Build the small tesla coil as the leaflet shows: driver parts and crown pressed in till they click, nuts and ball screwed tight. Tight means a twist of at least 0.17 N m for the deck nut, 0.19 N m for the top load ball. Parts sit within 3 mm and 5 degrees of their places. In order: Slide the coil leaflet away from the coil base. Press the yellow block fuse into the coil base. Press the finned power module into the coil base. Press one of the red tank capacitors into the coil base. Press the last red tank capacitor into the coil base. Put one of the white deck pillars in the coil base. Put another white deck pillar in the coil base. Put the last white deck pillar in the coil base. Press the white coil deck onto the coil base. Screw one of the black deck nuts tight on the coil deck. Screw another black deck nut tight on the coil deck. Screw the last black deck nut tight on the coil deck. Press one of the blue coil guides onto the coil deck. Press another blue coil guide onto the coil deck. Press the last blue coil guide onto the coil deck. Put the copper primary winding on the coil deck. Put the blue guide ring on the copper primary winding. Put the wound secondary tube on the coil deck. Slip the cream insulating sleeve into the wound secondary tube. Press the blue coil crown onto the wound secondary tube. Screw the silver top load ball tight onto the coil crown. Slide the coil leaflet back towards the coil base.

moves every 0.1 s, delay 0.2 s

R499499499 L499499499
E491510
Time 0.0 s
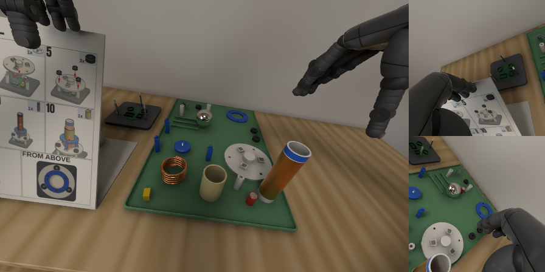C538 R549517300500600500466500594096t515488623i521606624m504606625r487607622l472604602e620499239 L457506301500600500534500406096t515512623i521394624m504394625r487393622l472396602e411496234 E479517

E470534
L500499498 E446562
R500498498 E432579
E436574
E456550
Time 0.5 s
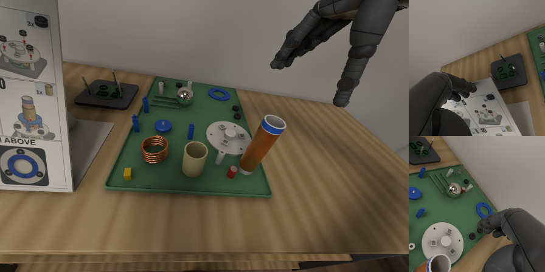C546 R538514308500600500454500589096t515488623i521606624m504606625r487607622l472604602e616496258 L446503297500600500546500411096t515512623i521394624m504394625r487393622l472396602e410494224 E471526

hold
hold
hold
hold
hold
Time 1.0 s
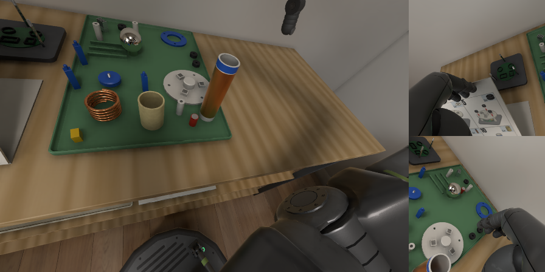C554 R521511317500600500438500579096t515488623i521606624m504606625r487607622l472604602e607493282 L433500289500600500562500421096t515512623i521394624m504394625r487393622l472396602e411490211 E460539

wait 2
R500496498 L500495498
R501491497501500500500e501491498 L501490497501500500500e500498504
R501486496e503483496 L502485496e500495505
R501482496e503477495 L502482496e502489502
R501480497500500501500e502474494 L501480497500500501500e503486502
R501476499e502471494 L500477498e505484502
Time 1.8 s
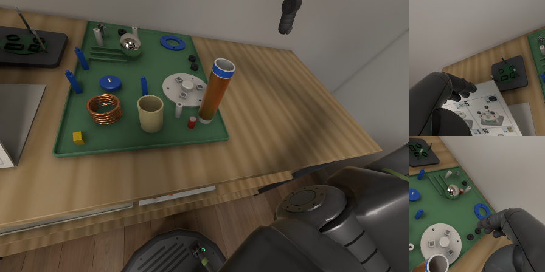C554 R519512318500600501438499578096t515488623i521606624m504606625r487607622l472604602e606493283 L431500290500600500562500422096t515512623i521394624m504394625r487393622l472396602e410493213 E460539

R500473499e501469494 L500473498e506482501
R500473499501500500500e500468494 L499473499501500500500e507481500
R500476498e501470494 L499477499e506481498
R499480498e501473495 L500480498e505482498
R499480499e501474496 L500480499e506482499
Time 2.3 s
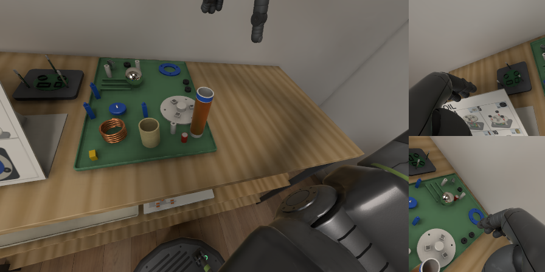C551 R512515327499600501437499577096t515488623i521606624m504606625r487607622l472604602e600494289 L424503296499600501563501423096t515512623i521394624m504394625r487393622l472396602e407500221 E460539

R500479499e501474496 L499479499e506482499
R500479499e501473496 L500479499e506482499
R500479498e500473496 L500479498e506482499
R500479498e500474496 L499480498e505482498
R499479499e500475497 L499480499e506482499
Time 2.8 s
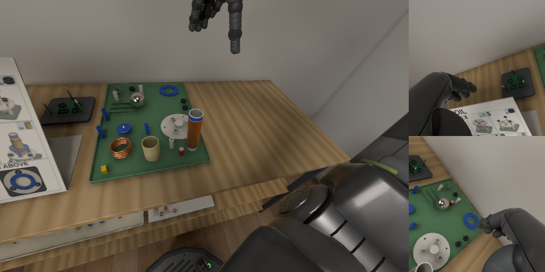C548 R505519334499600501436499577096t515488623i521606624m504606625r487607622l472604602e594494295 L418508303499600501564501423096t515512623i521394624m504394625r487393622l472396602e404505226 E460539

R499479500e500475497 L499480499e506482499
R499480499500500500500e500475497 L499481499500500500500e505482499
R500480498e500476497 L500480498e506482499
R500479498e500477497 L500480498e506482500
R499480499e500477498 L499480499e505483500
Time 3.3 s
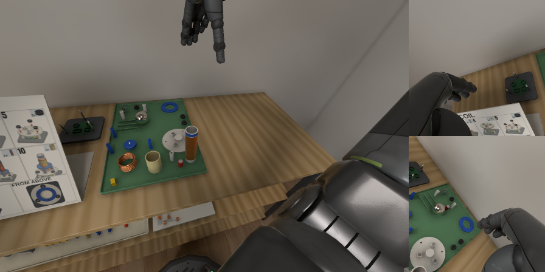C545 R500522340499600501435499576096t515488623i521606624m504606625r487607622l472604602e589493299 L412511308499600501565501424096t515512623i521394624m504394625r487393622l472396602e402508230 E460539

R499480499500500500500e499476498 L499480499e505482500
R499479499e499476498 L499479499e505481500
R499478499e499476498 L499479499e505482500
R499479499e500477498 L499480499500500500500e505482501
R499479499500500500500e500478499 L499480499e505482501
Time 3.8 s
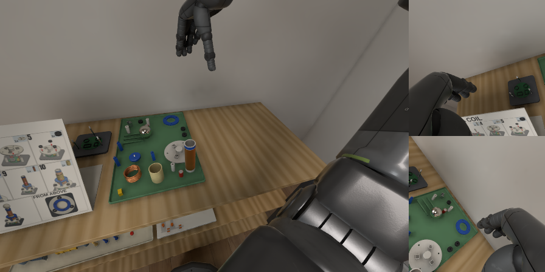C543 R494525346499600501435499576096t515488623i521606624m504606625r487607622l472604602e584494304 L407513314499600501565501424096t515512623i521394624m504394625r487393622l472396602e401512235 E460539

R499480499e500478499 L499481499e505483501
R499480499e500478499 L499481499500500500500e504483501
R499479499e499478499 L499479499e505483502
R499478499e499478499 L499479499500500499500e505483503
R499480499e499480500 L499481499e504485503
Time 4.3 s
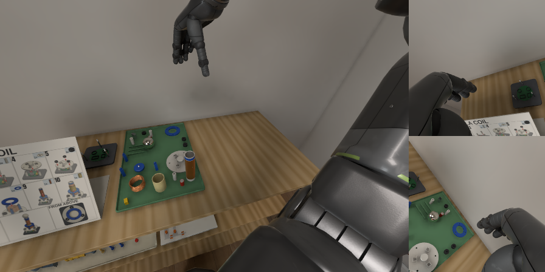C541 R490527350499600500435499576096t515488623i521606624m504606625r487607622l472604602e580494307 L404516318499600500565501424096t515512623i521394624m504394625r487393622l472396602e400515240 E460539

R499481499500500500500e500481501 L499482499e503486503
R500485499e501482502 L499486499e501489503
R500490499e501485502 L499490499e500493503
R499494499e500492501 L499494499e501498504
Re499499501 Le502501503
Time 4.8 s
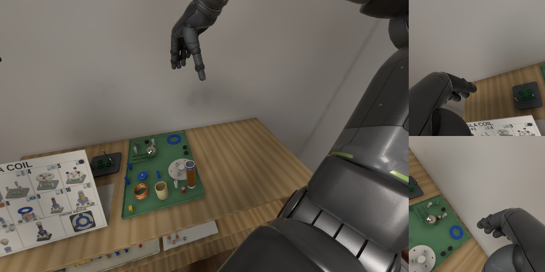C540 R488528353500600500435500576096t515488623i521606624m504606625r487607622l472604602e578495310 L401517321500600500565500424096t515512623i521394624m504394625r487393622l472396602e399519244 E460539

hold
R500498498
R500498498500500500500
hold
B501500502
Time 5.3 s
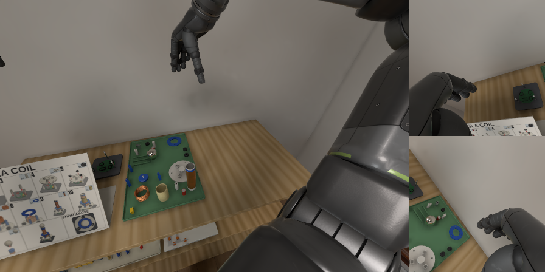C540 R488530353500600500435500576096t515488623i521606624m504606625r487607622l472604602e578495310 L401518321500600500565500424096t515512623i521394624m504394625r487393622l472396602e399521245 E460539

B503502509
B506504521
B509507534
B513510546
B515512555
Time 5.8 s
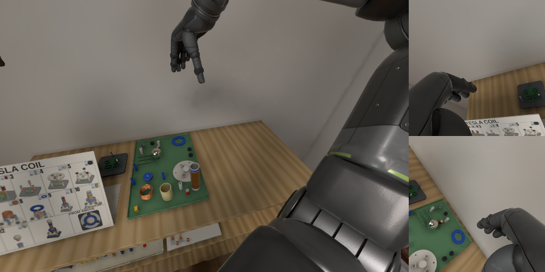C540 R487529353499600500435500576096t515488623i521606624m504606625r487607622l472604602e578495309 L400518321500600500565500424096t515512623i521394624m504394625r487393622l472396602e399521246 E460539

R497499499 B517513563
B519514569
B520515573
B520516575
B520516574
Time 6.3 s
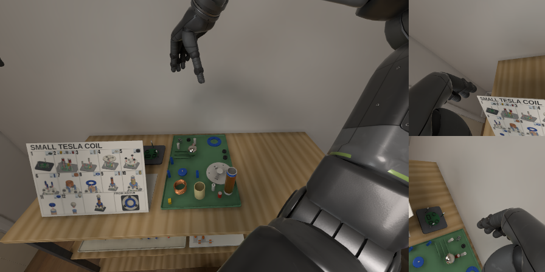C540 R487530353500600500435500576096t515488623i521606624m504606625r487607622l472604602e581495307 L400518321500600500565500424096t515512623i521394624m504394625r487393622l472396602e401521247 E460539

B520515573
B518514567
B516513560
B514510550
B512508540
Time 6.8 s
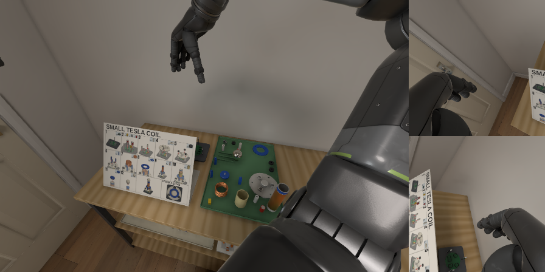C540 R488530353500600500435500576096t515488623i521606624m504606625r487607622l472604602e581495308 L401519321500600500565500424096t515512623i521394624m504394625r487393622l472396602e401521246 E460539

B508506529
B504503517
L501499498
hold
hold
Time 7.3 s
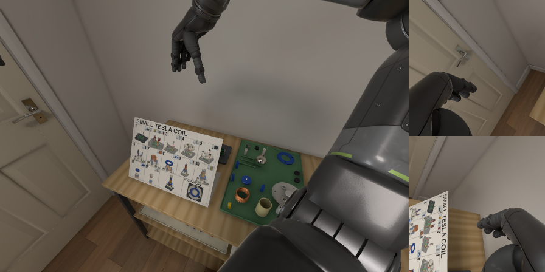C540 R488530353500600500435500576096t515488623i521606624m504606625r487607622l472604602e579495310 L401518321500600500565500424096t515512623i521394624m504394625r487393622l472396602e400521245 E460539

hold
hold
hold
hold
hold
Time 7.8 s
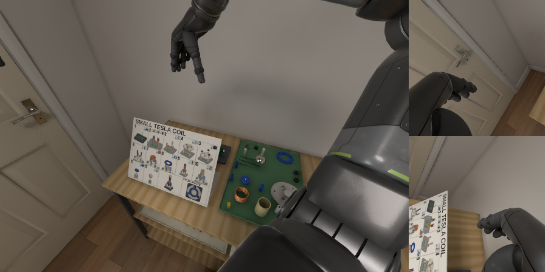C540 R488530353500600500435500576096t515488623i521606624m504606625r487607622l472604602e577495310 L401518321500600500565500424096t515512623i521394624m504394625r487393622l472396602e399521245 E460539

hold
hold
R503499500500502501500
R510500504499505502500
R518503509497508503500e514512503
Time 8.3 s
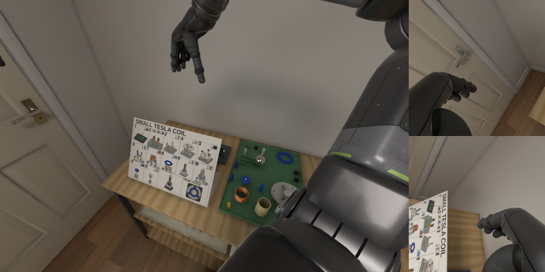C540 R488530353500600500435500576096t515488623i521606624m504606625r487607622l472604602e577495310 L401518321500600500565500424096t515512623i521394624m504394625r487393622l472396602e399521245 E460539

R527506513496512504500e519518505
R533509516495516505500e522524505
R537514518493519506500e525530505
R538520518491520507500e526535506
R537525517490521508500e525540508
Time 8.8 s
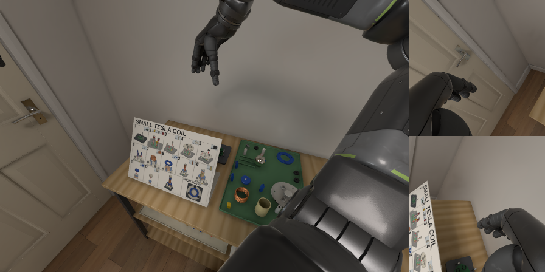C540 R499533360492600494451501587096t515488623i521606624m504606625r487607622l472604602e586503312 L401519321500600500565500424096t515512623i521394624m504394625r487393622l472396602e399521245 E460539

R534531516490522508500e522546509
R529538514489522508500e518552511
R521542512488522507500e511552513
R513543509487521507500e505553514
R504543506488519506500e498552515
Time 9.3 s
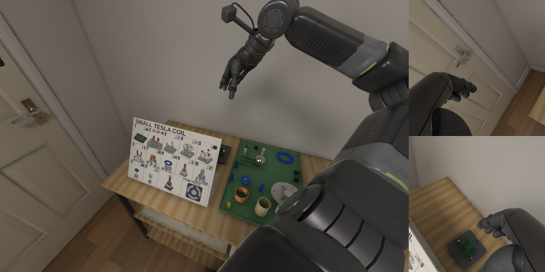C540 R518551370469593481491517598096t515488623i521606624m504606625r487607622l472604602e599527317 L400518321500600500565500424096t515512623i521394624m504394625r487393622l472396602e399521245 E460539

R495542503489517505500e492551515
R487539500489514504500e487548516
R482533498491512504500e484543514
R479526496493511503500e481537513
R479522495494509502500e481531511
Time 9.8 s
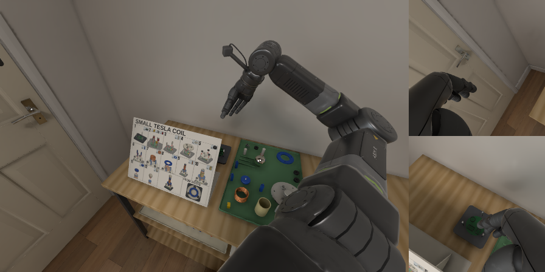C540 R516573372452584474519539590096t515488623i521606624m504606625r487607622l472604602e597556325 L400518321500600500565500424096t515512623i521394624m504394625r487393622l472396602e398521244 E460539

R479517495495507502500e481525510
R483512495497505501500e483520508
R487507496498504500500
R493503497499502500500
R498500498
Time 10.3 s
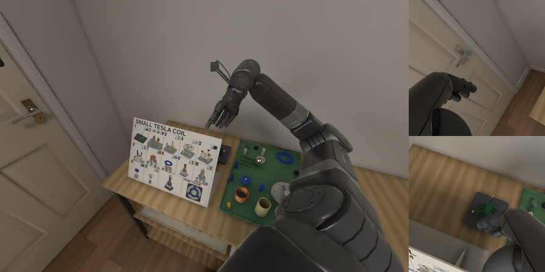C540 R507583371446580474530547583096t515488623i521606624m504606625r487607622l472604602e586572331 L400519321500600500565500424096t515512623i521394624m504394625r487393622l472396602e399521244 E460539

hold
L500499498
hold
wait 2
R499498498
R499497497
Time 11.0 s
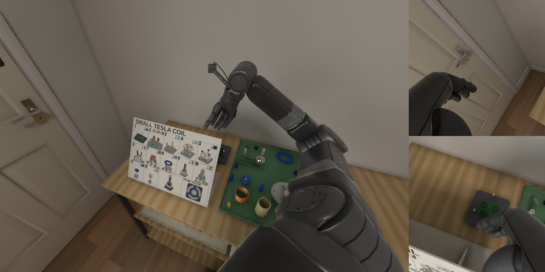C540 R505584370445579474531548582096t515488623i521606624m504606625r487607622l472604602e585574331 L400518321500600500565500424096t515512623i521394624m504394625r487393622l472396602e399521244 E460539

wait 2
R500498498
hold
R498501497t500504501i500496501m500496500r500496500l500497502
R493509495t500510501i500490501m500490500r500490500l500493504e503497499
R488517493t500511501i500488501m500488500r500488500l500491504e504497498
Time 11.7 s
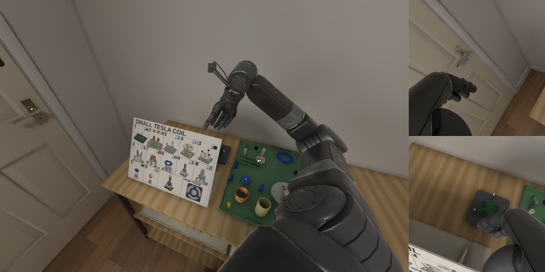C540 R505584370445579474531548582096t515488623i521605624m504606625r487607622l472604602e584574331 L400518321500600500565500424096t515512623i521394624m504394625r487393622l472396602e399521244 E460539

R486519492t500513500i500488500m500488500r500488500l501491504
R486519492t500512500i500489500m500488500r500488500l501492503
R487518492500501501500t500512500i500489500m500488500r500488500l500491502
R490514493t500513500i500489500m500488500r500488500l500487501
R495507496500500500500t500512500i500489500m500488500r500488500l500487500
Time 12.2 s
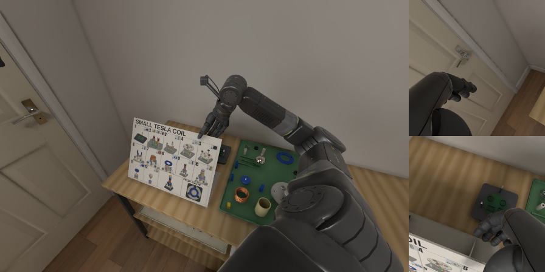C540 R498594367445579474531548582065t515507624i521586626m504588625r488588622l473591608e584575331 L400519321500600500565500424096t515512623i521394624m504394625r487393622l472396602e399521244 E460539

Rt500510500i500488500m500488500r500488500l500488500
Rt500508500i500494500m500495500r500495500l500495500
Rt500502500i500495500m500495500r500496500l500496500
Rt500503500m500497500r500497500l500497500
Rt500504500i500494500m500495500r500495500l500495500
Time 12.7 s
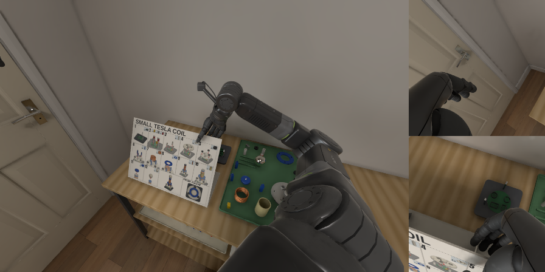C540 R496597366445579474531549582035t515521624i521571626m504572625r488572622l472574609e583578331 L400519321500600500565500424096t515512623i521394624m504394625r487393622l472396602e399521244 E460539

Ri500494500m500495500r500495500l500495500
Rt500505500i500494500m500495500r500495500l500495500
Rt500505500i500494500m500495500r500495500l500495500
Rt500505500i500494500m500495500r500495500l500495500
Rt500505500i500494500m500495500r500495500l500495500
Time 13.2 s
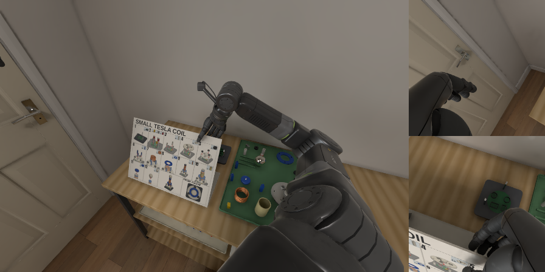C540 R496597366445579474531549582021t515527625i521563626m504565625r488565622l472567609e583578331 L400519321500600500565500424096t515512623i521394624m504394625r487393622l472396602e399521244 E460539

Rt500505500i500493500m500495500r500495500l500495500
Rt500505500i500493500m500495500r500495500l500495500
Rt500505500i500494500m500494500r500494500l500495500
Rt500505500i500496499m500494500r500494500l500495500
Rt500501500i500497499m500497500r500494500l501494500
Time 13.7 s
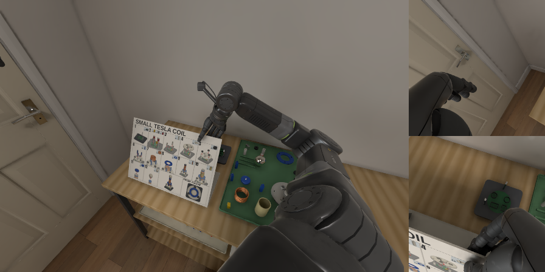C540 R496597366445579474531549582005t515535625i521553626m504557626r488557622l472559609e583578331 L400519321500600500565500424096t515512623i521394624m504394625r487393622l472396602e399521244 E460539

Rt500507497i500495498m500500499r500493500l501493500
R493499499t501514495i499493497m500499498
R485498500t502519493i499492497m500498498r500497498
R479498501t502519493r501496498
R476499502t502520493i499492497m500498499l500499500
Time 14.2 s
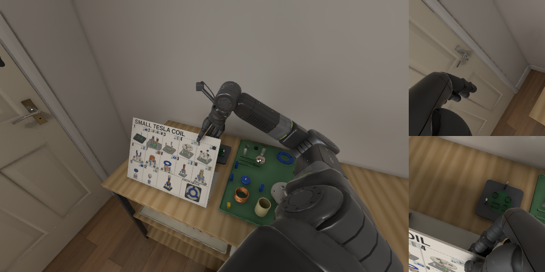C540 R494597366445579474531549582000t515536625i521549625m504552624r487549623l473550609e581578332 L400519321500600500565500424096t515512623i521394624m504394625r487393622l472396602e398521244 E460539

R474499502t502519493r501497499
R473498502
R473498501
R473498501
R474499502
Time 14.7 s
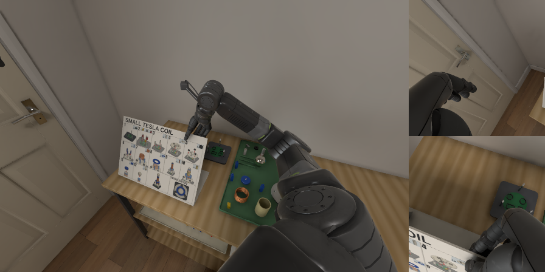C540 R482597367445579474531549582000t515537624i520549625m504551623r487550622l472549610e567584337 L400519321500600500565500424096t515512623i521394624m504394625r487393622l472396602e399521244 E460539

R474499502
R474498501
R474498501
R475498502
R476499502
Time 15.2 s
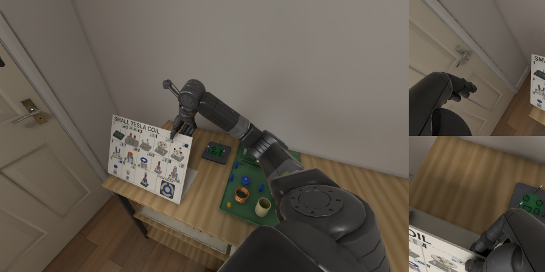C540 R468597369445579474531549582000t515537624i520550625m504551623r487550622l472549610e552586340 L401519321500600500565500424096t515512623i521394624m504394625r487393622l472396602e399521244 E460539

R480499501
R485498500
R491498499
hold
Ri500491497r501496498l500499499
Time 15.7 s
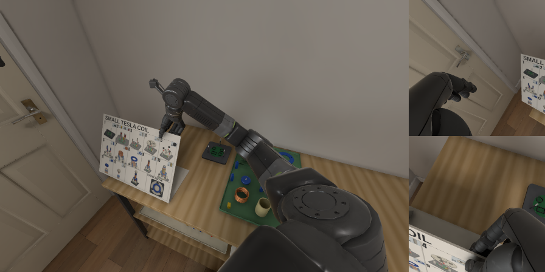C540 R456597370445579474531549582000t515537624i520550625m504551623r487550622l472549609e541586341 L401519321500600500565500424096t515512623i521394624m504394625r487393622l472396602e399521244 E460539

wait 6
Rt501511497i500495498m500499500r500498499
Rt500502500i500499500m500499500r500499500
Rt500499500i500501500m500501500r500501500l500501500
R500499499t500499500i499501500m500502500r500502500l499502500
Rt500498499i500502500m500503500r500503500
Rt500498499i500503500m500503500r500503500l500503500
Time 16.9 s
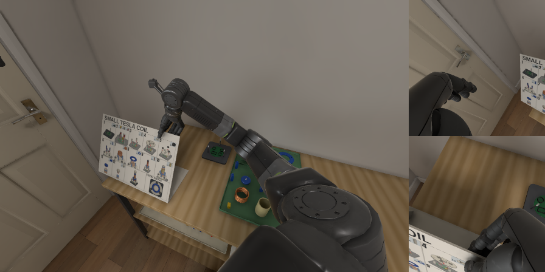C540 R456597370445579474531549582001t515535625i521551626m504552624r487550623l472550609e540586341 L401519321500600500565500424096t515512623i521394624m504394625r487393622l472396602e399521244 E460539

Rt500493499i500510500m500508500r500511500l500510500
Rt500489500i500512500m500513501r501514499l500518500
Rt500485500i500515499m500516501r500518500l500519501
Rt500484500i500519499m500517501r500517500l500518501
Rt500490500i500515500m500513501r500513500l500512500
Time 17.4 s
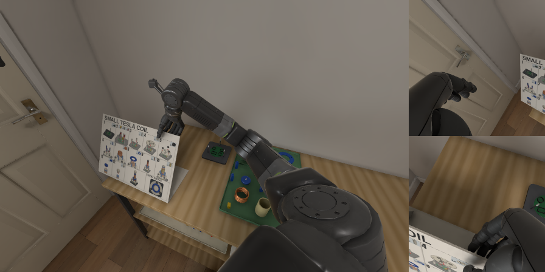C540 R456597370445579474531549582017t515528624i521560626m504561624r488561622l471560609e540586341 L401519321500600500565500424096t515512623i521394624m504394625r487393622l472396602e399521244 E460539

Rt500496500l501509499
Rm500503500
hold
hold
R500498499
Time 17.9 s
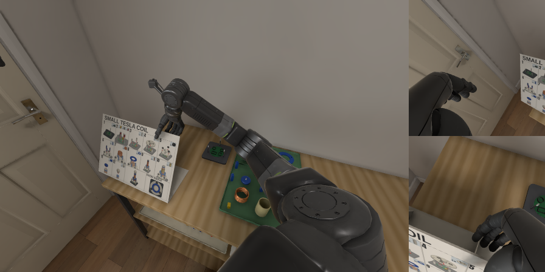C540 R456597370445579474531549582050t515514624i521579625m504579625r488579622l473582609e540586341 L401519321500600500565500424096t515512623i521394624m504394625r487393622l472396602e399521244 E460539

R503494500
R508486502e506491504
R514480504e513482507
R517478504e516481506
R520478502e520479505
R526482496e528482502
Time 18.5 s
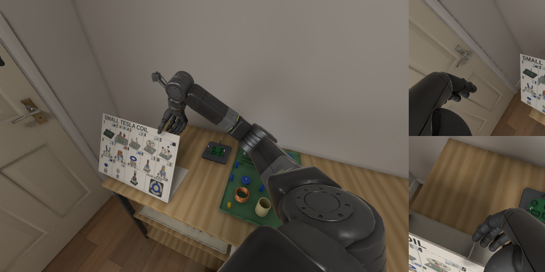C540 R460591372445579474531549582050t515514624i521579625m504579625r488579622l473582609e543581343 L401518321500600500565500424096t515512623i521394624m504394625r487393622l472396602e399521244 E460539

R529486491e533484499
R526490489e531487497
R519493491e522491497
R509497495
hold
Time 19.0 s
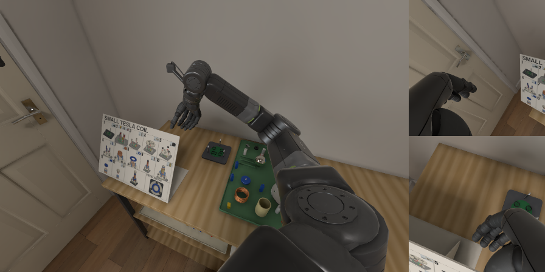C540 R473584370444579474531548582050t515514624i521579625m504579625r488580622l473582609e558572344 L401519321500600500565500424096t515512623i521394624m504394625r487393622l472396602e399521244 E460539

hold
hold
Ri500501500
Rt500495501i499506501m500492497r500497499l500499500
Rt500486501i497515501m501475483r500481490l502487499
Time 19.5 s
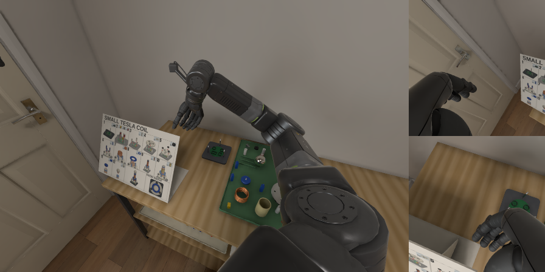C540 R475584369445579474531549582050t515514624i521579625m504579625r488580622l473582609e561571343 L401519321500600500565500424096t515512623i521394624m504394625r487393622l472396602e399521244 E460539

Rt500479500i495521499m502467464r501466472l505467488
Rt501479498i496519497m502476458r502468456l506460467
Rm501492473r502483457l503474456
Rm500497489r501495474l502490468
Rm500499494l500499487
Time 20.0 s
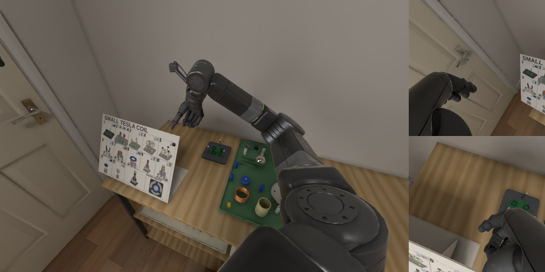C540 R475584369445579474531549582068t515491624i516603624m506544584r489542584l478542585e560571343 L401519321500600500565500424096t515512623i521394624m504394625r487393622l472396602e399521244 E460539

Rr500500498l501500498
Rr500500499l501500498
hold
Rl500500498
hold
Rl500500499
Rl500501499
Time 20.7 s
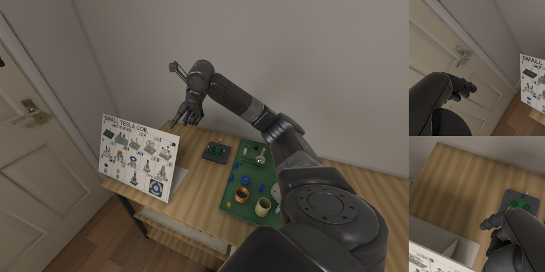C540 R475584369445579474531549582072t516488623i516606624m506543575r490540566l479538561e560571343 L401519321500600500565500424096t515512623i521394624m504394625r487393622l472396602e399521244 E460539

hold
Rl500501499
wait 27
R500487498t499501500i499496501
R500474498t499506502i499487502e496487504
R501467497t500511501i500483501e498476505
R503468496501498500500t500515501i500486501e501473504
R506479493502489499500t500512500i500489500e509483500
R510494491504479499500t500510500i500488500
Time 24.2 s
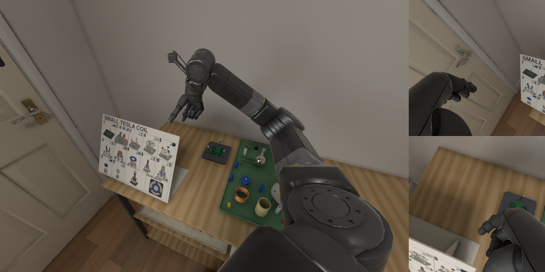C540 R475577369445579474531549582064t515491624i515596625m506543575r490540566l479539560e559566345 L401519321500600500565500424096t515512623i521394624m504394625r487393622l472396602e399521244 E460539

R513509488507469499500t500512500i500489500
R516521485508462498500t500511500i500489500
R517527483508460498500t500510500i500495500
R517530481509460498500t500509500i500495500
R517532480509460498500t500501499i500495499
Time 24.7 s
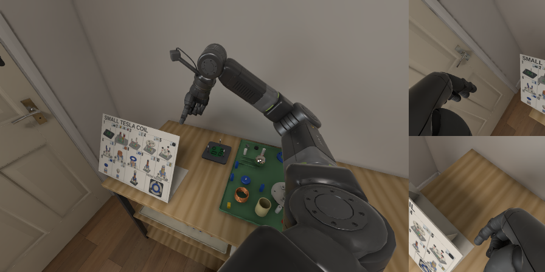C540 R482575364462583460493540591031t515513625i515575626m506543575r490540566l479539560e569563342 L401518321500600500565500424096t515512623i521394624m504394625r487393622l472396602e399521244 E460539

R517532480509459498500t501511498i502484497m500500498r500500498l500500498
R518532480509460498500t500503500i500499500m500501500r500500499l501500500
R518532480508460498500t500508499i500495499m500500499l500500499
R518532480508460498500t500499501i499508501m500500501r500500501l500500501
R518531480508460499500
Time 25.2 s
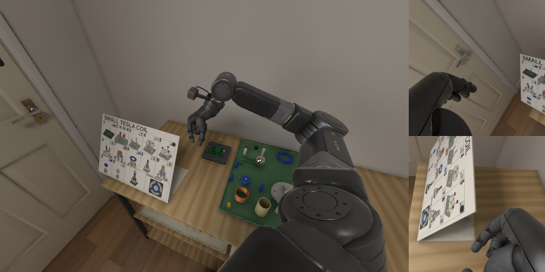C540 R493593354498591459430528566013t515525624i516563624m506543573r490540565l479539559e583564335 L400518321500600500565500424096t515512623i521394624m504394625r487393622l472396602e399521244 E460539

R519532479506459503500t500497501
R520532479503460507500
R521532480502461509500
R521532480501460509500
R521532480501460509500
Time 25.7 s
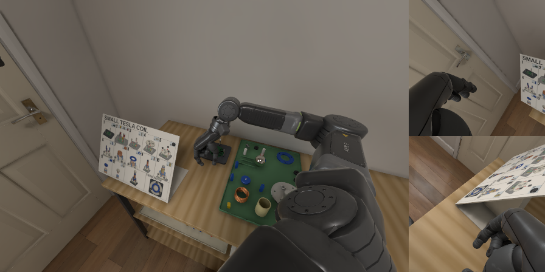C540 R504612344519596478402520502018t515524625i516570625m506543574r490540566l478539560e591563329 L400518321500600500565500424096t515512623i521394624m504394625r487393622l472396602e399521244 E460539

R521533480501459509500
R521532480502460509500
R521532480502460509500
R521532481501460508500
R520531482501461508500
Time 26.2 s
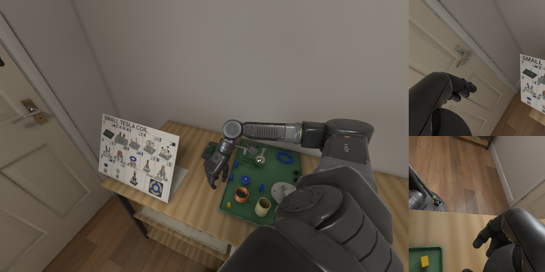C540 R516631334512599493426505433018t515523625i516570625m506543574r490540566l478539560e593564327 L400518321500600500565500424096t515512623i521394624m504394625r487393622l472396602e399521244 E460539

R516525485501469507500
R513518489501477505500
R507509493501487502500
hold
hold
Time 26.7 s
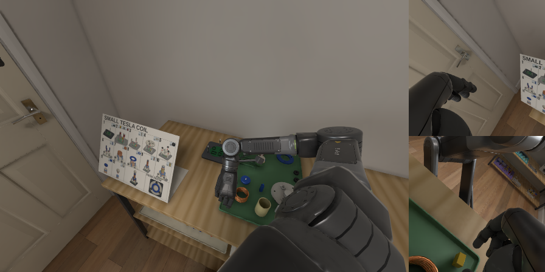C540 R525646326500600499480500402018t515523625i516570625m506543574r490540566l478539560e592570327 L400518321500600500565500424096t515512623i521394624m504394625r487393622l472396602e399521244 E460539

R499499499500500500500
hold
R500500499
R500505499
R500510499
R500512499
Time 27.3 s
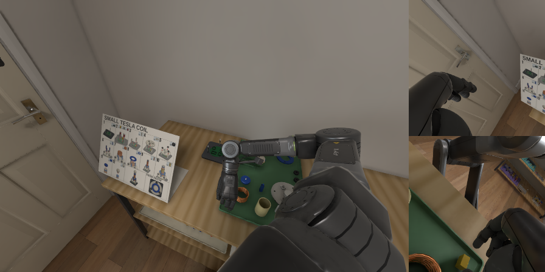C540 R526647325500600500484500401018t515523625i516570625m506543574r490540566l478539560e592571327 L400518321500600500565500424096t515512623i521394624m504394625r487393622l472396602e399521245 E460539

R499511499
R499506499
hold
hold
Rt500504500i500499500
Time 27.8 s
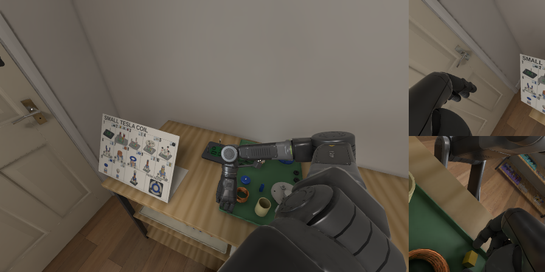C540 R525653325500600500484500401018t515523625i516570625m506543574r490540566l478539560e591574327 L400518321500600500565500424096t515512623i521394624m504394625r487393622l472396602e399521245 E460539

Rt500507500i500497500
hold
R500499499t500506500i500496500
Rt500504500
Rt500505500i500496500
Rt500505500i500496500
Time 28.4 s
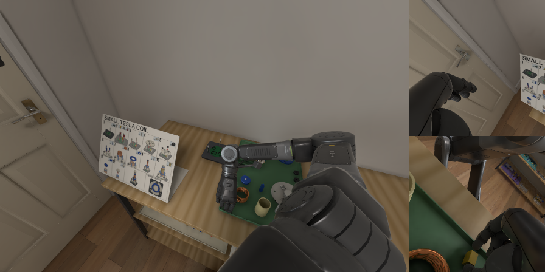C540 R525653325500600500484500401010t515530625i516567625m506543574r490540566l478539560e591574327 L400518321500600500565500424096t515512623i521394624m504394625r487393622l472396602e399521245 E460539

Rt500505500i500496500
Rt500503499i500498500
Rt500507497i500493498m500500498r500500499l501500498
Rt501512495i501488496m500500497r500500497
Ri502488496m500500497l501500497
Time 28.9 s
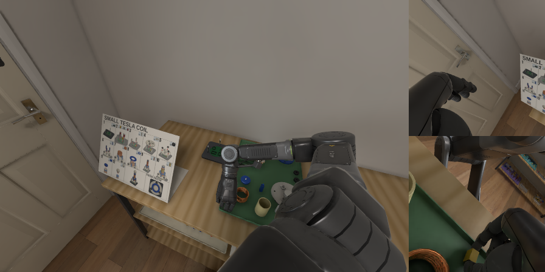C540 R526653325500600500484500401004t515535625i516565626m506543574r490540566l478539560e591574327 L400518321500600500565500424096t515512623i521394624m504394625r487393622l472396602e399521245 E460539

R500497499t501513496i502488496m500500497r500500497
R500487499m500500497r500500497l501500497
R499476500m500500497r500500497
R499468504m500500497r500500497l500500498
R499466511500503500500m500500497r500501497l500500498
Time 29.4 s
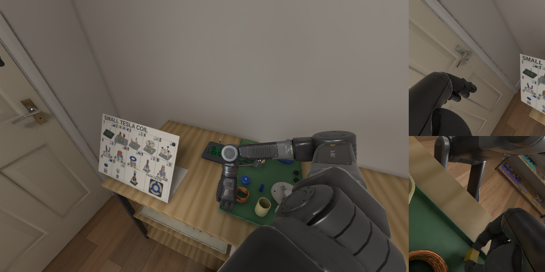C540 R526651325500600500484500401003t515535624i515563625m506544570r490540562l479539556e591573327 L400518321500600500565500424096t515512623i521394624m504394625r487393622l472396602e399521244 E460539

R499473524500517500500
R498482537500531500500m500500497r500501498l500501498
R497491548500539500500
R497497554500541500500
R497499551500540500500m500501498r499501499l500501499
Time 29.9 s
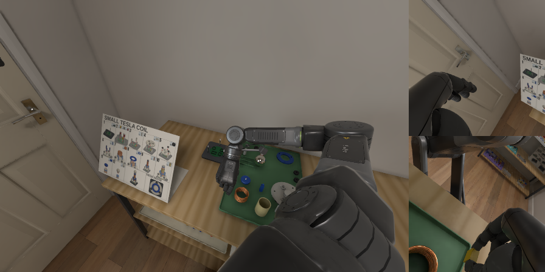C540 R525636336500600500460500408003t515536624i515563625m506544566r490541558l479540553e595564326 L400518321500600500565500424096t515512623i521394624m504394625r487393622l472396602e399521245 E460539

R497499545501539500500
R498499537501540500500
R498499530501542500500r500502499l500501499
R499499525501542500500
R499500523501542500500
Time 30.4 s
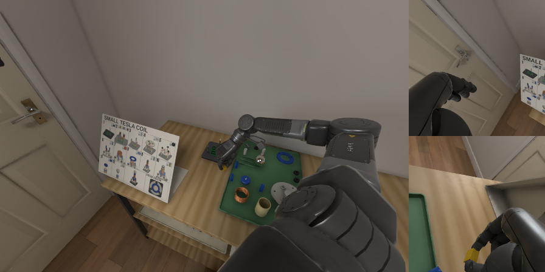C540 R523636363500600499407500462003t515536624i515563625m506545563r490542557l478541551e596561325 L400518321500600500565500424096t515512623i521394624m504394625r487393622l472396602e399521244 E460539

R498500519501538500500
R498500516501533500500
R498499514501531500500
R498499513501530500500
R498499513501530500500
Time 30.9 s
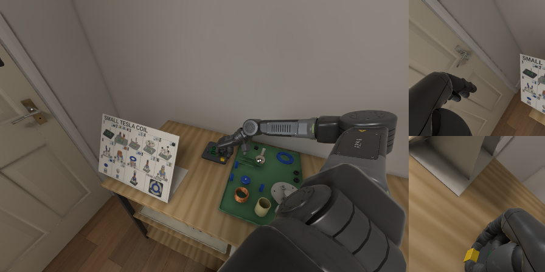C540 R523636375500600499404500529003t515536624i515563625m506545562r490543556l478542551e598555323 L400518321500600500565500424096t515512623i521394624m504394625r487393622l472396602e398521244 E460539

R498499514500531500500
R498498516500532500500
R499498518501535500500
R499499519501539500500e487524509
R498499520501542500500e481529512
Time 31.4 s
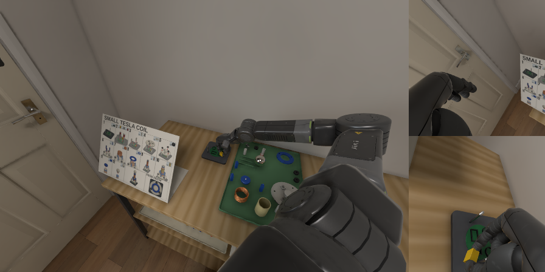C540 R522636383500600499436501577003t515536624i515563625m506545562r490543556l478542551e597559324 L400518321500600500565500424096t515512623i521394624m504394625r487393622l472396602e399521244 E460539

R498499521501543499500
R498502520500541499500
R498509515500534499500
R499517510500525499500
R500521505500514500500
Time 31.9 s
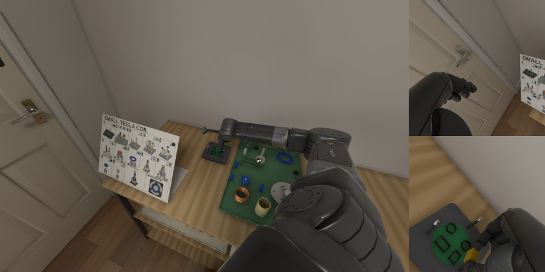C540 R521637396499600500513500599003t515536624i515563625m506545562r490543556l478542551e585575330 L400519321500600500565500424096t515512623i521394624m504394625r487393622l472396602e399521244 E460539

R500520501
R500512498
R501503498500500499500
hold
hold
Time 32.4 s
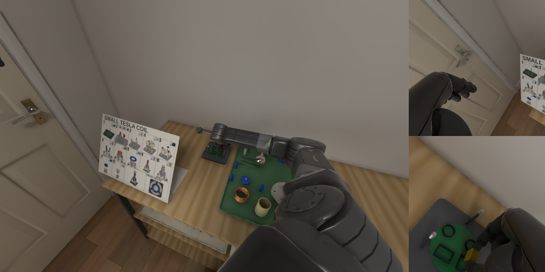C540 R521646399500600500536500593003t515536624i515563625m506545562r490543556l478542551e577584332 L401518321500600500565500424096t515512623i521394624m504394625r487393622l472396602e399521244 E460539

hold
hold
R499501497
R499504495500501500500
R500506496
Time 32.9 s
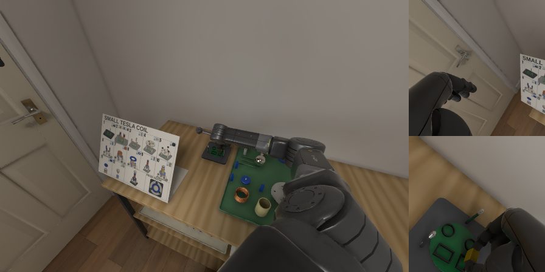C540 R521646399500600500536500593003t515536624i515563625m506545562r490543556l478542551e577584332 L400519321500600500565500424096t515512623i521394624m504394625r487393622l472396602e399521244 E460539

R500506498
R500506498
R500506498
R500503499
R500501499
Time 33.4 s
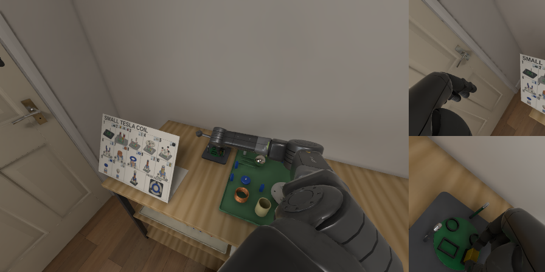C540 R521650398500600500537500593003t515536624i515564625m506545562r490543556l478542551e577586331 L400519321500600500565500424096t515512623i521394624m504394625r487393622l472396602e399521244 E460539

hold
hold
R500503499t502515495i503484495m500500501
R500506499t503525490i504475490r500499501l501499501
R500508498t505531486i506469486
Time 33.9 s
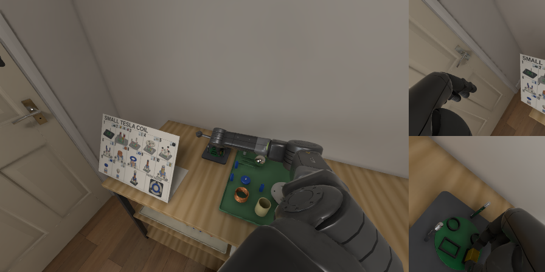C540 R521651399500600500537500593003t515536624i515563625m506545562r490543556l478542551e576587331 L401519321500600500565500424096t515512623i521394624m504394625r487393622l472396602e399521245 E460539

R501510498t505532485
R501512498r500501499
R500514498l500501499
R500514498
hold
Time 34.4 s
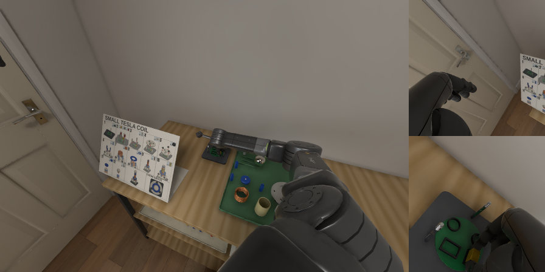C540 R521652400500600501537499593002t514536624i515562625m506545563r490543555l478541551e576587332 L401518321500600500565500424096t515512623i521394624m504394625r487393622l472396602e399521246 E460539

R500509498
R500504498
R500499498
R500496498
R500496498
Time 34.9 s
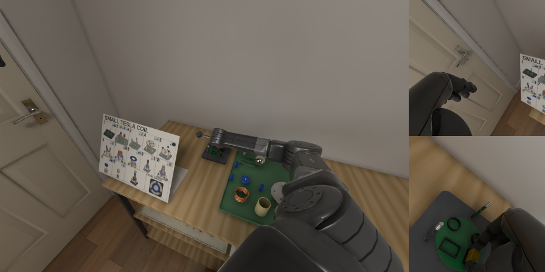C540 R521651399500600500537500593002t514536624i515562625m506545563r490544555l478542551e576587332 L401519321500600500565500424096t515512623i521394624m504394625r487393622l472396602e399521245 E460539

R500496498
hold
hold
Rt503525489i504477490
R500497499t501509498i501492498
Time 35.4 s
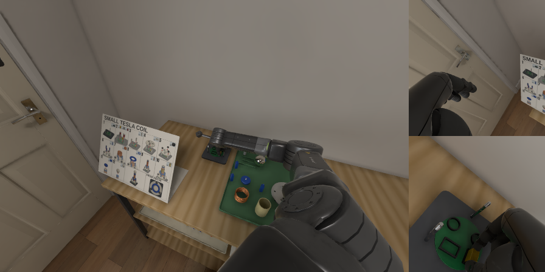C540 R521651398500600500537500593003t514536624i515563625m506545563r490543555l478542551e577587331 L400518321500600500565500424096t515512623i521394624m504394625r487393622l472396602e399521244 E460539

R500498499t500499500i500501500
Rt500499500i500501500
Rt500499500i500501500
R500498499t500498500i500502500
R500496498t500493500i500505500m500499502r500499501l500499501
R500492498t501491499i500506500m500498504r500499502
R500485499t501493500i500504500m500499507r500498506l501498505
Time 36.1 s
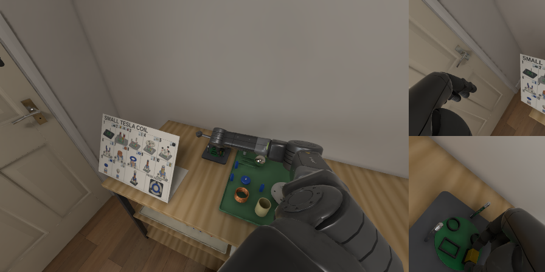C540 R521651398500600500537500593007t514533625i515565625m506545563r490543555l478542551e576587331 L400518321500600500565500424096t515512623i521394624m504394625r487393622l472396602e399521244 E460539

R500477499i500500501m500500506r500499504l501499504
R503471499t500499500i500498500m500501506r500498506l501499506
R506468501500501500500m500500502r500499505e507484503
R514475504500507500500m500500502l500499503
R523484507500514500500m500500502r500500502
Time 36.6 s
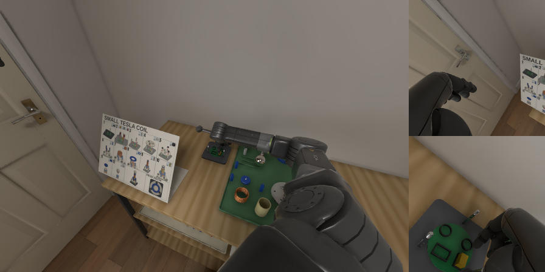C540 R522642398500600500537500593017t515524624i515570626m507543571r490541561l479540556e579583332 L400519321500600500565500424096t515512623i521394624m504394625r487393622l472396602e399521244 E460539

R536498512500522500500l500500501
R546509516500528500500
R551515517500529500500
R553516517500529500500
R547515515500527500500
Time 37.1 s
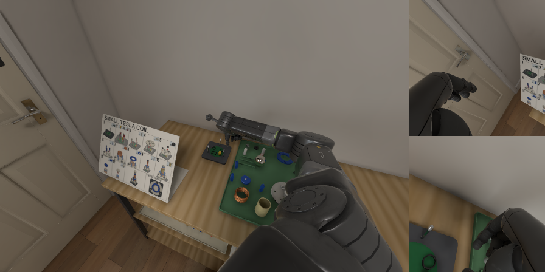C540 R534636403500600500560500580017t515525624i515569625m507543574r490540565l478539559e580580332 L400518321500600500565500424096t515512623i521394624m504394625r487393622l472396602e399521244 E460539

R540512513501523499500
R530508509501517499500
R520505505501511500500
R510502502500506500500
R503499500500502499500
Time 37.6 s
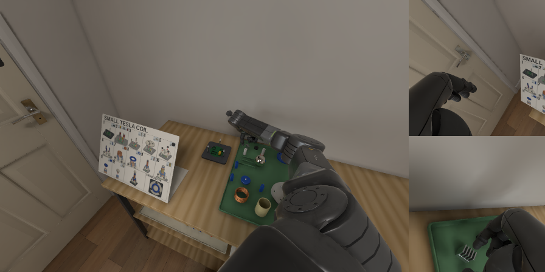C540 R561645413500600500592500540017t515525624i515569625m507543574r490540566l478539559e575583333 L400518321500600500565500424096t515512623i521394624m504394625r487393622l472396602e398521244 E460539

hold
hold
hold
hold
R499506499500499500500t500502500i500498500
R499514498t501507499i501494499m500500498r500500499l500500499
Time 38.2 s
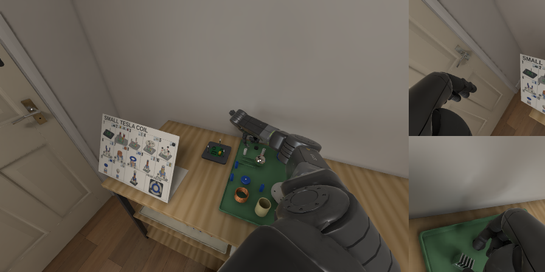C540 R564646414500600500594500535017t515525624i515569625m507543574r490540566l478539559e574584334 L400518321500600500565500424096t515512623i521394624m504394625r487393622l472396602e399521244 E460539

R499517498500498500500t500502500i500498500m499500500r500500501l501500500e497504500
R500514498t500498500i500502500r500500501
R500507499501499500500m500500501l500500501
Ri499502500
hold
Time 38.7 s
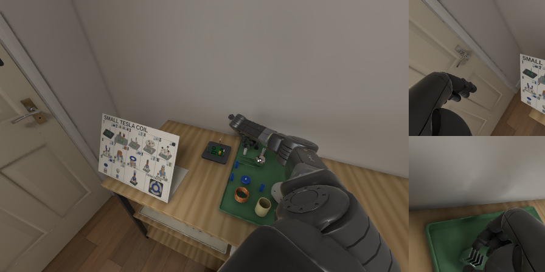C540 R563652413500600499593500537011t515528624i516566625m506543574r490540566l479539559e572585334 L400518321500600500565500424096t515512623i521394624m504394625r487393622l472396602e399521244 E460539

hold
Rt500502500i500498500
Rt500505500i500496500
Ri500496500
Rt500504500i500496500
Rt500503500i500496500
Rt500503500i501496500
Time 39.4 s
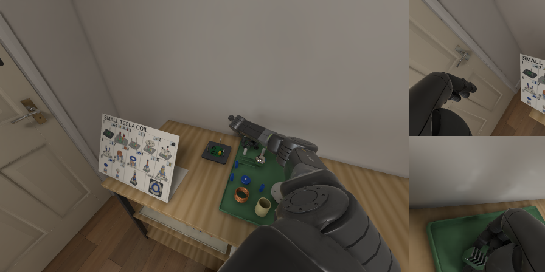C540 R563653414500600500593500538012t515528624i515566625m506543574r490540566l478539560e572586334 L400518321500600500565500424096t515512623i521394624m504394625r487393622l472396602e399521244 E460539

Rt500503500i501495500
Rt500503500i501495500
Rt500503500i500495500
Ri500497499
Rt500509497i501491496m500500498r500500498l501500498
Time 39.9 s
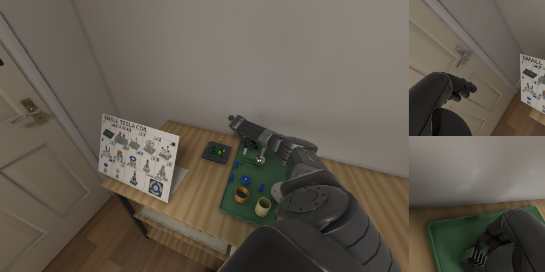C540 R563653414500600500593500538004t515533624i516560626m506543574r490540566l478539560e572586334 L400518321500600500565500424096t515512623i521394624m504394625r487393622l472396602e399521244 E460539

Rt501515495i502486494m500500497r500500497
R500497498t502516494i503485494m500500497l501500497
R500487498t502516494i503485494m500500497r500500497
R498476498m500500497r500500497l500500497
R491471497500497500500m500500497r500500497
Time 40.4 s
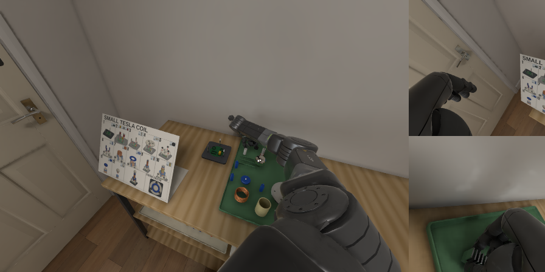C540 R563653413500600500593500538001t515534624i516558625m506544572r490540564l479539558e573586333 L400518321500600500565500424096t515512623i521394624m504394625r487393622l472396602e399521244 E460539

R480472494500492500500t502515495m500500497r500500497l500500498
R463479491500483500500m500500497r500500497l500501498
R449489487500475500500
R440494485500471500500m500500497r499501498l500501498
R438495484500471500500
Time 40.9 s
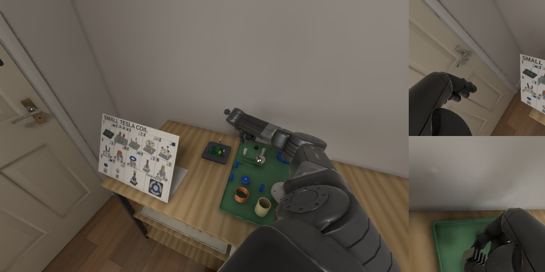C540 R554641411500600500587500550001t515534624i517558625m507544567r491540559l479540554e577581333 L400518321500600500565500424096t515512623i521394624m504394625r487393622l472396602e399521244 E460539

R439496484499471500500e491503503
R441498485499472501500m500501498r500501499l500501499e488504504
R454506488500479501500e488508502
R471516492500486500500e490510500
R485520495500493500500r500501499e493509499
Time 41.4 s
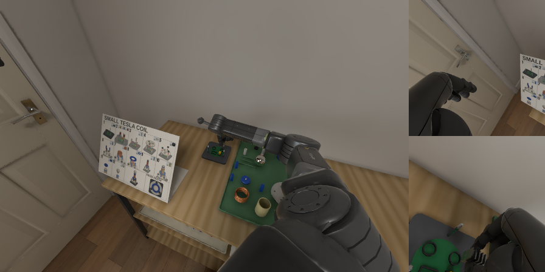C540 R521639403500600500548500588001t515534624i517558625m507544564r490541557l478541552e573584334 L400518321500600500565500424096t515512623i521394624m504394625r487393622l472396602e399521244 E460539

R495519497
R499511498
R500502499
hold
hold
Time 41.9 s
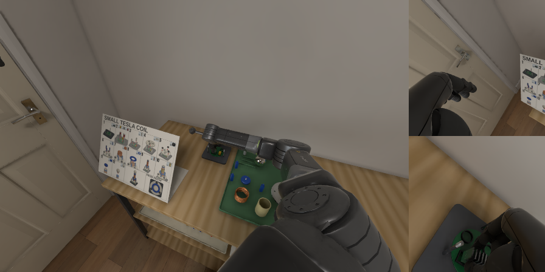C540 R513648401501600500536500593002t515534624i517558625m507545563r490542556l478542551e569588334 L401518321500600500565500424096t515512623i521394624m504394625r487393622l472396602e399521244 E460539

R500499500500503501500
R501501500500505500500
R501502500500505500500t503516495r500501500
R501503500501504500500
R500504499
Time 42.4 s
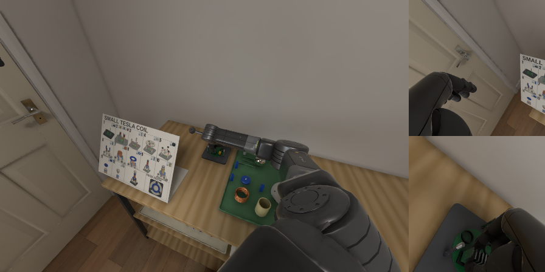C540 R513649402500600500541500591002t515534624i517558625m507545563r490542556l478542551e568589334 L401518321500600500565500424096t515512623i521394624m504394625r487393622l472396602e399521244 E460539

R500505498
R500504499
hold
hold
R500498499i501487495
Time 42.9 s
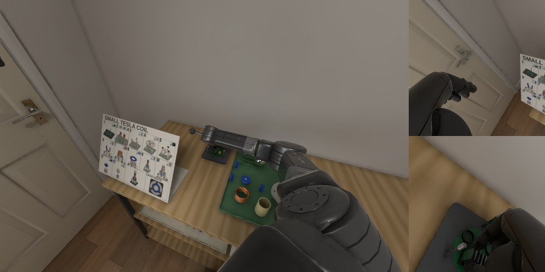C540 R513651403500600501543499590002t516534624i517557624m507545563r490543556l478542551e567590334 L401518321500600500565500424096t515512623i521394624m504394625r487393622l472396602e399521245 E460539

R500494498
hold
hold
R500497498
hold
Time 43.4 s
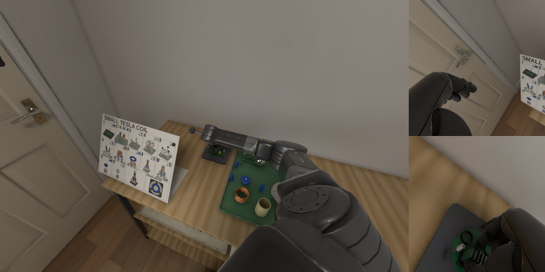C540 R513650402500600500543500590002t516534624i516558625m507545562r490543556l478542551e567590334 L401519321500600500565500424096t515512623i521394624m504394625r487393622l472396602e399521244 E460539

hold
R500499499500496500500
R499500498500493500500
R500503498
R500505498
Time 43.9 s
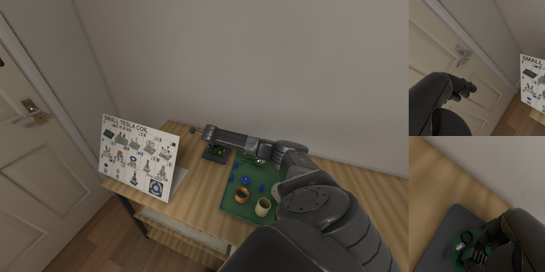C540 R513650402500600500540500592002t516534624i516558625m507545562r490543556l478542551e568589334 L401518321500600500565500424096t515512623i521394624m504394625r487393622l472396602e399521244 E460539

R500504499
hold
hold
hold
R500503499t502520492i503483493
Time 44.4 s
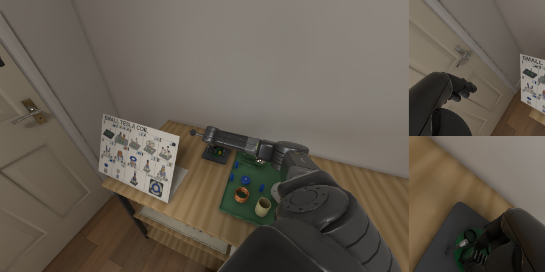C540 R513651402500600500538500593002t516534624i516558625m507545562r490543556l478542551e569590334 L401518321500600500565500424096t515512623i521394624m504394625r487393622l472396602e399521245 E460539

R500505499t503530486i505473487m500500501
R500507498t504532485i506472486
R500509498i506471486
R500511499
R501513499m500500499
R501513499t504531486i506470485
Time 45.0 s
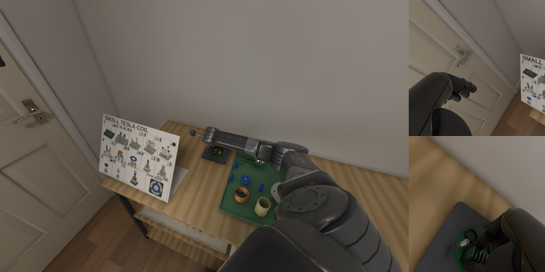C540 R513652403500600501538499593001t516535624i516557625m507545563r490543556l478542551e568590334 L401518321500600500565500424096t515512623i521394624m504394625r487393622l472396602e399521245 E460539

hold
R501508498
R501504498
R500500499
R500496498
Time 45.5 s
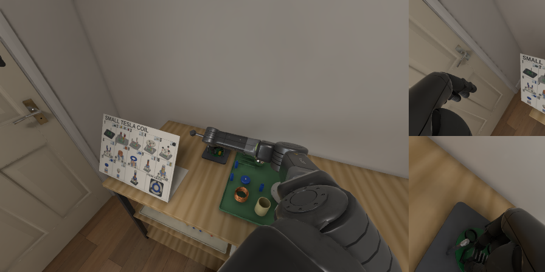C540 R513652403499600501538499593001t516535624i516557625m507545562r490543556l478542551e568590334 L401518321500600500565500424096t515512623i521394624m504394625r487393622l472396602e399521246 E460539

R500495498
hold
hold
Rt502524490i504477489
R500497499t500508497i501491497
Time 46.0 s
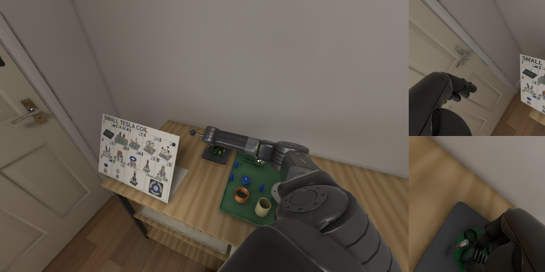C540 R513651401500600500538500593001t516535624i516557625m507545562r490543556l478542551e569590333 L401518321500600500565500424096t515512623i521394624m504394625r487393622l472396602e399521244 E460539

R500498499t500499500i499500500
Rt500499500i499501500
Rt500499500i500502500
Rt500498500
R501496499t500495500i499505500m500500502r500499501l500499501
R500492499t500491500i499510500m500497504r500498504l500500503
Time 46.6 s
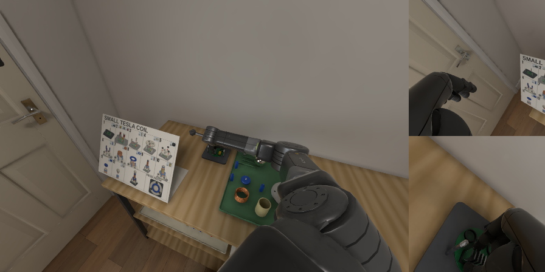C540 R513651402500600500538500593005t516532624i516559626m507545562r490543556l478542551e569590333 L401518321500600500565500424096t515512623i521394624m504394625r487393622l472396602e399521244 E460539

R500483498m500500505r500499503l501498505
R500474498m500500504r500499506l500499503
R502465498m499501507r500499505l501498503
R506462498500501500500r500499505l501499503e510482504
R516469497500507500500m500500505r500500502
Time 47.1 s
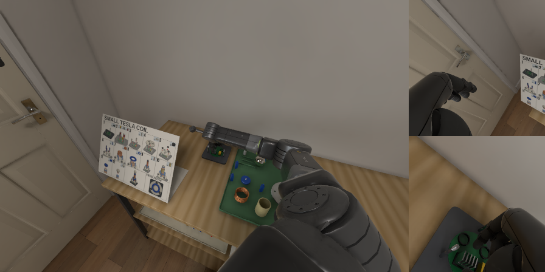C540 R513646402500600500538500593018t515524624i515569626m507543567r490541560l478540555e570588334 L401518321500600500565500424096t515512623i521394624m504394625r487393622l472396602e399521244 E460539

R527480496500515500500r500500502l500500502
R543495495500524500500
R555508493499531500500
R562513493500534500500
R563514492500534500500
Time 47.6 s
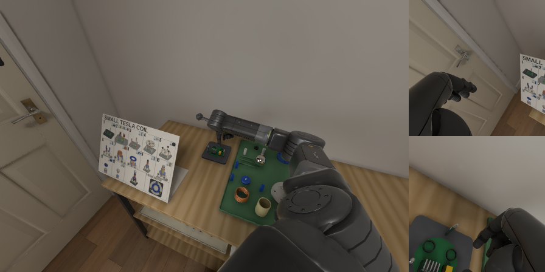C540 R526632400500600501557500582019t515523624i515571626m507543574r490540566l479539559e577580334 L401518321500600500565500424096t515512623i521394624m504394625r487393622l472396602e399521244 E460539

R563514492500534500500
R562514492500533499500
R558513493499531499500
R551511494499528500500
R540508494500521500500
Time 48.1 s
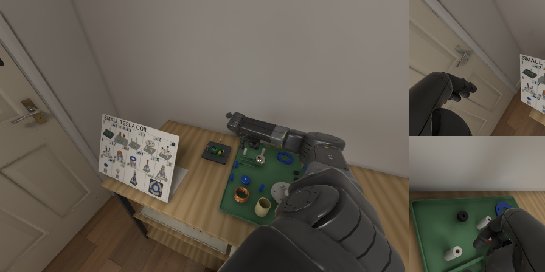C540 R560641397500600501595500531019t515523624i515571626m507543574r490540566l479539559e586577329 L400518321500600500565500424096t515512623i521394624m504394625r487393622l472396602e399521244 E460539

R525505495500513499500
R513502497500507499500
hold
hold
hold
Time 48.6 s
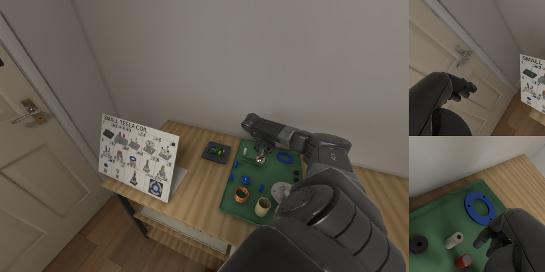C540 R579645395500600500600500498019t515523624i515571626m507543574r490540566l479539559e588577328 L400518321500600500565500424096t515512623i521394624m504394625r487393622l472396602e398521244 E460539

R499498499500500500500
R500499499
R500505499
R500511498
R499513498e496504501
R500511499
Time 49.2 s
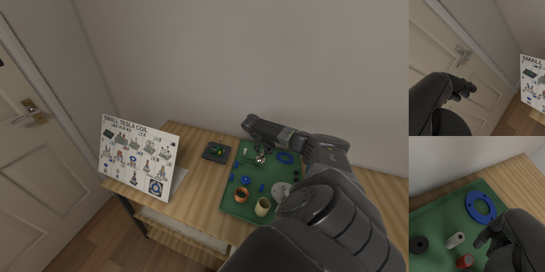C540 R579647395500600500600500497019t515523624i515571626m507543574r490540566l479539559e587578328 L400518321500600500565500424096t515512623i521394624m504394625r487393622l472396602e399521244 E460539

R500505499
hold
hold
hold
Rt500504500i500494500
hold
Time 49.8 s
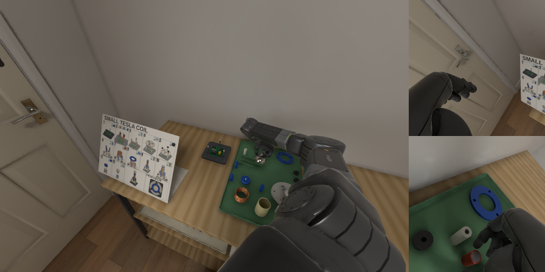C540 R579652395500600500600500497019t515523624i515571626m507543574r490540566l479539559e586580328 L400519321500600500565500424096t515512623i521394624m504394625r487393622l472396602e398521244 E460539

Rt499504500i500494500
Rt500504500i501494500
Ri501494500
Rt500504500i501493499
Rt500504500i501494499
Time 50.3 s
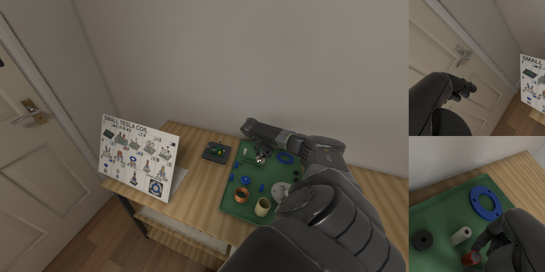C540 R579652395500600500600500497010t515528624i516562626m507543574r490540566l479539559e586580328 L400519321500600500565500424096t515512623i521394624m504394625r487393622l472396602e398521244 E460539

Rt500502500i500496499
Rt501510497i502489496m500500498r500500498l500500499
Rt502518494i503482493m500500497r500500497l501500497
R500493499t502521492i503480491m500500497
R500483499t502521493i503479492m500500497r500500497l501501497
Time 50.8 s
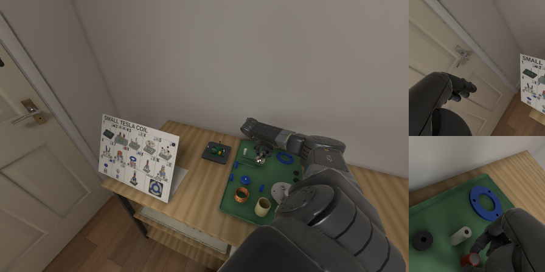C540 R579652395500600500600500497006t515530624i516558625m507544573r490540565l478539559e586580328 L400519321500600500565500424096t515512623i521394624m504394625r487393622l472396602e398521244 E460539

R497473499m500500497r500500497
R494467500m500500497l500500498
R486470502500498500500m500500497r500500497l500500498
R475477504500495500500
R462488507500492500500i502480491m500500497r500501497l500501498
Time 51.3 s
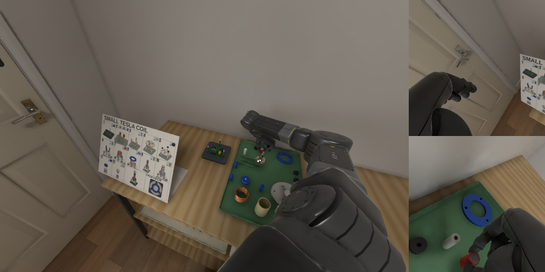C540 R577640396500600500600500497005t515531624i518557626m507544568r491540561l479540555e588575328 L400518321500600500565500424096t515512623i521394624m504394625r487393622l472396602e398521244 E460539

R450498510500490500500
R442504512500489500500t503521493m500500497r499501498l500501498
R440505512500489500500
R441505511500489500500t507521493i498480491m500501498r499501499l500501499
R442505511500489500500
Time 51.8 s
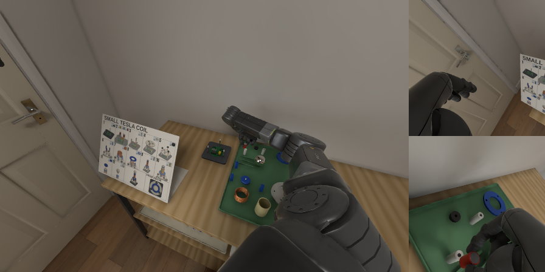C540 R552637401500600500599500514004t512531624i522556626m507544564r490541557l479541552e576582333 L400519321500600500565500424096t515512623i521394624m504394625r487393622l472396602e398521244 E460539

R451507509501491500500t509518494i499482492r500501499e462506510
R465509506501493500500i503483493r500502499
R478512503t503521492i503482492
R490515501501498500500t500521493i503481492
R497512499
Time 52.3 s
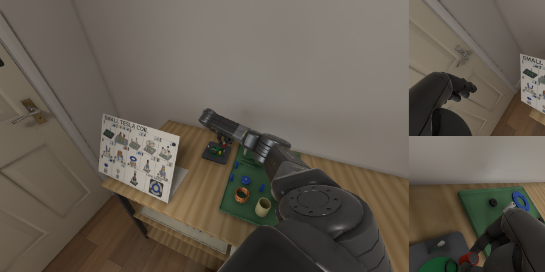C540 R527642406500600499595500530005t520531624i516557626m507545562r490543556l478542551e555587339 L401518321500600500565500424096t515512623i521394624m504394625r487393622l472396602e399521244 E460539

R499505498t499520493i504480491
R500500499
hold
hold
R501500498
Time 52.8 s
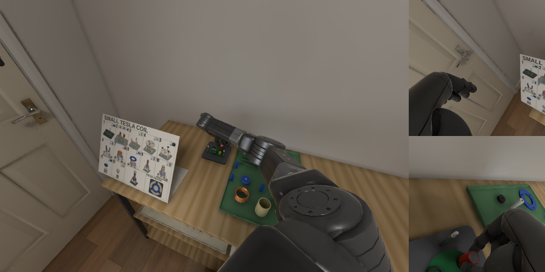C540 R525647407500600500595500531005t518531624i518558626m507545562r490543556l478542551e552589339 L401518321500600500565500424096t515512623i521394624m504394625r487393622l472396602e399521244 E460539

R503503497
R503505497
R501505498
hold
R500500499
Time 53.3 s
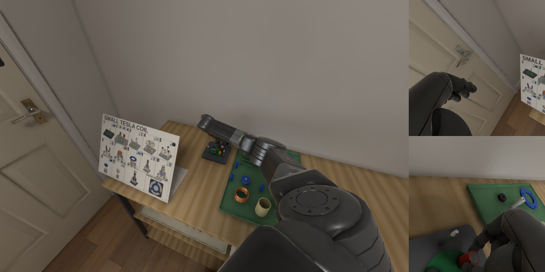C540 R526649406500600500595500531005t517531624i519558626m507545562r490543556l478542551e552590338 L401518321500600500565500424096t515512623i521394624m504394625r487393622l472396602e399521244 E460539

hold
hold
Rt501515495i501484493
R500499498t500505499i499494498
Rt500499500i500501500
R500500499t500499500i500501500
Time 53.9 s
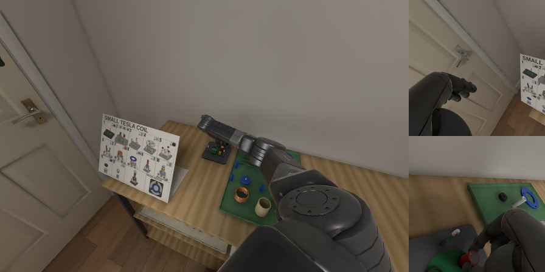C540 R526649406500600500595500531005t517531624i519558625m507545562r490543556l478542551e552590338 L401518321500600500565500424096t515512623i521394624m504394625r487393622l472396602e399521244 E460539

R498499500t500499500i501502500
R497497500t500498500i500502500
R498496500t500495500i500507500m500500502r500499501l500499501
Rt499496500i498507500m500499506r500500503
Rt499499500i498505500m500498507r500499504l501498505
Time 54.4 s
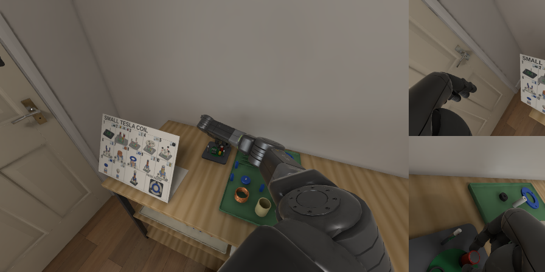C540 R525649406500600500595500531009t517529624i518561626m507545562r490543556l478542551e551590338 L401518321500600500565500424096t515512623i521394624m504394625r487393622l472396602e399521244 E460539

Rt499501500i498501500m500499507r500497505l501499504
Rt499503500i498497500m499500507r500497507l501499507
Rt499505500i499495500
Ri500494500
Rt500504500i501494500
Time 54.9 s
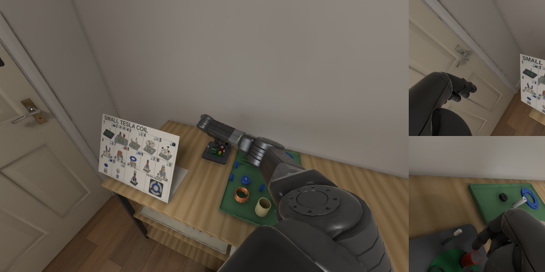C540 R525649407500600500595500531013t516526624i516567626m506543572r490540563l479539557e551590338 L401518321500600500565500424096t515512623i521394624m504394625r487393622l472396602e399521244 E460539

Rt500504500i500494500
Rt500501500i500498499
Rt501511496i502487495m500500498r500501499l500500499
Rt502523491i504476489m501500497r500500497l500500497
Rt504533485i506469484
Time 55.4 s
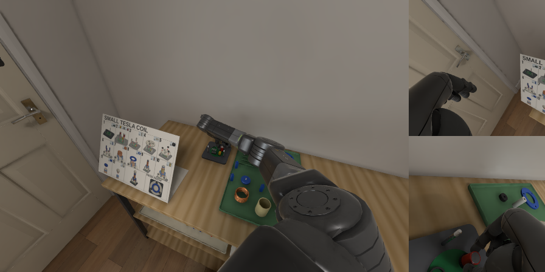C540 R525649407500600500595500531006t515531625i516561626m506543575r490540566l479539560e551590338 L401518321500600500565500424096t515512623i521394624m504394625r487393622l472396602e399521244 E460539

Rt504531486m500500497r500500497l501500497
Rt508529487i501469483m500500497r500500497l501501498
Rm500500497l501501498
Rt510530487i505469484m500500497r500500497l500500498
R500499498
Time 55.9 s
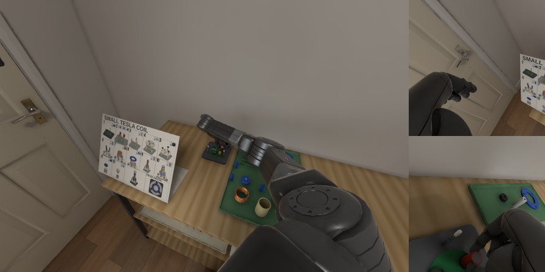C540 R525649407500600500595500531003t511533623i517559625m506544570r490540561l479540556e551590338 L401518321500600500565500424096t515512623i521394624m504394625r487393622l472396602e399521244 E460539

R500501498m500500497r500501497l500500498
R500504498
R499506499t507531486m500500497l500501498
R499508499
R500511498m500501498r500501499l500501499
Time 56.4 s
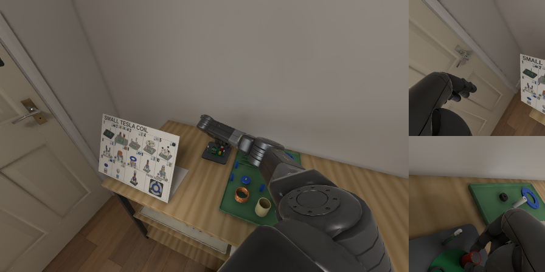C540 R525649407500600500595499531003t514533624i516559625m506544566r490540558l479540553e551591338 L401518321500600500565500424096t515512623i521394624m504394625r487393622l472396602e399521244 E460539

R500512498
R500512498t505530487m500501499r500501499l500501499
R500511498
R500507498
R500503498r499501499
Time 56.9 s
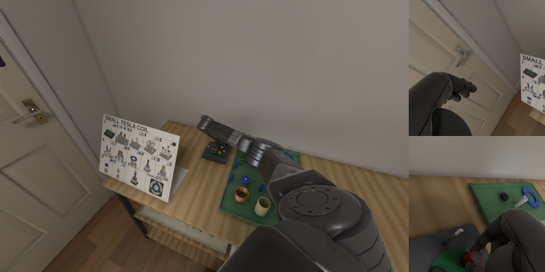C540 R525650408500600501595499531004t514533623i516559625m507545563r490542556l478541551e550591339 L401518321500600500565500424096t515512623i521394624m504394625r487393622l472396602e399521246 E460539

R500498498
R500495498
R500494498
hold
hold
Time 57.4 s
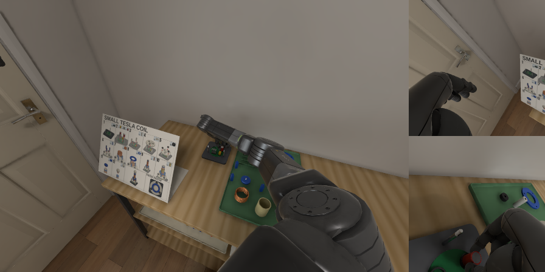C540 R525649407500600500595500531004t513533623i516559625m507545563r490543555l478542551e551591338 L401519321500600500565500424096t515512623i521394624m504394625r487393622l472396602e399521244 E460539

hold
R499495498t503523491i504476489
R499496498t501508498i501491497
R499497498500500501500t500499500i500501500
Rt500499500i500501500
R500497498t500498500i500501500
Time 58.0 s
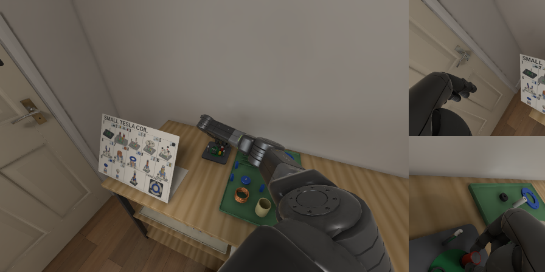C540 R525649406501600500595499531005t513532624i516559625m507545563r490543555l478542551e551591338 L401518321500600500565500424096t515512623i521394624m504394625r487393622l472396602e399521244 E460539

R500497499t500498500i500501500
R500496499t501495500i500504499m500500502r500499502l500499501
R500492499t501494500i499507499m500501504
R500483499i499506500m500498507r500498506l501498505
R501473498m500499504r500499504l501499503
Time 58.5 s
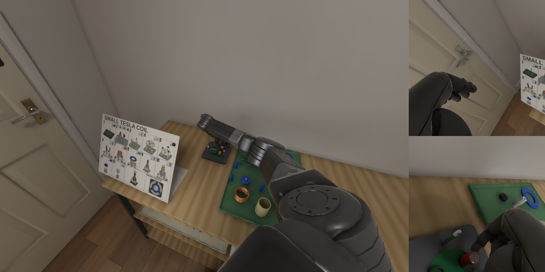C540 R525648407500600500595500531010t514529624i516563626m507545563r490542556l478542551e551590338 L401518321500600500565500424096t515512623i521394624m504394625r487393622l472396602e399521244 E460539

R501466497500498500500m500498505l501499506
R502464495500493500500t501500501r500500505e517485503
R504475492500478500500m500499503l501499504
R507487489500462500500m500500502l500500502
R508494486500455501500
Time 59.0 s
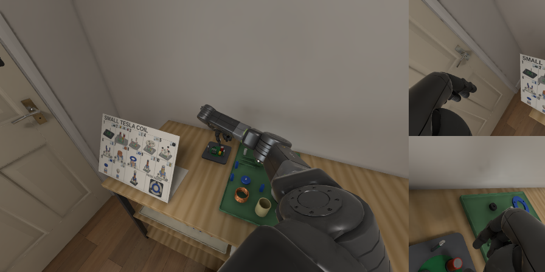C540 R525634406499600500593500536017t514524624i515570626m507543572r490540562l478539558e557585339 L401518321500600500565500424096t515512623i521394624m504394625r487393622l472396602e399521244 E460539

R508496484500454501500m500501501r500500501
R507497484500454501500
R506498484500454502500l501500500
R507498484500453502500
R507497484500455502500m499500501
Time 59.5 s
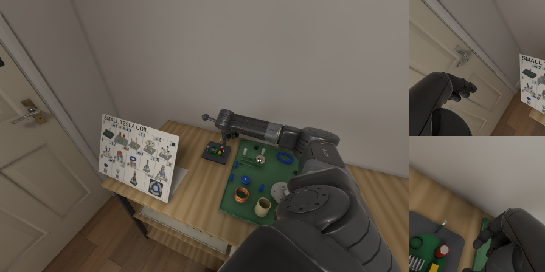C540 R529631400500600500547500588017t515525625i515570626m507543573r490540566l478539560e584574331 L401518321500600500565500424096t515512623i521394624m504394625r487393622l472396602e399521244 E460539

R507497486500460502500
R507498487500464502500
R507498488500467501500
R506497490500471501500
R506497491500474501500
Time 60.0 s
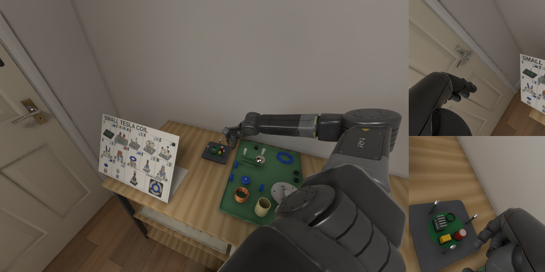C540 R533631391498600498461501592017t515525625i515570626m506543574r490540566l479539560e599552322 L400518321500600500565500424096t515512623i521394624m504394625r487393622l472396602e398521244 E460539

R506498491500476501500
R505499490500474501500
R505498489500472500500
R505497488500471500500
R506497486499468501500
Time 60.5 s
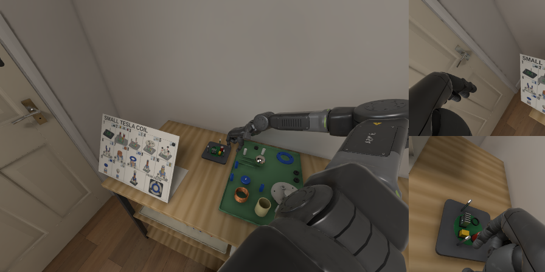C540 R536630386499600497421501562017t515525625i515570626m506543574r490540566l479539560e601547320 L400518321500600500565500424096t515512623i521394624m504394625r487393622l472396602e398521244 E460539

R508498482499461501500
R510498479499456501500
R512497476499453500500
R513497472499457500500
R516497467499465500500
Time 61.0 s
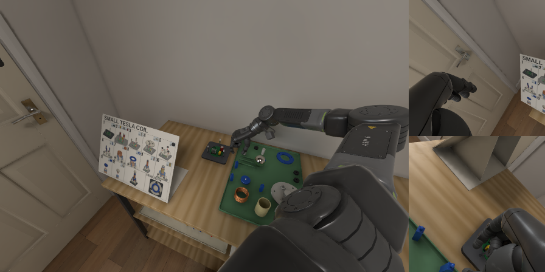C540 R541629378500600496400500499017t515525625i515570626m506543574r490540566l479539560e600552322 L400518321500600500565500424096t515512623i521394624m504394625r487393622l472396602e398521244 E460539

R522497459500471499500
R526496450500475499500
R529495444499477499500e513467479
R532495440499477499500
R533495438499477499500
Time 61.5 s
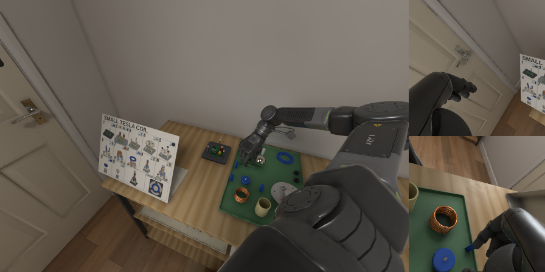C540 R551628358503600497421500439017t515525625i515570626m506543574r490540566l479539560e602546319 L400518321500600500565500424096t515512623i521394624m504394625r487393622l472396602e398521244 E460539

R532496439499478499500
R531496441499478499500
R529496446499480499500
R525496453499482499500
R517497466500487500500
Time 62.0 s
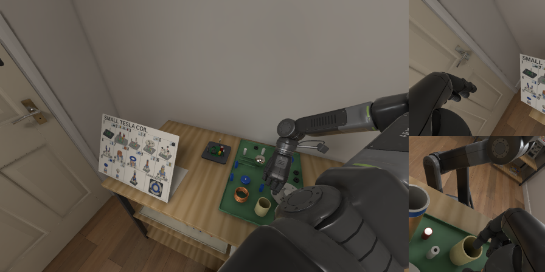C540 R569626326505600498453500412017t515525625i515570626m506543574r490540566l479539560e606526305 L400518321500600500565500424096t515512623i521394624m504394625r487393622l472396602e398521245 E460539

R511498478500492500500
hold
R500499498
hold
hold
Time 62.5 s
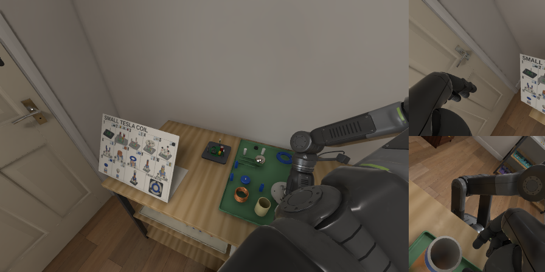C540 R578625311505600499472500404017t515525625i515570626m506543574r490540566l479539560e606518298 L400518321500600500565500424096t515512623i521394624m504394625r487393622l472396602e398521245 E460539

hold
hold
R499499500
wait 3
R499509500500499499500
R499520500500498499500
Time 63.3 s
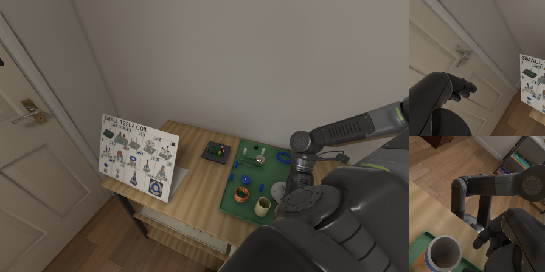C540 R578625311505600498472500404017t515525625i515570626m506543574r490540566l479539560e606518298 L400518321500600500565500424096t515512623i521394624m504394625r487393622l472396602e398521245 E460539

R499527500
R499529500500499500500
R499530499
R499528499
R499523499
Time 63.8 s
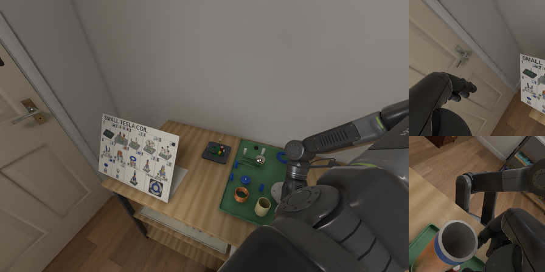C540 R577636311506600498474500403017t515525625i515570626m506543574r490540566l479539560e606526305 L400518321500600500565500424096t515512623i521394624m504394625r487393622l472396602e399521245 E460539

R499519499
R499516500
R499515499
R500508499
R500502500
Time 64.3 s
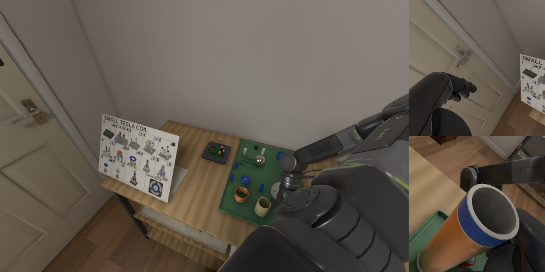C540 R577648311506600498474500403017t515525625i515570626m506543574r490540566l479539560e605535311 L400518321500600500565500424096t515512623i521394624m504394625r487393622l472396602e398521245 E460539

hold
hold
Rt500504500i500497500
Rt500506500i500494500
Rt500506500
Rt500505500i500494500
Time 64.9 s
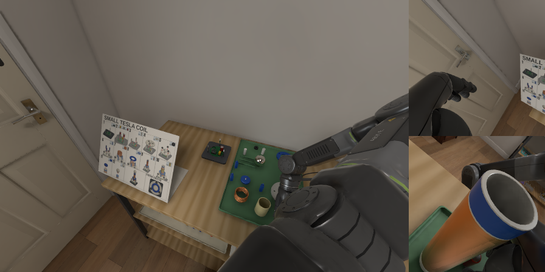C540 R577652311506600498474500403016t515526625i515569626m506543574r490540566l479539560e605537312 L400518321500600500565500424096t515512623i521394624m504394625r487393622l472396602e398521245 E460539

Rt500505500i500494500
Rt500505500i501494500
Rt500504499i500495499
Rt501512496i502488496m500500498r500500498l500500498
Rt502520492i503481492m501500497r500500497
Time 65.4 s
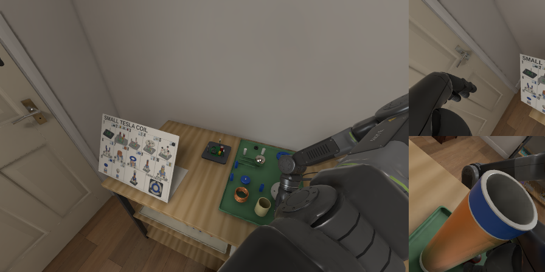C540 R577652311506600498474500403005t515532625i515562626m506543574r490540566l479539560e605537312 L400518321500600500565500424096t515512623i521394624m504394625r487393622l472396602e398521245 E460539

Rt502522491i504479491m501500497r500500497l501500497
R499497499t502523491i504478491m500500497r500500497
R499487499t502522492m500500497r500500497l501501497
R499476499m500500497r500500497
R499464500t506521493m500500497r500500497l500500498
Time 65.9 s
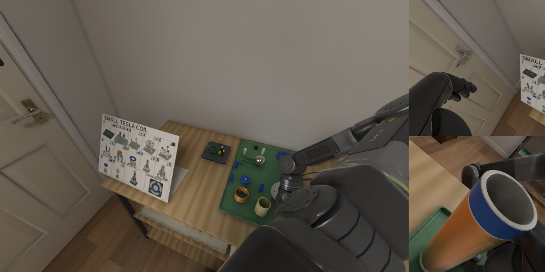C540 R577652311506600498474500403003t515534624i518561626m507543571r490540563l479539557e605537312 L400518321500600500565500424096t515512623i521394624m504394625r487393622l472396602e398521245 E460539

R499458500m500500497r500501497l500500498
R496459505500501500500t508521492m500500497l500500498
R491467513500503500500
R482481528500506500500t509521492i498478490m500501497r500501498l500501498
R473493543500509500500
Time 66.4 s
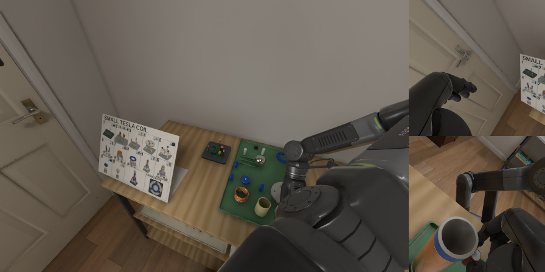C540 R577633312506600499474500403002t512535624i521560626m506543566r490541558l479540553e606524303 L400518321500600500565500424096t515512623i521394624m504394625r487393622l472396602e398521245 E460539

R466499552499510500500
R465501554500511500500i504480492m500501499r499501499l500501499
R465501553500513500500
R465501553501517500500t500523491i503480492r500501499
R465501553501528500500
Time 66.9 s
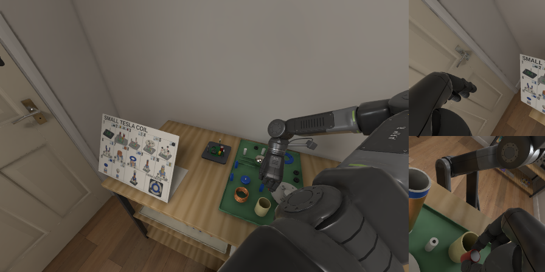C540 R562629334505600497459500409004t520534625i516560625m507545563r490542556l478541551e605536312 L401518321500600500565500424096t515512623i521394624m504394625r487393622l472396602e399521244 E460539

R466501554501538500500
R467501553501541500500
R467501553501542500500
R467500553501542500500
R467500552501542500500t500522492i504479492
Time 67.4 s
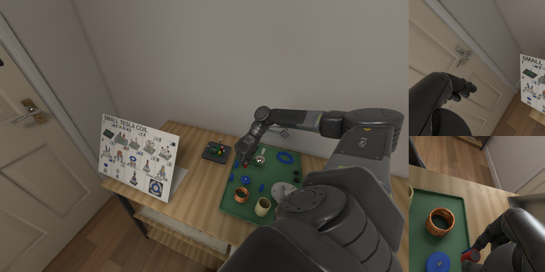C540 R545630361504600494421499439004t519534624i516560625m507545562r490543555l478542551e598555323 L400518321500600500565500424096t515512623i521394624m504394625r487393622l472396602e399521244 E460539

R466501553501543499500
R467501553502542499500
R467500552502542500500
R468501550502540500500
R476506538502531500500
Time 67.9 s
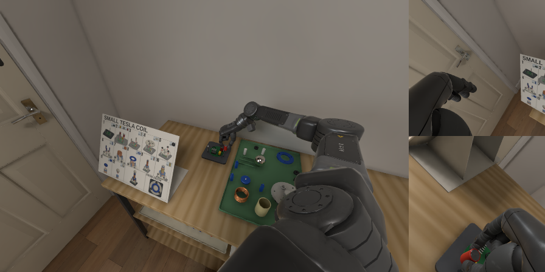C540 R525631393499600492402501521004t518534624i518561626m507545562r490543555l478542551e589566330 L400518321500600500565500424096t515512623i521394624m504394625r487393622l472396602e399521244 E460539

R484512524502521500500
R493521511502511499500
R498528503
R500528499e492509501
R500521499
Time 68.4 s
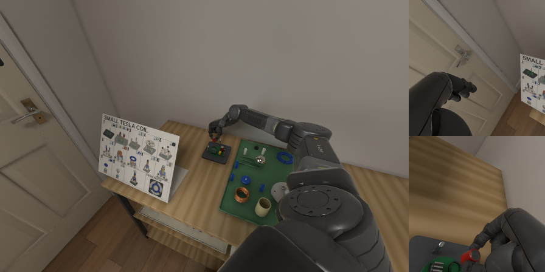C540 R513635410495600494424500565004t517534624i518561626m507545562r490543555l478542551e577574336 L400518321500600500565500424096t515512623i521394624m504394625r487393622l472396602e399521244 E460539

R500510499
R500503498
hold
hold
hold
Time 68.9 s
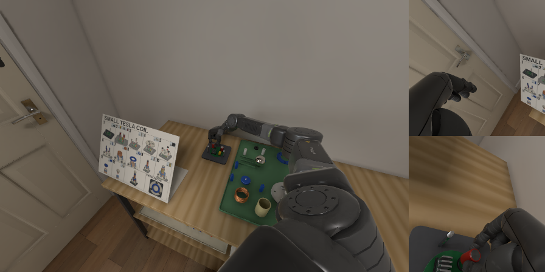C540 R513647411496600495424500566004t517534624i518561626m507545562r490543555l478542551e574578336 L400519321500600500565500424096t515512623i521394624m504394625r487393622l472396602e399521244 E460539

hold
hold
R500498498
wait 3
R501500499502500498500
R501501499504500497500i501477491
R500502499504500497500
R500503498
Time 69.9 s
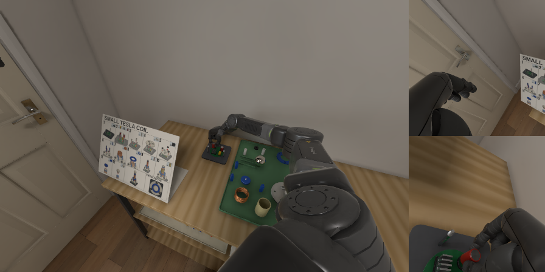C540 R514647411497600496424500565004t517534624i518561626m507545562r490543555l478542551e575577336 L400519321500600500565500424096t515512623i521394624m504394625r487393622l472396602e399521244 E460539

R500504498
R500504499
R501502499
R500500499
hold
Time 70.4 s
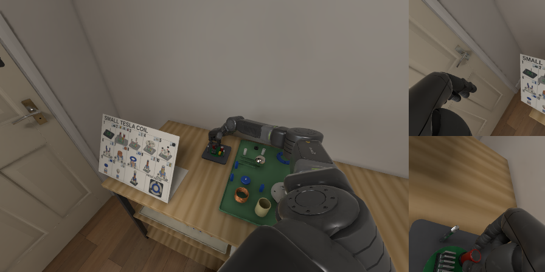C540 R514650411500600500424500565004t518534624i515560626m507545562r490543555l478542551e575578336 L400519321500600500565500424096t515512623i521394624m504394625r487393622l472396602e399521244 E460539

hold
R500503499t501526490i505475489
R500505499t502532485i506469484
R500507498t502533484i507468483
R500509498
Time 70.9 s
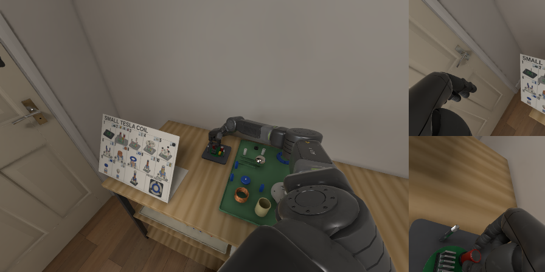C540 R514650412500600500424500566004t518534625i515560626m507545562r490543555l478542551e575578336 L400519321500600500565500424096t515512623i521394624m504394625r487393622l472396602e399521245 E460539

R500512498
R500513498t501533485
R501513498
R501512498
R501508498
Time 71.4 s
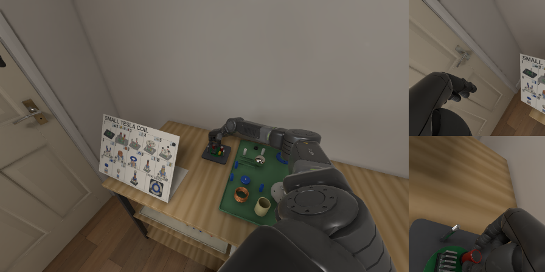C540 R514651413499600501425499566004t518533624i516559625m507545562r490543555l478542551e574579337 L401519321500600500565500424096t515512623i521394624m504394625r487393622l472396602e399521246 E460539

R501503498
R501499499
R500495499
R500494498
hold
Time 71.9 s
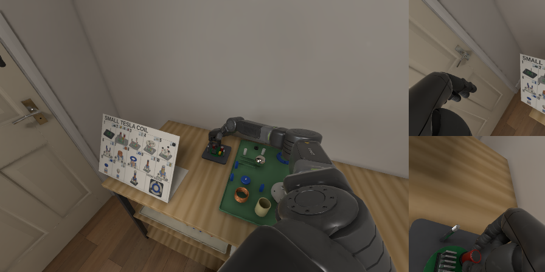C540 R514650412500600500424500566004t518533624i516559625m507545562r490543555l478542551e575579336 L401519321500600500565500424096t515512623i521394624m504394625r487393622l472396602e399521245 E460539

hold
R500493499t501532485i506470485
R500492499t501529487i505472487
Rt501527489i505474488
Rt500526490i504475489
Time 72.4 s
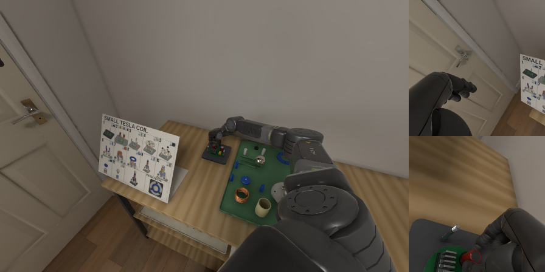C540 R514650411500600500424500565004t518534624i516560625m507545562r490543555l478542551e575578335 L401519321500600500565500424096t515512623i521394624m504394625r487393622l472396602e399521244 E460539

Rt500525490i504476489
Rt500524491i503476490
Ri503477490
R500495499498500499500t500523491
R499496500495500498500
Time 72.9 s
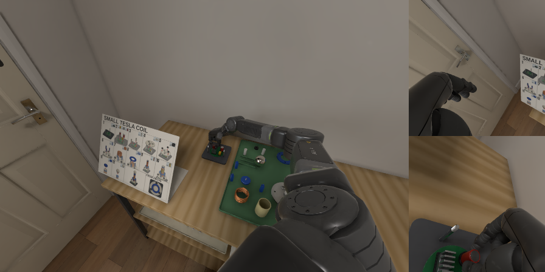C540 R514650411500600500424500566004t518533625i519560626m507545562r490543555l478542551e575578335 L400519321500600500565500424096t515512623i521394624m504394625r487393622l472396602e398521243 E460539

R499497500494500498500
R499498500494500498500i504478491
R500499500494500498500
R499499499494500499500
R499499499496500499500
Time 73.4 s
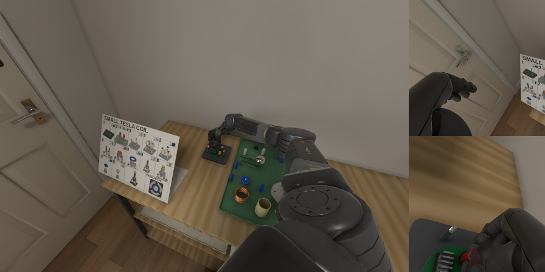C540 R514650412503600492425507565005t518533625i519560626m507545562r490543555l478542551e571579337 L400519321500600500565500424096t515512623i521394624m504394625r487393622l472396602e398521244 E460539

Rt503523491
Rt501522492i492487494
hold
R501498501i495485493
R503495502
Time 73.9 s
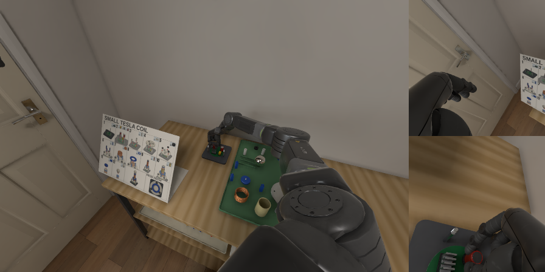C540 R514650411504599486425512565001t515534624i524554624m507545562r490543555l478542551e567580339 L400519321500600500565500424096t515512623i521394624m504394625r487393622l472396602e399521245 E460539

R503493502
R502493501
R501493499
hold
hold
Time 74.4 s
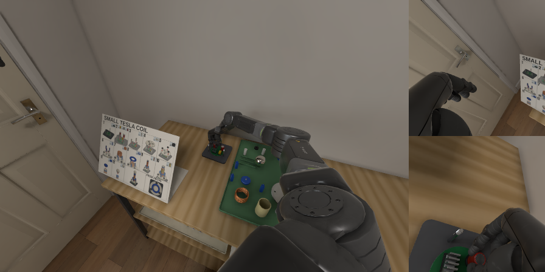C540 R514650411504599485425512565001t511534624i518556625m507545562r490543555l478542551e567579338 L401519321500600500565500424096t515512623i521394624m504394625r487393622l472396602e399521244 E460539

R500497500498500501500t506522492i501481492
R500500501496500502500
hold
hold
R499499501t506522492
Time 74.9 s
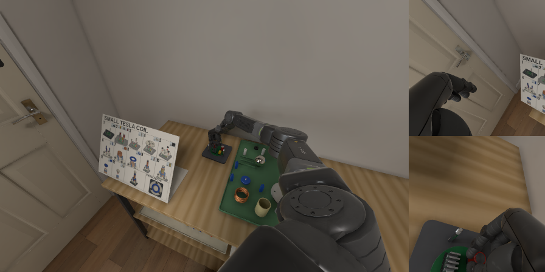C540 R514650412502598482425513564000t512536624i521549623m507545562r490543555l478542551e565580339 L400519321500600500565500424096t515512623i521394624m504394625r487393622l472396602e398521244 E460539

hold
hold
R499497500
R499496500
R499496501500500500500
hold
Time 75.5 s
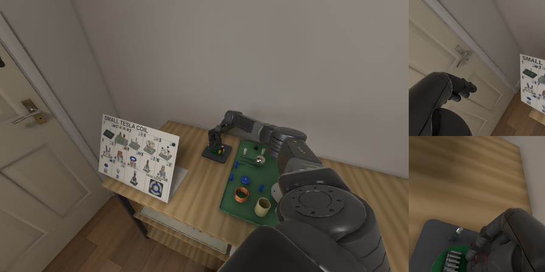C540 R514650412502598482425514564000t512538624i521547622m507545562r490543555l478542551e565580339 L400519321500600500565500424096t515512623i521394624m504394625r487393622l472396602e399521245 E460539

hold
R499497499t505520492
R499497499500500501500
R498499502502500505500
R497502504504500508500
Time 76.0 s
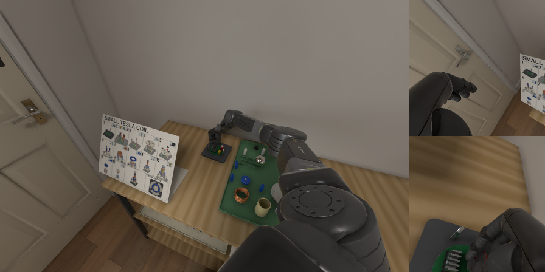C540 R514649412502598482425514564000t513539624i521545622m507545562r490543555l478542551e565580339 L400519321500600500565500424096t515512623i521394624m504394625r487393622l472396602e398521244 E460539

R498505504503500506500
R498507502
R498508502
Ri499492496
hold
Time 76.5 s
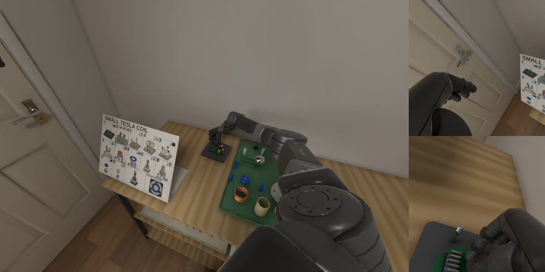C540 R513650414494599485424505565000t513538624i521544621m507545562r490543555l478542551e565582340 L400518321500600501565500424096t515512623i521394624m504394625r487393622l472396602e398521246 E460539

hold
R499501502
R500497501
R499497502
hold
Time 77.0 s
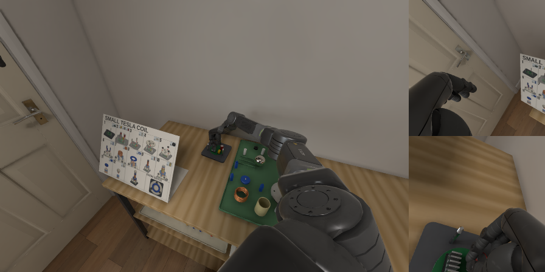C540 R513650414494599485424505565000t513537624i520544621m507545562r490543555l478542551e565582340 L401518321500600500565500424096t515512623i521394624m504394625r487393622l472396602e399521246 E460539

hold
hold
R498500502502500499500t502500500i496510504m500498512r500498511l501497509
R497502504504500498500i497507504
R498504503
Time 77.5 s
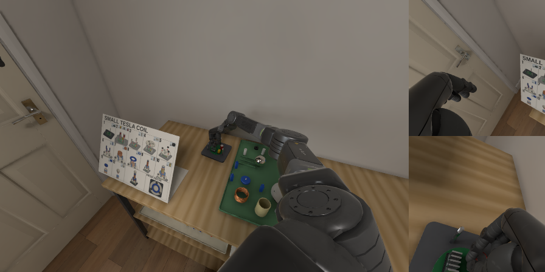C540 R513649414494599485424506565000t513538624i520544621m507545562r490543555l478542551e566582338 L400519321500600500565500424096t515512623i521394624m504394625r487393622l472396602e399521245 E460539

R500507502t502510498i499503501m500501502r500500502
R501508501t503519494i501496497m500500497r500500497l500501498
R502506501t503526490i502489493l501500497
Ri502489494m500500497r500500497l501500497
Rm500500497r500500497l501501498
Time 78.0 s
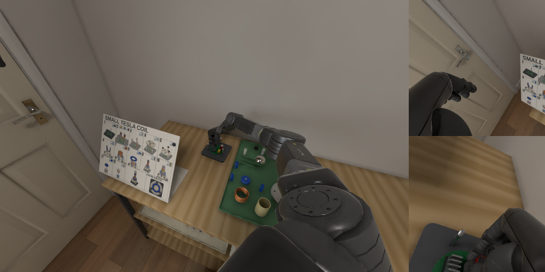C540 R512651415495599488424504565000t516535625i518546623m507543573r490541565l479539559e565582339 L401519321500600500565500424096t515512623i521394624m504394625r487393622l472396602e399521245 E460539

Rm500500497r500500497l500500498
R502500501m500500497r500500497l500500498
R502496501m500500497r500500497l500500498
R502494501m500500497l500501498
R502492501m500500497r500501497l500501498
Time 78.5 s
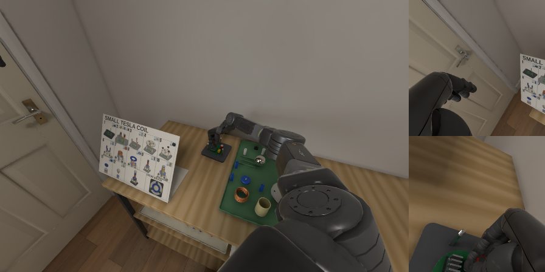C540 R512651415495599488424505565000t516536625i518545622m507543568r490540560l479539554e565582339 L401519321500600500565500424096t515512623i521394624m504394625r487393622l472396602e399521245 E460539

R502492500l500501498
Rm500501498
Rr499501499l500501499
Rm500501499
Rm500501499r499502499
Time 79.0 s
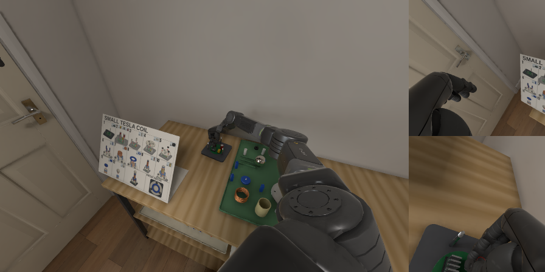C540 R512649415495599488424504565000t516537624i518546623m507544564r490541557l478541551e566581338 L401519321500600500565500424096t515512623i521394624m504394625r487393622l472396602e399521244 E460539

R501499500500500496500
R500499500500500493500
R500500501499500492500e490494506
R500500502499500492500
R500501502500500492500
R501502502500500494500
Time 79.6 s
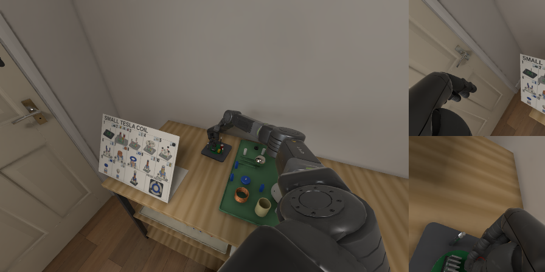C540 R512649415503599487425511565000t516537624i518546622m507545563r490543556l478542551e564580340 L401518321500600500565500424096t515512623i521394624m504394625r487393622l472396602e399521244 E460539

R501505501500500496500t501523491
R501508501
hold
R503506500
hold
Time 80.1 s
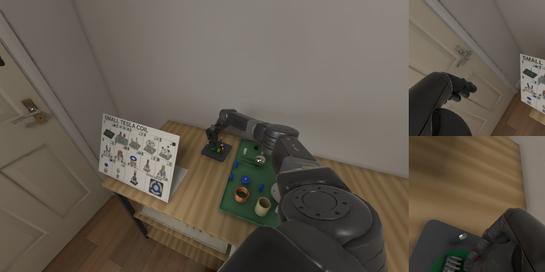C540 R512649416511599487426517565000t517537625i518546622m507545563r490543556l478542551e560579342 L401518321500600500565500424096t515512623i521394624m504394625r487393622l472396602e399521245 E460539

hold
R503501500
R503497500
R502494500
R502493500
R502493500
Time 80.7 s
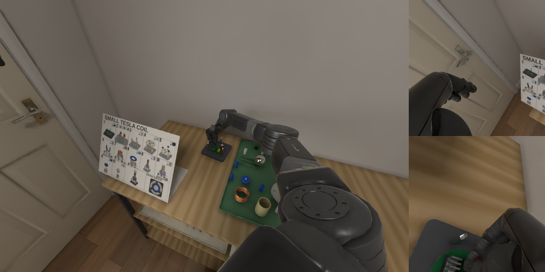C540 R512650416511598486426517565000t517537625i518546622m507545563r490543556l478542551e560579342 L401518321500600500565500424096t515512623i521394624m504394625r487393622l472396602e399521245 E460539

hold
hold
hold
R501499500506500495500
R500500501511500491500
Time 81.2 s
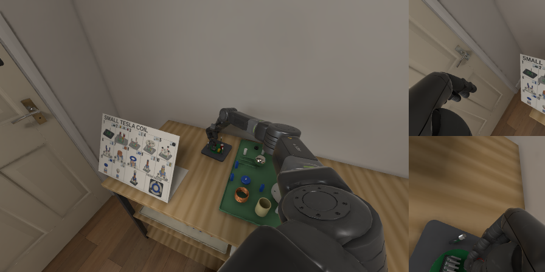C540 R512648416511598486426517565000t517538624i518547623m507545563r490543556l478542551e561578341 L401518321500600500565500424096t515512623i521394624m504394625r487393622l472396602e399521244 E460539

R501502501511500492500
R501503501508500495500
R501506501504500497500
R502508501
hold
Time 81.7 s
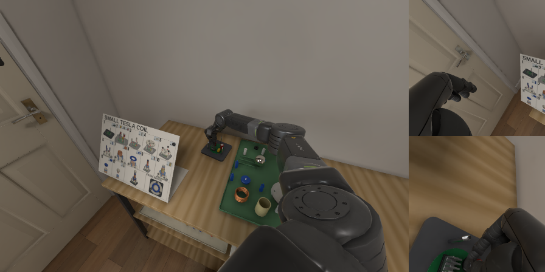C540 R512648417520598500428515568000t517537625i518546622m507545563r490543556l478542551e564577341 L401518321500600500565500424096t515512623i521394624m504394625r487393622l472396602e399521245 E460539

hold
hold
hold
R503498500
R503494500
R503494500
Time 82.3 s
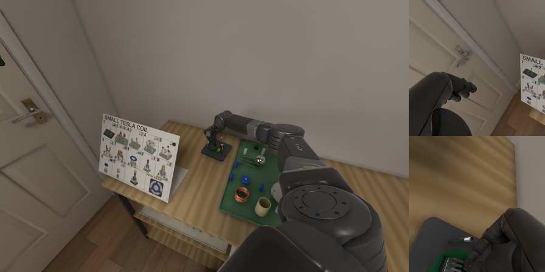C540 R511649417521598501428515568000t517537625i518546622m507545563r490543556l478542551e564578341 L401518321500600500565500424096t515512623i521394624m504394625r487393622l472396602e399521245 E460539

R503495500
hold
hold
R503500500502500496500
R504502501503500493500
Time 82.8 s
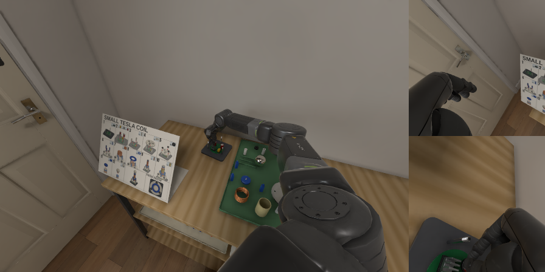C540 R511648416521598501428515568000t518538625i518547623m507545563r490543556l478542551e565577340 L401518321500600500565500424096t515512623i521394624m504394625r487393622l472396602e399521244 E460539

R504505501502500494500
R504508501
hold
hold
hold
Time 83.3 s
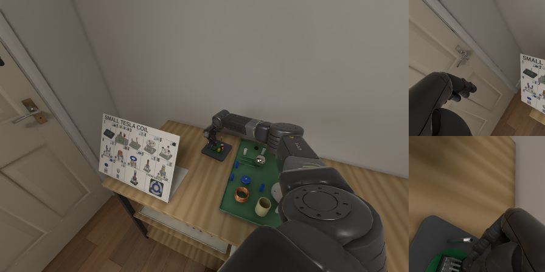C540 R512649418527596504429517568000t518538625i518547623m507545563r490543556l478542551e563577342 L401518321500600500565500424096t515512623i521394624m504394625r487393622l472396602e399521245 E460539

R505502501
R505499501
R505497501
R505495500
R504495500
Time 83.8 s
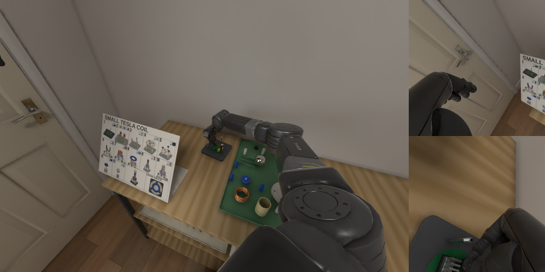C540 R512649417527596503429517568000t519538625i518547623m507545563r490543556l478542551e563577341 L401518321500600500565500424096t515512623i521394624m504394625r487393622l472396602e399521245 E460539

hold
R503497499
hold
R503497499
R504493500t499513494i501495497m500500502r500499502l500499501
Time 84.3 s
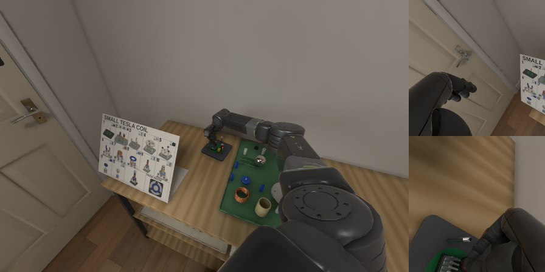C540 R512647417527596503429517568000t518538624i517547623m507545563r490543556l478542551e564576341 L401518321500600500565500424096t515512623i521394624m504394625r487393622l472396602e399521244 E460539

R504489500500500501500t498497499i499511502m500499506r500499503l500499503
R506490500500501505500t498486500i498521502m500497508r500498508l501497506
R505495498499501509500t499485501i498520502m500499508r500499505l501498507
R506497499499502511500
R506498499499503512500m500500502r500500502
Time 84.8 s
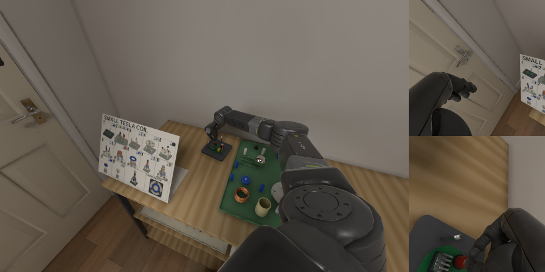C540 R513644418523597503429515569001t516535624i516558624m507544568r490541560l478540554e566575340 L401518321500600500565500424096t515512623i521394624m504394625r487393622l472396602e399521244 E460539

R507497500499502512500t500498500m499500502
R506497500499502511500r500500502
R504498499m500500501r500500502
hold
Rr500499501
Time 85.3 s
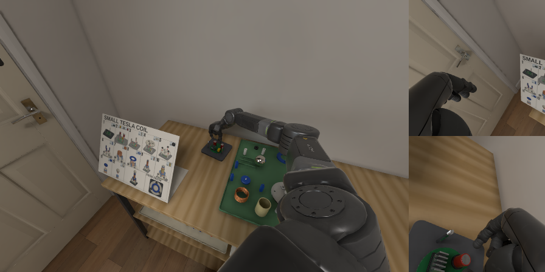C540 R515643418502600501430501572018t515524624i515570625m506543574r490541564l479539559e572576338 L401518321500600500565500424096t515512623i521394624m504394625r487393622l472396602e399521244 E460539

hold
R499496498t500501500i500499500
R500487498t500505499i500497499e502491502
R502478498500501501500t500501500i500499500e506488501
R508475496500503501500t500504500i500497500
R517478492500507500500t501507499i501493499m500500497r500500497l500501498
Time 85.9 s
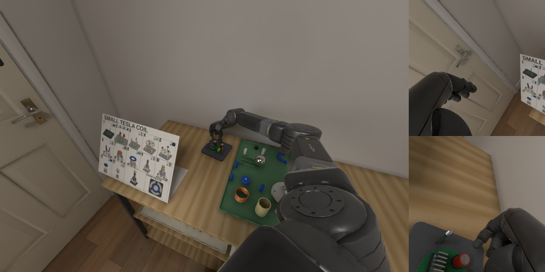C540 R516641418501600501430500572017t515525624i515569625m506543574r490540566l479539559e573574337 L400518321500600500565500424096t515512623i521394624m504394625r487393622l472396602e399521244 E460539

R532489487500515500500t500498500i500501500m500501500r501500500l500500501
R545503481500523500500m500500501r500500501
R553511477500526500500i499504501
R554513477500526501500
R551514479500525501500
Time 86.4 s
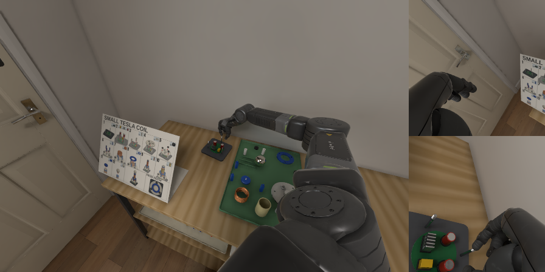C540 R530635413501600501448500586014t515526624i516568625m507544574r490540566l478539560e587566331 L400518321500600500565500424096t515512623i521394624m504394625r487393622l472396602e399521244 E460539

R544512481500522500500
R533508485499517500500
R522505490499512500500
R510502495500506500500
hold
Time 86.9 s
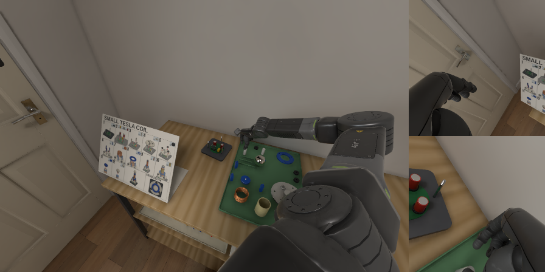C540 R555642404500600501488499599017t515524624i515569625m507543574r490540566l478539560e598555323 L400518321500600500565500424096t515512623i521394624m504394625r487393622l472396602e398521244 E460539

hold
hold
R500505499
R500511499
R499513498
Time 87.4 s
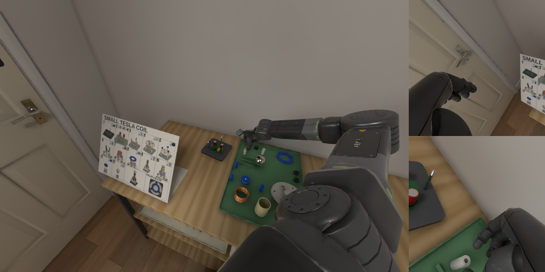C540 R557642402500600501493499600017t515524624i515569625m507543574r490540566l478539560e599554322 L400518321500600500565500424096t515512623i521394624m504394625r487393622l472396602e398521244 E460539

R499512498
R500507498
hold
hold
hold
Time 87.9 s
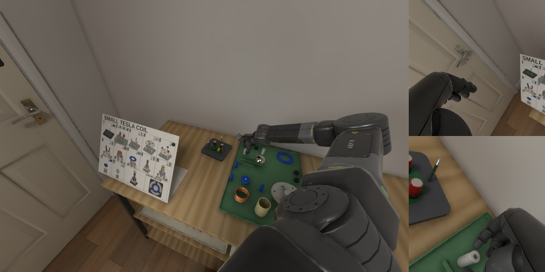C540 R558649402500600500493500600017t515524624i515569625m507543574r490540566l478539560e598557323 L400518321500600500565500424096t515512623i521394624m504394625r487393622l472396602e398521244 E460539

Rt500505500i500495500
hold
Rt500505500i500494500
Rt500504500i500494500
Rt500503500i500494500
Rt500503500i501494500
Rt500504500i501494500
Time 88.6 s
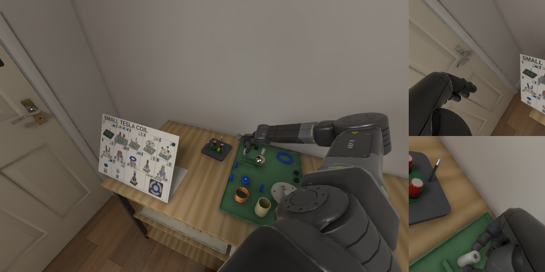C540 R557649402500600500493500600008t515530624i515563626m507543574r490540566l478539560e598557323 L400518321500600500565500424096t515512623i521394624m504394625r487393622l472396602e398521244 E460539

Rt500502500i500496499l501500499
Rt501507498i501492497m500500498r500500498l501501498
Rt501512496i502488495m500500497r500500497l501500497
R498493500t501513495m500500497r500500497l501500497
R496484501t501515496i502487496m500500497r500500497
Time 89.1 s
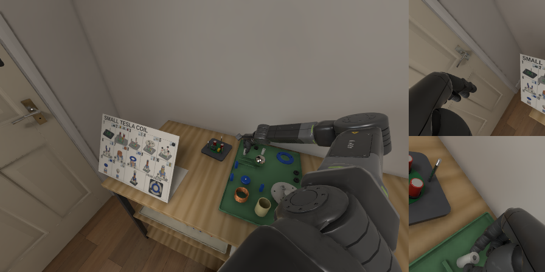C540 R558649402500600501493499600005t515531625i516558626m507543574r490540566l479539560e598557323 L400518321500600500565500424096t515512623i521394624m504394625r487393622l472396602e398521244 E460539

R487478508500498500500t502514496m500500497r500500497l501500497
R472476517500495500500t502509498i501491497m500500497r500500497
R458476525499493500500t502506499i501493498m500500497r500500497l500500498
R451476530500492500500m500500497r500501498l500501498
R451477530500493500500t502507498m500500497e467520524
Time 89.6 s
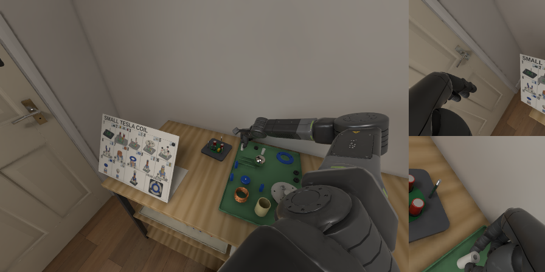C540 R551641407500600500490500599003t514533624i516558626m507544569r490540561l479539555e596558325 L400518321500600500565500424096t515512623i521394624m504394625r487393622l472396602e398521245 E460539

R456479527500494499500m500501498l500501499
R465484520501495500500r500501499l500501499
R480496510501497500500t502508498
R492502504501498500500t502507498r500501499
R498501501
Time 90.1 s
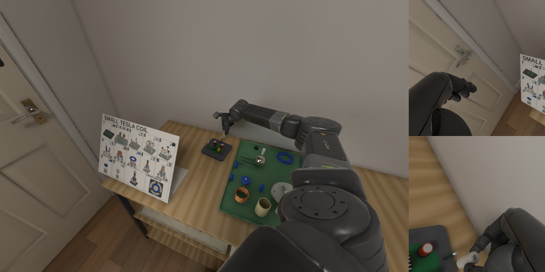C540 R527631421500600499477501597004t515532624i516558626m507544565r490541559l479541553e580568335 L400519321500600500565500424096t515512623i521394624m504394625r487393622l472396602e399521244 E460539

hold
hold
hold
R501501499502500501500
R502504500503500502500
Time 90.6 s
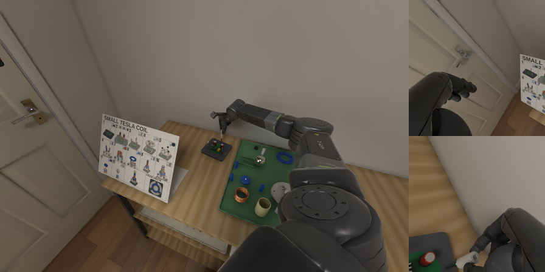C540 R525631423500600500475500597004t515532624i516558626m507545565r490542558l479541552e577570337 L400518321500600500565500424096t515512623i521394624m504394625r487393622l472396602e398521244 E460539

R502506500502500501500
R501507500
R500504499
hold
hold
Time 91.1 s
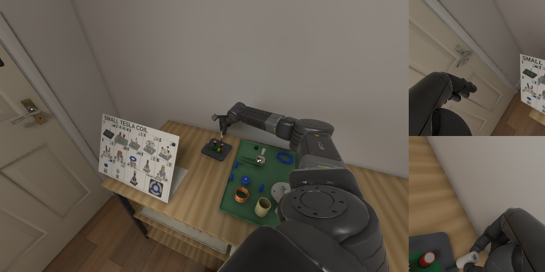C540 R525634424499600503475497597004t515532624i516558626m507545565r490542558l479541552e578571336 L400518321500600500565500424096t515512623i521394624m504394625r487393622l472396602e398521244 E460539

hold
R500506498501500500500
R500515498
R499518499
R499517499
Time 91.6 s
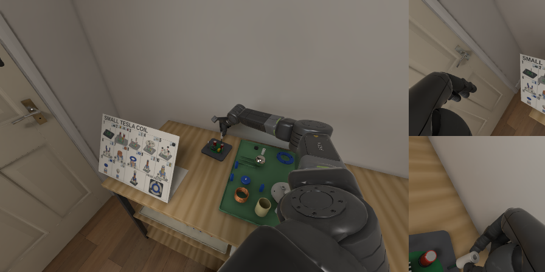C540 R526636424499600503475497597004t515532624i516558626m507545565r490542558l479541552e578571336 L400518321500600500565500424096t515512623i521394624m504394625r487393622l472396602e399521244 E460539

R500517498
R500515498
R500508499
hold
hold
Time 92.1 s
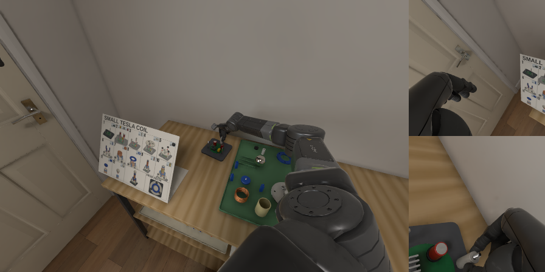C540 R526647423499600503475497597004t515532624i516557626m507545565r490542558l479541552e575575336 L400518321500600500565500424096t515512623i521394624m504394625r487393622l472396602e399521244 E460539

hold
Rt501506499i501495498
Rt500502500i500498500
Rt500499500i500501500
Rt500499500i500501500
Rt500498500i500502500
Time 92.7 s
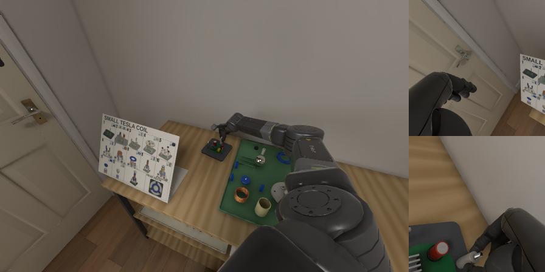C540 R526647424499600503475496597005t515531624i516558626m507545565r490542558l479541552e575576336 L400518321500600500565500424096t515512623i521394624m504394625r487393622l472396602e399521244 E460539

R500498498t500498500i499503500
R500495498t500494500i499507500m500500501r500500501l500500501
R500492499t500493500i499510500m500501503r500499504
R501484498t500496500m500499507r500499504l501497503
R507478496500502500500t500499500i500504499l501497504
R526483489500511500500t500501500r500500502
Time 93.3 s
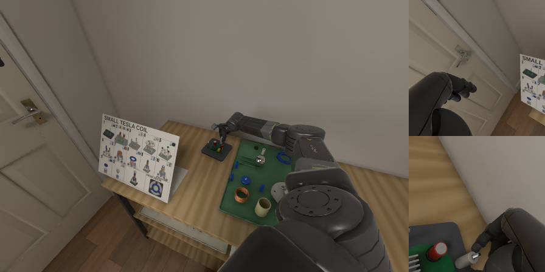C540 R526646423499600504475496597015t515525625i515565626m507545566r490541559l478541553e576575336 L400518321500600500565500424096t515512623i521394624m504394625r487393622l472396602e399521244 E460539

R544494482499520500500m499500502r500500502
R557500478499525500500m499500502l500500501
R561501477499527500500r500500502l500500501
R564502476498528500500m500500501l500500501
R562502476498527500500r499500502
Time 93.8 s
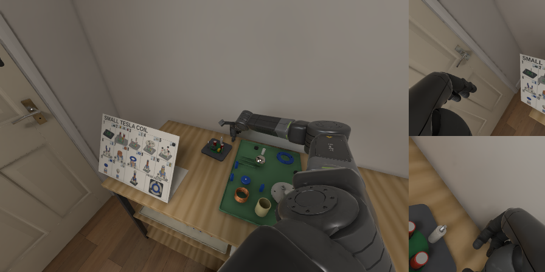C540 R540640418499600503496497600017t515524625i515569625m506544573r491540563l479538557e588567331 L400518321500600500565500424096t515512623i521394624m504394625r487393622l472396602e399521244 E460539

R558501477499526500500l500501501
R553501479499524500500r500500501
R540501484499518500500l500501501
R528500489499512500500
R514500494499506500500
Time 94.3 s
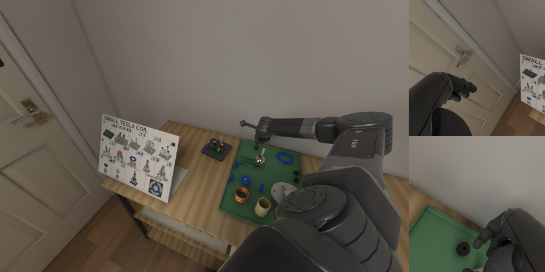C540 R576642406500600501549499587017t515524625i515570625m506544574r490540566l479539559e598555323 L400518321500600500565500424096t515512623i521394624m504394625r487393622l472396602e398521244 E460539

hold
hold
hold
hold
hold
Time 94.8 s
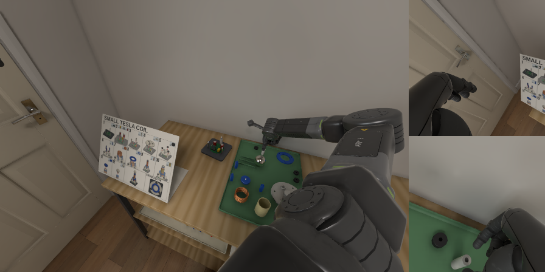C540 R583643403500600500558500581017t515524625i515570625m506544574r490540566l479539559e600553321 L400518321500600500565500424096t515512623i521394624m504394625r487393622l472396602e398521244 E460539

R500504499
R500511499
R499514499
R499512499
R500506499
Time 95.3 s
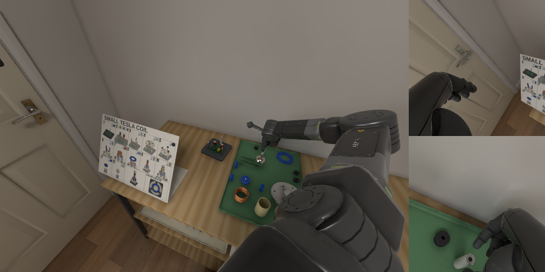C540 R583646403500600500558500581017t515524625i515570625m506544574r490540566l479539559e599555322 L400518321500600500565500424096t515512623i521394624m504394625r487393622l472396602e398521244 E460539

hold
R500498498
hold
Rt500503500i500498500
Rt500506500i500496500
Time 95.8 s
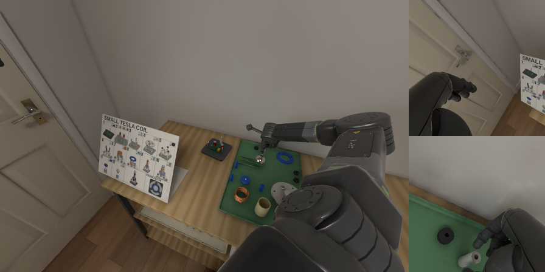C540 R583649403500600500558500581017t515524625i515570625m506544574r490540566l479539559e598557323 L400518321500600500565500424096t515512623i521394624m504394625r487393622l472396602e398521244 E460539

Ri500496500
Rt500505500i500496500
Rt500504500i500496500
Rt500505500i500496500
Rt500505500i500496500
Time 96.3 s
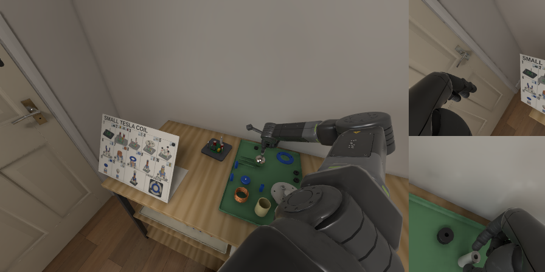C540 R583649403500600500558500581008t515531625i515565625m506544574r490540566l479539559e598557323 L400518321500600500565500424096t515512623i521394624m504394625r487393622l472396602e398521244 E460539

Rt499505500i500495500
Rt500501500i500499500
Rt501506498i501494498m500500499r500500499
Rt502512496i502489496m500500497r500500497l500500498
Rt501515494i502487495l501500497
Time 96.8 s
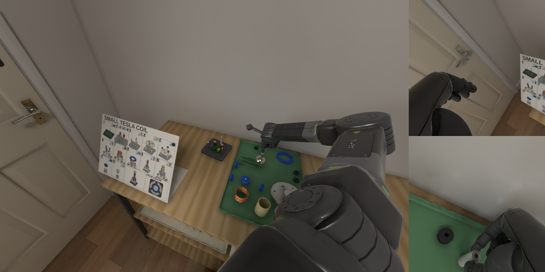C540 R583649403500600500558500581003t515534625i515562626m506544574r490540566l479539559e598557323 L400518321500600500565500424096t515512623i521394624m504394625r487393622l472396602e398521244 E460539

R499497499t501514495m500500497r500500497
R497490499t501514495i502486496m500500497r500500497l501501497
R492482500500499500500m500500497
R476481502500495500500m500500497r500500497l500500498
R458484504500491500500m500500497r500500497l500500498
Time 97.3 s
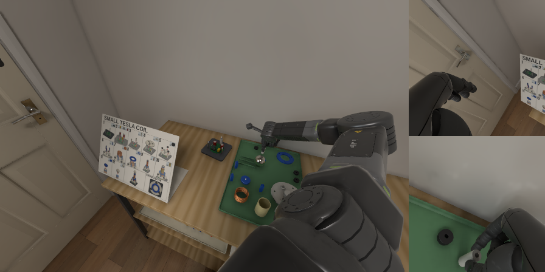C540 R583647403500600500558500581001t515536624i516561625m506544570r490540562l479539556e598556322 L400518321500600500565500424096t515512623i521394624m504394625r487393622l472396602e398521244 E460539

R446487506500489499500
R441488507500489499500t502514495m500500497r500501498l500501498
R437487507500489500500e482517515
R438487507500488500500m500500497r499501498e479516516
R439487507500488500500
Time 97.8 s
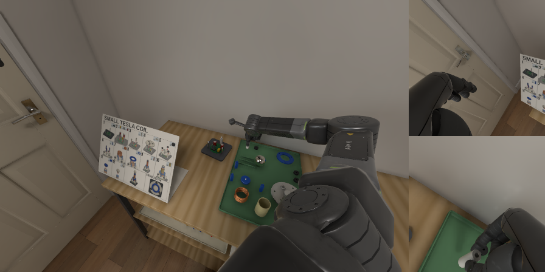C540 R557639406501600500543500590001t515536624i515561626m506544565r491541558l479540552e595561326 L400518321500600500565500424096t515512623i521394624m504394625r487393622l472396602e398521244 E460539

R439488506500488501500m500501498r499501499l500501499
R439487506501489501500
R441487506501489500500
R445488505500489500500
R452490504500491500500
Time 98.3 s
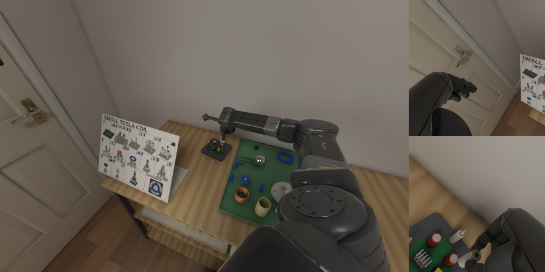C540 R523632410500600500522500598002t515536624i515561626m506545563r490542556l478542551e581570335 L400518321500600500565500424096t515512623i521394624m504394625r487393622l472396602e399521244 E460539

R469497502501494500500
R484504500501497500500
R495504499
hold
R501499499500500501500
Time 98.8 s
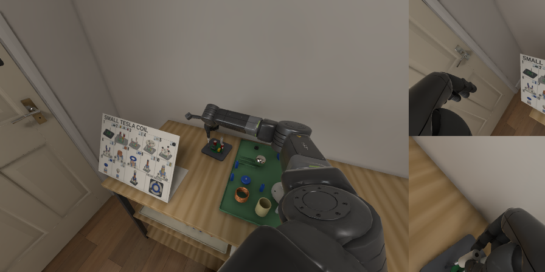C540 R505631412501600500510500600002t515536624i515561626m506545562r490542556l478542551e567575340 L401518321500600500565500424096t515512623i521394624m504394625r487393622l472396602e399521244 E460539

hold
hold
R500500498503500500500
R500502498504500501500
R500503498503500501500
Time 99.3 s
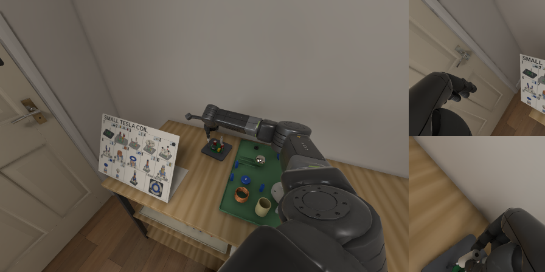C540 R505631412500600501510499600002t515536624i515561626m506545562r490542556l478542551e567575340 L401518321500600500565500424096t515512623i521394624m504394625r487393622l472396602e399521244 E460539

R500503498
R500505498
R500505499
hold
hold
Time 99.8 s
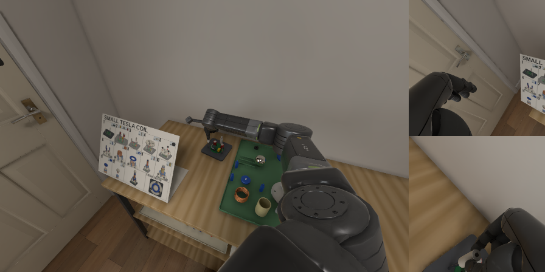C540 R505634412499600504510496599002t515536624i515561626m506545562r490542556l478542551e568576339 L401518321500600500565500424096t515512623i521394624m504394625r487393622l472396602e399521244 E460539

hold
R500506498501500500500
R500515498
R499519498501500499500
R500518498502500499500
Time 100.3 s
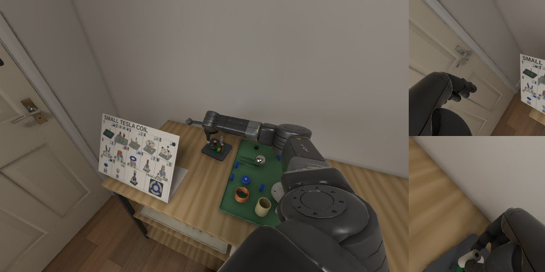C540 R505636412499600505510495599002t515536624i515561626m506545562r490542556l478542551e568577339 L401518321500600500565500424096t515512623i521394624m504394625r487393622l472396602e399521244 E460539

R500517498502500500500
R500516498502500500500
R500509498
hold
Rt503513496i503486495r500501499
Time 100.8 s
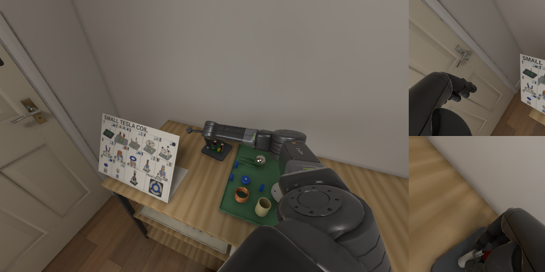C540 R505647412500600507510493599002t515536624i515561626m506545562r490542556l478542551e566582338 L401518321500600500565500424096t515512623i521394624m504394625r487393622l472396602e399521244 E460539

R500500499
Rt502510497i502489496r500501500
R500499499t500504499i500497499r500500501
Rt499500500i499501500r500499500
Rt499499500i499501500
Rt500498500i499502500
Rt500498500i499502500
Rt500494500i499505500m500500502r500500502l500499501
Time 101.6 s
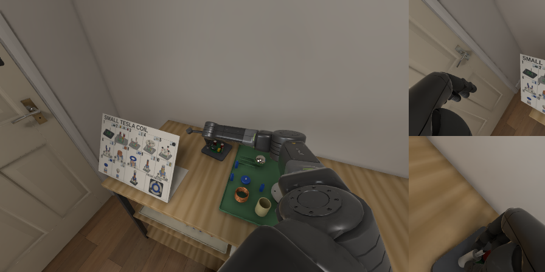C540 R505647412500600508510492599004t515534624i516563626m506545562r490542556l478542551e566582338 L401518321500600500565500424096t515512623i521394624m504394625r487393622l472396602e399521244 E460539

R499495498t500491500i500506500r500500504e499495502
R500491498m500499507r500499507l501498505
R501483498m500497506l501499504
R502476496500498500500m500498505r500500504l501498504
R507475489500488499500m500499504r500500502l501499503
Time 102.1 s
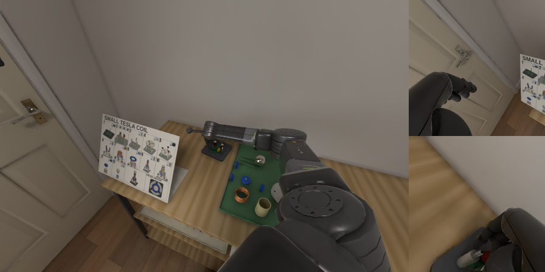C540 R505646411500600508510492599016t515525624i515569626m507544567r490541561l479540554e566581339 L401518321500600500565500424096t515512623i521394624m504394625r487393622l472396602e399521244 E460539

R515479480500477499500m500500502r500500502
R523487471499467500500m500500502l500500502
R526494465499461500500m500501502r500499501
R524497466499463499500
R520498471499467499500r500500501l500501501
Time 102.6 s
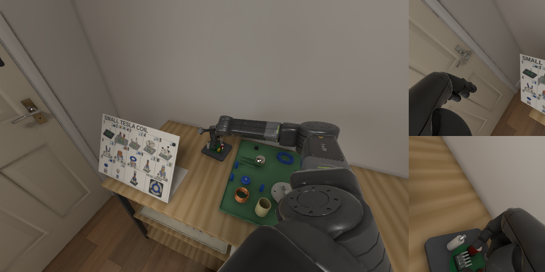C540 R513636402498600507471493596016t515525624i515570626m507542572r490541565l479538558e582571334 L401518321500600500565500424096t515512623i521394624m504394625r487393622l472396602e399521244 E460539

R518499474499470500500m500501501
R517499476499473500500
R516498479499476500500
R516499479499477500500
R517499478499476500500
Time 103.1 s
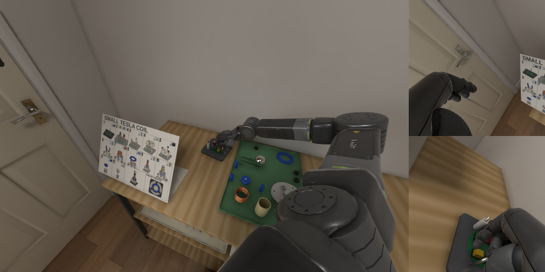C540 R523636388497600504424495565017t515525624i515570626m507544574r490540566l479539560e597557325 L400519321500600500565500424096t515512623i521394624m504394625r487393622l472396602e399521244 E460539

R516498477499474500500
R516498476499473500500
R519499474499470500500
R523499469499464500500
R526498465499459500500
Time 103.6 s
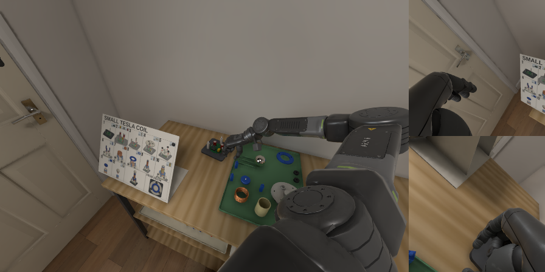C540 R533636376496600501403496522017t515525624i515570626m507544574r490541566l479539560e601551320 L400518321500600500565500424096t515512623i521394624m504394625r487393622l472396602e398521244 E460539

R527498463500457499500
R528499462500457499500
R529499461500456499500
R529499461500456499500
R528499462500457498500
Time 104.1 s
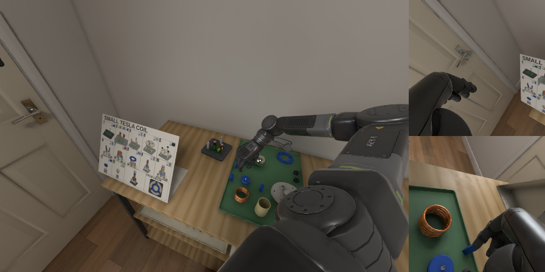C540 R547635357497600499415497447017t515525624i515570626m507544574r490541566l479539560e602549318 L400518321500600500565500424096t515512623i521394624m504394625r487393622l472396602e398521244 E460539

R528499462501457498500e505497493
R529499462501457498500e506495491
R528499462500457498500e504490493
R528499463500457498500e504487492
R527501465501459499500
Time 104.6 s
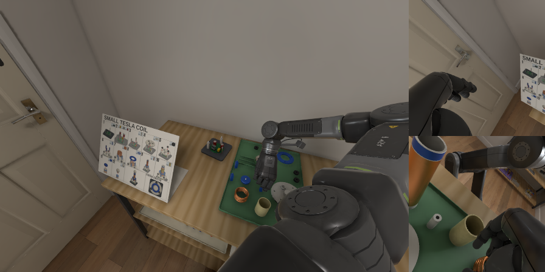C540 R563635336499600500480499402017t515525624i515570626m507544574r490541566l479539560e605545314 L400518321500600500565500424096t515512623i521394624m504394625r487393622l472396602e398521244 E460539

R521506471501466499500
R515511479500474499500
R508516489500487499500
R503517496
R501509499
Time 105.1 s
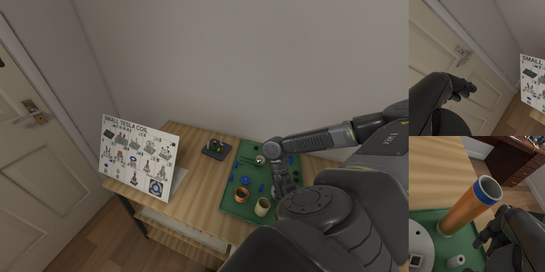C540 R574639321500600500541500409017t515525624i515570626m507544574r490541566l479539560e607539311 L400519321500600500565500424096t515512623i521394624m504394625r487393622l472396602e398521245 E460539

hold
hold
R499505499
R499512500
R500514500
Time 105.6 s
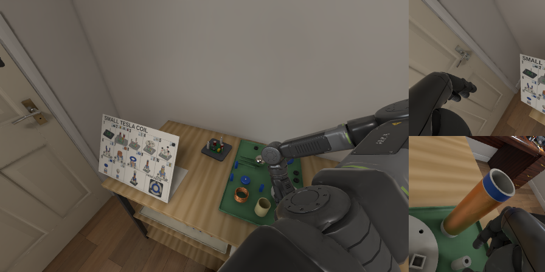C540 R575643321500600500541500409017t515525624i515570626m507544574r490541566l479539560e606541312 L400519321500600500565500424096t515512623i521394624m504394625r487393622l472396602e398521245 E460539

R500512500
R499506499
R499502499
hold
hold
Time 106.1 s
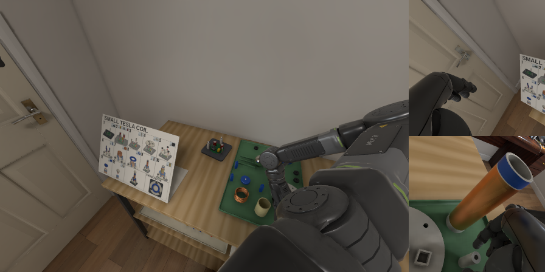C540 R575649321500600500541500409017t515525624i515570626m507544574r490541566l479539560e604545315 L400519321500600500565500424096t515512623i521394624m504394625r487393622l472396602e398521244 E460539

hold
hold
hold
R499499500
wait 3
Rt500505500i500494500
hold
Rt500505500i500494500
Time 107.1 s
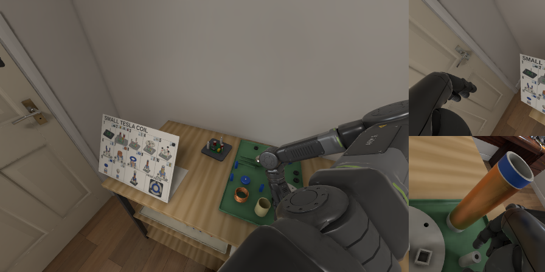C540 R575649321500600500541500409017t515525624i515570626m507544574r490541566l479539560e604545315 L400519321500600500565500424096t515512623i521394624m504394625r487393622l472396602e398521245 E460539

Rt500504500i500494500
Rt500504500i501494500
Rt500504500i501494500
Rt500505500i501494500
Rt500504499i500495498r500500499
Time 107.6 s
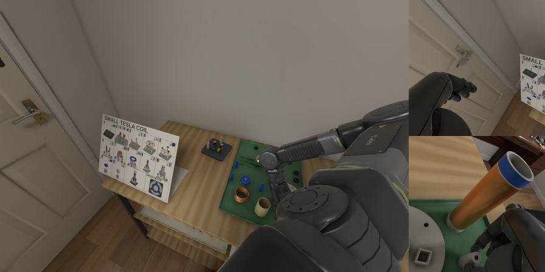C540 R575649321500600500541500409005t515532625i516560626m507544574r490541566l479539560e604545315 L400519321500600500565500424096t515512623i521394624m504394625r487393622l472396602e398521245 E460539

Rt500509497i501490496m500500498r500500497l500500498
R499499500t501514495i502485494m500500497l501500497
R499492500m500500497r500500497
R499480499t502515495i503485495m500500497r500500497l501501497
R498470502m500500497r500500497
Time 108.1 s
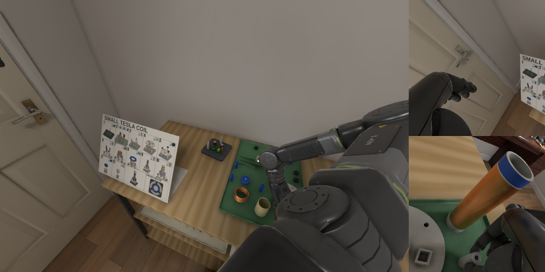C540 R575649321500600500541500409003t515533624i516558625m507544572r490540564l479539557e604545315 L400519321500600500565500424096t515512623i521394624m504394625r487393622l472396602e398521245 E460539

R495466507m500500497r500500497l500500498
R488469516500509500500m500500497r500500497l500500498
R480476529500525500500
R473485542500538500500m500500497r500501497l500501498
R468493551500542500500
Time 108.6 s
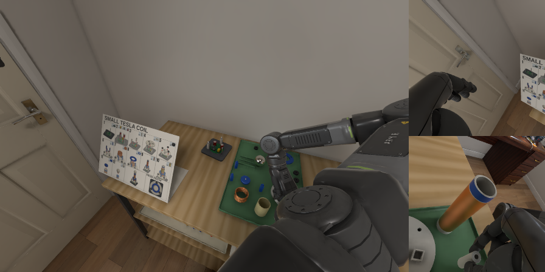C540 R572635325500600500537500407002t515534624i517558626m507544568r490540560l479540554e606540311 L400518321500600500565500424096t515512623i521394624m504394625r487393622l472396602e398521245 E460539

R465497554500543500500m500500497l500501498
R466498551500543500500
R471498544501542500500m500501498r499501499l500501499
R475498536501541500500
R480498529501541500500
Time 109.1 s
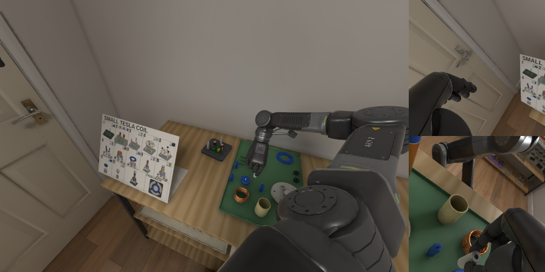C540 R554631353501600499455500411002t515534624i517558626m507544564r490541557l478541551e601551319 L400519321500600500565500424096t515512623i521394624m504394625r487393622l472396602e398521244 E460539

R483498526502542500500
R485498524502544500500
R486499522501544500500
R487499520501544500500
R487499519501544500500t503514496r500501499
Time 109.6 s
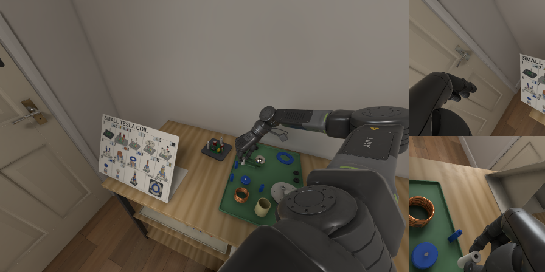C540 R544630368501600500408500462003t515534624i517558626m507545563r490542556l478542551e601551320 L400519321500600500565500424096t515512623i521394624m504394625r487393622l472396602e398521244 E460539

R488499518501541500500
R490499515501535500500
R491499513501532500500
R491498512501529500500
R491498510501526500500
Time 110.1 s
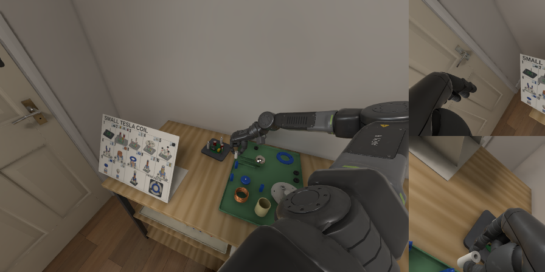C540 R538630379501600499407501537003t516534624i517558626m507545563r490543556l478542551e603547318 L400519321500600500565500424096t515512623i521394624m504394625r487393622l472396602e398521244 E460539

R491498509501524500500
R491498510501525500500
R491499512501528500500
R491499513501530500500
R490498515501532500500
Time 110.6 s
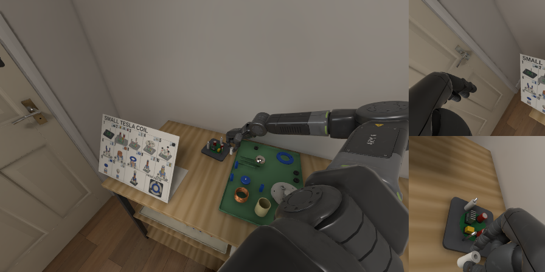C540 R533630386501600499441501581003t516534624i517558626m507545563r490543556l478542551e601548319 L400519321500600500565500424096t515512623i521394624m504394625r487393622l472396602e398521244 E460539

R488497517501538500500
R487497519501543500500
R487498520500543499500e465549522
R488500518500540499500
R491505511500529499500
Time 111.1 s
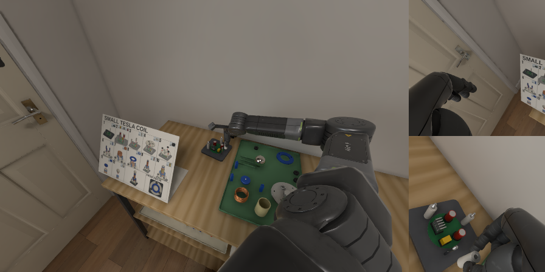C540 R527629395500600500506500600003t516534624i517558626m507545563r490543556l478542551e593562327 L400519321500600500565500424096t515512623i521394624m504394625r487393622l472396602e398521244 E460539

R495507505500517499500
hold
R500500499500502500500
hold
hold
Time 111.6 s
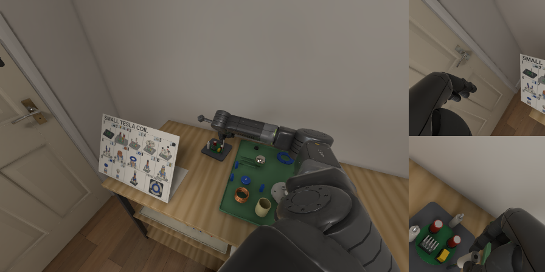C540 R524632400500600500542500591003t516534624i517558626m507545563r490543556l478542551e580577333 L401519321500600500565500424096t515512623i521394624m504394625r487393622l472396602e399521244 E460539

R500502498502500498500
R500505498504500497500
R500506498
R501506498
R501505498
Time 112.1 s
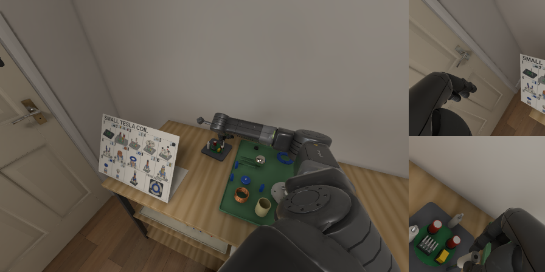C540 R524633400503600503543496590003t516534624i517558626m507545563r490543556l478542551e579578333 L400519321500600500565500424096t515512623i521394624m504394625r487393622l472396602e399521244 E460539

hold
hold
R500499499
R500494498
hold
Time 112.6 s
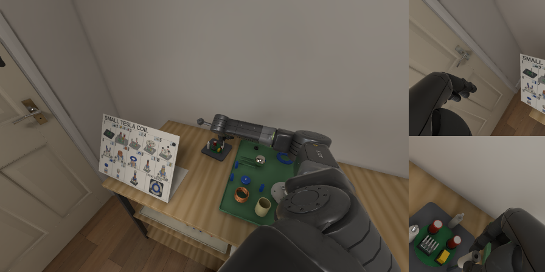C540 R524634401503600504543496590003t517534624i517558626m507545563r490543556l478542551e579579334 L401519321500600500565500424096t515512623i521394624m504394625r487393622l472396602e399521245 E460539

R500496498
R500497498
hold
hold
hold
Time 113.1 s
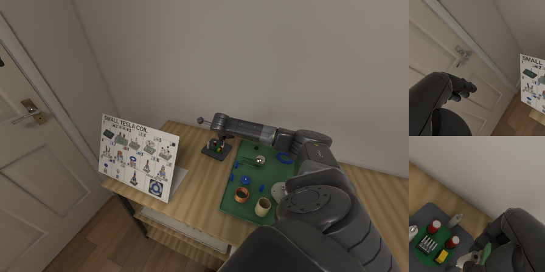C540 R524632400503600503543496590003t517534624i517558626m507545563r490543556l478542551e579578333 L400518321500600500565500424096t515512623i521394624m504394625r487393622l472396602e399521244 E460539

R500501499
R500504498
R500505498501500499500
R500504499
R500502499
hold
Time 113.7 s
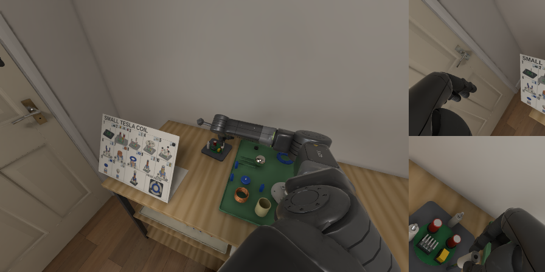C540 R524634400503600504543495590003t517534624i517558626m507545563r490543556l478542551e579579333 L400519321500600500565500424096t515512623i521394624m504394625r487393622l472396602e399521244 E460539

hold
hold
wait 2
R500498498
hold
R500498498
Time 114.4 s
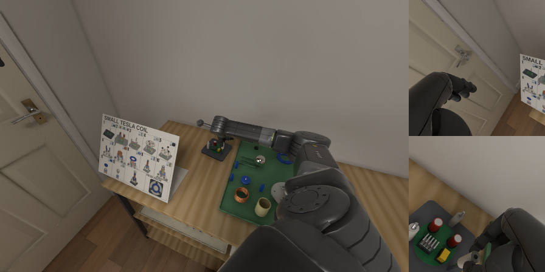C540 R524635400504600504543495590003t517534624i517558626m507545563r490543556l478542551e579579333 L400519321500600500565500424096t515512623i521394624m504394625r487393622l472396602e399521244 E460539

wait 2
R500506499
R500514499
R500519498
R500518498
R500517499
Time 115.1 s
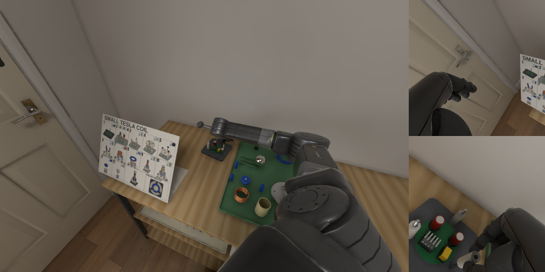C540 R524638400504600504543495590003t517534624i517558626m507545563r490543556l478542551e578581333 L400519321500600500565500424096t515512623i521394624m504394625r487393622l472396602e399521244 E460539

R500515499
R500509499
hold
hold
R500498498t502510497i501488496
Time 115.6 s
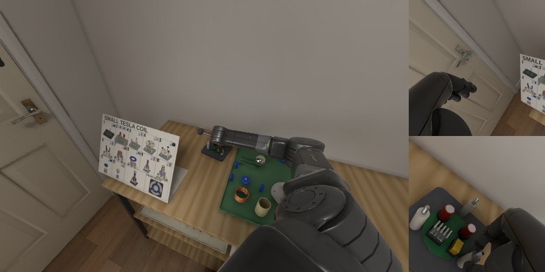C540 R525647400504600504543495590003t517534624i517558626m507545563r490543556l478542551e577584332 L400519321500600500565500424096t515512623i521394624m504394625r487393622l472396602e399521244 E460539

Rt501504499i500496499
Rt500499500i500501500
Ri500501500
Rt499498500i500501500
R500498499t500498500i500502500
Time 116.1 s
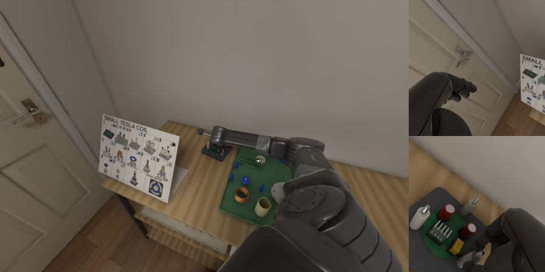C540 R525647400504600504543495590005t517532625i517560626m507545563r490543556l478542551e577584332 L400519321500600500565500424096t515512623i521394624m504394625r487393622l472396602e399521244 E460539

R500496499t500494500i500507499m500500502r500499501l500499501
R500492499t499490500i499511499m500501504r500499502
R500483498t499487500i499514500m500500506r500500505l501498505
R501475497t499492500i499510500m499500506r500499504l501499503
R506471493500502500500i499505500m499499505r500499507l501499506
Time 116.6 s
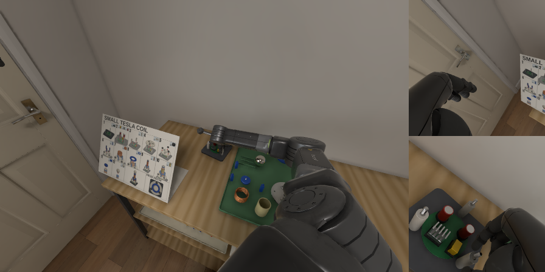C540 R525645400504600504543495590018t516524625i516569626m507546566r490542557l478541552e577584332 L400519321500600500565500424096t515512623i521394624m504394625r487393622l472396602e399521244 E460539

R514474486499504500500m500499504e516480498
R527485475499510501500m500499504r500499504l500499504
R538496465500516501500r500500502
R544504458500519501500r500500501
R547508456499520501500
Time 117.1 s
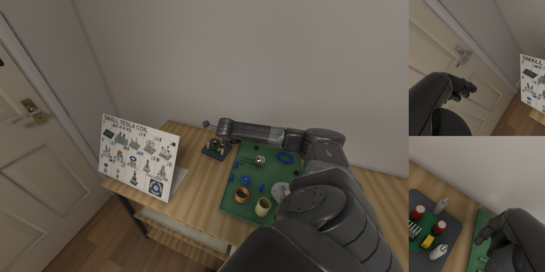C540 R534634392503600503553496585027t515518625i515576626m506544574r490540565l478539559e585575331 L401518321500600500565500424096t515512623i521394624m504394625r487393622l472396602e399521244 E460539

R548509455499520501500
R547509455499519501500
R549509454499520501500
R548509455499520501500
R549509455499520500500
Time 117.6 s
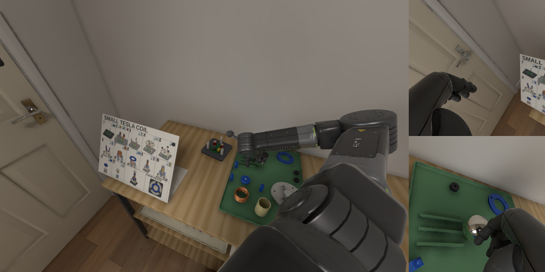C540 R557639371502600502578497563027t515518625i515576626m506544574r490540566l478539560e599555323 L400518321500600500565500424096t515512623i521394624m504394625r487393622l472396602e399521244 E460539

R547509456499519500500
R544508459499518501500e502475490
R539506463499516501500
R530504472499512500500
R520503480499508500500
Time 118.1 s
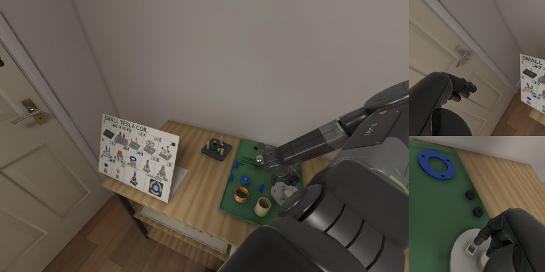C540 R585645346500600501596499528027t515518625i515576626m506544574r490540566l478539560e601535317 L400518321500600500565500424096t515512623i521394624m504394625r487393622l472396602e398521245 E460539

R509501490499504500500
hold
hold
R499499499
hold
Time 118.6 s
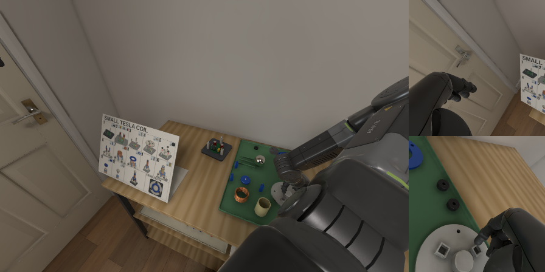C540 R592646339500600500598500518027t515518625i515576626m506544574r490540566l478539560e601531315 L400518321500600500565500424096t515512623i521394624m504394625r487393622l472396602e398521245 E460539

R500503499
R499509500
R499512500
R499513500
R499509499
R499504499
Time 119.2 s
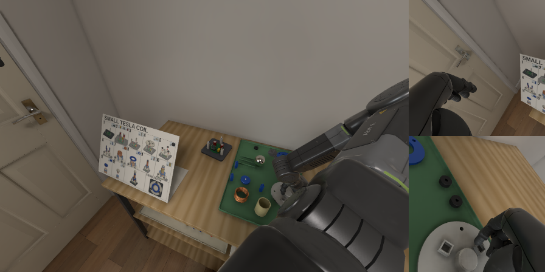C540 R592650339500600500598500518027t515518625i515576626m506544574r490540566l478539560e601534317 L400518321500600500565500424096t515512623i521394624m504394625r487393622l472396602e398521245 E460539

hold
Rt499500500
hold
hold
hold
hold
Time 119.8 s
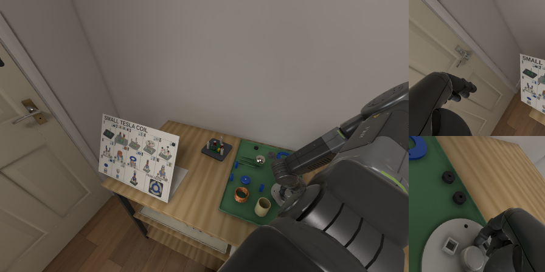C540 R592653339500600500598500518027t515518625i515576626m506544574r490540566l478539560e601537317 L400518321500600500565500424096t515512623i521394624m504394625r487393622l472396602e398521245 E460539

R500499500
Rt499499500
hold
R499499499
Rt500503500i500496500
Rt500505500i500494500
Rt500505500i500494500
Rt500505500i500494500
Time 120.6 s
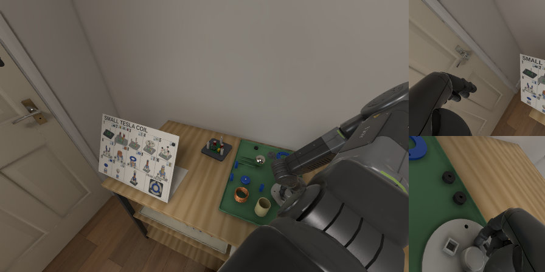C540 R592653339500600500598500518025t515519625i515574626m506544574r490540566l478539560e601537317 L400518321500600500565500424096t515512623i521394624m504394625r487393622l472396602e398521245 E460539

Rt500505500i500494500
Rt500505500i500494500
Rt500503499i500496499
Rt501509498i501490497m500500498r500500499l501500499
Rt501515496i502484495m500500497r500500497l501500497
Rt501518495i502483495m500500497
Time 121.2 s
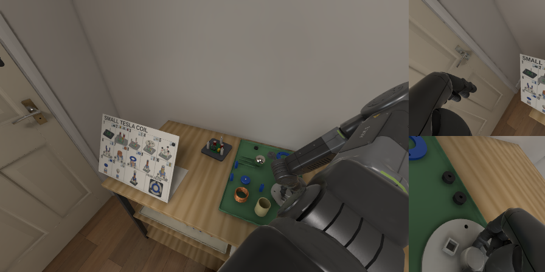C540 R592653339500600500598500518017t515524625i515568626m506544574r490540566l478539560e601537317 L400518321500600500565500424096t515512623i521394624m504394625r487393622l472396602e398521245 E460539

R499497499t501519495i502483495m500500497r500500497l501500497
R499486499m500500497r500500497l501501497
R500474500i503482495m500500497
R499462500t502518495m500500497r500500497l500500498
R497457501m500500497l500500498
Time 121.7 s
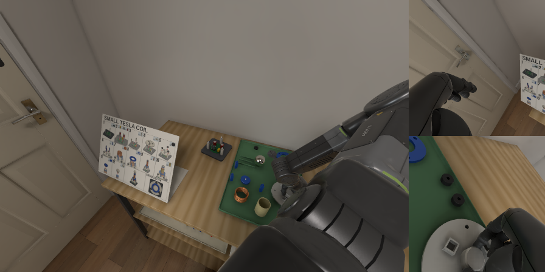C540 R592649339500600500598500518015t515525624i515567625m506544569r490540561l479540555e601535317 L400518321500600500565500424096t515512623i521394624m504394625r487393622l472396602e398521244 E460539

R493460506m500500497r500501497l500500498
R486468513500499500500
R475480524500497500500m500500497r500501498l500501499
R465490535500495500500
R457498542500495500500
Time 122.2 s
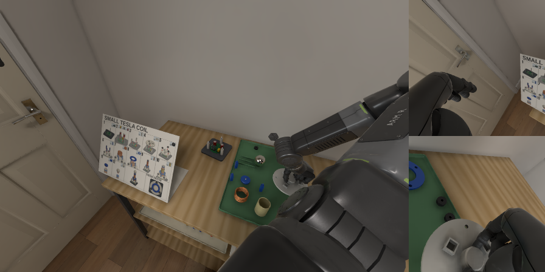C540 R588630343501600500598499519015t515525624i515567626m506544565r490541558l479540552e600520310 L400518321500600500565500424096t515512623i521394624m504394625r487393622l472396602e398521245 E460539

R453501545500495500500m500501499r499501499l500501499
R453502546500494500500
R452502546501494500500
R453503545501494500500
R453503546501494500500e465578520
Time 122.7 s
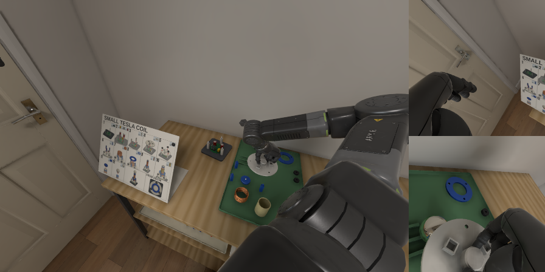C540 R564629367500600499596500530016t515525624i515567626m506545562r490542556l478541551e600544320 L400518321500600500565500424096t515512623i521394624m504394625r487393622l472396602e398521244 E460539

R452502546501494500500e454560522
R451501547502494500500e446542524
R452502546502494500500e444527523
R453502546502494500500
R457500542502494500500
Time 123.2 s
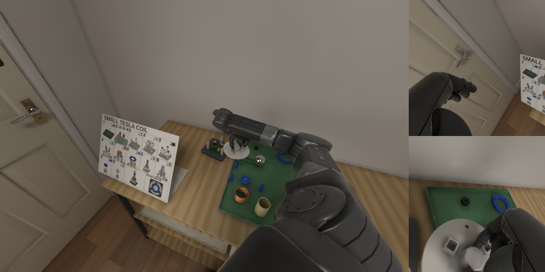C540 R538631392500600498592501539016t515525624i515567626m506545562r490542556l478542551e579581332 L400518321500600500565500424096t515512623i521394624m504394625r487393622l472396602e399521244 E460539

R462500537503494500500
R475504526503496499500
R487507514
R496504506502499500500
hold
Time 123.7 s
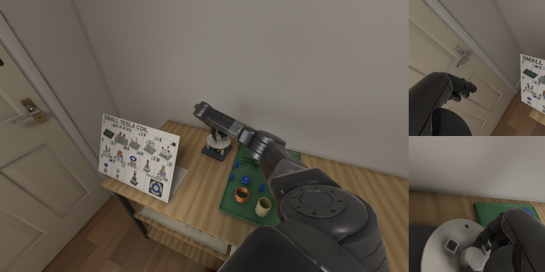C540 R519634410500600498588500547016t515525624i515567626m506545562r490542556l478542551e551586340 L401518321500600500565500424096t515512623i521394624m504394625r487393622l472396602e399521244 E460539

hold
hold
R498500501501500499500
R497502502501500498500
R497503501
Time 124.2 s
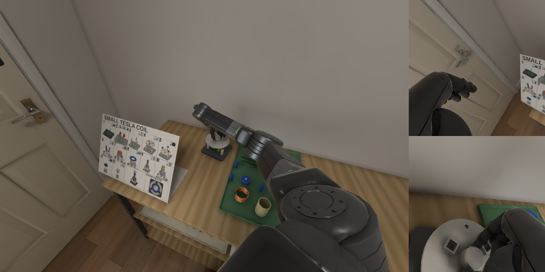C540 R518635412500600500588500547016t515525624i515567626m506545562r490542556l478542551e549586341 L401518321500600500565500424096t515512623i521394624m504394625r487393622l472396602e399521244 E460539

R499503499500500499500
R500503499
R500504498
R500505498
Rt501517496r500501499
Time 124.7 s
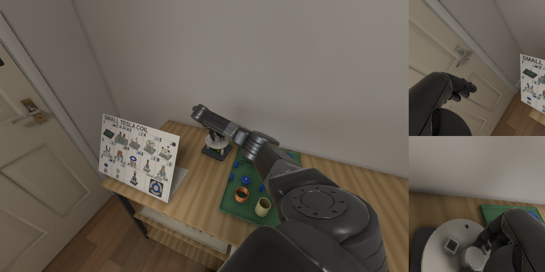C540 R517637413502600500588498547016t515525624i515567626m506545562r490542556l478542551e546586341 L401518321500600500565500424096t515512623i521394624m504394625r487393622l472396602e399521244 E460539

hold
hold
R500499498
R500495498
R500494499
hold
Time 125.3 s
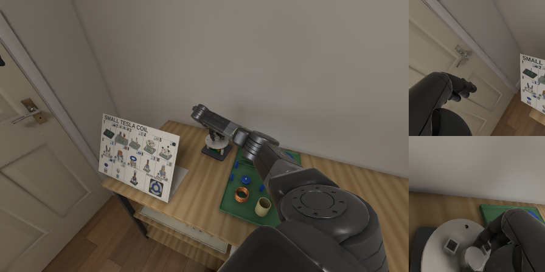C540 R517637413502600500588498547016t515525624i515567626m506545562r490543556l478542551e546586341 L401518321500600500565500424096t515512623i521394624m504394625r487393622l472396602e399521245 E460539

hold
hold
hold
hold
R500501499
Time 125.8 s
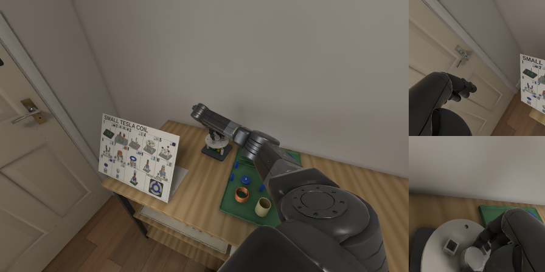C540 R517636413502600500588498547016t515525624i515567626m506545562r490543556l478542551e546586341 L401518321500600500565500424096t515512623i521394624m504394625r487393622l472396602e399521244 E460539

R500503498
R500504498
R500504498500500501500
R500505498
hold
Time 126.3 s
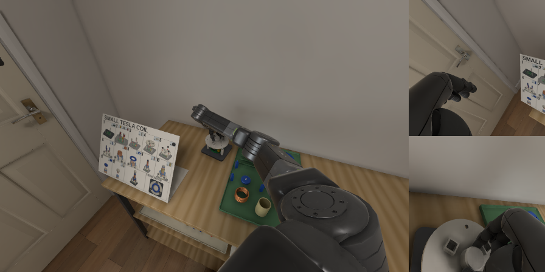C540 R517637413502600500588498547016t515525624i515567626m506545562r490543556l478542551e546586341 L401518321500600500565500424096t515512623i521394624m504394625r487393622l472396602e399521244 E460539

hold
R500499498
R500495498
R500494499
hold
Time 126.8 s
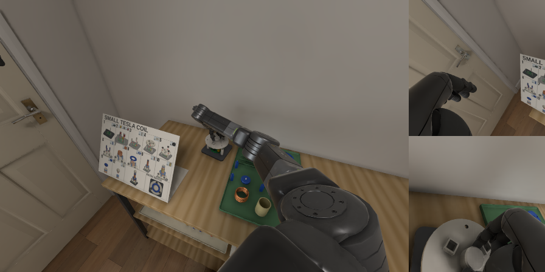C540 R517637413501600500588499547016t515525624i515567626m506545562r490543556l478542551e546586341 L401518321500600500565500424096t515512623i521394624m504394625r487393622l472396602e399521245 E460539

hold
hold
hold
hold
R500501499
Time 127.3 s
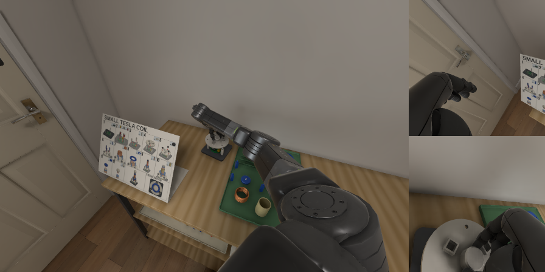C540 R517636413501600500588499547016t515525624i515567626m506545562r490543556l478542551e547586341 L401518321500600500565500424096t515512623i521394624m504394625r487393622l472396602e399521244 E460539

R500503499
R500504499
R500504499
R500505499
hold
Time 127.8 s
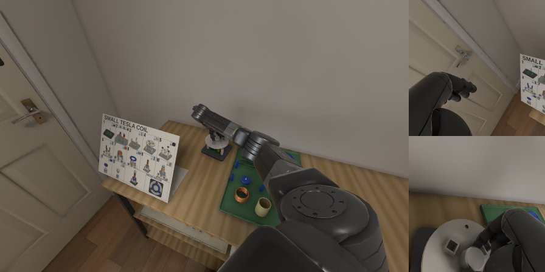C540 R517637413501600500588499547016t515525624i515567626m506545562r490543556l478542551e546587341 L401518321500600500565500424096t515512623i521394624m504394625r487393622l472396602e399521244 E460539

hold
R500499499
R500495498
R500494498
hold
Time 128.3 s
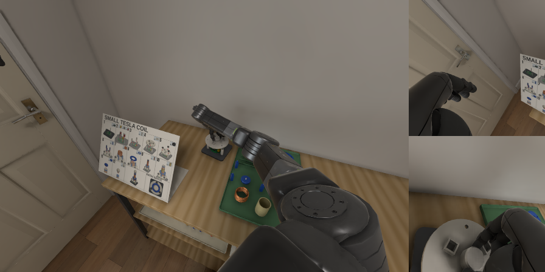C540 R517637413501600500588499547016t515525624i515567626m506545562r490543556l478542551e546586341 L401518321500600500565500424096t515512623i521394624m504394625r487393622l472396602e399521245 E460539

R500496498
Re499496502
hold
R500498499500501500500
hold
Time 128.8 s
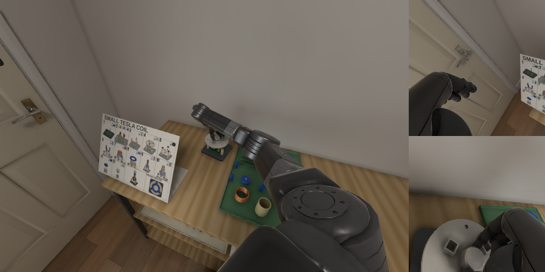C540 R517636413501600500588499548016t515525624i515567626m506545562r490543556l478542551e547586341 L401518321500600500565500424096t515512623i521394624m504394625r487393622l472396602e399521244 E460539

hold
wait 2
R501498498
R501498498
hold
R500497498
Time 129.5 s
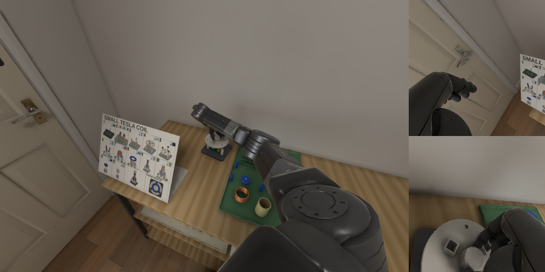C540 R517636413501600500588499547016t515525624i515567626m506545562r490543556l478542551e547585341 L401518321500600500565500424096t515512623i521394624m504394625r487393622l472396602e399521244 E460539

hold
hold
R502500497
R504502495500499500500
R503505496
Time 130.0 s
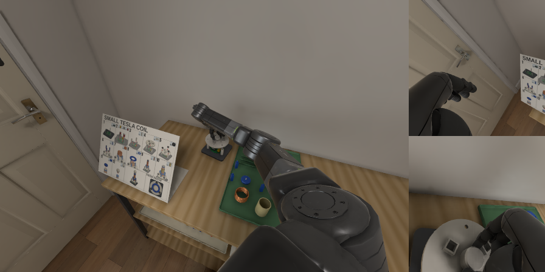C540 R517635413501600500588499547016t515525624i515567626m506545562r490543556l478542551e547585341 L401518321500600500565500424096t515512623i521394624m504394625r487393622l472396602e399521244 E460539

R500506498
hold
hold
hold
R500498498
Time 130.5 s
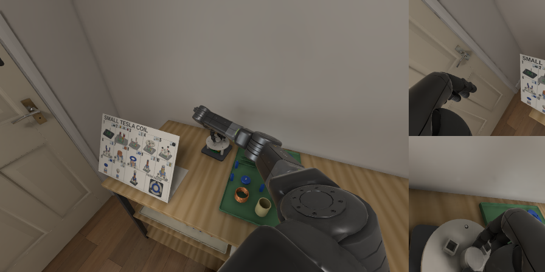C540 R518638412501600499588499547016t515525624i515567626m506545562r490543556l478542551e548587340 L401518321500600500565500424096t515512623i521394624m504394625r487393622l472396602e399521244 E460539

R500499498
R500503499
R500507499
R500504499
hold
hold
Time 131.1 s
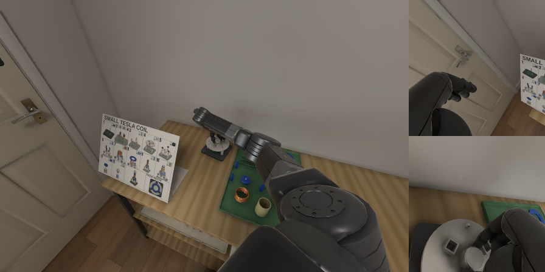C540 R518641412501600499588499548016t515525624i515567626m506545562r490543556l478542551e548587340 L401518321500600500565500424096t515512623i521394624m504394625r487393622l472396602e399521244 E460539

Rt501513497i501487496
Rt500505499i500495499
Rt500499500i500501500
Rt500499500i501501500
Rt500498500i501502500
Rt500498500i500502500
R500496499t500495500i500506500m500499502r500499501l500499501
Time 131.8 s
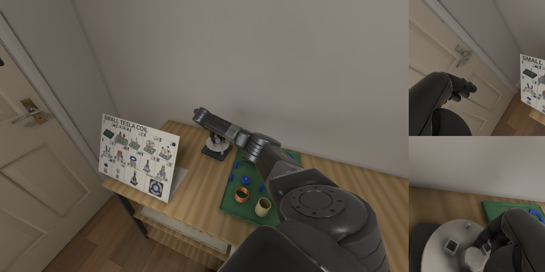C540 R518641412501600499588499548019t515523625i515569626m506545562r490543556l478542551e548587340 L401518321500600500565500424096t515512623i521394624m504394625r487393622l472396602e399521244 E460539

R500492499t500495500i500506500m500499505r500499502
R500487498m500500506r500500505l501498505
R500484498m500500506r500499504l501499504
R499484498m500500506r500499507
R500485498m500499505l500500502
R500490499r500499504
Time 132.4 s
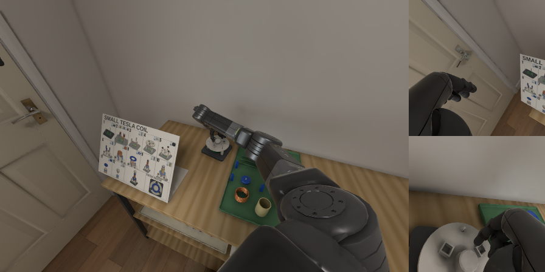C540 R518637412501600500588499548027t515518625i515576626m506544568r490542559l478540554e549586341 L401518321500600500565500424096t515512623i521394624m504394625r487393622l472396602e399521244 E460539

Rr500500502l500500502
Rt500501500m500500501r500500501
Rl501500502
hold
Rt500497500i500505500m500500504
Rt500488501i502514501m499502520
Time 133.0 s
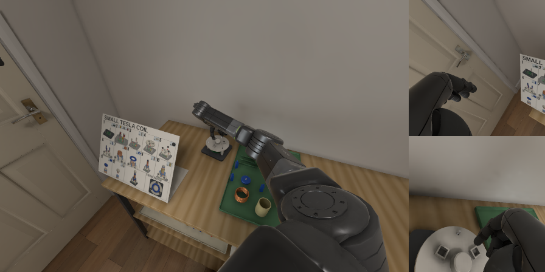C540 R518633412501600499588499548027t515518625i515576626m506543574r490540566l479539558e549585341 L401518321500600500565500424096t515512623i521394624m504394625r487393622l472396602e399521244 E460539

Rt500477501i504520501m498523542
Rt501477499i507523498m500555544
Rt501482497i506515498m501553528l500500501
Ri504509498m502536508
Ri502503499m501517499
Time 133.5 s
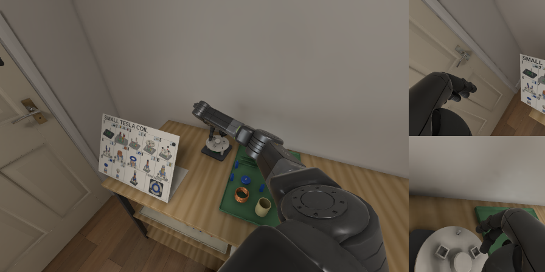C540 R518633412501600499588499548081t515494625i521601626m505580624r490540566l479539559e549585341 L401518321500600500565500424096t515512623i521394624m504394625r487393622l472396602e399521244 E460539

Rm500508499
R500497498t500502501i500498501m500498500
R503492499t500508501i500494500m500489500
R509488499t500511501i500490500m500488500
R523495499t500514501i500489500m500489500
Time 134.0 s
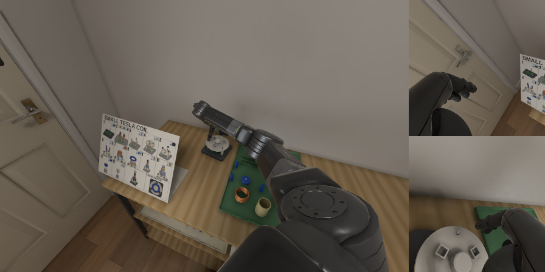C540 R519632412501600499588499548096t515489623i524602625m506603626r490540566l479539560e549585341 L401518321500600500565500424096t515512623i521394624m504394625r487393622l472396602e399521244 E460539

R538505499i500489500m500488500
R550511499i500489500m500488500
R555513499501500501500t499503499i500490500m500488500e542493489
R556513499t499508500i500489500m500488500
R556512499t500510500i500494500m500495500
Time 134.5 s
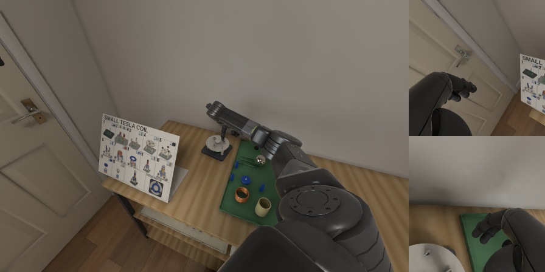C540 R537634412501600500588499548064t515504625i523584626m506583626r490540566l479539560e562584339 L401518321500600500565500424096t515512623i521394624m504394625r487393622l472396602e399521244 E460539

R557513499i500495500m500496500
R555512499t500508500i500496500
R548511499t500502499i500496499m500497499
R538510499t501513498i500492499m500492498r500500498l500500498
R525512499500500500500t500503500i501500500m501500500r500500501l500499500
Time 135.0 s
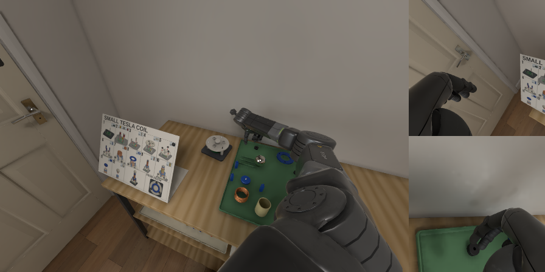C540 R568642413500600500588500548042t515516625i523573626m506573626r490540566l479539560e581579332 L400518321500600500565500424096t515512623i521394624m504394625r487393622l472396602e399521244 E460539

R511512499t500507499i500498500m500498500r500499500
R502508499t499498500i500504500m500504501r500500501
hold
hold
hold
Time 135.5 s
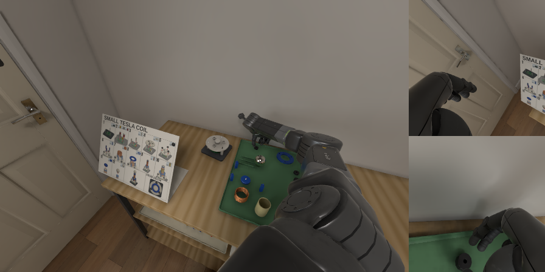C540 R577648413500600500588500548034t515523624i524571625m506571625r490540566l478538560e584578330 L400518321500600500565500424096t515512623i521394624m504394625r487393622l472396602e398521244 E460539

R500504498
R500510498
R499513498
R500511499
R499505499
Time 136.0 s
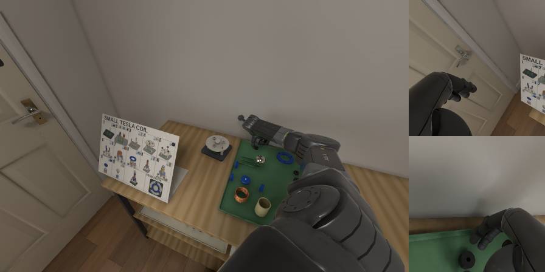C540 R577651413500600500588500548037t515521624i524573625m506573625r490540566l478538560e583580330 L400518321500600500565500424096t515512623i521394624m504394625r487393622l472396602e398521244 E460539

R500500499
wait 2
Rt500502500i500498500m500497500
Rt500504500i500496500m500495500
Rm500495500
Rt500503500i500496500m500495500
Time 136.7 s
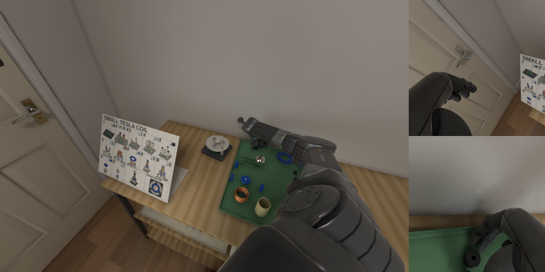C540 R577654413500600500588500548035t515522624i524572625m506571625r490540566l478538560e582582330 L400518321500600500565500424096t515512623i521394624m504394625r487393622l472396602e398521244 E460539

Rt500503500i500496500m500495500
Ri500496500m500495500
Rt500503500i500496500m500495500
Rt500503500i500496500m500495500
Rt500500501i500496501m500499500
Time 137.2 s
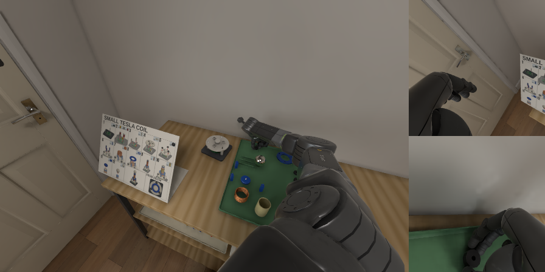C540 R577654413500600500588500548023t515527624i524566625m506563625r490540566l478538560e582582330 L400518321500600500565500424096t515512623i521394624m504394625r487393622l472396602e398521244 E460539

Rt500498500i500496500
Ri500495500
Rt500503499i500498499m500498499
Rt501512498i499497499m500495498r500500499l501501499
Rt501516496i499495498m500494497r500500497l501501497
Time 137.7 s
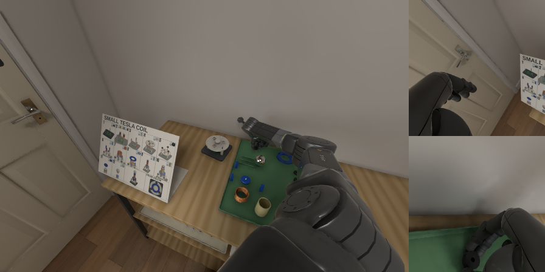C540 R577654413500600500588500548021t515525624i524560626m506562626r490540566l478538560e582582330 L400518321500600500565500424096t515512623i521394624m504394625r487393622l472396602e398521244 E460539

R500496498t501513497m500495498
R499487498t501513497i499493498m499494498r500500497l501500497
R495477497500498500500t501515496i499492497m499492497r500500497
R480474494500490500500l500500498
R464475490500482500500r500500497l500500498
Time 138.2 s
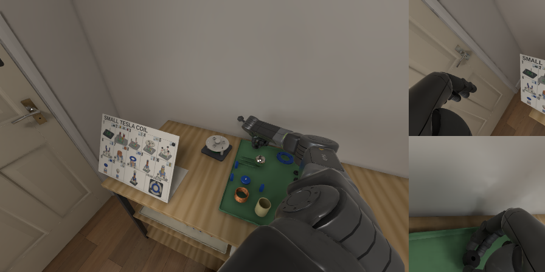C540 R576650413500600500588500548017t515528624i524561625m506561625r490540563l479539556e583580330 L400518321500600500565500424096t515512623i521394624m504394625r487393622l472396602e398521244 E460539

R449479487500475500500i498493498l500500498
R440484485500471500500t501517495i498492497r500501497l500501498
R436485483500470501500t502519494i498491497m500491496l500501498e501494501
R437485484500470501500t502521493i498489496m500490495r500501498e497497503
R441486485499472500500r500501498l500501499e494502504
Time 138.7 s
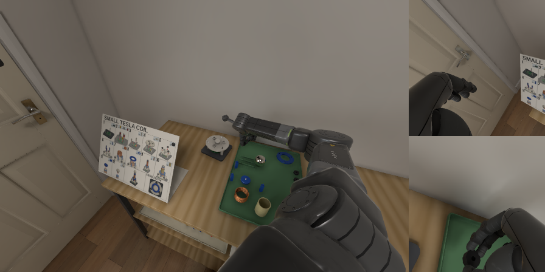C540 R551640407501600501560499580017t515529624i524560625m506560625r490540558l479540553e588574329 L400518321500600500565500424096t515512623i521394624m504394625r487393622l472396602e398521244 E460539

R447489486499475500500t501518495i498491497m499491496l500501499
R464496490500482501500t502520494i498490497r499501499
R481503494500490501500t502518495i498491498r499501499l500501499
R493504497t501516496i499492498m500493497r500502499
Rt501514496
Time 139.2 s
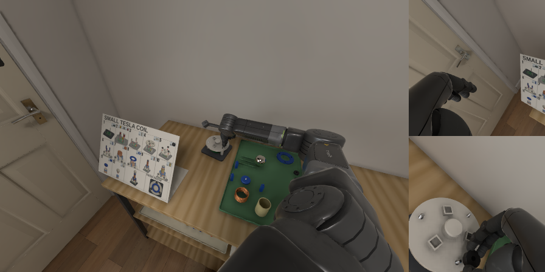C540 R525635400500600500521500598016t515529624i524560625m505560625r490542556l478541551e585576330 L400518321500600500565500424096t515512623i521394624m504394625r487393622l472396602e399521244 E460539

R500498499r500501500
hold
hold
hold
R500502499
R500505500
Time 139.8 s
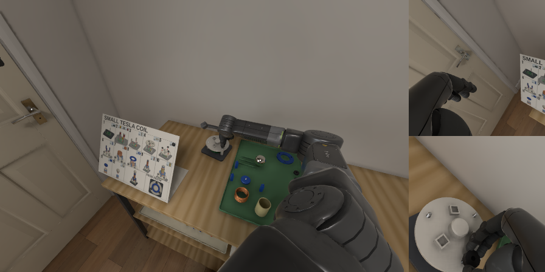C540 R524636400500600500520500598017t515528624i524560626m506560625r490543556l478542551e584576331 L400518321500600500565500424096t515512623i521394624m504394625r487393622l472396602e399521244 E460539

R500507500
R500507499
hold
hold
hold
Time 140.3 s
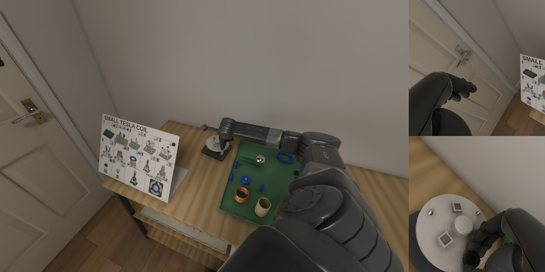C540 R524640400500600500520500598017t515528624i524560626m506560625r490543556l478542551e584578330 L400518321500600500565500424096t515512623i521394624m504394625r487393622l472396602e399521244 E460539

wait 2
R500499498500523500500
R499499498500546500500
R499499498501555500500t501516496i498492497
R499499498500552499500t502518495i498491497m500491497
R499499497500532499500t502520494i497490496m500490496
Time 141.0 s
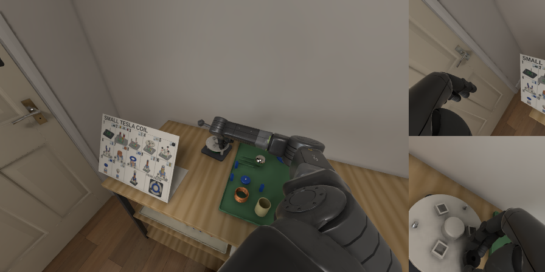C540 R524640400499600500560500580016t514529624i524560626m506560625r490543556l478542551e576584333 L400518321500600500565500424096t515512623i521394624m504394625r487393622l472396602e398521244 E460539

R499499497500511499500t503521493
Ri498488496m500489495
hold
R499499498500496500500t502515496i498491497m500491496
R499499499500476500500t500505499i498497499m499497499e524489496
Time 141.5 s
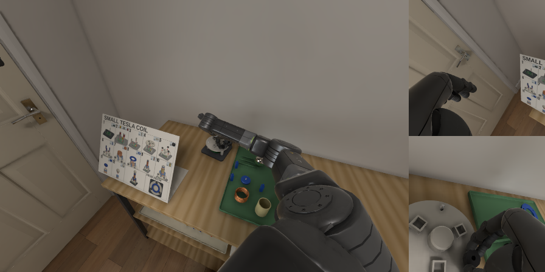C540 R524640400500600500586499551016t515530624i524561626m507561625r490543556l478542551e563590335 L401518321500600500565500424096t515512623i521394624m504394625r487393622l472396602e399521244 E460539

R499498499500454500500t499499500i499501500m499500500
R500498499500444500500t499499500i500501500m500501500
R500499498499443501500t499498500i500502500m500502500
R499499498499443501500t499498500i500502500m500503500
R499498499500445501500t500495500i500506500m500508500r500499501l500499501
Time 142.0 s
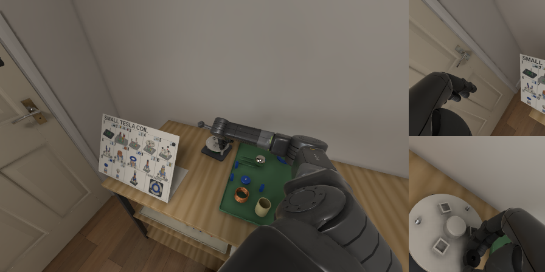C540 R524640400501600500545499589020t515528624i524563626m506562626r490543556l478542551e578583332 L401518321500600500565500424096t515512623i521394624m504394625r487393622l472396602e399521244 E460539

R499497499501454501500i500507499m500509500r500500503l501497503e518472494
R500497499501464501500t501498500i500505499r500499505l501498505
R501497500500469501500m500501500r500497505l500499503
R501498500500469500500r500498505l500501504
R500499500500469500500m501499500r500499504l500500503
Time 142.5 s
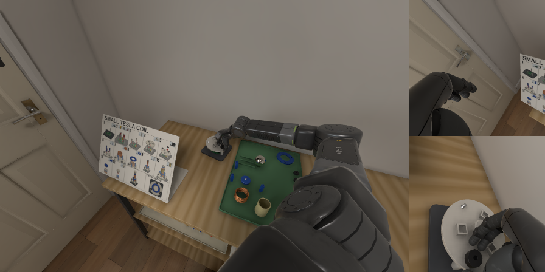C540 R524640400501600500452501587033t515523624i524571625m506571625r490542560l478540554e591569328 L400519321500600500565500424096t515512623i521394624m504394625r487393622l472396602e398521244 E460539

R500499500500470500500
R500499499500470501500r500500502l500500502
R499498499500468501500r500500502
R499498499500463500500l501500501
R499498498501459500500
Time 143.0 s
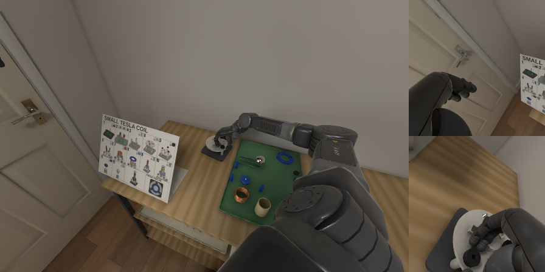C540 R524640400501600500415500552032t515523624i524571625m507570625r490540565l478540558e589570329 L400519321500600500565500424096t515512623i521394624m504394625r487393622l472396602e398521244 E460539

R500498498501455500500
R500499499500454499500l500499501
R499498499500460499500
R499498498500478499500
R501498498500493499500
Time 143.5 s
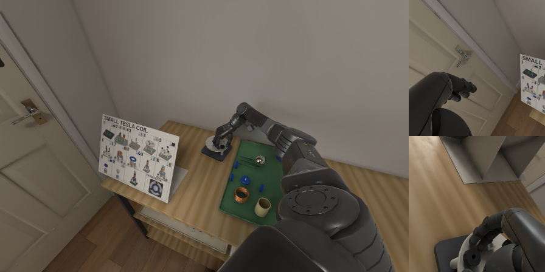C540 R524640400499600500405499469032t515523624i524571625m507570625r490540566l479539560e570580337 L400519321500600500565500424096t515512623i521394624m504394625r487393622l472396602e398521244 E460539

R502498498500499499500
hold
Rt500504500i500497500m500495500
R500499498500502499500t500505500i500496500
R500499498500507500500t500505500i500496500m500495500
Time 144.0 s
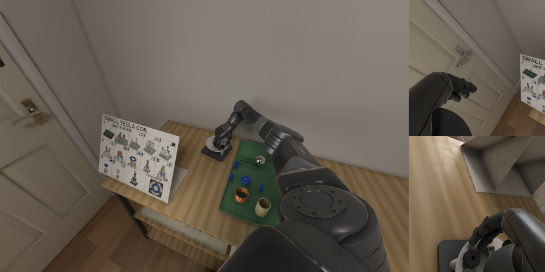C540 R524640400500600500409500458032t515524624i524571625m507570625r490540566l478539560e562579340 L401518321500600500565500424096t515512623i521394624m504394625r487393622l472396602e398521244 E460539

R501499498501514500500t500504500i500496500m500496500
R501499498501524500500t500499500i500496500e535498487
R501499498501539500500t500501500i500498500m500499500
R501499498500547500500t501511497i499497499m499495498r500500499l500500499
R500497498500545501500t502522492i499492497m499490495r500500497l501500497
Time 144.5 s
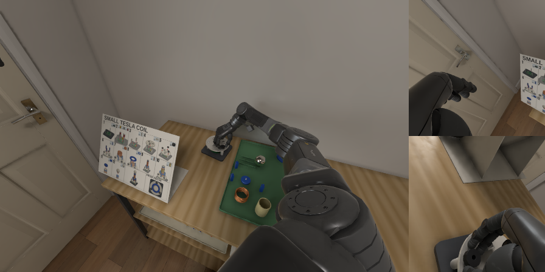C540 R524640400501600501401501486022t515527625i524564625m507564626r490540566l478539560e572579337 L401518321500600500565500424096t515512623i521394624m504394625r487393622l472396602e399521244 E460539

R500498499501540501500t503527489i498489496m499485493e526475489
R500498500501536501500t503523491r500500497l501501497
R499497500501532501500t503523492r500500497l501500497
R499497499501530500500t502523492r500500497l501500498
R500497499500529500500t501521492m500488495r500500497l500500498
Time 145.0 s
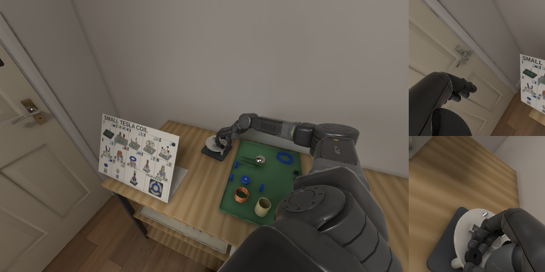C540 R524640400501600500416501554016t516532623i523563624m506563625r490540563l479539557e589569329 L400518321500600500565500424096t515512623i521394624m504394625r487393622l472396602e398521244 E460539

R500497499500531501500t500520493i499491497m500489495r500500497l500500498
R500497499500533501500t500518494i499492498m500489496l500500498
R500497499501534500500t500517494i499493498m499490496r500501497l500501498
R500497499501538500500t500516495
R500498500501546500500t500515495m499490496l500501499e480520510
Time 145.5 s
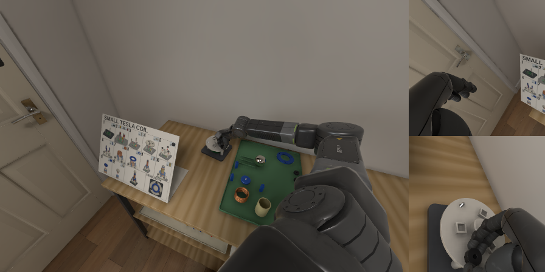C540 R524640399500600500459500591017t515532624i523563625m507564625r490540559l479539553e591567328 L400518321500600500565500424096t515512623i521394624m504394625r487393622l472396602e399521244 E460539

R500498500500552500500t500514496i499493498r499501499l500501499
R501497500500554500500i499494498
R501497499500554500500r500502499l500501499
R501497499500554499500
R501497498500542499500i499496499m500492497
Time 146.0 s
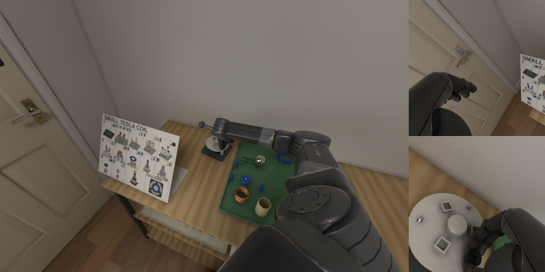C540 R524640400499600500543500590017t515531624i523563625m506563625r490541556l478541551e579579333 L400518321500600500565500424096t515512623i521394624m504394625r487393622l472396602e399521244 E460539

R501497497500520499500e481504506
Rt500515496m500493497
Rt500513496
Ri500496499
R501498498500487500500t500506498i500498499m500496498
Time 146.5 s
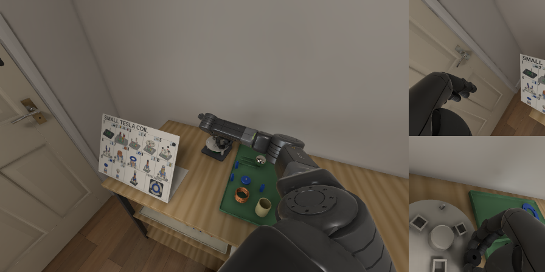C540 R525640400500600501586500551017t515531624i523563625m506563626r490543556l478542551e565586337 L401518321500600500565500424096t515512623i521394624m504394625r487393622l472396602e399521244 E460539

R501498499500464500500t499500500i499500500m499500500
R501498498500448499500t499499500i500501500m500501500
R501498498500443499500t499499500i500502500m500502500
R500499498499441500500t499499500i500503500m500503500
R499499498499442500500t499499499i500503500m500503500
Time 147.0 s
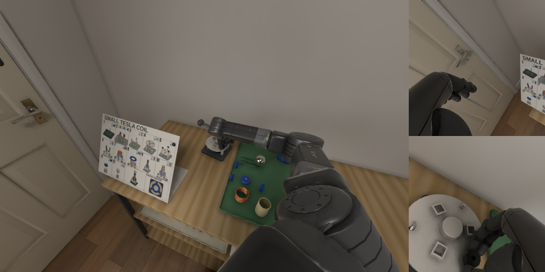C540 R525640400500600501556499583020t516528625i523564625m506563626r490543556l478542551e576581334 L401518321500600500565500424096t515512623i521394624m504394625r487393622l472396602e399521244 E460539

R499499497500449501500t500498499m500503500e522472491
R499498497500459501500t500498500i500501500m500503500r500500501l500500501
R499497498501467501500r500498504l500498504
R500499498501469501500r500499503l501497504
R501499498500470501500i500501501r500498506l500499504
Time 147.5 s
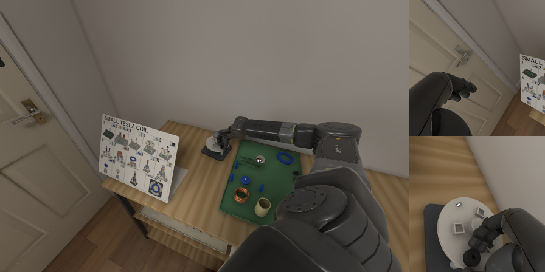C540 R524640400501600500464501593027t515526624i523567625m506568626r490543556l478542551e590568329 L400519321500600500565500424096t515512623i521394624m504394625r487393622l472396602e398521244 E460539

R500498499500472500500l500500502
R499498500500472500500m501501500r500499504l500500502
R499499499500471500500
R499499498500468501500r500500502l501500502
R499498498500464500500
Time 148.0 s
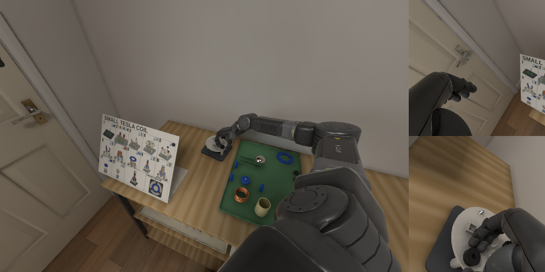C540 R524640400501600500417501556029t515525624i523568626m506569625r491540564l478539556e590567329 L400519321500600500565500424096t515512623i521394624m504394625r487393622l472396602e398521244 E460539

R499498499501459500500l500500502e470525513
R500499499500456500500r500500501
R500500498500454499500
R499498498500460499500
R499497498500479499500l501500501
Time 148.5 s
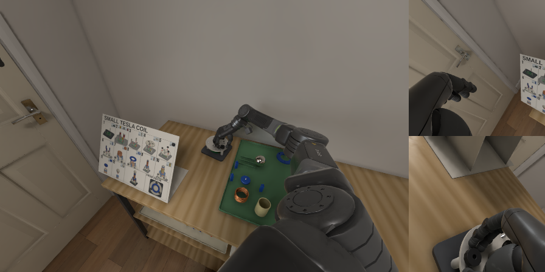C540 R524640400500600500400500494029t515525624i523568626m507569625r491540565l478539559e576578335 L400519321500600500565500424096t515512623i521394624m504394625r487393622l472396602e398521244 E460539

hold
hold
hold
R501499499
R500499499500500500500t500502500i501497500m500498500
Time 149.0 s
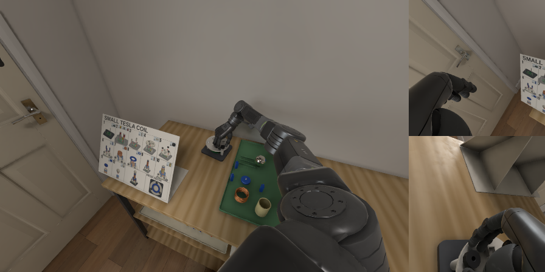C540 R524640400500600500409500458029t515525624i523568626m507569625r491540566l479539560e563579340 L401518321500600500565500424096t515512623i521394624m504394625r487393622l472396602e399521244 E460539

R500499499500501500500t500505500i501494500m500495500
R500499499500503500500t500505500m500495500
R501499498500509500500t500501500m500499500
R500498498500518500500t501509497i499495498m499496498r499500499l500500499
R500499499501533500500t502514495i498492497m499494497r500500497l500500497
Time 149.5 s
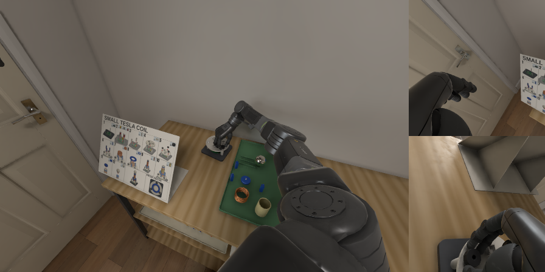C540 R525640400500600500407500462021t515528625i524563626m507565625r491540566l479539560e564579340 L400519321500600500565500424096t515512623i521394624m504394625r487393622l472396602e399521244 E460539

R501498499501546500500t502516495i498492497m499493497r500500497e552487477
R500497498501546501500t502518495i498490497m500493498r500500497l501500497
R500497499500539501500t502523492i498486495m500490496r500500497l501500498
R500498499500534501500t503522492r500500497l500500498
R500498499501533500500t503518494i498488496m500491496r500500497l500500498
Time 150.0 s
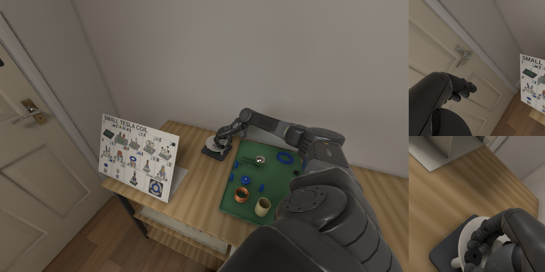C540 R524640400501600500404501529016t514532624i524563625m506564625r490540562l479539556e584575331 L400518321500600500565500424096t515512623i521394624m504394625r487393622l472396602e398521244 E460539

R500498499501531500500t502511497i498492498m500495498r500500497l500500498
R500498499500530500500l500501498
R500498499500529500500t502509498i498494498m500496499r500501498l500501498
R500498499500531500500t502508498m500497499l500501498
R500498499500534500500t502507498
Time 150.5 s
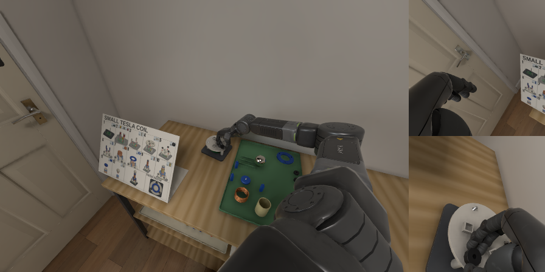C540 R525640400501600500437501578017t514531624i524563625m506564625r491540558l479540553e591567328 L400518321500600500565500424096t515512623i521394624m504394625r487393622l472396602e399521244 E460539

R500498499501537500500r499501499l500501499
R500498499501542500500t501508497
R500498499501550500500t501511497i499493498m500495498r499501499
R501498500501553500500t501514496i498491498m500494498r500502499
R501498500500555500500t502518495i498489497m499492497
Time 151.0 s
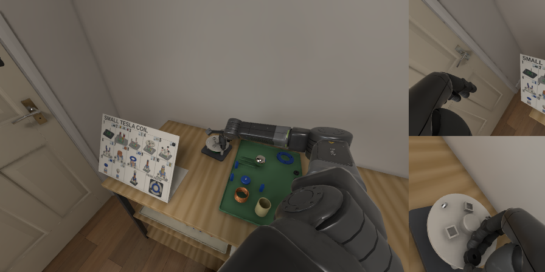C540 R524640400500600500504500600018t515531624i524563625m506564625r490541557l478541551e588572329 L400518321500600500565500424096t515512623i521394624m504394625r487393622l472396602e399521244 E460539

R501498499500556500500t502518494i498490497m499493497
R501498499500556499500
R501498498500541499500t502516495i499491497m500495498
R501498498500518499500t502513496i499493498m500497499
Rt502509498i499495499m500498500
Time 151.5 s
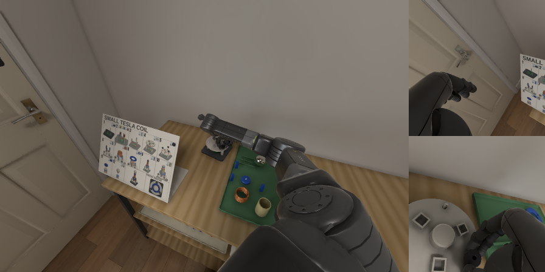C540 R525640400500600501587500549016t514530624i524561625m506562624r490543556l478542551e566588335 L401518321500600500565500424096t515512623i521394624m504394625r487393622l472396602e399521244 E460539

hold
R501498498m500497499
R501498499500487500500t500505499i499498499m500499499e513493499
R501498499500466500500t499500500i500500499m500501500
R501498498500452500500t499500500i500501500
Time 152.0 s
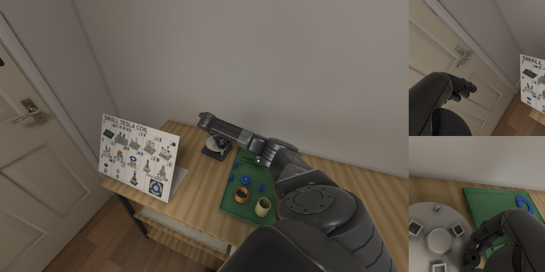C540 R525640400500600501590500544018t515530624i524562626m506563625r490543556l478542551e561590336 L401518321500600500565500424096t515512623i521394624m504394625r487393622l472396602e399521244 E460539

R501499498500447500500t499499499i500502500m500502500
R500499498499446500500t499499499i500503500m500503500
R499499498499447500500t499498499i500503500m500504500
R498498498500450500500i500503500
R498498497500454501500t500499500i500504500r500499502l500499501e521471493
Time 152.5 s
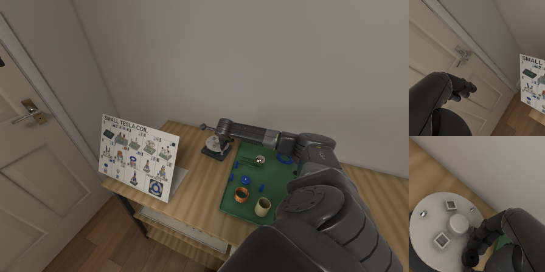C540 R525640400501600500522500598024t514526624i524564625m506565625r490543556l478542551e581580331 L401518321500600500565500424096t515512623i521394624m504394625r487393622l472396602e398521244 E460539

R499498497500457501500m500501500r500498504l500499504
R500498498500463501500t501500501r500499503l500499503
R500498499500468501500r500499506l501499505
R500498499500469501500l500500503
R499498499501470501500m501501501r500499505l500500503
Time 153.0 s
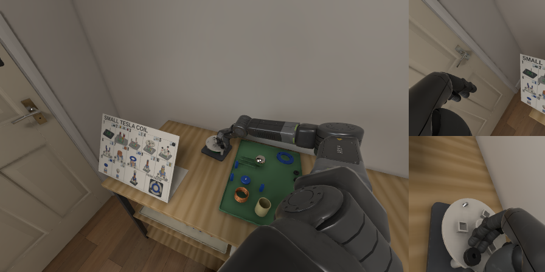C540 R525640400501600499446501584029t514525624i524569625m506568625r490541559l478540554e591568328 L400518321500600500565500424096t515512623i521394624m504394625r487393622l472396602e399521244 E460539

R499498499501470500500m501502501r500500502l500500502
R499499499500470500500r500500502
R499498499500467500500m500501500
R499498498500460500500
R500499499500453500500l501499501
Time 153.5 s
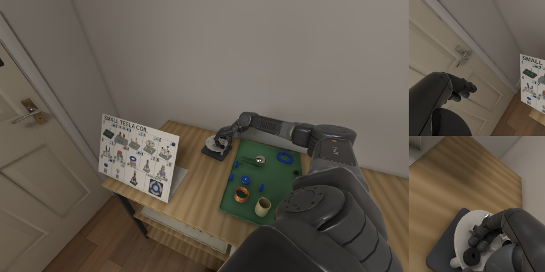C540 R525640400501600500409501542029t515525625i524569625m507569625r490540565l478540558e589570329 L400518321500600500565500424096t515512623i521394624m504394625r487393622l472396602e399521244 E460539

R500499499500452500500
R499499498500455499500
R499498498500470499500
R500497498500489499500
hold
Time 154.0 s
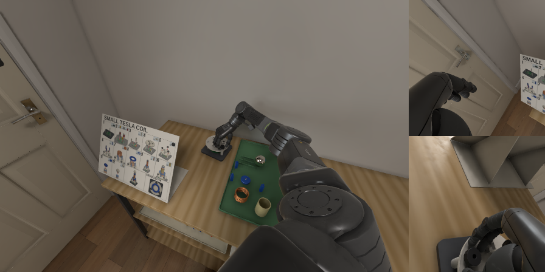C540 R524640400499600501407500462029t515525625i524569625m507569625r490540566l479539559e567579338 L400518321500600500565500424096t515512623i521394624m504394625r487393622l472396602e399521244 E460539

hold
R500499498
hold
Rt500506500i499495500m500495500
R499498499500502500500
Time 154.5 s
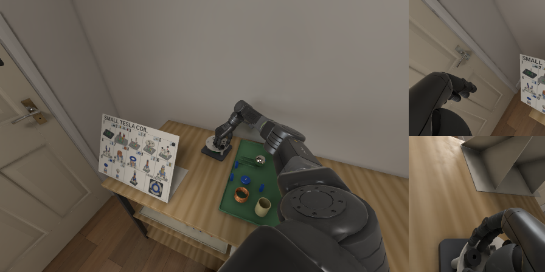C540 R524640400500600501409500458029t515525625i524569625m507569625r490540566l479539559e563579340 L401518321500600500565500424096t515512623i521394624m504394625r487393622l472396602e399521244 E460539

R500498498500507500500i500495500m500495500
R501499498500515500500t501506498i500498499m500498499
R501499499500526500500t501514495i499495498m499495497r500500497l500500498
R501499499501540500500t502515495i499495498m499494497l501500497e546492481
R500498498501546500500t503517495i499492498m500492497r500500497
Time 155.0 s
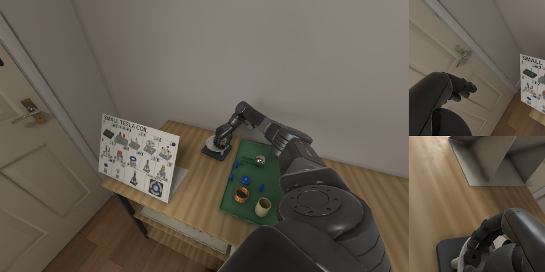C540 R525640400501600500403501474019t514530624i524564625m506564625r490540566l479539559e568580338 L401518321500600500565500424096t515512623i521394624m504394625r487393622l472396602e399521244 E460539

R499497498501543501500t503524491i498487496m500489496r500500497l501501497
R499498499501539501500m500488495r500500497e524477490
R499498499500535501500t504524491i498486496m499488495r500500497l500500498
R499497499500532501500t504523492i498488496m499489496r500500497l500500498
R499498499501530500500t504521493i498489497m500490497l500500498
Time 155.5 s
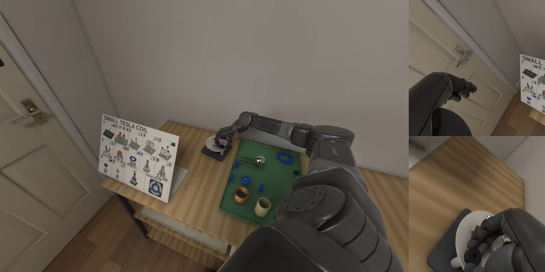C540 R524641400501600500413501550016t514532624i524563625m506563624r490540561l479540555e588571330 L400518321500600500565500424096t515512623i521394624m504394625r487393622l472396602e398521244 E460539

R500498499501529500500t503517495i498492498m500493498r500501497l500501498
R500498499500530501500t503514496i499494498m500495498
R500498499500533500500t503511497i499495498m500496498l500501499
R500498499500534500500t502508498i499496499m500497499r499501499l500501499
R499498499500539500500t502507498i499496499e488512507
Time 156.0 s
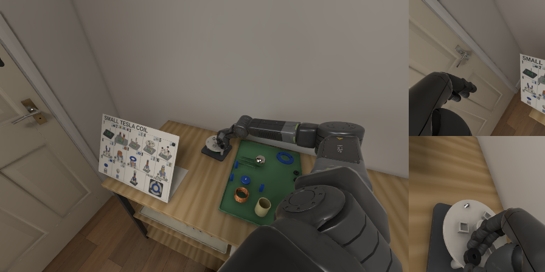C540 R524640400500600500454500589017t515531624i524563625m506563625r491541557l479541552e591567328 L400518321500600500565500424096t515512623i521394624m504394625r487393622l472396602e398521244 E460539

R500498499501548500500m500497498r499501499
R500498500501553500500i499495498r500502499
R500498500500554500500t502509498m500496498
R500498500500554499500t502513496i499494498m500495498
R500498499500553499500t502517495i499493498m500494498
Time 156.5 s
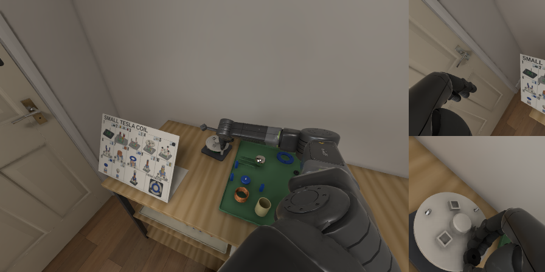C540 R524640400499600500536500593018t515530624i524563625m506563624r490543556l478541551e583575332 L400518321500600500565500424096t515512623i521394624m504394625r487393622l472396602e399521244 E460539

R500498498500540499500t503519494i499492498m500494498
R501498498500519499500m500493498
Rt504517495
Rt503516495
R501498499t503514496i498493498m499495498
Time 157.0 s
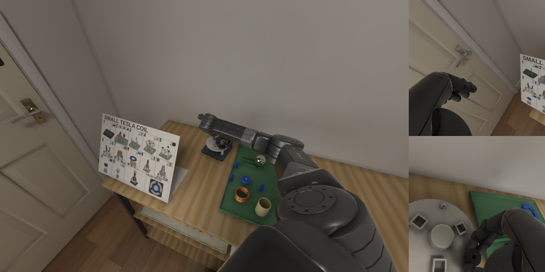C540 R525640400500600501586499551017t514531624i524563625m506563625r490543556l478541551e565586337 L401518321500600500565500424096t515512623i521394624m504394625r487393622l472396602e399521244 E460539

R501498500499485500500t501507498i499497499m500498499e514491498
R501498500499461500500t499500500i501500500m500501500
R501498499500447500500t499500500i501501500
R501498498500442500500t499500500i500502500m500502500
R500499498499443500500t500500499i500503500m500503500
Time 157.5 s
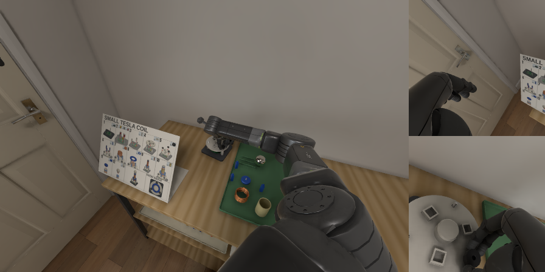C540 R525640400501600500570500572019t515529624i524563625m506562625r490543556l478541551e571583336 L401518321500600500565500424096t515512623i521394624m504394625r487393622l472396602e399521244 E460539

R499499498499445500500t499498499i500504500m500504500
R499499498500451501500e522472491
R500498498500461501500m500502500
R500498499500467501500t500499500i499501500r500499502l501498503
R500499499500469501500m500501500r500498506l500498505
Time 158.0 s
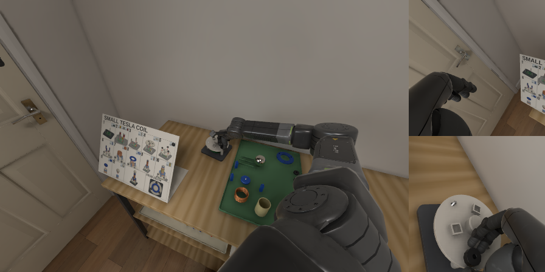C540 R524640400501600500470501595026t514526624i525567625m506567625r490543556l478541551e589569329 L400518321500600500565500424096t515512623i521394624m504394625r487393622l472396602e399521244 E460539

R500498499500471501500r500498504l500499504
R500498499500471501500l500500502
R499499499500472500500m500502501r500500502l501500502
R499499499500472500500m500502501
R499499499500468500500m500502501r500500502
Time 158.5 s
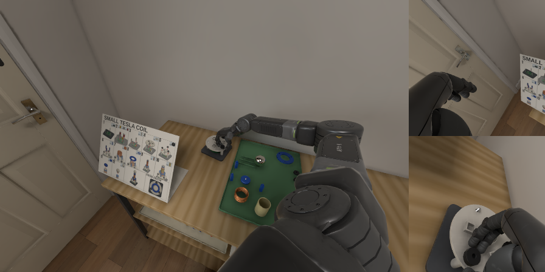C540 R525640400501600500423501564027t514526624i524568625m506567625r490541561l478540556e590566329 L400518321500600500565500424096t515512623i521394624m504394625r487393622l472396602e399521244 E460539

R499498499500463500500r500500502l500500502e479524509
R499498498500459501500m500500499r500500502
R501499498500457500500m500499499r500500502l500500502
R500498500501455500500
R499499499500460499500r500499501
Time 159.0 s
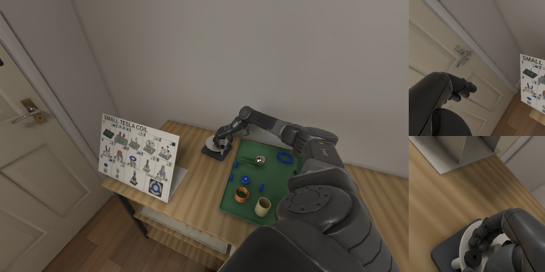C540 R524640400500600500400500502028t514525624i524568625m506569625r490541564l479539559e581576333 L400518321500600500565500424096t515512623i521394624m504394625r487393622l472396602e399521244 E460539

R499498498500477499500r500499501
R500497498
hold
hold
hold
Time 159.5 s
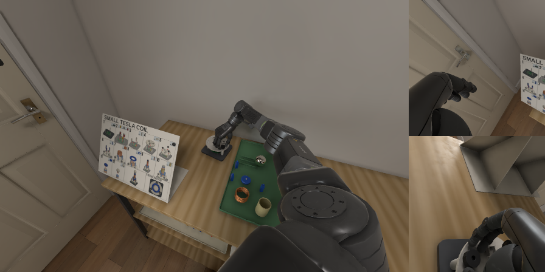C540 R525640400500600500409500458028t514525624i524568625m506568625r490540566l479539559e563579340 L401518321500600500565500424096t515512623i521394624m504394625r487393622l472396602e399521244 E460539

hold
hold
R499499499
hold
hold
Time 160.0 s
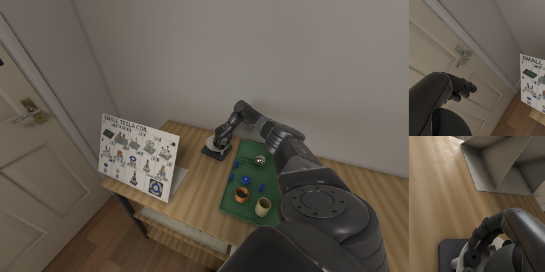C540 R524640400500600500409500458028t514525624i524568625m506568625r490540566l479539559e563579340 L400518321500600500565500424096t515512623i521394624m504394625r487393622l472396602e399521244 E460539

R500498498500501500500i500499500
R500497498500504500500t501504500i500496500m500496500
R500498498500511500500
R500499498500520500500i500496500m500496500
R500499499501536500500t500499500i500501500m500501500
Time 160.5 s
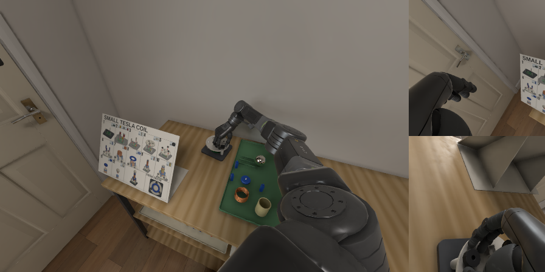C540 R524640400500600500408500461026t515526624i524567625m506567625r490540566l479539559e564579340 L401518321500600500565500424096t515512623i521394624m504394625r487393622l472396602e399521244 E460539

R500498499501548500500t501508498i499497499m500497499r500500499l500500499e551486477
R500497497500546501500t502521493i498490497m500492496r500500497l500500497
R499497497500538502500t504532487i498483494m499485493l501500497
R499498499501535501500t505529488m499486494r500500497
R499498499501533500500r500500497l501501498
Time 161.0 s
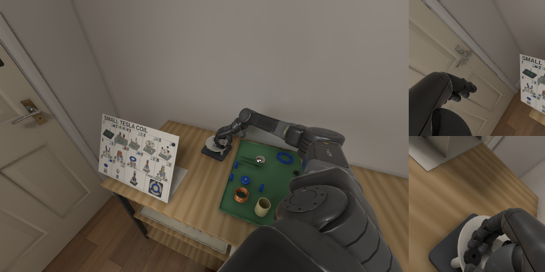C540 R524641400501600500405501532017t514532623i523564625m506563624r490540564l478539558e584574331 L400518321500600500565500424096t515512623i521394624m504394625r487393622l472396602e398521244 E460539

R499497499501531500500t505528489m500488495l501500498
R499498499500529501500t505525490i497487496m500489496r500500497l500500498
R499498499500530501500t505523491i497488496m500490496l500500498
R499498499500532500500t504520493i498490497m500492497r500501497l500500498
R499498499501535500500t504517494i498491497m500493497l500501498
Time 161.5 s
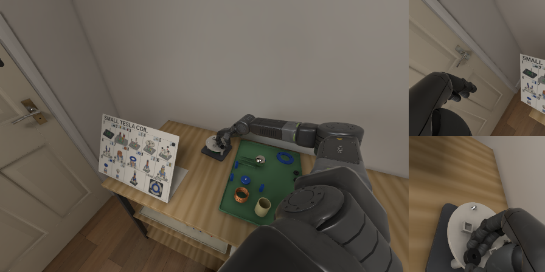C540 R524641400500600500435500576016t514532623i524562625m506562624r490540560l479540555e591567328 L400519321500600500565500424096t515512623i521394624m504394625r487393622l472396602e398521244 E460539

R499498499501537500500t503514496i498492498m500494498l500501498
R499498500500543500500t503513496r499501499
R499498500500551500500m500494498l500501499
R499498500500555499500m500495498r499501499
R499498500500557499500t503515496r500501499
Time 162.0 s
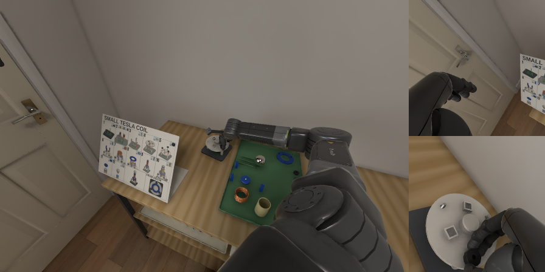C540 R524641400499600500507500600017t514531624i523563625m506562624r490541557l478541552e587573330 L400518321500600500565500424096t515512623i521394624m504394625r487393622l472396602e398521244 E460539

R500498500500556499500
R500498499500555499500
R500498498499538499500
R500498498499516499500
hold
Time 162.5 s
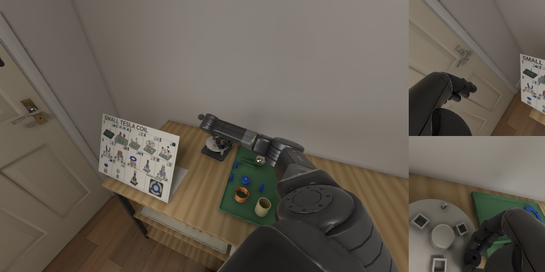C540 R524640400499600501584500554017t513530624i523562625m506562624r490542556l478542551e565589336 L400518321500600500565500424096t515512623i521394624m504394625r487393622l472396602e399521245 E460539

hold
R500498499500478499500t504512497i499494498m500495498r500501500e520491498
R500498500500456499500t501505499i500498499m500498499
R501498499500449500500t499500500i500501500m500501500r500499500
R500498499499448500500t499499500i500501500m500502500r500499500
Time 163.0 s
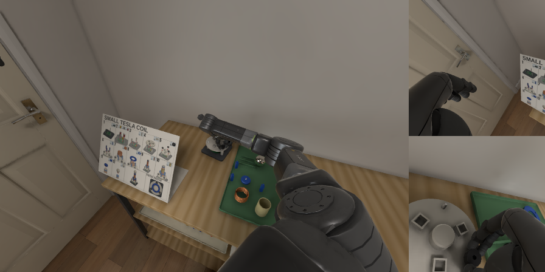C540 R524640400501600501579499561017t514530624i523563625m506562624r490543556l478542551e564588336 L401518321500600500565500424096t515512623i521394624m504394625r487393622l472396602e399521244 E460539

R500499499499448500500t499499499i500502500m500503500
R500499499500448500500t499499499i500502500m500503500
R500498498500452500500t499498499i500503500
R500498498500456501500e517475494
R501498498499461501500t500499500i500502500m500501500r500500501l500500501
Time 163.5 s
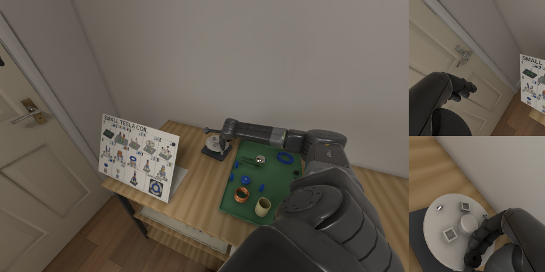C540 R524640400501600500495500600024t514527624i523565625m506566624r490542556l478542551e586575330 L400518321500600500565500424096t515512623i521394624m504394625r487393622l472396602e399521244 E460539

R501498499500466501500t501499501i500502500r500500503l500500503
R501499499500469501500m501502501r500499503l500499503
R500498500500470500500r500498507l501498505
R499499500500470500500l501498503
R499499499500470500500m500503501r500500504l501499503
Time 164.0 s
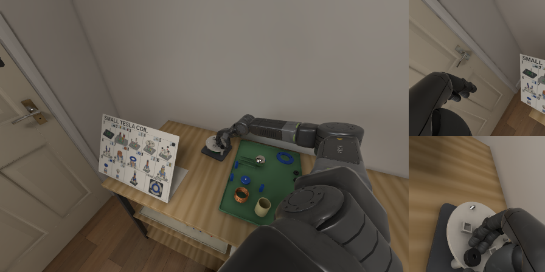C540 R524641400501600500438501578027t514525624i523568625m506566624r490542559l478541554e591567328 L400519321500600500565500424096t515512623i521394624m504394625r487393622l472396602e398521244 E460539

R500499499500470500500
R499499499500465500500
R499498499500458500500r500500501l500500501
R500498499500454500500t501500500m500499500l500500502e458517520
R500499498500453500500
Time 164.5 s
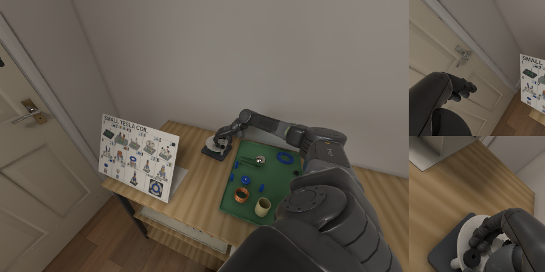C540 R524641400501600500405501530029t514525624i523569625m506569626r490540565l479539558e585574331 L400519321500600500565500424096t515512623i521394624m504394625r487393622l472396602e398521244 E460539

R499498498500458500500r500500501
R499498498500476499500
hold
hold
R502498498
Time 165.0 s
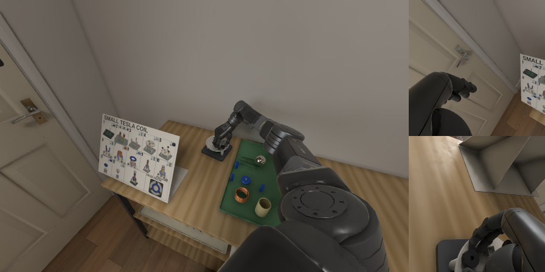C540 R524640400500600500409500458028t515525624i523569625m506568626r490540566l479539560e563579340 L400519321500600500565500424096t515512623i521394624m504394625r487393622l472396602e399521244 E460539

hold
Rt500504500i501497500m500495500
R499499498500502500500t500505500i501496500m500494500
R500498498500506500500t500505500i500495500
R501498498501513500500t500502499i499500500m500499499
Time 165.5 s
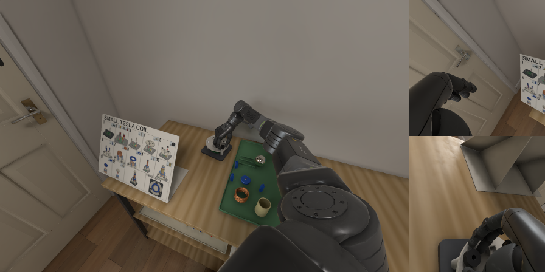C540 R524640400501600500409501458027t515526624i523568625m506567626r490540566l479539560e562579341 L400518321500600500565500424096t515512623i521394624m504394625r487393622l472396602e399521244 E460539

R501499498501523500500t501510497i499497499m500496498r500500498l500500499
R501499499500538500500t502518494i499493497m500492496r500500497l500500497e545492480
R500498498500547501500t504525491i499488496m499487494l501500497
R500497497501544501500t504526490i498487496m499486494r500500497
R499497497501538501500t505526490i498486496m499486494r500500497l501501498
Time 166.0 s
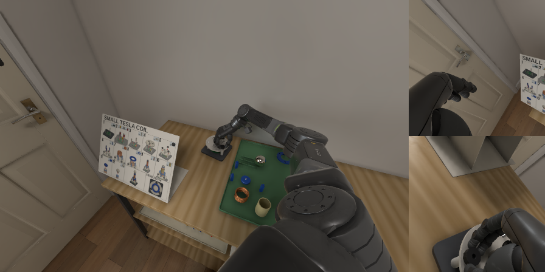C540 R525641400501600500400501494018t514531623i523564625m506563625r490540564l479539558e576578335 L401518321500600500565500424096t515512623i521394624m504394625r487393622l472396602e399521244 E460539

R499498498500535501500l500500498
R499498498500532501500t505524491i498487496m500488495r500500497l500500498
R499498498501530500500t505521493i498489497m500490496l500500498
R499498498500530500500t505518494i499491497m500491497r500501497l500501498
R499498498500530500500t505515495i499492497m500493497l500501498
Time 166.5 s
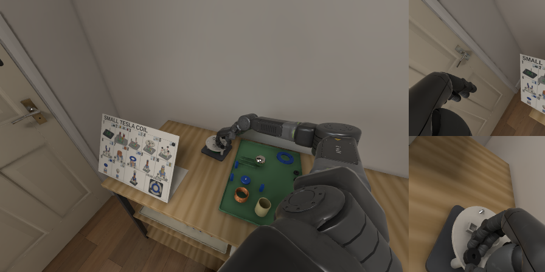C540 R525640400500600500421501561016t513532623i524563625m505561624r490540560l479540555e590568328 L400518321500600500565500424096t515512623i521394624m504394625r487393622l472396602e398521244 E460539

R499498498500531500500t504513497i499493498m501494498r499501498l500501498
R499498498501534500500t504511497r499501498
R498498499501536500500l500501499
R498498499501543500500t503511497i499493498r500501499
R498498499500550500500t503510497i499494498m499494497r500502499
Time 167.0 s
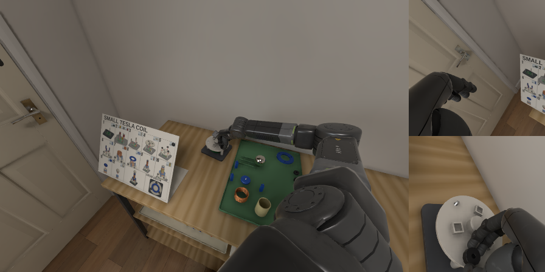C540 R525640400500600500475500597017t515531624i524564625m507562625r490541557l478541551e590568328 L400518321500600500565500424096t515512623i521394624m504394625r487393622l472396602e398521244 E460539

R499498500500555499500
R499498500500556499500
R499498500501557499500t503514496i499493498
R499497499501555499500t503517495i499492498m500494498
R499497499500535499500t504518495m500493498e465509509
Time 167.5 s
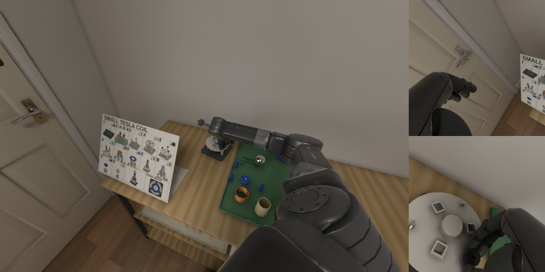C540 R525641400499600500557501582017t515530624i524563625m506561625r490543556l478542551e575583334 L400518321500600500565500424096t515512623i521394624m504394625r487393622l472396602e399521244 E460539

R500497499500513499500t504519494i498491497m500492497
Rt504517495
Rt504515496i498492498m500493497
R500498500500498499500t503512497i499494498m500495498
R500498500500481500500t501505499i500498499m500498499
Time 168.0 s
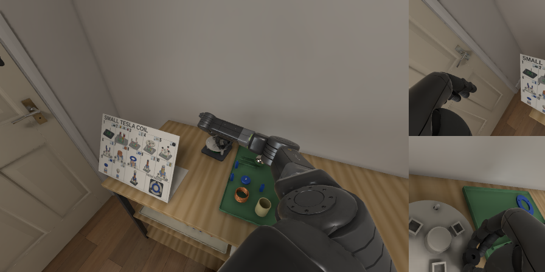C540 R525640400500600500591500542017t515530624i523563625m506561625r490543556l478542551e562588337 L401518321500600500565500424096t515512623i521394624m504394625r487393622l472396602e399521244 E460539

R500498500500461500500t499500500i500501500m500501500
R500498500500450500500t500499500i500501500m500501500
R500498499500448500500t500499499i500502500m500502500
R500498499500447500500t500499499i500503500m500502500
R500499498500448500500t499498499m500503500
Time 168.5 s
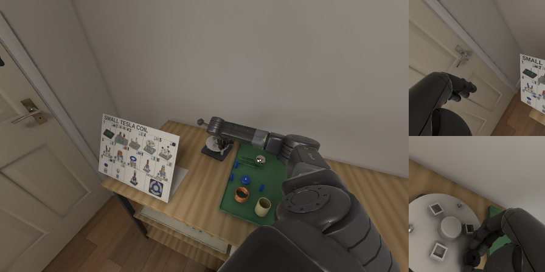C540 R525640400500600500552500585021t515528625i523565625m506563625r490543556l478542551e574584334 L401518321500600500565500424096t515512623i521394624m504394625r487393622l472396602e399521245 E460539

R500498498500451500500t499498500i500501500
R499498498500456501500m500503500r500499501l500500501e517475494
R500498498500460501500i500501500m500503500r500498504l501498503
R501498499500466501500t501500500l500499503
R501498499500469501500r500499506l500498505
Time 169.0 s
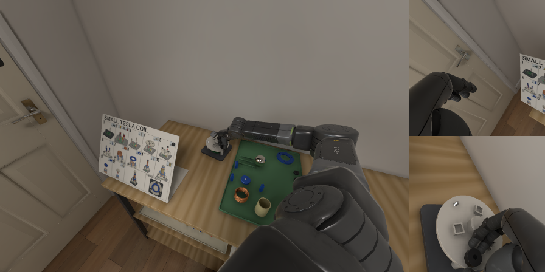C540 R524641400501600500466501594027t514525624i523567625m506566625r490543556l478542552e590570329 L400518321500600500565500424096t515512623i521394624m504394625r487393622l472396602e399521244 E460539

R500498499500470500500m501501500l500499503
R499499500501470500500l500500503
R499499500500469500500m501503501r500500502l501500502
R499499499500469500500
R499498499500465501500r500500502
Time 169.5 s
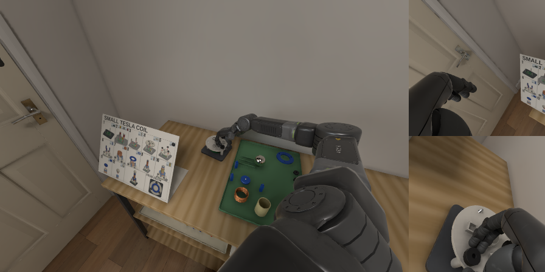C540 R525640400501600500423501564027t515525624i523568625m506567625r490541563l478540557e590568329 L400518321500600500565500424096t515512623i521394624m504394625r487393622l472396602e398521244 E460539

R500498499500458500500m499500500l500500501
R500499498500453500500m500499500r500499501
R499499498500452500500t500500501r500499501
R499498498500458500500
R499497498500476499500i501500500
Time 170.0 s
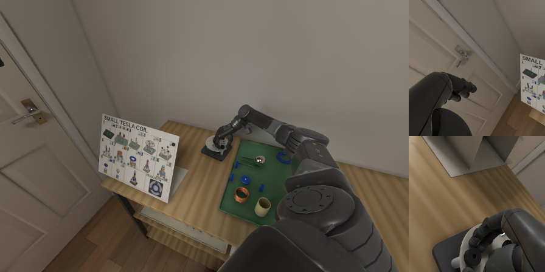C540 R524641400500600500401500487028t515525624i523568625m506569626r490540565l478539559e577578335 L400518321500600500565500424096t515512623i521394624m504394625r487393622l472396602e398521244 E460539

hold
hold
R502499498
hold
Rt500502500m500498500
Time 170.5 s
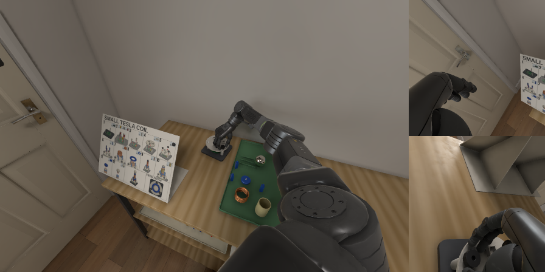C540 R524640400500600500409500459028t515525625i524568625m507568626r490540566l478539559e563579340 L401518321500600500565500424096t515512623i521394624m504394625r487393622l472396602e399521244 E460539

Rt500506500i500496501m500494500
R500498499500502500500
R500498499501509500500i500495500
R500499498501517500500i500498499
R501499498500531500500t500503499i500498499e540496484
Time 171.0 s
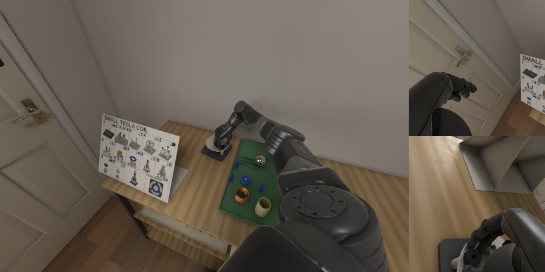C540 R525640400500600500408500460021t515529625i524565626m507564626r490540566l478539559e563579340 L400518321500600500565500424096t515512623i521394624m504394625r487393622l472396602e399521244 E460539

R501499499500545500500i499498500m499498499
R500498498501546501500t501504499i499497500
R500498498501540501500
R500499498500536501500i499496499m500497499
R500499499500534500500t502504499
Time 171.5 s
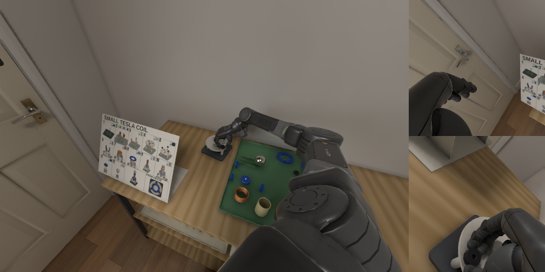C540 R524640400501600500404501527019t514530625i524564626m506564626r490540566l478539559e583575332 L401518321500600500565500424096t515512623i521394624m504394625r487393622l472396602e399521244 E460539

R500499499501531500500t502505499m500496498
R500498498501529500500t503505499i499496499
R500498498500529500500
R500499498500531500500t503506499i499495499
R500498498500534500500m500496499
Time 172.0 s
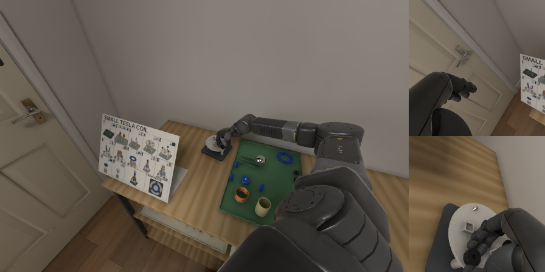C540 R525640400501600500436500577019t514530625i524564626m506563625r490540566l478539559e591567328 L400518321500600500565500424096t515512623i521394624m504394625r487393622l472396602e399521244 E460539

R499498499501535500500
R499499499501539500500t502506499i500494498
R500499499500547500500t502507498
R500498499500554500500
R500498499500556500500t502508498m501496498
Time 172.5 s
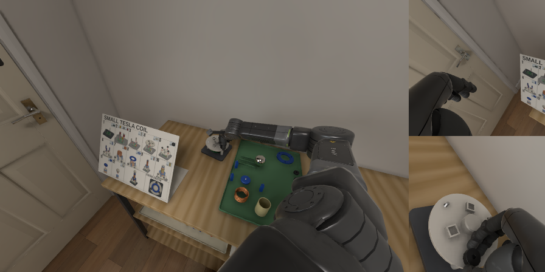C540 R524640400500600500499500600018t515529625i524563626m506563625r490540566l478539559e588571329 L400518321500600500565500424096t515512623i521394624m504394625r487393622l472396602e399521244 E460539

R499498499500557500500i498495498
R499498499500556499500t503509498e448522514
R499498499499546499500t503510498
R499498498499523499500t503511498m499497499
hold
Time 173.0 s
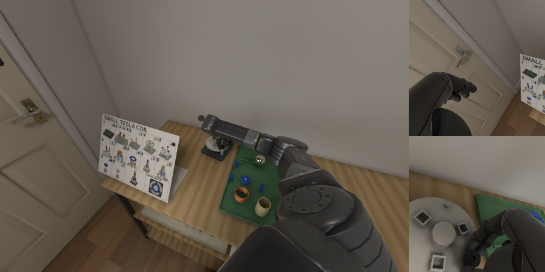C540 R525641400499600501580500560019t514528625i524562625m507562625r490540566l478539559e567587336 L400518321500600500565500424096t515512623i521394624m504394625r487393622l472396602e399521244 E460539

R500498498500501500500t504511497
Rt504511497
R500498499t504512497
hold
R500498499500496500500t504508497i500499499m500501499
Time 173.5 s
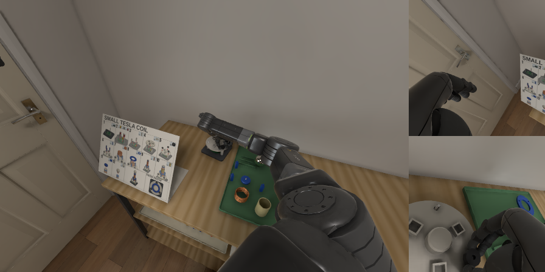C540 R524641400500600501591500542018t515529625i523563625m506562625r490540566l478539559e561589337 L401518321500600500565500424096t515512623i521394624m504394625r487393622l472396602e399521244 E460539

R500498500500477500500t504505497i500502499m500504499
R501498500500458500500t503504498i500502500m500505500
R501498499500449500500t502503498i500502500m500505500
R501498498500447499500t501503499i500503501m500503501
R501498498500447499500t499502499
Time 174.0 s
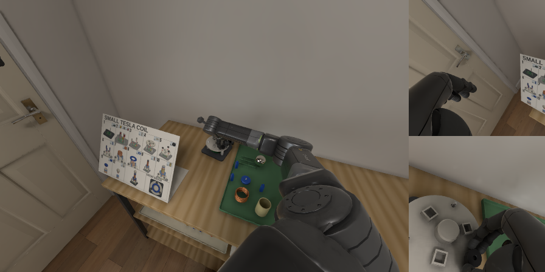C540 R525641400500600500572500569021t517529624i524565624m506566624r490540566l478539559e570586335 L401518321500600500565500424096t515512623i521394624m504394625r487393622l472396602e399521244 E460539

R501498498500449500500t497501500i500502501
R501497498499453501500t496500500i500501500
R501498498499456501500t496499501e516474495
R501498499500461501500t497498501
R501497500501467501500t498497501
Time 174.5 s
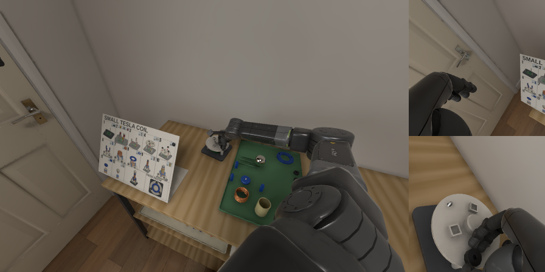C540 R524641400501600499477501597024t517529623i524568625m506569625r490540566l478539559e589572329 L401518321500600500565500424096t515512623i521394624m504394625r487393622l472396602e399521245 E460539

R500498499500469500500t499497500
R499499499500470500500t500498500
R499500499500470500500
R499499499500470500500
R499499499500469500500m501503501
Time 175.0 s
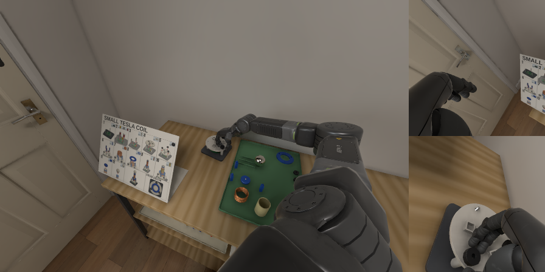C540 R525640400501600500425501566027t515526624i524568625m506566625r490540566l478539559e591567329 L400518321500600500565500424096t515512623i521394624m504394625r487393622l472396602e398521245 E460539

R499499499500464500500
R500498499500456500500m500500499
R500499499500452500500m500499500
R499499499500452500500
R499498498500461500500
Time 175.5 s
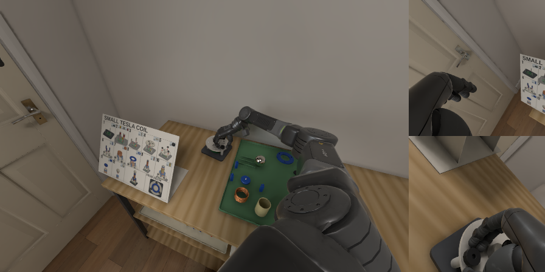C540 R524641400501600501401501511028t515525624i524568625m507569625r490540566l478539559e581576333 L400518321500600500565500424096t515512623i521394624m504394625r487393622l472396602e398521244 E460539

R499497497500480499500
hold
hold
R502499498500500499500
hold
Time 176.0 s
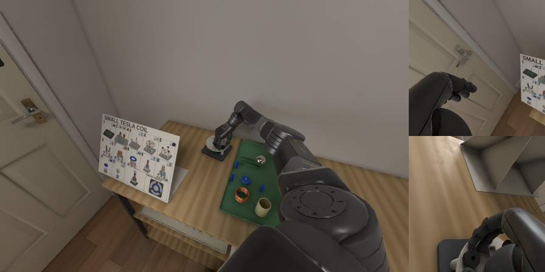C540 R524640400500600500409500458028t515525624i524568625m507568626r490540566l478539559e563579340 L401518321500600500565500424096t515512623i521394624m504394625r487393622l472396602e399521244 E460539

hold
R499498499500502500500t500504500i500495500m500494500
R500498499500504500500
R501498498500511500500t500504500i500495500
R501499498500520500500i500499500m499498499
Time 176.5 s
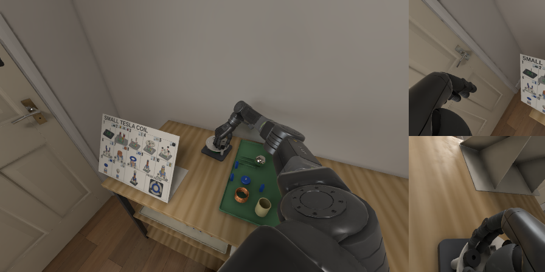C540 R524641400500600500408500460023t515527624i524566625m507565626r490540566l478539559e563579340 L400518321500600500565500424096t515512623i521394624m504394625r487393622l472396602e399521244 E460539

R501499499501536500500t502512497i499495498m499494497r500501498l501500499e545494481
R501499499501548500500t503521493i498491497m499489495r500500497l501500497
R500498497500546501500t503521492i498489496r500500497
R499498497500538501500t503520493i498487496m500489496r500500497l500500498
R499498498501535500500t504518494r500500497l500500498
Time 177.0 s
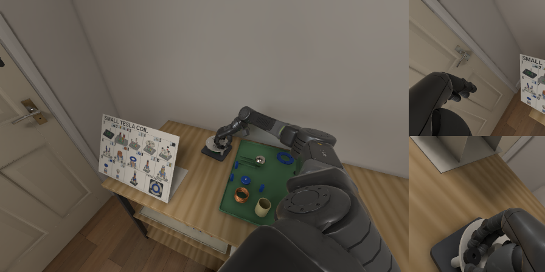C540 R525641400501600500402501518017t514532623i523564625m506562625r490540564l479540557e581577333 L401519321500600500565500424096t515512623i521394624m504394625r487393622l472396602e398521244 E460539

R499498498501533500500i499488496m500490496r500500497l500500498
R499498498500531501500t504517495i499489497m500491497r500500497l501501498
R499498498500529501500t504515495i498491497m500492497r500501497l501501498
R499498498501529500500t504513496m500493497l500501498
R499498498501531500500t504511497i498493498m499494498r500501498l500500498
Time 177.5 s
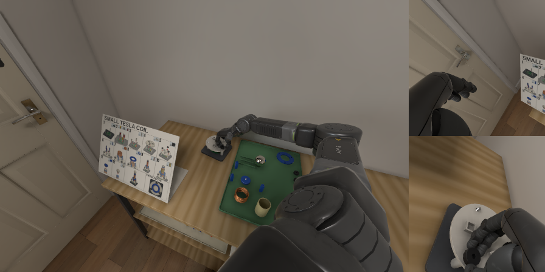C540 R525641400501600500431501572016t513531624i524563625m506562625r490540559l479540554e591568328 L400519321500600500565500424096t515512623i521394624m504394625r487393622l472396602e398521244 E460539

R499498498500534500500l500501498
R499498498500536500500t503511497r499501499l500501499
R499498499501542500500m500495498r499501499
R499498499501549500500
R499498499501555499500r500501499
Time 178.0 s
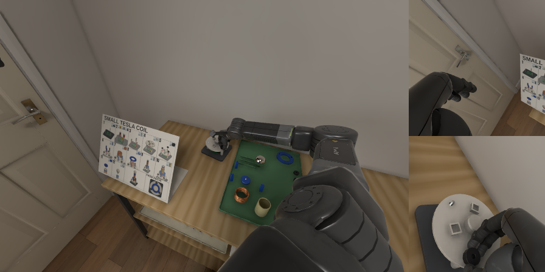C540 R525641400500600500487500599017t515531624i523564625m506561625r490541557l479542551e589570328 L400519321500600500565500424096t515512623i521394624m504394625r487393622l472396602e398521244 E460539

R499498500500556499500t502510497
R499498500500556500500i499493498r500501499
R499498500500556499500t503511497m500496498e448521513
R499497499500539499500
R499497499500516499500t504513496
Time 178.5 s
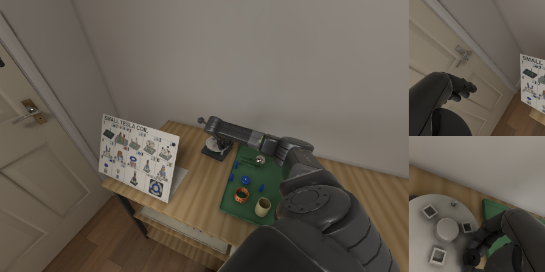C540 R525641400499600500578501563017t514529624i523563625m506561625r490543556l478542551e570586334 L400519321500600500565500424096t515512623i521394624m504394625r487393622l472396602e399521244 E460539

Rt504514496m500495498
Rt504515496i499493498
Rt503513497
R500498500501485499500t501506499i500497499m500498499
R500498500501464500500t500499500i499500500m500501500
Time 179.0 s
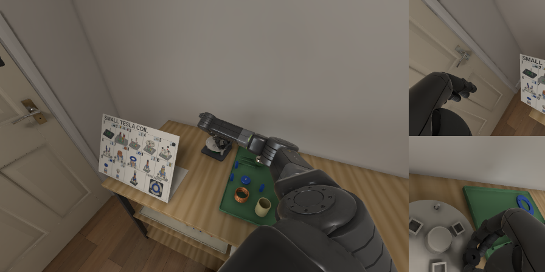C540 R524641400500600500591500542017t514530624i523563625m506561625r490543556l478542551e561589337 L401518321500600500565500424096t515512623i521394624m504394625r487393622l472396602e399521244 E460539

R500498500500452500500t500499500i500501500
R500498499500448500500t500499500i500502500m500502500
R500498498500448500500t500499500i500503500m500502500e542469488
R500498498500447500500t500498500i500503500m500503500
R500498498500450500500t500498499
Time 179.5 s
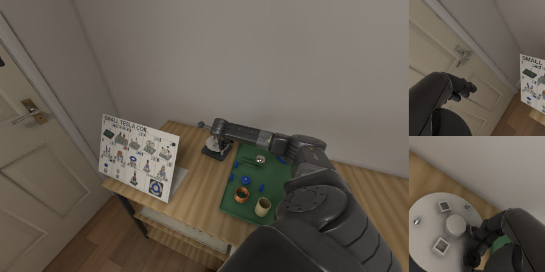C540 R524641400500600500547499588021t514527624i523564625m506563625r490543556l478542551e577583333 L401518321500600500565500424096t515512623i521394624m504394625r487393622l472396602e399521244 E460539

R500499497499455500500i500501500
R500499498499459501500i500501500m500503500r500498504l501498502
R500498499500464501500t501500501r500499504l501497503
R501498499500469501500i500501500r500499503l500498505
R500498500500470501500r500499505l500500504
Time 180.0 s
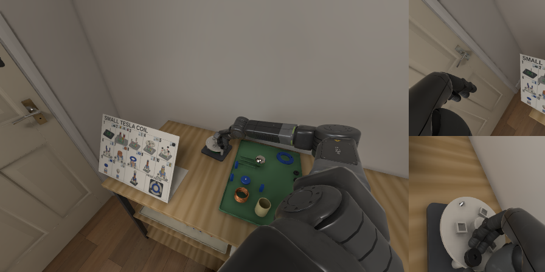C540 R524641400501600499461501592027t514525623i523567625m506566625r490542557l479541552e590569328 L400519321500600500565500424096t515512623i521394624m504394625r487393622l472396602e398521244 E460539

R499499499500471500500m501503501
R499499499500470500500r500500502
R499499499500469500500m501504501r500500501l500500501e490510505
R499499500500466500500
R500498499500459500500m499500500r500500502l500500501
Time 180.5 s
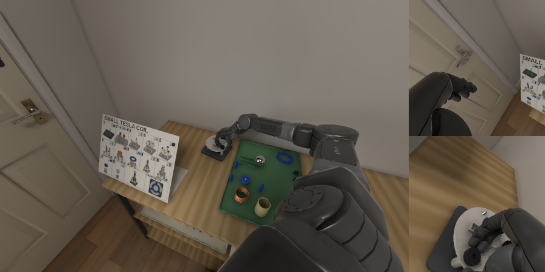C540 R525641400501600500414501551028t515525624i523568625m506568625r490540563l479540557e589570329 L400519321500600500565500424096t515512623i521394624m504394625r487393622l472396602e398521244 E460539

R500499498500453500500m500499500l501500501
R500499499500452500500m500499500r500500502
R499499498500456500500l500500501
R499498497500472499500
R500497498500490499500
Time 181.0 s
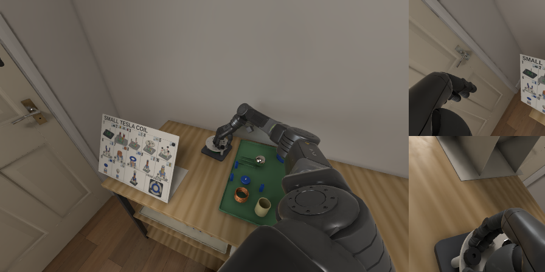C540 R524641400500600500404500474028t515525625i523568625m506569625r490540565l479540559e572579337 L400518321500600500565500424096t515512623i521394624m504394625r487393622l472396602e398521244 E460539

R502498498
hold
R501499498500501499500t500503500i500498500m500497500
R499498499500502499500t500506500i500496500m500495500
R499498499500504499500i500496500m500495500
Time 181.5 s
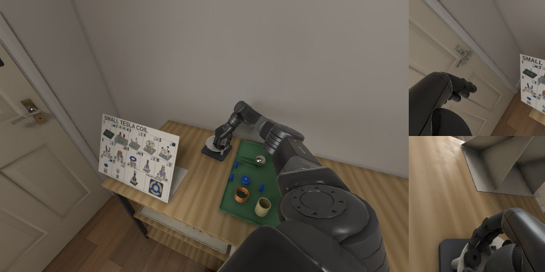C540 R524641400500600500409500458028t515525625i523568625m506569625r490540566l478540559e562579340 L401518321500600500565500424096t515512623i521394624m504394625r487393622l472396602e399521244 E460539

R500499499500511500500t500501500i501500500m500499500
R500499498501521500500t501508497i500498499m500497498r500500499
R500499498501536500500t502517494i499493497m499493496r500500497l501500498
R500498498501547501500t503523492i498490497m499490496e551486478
R499497498501545501500t504526490i498488496m499489495r500500497l501501497
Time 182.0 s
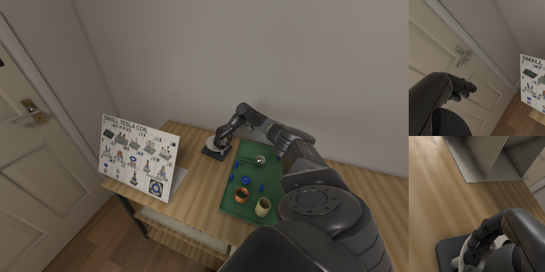C540 R525641400501600501402502482019t514530624i524565625m506564625r490540565l478540559e570580337 L401519321500600500565500424096t515512623i521394624m504394625r487393622l472396602e399521244 E460539

R499497497500538501500t505528489i498486496m500488495r500500497
R498497498500534501500t505526489r500500497l500500498
R498498498501532501500t505526490r500500497l500500498
R498498498501531501500t505524491i498487496m500489496r500500497l500500498
R498497498500529500500t505521493i498489497m499491497l500501498
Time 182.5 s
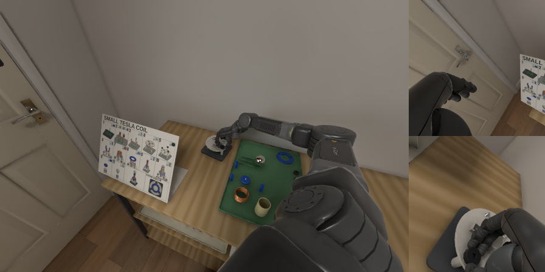C540 R524641400501600500413501550016t513532623i524564625m506562624r490540561l479540555e588571329 L400518321500600500565500424096t515512623i521394624m504394625r487393622l472396602e398521244 E460539

R498498498500529500500t505517494i499492497m499493497r500501498l500501498
R498498499501532500500t505514496i499493498m500494498l500501498
R499498499501535500500t505512496i499494498m500495498r500501498l500501498
R498498499501537500500i499493498r499501499
R498498499501543500500t504512497m500495498
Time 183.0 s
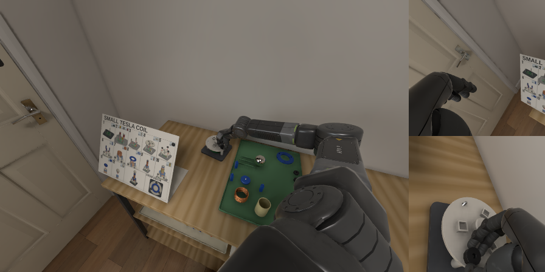C540 R524641400501600500460501592017t514532624i524564625m506563625r490541557l478542552e591568328 L400518321500600500565500424096t515512623i521394624m504394625r487393622l472396602e398521244 E460539

R498498500501551500500t504515496i498491498m500494498r500502499
R499498500501555500500t504518494i498490497m500493497
R499497500501556500500
R499497501500556499500t504517494i499492497
R499497501500554499500t504516495m500495498
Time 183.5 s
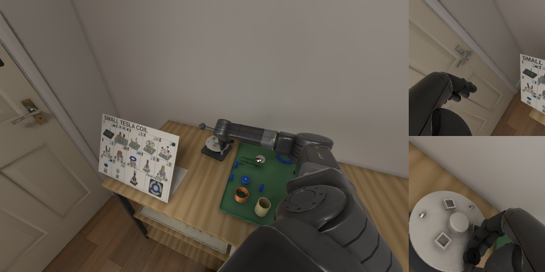C540 R524641400499600500547500588017t514531624i523564625m506562624r490543556l478542551e580580332 L400518321500600500565500424096t515512623i521394624m504394625r487393622l472396602e398521244 E460539

R499497500500537499500i499493498
R500497499500516499500t505518494i499492498
Rt505519494m500493497
Rt505518494
R500497500500499499500t504515496i499492498m500495498
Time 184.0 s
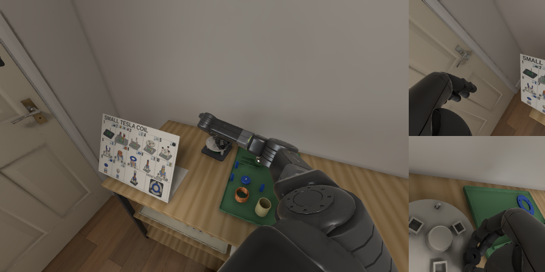C540 R525641400500600500591500542017t514531624i524564625m506562625r490543556l478542551e561590336 L401519321500600500565500424096t515512623i521394624m504394625r487393622l472396602e399521244 E460539

R500497501500483499500t502506498i499497499m500498499e516492498
R501498501501462500500t499500500i500501500m500501500
R501498500500451500500t500499500m500501500
R500497500500447500500t500499500i500502500m500502500
R500498499500447500500t500499500i500503500m500503500
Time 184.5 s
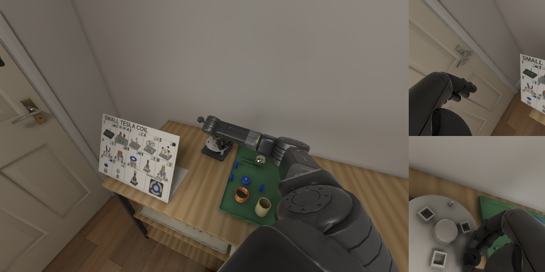C540 R525641400500600500570500572019t513529624i524565625m506563624r490543556l478542551e568587335 L401518321500600500565500424096t515512623i521394624m504394625r487393622l472396602e399521245 E460539

R500498499500448500500t500498500m500503500
R500498499500451500500
R500498498500455500500e519472494
R501498498500459500500t500499500m500501500r500498504l500498503
R501498500500465500500
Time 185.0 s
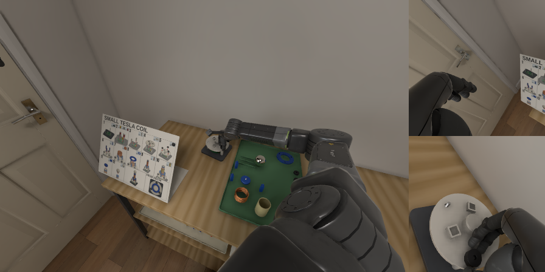C540 R524641400501600500482501598025t514527624i524568625m506567625r490543556l478542551e588573329 L400518321500600500565500424096t515512623i521394624m504394625r487393622l472396602e399521244 E460539

R501498500501469501500t501499500m500501500l500499502
R500498500501470501500m501502501r500498503l501498503
R500499500500470500500m501504501
R499499500500469500500r500500502
R498499499500469500500m500505501r500500502l500500501
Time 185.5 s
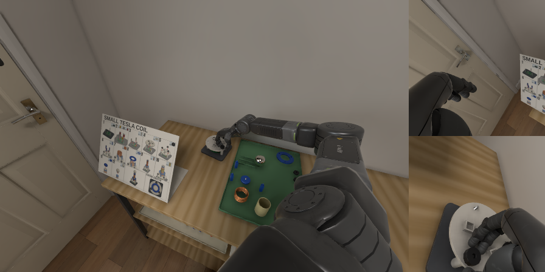C540 R525641400501600500428500569026t515526624i524568625m506565624r490540561l478539555e591567328 L400518321500600500565500424096t515512623i521394624m504394625r487393622l472396602e398521245 E460539

R499499499500466500500m500503501
R500498499500458500500i500501500m500500501r500500502l500500501
R500498499500453500500m500499500l501500502
R500499499500452499500r500500502
R499499498500457499500
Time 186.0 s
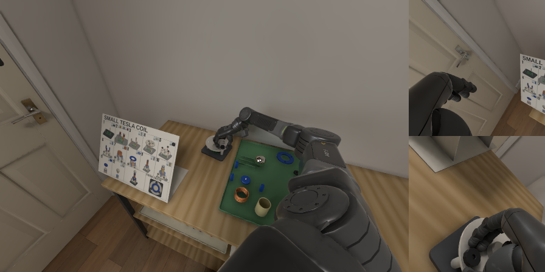C540 R524641400500600501400500507028t515526624i524568625m506570626r491540564l478538557e582575332 L400518321500600500565500424096t515512623i521394624m504394625r487393622l472396602e399521244 E460539

R499497497500474499500l500500501
R500497497500491499500r500500501
R502498498l500501501
hold
hold
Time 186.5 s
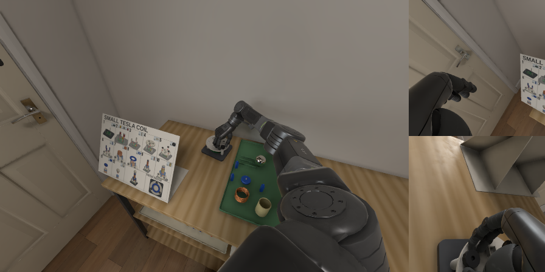C540 R524640400500600501409500458028t515526624i524569625m506569625r491540566l479538559e563579340 L401518321500600500565500424096t515512623i521394624m504394625r487393622l472396602e399521244 E460539

R500499499500502499500t500503500i500497500m500497500
R500499499500504499500t500504500i500496500m500495500
R500499498500511500500t500504500i500496500m500495500
R501498498500521500500t500499500i499500500m500499500
R501499498500536500500t501508498i499497499m500498498r499501499l500500499
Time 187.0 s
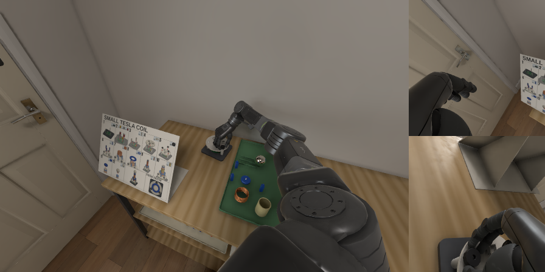C540 R524641400501600500407501463022t515528624i524566625m506565625r491540566l479539559e564579340 L400518321500600500565500424096t515512623i521394624m504394625r487393622l472396602e399521244 E460539

R501499499501547500500t502519494i499492497m499492496r500500497l500500497e551486476
R500497498501544501500t504531488i498485495m499485494r500500497
R499497498501538501500t504529488i498484495m499485494r500500497l501500497
R499498499501535501500r500500497l501501498
R499497499501533500500t504527489r500500497l501501498
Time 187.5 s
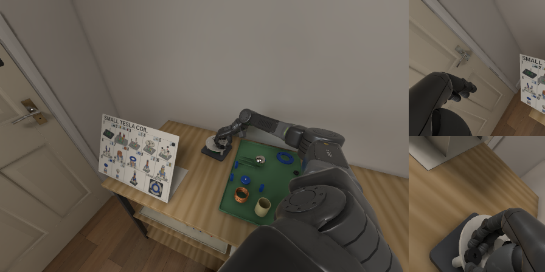C540 R525641400501600500405501531016t514533623i523564625m506563624r490540563l479539557e584575331 L400518321500600500565500424096t515512623i521394624m504394625r487393622l472396602e398521244 E460539

R500498499500530500500t503525490i498487496m500489495r500500497l500500498
R500498499500530501500t503521492i498489497m500490496r500500497l500500498
R500498499501530501500t503517494i498492497m501493497l500500498
R499498499501532500500t502514496i498493498m501494498r500501498l500501498
R500498499500534500500t502512496i499494498m500495498
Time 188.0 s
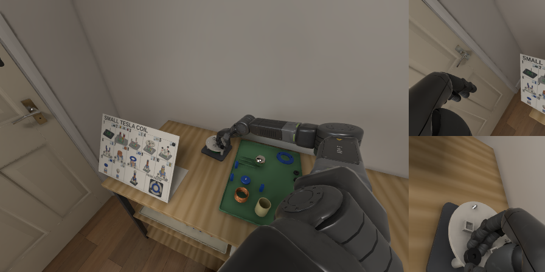C540 R525641400501600500439501579016t515532624i524563625m505563625r491540559l479540553e591568328 L400518321500600500565500424096t515512623i521394624m504394625r487393622l472396602e399521244 E460539

R500498500500537500500t502511497l500501499
R500498500501544500500r499501499l500501499
R500498500501550500500t502514496i498493498m500494498
R500498500501555500500t502516495i498492498m500494498r499501499
R500498500500557500500r500502499
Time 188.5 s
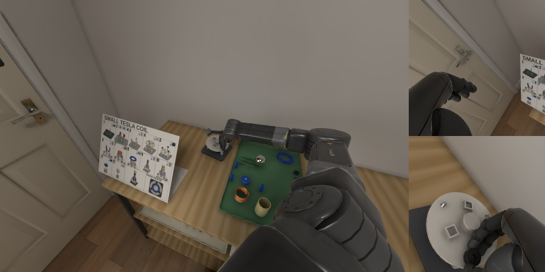C540 R524641400500600500507500600017t515531624i524563625m506563625r490541557l478542551e587573329 L400518321500600500565500424096t515512623i521394624m504394625r487393622l472396602e399521244 E460539

R501498500500556499500i499493498
R501498500500555499500
R501498499500538499500t502515496i499495498m500495498
hold
R501498499499503499500t503514496m500495498
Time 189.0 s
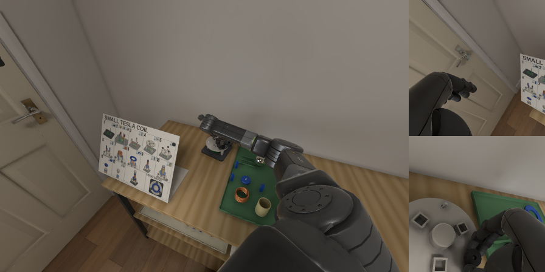C540 R525641400500600501588500547017t514531624i523563625m506563625r490543556l478542551e564589335 L401518321500600500565500424096t515512623i521394624m504394625r487393622l472396602e399521244 E460539

Re499496502
R501498498500500500500
hold
R501498499
R501498499499499500500t503513496
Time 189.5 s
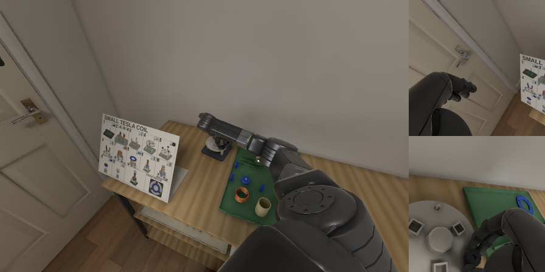C540 R524641400500600501591499542017t514530624i523563625m506563625r490543556l478542551e560590336 L401518321500600500565500424096t515512623i521394624m504394625r487393622l472396602e399521244 E460539

R501498499500483500500t501505498i500498499m500498499
R501498500500462500500t500499500i500501500m500501500
R501498499500451500500
R501498499499448500500t499499500i500503500m500503500
R501499498499446500500t499499500i500503500m500503500
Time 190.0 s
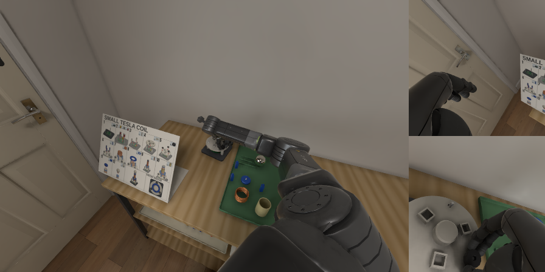C540 R525641400500600501576499565019t515528624i523563624m506562625r490543556l478542551e568587335 L401518321500600500565500424096t515512623i521394624m504394625r487393622l472396602e399521244 E460539

R500499498500448500500i500503500m500503500
R499498498500451500500t499499499i500501500
R498498498499456501500e518473494
R499499498499459501500t500499500i500501500m500502500r500498504l500498504
R500498499500464501500i500501501r500499504l500499503
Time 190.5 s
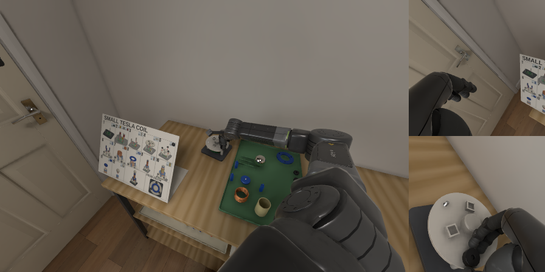C540 R524641400502600500482500598026t514526624i523567625m506567625r490543556l478542551e588574329 L400518321500600500565500424096t515512623i521394624m504394625r487393622l472396602e399521244 E460539

R500498499500468501500r500498507l501498505
R500498499500470501500l501499504
R499499499500470501500m501504501r500499504l501499504
R498500500500470500500m501504502l500500502
R499500500500470500500m501505502
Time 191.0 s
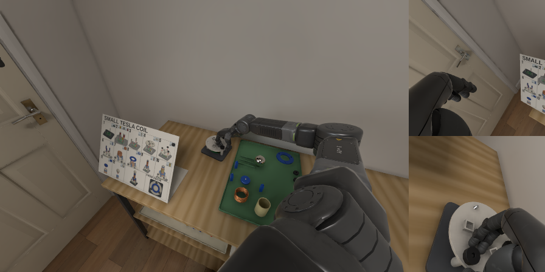C540 R525641400501600500427501569027t514525624i523568626m506566624r490540563l479539557e591568328 L400519321500600500565500424096t515512623i521394624m504394625r487393622l472396602e398521245 E460539

R499499499500466500500
R500498499500458500500
R500499499500452500500m499499500
R499499498500452500500r500500501
R499499497500456499500l500500501
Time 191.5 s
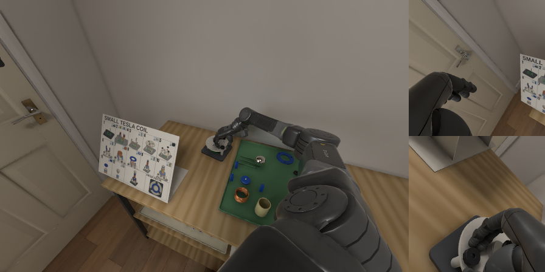C540 R525641400501600501400501508029t514525624i523568626m507570626r490540564l479539558e582576332 L400519321500600500565500424096t515512623i521394624m504394625r487393622l472396602e398521244 E460539

R500498497500474499500m500499499
R500498498499491499500i501501499
Rt501500500i501501500
hold
Rt501503500i500498500m500497500r500500501
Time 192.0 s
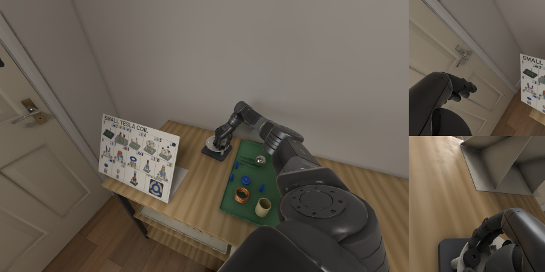C540 R524641400500600500409500458028t514525624i524568625m506568625r490540565l478539559e562580340 L401519321500600500565500424096t515512623i521394624m504394625r487393622l472396602e399521244 E460539

R499498498500502499500t500504500i500495500m500496500
R499498498500505499500t500504500i500495500m500496500
R500498498501512500500t500504500i500496500m500497500
R500499498501522500500t501507498i499498499m500498499r500500499
R501499498500537500500t502519494i498492497m500493497r500500497l501500498e545494481
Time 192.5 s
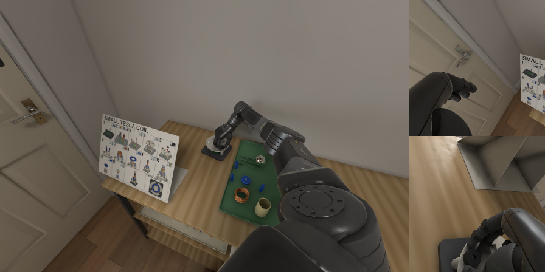C540 R524641400501600500407501464021t515528624i524564625m506564625r490540566l478539559e563580340 L400519321500600500565500424096t515512623i521394624m504394625r487393622l472396602e399521244 E460539

R500498499500547501500t504528489i498488495m499488494
R499498498501544501500t503525490m499489495r500500497l501500497
R499497498501538501500t504525490i498486495m500488495r500500497
R499497499501534501500t504524491i498487496r500500497l500500498
R499498499501533500500r500500497l500500498
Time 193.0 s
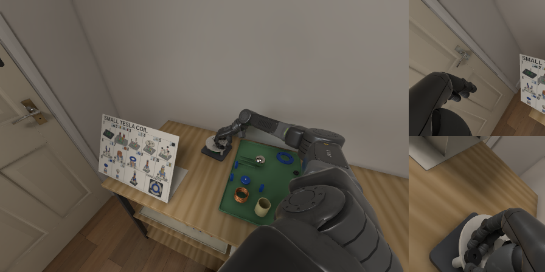C540 R524641400501600500406501533016t514532623i524563624m505563624r490540563l479539557e584575331 L400518321500600500565500424096t515512623i521394624m504394625r487393622l472396602e398521244 E460539

R499498499500532500500t504522492i498489497m499489496r500500497l500501498
R499498499500530501500t504519493i498490497m499491496l500501498
R499498499500530500500t504517494i498492497m499493497r500501497l500501498
R499498499500533500500t503515496i498493498l500501498
R499498499501535500500t503514496m500494498l500501498
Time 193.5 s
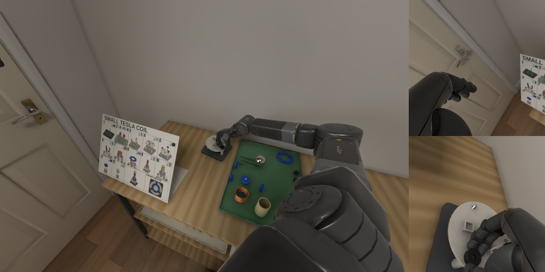C540 R524641400501600500441501581016t514531624i524563625m506562624r490540559l479540553e591568328 L400519321500600500565500424096t515512623i521394624m504394625r487393622l472396602e398521244 E460539

R500498499501538500500t503514496r499501499
R500498499500545500500t503514496i499493498
R500498500500553500500t503513496r500502499
R500498500500556499500
R500498500500556499500
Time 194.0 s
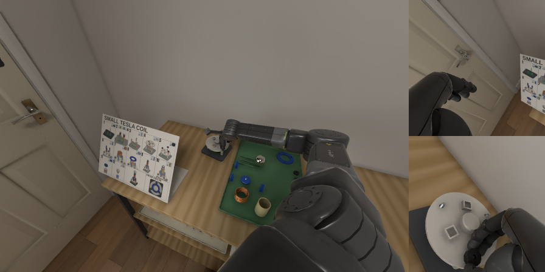C540 R524641400500600500511500599017t514531624i524563625m506563625r490542556l478542551e587574329 L400519321500600500565500424096t515512623i521394624m504394625r487393622l472396602e398521244 E460539

R500498499500556499500
R500498499500553499500
R500498498499534499500t504515496e466508509
R500498498499513499500
hold
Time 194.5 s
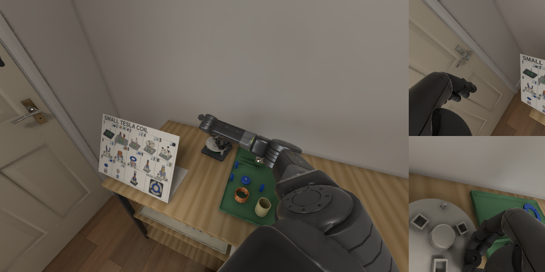C540 R524641400500600501589500546017t513530624i524562625m506563625r490543556l478542551e563590335 L400519321500600500565500424096t515512623i521394624m504394625r487393622l472396602e399521244 E460539

hold
hold
hold
R501497498
hold
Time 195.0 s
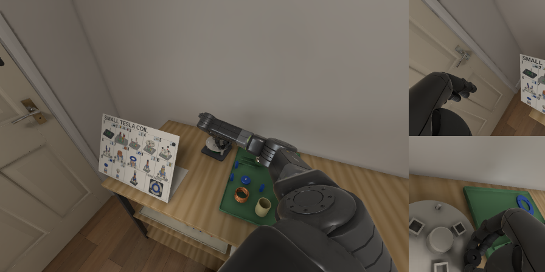C540 R524641400500600500591499542017t513531624i524562625m506563625r490543556l478542551e560590336 L401518321500600500565500424096t515512623i521394624m504394625r487393622l472396602e399521244 E460539

Rt505514496i499494498
hold
hold
R501497499500499500500t502507498i499497499m500497499
Rt499500500i500499500m500501500
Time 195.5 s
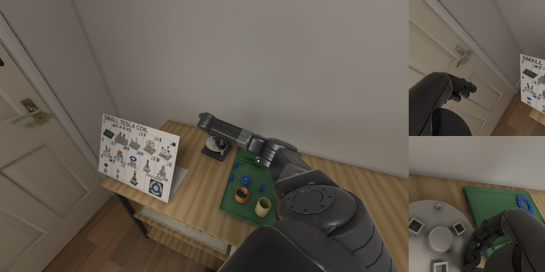C540 R524641400500600500591500542017t515530624i524562625m506562625r490543556l478542551e560590336 L401518321500600500565500424096t515512623i521394624m504394625r487393622l472396602e399521244 E460539

R501497498500499500500t499499500i500501500
R500498498500495500500t500499500i500502500m500502500
R500499499500478500500t500499500i500503500m500503500
R500499499500461500500t500498500i500503500m500503500
R501498498500453500500t500496500i500505500m500505500r500499504l500500502
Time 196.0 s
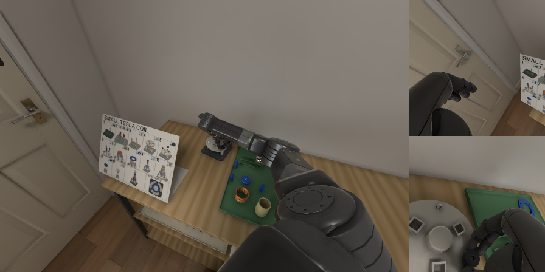C540 R525641400500600500587500549022t514528624i524564625m506564625r490543556l478542551e562589336 L401518321500600500565500424096t515512623i521394624m504394625r487393622l472396602e399521244 E460539

R500499497500454500500t500496499l500499503
R499499498500471500500t501498500i500503500r500497504l501498506
R498499498500489501500m500502500r500499505
Rr500499505l500500503
Rl500500502
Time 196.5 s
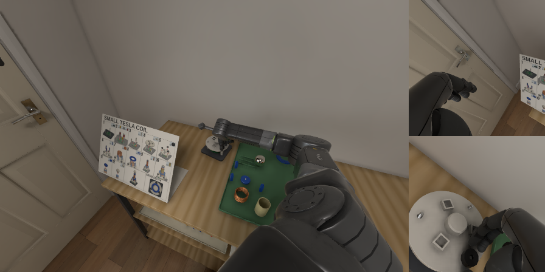C540 R524641400501600500537499593031t515523624i524570625m506569625r490540560l479540556e579582332 L401518321500600500565500424096t515512623i521394624m504394625r487393622l472396602e398521245 E460539

Rl500500502
Rr500500502
Rt500506500i500495500m500495500l500499501
R500498499t500511500i500489500m500490500
Rt500510500m500489500
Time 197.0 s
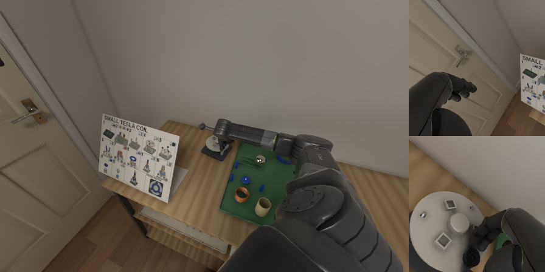C540 R525641400500600500536500593032t515523624i524570625m506571625r491540565l479540559e580581331 L400518321500600500565500424096t515512623i521394624m504394625r487393622l472396602e399521244 E460539

Rt501507498i499497499m500498499r500500499
Rt502520493i498493497m500496497r500500497l501501498
Rt504531486i497488494m500490494
Rt504531486i498486494r500500497l501501497
Rt505531486i498483494m499487494r500500497
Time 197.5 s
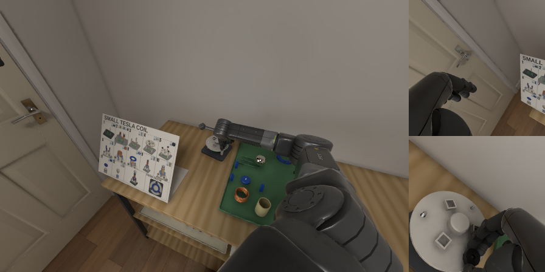C540 R524641400500600500536500593018t515530624i524564625m506563624r491540565l479539559e580581331 L400518321500600500565500424096t515512623i521394624m504394625r487393622l472396602e399521244 E460539

R500498500500504500500t505530487l500500498
R500498500500510500500r499500497l500500498
R499498500500513500500m500488495l500500498e489504505
R500498500501514500500r500500497l500501498
R500498500501515500500t508531486r500501497l500501498
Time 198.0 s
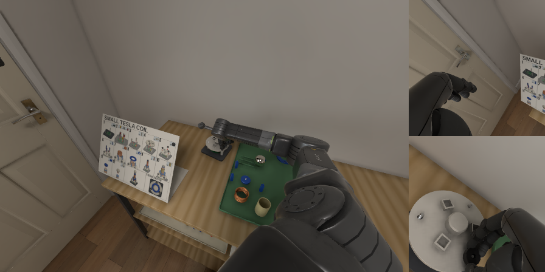C540 R524641400500600500544500590015t512532623i525563625m505562624r490540560l479540555e579583332 L400518321500600500565500424096t515512623i521394624m504394625r487393622l472396602e399521245 E460539

R500498500500515500500
R500497500500515500500t510531487l500501498
R501498500500515499500
R501498500500515499500r500501499
R501498499501515500500
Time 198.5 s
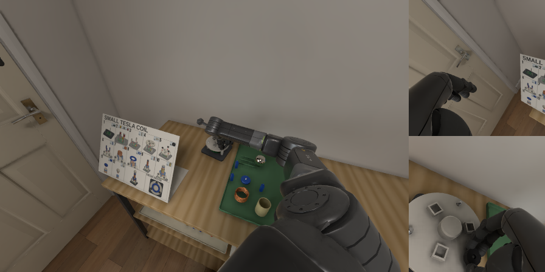C540 R524641400500600500567500574015t512532624i525562625m505562624r490541557l478541552e572586334 L401518321500600500565500424096t515512623i521394624m504394625r487393622l472396602e399521244 E460539

R501498499501515500500
R501498499500515500500t510532486r499502499
R501498499500515500500
R501498499500515500500
R501498499500512499500
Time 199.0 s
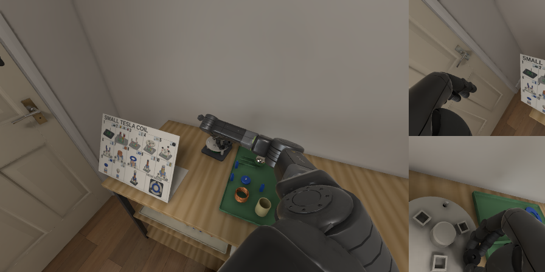C540 R524641400500600500585500553015t512532624i525562625m505562624r490543556l478542551e565589335 L401518321500600500565500424096t515512623i521394624m504394625r487393622l472396602e399521244 E460539

hold
hold
R501497499501500500500t508525491i497488496m500490496
R501497499501499500500t503509498i499496499m500497499
R501498499500498500500t500499500i500501500m500501500
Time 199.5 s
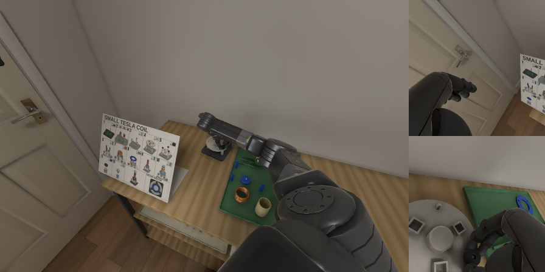C540 R524641400501600500591500542015t512532624i525562625m505562624r489543556l478542551e560590336 L401518321500600500565500424096t515512623i521394624m504394625r487393622l472396602e399521244 E460539

R501498499500498500500t500499500
R501498499500498500500t501499500i500502500m500502500
R500498499500494500500t501499499i500503500m500503500
R500499499500478500500t501495499i500506500m500506500r500499501l500499501
R500499499500462500500t503494499i499505500l500500503e536485493
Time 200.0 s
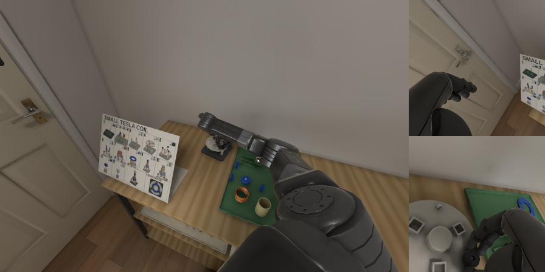C540 R525641400501600500589500546021t512528624i525564625m505564624r489543556l478542551e561590336 L401518321500600500565500424096t515512623i521394624m504394625r487393622l472396602e399521244 E460539

R500499498500455500500t502496501m501503501r500498506l501498505
R499498497500456501500t502499501i499502501r500499504l501499503
R499498498500473501500m501501501r501497504l501498505
R499498499500490500500r500499505
hold
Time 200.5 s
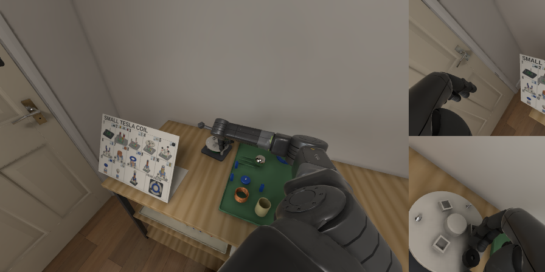C540 R525641400501600500540499592032t514523624i524570625m506570625r490541561l478540556e578582332 L401518321500600500565500424096t515512623i521394624m504394625r487393622l472396602e399521244 E460539

Rr500501503
Rl500500501
R500498498r500500501
Rt500506500i500493500m500494500
Rt500512500i500489500m500489500
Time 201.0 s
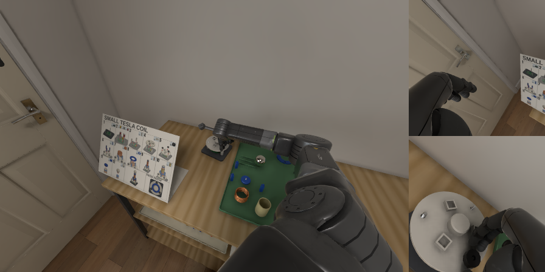C540 R524641400501600500536500593032t515523624i524570626m507570626r490540566l478539559e580581332 L400519321500600500565500424096t515512623i521394624m504394625r487393622l472396602e399521244 E460539

Rt501508499i499495499m500496499r500500499l501500499
Rt500499500i500497500m500498500r500501500l501500500
Rt501512496i499492497m499494497r500500499l500500499
Rt502524492i498486496m499487495r500500497l500500498
Rt504534485i497482493m499484492l501500497
Rt504533486m499485493r500500497
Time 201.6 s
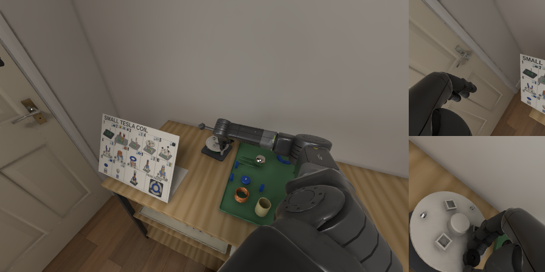C540 R524641400501600500536500593019t515529624i524563626m506563625r490540565l479539559e580581332 L400518321500600500565500424096t515512623i521394624m504394625r487393622l472396602e399521244 E460539

Rr500500497l501501497
Rt503532486i497482493
R500498499500503500500r500500497l500500498
R500498499500509501500r500501497l500500498
R501498499500513501500
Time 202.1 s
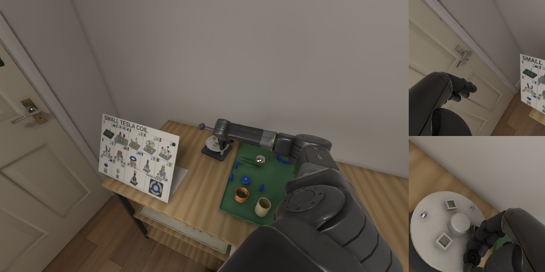C540 R524641400501600500536500593015t515531624i524562625m505561625r490540561l479540555e580581332 L401518321500600500565500424096t515512623i521394624m504394625r487393622l472396602e399521244 E460539

R501498499500515500500t504530487i496484494m501486494r500501498l500501498
R500498499500515499500
R500498499500515499500t505529488m500487494r500501498
R500498498500514500500t507528489i497486495l500501499
R501498498501514500500t508527490r499501499
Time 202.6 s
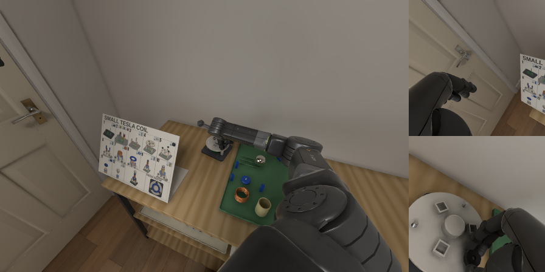C540 R524641400500600500554500584015t512531624i525561625m506562625r490541557l479540552e575585333 L400518321500600500565500424096t515512623i521394624m504394625r487393622l472396602e399521244 E460539

R501498498500515500500t509526490i497487495r499502499l500501499
R501498498500515500500t509525490m499487494
R501498498500515500500t510525491e486502505
R501498498500515500500
R501498498500514500500
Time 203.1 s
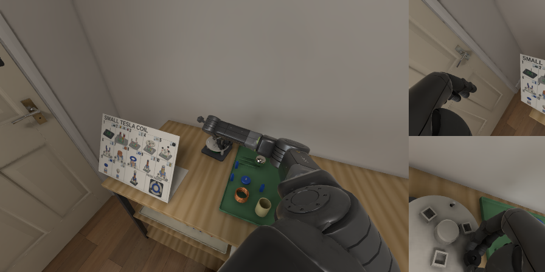C540 R524641400500600500577500564015t510531624i525560625m506562625r490543556l478542551e568589334 L401518321500600500565500424096t515512623i521394624m504394625r487393622l472396602e399521244 E460539

R501498498500514499500
R500498498500512499500
Rt511526490
hold
hold
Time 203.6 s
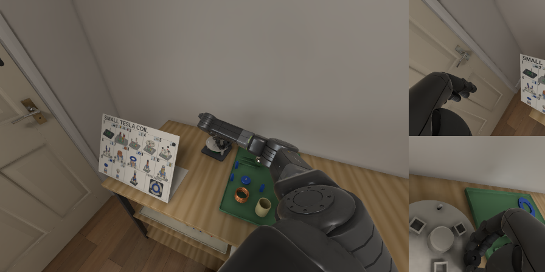C540 R524641400501600500590499544015t511531624i525560625m506562625r490543555l478542551e560590336 L401518321500600500565500424096t515512623i521394624m504394625r487393622l472396602e399521244 E460539

R501497497t507514496i498493498m500493497
R501497498500499500500t499500500i500499500m500499500
Rt500499500i500501500m500501500
R501498498500499500500t500499500i500502500m500501500
R500498498500497500500t501499500i500502500m500502500
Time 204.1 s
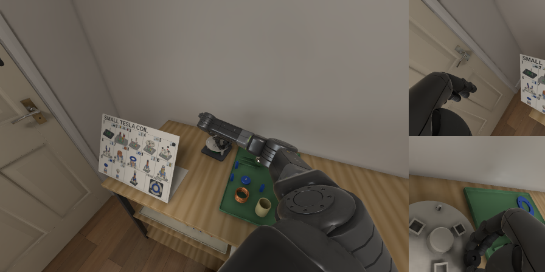C540 R524641400501600500590499543017t509529624i525560625m506563625r490543555l478542551e560590336 L401518321500600500565500424096t515512623i521394624m504394625r487393622l472396602e399521244 E460539

R500498498500494500500t501498500i500502500m500503500
R500499499500478500500t503493500i500508500m500507500r500498504l500499503
R500499499500462500500t503495500i499508500m500505500
R500499499500454500500t503497500i499505500r500498507l501498506
R500498498500456501500t502500500r500500504l501499504
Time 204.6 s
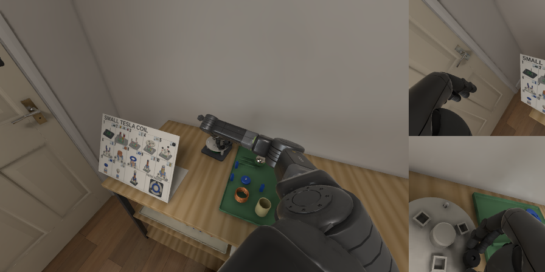C540 R525641400501600500577499563029t512524624i525567626m506569625r490542558l478541552e565589335 L401518321500600500565500424096t515512623i521394624m504394625r487393622l472396602e399521244 E460539

R499498498500472501500t502500500i499500500r500500504l500500503
R499498498500489501500l500500502
R498499499500498500500r500500502
Rr500500502
R500498499l501500501
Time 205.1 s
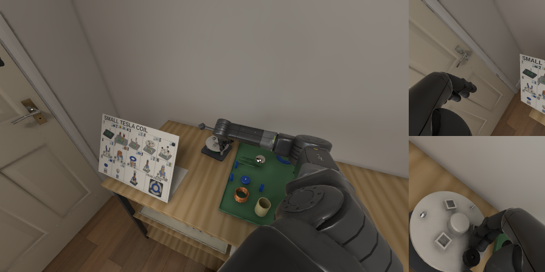C540 R524641400500600500536500593032t515523624i524570626m506570625r490541564l478540558e580582331 L400518321500600500565500424096t515512623i521394624m504394625r487393622l472396602e399521244 E460539

Rr500499501
hold
Rt500505501i500494500m500494500
Rt500510501i500488500m500489500l500499501
Rt500509500i500494500m500495500
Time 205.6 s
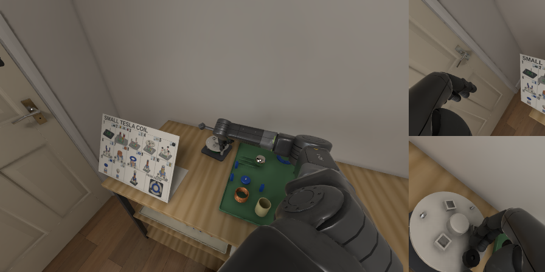C540 R524641400501600500537500593032t515523624i524570626m506570625r490540566l479540559e580582331 L400518321500600500565500424096t515512623i521394624m504394625r487393622l472396602e399521244 E460539

Rt501510497i499495498m500495498r500500499l500500499
Rt502519493i498491496m500492496r500500497l501500497
Rt503528489i498486495m500487494
Rt503528489i498485495r500500497l501501497
Rt503529488i498484495m499487494r500500497
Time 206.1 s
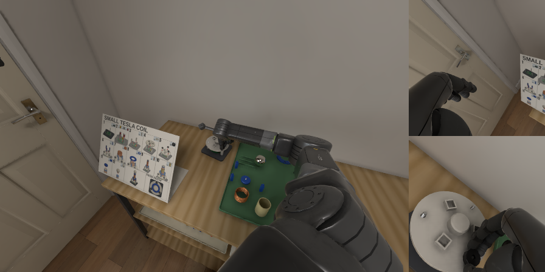C540 R524641400501600500537500593017t515531624i523563625m506562625r490540564l479539558e580582331 L400518321500600500565500424096t515512623i521394624m504394625r487393622l472396602e399521244 E460539

R500498499500503500500m499486494l500500498e498498502
R500498499500509500500t503530487r500500497l500500498
R501498499500513500500t504531487i497484494l500500498
R501498499500514500500m500486493r500501497l500501498
R501498499500515500500t506531487l500501498
R501498499500515500500t507530487i497486494r500501498
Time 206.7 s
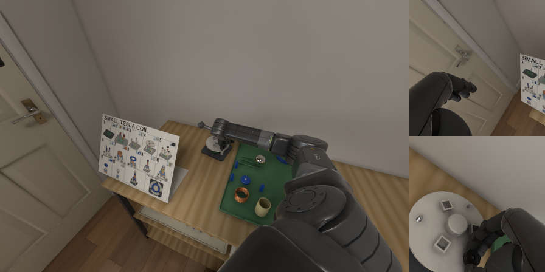C540 R524641400500600500547500588015t513531624i524561625m506562625r490540559l479540554e577583332 L400518321500600500565500424096t515512623i521394624m504394625r487393622l472396602e399521244 E460539

R501498499500515500500t508528489i497487495m498486494r500501498l500501499
R501498498500515500500
R501498498500515499500t511528489i497488496r500501499l500501499
R501498498500515499500m500487494r500502499
R500498498501515500500t512527490m500489495
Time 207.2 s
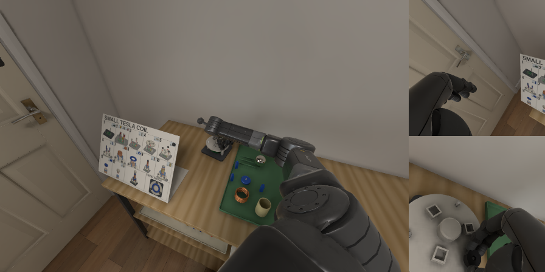C540 R524641400500600500569500572015t509531624i524561625m506562625r490541556l478541551e571587334 L401519321500600500565500424096t515512623i521394624m504394625r487393622l472396602e399521244 E460539

R500498499500514500500t513526490m500490495
R500498499500514500500
R500498499500515500500t514525491
R500498499500512500500t515524491i498488496m499491496
hold
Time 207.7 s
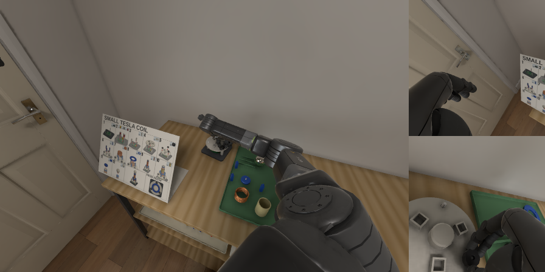C540 R525641400500600500586500551014t509531624i524561625m506560625r490543556l478542551e563590335 L401518321500600500565500424096t515512623i521394624m504394625r487393622l472396602e399521244 E460539

R500498499500502500500t516524491
hold
hold
R500497500t508512497i498493498m500496499
R499497500500499500500t499500500i500499500m500501500
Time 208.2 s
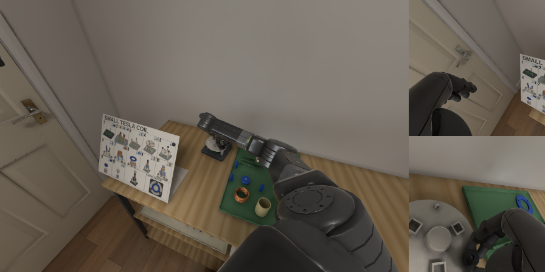C540 R525641400500600500591500542014t510531624i525561625m505559624r490543556l478542551e560591336 L401518321500600500565500424096t515512623i521394624m504394625r487393622l472396602e399521245 E460539

R499498500500498500500t500499500i500501500m500501500
R499498500500498501500t501499500i500502500m500502500
R499498499500498501500t502499500i500503500m500502500
R500498499501493500500t502498500i500503500m500503500
R500498499501474500500t504493500i500507500m500508500r500498504l500499503e526489496
R500499499500455500500t506493500i499506500m501508500
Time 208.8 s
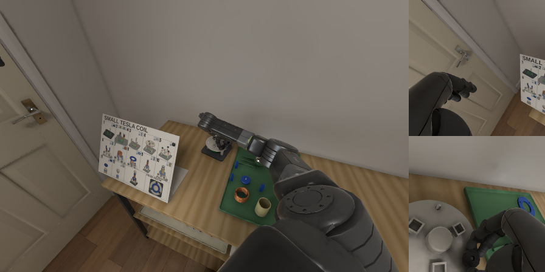C540 R524641400500600499590500544019t509529624i525564626m505562625r490543556l478542551e561590336 L401518321500600500565500424096t515512623i521394624m504394625r487393622l472396602e399521244 E460539

R501500498500446500500t505496500m501505500r500498507l501498506
R500499497500443500500l500499503
R500498497499443500500t501501501l500500503
R499498498500447501500r500500502l500500502
R499498499501467501500t500501500r500500502
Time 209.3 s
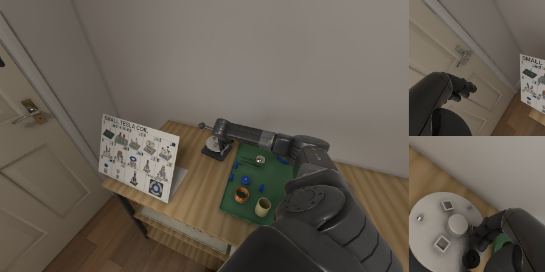C540 R525641400501600500531500595033t515522624i524571626m506570625r490541562l478540556e581581331 L401519321500600500565500424096t515512623i521394624m504394625r487393622l472396602e399521244 E460539

R500498499501488501500r500500502l501499502
hold
hold
hold
hold
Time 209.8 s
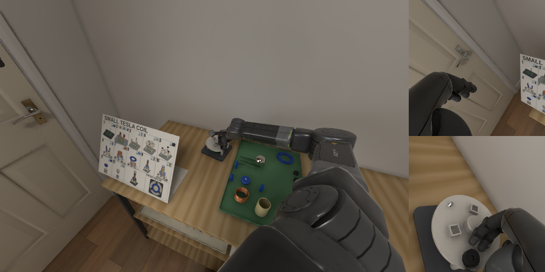C540 R524641400500600500481500598032t515523624i524571626m506570625r490540565l479539559e589572328 L400519321500600500565500424096t515512623i521394624m504394625r487393622l472396602e398521244 E460539

Rt500505500i500493499m500495500
Rt500511500i500488499m500490500
Rt500511500i500488500m500489500
Rt500503500i499501500m500499500
Rt501511496i498497498m500499498r500500499l500500499
Rt502523491i498491496m500494496r500500497l500500497
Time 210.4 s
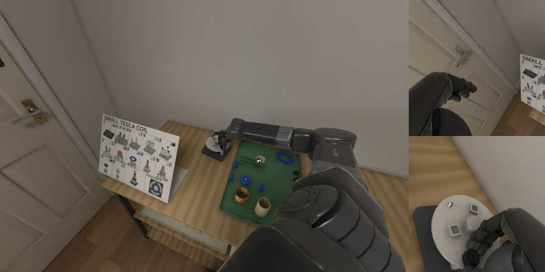C540 R524641400500600500481500598019t515528625i525562626m506562626r490540566l479539559e589572328 L400519321500600500565500424096t515512623i521394624m504394625r487393622l472396602e399521244 E460539

Rt502521492l501500497
Rt502523491i498488496m500492496r500500497
Rt503525490i498486495m500490496r500500497l501501498
Rt503528488i497485494m500489495l500500498
R499498499500504500500r499500497l500500498
R499498499500511500500m499489495l500500498
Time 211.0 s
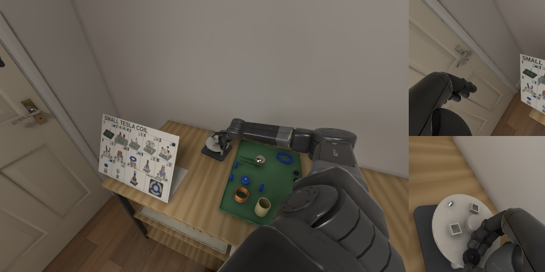C540 R524641400500600500481500598017t515531624i524563625m506562624r491540562l479539556e589572328 L400519321500600500565500424096t515512623i521394624m504394625r487393622l472396602e398521244 E460539

R499498499500516500500r500501497l500501498
R500498499500518500500t503521492i499489496m500492496l500501498
R500498499500519500500t504518493i499491497m500493497r500501498e490508505
R500498499500519499500t506521492i499490497m500491496r500501499l500501499
R500498499500518499500t508524490i498488496m499489495l500501499
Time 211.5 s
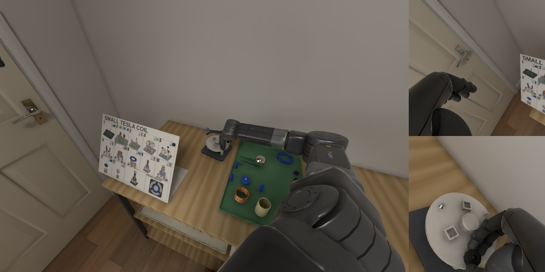C540 R524641400500600500506500600016t512532623i524562624m506563624r490541557l479541552e587576329 L400519321500600500565500424096t515512623i521394624m504394625r487393622l472396602e399521244 E460539

R501498499500518500500t510527489i497487496m499487495r499501499
R501498499500519500500r499501499
R501498499500519499500t512527489
R501498499500519499500t514527489i497488495m500487494
R501498498500519500500
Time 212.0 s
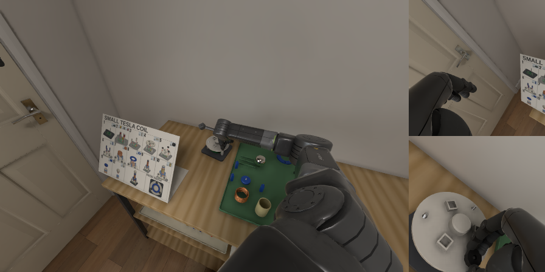C540 R524641400500600500540500592015t508532622i524561624m505563624r490542556l478542551e580581331 L401519321500600500565500424096t515512623i521394624m504394625r487393622l472396602e399521244 E460539

R500498498500519500500t516527488m500489495
R499498499500518500500
R499498499500518500500i497485494m499491496
R498497500500518500500
R497497501500514500500t516525489i498483493m500496498
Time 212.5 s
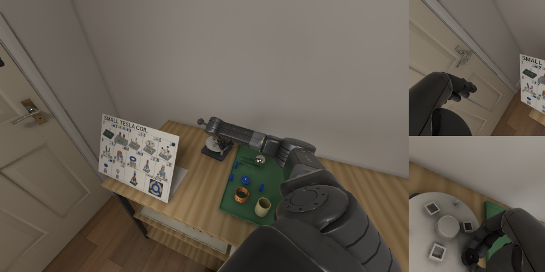C540 R525641399500600500569500572011t509534622i523563625m506558622r490542556l478542551e572587334 L401518321500600500565500424096t515512623i521394624m504394625r487393622l472396602e399521244 E460539

R497497501501507500500m501498499
Rt517525489i497482493m501500500
hold
R498497502500500501500
hold
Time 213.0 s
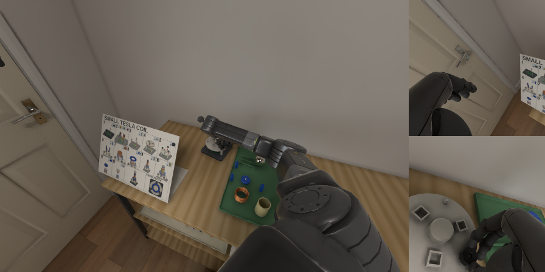C540 R525641399501600500580499560009t510535622i525563625m506555621r490542556l478542551e566589335 L400518321500600500565500424096t515512623i521394624m504394625r487393622l472396602e399521245 E460539

Rt518525489
Rt510513496i498491497
Rt499500500i500499500
Rt500499500i500501500m500501500
Rt501499500i500502500m500502500
Rt502499500i500503500m500503500
R498497500t502498500i500503500m500504500
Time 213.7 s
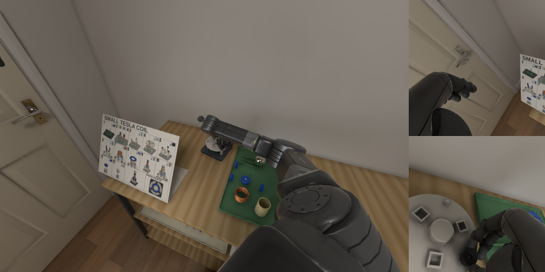C540 R525641400500600500580500560012t508533622i525564625m506556621r490542556l478542551e566589335 L400518321500600500565500424096t515512623i521394624m504394625r487393622l472396602e399521245 E460539

R498496500t505490501i500508500m500512502r500500503l500499503
R499494500t507488501i499507500m501515503r500499504
R501489498t506491501i499504500m500512503r501497504l501498506
R503481497t503497501m500505502r500499505
R511478495500499500500m500500501r500499505l500500503e515487500
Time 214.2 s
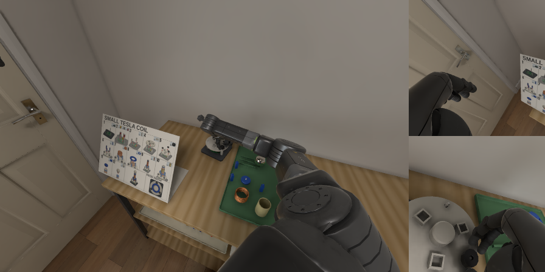C540 R524640400500600500580500560031t512524623i525572625m506568623r490542559l478541553e566589335 L400519321500600500565500424096t515512623i521394624m504394625r487393622l472396602e399521244 E460539

R525482490500497500500r500500504l500500502e530482495
R541489485500495500500l500500502e545475487
R553496480500494500500r500500502
R559500478500494500500r500500501
R560501477500493500500
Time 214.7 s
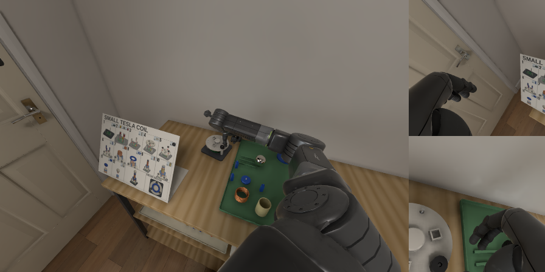C540 R535632396500600500578500563037t515520624i524572625m506573625r490540565l478539559e579581332 L401518321500600500565500424096t515512623i521394624m504394625r487393622l472396602e399521244 E460539

R559500477500493500500
R559500477499493500500
R560501478499493500500e507430480
R561500478500494500500e502445480
R561500478500494501500
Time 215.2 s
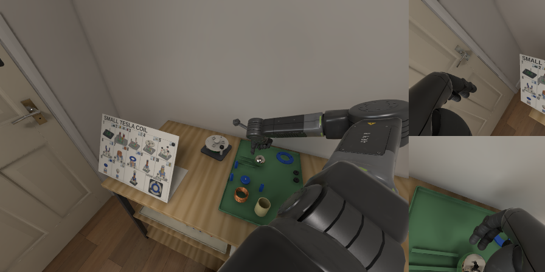C540 R567633385500600500569499573037t515521624i524572625m506573625r490540566l478539559e599543321 L400518321500600500565500424096t515512623i521394624m504394625r487393622l472396602e398521244 E460539

R561502477500493500500
R558503479500493500500
R555505480500493500500
R544512483500495500500
R529521488500497500500
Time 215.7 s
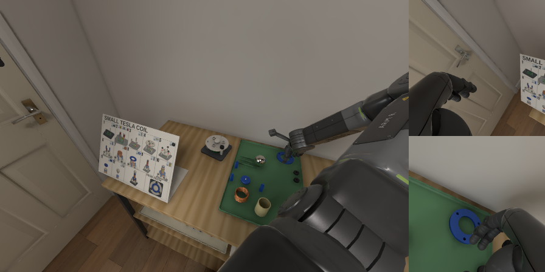C540 R598635375500600500560500580037t515521624i524572625m506573625r490540566l478539559e601522311 L400518321500600500565500424096t515512623i521394624m504394625r487393622l472396602e398521245 E460539

R515525494
R505523498
R500516499500500499500
R499506500
hold
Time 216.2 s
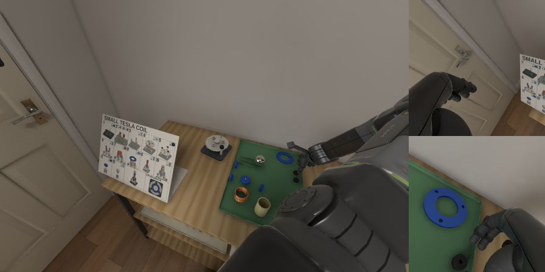C540 R616646368499600500554500584037t515521624i524572625m506573625r490540566l478539559e605530309 L400518321500600500565500424096t515512623i521394624m504394625r487393622l472396602e398521245 E460539

hold
hold
hold
hold
R499500500
hold
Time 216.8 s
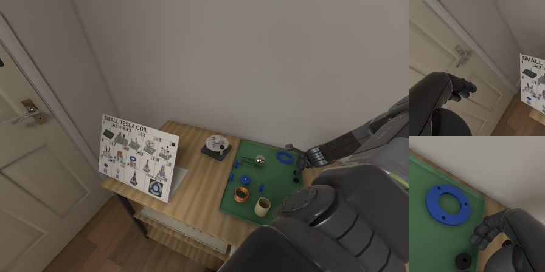C540 R616648369500600500554500584037t515521624i524572625m506573625r490540566l478539559e605532309 L400518321500600500565500424096t515512623i521394624m504394625r487393622l472396602e398521244 E460539

hold
hold
R499500499500495500500
R499503500500489500500
R499505500500488500500
R499507499500490500500
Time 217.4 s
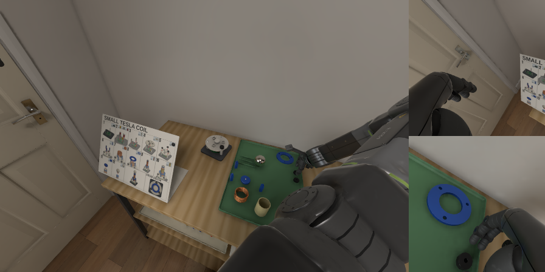C540 R616648369500600500552500586037t515521624i524572625m506573625r490540566l478539559e606532309 L400518321500600500565500424096t515512623i521394624m504394625r487393622l472396602e398521244 E460539

R499510499
R500511499
R499506500
R499501500
hold
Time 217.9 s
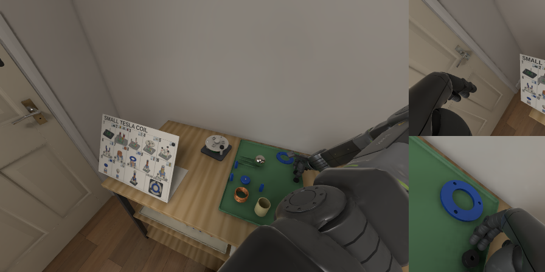C540 R616654369500600500539500592037t515521624i524572625m506573625r490540566l478539559e607537308 L400518321500600500565500424096t515512623i521394624m504394625r487393622l472396602e398521245 E460539

hold
R499498499500499500500t500502500i500499500m500497500
Rt500504500i500497500m500495500
Rt500504500m500495500
Rt500504500i500497500m500495500
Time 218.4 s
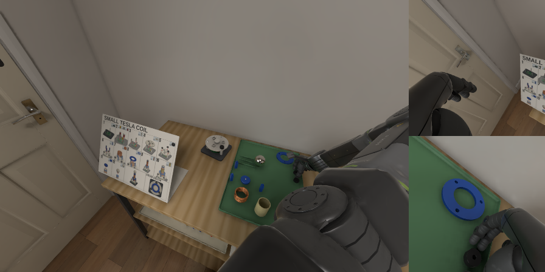C540 R616654369500600500539500592035t515522624i524572625m506571625r490540566l478539559e608538308 L400518321500600500565500424096t515512623i521394624m504394625r487393622l472396602e398521244 E460539

Rt500503500i500497500m500495500
Rt500503500i500497500m500495500
Rt500503500i500497500m500495500
Rt500504500i500497500m500495500
Rt500499500i500497501m500499500
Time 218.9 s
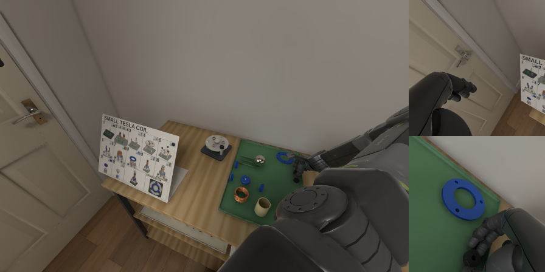C540 R616654369500600500539500592023t515527624i524567625m506563625r490540566l478539559e608538308 L400518321500600500565500424096t515512623i521394624m504394625r487393622l472396602e398521244 E460539

Ri500497500
Ri500496500
Ri500495500
hold
Rt500502500i499500500m500499500
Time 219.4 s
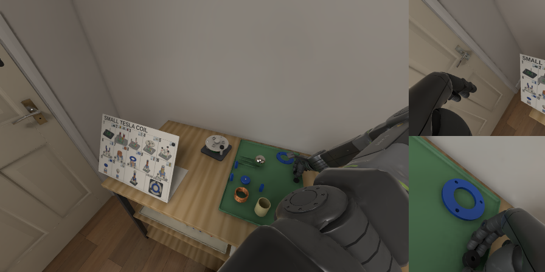C540 R616654369500600500539500592021t515526624i524562625m506562626r490540566l478539559e608538308 L400518321500600500565500424096t515512623i521394624m504394625r487393622l472396602e398521244 E460539

Rt500508499i499498499m500496499r500500499l501500499
Rt501512498i499496499m500495498r500500497l501500497
R500497500t501511497i499495498
R500488500t501512497i499494498m499494497r500500497l501500497
R499477500t501514496i499493497m499493497r500500497
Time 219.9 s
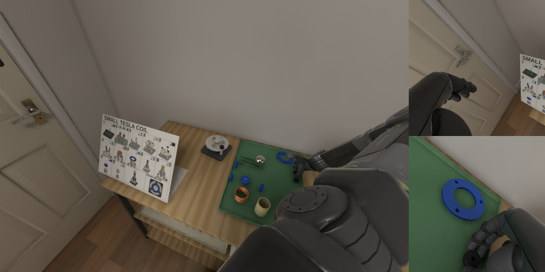C540 R616654369500600500539500592018t515528624i524561626m507561625r490540564l479539557e608538308 L400518321500600500565500424096t515512623i521394624m504394625r487393622l472396602e398521245 E460539

R495469501r500500497l500500498
R490465505t501516496i499491497m500492497r500500497l500500498
R481470511r500500497l500500498
R470478518l500501498
R458488525500500500500t501517495m500492497r500501498l500501498
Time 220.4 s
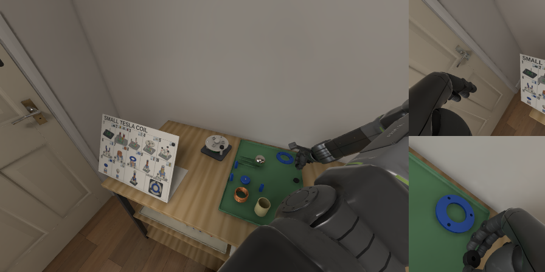C540 R613640371500600500539500592017t515528624i524560625m506560625r490540560l479540554e606527306 L400518321500600500565500424096t515512623i521394624m504394625r487393622l472396602e398521245 E460539

R450495530e480501527
R446498532t502519494i498491497m500491496l500501499
R445498532t502521494i498490497m499490496r499501499
R445496533t502521493m499489495l500501499
R446497531r500501499
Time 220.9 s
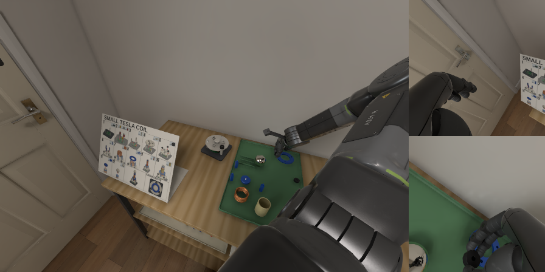C540 R591636383500600500539500592017t515528624i524560625m507560625r491540557l479541552e596524317 L400518321500600500565500424096t515512623i521394624m504394625r487393622l472396602e398521244 E460539

R452497528i498489496r500502499
R458497525e513564501
R463496523e511584495
R463496523e494589499
R462497523e476576507
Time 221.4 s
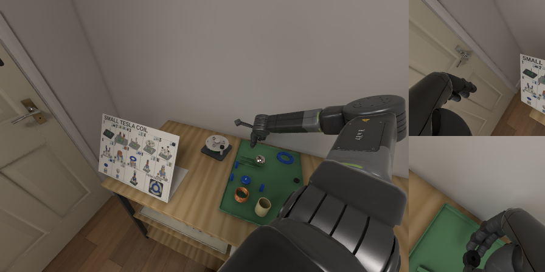C540 R562636401500600499539501592016t515529624i524560625m506560625r490543556l478542551e597546323 L400518321500600500565500424096t515512623i521394624m504394625r487393622l472396602e399521244 E460539

R456497525e460561515
R450497529
R448497530
R453497528
R462498522
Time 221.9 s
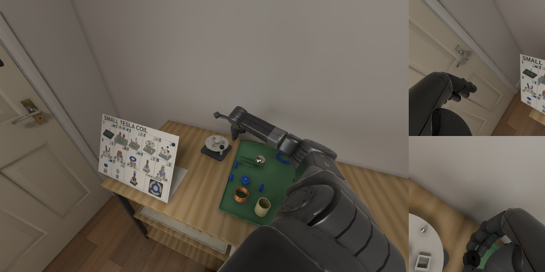C540 R539635415499600499539501592016t515529624i524560625m506560625r490543556l478542551e582585328 L400518321500600500565500424096t515512623i521394624m504394625r487393622l472396602e398521244 E460539

R478503513
R492506505
R498503501
hold
hold
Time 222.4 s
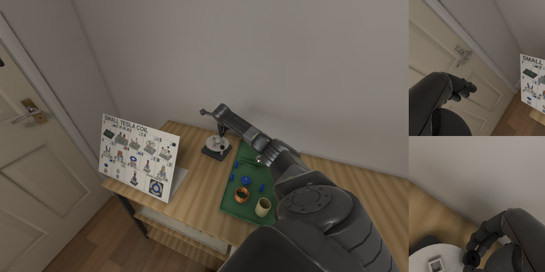C540 R525637423500600499539501592016t515529624i524560625m506560625r490543556l478542551e562591335 L401519321500600500565500424096t515512623i521394624m504394625r487393622l472396602e399521244 E460539

hold
hold
hold
R501498498
hold
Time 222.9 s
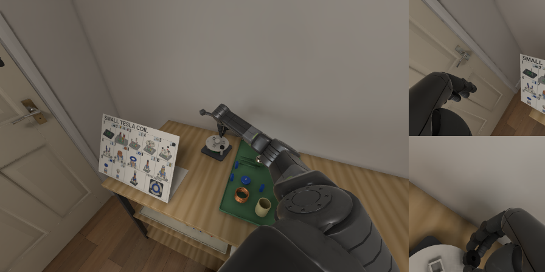C540 R525637423500600500539500592016t515529624i524560625m506560625r490543556l478542551e562591335 L401519321500600500565500424096t515512623i521394624m504394625r487393622l472396602e399521244 E460539

hold
hold
R500501499
R501504500
R501506500
R500506499
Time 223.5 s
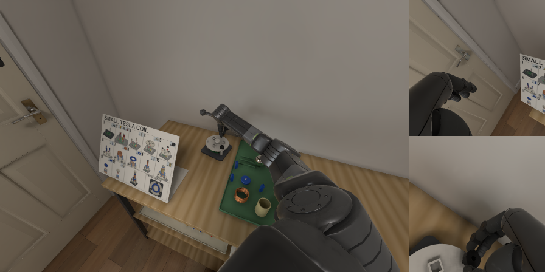C540 R525637423500600500539500592016t515529624i524560625m506560625r490543556l478542551e562591335 L401519321500600500565500424096t515512623i521394624m504394625r487393622l472396602e399521244 E460539

R500504498
R500500499
hold
R500499499
R500499499500503500500
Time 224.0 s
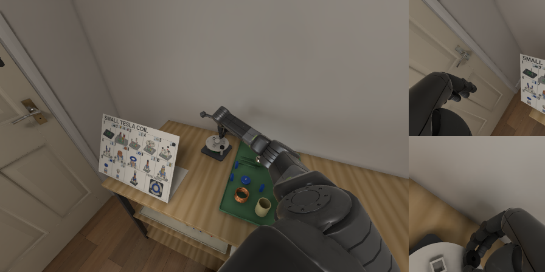C540 R525640424500600500539500592016t515528624i524560625m506559625r490543556l478542551e561592335 L401519321500600500565500424096t515512623i521394624m504394625r487393622l472396602e399521244 E460539

R500499498500520500500t503521493m500491496
R499498498500538500500
R498498498500544499500
R498498498500543499500
R499498498500530500500
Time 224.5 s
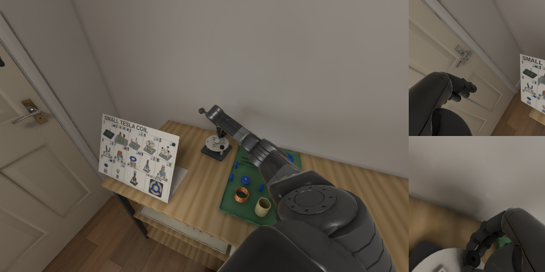C540 R525640424500600500570500571016t515528624i524560625m507560625r490543556l478542551e552593337 L400518321500600500565500424096t515512623i521394624m504394625r487393622l472396602e399521244 E460539

hold
hold
R499498499501481500500t504519495i498490497e526508497
R499498499500463500500t502508498i499496499m499495498
R499498499500453500500t499500500i500501500m500501500
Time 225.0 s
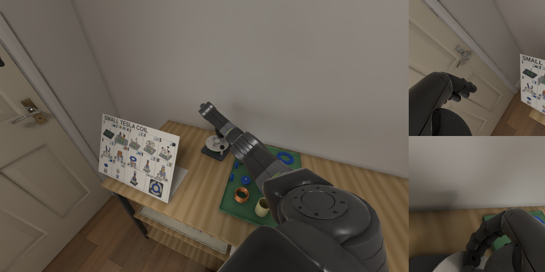C540 R525640423500600500590500543016t514529624i524560625m507560625r490543556l478542551e537588340 L401519321500600500565500424096t515512623i521394624m504394625r487393622l472396602e399521244 E460539

R499498499500447501500t499499500
R499498498500445501500t499499500i500501500m501502500
R499498498500447500500t500498500i500502500m500502500
R500498498500449500500t500496500i500504500m500504500e531485495
R500498499500455501500t500495500i500509500m500509500r500498504l500498504
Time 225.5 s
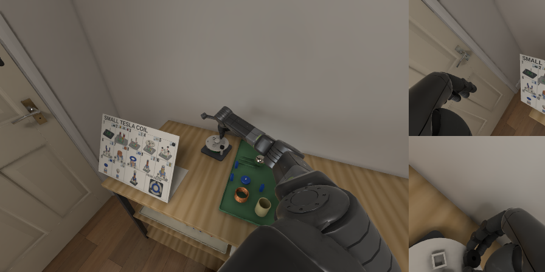C540 R525640423501600500515500599021t514527624i524562626m507563626r490543556l478542551e564591334 L401518321500600500565500424096t515512623i521394624m504394625r487393622l472396602e399521244 E460539

R501498499500462501500t500497500i500507500r500499504l500499503
R501497499500465501500t501500500m500504500r500498507l501498506
R501498499500465501500l500500503
R501499499500464501500r500499505l500500503
R501499499500464500500r500500502l500500502
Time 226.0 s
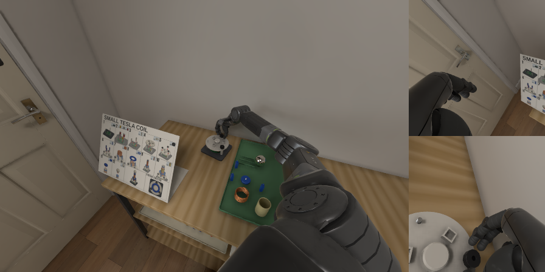C540 R525640423501600500441501581033t515523624i524570626m507571626r490541562l479540556e572586334 L400518321500600500565500424096t515512623i521394624m504394625r487393622l472396602e399521244 E460539

R499498498501474500500r500500502
R498497498501489500500
R500498498l501500501
hold
R501498498500500500500
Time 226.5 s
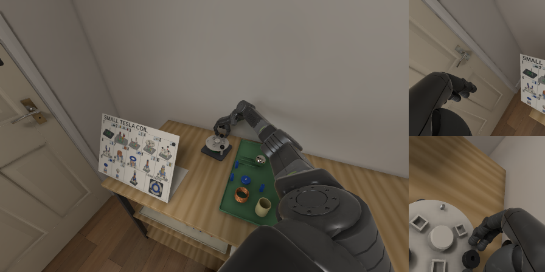C540 R525640423500600500412500548032t515523624i524570626m507571626r490540566l478540558e562584338 L401518321500600500565500424096t515512623i521394624m504394625r487393622l472396602e399521244 E460539

Rl500499501
Rt500504500i500495500m500495500
R500499498500502500500t500505500i500494500m500494500
R500499497500505500500i500494500m500494500
R501499498500513499500t500504500i500496500m500495500
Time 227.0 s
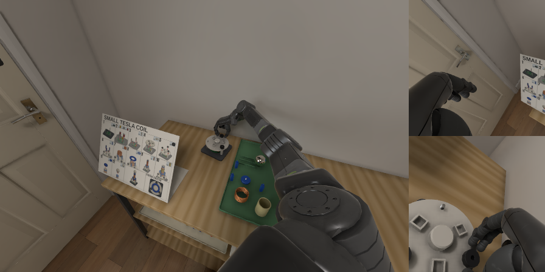C540 R525639423500600500413500549028t515525624i524568626m507568626r490540566l479539560e561584339 L400518321500600500565500424096t515512623i521394624m504394625r487393622l472396602e399521244 E460539

R501499498500521499500t500501500i499499500m499499500
R500499498500529500500t501510497i499495498m499495497r500500499l500501499
R499499498501535500500t502520493i498490496m499490495r500500497l501500497e517508488
R499498498501538500500t502523492i498487496m500489495l501500497e504517488
R499498499500543501500t502523492m500489496r500500497l501500497e490526489
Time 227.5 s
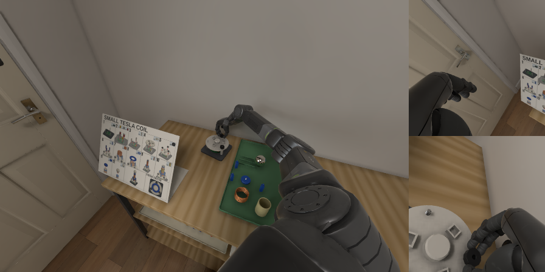C540 R525640423501600499432501573020t515529624i524564625m506564625r490540566l479539560e570586335 L401518321500600500565500424096t515512623i521394624m504394625r487393622l472396602e399521244 E460539

R500498499500547501500t503523492i498487496r500500497l501500497e480525495
R500498499500551500500t504522492i498489496r500500497
R500498499500552499500t504519493i498490496m499490496r500500497l500500498
R500498499500552499500t504517494i498492497m499492496r500500497l500500498
R500498499500553499500t503515495m500493497l500501498
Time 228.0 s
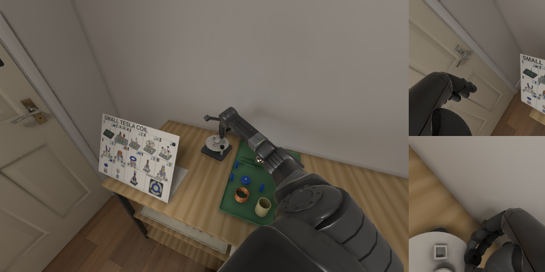C540 R525640423499600500508500600016t514531624i524562625m506563625r490540561l480539555e565597331 L400518321500600500565500424096t515512623i521394624m504394625r487393622l472396602e399521244 E460539

R500497499500548499500t503514496i499493498m500494498r500501498
R501497499500544499500t503516495l500501499
R501497498500532499500l500501499e456480511
R500497498499514499500r499501499
hold
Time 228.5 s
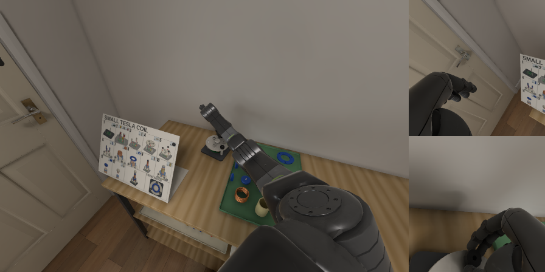C540 R525640423500600501585500553017t514529624i524561625m506562625r491540558l479540552e539594337 L401518321500600500565500424096t515512623i521394624m504394625r487393622l472396602e399521244 E460539

Rt503514496i499494498r499501499l500501499
Rt503513496m500495498r500501499
R500498498500489500500t501507498i499497499m500498499
R500498498500470500500t499500500i499500500m500501500r500500501l500499501
R501498498500458500500t499499500i500501500r500499501
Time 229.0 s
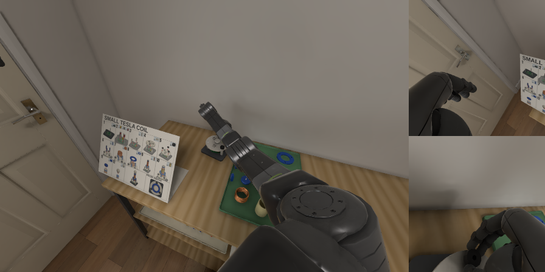C540 R525640423500600500589500545017t514530624i524562625m506562625r490542556l478542551e533591338 L401519321500600500565500424096t515512623i521394624m504394625r487393622l472396602e399521244 E460539

R501498498500450500500t500499500i500501500m500502500
R500498498499445501500t500499500i500502500m500502500
R499498498499443501500t500498500i500503500m500503500e549496490
R499498498500445501500
R499498498500451501500
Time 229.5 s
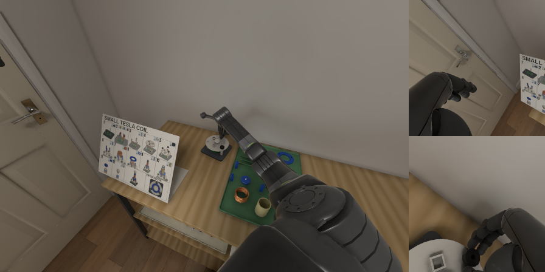C540 R525640423501600499523500597023t514527624i524565625m506565625r490541557l478541552e556600331 L401518321500600500565500424096t515512623i521394624m504394625r487393622l472396602e399521244 E460539

R499498499500455501500i500501500m500502500r500500501l501500501
R499498499500457501500i500501500r500500503e503484508
R500498499500458501500i500501500r500499503l501499505
R501498499500458501500t501500500i500501500m500501500r500499506
R499499498500463501500l500499503
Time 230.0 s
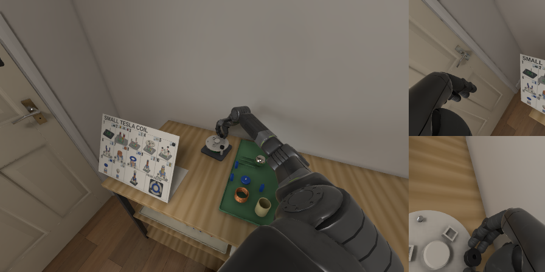C540 R525640423502600500440501580027t514525624i524567625m506568625r490541559l479541553e567594332 L400518321500600500565500424096t515512623i521394624m504394625r487393622l472396602e399521244 E460539

R498497498501479501500r500501503l500500502
Rr500500502l500500502
R500498498500499500500r500500502
hold
Rl500500501
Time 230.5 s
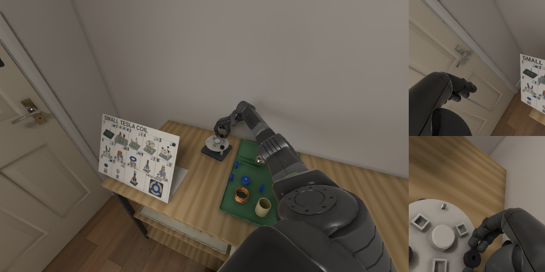C540 R525640423501600500412500548028t515526624i524568625m506568625r490540565l479539558e559588338 L400519321500600500565500424096t515512623i521394624m504394625r487393622l472396602e399521244 E460539

Rt500503500i500497500m500497500
R500498499500502500500t500504500i500496500m500496500
R500498499500506500500i500496500m500496500
R500498498500513500500t500499500i500499500m500499500
R500499498500522500500t501508498i499497499m500497499r500500499l501500499
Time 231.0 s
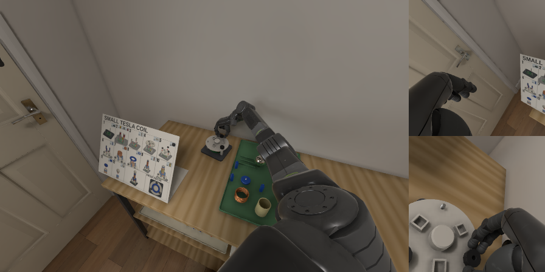C540 R525640423500600500413500549023t515527624i524566625m506566625r490540566l478539559e559587338 L400519321500600500565500424096t515512623i521394624m504394625r487393622l472396602e399521244 E460539

R499499498500532500500t502521493i499491497m500492496r500500497l501500497e512523483
R499498498501540500500t504532487i498484494m499485493e500531481
R499498499501545500500r500500497l500500497e492528484
R500498500501547500500r500500497l500500498
R500498500500548500500t505528488r500500497l500500498
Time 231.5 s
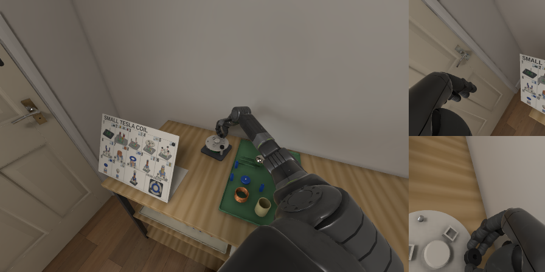C540 R525640423500600500453501588016t514532623i524562624m505563624r490540563l479540557e564597331 L400518321500600500565500424096t515512623i521394624m504394625r487393622l472396602e398521244 E460539

R500498500500551500500t505527490i497487496m501488496r500500497l501501498
R500498500500553499500t505524491i497488496m501490496r500500497l501501498
R500498500500554499500t505522492i498489496m500491496l500501498
R500498499500551499500t504519494i498492497m500493497r500501498l500500498
R500498499500547499500t504516495i499493498m500494498l500501498
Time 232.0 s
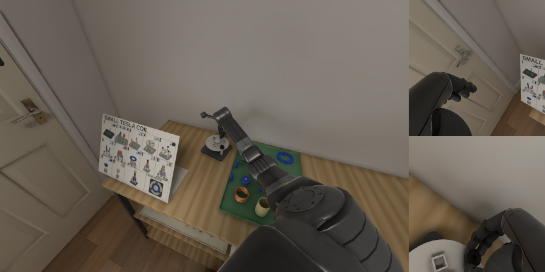C540 R525640423499600500543501590016t514531624i524562625m506562624r490540559l479540553e552604330 L401518321500600500565500424096t515512623i521394624m504394625r487393622l472396602e399521245 E460539

R500498499499541499500t503515495i499494498m500495498
R500497498499525499500t504514496r499501499l500501499
R500497498500509499500t504515496
Rt504518495i498492498m500493498r500501499
Rt504519494m500493497r500502499
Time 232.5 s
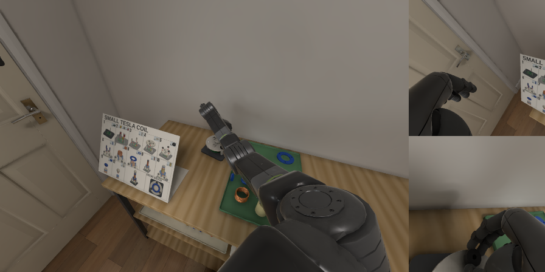C540 R525640423500600500590500543017t514530624i524562625m506563624r490541557l479542551e531594337 L401518321500600500565500424096t515512623i521394624m504394625r487393622l472396602e400521244 E460539

R500498499500496499500t503515496i499493498m500494498r500501500
R500498499500481499500t501505499i500497499m500498499e521514493
R501498499499465500500t500499500i500500499m500501500r500499500
R501499499499454501500t500499500i500501500m500502500r500499500
R500499499500447501500t500499500i500502500m500503500
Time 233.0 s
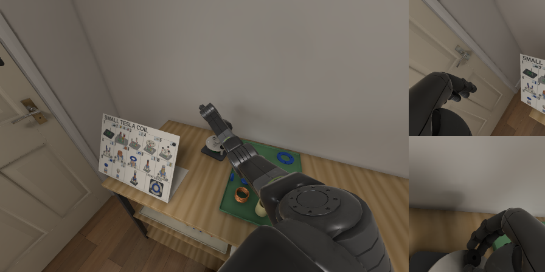C540 R525640423501600500581499559018t514529624i524563625m506563625r490542556l478542551e534596336 L401518321500600500565500424096t515512623i521394624m504394625r487393622l472396602e399521244 E460539

R500498498500443500500t499499500i500503500m500503500
R500498498500442500500t499498500
R500498498500445501500t499498499
R500497498500449501500t500499499i500501500m500501500r500499502l500499501
R500497499500454501500t501499500i500502500m500502500r500499506l501498505
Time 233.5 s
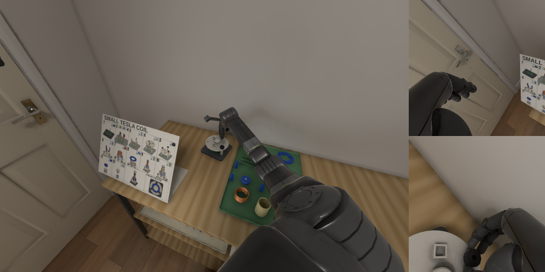C540 R525640423501600499494501600025t514526624i524566625m506566625r490541556l478542551e558603329 L401518321500600500565500424096t515512623i521394624m504394625r487393622l472396602e399521244 E460539

R499497499500456501500i500502501r500500505
R499498499500457501500r500500503l500499503
R500498499501460501500r500500502l500500502
R500497499501475501500r500500502
R500497498500490501500m500500501r500500502l500500502
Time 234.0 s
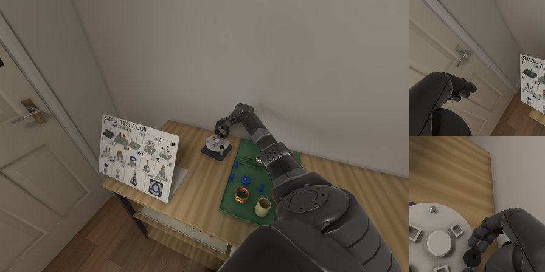C540 R525640423501600499425502567028t515525624i524568625m506568625r490541562l479540556e561594334 L400518321500600500565500424096t515512623i521394624m504394625r487393622l472396602e399521244 E460539

Rr500500502l500500502
R500498498r500500502
Rt500502500i500497500m500498500r500500502l500499502
R499498498500502500500t500504501i500494500m500494500
R499498498501504500500
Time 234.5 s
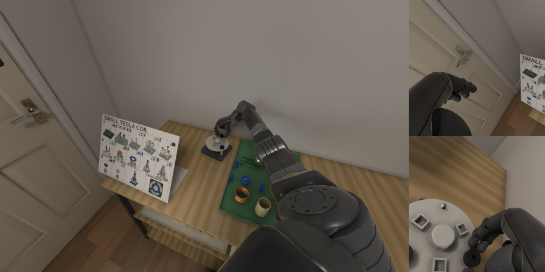C540 R525640423500600500412500548028t515525624i524568626m506568626r490540565l478540558e556589338 L401518321500600500565500424096t515512623i521394624m504394625r487393622l472396602e399521244 E460539

R500498498501510500500t500505500
R500499498500519500500t501505498i499497499m500498499
R499499498500531500500t500504499i500500499m500499499e508524484
R499499499500541500500e493533480
R500499499500548500500i500499500e484532481
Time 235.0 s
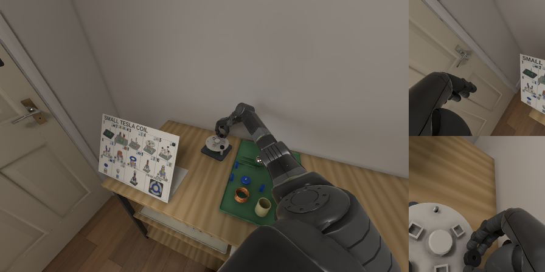C540 R525640423500600500421500562019t514529625i524562626m506563626r490540566l478539560e561593334 L401518321500600500565500424096t515512623i521394624m504394625r487393622l472396602e399521244 E460539

R500498498500551499500t502509497i499495499m500495498r500500498l501501498
R500499498500552499500t503515496i498492498m500492497r500500497
R500499499500553499500t503515496i498491498m500491497l501501497
R500498499500553499500r500500497
R500498499500553499500t502514496m500493497r500500497l500500498
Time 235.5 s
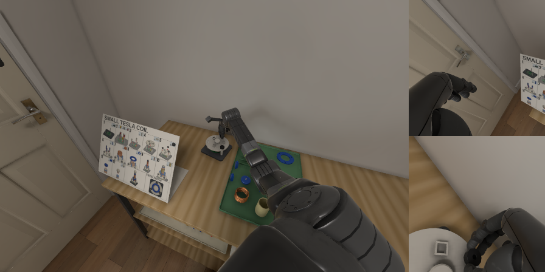C540 R525640423500600500508500600017t514531624i524563625m506563625r490540564l479540558e554607326 L400519321500600500565500424096t515512623i521394624m504394625r487393622l472396602e399521244 E460539

R499499498500551499500t501512497i499493498m500495498l500500498
R499498498500549499500t501510497i499495498m500496498r500500497l500500498
R500498498500539499500t501507498i499497499m500497499l500501498
R500498498500520499500t501505499i500498499m500498499r500501497l500501498
Rr499501499
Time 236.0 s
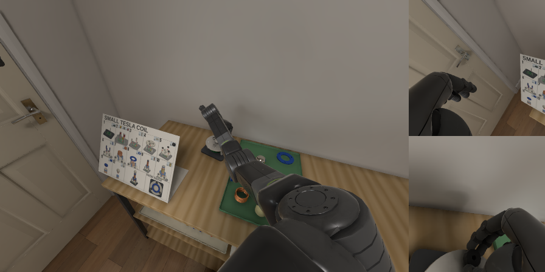C540 R525640423499600500585500552018t515530624i524562625m507563625r491540560l479540554e531600333 L401519321500600500565500424096t515512623i521394624m504394625r487393622l472396602e399521244 E460539

Rt501506498i500497499r499502499
Rt501508498
R499498498499493500500t501505499i499498499r500501500
R499498498499475500500t500501500i500499500m500499500r500499500
R500498499500460500500t500498500i500501500m500501500
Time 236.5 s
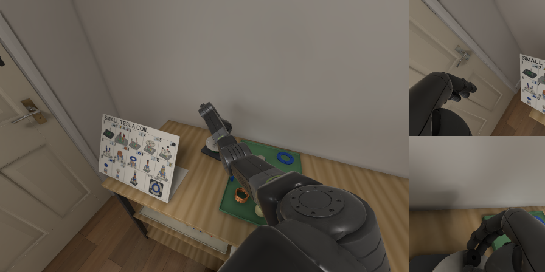C540 R525640423500600500590500544018t515529624i524562625m507563625r490542558l478541553e527595335 L401518321500600500565500424096t515512623i521394624m504394625r487393622l472396602e399521244 E460539

R501499498501450500500t499497500i500501500
R500499498500445501500t499497500i500502500m500503500
R499498499500443501500t499497500i500502500m500503500
R499498499500442501500i500503500m500504500
R500498499500445501500r500500502l500500501
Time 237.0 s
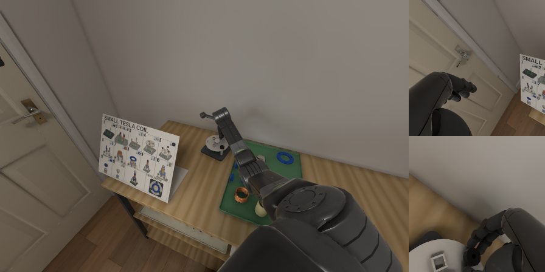C540 R525640423501600499537500593023t515527624i524565626m507565625r490541558l478541553e544608327 L401518321500600500565500424096t515512623i521394624m504394625r487393622l472396602e399521244 E460539

R501498499500448501500r500498503l501498503
R500498499500452501500t501500500i499501500r500498503
R499497499500456501500r500498503l501498503e504470521
R500498499500458501500r500500502l500500502
R502497499500471501500r500500502l500500502
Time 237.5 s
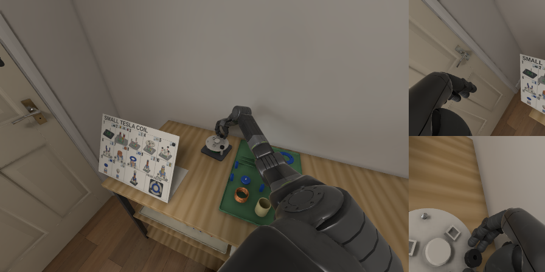C540 R525640423502600500440501580029t514525624i524568626m507569625r490539561l479539555e557601330 L400518321500600500565500424096t515512623i521394624m504394625r487393622l472396602e399521244 E460539

R500497499500489501500r500500502l500500502
Rr500500502
Rl500500501
Rt500501500i500498500m500499500r500501502l500501501
R500499498500501500500t500505500i500494500m500495500
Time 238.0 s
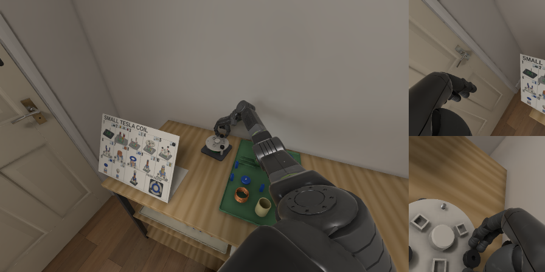C540 R525640423501600500412501548029t515525624i523569626m507569625r490539565l479538559e555590337 L401518321500600500565500424096t515512623i521394624m504394625r487393622l472396602e399521244 E460539

R500499498500503501500r500501501e505500499
R500498498500509501500t500504500m500495500
R500498498500517500500t500504499i500498499m500498499
R499499498500528500500t501513496i499493497m499494497r500500497l501500498e506525483
R500499498500540500500t503520493i499490496m499491495e497533479
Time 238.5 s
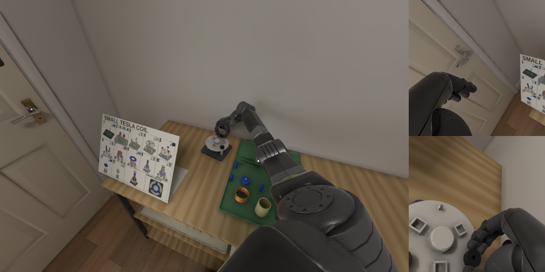C540 R525640423500600500418500557021t515528625i524564626m507564626r490540566l478539559e557592336 L401518321500600500565500424096t515512623i521394624m504394625r487393622l472396602e399521244 E460539

R500498499500547500500t504520493r500500497l501500497
R500498499501550499500t504522492i498489497m500489496r500500497e486522486
R500498499501551499500t504523491i497488496r500500497l500500498
R500498499500553499500i497487496m500488496r500500497l500500498
R500498499500554499500t503521493i498487496r500500497l500500498
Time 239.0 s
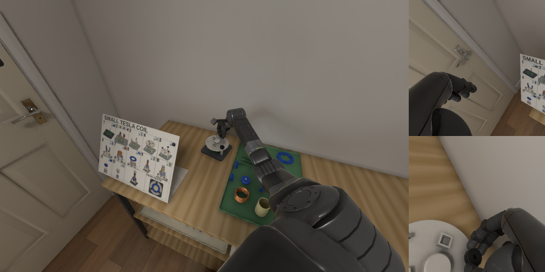C540 R525640423500600500483500599016t514532623i524562625m506563624r490540562l479539556e556606327 L400518321500600500565500424096t515512623i521394624m504394625r487393622l472396602e399521244 E460539

R500498499500553499500t503519494i498488496m499489496l500501498
R500498499500553499500t503517494i498490497m499491496r500501497l500501498
R500498499500549499500t503515496i498492498m499493498l500501498
R500497498500542499500t502513496i499494498m500495498l500501498
R500497497500525499500t502512497m500496498r499501499
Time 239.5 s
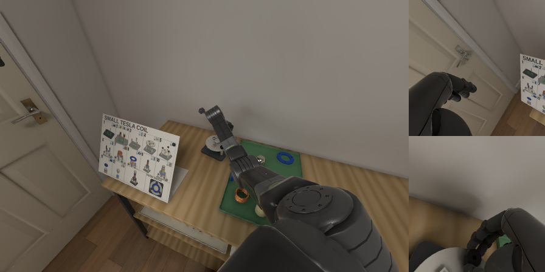C540 R525640423499600500567500575016t515530624i524562625m506562625r490540558l479540553e536604330 L401519321500600500565500424096t515512623i521394624m504394625r487393622l472396602e399521244 E460539

Rt502510497i499494498m500496498l500501499
Rr500502499
Rt502512497m500495498
R500498498500496500500t501509498i499495499m500496499r500501500
R500498499499479500500t500503500i500498500m500499500r500499500
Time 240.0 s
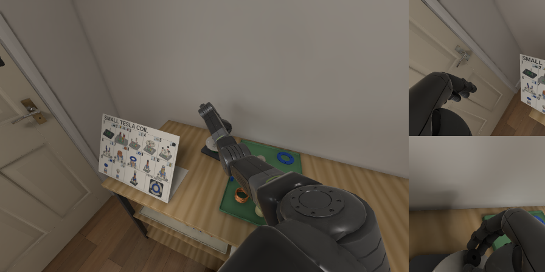C540 R525640423500600500590499543018t515530624i524562625m506563625r490542556l478542551e526595335 L401518321500600500565500424096t515512623i521394624m504394625r487393622l472396602e399521244 E460539

R501498499499462500500t500499500i500501500m500501500
R501499498500452501500t500499500m500502500e541530481
R500499498500445501500t499498500i500502500m500502500
R500498499500443500500t499498500i500502500m500503500
R499498499500442501500i500502500m500503500
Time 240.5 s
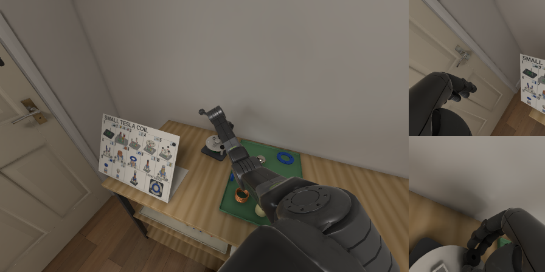C540 R525640423500600499551500586021t516528624i524565626m506564625r490542556l478542551e538605329 L401518321500600500565500424096t515512623i521394624m504394625r487393622l472396602e399521244 E460539

R499498499500444501500
R500498499501449502500i500502500r499500501l500499501
R500497499501452502500t500499500m500501500r500498503l500500503
R500497499500456501500r500499506l500499503
R500497499500458501500r500499504l501498506
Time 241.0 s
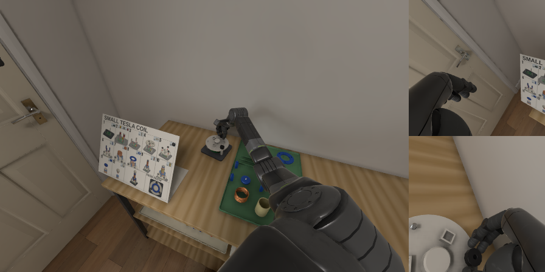C540 R525641423501600500452501588026t515526624i524567626m506568625r490541557l478541551e556604328 L400518321500600500565500424096t515512623i521394624m504394625r487393622l472396602e399521244 E460539

R500498499500467501500
R500497499500483501500r500501504l500500503
Rl500500502
R501498498500499500500
Rr500500502
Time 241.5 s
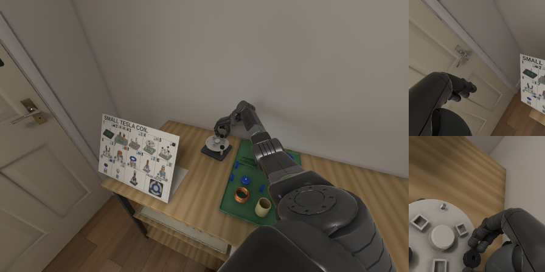C540 R525640423500600500413500548027t515526624i524568626m506568625r490540563l478540558e554591337 L400518321500600500565500424096t515512623i521394624m504394625r487393622l472396602e399521244 E460539

Rr500499501
Rt500504500i500494500m500496500l501500501
R499498498501502500500t500505500m500495500
R499498498501506500500m500495500
R500499498500514500500t500506499i499497499m500498499
R499499498500524500500t502515495i498492497m500495497r500500497l500500497
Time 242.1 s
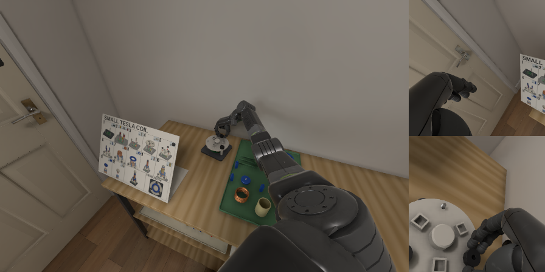C540 R525640423500600500413500549021t515528624i524564626m506565625r490540566l479539560e554591337 L401518321500600500565500424096t515512623i521394624m504394625r487393622l472396602e399521244 E460539

R499499498500537500500t503521493i498490496m500492496e497531480
R500499499500547500500t503518494m500493497r500500497
R500498499500552500500t503518494i499490497m500492497r500500497l501500498e483526483
R499498499501553500500t503519494i498489497m499491497r500500497l501501498
R499499499501554500500r500500497l501501498
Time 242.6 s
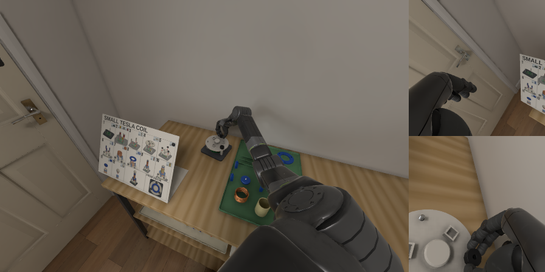C540 R525640423500600499451501587017t514531624i524563625m506563624r490540563l479539557e555604328 L401518321500600500565500424096t515512623i521394624m504394625r487393622l472396602e398521244 E460539

R500498499500555499500r500500497l500500498
R500498499499556499500t502517495i499490497m500493498l500500498
R500498499500554499500t502516495i499491497m500494498r500501497l500500498
R500498499500547499500t501515495m500495498l500501498
R500498499500538499500t502513496i498493498m500496498
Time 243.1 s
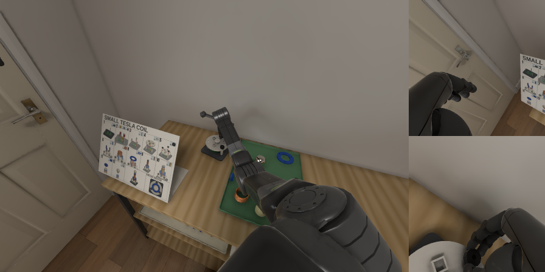C540 R525640423499600500550501587017t515530624i524562625m506562625r490540559l479540554e537608327 L401518321500600500565500424096t515512623i521394624m504394625r487393622l472396602e399521244 E460539

R500498499499533499500t502512497i499494499r499501499l500501499
R500498498499524499500m500497499l500501499
R500498498500511499500i499494498r500502499
R500498498t502512497
Rt502511497i499495498
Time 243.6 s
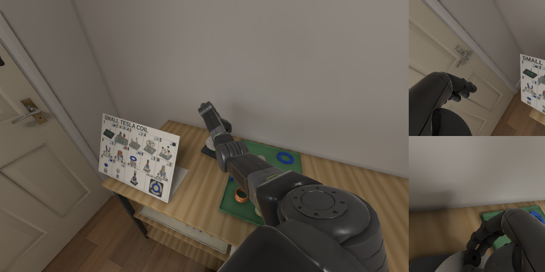C540 R525640423500600500594500535018t514530624i524562626m506563625r490541556l478542551e523591337 L401518321500600500565500424096t515512623i521394624m504394625r487393622l472396602e399521244 E460539

Rt502509498i499496499m500497499
R500498498500491500500t501505499i499498499m500499499
R500498498500477500500t499500500i500499500m500501500
R500498498500467500500t500499500i500501500
R501499498500460500500t499498500i500501500m500502500
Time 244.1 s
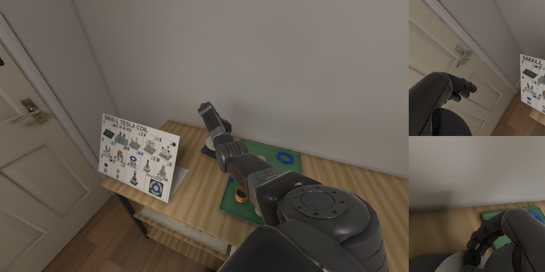C540 R525640423500600500591500542019t515529624i524563626m506563625r490543556l478542551e523592336 L401518321500600500565500424096t515512623i521394624m504394625r487393622l472396602e399521244 E460539

R500499499500454501500t499498500i500502500m500503500
R500498499500450500500t500497500i500503500m500504500e539518486
R500498499500450500500t500498500m500502500
R500499499500450501500i500504500m500501501r500498504l500498504
R500499499500449501500i500502500m500501501r500499504l500499503
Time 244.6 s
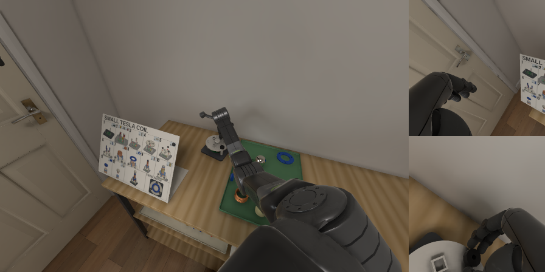C540 R525640423501600500530500595026t514526624i524566626m506567625r490543556l478542551e539609326 L401518321500600500565500424096t515512623i521394624m504394625r487393622l472396602e399521244 E460539

R500498499500450501500t501500500r500498507l501498505
R501497499500450501500l500500503
R500497499500452502500m501501500r500499504l500500503
R500498499500456502500l500500502
R500497499500464501500r500500502
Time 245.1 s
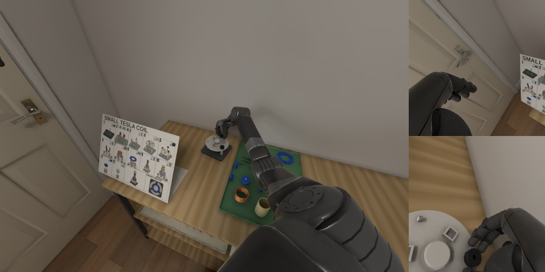C540 R525641423502600500440501580028t515525624i524568626m506568626r491540563l478540556e554604329 L401519321500600500565500424096t515512623i521394624m504394625r487393622l472396602e399521244 E460539

R500497498500481501500l500500501
Rl500500501
Rl501499501
hold
R500498499500501500500t500504500i500494500m500495500
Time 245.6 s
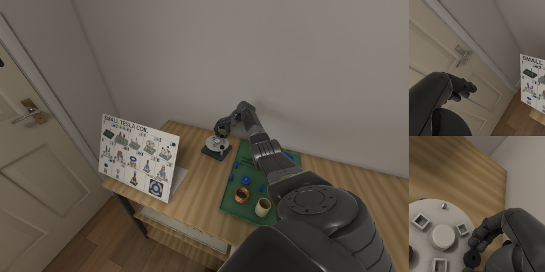C540 R525640423500600500412500548028t515525624i524568626m507569626r491540566l478540559e552592337 L401519321500600500565500424096t515512623i521394624m504394625r487393622l472396602e399521244 E460539

R500499499500502500500t500505500m500494500
R499499498500506500500t500505500
R499498498500514500500t500505499i499496499m500497499
R499498498500524500500t501514496i499493497m499494497r499501498l500501498e501524485
R500499498500537500500t503519494i498491497m499492496r500500497l500500497e495532479
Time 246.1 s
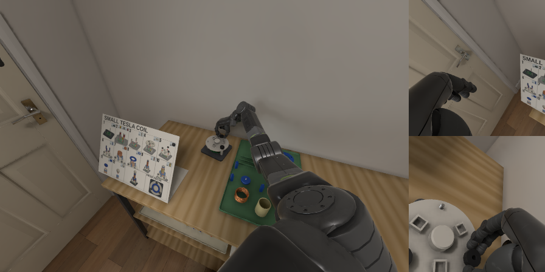C540 R525640423500600500416500554020t515529625i524563626m507564626r491540566l479539559e553593336 L400519321500600500565500424096t515512623i521394624m504394625r487393622l472396602e399521244 E460539

R500499499500547500500t503515495i499493498m499493497r500500497
R500498499500552499500t503515496i499492498r500500497l501500498
R499498499500552499500r500500497l501501498
R499499499501553499500t502514496r500500497l501501498
R500498499501553499500t502513497r500500497l500500498
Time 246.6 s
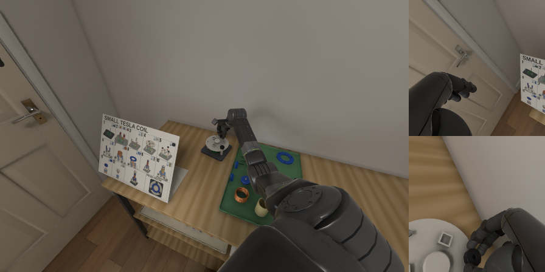C540 R525641423500600499470501595017t515531624i524563625m506563625r490540562l479539556e550608326 L400519321500600500565500424096t515512623i521394624m504394625r487393622l472396602e399521244 E460539

R500498499500554499500t502511497i498493498m500495498l500500498
R500498499500552499500t502510497i498494498r500501497l500500498
R500498499500550499500t501509497m500497499l500501498
R500498499500546499500t501509498i499495499
R500498498500528499500t502511497r499501499
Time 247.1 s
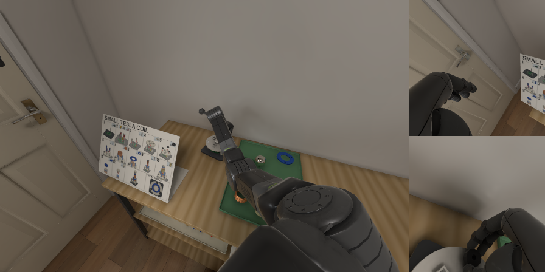C540 R525641423499600500563500577017t515530624i524562625m506563625r491540558l479540553e532606328 L401519321500600500565500424096t515512623i521394624m504394625r487393622l472396602e399521244 E460539

R500497497500510499500t503513496i499494498m500495498l500501499
Rt502512497m500495498r499502499
Rt501511497
R500498499500498500500t501509498i499495499m500497499
R500498499499483500500t500503500i500498500m500499500r500499500
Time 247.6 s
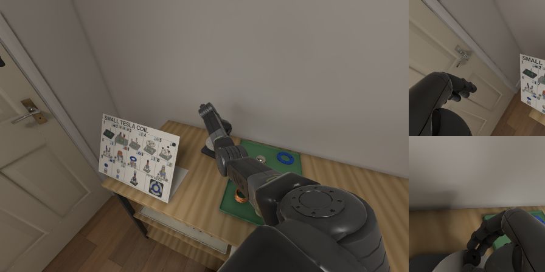C540 R525641423500600500590500543017t515530624i524562625m506563625r490542556l478542551e523595334 L401519321500600500565500424096t515512623i521394624m504394625r487393622l472396602e399521244 E460539

R500498499500465500500t500499500i500501500m500501500
R500499498500453500500i500501500m500501500
R501499498500446500500t500499500i500502500m500502500
R500499499500443501500t500498500i500502500m500503500
R499498499500443501500t500497500i500503500m500504500
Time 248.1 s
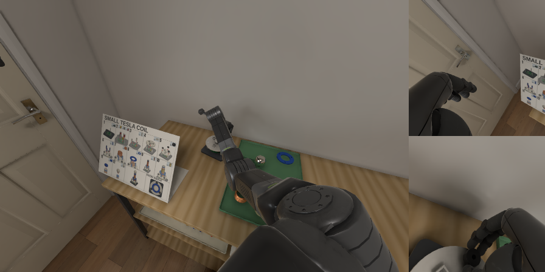C540 R525641423501600500563500578020t515528624i524564626m506564625r490542556l478542551e531606328 L401519321500600500565500424096t515512623i521394624m504394625r487393622l472396602e399521244 E460539

R500498499500442501500i500504500r500500502l500499501
R500498499500444501500r500500504l500498503
R500498499500448501500i500501500r500499507l500499503
R499497499500452502500l501499506e513469522
R499497499500456502500r500500504l501499504
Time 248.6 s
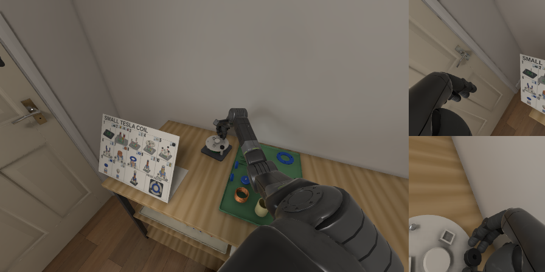C540 R525641423502600500452501588028t515525624i524569626m506568625r490541559l478540553e550607327 L401519321500600500565500424096t515512623i521394624m504394625r487393622l472396602e399521244 E460539

R501497499500468502500r500500502l500500502
R500497498500484501500r500500502l500500502
hold
Rr500500502
Rl501500501
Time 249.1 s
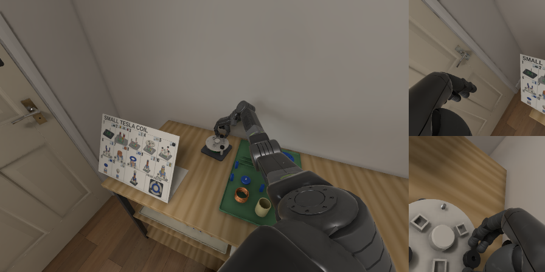C540 R525640423501600500412500548028t515525624i524569626m506568625r490541565l478539558e551592337 L400518321500600500565500424096t515512623i521394624m504394625r487393622l472396602e399521244 E460539

R501498499500501500500t500505500i500494499m501495500
R500499499500503500500
R500499498500508500500t500505500i500495500m500495500
R500499498500515500500t500506498i499497499m500498499r500500499
R499499498500526500500t502518494i498492497m499493496r500500497l500500498
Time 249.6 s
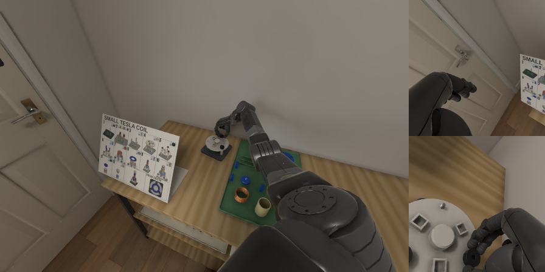C540 R525640423500600500414500551021t515528625i524564625m507564625r490541566l479539559e551592337 L401518321500600500565500424096t515512623i521394624m504394625r487393622l472396602e399521244 E460539

R499499498500540500500t503527489i498488495m499488494e498532478
R499498498500549500500t504523492i498489497m499490496r500500497l501500497
R500498499501551500500t504524491i498489496m500489495r500500497
R500498499501552500500t505523491i498488496r500500497l501500498
R500498499500553499500t504522492i498489496m500490496r500500497l500500498
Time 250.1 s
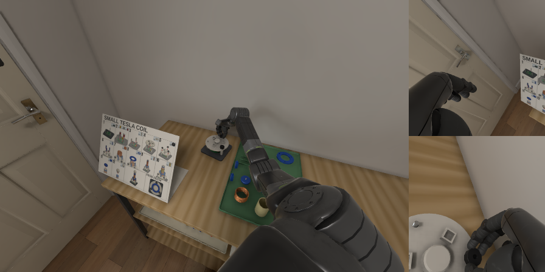C540 R525640423500600499465501594016t514532623i524563625m506563624r490541563l479539556e552606328 L400518321500600500565500424096t515512623i521394624m504394625r487393622l472396602e399521244 E460539

R500498500500553499500t504520493r500500497l500500498
R500498500500553499500i498490497m499491497l500500498
R500498499500553499500t504518494i499491497m500492497r500501497l500501498
R500498499500549499500m500493497l500501498
R500498499499542499500t503517494i499492497
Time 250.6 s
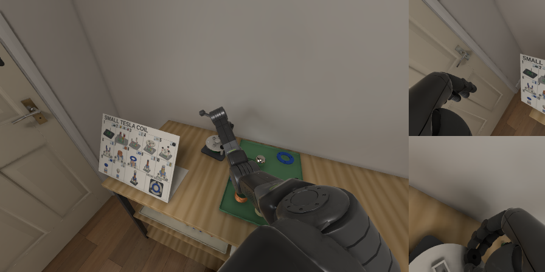C540 R525641423499600500560501580017t514531624i523563625m506563624r490540559l479540553e535608327 L401518321500600500565500424096t515512623i521394624m504394625r487393622l472396602e399521245 E460539

R500497498499524499500t503516495i499493498m500494498r500501499l500501499
hold
R501497498500501499500t504517495i498492498m500493497r499501499l500501499
Rt504518494i498491497r499501499
hold
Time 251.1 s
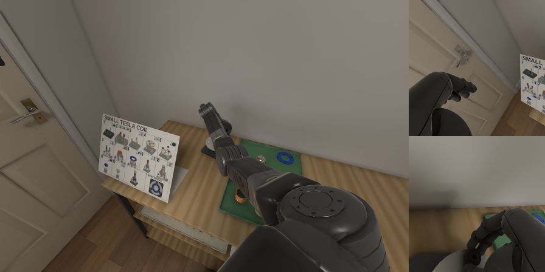C540 R525640423500600500590500543017t514531624i524563625m506563625r490542557l478541551e523595334 L401518321500600500565500424096t515512623i521394624m504394625r487393622l472396602e399521244 E460539

R500498499500496500500t502512496i499494498m499495498
R500498499500479500500t500504499i500498499m500499499
R501498499500462500500t500499500i500501500m500501500
R501498499500452500500t500499500i500501500m501502500
R500499499500445501500t500499500i500502500m500502500
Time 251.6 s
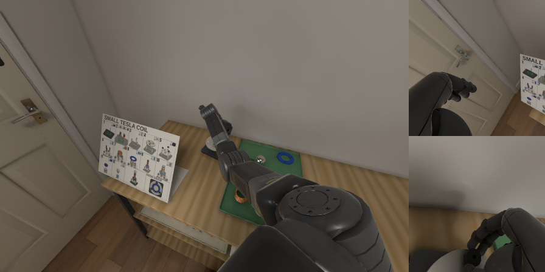C540 R525640423500600500579500561019t515530624i524563625m506563624r490543556l478542551e526599332 L401518321500600500565500424096t515512623i521394624m504394625r487393622l472396602e399521244 E460539

R500499498500443501500t499499500i500503500m500503500
R500498498500442500500t499498500
R499498499500443501500
R499499499500446501500t500498500m500501500r500500503l500499501
R500498499500450501500i500501500r500499504l501498505
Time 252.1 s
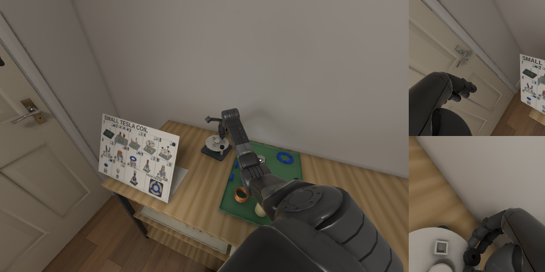C540 R525640423501600499487501599025t515527624i524567625m506567624r490543556l478542551e545610325 L401518321500600500565500424096t515512623i521394624m504394625r487393622l472396602e399521244 E460539

R500498499500452502500m500501500r500498507l500498504
R500498499500456502500m500501501r500499504l501498504
R500497498500470502500r500501503l501499505
R500497497500488501500r500500502l501500504
Rr500500502
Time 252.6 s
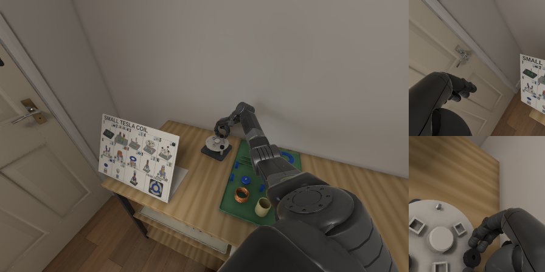C540 R525640423501600500415500553027t515526624i524568625m506568625r490541562l478539556e552596335 L400518321500600500565500424096t515512623i521394624m504394625r487393622l472396602e399521244 E460539

R500498498
Rm500498500r500499502
R499499499500501500500t500504501i500497501m500495500
R499499499500503500500m500495500
R500498499500509500500t500505500i500496500m500496500
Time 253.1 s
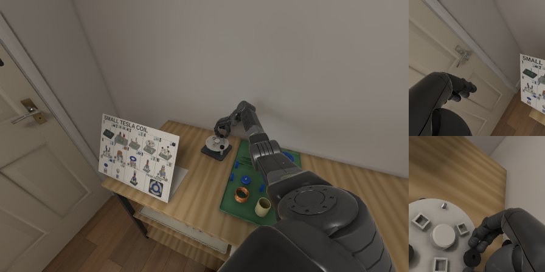C540 R525640423500600500412500548027t515526624i524568625m506567625r490541566l479539559e551592337 L401518321500600500565500424096t515512623i521394624m504394625r487393622l472396602e399521244 E460539

R500498498500517500500t501505498i499497499m500498499
R499499498500530500500t501511497i499495499m500495498r500500497l500500498e502528481
R499499498500543500500t502512497i499496499l501500497
R500498498500551500500t502516495i499494498m499492497r500500497e489529478
R499499499500553499500t503518494i499492497m499491496r500500497l501501497
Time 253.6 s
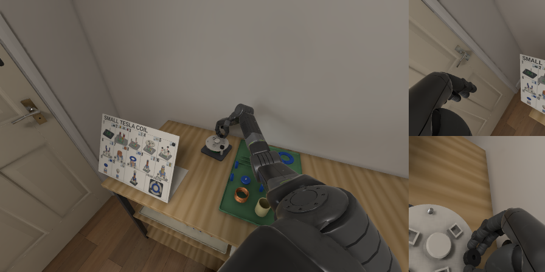C540 R525640423500600499436501576019t514530624i524563625m507563625r490540565l479539558e552600332 L401518321500600500565500424096t515512623i521394624m504394625r487393622l472396602e399521244 E460539

R499499499500554499500i499491497m499490496r500500497
R499498499501553499500r500500497l500500498
R499498499500553499500t503518494m500490496r500501497l500500498
R500498499500553499500l500500498
R500498499500552499500
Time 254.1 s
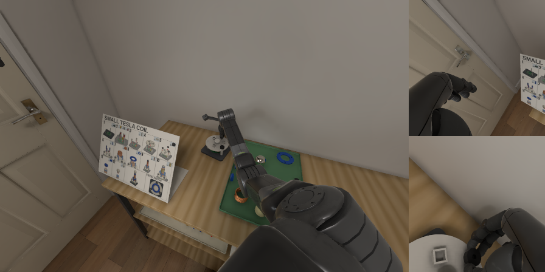C540 R525641423499600500528500596017t515531624i524563625m506562625r490540560l479540554e541610325 L400519321500600500565500424096t515512623i521394624m504394625r487393622l472396602e399521244 E460539

R499498499500549499500t502518495m500491497r500501498l500501498
R499497499500537499500
R500497499500519499500t502517495i499493498m500492497
Rt502515495i499494498m500493497r500501499l500501499
Rt502512497i499495499
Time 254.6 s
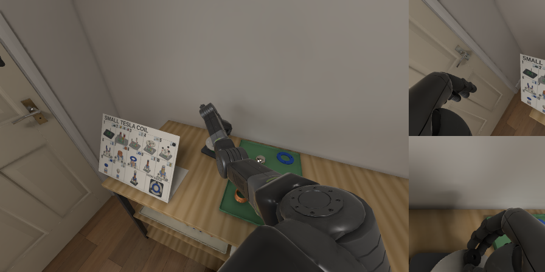C540 R525641423499600501590500544017t514531624i524563625m506562625r490542557l478541551e523597334 L401519321500600500565500424096t515512623i521394624m504394625r487393622l472396602e399521244 E460539

Rt502511497i499496499m499494498r499501499
R500498499499491500500t501506499i499498500m500497499
R500498499499473500500t500501500i500499500m500499500r500499500
R500498499500459500500t500499500i500501500m500501500
R500499498500450500500t500499500m500502500
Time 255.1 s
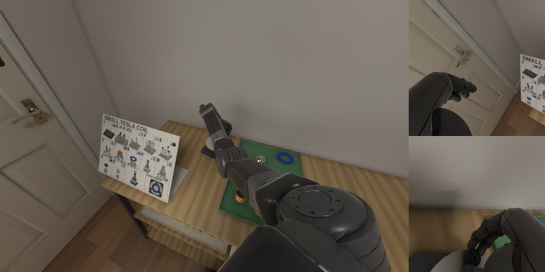C540 R525641423500600499585500552018t514530625i524563625m506563625r490542556l478542551e523596334 L401519321500600500565500424096t515512623i521394624m504394625r487393622l472396602e399521244 E460539

R500499498500444500500t500499500i500502500m500503500e541523484
R500499499500442501500t499498500i500503500m500503500
R500499499500443501500t499497500i500503500m500503500
R500498499501444501500t500497500m500503500r500499502l500500502
R500498498500446501500r500499506l500499504
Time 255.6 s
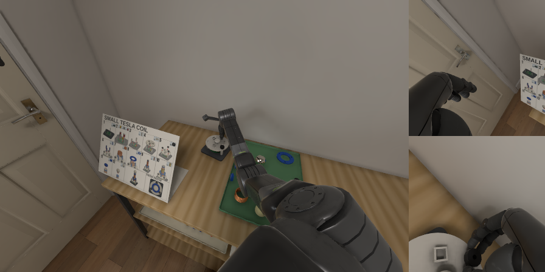C540 R525641423501600499514501599023t515528625i524566625m506566626r490541556l478542551e541610325 L401518321500600500565500424096t515512623i521394624m504394625r487393622l472396602e399521244 E460539

R500498498500450501500r500500505l501498506
R500498499500455502500r500500503l501499503e510465524
R501498499499460502500r500500502l500500502
R502497498500475501500i500501500r500500502l500500502
R500498497500491501500r500500502
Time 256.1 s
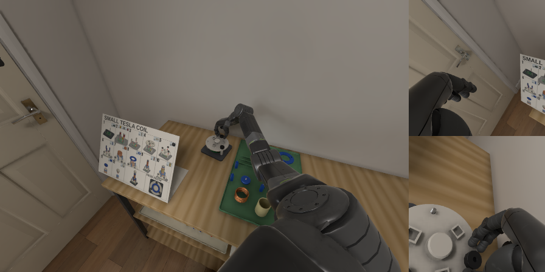C540 R524641423501600500426501567028t514525625i524568625m506569626r490541562l479540556e553599333 L401518321500600500565500424096t515512623i521394624m504394625r487393622l472396602e399521244 E460539

Rr500500502l500500502
Rr500500502l500500501
Rt501504500i500498500m500497500r500500502l501499502
R500498499500502500500t501506500i500495500m500494500
R500498499500504500500i500495500
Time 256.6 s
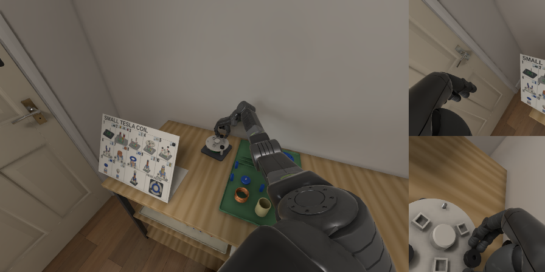C540 R525641423500600500412500548029t514525625i524569625m506569626r490541565l478540558e552592337 L401518321500600500565500424096t515512623i521394624m504394625r487393622l472396602e399521244 E460539

R500498498500510500500t500503499i500499500m500499499
R500499498500519500500t501510497i499497499m500497498r500500498l500500498
R499499498500532499500t502516495i499494498m500493497r500500497e498530481
R499498499500543499500t503520493i498491497m499491496l501500497
R499498499500550500500t503522492i498490497m499490496r500500497e487528480
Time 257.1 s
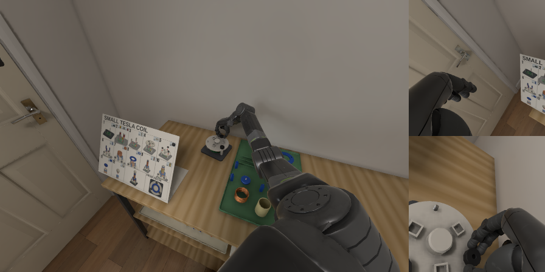C540 R525641423500600500425500567019t515531624i524564625m506564625r490540565l479539559e554597334 L401518321500600500565500424096t515512623i521394624m504394625r487393622l472396602e399521244 E460539

R499498499501553500500t504523492i498489497m499489496r500500497l501500497
R499498499501553499500
R500498500500554499500t503522492m500490496r500500497l500500498
R500498500500553499500t503519494i499491497m500492497l500500498
R500498500500553499500t502517494i499492497m500494497r500501497l500500498
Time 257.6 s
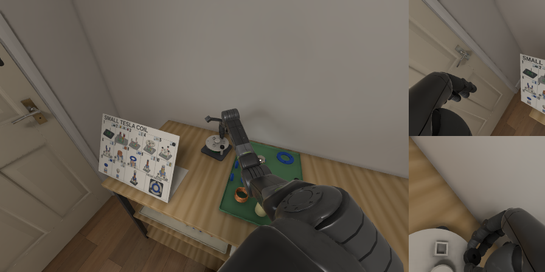C540 R525640423500600500511500599016t515532624i523563625m505562625r491540561l480539555e545610325 L401518321500600500565500424096t515512623i521394624m504394625r487393622l472396602e399521244 E460539

R500498500500551499500t502515495i499494498m500495498l500501498
R500498499500549499500t502514496i499495499r499501498
R500497499500536498500l500501499
R501497498499517498500t504516495i499494498r499501499l500501499
R501497498t504515495i499495498
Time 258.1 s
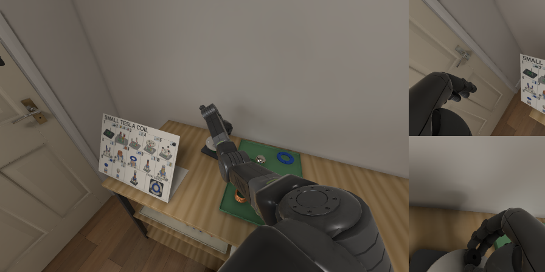C540 R525641423499600500583501555017t514531624i523563625m505562624r490541557l479540552e525600332 L401518321500600500565500424096t515512623i521394624m504394625r487393622l472396602e399521245 E460539

hold
Rt503515496r500501499l500501499
R501498499500489500500t501508498i500497499m500498499
R501498499500471500500t499500500i500499500m500500501r500499500l500499500
R501498499500457500500t499499500i500501500m500501500r500499501l500499501
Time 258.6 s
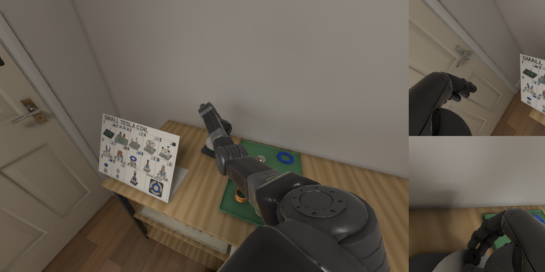C540 R525640423500600500590500544017t515531624i523563625m506562625r490542556l478542551e523595335 L401518321500600500565500424096t515512623i521394624m504394625r487393622l472396602e399521244 E460539

R501498499500448500500t500499500i500502500m500502500
R500499499500443500500t500499500i500502500m500503500e542520485
R500499499500441500500t500498500i500503500m500503500
R500498499500442501500i500502500
R500497499500443501500i500501500
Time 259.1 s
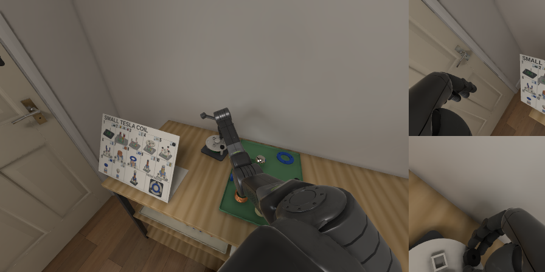C540 R525641423501600499523500597023t515528624i524566625m505565625r490541557l478541552e538610326 L401518321500600500565500424096t515512623i521394624m504394625r487393622l472396602e399521244 E460539

R500497498500446501500t500499500m500502500r500499502l500500502
R499497499501451501500t500499500i500501500r500499506l501499503
R499497499501454502500m501502500e508465524
R500497499500460502500l501498503
R502497498500476501500r500500502l501498503
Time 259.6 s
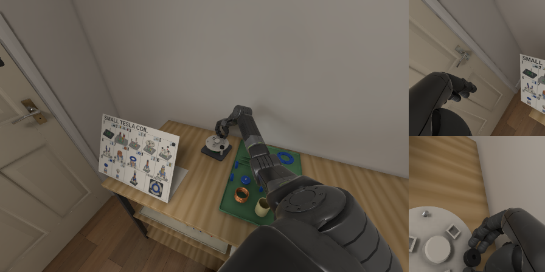C540 R525641423501600500431501572027t514526624i524568625m506568625r490540561l478540554e552602330 L400518321500600500565500424096t515512623i521394624m504394625r487393622l472396602e399521244 E460539

Rr500500502l501499503
Rr500500502
Rr500500502
Rt501503500i500499500m500498500l500501502
R500498499500501500500t501505500i500496500m500496500r500500501
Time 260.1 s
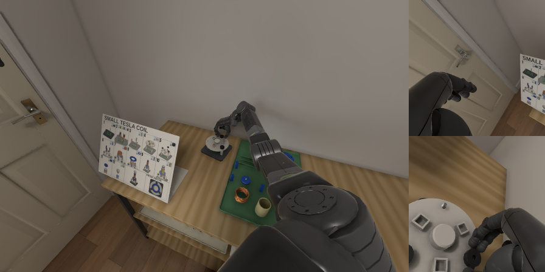C540 R525641423500600500413500549028t514526624i524568625m506569625r490540565l479538558e552592337 L401519321500600500565500424096t515512623i521394624m504394625r487393622l472396602e399521244 E460539

R499498500500503500500
R499498499501511500500t500503500i500496500m500496500
R499499498501520500500t500505499i500499500m500499500
R499499498500533500500t502517495i499494498m500494498r500500498l500500498e498531480
R499499498500545500500t504527490i498489496m499489495r500500497
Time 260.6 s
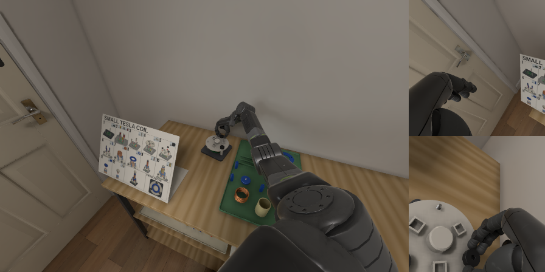C540 R525641423500600500419500559021t515528625i524564625m506564625r490540566l479539560e553594335 L401519321500600500565500424096t515512623i521394624m504394625r487393622l472396602e399521244 E460539

R499499499500551500500t505527489i498488496r500500497l501500497
R499498499500552500500t505525490i498488496m499489495r500500497e478518488
R499498500500553499500t505524491m500490496r500500497l501501498
R499498500500553499500r500500497l500500498
R499498500501553499500t504522493i499489497m500491497r500500497l500500498
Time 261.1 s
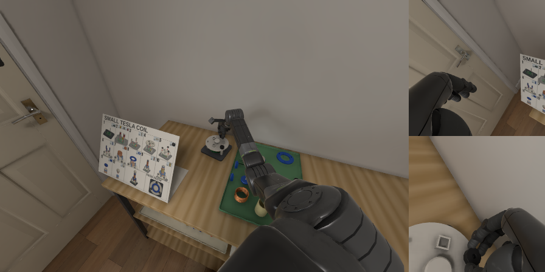C540 R525641423500600499483501599016t514532624i523563625m506563624r490540563l479539557e548609326 L400518321500600500565500424096t515512623i521394624m504394625r487393622l472396602e399521244 E460539

R499498500500553499500t504520493i499491497m500493497l500500498
R500498500500551499500t504518494i499492498m500494498r500501497l500501498
R500498500500548499500t504516495i499494498m500495498l500501498
R500497499500534498500t504515496i499495499l500501498
R500497499500515498500t505514496m500496498r500501499
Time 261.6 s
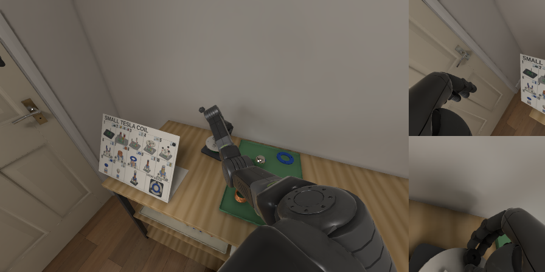C540 R525641423499600500579501562017t513531624i524562625m506562624r490541558l479540553e529604330 L401519321500600500565500424096t515512623i521394624m504394625r487393622l472396602e399521245 E460539

Rt505513496l500501499
Rr499501499
Rt504512497i499496499m500496499
R500498500499489500500t502506499i499498500m500498500r500501500
R500498500499470500500t499500500i500500499m500501500r501500500
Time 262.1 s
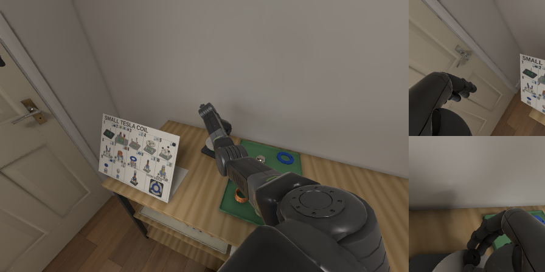C540 R525641423500600501590500543017t514530624i524563625m506563624r490542556l478542551e523595335 L401518321500600500565500424096t515512623i521394624m504394625r487393622l472396602e399521245 E460539

R501498499500457500500t499499500i500501500
R500499499500450500500t500499500i500502500m500502500
R500499499500444500500t500499500i500502500m500503500e542520486
R500498499500441500500t500498500i500503500m500503500
R500498498500441501500t500497500
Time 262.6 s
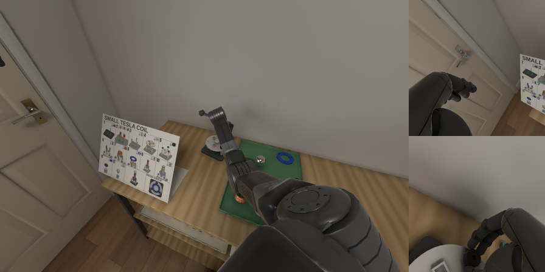C540 R525641423500600500544500590022t514528624i524565625m506565625r491542556l478542551e533608327 L401518321500600500565500424096t515512623i521394624m504394625r487393622l472396602e399521244 E460539

R500498498500443501500t500498499
R500498499500446501500r499500503l500500502
R500497500500451501500t501500500i500501500m500501500r499499504l500498505
R500497499500455501500r500497505l500499503
R500498498500460501500r500499506l501498505
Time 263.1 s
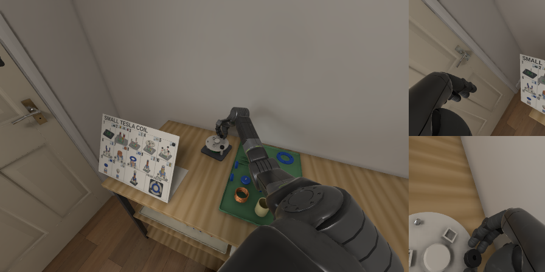C540 R525641423501600499444501583027t514525624i524567625m506567625r490542558l478542552e551605328 L401518321500600500565500424096t515512623i521394624m504394625r487393622l472396602e399521244 E460539

R500497498501475502500l501499504
Rm500501501r500501503
R500498497500499500500r500500502l500500502
hold
Rt501503500i500498500m500497500
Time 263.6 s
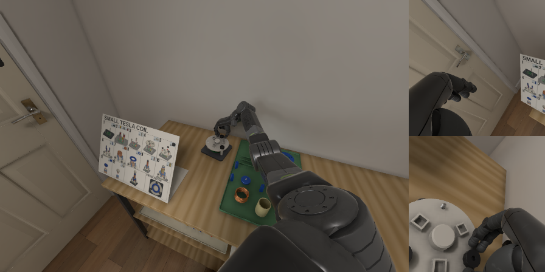C540 R525641423500600500413500548028t514525624i524568625m506568625r490540565l479539558e551592337 L401519321500600500565500424096t515512623i521394624m504394625r487393622l472396602e399521244 E460539

R500498499500501500500t501505500i500496500m500495500
R500499499500504500500i500496500m500494500
R500499498500511500500t500501500i500498500m500499500
R499499498500520500500t500507498i499498499m500497498r500500499l500500499
R499499498500534500500t502516495i499494498m500494497r500500497l501500497e499531479
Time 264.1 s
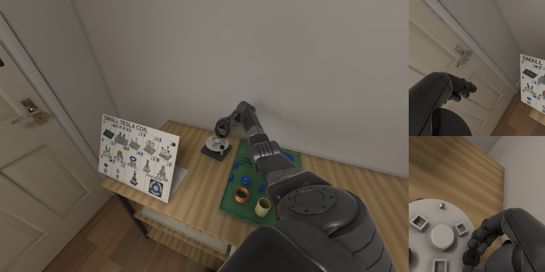C540 R525640423500600500415500553021t515528625i524565625m506564626r490540566l478539559e551593337 L400518321500600500565500424096t515512623i521394624m504394625r487393622l472396602e399521244 E460539

R500499498500547500500t503522493i499492497m499491496
R500498498500552499500t504526490i499489496m499489495r500500497l501501497
R499498499500553499500t505527489i498487496m499487494r500500497l501500498e477519487
R499498500501553499500i498488496r500500497l500500498
R500498500501554499500t505526490i498487496m500487495r500500497l500500498
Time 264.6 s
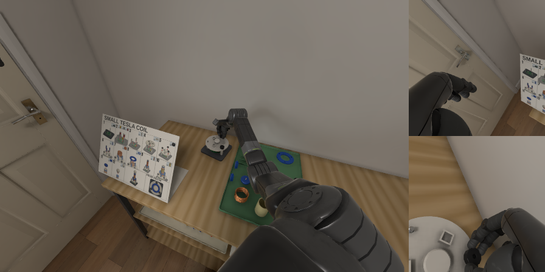C540 R525641423500600499475501597016t514532623i524563624m506563624r490540562l479540556e550607327 L400518321500600500565500424096t515512623i521394624m504394625r487393622l472396602e399521244 E460539

R500498500500554499500t505525490r500500497l500500498
R500498500500552499500t505523492i498489497m500489496l500501498
R500498500500551499500t504521493i498491497m499490496r500501498l500501498
R500498499500547499500t504517494i498493498m499493497
R500497499500533498500t504515495i498494498m500494498l500501499
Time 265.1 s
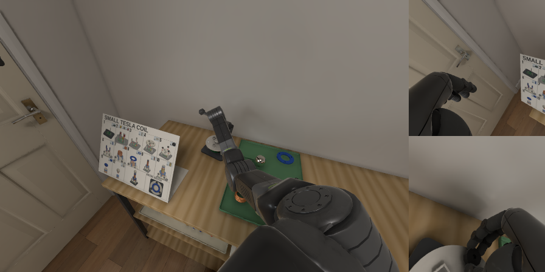C540 R525641423499600500568501574016t514531624i524562625m507563624r490540558l479540553e531607328 L401518321500600500565500424096t515512623i521394624m504394625r487393622l472396602e399521245 E460539

R500497498500513498500t504513496i499495498m500495498r499501499l500501499
R501497498t504514496m500494498
Rt504515496r500501499
Ri499494499
R500498499499486500500t501507498i499497499m500497499
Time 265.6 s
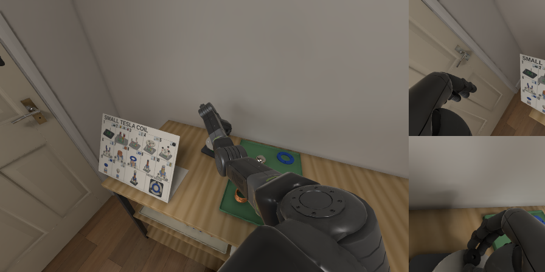C540 R525641423500600500590499543017t515530624i524563624m506563625r490541557l478542551e522595334 L401518321500600500565500424096t515512623i521394624m504394625r487393622l472396602e399521244 E460539

R501498499499467501500t499500500i499500500m500501500
R501499499500456501500t499499500i500501500m500501500
R500499499501449500500t499499500i500502500m500502500r499500500
R500499499500443500500t500499500i501502500m500503500e542518486
R500498499500441500500t500498500i500502500
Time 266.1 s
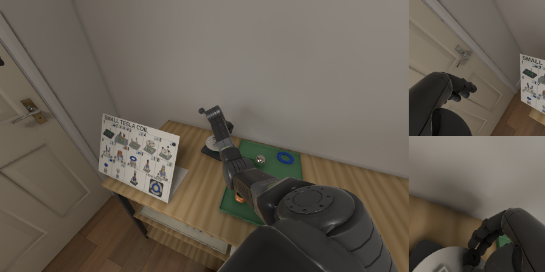C540 R525640423500600499566501575021t515528624i523564625m506564625r490542556l478542551e529605328 L401518321500600500565500424096t515512623i521394624m504394625r487393622l472396602e399521244 E460539

R500498499500442501500i500500499
R500498498500445501500i500499500m500502500r500500502l500499501
R500498498500447502500t500499500i500501500r501498503
R499498499500451502500t500499500i500502501r500499505l501498505
R499498499500456502500l501499504e508463525
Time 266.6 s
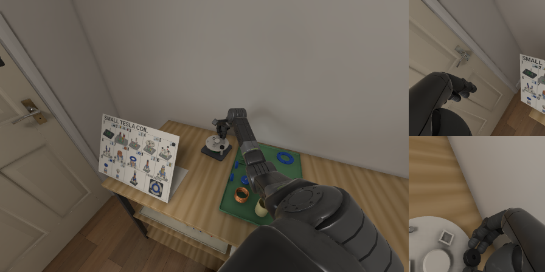C540 R525641423502600499457501590025t515527624i524566625m506567625r490541557l478541552e549608327 L401518321500600500565500424096t515512623i521394624m504394625r487393622l472396602e399521244 E460539

R500498498500464501500t500499500m500501500r500500503l501498504
R502497498500480501500i500501500r500500502l501499503
R500497497500493501500r500500502
Rr500500502l500500502
R500498498r500500502
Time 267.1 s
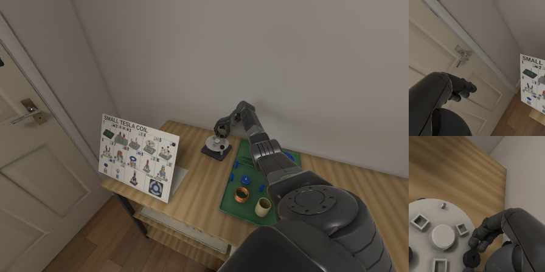C540 R525640423500600500412501548028t515525624i524568625m506569625r490540563l479538557e552592337 L400518321500600500565500424096t515512623i521394624m504394625r487393622l472396602e399521244 E460539

Rt500504500i500497500m500497500r500500502l500501502
R500499499500502500500t500505500i500496500m500496500
R500499499500505500500i500496500m500496500
R500499498500513500500t501500500i500501500m500501500
R499499498500523500500t501509498i499497499m500497499r500500499l500500499e502524484
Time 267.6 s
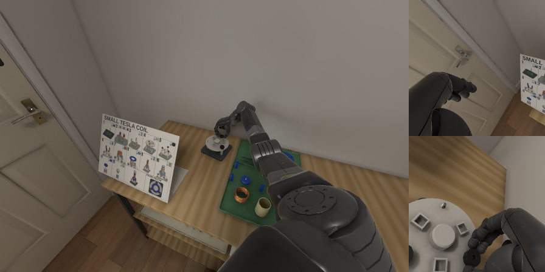C540 R525641423500600500413500550022t515529624i524566625m506566625r490540566l479539560e552592337 L401518321500600500565500424096t515512623i521394624m504394625r487393622l472396602e399521244 E460539

R499499498500536500500t502521493i499491497m500491496r500500497l500500497e495533478
R499499499500546500500t504532487i498485495m499486494
R499498499501551500500t505530487r500500497l501500497
R499498499501552499500i498486495m500487495r500500497
R499498500500553499500t505528488m500488495l501501498e466509495
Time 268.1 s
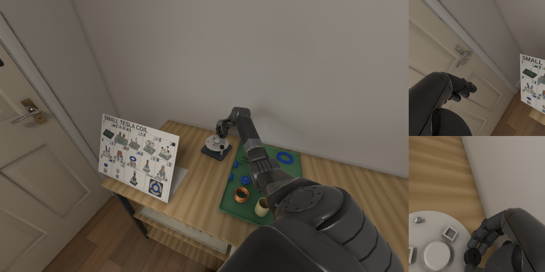C540 R525641423500600499459501591016t513532624i524563624m506563624r490540563l479539557e552605328 L400518321500600500565500424096t515512623i521394624m504394625r487393622l472396602e399521244 E460539

R500498500500554499500t505526490i498487496r500500497l500500498
R500498500500553499500t505524491i497488497m499489496l500500498
R500498500500553499500t505522492i498490497m500491497r500501497l500500498
R500498500500550499500t504519493i498491497m500493497l500501498
R501498499500546498500t504515495i499493498m501495498r500501498l500501498
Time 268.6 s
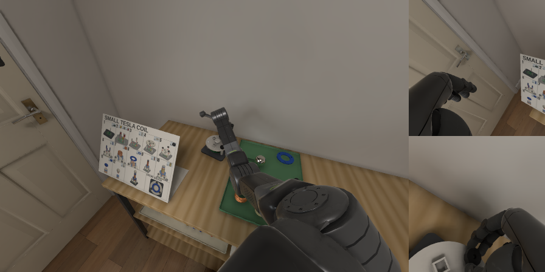C540 R525641423499600499554501584016t514532624i524563625m505563624r490540559l479540554e535609326 L401518321500600500565500424096t515512623i521394624m504394625r487393622l472396602e399521245 E460539

R501497499500530498500t504513496i499495499m500496499r500501498
R501497498500512499500l500501499
Rt504515495r499501499l500501499
Rt504515496i499494498m500495498r499502499
R501498499500499499500t503513496m500496498r500501500
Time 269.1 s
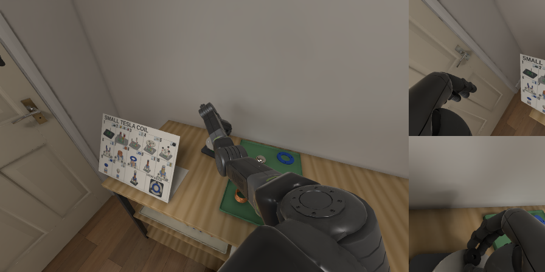C540 R525641423500600500590500543017t514531624i524563625m506563625r490542556l478541551e523595334 L401519321500600500565500424096t515512623i521394624m504394625r487393622l472396602e399521244 E460539

R501498500500484500500t501505498i499498499m500498499
R500498499499465500500t499500500i500501500m500501500r500499500
R501498499500454500500t500499500i500502500m500502500r500499500
R500498499500447500500t500499500i500502500m500503500e538526482
R500498499500443500500t500499500i500502500m500503500
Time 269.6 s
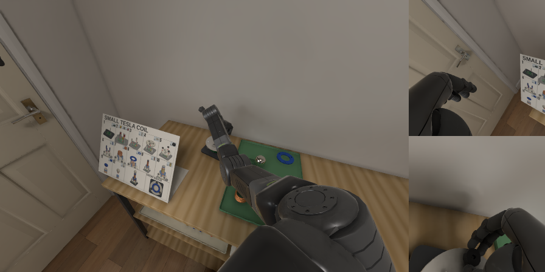C540 R525641423500600500571500571020t515529624i524564625m506563624r490542556l478542551e527602330 L401518321500600500565500424096t515512623i521394624m504394625r487393622l472396602e399521244 E460539

R500498499500441500500t500498499i500503500
R500498498500442501500
R500498498500444501500t500498500m500501500r500499502l500499501
R500498499500447501500m500501501r500499504l500499503
R499497499501452501500t500499501m500501501r500499507l500499504
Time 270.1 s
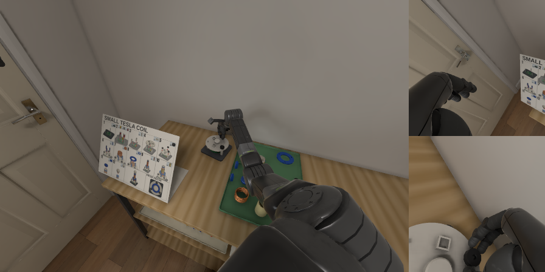C540 R525641423501600499473501596026t515526623i524568625m506567624r490542556l478542551e547609325 L401519321500600500565500424096t515512623i521394624m504394625r487393622l472396602e399521244 E460539

R499497499501456502500l501498506e507464526
R500497499500464502500m500501500r500500504
R502497498500481501500l501499504
Rr500500502
Rr500500502
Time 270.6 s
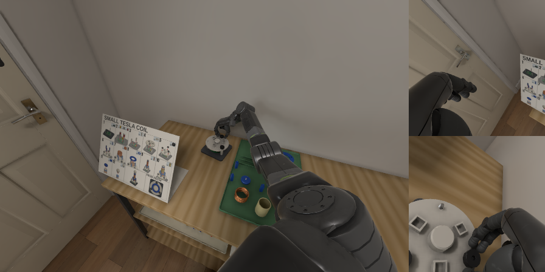C540 R525641423500600500415500553028t515525624i524568625m506568625r490540563l479539557e552593336 L400519321500600500565500424096t515512623i521394624m504394625r487393622l472396602e399521244 E460539

hold
Rt500504500i500497500m500496500
R500498499500502500500t500505500i500496500m500495500
R500498499500506500500t500505500m500495500
R500499499500514500500t500501500i500501500m500499500
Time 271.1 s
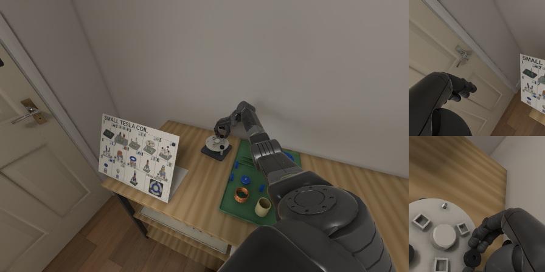C540 R525641423500600500413500549024t515527624i524567625m506567625r490540566l479539559e552592337 L401518321500600500565500424096t515512623i521394624m504394625r487393622l472396602e399521244 E460539

R499499499500524500500t501510497i499497499m500496498r500500499l500500499e501524484
R499499498500536499500t502521493i499492498m500492496r500500497l500500497e495532479
R499499498500547500500t504528489i498487496m500488494l501500497
R499498498500551500500r500500497
R499498499500553500500i498487496m499488496r500500497l501501497
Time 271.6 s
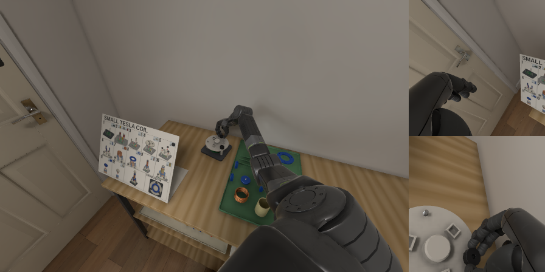C540 R525641423501600499443501582017t513532623i524564625m506563624r490540564l479539558e552602330 L400518321500600500565500424096t515512623i521394624m504394625r487393622l472396602e398521244 E460539

R498498499501553499500t506524491m499489496
R498498500501553499500t506523491i498488496m500490496r500500497l500500498
R499498500500553499500t505521493i498489497m500492497r500500497l500500498
R499498500500552499500t505519494i499491498m500494498l500500498
R499498500500549499500t504516495i499493498m500495498r499501498l500501498
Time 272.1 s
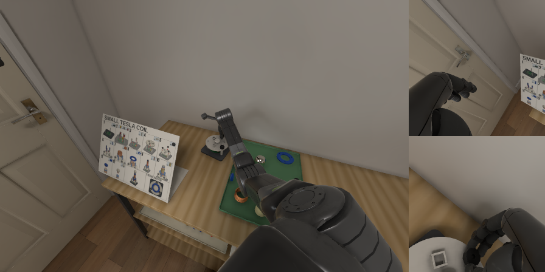C540 R525641423499600500539500592016t513531624i523563625m506561624r491540560l479540554e540610326 L401518321500600500565500424096t515512623i521394624m504394625r487393622l472396602e399521245 E460539

R499498500500545499500t504514496i499494498m500496498
R499498499500529499500t505512497i499496499m500498499r500501499l500501499
R500497499t505511497r500501499l500501499
Rt505512497m500496499
Rt505513496i499494498r500501499
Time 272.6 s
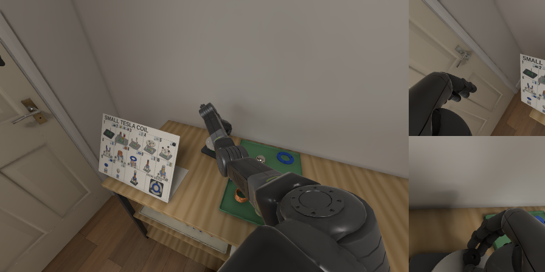C540 R525641423500600500590500543017t513531624i524564625m506562625r490541557l479541552e523596334 L401518321500600500565500424096t515512623i521394624m504394625r487393622l472396602e399521245 E460539

R500498500500498499500t504511497i499495499
R500498500499483500500t501504499i500498499m500499499
R500498500499466500500t499500500i500501500m500501500r500499500
R500499500500455500500t499499500i500501500m500502500
R500499499500447500500t500499500i500502500m500503500
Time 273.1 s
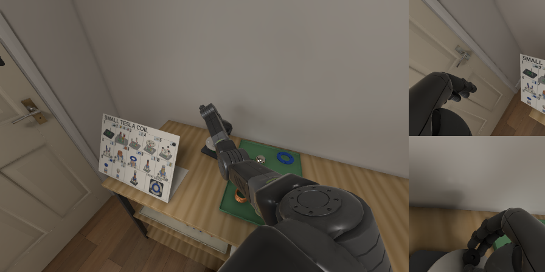C540 R525641423500600499582500557018t514530624i524564625m506562625r490542556l478541551e525598333 L401518321500600500565500424096t515512623i521394624m504394625r487393622l472396602e399521245 E460539

R500499498500443500500t500498500i500503500m500503500
R500498499500441501500t500497500i500503500m500503500
R500498499500442501500r500500501l500500501
R500498498500445501500r500500502
R501498498500448501500t501499500m500501500r500499504l500499504
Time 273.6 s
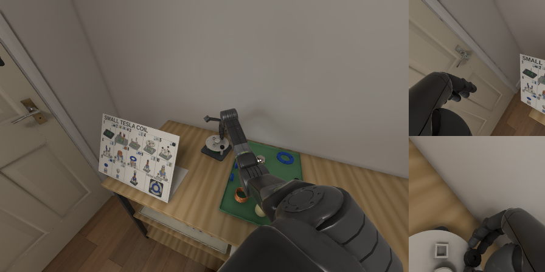C540 R525641423501600499494501600026t514526624i523567625m506567625r490541556l478541551e543610325 L401518321500600500565500424096t515512623i521394624m504394625r487393622l472396602e399521244 E460539

R500497499500451501500r500498503l500499502
R500497499500455501500r500500506l501497503
R500497498501464502500i500501500m501501500r500501504l501498503
R500497498501482502500r500501503
R500498498500495501500r500500502l500500502
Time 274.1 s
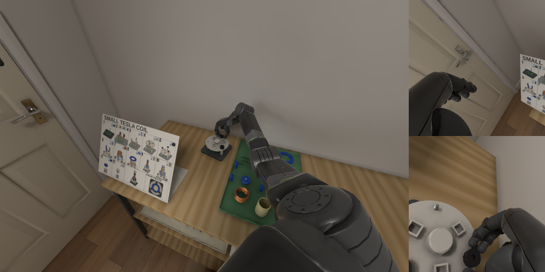C540 R525641423501600500417501556028t514525624i523568625m506568625r491540562l479539555e552597334 L400518321500600500565500424096t515512623i521394624m504394625r487393622l472396602e399521244 E460539

Rl500500502
Rr500500502
R500498498500501500500t501504500i500496500m500496500l500501502
R500498499500502499500t501505500
R499499499500506499500i500496500m500496500
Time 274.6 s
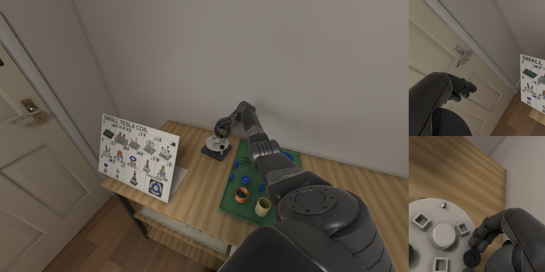C540 R525641423500600500412500548029t514525624i523569625m507568625r491540565l479538558e551592337 L401518321500600500565500424096t515512623i521394624m504394625r487393622l472396602e399521244 E460539

R499499498500514500500t500501500i500499500m500499500
R499499497500524500500t501512496i499495498m499495498r499500498l500500499
R500499498500538500500t503525491i499489496m499490495r500500497l501500497e498531478
R500498499500549500500t504531487i498486495m499486494r500500497
R499498499501553500500t504529488r500500497l501501497
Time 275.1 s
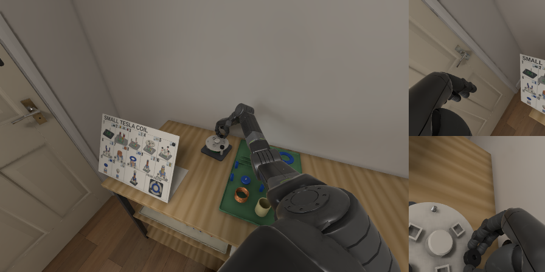C540 R525641423501600499430501571018t515531624i523564625m506564624r490540565l478539559e552599333 L401518321500600500565500424096t515512623i521394624m504394625r487393622l472396602e399521244 E460539

R499498499501552499500t504529488i498485495m500486494r500500497
R500498500500553499500t504528489i498486496m500487495r500500497l500500498
R500498500500553499500t503525490i498487496m500488495r500500497l500500498
R500498499500554499500t503523492i498490497m499490496l500500498
R500498499500552499500t503519493i498492497m499492497r500501497l500501498
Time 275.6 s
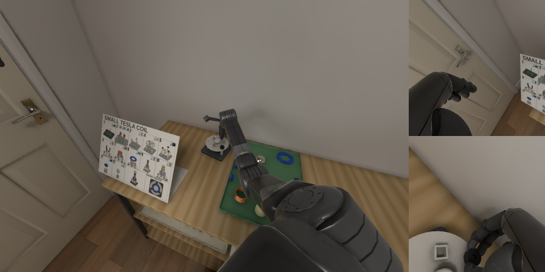C540 R525641423500600499521501598016t515532624i524562625m506562624r490540561l479540555e543610325 L400519321500600500565500424096t515512623i521394624m504394625r487393622l472396602e399521244 E460539

R500498499500549499500t502516495i498493498m500494498l500501498
R500498499500544498500t502514496i499494498l500501498
R501497499500527498500t502513496i499494498m500495498r499501498
R501497498500510499500l500501499
Rt503514496m500494498r499501499
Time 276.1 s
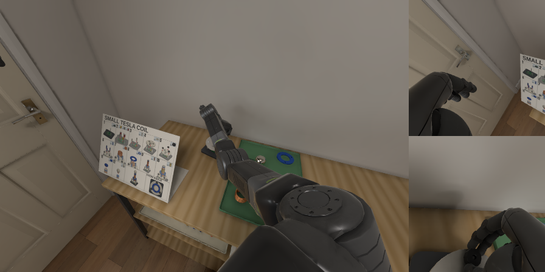C540 R525641423500600500589500546017t514531624i524563625m506563625r490541557l478541552e524598333 L401519321500600500565500424096t515512623i521394624m504394625r487393622l472396602e399521244 E460539

Rt503517495i499493498m500493497r500501499
R500497499500496500500t502514496i499494498m500495498r500501500
R500498499499481500500t500505499i500498500m500498500
R500498499499464500500t499499500i500501500m500501500r500499500
R501498499500455501500t499499500i500501500m500502500
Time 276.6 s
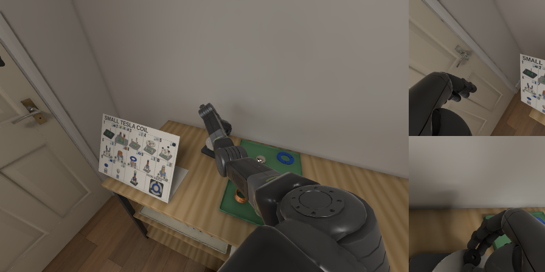C540 R525641423501600500588500548017t515531624i524563625m506563625r490543556l478542551e523596334 L401519321500600500565500424096t515512623i521394624m504394625r487393622l472396602e399521244 E460539

R501499499500451501500t500498500i500502500m500502500
R500498498500449500500t500498500i500502500m500503500
R500498498500448500500t500497500i500504500m500504500
R500498499500448501500t500497500m500504500r500500501l500499501
R500498499501449501500t500497500i500503500m500503500r500499502l500500503
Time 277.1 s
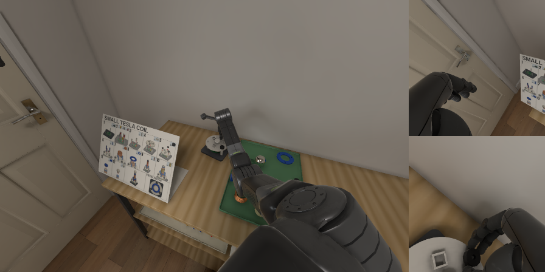C540 R525641423501600499520501598024t515527624i524566625m506566625r490542556l478542551e537610325 L401518321500600500565500424096t515512623i521394624m504394625r487393622l472396602e399521244 E460539

R500498499501464501500r500499505l500499504
R500498499500484501500i500501500m500501500l501498506
Ri500501500
R499498498r500500505l500500502
R500498498500500501500l500500502
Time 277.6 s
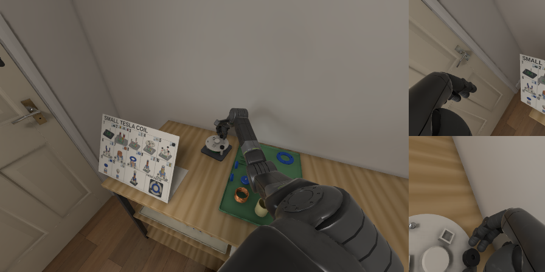C540 R525641423501600500459501591031t515524624i524569625m506570625r490540561l478540556e549607327 L400519321500600500565500424096t515512623i521394624m504394625r487393622l472396602e399521244 E460539

hold
Rt500504500i500497500m500497500r500500502l501499502
R500499499500502500500m500496500r500500501
R499499499501506500500t500504500i500496500m500496500
R499498499501513500500t500504500i500496500m500496500
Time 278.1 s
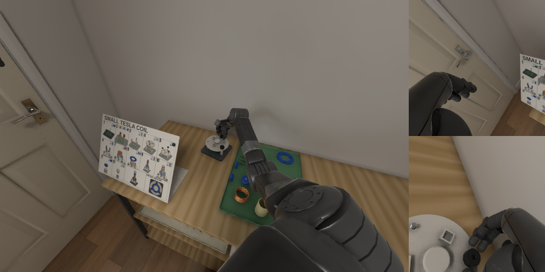C540 R525641423500600500459500591028t515526624i524568625m506568625r490540566l479539559e550607327 L401519321500600500565500424096t515512623i521394624m504394625r487393622l472396602e399521244 E460539

R500498498500522500500t500504500m500496500
R499498499500533500500t500501500i500501500m500501500
R499499499500541500500t502511497i499497499m500497498r500500499l500500499
R499498499500544500500t503522492i498491497m499491496r500500497l500500497
R499498499500545499500t505530488i498486496m499487495l501500497
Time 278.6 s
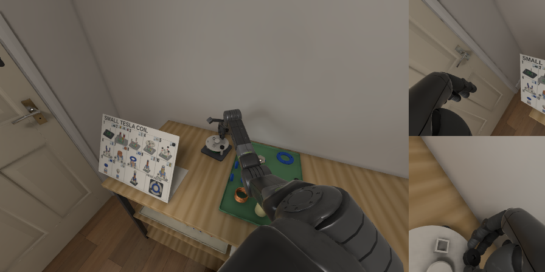C540 R525641423500600500500500600021t514529624i524565625m506565625r490540566l479539560e545610325 L400519321500600500565500424096t515512623i521394624m504394625r487393622l472396602e399521244 E460539

R499498500500546499500t505528489r500500497
R499497500500545499500i498486496m500489496r500500497l501501497
R499497500500544499500t506526490m500490496
R500497500501540499500t506524491i499489496m500491496r500500497l500500498
R500497499501522499500t506520493i499491497m500493497r500500497l500500498
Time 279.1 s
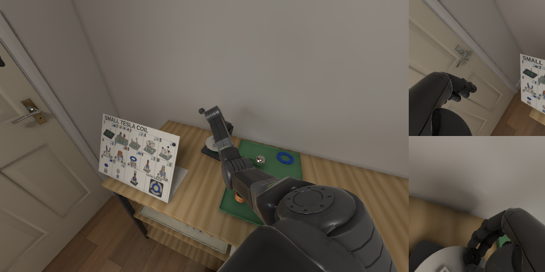C540 R525641423499600500575501566015t512532624i523563625m506561624r490540562l479540555e528605329 L401519321500600500565500424096t515512623i521394624m504394625r487393622l472396602e399521245 E460539

R500497499500507499500t506517495i499493498m500495498l500500498
Rt506514496i499494499m500496499r500501498l500501498
Rt506513497i499495499r500501498
R500497500t504509498i499496499m500497499r500500499
R500497500500499501500t500502499i500499499m500499499r500499501l500500501
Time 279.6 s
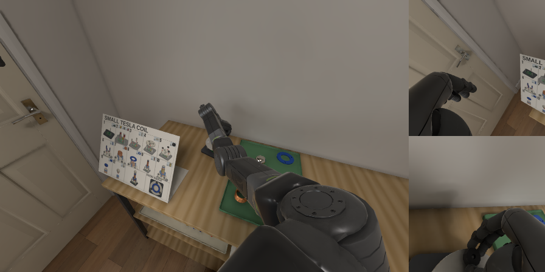C540 R525641423501600500591499542016t512531624i524563625m506562624r490540558l479540553e522595334 L401519321500600500565500424096t515512623i521394624m504394625r487393622l472396602e399521244 E460539

Rt499500500i500501500m500500499l500499501
R500497500500498500500t500499500i500501500m500501500
R500497499500492500500t500499500i500502500m500502500
R500498499500477500500t501499500i500503500m500503500
R500499498500462500500t501495500i500505500m500506500r500500502l500500502
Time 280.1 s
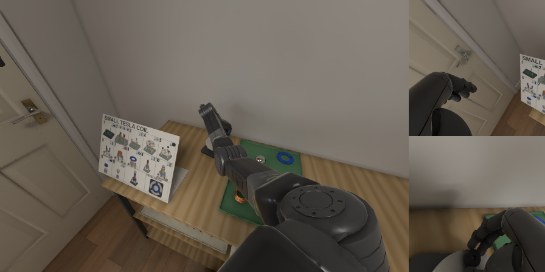C540 R525641423500600500589500545021t511528624i524565625m506564625r491540559l478540553e522595334 L401519321500600500565500424096t515512623i521394624m504394625r487393622l472396602e399521244 E460539

R501499498500454500500t502495500m500506500r500500503l500500503
R501499498500455500500t502496500m501504501r500500503l500500503
R500498499501472500500t502499500l500500503
R500498499501490501500r500500502
Rt501500500r500500502
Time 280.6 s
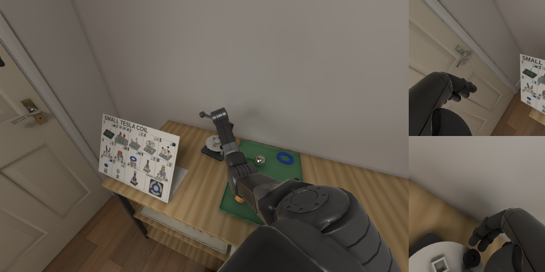C540 R525641423501600500539500592032t513523624i524570625m506571625r491540562l478540556e533609326 L401518321500600500565500424096t515512623i521394624m504394625r487393622l472396602e399521244 E460539

Rr500500502l501500502
Rt501503500i500498500m500497500r499501503l501499502
Rt501508500i500492500m500491500
Rt500504500i500496500m500497500
Rt501509498i499496499m499496498r500500499l500500499
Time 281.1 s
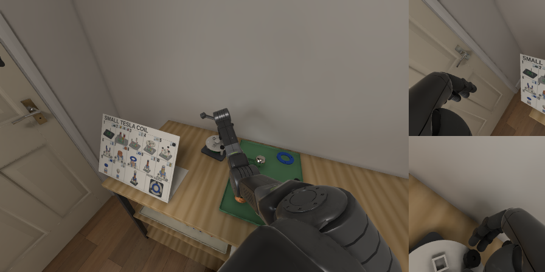C540 R525641423500600500536500593029t515525624i524569625m507569625r490540565l479539559e535610325 L401519321500600500565500424096t515512623i521394624m504394625r487393622l472396602e399521244 E460539

Rt502520494i499492497m499492496r500500497l500500498
Rt503530488i498486495m499486494l501500497
Rt503530487i498486495r500500497
Rt504531487i498486495m500487495r500500497l501501497
R500498500500501500500t504530487
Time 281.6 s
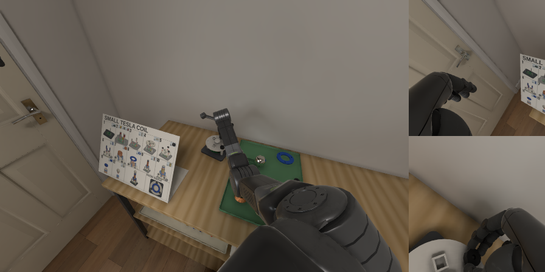C540 R525641423500600500536500593016t515531624i523563624m506562624r490540563l479539557e535610325 L401519321500600500565500424096t515512623i521394624m504394625r487393622l472396602e399521244 E460539

R500498500500506500500r500500497l500500498
R500498500500512500500r500501497l500500498
R500498500500514500500
R500498499500514500500t505530487r500501498l500501498
R500498499500515500500
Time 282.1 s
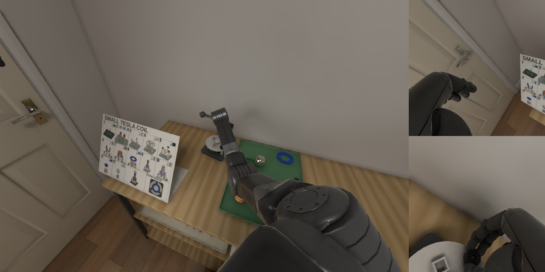C540 R525641423500600500546500589016t514531624i524562624m506562624r490541559l479540553e533609326 L401519321500600500565500424096t515512623i521394624m504394625r487393622l472396602e399521245 E460539

R500498499500515499500
R500498499501515499500m499486494r500501499l500501499
R500498499501515500500
R500498499500515500500
R500498500500515500500t506530487r499501499
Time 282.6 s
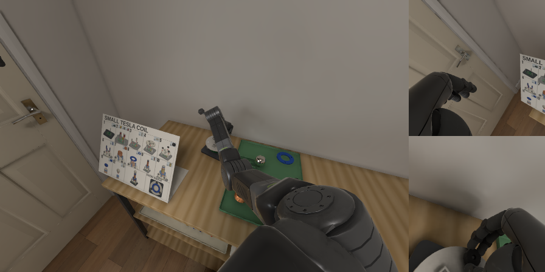C540 R525641423500600500568500573016t514531624i524562624m506563624r490542557l478541552e528606328 L401519321500600500565500424096t515512623i521394624m504394625r487393622l472396602e399521245 E460539

R500498499500514500500
R500498499500514500500
R500498499500515500500
R500498499500514500500
R501498499500508500500
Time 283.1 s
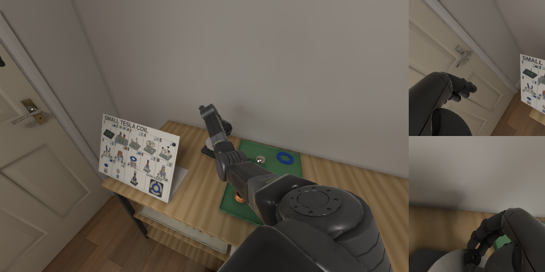C540 R525641423500600500586500552016t513532623i524562624m506562624r489542556l478541551e523599332 L401519321500600500565500424096t515512623i521394624m504394625r487393622l472396602e399521244 E460539

R501498499500503500500t509530487
hold
hold
Rt507523491i498489496m500490495
R500497499500499500500t502508498i499496499m500496499
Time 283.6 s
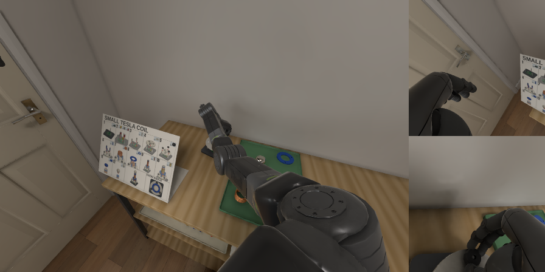C540 R525641423500600500590500543016t513531624i524562624m506562624r489542556l478541551e521594335 L401519321500600500565500424096t515512623i521394624m504394625r487393622l472396602e399521244 E460539

R500498499500498500500t499500500i500501500m500501500
R500498499501495500500t499499500m500501500
R500499498500480500500t500499500i500502500m500502500
R500499498500464500500t500499499i500503500m500502500
R501499498500455500500t501494499i500506500m500505500r500499501l500499501
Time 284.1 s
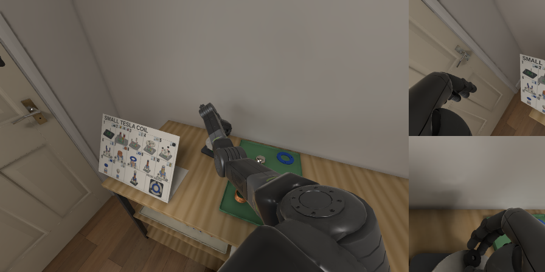C540 R525641423500600500587500549020t512529624i524564624m506564625r489542556l478541551e522596334 L401519321500600500565500424096t515512623i521394624m504394625r487393622l472396602e399521244 E460539

R501498498500455500500t501495500r501497503l500499504
R500498499501468501500t502496501i500503501r500498506l500499503
Rl501499506
R499498499500498500500i499501501m501501501r500500503
R499498499500500500500r500500502l501499504
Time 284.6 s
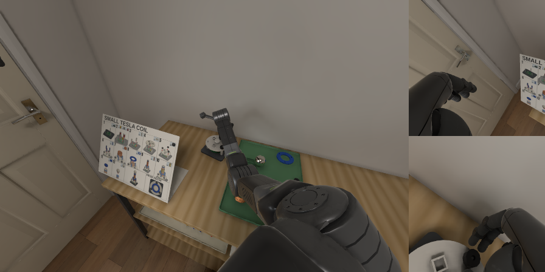C540 R525641423500600500538500593031t514523624i524569625m506569625r490540559l478540554e533610325 L401518321500600500565500424096t515512623i521394624m504394625r487393622l472396602e399521244 E460539

Rt501502500i500498500m501499500r500500504
Rt500508500i500492500m500493500
Rt500509500i500491500m500491500
Rt501507499i499496499m500496499r500501500
Rt502517494i499493497m499493496r500500497l500501498
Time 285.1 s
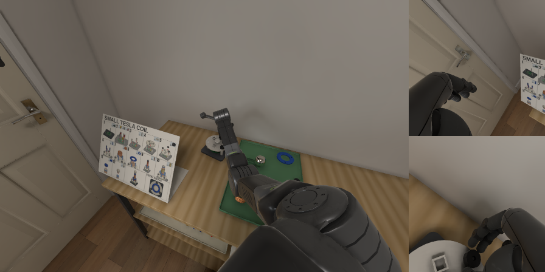C540 R525641423500600500536500593023t515527624i524565626m507566625r490540566l479539559e534610325 L401519321500600500565500424096t515512623i521394624m504394625r487393622l472396602e399521244 E460539

Rt503528489i498488495m499489494l501500497
R500498499t503531487i498486495m499487494r500500497l501500497
Ri498486495m500487494r500500497l501501498
Rt504530487i498485495m500486494r500500497l501501498
R500498499500505500500r500500497l500500498
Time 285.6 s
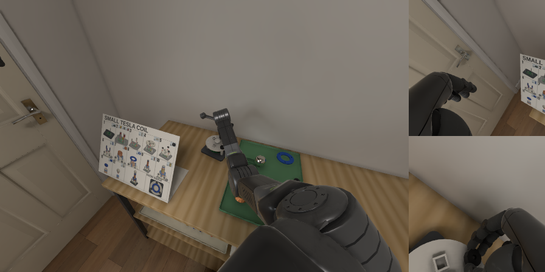C540 R525641423500600500536500593016t515531623i524562624m506562624r490540563l479539556e534610325 L401519321500600500565500424096t515512623i521394624m504394625r487393622l472396602e399521244 E460539

R500498499500511500500r500501497l500500498
R499498499500514500500
R500498499500514500500i497486495r500501498l500501498
R500498499500514500500
R500498499500515499500
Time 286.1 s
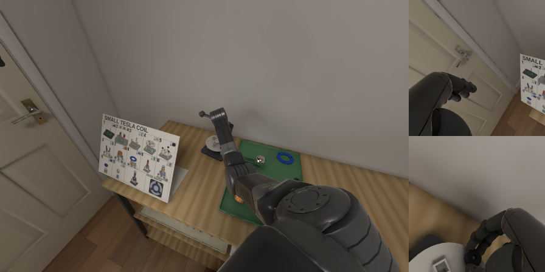C540 R525641423500600500548500588016t513531623i524561625m507563624r490541559l479540554e531609326 L401519321500600500565500424096t515512623i521394624m504394625r487393622l472396602e399521244 E460539

R500498499500514499500t509530487i497487495r500501498l500501498
R501498498500514500500
R501498498500515500500
R501498498500515500500t510530487m498484493r499502499
R500498498500515500500
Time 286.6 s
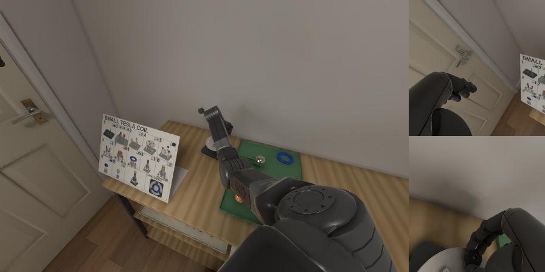C540 R525641423500600500571500570016t511531623i524561625m507563624r490542556l478542551e526605328 L401519321500600500565500424096t515512623i521394624m504394625r487393622l472396602e399521244 E460539

R500498498500515500500
R500498498500514500500t511531487
R500498498500514500500
R501498498500510500500
hold
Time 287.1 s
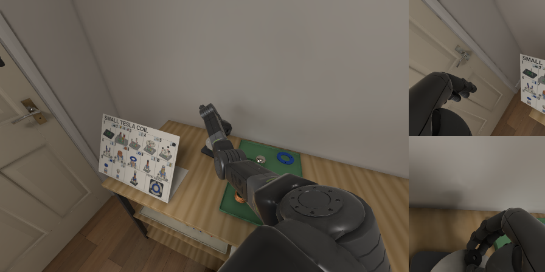C540 R525641423500600500588500548015t511532623i524561625m505563624r490543555l478542551e522598333 L401519321500600500565500424096t515512623i521394624m504394625r487393622l472396602e399521244 E460539

Rt513531487i497486495
hold
Rt511527489i497488495m500487494
R501497498t502511497i498495498m500494498
R501497498500499500500t495499500i500501500m500501500
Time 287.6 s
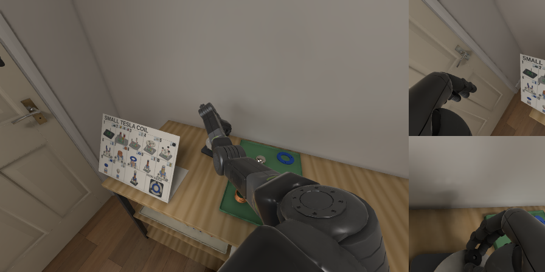C540 R525641423500600500590500543015t516532624i525561625m505563624r490543555l478542551e521595334 L401519321500600500565500424096t515512623i521394624m504394625r487393622l472396602e399521244 E460539

Rt495499500i500501500
R501498497500499500500t497499499i500502500m500501500
R500498497500498500500t498499499i500502500m500502500
R500498498500495500500t499496499i500504500m500504500
R500498499500481500500t501494500i499507500m501505500r500499502l500499501
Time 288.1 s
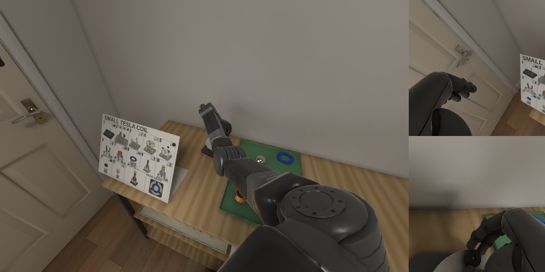C540 R525641423500600500590500544021t512528624i525563625m505565625r490543555l478542551e521595334 L401519321500600500565500424096t515512623i521394624m504394625r487393622l472396602e399521244 E460539

R500499499500464500500t502495500m501503500r500498506l501498505
R500500498500455500500t503498501i499503501r501496506l500499504
R500498498500455500500r500498506l501499506
R500497499501470500500r500500504
R500498499501487501500m500501500r500501503l501499504
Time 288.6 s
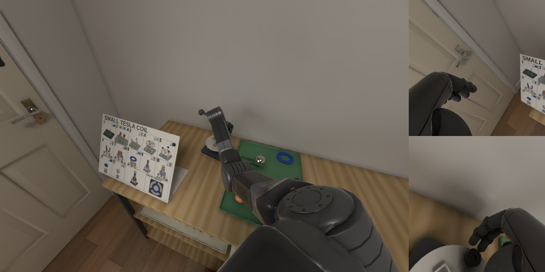C540 R525641423500600499553501585032t514523624i524571625m506570625r490540561l478540555e528607327 L401519321500600500565500424096t515512623i521394624m504394625r487393622l472396602e399521244 E460539

Rr500500502
hold
Rt500502500i500497499m500499500r500500501
R500498499t500507500i500494499m500493500
Rt500511500i500492500m500489500
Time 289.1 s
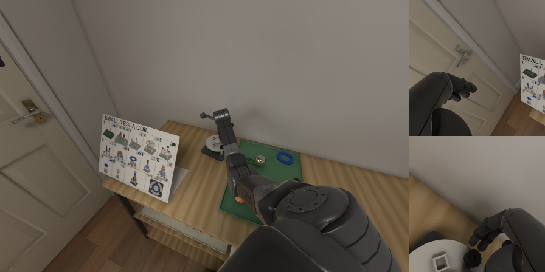C540 R525641423500600500536500593032t515523624i523570626m506571625r490540565l479539559e533610325 L401519321500600500565500424096t515512623i521394624m504394625r487393622l472396602e399521244 E460539

Rt500502500i500499500m501500500
Rt501510497i499496499m500498498r500500499l500500499
Rt503523491i499491496m500492495r500500497l500500497
Rt504530488i498486496m499487495l501500497
Ri498487495r500500497
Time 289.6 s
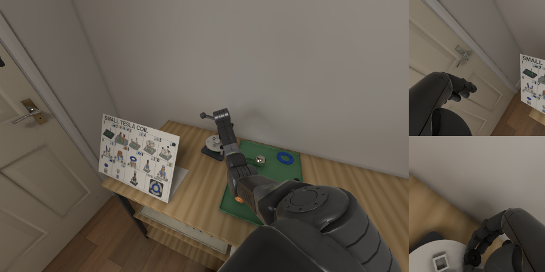C540 R525641423500600500536500593019t515530624i523564625m506565624r490540565l479539559e533610325 L401519321500600500565500424096t515512623i521394624m504394625r487393622l472396602e399521244 E460539

Rt504529487m499488495r500500497l501501497
R501498500500505500500i498487495
R501498500500511500500r500500497l500500498
R500498499501514499500r500501497l500500498
R501498499501515499500
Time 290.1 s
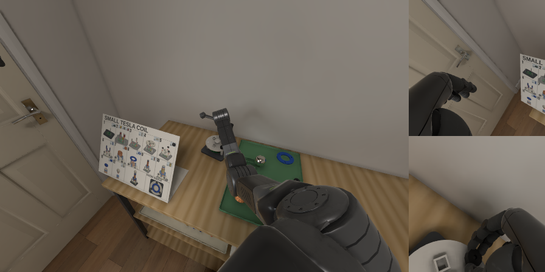C540 R525641423500600499540501592016t513532623i523562624m505563624r490540561l479540554e532610325 L401519321500600500565500424096t515512623i521394624m504394625r487393622l472396602e399521245 E460539

R501498499500515500500
R502497499500515500500t506528488m500487494r500501498l500501499
R502497499500515500500
R502497498500515500500
R502498498500515499500t509528488i498489496r499501499l500501499
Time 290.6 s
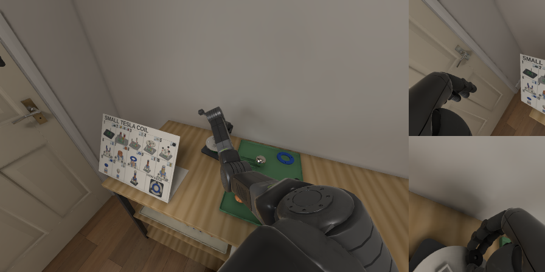C540 R525641423500600500563500578016t511532623i523561624m506565624r490542557l479540552e527607327 L401519321500600500565500424096t515512623i521394624m504394625r487393622l472396602e399521244 E460539

R501498498500516499500
R502497498500516500500
R502497498500515500500t512528488r500501499
R502497498500515500500
R501497498500515500500
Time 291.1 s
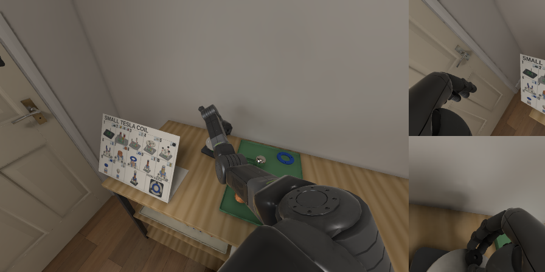C540 R525641423500600500582500557015t509533623i524561624m506564624r490542556l478542551e523601330 L401519321500600500565500424096t515512623i521394624m504394625r487393622l472396602e399521244 E460539

R501497498500511500500
Rt514528488i497488496m499486494
hold
Rt515528488
Rt513525490i498490496m500488495
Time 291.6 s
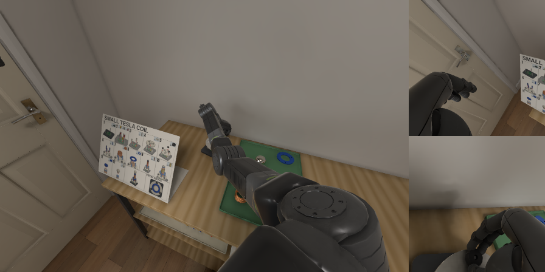C540 R525641423500600500590500543015t509533623i524561624m506565624r490543556l478542551e520595334 L401519321500600500565500424096t515512623i521394624m504394625r487393622l472396602e399521244 E460539

Rt506511497i499496498m500495498
Rt499500500i500501500m500501500
Rt500499500
Rt500499500i500502500m500501500
Rt501499500i500502500m500502500
Rt501496500i500504500m500505500r500500501
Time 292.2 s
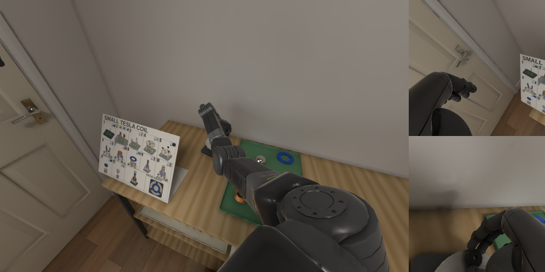C540 R525641423500600500590500543019t508530623i524562624m506566624r490543556l478542551e520594334 L401519321500600500565500424096t515512623i521394624m504394625r487393622l472396602e399521244 E460539

R500496498t504490501i500509501m500507501r500499502l500499501
R500493498t505491501m500505501r500498506l501498505
R500486498t504495501m500502501r500499504l500499504
R500478498r500497504l500499503
R499474499t501500500r500498504l501498503
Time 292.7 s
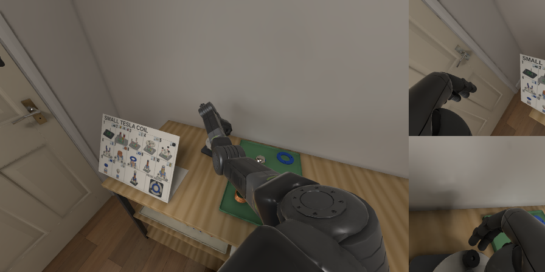C540 R525640423500600500591500542035t512522624i524571625m506573625r490542558l478540553e520594334 L401519321500600500565500424096t515512623i521394624m504394625r487393622l472396602e399521244 E460539

R499475499t501500500l501499503
R500484498
Rr500501502l500500501
R500498498l500500501
Rl500500501
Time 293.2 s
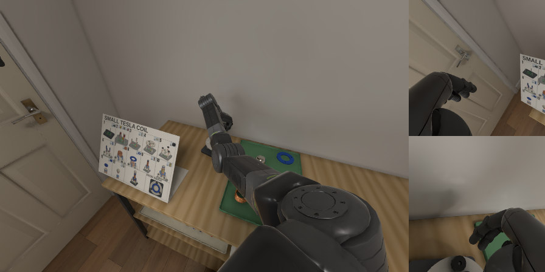C540 R525629423500600500591500542037t514521624i524573625m506573625r490539564l479539558e519593335 L401519321500600500565500424096t515512623i521394624m504394625r487393622l472396602e399521244 E460539

hold
R502497499
R507494501502501500500e508499503
R515490505504502501500e516500504
R522485507507502502500e523503505
R526479509509502502500e530503504
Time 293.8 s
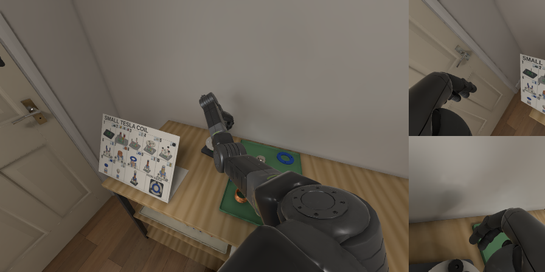C540 R527628424500600502591499542037t515521624i524573625m506573625r490540566l478539559e521593335 L401519321500600500565500424096t515512623i521394624m504394625r487393622l472396602e399521244 E460539

R527476508510501502500e537501504
R526474506510499502500e543499503
R521475502509497502500e546497501
R515479497506494501500e549494500
R509485491503492500500e550490498
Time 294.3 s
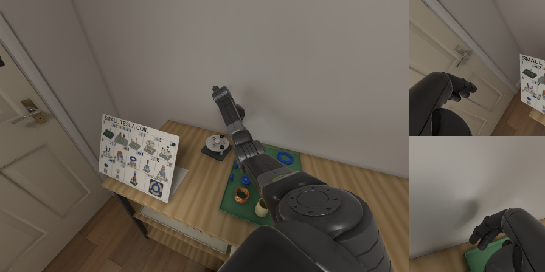C540 R540616430496598519591496540037t515521624i524573625m506573625r490540566l478539559e539594337 L401518321500600500565500424096t515512623i521394624m504394625r487393622l472396602e399521244 E460539

R505493484500491499500e549487495
R503502478496490498500e546484493
R502510472493491498500e541483493
R503514469490492497500e535482493
R505516468489493497500e529483493
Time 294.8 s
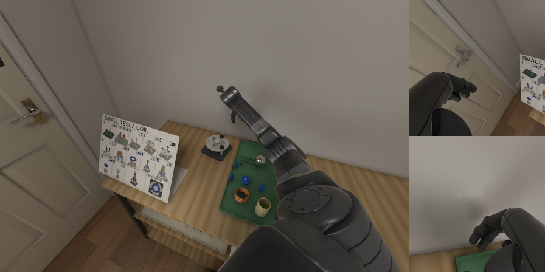C540 R544613424495598520585493553037t515521624i524573625m506573625r490540566l478539559e565588335 L401518321500600500565500424096t515512623i521394624m504394625r487393622l472396602e399521244 E460539

R506515470490495498500e524484493
R506513475491497498500e517487495
R504508483494498499500e509492498
Re504497499
R500499497499500500500
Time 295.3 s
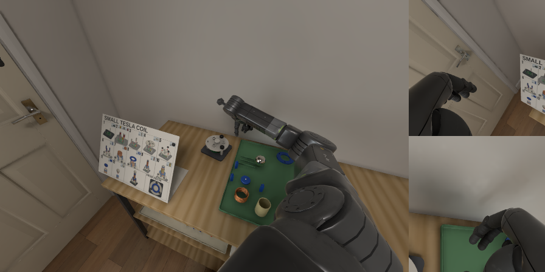C540 R547622408499600502578499562037t515521624i524573625m506573625r490540566l478539559e581580332 L400518321500600500565500424096t515512623i521394624m504394625r487393622l472396602e399521244 E460539

hold
R500498499
hold
R505500495500499500500
R513503489500498500500
R523507482501497500500
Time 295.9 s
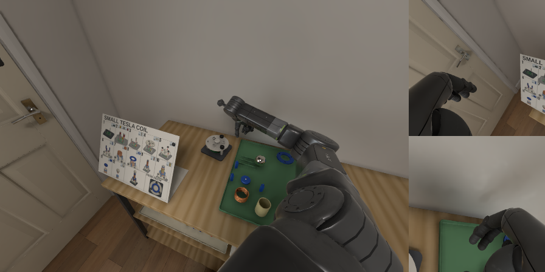C540 R548623406500600500578500563037t515521624i524573625m506573625r490540566l478539559e582579331 L400518321500600500565500424096t515512623i521394624m504394625r487393622l472396602e399521244 E460539

R533511475501495500500
R538513470500494500500
R540514467500493500500e520412486
R540514465500493500500e503416490
R545515463499493500500
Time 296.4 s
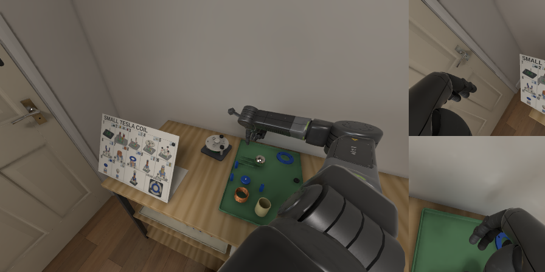C540 R559627397500600501574500568037t515521624i524573625m506573625r490540566l478539559e597559323 L401518321500600500565500424096t515512623i521394624m504394625r487393622l472396602e399521244 E460539

R546516463499493500500
R546516465500493500500
R546517464500493500500
R546517463500493500500
R542515466500493500500
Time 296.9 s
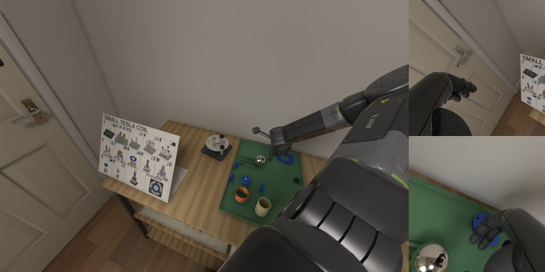C540 R584636379501600501564499577037t515521624i524573625m506573625r490540566l478539559e598527318 L400518321500600500565500424096t515512623i521394624m504394625r487393622l472396602e399521245 E460539

R538514469499494500500
R531511475499495500500
R522508482500496499500
R512505488
R505501495
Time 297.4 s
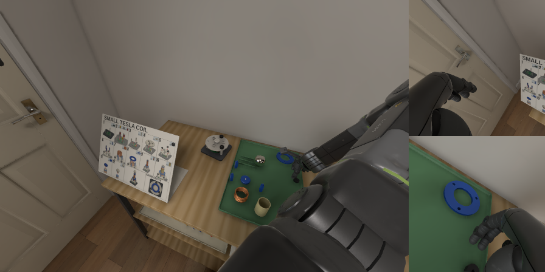C540 R608646361500600500553500585037t515521624i524573625m506573625r490540566l478539559e602526311 L400518321500600500565500424096t515512623i521394624m504394625r487393622l472396602e398521245 E460539

hold
hold
hold
hold
R499499500
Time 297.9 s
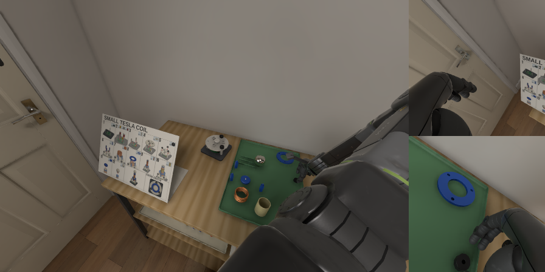C540 R611648358500600500552500586037t515521624i524573625m506573625r490540566l478539559e603526309 L400518321500600500565500424096t515512623i521394624m504394625r487393622l472396602e398521245 E460539

R498499501
hold
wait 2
R499505499
R499512498
R499514498
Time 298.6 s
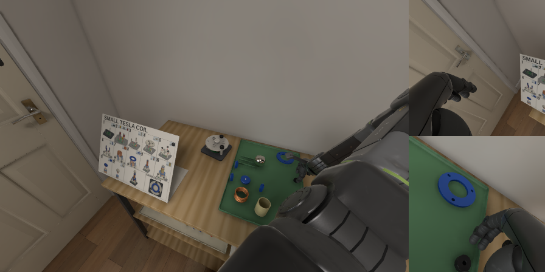C540 R611648358501600500552500586037t515521624i524573625m506573625r490540566l478539559e603527310 L400518321500600500565500424096t515512623i521394624m504394625r487393622l472396602e398521245 E460539

R499511499
R499506500
R499501499
hold
hold
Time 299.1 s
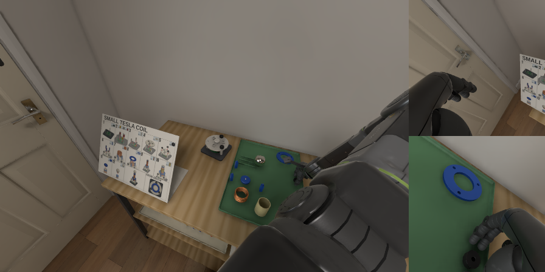C540 R611654358500600500552500586037t515521624i524573625m506573625r490540566l478539559e604532312 L400518321500600500565500424096t515512623i521394624m504394625r487393622l472396602e398521244 E460539

Rt500503500i500497500m500497500
Rt500505500i500495500m500495500
Rt500505500i500495500m500495500
Rt500505500i500495500m500495500
Rt500504500i500495500m500495500
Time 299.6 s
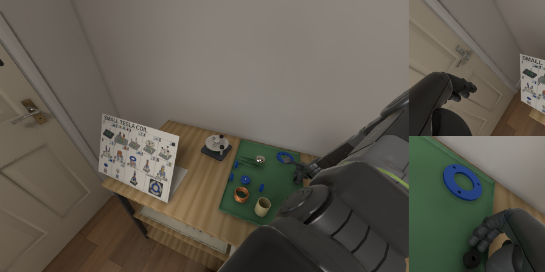C540 R611654358501600500552500586030t515524624i524569625m506569625r490540566l478539559e604532312 L400518321500600500565500424096t515512623i521394624m504394625r487393622l472396602e398521245 E460539

Rt500504500i500495500m500495500
Rt500504500i500495500m500495500
Rt500499500i500495500m500499500
Rt500504499i499498499m500498499
Rt501513496i499496498m500495497r500500498l501501498
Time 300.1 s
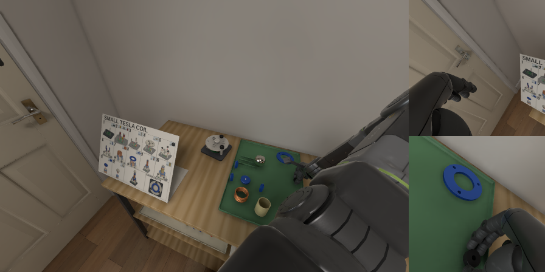C540 R611654358501600500552500586020t515528625i524563626m506563626r490540566l478539559e604532312 L400518321500600500565500424096t515512623i521394624m504394625r487393622l472396602e398521245 E460539

Rt502521493i498493497m500492496r500500497
Rt502516495i499494498m500494497r500500497l501501497
R499497499i499493498m500493497r500500497
R499487499i499492498m500492497r500500497l500500498
R498475500t502515496r500500497l500500498
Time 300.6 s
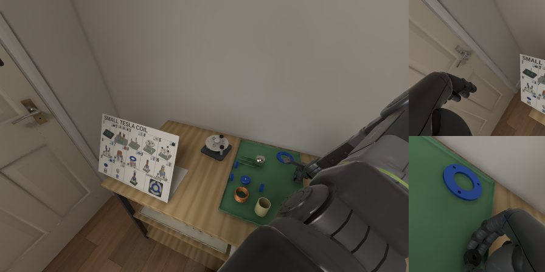C540 R611654358500600500552500586017t515530624i524562625m506563625r490540563l479540556e604532312 L400518321500600500565500424096t515512623i521394624m504394625r487393622l472396602e398521245 E460539

R494467502r500500497l500500498e493472494
R489465505500499500500l500501498e490470495
R477470512500497500500t502516495i498492497r500501497l500501498e487476501
R464477518500496500500t502517495m499491497l500501498e485484508
R453485524500495500500i498491497e484493516
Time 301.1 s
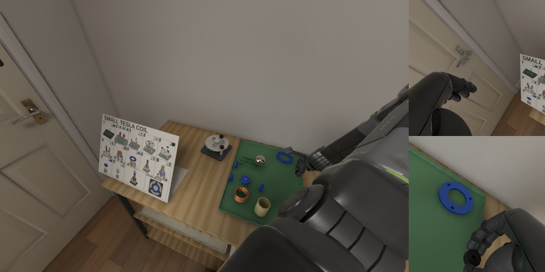C540 R607640359501600500551499586017t515530624i524562625m507562625r490540559l479540553e601521309 L400518321500600500565500424096t515512623i521394624m504394625r487393622l472396602e398521245 E460539

R445491529500495500500t502519494r499501499l500501499e484501521
R441494531500495501500t502520493i499490497m500490496e485507522
R440494531500494501500r500501499e487511521
R442493530500494500500r500502499e490515520
R442492530501494500500e493521519
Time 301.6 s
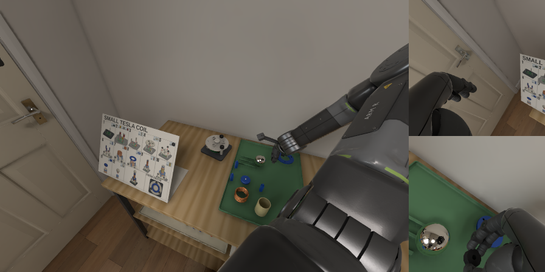C540 R580633374500600500543500590016t515530624i524562625m506562625r490542557l478542551e593517317 L400518321500600500565500424096t515512623i521394624m504394625r487393622l472396602e399521244 E460539

R445493528501495501500e494524518
R449493526501495501500e494527517
R451493525501495501500e487522519
R452493525501495501500e475511522
R452492525501495500500e462498524
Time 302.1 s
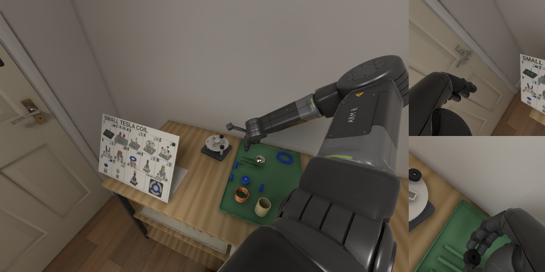C540 R550631389501600500533500594016t515531624i524562625m506562625r490543556l478542551e588528327 L400518321500600500565500424096t515512623i521394624m504394625r487393622l472396602e399521244 E460539

R447491527501495500500e450492525
R442492529501495501500
R440493530500494501500
R444495528500494501500
R458505520501496501500
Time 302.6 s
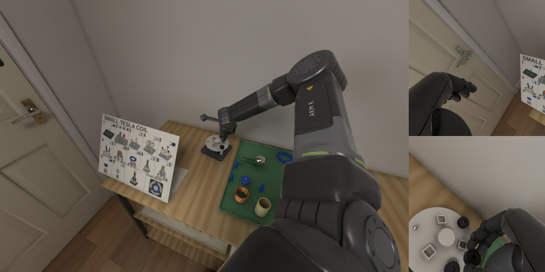C540 R521628404501600500524500597016t515531624i524562625m506562625r490543556l478542551e565529340 L400518321500600500565500424096t515512623i521394624m504394625r487393622l472396602e399521244 E460539

R472514513501497501500
R487519506e466506504
R496517502e457497501
R500508500e470494498
hold
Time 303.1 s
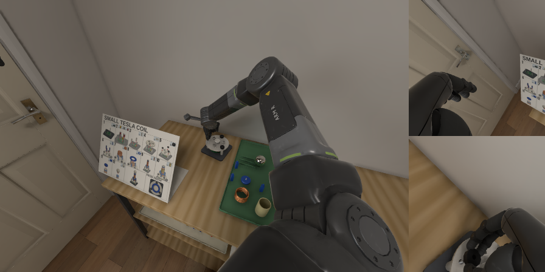C540 R505634412500600499519501598016t515531624i524562625m506562625r490543556l478542551e542533345 L401518321500600500565500424096t515512623i521394624m504394625r487393622l472396602e399521244 E460539

hold
hold
hold
hold
R500498498
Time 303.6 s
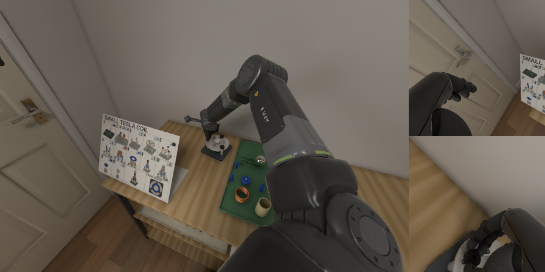C540 R505636413500600500519500598016t515531624i524562625m506562625r490543556l478542551e534531345 L401518321500600500565500424096t515512623i521394624m504394625r487393622l472396602e399521244 E460539

R500498497
hold
hold
R500497499
R500491498e507498500
R500484498t503519494e516496499
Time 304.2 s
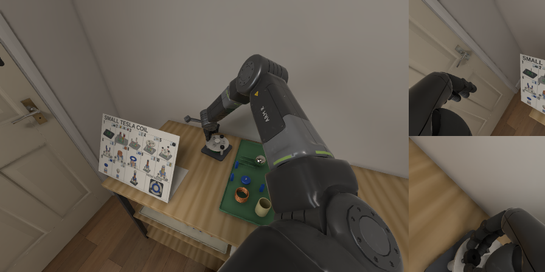C540 R505636413500600500519500598016t515531624i524562625m506562625r490543556l478542551e535531345 L401518321500600500565500424096t515512623i521394624m504394625r487393622l472396602e399521244 E460539

R500481498e517496499
R500483498e516498499
R500489499e510500500
Re503501500
hold
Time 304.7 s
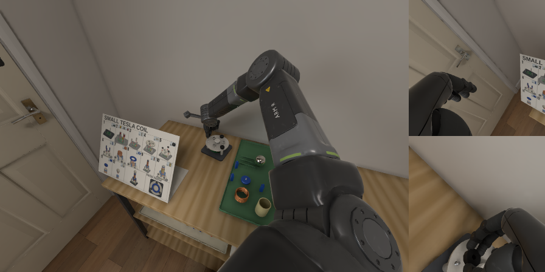C540 R505630412500600500519500598016t515531624i524562625m506562625r490543556l478542551e542529344 L401518321500600500565500424096t515512623i521394624m504394625r487393622l472396602e399521244 E460539

hold
hold
R501497499
R505494500
R511491501e512499499
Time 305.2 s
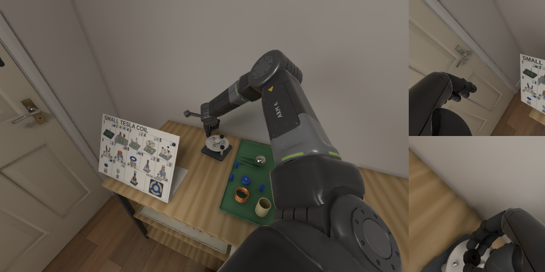C540 R505629413500600500519500598016t516530624i524562625m506562625r490543556l478542551e543529344 L401519321500600500565500424096t515512623i521394624m504394625r487393622l472396602e399521244 E460539

R516488503500499500500e519499498
R521484504500498500500e527499496
R526482504500498500500e532499494
R530481502500498500500e536500492
R534481501500497500500e540503490
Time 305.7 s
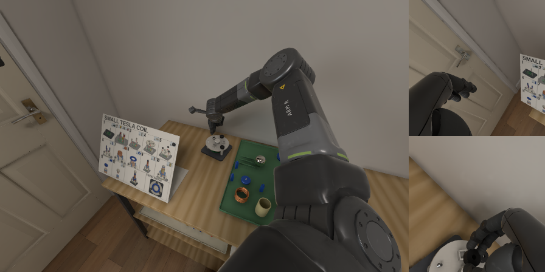C540 R512624414500600500517500599016t516530624i524562625m506562625r490543556l478542551e551528343 L401518321500600500565500424096t515512623i521394624m504394625r487393622l472396602e399521244 E460539

R536482499500496500500e543506487
R537484496500495499500e545510484
R535486494500494500500e544514482
R532489492500493500500e544522480
R530493489500492500500e542530479
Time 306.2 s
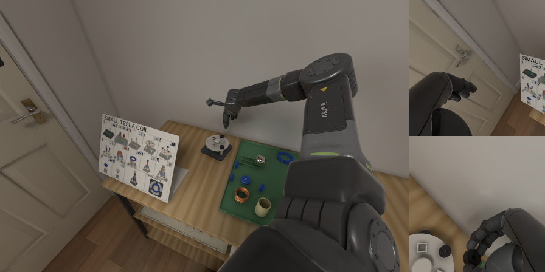C540 R530615415500600500511500599016t516530624i524562625m506562625r490543556l478542551e574530337 L401518321500600500565500424096t515512623i521394624m504394625r487393622l472396602e399521244 E460539

R525497487500492500500e537534478
R518500487500491500500e530541480
R513501487500490500500e524547481
R509503487500490499500e516547483
R505505486500489499500e510546484
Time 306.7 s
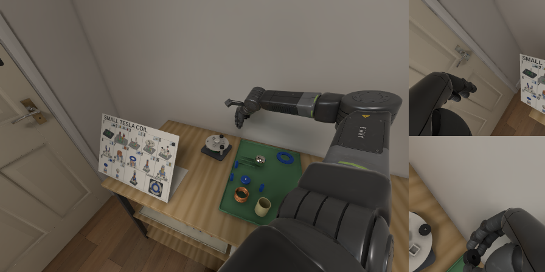C540 R545612410499600500495500600016t516530624i524562625m506562625r490543556l478542551e595548325 L400518321500600500565500424096t515512623i521394624m504394625r487393622l472396602e399521244 E460539

R501507484500487500500e505548484
R494509482500482500500e502538486
R485511481500478500500e499527491
R478509482500478500500e495523496
R478505487500482500500e491522500
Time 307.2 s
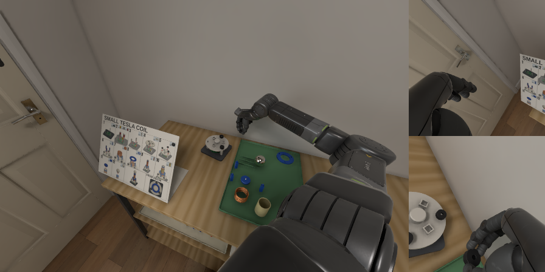C540 R547616404500600500475500597016t516530624i524562625m506562625r490543556l478542551e601573316 L400518321500600500565500424096t515512623i521394624m504394625r487393622l472396602e398521244 E460539

R480502491500486500500e490519502
R483501493500490500500e490515503
R487500495500492500500e491512503
R490499496500494500500e493509502
R493499496500496501500e495507501
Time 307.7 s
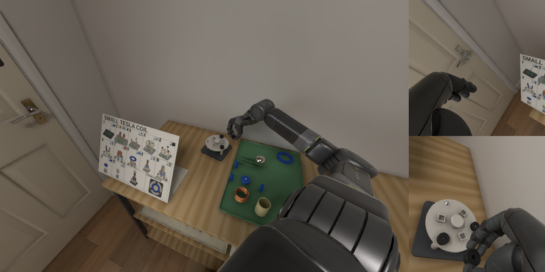C540 R536620397500600500442500582016t516530624i524562625m506562625r490543556l478542551e597584316 L400518321500600500565500424096t515512623i521394624m504394625r487393622l472396602e399521244 E460539

R496498497e497504501
hold
hold
R500499499
hold
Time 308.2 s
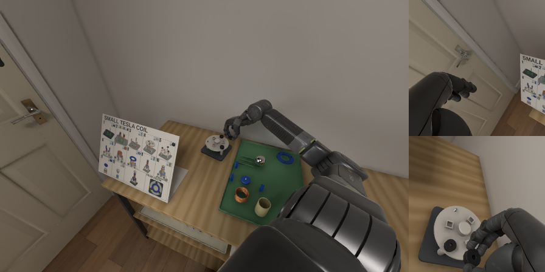C540 R533620396500600500437500578016t516530624i524562625m506562625r490543556l478542551e595587317 L400518321500600500565500424096t515512623i521394624m504394625r487393622l472396602e399521244 E460539

R497500500500499500500
R491503504500495499500
R483507510500491499500t501519494i498489496
R474512516500486500500
R467515520500482501500
R462518523501480500500
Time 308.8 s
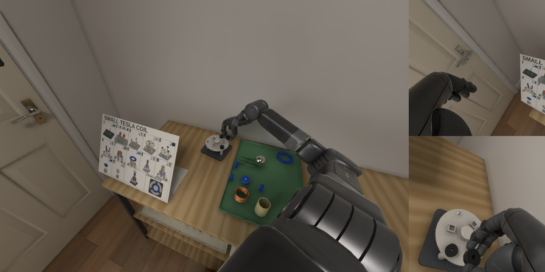C540 R529622398501600500432501573016t515530624i525562625m506562625r490543556l478542551e591586320 L400518321500600500565500424096t515512623i521394624m504394625r487393622l472396602e398521245 E460539

R460518523501479500500
R463516520501481500500
R472513515501485500500
R484512508501491500500
R493509502
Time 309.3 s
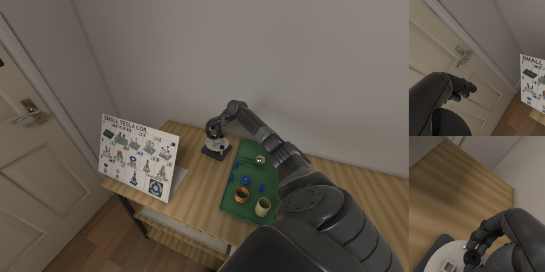C540 R509632410501600499410501544016t514530624i525561625m506562625r490543556l478542551e566592333 L400519321500600500565500424096t515512623i521394624m504394625r487393622l472396602e399521244 E460539

R498505499
hold
Rt504520494
R500498499
R500499499
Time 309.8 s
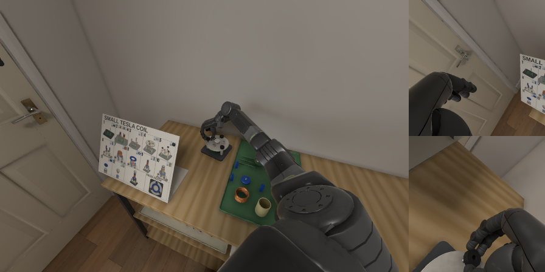C540 R505637413501600500407501536016t514530624i525561625m506562625r490543556l478542551e558592336 L401518321500600500565500424096t515512623i521394624m504394625r487393622l472396602e399521244 E460539

R500502499
R500505499
R500506498
R500505498
hold
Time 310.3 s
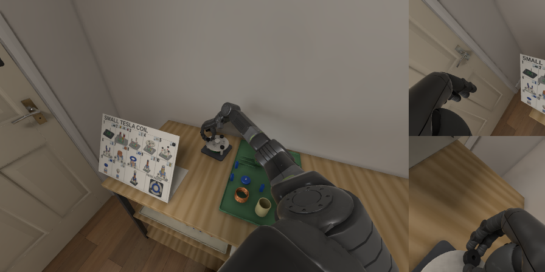C540 R505638413501600500407501537016t515530624i525561625m506562625r490543556l478542551e558592336 L401518321500600500565500424096t515512623i521394624m504394625r487393622l472396602e399521244 E460539

hold
hold
R499500499500521500500e503517488
R499499499500541500500e501534477
R501499499500548500500e496533477
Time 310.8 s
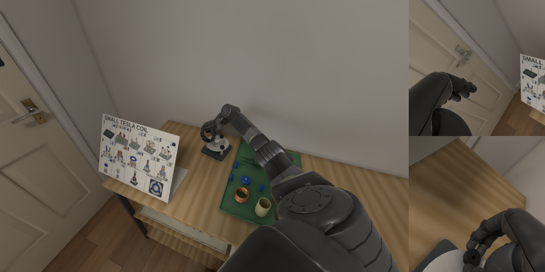C540 R505640413501600500409501541016t516530624i525561625m506561625r490543556l478542551e557593336 L401518321500600500565500424096t515512623i521394624m504394625r487393622l472396602e399521244 E460539

R501499499500549500500
R500499499501550499500
R500499499501554499500
R500499499501555500500
R500499499500556500500
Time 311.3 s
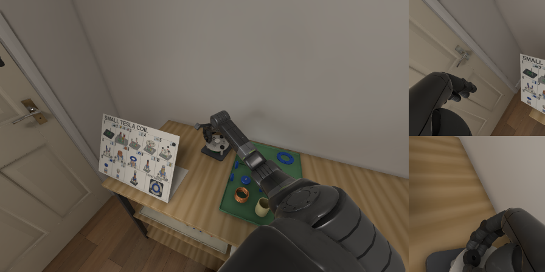C540 R505640413500600500477501597016t516530624i525561625m506561625r490543556l478542551e555607326 L401518321500600500565500424096t515512623i521394624m504394625r487393622l472396602e399521245 E460539

R500499499500556499500
R500499499500555499500
R500499499500551499500
R500499499500544499500
R500499499500539499500t503521493i497492497
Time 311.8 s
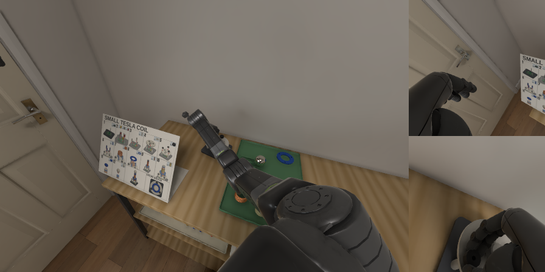C540 R505640413499600500565501576016t515529624i525560625m506561625r490543556l478542551e531607328 L401519321500600500565500424096t515512623i521394624m504394625r487393622l472396602e399521245 E460539

R500498499500529499500
hold
R500499499499503500500
hold
hold
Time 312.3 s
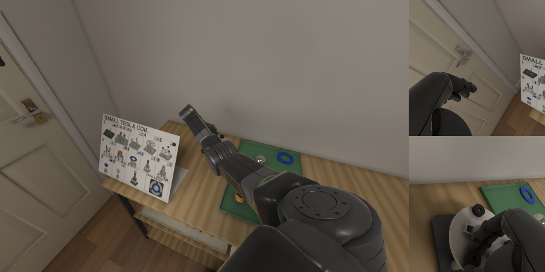C540 R505640413500600500597499526016t514530624i523561625m506561625r490543556l478542551e515592334 L401519321500600500565500424096t515512623i521394624m504394625r487393622l472396602e399521244 E460539

hold
R500499499500484500500t502511497i500495499m500495498
R500498499500469500500t500499500i500499500m500499500
R501498498500461500500i500501500m500501500
R500499499500455500500t500499500i499501500m500502500e543531485
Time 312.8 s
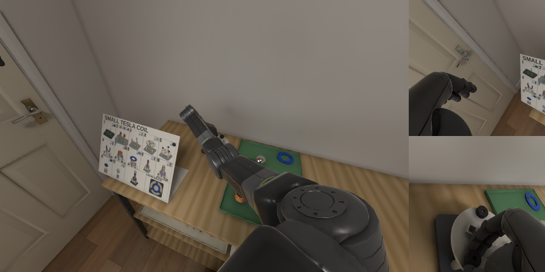C540 R505640413500600500592500540017t515529624i524561625m506562625r490543556l478542551e517594333 L401519321500600500565500424096t515512623i521394624m504394625r487393622l472396602e399521244 E460539

R500499499500450500500t500499500i500502500m500503500
R500499498500447500500t499498500i500503500m500503500
R500498498500447501500t499495500i500507500m500506500r500498503l501498502
R500498499500446501500t500496500i500506500r500499503l500499503
R500498499500447501500t500498500m500504500r500498506l500498506
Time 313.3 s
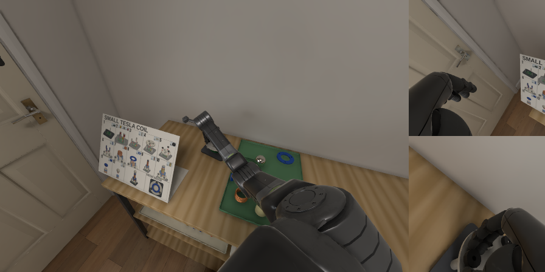C540 R505640413501600499525500597024t515526625i523565625m506565625r490543556l478542551e539610326 L401518321500600500565500424096t515512623i521394624m504394625r487393622l472396602e399521244 E460539

R500498499500447501500r500500504l500499504
R501497499500449501500r500500502
R500497499500451502500r500500502l501500502
R500497499499452502500
R500497500500456501500r500500502
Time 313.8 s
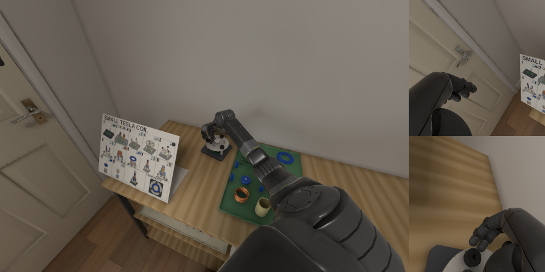C540 R505640413502600500440501580032t515523625i523570625m506570625r490541562l478540557e557605328 L401518321500600500565500424096t515512623i521394624m504394625r487393622l472396602e399521244 E460539

R500497500500461501500r500500502l500500501
R500498499500465501500
R500497498500477501500l500500501
R499497497500491500500r500499501
hold
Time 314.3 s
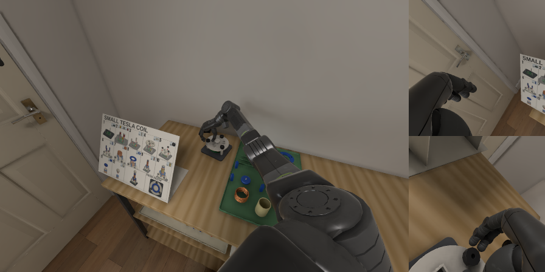C540 R505640413500600500401500514032t515523625i523570625m506570625r490541565l478539559e547590339 L401518321500600500565500424096t515512623i521394624m504394625r487393622l472396602e399521244 E460539

hold
R501499498500502500500t500503500i501499500m500498500
R500499498500504500500t500506500i501496500m500495500
R500499498501511500500t500506500i500496500m500495500
R500498498501520500500t500506500i500496500m500495500
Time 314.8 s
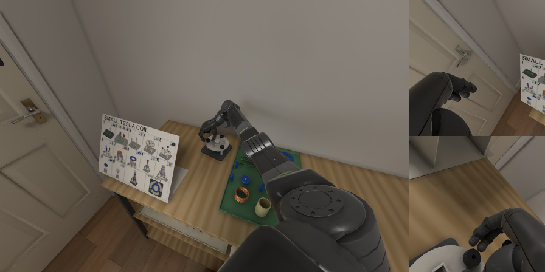C540 R505640413500600500400500507031t515523625i523570625m506570625r490540566l478539559e546588340 L401518321500600500565500424096t515512623i521394624m504394625r487393622l472396602e399521244 E460539

R499499498500532500500i500496500m500496500e520528480
R498498498500542500500t501504499i500499500m500499500e506537474
R499498498500549500500t502514496i499496499m500495498r500500498l500500498e494539471
R500499499500552500500t503521493i498493498m500492496r500500497l501500497
R499499499501553500500t503516495i499494498m500493497r500500497
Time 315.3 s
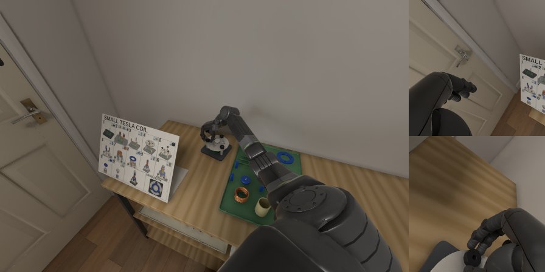C540 R504640413501600500414501551020t514529625i524564625m506564626r490540566l478539560e553601331 L401518321500600500565500424096t515512623i521394624m504394625r487393622l472396602e399521244 E460539

R499498499501556500500t503516495i499492498m499491497r500500497l501501497e472518487
R499498500500557499500t502515495m499492497r500500497
R499498500500559499500i499493498r500500497l500500498
R500498499501559499500t502514496m500494498r500500497l500500498
R500498499500559499500t502514496i499495498l500500498
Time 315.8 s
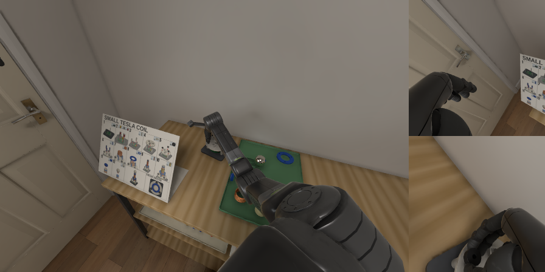C540 R505640413499600499510501599017t514531624i524563625m506563625r490540561l479540555e541613322 L401518321500600500565500424096t515512623i521394624m504394625r487393622l472396602e399521245 E460539

R500498499500554498500i499495499r500501497l500501498
R500497499500545498500t502513496i499496499m500495498l500501498
R500497499500538499500
R500498499499531499500t502512497r499501499l500501499
R500497499499518499500m500496498
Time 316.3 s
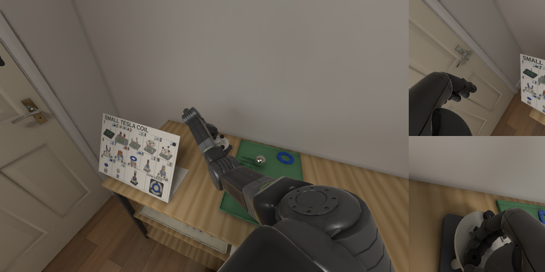C540 R505640413500600501589500546017t514530624i524563625m506563625r490541557l478541552e518603328 L401518321500600500565500424096t515512623i521394624m504394625r487393622l472396602e400521245 E460539

Ri500497499r500502499
hold
hold
R501498499500484500500t502508498i499498499m500497499
R501498499500468500500t500502500i500499500m500499500
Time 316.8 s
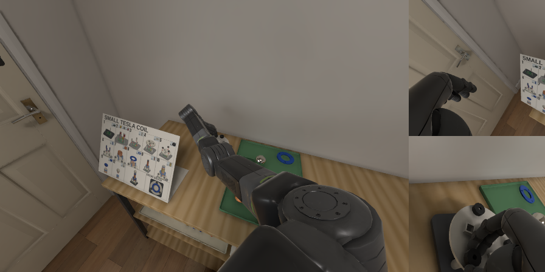C540 R505640413500600500597500525018t513530624i524563625m506563625r490543556l478542551e511592333 L401518321500600500565500424096t515512623i521394624m504394625r487393622l472396602e399521244 E460539

R501498498500460500500t500499500i500501500m500501500r500499500e531539481
R501498499500454500500t499499500i500501500m500502500
R500499499500448500500t499498500i500502500m500503500
R500499498500446500500t499498499i500503500m500503500
R500498498500445500500t499497499m500503500
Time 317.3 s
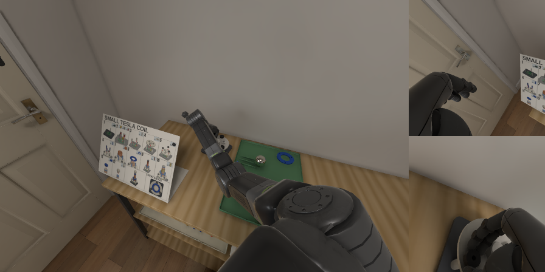C540 R505640413500600500561500579022t514527625i524564625m506564625r490542556l478542551e524608325 L401518321500600500565500424096t515512623i521394624m504394625r487393622l472396602e399521244 E460539

R500498498500446500500r500500501
R499498499500446500500t501499500i500501500r500498503l501498502
R499498499500446500500i500501500m500501500r500499506l500499503
R500498499500445501500i500501500l500498505
R500498499499446501500r500500503
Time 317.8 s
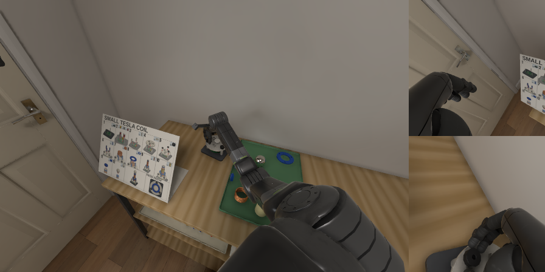C540 R505640413501600500464501593028t514525624i524567625m506568625r491541558l479541552e545613322 L401518321500600500565500424096t515512623i521394624m504394625r487393622l472396602e399521245 E460539

R500498499500448501500r500500502
R500497499500454502500r500500502l500500502
R499497499500460501500t501500500i500501500
R499497498500469501500r500500502l501500502
R500497498500484501500r500500502
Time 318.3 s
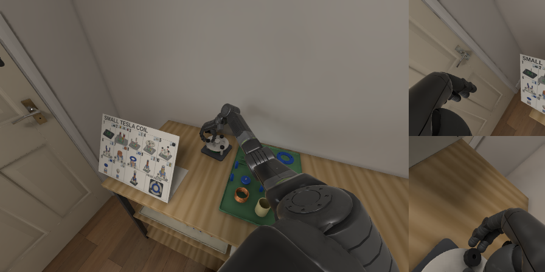C540 R505640413501600500404501527028t514525624i524568625m506568625r490541563l478539557e549598334 L401518321500600500565500424096t515512623i521394624m504394625r487393622l472396602e399521244 E460539

R501498498500495500500
Rl500500501
R500498498
Rt500504500i500497500m500496500
R500498498500502500500m500495500
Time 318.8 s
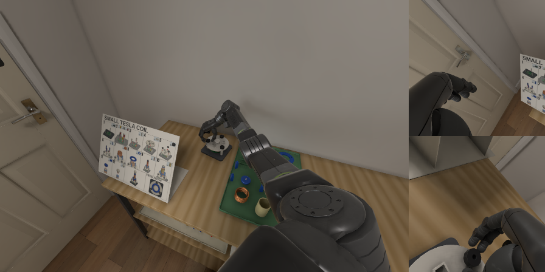C540 R505640413500600500400500506029t515525624i524569625m506568625r490541566l479539559e543589340 L401518321500600500565500424096t515512623i521394624m504394625r487393622l472396602e399521244 E460539

R500498498500506500500t500504500i500497500
R501498498501514500500t500504500i500497500m500497500
R500499498501524500500t500499500i500497500
R499499498500537500500t501508498m500495498l500500499e503539474
R500499498500548500500t502521493i498492497m500490495r500500497l500500497e493543469
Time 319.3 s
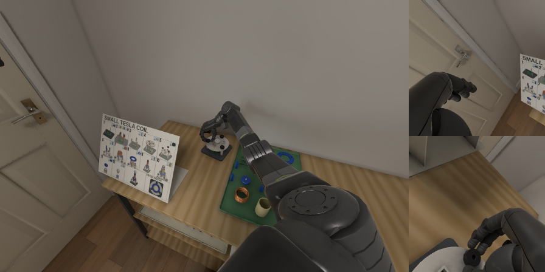C540 R505640413501600500402501522021t515529624i524565625m506564626r490541566l479539559e546594337 L401518321500600500565500424096t515512623i521394624m504394625r487393622l472396602e399521244 E460539

R501499498500555500500t504530488i498488495m499486493l501500497
R500499499500555500500t503525490i498489496m499487494e485526476
R499499499501557500500i498488496m499486494r499500497l501501498
R499498499501557499500t503524491l500500498
R500498500500558499500t503523491m500487495r500500497l500500498
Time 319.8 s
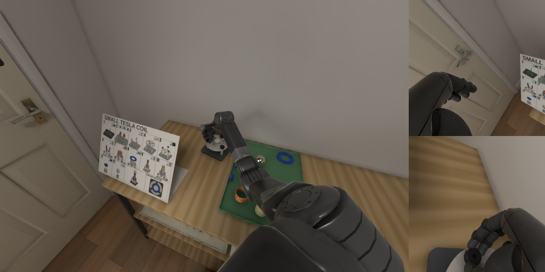C540 R505640412500600499460501592016t515532623i524563624m505563624r491541563l479539556e544612323 L401518321500600500565500424096t515512623i521394624m504394625r487393622l472396602e399521244 E460539

R500498500500558499500t502522492r500501497l500500498
R500498500500559499500t501521493i499490497m500490496l500501498
R500498499500556499500t500519493i499491497m500491496r500501497l500501498
R500498499500549499500t500518494i499493498m500492497l500501498
R501498499500541498500t500517495i499494499m500493498r500501498
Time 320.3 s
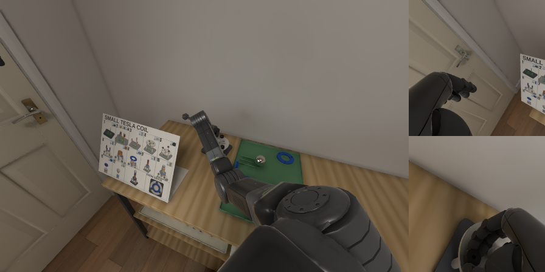C540 R505640413499600500563501577016t516531624i524563624m505561625r490541558l478540553e523612321 L401518321500600500565500424096t515512623i521394624m504394625r487393622l472396602e400521245 E460539

R501498499500536499500t501514496i499495499m500494498l500501499
R501498498500523500500t501516495m500493497r499501499
Rt502514496i499496499m500494498
Rt501511497i499497499m500495498
R501498498500500500500t501513497r500501500
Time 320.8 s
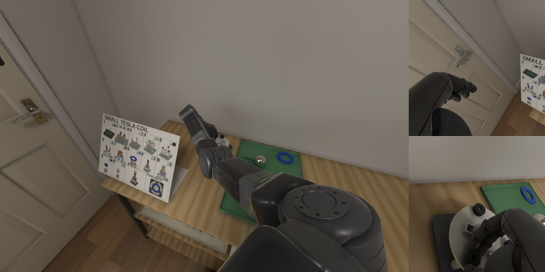C540 R505640413500600501597500526017t514530624i524562625m506562625r490542556l478542551e510593331 L401518321500600500565500424096t515512623i521394624m504394625r487393622l472396602e400521244 E460539

Rt501512497
R501498498500499500500t501511497m500496498
R501499498499487500500t500504499i500499500m500498500
R501499498499471500500t500499500i500501500m500501500r500499500
R500499498500462500500i500501500
R500499498500455500500t499499500i500502500m500502500
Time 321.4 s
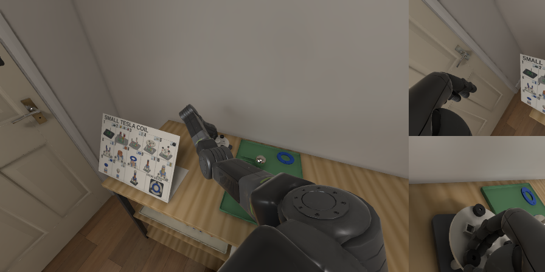C540 R505640413500600500595500532018t515529624i523563625m506562625r490543556l478542551e510595330 L401518321500600500565500424096t515512623i521394624m504394625r487393622l472396602e400521244 E460539

R500499499500448500500t499498500i500502500m500503500e537532482
R500499499500446500500t499497500i500503500m500504500
R499498499500445500500i500502500
R498498498500445501500t500499500m500503500r500499502l500499502
R499498498501446501500i500501500r500497503l501498503
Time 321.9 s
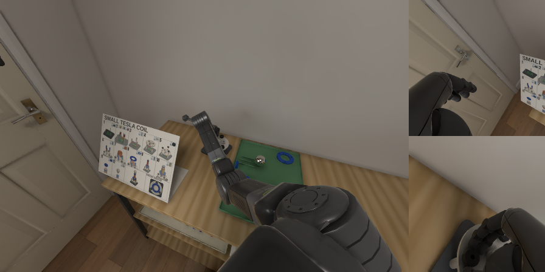C540 R505640413501600499538500592025t514526625i523566625m506565625r490542556l478542551e526614320 L401518321500600500565500424096t515512623i521394624m504394625r487393622l472396602e399521245 E460539

R499497498501446501500r500499506l501498506
R499497499500445501500t501500500r500499504
R499497499500445501500i500501500r500500503
R499497499500447502500r500500502l500500502
R499497498500453502500m501500500r500500502l500500502
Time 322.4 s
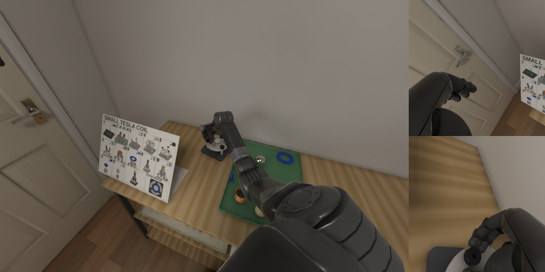C540 R505641413502600499442502581028t514525624i523568625m506568625r490540562l479539556e544611324 L401518321500600500565500424096t515512623i521394624m504394625r487393622l472396602e399521245 E460539

R499497499501459502500r500500502
R499497499501465501500r500500502
R499496498500480501500r500500502
hold
R501498498500499500500
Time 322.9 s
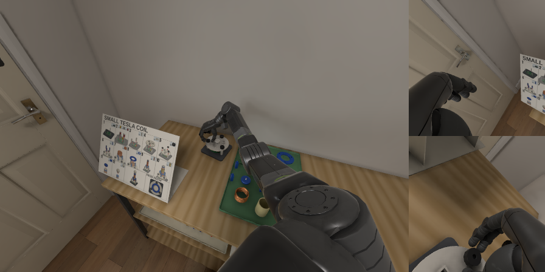C540 R505641413501600500401501512028t515525624i523569625m507568625r490540565l478539559e542593338 L401518321500600500565500424096t515512623i521394624m504394625r487393622l472396602e399521244 E460539

hold
hold
R499499499500502500500t500504500i500498500m500497500
R499498499500504500500t500505500i500496500m500495500
R499498498501511500500t500505500m500495500
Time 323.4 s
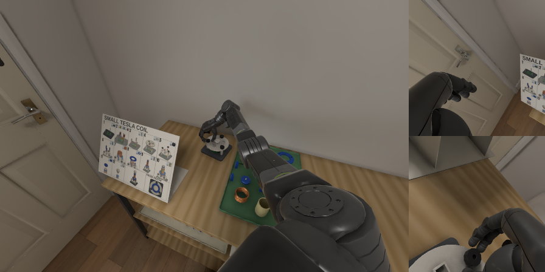C540 R505640413500600500400500506028t515525624i523569625m507568625r490540566l478539559e541590339 L401518321500600500565500424096t515512623i521394624m504394625r487393622l472396602e399521244 E460539

R500498498501520500500i500496500
R500499498500533500500t500504499i500499500m500499499
R500499498500545500500t502513496i499496498m499494497r500501498l501500499e509537472
R500499498500551500500t503521493i499492497m499490496r500500497l501500497
R499499499500553500500t503521493i499491497m499490496r500500497
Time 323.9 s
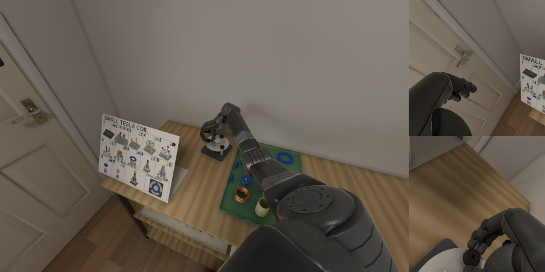C540 R505640413501600500404501530020t514529625i524565625m507564626r490540566l478539559e546601332 L401518321500600500565500424096t515512623i521394624m504394625r487393622l472396602e399521244 E460539

R499498499501553500500t503522492i499489497m500489495r500500497l501500498
R499498499501554500500i498490497r500500497l500500498e470515486
R499498499500554500500m500490496r500500497l500500498
R499498500500554499500t503521492i498491497m499491496r500500497l500500498
R499498500500554499500t503520493r500501497l500501498
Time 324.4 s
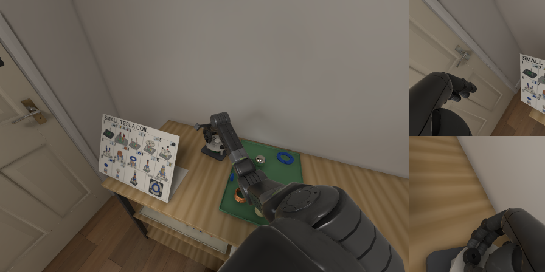C540 R505640413500600500479500598016t515532624i524564625m507562624r490540562l479540556e541615320 L401518321500600500565500424096t515512623i521394624m504394625r487393622l472396602e399521244 E460539

R499498500500554499500t503519494i499492498m499492497l500501498
R500498500500554499500r500501498l500501498
R500498500500551499500t503518494i499493498m500493497
R500497499500532498500t503518494i499494498m500494498r500501498l500501499
R500497499500512498500t503517495l500501499
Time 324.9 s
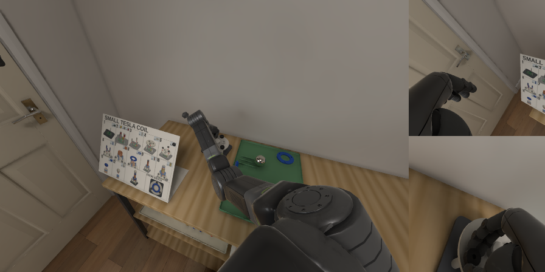C540 R505640413499600500573501569017t515531624i524563625m505562624r490541558l478541552e518608324 L401518321500600500565500424096t515512623i521394624m504394625r487393622l472396602e399521245 E460539

Rt503516495i499495498r499501499
R501498499499500500500t503515495r499502499
R501498499499497500500t502512496i499496499m500495498r500501500
R501498500499479500500t501505499i500498500m500498499
R501498500499457500500t499500500i500500501m500501500r501499500
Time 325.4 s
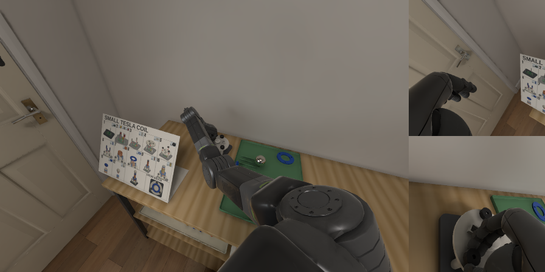C540 R505640413500600501590500544017t515531624i524563624m505562625r490542556l478542551e512600327 L401518321500600500565500424096t515512623i521394624m504394625r487393622l472396602e399521244 E460539

R501498499500446500500t499499500i500501500m500502500r500499500e539533482
R500499499500442500500t499499500i500502500m500503500
R500499499500442499500t499498499i500503499m500503500
R500498499500441500500t500498500i500503500m500503500
R499498499500441500500t500498500i500501500
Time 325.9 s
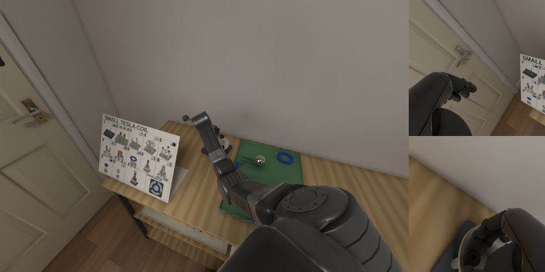C540 R505640413500600500536500593021t515528624i524565625m505564625r490542556l478542551e527614320 L401518321500600500565500424096t515512623i521394624m504394625r487393622l472396602e399521245 E460539

R500498499500441500500t500498500r500499502l500499501
R500499499500442501500i500500501m501501500r500499506l501498505
R500497499500444501500i500501500r500499505l500499504
R500497499500449501500t501500500i500501500l501498504
R500497499500458501500i500501500m500501501r500500502l501498503
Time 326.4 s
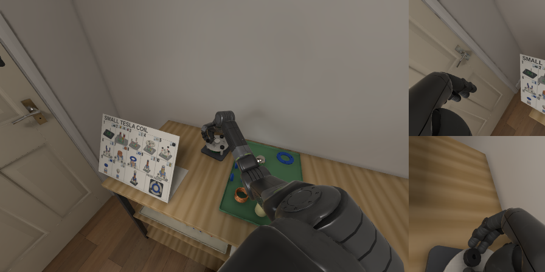C540 R505641413501600500435501576027t514525624i524567625m506567625r490541558l478541553e546610325 L401519321500600500565500424096t515512623i521394624m504394625r487393622l472396602e399521244 E460539

R500497499500463501500r500500502l501499503
R500497499500472501500r500500502
R500497498500486501500r500500502
Rr500500502l500500501
R501498498r500500502l500500501
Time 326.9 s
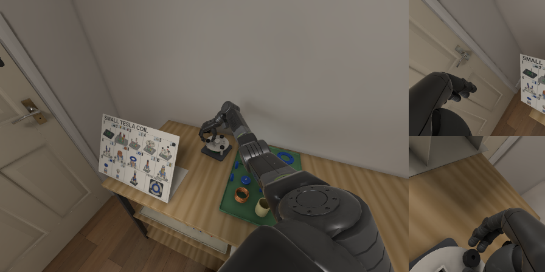C540 R505640413500600501400500509028t515525624i524568625m506569626r490540563l479539558e542592338 L401519321500600500565500424096t515512623i521394624m504394625r487393622l472396602e399521244 E460539

Rl500500501
Rt500504501i500495500m500494500
R499498498500502500500
R499498498500507500500t500504500i500495500
R500498498500514500500t500504499i500498500m500498499
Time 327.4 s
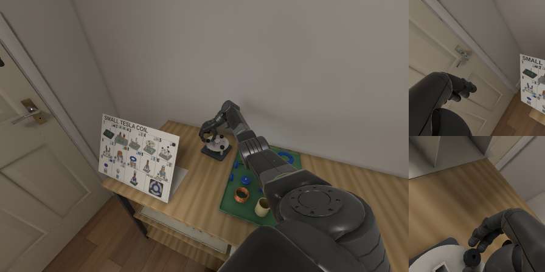C540 R505640413500600500400500506026t515526624i524567625m506567626r490540566l479539559e542590339 L401518321500600500565500424096t515512623i521394624m504394625r487393622l472396602e399521244 E460539

R500499498500525500500t501511497i499496499m500495498r500500498l500501499
R500499499500539500500t502517495i499493498m500492497r500500497l501500497e512535475
R500499498500548500500m500492497l501500497
R500499498500553500500i499492498m499492497r500500497l501500497
R499499499500554500500t502513496r500500497e487525478
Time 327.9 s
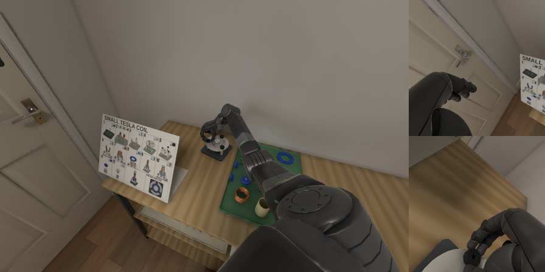C540 R505640413500600500406500535018t514530624i524563625m506563625r490540565l479539559e547602331 L401518321500600500565500424096t515512623i521394624m504394625r487393622l472396602e399521244 E460539

R499499499500555500500t502512497i498493498m500493497l500500498
R499498499500558499500t502511497i499494498m500494498r499500497l500500498
R500498499500558499500t502510497i499495498m500495498l500500498
R500499499500558499500t502509498i499496499r500501497l500501498
R500499499500558499500t502508498m500496499l500501498
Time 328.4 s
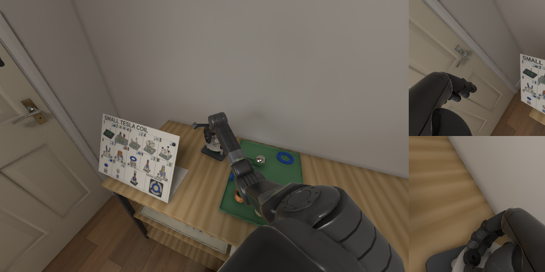C540 R505640413500600500492500600017t514530624i524562625m506562625r490540560l479539554e539615320 L401518321500600500565500424096t515512623i521394624m504394625r487393622l472396602e399521244 E460539

R499498499500556499500t502510498i499496499m500496499r500501498
R499498499499549498500r499501499l500501499
R500498499499539498500t502509498
R500498499499535499500t502508498i500498499m500497499r500502499l500501499
R500498498500524499500t502507498m500498499r500501500l500501500
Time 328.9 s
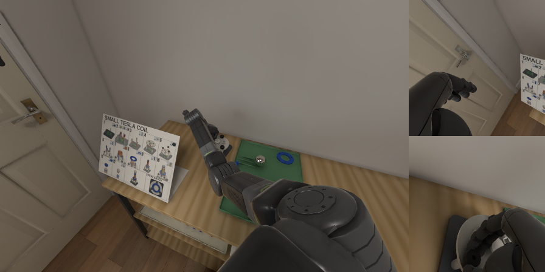C540 R505640413499600500582500558018t515529625i524562625m506562625r490541557l479541552e516604326 L401518321500600500565500424096t515512623i521394624m504394625r487393622l472396602e399521245 E460539

R500498498500510499500t502506499r500500501l500500501
R500498498499502500500t502507499
Rt503510498i499496499m500495498
Rr500501500
R500498499500489500500t501504499i499498499m500498499
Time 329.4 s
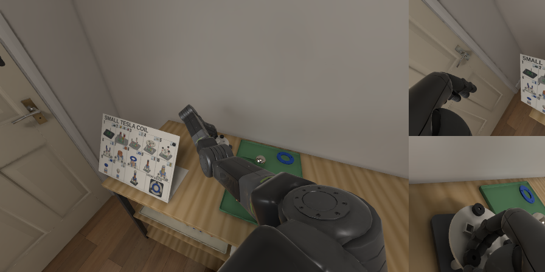C540 R505640413500600500597500525018t514529625i524562625m506562625r490542557l478541552e510592332 L401518321500600500565500424096t515512623i521394624m504394625r487393622l472396602e399521244 E460539

R500498499500473500500t499499500i501500500m500501500r500500499
R500498499500464500500t499498500i500501500r500499500
R500499499500457500500t499498500i500502500m500502500
R500499499500451500500t499498500i500503500m500503500e537532482
R500499498500447500500t500496500i500504500m500504500
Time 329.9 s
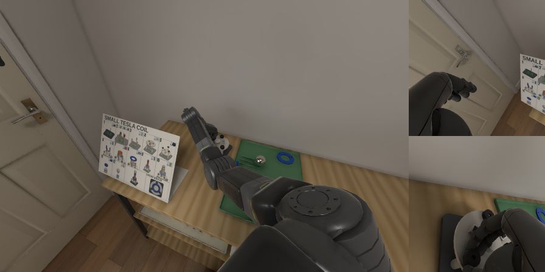C540 R505640413500600500583500556020t515528625i524563625m506563625r490542557l478541552e515604326 L401518321500600500565500424096t515512623i521394624m504394625r487393622l472396602e399521244 E460539

R500498498500446500500t500497500m500504500r500500502l500500501
R500498499500447501500t500499500l500500503
R501499499500446501500r500499506l501498505
R501499499500448501500l501499503
R500499499499448501500t501501500r500500503
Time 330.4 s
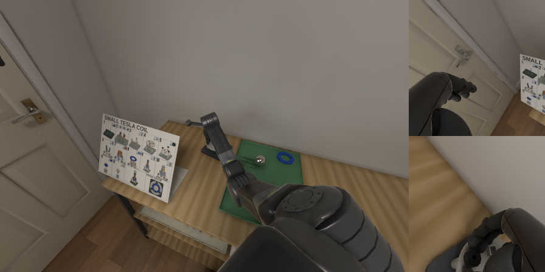C540 R505640413501600500509500600029t514524625i524568625m506568625r490542558l478541553e536615320 L401518321500600500565500424096t515512623i521394624m504394625r487393622l472396602e399521245 E460539

R500498499499447501500r500500502l500500502
R501498499499447502500r500500502
R501498499499453502500
R500497499500460501500r500499501l500500501
R499497499500465501500
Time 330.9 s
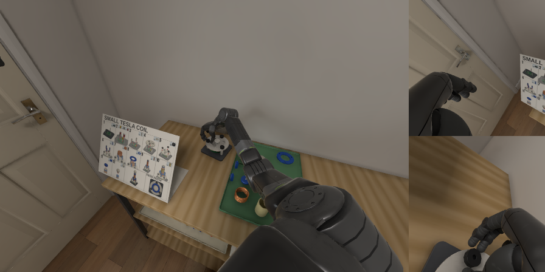C540 R505641413502600500415501553028t515525625i524568625m506569625r490541565l478540558e548605329 L401518321500600500565500424096t515512623i521394624m504394625r487393622l472396602e399521244 E460539

R500497498500479501500r500500501
R501497498500493500500l501499501
hold
hold
R500499498500502500500t500504500i500498500m500497500
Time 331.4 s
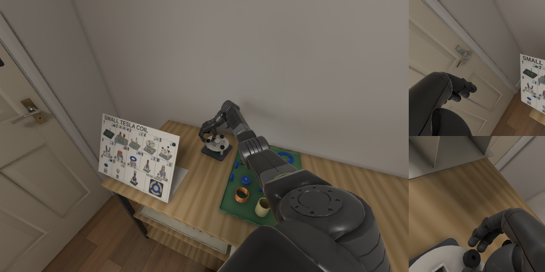C540 R505640413500600500400500506028t515525625i524568625m506569625r490540566l478539559e542590339 L401519321500600500565500424096t515512623i521394624m504394625r487393622l472396602e399521244 E460539

R499499499500504500500t500506500i500496500m500495500
R499498499500511500500i500496500m500495500
R500499498500520500500t500501499i500501500m500499500
R500499498500533500500t500508498i499499500m500498499r500500499l500500499
R500499498500544500500t502514495i499495498m500495497r500500497l500500497e511537472
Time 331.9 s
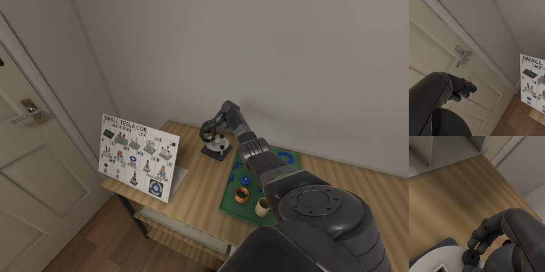C540 R505640413501600500401501514021t515529625i524565625m506564625r490540566l479539560e543593337 L401518321500600500565500424096t515512623i521394624m504394625r487393622l472396602e399521244 E460539

R499499498501551500500t503521493i499491497m500491496l501500497
R498498498501554500500t504523492i498489497m499491496r500500497
R498498498501556500500t505523491m499491496r500500497l501501497
R498498499501557500500t505524491i498488496m499491496r500500497e467515486
R498498500500557500500m500491496r500500497l500500498
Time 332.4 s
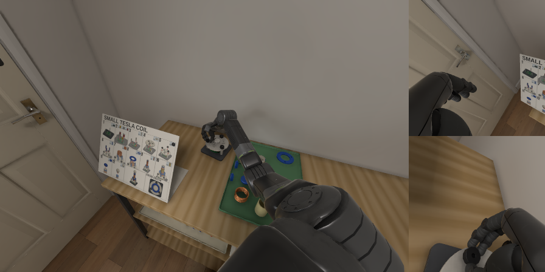C540 R505640413501600499443501582016t513532623i524565625m506562624r490540563l479539557e547610324 L401518321500600500565500424096t515512623i521394624m504394625r487393622l472396602e399521244 E460539

R498498500500558499500t505522492m500492497r500500497l500500498
R499498500500559499500t506521492i499490497l500500498
R499497501500558499500t506520493i499491498m500494498r500501497l500501498
R499497501500552498500t506519494i499492498m500495498
R499497500500543498500t506518494i498493498l500501499
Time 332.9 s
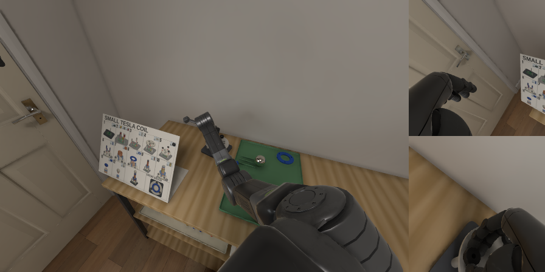C540 R505641413499600499537501593016t512532624i524564625m506562624r490540559l479540553e526613321 L401519321500600500565500424096t515512623i521394624m504394625r487393622l472396602e399521245 E460539

R500497500500537499500t506516495i498494498m500496499r499501499l500501499
R500497501500530499500t506514496i499495498m500497499
R500497500500516499500r499501499l500501499
R501497500t506515496r500502499
Rt506517495i499493498m500494498
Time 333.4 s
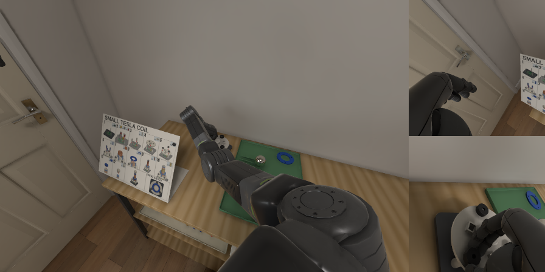C540 R505641413500600500596500529017t512531624i523564625m506562624r490542556l478541551e510594331 L401519321500600500565500424096t515512623i521394624m504394625r487393622l472396602e399521245 E460539

Rt506518495i499492498
R501497501500494500500t504511497i499495499m500496499
R501497501500480500500t501502500i500499500m500499500r500499500
R501498500500468499500t500499500i500501500m500501500
R501498500500459499500t500499500i500502500m500502500e527538481
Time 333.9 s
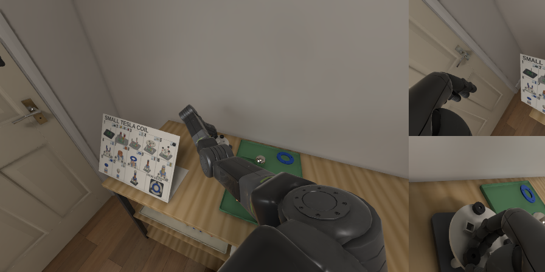C540 R505641413500600500596500528017t513531624i524564625m506562625r490543556l478542550e510593332 L401518321500600500565500424096t515512623i521394624m504394625r487393622l472396602e399521245 E460539

R501498500500453500500t500499500i500503500m500503500
R500499499500450500500t500499499i500503500m500503500
R500499499500448500500t499499499i500501500m500503500
R500498499500447500500t499499499i500499500
R500498498500447500500
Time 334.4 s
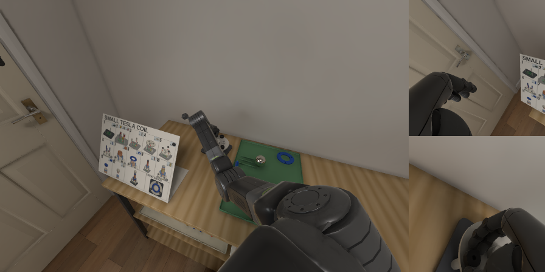C540 R505641413500600500550500587024t513527624i524567625m506565625r490542556l478542550e525612321 L401518321500600500565500424096t515512623i521394624m504394625r487393622l472396602e399521244 E460539

R500498498500448500500
R500498499500448501500t501499500i500501500r500498502l501498502
R500498499500448501500t502499500m500501500r500498506l501498505
R500498500500448501500t502499500r500499505l500499504
R501498500500450501500t502499501r500500503l500499503
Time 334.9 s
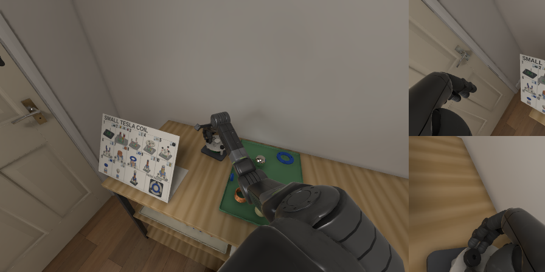C540 R505641413501600500456501590025t512526624i524566625m506567625r490542556l478541551e544613322 L401518321500600500565500424096t515512623i521394624m504394625r487393622l472396602e399521244 E460539

R501497499500452501500i500501501r500500502l500499504
R500497498500460501500i500501500r500500502l501499504
R500497498500478501500r500500502
Rr500500502
Rr500500502l500500501
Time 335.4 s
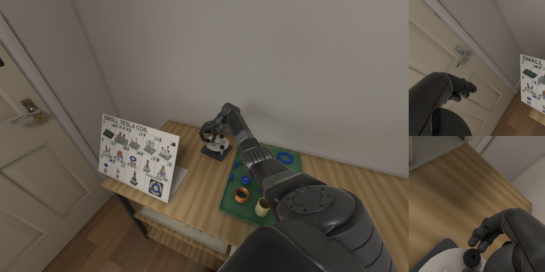C540 R505641413500600500403500522028t515525624i524568626m506568625r490540563l479539558e545596336 L401518321500600500565500424096t515512623i521394624m504394625r487393622l472396602e399521244 E460539

R500498498500500500500r500500502
Rt500505500i500497501m501497501
R499499499500502500500t500506500m501496501
R499499498500506500500i500495500m500495500
R500499498500513500500t500505499m500497499
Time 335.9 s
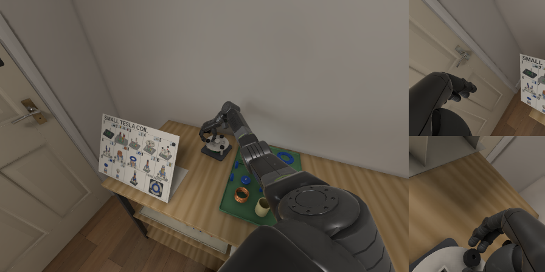C540 R505640413500600500401500516027t515526625i524568625m506567625r490540565l479539560e544594337 L401518321500600500565500424096t515512623i521394624m504394625r487393622l472396602e399521244 E460539

R500499498500523500500t501513496i499494498m499495497r500500498l500501498
R500499498500537499500t502515495i499494498m500494497r500500497l501500497
R499499498500548499500t503515496i499493498m500493498l501501497e505532474
R499498499501553500500t503517495i499491497m500491497r500500497l501501497
R499498499501555500500t503519494i498490497m499490496r500500497
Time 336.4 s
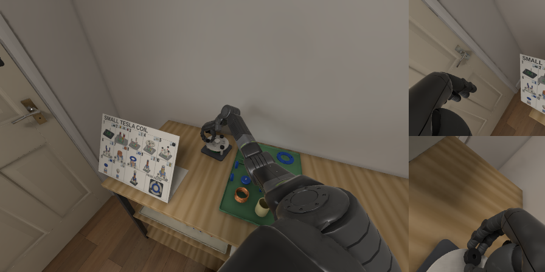C540 R505641412501600499414501551017t514531624i524564625m506564625r490540564l479539558e549603330 L401518321500600500565500424096t515512623i521394624m504394625r487393622l472396602e399521244 E460539

R499498499500555500500t503518494i498491497m499491496l500500498e471516486
R499498499500555500500t503516495i498492498m500492497r500500497l500500498
R499498499500556499500t502514496m500493498l500500498
R500498499500557499500i499493498m500494498r500501497l500501498
R500498500500556499500t502513496l500501498
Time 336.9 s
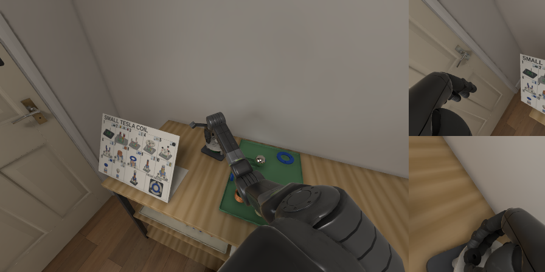C540 R505640413499600499499501600017t515531624i524563625m506563625r490540560l479540554e539615320 L401518321500600500565500424096t515512623i521394624m504394625r487393622l472396602e399521244 E460539

R500498499500554498500t502512497i499494498m500495498
R500498499500546498500t502511497i499495499m500496499r499501499l500501499
R500498499500539499500i499496499
R500498499500535500500t502510497m500497499r499501499
R500498498499522500500r500501499
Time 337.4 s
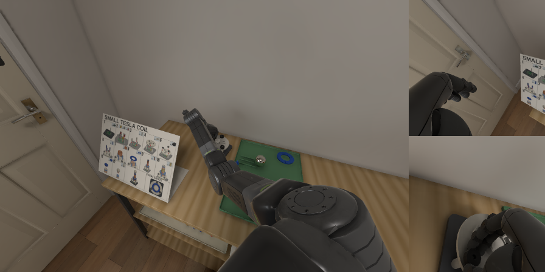C540 R505640413500600500583500556017t515530624i524563625m506563625r490541557l478541551e516604326 L401518321500600500565500424096t515512623i521394624m504394625r487393622l472396602e400521245 E460539

Rt502509498i500497499
Rt502508498
Rm500497499r500501500
R501498499500498500500t501506499i499497499m500498499
R501498499500486500500t500502500i500499500m500499500r499500500
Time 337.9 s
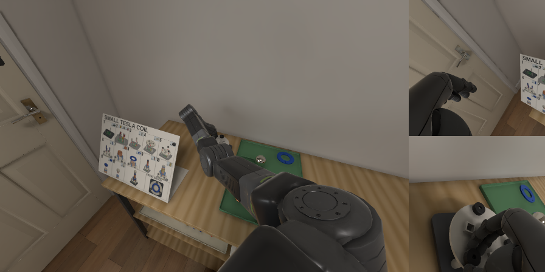C540 R505640413500600500597500525018t515530624i524563625m506563625r490543556l478542551e510592332 L401518321500600500565500424096t515512623i521394624m504394625r487393622l472396602e399521244 E460539

R500498499500472500500t499500500i500501500m500501500r500499500
R500498498501464500500t500499500i500502500m500502500
R501499498501457500500i500502500m500502500e532535481
R500499499500450500500t500498500i500503500m500503500
R500499499500447500500t500497499i500503500m500503500
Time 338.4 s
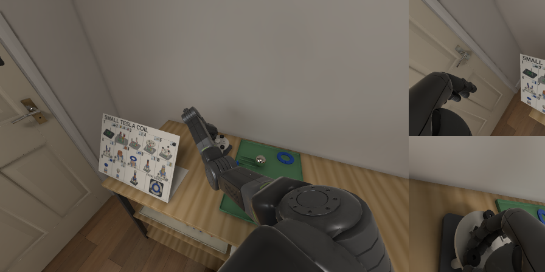C540 R505640413500600500582500558021t515528625i524564625m506564625r490542556l478542551e516604326 L401518321500600500565500424096t515512623i521394624m504394625r487393622l472396602e399521244 E460539

R500499499500446500500
R500499499500447501500m500502500r500498502l500500502
R500498499500447501500t500499500r500499506l501498505
R500498499500447501500r500499505l500499503
R500499499499447501500l501498505
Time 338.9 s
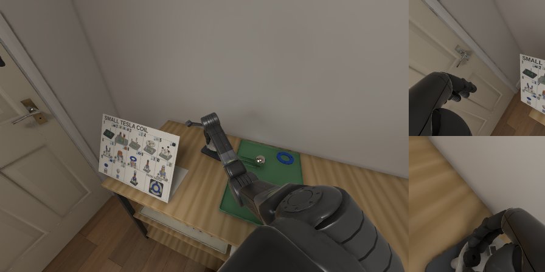C540 R505641413501600500498500600028t515525624i524568625m506568625r490542556l478542552e537615320 L401519321500600500565500424096t515512623i521394624m504394625r487393622l472396602e399521245 E460539

R500498499499447502500r500500502
R500497499499448502500r500500502
R500497499500454502500r500500502l500500502
R500498500500461501500r500500502
R500498499499466501500r500500502
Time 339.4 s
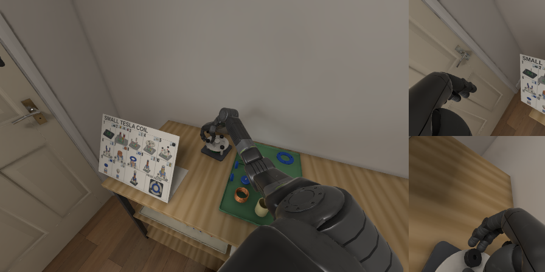C540 R505641413502600500420501559029t515525624i524568625m506569625r490540562l479539558e548604330 L401519321500600500565500424096t515512623i521394624m504394625r487393622l472396602e399521244 E460539

R500497498500481501500r500500502
R500497498500494500500
hold
hold
R500499498500502500500t500502500i500497500m500496500
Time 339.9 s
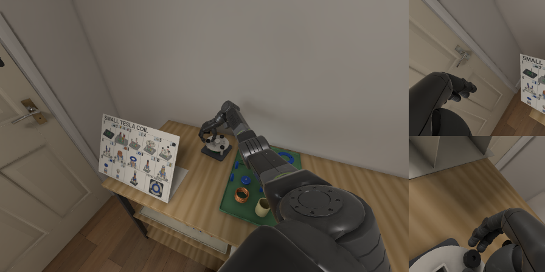C540 R505641413500600500400500506029t515525624i524568625m506569625r490540566l479539559e542590339 L401519321500600500565500424096t515512623i521394624m504394625r487393622l472396602e399521244 E460539

R500499498500504500500t500504500i500495500m500495500
R500498499501511500500i500495500m500495500
R500498499501520500500t500504500m500497500
R499499498500533500500t500499500i500499500m500499500e509536476
R500499498500545500500t501508498i499495499m500496498r500500499l500500499e503540471
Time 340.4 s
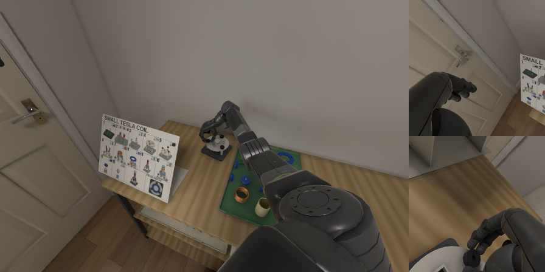C540 R505641413500600500401500511023t515527624i524565625m506565626r490540566l479539559e544593338 L401519321500600500565500424096t515512623i521394624m504394625r487393622l472396602e399521244 E460539

R500499498500552500500t503517495i498492497m499492496r500500497l500500497
R500498499500554500500t503524492i498489496m499488495l501500497e490529474
R500498499501555500500i498488496m499488495r500500497
R500498499501557499500t503522492m500488495r500500497l501501498
R500498499500559499500t503521493l501500498
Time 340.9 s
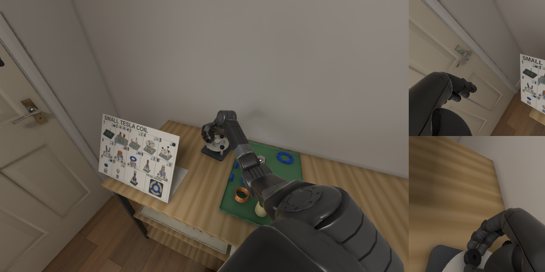C540 R505641413500600499443501582017t514530623i523562625m506562625r490540563l479539557e545611324 L401518321500600500565500424096t515512623i521394624m504394625r487393622l472396602e399521244 E460539

R500498499500559499500t502519494i498489496m500490496r500500497l500500498
R500498499500558499500t502517495i498490497m499491497l500500498
R500498499500558499500t501515495i499492497m499492497r500501497l500500498
R500498499500552499500t501513496i499493498m500493497l500501498
R500498499500542499500t501512497i499494498m500495498
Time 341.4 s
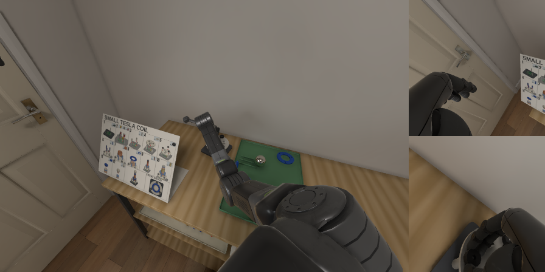C540 R505641413499600500547500588016t515530624i524562625m506562625r490540559l479540554e525613320 L401518321500600500565500424096t515512623i521394624m504394625r487393622l472396602e399521244 E460539

R500497498499536499500t501511497r499501498l500501499
R500497498500530499500t501507498i499497499m500497499l500501499
R500498498500516499500r499501499
Rr500502499
Rt502509498i499496499m500496498
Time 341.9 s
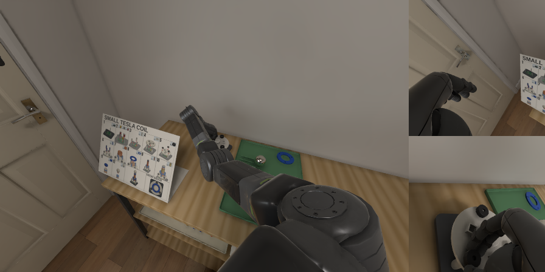C540 R505641413500600500596500529017t514529624i524561625m506562625r490542556l478541551e510594331 L401518321500600500565500424096t515512623i521394624m504394625r487393622l472396602e399521244 E460539

R500498498t502512497i499494499m500494498r500501500
R500498498500494501500t501508498i499496499m500496499
R500498499500480501500t500501500i500499500m500499500r500499500
R500498498500468500500t499499500i500501500m500501500
R500498498501461500500t499498500i500502500m500502500
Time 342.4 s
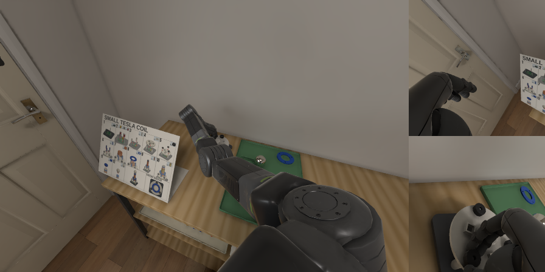C540 R505641413500600500596500529018t514529624i524562625m506562625r490543556l478542551e510593331 L401518321500600500565500424096t515512623i521394624m504394625r487393622l472396602e399521244 E460539

R500499499500454500500t499498500i500502500m500503500e532535480
R500499499500449500500t500497500i500502500m500503500
R500499499500447500500t500499500
R500498499500447501500i500503500m500503500r500499504l500500503
R500498499500447501500t501500500i500503500l500499503
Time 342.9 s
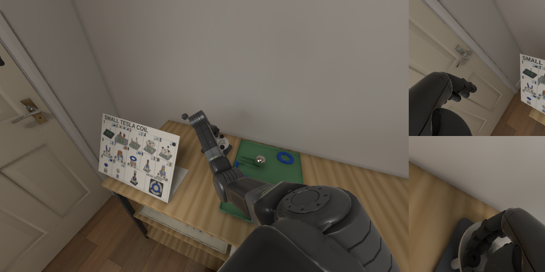C540 R505641413501600499548500588024t514526624i524565626m506565626r490542556l478542551e524612321 L401518321500600500565500424096t515512623i521394624m504394625r487393622l472396602e399521245 E460539

R500498499500447501500r500499507l501498506
R501498499500447501500r500499505
R501498499500447501500r500499505l500500503
R501498500500447501500r500500502l500500502
R501498500499451502500r500500502
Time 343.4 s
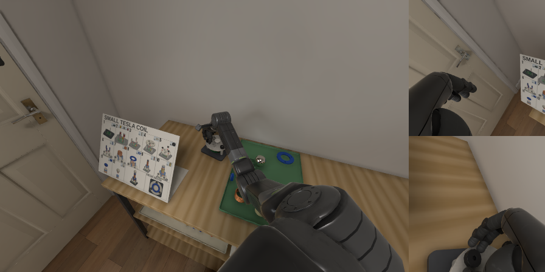C540 R504640413501600500451501587028t515526624i524568626m506568626r490541563l479539557e543613322 L401518321500600500565500424096t515512623i521394624m504394625r487393622l472396602e399521244 E460539

R500498499499457502500
R500498499500463501500l500499501
R501497499500471500500
R500497498500485500500
hold
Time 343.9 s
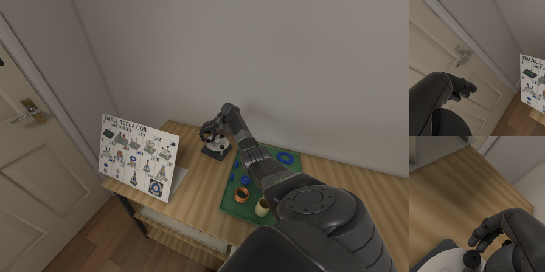C540 R504641413500600500402500519028t515525624i524568626m506568626r490540566l478539559e543595336 L401518321500600500565500424096t515512623i521394624m504394625r487393622l472396602e399521244 E460539

hold
R501498498
hold
hold
R500498498500502500500t500504501i500494500m500494500
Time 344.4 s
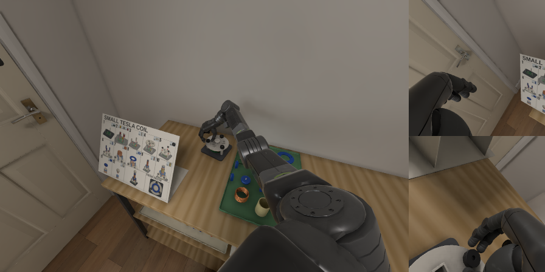C540 R505640413500600500400500506028t515525624i524568626m506568626r490540566l478539560e541590339 L401518321500600500565500424096t515512623i521394624m504394625r487393622l472396602e399521244 E460539

R500498498500505500500
R500498498500512500500t500505500
R500499498500520500500t500504499i499497499m500498499
R500499498500533500500i500499499
R500499498500545500500t501504499e510536471
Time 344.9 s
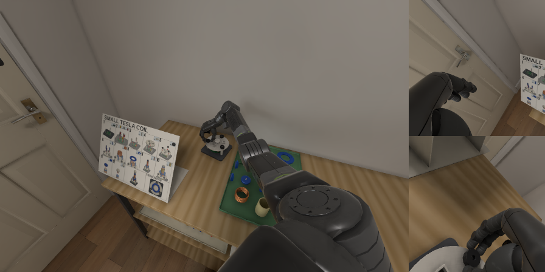C540 R505640413500600500401500512020t515528625i524563626m506564626r490540566l478539560e543594337 L401518321500600500565500424096t515512623i521394624m504394625r487393622l472396602e399521244 E460539

R500499498500551500500t501503500i500499500
R500499498500552500500t502506499i499496500m500496499r500500499l501501499
R500499499501553500500t502511497i498493498m500493497r500500497l501501498e481522481
R500499499500553500500t502512496i498492497m499492497l501500497
R500499499500553499500t501509497i499495498m499495498r500500497l501500497
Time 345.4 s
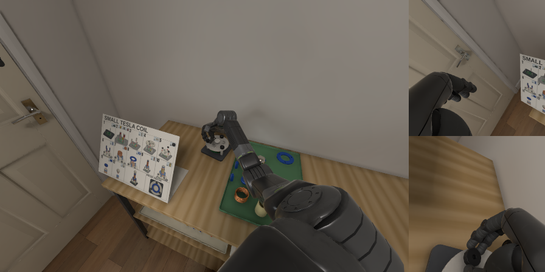C540 R505641413500600499443500582019t514530625i524564626m507564626r490540566l479539559e546611324 L401519321500600500565500424096t515512623i521394624m504394625r487393622l472396602e399521244 E460539

R500499499500553499500t501508498r500500497
R500498498500554499500t501511497i499494498m500495498r500500497l500500498
R500498499499553499500t501514496i499492498m500494498r500500497l500500498
R500498499499553499500r500500497l500500498
R500498498500551499500l500501498
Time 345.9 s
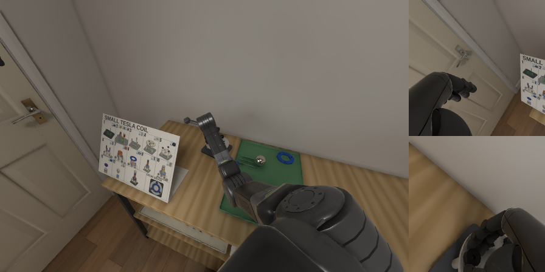C540 R505641413499600500540500592018t515530624i524563625m506563625r490540561l479539555e527614320 L401518321500600500565500424096t515512623i521394624m504394625r487393622l472396602e399521244 E460539

R500498498500533498500i499494498r500501498l500501498
R500497498500512499500t501512497m500495498
Rt501511497i499495498r500501498l500501499
Rt501510497m500496498r499501499l500501499
R500498498500497500500t501508498i499496499m500497499
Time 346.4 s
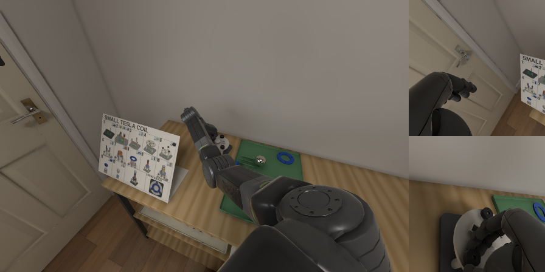C540 R505641412500600500589500545017t514530624i524562625m506562625r490541558l479540552e513600327 L401518321500600500565500424096t515512623i521394624m504394625r487393622l472396602e400521244 E460539

R500498499500479500500t500503500i500498500m500499500r500500501
R501498499500458500500t500499500i500500501m500501500l500499501
R501498498500447500500i500501500e539534481
R500499499500444500500t499498500i500502500m500502500
R499499499500442501500t499498500i500502499m500503500
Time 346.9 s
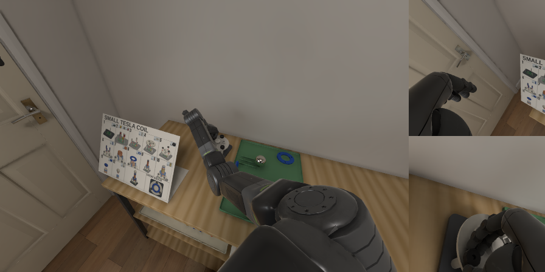C540 R505641413500600499571500571019t515529625i525563626m506563625r490541557l478541552e518608323 L401518321500600500565500424096t515512623i521394624m504394625r487393622l472396602e399521244 E460539

R499498499500442501500t499496500i500503499m500504500
R500498499501441501500t500498500
R500498499500443502500m500502500
R500498499500443502500r500500503l501499503
R500497500500445502500i499500500r500500504l501499504
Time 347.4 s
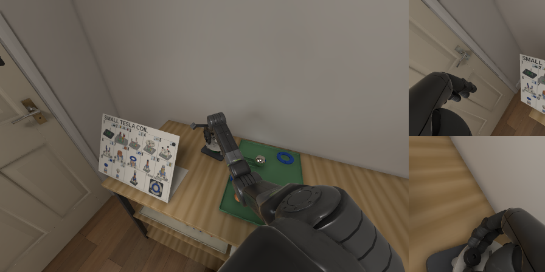C540 R505641412502600499482501598026t514526624i525567625m506567625r490541558l478540552e540614321 L401518321500600500565500424096t515512623i521394624m504394625r487393622l472396602e399521244 E460539

R500497500500451502500r500499503l500499503
R500497499500459502500r500500502l500500502
R500497498500464501500r500500502l500500502
R500497499500472501500r500500503
R500497499500486501500i500501501l500500502
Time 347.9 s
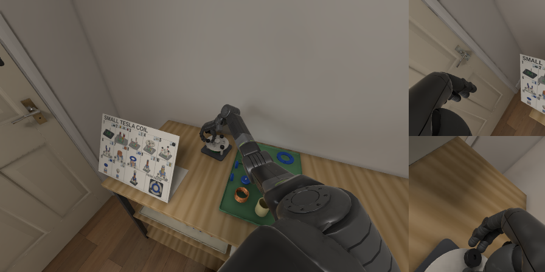C540 R505641412501600500405501532028t514525625i524568625m506568625r490541562l478539556e546599333 L401518321500600500565500424096t515512623i521394624m504394625r487393622l472396602e399521244 E460539

R500498498500496500500r500500502
Rl501500502
Rr500500501
R500498498500501500500t501506500i500494500m500495500
R500498499500502500500i500493500
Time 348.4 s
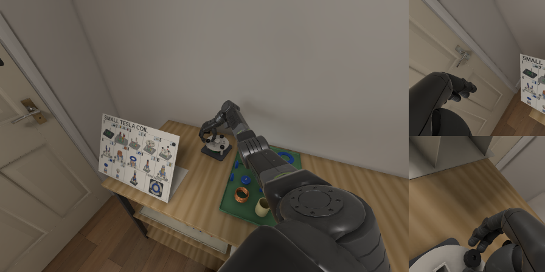C540 R505641412500600500400500506028t514525625i524569626m506568625r490541565l478539559e542590339 L401518321500600500565500424096t515512623i521394624m504394625r487393622l472396602e399521244 E460539

R500498499500507500500m500495500
R499498498501514500500t500507498i499497499m500498499l500500499
R500499498501525500500t501515495i499494497m500495497r500500497l500500497
R500499499500539500500t502516495i499494497
R499498499500548500500i499493498m500494498r500500497l501500497e507534472
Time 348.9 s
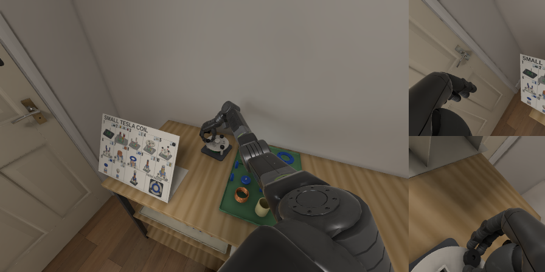C540 R505641413500600500401500517019t515529625i524563626m506564625r490541566l479539560e544595336 L401518321500600500565500424096t515512623i521394624m504394625r487393622l472396602e399521244 E460539

R499498499500552500500t503517494i498490497m499492497r500500497l501500497
R499498499500554500500t503521493i498489497m499490497
R499498499501556500500t503520494r499500497l500500498e475520483
R499498499501557500500t503519494i499490497m500492497r499500497l500500498
R500498499500559499500t503517494i499491497m500493497l500500498
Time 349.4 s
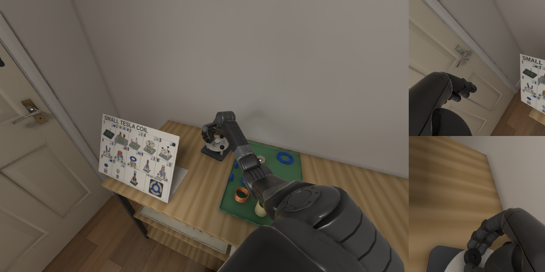C540 R505641413500600499442501581017t515531624i524563625m506563625r491540561l479539555e546612323 L401519321500600500565500424096t515512623i521394624m504394625r487393622l472396602e399521244 E460539

R500498499499559499500t502514496i499493498m500494498r500501498l500501498
R500498499499559499500t502512496i498494498m500496498r500501498
R500498499500557499500t502511497i498495498l500501499
R500498499500549498500t502510498i499495499m500497499r500501499l500501499
R500497499499540498500t502512497
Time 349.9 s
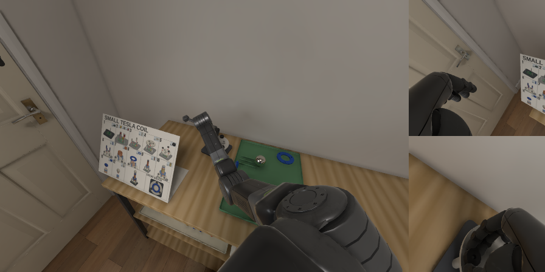C540 R505641413499600500554501584017t515531624i524562625m506563625r490541557l479540552e524612321 L401518321500600500565500424096t515512623i521394624m504394625r487393622l472396602e399521245 E460539

R500497499500535499500t502514496i499494498m500495498r500502499l500501499
R500498498500524500500t502512496i499495498m500496498
R501498498500511500500t503510497i499496499
Rt503510497m499496499
Rt503513496i499494498m499495498
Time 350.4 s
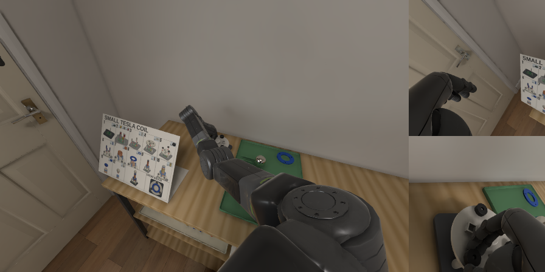C540 R505641413500600500596500527017t514531624i524562625m507563625r490543556l478542551e510593331 L401518321500600500565500424096t515512623i521394624m504394625r487393622l472396602e399521244 E460539

R501498498500499500500
R501498498500489500500t501506499i500498499m500498499
R500498498500474500500t499500500i500501500m501501500
R500498499500464501500t499499500i500501500m501502500
R500498499500457501500t499499500i500502500m500502500e529536481
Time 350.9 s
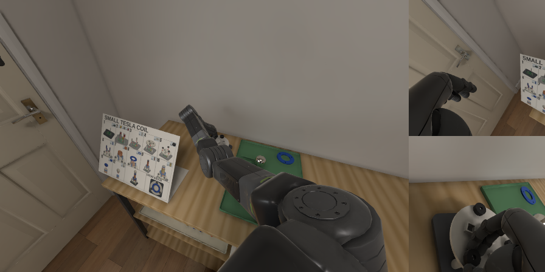C540 R505641413501600500595499531017t515530624i524563625m506562625r490543556l478542551e510595330 L401518321500600500565500424096t515512623i521394624m504394625r487393622l472396602e400521244 E460539

R501499499500450500500t499498500i500502500m500503500
R500499498500447500500t499497500i500503500m500503500
R500499498500446500500t499497499m500502500
R500498499500447501500t500498500i500503500r500499502l500499501
R500498499500447501500m500501500r500498504l500499503
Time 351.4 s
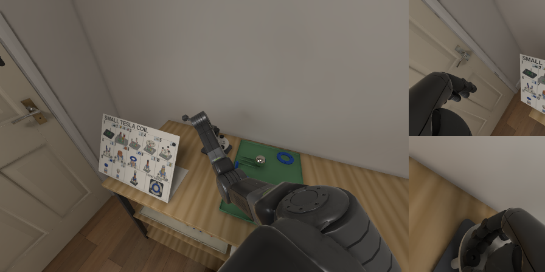C540 R505641413501600499541500591025t515527625i524566625m507567625r490543556l478542551e526613321 L401518321500600500565500424096t515512623i521394624m504394625r487393622l472396602e399521244 E460539

R499498499500447501500r500499503l501498506
R500499498500447501500r500499506l500500504
R500498498500447502500l500500502
R500498499499448502500r500500504l500500502
R500497500500452502500r500500502
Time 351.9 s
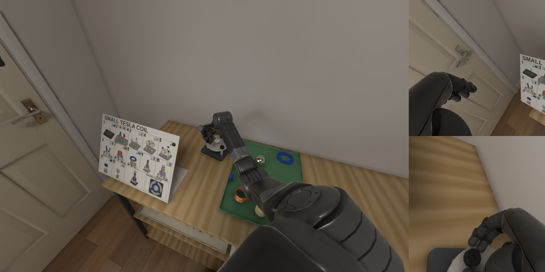C540 R505641413502600500444501583029t514525624i524569625m507568625r490541560l478540556e545611324 L401518321500600500565500424096t515512623i521394624m504394625r487393622l472396602e399521244 E460539

R499497499500458501500r500500502
R499498498500464501500l500500502
R500498498500478501500r500499501
R501497498500492500500l501500501
Rl501499501
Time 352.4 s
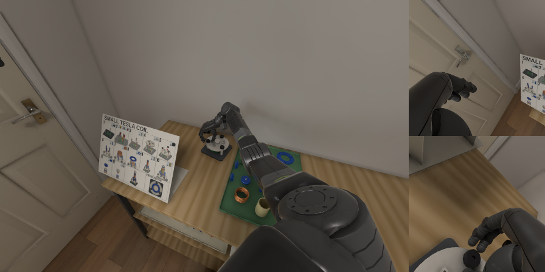C540 R504641413500600500401500513029t514525624i524569625m507568625r490541565l478540558e543593337 L401519321500600500565500424096t515512623i521394624m504394625r487393622l472396602e399521244 E460539

hold
Rt501503500i500498500m500499501
R500499498500501500500t501506500i500495500m500496501
R499499498500504500500m500495500
R499498498500511500500t500502500i499498500m500498500
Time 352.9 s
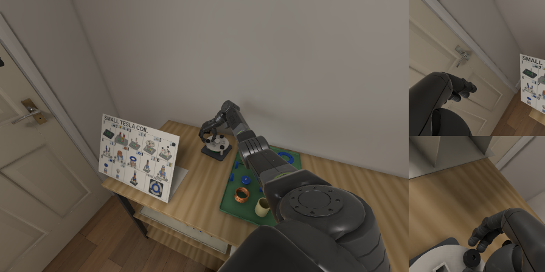C540 R505641413500600500400500506028t515525624i524568625m507568625r490540566l479539560e542590339 L401518321500600500565500424096t515512623i521394624m504394625r487393622l472396602e399521244 E460539

R500498498500519500500t500507498i499498499m499497498l500500499
R500499499500532500500t501516495i499494498m499493497r500500497l500500497
R500499498500544500500t503519494i499492498m499491497l501500497
R499499498501550500500t503521492i499490497m500491496r500500497e505535472
R499499499501553500500t503523491i498489496m500489495r500500497l501501497
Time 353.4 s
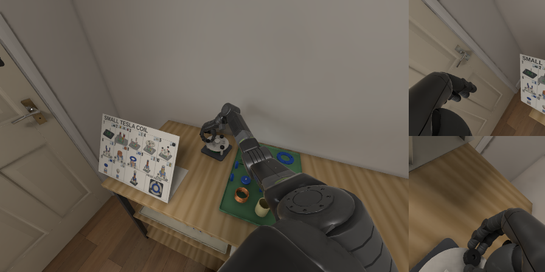C540 R505641413501600500404501528019t514530624i523564625m506564625r490540566l479539559e547600333 L401518321500600500565500424096t515512623i521394624m504394625r487393622l472396602e399521244 E460539

R499498499500556500500t503521492r500500497
R499498499500556500500i498490497m499490496r500500497l500500498
R499498499500558500500t502520493r500500497l500500498
R499498499500558499500
R499498500500558499500t502519494m500491497r500501498l500501498
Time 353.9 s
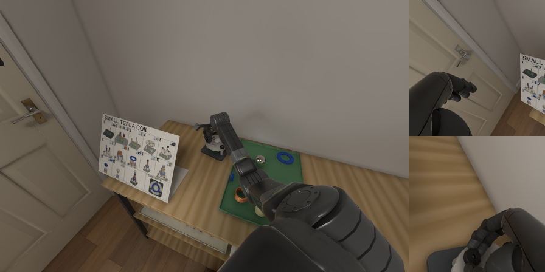C540 R505641413500600499481500598016t515532624i524563625m506563624r491540560l479540554e542614321 L401518321500600500565500424096t515512623i521394624m504394625r487393622l472396602e399521244 E460539

R500498500500558499500t502518494i499491497m501492497
R500498499500553498500t502518494i499492497m501493497
R500498499499545498500t502517495i499493498m500494498r499501499l500501499
R500498499499537499500t502516495i498494498
R500498499499531499500r499501499
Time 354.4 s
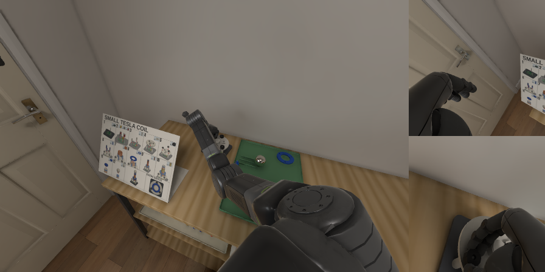C540 R505641413499600501577500564017t514531624i524562624m506562624r491540558l479541552e518607325 L401518321500600500565500424096t515512623i521394624m504394625r487393622l472396602e400521245 E460539

R501498498500518499500r500502499
R501498498t504515495m500494497
hold
hold
R501498498499485501500t502510497i500496499m500496498
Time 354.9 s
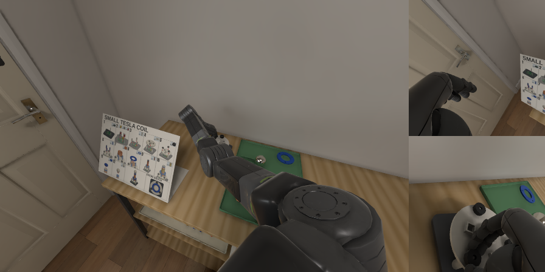C540 R505641413501600501597499525017t513531624i523563625m506563625r490542556l478541551e510592332 L401518321500600500565500424096t515512623i521394624m504394625r487393622l472396602e400521244 E460539

R501498498499470501500t500503500i500499500m500499500
R501498498500462500500t499500500i500501500m500501500
R500498499501456500500t498499500i500501500m500502501
R500499499500449500500t498499499i500502499m500503500
R500499499500446500500t498498499i500503500m500503500e542522487
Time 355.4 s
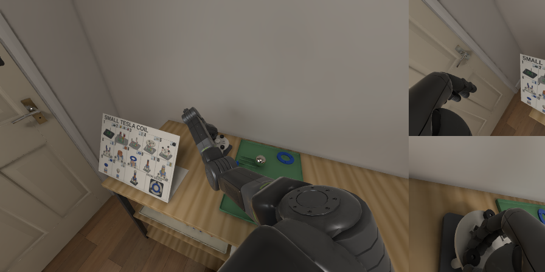C540 R505641413500600499586500552019t515529624i523564625m506563625r490543556l478541551e516604326 L401518321500600500565500424096t515512623i521394624m504394625r487393622l472396602e400521244 E460539

R500498499500446501500t500495500i500505500m500505500r500499502l500499501
R499498498500447501500r500497503l501497503
R499499498501447501500t501497501i500502501r500498506l500498505
R499498499501447501500t501499500m500501500r500499504l500499503
R500498499500451501500t501500500l500500502
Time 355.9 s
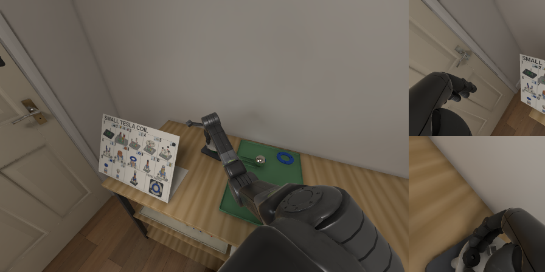C540 R505641413501600499497501600030t514524624i523569625m506569625r490541558l478540552e537615320 L401518321500600500565500424096t515512623i521394624m504394625r487393622l472396602e399521245 E460539

R500497499500471501500r500500502l501500502
Ri500501500
Rr500500502
R500498498500500501500r500500502l500500502
Rr500500502
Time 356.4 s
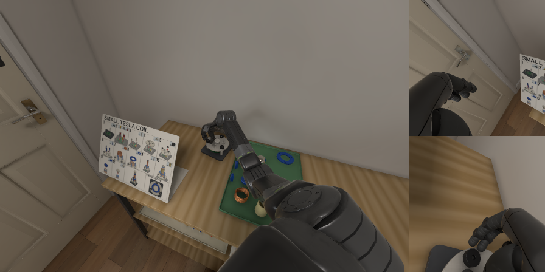C540 R505641413501600500437500578031t515523624i523570626m506570625r490540563l479539557e547610324 L401519321500600500565500424096t515512623i521394624m504394625r487393622l472396602e399521244 E460539

Rr500500502
Rt500503500i500496500m500497500l500500501
R500499499500501500500t500505500i500494500m500495500
R499499499500505500500i500494500
R499499499500512500500t500504500i500495500m500495500
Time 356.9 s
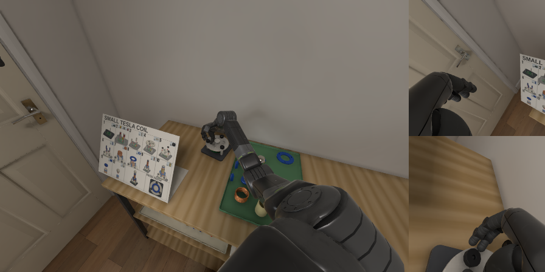C540 R505641413500600500437500577031t515524624i523570626m506569625r490540566l479539559e548610325 L401518321500600500565500424096t515512623i521394624m504394625r487393622l472396602e399521244 E460539

R500499499500521500500t500504500
R500499499500533500500t501507499i500496499m500497499
R500499499500543500500t503519494i499490496m499492496r500500497l501501498
R500499499500546499500t504526490i498487495m499489495
R499499499500548499500t504521492i498489496m499491496r500500497l501500497
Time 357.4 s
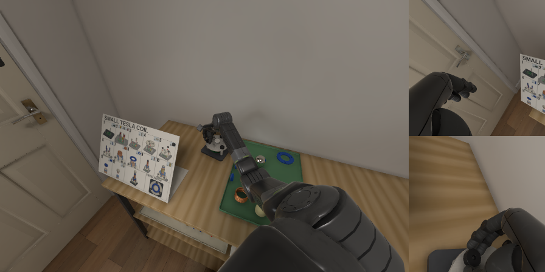C540 R505641413500600500466500594020t514529624i524563626m507564625r490540566l478539560e544613322 L401518321500600500565500424096t515512623i521394624m504394625r487393622l472396602e399521244 E460539

R500498499500548499500t505520494i498489497m500491497r500500497l500500498
R500498499500549499500t506519494r500500497l500500498
R500498499500549499500t507518494m500492497r500500497l500500498
R500498499500547499500t508516496i497492498m500493498r500500497l501501498
R501498498500542499500t509512497i498495498m500495498l500501498
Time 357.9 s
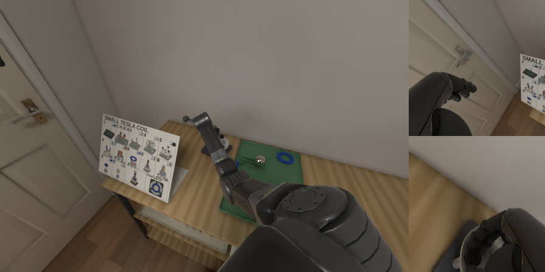C540 R505641413499600500552501586016t511531624i525561625m506563625r490540561l479540556e525612322 L401519321500600500565500424096t515512623i521394624m504394625r487393622l472396602e399521245 E460539

R501498498500536499500t509510498i498497499r500501497l500501498
R501498498500529499500t508506499i499498499m500497499l500500498
R501498498500516500500t507506499r499501499l500501498
Rt506506499r499502500l500501500
R501499496
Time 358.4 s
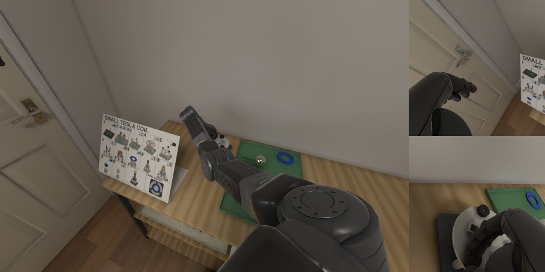C540 R505641413500600500596500529018t512530624i524561625m507564625r491541557l479541552e510593331 L401519321500600500565500424096t515512623i521394624m504394625r487393622l472396602e399521244 E460539

Rt502507498m499495498
Rt501504499i499499500m499497499
R501498497500499500500t500501500i500499500m500499500r500499500
R501498496500498500500t500499500i500501500m500501500
R501499497t500498500i500501500m500502500
R500500498500492500500t500498500i500502500m500503500
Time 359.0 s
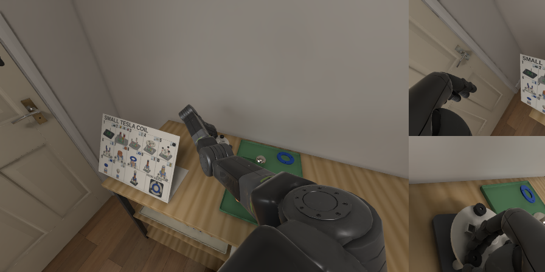C540 R505641413500600500597500525018t516530624i524561625m507564626r490542557l478542552e510592332 L401518321500600500565500424096t515512623i521394624m504394625r487393622l472396602e399521244 E460539

R501500498500477500500t500497500i500502500m500504500
R501500498500465501500t500495500i500507500m500507500r500500502l500499501
R501499498499458501500t499496500m499507500r500498503l500500503
R500499499500454500500t499498500m499503500r500499506l500498504
R499498499501467500500m499500500l500499503
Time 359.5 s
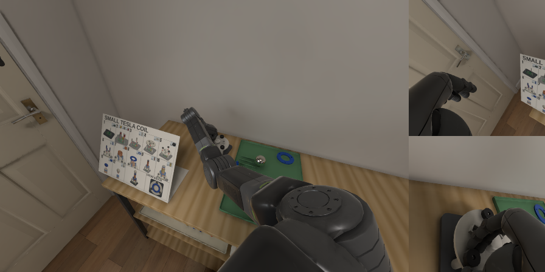C540 R505641413501600500588499547025t516526625i524564625m507567625r490541558l478542552e515603326 L401518321500600500565500424096t515512623i521394624m504394625r487393622l472396602e399521244 E460539

Rm500499500r500500504
Rm500499500l501500502
R499499499500499500500r500500502
hold
Rl500500501
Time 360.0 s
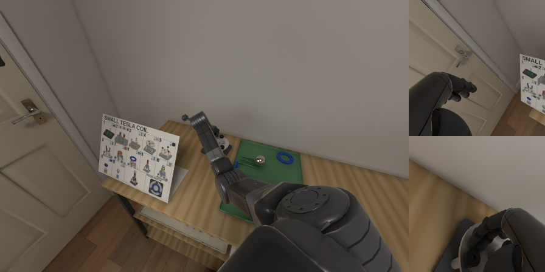C540 R505641413500600500553500585032t515523625i524570625m506571625r490540565l478540557e523612321 L401518321500600500565500424096t515512623i521394624m504394625r487393622l472396602e399521244 E460539

Rt500502500i499498500m500498500l500499501
Rt500508500i499492500m500493500l500499501
Rt500509500i500491500m500491500
Rt500508498i500496499m500496499r500500499
Rt502518494i499493497m499493497r500500497l501501498
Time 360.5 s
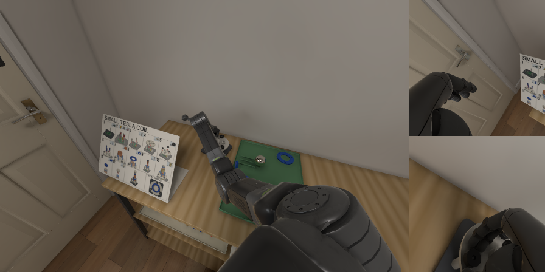C540 R505641413500600500552500585027t515526625i524567626m506568625r490540566l478539559e523612321 L401518321500600500565500424096t515512623i521394624m504394625r487393622l472396602e399521244 E460539

Rt503529488i498487495m499488494
Rt504531487i498485495m499487494r500500497l501501497
Rt504531487i497484495m500486494r500500497
R501497500501501500500l500500498
R501497500501505500500r500500497l500500498
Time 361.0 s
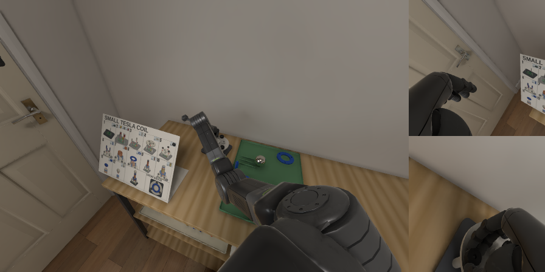C540 R505641413500600500552500585016t515532624i524562625m506563624r490540563l479540557e523612321 L401518321500600500565500424096t515512623i521394624m504394625r487393622l472396602e399521245 E460539

R501497499500511500500i498485494l500500498
R501497499500514500500t505532486r500501497l500501498
R501498499500515500500
R501497499500515500500t507532486r500501498l500501498
R501497499500515500500
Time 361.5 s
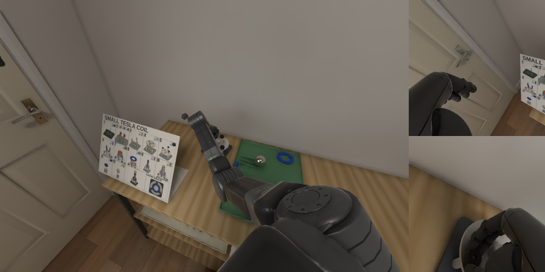C540 R505641413500600500561500579016t513531624i524561625m507563625r490540559l479540554e520610322 L401519321500600500565500424096t515512623i521394624m504394625r487393622l472396602e399521244 E460539

R501497499500515500500t510532486i497487495m499485493r500501498l500501498
R501497498500515500500
R501497498500514499500t513532486r500501499
R501497499500515499500
R501497499500515500500
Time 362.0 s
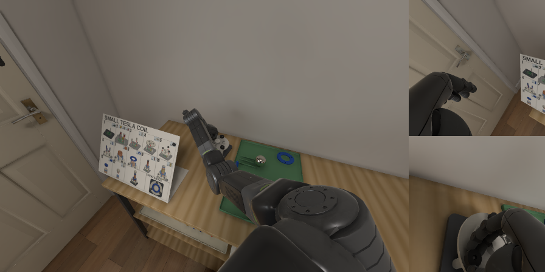C540 R505641413500600500580500560015t509531623i524561625m507563625r490542556l478542551e515604325 L401518321500600500565500424096t515512623i521394624m504394625r487393622l472396602e399521244 E460539

R501497498500515500500
R501497498500515500500t514532486m498485493r499501500
R501497498500514500500
R501497498500509500500
R501498497500504500500
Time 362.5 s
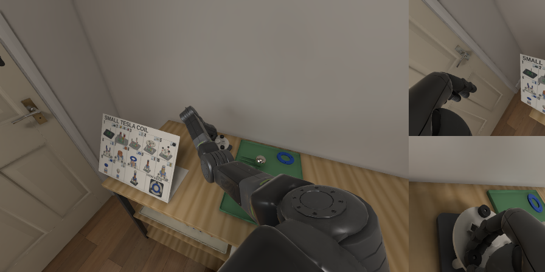C540 R505641413500600500594500533015t511532624i524561625m507563625r490542556l478542551e511595330 L401518321500600500565500424096t515512623i521394624m504394625r487393622l472396602e399521244 E460539

hold
Rt514532486i497487495
Rt513528489i497488496m499487494
Rt506512497i499495499m500494498
R502497498500500500500t499500500i500501500m500501500
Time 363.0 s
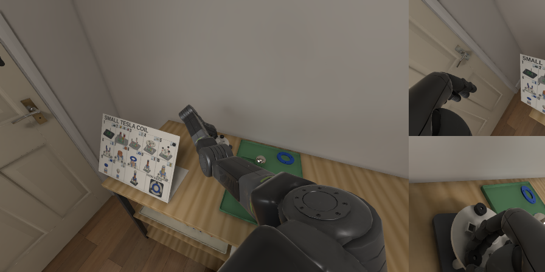C540 R505641413500600500597500526015t512532624i524560624m506563625r490543556l478542551e510592331 L401518321500600500565500424096t515512623i521394624m504394625r487393622l472396602e399521244 E460539

R502498498500499500500t499499500m500501500
Rt500499500i500502500m500502500
R500499497500498501500t501499499i500502500m500503500
R500498497500496501500t501497499i500505500m500506500
R500499498500484500500t503494500i500507500m500510500r500499502l500499501
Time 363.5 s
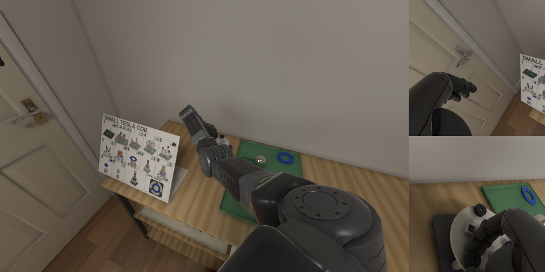C540 R505641413500600500596500527019t511528624i524562625m506563625r490543556l478542551e510592332 L401518321500600500565500424096t515512623i521394624m504394625r487393622l472396602e399521244 E460539

R501500499500470500500t503495501m500511501r500498506l501498505
R501501498500461500500m500509501r500499505l500498504e526538481
R500500498500456500500t501500500i499501500r501497504l501498506
R500499498500462500500t501501500m500497500r501498503
R500499499500480500500r500499503l501500504
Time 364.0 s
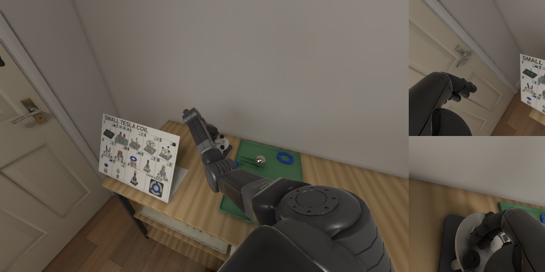C540 R505641413500600500578500562035t514523624i524570625m506575625r490541561l478540555e517606325 L401519321500600500565500424096t515512623i521394624m504394625r487393622l472396602e399521244 E460539

Rm500496500
Rr500500502l500500501
Rr500501502
R499498498
hold
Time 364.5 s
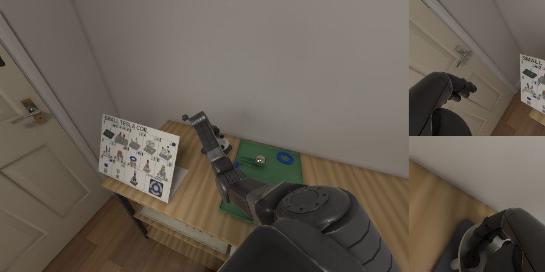C540 R505641413501600500552500585032t515523624i523570625m506571625r490540564l479539559e523612321 L401518321500600500565500424096t515512623i521394624m504394625r487393622l472396602e399521244 E460539

hold
hold
Rt500502500i500499500m500498500
R499498498t500508500i500494500m500493500
Rt500511500i500490500m500489500
Rt500503499i500499500m500499500
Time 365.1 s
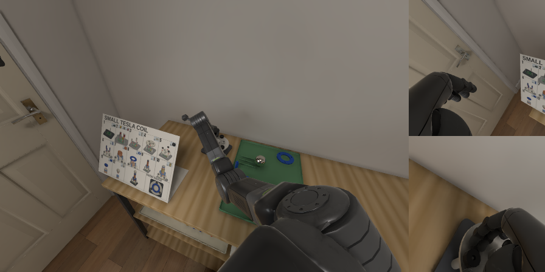C540 R505641413500600500552500585031t515524624i523570625m506570625r490540566l478539560e524612321 L401518321500600500565500424096t515512623i521394624m504394625r487393622l472396602e399521244 E460539

Rt501512497i499497499m500496498r500500498l501500499
Rt503524491i498491497m499490495r500500497l501500497
Rt504531487i498486495m499485493r500500497
Rr500500497l501500497
Rt503530487i498485495m500485494r500500497
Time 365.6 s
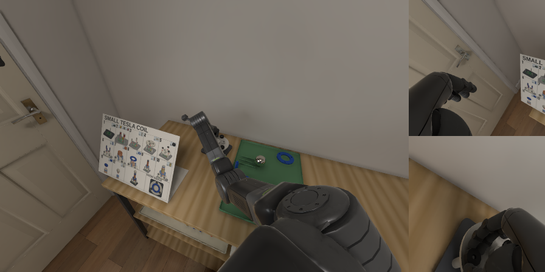C540 R505641413500600500552500585017t515532624i523564625m506564625r490540564l479539558e523612321 L401518321500600500565500424096t515512623i521394624m504394625r487393622l472396602e399521244 E460539

R501498500500505500500r500500497l500500498
R501498500500511500500r500500497l500500498
R500498499500514500500l500500498
R500498499501515500500t504531486r500501497l500501498
R501498499500515500500
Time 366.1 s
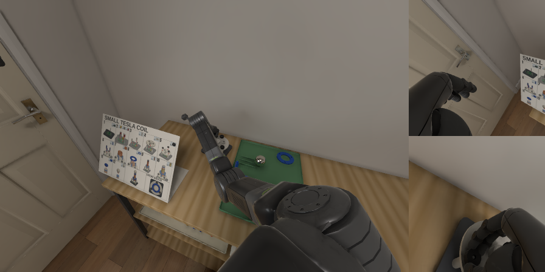C540 R505641413500600500559500581016t514532624i523563625m506563625r490540560l479539554e522611322 L401518321500600500565500424096t515512623i521394624m504394625r487393622l472396602e399521245 E460539

R501498498500515500500
R501498498500515500500t509531486m499484492r499501499l500501499
R501498498500515500500
R502498498500515500500
R502498497500515500500t512530487r500501499l500501499
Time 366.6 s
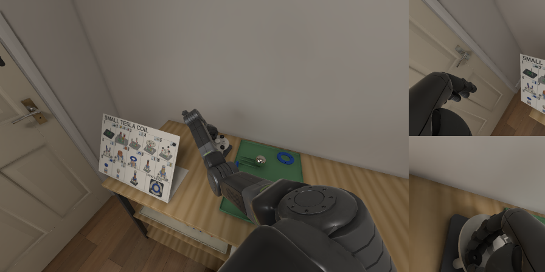C540 R505641413500600500577500564015t510533623i523562624m507564625r490541557l479540552e516606324 L401519321500600500565500424096t515512623i521394624m504394625r487393622l472396602e399521244 E460539

R501498497500515500500
R501498497499515500500t513531486r500502499
R501498497499515500500
R501498497500515500500t514531486m498482492
R501498496500510499500
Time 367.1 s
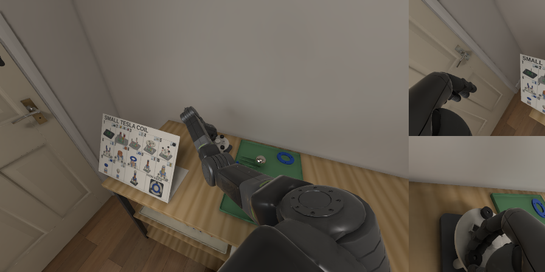C540 R505641413500600501591500541015t509532623i523561624m507564625r490542556l478542551e512598328 L401519321500600500565500424096t515512623i521394624m504394625r487393622l472396602e399521244 E460539

Rt515531486
R502498496499502500500
hold
Rt516531486m501485493
Rt513525490i498489496m501488494
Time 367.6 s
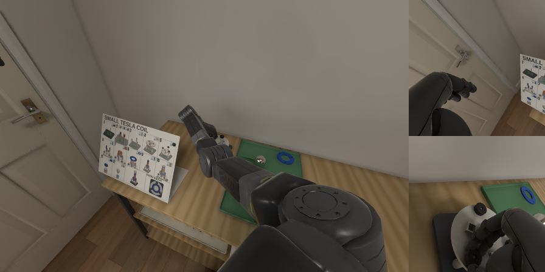C540 R505641413501600500596499526014t510533623i524562625m504563625r490543556l478542551e510592331 L401518321500600500565500424096t515512623i521394624m504394625r487393622l472396602e399521244 E460539

Rt505510497i499495498m500495498
R501497498500500501500t499500500i499500500m499500500
R501498498500499501500t499499500i499501500m499501500
R501499498500498500500t500499500i499502500m499502500
R500499498500498500500t501499500i500502500m499504500
R500498498500495500500t501495499i500505500m500507500r500499501l500500501
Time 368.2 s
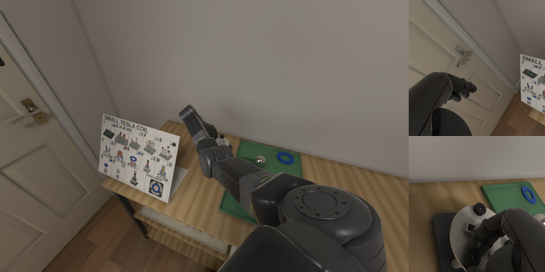C540 R505641413500600500596500527018t509530624i524564625m505562625r490543556l478542551e510593331 L401518321500600500565500424096t515512623i521394624m504394625r487393622l472396602e399521244 E460539

R500499499500482500500t503493500i500507500m501510501r500498503l500498504
R501500499500466500500t504494500i500505500m501511501r500498507l500499503
R501500498500457501500t504497501i500501500m502510501r500500505l501498505
R501499498500451501500m502504501r500499503l500500503
R500498499501461500500m501497500r500500502l500500503e530522488
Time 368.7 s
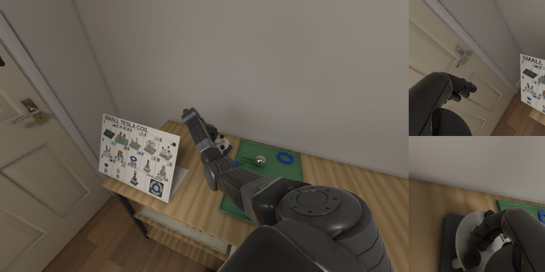C540 R505641413500600500585500553032t512524624i524571625m505571625r490541559l478540554e514602326 L401519321500600500565500424096t515512623i521394624m504394625r487393622l472396602e400521244 E460539

R500499499501480500500m500495500r500500502l500500502
R499498499r500500502
Rr500500502l501500501
Rl501500501
Rt501505500i500496500m500495500r500499502l501499501
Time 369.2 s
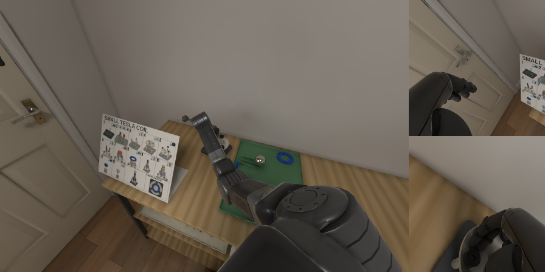C540 R505641413500600500546500589033t514523624i524570625m506571625r490541564l478540558e525613321 L401518321500600500565500424096t515512623i521394624m504394625r487393622l472396602e399521244 E460539

Rt501511500i500490500m500489500r500499501
Rt501509500i500492501m500492500
Rt501508498i499497499m500496498r500500499l500500499
Rt502517494i498495498m500493496r500500497l500500498
Rt503527489i498490496m499488494l501500497
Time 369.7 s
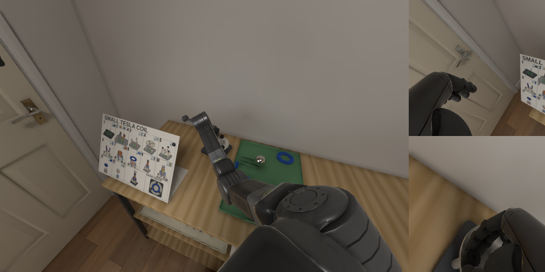C540 R505641413500600500546500589019t515529625i524563626m506564626r490540566l479539559e525613320 L401518321500600500565500424096t515512623i521394624m504394625r487393622l472396602e399521244 E460539

Rt503527489i498489496r500500497
Rt503529488i498486495m499485493r500500497l501501497
R501498499500504500500t504530487i498485495m500484493r500500497
R500498499500510500500r500500497l500500498
R500498499500514500500r500500497l500500498
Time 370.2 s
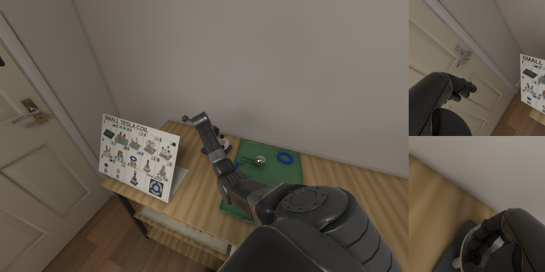C540 R504641413500600500546500589016t515532624i523563625m506563625r490540562l479539556e525613320 L401518321500600500565500424096t515512623i521394624m504394625r487393622l472396602e399521245 E460539

R500499499500516500500i497487495l500500498
R500499499500516500500
R500498499500516500500t508531487r500501498l500501499
R501499498500516499500
R501499498500517499500
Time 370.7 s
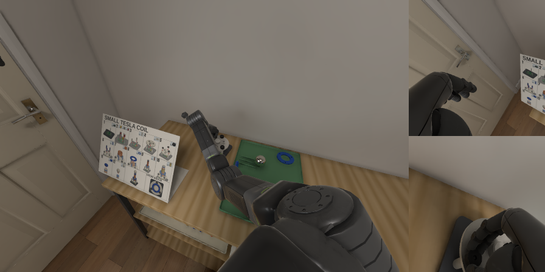C540 R504641413499600500568500573016t510532623i524561624m507564625r490540558l479540553e520609322 L401518321500600500565500424096t515512623i521394624m504394625r487393622l472396602e399521244 E460539

R501498497500517500500t512531487m498482492r499501499l500501499
R502498497500516500500
R502499497499516500500
R501498497500516500500t512531487r500502499
R501498497500517500500
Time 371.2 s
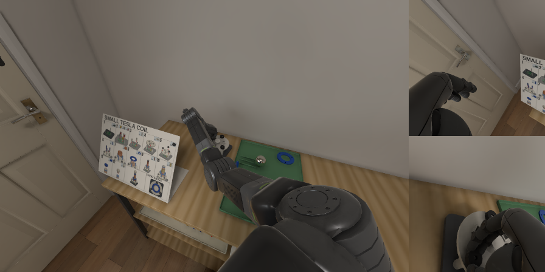C540 R505641413500600500587500550015t510532624i524561624m507564625r490542556l478541551e514603326 L401518321500600500565500424096t515512623i521394624m504394625r487393622l472396602e399521244 E460539

R501499497500516500500t514531487
R501498497499513500500
Rt516531486
hold
R501499497500501500500t517531486m498482492
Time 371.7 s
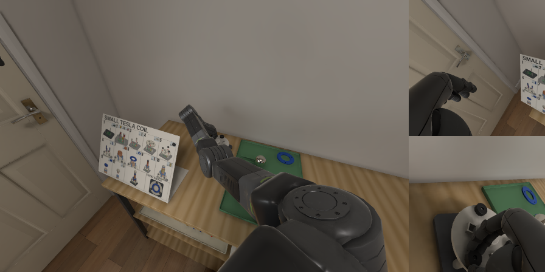C540 R505641413500600500596500527015t509532623i524561624m507564625r490543556l478542551e510592331 L401518321500600500565500424096t515512623i521394624m504394625r487393622l472396602e399521244 E460539

hold
Rt518531486
R501498497t510516495i499494498m500491496
Rt499500500i500499500m501500500
Rt500499500i500501500m501501500
Rt500499500i499502500m501502500
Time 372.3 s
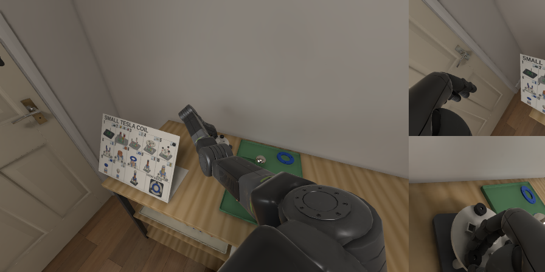C540 R505641413500600500597500526015t509532623i524561624m505564625r490543556l478542551e509592332 L401518321500600500565500424096t515512623i521394624m504394625r487393622l472396602e399521244 E460539

Rt501498500i499502500m500502500
Rt501498500i500502500m500503500
R500497497t504490500i500509500m500510500r500498504l500500502
R500495497t505491500i500512500m500512499l500499503
R501492498t505494501i499509501m500511500r500498507l501497504
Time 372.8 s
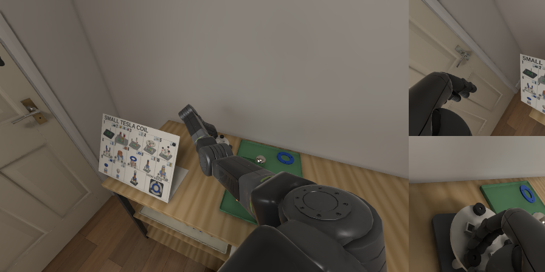C540 R505640413500600500597500525022t508529623i524565625m506566625r490543556l478542551e509591332 L401518321500600500565500424096t515512623i521394624m504394625r487393622l472396602e399521244 E460539

R501487499i500502501m500506500l501498505
R500483499i500498500m500500501r500500504l500500503
R499483499t501500500m500496500r500500502l500500503
R500487498m500495500r500500502
hold
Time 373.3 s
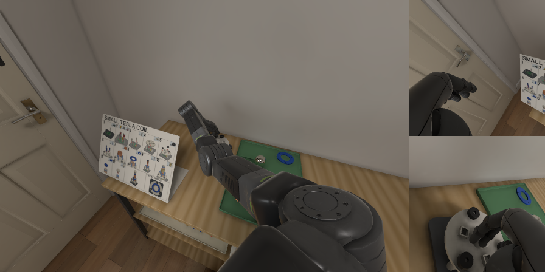C540 R505635413500600500597500525039t514521624i524573625m506577625r490541564l478539557e509591332 L401518321500600500565500424096t515512623i521394624m504394625r487393622l472396602e399521244 E460539

Rr500500501l501500501
hold
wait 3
R500497499
hold
hold
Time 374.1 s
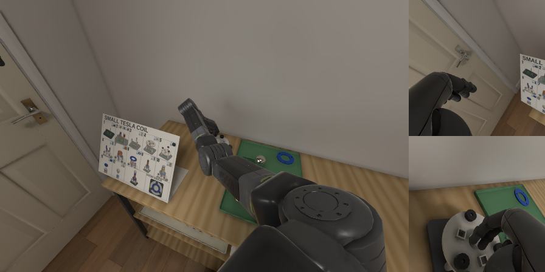C540 R505633413500600500597500525037t515521624i524573625m506573625r490541566l479539559e509591332 L401518321500600500565500424096t515512623i521394624m504394625r487393622l472396602e399521244 E460539

hold
Rt501499500i500502501m500499500
Rt500492501i498510502m499491496
Rt500481502i496519502m499479480
Rt500473500i495526499m499473461
Rt500476497i494522496m500482457
Ri496513497m501493475
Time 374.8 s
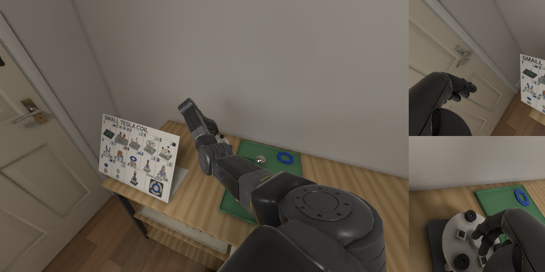C540 R505633413500600500597500525050t515507626i521588628m506556611r490541566l479539559e509591332 L401518321500600500565500424096t515512623i521394624m504394625r487393622l472396602e399521244 E460539

Rt500494498i497504498m501499489
Rm501500496
Rm500500497
Rt500506501i499495501
R500491499t500512502i499487502
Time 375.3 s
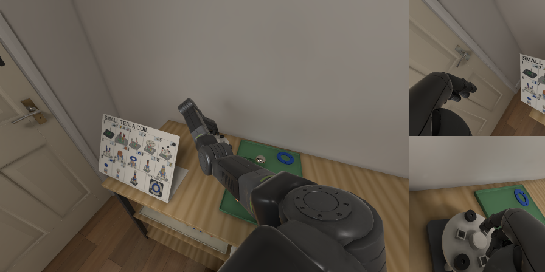C540 R505633413500600500597500525071t515488623i516605624m506543575r490541566l479539559e509591332 L401518321500600500565500424096t515512623i521394624m504394625r487393622l472396602e399521244 E460539

R500482499t500516501i500483501
R501478498t500513500i500486500
R501480498t500511500i500488500
R500486498t500511500i500487500
Rt500514500i500487500
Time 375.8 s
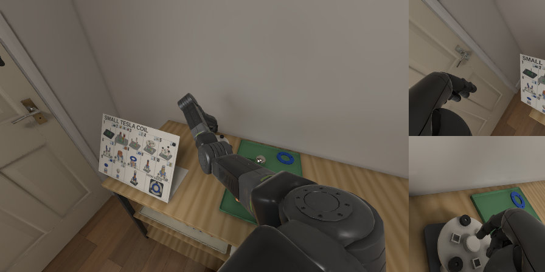C540 R505626413500600500597500525044t515506624i515586625m506543574r490541566l479539559e509590333 L401518321500600500565500424096t515512623i521394624m504394625r487393622l472396602e399521244 E460539

Rt500511500i500488500
Rt500509500i500495500
Rt500508500i500496500
Rt500501500i500496500
R500497499t501511497i502485497m500500498r500500498l500500499
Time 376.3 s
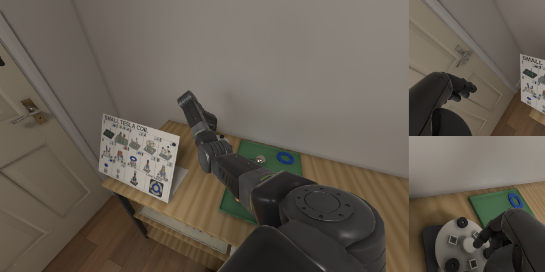C540 R505624413500600500597500525020t515522625i515571625m506543574r490541566l479539559e509589333 L401518321500600500565500424096t515512623i521394624m504394625r487393622l472396602e399521244 E460539

R501495501501498501500t500502500i500498500m500501500r500500501l500500501
R502492504501496501500t501511498i501492498m500500499r500500499l500500499
R503490507501493501500t500497501i499506501m500500501r500500501l500500501e509498505
R503486509501490502500i499504501m500500501e513498506
R503484510501488502500e514498506
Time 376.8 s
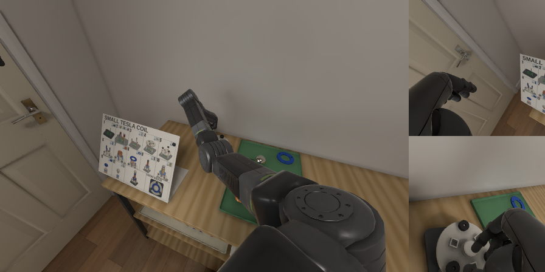C540 R505622415499600500596501529006t516532623i516561624m506543573r490541565l479539559e509589333 L401518321500600500565500424096t515512623i521394624m504394625r487393622l472396602e399521244 E460539

R503480512502486501500e515497507
R502478512502482501500e518498507
R500476511502479500500e521497507
R498475510502476498500e523496508
R496476508501473497500e525496508
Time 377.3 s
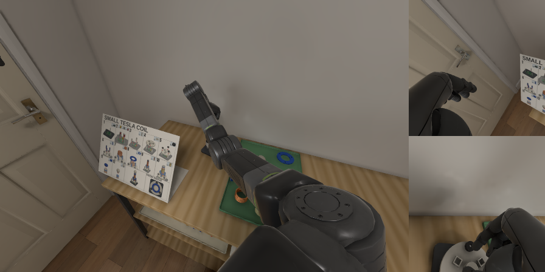C540 R506612422496600502584502555013t515527624i515567625m506544574r490541566l479539560e517588337 L401518321500600500565500424096t515512623i521394624m504394625r487393622l472396602e399521244 E460539

R494479505501469495500e528496507
R494484502500467494500e531496506
R496490500498464492500e534495505
R498497498497462491500e535495504
R498500495497461491500e537493502
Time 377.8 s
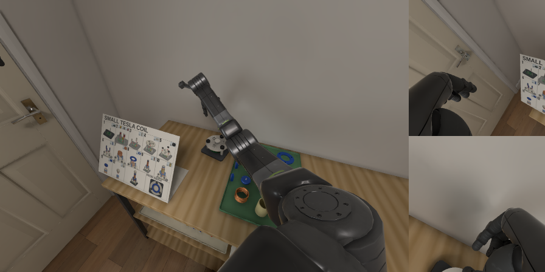C540 R504603425503600503547496588013t515527624i515567625m506544574r490541566l479539560e532586341 L401518321500600500565500424096t515512623i521394624m504394625r487393622l472396602e399521244 E460539

R499505490497460490500e539492500
R500509484496460490500e540491498
R501514479495459490500e539489497
R503518475495460491500e538488495
R506521471494461492500e539485493
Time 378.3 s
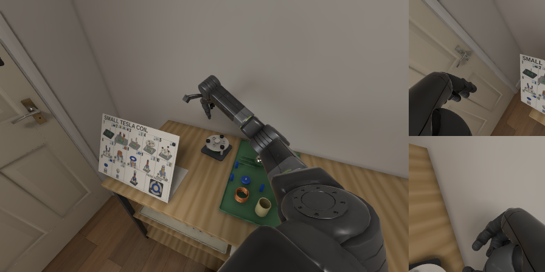C540 R504605421522597506467502594013t515527624i515567625m506544574r490541566l479539560e553582342 L401518321500600500565500424096t515512623i521394624m504394625r487393622l472396602e399521244 E460539

R509522467493463493500e537483492
R511524463492465495500e535484490
R513524460492468498500e534484488
R516524458491471500500e533482486
R518522457491474502500e531481485
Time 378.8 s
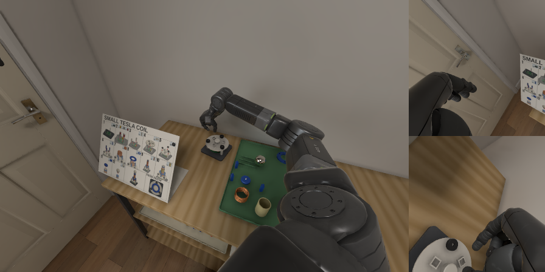C540 R508619404529595514415519549013t515527624i515567625m506544574r490541566l479539560e573574338 L401518321500600500565500424096t515512623i521394624m504394625r487393622l472396602e399521244 E460539

R519518458492478504500e528481485
R520516459492481505500e525483485
R520514461492485506500e523481485
R519511463493488507500
R518508466494491507500
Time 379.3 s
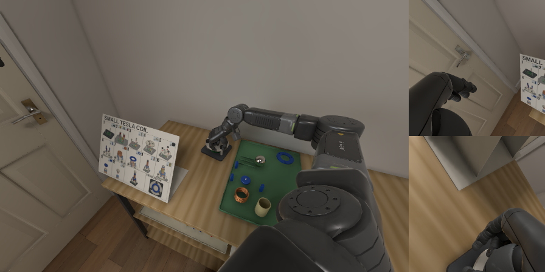C540 R518630381519598510402518505013t515527624i515567625m506544574r490541566l479539560e589564330 L400518321500600500565500424096t515512623i521394624m504394625r487393622l472396602e399521244 E460539

R517506470495494506500
R515504474496496506500
R514503478497498505500
R513502481497499504500
R510501484498500504500
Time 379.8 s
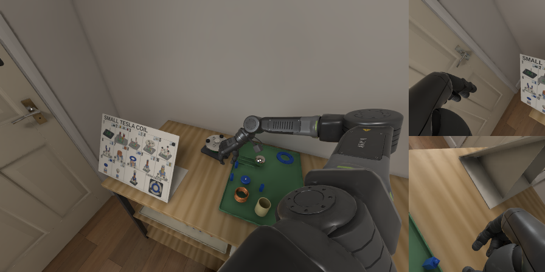C540 R527634366507600504401507491013t515527624i515567625m506544574r490541566l479539560e599554322 L400518321500600500565500424096t515512623i521394624m504394625r487393622l472396602e399521244 E460539

R508500487499500503500
R506499490499500502500
R504500494
R501500497
R500499498500500501500
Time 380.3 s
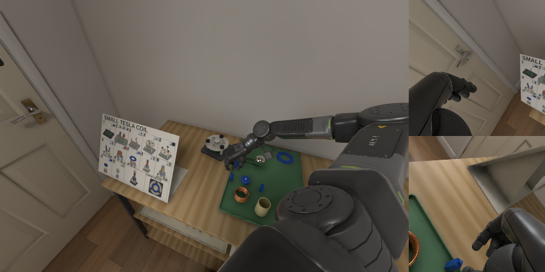C540 R532635358501600501400501490013t515527624i515567625m506544574r490541566l479539560e603548318 L400518321500600500565500424096t515512623i521394624m504394625r487393622l472396602e399521245 E460539

hold
hold
R499506499
R499514500500501499500
R500518500
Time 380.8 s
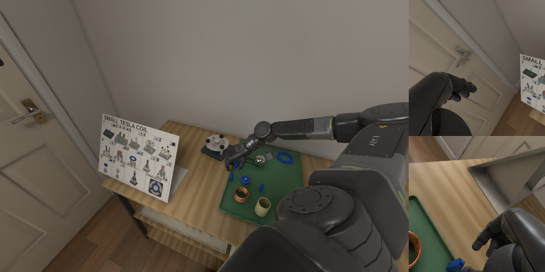C540 R533636358500600500400500490013t515527624i515567625m506544574r490541566l479539560e603547317 L400518321500600500565500424096t515512623i521394624m504394625r487393622l472396602e399521244 E460539

R500518499
R499517499
R499514499
R500507499
R500502499
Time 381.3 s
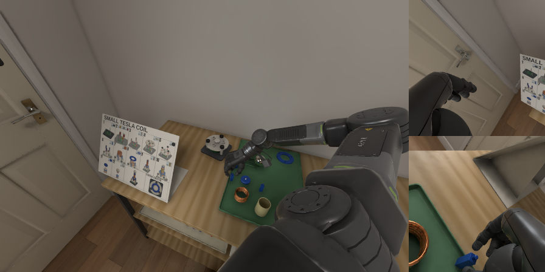C540 R532646358500600500400500491013t515527624i515567625m506544574r490541566l479539560e601552320 L400518321500600500565500424096t515512623i521394624m504394625r487393622l472396602e399521244 E460539

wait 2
Rt500503500i500497500
Rt500505500i500495500
Ri500495500
Rt499504500i500495500
Rt500504500i501495500
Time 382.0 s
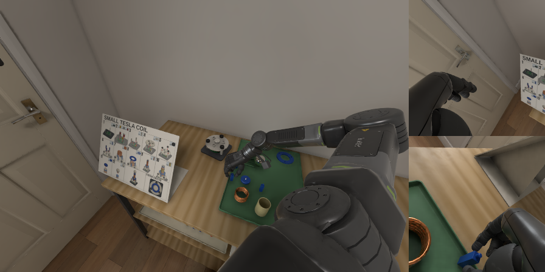C540 R533648358500600500400500491010t515529624i515564626m506544574r490541566l479539560e600553321 L400518321500600500565500424096t515512623i521394624m504394625r487393622l472396602e399521244 E460539

Ri501495500
Rt500504500i500495500
Rt500501499i500497499
Rt501507498i501492497m500500499r500500499l500500499
Rt501512496i502488495m500500497r500500497l501500497
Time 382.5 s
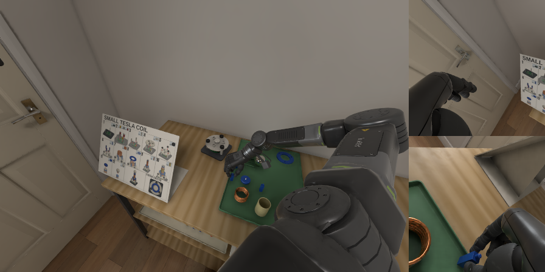C540 R533648358500600500400500491002t515533624i516558626m506544574r490541566l479539560e600553321 L400518321500600500565500424096t515512623i521394624m504394625r487393622l472396602e399521244 E460539

R500497499t501515495i502487495
R499490501m500500497r500500497l501501497
R497482505500502500500m500500497r500500497l501500497
R491480517500508500500t502514496m500500497l500500498
R486480531500514500500m500500497r500500497l500500498
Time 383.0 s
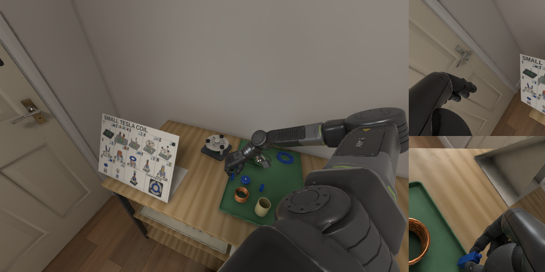C540 R533646358500600500400500491000t515534624i516556625m506544571r490540563l479539557e601552320 L400518321500600500565500424096t515512623i521394624m504394625r487393622l472396602e399521244 E460539

R481479543500518500500
R479479548500520500500m500500497r500501497l500501498
R478479550501521500500
R479479550501521500500m500500497r500501498l500501498e480514518
R479479549501520500500
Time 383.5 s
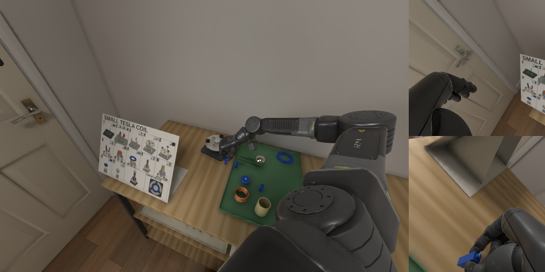C540 R525635377500600499402500518001t515535624i516556625m506544567r490541559l479540553e597556324 L400518321500600500565500424096t515512623i521394624m504394625r487393622l472396602e399521244 E460539

R480481545501519500500m500501497r499501499l500501499
R484490534501515500500
R490499521501510500500
R496508510501505499500r500501499
R499511503
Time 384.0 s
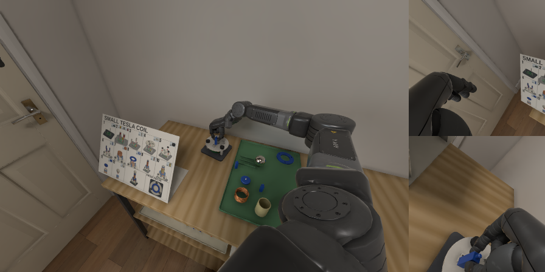C540 R514627402500600499414500551001t515535624i516556625m506545563r490542557l478541551e585564333 L400519321500600500565500424096t515512623i521394624m504394625r487393622l472396602e399521244 E460539

R500507500501500500500
R499502499
hold
hold
R499500498500503500500
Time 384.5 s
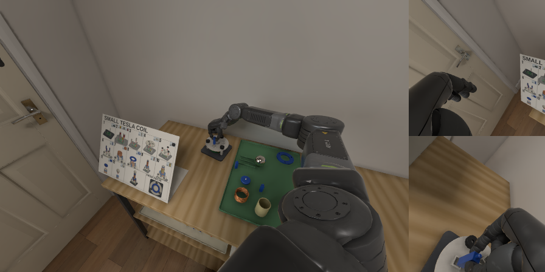C540 R513631405500600500416500554001t515535624i516556625m506545563r490543556l478541551e582566335 L400519321500600500565500424096t515512623i521394624m504394625r487393622l472396602e398521244 E460539

R499502498500506500500
R499504498
R500505498
R500506499
R500505499
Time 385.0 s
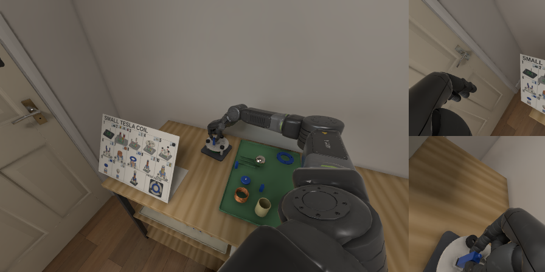C540 R512632405500600500419500559001t515535624i516556625m506545563r490543556l478541551e582567335 L400519321500600500565500424096t515512623i521394624m504394625r487393622l472396602e399521244 E460539

hold
R500500498
hold
hold
R500499499t502511497i502490497
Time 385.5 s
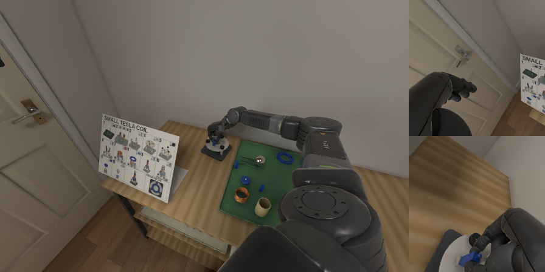C540 R512635405500600500419500559001t515535624i516556625m506545563r490543556l478541551e582568335 L400519321500600500565500424096t515512623i521394624m504394625r487393622l472396602e399521244 E460539

R500498499t501504499i501497499
Rt500499500i500501500
R500499498t500498500
Rt500498500i499501500
R500498499t500498500i499502500
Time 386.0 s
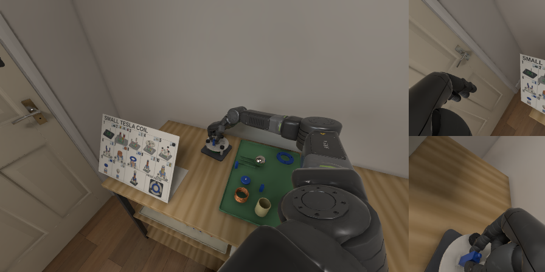C540 R512635405500600500419500559002t515534624i516557626m506545563r490543556l478541551e582568335 L400519321500600500565500424096t515512623i521394624m504394625r487393622l472396602e399521244 E460539

R500495499t500495500i499507500m500500502r500499501l500499501
R499492499t500494500i499508500r500498504l500499504
R500484499t500496500m500499507l500499503
R501477498m500497506r500499507l501499506
R504474494500498500500m500499506
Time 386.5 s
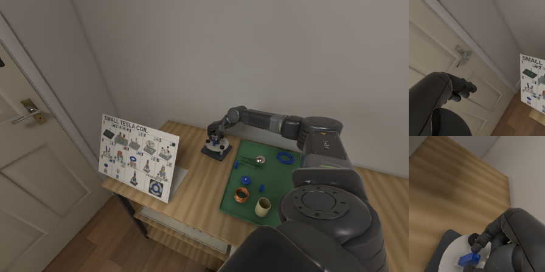C540 R512634405500600500419500559009t515529624i515562625m506545564r490542557l478541552e582567335 L400519321500600500565500424096t515512623i521394624m504394625r487393622l472396602e399521244 E460539

R509479488500493500500m500500505r500500504l501499504
R521494478500484500500r500500502
R532511468500475500500
R537520462500470500500m500500501r500500501
R539523461500469500500
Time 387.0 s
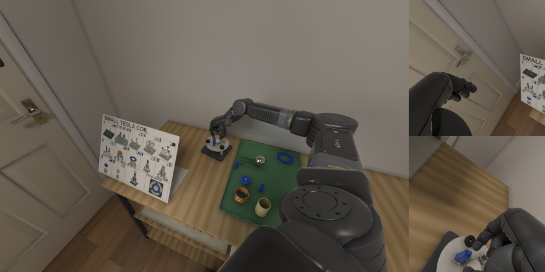C540 R518625400501600500412500548014t515527624i515567626m507543573r490540565l479539559e588562331 L400519321500600500565500424096t515512623i521394624m504394625r487393622l472396602e399521244 E460539

R535521464500472500500
R530519469499476500500
R523515476499481500500
R516510483499487500500
R508504491500494500500
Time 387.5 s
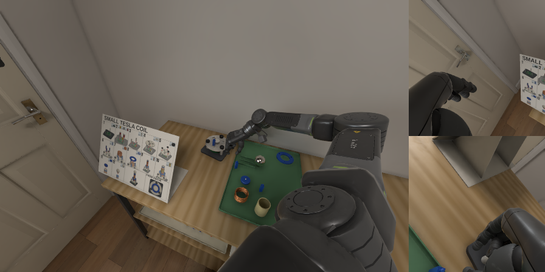C540 R536636381500600501400500498014t515527624i515567626m507543574r490540566l479539559e597557324 L400519321500600500565500424096t515512623i521394624m504394625r487393622l472396602e398521244 E460539

R503500496500498500500
hold
R499499499
hold
hold
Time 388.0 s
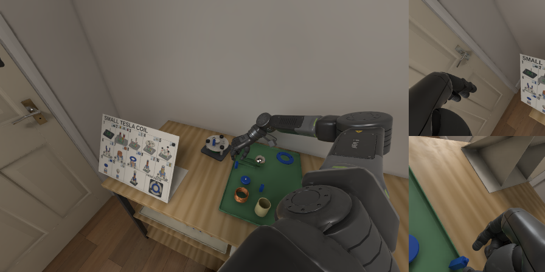C540 R541639377500600501401500486014t515527624i515567626m507543574r490540566l479539559e598556323 L400519321500600500565500424096t515512623i521394624m504394625r487393622l472396602e398521244 E460539

hold
R499499499
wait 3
R500507499
R500516499
R500519499500499500500
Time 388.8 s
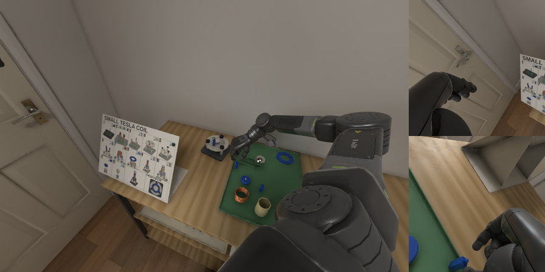C540 R541640377500600501401500486014t515527624i515567626m507543574r490540566l479539559e597557324 L400519321500600500565500424096t515512623i521394624m504394625r487393622l472396602e398521244 E460539

R500517499
R500510499
hold
hold
hold
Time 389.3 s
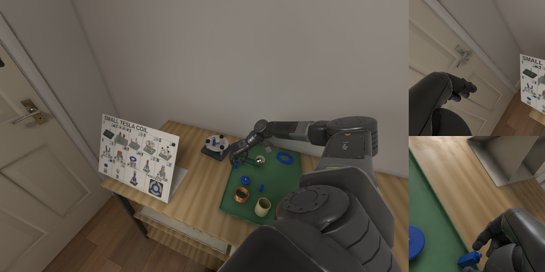C540 R541648377500600500401500485014t515527624i515567626m507543574r490540566l479539559e595561325 L400519321500600500565500424096t515512623i521394624m504394625r487393622l472396602e398521244 E460539

hold
Rt500503500i500496500
Rt501505500i501494500
Ri501494500
Rt500504500i501494500
Rt500504500i501494500
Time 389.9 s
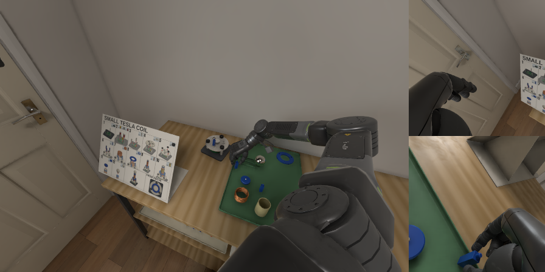C540 R541648377500600500401500485008t515530624i515563626m507543574r490540566l479539559e595561325 L400519321500600500565500424096t515512623i521394624m504394625r487393622l472396602e398521244 E460539

Rt500504500i501494500
Rt500504500i500494500
Rt500503499i500495498
Rt501509497i502490496m500500498r500500498l500501498
Rt502514495i503486494m500500497r500500497l501500497
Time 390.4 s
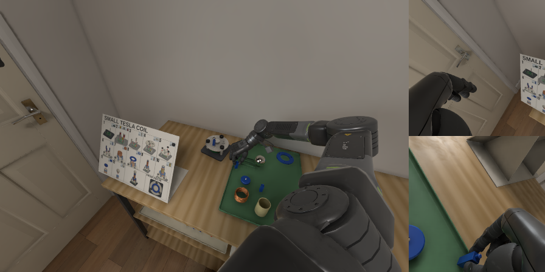C540 R541648377500600500401500485002t515533625i516557627m507543574r490540566l479539559e595561326 L400519321500600500565500424096t515512623i521394624m504394625r487393622l472396602e398521244 E460539

R500497499t501515495m500500497r500500497l501500497
R500488499i502485494m500500497r500500497l501500497
R499477499m500500497r500500497
R497468502t502514495m500500497r500500497l500500498
R494465507500502500500m500500497r500500497l500500498
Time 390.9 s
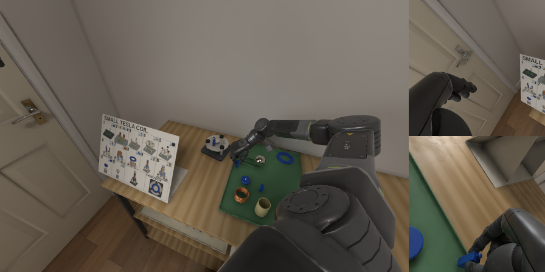C540 R541645377500600500401500485000t514534624i517556626m507543570r490540562l479539555e596560325 L400519321500600500565500424096t515512623i521394624m504394625r487393622l472396602e398521244 E460539

R489468515500512500500
R484473525500524500500t503514496m500500497r500501497l500501498
R477480535500533500500
R472485542500538500500
R470488545500540500500m500501498r499501499l500501499e482512516
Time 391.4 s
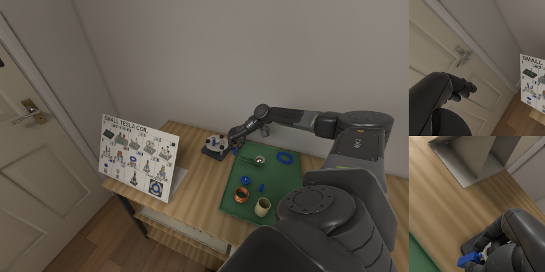C540 R535629387500600500401500510000t515534624i517556626m507543565r490541558l479540552e597556324 L400519321500600500565500424096t515512623i521394624m504394625r487393622l472396602e398521244 E460539

R469488547501540500500
R469488547502540500500
R470492544501539500500m500501499r500502499l500501499
R477502533501530500500
R485513522502520499500
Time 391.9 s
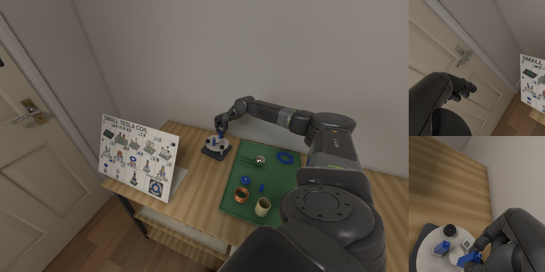C540 R519623412500600499434501575001t515534624i517556626m507544563r490542556l478541551e586563333 L400519321500600500565500424096t515512623i521394624m504394625r487393622l472396602e398521244 E460539

R494518511502510499500
R499518502
R500511498
R500503498500500500500
hold
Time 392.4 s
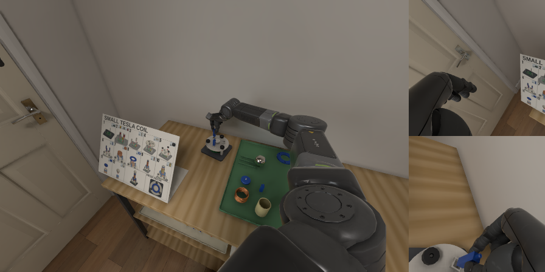C540 R514631420500600500455500589001t515534624i517556626m507545562r490543556l478542550e574569338 L401518321500600500565500424096t515512623i521394624m504394625r487393622l472396602e399521244 E460539

hold
R500499499501504499500
R500500499502507499500
R499503499501506500500
R500505499500504500500
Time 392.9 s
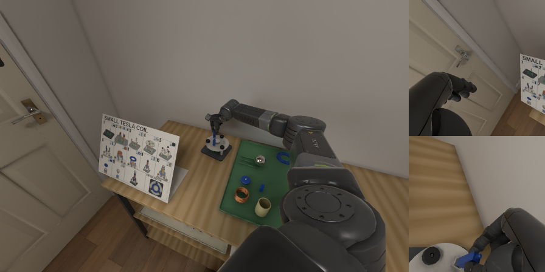C540 R514631421501600501458499591001t515534624i517556626m507545562r490543556l478542550e574569339 L400519321500600500565500424096t515512623i521394624m504394625r487393622l472396602e399521244 E460539

R500506499t504515495
R500507498
R500504498
hold
hold
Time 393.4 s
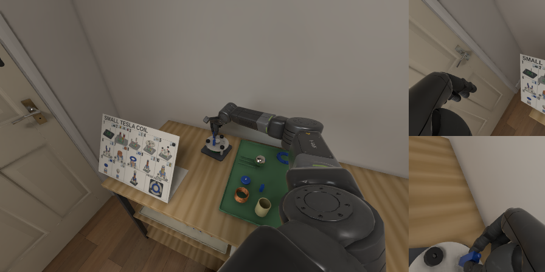C540 R513635421501600501463499593001t516534624i517556626m507545562r490543556l478542550e573571339 L400519321500600500565500424096t515512623i521394624m504394625r487393622l472396602e399521244 E460539

hold
Rt502511497i501489496
R500498499t500504499i500496499
Rt500499500i500501500
Rt500499500
Rt500498500i500502500
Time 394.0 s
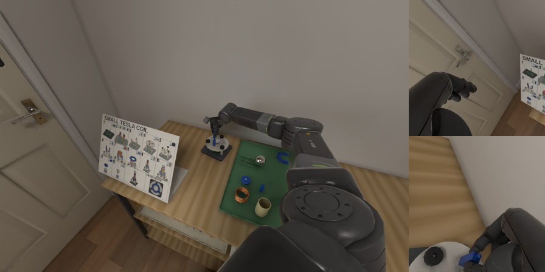C540 R514635421501600501463499593002t516534624i516557626m507545562r490543556l478542550e573571339 L400519321500600500565500424096t515512623i521394624m504394625r487393622l472396602e399521244 E460539

Rt500498500i500502500
R500496498t500494500i499507500m500500502r500499501l500499501
R500492498t500494500i499508500r500499502l501497503
R500482499t500497500m500499507r500498506l500499504
R500474497m500498508r500499504l501499506
R504472491500497500500r500499507
R511476482500494500500m499501503r500499505l501499504
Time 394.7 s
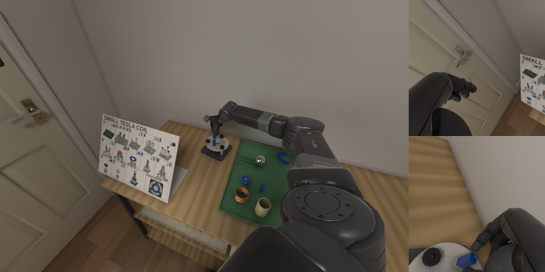C540 R514632421501600501463499593014t515526624i516566626m507545566r490542558l478540553e574570339 L401519321500600500565500424096t515512623i521394624m504394625r487393622l472396602e399521244 E460539

R521490466500488500500i499500499m499500502r500499503
R531503452500482500500m500500502r500500502
R536510446499479500500r500500501l500500501
R535511445499479500500m500500501
R535512444499479500500
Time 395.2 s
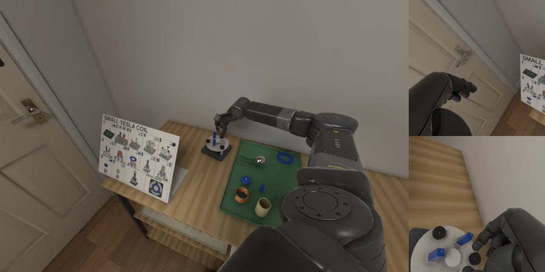C540 R523624407501600502447499585013t515527624i515566625m506543573r490540565l479539559e590561330 L401519321500600500565500424096t515512623i521394624m504394625r487393622l472396602e399521244 E460539

R535512444499479500500e527471467
R534512445499480500500e522477468
R535512445499480500500e520483467
R536513445499479500500
R535513445499479500500
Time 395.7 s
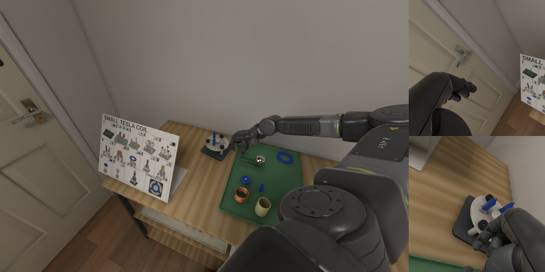C540 R540630381501600502421500561013t515527624i515567625m506543574r490540566l479539559e606545312 L400518321500600500565500424096t515512623i521394624m504394625r487393622l472396602e399521244 E460539

R531511449499481500500
R528510454498482501500
R522508465498486500500
R515505477499491500500
R507502488
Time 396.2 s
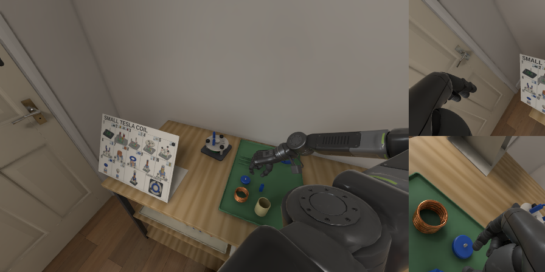C540 R560637350500600501403500525013t515527624i515567625m506543574r490540566l479539559e615542294 L400518321500600500565500424096t515512623i521394624m504394625r487393622l472396602e398521245 E460539

hold
R499499500500499500500
hold
hold
hold
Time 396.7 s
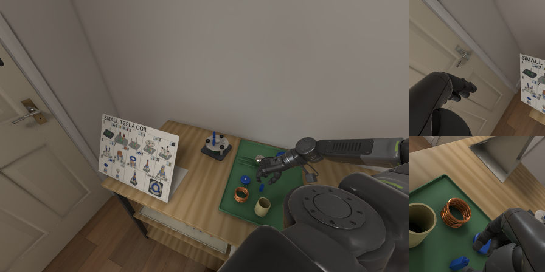C540 R564639344500600500401500517013t515527624i515567625m506543574r490540566l479539559e617543289 L400518321500600500565500424096t515512623i521394624m504394625r487393622l472396602e398521245 E460539

hold
R499508500500500499500
R499517500
R500519500
R499517500
R499510499
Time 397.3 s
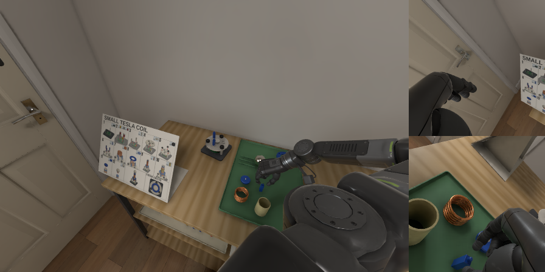C540 R564642344500600500401500517013t515527624i515567625m506543574r490540566l479539559e616545292 L400518321500600500565500424096t515512623i521394624m504394625r487393622l472396602e398521245 E460539

hold
hold
hold
Rt499503500i500498500
Rt499505500i500496500
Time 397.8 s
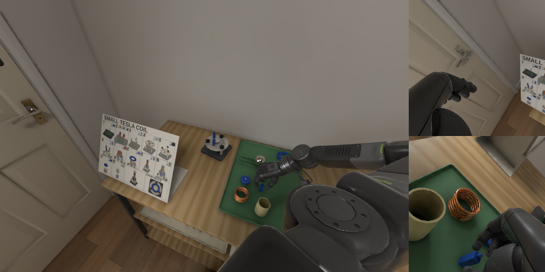C540 R564648344500600500401500517013t515527624i515567625m506543574r490540566l479539559e616547294 L400518321500600500565500424096t515512623i521394624m504394625r487393622l472396602e398521245 E460539

Rt500505500
Rt500505500i500496500
Rt500505500i500496500
Rt500504500i500496500
Rt500505500i500495500
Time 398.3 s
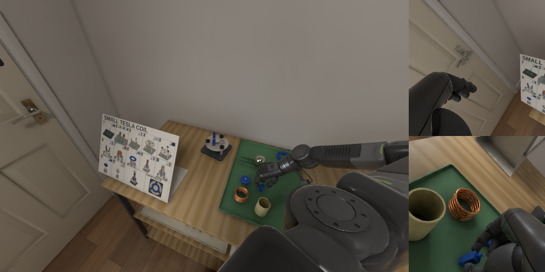C540 R564648344500600500401500517006t515532624i515563625m506543574r490540566l479539559e616547294 L400518321500600500565500424096t515512623i521394624m504394625r487393622l472396602e398521245 E460539

Rt500501500i500499500
Rt501505498i501495498r500500499
Rt501511496i502490496m500500497r500500497l501500497
R499497500t501515495i502487495
R499487501t501514495m500500497r500500497
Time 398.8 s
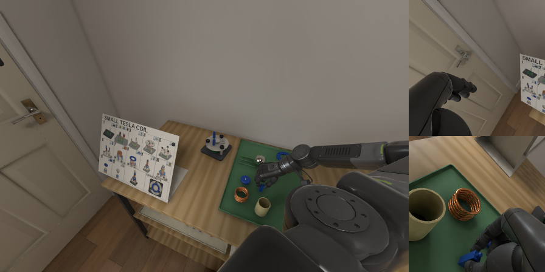C540 R564648344500600500401500517001t515536625i516560625m506544574r490540566l479539559e616547294 L400518321500600500565500424096t515512623i521394624m504394625r487393622l472396602e398521245 E460539

R497478504m500500497r500500497l501500497
R489476517500505500500m500500497
R480479533500512500500i502487496m500500497r500500497
R473484547500516500500m500500497r500500497l500500498
R469488556500518500500
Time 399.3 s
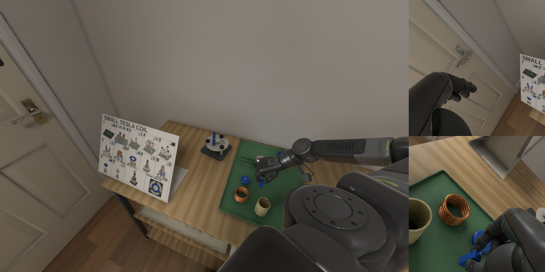C540 R562640348500600500402500520000t515537624i516559625m506544569r490540561l479539555e616544293 L400518321500600500565500424096t515512623i521394624m504394625r487393622l472396602e398521245 E460539

R467490558500520500500t502513496m500500497r500501498l500501498
R468490555500521500500
R475492542501522500500m500500497r500501498
R482493531501523499500
R485494525501524499500m500501498r499501499l500501499
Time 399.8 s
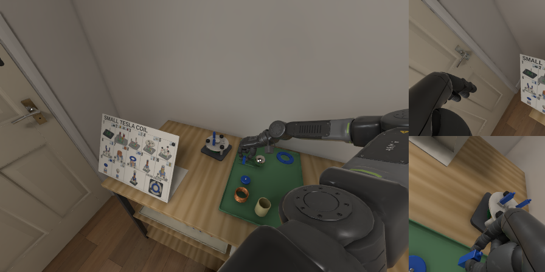C540 R546634376500600499415501552000t515537624i516559625m506544565r490541558l479540552e607546311 L400518321500600500565500424096t515512623i521394624m504394625r487393622l472396602e399521244 E460539

R484494526501525500500
R483494529501528500500
R483493532501530500500i502487495r500502499l500501500
R481493536501533500500
R478492540501537499500
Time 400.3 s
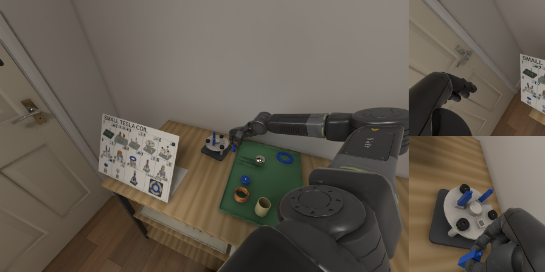C540 R537631393500600499447501585000t515537624i516559625m506545563r490542556l478541551e600553321 L400518321500600500565500424096t515512623i521394624m504394625r487393622l472396602e398521245 E460539

R480495535501533499500
R486501523501522499500
R494504510501512499500
R499502502
hold
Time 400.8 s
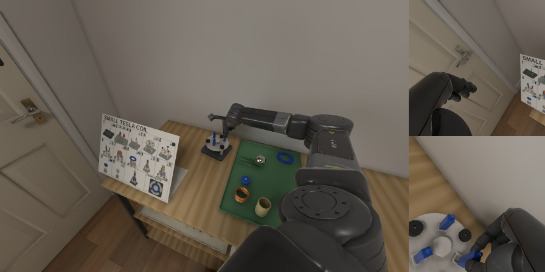C540 R527630411500600499501501600000t515537624i516559625m506545563r490543556l478542551e585565333 L400518321500600500565500424096t515512623i521394624m504394625r487393622l472396602e399521244 E460539

hold
hold
R499501498502502499500
R500503498504503500500
R500504497
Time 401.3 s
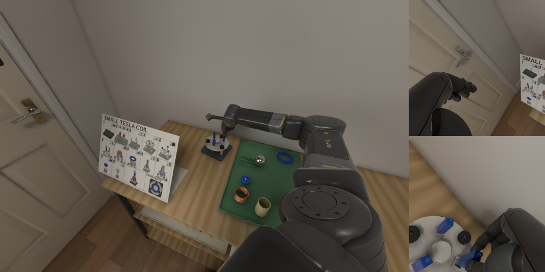C540 R527631412500600500505500600000t515537624i516559625m506545563r490543556l478542551e583566334 L400518321500600500565500424096t515512623i521394624m504394625r487393622l472396602e399521244 E460539

R501505498501501500500
R500506498
R500506498
hold
R500500499
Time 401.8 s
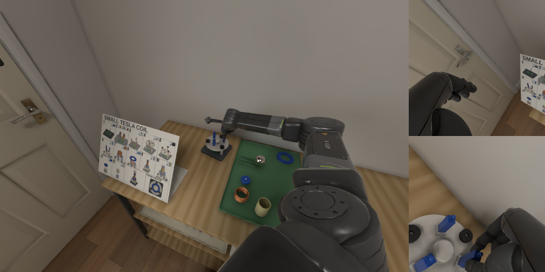C540 R527634412500600504509496600000t515537624i516559625m506545563r490543556l478542551e583567334 L400518321500600500565500424096t515512623i521394624m504394625r487393622l472396602e399521244 E460539

hold
hold
R500499499t501507498i501494498
Rt499500500i500499500
Rt500499500i500501500
Rt500498500i500501500
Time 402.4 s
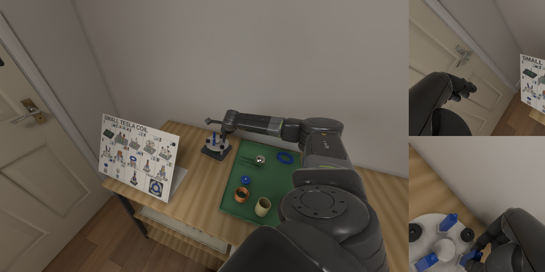C540 R527635412500600504509496600000t515537624i516558625m506545563r490543556l478542551e583568334 L400518321500600500565500424096t515512623i521394624m504394625r487393622l472396602e399521245 E460539

Ri500502500
Rt500498500i499503500
R500495498t500491500i499509500m500499504r500498504l501498502
R500491498t500486500i499514500r500499503l500499503
R500483499500500500500t500482500i500517500m500499508r500498507l501498506
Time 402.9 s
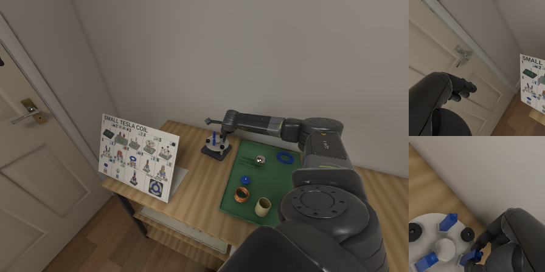C540 R527635412500600504509496600004t515534624i516561625m506545562r490543556l478542551e583568334 L401518321500600500565500424096t515512623i521394624m504394625r487393622l472396602e399521244 E460539

R499476498t500482500i500517500m500500505
R500471494t500483500i500516500m500500506r500500504l500500503
R502470489500497500500i500509500m500500504r500500502l500500502
R504480478499483500500r500500502l500500502
R506493468499469499500
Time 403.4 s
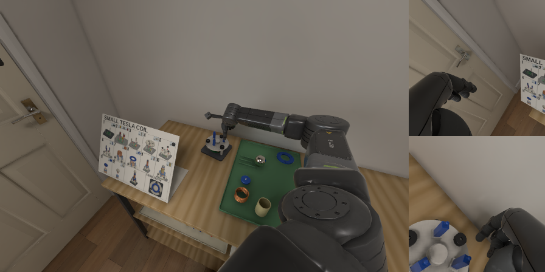C540 R527626411500600504509496600040t515510625i515586626m506544571r490541563l479540557e585565333 L400518321500600500565500424096t515512623i521394624m504394625r487393622l472396602e399521244 E460539

R507504460499462500500
R508511455499460500500r500499501
R507514456499462500500
R506513461499467501500
R506512464499469501500
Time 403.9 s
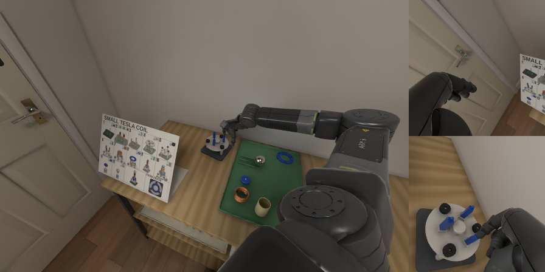C540 R530624393500600502456498590048t515504625i515589626m506544574r490541566l479539559e599553322 L400518321500600500565500424096t515512623i521394624m504394625r487393622l472396602e399521244 E460539

R506512465499470500500
R506512466499471500500
R506512464500469500500
R506512461500466500500
R506514458499464500500
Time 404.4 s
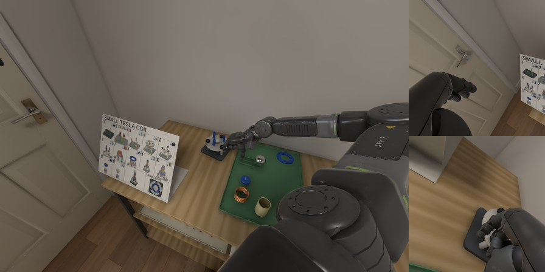C540 R534631374500600501413499550048t515504625i515589626m506544574r490540566l479540559e605546315 L400518321500600500565500424096t515512623i521394624m504394625r487393622l472396602e399521244 E460539

R506515455499461500500
R507515454499460500500
R507516454499460499500
R506514459499465499500
R505511468499473499500
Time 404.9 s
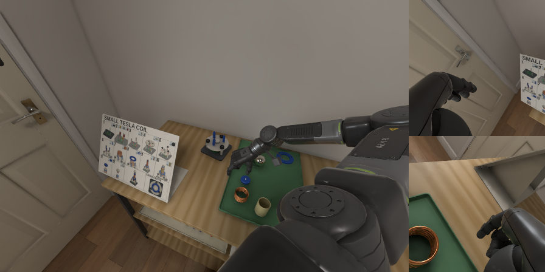C540 R538639351500600501401500483048t515504625i515589626m506544574r490540566l479540559e606547313 L400518321500600500565500424096t515512623i521394624m504394625r487393622l472396602e398521245 E460539

R504507478500482500500
R502503489500491500500
hold
hold
R499505499
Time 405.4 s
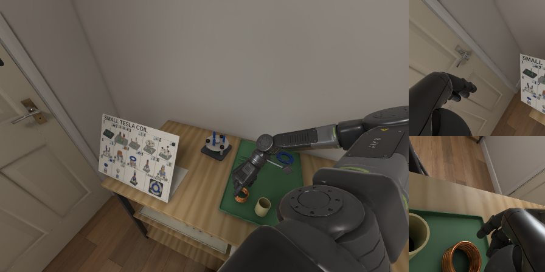C540 R541644337500600501418500443048t515504625i515589626m506544574r490540566l479540559e605548315 L400518321500600500565500424096t515512623i521394624m504394625r487393622l472396602e399521245 E460539

R499511499
R499513499500499500500
R500511499
R500507499
hold
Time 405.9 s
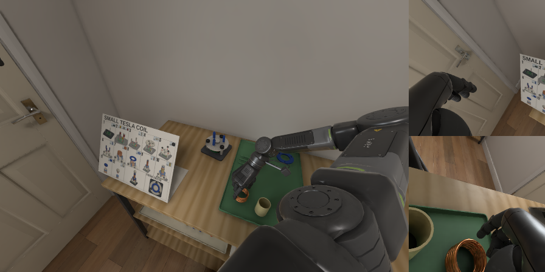C540 R540648337500600500419500442048t515504625i515589626m506544574r490540566l479540559e603550317 L400518321500600500565500424096t515512623i521394624m504394625r487393622l472396602e399521245 E460539

hold
hold
Rt500504500i500496500
hold
Ri500496500
Rt500503500i500496500
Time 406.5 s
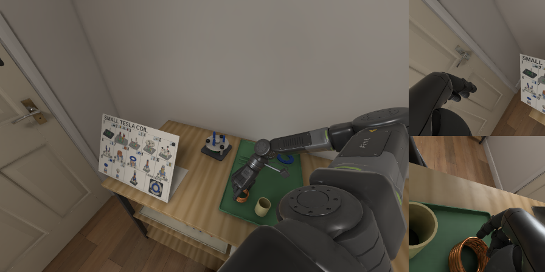C540 R540650337500600500419500442045t515506625i515587626m506544574r490540566l479540559e603551318 L400518321500600500565500424096t515512623i521394624m504394625r487393622l472396602e399521245 E460539

Rt500503500i500495500
Rt500503500i500495500
Rt500503500i500495500
Rt500503500i501500500
Rt500502500i500497500
Rt501507499i501492499m500500498r500501498l500500499
Rt501512499i501486498m500500497r500500497l500500497
Rt501513499i501485498m500500497r500500497l501500497
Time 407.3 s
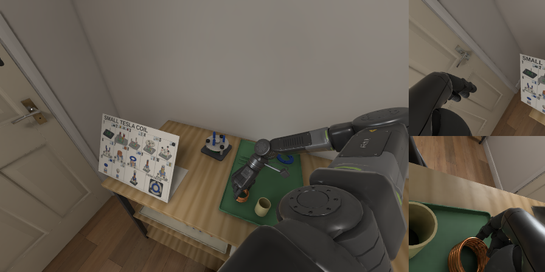C540 R540650337500600500419500442037t515511625i515581626m506544574r490540566l479540559e603551318 L400518321500600500565500424096t515512623i521394624m504394625r487393622l472396602e399521245 E460539

R499493500t501516498i501485498m500500497r500500497
R498484502500501500500i501485498m500500497r500500497l501501498
R495478513500506500500m500500497r500500497l500500498
R491477529500514500500m500500497r500500497l500500498
R487477542500521500500m500500497r500500497l500500498
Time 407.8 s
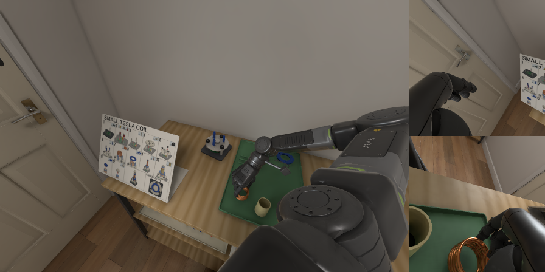C540 R540646338500600500418500443035t515512624i515579625m507544569r490540561l479540555e604550317 L400518321500600500565500424096t515512623i521394624m504394625r487393622l472396602e399521244 E460539

R484477550500524500500
R483476554500525500500m500500497r500501498l500501498
R483476554500525500500
R483476553501525500500
R483475554501526500500m500501499r499501499l500501499
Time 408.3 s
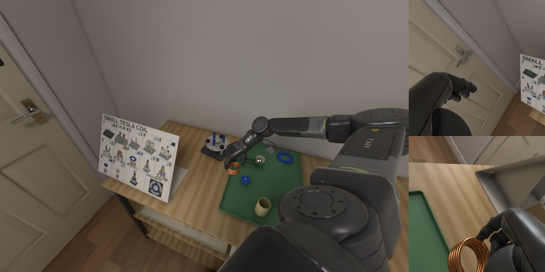C540 R532634363500600500402500481035t515512624i515579625m507544564r490541558l479541552e602552319 L400518321500600500565500424096t515512623i521394624m504394625r487393622l472396602e399521244 E460539

R483475554501526500500
R483475555501526500500e481509519
R483476554501526499500t500515499r500502499e476506521
R484477552501525499500
R486486544501522500500
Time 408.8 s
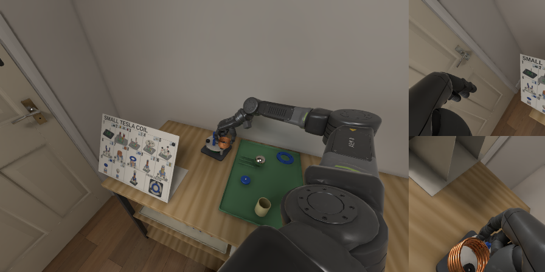C540 R523621394500600499405500530035t515512624i515579625m507545563r490542556l478542551e593557328 L400518321500600500565500424096t515512623i521394624m504394625r487393622l472396602e398521244 E460539

R490500531502516500500
R495511517502508499500
R499517506501503499500
R500514500
R500506499
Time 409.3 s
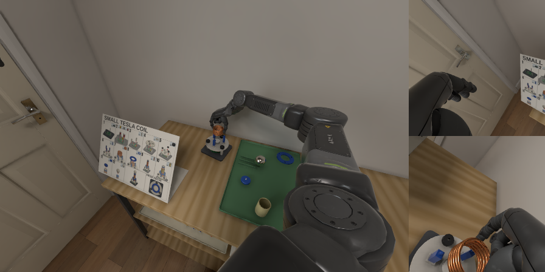C540 R517621412500600499418500557035t515511624i515579625m507545563r490543556l478542551e581561336 L400519321500600500565500424096t515512623i521394624m504394625r487393622l472396602e399521244 E460539

R499500499501500500500
hold
R500498498
R500499498
R499502499498500499500
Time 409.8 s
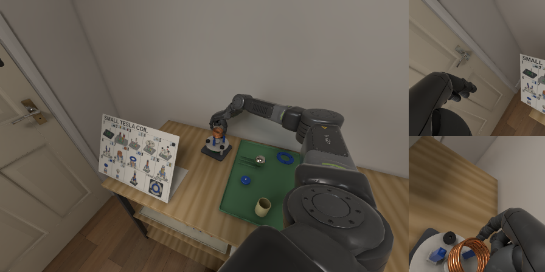C540 R517624412500600500418500557035t515511624i515579625m507545563r490543556l478542551e580562336 L400518321500600500565500424096t515512623i521394624m504394625r487393622l472396602e399521244 E460539

R498504499
R498504499
R500504499
R500504499
R500503498
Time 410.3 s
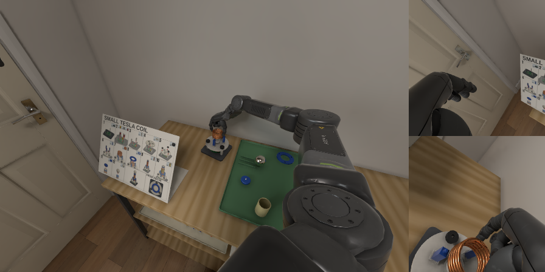C540 R517626412501600498418502557035t515511624i515579625m507545563r490543556l478542551e579563337 L400519321500600500565500424096t515512623i521394624m504394625r487393622l472396602e399521244 E460539

hold
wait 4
R500497498
hold
hold
hold
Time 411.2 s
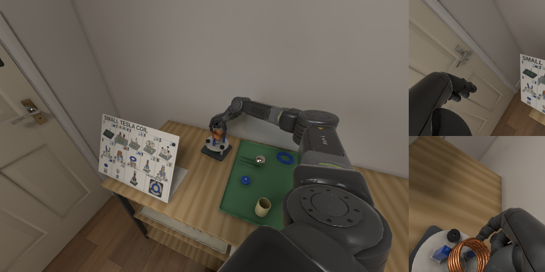C540 R517628412501600498418502557035t515511624i515579625m507545563r490543556l478542551e579564337 L400519321500600500565500424096t515512623i521394624m504394625r487393622l472396602e399521244 E460539

R500506498
R500514498
R500517499
R501514499
R501507498
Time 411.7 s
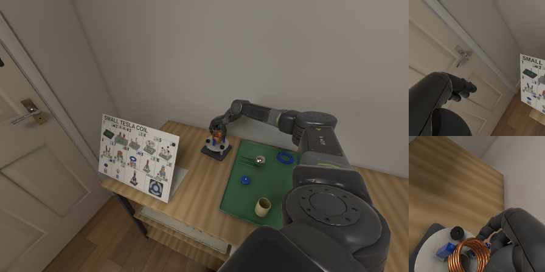C540 R517631412501600498418502557035t515511624i515579625m507545563r490543556l478542551e578565337 L400518321500600500565500424096t515512623i521394624m504394625r487393622l472396602e399521244 E460539

R500501498
hold
R499499498500500499500
hold
hold
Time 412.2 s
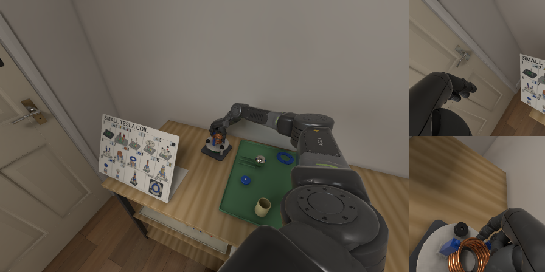C540 R517635412501600498418502557035t515511624i515579625m507545563r490543556l478542551e577566337 L400518321500600500565500424096t515512623i521394624m504394625r487393622l472396602e399521244 E460539

R500498499t501512499i502489499
Rt500504500i500496500
Rt500499500i500501500
Rt500499500
Rt500498500i500502500
R500498498t500498500i500502500
R500496498t500495500i500507500m500500502r500499501l500499501
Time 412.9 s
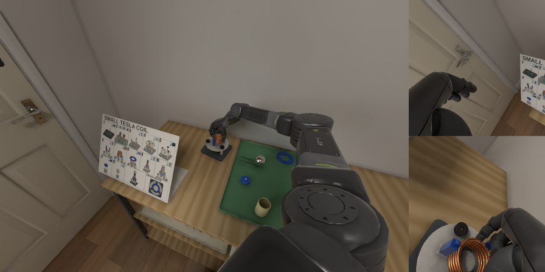C540 R517635412502600498418502557038t514509624i515581625m507545563r490543556l478542551e577566338 L400519321500600500565500424096t515512623i521394624m504394625r487393622l472396602e399521244 E460539

R500492499t500490500i500511500m500499506r500499502l500500503
R500483499t500486500i500515500m500500506r500498506l501498505
R502475498t501485498i501515499m500500506r500499504l500499503
R509472497500504500500t501490498i501512498m500500505r500499507l501498505
R517475495500510500500m500499504
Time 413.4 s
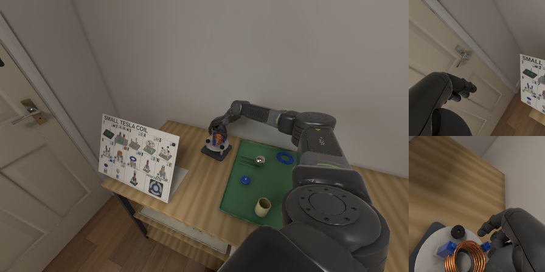C540 R517631412502600498418502557059t514496625i515596625m507544569r490541560l478540555e578565337 L400519321500600500565500424096t515512623i521394624m504394625r487393622l472396602e399521244 E460539

R531487493501522500500t500498500m500499503r500499503
R543498491501534500500r500500501l500500501
R551506488500540500500r500500501l500500501
R554510488500541501500
R555511488501541501500
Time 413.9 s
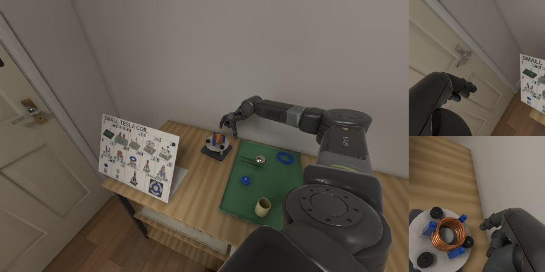C540 R534624409501600499447502585071t515488623i516605624m507543574r490540565l479539559e590558330 L400518321500600500565500424096t515512623i521394624m504394625r487393622l472396602e398521244 E460539

R556512488501543500500
R556511489500543500500
R557512489500543500500
R557512488500543499500
R555511488500542499500
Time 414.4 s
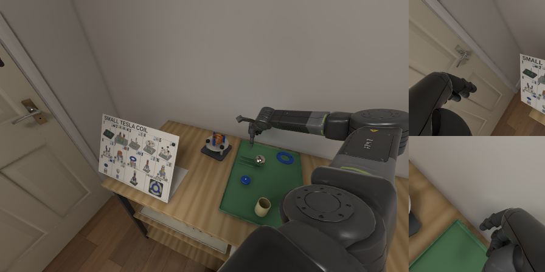C540 R564631404499600499523501597070t515489623i516605624m507543574r490540566l479539560e601553320 L400518321500600500565500424096t515512623i521394624m504394625r487393622l472396602e398521244 E460539

R557512489500542499500
R557512489500542499500
R555512488500542499500
R552512489500540499500
R541514491500532499500
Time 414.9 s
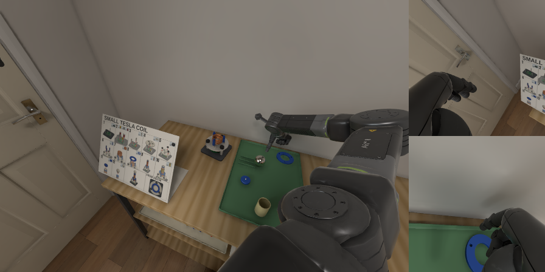C540 R596638398500600500586500552070t515489623i516605624m507543574r490540566l479539560e601552319 L400518321500600500565500424096t515512623i521394624m504394625r487393622l472396602e398521244 E460539

R527516494500522500500
R514518496500512500500
R505517498
R501511498
hold
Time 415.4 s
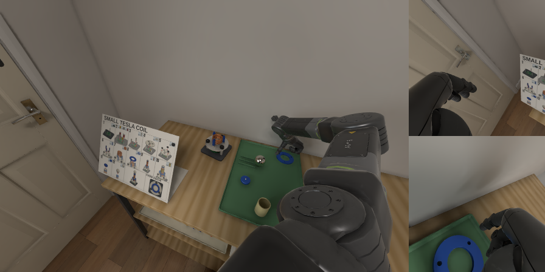C540 R612646395500600500600500510070t515489623i516605624m507543574r490540566l479539560e597558324 L400518321500600500565500424096t515512623i521394624m504394625r487393622l472396602e398521244 E460539

hold
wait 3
R499499500
hold
hold
hold
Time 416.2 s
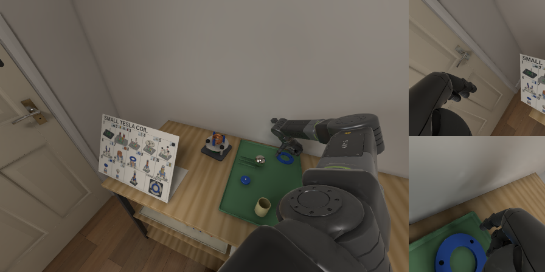C540 R613650395500600500600500510070t515489623i516605624m507543574r490540566l479539560e595559325 L400518321500600500565500424096t515512623i521394624m504394625r487393622l472396602e398521244 E460539

R499505499
R499511499
R499513499
R500510499
R499506499
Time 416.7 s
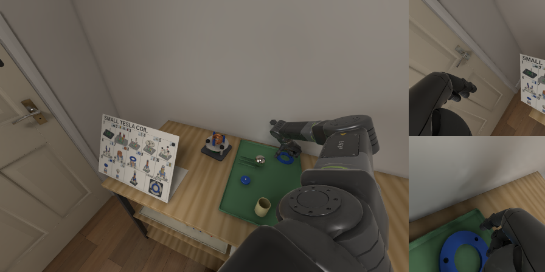C540 R612652395500600500599500510070t515489623i516605624m507543574r490540566l479539560e594561326 L400518321500600500565500424096t515512623i521394624m504394625r487393622l472396602e398521244 E460539

hold
hold
hold
Rt500502501i499491502
Rt500504501i499489502
Rt500505501
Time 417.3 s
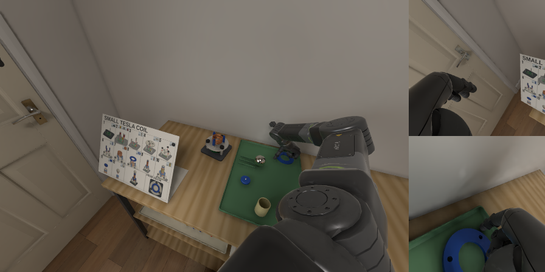C540 R613655396500600500600500510071t515488623i516605624m507543574r490540566l479539560e593563327 L400518321500600500565500424096t515512623i521394624m504394625r487393622l472396602e398521244 E460539

R499500498t500507501i500491501
Rt500507501i500492501
Ri500492501
Ri500492501
Rt500502501
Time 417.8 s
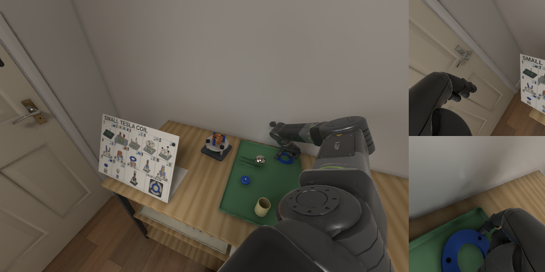C540 R613655395501600500600499510063t515493623i515598625m507543574r490540566l479539560e593563327 L400518321500600500565500424096t515512623i521394624m504394625r487393622l472396602e398521244 E460539

Rt500501501i500495501
Rt500506502i501491502m500500498r500500498l500500498
Rt500507502i501490501m500500497r500500497l501500497
R498498499t501508502i501490501m500500497r500500497
R498496499t500507502m500500497r500500497l501501497
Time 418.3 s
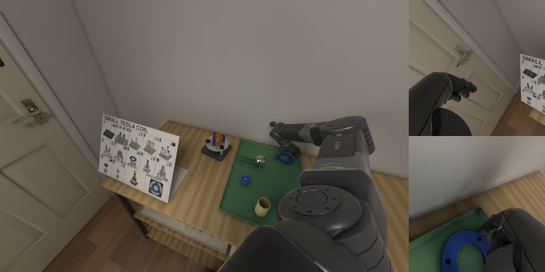C540 R613655395501600500600499510062t515492624i514596625m507543574r490540566l479539559e593563327 L400518321500600500565500424096t515512623i521394624m504394625r487393622l472396602e398521245 E460539

R499493499m500500497r500500497
R499489499m500500497r500500497l500500498
R497482499500499500500i500493501m500500497r500500497l500500498
R492476500500496500500
R476475504500486500500m500500497r500501498l500501498
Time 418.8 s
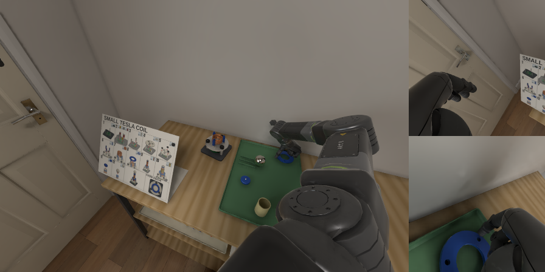C540 R612653395500600500600500510061t515493625i515594625m507543569r490540561l479540555e594561326 L400518321500600500565500424096t515512623i521394624m504394625r487393622l472396602e398521244 E460539

R457479507500475500500
R446481509500469500500
R442480510500466500500m500501499r499501499l500501499
R441480510500465500500
R441479510500466501500
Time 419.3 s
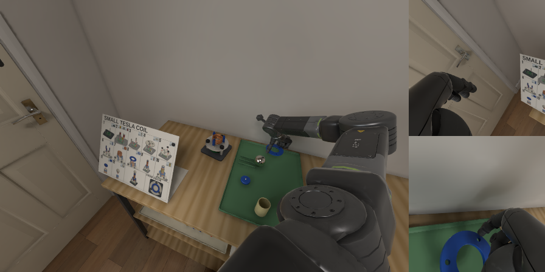C540 R592640399501600500588499548061t515493625i515594625m507543565r490541558l479540552e598555322 L400518321500600500565500424096t515512623i521394624m504394625r487393622l472396602e398521244 E460539

R440479510500465501500
R441480510500465501500
R441480510500466501500
R440479510500466500500
R440479510500465500500
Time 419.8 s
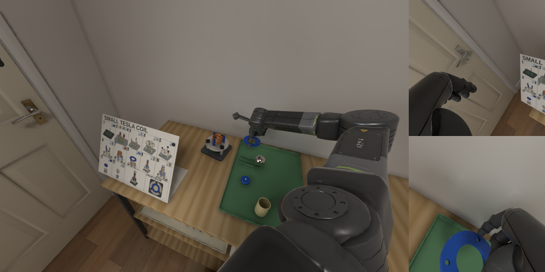C540 R560630405500600500539500592061t515493625i515594625m507544564r490542557l478541552e598555323 L400518321500600500565500424096t515512623i521394624m504394625r487393622l472396602e398521244 E460539

R440480510500465501500
R442481510500466501500
R446483509500467500500e477506518
R459495506501474500500
R472507504501483500500
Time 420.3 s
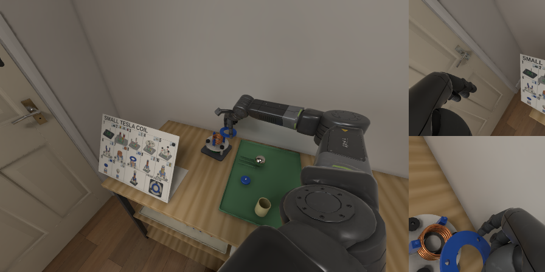C540 R528620410500600499475501597061t515493625i515594625m507544564r490542557l478541552e590560330 L400519321500600500565500424096t515512623i521394624m504394625r487393622l472396602e399521244 E460539

R487517500500492500500
R496517499
R500511498t501507502r500501500
hold
hold
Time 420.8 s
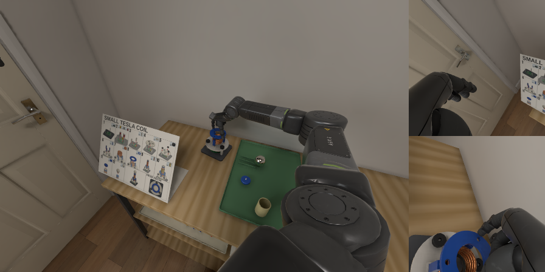C540 R517626412501600500455501589061t515493625i515594625m507544564r490542557l478541552e582563335 L401518321500600500565500424096t515512623i521394624m504394625r487393622l472396602e399521244 E460539

hold
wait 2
R501498498
hold
hold
R500499499
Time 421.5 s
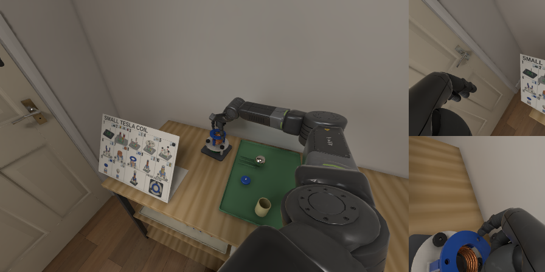C540 R517626412501600500455500589061t516493625i515594625m507544564r490543557l478541552e582563335 L400518321500600500565500424096t515512623i521394624m504394625r487393622l472396602e399521244 E460539

hold
hold
R500500500501500501500
R500503501501499502500
R500505500
R500505499
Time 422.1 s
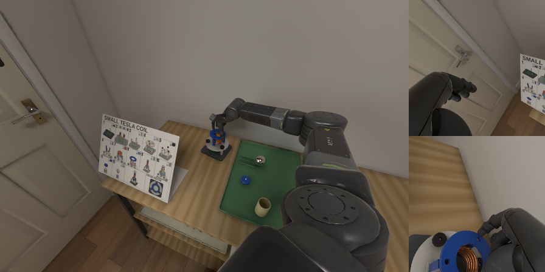C540 R517626412500600500455500589061t516493625i515594625m507544564r490543557l478541552e582563335 L400519321500600500565500424096t515512623i521394624m504394625r487393622l472396602e399521244 E460539

R500505499
R499504498
R499502498
hold
hold
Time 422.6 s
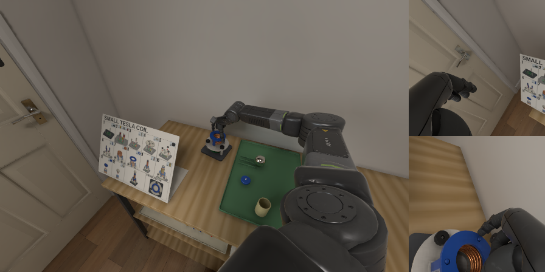C540 R517630413499600500454499589061t516493625i515594625m507544564r490543557l478541552e582564335 L400518321500600500565500424096t515512623i521394624m504394625r487393622l472396602e399521244 E460539

Rt499506501i500494500
R500498499t500502500i500498500
Rt500499500i500501500
R500498498
Rt500498500i500502501
R500497498t500498499i500502500
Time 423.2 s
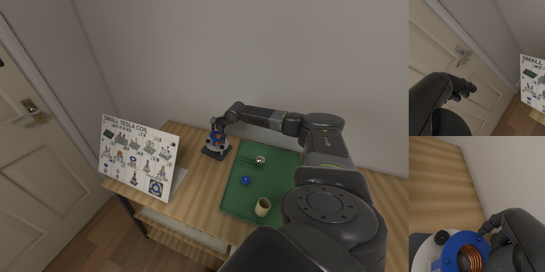C540 R517630413499600500454499589063t515491624i515595625m507544564r490543557l478541552e582565335 L400518321500600500565500424096t515512623i521394624m504394625r487393622l472396602e399521244 E460539

R500495499i500504500
R500492499t500498500i500507499m500499505r500499504l501498502
R502487496500499500500m500499507l501497503
R505483491500496500500t500501500m500499507r500500504l500499505
R515485478501486500500m500500505r500501503l500500504
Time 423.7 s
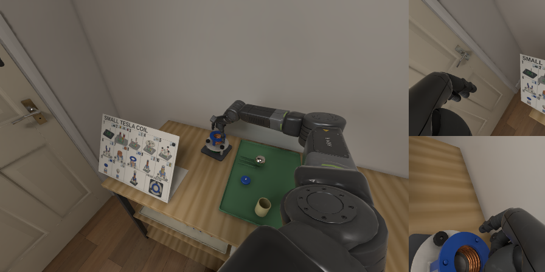C540 R517628413499600500454499589070t515488623i515603625m507543567r490542559l479540553e582564335 L400518321500600500565500424096t515512623i521394624m504394625r487393622l472396602e399521244 E460539

R524490464500476500500r500500502l500500502
R532493454500469500500m500501502r500500502l500500502
R535494449500466500500
R536494448500465500500r500499501l501500502
R535494448499465500500t501499500r500499501
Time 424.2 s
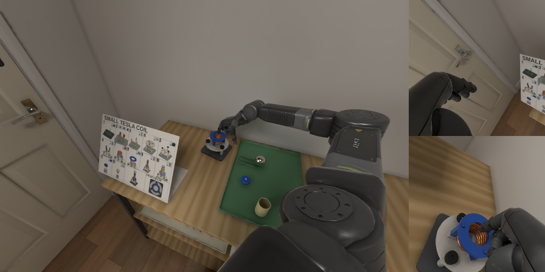C540 R529623396499600501424499565068t515490623i515602625m507544574r490542564l478539558e595556326 L400518321500600500565500424096t515512623i521394624m504394625r487393622l472396602e398521244 E460539

R535494448499465500500t500499500e519484473
R536494447499464500500r500499501e517489473
R536494448499465500500t499500500e515492474
R536495448499465500500e512490476
R535495448499465500500e510489477
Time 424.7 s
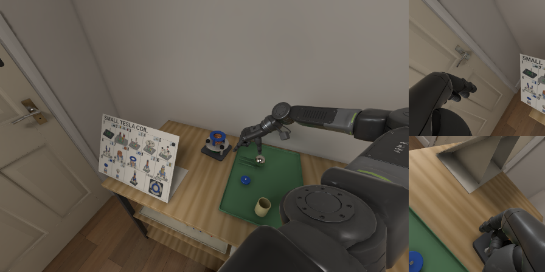C540 R549620368500600501400500504068t516489623i515602625m507544574r490541565l479539559e608545309 L400518321500600500565500424096t515512623i521394624m504394625r487393622l472396602e398521244 E460539

R536496448498465499500e509491477
R535495449499465499500
R536495448499465499500
R536495448499465499500
R535495449499466499500
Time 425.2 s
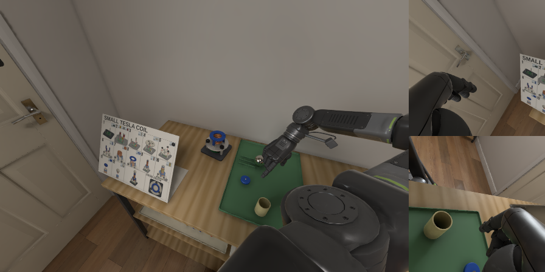C540 R567618344500600501415501448068t515490624i515602625m507544574r490540566l479539559e614539295 L400518321500600500565500424096t515512623i521394624m504394625r487393622l472396602e398521244 E460539

R533495452499468499500
R529495458499472499500
R521497469498479499500
R514498479498485500500
R507498489499492500500
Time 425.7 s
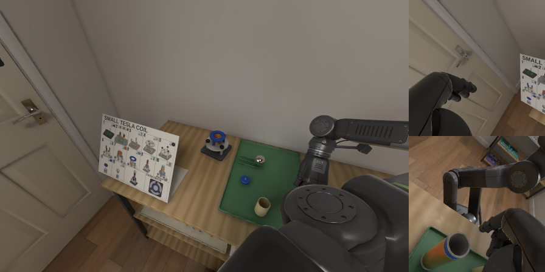C540 R587615317500600501463501407068t515490624i515602625m507544574r490540566l479539559e617532280 L400518321500600500565500424096t515512623i521394624m504394625r487393622l472396602e398521245 E460539

hold
hold
hold
hold
hold
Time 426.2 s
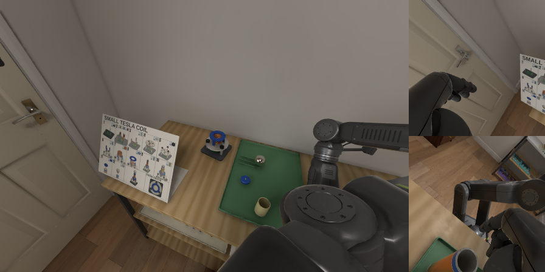C540 R590615312500600500472500404068t515490624i515602625m507544574r490540566l479539559e617530276 L400518321500600500565500424096t515512623i521394624m504394625r487393622l472396602e398521245 E460539

R498500500
R498500501
hold
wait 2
R499507499t500508501i500495501
R499515499t500514501i500489501
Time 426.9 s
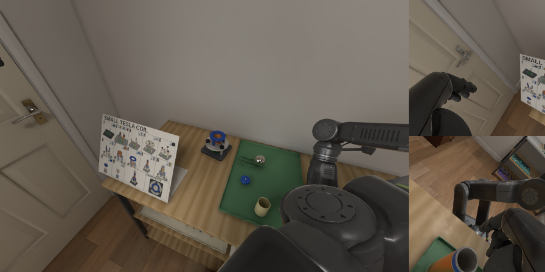C540 R589615313500600500472500404068t515490624i515602625m507544574r490540566l479539559e617530277 L400518321500600500565500424096t515512623i521394624m504394625r487393622l472396602e398521245 E460539

R499518500t500514500i500490500
R499515501t500511500
R499509500t500510500i500494499
Ri500491500
Rt500509499i501493500m500500499
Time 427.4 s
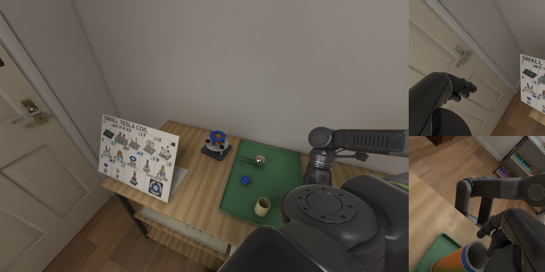C540 R589623313500600500472500404045t515507624i515590626m507544574r490540566l479539559e617532280 L400518321500600500565500424096t515512623i521394624m504394625r487393622l472396602e398521245 E460539

Rt499500500i500499500m499500500
Rt500502500i500497500
Rt500503500i500495500m500500501
Rt500504500
Rt500504500i500495500
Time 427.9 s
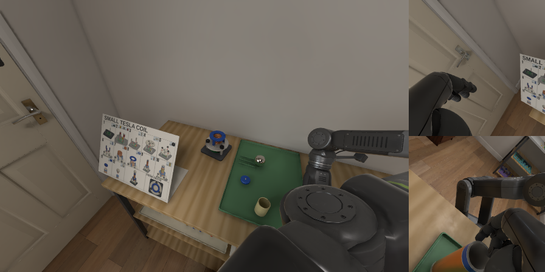C540 R589624313500600500472500404034t515514624i515581626m506544574r490540566l479539559e617532280 L400518321500600500565500424096t515512623i521394624m504394625r487393622l472396602e398521245 E460539

Rt500504500i500495500
Ri500495500
Rt500504500i500494500
Rt500504500i500494500
Rt500501500i500498500
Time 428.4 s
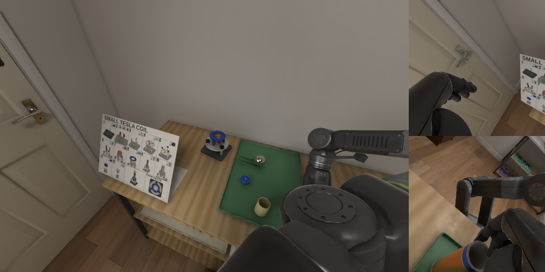C540 R589624313500600500472500404024t515519624i515574626m506544575r490540566l479539559e617532280 L400518321500600500565500424096t515512623i521394624m504394625r487393622l472396602e398521245 E460539

Rt501506499i501492498m500500498r500500499l500500499
Rt501512498i501487497m500500497r500500497l500500497
Rt501515497i501486496m500500497
R499497500t501516497i502486497m500500497r500500497l501501497
R497489503i502485497m500500497r500500497l501501497
R493481508500503500500m500500497
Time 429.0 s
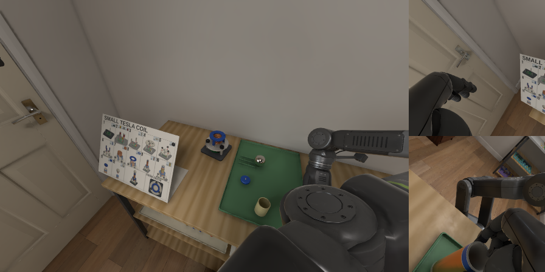C540 R589624313500600500472500404021t515521624i515570625m506544572r490540563l479539557e617532280 L400518321500600500565500424096t515512623i521394624m504394625r487393622l472396602e398521245 E460539

R482479522500512500500m500500497r500500497l500500498
R471481538500521500500
R465484549500526500500m500500497r500501497l500500498
R461484554500528500500
R460483554500528500500m500500497l500501498
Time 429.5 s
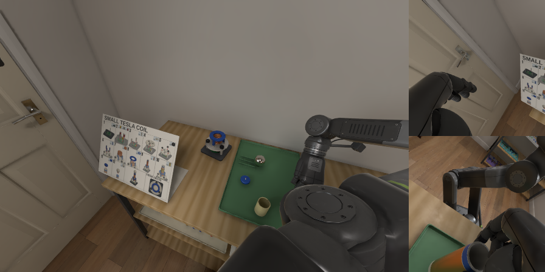C540 R584616320500600500460500408021t515521625i515570626m506544568r490540559l479540554e616533285 L400518321500600500565500424096t515512623i521394624m504394625r487393622l472396602e398521245 E460539

R461483552501528500500
R461483552501528500500m500501498r500501499l500501499
R461483553501528500500
R461483553501529501500
R461483554501529500500r499501499l500501500
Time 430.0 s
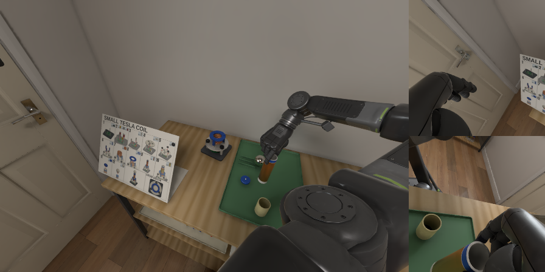C540 R561607351500600500417500444021t515521625i515570626m506544564r490541557l478541551e612541302 L400518321500600500565500424096t515512623i521394624m504394625r487393622l472396602e398521244 E460539

R461483554501529500500
R461483553501528500500
R461483553502528500500
R461483553502529500500
R462483552501528500500e467513532
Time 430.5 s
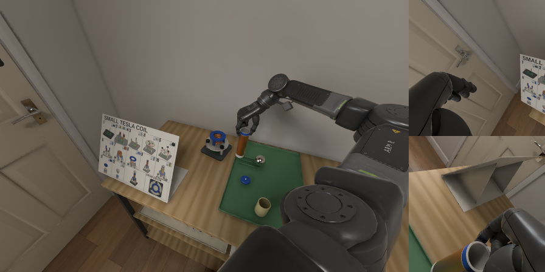C540 R540598380500600499400500495021t515521625i515570626m506545563r490543556l478542551e602550319 L400518321500600500565500424096t515512623i521394624m504394625r487393622l472396602e398521244 E460539

R462483551501528500500e461509532
R469488541502523499500e466508524
R478498529502518499500e476506515
R489507516502510499500
R496512506
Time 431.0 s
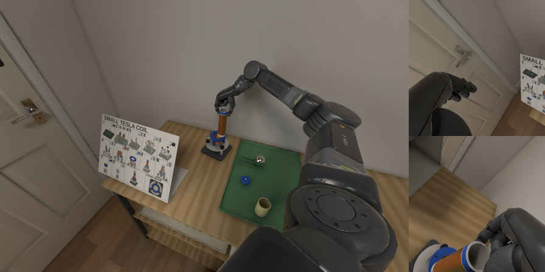C540 R520591407499600499410500543021t515521625i515570626m506545563r489543556l478542551e583558335 L400519321500600500565500424096t515512623i521394624m504394625r487393622l472396602e399521244 E460539

R500509501
R501502500501500500500
R500499499t500515496
hold
hold
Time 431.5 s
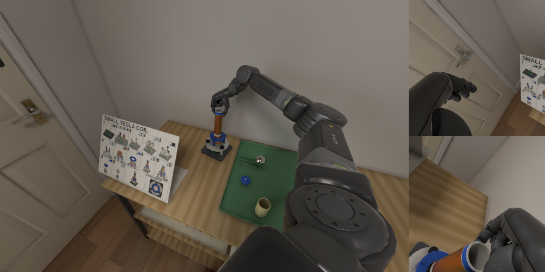C540 R517596412500600500414500551021t515521625i515570626m506545563r489543556l478542551e579559337 L400519321500600500565500424096t515512623i521394624m504394625r487393622l472396602e398521244 E460539

R500503499
R500508499501500499500
R500511499
R500513499500500500500
R500514498
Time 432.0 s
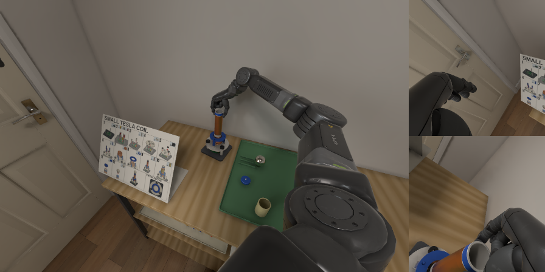C540 R517598413500600501414500551021t515521624i515570626m506545563r489543556l478542551e580560337 L400519321500600500565500424096t515512623i521394624m504394625r487393622l472396602e398521244 E460539

R500513498
R500512498
R500511498
R500507498
hold
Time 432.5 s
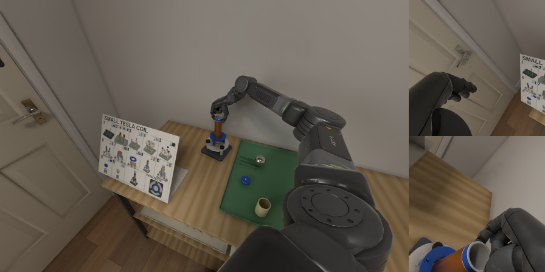C540 R517606413500600500414500551021t515521624i515570626m506545563r489543556l478542551e580562337 L400519321500600500565500424096t515512623i521394624m504394625r487393622l472396602e398521244 E460539

hold
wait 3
R500497498
hold
hold
R500498498
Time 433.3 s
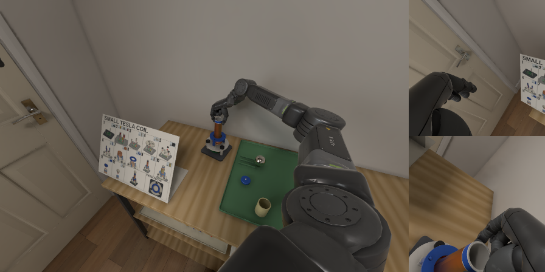C540 R517608412500600500414500551021t515521624i515570626m506545563r489543556l478542551e580562336 L400519321500600500565500424096t515512623i521394624m504394625r487393622l472396602e398521244 E460539

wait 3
R501503498501500500500
R501508498501500501500
R500506498
hold
hold
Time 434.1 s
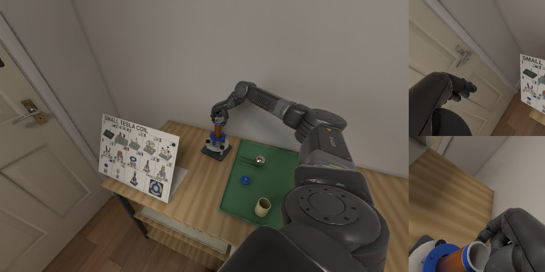C540 R517611412500600501414499551021t515521624i515570626m506545563r489543556l478542551e581563336 L400519321500600500565500424096t515512623i521394624m504394625r487393622l472396602e398521244 E460539

hold
hold
hold
R499499498
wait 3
Rt501507499i501492498
R500498499t501500500i500499500
Rt500499500i500501500
R500499498t500499500i500502500
R500499498t500499500i500502500
R500498498t500498500i500503500
R500495499t500492500i500509500m500499504r500499504l501498502
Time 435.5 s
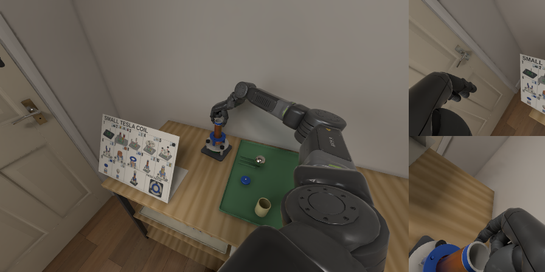C540 R517611412499600501414499551024t515519624i515572626m506545563r489543556l478542551e581563336 L400519321500600500565500424096t515512623i521394624m504394625r487393622l472396602e398521244 E460539

R500491499t500490500i500511500m500500506l500499503
R500483498t500493500m500500506r501497504l501498506
R500474497m500500506r500499505l500499504
R502470493500499500500m500499505r500499505
R506474485499498500500m500499504r500501503l500500502
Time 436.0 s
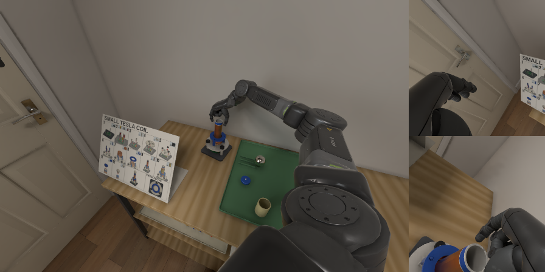C540 R517608412499600501414499551039t515510624i515583626m506545568r490541560l478540554e581562336 L400519321500600500565500424096t515512623i521394624m504394625r487393622l472396602e398521244 E460539

R513487472495495501500r500500502
R518504459491491502500r500500502l501500502
R523516450489489503500
R525522446489489503500
R525525443488489502500
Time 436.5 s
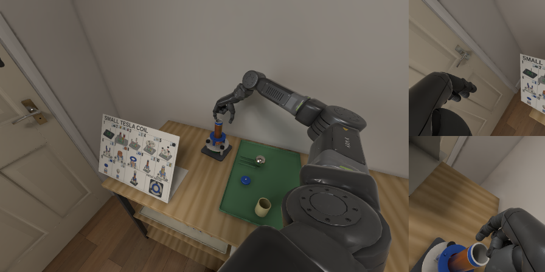C540 R521599403499600496411500546040t515509624i515584626m506543574r490540565l478540558e589558331 L400519321500600500565500424096t515512623i521394624m504394625r487393622l472396602e399521244 E460539

R524526443488488502500
R525526443488488502500e519485478
R525526443488489502500e515488480
R525527443488489503500
R525527443488489503500
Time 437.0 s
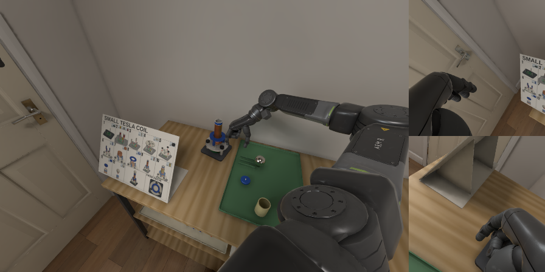C540 R536613370498596473403505524040t515509624i515584626m506543574r490540566l479540559e603549318 L400519321500600500565500424096t515512623i521394624m504394625r487393622l472396602e398521244 E460539

R526526443488488502500
R525526444488488502500
R522524448489490502500
R519521453490491502500
R515516464493493501500
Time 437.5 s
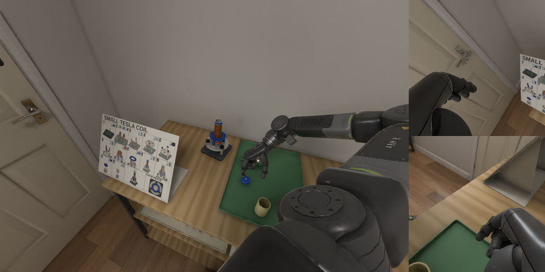C540 R550627339502588453400503501040t515509624i515584626m506543574r490540566l479540559e607543310 L400518321500600500565500424096t515512623i521394624m504394625r487393622l472396602e398521245 E460539

R510511476495495500500
R505505487497497500500
hold
hold
hold
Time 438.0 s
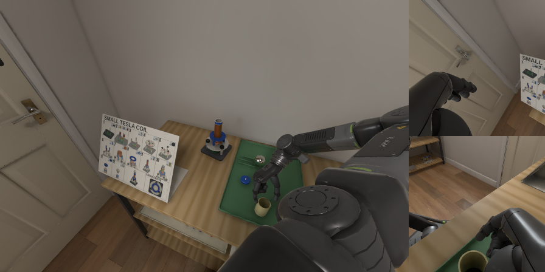C540 R558635322506582443401500490040t515509624i515584626m506543574r490540566l479540559e608542310 L400518321500600500565500424096t515512623i521394624m504394625r487393622l472396602e398521245 E460539

hold
hold
R500499500
hold
R499499500
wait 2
R499506499
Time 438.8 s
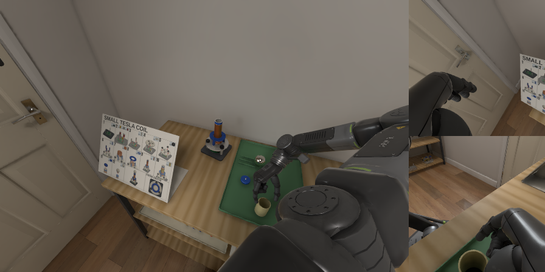C540 R558635322506582443401500490040t515509624i515584626m506543574r490540566l479540559e608542310 L400518321500600500565500424096t515512623i521394624m504394625r487393622l472396602e398521245 E460539

R499512499
R499513499
R500511499
R500507499
hold
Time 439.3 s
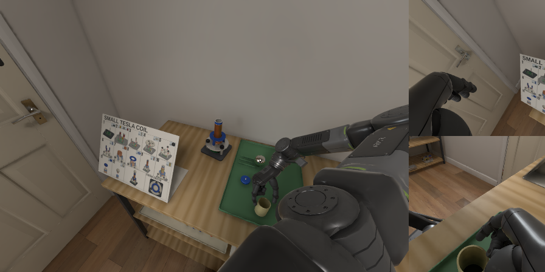C540 R558640322506582443401500490040t515509624i515584626m506543574r490540566l479540559e606545312 L400518321500600500565500424096t515512623i521394624m504394625r487393622l472396602e398521245 E460539

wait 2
Rt500505500i500496499
hold
Rt500505500i500495500
Rt500504500i500495500
Rt500503500i500495500
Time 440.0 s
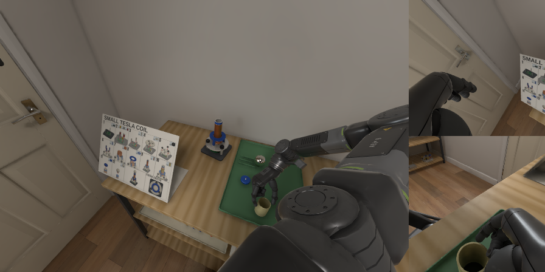C540 R558641322506582443401500490034t515513624i515581625m506543574r490540566l479540559e606546313 L400518321500600500565500424096t515512623i521394624m504394625r487393622l472396602e398521245 E460539

Rt500503500i500495500
Rt500504500i500496500
Rt500502500i500498500
Rt501507499i501493499m500500498r500500498l500500499
Rt501513498i501488498m500500497r500500497l500500497
R499493501t501514498i501486498m500500497
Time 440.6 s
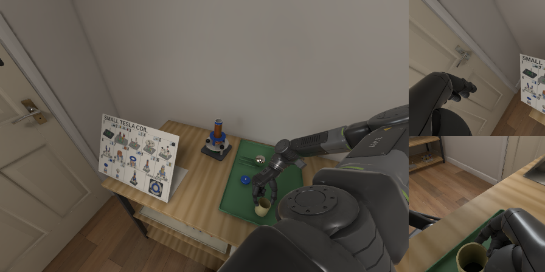C540 R558641322506582443401500490028t515516624i515576625m506543574r490540566l479540559e606546313 L400518321500600500565500424096t515512623i521394624m504394625r487393622l472396602e398521245 E460539

R498484503t501515498i502485497m500500497r500500497l501501498
R494476512500505500500m500500497r500500497l501501498
R488473526500511500500m500500497l501501498
R484471538500515500500m500500497r500500497l500500498
R480468546500518500500
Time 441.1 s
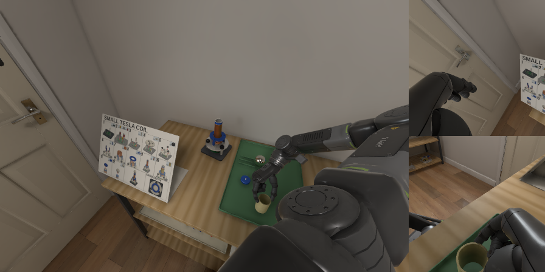C540 R557637323506582443400500490026t515518624i515574625m506544570r490540562l479540556e607543311 L400518321500600500565500424096t515512623i521394624m504394625r487393622l472396602e398521244 E460539

R480468548500519500500m500500497r500501497l500500498
R479468549500520500500
R479468548500520500500
R479468547501519500500m500501498r500501498l500501498
R480468547501519500500
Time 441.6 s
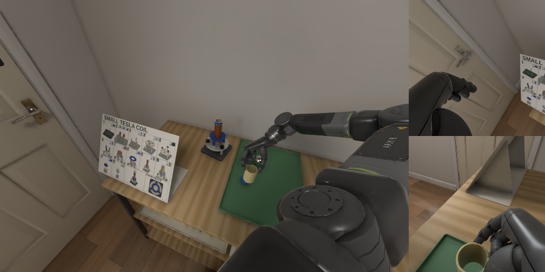C540 R546619350486582444403500526026t515518624i515574625m507544565r490541558l479541553e607544312 L400518321500600500565500424096t515512623i521394624m504394625r487393622l472396602e398521244 E460539

R479467548500520501500
R479467548500520500500m500501499r499502499
R479468547501519500500
R479467548501519500500
R479467547500519500500
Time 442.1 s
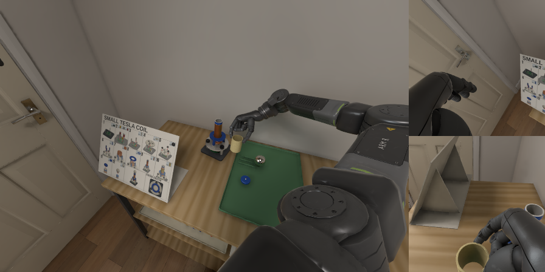C540 R534602377466582453419500559027t515518624i515574625m507545563r490542556l478542551e603549318 L400518321500600500565500424096t515512623i521394624m504394625r487393622l472396602e398521244 E460539

R479467547500520500500
R479469547501520500500e475510523
R481479539501517500500e476504521
R486495526501512499500
R493509514501507499500
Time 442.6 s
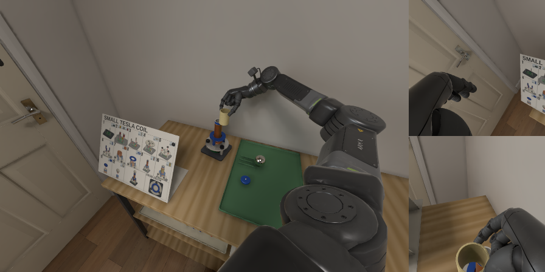C540 R522584404451581468446500584027t515518624i516574625m506545562r490543556l478542551e591556329 L400518321500600500565500424096t515512623i521394624m504394625r487393622l472396602e398521244 E460539

R498516505
R500514500
R500507499
hold
hold
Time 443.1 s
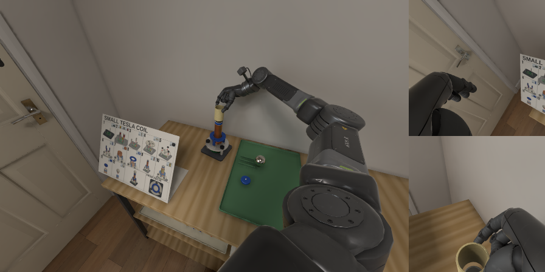C540 R518588413448582475456500590027t515518624i516574625m506545562r490543556l478542551e587558333 L400519321500600500565500424096t515512623i521394624m504394625r487393622l472396602e398521244 E460539

hold
hold
R500498498
R501497497
hold
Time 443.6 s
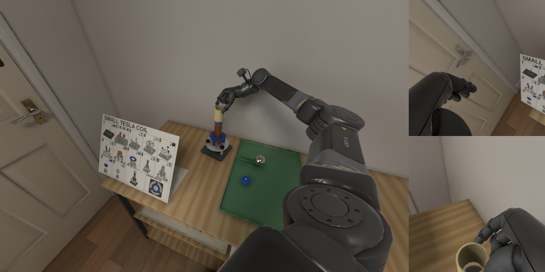C540 R518589413449582475456500590027t515518624i516574625m506545562r490543556l478542551e587558333 L400519321500600500565500424096t515512623i521394624m504394625r487393622l472396602e398521244 E460539

hold
hold
R499502498499500499500
R499506499
R500507499
R500506499
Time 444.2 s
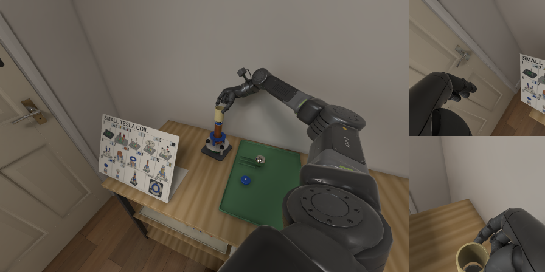C540 R518589412449582475456500590027t515518624i516574625m506545562r490543556l478542551e587558333 L400519321500600500565500424096t515512623i521394624m504394625r487393622l472396602e398521244 E460539

R500503498
R500500498t502515497
hold
hold
hold
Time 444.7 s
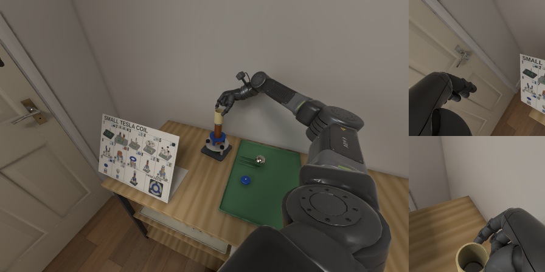C540 R518592412449582474456501590027t515518624i516574625m506545562r490543556l478542551e586559333 L400519321500600500565500424096t515512623i521394624m504394625r487393622l472396602e398521244 E460539

R500510498
R500522498
R500527499500500499500
R500529499
R500530498
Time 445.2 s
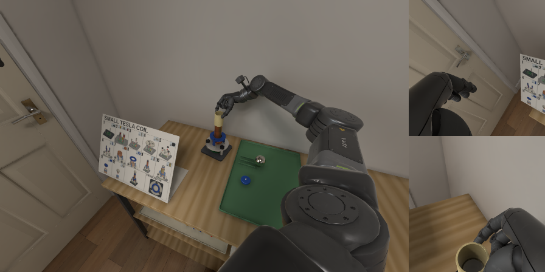C540 R518597412449582474456501590027t516518624i516574625m506545562r490543556l478542551e587560333 L400519321500600500565500424096t515512623i521394624m504394625r487393622l472396602e398521244 E460539

R500528498
R500523498
R500517498
R500513499
R500511499
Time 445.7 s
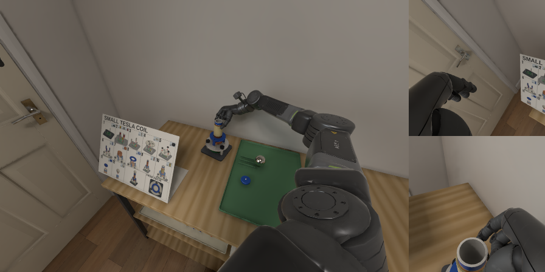C540 R518613412450583474456502590027t516518624i516574625m506545562r490543556l478542551e585564333 L400519321500600500565500424096t515512623i521394624m504394625r487393622l472396602e398521244 E460539

R499514497
R499512498
R500512499
R500512499
R500511498
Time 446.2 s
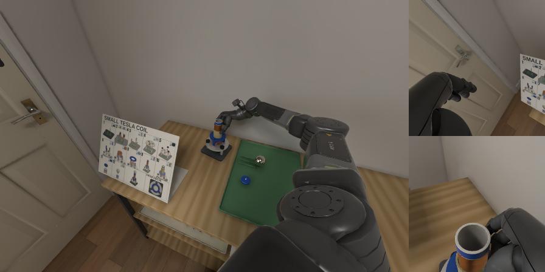C540 R518621412450583474456502590027t516518624i516574625m506545562r490543556l478542551e584567333 L400519321500600500565500424096t515512623i521394624m504394625r487393622l472396602e398521244 E460539

R500510498
R500506498
hold
hold
hold
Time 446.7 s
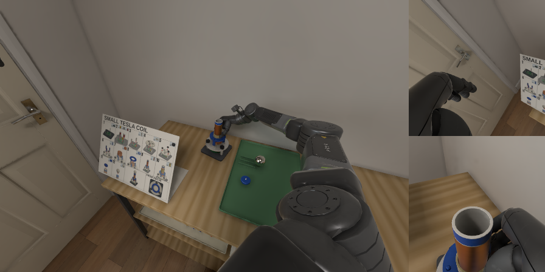C540 R518628412450583474456502590027t516518624i516574625m506545562r490543556l478542551e582570333 L400519321500600500565500424096t515512623i521394624m504394625r487393622l472396602e398521244 E460539

R500497499t500507499i500493499
Rt501500500i500499500
Rt500499500i500501500
Rt500499500i500501500
Rt500498500i500502500
Rt500497500i500502500
R500495498t500493500i500507500m500499504r500498504l500499503
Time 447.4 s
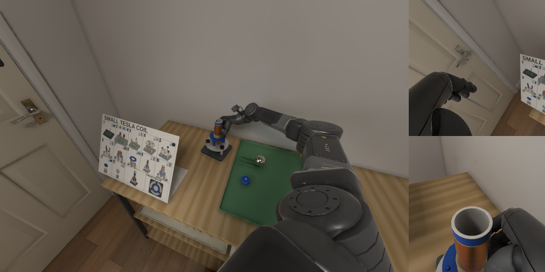C540 R518628413450583474456502590030t516516624i515576625m506545562r490543556l478542551e582570334 L400519321500600500565500424096t515512623i521394624m504394625r487393622l472396602e398521244 E460539

R500491498i500507500m500498507r500499503
R500482499t500496500m500498507r500498507l501498506
R499472499m500499507r500500504l500499504
R499461498m500500505r500500504l500500503
R500453498r500500502l500500502e507481498
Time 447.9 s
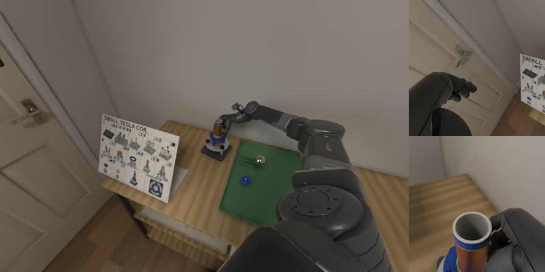C540 R518624412450583474456502590039t516509624i515584625m507543569r490542560l478540554e583569333 L400519321500600500565500424096t515512623i521394624m504394625r487393622l472396602e398521244 E460539

R500450498r500500502
R500449498t499501500
R500450498r500499501l501500501
R501453498r500499501
R502464493500500499500
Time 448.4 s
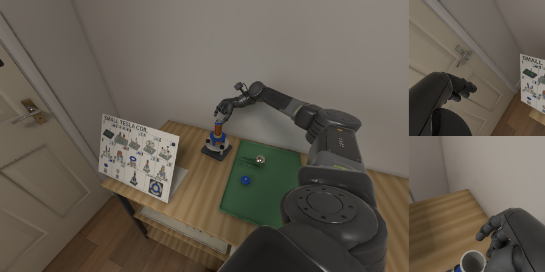C540 R518600412450583474456501590040t515509624i515584625m506543574r490541564l478540558e587560333 L400518321500600500565500424096t515512623i521394624m504394625r487393622l472396602e398521244 E460539

R505479487501501498500r500500501l500500501
R510501477503502494500
R516522468504502491500
R519535461504503489500
R520543458505503489500
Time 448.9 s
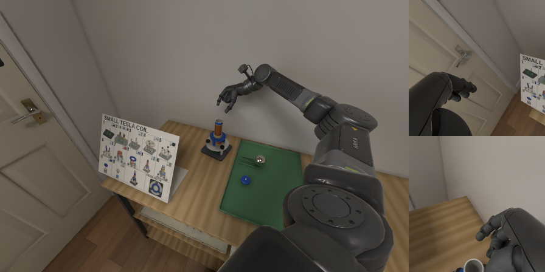C540 R521586407454586477458502591039t515509624i515584625m506543574r490541566l478539560e592556329 L400518321500600500565500424096t515512623i521394624m504394625r487393622l472396602e399521244 E460539

R519545458505503489500
R519546458504504488500
R520547458504503488500e512485480
R520547458504503489500
R519545459504503489500
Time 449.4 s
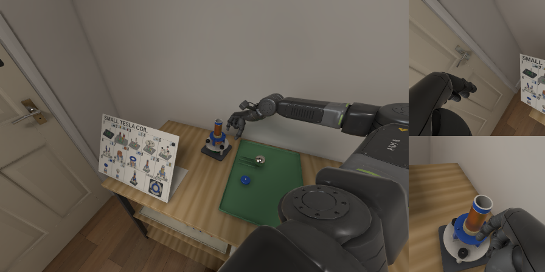C540 R533610386472595488464502593039t515509624i515584625m506543574r490541566l478539560e606545313 L400518321500600500565500424096t515512623i521394624m504394625r487393622l472396602e398521244 E460539

R518544460504503489500e505503491
R517541463505503490500
R516538466505503490500
R513530473503502492500
R508521481502501495500
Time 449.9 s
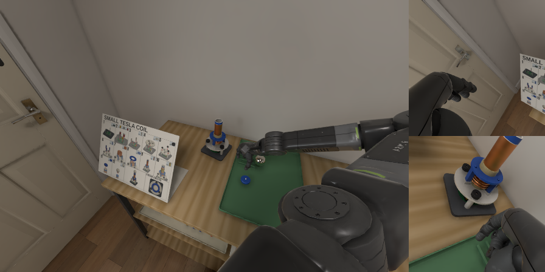C540 R543633367490599495469501595039t515509624i515584625m506543574r490541566l478539560e610543306 L400518321500600500565500424096t515512623i521394624m504394625r487393622l472396602e399521245 E460539

R504511490501501497500
hold
hold
hold
hold
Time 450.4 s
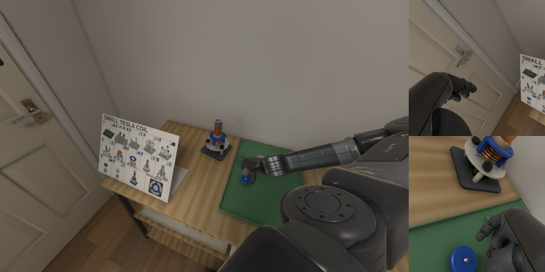C540 R549646356500600500473500596039t515509624i515584625m506543574r490541566l478539560e610546307 L400518321500600500565500424096t515512623i521394624m504394625r487393622l472396602e399521245 E460539

hold
R499499500
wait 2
R500506500
R500513500
R499514500
R499512500
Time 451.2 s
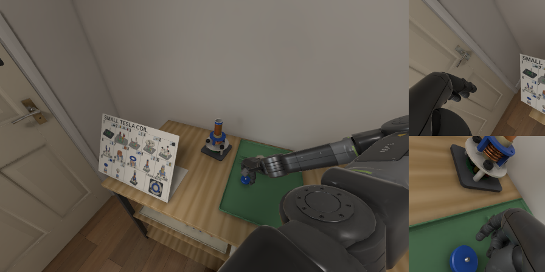C540 R549647357500600500472500596039t515509624i515584625m506543574r490541566l478539560e610547308 L400518321500600500565500424096t515512623i521394624m504394625r487393622l472396602e399521245 E460539

R499507499500499500500
hold
R500499499
hold
Rt500503500i500497500
Rt500505500i500495500
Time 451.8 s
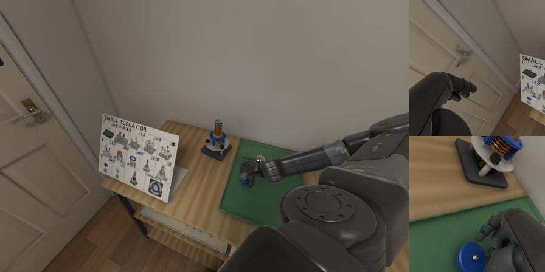C540 R549653357500600500472500596039t515509624i515584625m506543574r490541566l478539560e608549311 L400518321500600500565500424096t515512623i521394624m504394625r487393622l472396602e399521245 E460539

Ri500495500
Rt500504500i500495500
Rt500503500i500495500
Rt500503500i500495500
Rt500504500i500495500
Rt500504500i500495500
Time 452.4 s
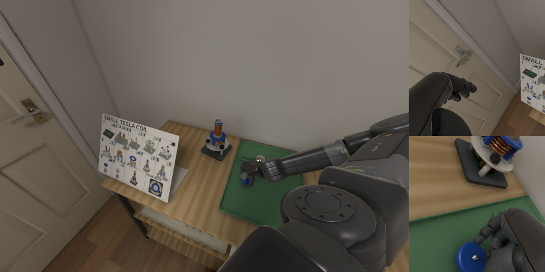C540 R549653357500600500472500596030t515515624i515577625m506543574r490541566l478539560e608549311 L400518321500600500565500424096t515512623i521394624m504394625r487393622l472396602e399521245 E460539

Ri500497500
Rt501511499i501489498m500500498r500500498l501500498
Rt502518497i502482496m500500497r500500497
Rt502520496i503481495m500500497l501500497
R499497500t502522495i503479495m500500497r500500497
R499487500m500500497r500500497l501500498
R497474503m500500497l501500498
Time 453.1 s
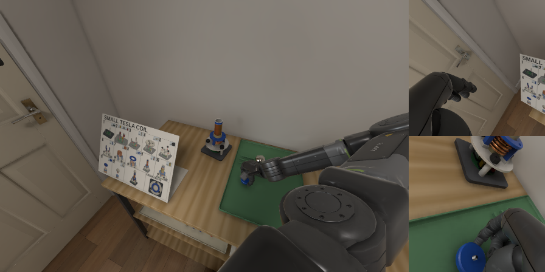C540 R549653357500600500472500596025t515518624i516573625m507543571r490541563l479539557e608549311 L400518321500600500565500424096t515512623i521394624m504394625r487393622l472396602e399521245 E460539

R492463513500498500500m500500497r500500497l500500498
R485457524500495500500
R479454534500493500500m500500497r500501497l500500498
R476454541500493500500
R474452544500492500500m500501498r500501498l500501498e492510515
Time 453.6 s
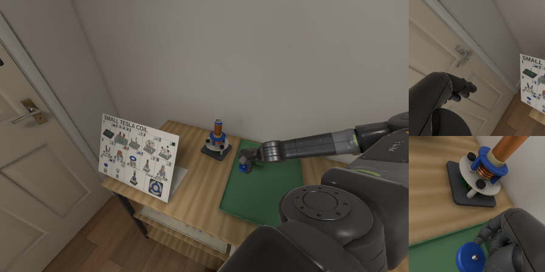C540 R545636365500600500467500594024t515519624i516573626m507543566r490540559l479540554e609544308 L400518321500600500565500424096t515512623i521394624m504394625r487393622l472396602e399521245 E460539

R474453543500492500500
R474452543501492500500
R475454541501492500500m500501499r500501499l500501499
R475452542501492500500
R476454542500492500500
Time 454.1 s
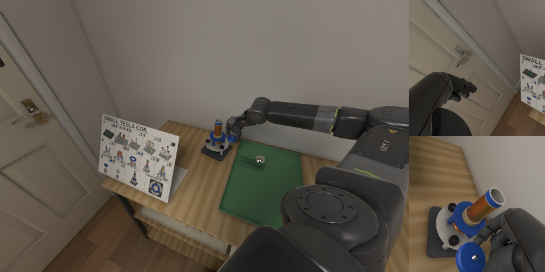C540 R531611389500600500454500589025t515519624i516573626m507544564r490541557l478541552e604549316 L400519321500600500565500424096t515512623i521394624m504394625r487393622l472396602e398521244 E460539

R477462538500492500500
R480473533501493499500
R487493523501496499500
R492511512501498500500
R497520505
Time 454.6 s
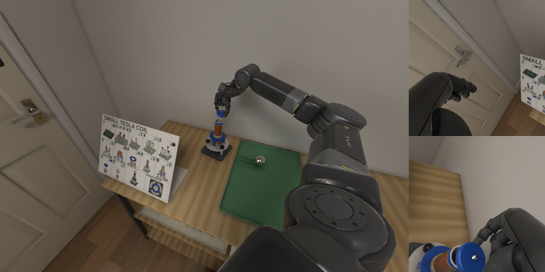C540 R519592408500600500442500582025t515519624i516573626m507545563r490542556l478541551e587557333 L400519321500600500565500424096t515512623i521394624m504394625r487393622l472396602e399521244 E460539

R500520500
R500512499
hold
hold
R500498498
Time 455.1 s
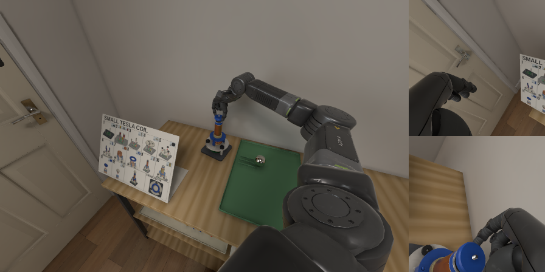C540 R517600412500600500441500581025t515519624i516573626m507545563r490542556l478541551e584560335 L400518321500600500565500424096t515512623i521394624m504394625r487393622l472396602e398521244 E460539

hold
R500502498
R500506499
R500508499
R500507498
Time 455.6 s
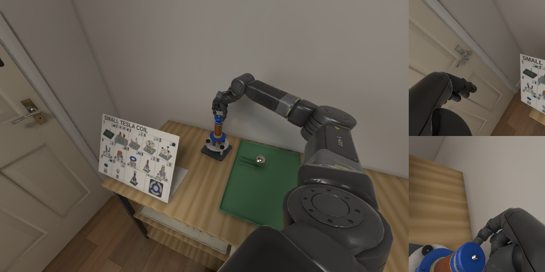C540 R517602412500600501441500581025t515519624i516573626m507545563r490542556l478541551e584560335 L400518321500600500565500424096t515512623i521394624m504394625r487393622l472396602e399521244 E460539

R500503498
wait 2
R500500499
Rt503524494i502475493r500501499
R500502499t504533490i504467488
R500505499t504534490i504466488
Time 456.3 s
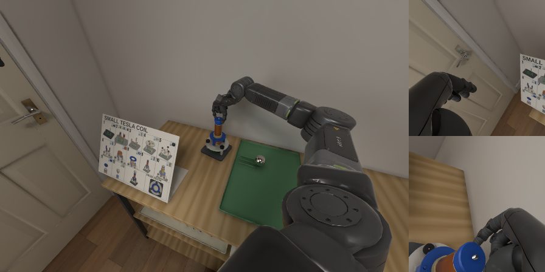C540 R517604412500600501441500581025t515519624i516573625m507545563r490542556l478541551e584560335 L400519321500600500565500424096t515512623i521394624m504394625r487393622l472396602e399521244 E460539

R500507498t504534489
R500510498i499465487
R500512498
R500513499t508534489i502466487
R501513499t505534490
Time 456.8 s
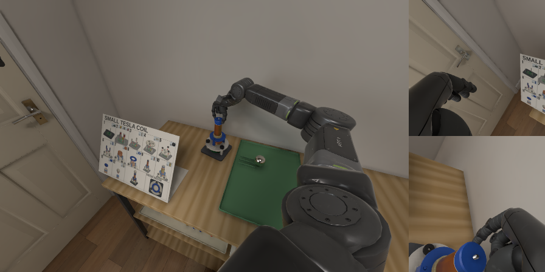C540 R517605413499600501441498581024t513520624i516573625m507545563r490543556l478541551e584561335 L400518321500600500565500424096t515512623i521394624m504394625r487393622l472396602e399521245 E460539

hold
hold
hold
hold
R499509498t508531491i493470489
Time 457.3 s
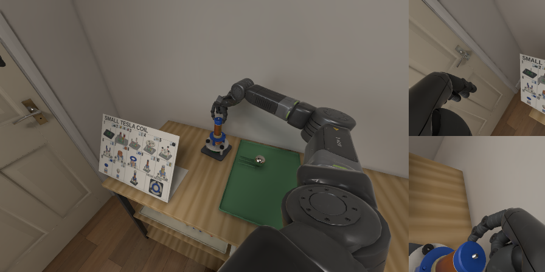C540 R518605414499600502441498581023t509520623i526571625m507545563r490543556l478541551e584561335 L401518321500600500565500424096t515512623i521394624m504394625r487393622l472396602e399521245 E460539

R499505498t508528493i493473491
R500501499t509525494i496474492
R501498499t508525495i502475493
R501494499t505524495i502476493
R500491498t503523495i502477494
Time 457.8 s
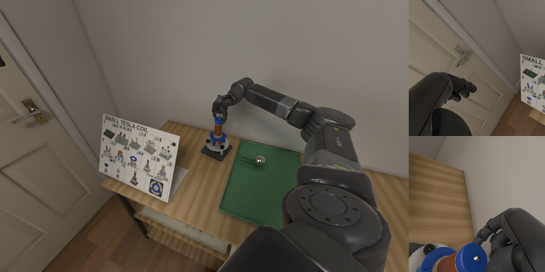C540 R517605413500600501441499581025t510519624i517572625m507545563r490543556l478541551e584561335 L401518321500600500565500424096t515512623i521394624m504394625r487393622l472396602e399521245 E460539

Rt501523495
R500495498t500522495
Rt500522495i502478494e500495501
hold
Rt502521495
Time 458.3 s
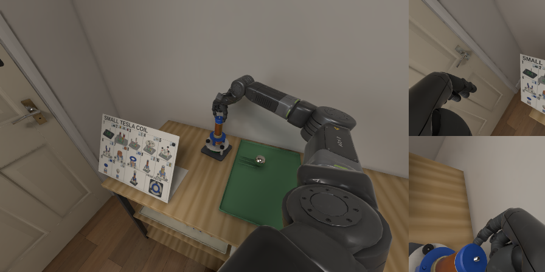C540 R518603412500600500441500581025t508518624i516572625m507545563r490543556l478541551e584560334 L400518321500600500565500424096t515512623i521394624m504394625r487393622l472396602e399521244 E460539

Rt502521496
Rt502521496
Rt502521496i503479494
R500498497
R500498496
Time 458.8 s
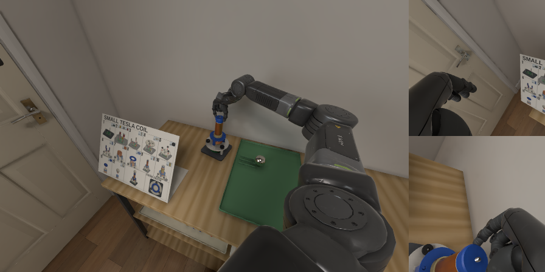C540 R518602412500600501441500581025t505518623i516572625m507545563r490543556l478541551e584559334 L401518321500600500565500424096t515512623i521394624m504394625r487393622l472396602e399521244 E460539

hold
Rt504521496i500481495
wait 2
R500500498
R500501498
R500502499
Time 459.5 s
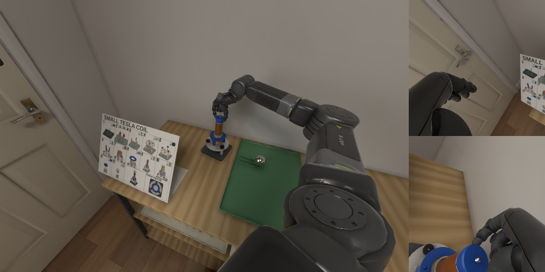C540 R518602412500600501441499581024t503519623i518571625m507545563r490543556l478541551e585558334 L400518321500600500565500424096t515512623i521394624m504394625r487393622l472396602e399521244 E460539

R500502499
hold
hold
hold
Rt502511499i500490498
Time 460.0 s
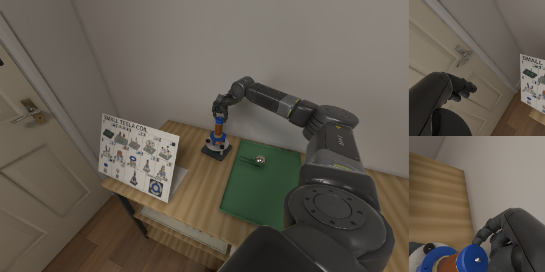C540 R518604412500600501441499581025t503518623i517571625m507545563r490543556l478541551e585559334 L400518321500600500565500424096t515512623i521394624m504394625r487393622l472396602e399521244 E460539

R500497498t500499500i500499500
R500498498i500501500
Rt500499500i500502500
Rt500499500i500502500
R499497499t500498500i500502500
R499495499t505493500i500509500m500499504r500498504l500500502
R500493498t508493501i498510500m500500506l500499503
R500487498t509495501i498507500m500500506r500498507l501498506
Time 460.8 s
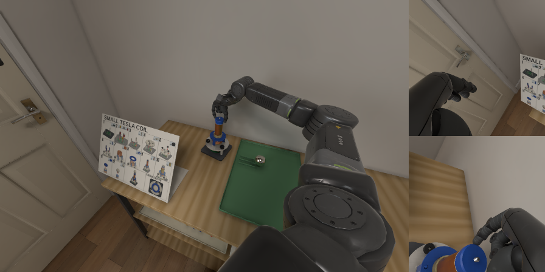C540 R517604412500600501441500581030t503515623i517575625m507545563r490543556l478541551e584559334 L400518321500600500565500424096t515512623i521394624m504394625r487393622l472396602e399521244 E460539

R500481498t507498501m500500506
R500480498m500499505r500500504l500500503
R500482498r500500502l500500502
R500489499t501501500m500499502r500500502l500500502
R499495499
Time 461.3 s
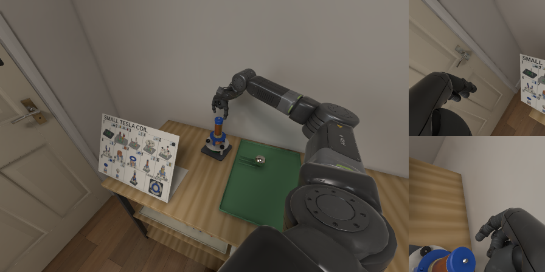C540 R518596412500600501441500581040t514509624i515584625m507544573r490541564l478540557e584558334 L400518321500600500565500424096t515512623i521394624m504394625r487393622l472396602e399521244 E460539

Rr500500501
hold
Ri500501500
Rt501498500i500504500m499500504
Rt500491501i503510501m499502521
Rt500484500i505514501m498522542
Rt500482498i506517498m500555544
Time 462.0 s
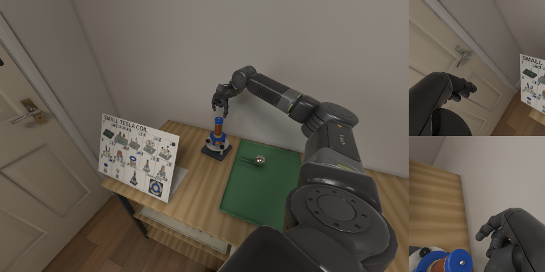C540 R517594412500600501441500581039t514509624i515584626m506543574r490540566l478539559e584557335 L400518321500600500565500424096t515512623i521394624m504394625r487393622l472396602e399521244 E460539

Ri506511498m501553527
Rm502536508
Rm501517500
Rt500499500
hold
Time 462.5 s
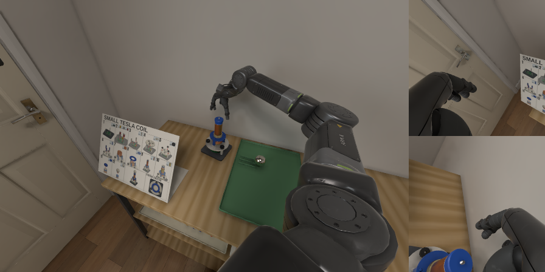C540 R517594412500600501441500581096t515489623i523604625m506598626r490540566l478539559e584557335 L400518321500600500565500424096t515512623i521394624m504394625r487393622l472396602e399521244 E460539

hold
hold
R501487498t500507502i500497501m500498500
R502477497t500513502i500491501m500492500
R507478494500502500500t500515501i500488501m500489500
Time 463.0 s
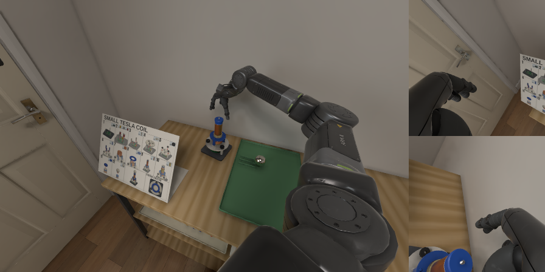C540 R518594412500600500441500581096t515488623i524604625m506606626r490540566l478539559e584557335 L400518321500600500565500424096t515512623i521394624m504394625r487393622l472396602e399521244 E460539

R515488490500506500500i500490500m500489500
R528510483500510500500t500499500i500502500m500499500
R539531477500514500500t501512500i499495500m500492500r500500499l501500499
R545541474500516500500t500501500i500499499m500496500r500500501l501500500
R544542473500516500500i500499499m500496500
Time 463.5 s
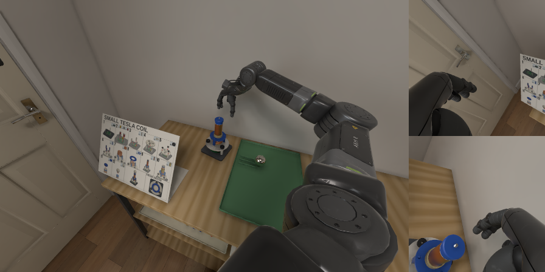C540 R527591407500600501450500587078t515502625i524594626m506595626r490540566l478539559e590555330 L401518321500600500565500424096t515512623i521394624m504394625r487393622l472396602e399521244 E460539

R543543473500516500500t500498500m500499500
R543543473500516500500t500498500i500498500
R544543474500516500500
R544543474499516500500t500499499i500498500
R540539476499515500500
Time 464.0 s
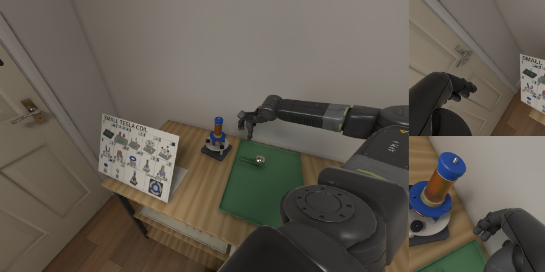C540 R551616393500600501479499598070t515505625i524590625m506589626r490540566l479539559e606547313 L400518321500600500565500424096t515512623i521394624m504394625r487393622l472396602e399521244 E460539

R536535478500514500500
R527526483500511500500e505501492
R519517489500507500500
R509508495
R502502497500501500500
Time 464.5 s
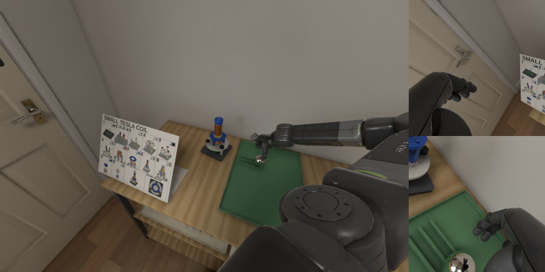C540 R570635382500600500503500600070t515505624i524589625m506589626r490540566l479539559e610543306 L400518321500600500565500424096t515512623i521394624m504394625r487393622l472396602e398521245 E460539

R499499499
hold
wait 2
R499499500
R499499501
hold
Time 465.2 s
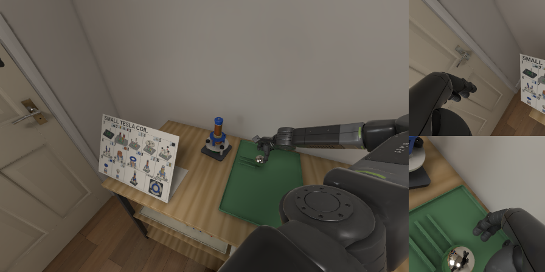C540 R572637382500600500505500600070t515505624i524589625m506589626r490540566l479539559e611544305 L400519321500600500565500424096t515512623i521394624m504394625r487393622l472396602e398521244 E460539

hold
hold
R500506499
R500513499
R499516499
R498516500
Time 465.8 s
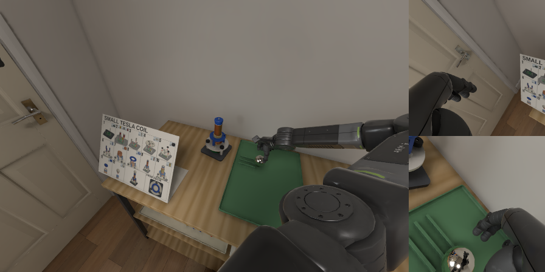C540 R572637382500600500505500600070t515505624i524589625m506589626r490540566l479539559e610544306 L400519321500600500565500424096t515512623i521394624m504394625r487393622l472396602e398521245 E460539

R499515500
R499513499
R500507499
R500502499500500499500
R499499499
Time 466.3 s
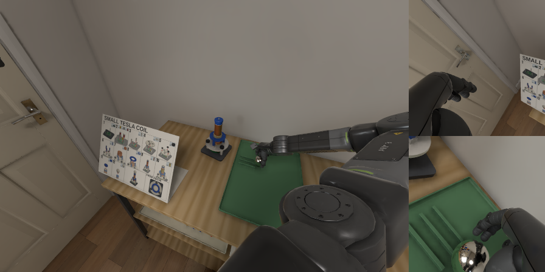C540 R572647382500600500505500600070t515505624i524589625m506589626r490540566l479539559e608547310 L400519321500600500565500424096t515512623i521394624m504394625r487393622l472396602e398521244 E460539

hold
hold
hold
Rt500506500i500495500m500495500
hold
Rt500506500i500495500m500495500
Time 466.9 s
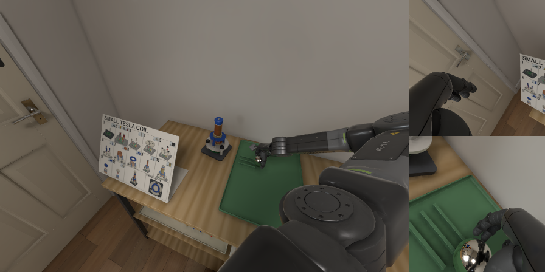C540 R572648382501600500505500600069t515505624i524589625m506589626r490540566l479539559e608548311 L400519321500600500565500424096t515512623i521394624m504394625r487393622l472396602e398521244 E460539

Rt500505500i500495500m500495500
Rt500505500i500495500m500495500
Rt500504500i500495500m500495500
Rt500499500i500495500m500495500
Rt500503500i500499500m500498499
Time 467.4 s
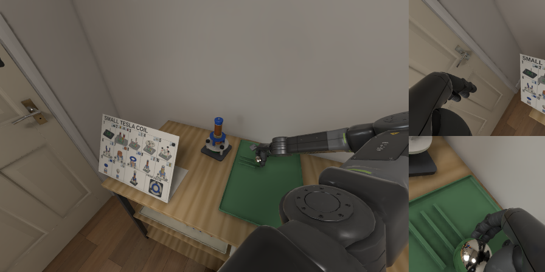C540 R572648382501600500505500600053t515513624i524581625m506581626r490540566l479539559e608548311 L400519321500600500565500424096t515512623i521394624m504394625r487393622l472396602e398521244 E460539

Rt500513499i500496499m500495498r500500498l500500499
Rt501522497i499493499m500493498r500500497l500500497
R499493499t501523496i499490499m500490498
R497483500t501523496i499489499m500488498r500500497l500500497
R490473504500495500500t501522496i499488498r500500497
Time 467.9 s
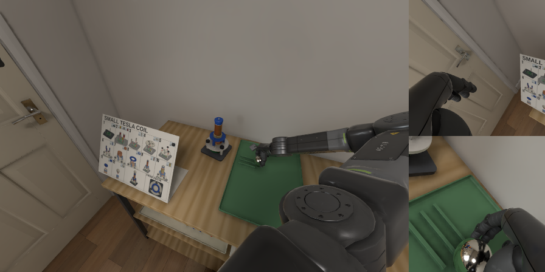C540 R572648382501600500505500600050t515515624i524579625m506579625r490540564l479540557e608548311 L400519321500600500565500424096t515512623i521394624m504394625r487393622l472396602e398521244 E460539

R480465510500487500500m500488497l501501498
R471460515500481500500r499500497l501501498
R465455519500477500500
R463454520500476500500i499489499r500501497l500500498
R462453520500476500500
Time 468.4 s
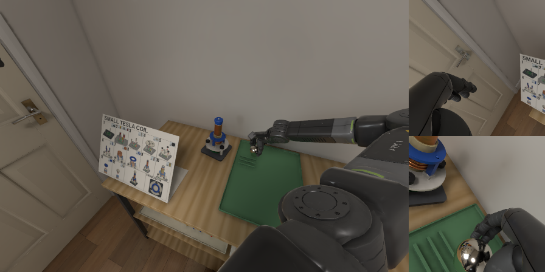C540 R562631388501600500484500599049t515514624i524579625m506579625r490540560l479540554e609544309 L400518321500600500565500424096t515512623i521394624m504394625r487393622l472396602e398521245 E460539

R463454519500476500500t502523496r500501498l500500498
R462453520500476500500
R463454519500476500500
R463454519500476500500r500501499l500501499
R463454519500476500500
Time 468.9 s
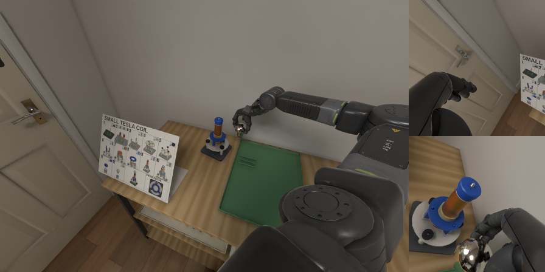C540 R542606399501600500442500582049t515514624i524579625m506579625r490541557l479541551e604548316 L400519321500600500565500424096t515512623i521394624m504394625r487393622l472396602e398521244 E460539

R463454519500476500500e459512538
R466461518501477500500r499501499e455506535
R471472515501478500500
R479493509500484499500
R487508505
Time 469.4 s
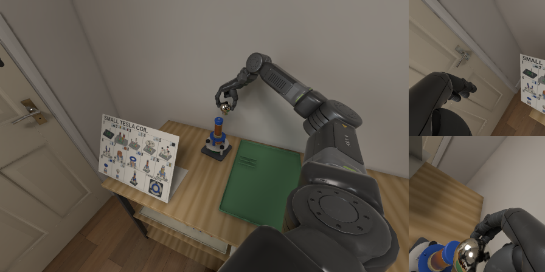C540 R522583409500600500412500548049t515514624i524579625m506579625r490543556l478542551e584556334 L400519321500600500565500424096t515512623i521394624m504394625r487393622l472396602e398521244 E460539

R495518502501499500500
R498520500
R500514499
hold
R499500498
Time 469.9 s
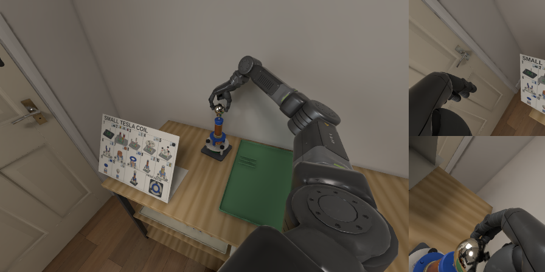C540 R517590412500600500408500539049t515514624i524579625m506579625r490543556l478542551e576558339 L401518321500600500565500424096t515512623i521394624m504394625r487393622l472396602e398521244 E460539

R499498498
hold
hold
hold
R501498498
hold
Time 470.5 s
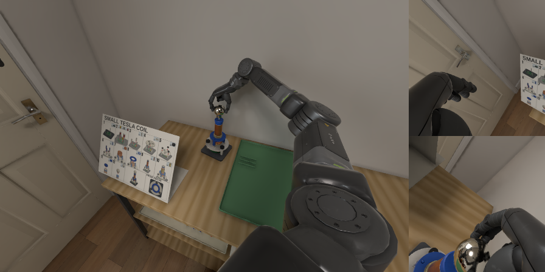C540 R517591412500600500408500539049t515514624i524579625m506579625r490543556l478542551e576559339 L400519321500600500565500424096t515512623i521394624m504394625r487393622l472396602e399521244 E460539

hold
hold
R500501498
R501504497
R501506498
R500506498
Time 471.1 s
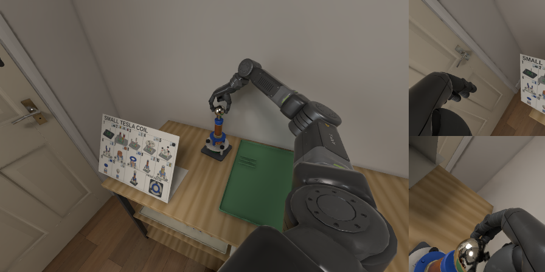C540 R518592412500600500408500539049t515514624i524579625m506579625r490543556l478542551e577559339 L400519321500600500565500424096t515512623i521394624m504394625r487393622l472396602e399521244 E460539

R500503498
hold
hold
R500500499500519500500
R500501499500538500500
R500501498500545500500
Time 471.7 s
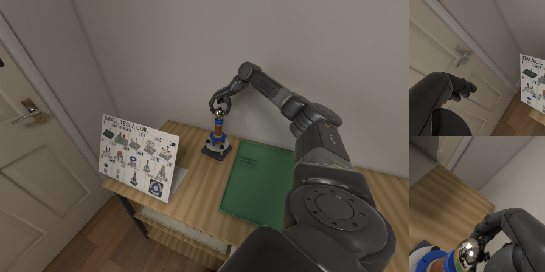C540 R518594412500600501408500539049t515514624i524579625m506579625r490543556l478542551e577560338 L400519321500600500565500424096t515512623i521394624m504394625r487393622l472396602e399521244 E460539

R500501498500545500500
R499501498500546500500
R499501499500549500500
R499501499500550500500e480501512
R499501499500550499500
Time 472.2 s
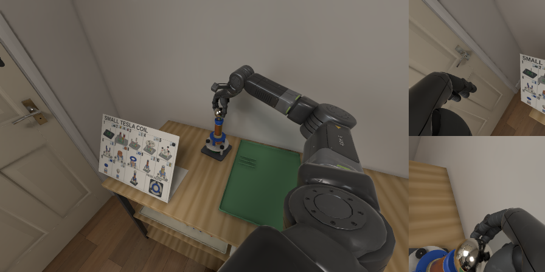C540 R518594412500600500455500589049t515514624i524579625m506579625r490543556l478542551e583559336 L400518321500600500565500424096t515512623i521394624m504394625r487393622l472396602e399521245 E460539

R500501498500551499500
R500501498500550499500
R500500498500537499500
R500500498500517499500
hold
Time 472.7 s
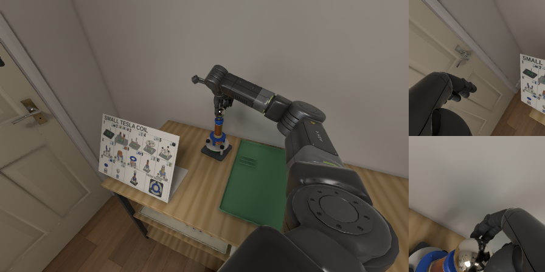C540 R518594412499600501554500584049t515514624i524579625m506579625r490543556l478542551e567560343 L400518321500600500565500424096t515512623i521394624m504394625r487393622l472396602e399521245 E460539

Rt503523496i498489498m500490498
hold
hold
Rt502515498i499493499m500493499
R499498499499499499500t500504500i500498500m500498500
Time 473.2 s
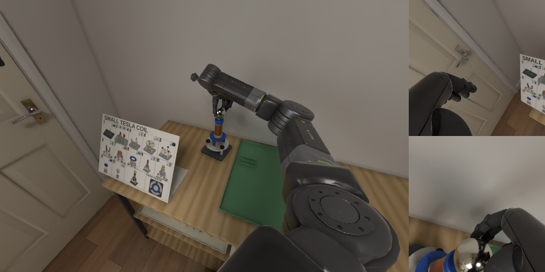C540 R518594412500600501566500575049t516514624i524579625m506579625r490543556l478542551e563561344 L401518321500600500565500424096t515512623i521394624m504394625r487393622l472396602e399521244 E460539

R500497499t500499500i500501500m500501500
R500497498500498500500t499499500i500501500m500501500
R500496498t500499500i500502500m500502500
R500494498501497500500t500498500i500502500m500502500
R500490498501493500500t500496500i500504500m500505500r500499502l500499501
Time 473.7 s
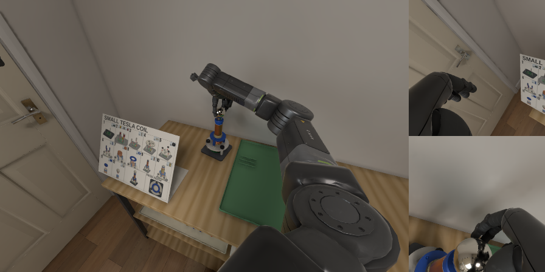C540 R518593412500600500564500577053t516512624i524580625m506580626r490543556l478542551e563560344 L401518321500600500565500424096t515512623i521394624m504394625r487393622l472396602e399521244 E460539

R500487498500486500500t499497500m500504500r501497503l500498505
R500482498499471500500r500498506l500499504
R500480499500458500500r500499504l501498504e531490488
R500486498500452500500r500500503l501499504
R500494498500449500500r500500502l501499504
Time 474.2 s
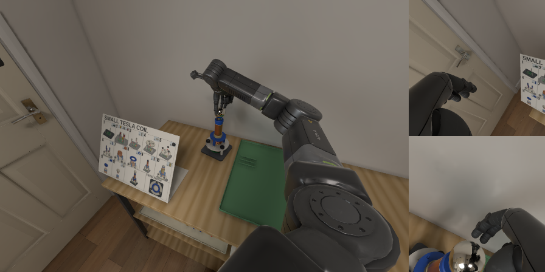C540 R518589412500600500550500587061t515509624i524584625m506585626r490540558l478540553e569559342 L401518321500600500565500424096t515512623i521394624m504394625r487393622l472396602e399521244 E460539

R500499498500449501500r500500502l500501503
R500499499500450501500r500500502l500500501
R500498499500451501500r500500502l500500501
R500498499500452501500r500500502
R499498499500453501500
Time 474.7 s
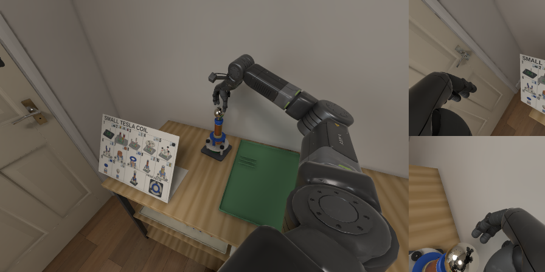C540 R518585412501600500453501588061t515508624i524585625m506585626r490540564l478539559e581557336 L400519321500600500565500424096t515512623i521394624m504394625r487393622l472396602e398521244 E460539

R499499499500453500500
R500499498500456500500
R500499498500460500500
R500498498501466500500
R499498498501480500500
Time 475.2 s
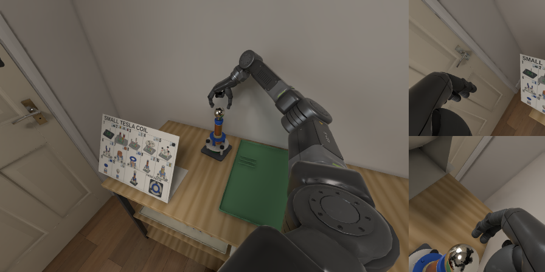C540 R518585412500600500402501520061t515508624i524585625m506585626r490540566l478539560e569558342 L400519321500600500565500424096t515512623i521394624m504394625r487393622l472396602e398521244 E460539

hold
hold
hold
Rt500503500i500496500m500497500
Rt500509500i500491500m500491500
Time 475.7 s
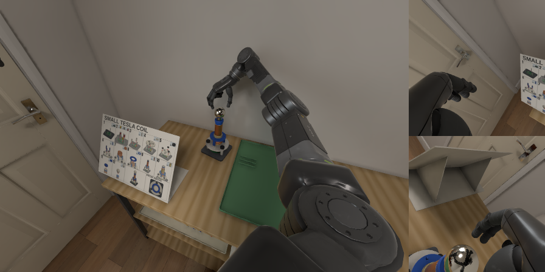C540 R518585412500600500401500488061t515508624i524585625m506585626r490540566l478539560e558554346 L401519321500600500565500424096t515512623i521394624m504394625r487393622l472396602e399521244 E460539

Rt500512500i500488500m500488500
Rt500511500i500489500m500488500
R500498497t500508500i500495500m500494500
Rt500503500i500497500m500496500
Rt500499500i500499500m500499500
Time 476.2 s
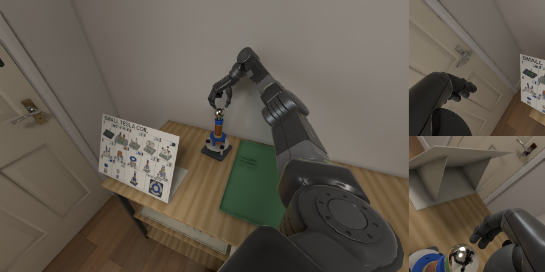C540 R518585412500600500401500488042t515518625i524574625m506575626r490540566l478539560e558554346 L400519321500600500565500424096t515512623i521394624m504394625r487393622l472396602e399521244 E460539

Rt500506499i500496500m500495499l501500499
R500500498t500502500i500499500m500499500l501500500
R500507498500502500500t500506499i500497500m500497499l500500499
R500511498500507500500t500499500i500501500m500502500l500500501e514507496
R501508499500522499500e532508490
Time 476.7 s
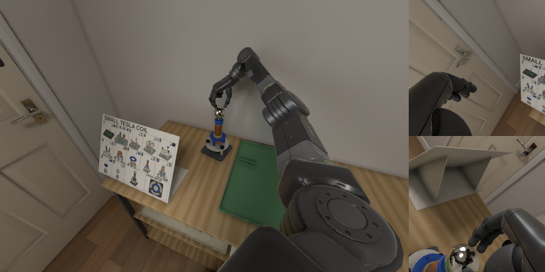C540 R518585412500600500401500488027t515526624i524568625m506567625r490540566l479539559e558555346 L401519321500600500565500424096t515512623i521394624m504394625r487393622l472396602e399521244 E460539

R502507499500535499500
R502506498500542500500t501498501
R501505498500546500500t502498501
R500505498500547500500
R499505498500546501500m500498500
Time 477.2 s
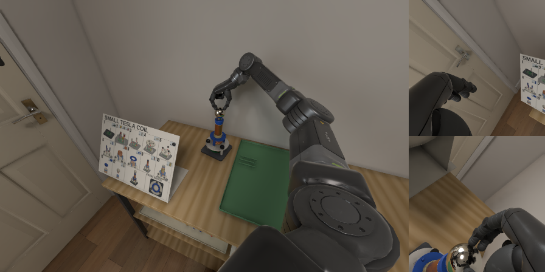C540 R518587413501600501406500534030t514525624i524569625m506571625r490540566l479539560e575558340 L401518321500600500565500424096t515512623i521394624m504394625r487393622l472396602e399521245 E460539

R499505498500546501500
R500505499500548500500t503500501m500497500
R500505499499550500500
R499505499499551500500t503501500m500496500
R499505499500553499500t503502500e467502517
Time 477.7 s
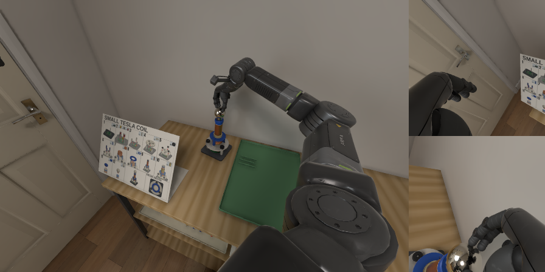C540 R518587412500600501458499591032t514523624i524569625m506571626r490540566l479539560e582557336 L400518321500600500565500424096t515512623i521394624m504394625r487393622l472396602e399521245 E460539

R499504499500553499500e460502518
R499504499500549499500t502503500m500496499e460502515
R499504498500531499500
Rm500495498
Rt501504499
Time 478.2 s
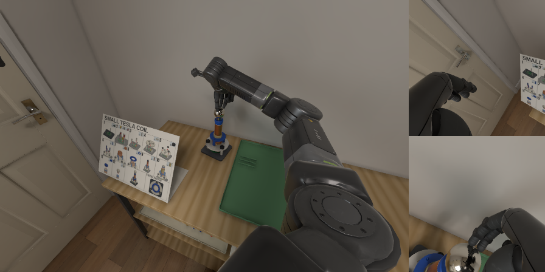C540 R518588413499600501558500581033t516522625i524570625m506571626r490540566l479539560e565558344 L401519321500600500565500424096t515512623i521394624m504394625r487393622l472396602e399521245 E460539

hold
R500503498t501501499i499503500m500498498
R499498498499498499500t501499500i499505500m500500498
R499493498499493499500i499505500m500500499
R500493499500476499500i500502500m500501500
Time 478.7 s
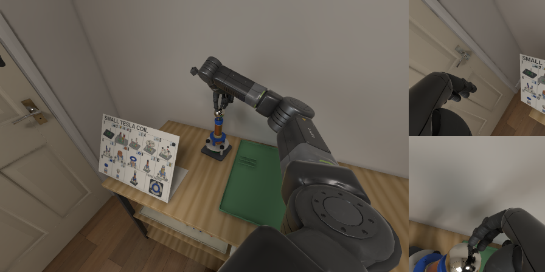C540 R518588412499600501565500576033t516522624i524570625m507571626r490540566l479539560e562558345 L401518321500600500565500424096t515512623i521394624m504394625r487393622l472396602e399521245 E460539

R501495498500458500500t499498500i501500500m500503501
R501497497500450500500
R501498497500447501500
R500498498500448501500
R499498499500449501500
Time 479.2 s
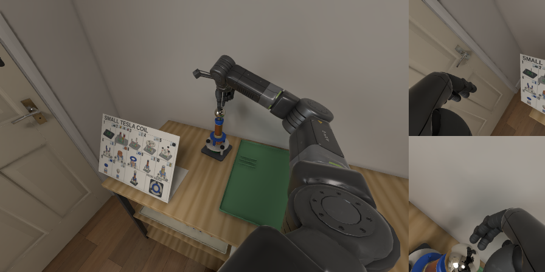C540 R518586412501600500517500599038t516520624i524574625m507573625r490540566l479539560e574558340 L401518321500600500565500424096t515512623i521394624m504394625r487393622l472396602e399521244 E460539

R499498500501451501500
R499498499501452501500e498498502
R500498499500452501500
R500497499500453501500
R500498498500455500500
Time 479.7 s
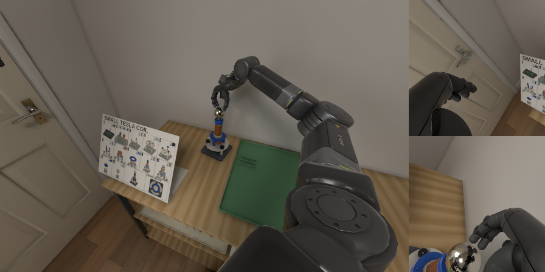C540 R518586412501600500436501577039t515520624i524574625m507573625r490540566l479539560e581557336 L400519321500600500565500424096t515512623i521394624m504394625r487393622l472396602e399521244 E460539

R500498499500459500500
R499499499500462500500
R499499498501474500500
R499498497501488500500
hold
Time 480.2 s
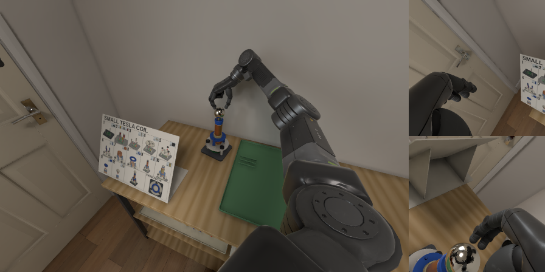C540 R518586412500600500400500498039t515520624i524574625m507573625r490540566l479539560e562556345 L400519321500600500565500424096t515512623i521394624m504394625r487393622l472396602e398521244 E460539

R501498497500500499500
R501499498t500501500i500499500m500499500
R500503499500502500500m499500500
R499508499500504500500t500510498i499495499m500496499r500500499l500500498
R500508498500516499500t500503500i500497500m500497500r500500501l500500499
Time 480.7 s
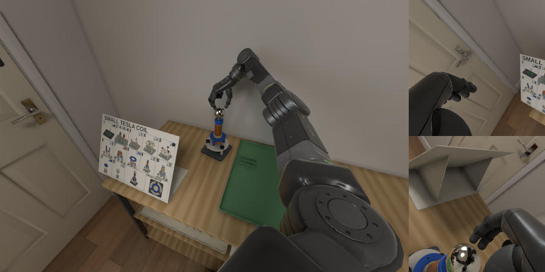C540 R518586412500600500401500487039t515520624i524574625m507573625r490540566l479539560e558554346 L401518321500600500565500424096t515512623i521394624m504394625r487393622l472396602e398521244 E460539

R501503498500531500500t500506499i500497499r500500499e543511484
R502502498500540500500i500498500l500500499
R501503498500545500500t502506499m500496499r500501498
R500503498500547500500r500501498l501501498
R500503498500547500500
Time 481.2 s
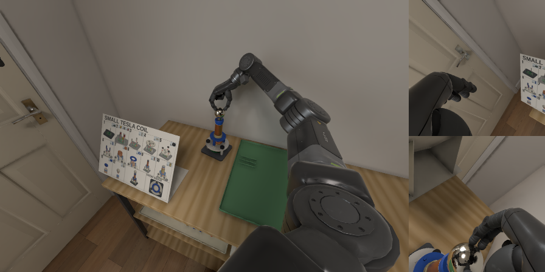C540 R518588412500600500404500528035t514523624i524571625m506573625r490540565l478539559e573558341 L401518321500600500565500424096t515512623i521394624m504394625r487393622l472396602e399521245 E460539

R500503498500546500500
R500503498500547500500
R500503499500549499500
R499503499500550499500e481501511
R500503499500552500500
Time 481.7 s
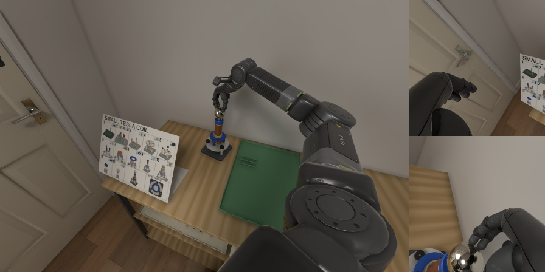C540 R518588412500600500460500592035t515523624i524571625m507573625r490541563l479540557e582558336 L400518321500600500565500424096t515512623i521394624m504394625r487393622l472396602e399521245 E460539

R500502499500554500500
R500502498499553499500
R500502498499539498500
R500502498500519498500
R500502498500505499500
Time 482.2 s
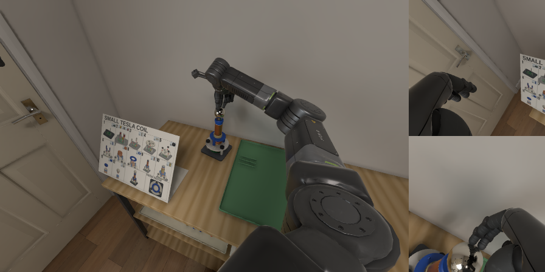C540 R518588412499600501544500590035t515523624i524571625m507573625r490541563l479540557e566559344 L401518321500600500565500424096t515512623i521394624m504394625r487393622l472396602e399521245 E460539

Rt503505500r500500499
hold
R500498498500499500500t501502500i500499500m500498500
R500493498500497500500t499500500i500501500m500501500r500500501
R500492499500483500500t499499500m500502500e516494495
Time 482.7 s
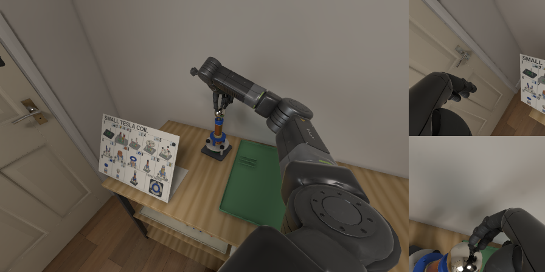C540 R518588412500600500566500576035t516522624i524571625m507573625r490541563l479540557e562559345 L401518321500600500565500424096t515512623i521394624m504394625r487393622l472396602e399521245 E460539

R500494499500464500500i500502500m500502500
R501497497500452500500t499498500r500500501l500500501
R501498497500448500500r500500502l500500502
R500498498500448500500
R499498499500449501500t500499500r500499501
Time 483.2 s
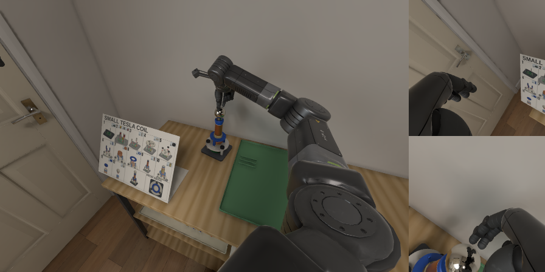C540 R518586412500600500524500597037t515522624i524573625m507574625r490541564l479540557e573558341 L401519321500600500565500424096t515512623i521394624m504394625r487393622l472396602e399521244 E460539

R499498499500450501500r500499501l500499501
R499498499501452501500
R500498499501452501500
R501497499500453501500e481500511
R500498499500454501500
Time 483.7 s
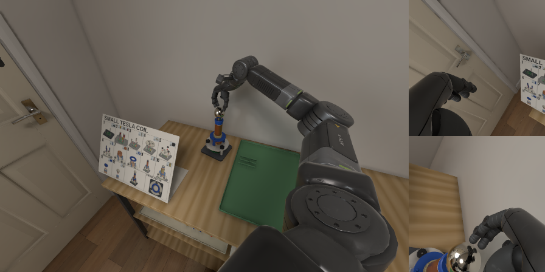C540 R518586412501600499442501581038t515520624i524573625m507574625r490540566l479539559e581558336 L400519321500600500565500424096t515512623i521394624m504394625r487393622l472396602e398521244 E460539

R499498499500456500500
R499499498500461500500
R499498498501468500500
R500498497501483500500
hold
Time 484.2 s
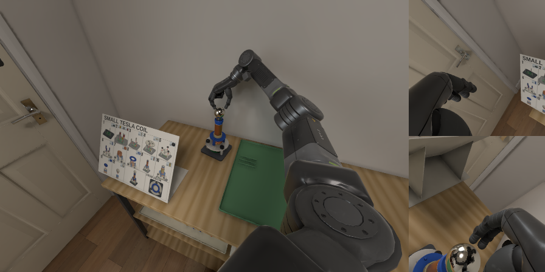C540 R518586412500600500400500503039t515520624i524573625m507574625r490540566l479539560e564556344 L400518321500600500565500424096t515512623i521394624m504394625r487393622l472396602e399521244 E460539

R502498498500500499500
hold
hold
hold
R499499498
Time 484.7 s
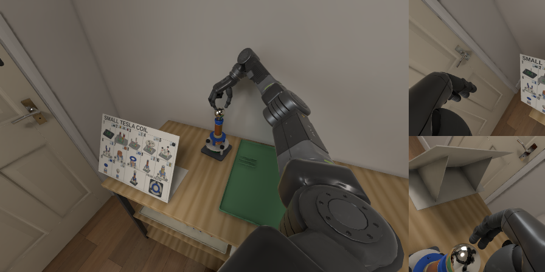C540 R518586412500600500401500488039t515520624i524573625m507574625r490540566l479539560e558554346 L401518321500600500565500424096t515512623i521394624m504394625r487393622l472396602e399521244 E460539

R499499498
hold
hold
hold
R499505498500502500500t500504500i500496500m500495500
R499511498500507500500i499498500m500498500
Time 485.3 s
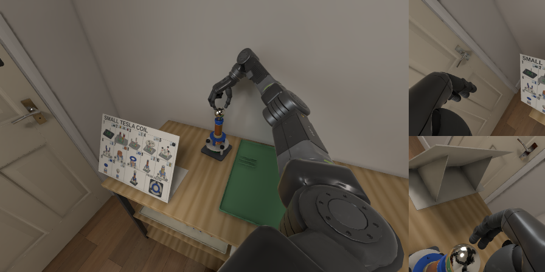C540 R518586412500600500401500488039t515520624i524573625m507574625r490540566l479539560e558554346 L401518321500600500565500424096t515512623i521394624m504394625r487393622l472396602e399521244 E460539

R501508498500520500500t501515497i499493499m500493498r500501498l500501498
R501504498500534500500t501510498i499497499m500496498r500500497l501500497e544509484
R501504499500542500500t502506500i500498500m499496499
R500504499500546500500t503505500r500500498l500500499
R500504498500547500500
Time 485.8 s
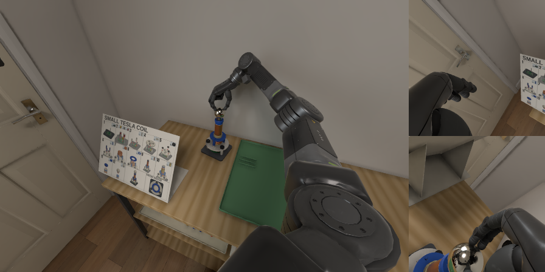C540 R518588412500600500400500509034t514523624i524571625m507573625r490540565l479539558e570558342 L401518321500600500565500424096t515512623i521394624m504394625r487393622l472396602e399521245 E460539

R500504498500546500500
R499504498500546500500
R499505499500548500500
R500505499500549500500t502505499
R500504499500551500500e479501512
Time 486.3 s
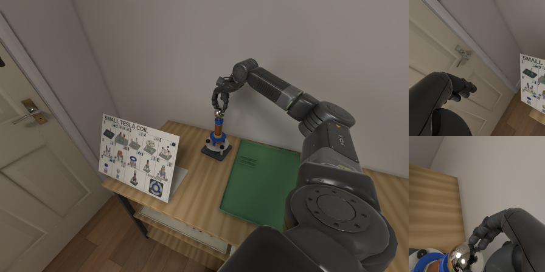C540 R518588412500600500449500586035t514523624i524572626m506573625r490540563l479539557e582558336 L400518321500600500565500424096t515512623i521394624m504394625r487393622l472396602e399521245 E460539

R499504499500553499500
R499504499500553499500i499497499
R500504498499550499500
R500504498499533499500
R500504498500513499500
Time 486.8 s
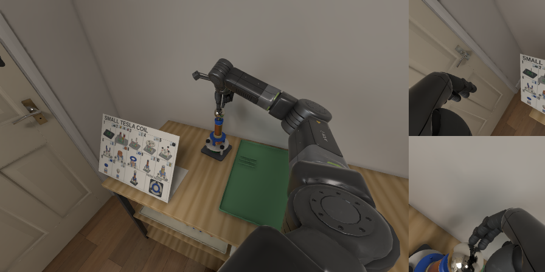C540 R518588413499600501541500591035t515523624i524571625m506573625r490540563l479539557e570559343 L401519321500600500565500424096t515512623i521394624m504394625r487393622l472396602e399521245 E460539

R501504497500503499500
hold
hold
R499497499499498499500t501505500i500498500m500497500
R499492499499493499500t500502500i500499500m500499500
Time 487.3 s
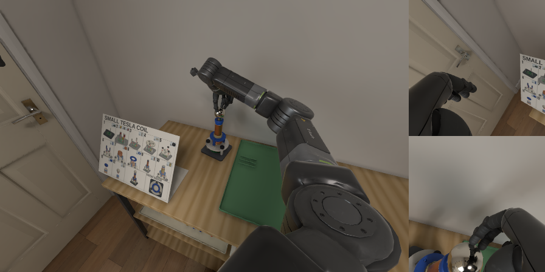C540 R518588412500600501566499575035t515522624i523571625m506573625r490540563l479539557e562559345 L401518321500600500565500424096t515512623i521394624m504394625r487393622l472396602e399521245 E460539

R500493499500476500500t500499500i500501500m500501500
R501495498500458500500e538495486
R501497496500450500500t500497500i500503500r500500502l500500501
R500497497500447501500t500498500l500500502
R500498498500449501500t500498500
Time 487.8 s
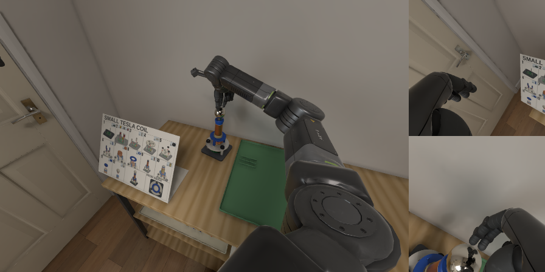C540 R518587412501600500535500594035t515523624i523572625m506573625r490540563l479539557e571558342 L401519321500600500565500424096t515512623i521394624m504394625r487393622l472396602e399521244 E460539

R500498499500450500500r500500502
R499498500500451500500l501500501
R499498499500452501500
R500498499501453501500
R501498499501452501500
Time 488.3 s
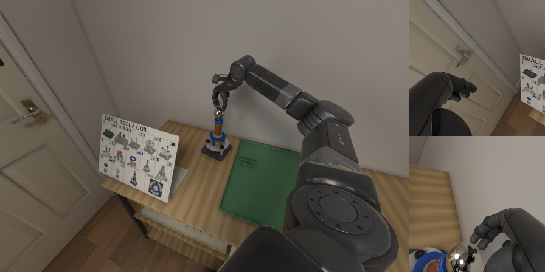C540 R518586412502600499443501582038t515520624i523574625m506573625r491540566l479539559e581557336 L400518321500600500565500424096t515512623i521394624m504394625r487393622l472396602e399521244 E460539

R500498498500454501500
R499498498500459500500e460494518
R499499499500462500500
R500498498500473500500
hold
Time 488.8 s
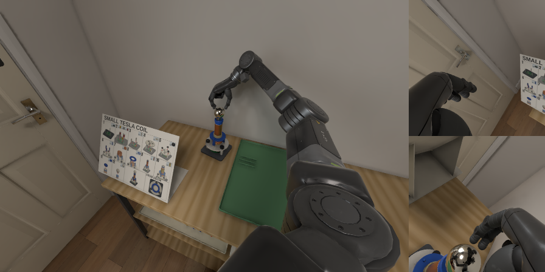C540 R518586412500600500401500512039t515520624i523574625m506573625r491540566l479539559e568557343 L400518321500600500565500424096t515512623i521394624m504394625r487393622l472396602e398521244 E460539

R501499498501498499500
hold
hold
R500505498500502500500m501499500
R500510499500507500500
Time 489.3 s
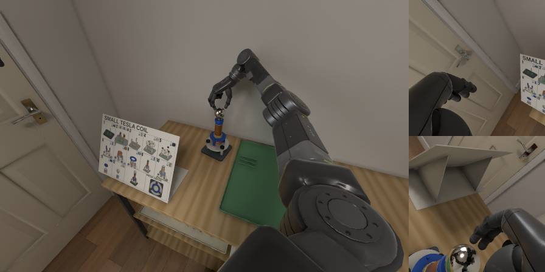C540 R518587412500600500401500487039t515520624i523574625m506573625r491540566l479539559e558555346 L401519321500600500565500424096t515512623i521394624m504394625r487393622l472396602e399521244 E460539

R501508499500521499500t501509499i500496500m500496499r500500499l500500499
R501503498500535499500t501508499i500497500r499500497l500500498
R501502498500542500500e546505479
R501502498500545501500
R500502498500547501500
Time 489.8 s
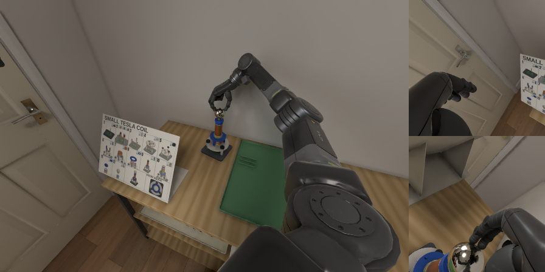C540 R518589412501600500402501518039t514520624i524573625m506574625r490540565l479539558e570559342 L401519321500600500565500424096t515512623i521394624m504394625r487393622l472396602e399521244 E460539

R499502498500546500500l500500499
R499502498500546500500
R500503499500548500500
R500503499500550500500
R499502499500552499500e477501513
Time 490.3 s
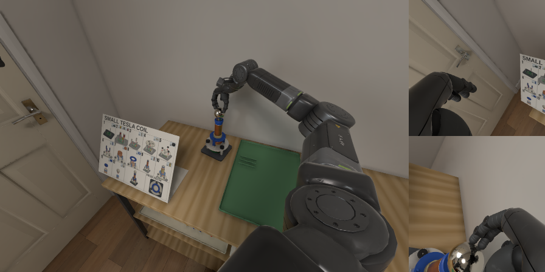C540 R518589412500600500448500586039t514520624i524573625m506574625r490540563l478539557e582558336 L400519321500600500565500424096t515512623i521394624m504394625r487393622l472396602e399521245 E460539

R499502499500553499500
R500502499500553499500
R500502498500550499500
R500502498500533499500
R500502498500513499500t503507499i499497499
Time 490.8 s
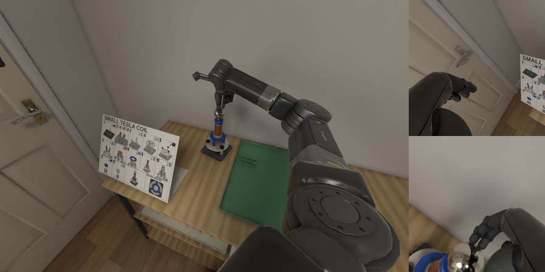C540 R518589412499600500541500591038t514520624i524573625m506574625r490540563l478539557e569559343 L400519321500600500565500424096t515512623i521394624m504394625r487393622l472396602e399521245 E460539

R501502498500503499500
hold
R500501499t502506500m500497499
R499496499500498499500t500502500i500499500m500499500
R499490499500494499500t499500500m500499500
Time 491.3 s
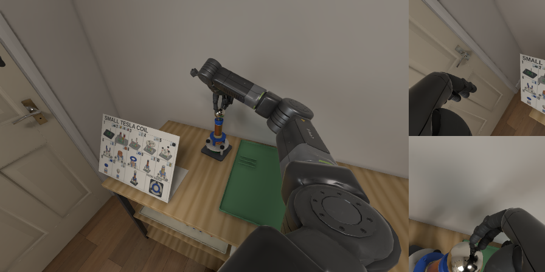C540 R518589412500600500566500575038t516520624i523573625m506574625r490540563l478539557e562559345 L401519321500600500565500424096t515512623i521394624m504394625r487393622l472396602e399521245 E460539

R500491499500478500500m500500501
R501494498500459500500m500501500r500500501l500500501e536496487
R501497497500450500500i500501500r500500502l500500502e541495483
R501498497500448501500
R500499498500449501500r500500502
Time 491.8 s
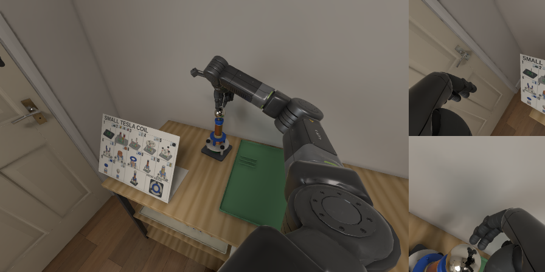C540 R518587412501600500537500593038t515520624i523573625m506573626r490540563l478539557e570558342 L401519321500600500565500424096t515512623i521394624m504394625r487393622l472396602e399521244 E460539

R499498499500449500500l501500501
R499498499500450501500
R500498499500452501500
R501498499501452501500
R500498499500452501500
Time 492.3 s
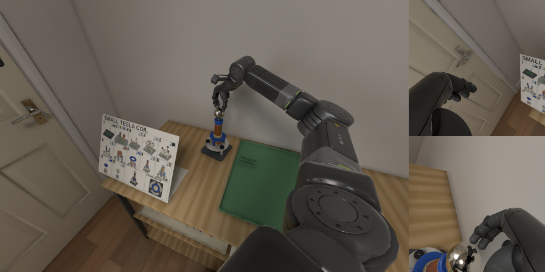C540 R518587412501600499445501584039t515520624i523573625m506574625r490540566l479539559e582557336 L400518321500600500565500424096t515512623i521394624m504394625r487393622l472396602e399521244 E460539

R499498499500455501500
R499498499500458500500
R500499499501462499500
R499498497501472500500
R500498497500487500500
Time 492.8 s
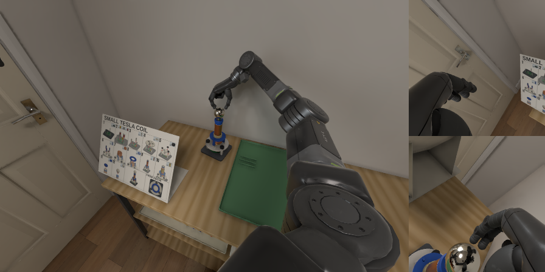C540 R518586412500600500402500520039t515520624i523574625m506574625r490540566l479539559e567558343 L400518321500600500565500424096t515512623i521394624m504394625r487393622l472396602e398521244 E460539

hold
hold
R500499498
hold
R499500498t500503500i500498500m500497500
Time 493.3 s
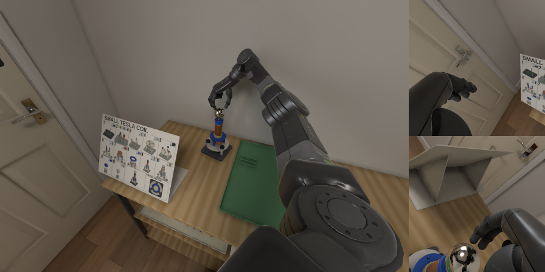C540 R518586412500600500401500487039t515520624i523574625m506574625r490540566l479539559e558555346 L401518321500600500565500424096t515512623i521394624m504394625r487393622l472396602e399521244 E460539

R499506498500502500500t500504500i500496500m500496500
R500511498500508499500t500501500i500499500m500499500e515507495
R501508498501522499500t501506499i500498500m500497499r500500499
R501506498500535500500t502507499r500501498l500500499
R501505498500542500500l500500498
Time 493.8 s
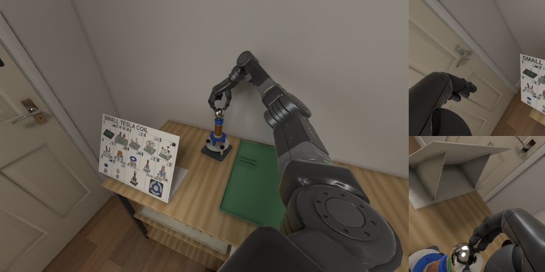C540 R518588412500600500400500493035t514522624i523571625m506572625r490540566l479539559e561556345 L401519321500600500565500424096t515512623i521394624m504394625r487393622l472396602e399521244 E460539

R500505499500546500500r500500498
R500506498500548500500m500495499
R500506498500546501500
R500506498500546500500
R500506498499547500500
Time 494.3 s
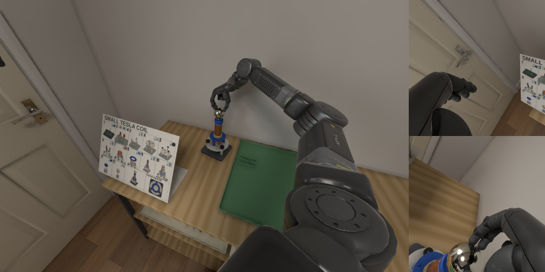C540 R518589413501600501424500565035t514522624i524572625m506573625r490540563l478539557e581558337 L401518321500600500565500424096t515512623i521394624m504394625r487393622l472396602e399521245 E460539

R499506499500550500500e487500508
R499506499500552499500t504506500e477501513
R499505499500552499500e468504516
R499505499500552499500e461505517
R499505499500550499500e458503516
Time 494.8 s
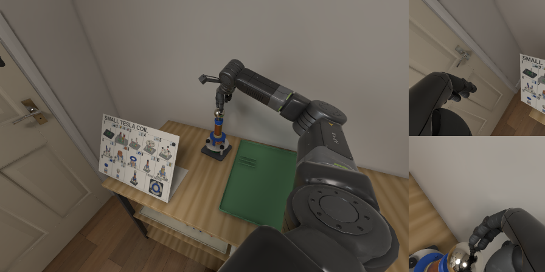C540 R518589413500600501505499600035t514522624i524572625m506573626r490540563l478539557e577558339 L401518321500600500565500424096t515512623i521394624m504394625r487393622l472396602e399521245 E460539

R499505498500531499500
R499505498500511499500
hold
hold
hold
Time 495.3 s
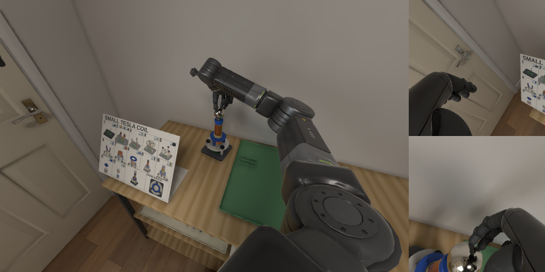C540 R518589412500600501566499576035t515522624i524572625m506573626r490540563l478539557e563559345 L401519321500600500565500424096t515512623i521394624m504394625r487393622l472396602e399521245 E460539

hold
R499498499499498499500t502504500m500496499
R500492499499493499500t501501500i500499500m500499500
R500492499500475499500t499499500i500501500m500501500
R500495498500458500500t499498500i500502500m500503500
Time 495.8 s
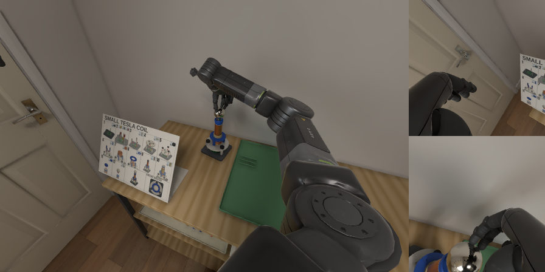C540 R518588412500600500565500576035t516523624i524572625m506573625r490540563l478539557e562558345 L401518321500600500565500424096t515512623i521394624m504394625r487393622l472396602e399521245 E460539

R501497497500450500500t499497500i500502500r500500501l500500501
R501497497500448501500m500501500r500500502l500500502
R500497498500448501500
R499498499501450501500r500500502
R499498499501451501500
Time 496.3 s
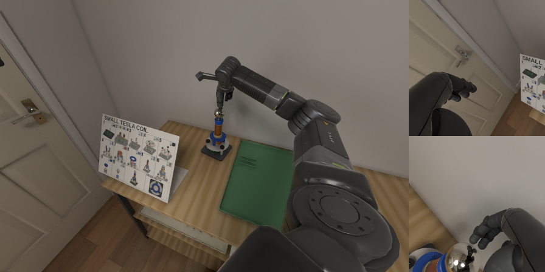C540 R518587412501600499497501600038t515521624i524573625m506574625r490540564l478539558e577558339 L401518321500600500565500424096t515512623i521394624m504394625r487393622l472396602e399521244 E460539

R500498499500452500500e498499501
R500497499500453501500
R500497499500453501500
R500498499500455500500
R499499499500458500500
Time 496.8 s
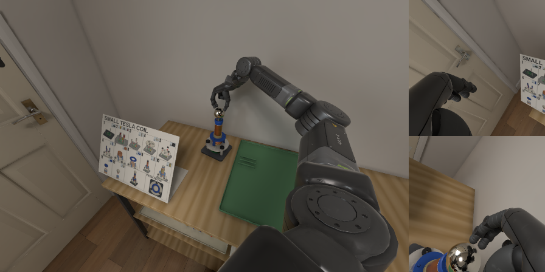C540 R518587412501600500418501557038t515520624i524573625m506574625r490540566l478539559e579558338 L400519321500600500565500424096t515512623i521394624m504394625r487393622l472396602e398521244 E460539

R499499498500461500500
R499498498500474500500
hold
R501498497501499499500
hold
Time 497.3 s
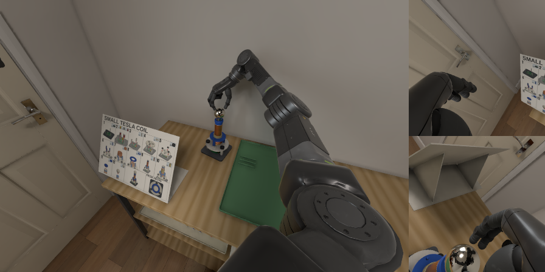C540 R517587412500600500401500489038t515520624i524573625m506574625r490540566l478539559e558555346 L400519321500600500565500424096t515512623i521394624m504394625r487393622l472396602e399521244 E460539

hold
R500506499500502500500t500501500i500498500m500498500
R499512499500506500500i500499500m500499500
R500509499500520500500t501509499i499496500m500495499r500500499l501500499e530510490
R501504498500534500500t501508499m500497499r500500498l501500498e544509484
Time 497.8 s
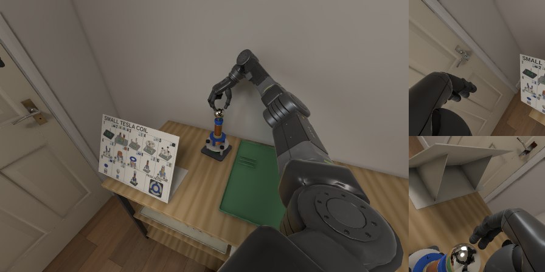C540 R518587412500600501401500489038t515520624i524573625m506574625r490540566l478539559e559556346 L401519321500600500565500424096t515512623i521394624m504394625r487393622l472396602e398521244 E460539

R502503498500542500500r500500497e546506479
R501504499500546500500i500497499m500496499r500501498
R500504499500547500500
R500504498500547500500
R500504498500547500500
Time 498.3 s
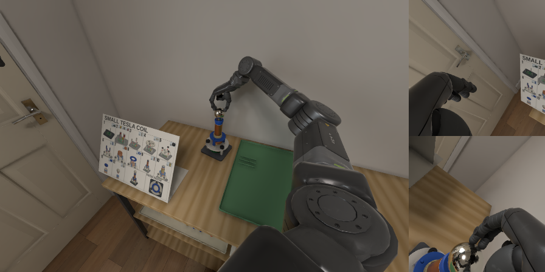C540 R518589413500600500413500549038t514521624i524573626m506574625r490540563l479539557e578558339 L401518321500600500565500424096t515512623i521394624m504394625r487393622l472396602e399521245 E460539

R500504498500547500500
R500504498500549500500
R499504499500551499500e477502513
R499504499500553499500e469502516
R500503499500552499500t503507499l500500499e461503518
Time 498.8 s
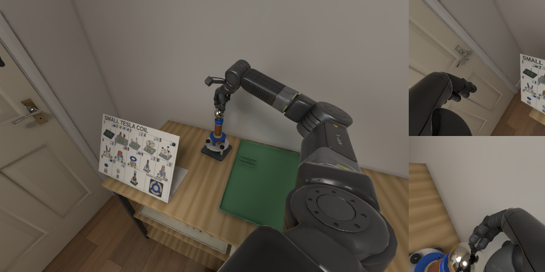C540 R518589412499600500483500599038t514521624i524573625m506574625r490541563l479539557e580558337 L400519321500600500565500424096t515512623i521394624m504394625r487393622l472396602e399521245 E460539

R500503499500550499500
R499503498500533499500
R500503498500513499500
R501503498
hold
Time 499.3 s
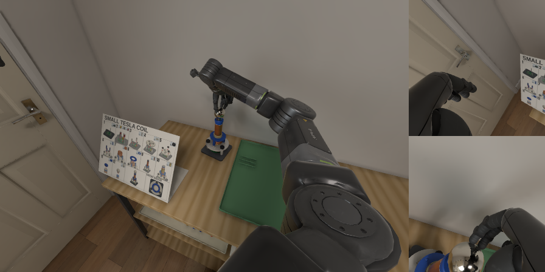C540 R518589412500600501562500579038t515521624i524573625m506574625r490541563l479539557e563559345 L401519321500600500565500424096t515512623i521394624m504394625r487393622l472396602e399521245 E460539

R500502498t502506499m500496499
R499497499500498499500t500502500i500499500m500499500
R499491499500494499500t499500500i500499500m500499500
R500490499500478500500i500499500m500501500
R501493498500459500500i500501500m500501500
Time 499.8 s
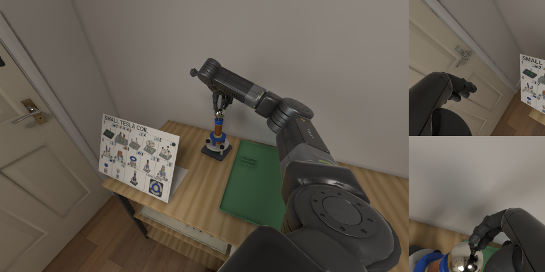C540 R518589412500600501565499576038t516521624i524573625m506574625r490541563l479539556e562559345 L401518321500600500565500424096t515512623i521394624m504394625r487393622l472396602e399521245 E460539

R501497497500450500500t500499500r500500502l500500502
R501498497500448500500m500499500e536494483
R500498498500449500500
R499498499500449501500r500499501l500500501
R499498499500451501500
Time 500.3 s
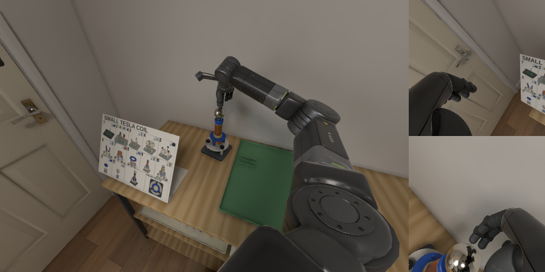C540 R518587412501600500508500600038t515521624i524573625m506575625r490541564l479539558e577557339 L401518321500600500565500424096t515512623i521394624m504394625r487393622l472396602e399521244 E460539

R500498499500452501500
R500498499500453501500l501500501
R500498499500452500500
R500498499500453500500
R499498499500458500500
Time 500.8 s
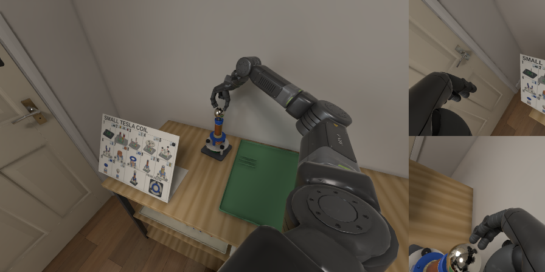C540 R518587412501600500420501560038t515520624i524574625m506574625r490540566l478539559e580557337 L400518321500600500565500424096t515512623i521394624m504394625r487393622l472396602e399521244 E460539

R499499498500461500500
R500498497501473500500
R500498497501488500500
hold
hold
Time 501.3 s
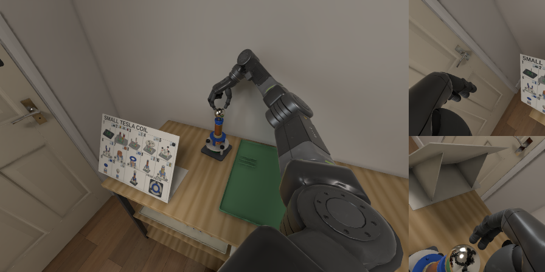C540 R518587412500600500401500490038t515520624i524574625m506574625r490540566l479539560e560555345 L400519321500600500565500424096t515512623i521394624m504394625r487393622l472396602e399521244 E460539

hold
hold
R499506499500502500500t500503500i500496500m500496500
R500512499500507500500i499498500m500498500
R501509499500520500500t501514498i499493499m500493498r500501498l500500498e529509491
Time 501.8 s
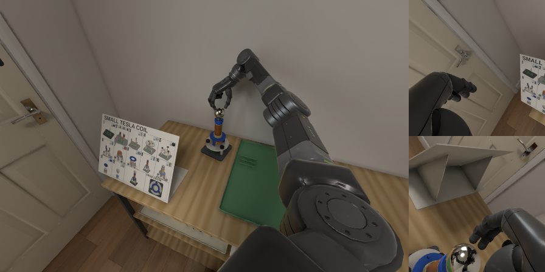C540 R518587412500600501401500488038t515520624i524574625m506574625r490540566l479539560e558555346 L401518321500600500565500424096t515512623i521394624m504394625r487393622l472396602e399521244 E460539

R502506499500534499500t501508499i499498500m500496499
R501506499499542500500t502507500i500499500r500501498l500500498
R501506499499545500500
R500506499500545500500t503506499r500500499
R500506498500545500500
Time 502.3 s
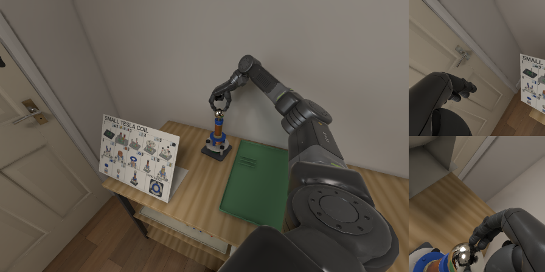C540 R518589413501600501403501525036t513522624i524572625m506574626r490541564l479539558e574559341 L401519321500600500565500424096t515512623i521394624m504394625r487393622l472396602e399521245 E460539

R500506498500546500500
R500506499500547500500
R500506499500550500500
R499506498500551499500e478501513
R499506499499552499500
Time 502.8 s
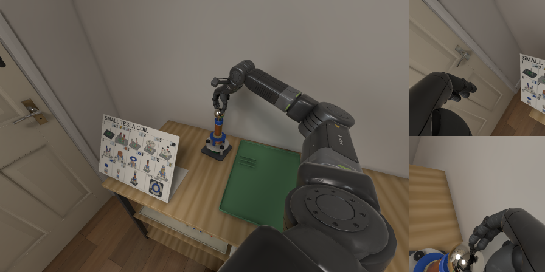C540 R518589413500600500455500589036t514522624i524572625m507574626r490541563l479539557e582558337 L401519321500600500565500424096t515512623i521394624m504394625r487393622l472396602e399521245 E460539

R500505499499552499500
R500505499500551499500
R499505498500536499500
R499505498499514499500
hold
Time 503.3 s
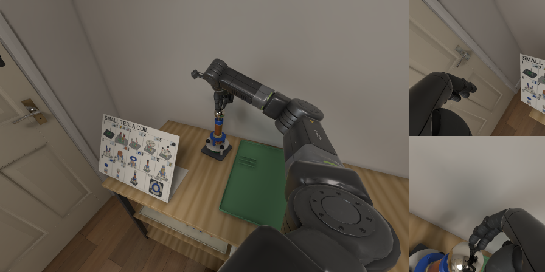C540 R518589413499600501556500583036t515522624i524572625m507574625r490541563l479539557e565559344 L401518321500600500565500424096t515512623i521394624m504394625r487393622l472396602e399521245 E460539

R501505498500501499500
hold
hold
R500498499499498499500t502505500
R500491499499492499500t501502500i500499500m500498500
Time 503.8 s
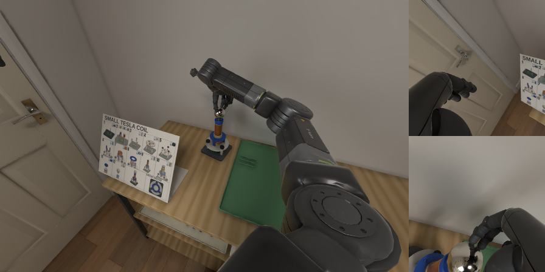C540 R518589413500600501566499575036t515522624i524572625m507574625r490541563l479539557e562559345 L401518321500600500565500424096t515512623i521394624m504394625r487393622l472396602e399521245 E460539

R499491499500475500500t499500500i500501500m500501500
R500495498500458501500t499498500i500501500e538495486
R501497496500450500500i500502500r500500501l500500501
R501497496500448500500t500498500r500500502l500500502
R500497498500448501500
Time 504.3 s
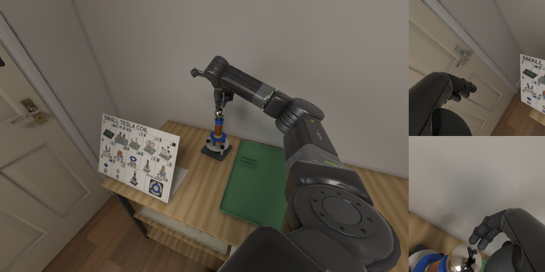C540 R518587412501600499535500594035t515522624i524573625m506573625r490541563l479539557e571558341 L401519321500600500565500424096t515512623i521394624m504394625r487393622l472396602e399521244 E460539

R499498500500450501500r500500502
R499498500500451501500t500499501
R500498499500452501500
R500497499501453501500
R500498498500453501500
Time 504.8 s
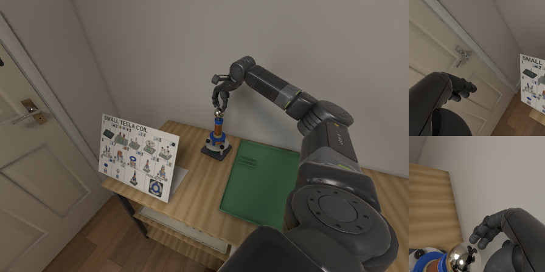C540 R518587412502600499451502587038t515521624i524574625m506574626r490541565l478539559e581557336 L400518321500600500565500424096t515512623i521394624m504394625r487393622l472396602e399521244 E460539

R500498498500454501500
R499498499500458500500e459493517
R499499499501462500500
R500498498501474500500
R500499497500489499500
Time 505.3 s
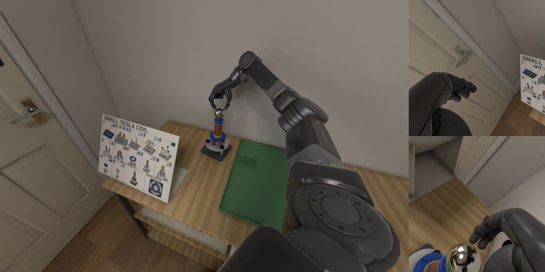C540 R518587412500600500401500512039t515520625i524574625m506574626r490541566l478539559e567557343 L400518321500600500565500424096t515512623i521394624m504394625r487393622l472396602e398521244 E460539

hold
R501498498
hold
Rt500502500i500499500m500498500
R500504498500502500500t500503500m500499500
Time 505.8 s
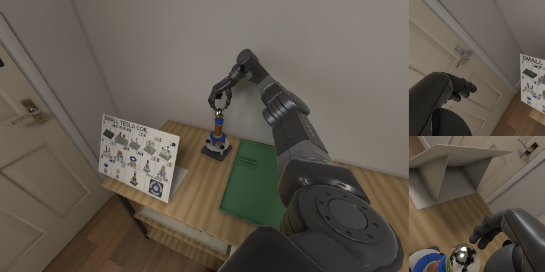C540 R518587412500600500401500488039t515520625i524574625m506574626r490541566l478539559e558554346 L401519321500600500565500424096t515512623i521394624m504394625r487393622l472396602e399521244 E460539

R500511498500504500500t501512497i499494499m500494498r500500499l500500499
R501510499500516500500t500503500i500497500m500497500r500499500l500500501
R501506499500531500500t501508499m500495499l501500500
R501506499500540500500r500500499l501500499
R501506499500543500500r500501498
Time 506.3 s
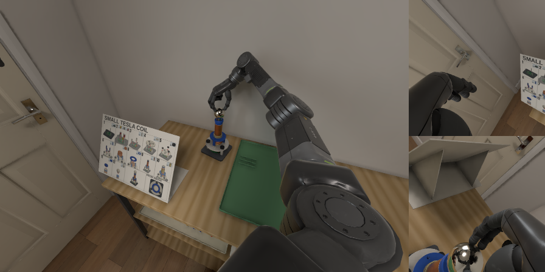C540 R518589412500600500400500499035t514522624i524571625m507573625r490540565l478539559e563557345 L401519321500600500565500424096t515512623i521394624m504394625r487393622l472396602e399521244 E460539

R500506499500545500500l500500498
R500506499500546500500t503508499r500500498e524493487
R499506498500545500500e513493493
R500506498499547500500e502499499
R500506499499549500500i499497499
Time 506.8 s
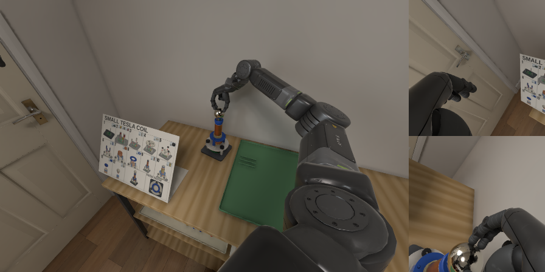C540 R518589413500600500430500571035t514523624i524572626m507574626r490541564l479539557e582558337 L401519321500600500565500424096t515512623i521394624m504394625r487393622l472396602e399521245 E460539

R499506499500551499500l500501499
R499506499500552499500
R499506499500553499500
R499506500499553499500
R499505499499542499500e462501514
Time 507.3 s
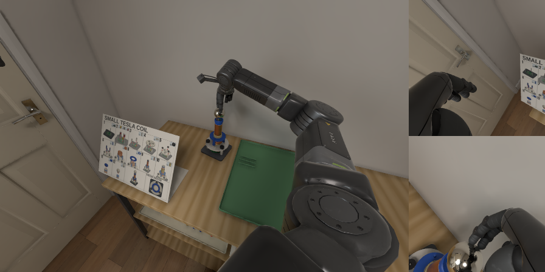C540 R518589413499600500505500600035t514523624i524572625m507574625r490540563l479540556e575558340 L401518321500600500565500424096t515512623i521394624m504394625r487393622l472396602e399521245 E460539

R499505499500519498500t505508499
R500505499500505498500
hold
hold
hold
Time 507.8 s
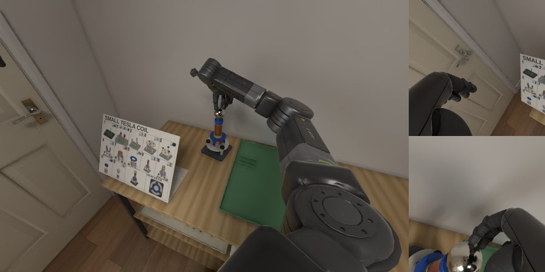C540 R518589413500600500565500576035t513523624i524572625m507574625r490540563l479540556e562559345 L401519321500600500565500424096t515512623i521394624m504394625r487393622l472396602e399521245 E460539

R500505499
R500502499500499500500t503504499i499498500m500497499 L502504499500503503500t500495501i500505501m500505500r500505500l500503502
R501495498501496499500t500501500i500499500m500499500 L506513497501508511500t500490501i500510501m500511500r500511500l500508504e488505490
R501490495504487498500t500499500i500501500m500501500 L510523495502513518500t500494502i500504501m500504500r500507500l500505503e481510484
R502487490508474496500t499498500i500502500m500503500 L513529492502516523500t500484502i500507501m500505500r500506500l500505502
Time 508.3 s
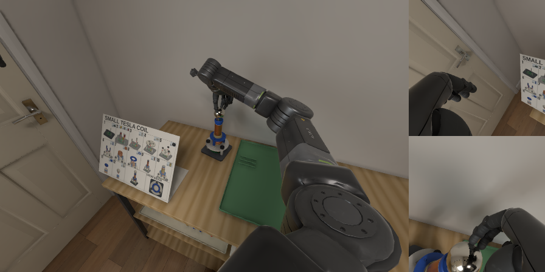C540 R518589413500600500565500576035t514522624i524572625m507573625r490540563l479540556e562559345 L401519321498600500564501423096t515511623i521396625m504395625r488394622l472396603e398522245 E460539

R503488487511464496500t500494500i500505500m500506500r500500501l500500501 L515532490502518525500t500496500i500504500m500503500l501500500
R504490488512460496500t501489500i500510500m500510500r500500502l500500502 L515533490502519526500t500500499i500503500m500504500l500501501
R504493490512460498500t501485500i500514500m500513500 L515535492502519526500t500504499i500498500m500501500l500501501
R502497494512460500500t501486500i500513500m500511500r500500502 L514536493502519525500t500487501i500507501m500505500
R501499497511463501500l500499501 L513536493501519525500t500499500i500500499m500501500
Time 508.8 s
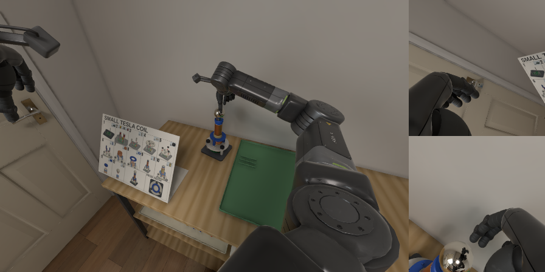C540 R519584409503599516519483597046t514517624i524577625m507579625r490540564l478540557e580557337 L406535318457590510531526409078t515499625i521406626m504404625r488405622l472402606e388530236 E460539

R500498498509470502500 L512536492501519526500t500491500i500504500m500503500
R500498499506480502500t500499500 L512537492502519526500t500508499i500496499m500499500
Rl501500501 L511536492502519526500m500499500
L510537492502519526500
R500499499500500501500 L510536492502519525500t500503499m500499500
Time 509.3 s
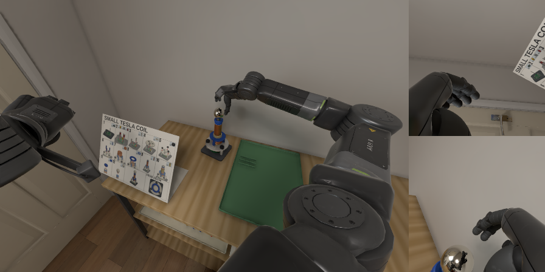C540 R519583408488594531462467586072t515503624i524590625m507590625r490540565l478539559e597553324 L412554316427559534482532407070t515493625i521408626m504407625r488405622l472404607e381541228 E460539

L510536492502519526500
L510536492502519526500
L509534493501518524500
L506527494501514519500e495510485
L504518496501510513500
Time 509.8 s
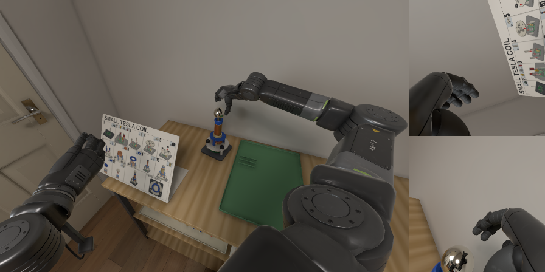C540 R520583408486594531461466586072t515503624i524590625m507590625r490540566l479539560e598553324 L419573313425519564438513423080t515501624i521406625m504406625r488405622l472404607e376554219 E460539

L501507498501505506500
L500501499
hold
hold
hold
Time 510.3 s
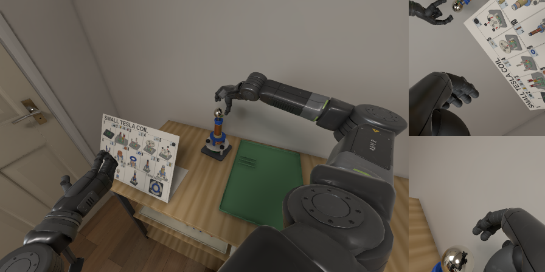C540 R520583408486594531462466586072t515503624i524590625m507590625r490540566l479539560e598553324 L421581312434503575425500434080t515501624i521406625m504406625r488405622l472404607e375558214 E460539

hold
L498498498
hold
hold
L499499499
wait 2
R499498499 L499501499e501510499
Re500504501 L499504499e500525495
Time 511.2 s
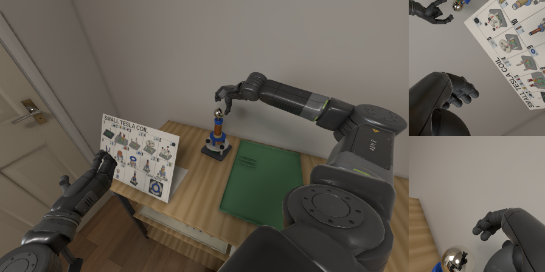C540 R520583408486594531462466586072t515503624i524590625m507590625r490540566l479539560e598553324 L421581312434503575425500434080t515501624i521406625m504406625r488405622l472404607e375557213 E460539

Re499507501 L499507499e501534494
R500498499e499511501 L499510499e501537494
Re499513501 L500513499500500500500e502538496
Re499516502 L500516499e502540496
Re498518502 L499517499e502541497
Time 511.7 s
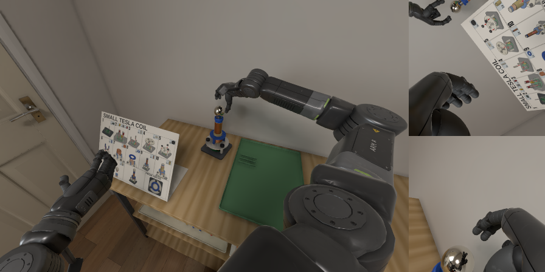C540 R520581408486594531462466586072t515503624i524590625m507590625r490540566l479539560e598553324 L421581312434504575425500434080t515501624i521406625m504406625r488405622l472404607e375568210 E460539

Re497519503 L499519499e502541497
R499497499e497519504 L499518499e503540498
Re496520504 L499520499e503541499
Re496521505 L499520499e503540500
Re496520505 L500518499e503538501
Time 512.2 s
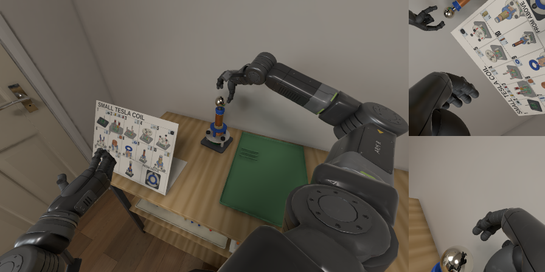C541 R522569405486594531462466586072t515503624i524590625m507590625r490540566l479539560e599552323 L423580310434504575425500434080t515501624i521406625m504406625r488405622l472404607e379579206 E460539

R499499499e496518505 L500516499e504536501
Re496515505 L499514499e505533501
Re496513504 L499512499e505530501
R499499499e497511503 L500509499e505525501
R499500499e498508502 L500505499e506521500
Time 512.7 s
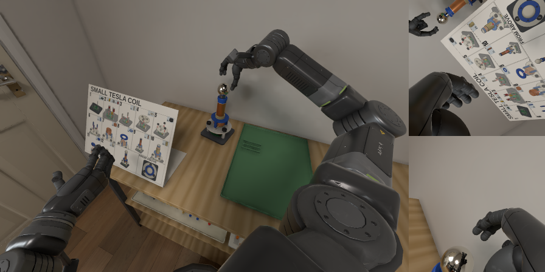C543 R525558402486594531462466586072t515503624i524590625m507590625r490540566l479539560e599550322 L426579306434504575425500434080t515501624i521406625m504406625r488405622l472404607e383588202 E460539

Re499504501 L500502499e507517499
R500500499 Le505510499
hold
hold
hold
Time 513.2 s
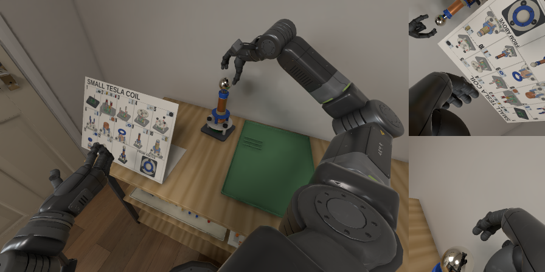C543 R527554401486594531462466586072t515503624i524590625m507590625r490540566l479539560e600550321 L428578305434504575425500434080t515501624i521406625m504406625r488405622l472404607e387594201 E460539

R498499499
R497499499500499500500 B500500499
R495499500 B500500497
R493499500500499500500 B499499495
R491499500 B499499494
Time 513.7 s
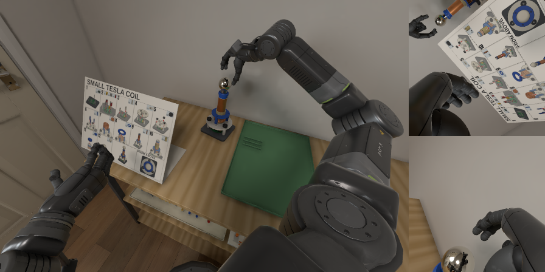C543 R526554401486594531461466586072t515503624i524590625m507590625r490540566l479539560e599550322 L428578305434504575425500434080t515501624i521406625m504406625r488405622l472404607e387594201 E460539

R490499500500499500500 B499499493
R487499500500498500500 B499499491
R484499500500497499500 B499499490
R483498501 B499499489
R481498501501498500500 B499499487
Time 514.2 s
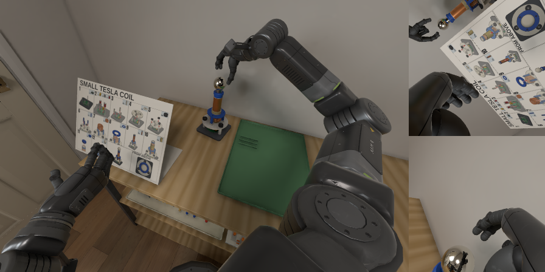C543 R520554401485594530459466585072t515503624i524590625m507590625r490540566l479539560e596551325 L428578305434504575425500434080t515501624i521406625m504406625r488405622l472404607e387594200 E460539

R479499500501497501500 B499499485
R478499500500496500500 B498498485
R476499500500496500500 B498498484
R475499499500497500500 B498498483
R473499499500497500500 B498498481
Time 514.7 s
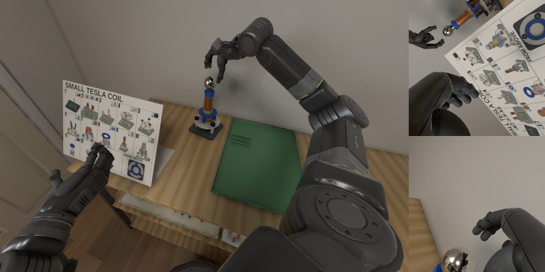C543 R509554402484594530454466582072t515503624i524590625m507590625r490540566l479539560e588552331 L428578305434504575425500434080t515501624i521406625m504406625r488405622l472404607e388594200 E460539

R471498498500496500500e483499510 B498498480
R471498498501496500500 B498498480
R470498497501496500500 B498498479
R469499497500495500500 B498498478
R468499497500495500500 B498498477
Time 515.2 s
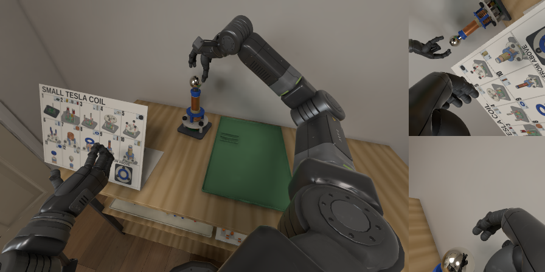C543 R495554402482594529449466579072t515503624i524590625m507590625r490540566l479539560e579553336 L428578305434504575425500434080t515501624i521406625m504406625r488405622l472404607e388594201 E460539

R468499496500495500500 B497498478
R467498495500495500500 B497498477
R467498493501496501500 B498497476
R466498493501496501500 B498497476
R466500494500495500500 B497498476
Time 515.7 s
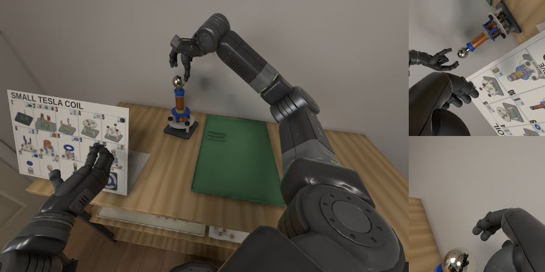C543 R476554400479594526441466573072t515503624i524590625m507590625r490540566l479539560e564553342 L428578305434504575425500434080t515501624i521406625m504406625r488405622l472404607e388594200 E460539

R467499492500495500500 B497498476
R467498490500495500500 B498497476
R467498491501495500500e476496503 B498497476
R467499492501495500500e477496502 B497498476
R468498490500495501500e475497502 B497498477
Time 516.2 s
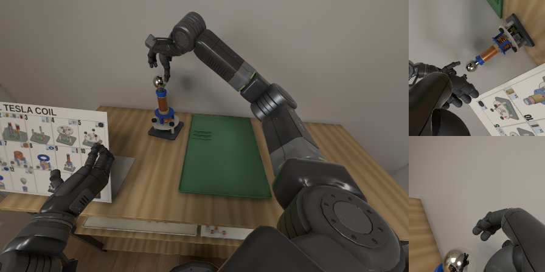C543 R459554397477594524435466568072t515503624i524590625m507590625r490540566l479539560e552554345 L428578305434504575425500434080t515501624i521406625m504406625r488405622l472404607e388594201 E460539

R468498488500495501500 B498498477
R470498489500496500500 B498498478
R470499490500496500500 B498498478
R471499489501496500500 B498497479
R473498489501496500500 B498497479
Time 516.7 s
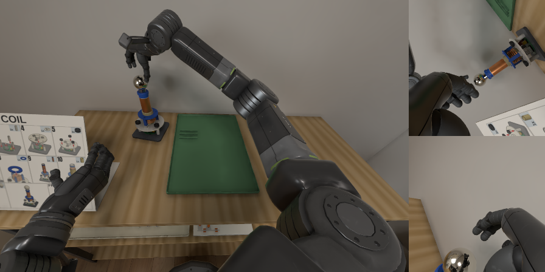C543 R442554392475594522429466562072t515503624i524590625m507590625r490540566l479539560e538552345 L428578305434504575425500434080t515501624i521406625m504406625r488405622l472404607e388594201 E460539

R475498489500496500500 B498498480
R476499489500496501500 B498499481
R476499488500496501500 B498498482
R478499489500497500500 B498498483
R481498491500497500500 B498498484
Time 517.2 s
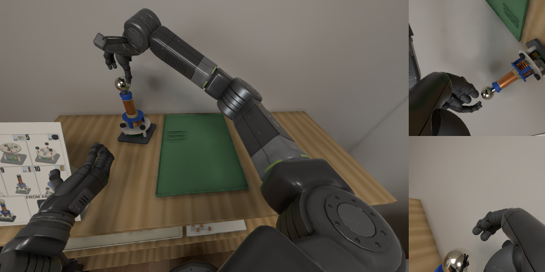C543 R425554385473594520424466556072t515503624i524590625m507590625r490540566l479539560e525551344 L428578305434504575425500434080t515501624i521406625m504406625r488405622l472404607e388594200 E460539

R482498491501497500500 B498499485
R484498491501497500500e488495496 B499499487
R485499491500497500500 B499499488
R487499492 B499499489
R489500493500498500500 B499499491
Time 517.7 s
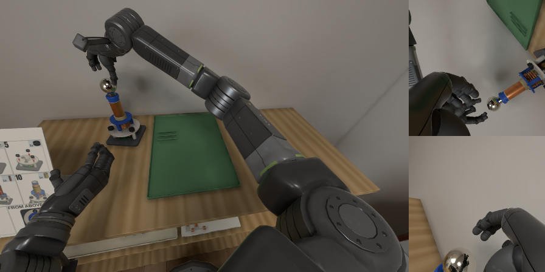C543 R415554381472594519421466551072t515503624i524590625m507590625r490540566l479539560e517549341 L428578305434504575425500434080t515501624i521406625m504406625r488405622l472404607e388594201 E460539

R491498495 B499499493
R493498495500499501500 B499499494
R495498496 B499499495
R497499497 B500500496
R498499498500499500500
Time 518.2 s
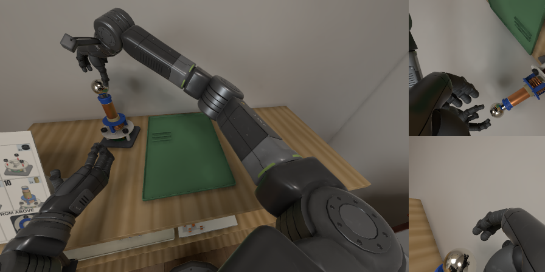C543 R409554378471594518420466549072t515503624i524590625m507590625r490540566l479539560e513548339 L428578305434504575425500434080t515501624i521406625m504406625r488405622l472404607e388594201 E460539

R499499498
hold
hold
hold
hold
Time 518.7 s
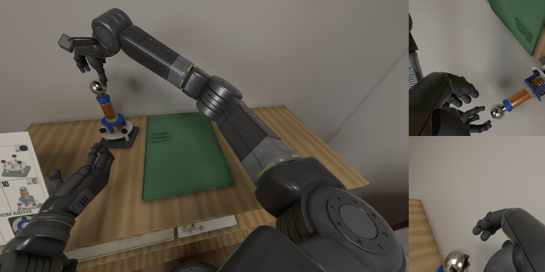C543 R408554377471594517419466548072t515503624i524590625m507590625r490540566l479539560e512548339 L428578305434504575425500434080t515501624i521406625m504406625r488405622l472404607e388594201 E460539

hold
E506499
E526495
E557489
E589483
E613478
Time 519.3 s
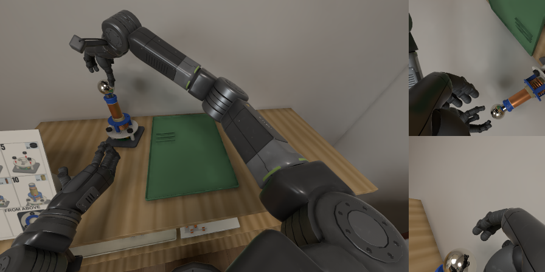C543 R418554382472594519422466553072t515503624i524590625m507590625r490540566l479539560e519548338 L433578309438504579421500438080t515501624i521406625m504406625r488405622l472404607e387594207 E463538

E623476
E616477
E593482
E558488
hold
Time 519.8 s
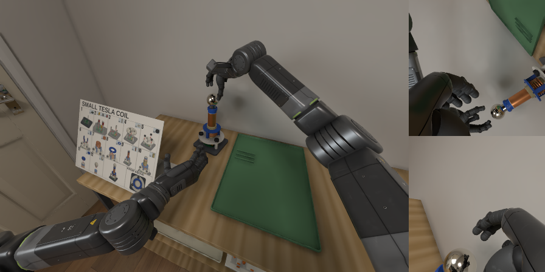C538 R509556401486594531461466585072t515503624i524590625m507590625r490540566l479539560e573550311 L484580330488504599401500488080t515501624i521406625m504406625r488405622l472404607e393596267 E494532

hold
hold
hold
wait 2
Rt500502500i499498500m500498500 L508501508500499500500t500497500i500502500m500502500r500502500
Rt500505500i499497500 L517504518500497500500t500494500i500508500m500505500r500508500l500505502
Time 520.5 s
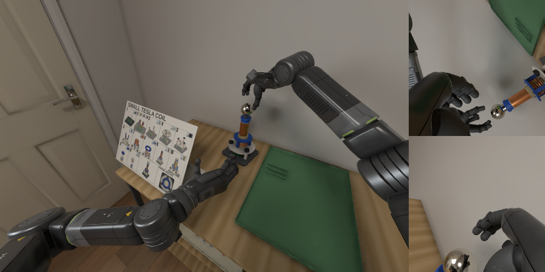C535 R544557396492594533478466592072t515503624i524590625m507590625r490540566l479539560e588551295 L505581331508504600400500508080t515501624i521406625m504406625r488405622l472404607e403597287 E506530

Rt500502500i500498500 L527507529500495500500t500494500i500505500r500510500l500509502
L534509537500494500500t500494500i500505500m500505500r500505500
L539510542500493500500t500495500i500504500m500505500r500503500
L540510543501493500500t500499500i500501500m500501500
L540510544501493500500t500490500i500505500m500502500e551499512
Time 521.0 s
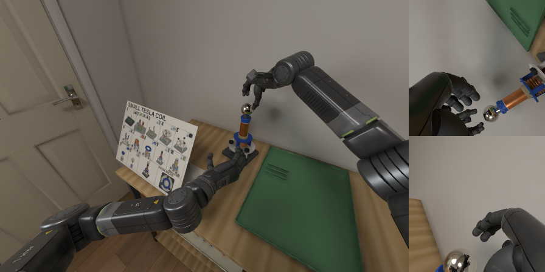C535 R544557396492594533478466592067t515506624i524588625m507588625r490540566l479539560e588551295 L516585344501504600400500501068t515495624i521412625m504411625r488414622l472413609e417600293 E506530

L541511545500493500500t500498500i500502500m500502500e552495510
L540511544500494500500t500493500i500504500m500503500e554494507
L537510542500494499500t500503500i500499500m500501500e553492503
L529508537500495499500e544486504
R499499499 L518505530500497500500e529479508
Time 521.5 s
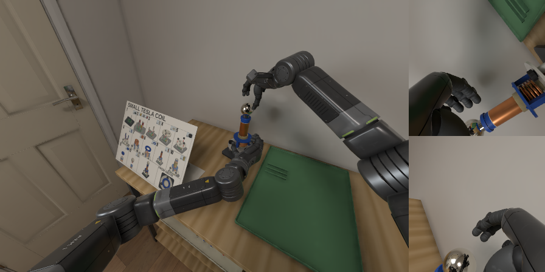C535 R544557395492594533478466592067t515506624i524588625m507588625r490540566l479539560e588551294 L537591368487503599401500487056t515488624i521417625m504415625r488415622l472413609e446600298 E506530

R498505501 L508502527e516477510
R498512503 L500500525e508478509
R498516504 L496499525e505479509
R499516505500501499500 L495499524e505480508
R500514505 L495499522500500500500e506482506
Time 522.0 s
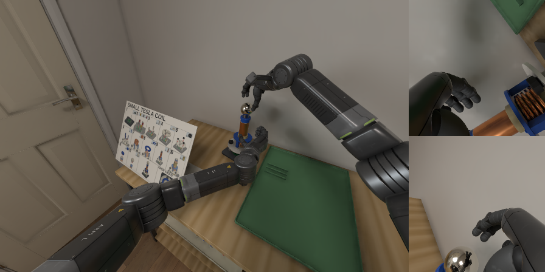C535 R544560396492594533478466592067t515506624i524588625m507588625r490540566l479539560e588553295 L546594386481503598402500481059t515490624i521416625m504415625r488415622l472413609e460590302 E506530

R500512504 L495497520e507484505
R499507501 L496498511e504490503
R499501499
hold
hold
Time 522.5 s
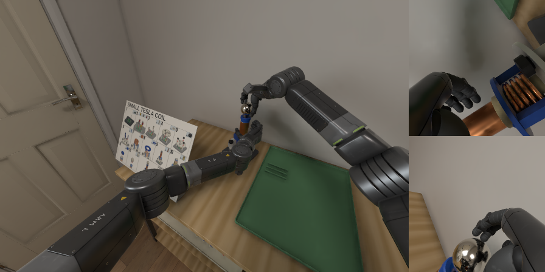C536 R544567399493594533479467592067t515506624i524588625m507588625r490540566l479539560e587556295 L544594397481503598402500481059t515490624i521416625m504415625r488415622l472413609e463581305 E506530

hold
hold
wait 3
Rt500506500i500494500m500494500 Lt500494500i500505500m500506500r500506500l500507500
Rt500511500i500488500m500489500 Lt500489500i500511500m500511500r500511500l500513500
Rt500512500i500488500m500488500 Lt500488500i500512500m500512500r500512500l500513500
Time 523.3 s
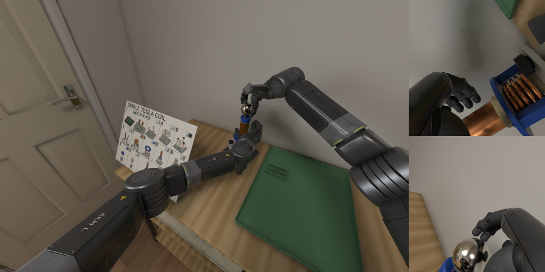C536 R544567399493594533479466592067t515506624i524588625m507588625r490540566l479539560e587556295 L544594397481503598402500481059t515490624i521416625m504415625r488415622l472413609e463581305 E506530

Rt500502500i500499500m500499500 Lt500489500i500512500m500512500r500512500l500513500
Rt501514498i499495499m499496498r500500499l500500498 Lt500490500i500512500m500512500r500512500l501506500
Rt502527495i498489499m499490497r500500497 Lt500496499i500503499m500501499r500504500l501502500
Rt502533492i498484498m499485496l500500497 Lt501482495i500507497m500502497r500503499
Ri498483497r500500497 Lt503468489i500512495m500505496
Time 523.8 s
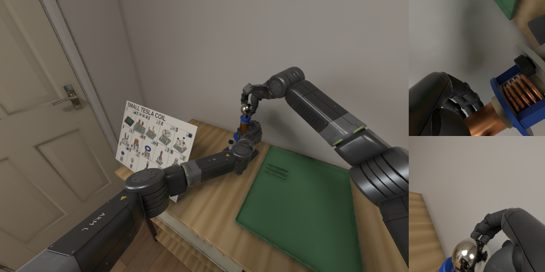C536 R544567399493594533479466592050t515514624i524580625m506580625r491540565l479539559e587556295 L544594397481503598402500481035t515480625i521430626m504430627r487431622l472432609e463581305 E506530

R499498499501501500500t502534491i498479496m500482495r500500497l501500498 Lt503467488i499515495m500507497r500505498
R498498499501503500500l501501498 Lt503467488i499519495m500511497l500501500
R498498498500508500500t504534491r499500497l500501498 Lt503469489l500502500
R498499498500515500500i498481496l500500498
R497499499501521500500r500501497l500500498 Lt503468489r501505499
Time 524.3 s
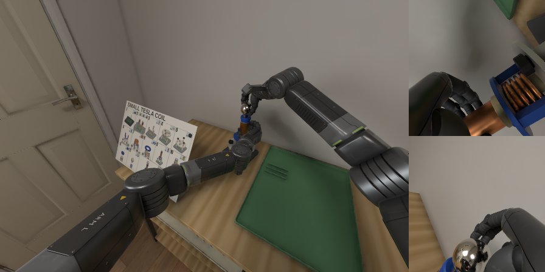C536 R544567399494594534481466592048t514515624i524579625m506579625r491540561l479540555e587556295 L544594397481503598402500481033t515477624i521429625m504428625r487429622l473431609e463581305 E506530

R497498499501523500500 L498498499
R497498499500523500500t508535491r500501498l500501498
R497498500500523500500
R498498499501518500500
R499498498501509499500t510534491i497483497m499484496r499502499l500501499
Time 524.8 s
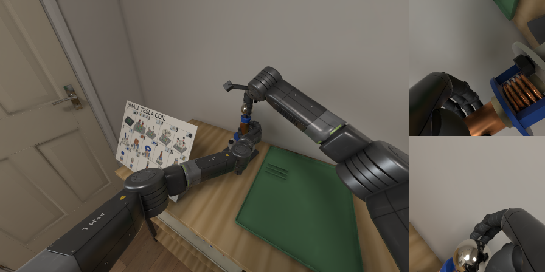C536 R543567399507594533519466592048t510515624i525578625m506579625r490541557l479541552e581554297 L544594397481503598402499481033t515478624i521430625m504429625r488430622l473433609e462581305 E506530

R500498499
R500498499500501500500t511533492i497484497
hold
R499499499500500500500t505517498i499492499m500492498
R499499499500498500500t499500500i500499500m501500500
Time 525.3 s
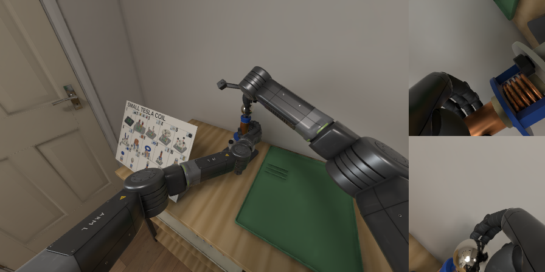C536 R543567399511594533529466589048t511515624i524578625m506579625r490543556l478542551e576553299 L544594397482503598402499482033t515478624i521430625m504429625r488430621l473433609e462581305 E506530

R499499499501497500500t499499500i500501500m500501500
R500499498501496500500t499499500i500502500m500502500
R500499498500495500500t500499500i500502500m499502500
R500499499500493500500t500498500i500503500m500503500
R499499499500487500500t502493500i499509500m500508500r500498504l500499503e512500496
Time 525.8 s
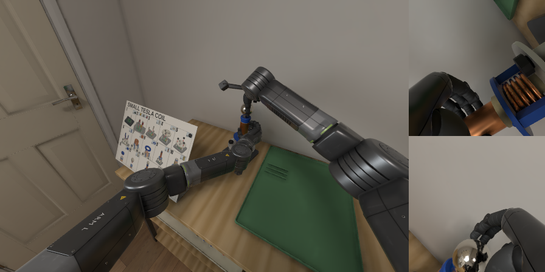C536 R543567399509594533524465591053t510512624i525580625m507581625r490543556l478542551e578554298 L544594397481503598402500481033t515478624i521430625m504429625r488430622l473433609e463581305 E506530

R500499498500480500500t503492500m500508500r500499504
R501498498500476500500t503495500i499505500m500504500r500498507l501498506
R501499499500474500500t503498500l500499503
R501498500500479500500t502500500r500499505l500500503
R500498499500490501500r500500502l500500502
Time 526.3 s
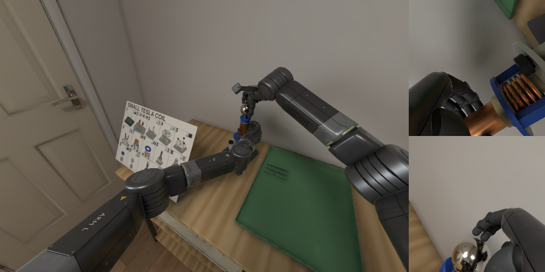C535 R544568399498594534492466594069t513505625i524589625m506589625r490541562l478540556e585555296 L544594397481503598402500481033t515478624i521430625m504429625r488430622l473433609e463581305 E506530

Rr500500502
hold
Rl501500501
hold
Lt502467488m501509498
Rl500499501
R499499498
hold
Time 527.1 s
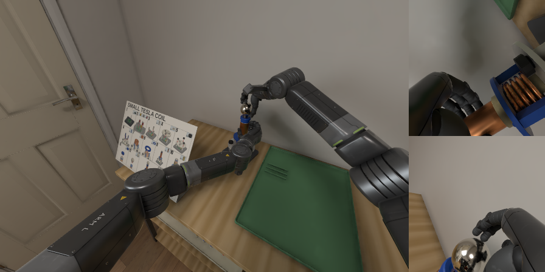C535 R544568399492594533480466592069t515505624i524589625m506588625r490540566l479540559e587556295 L544594397481503598402500481033t515478624i521430625m504429625r488430622l473433609e463581305 E506530

hold
hold
Rt500505500i500494500m500494500
Rt500511500i500489500m500489500
Rt500511500i500488500m500488500
Rt500511500i500494500m500495500
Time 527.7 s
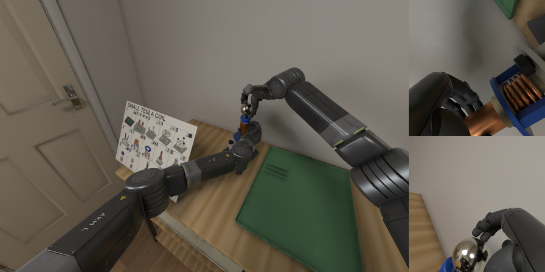C535 R544568399492594533480466592063t515507625i524585625m506585625r490540566l478539560e587557295 L544594397481503598402500481033t515477624i521430625m504429625r488430622l473433609e463581305 E506530

Rt500504500i500498500m500498499
R499499499t501517498i499492499m500492498r500501498l501501498
Rt502530493i498485497m499485495r500500497
Rt503533492i498483497m499483495l501501497
R499498499501501499500t503534491i498480497m499481495r500500497
R498498499501502499500m500481495r500500497l501500498
R498498499500506500500r500500497l500500498
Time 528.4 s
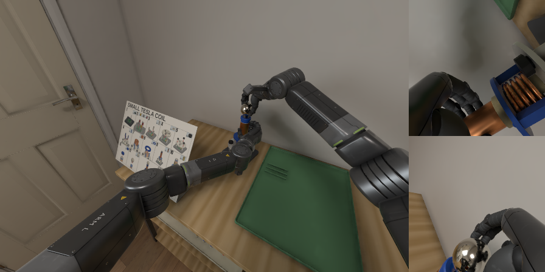C535 R544568399493594533480466592049t515515625i524579625m506579625r490540563l479540557e587557295 L544594397481503598402500481033t515477624i521430625m504429625r488430622l473433609e463581305 E506530

R498499499500513500500t503535490i498481496m500482495r500500497l500500498
R498499499500517500500
R497499498500518500500t506534491i498482496r500501497l500501498
R498499499500519500500
R498499499500519499500t511532492i498484497m499482495r500501498l500501498
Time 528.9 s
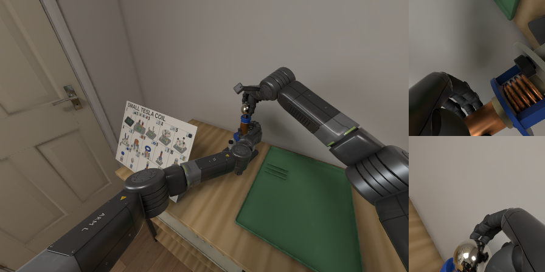C535 R544568399498594534495466594048t511515624i524578625m506578625r490540559l479540554e585556296 L544594397481503598402500481033t515477624i521430625m504429625r488430622l473433609e463581305 E506530

R498498499500515499500t512531493i497486498m499484496r500501498l500501498
Rt512529494r500501499
Rt512528494i497487498m499485496r500501499
Rr500502499
Rt511527494
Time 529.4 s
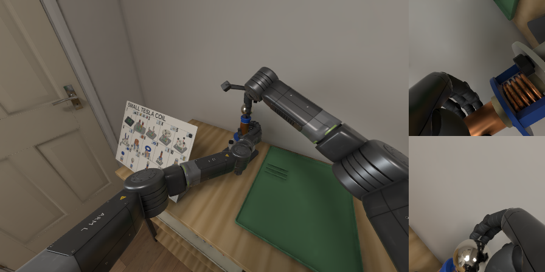C536 R544568399508594533519466592049t511514624i525578626m507578626r490542556l478542551e579554298 L544594397482503598402500482033t515478624i521430625m505429625r488430622l473433609e463581305 E506530

R499498498500498500500t511529493i497486497
R500496498501493500500
R500495498501492500500t510532492i497484497m499484495e509498497
R499494499500496501500t508533492i498483497m499483495
R499493499t506534491i498482497
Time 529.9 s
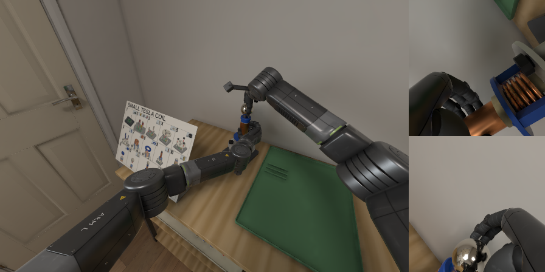C536 R544567399506594534512465593049t516514624i524578625m506578626r490543555l478542551e581555297 L544594397482503598402500482033t515478624i521430625m504429625r488430622l473433609e462581305 E506530

hold
hold
Rt505533492m500485496
hold
R498498498t502517498i499492499m500492498 Lt502483496i500509498m500505499r500502499
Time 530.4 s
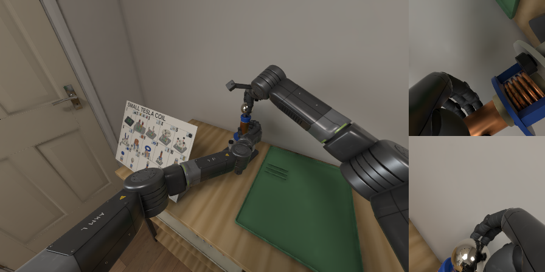C536 R544566399504594534510466593048t517514625i524578626m505577625r490543555l478542551e582553297 L544593397481503598402500481033t515478624i520430625m504429625r488430622l473433609e462581305 E506530

R498502498t500501500i500501500m499500500 Lt501500500i500500501m500501500r500501500
R499504498t500499500m500501500 Lt500501500i500499500m500499500r500499500l500499500
R499503499t500499500i500502500m500502500 Lt499501500i500498500m500498500r500498500l500498500
Rt501499500i500502500m500502500 Lt499501500i500498500m500497500r500497500l500497500
Rt501498500i500502500m500502500 Lt500502500i500497500m500497500r500497500l500496500
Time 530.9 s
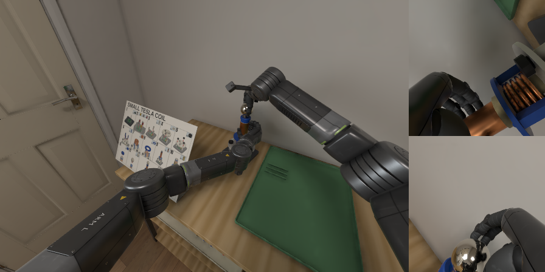C536 R544567399504594535510465593053t516512625i524580626m505579626r490543555l478542551e583554297 L544594397481503598402500481037t515480625i521428626m504428626r487429622l473432609e463581305 E506530

R499498499t500493500i500508500m500508500r500498504l501498502 Lt500508500i500492500m500492500r500492500l500489500
R499495499t499489500i500512500m501512500l500499502 Lt500511500i500487500m500488500r500487500l500484500
R499489496500499500500t499489500i500512500m501512500r500498507l501498505 Lt500514500i500484500m500485500r500485500l500482499
R499481492500498500500t499494499i500506499r500500504 Li500490500m500491500r500489500
R499474489500497500500r500500504 L500498493
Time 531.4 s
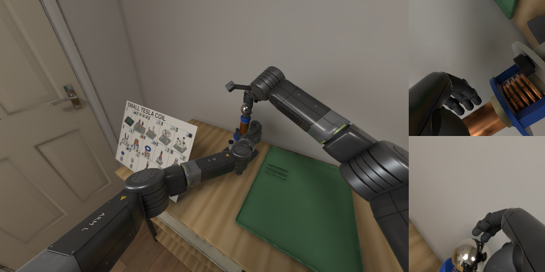C536 R544567399504594534510466593072t516503625i524591626m506590626r490541559l478541553e582554297 L544594397481503598402500481058t515489625i521416626m504417626r487417622l473417609e463581305 E506530

R499471487500497499500l500500502 L502498484e495497502
R501472485500497499500r500500502 L503499476l500499500e493496503
R505476483500498500500r500500502l500500502 L504499472e493500501
R515485476500501500500l500500502 L504499471e495505499
R527495467500504500500r500499501 L504499471e496508498
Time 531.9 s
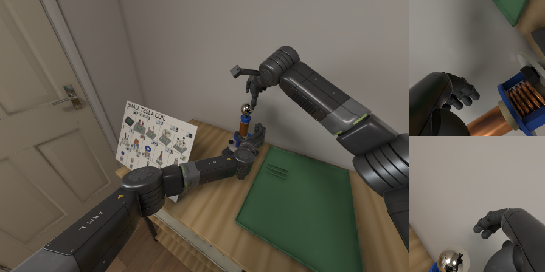C536 R544554392503594535505465594080t515499624i524594625m506594626r490541564l479539557e585549295 L546594390481503598402500481072t515497625i521409626m504410626r487409622l472408608e461580306 E506530

R536503461500506500500 L505499473e498511497
R540506456499507500500 L504499475e500509497
R541506454499507500500 L502498483
R542506453499508500500 L500498492
R542508454499508500500e537506462
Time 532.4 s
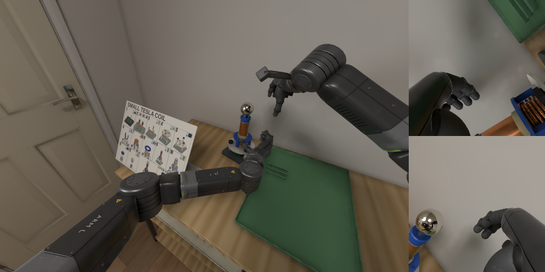C536 R559553376505594535513465593080t515499624i524594625m506594626r490540566l478539559e603551285 L548594377481504598402500481072t515497625i521409626m504410626r487409622l472408608e458584305 E506530

R542507455499507500500
R543507454499508500500
R542507454499508501500
R540507455499507501500
R537506459499506500500
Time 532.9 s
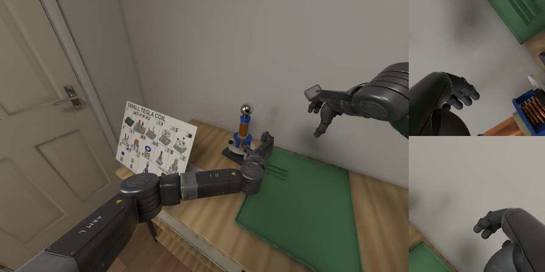C535 R586557349510594534527465589080t515499624i524594625m506594626r490540566l478539559e624555264 L548594375481503598402500481072t515497625i521409626m504410626r487409622l472408608e458585305 E506530

R529504468499505500500
R520503477499504500500
R511501486500503500500
hold
R500499498
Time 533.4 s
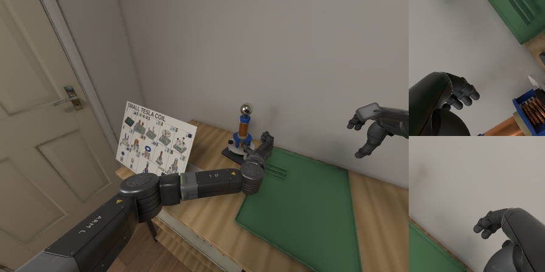C535 R603560332513594532536465587080t515499624i524594625m506594626r490540566l478539559e634556241 L548594376481503598402500481072t515497625i521409626m504410626r487409622l472408608e457585306 E506530

hold
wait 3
L499498498
hold
hold
hold
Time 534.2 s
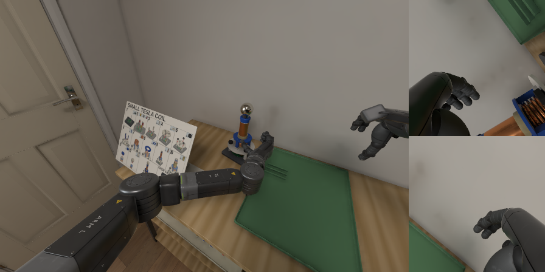C535 R603560331513594532537465586080t515499624i524594625m506594626r490540566l478539559e634556239 L548594376481503598402500481072t515497625i521409626m504410626r487409622l472408608e458585305 E506530

L496488495495496498500t500495500i500504500m500506500r500505500l500505501
L491476491490492496500t500490500i500510500m500511500r500511500l500511501
L487463485484489494500t500489500i500511500m500512500r500512500l500512501e504468510
L483455482478486493500t500490500i500511500m500505500r500511500l500506500e505448514
L481449480475483493500t500492500i500505500m500505500r500505500l500504500e508435511
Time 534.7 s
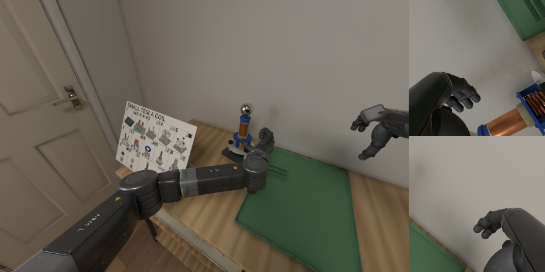C535 R603560331513594532537465586080t515499624i524594625m506594626r490540566l478539559e634556239 L546590373475511596403501475063t515493625i521414626m504416626r487414622l473414609e458583306 E506530

L479447479473482492500t500497500i500504500r500503500l500503500e508429506
L475450481472482492500t500497500e503432501
Re501497498 L470458485473482492500t501495499i500505499m500502499e497441496
L467466490477484493500t500499500i500501500e493458496
L466476494481487494500e489478498
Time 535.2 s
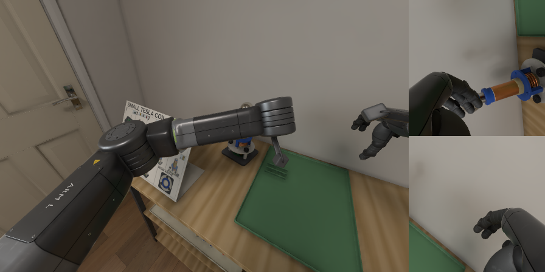C535 R603560331513594532537465586080t515499624i524594625m506594626r490540566l478539559e634556239 L533564361453560565417495445041t515482625i521425626m504425626r487425622l473423609e459550311 E506530

L462486498484489495500e483491501
L459490502486491496500e479497502
L456496504487491496500e475499502
L454500505488491496500e469494500
L454502505488492497500e469496499
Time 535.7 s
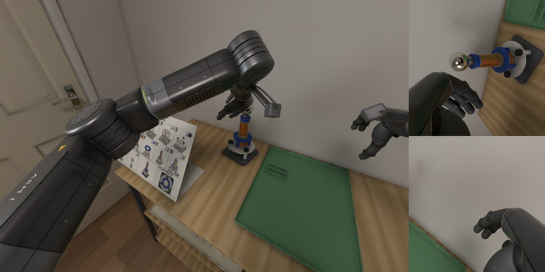C535 R603560331513594532537465586080t515499624i524594625m506594626r490540566l478539559e635555239 L513555359450581531429482432040t515481625i521426626m504426625r487425622l473423609e450538310 E506530

L457501506488492497500e476499499
L464500505490493497500
L474500503493495498500
L487500501
L495499499499499500500
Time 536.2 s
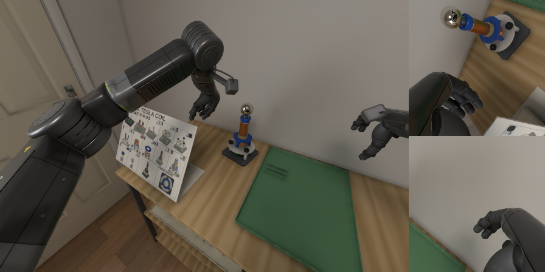C535 R604560331513594532537465586080t515499624i524594625m506594626r490540566l478539559e635555238 L492557361453588507438472427040t515481625i521426626m504426625r487425622l473423609e435537310 E506530

L499499499
hold
L498501499t500497500i500504500m500502501r500503500l500502500
L494507500t500494500i500506500m500504501r500505500l500504500
L490514501m500505500r500505500
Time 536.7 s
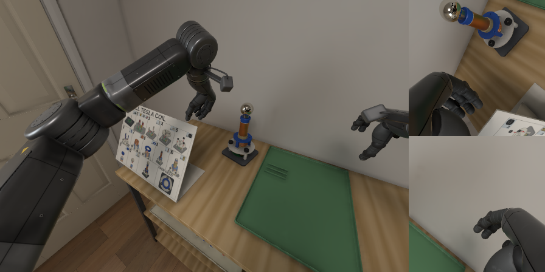C535 R604560331513594532537465586080t515499624i524594625m506594626r490540566l478539559e635555238 L490557361453588504439471427040t515481625i521426626m504426625r487425622l473423609e434538310 E506530

L488519501t500495499i500503499m500502499r500504500l500504500
L488520502t501488497i500507498m500504499r500502500
L489519502t500499500i501500500m500501500
L490516501t500503501i500498501
L494508500
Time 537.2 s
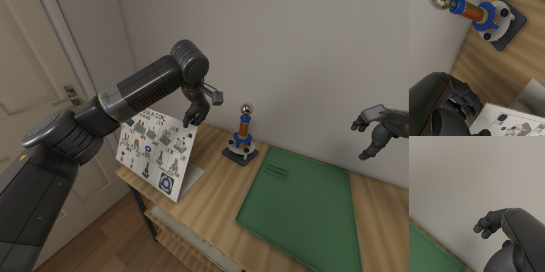C535 R604560331513594532537465586080t515499624i524594625m506594626r490540566l478539559e635555238 L485566362453588504439471427021t515470623i521435624m504432625r487431622l472429609e429543310 E506530

L497502499i500499500
hold
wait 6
Lt500494500i500505500m500504500r500505500l500505500
L498500500
Lt500494500i500505500m500505500r500505500l500505500
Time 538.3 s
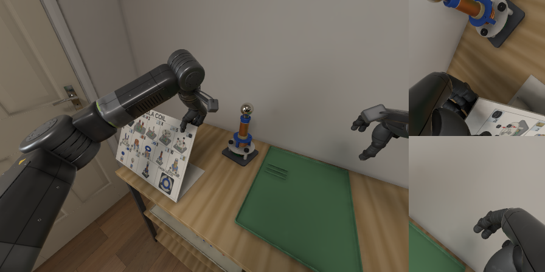C535 R604560331513594532537465586080t515499624i524594625m506594626r490540566l478539559e635555238 L483570362453588504439471427027t515475625i521432625m504432625r487431622l472429609e426546310 E506530

L499499499t500495500i500505500m500505500r500506500l500506500
Lt500495500i500505500m500505500r500505500l500506500
Lt500495500i500505500m500505500r500506500l500506500
Lt500495500i500505500m500505500r500503500l500506500
L498499499t500495500i500505500m500505500r500500499l500506500
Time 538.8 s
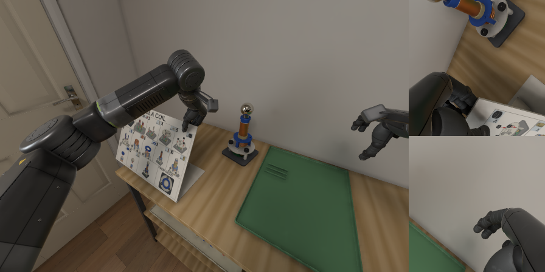C535 R604560331513594532537465586080t515499624i524594625m506594626r490540566l478539559e635555238 L483570363453588504439471427011t515466625i521440625m504439625r487440622l472438610e426546310 E506530

Lt500495500i500506500m500505500l500506500
Lt500495500i500506500m500505500r500499500
Lt500495498i500502499m500501499l501503500
Lt501489496i499504497m500501498
L503499498t501484494i499507496m500502498r500502499
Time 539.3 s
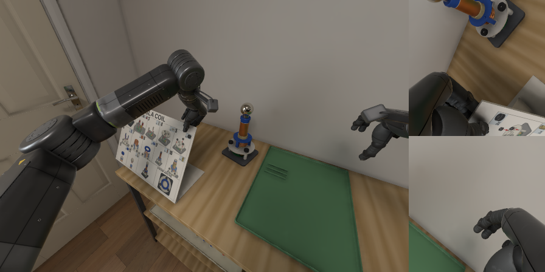C535 R604560331513594532537465586080t515499624i524594625m506594626r490540566l478539559e635555238 L483570363453588504439471427000t515461626i521446627m504446626r487441622l472447610e426546310 E506530

L512499496t501484494i499507496
L520498493i499509496m500505498l500502500
L523498492i499510496m500506498
L523498492
L522498492501499499500e518495502
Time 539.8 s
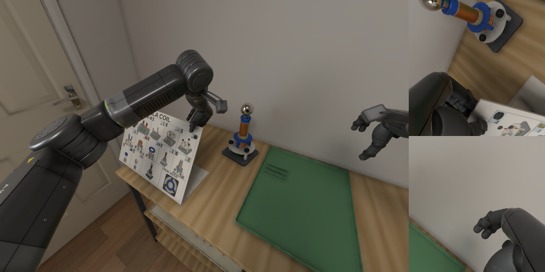C535 R604560331513594532537465586080t515499624i524594625m506594626r490540566l478539559e635555238 L489570361453588504439470427000t515458624i520445626m504444625r487442621l473449610e430546310 E506530

L522499492e517495501
L521499493500499500500
L522498493
L523498492
L522498492
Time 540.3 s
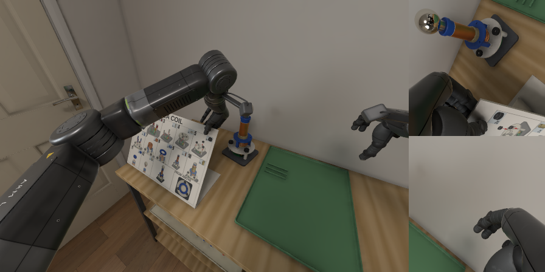C535 R604560331513594532537465586080t515499624i524594625m506594626r490540566l478539559e635555238 L502570357453588504440471426000t515458624i520445626m504445626r487442621l473450610e439544311 E506530

L522498493500499499500
L522498493
L522498492
L521499492
L519499493501499500500e519492496
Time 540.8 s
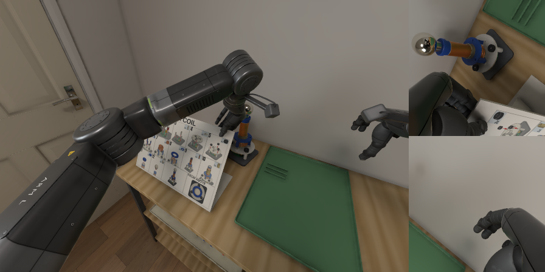C535 R603560331513594532537465586080t515499624i524594625m506594626r490540566l478539559e635555238 L515570354453588503440471425000t515458624i520445626m504445626r487442621l473450610e451543311 E506530

L514498495e514491496
Le506495498
hold
L498499499
hold
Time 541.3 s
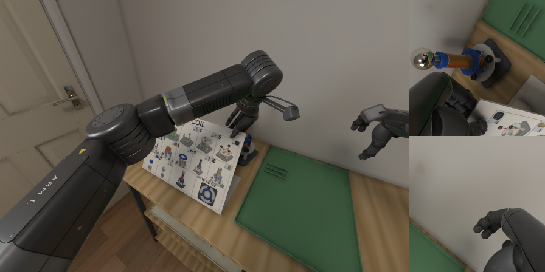C535 R603560331513594532537465586080t515499624i524594625m506594626r490540566l478539559e634555239 L522570352453588503441471425000t515458624i520445626m504445626r487442621l473450610e458540310 E506530

Lt501493498i500505499m500503499
L499498499t501500500i500501500m500501500
Lt500501500i500499500m500499500r500499500l500499500e501495499
Lt500501500i500498500m500498500r500498500l500498500e499490498
Lt500501499i500498499m500497499r500497500l500497500
Lt500502500i500497500m500497500r500496500l500496500
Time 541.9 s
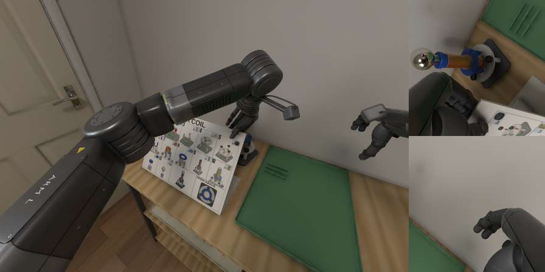C535 R603560331513594532537465586080t515499624i524594625m506594626r490540566l478539559e635555239 L523570352453588503441471425001t515460625i520444626m503444626r487442621l473450610e458539309 E506530

Lt500509500i500493500m500493500r500491500l500488500
L499498500t500514500i500488500m500488500r500487501l499484500
L501493502t500518500i500485500m500485500r500488501l499481500
L503484504t500519500i500483500m501483500r500484501l500482500e509483494
Re500498499 L503477505t500519500i500483500m501485500r500482500l500480499e511476491
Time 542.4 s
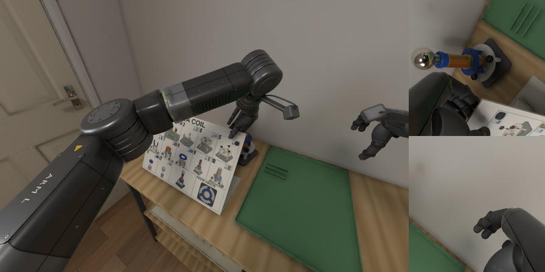C535 R603560331513594532537465586080t515499624i524594625m506594626r490540566l478539559e635555239 L523569352453588503441471425023t515471624i521434626m503433626r487429622l472435610e458537309 E506530

L502474506t500518500i500483500m500483500r500480500l500481498e513480491
L496476502503499496500t500515500i500486500m500486500r500484499l500486497e496485496
L485478495507497490500r500493499e469490503
L473480489511495485500i500497499r500499500l501498499
L465482484513494482500r500503500
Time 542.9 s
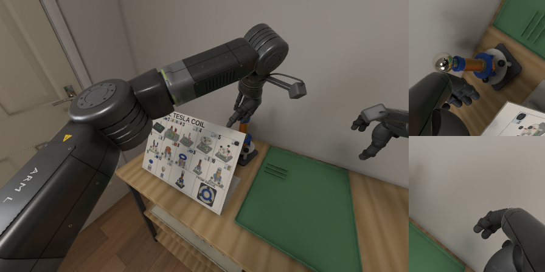C535 R603560331513594532537465586080t515499624i524594625m506594626r490540566l478539559e634555238 L523558355456590505441476423076t515498625i521407626m504407626r487403622l472406608e460528306 E506530

L463483480514494481500
L463485478514494480500
L464485478514494480500
L464486479514493481500
L464486480514493481500
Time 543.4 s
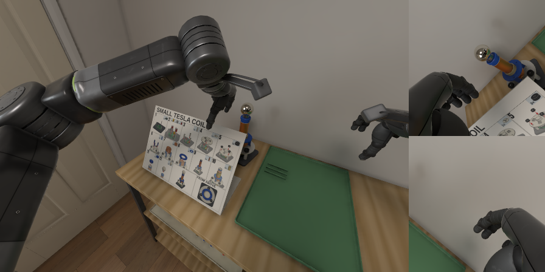C535 R604560331513594532537465586080t515499624i524594625m506594626r490540566l478539559e635555238 L506549346488595527448517416080t515501624i521406625m504406626r487405622l473406608e427529306 E506530

L464487480513494481500
L468488482512494483500e460511482
L475490485510495487500
L484494490506497492500
hold
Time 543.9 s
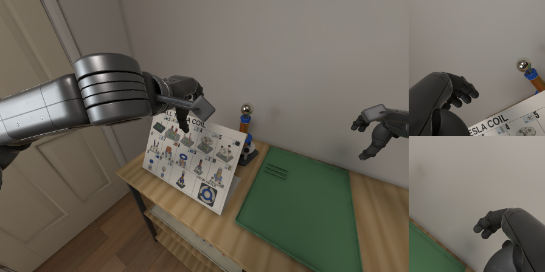C535 R604560331513594532537465586080t515499624i524594625m506594626r490540566l478539559e635555238 L490542337515584552471553421080t515501624i521406625m504406626r487405622l473406608e401536297 E506530

L498499499500500499500
hold
L499499500
hold
hold
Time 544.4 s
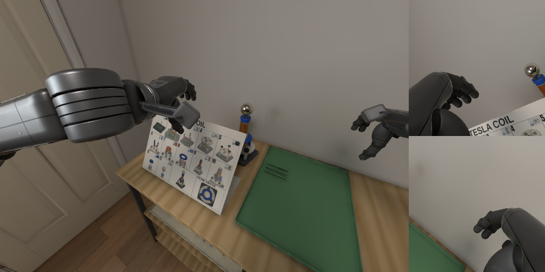C535 R604560331513594532537465586080t515499624i524594625m506594626r490540566l478539559e635555238 L487541335518582555475558422080t515501624i521406625m504406626r487405622l473406608e395538294 E506530

hold
hold
L499499499
hold
hold
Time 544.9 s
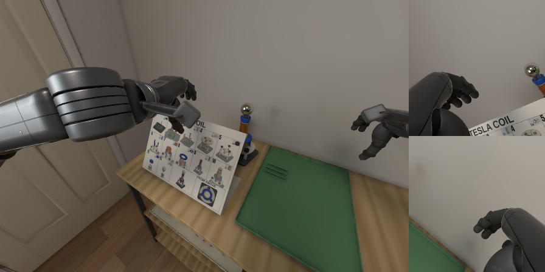C535 R604560331513594532537465586080t515499624i524594625m506594626r490540566l478539559e635555238 L487541335518582555475558422080t515501624i521406625m504406626r487405622l473406608e396538295 E506530

hold
hold
hold
hold
hold
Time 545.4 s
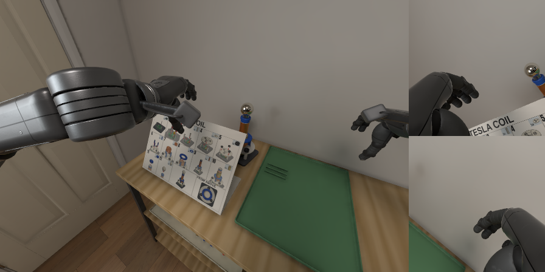C535 R604560331513594532537465586080t515499624i524594625m506594626r490540566l478539559e635555238 L487541335518582555475558422080t515501624i521406625m504406626r487405622l473406608e396538295 E506530

done
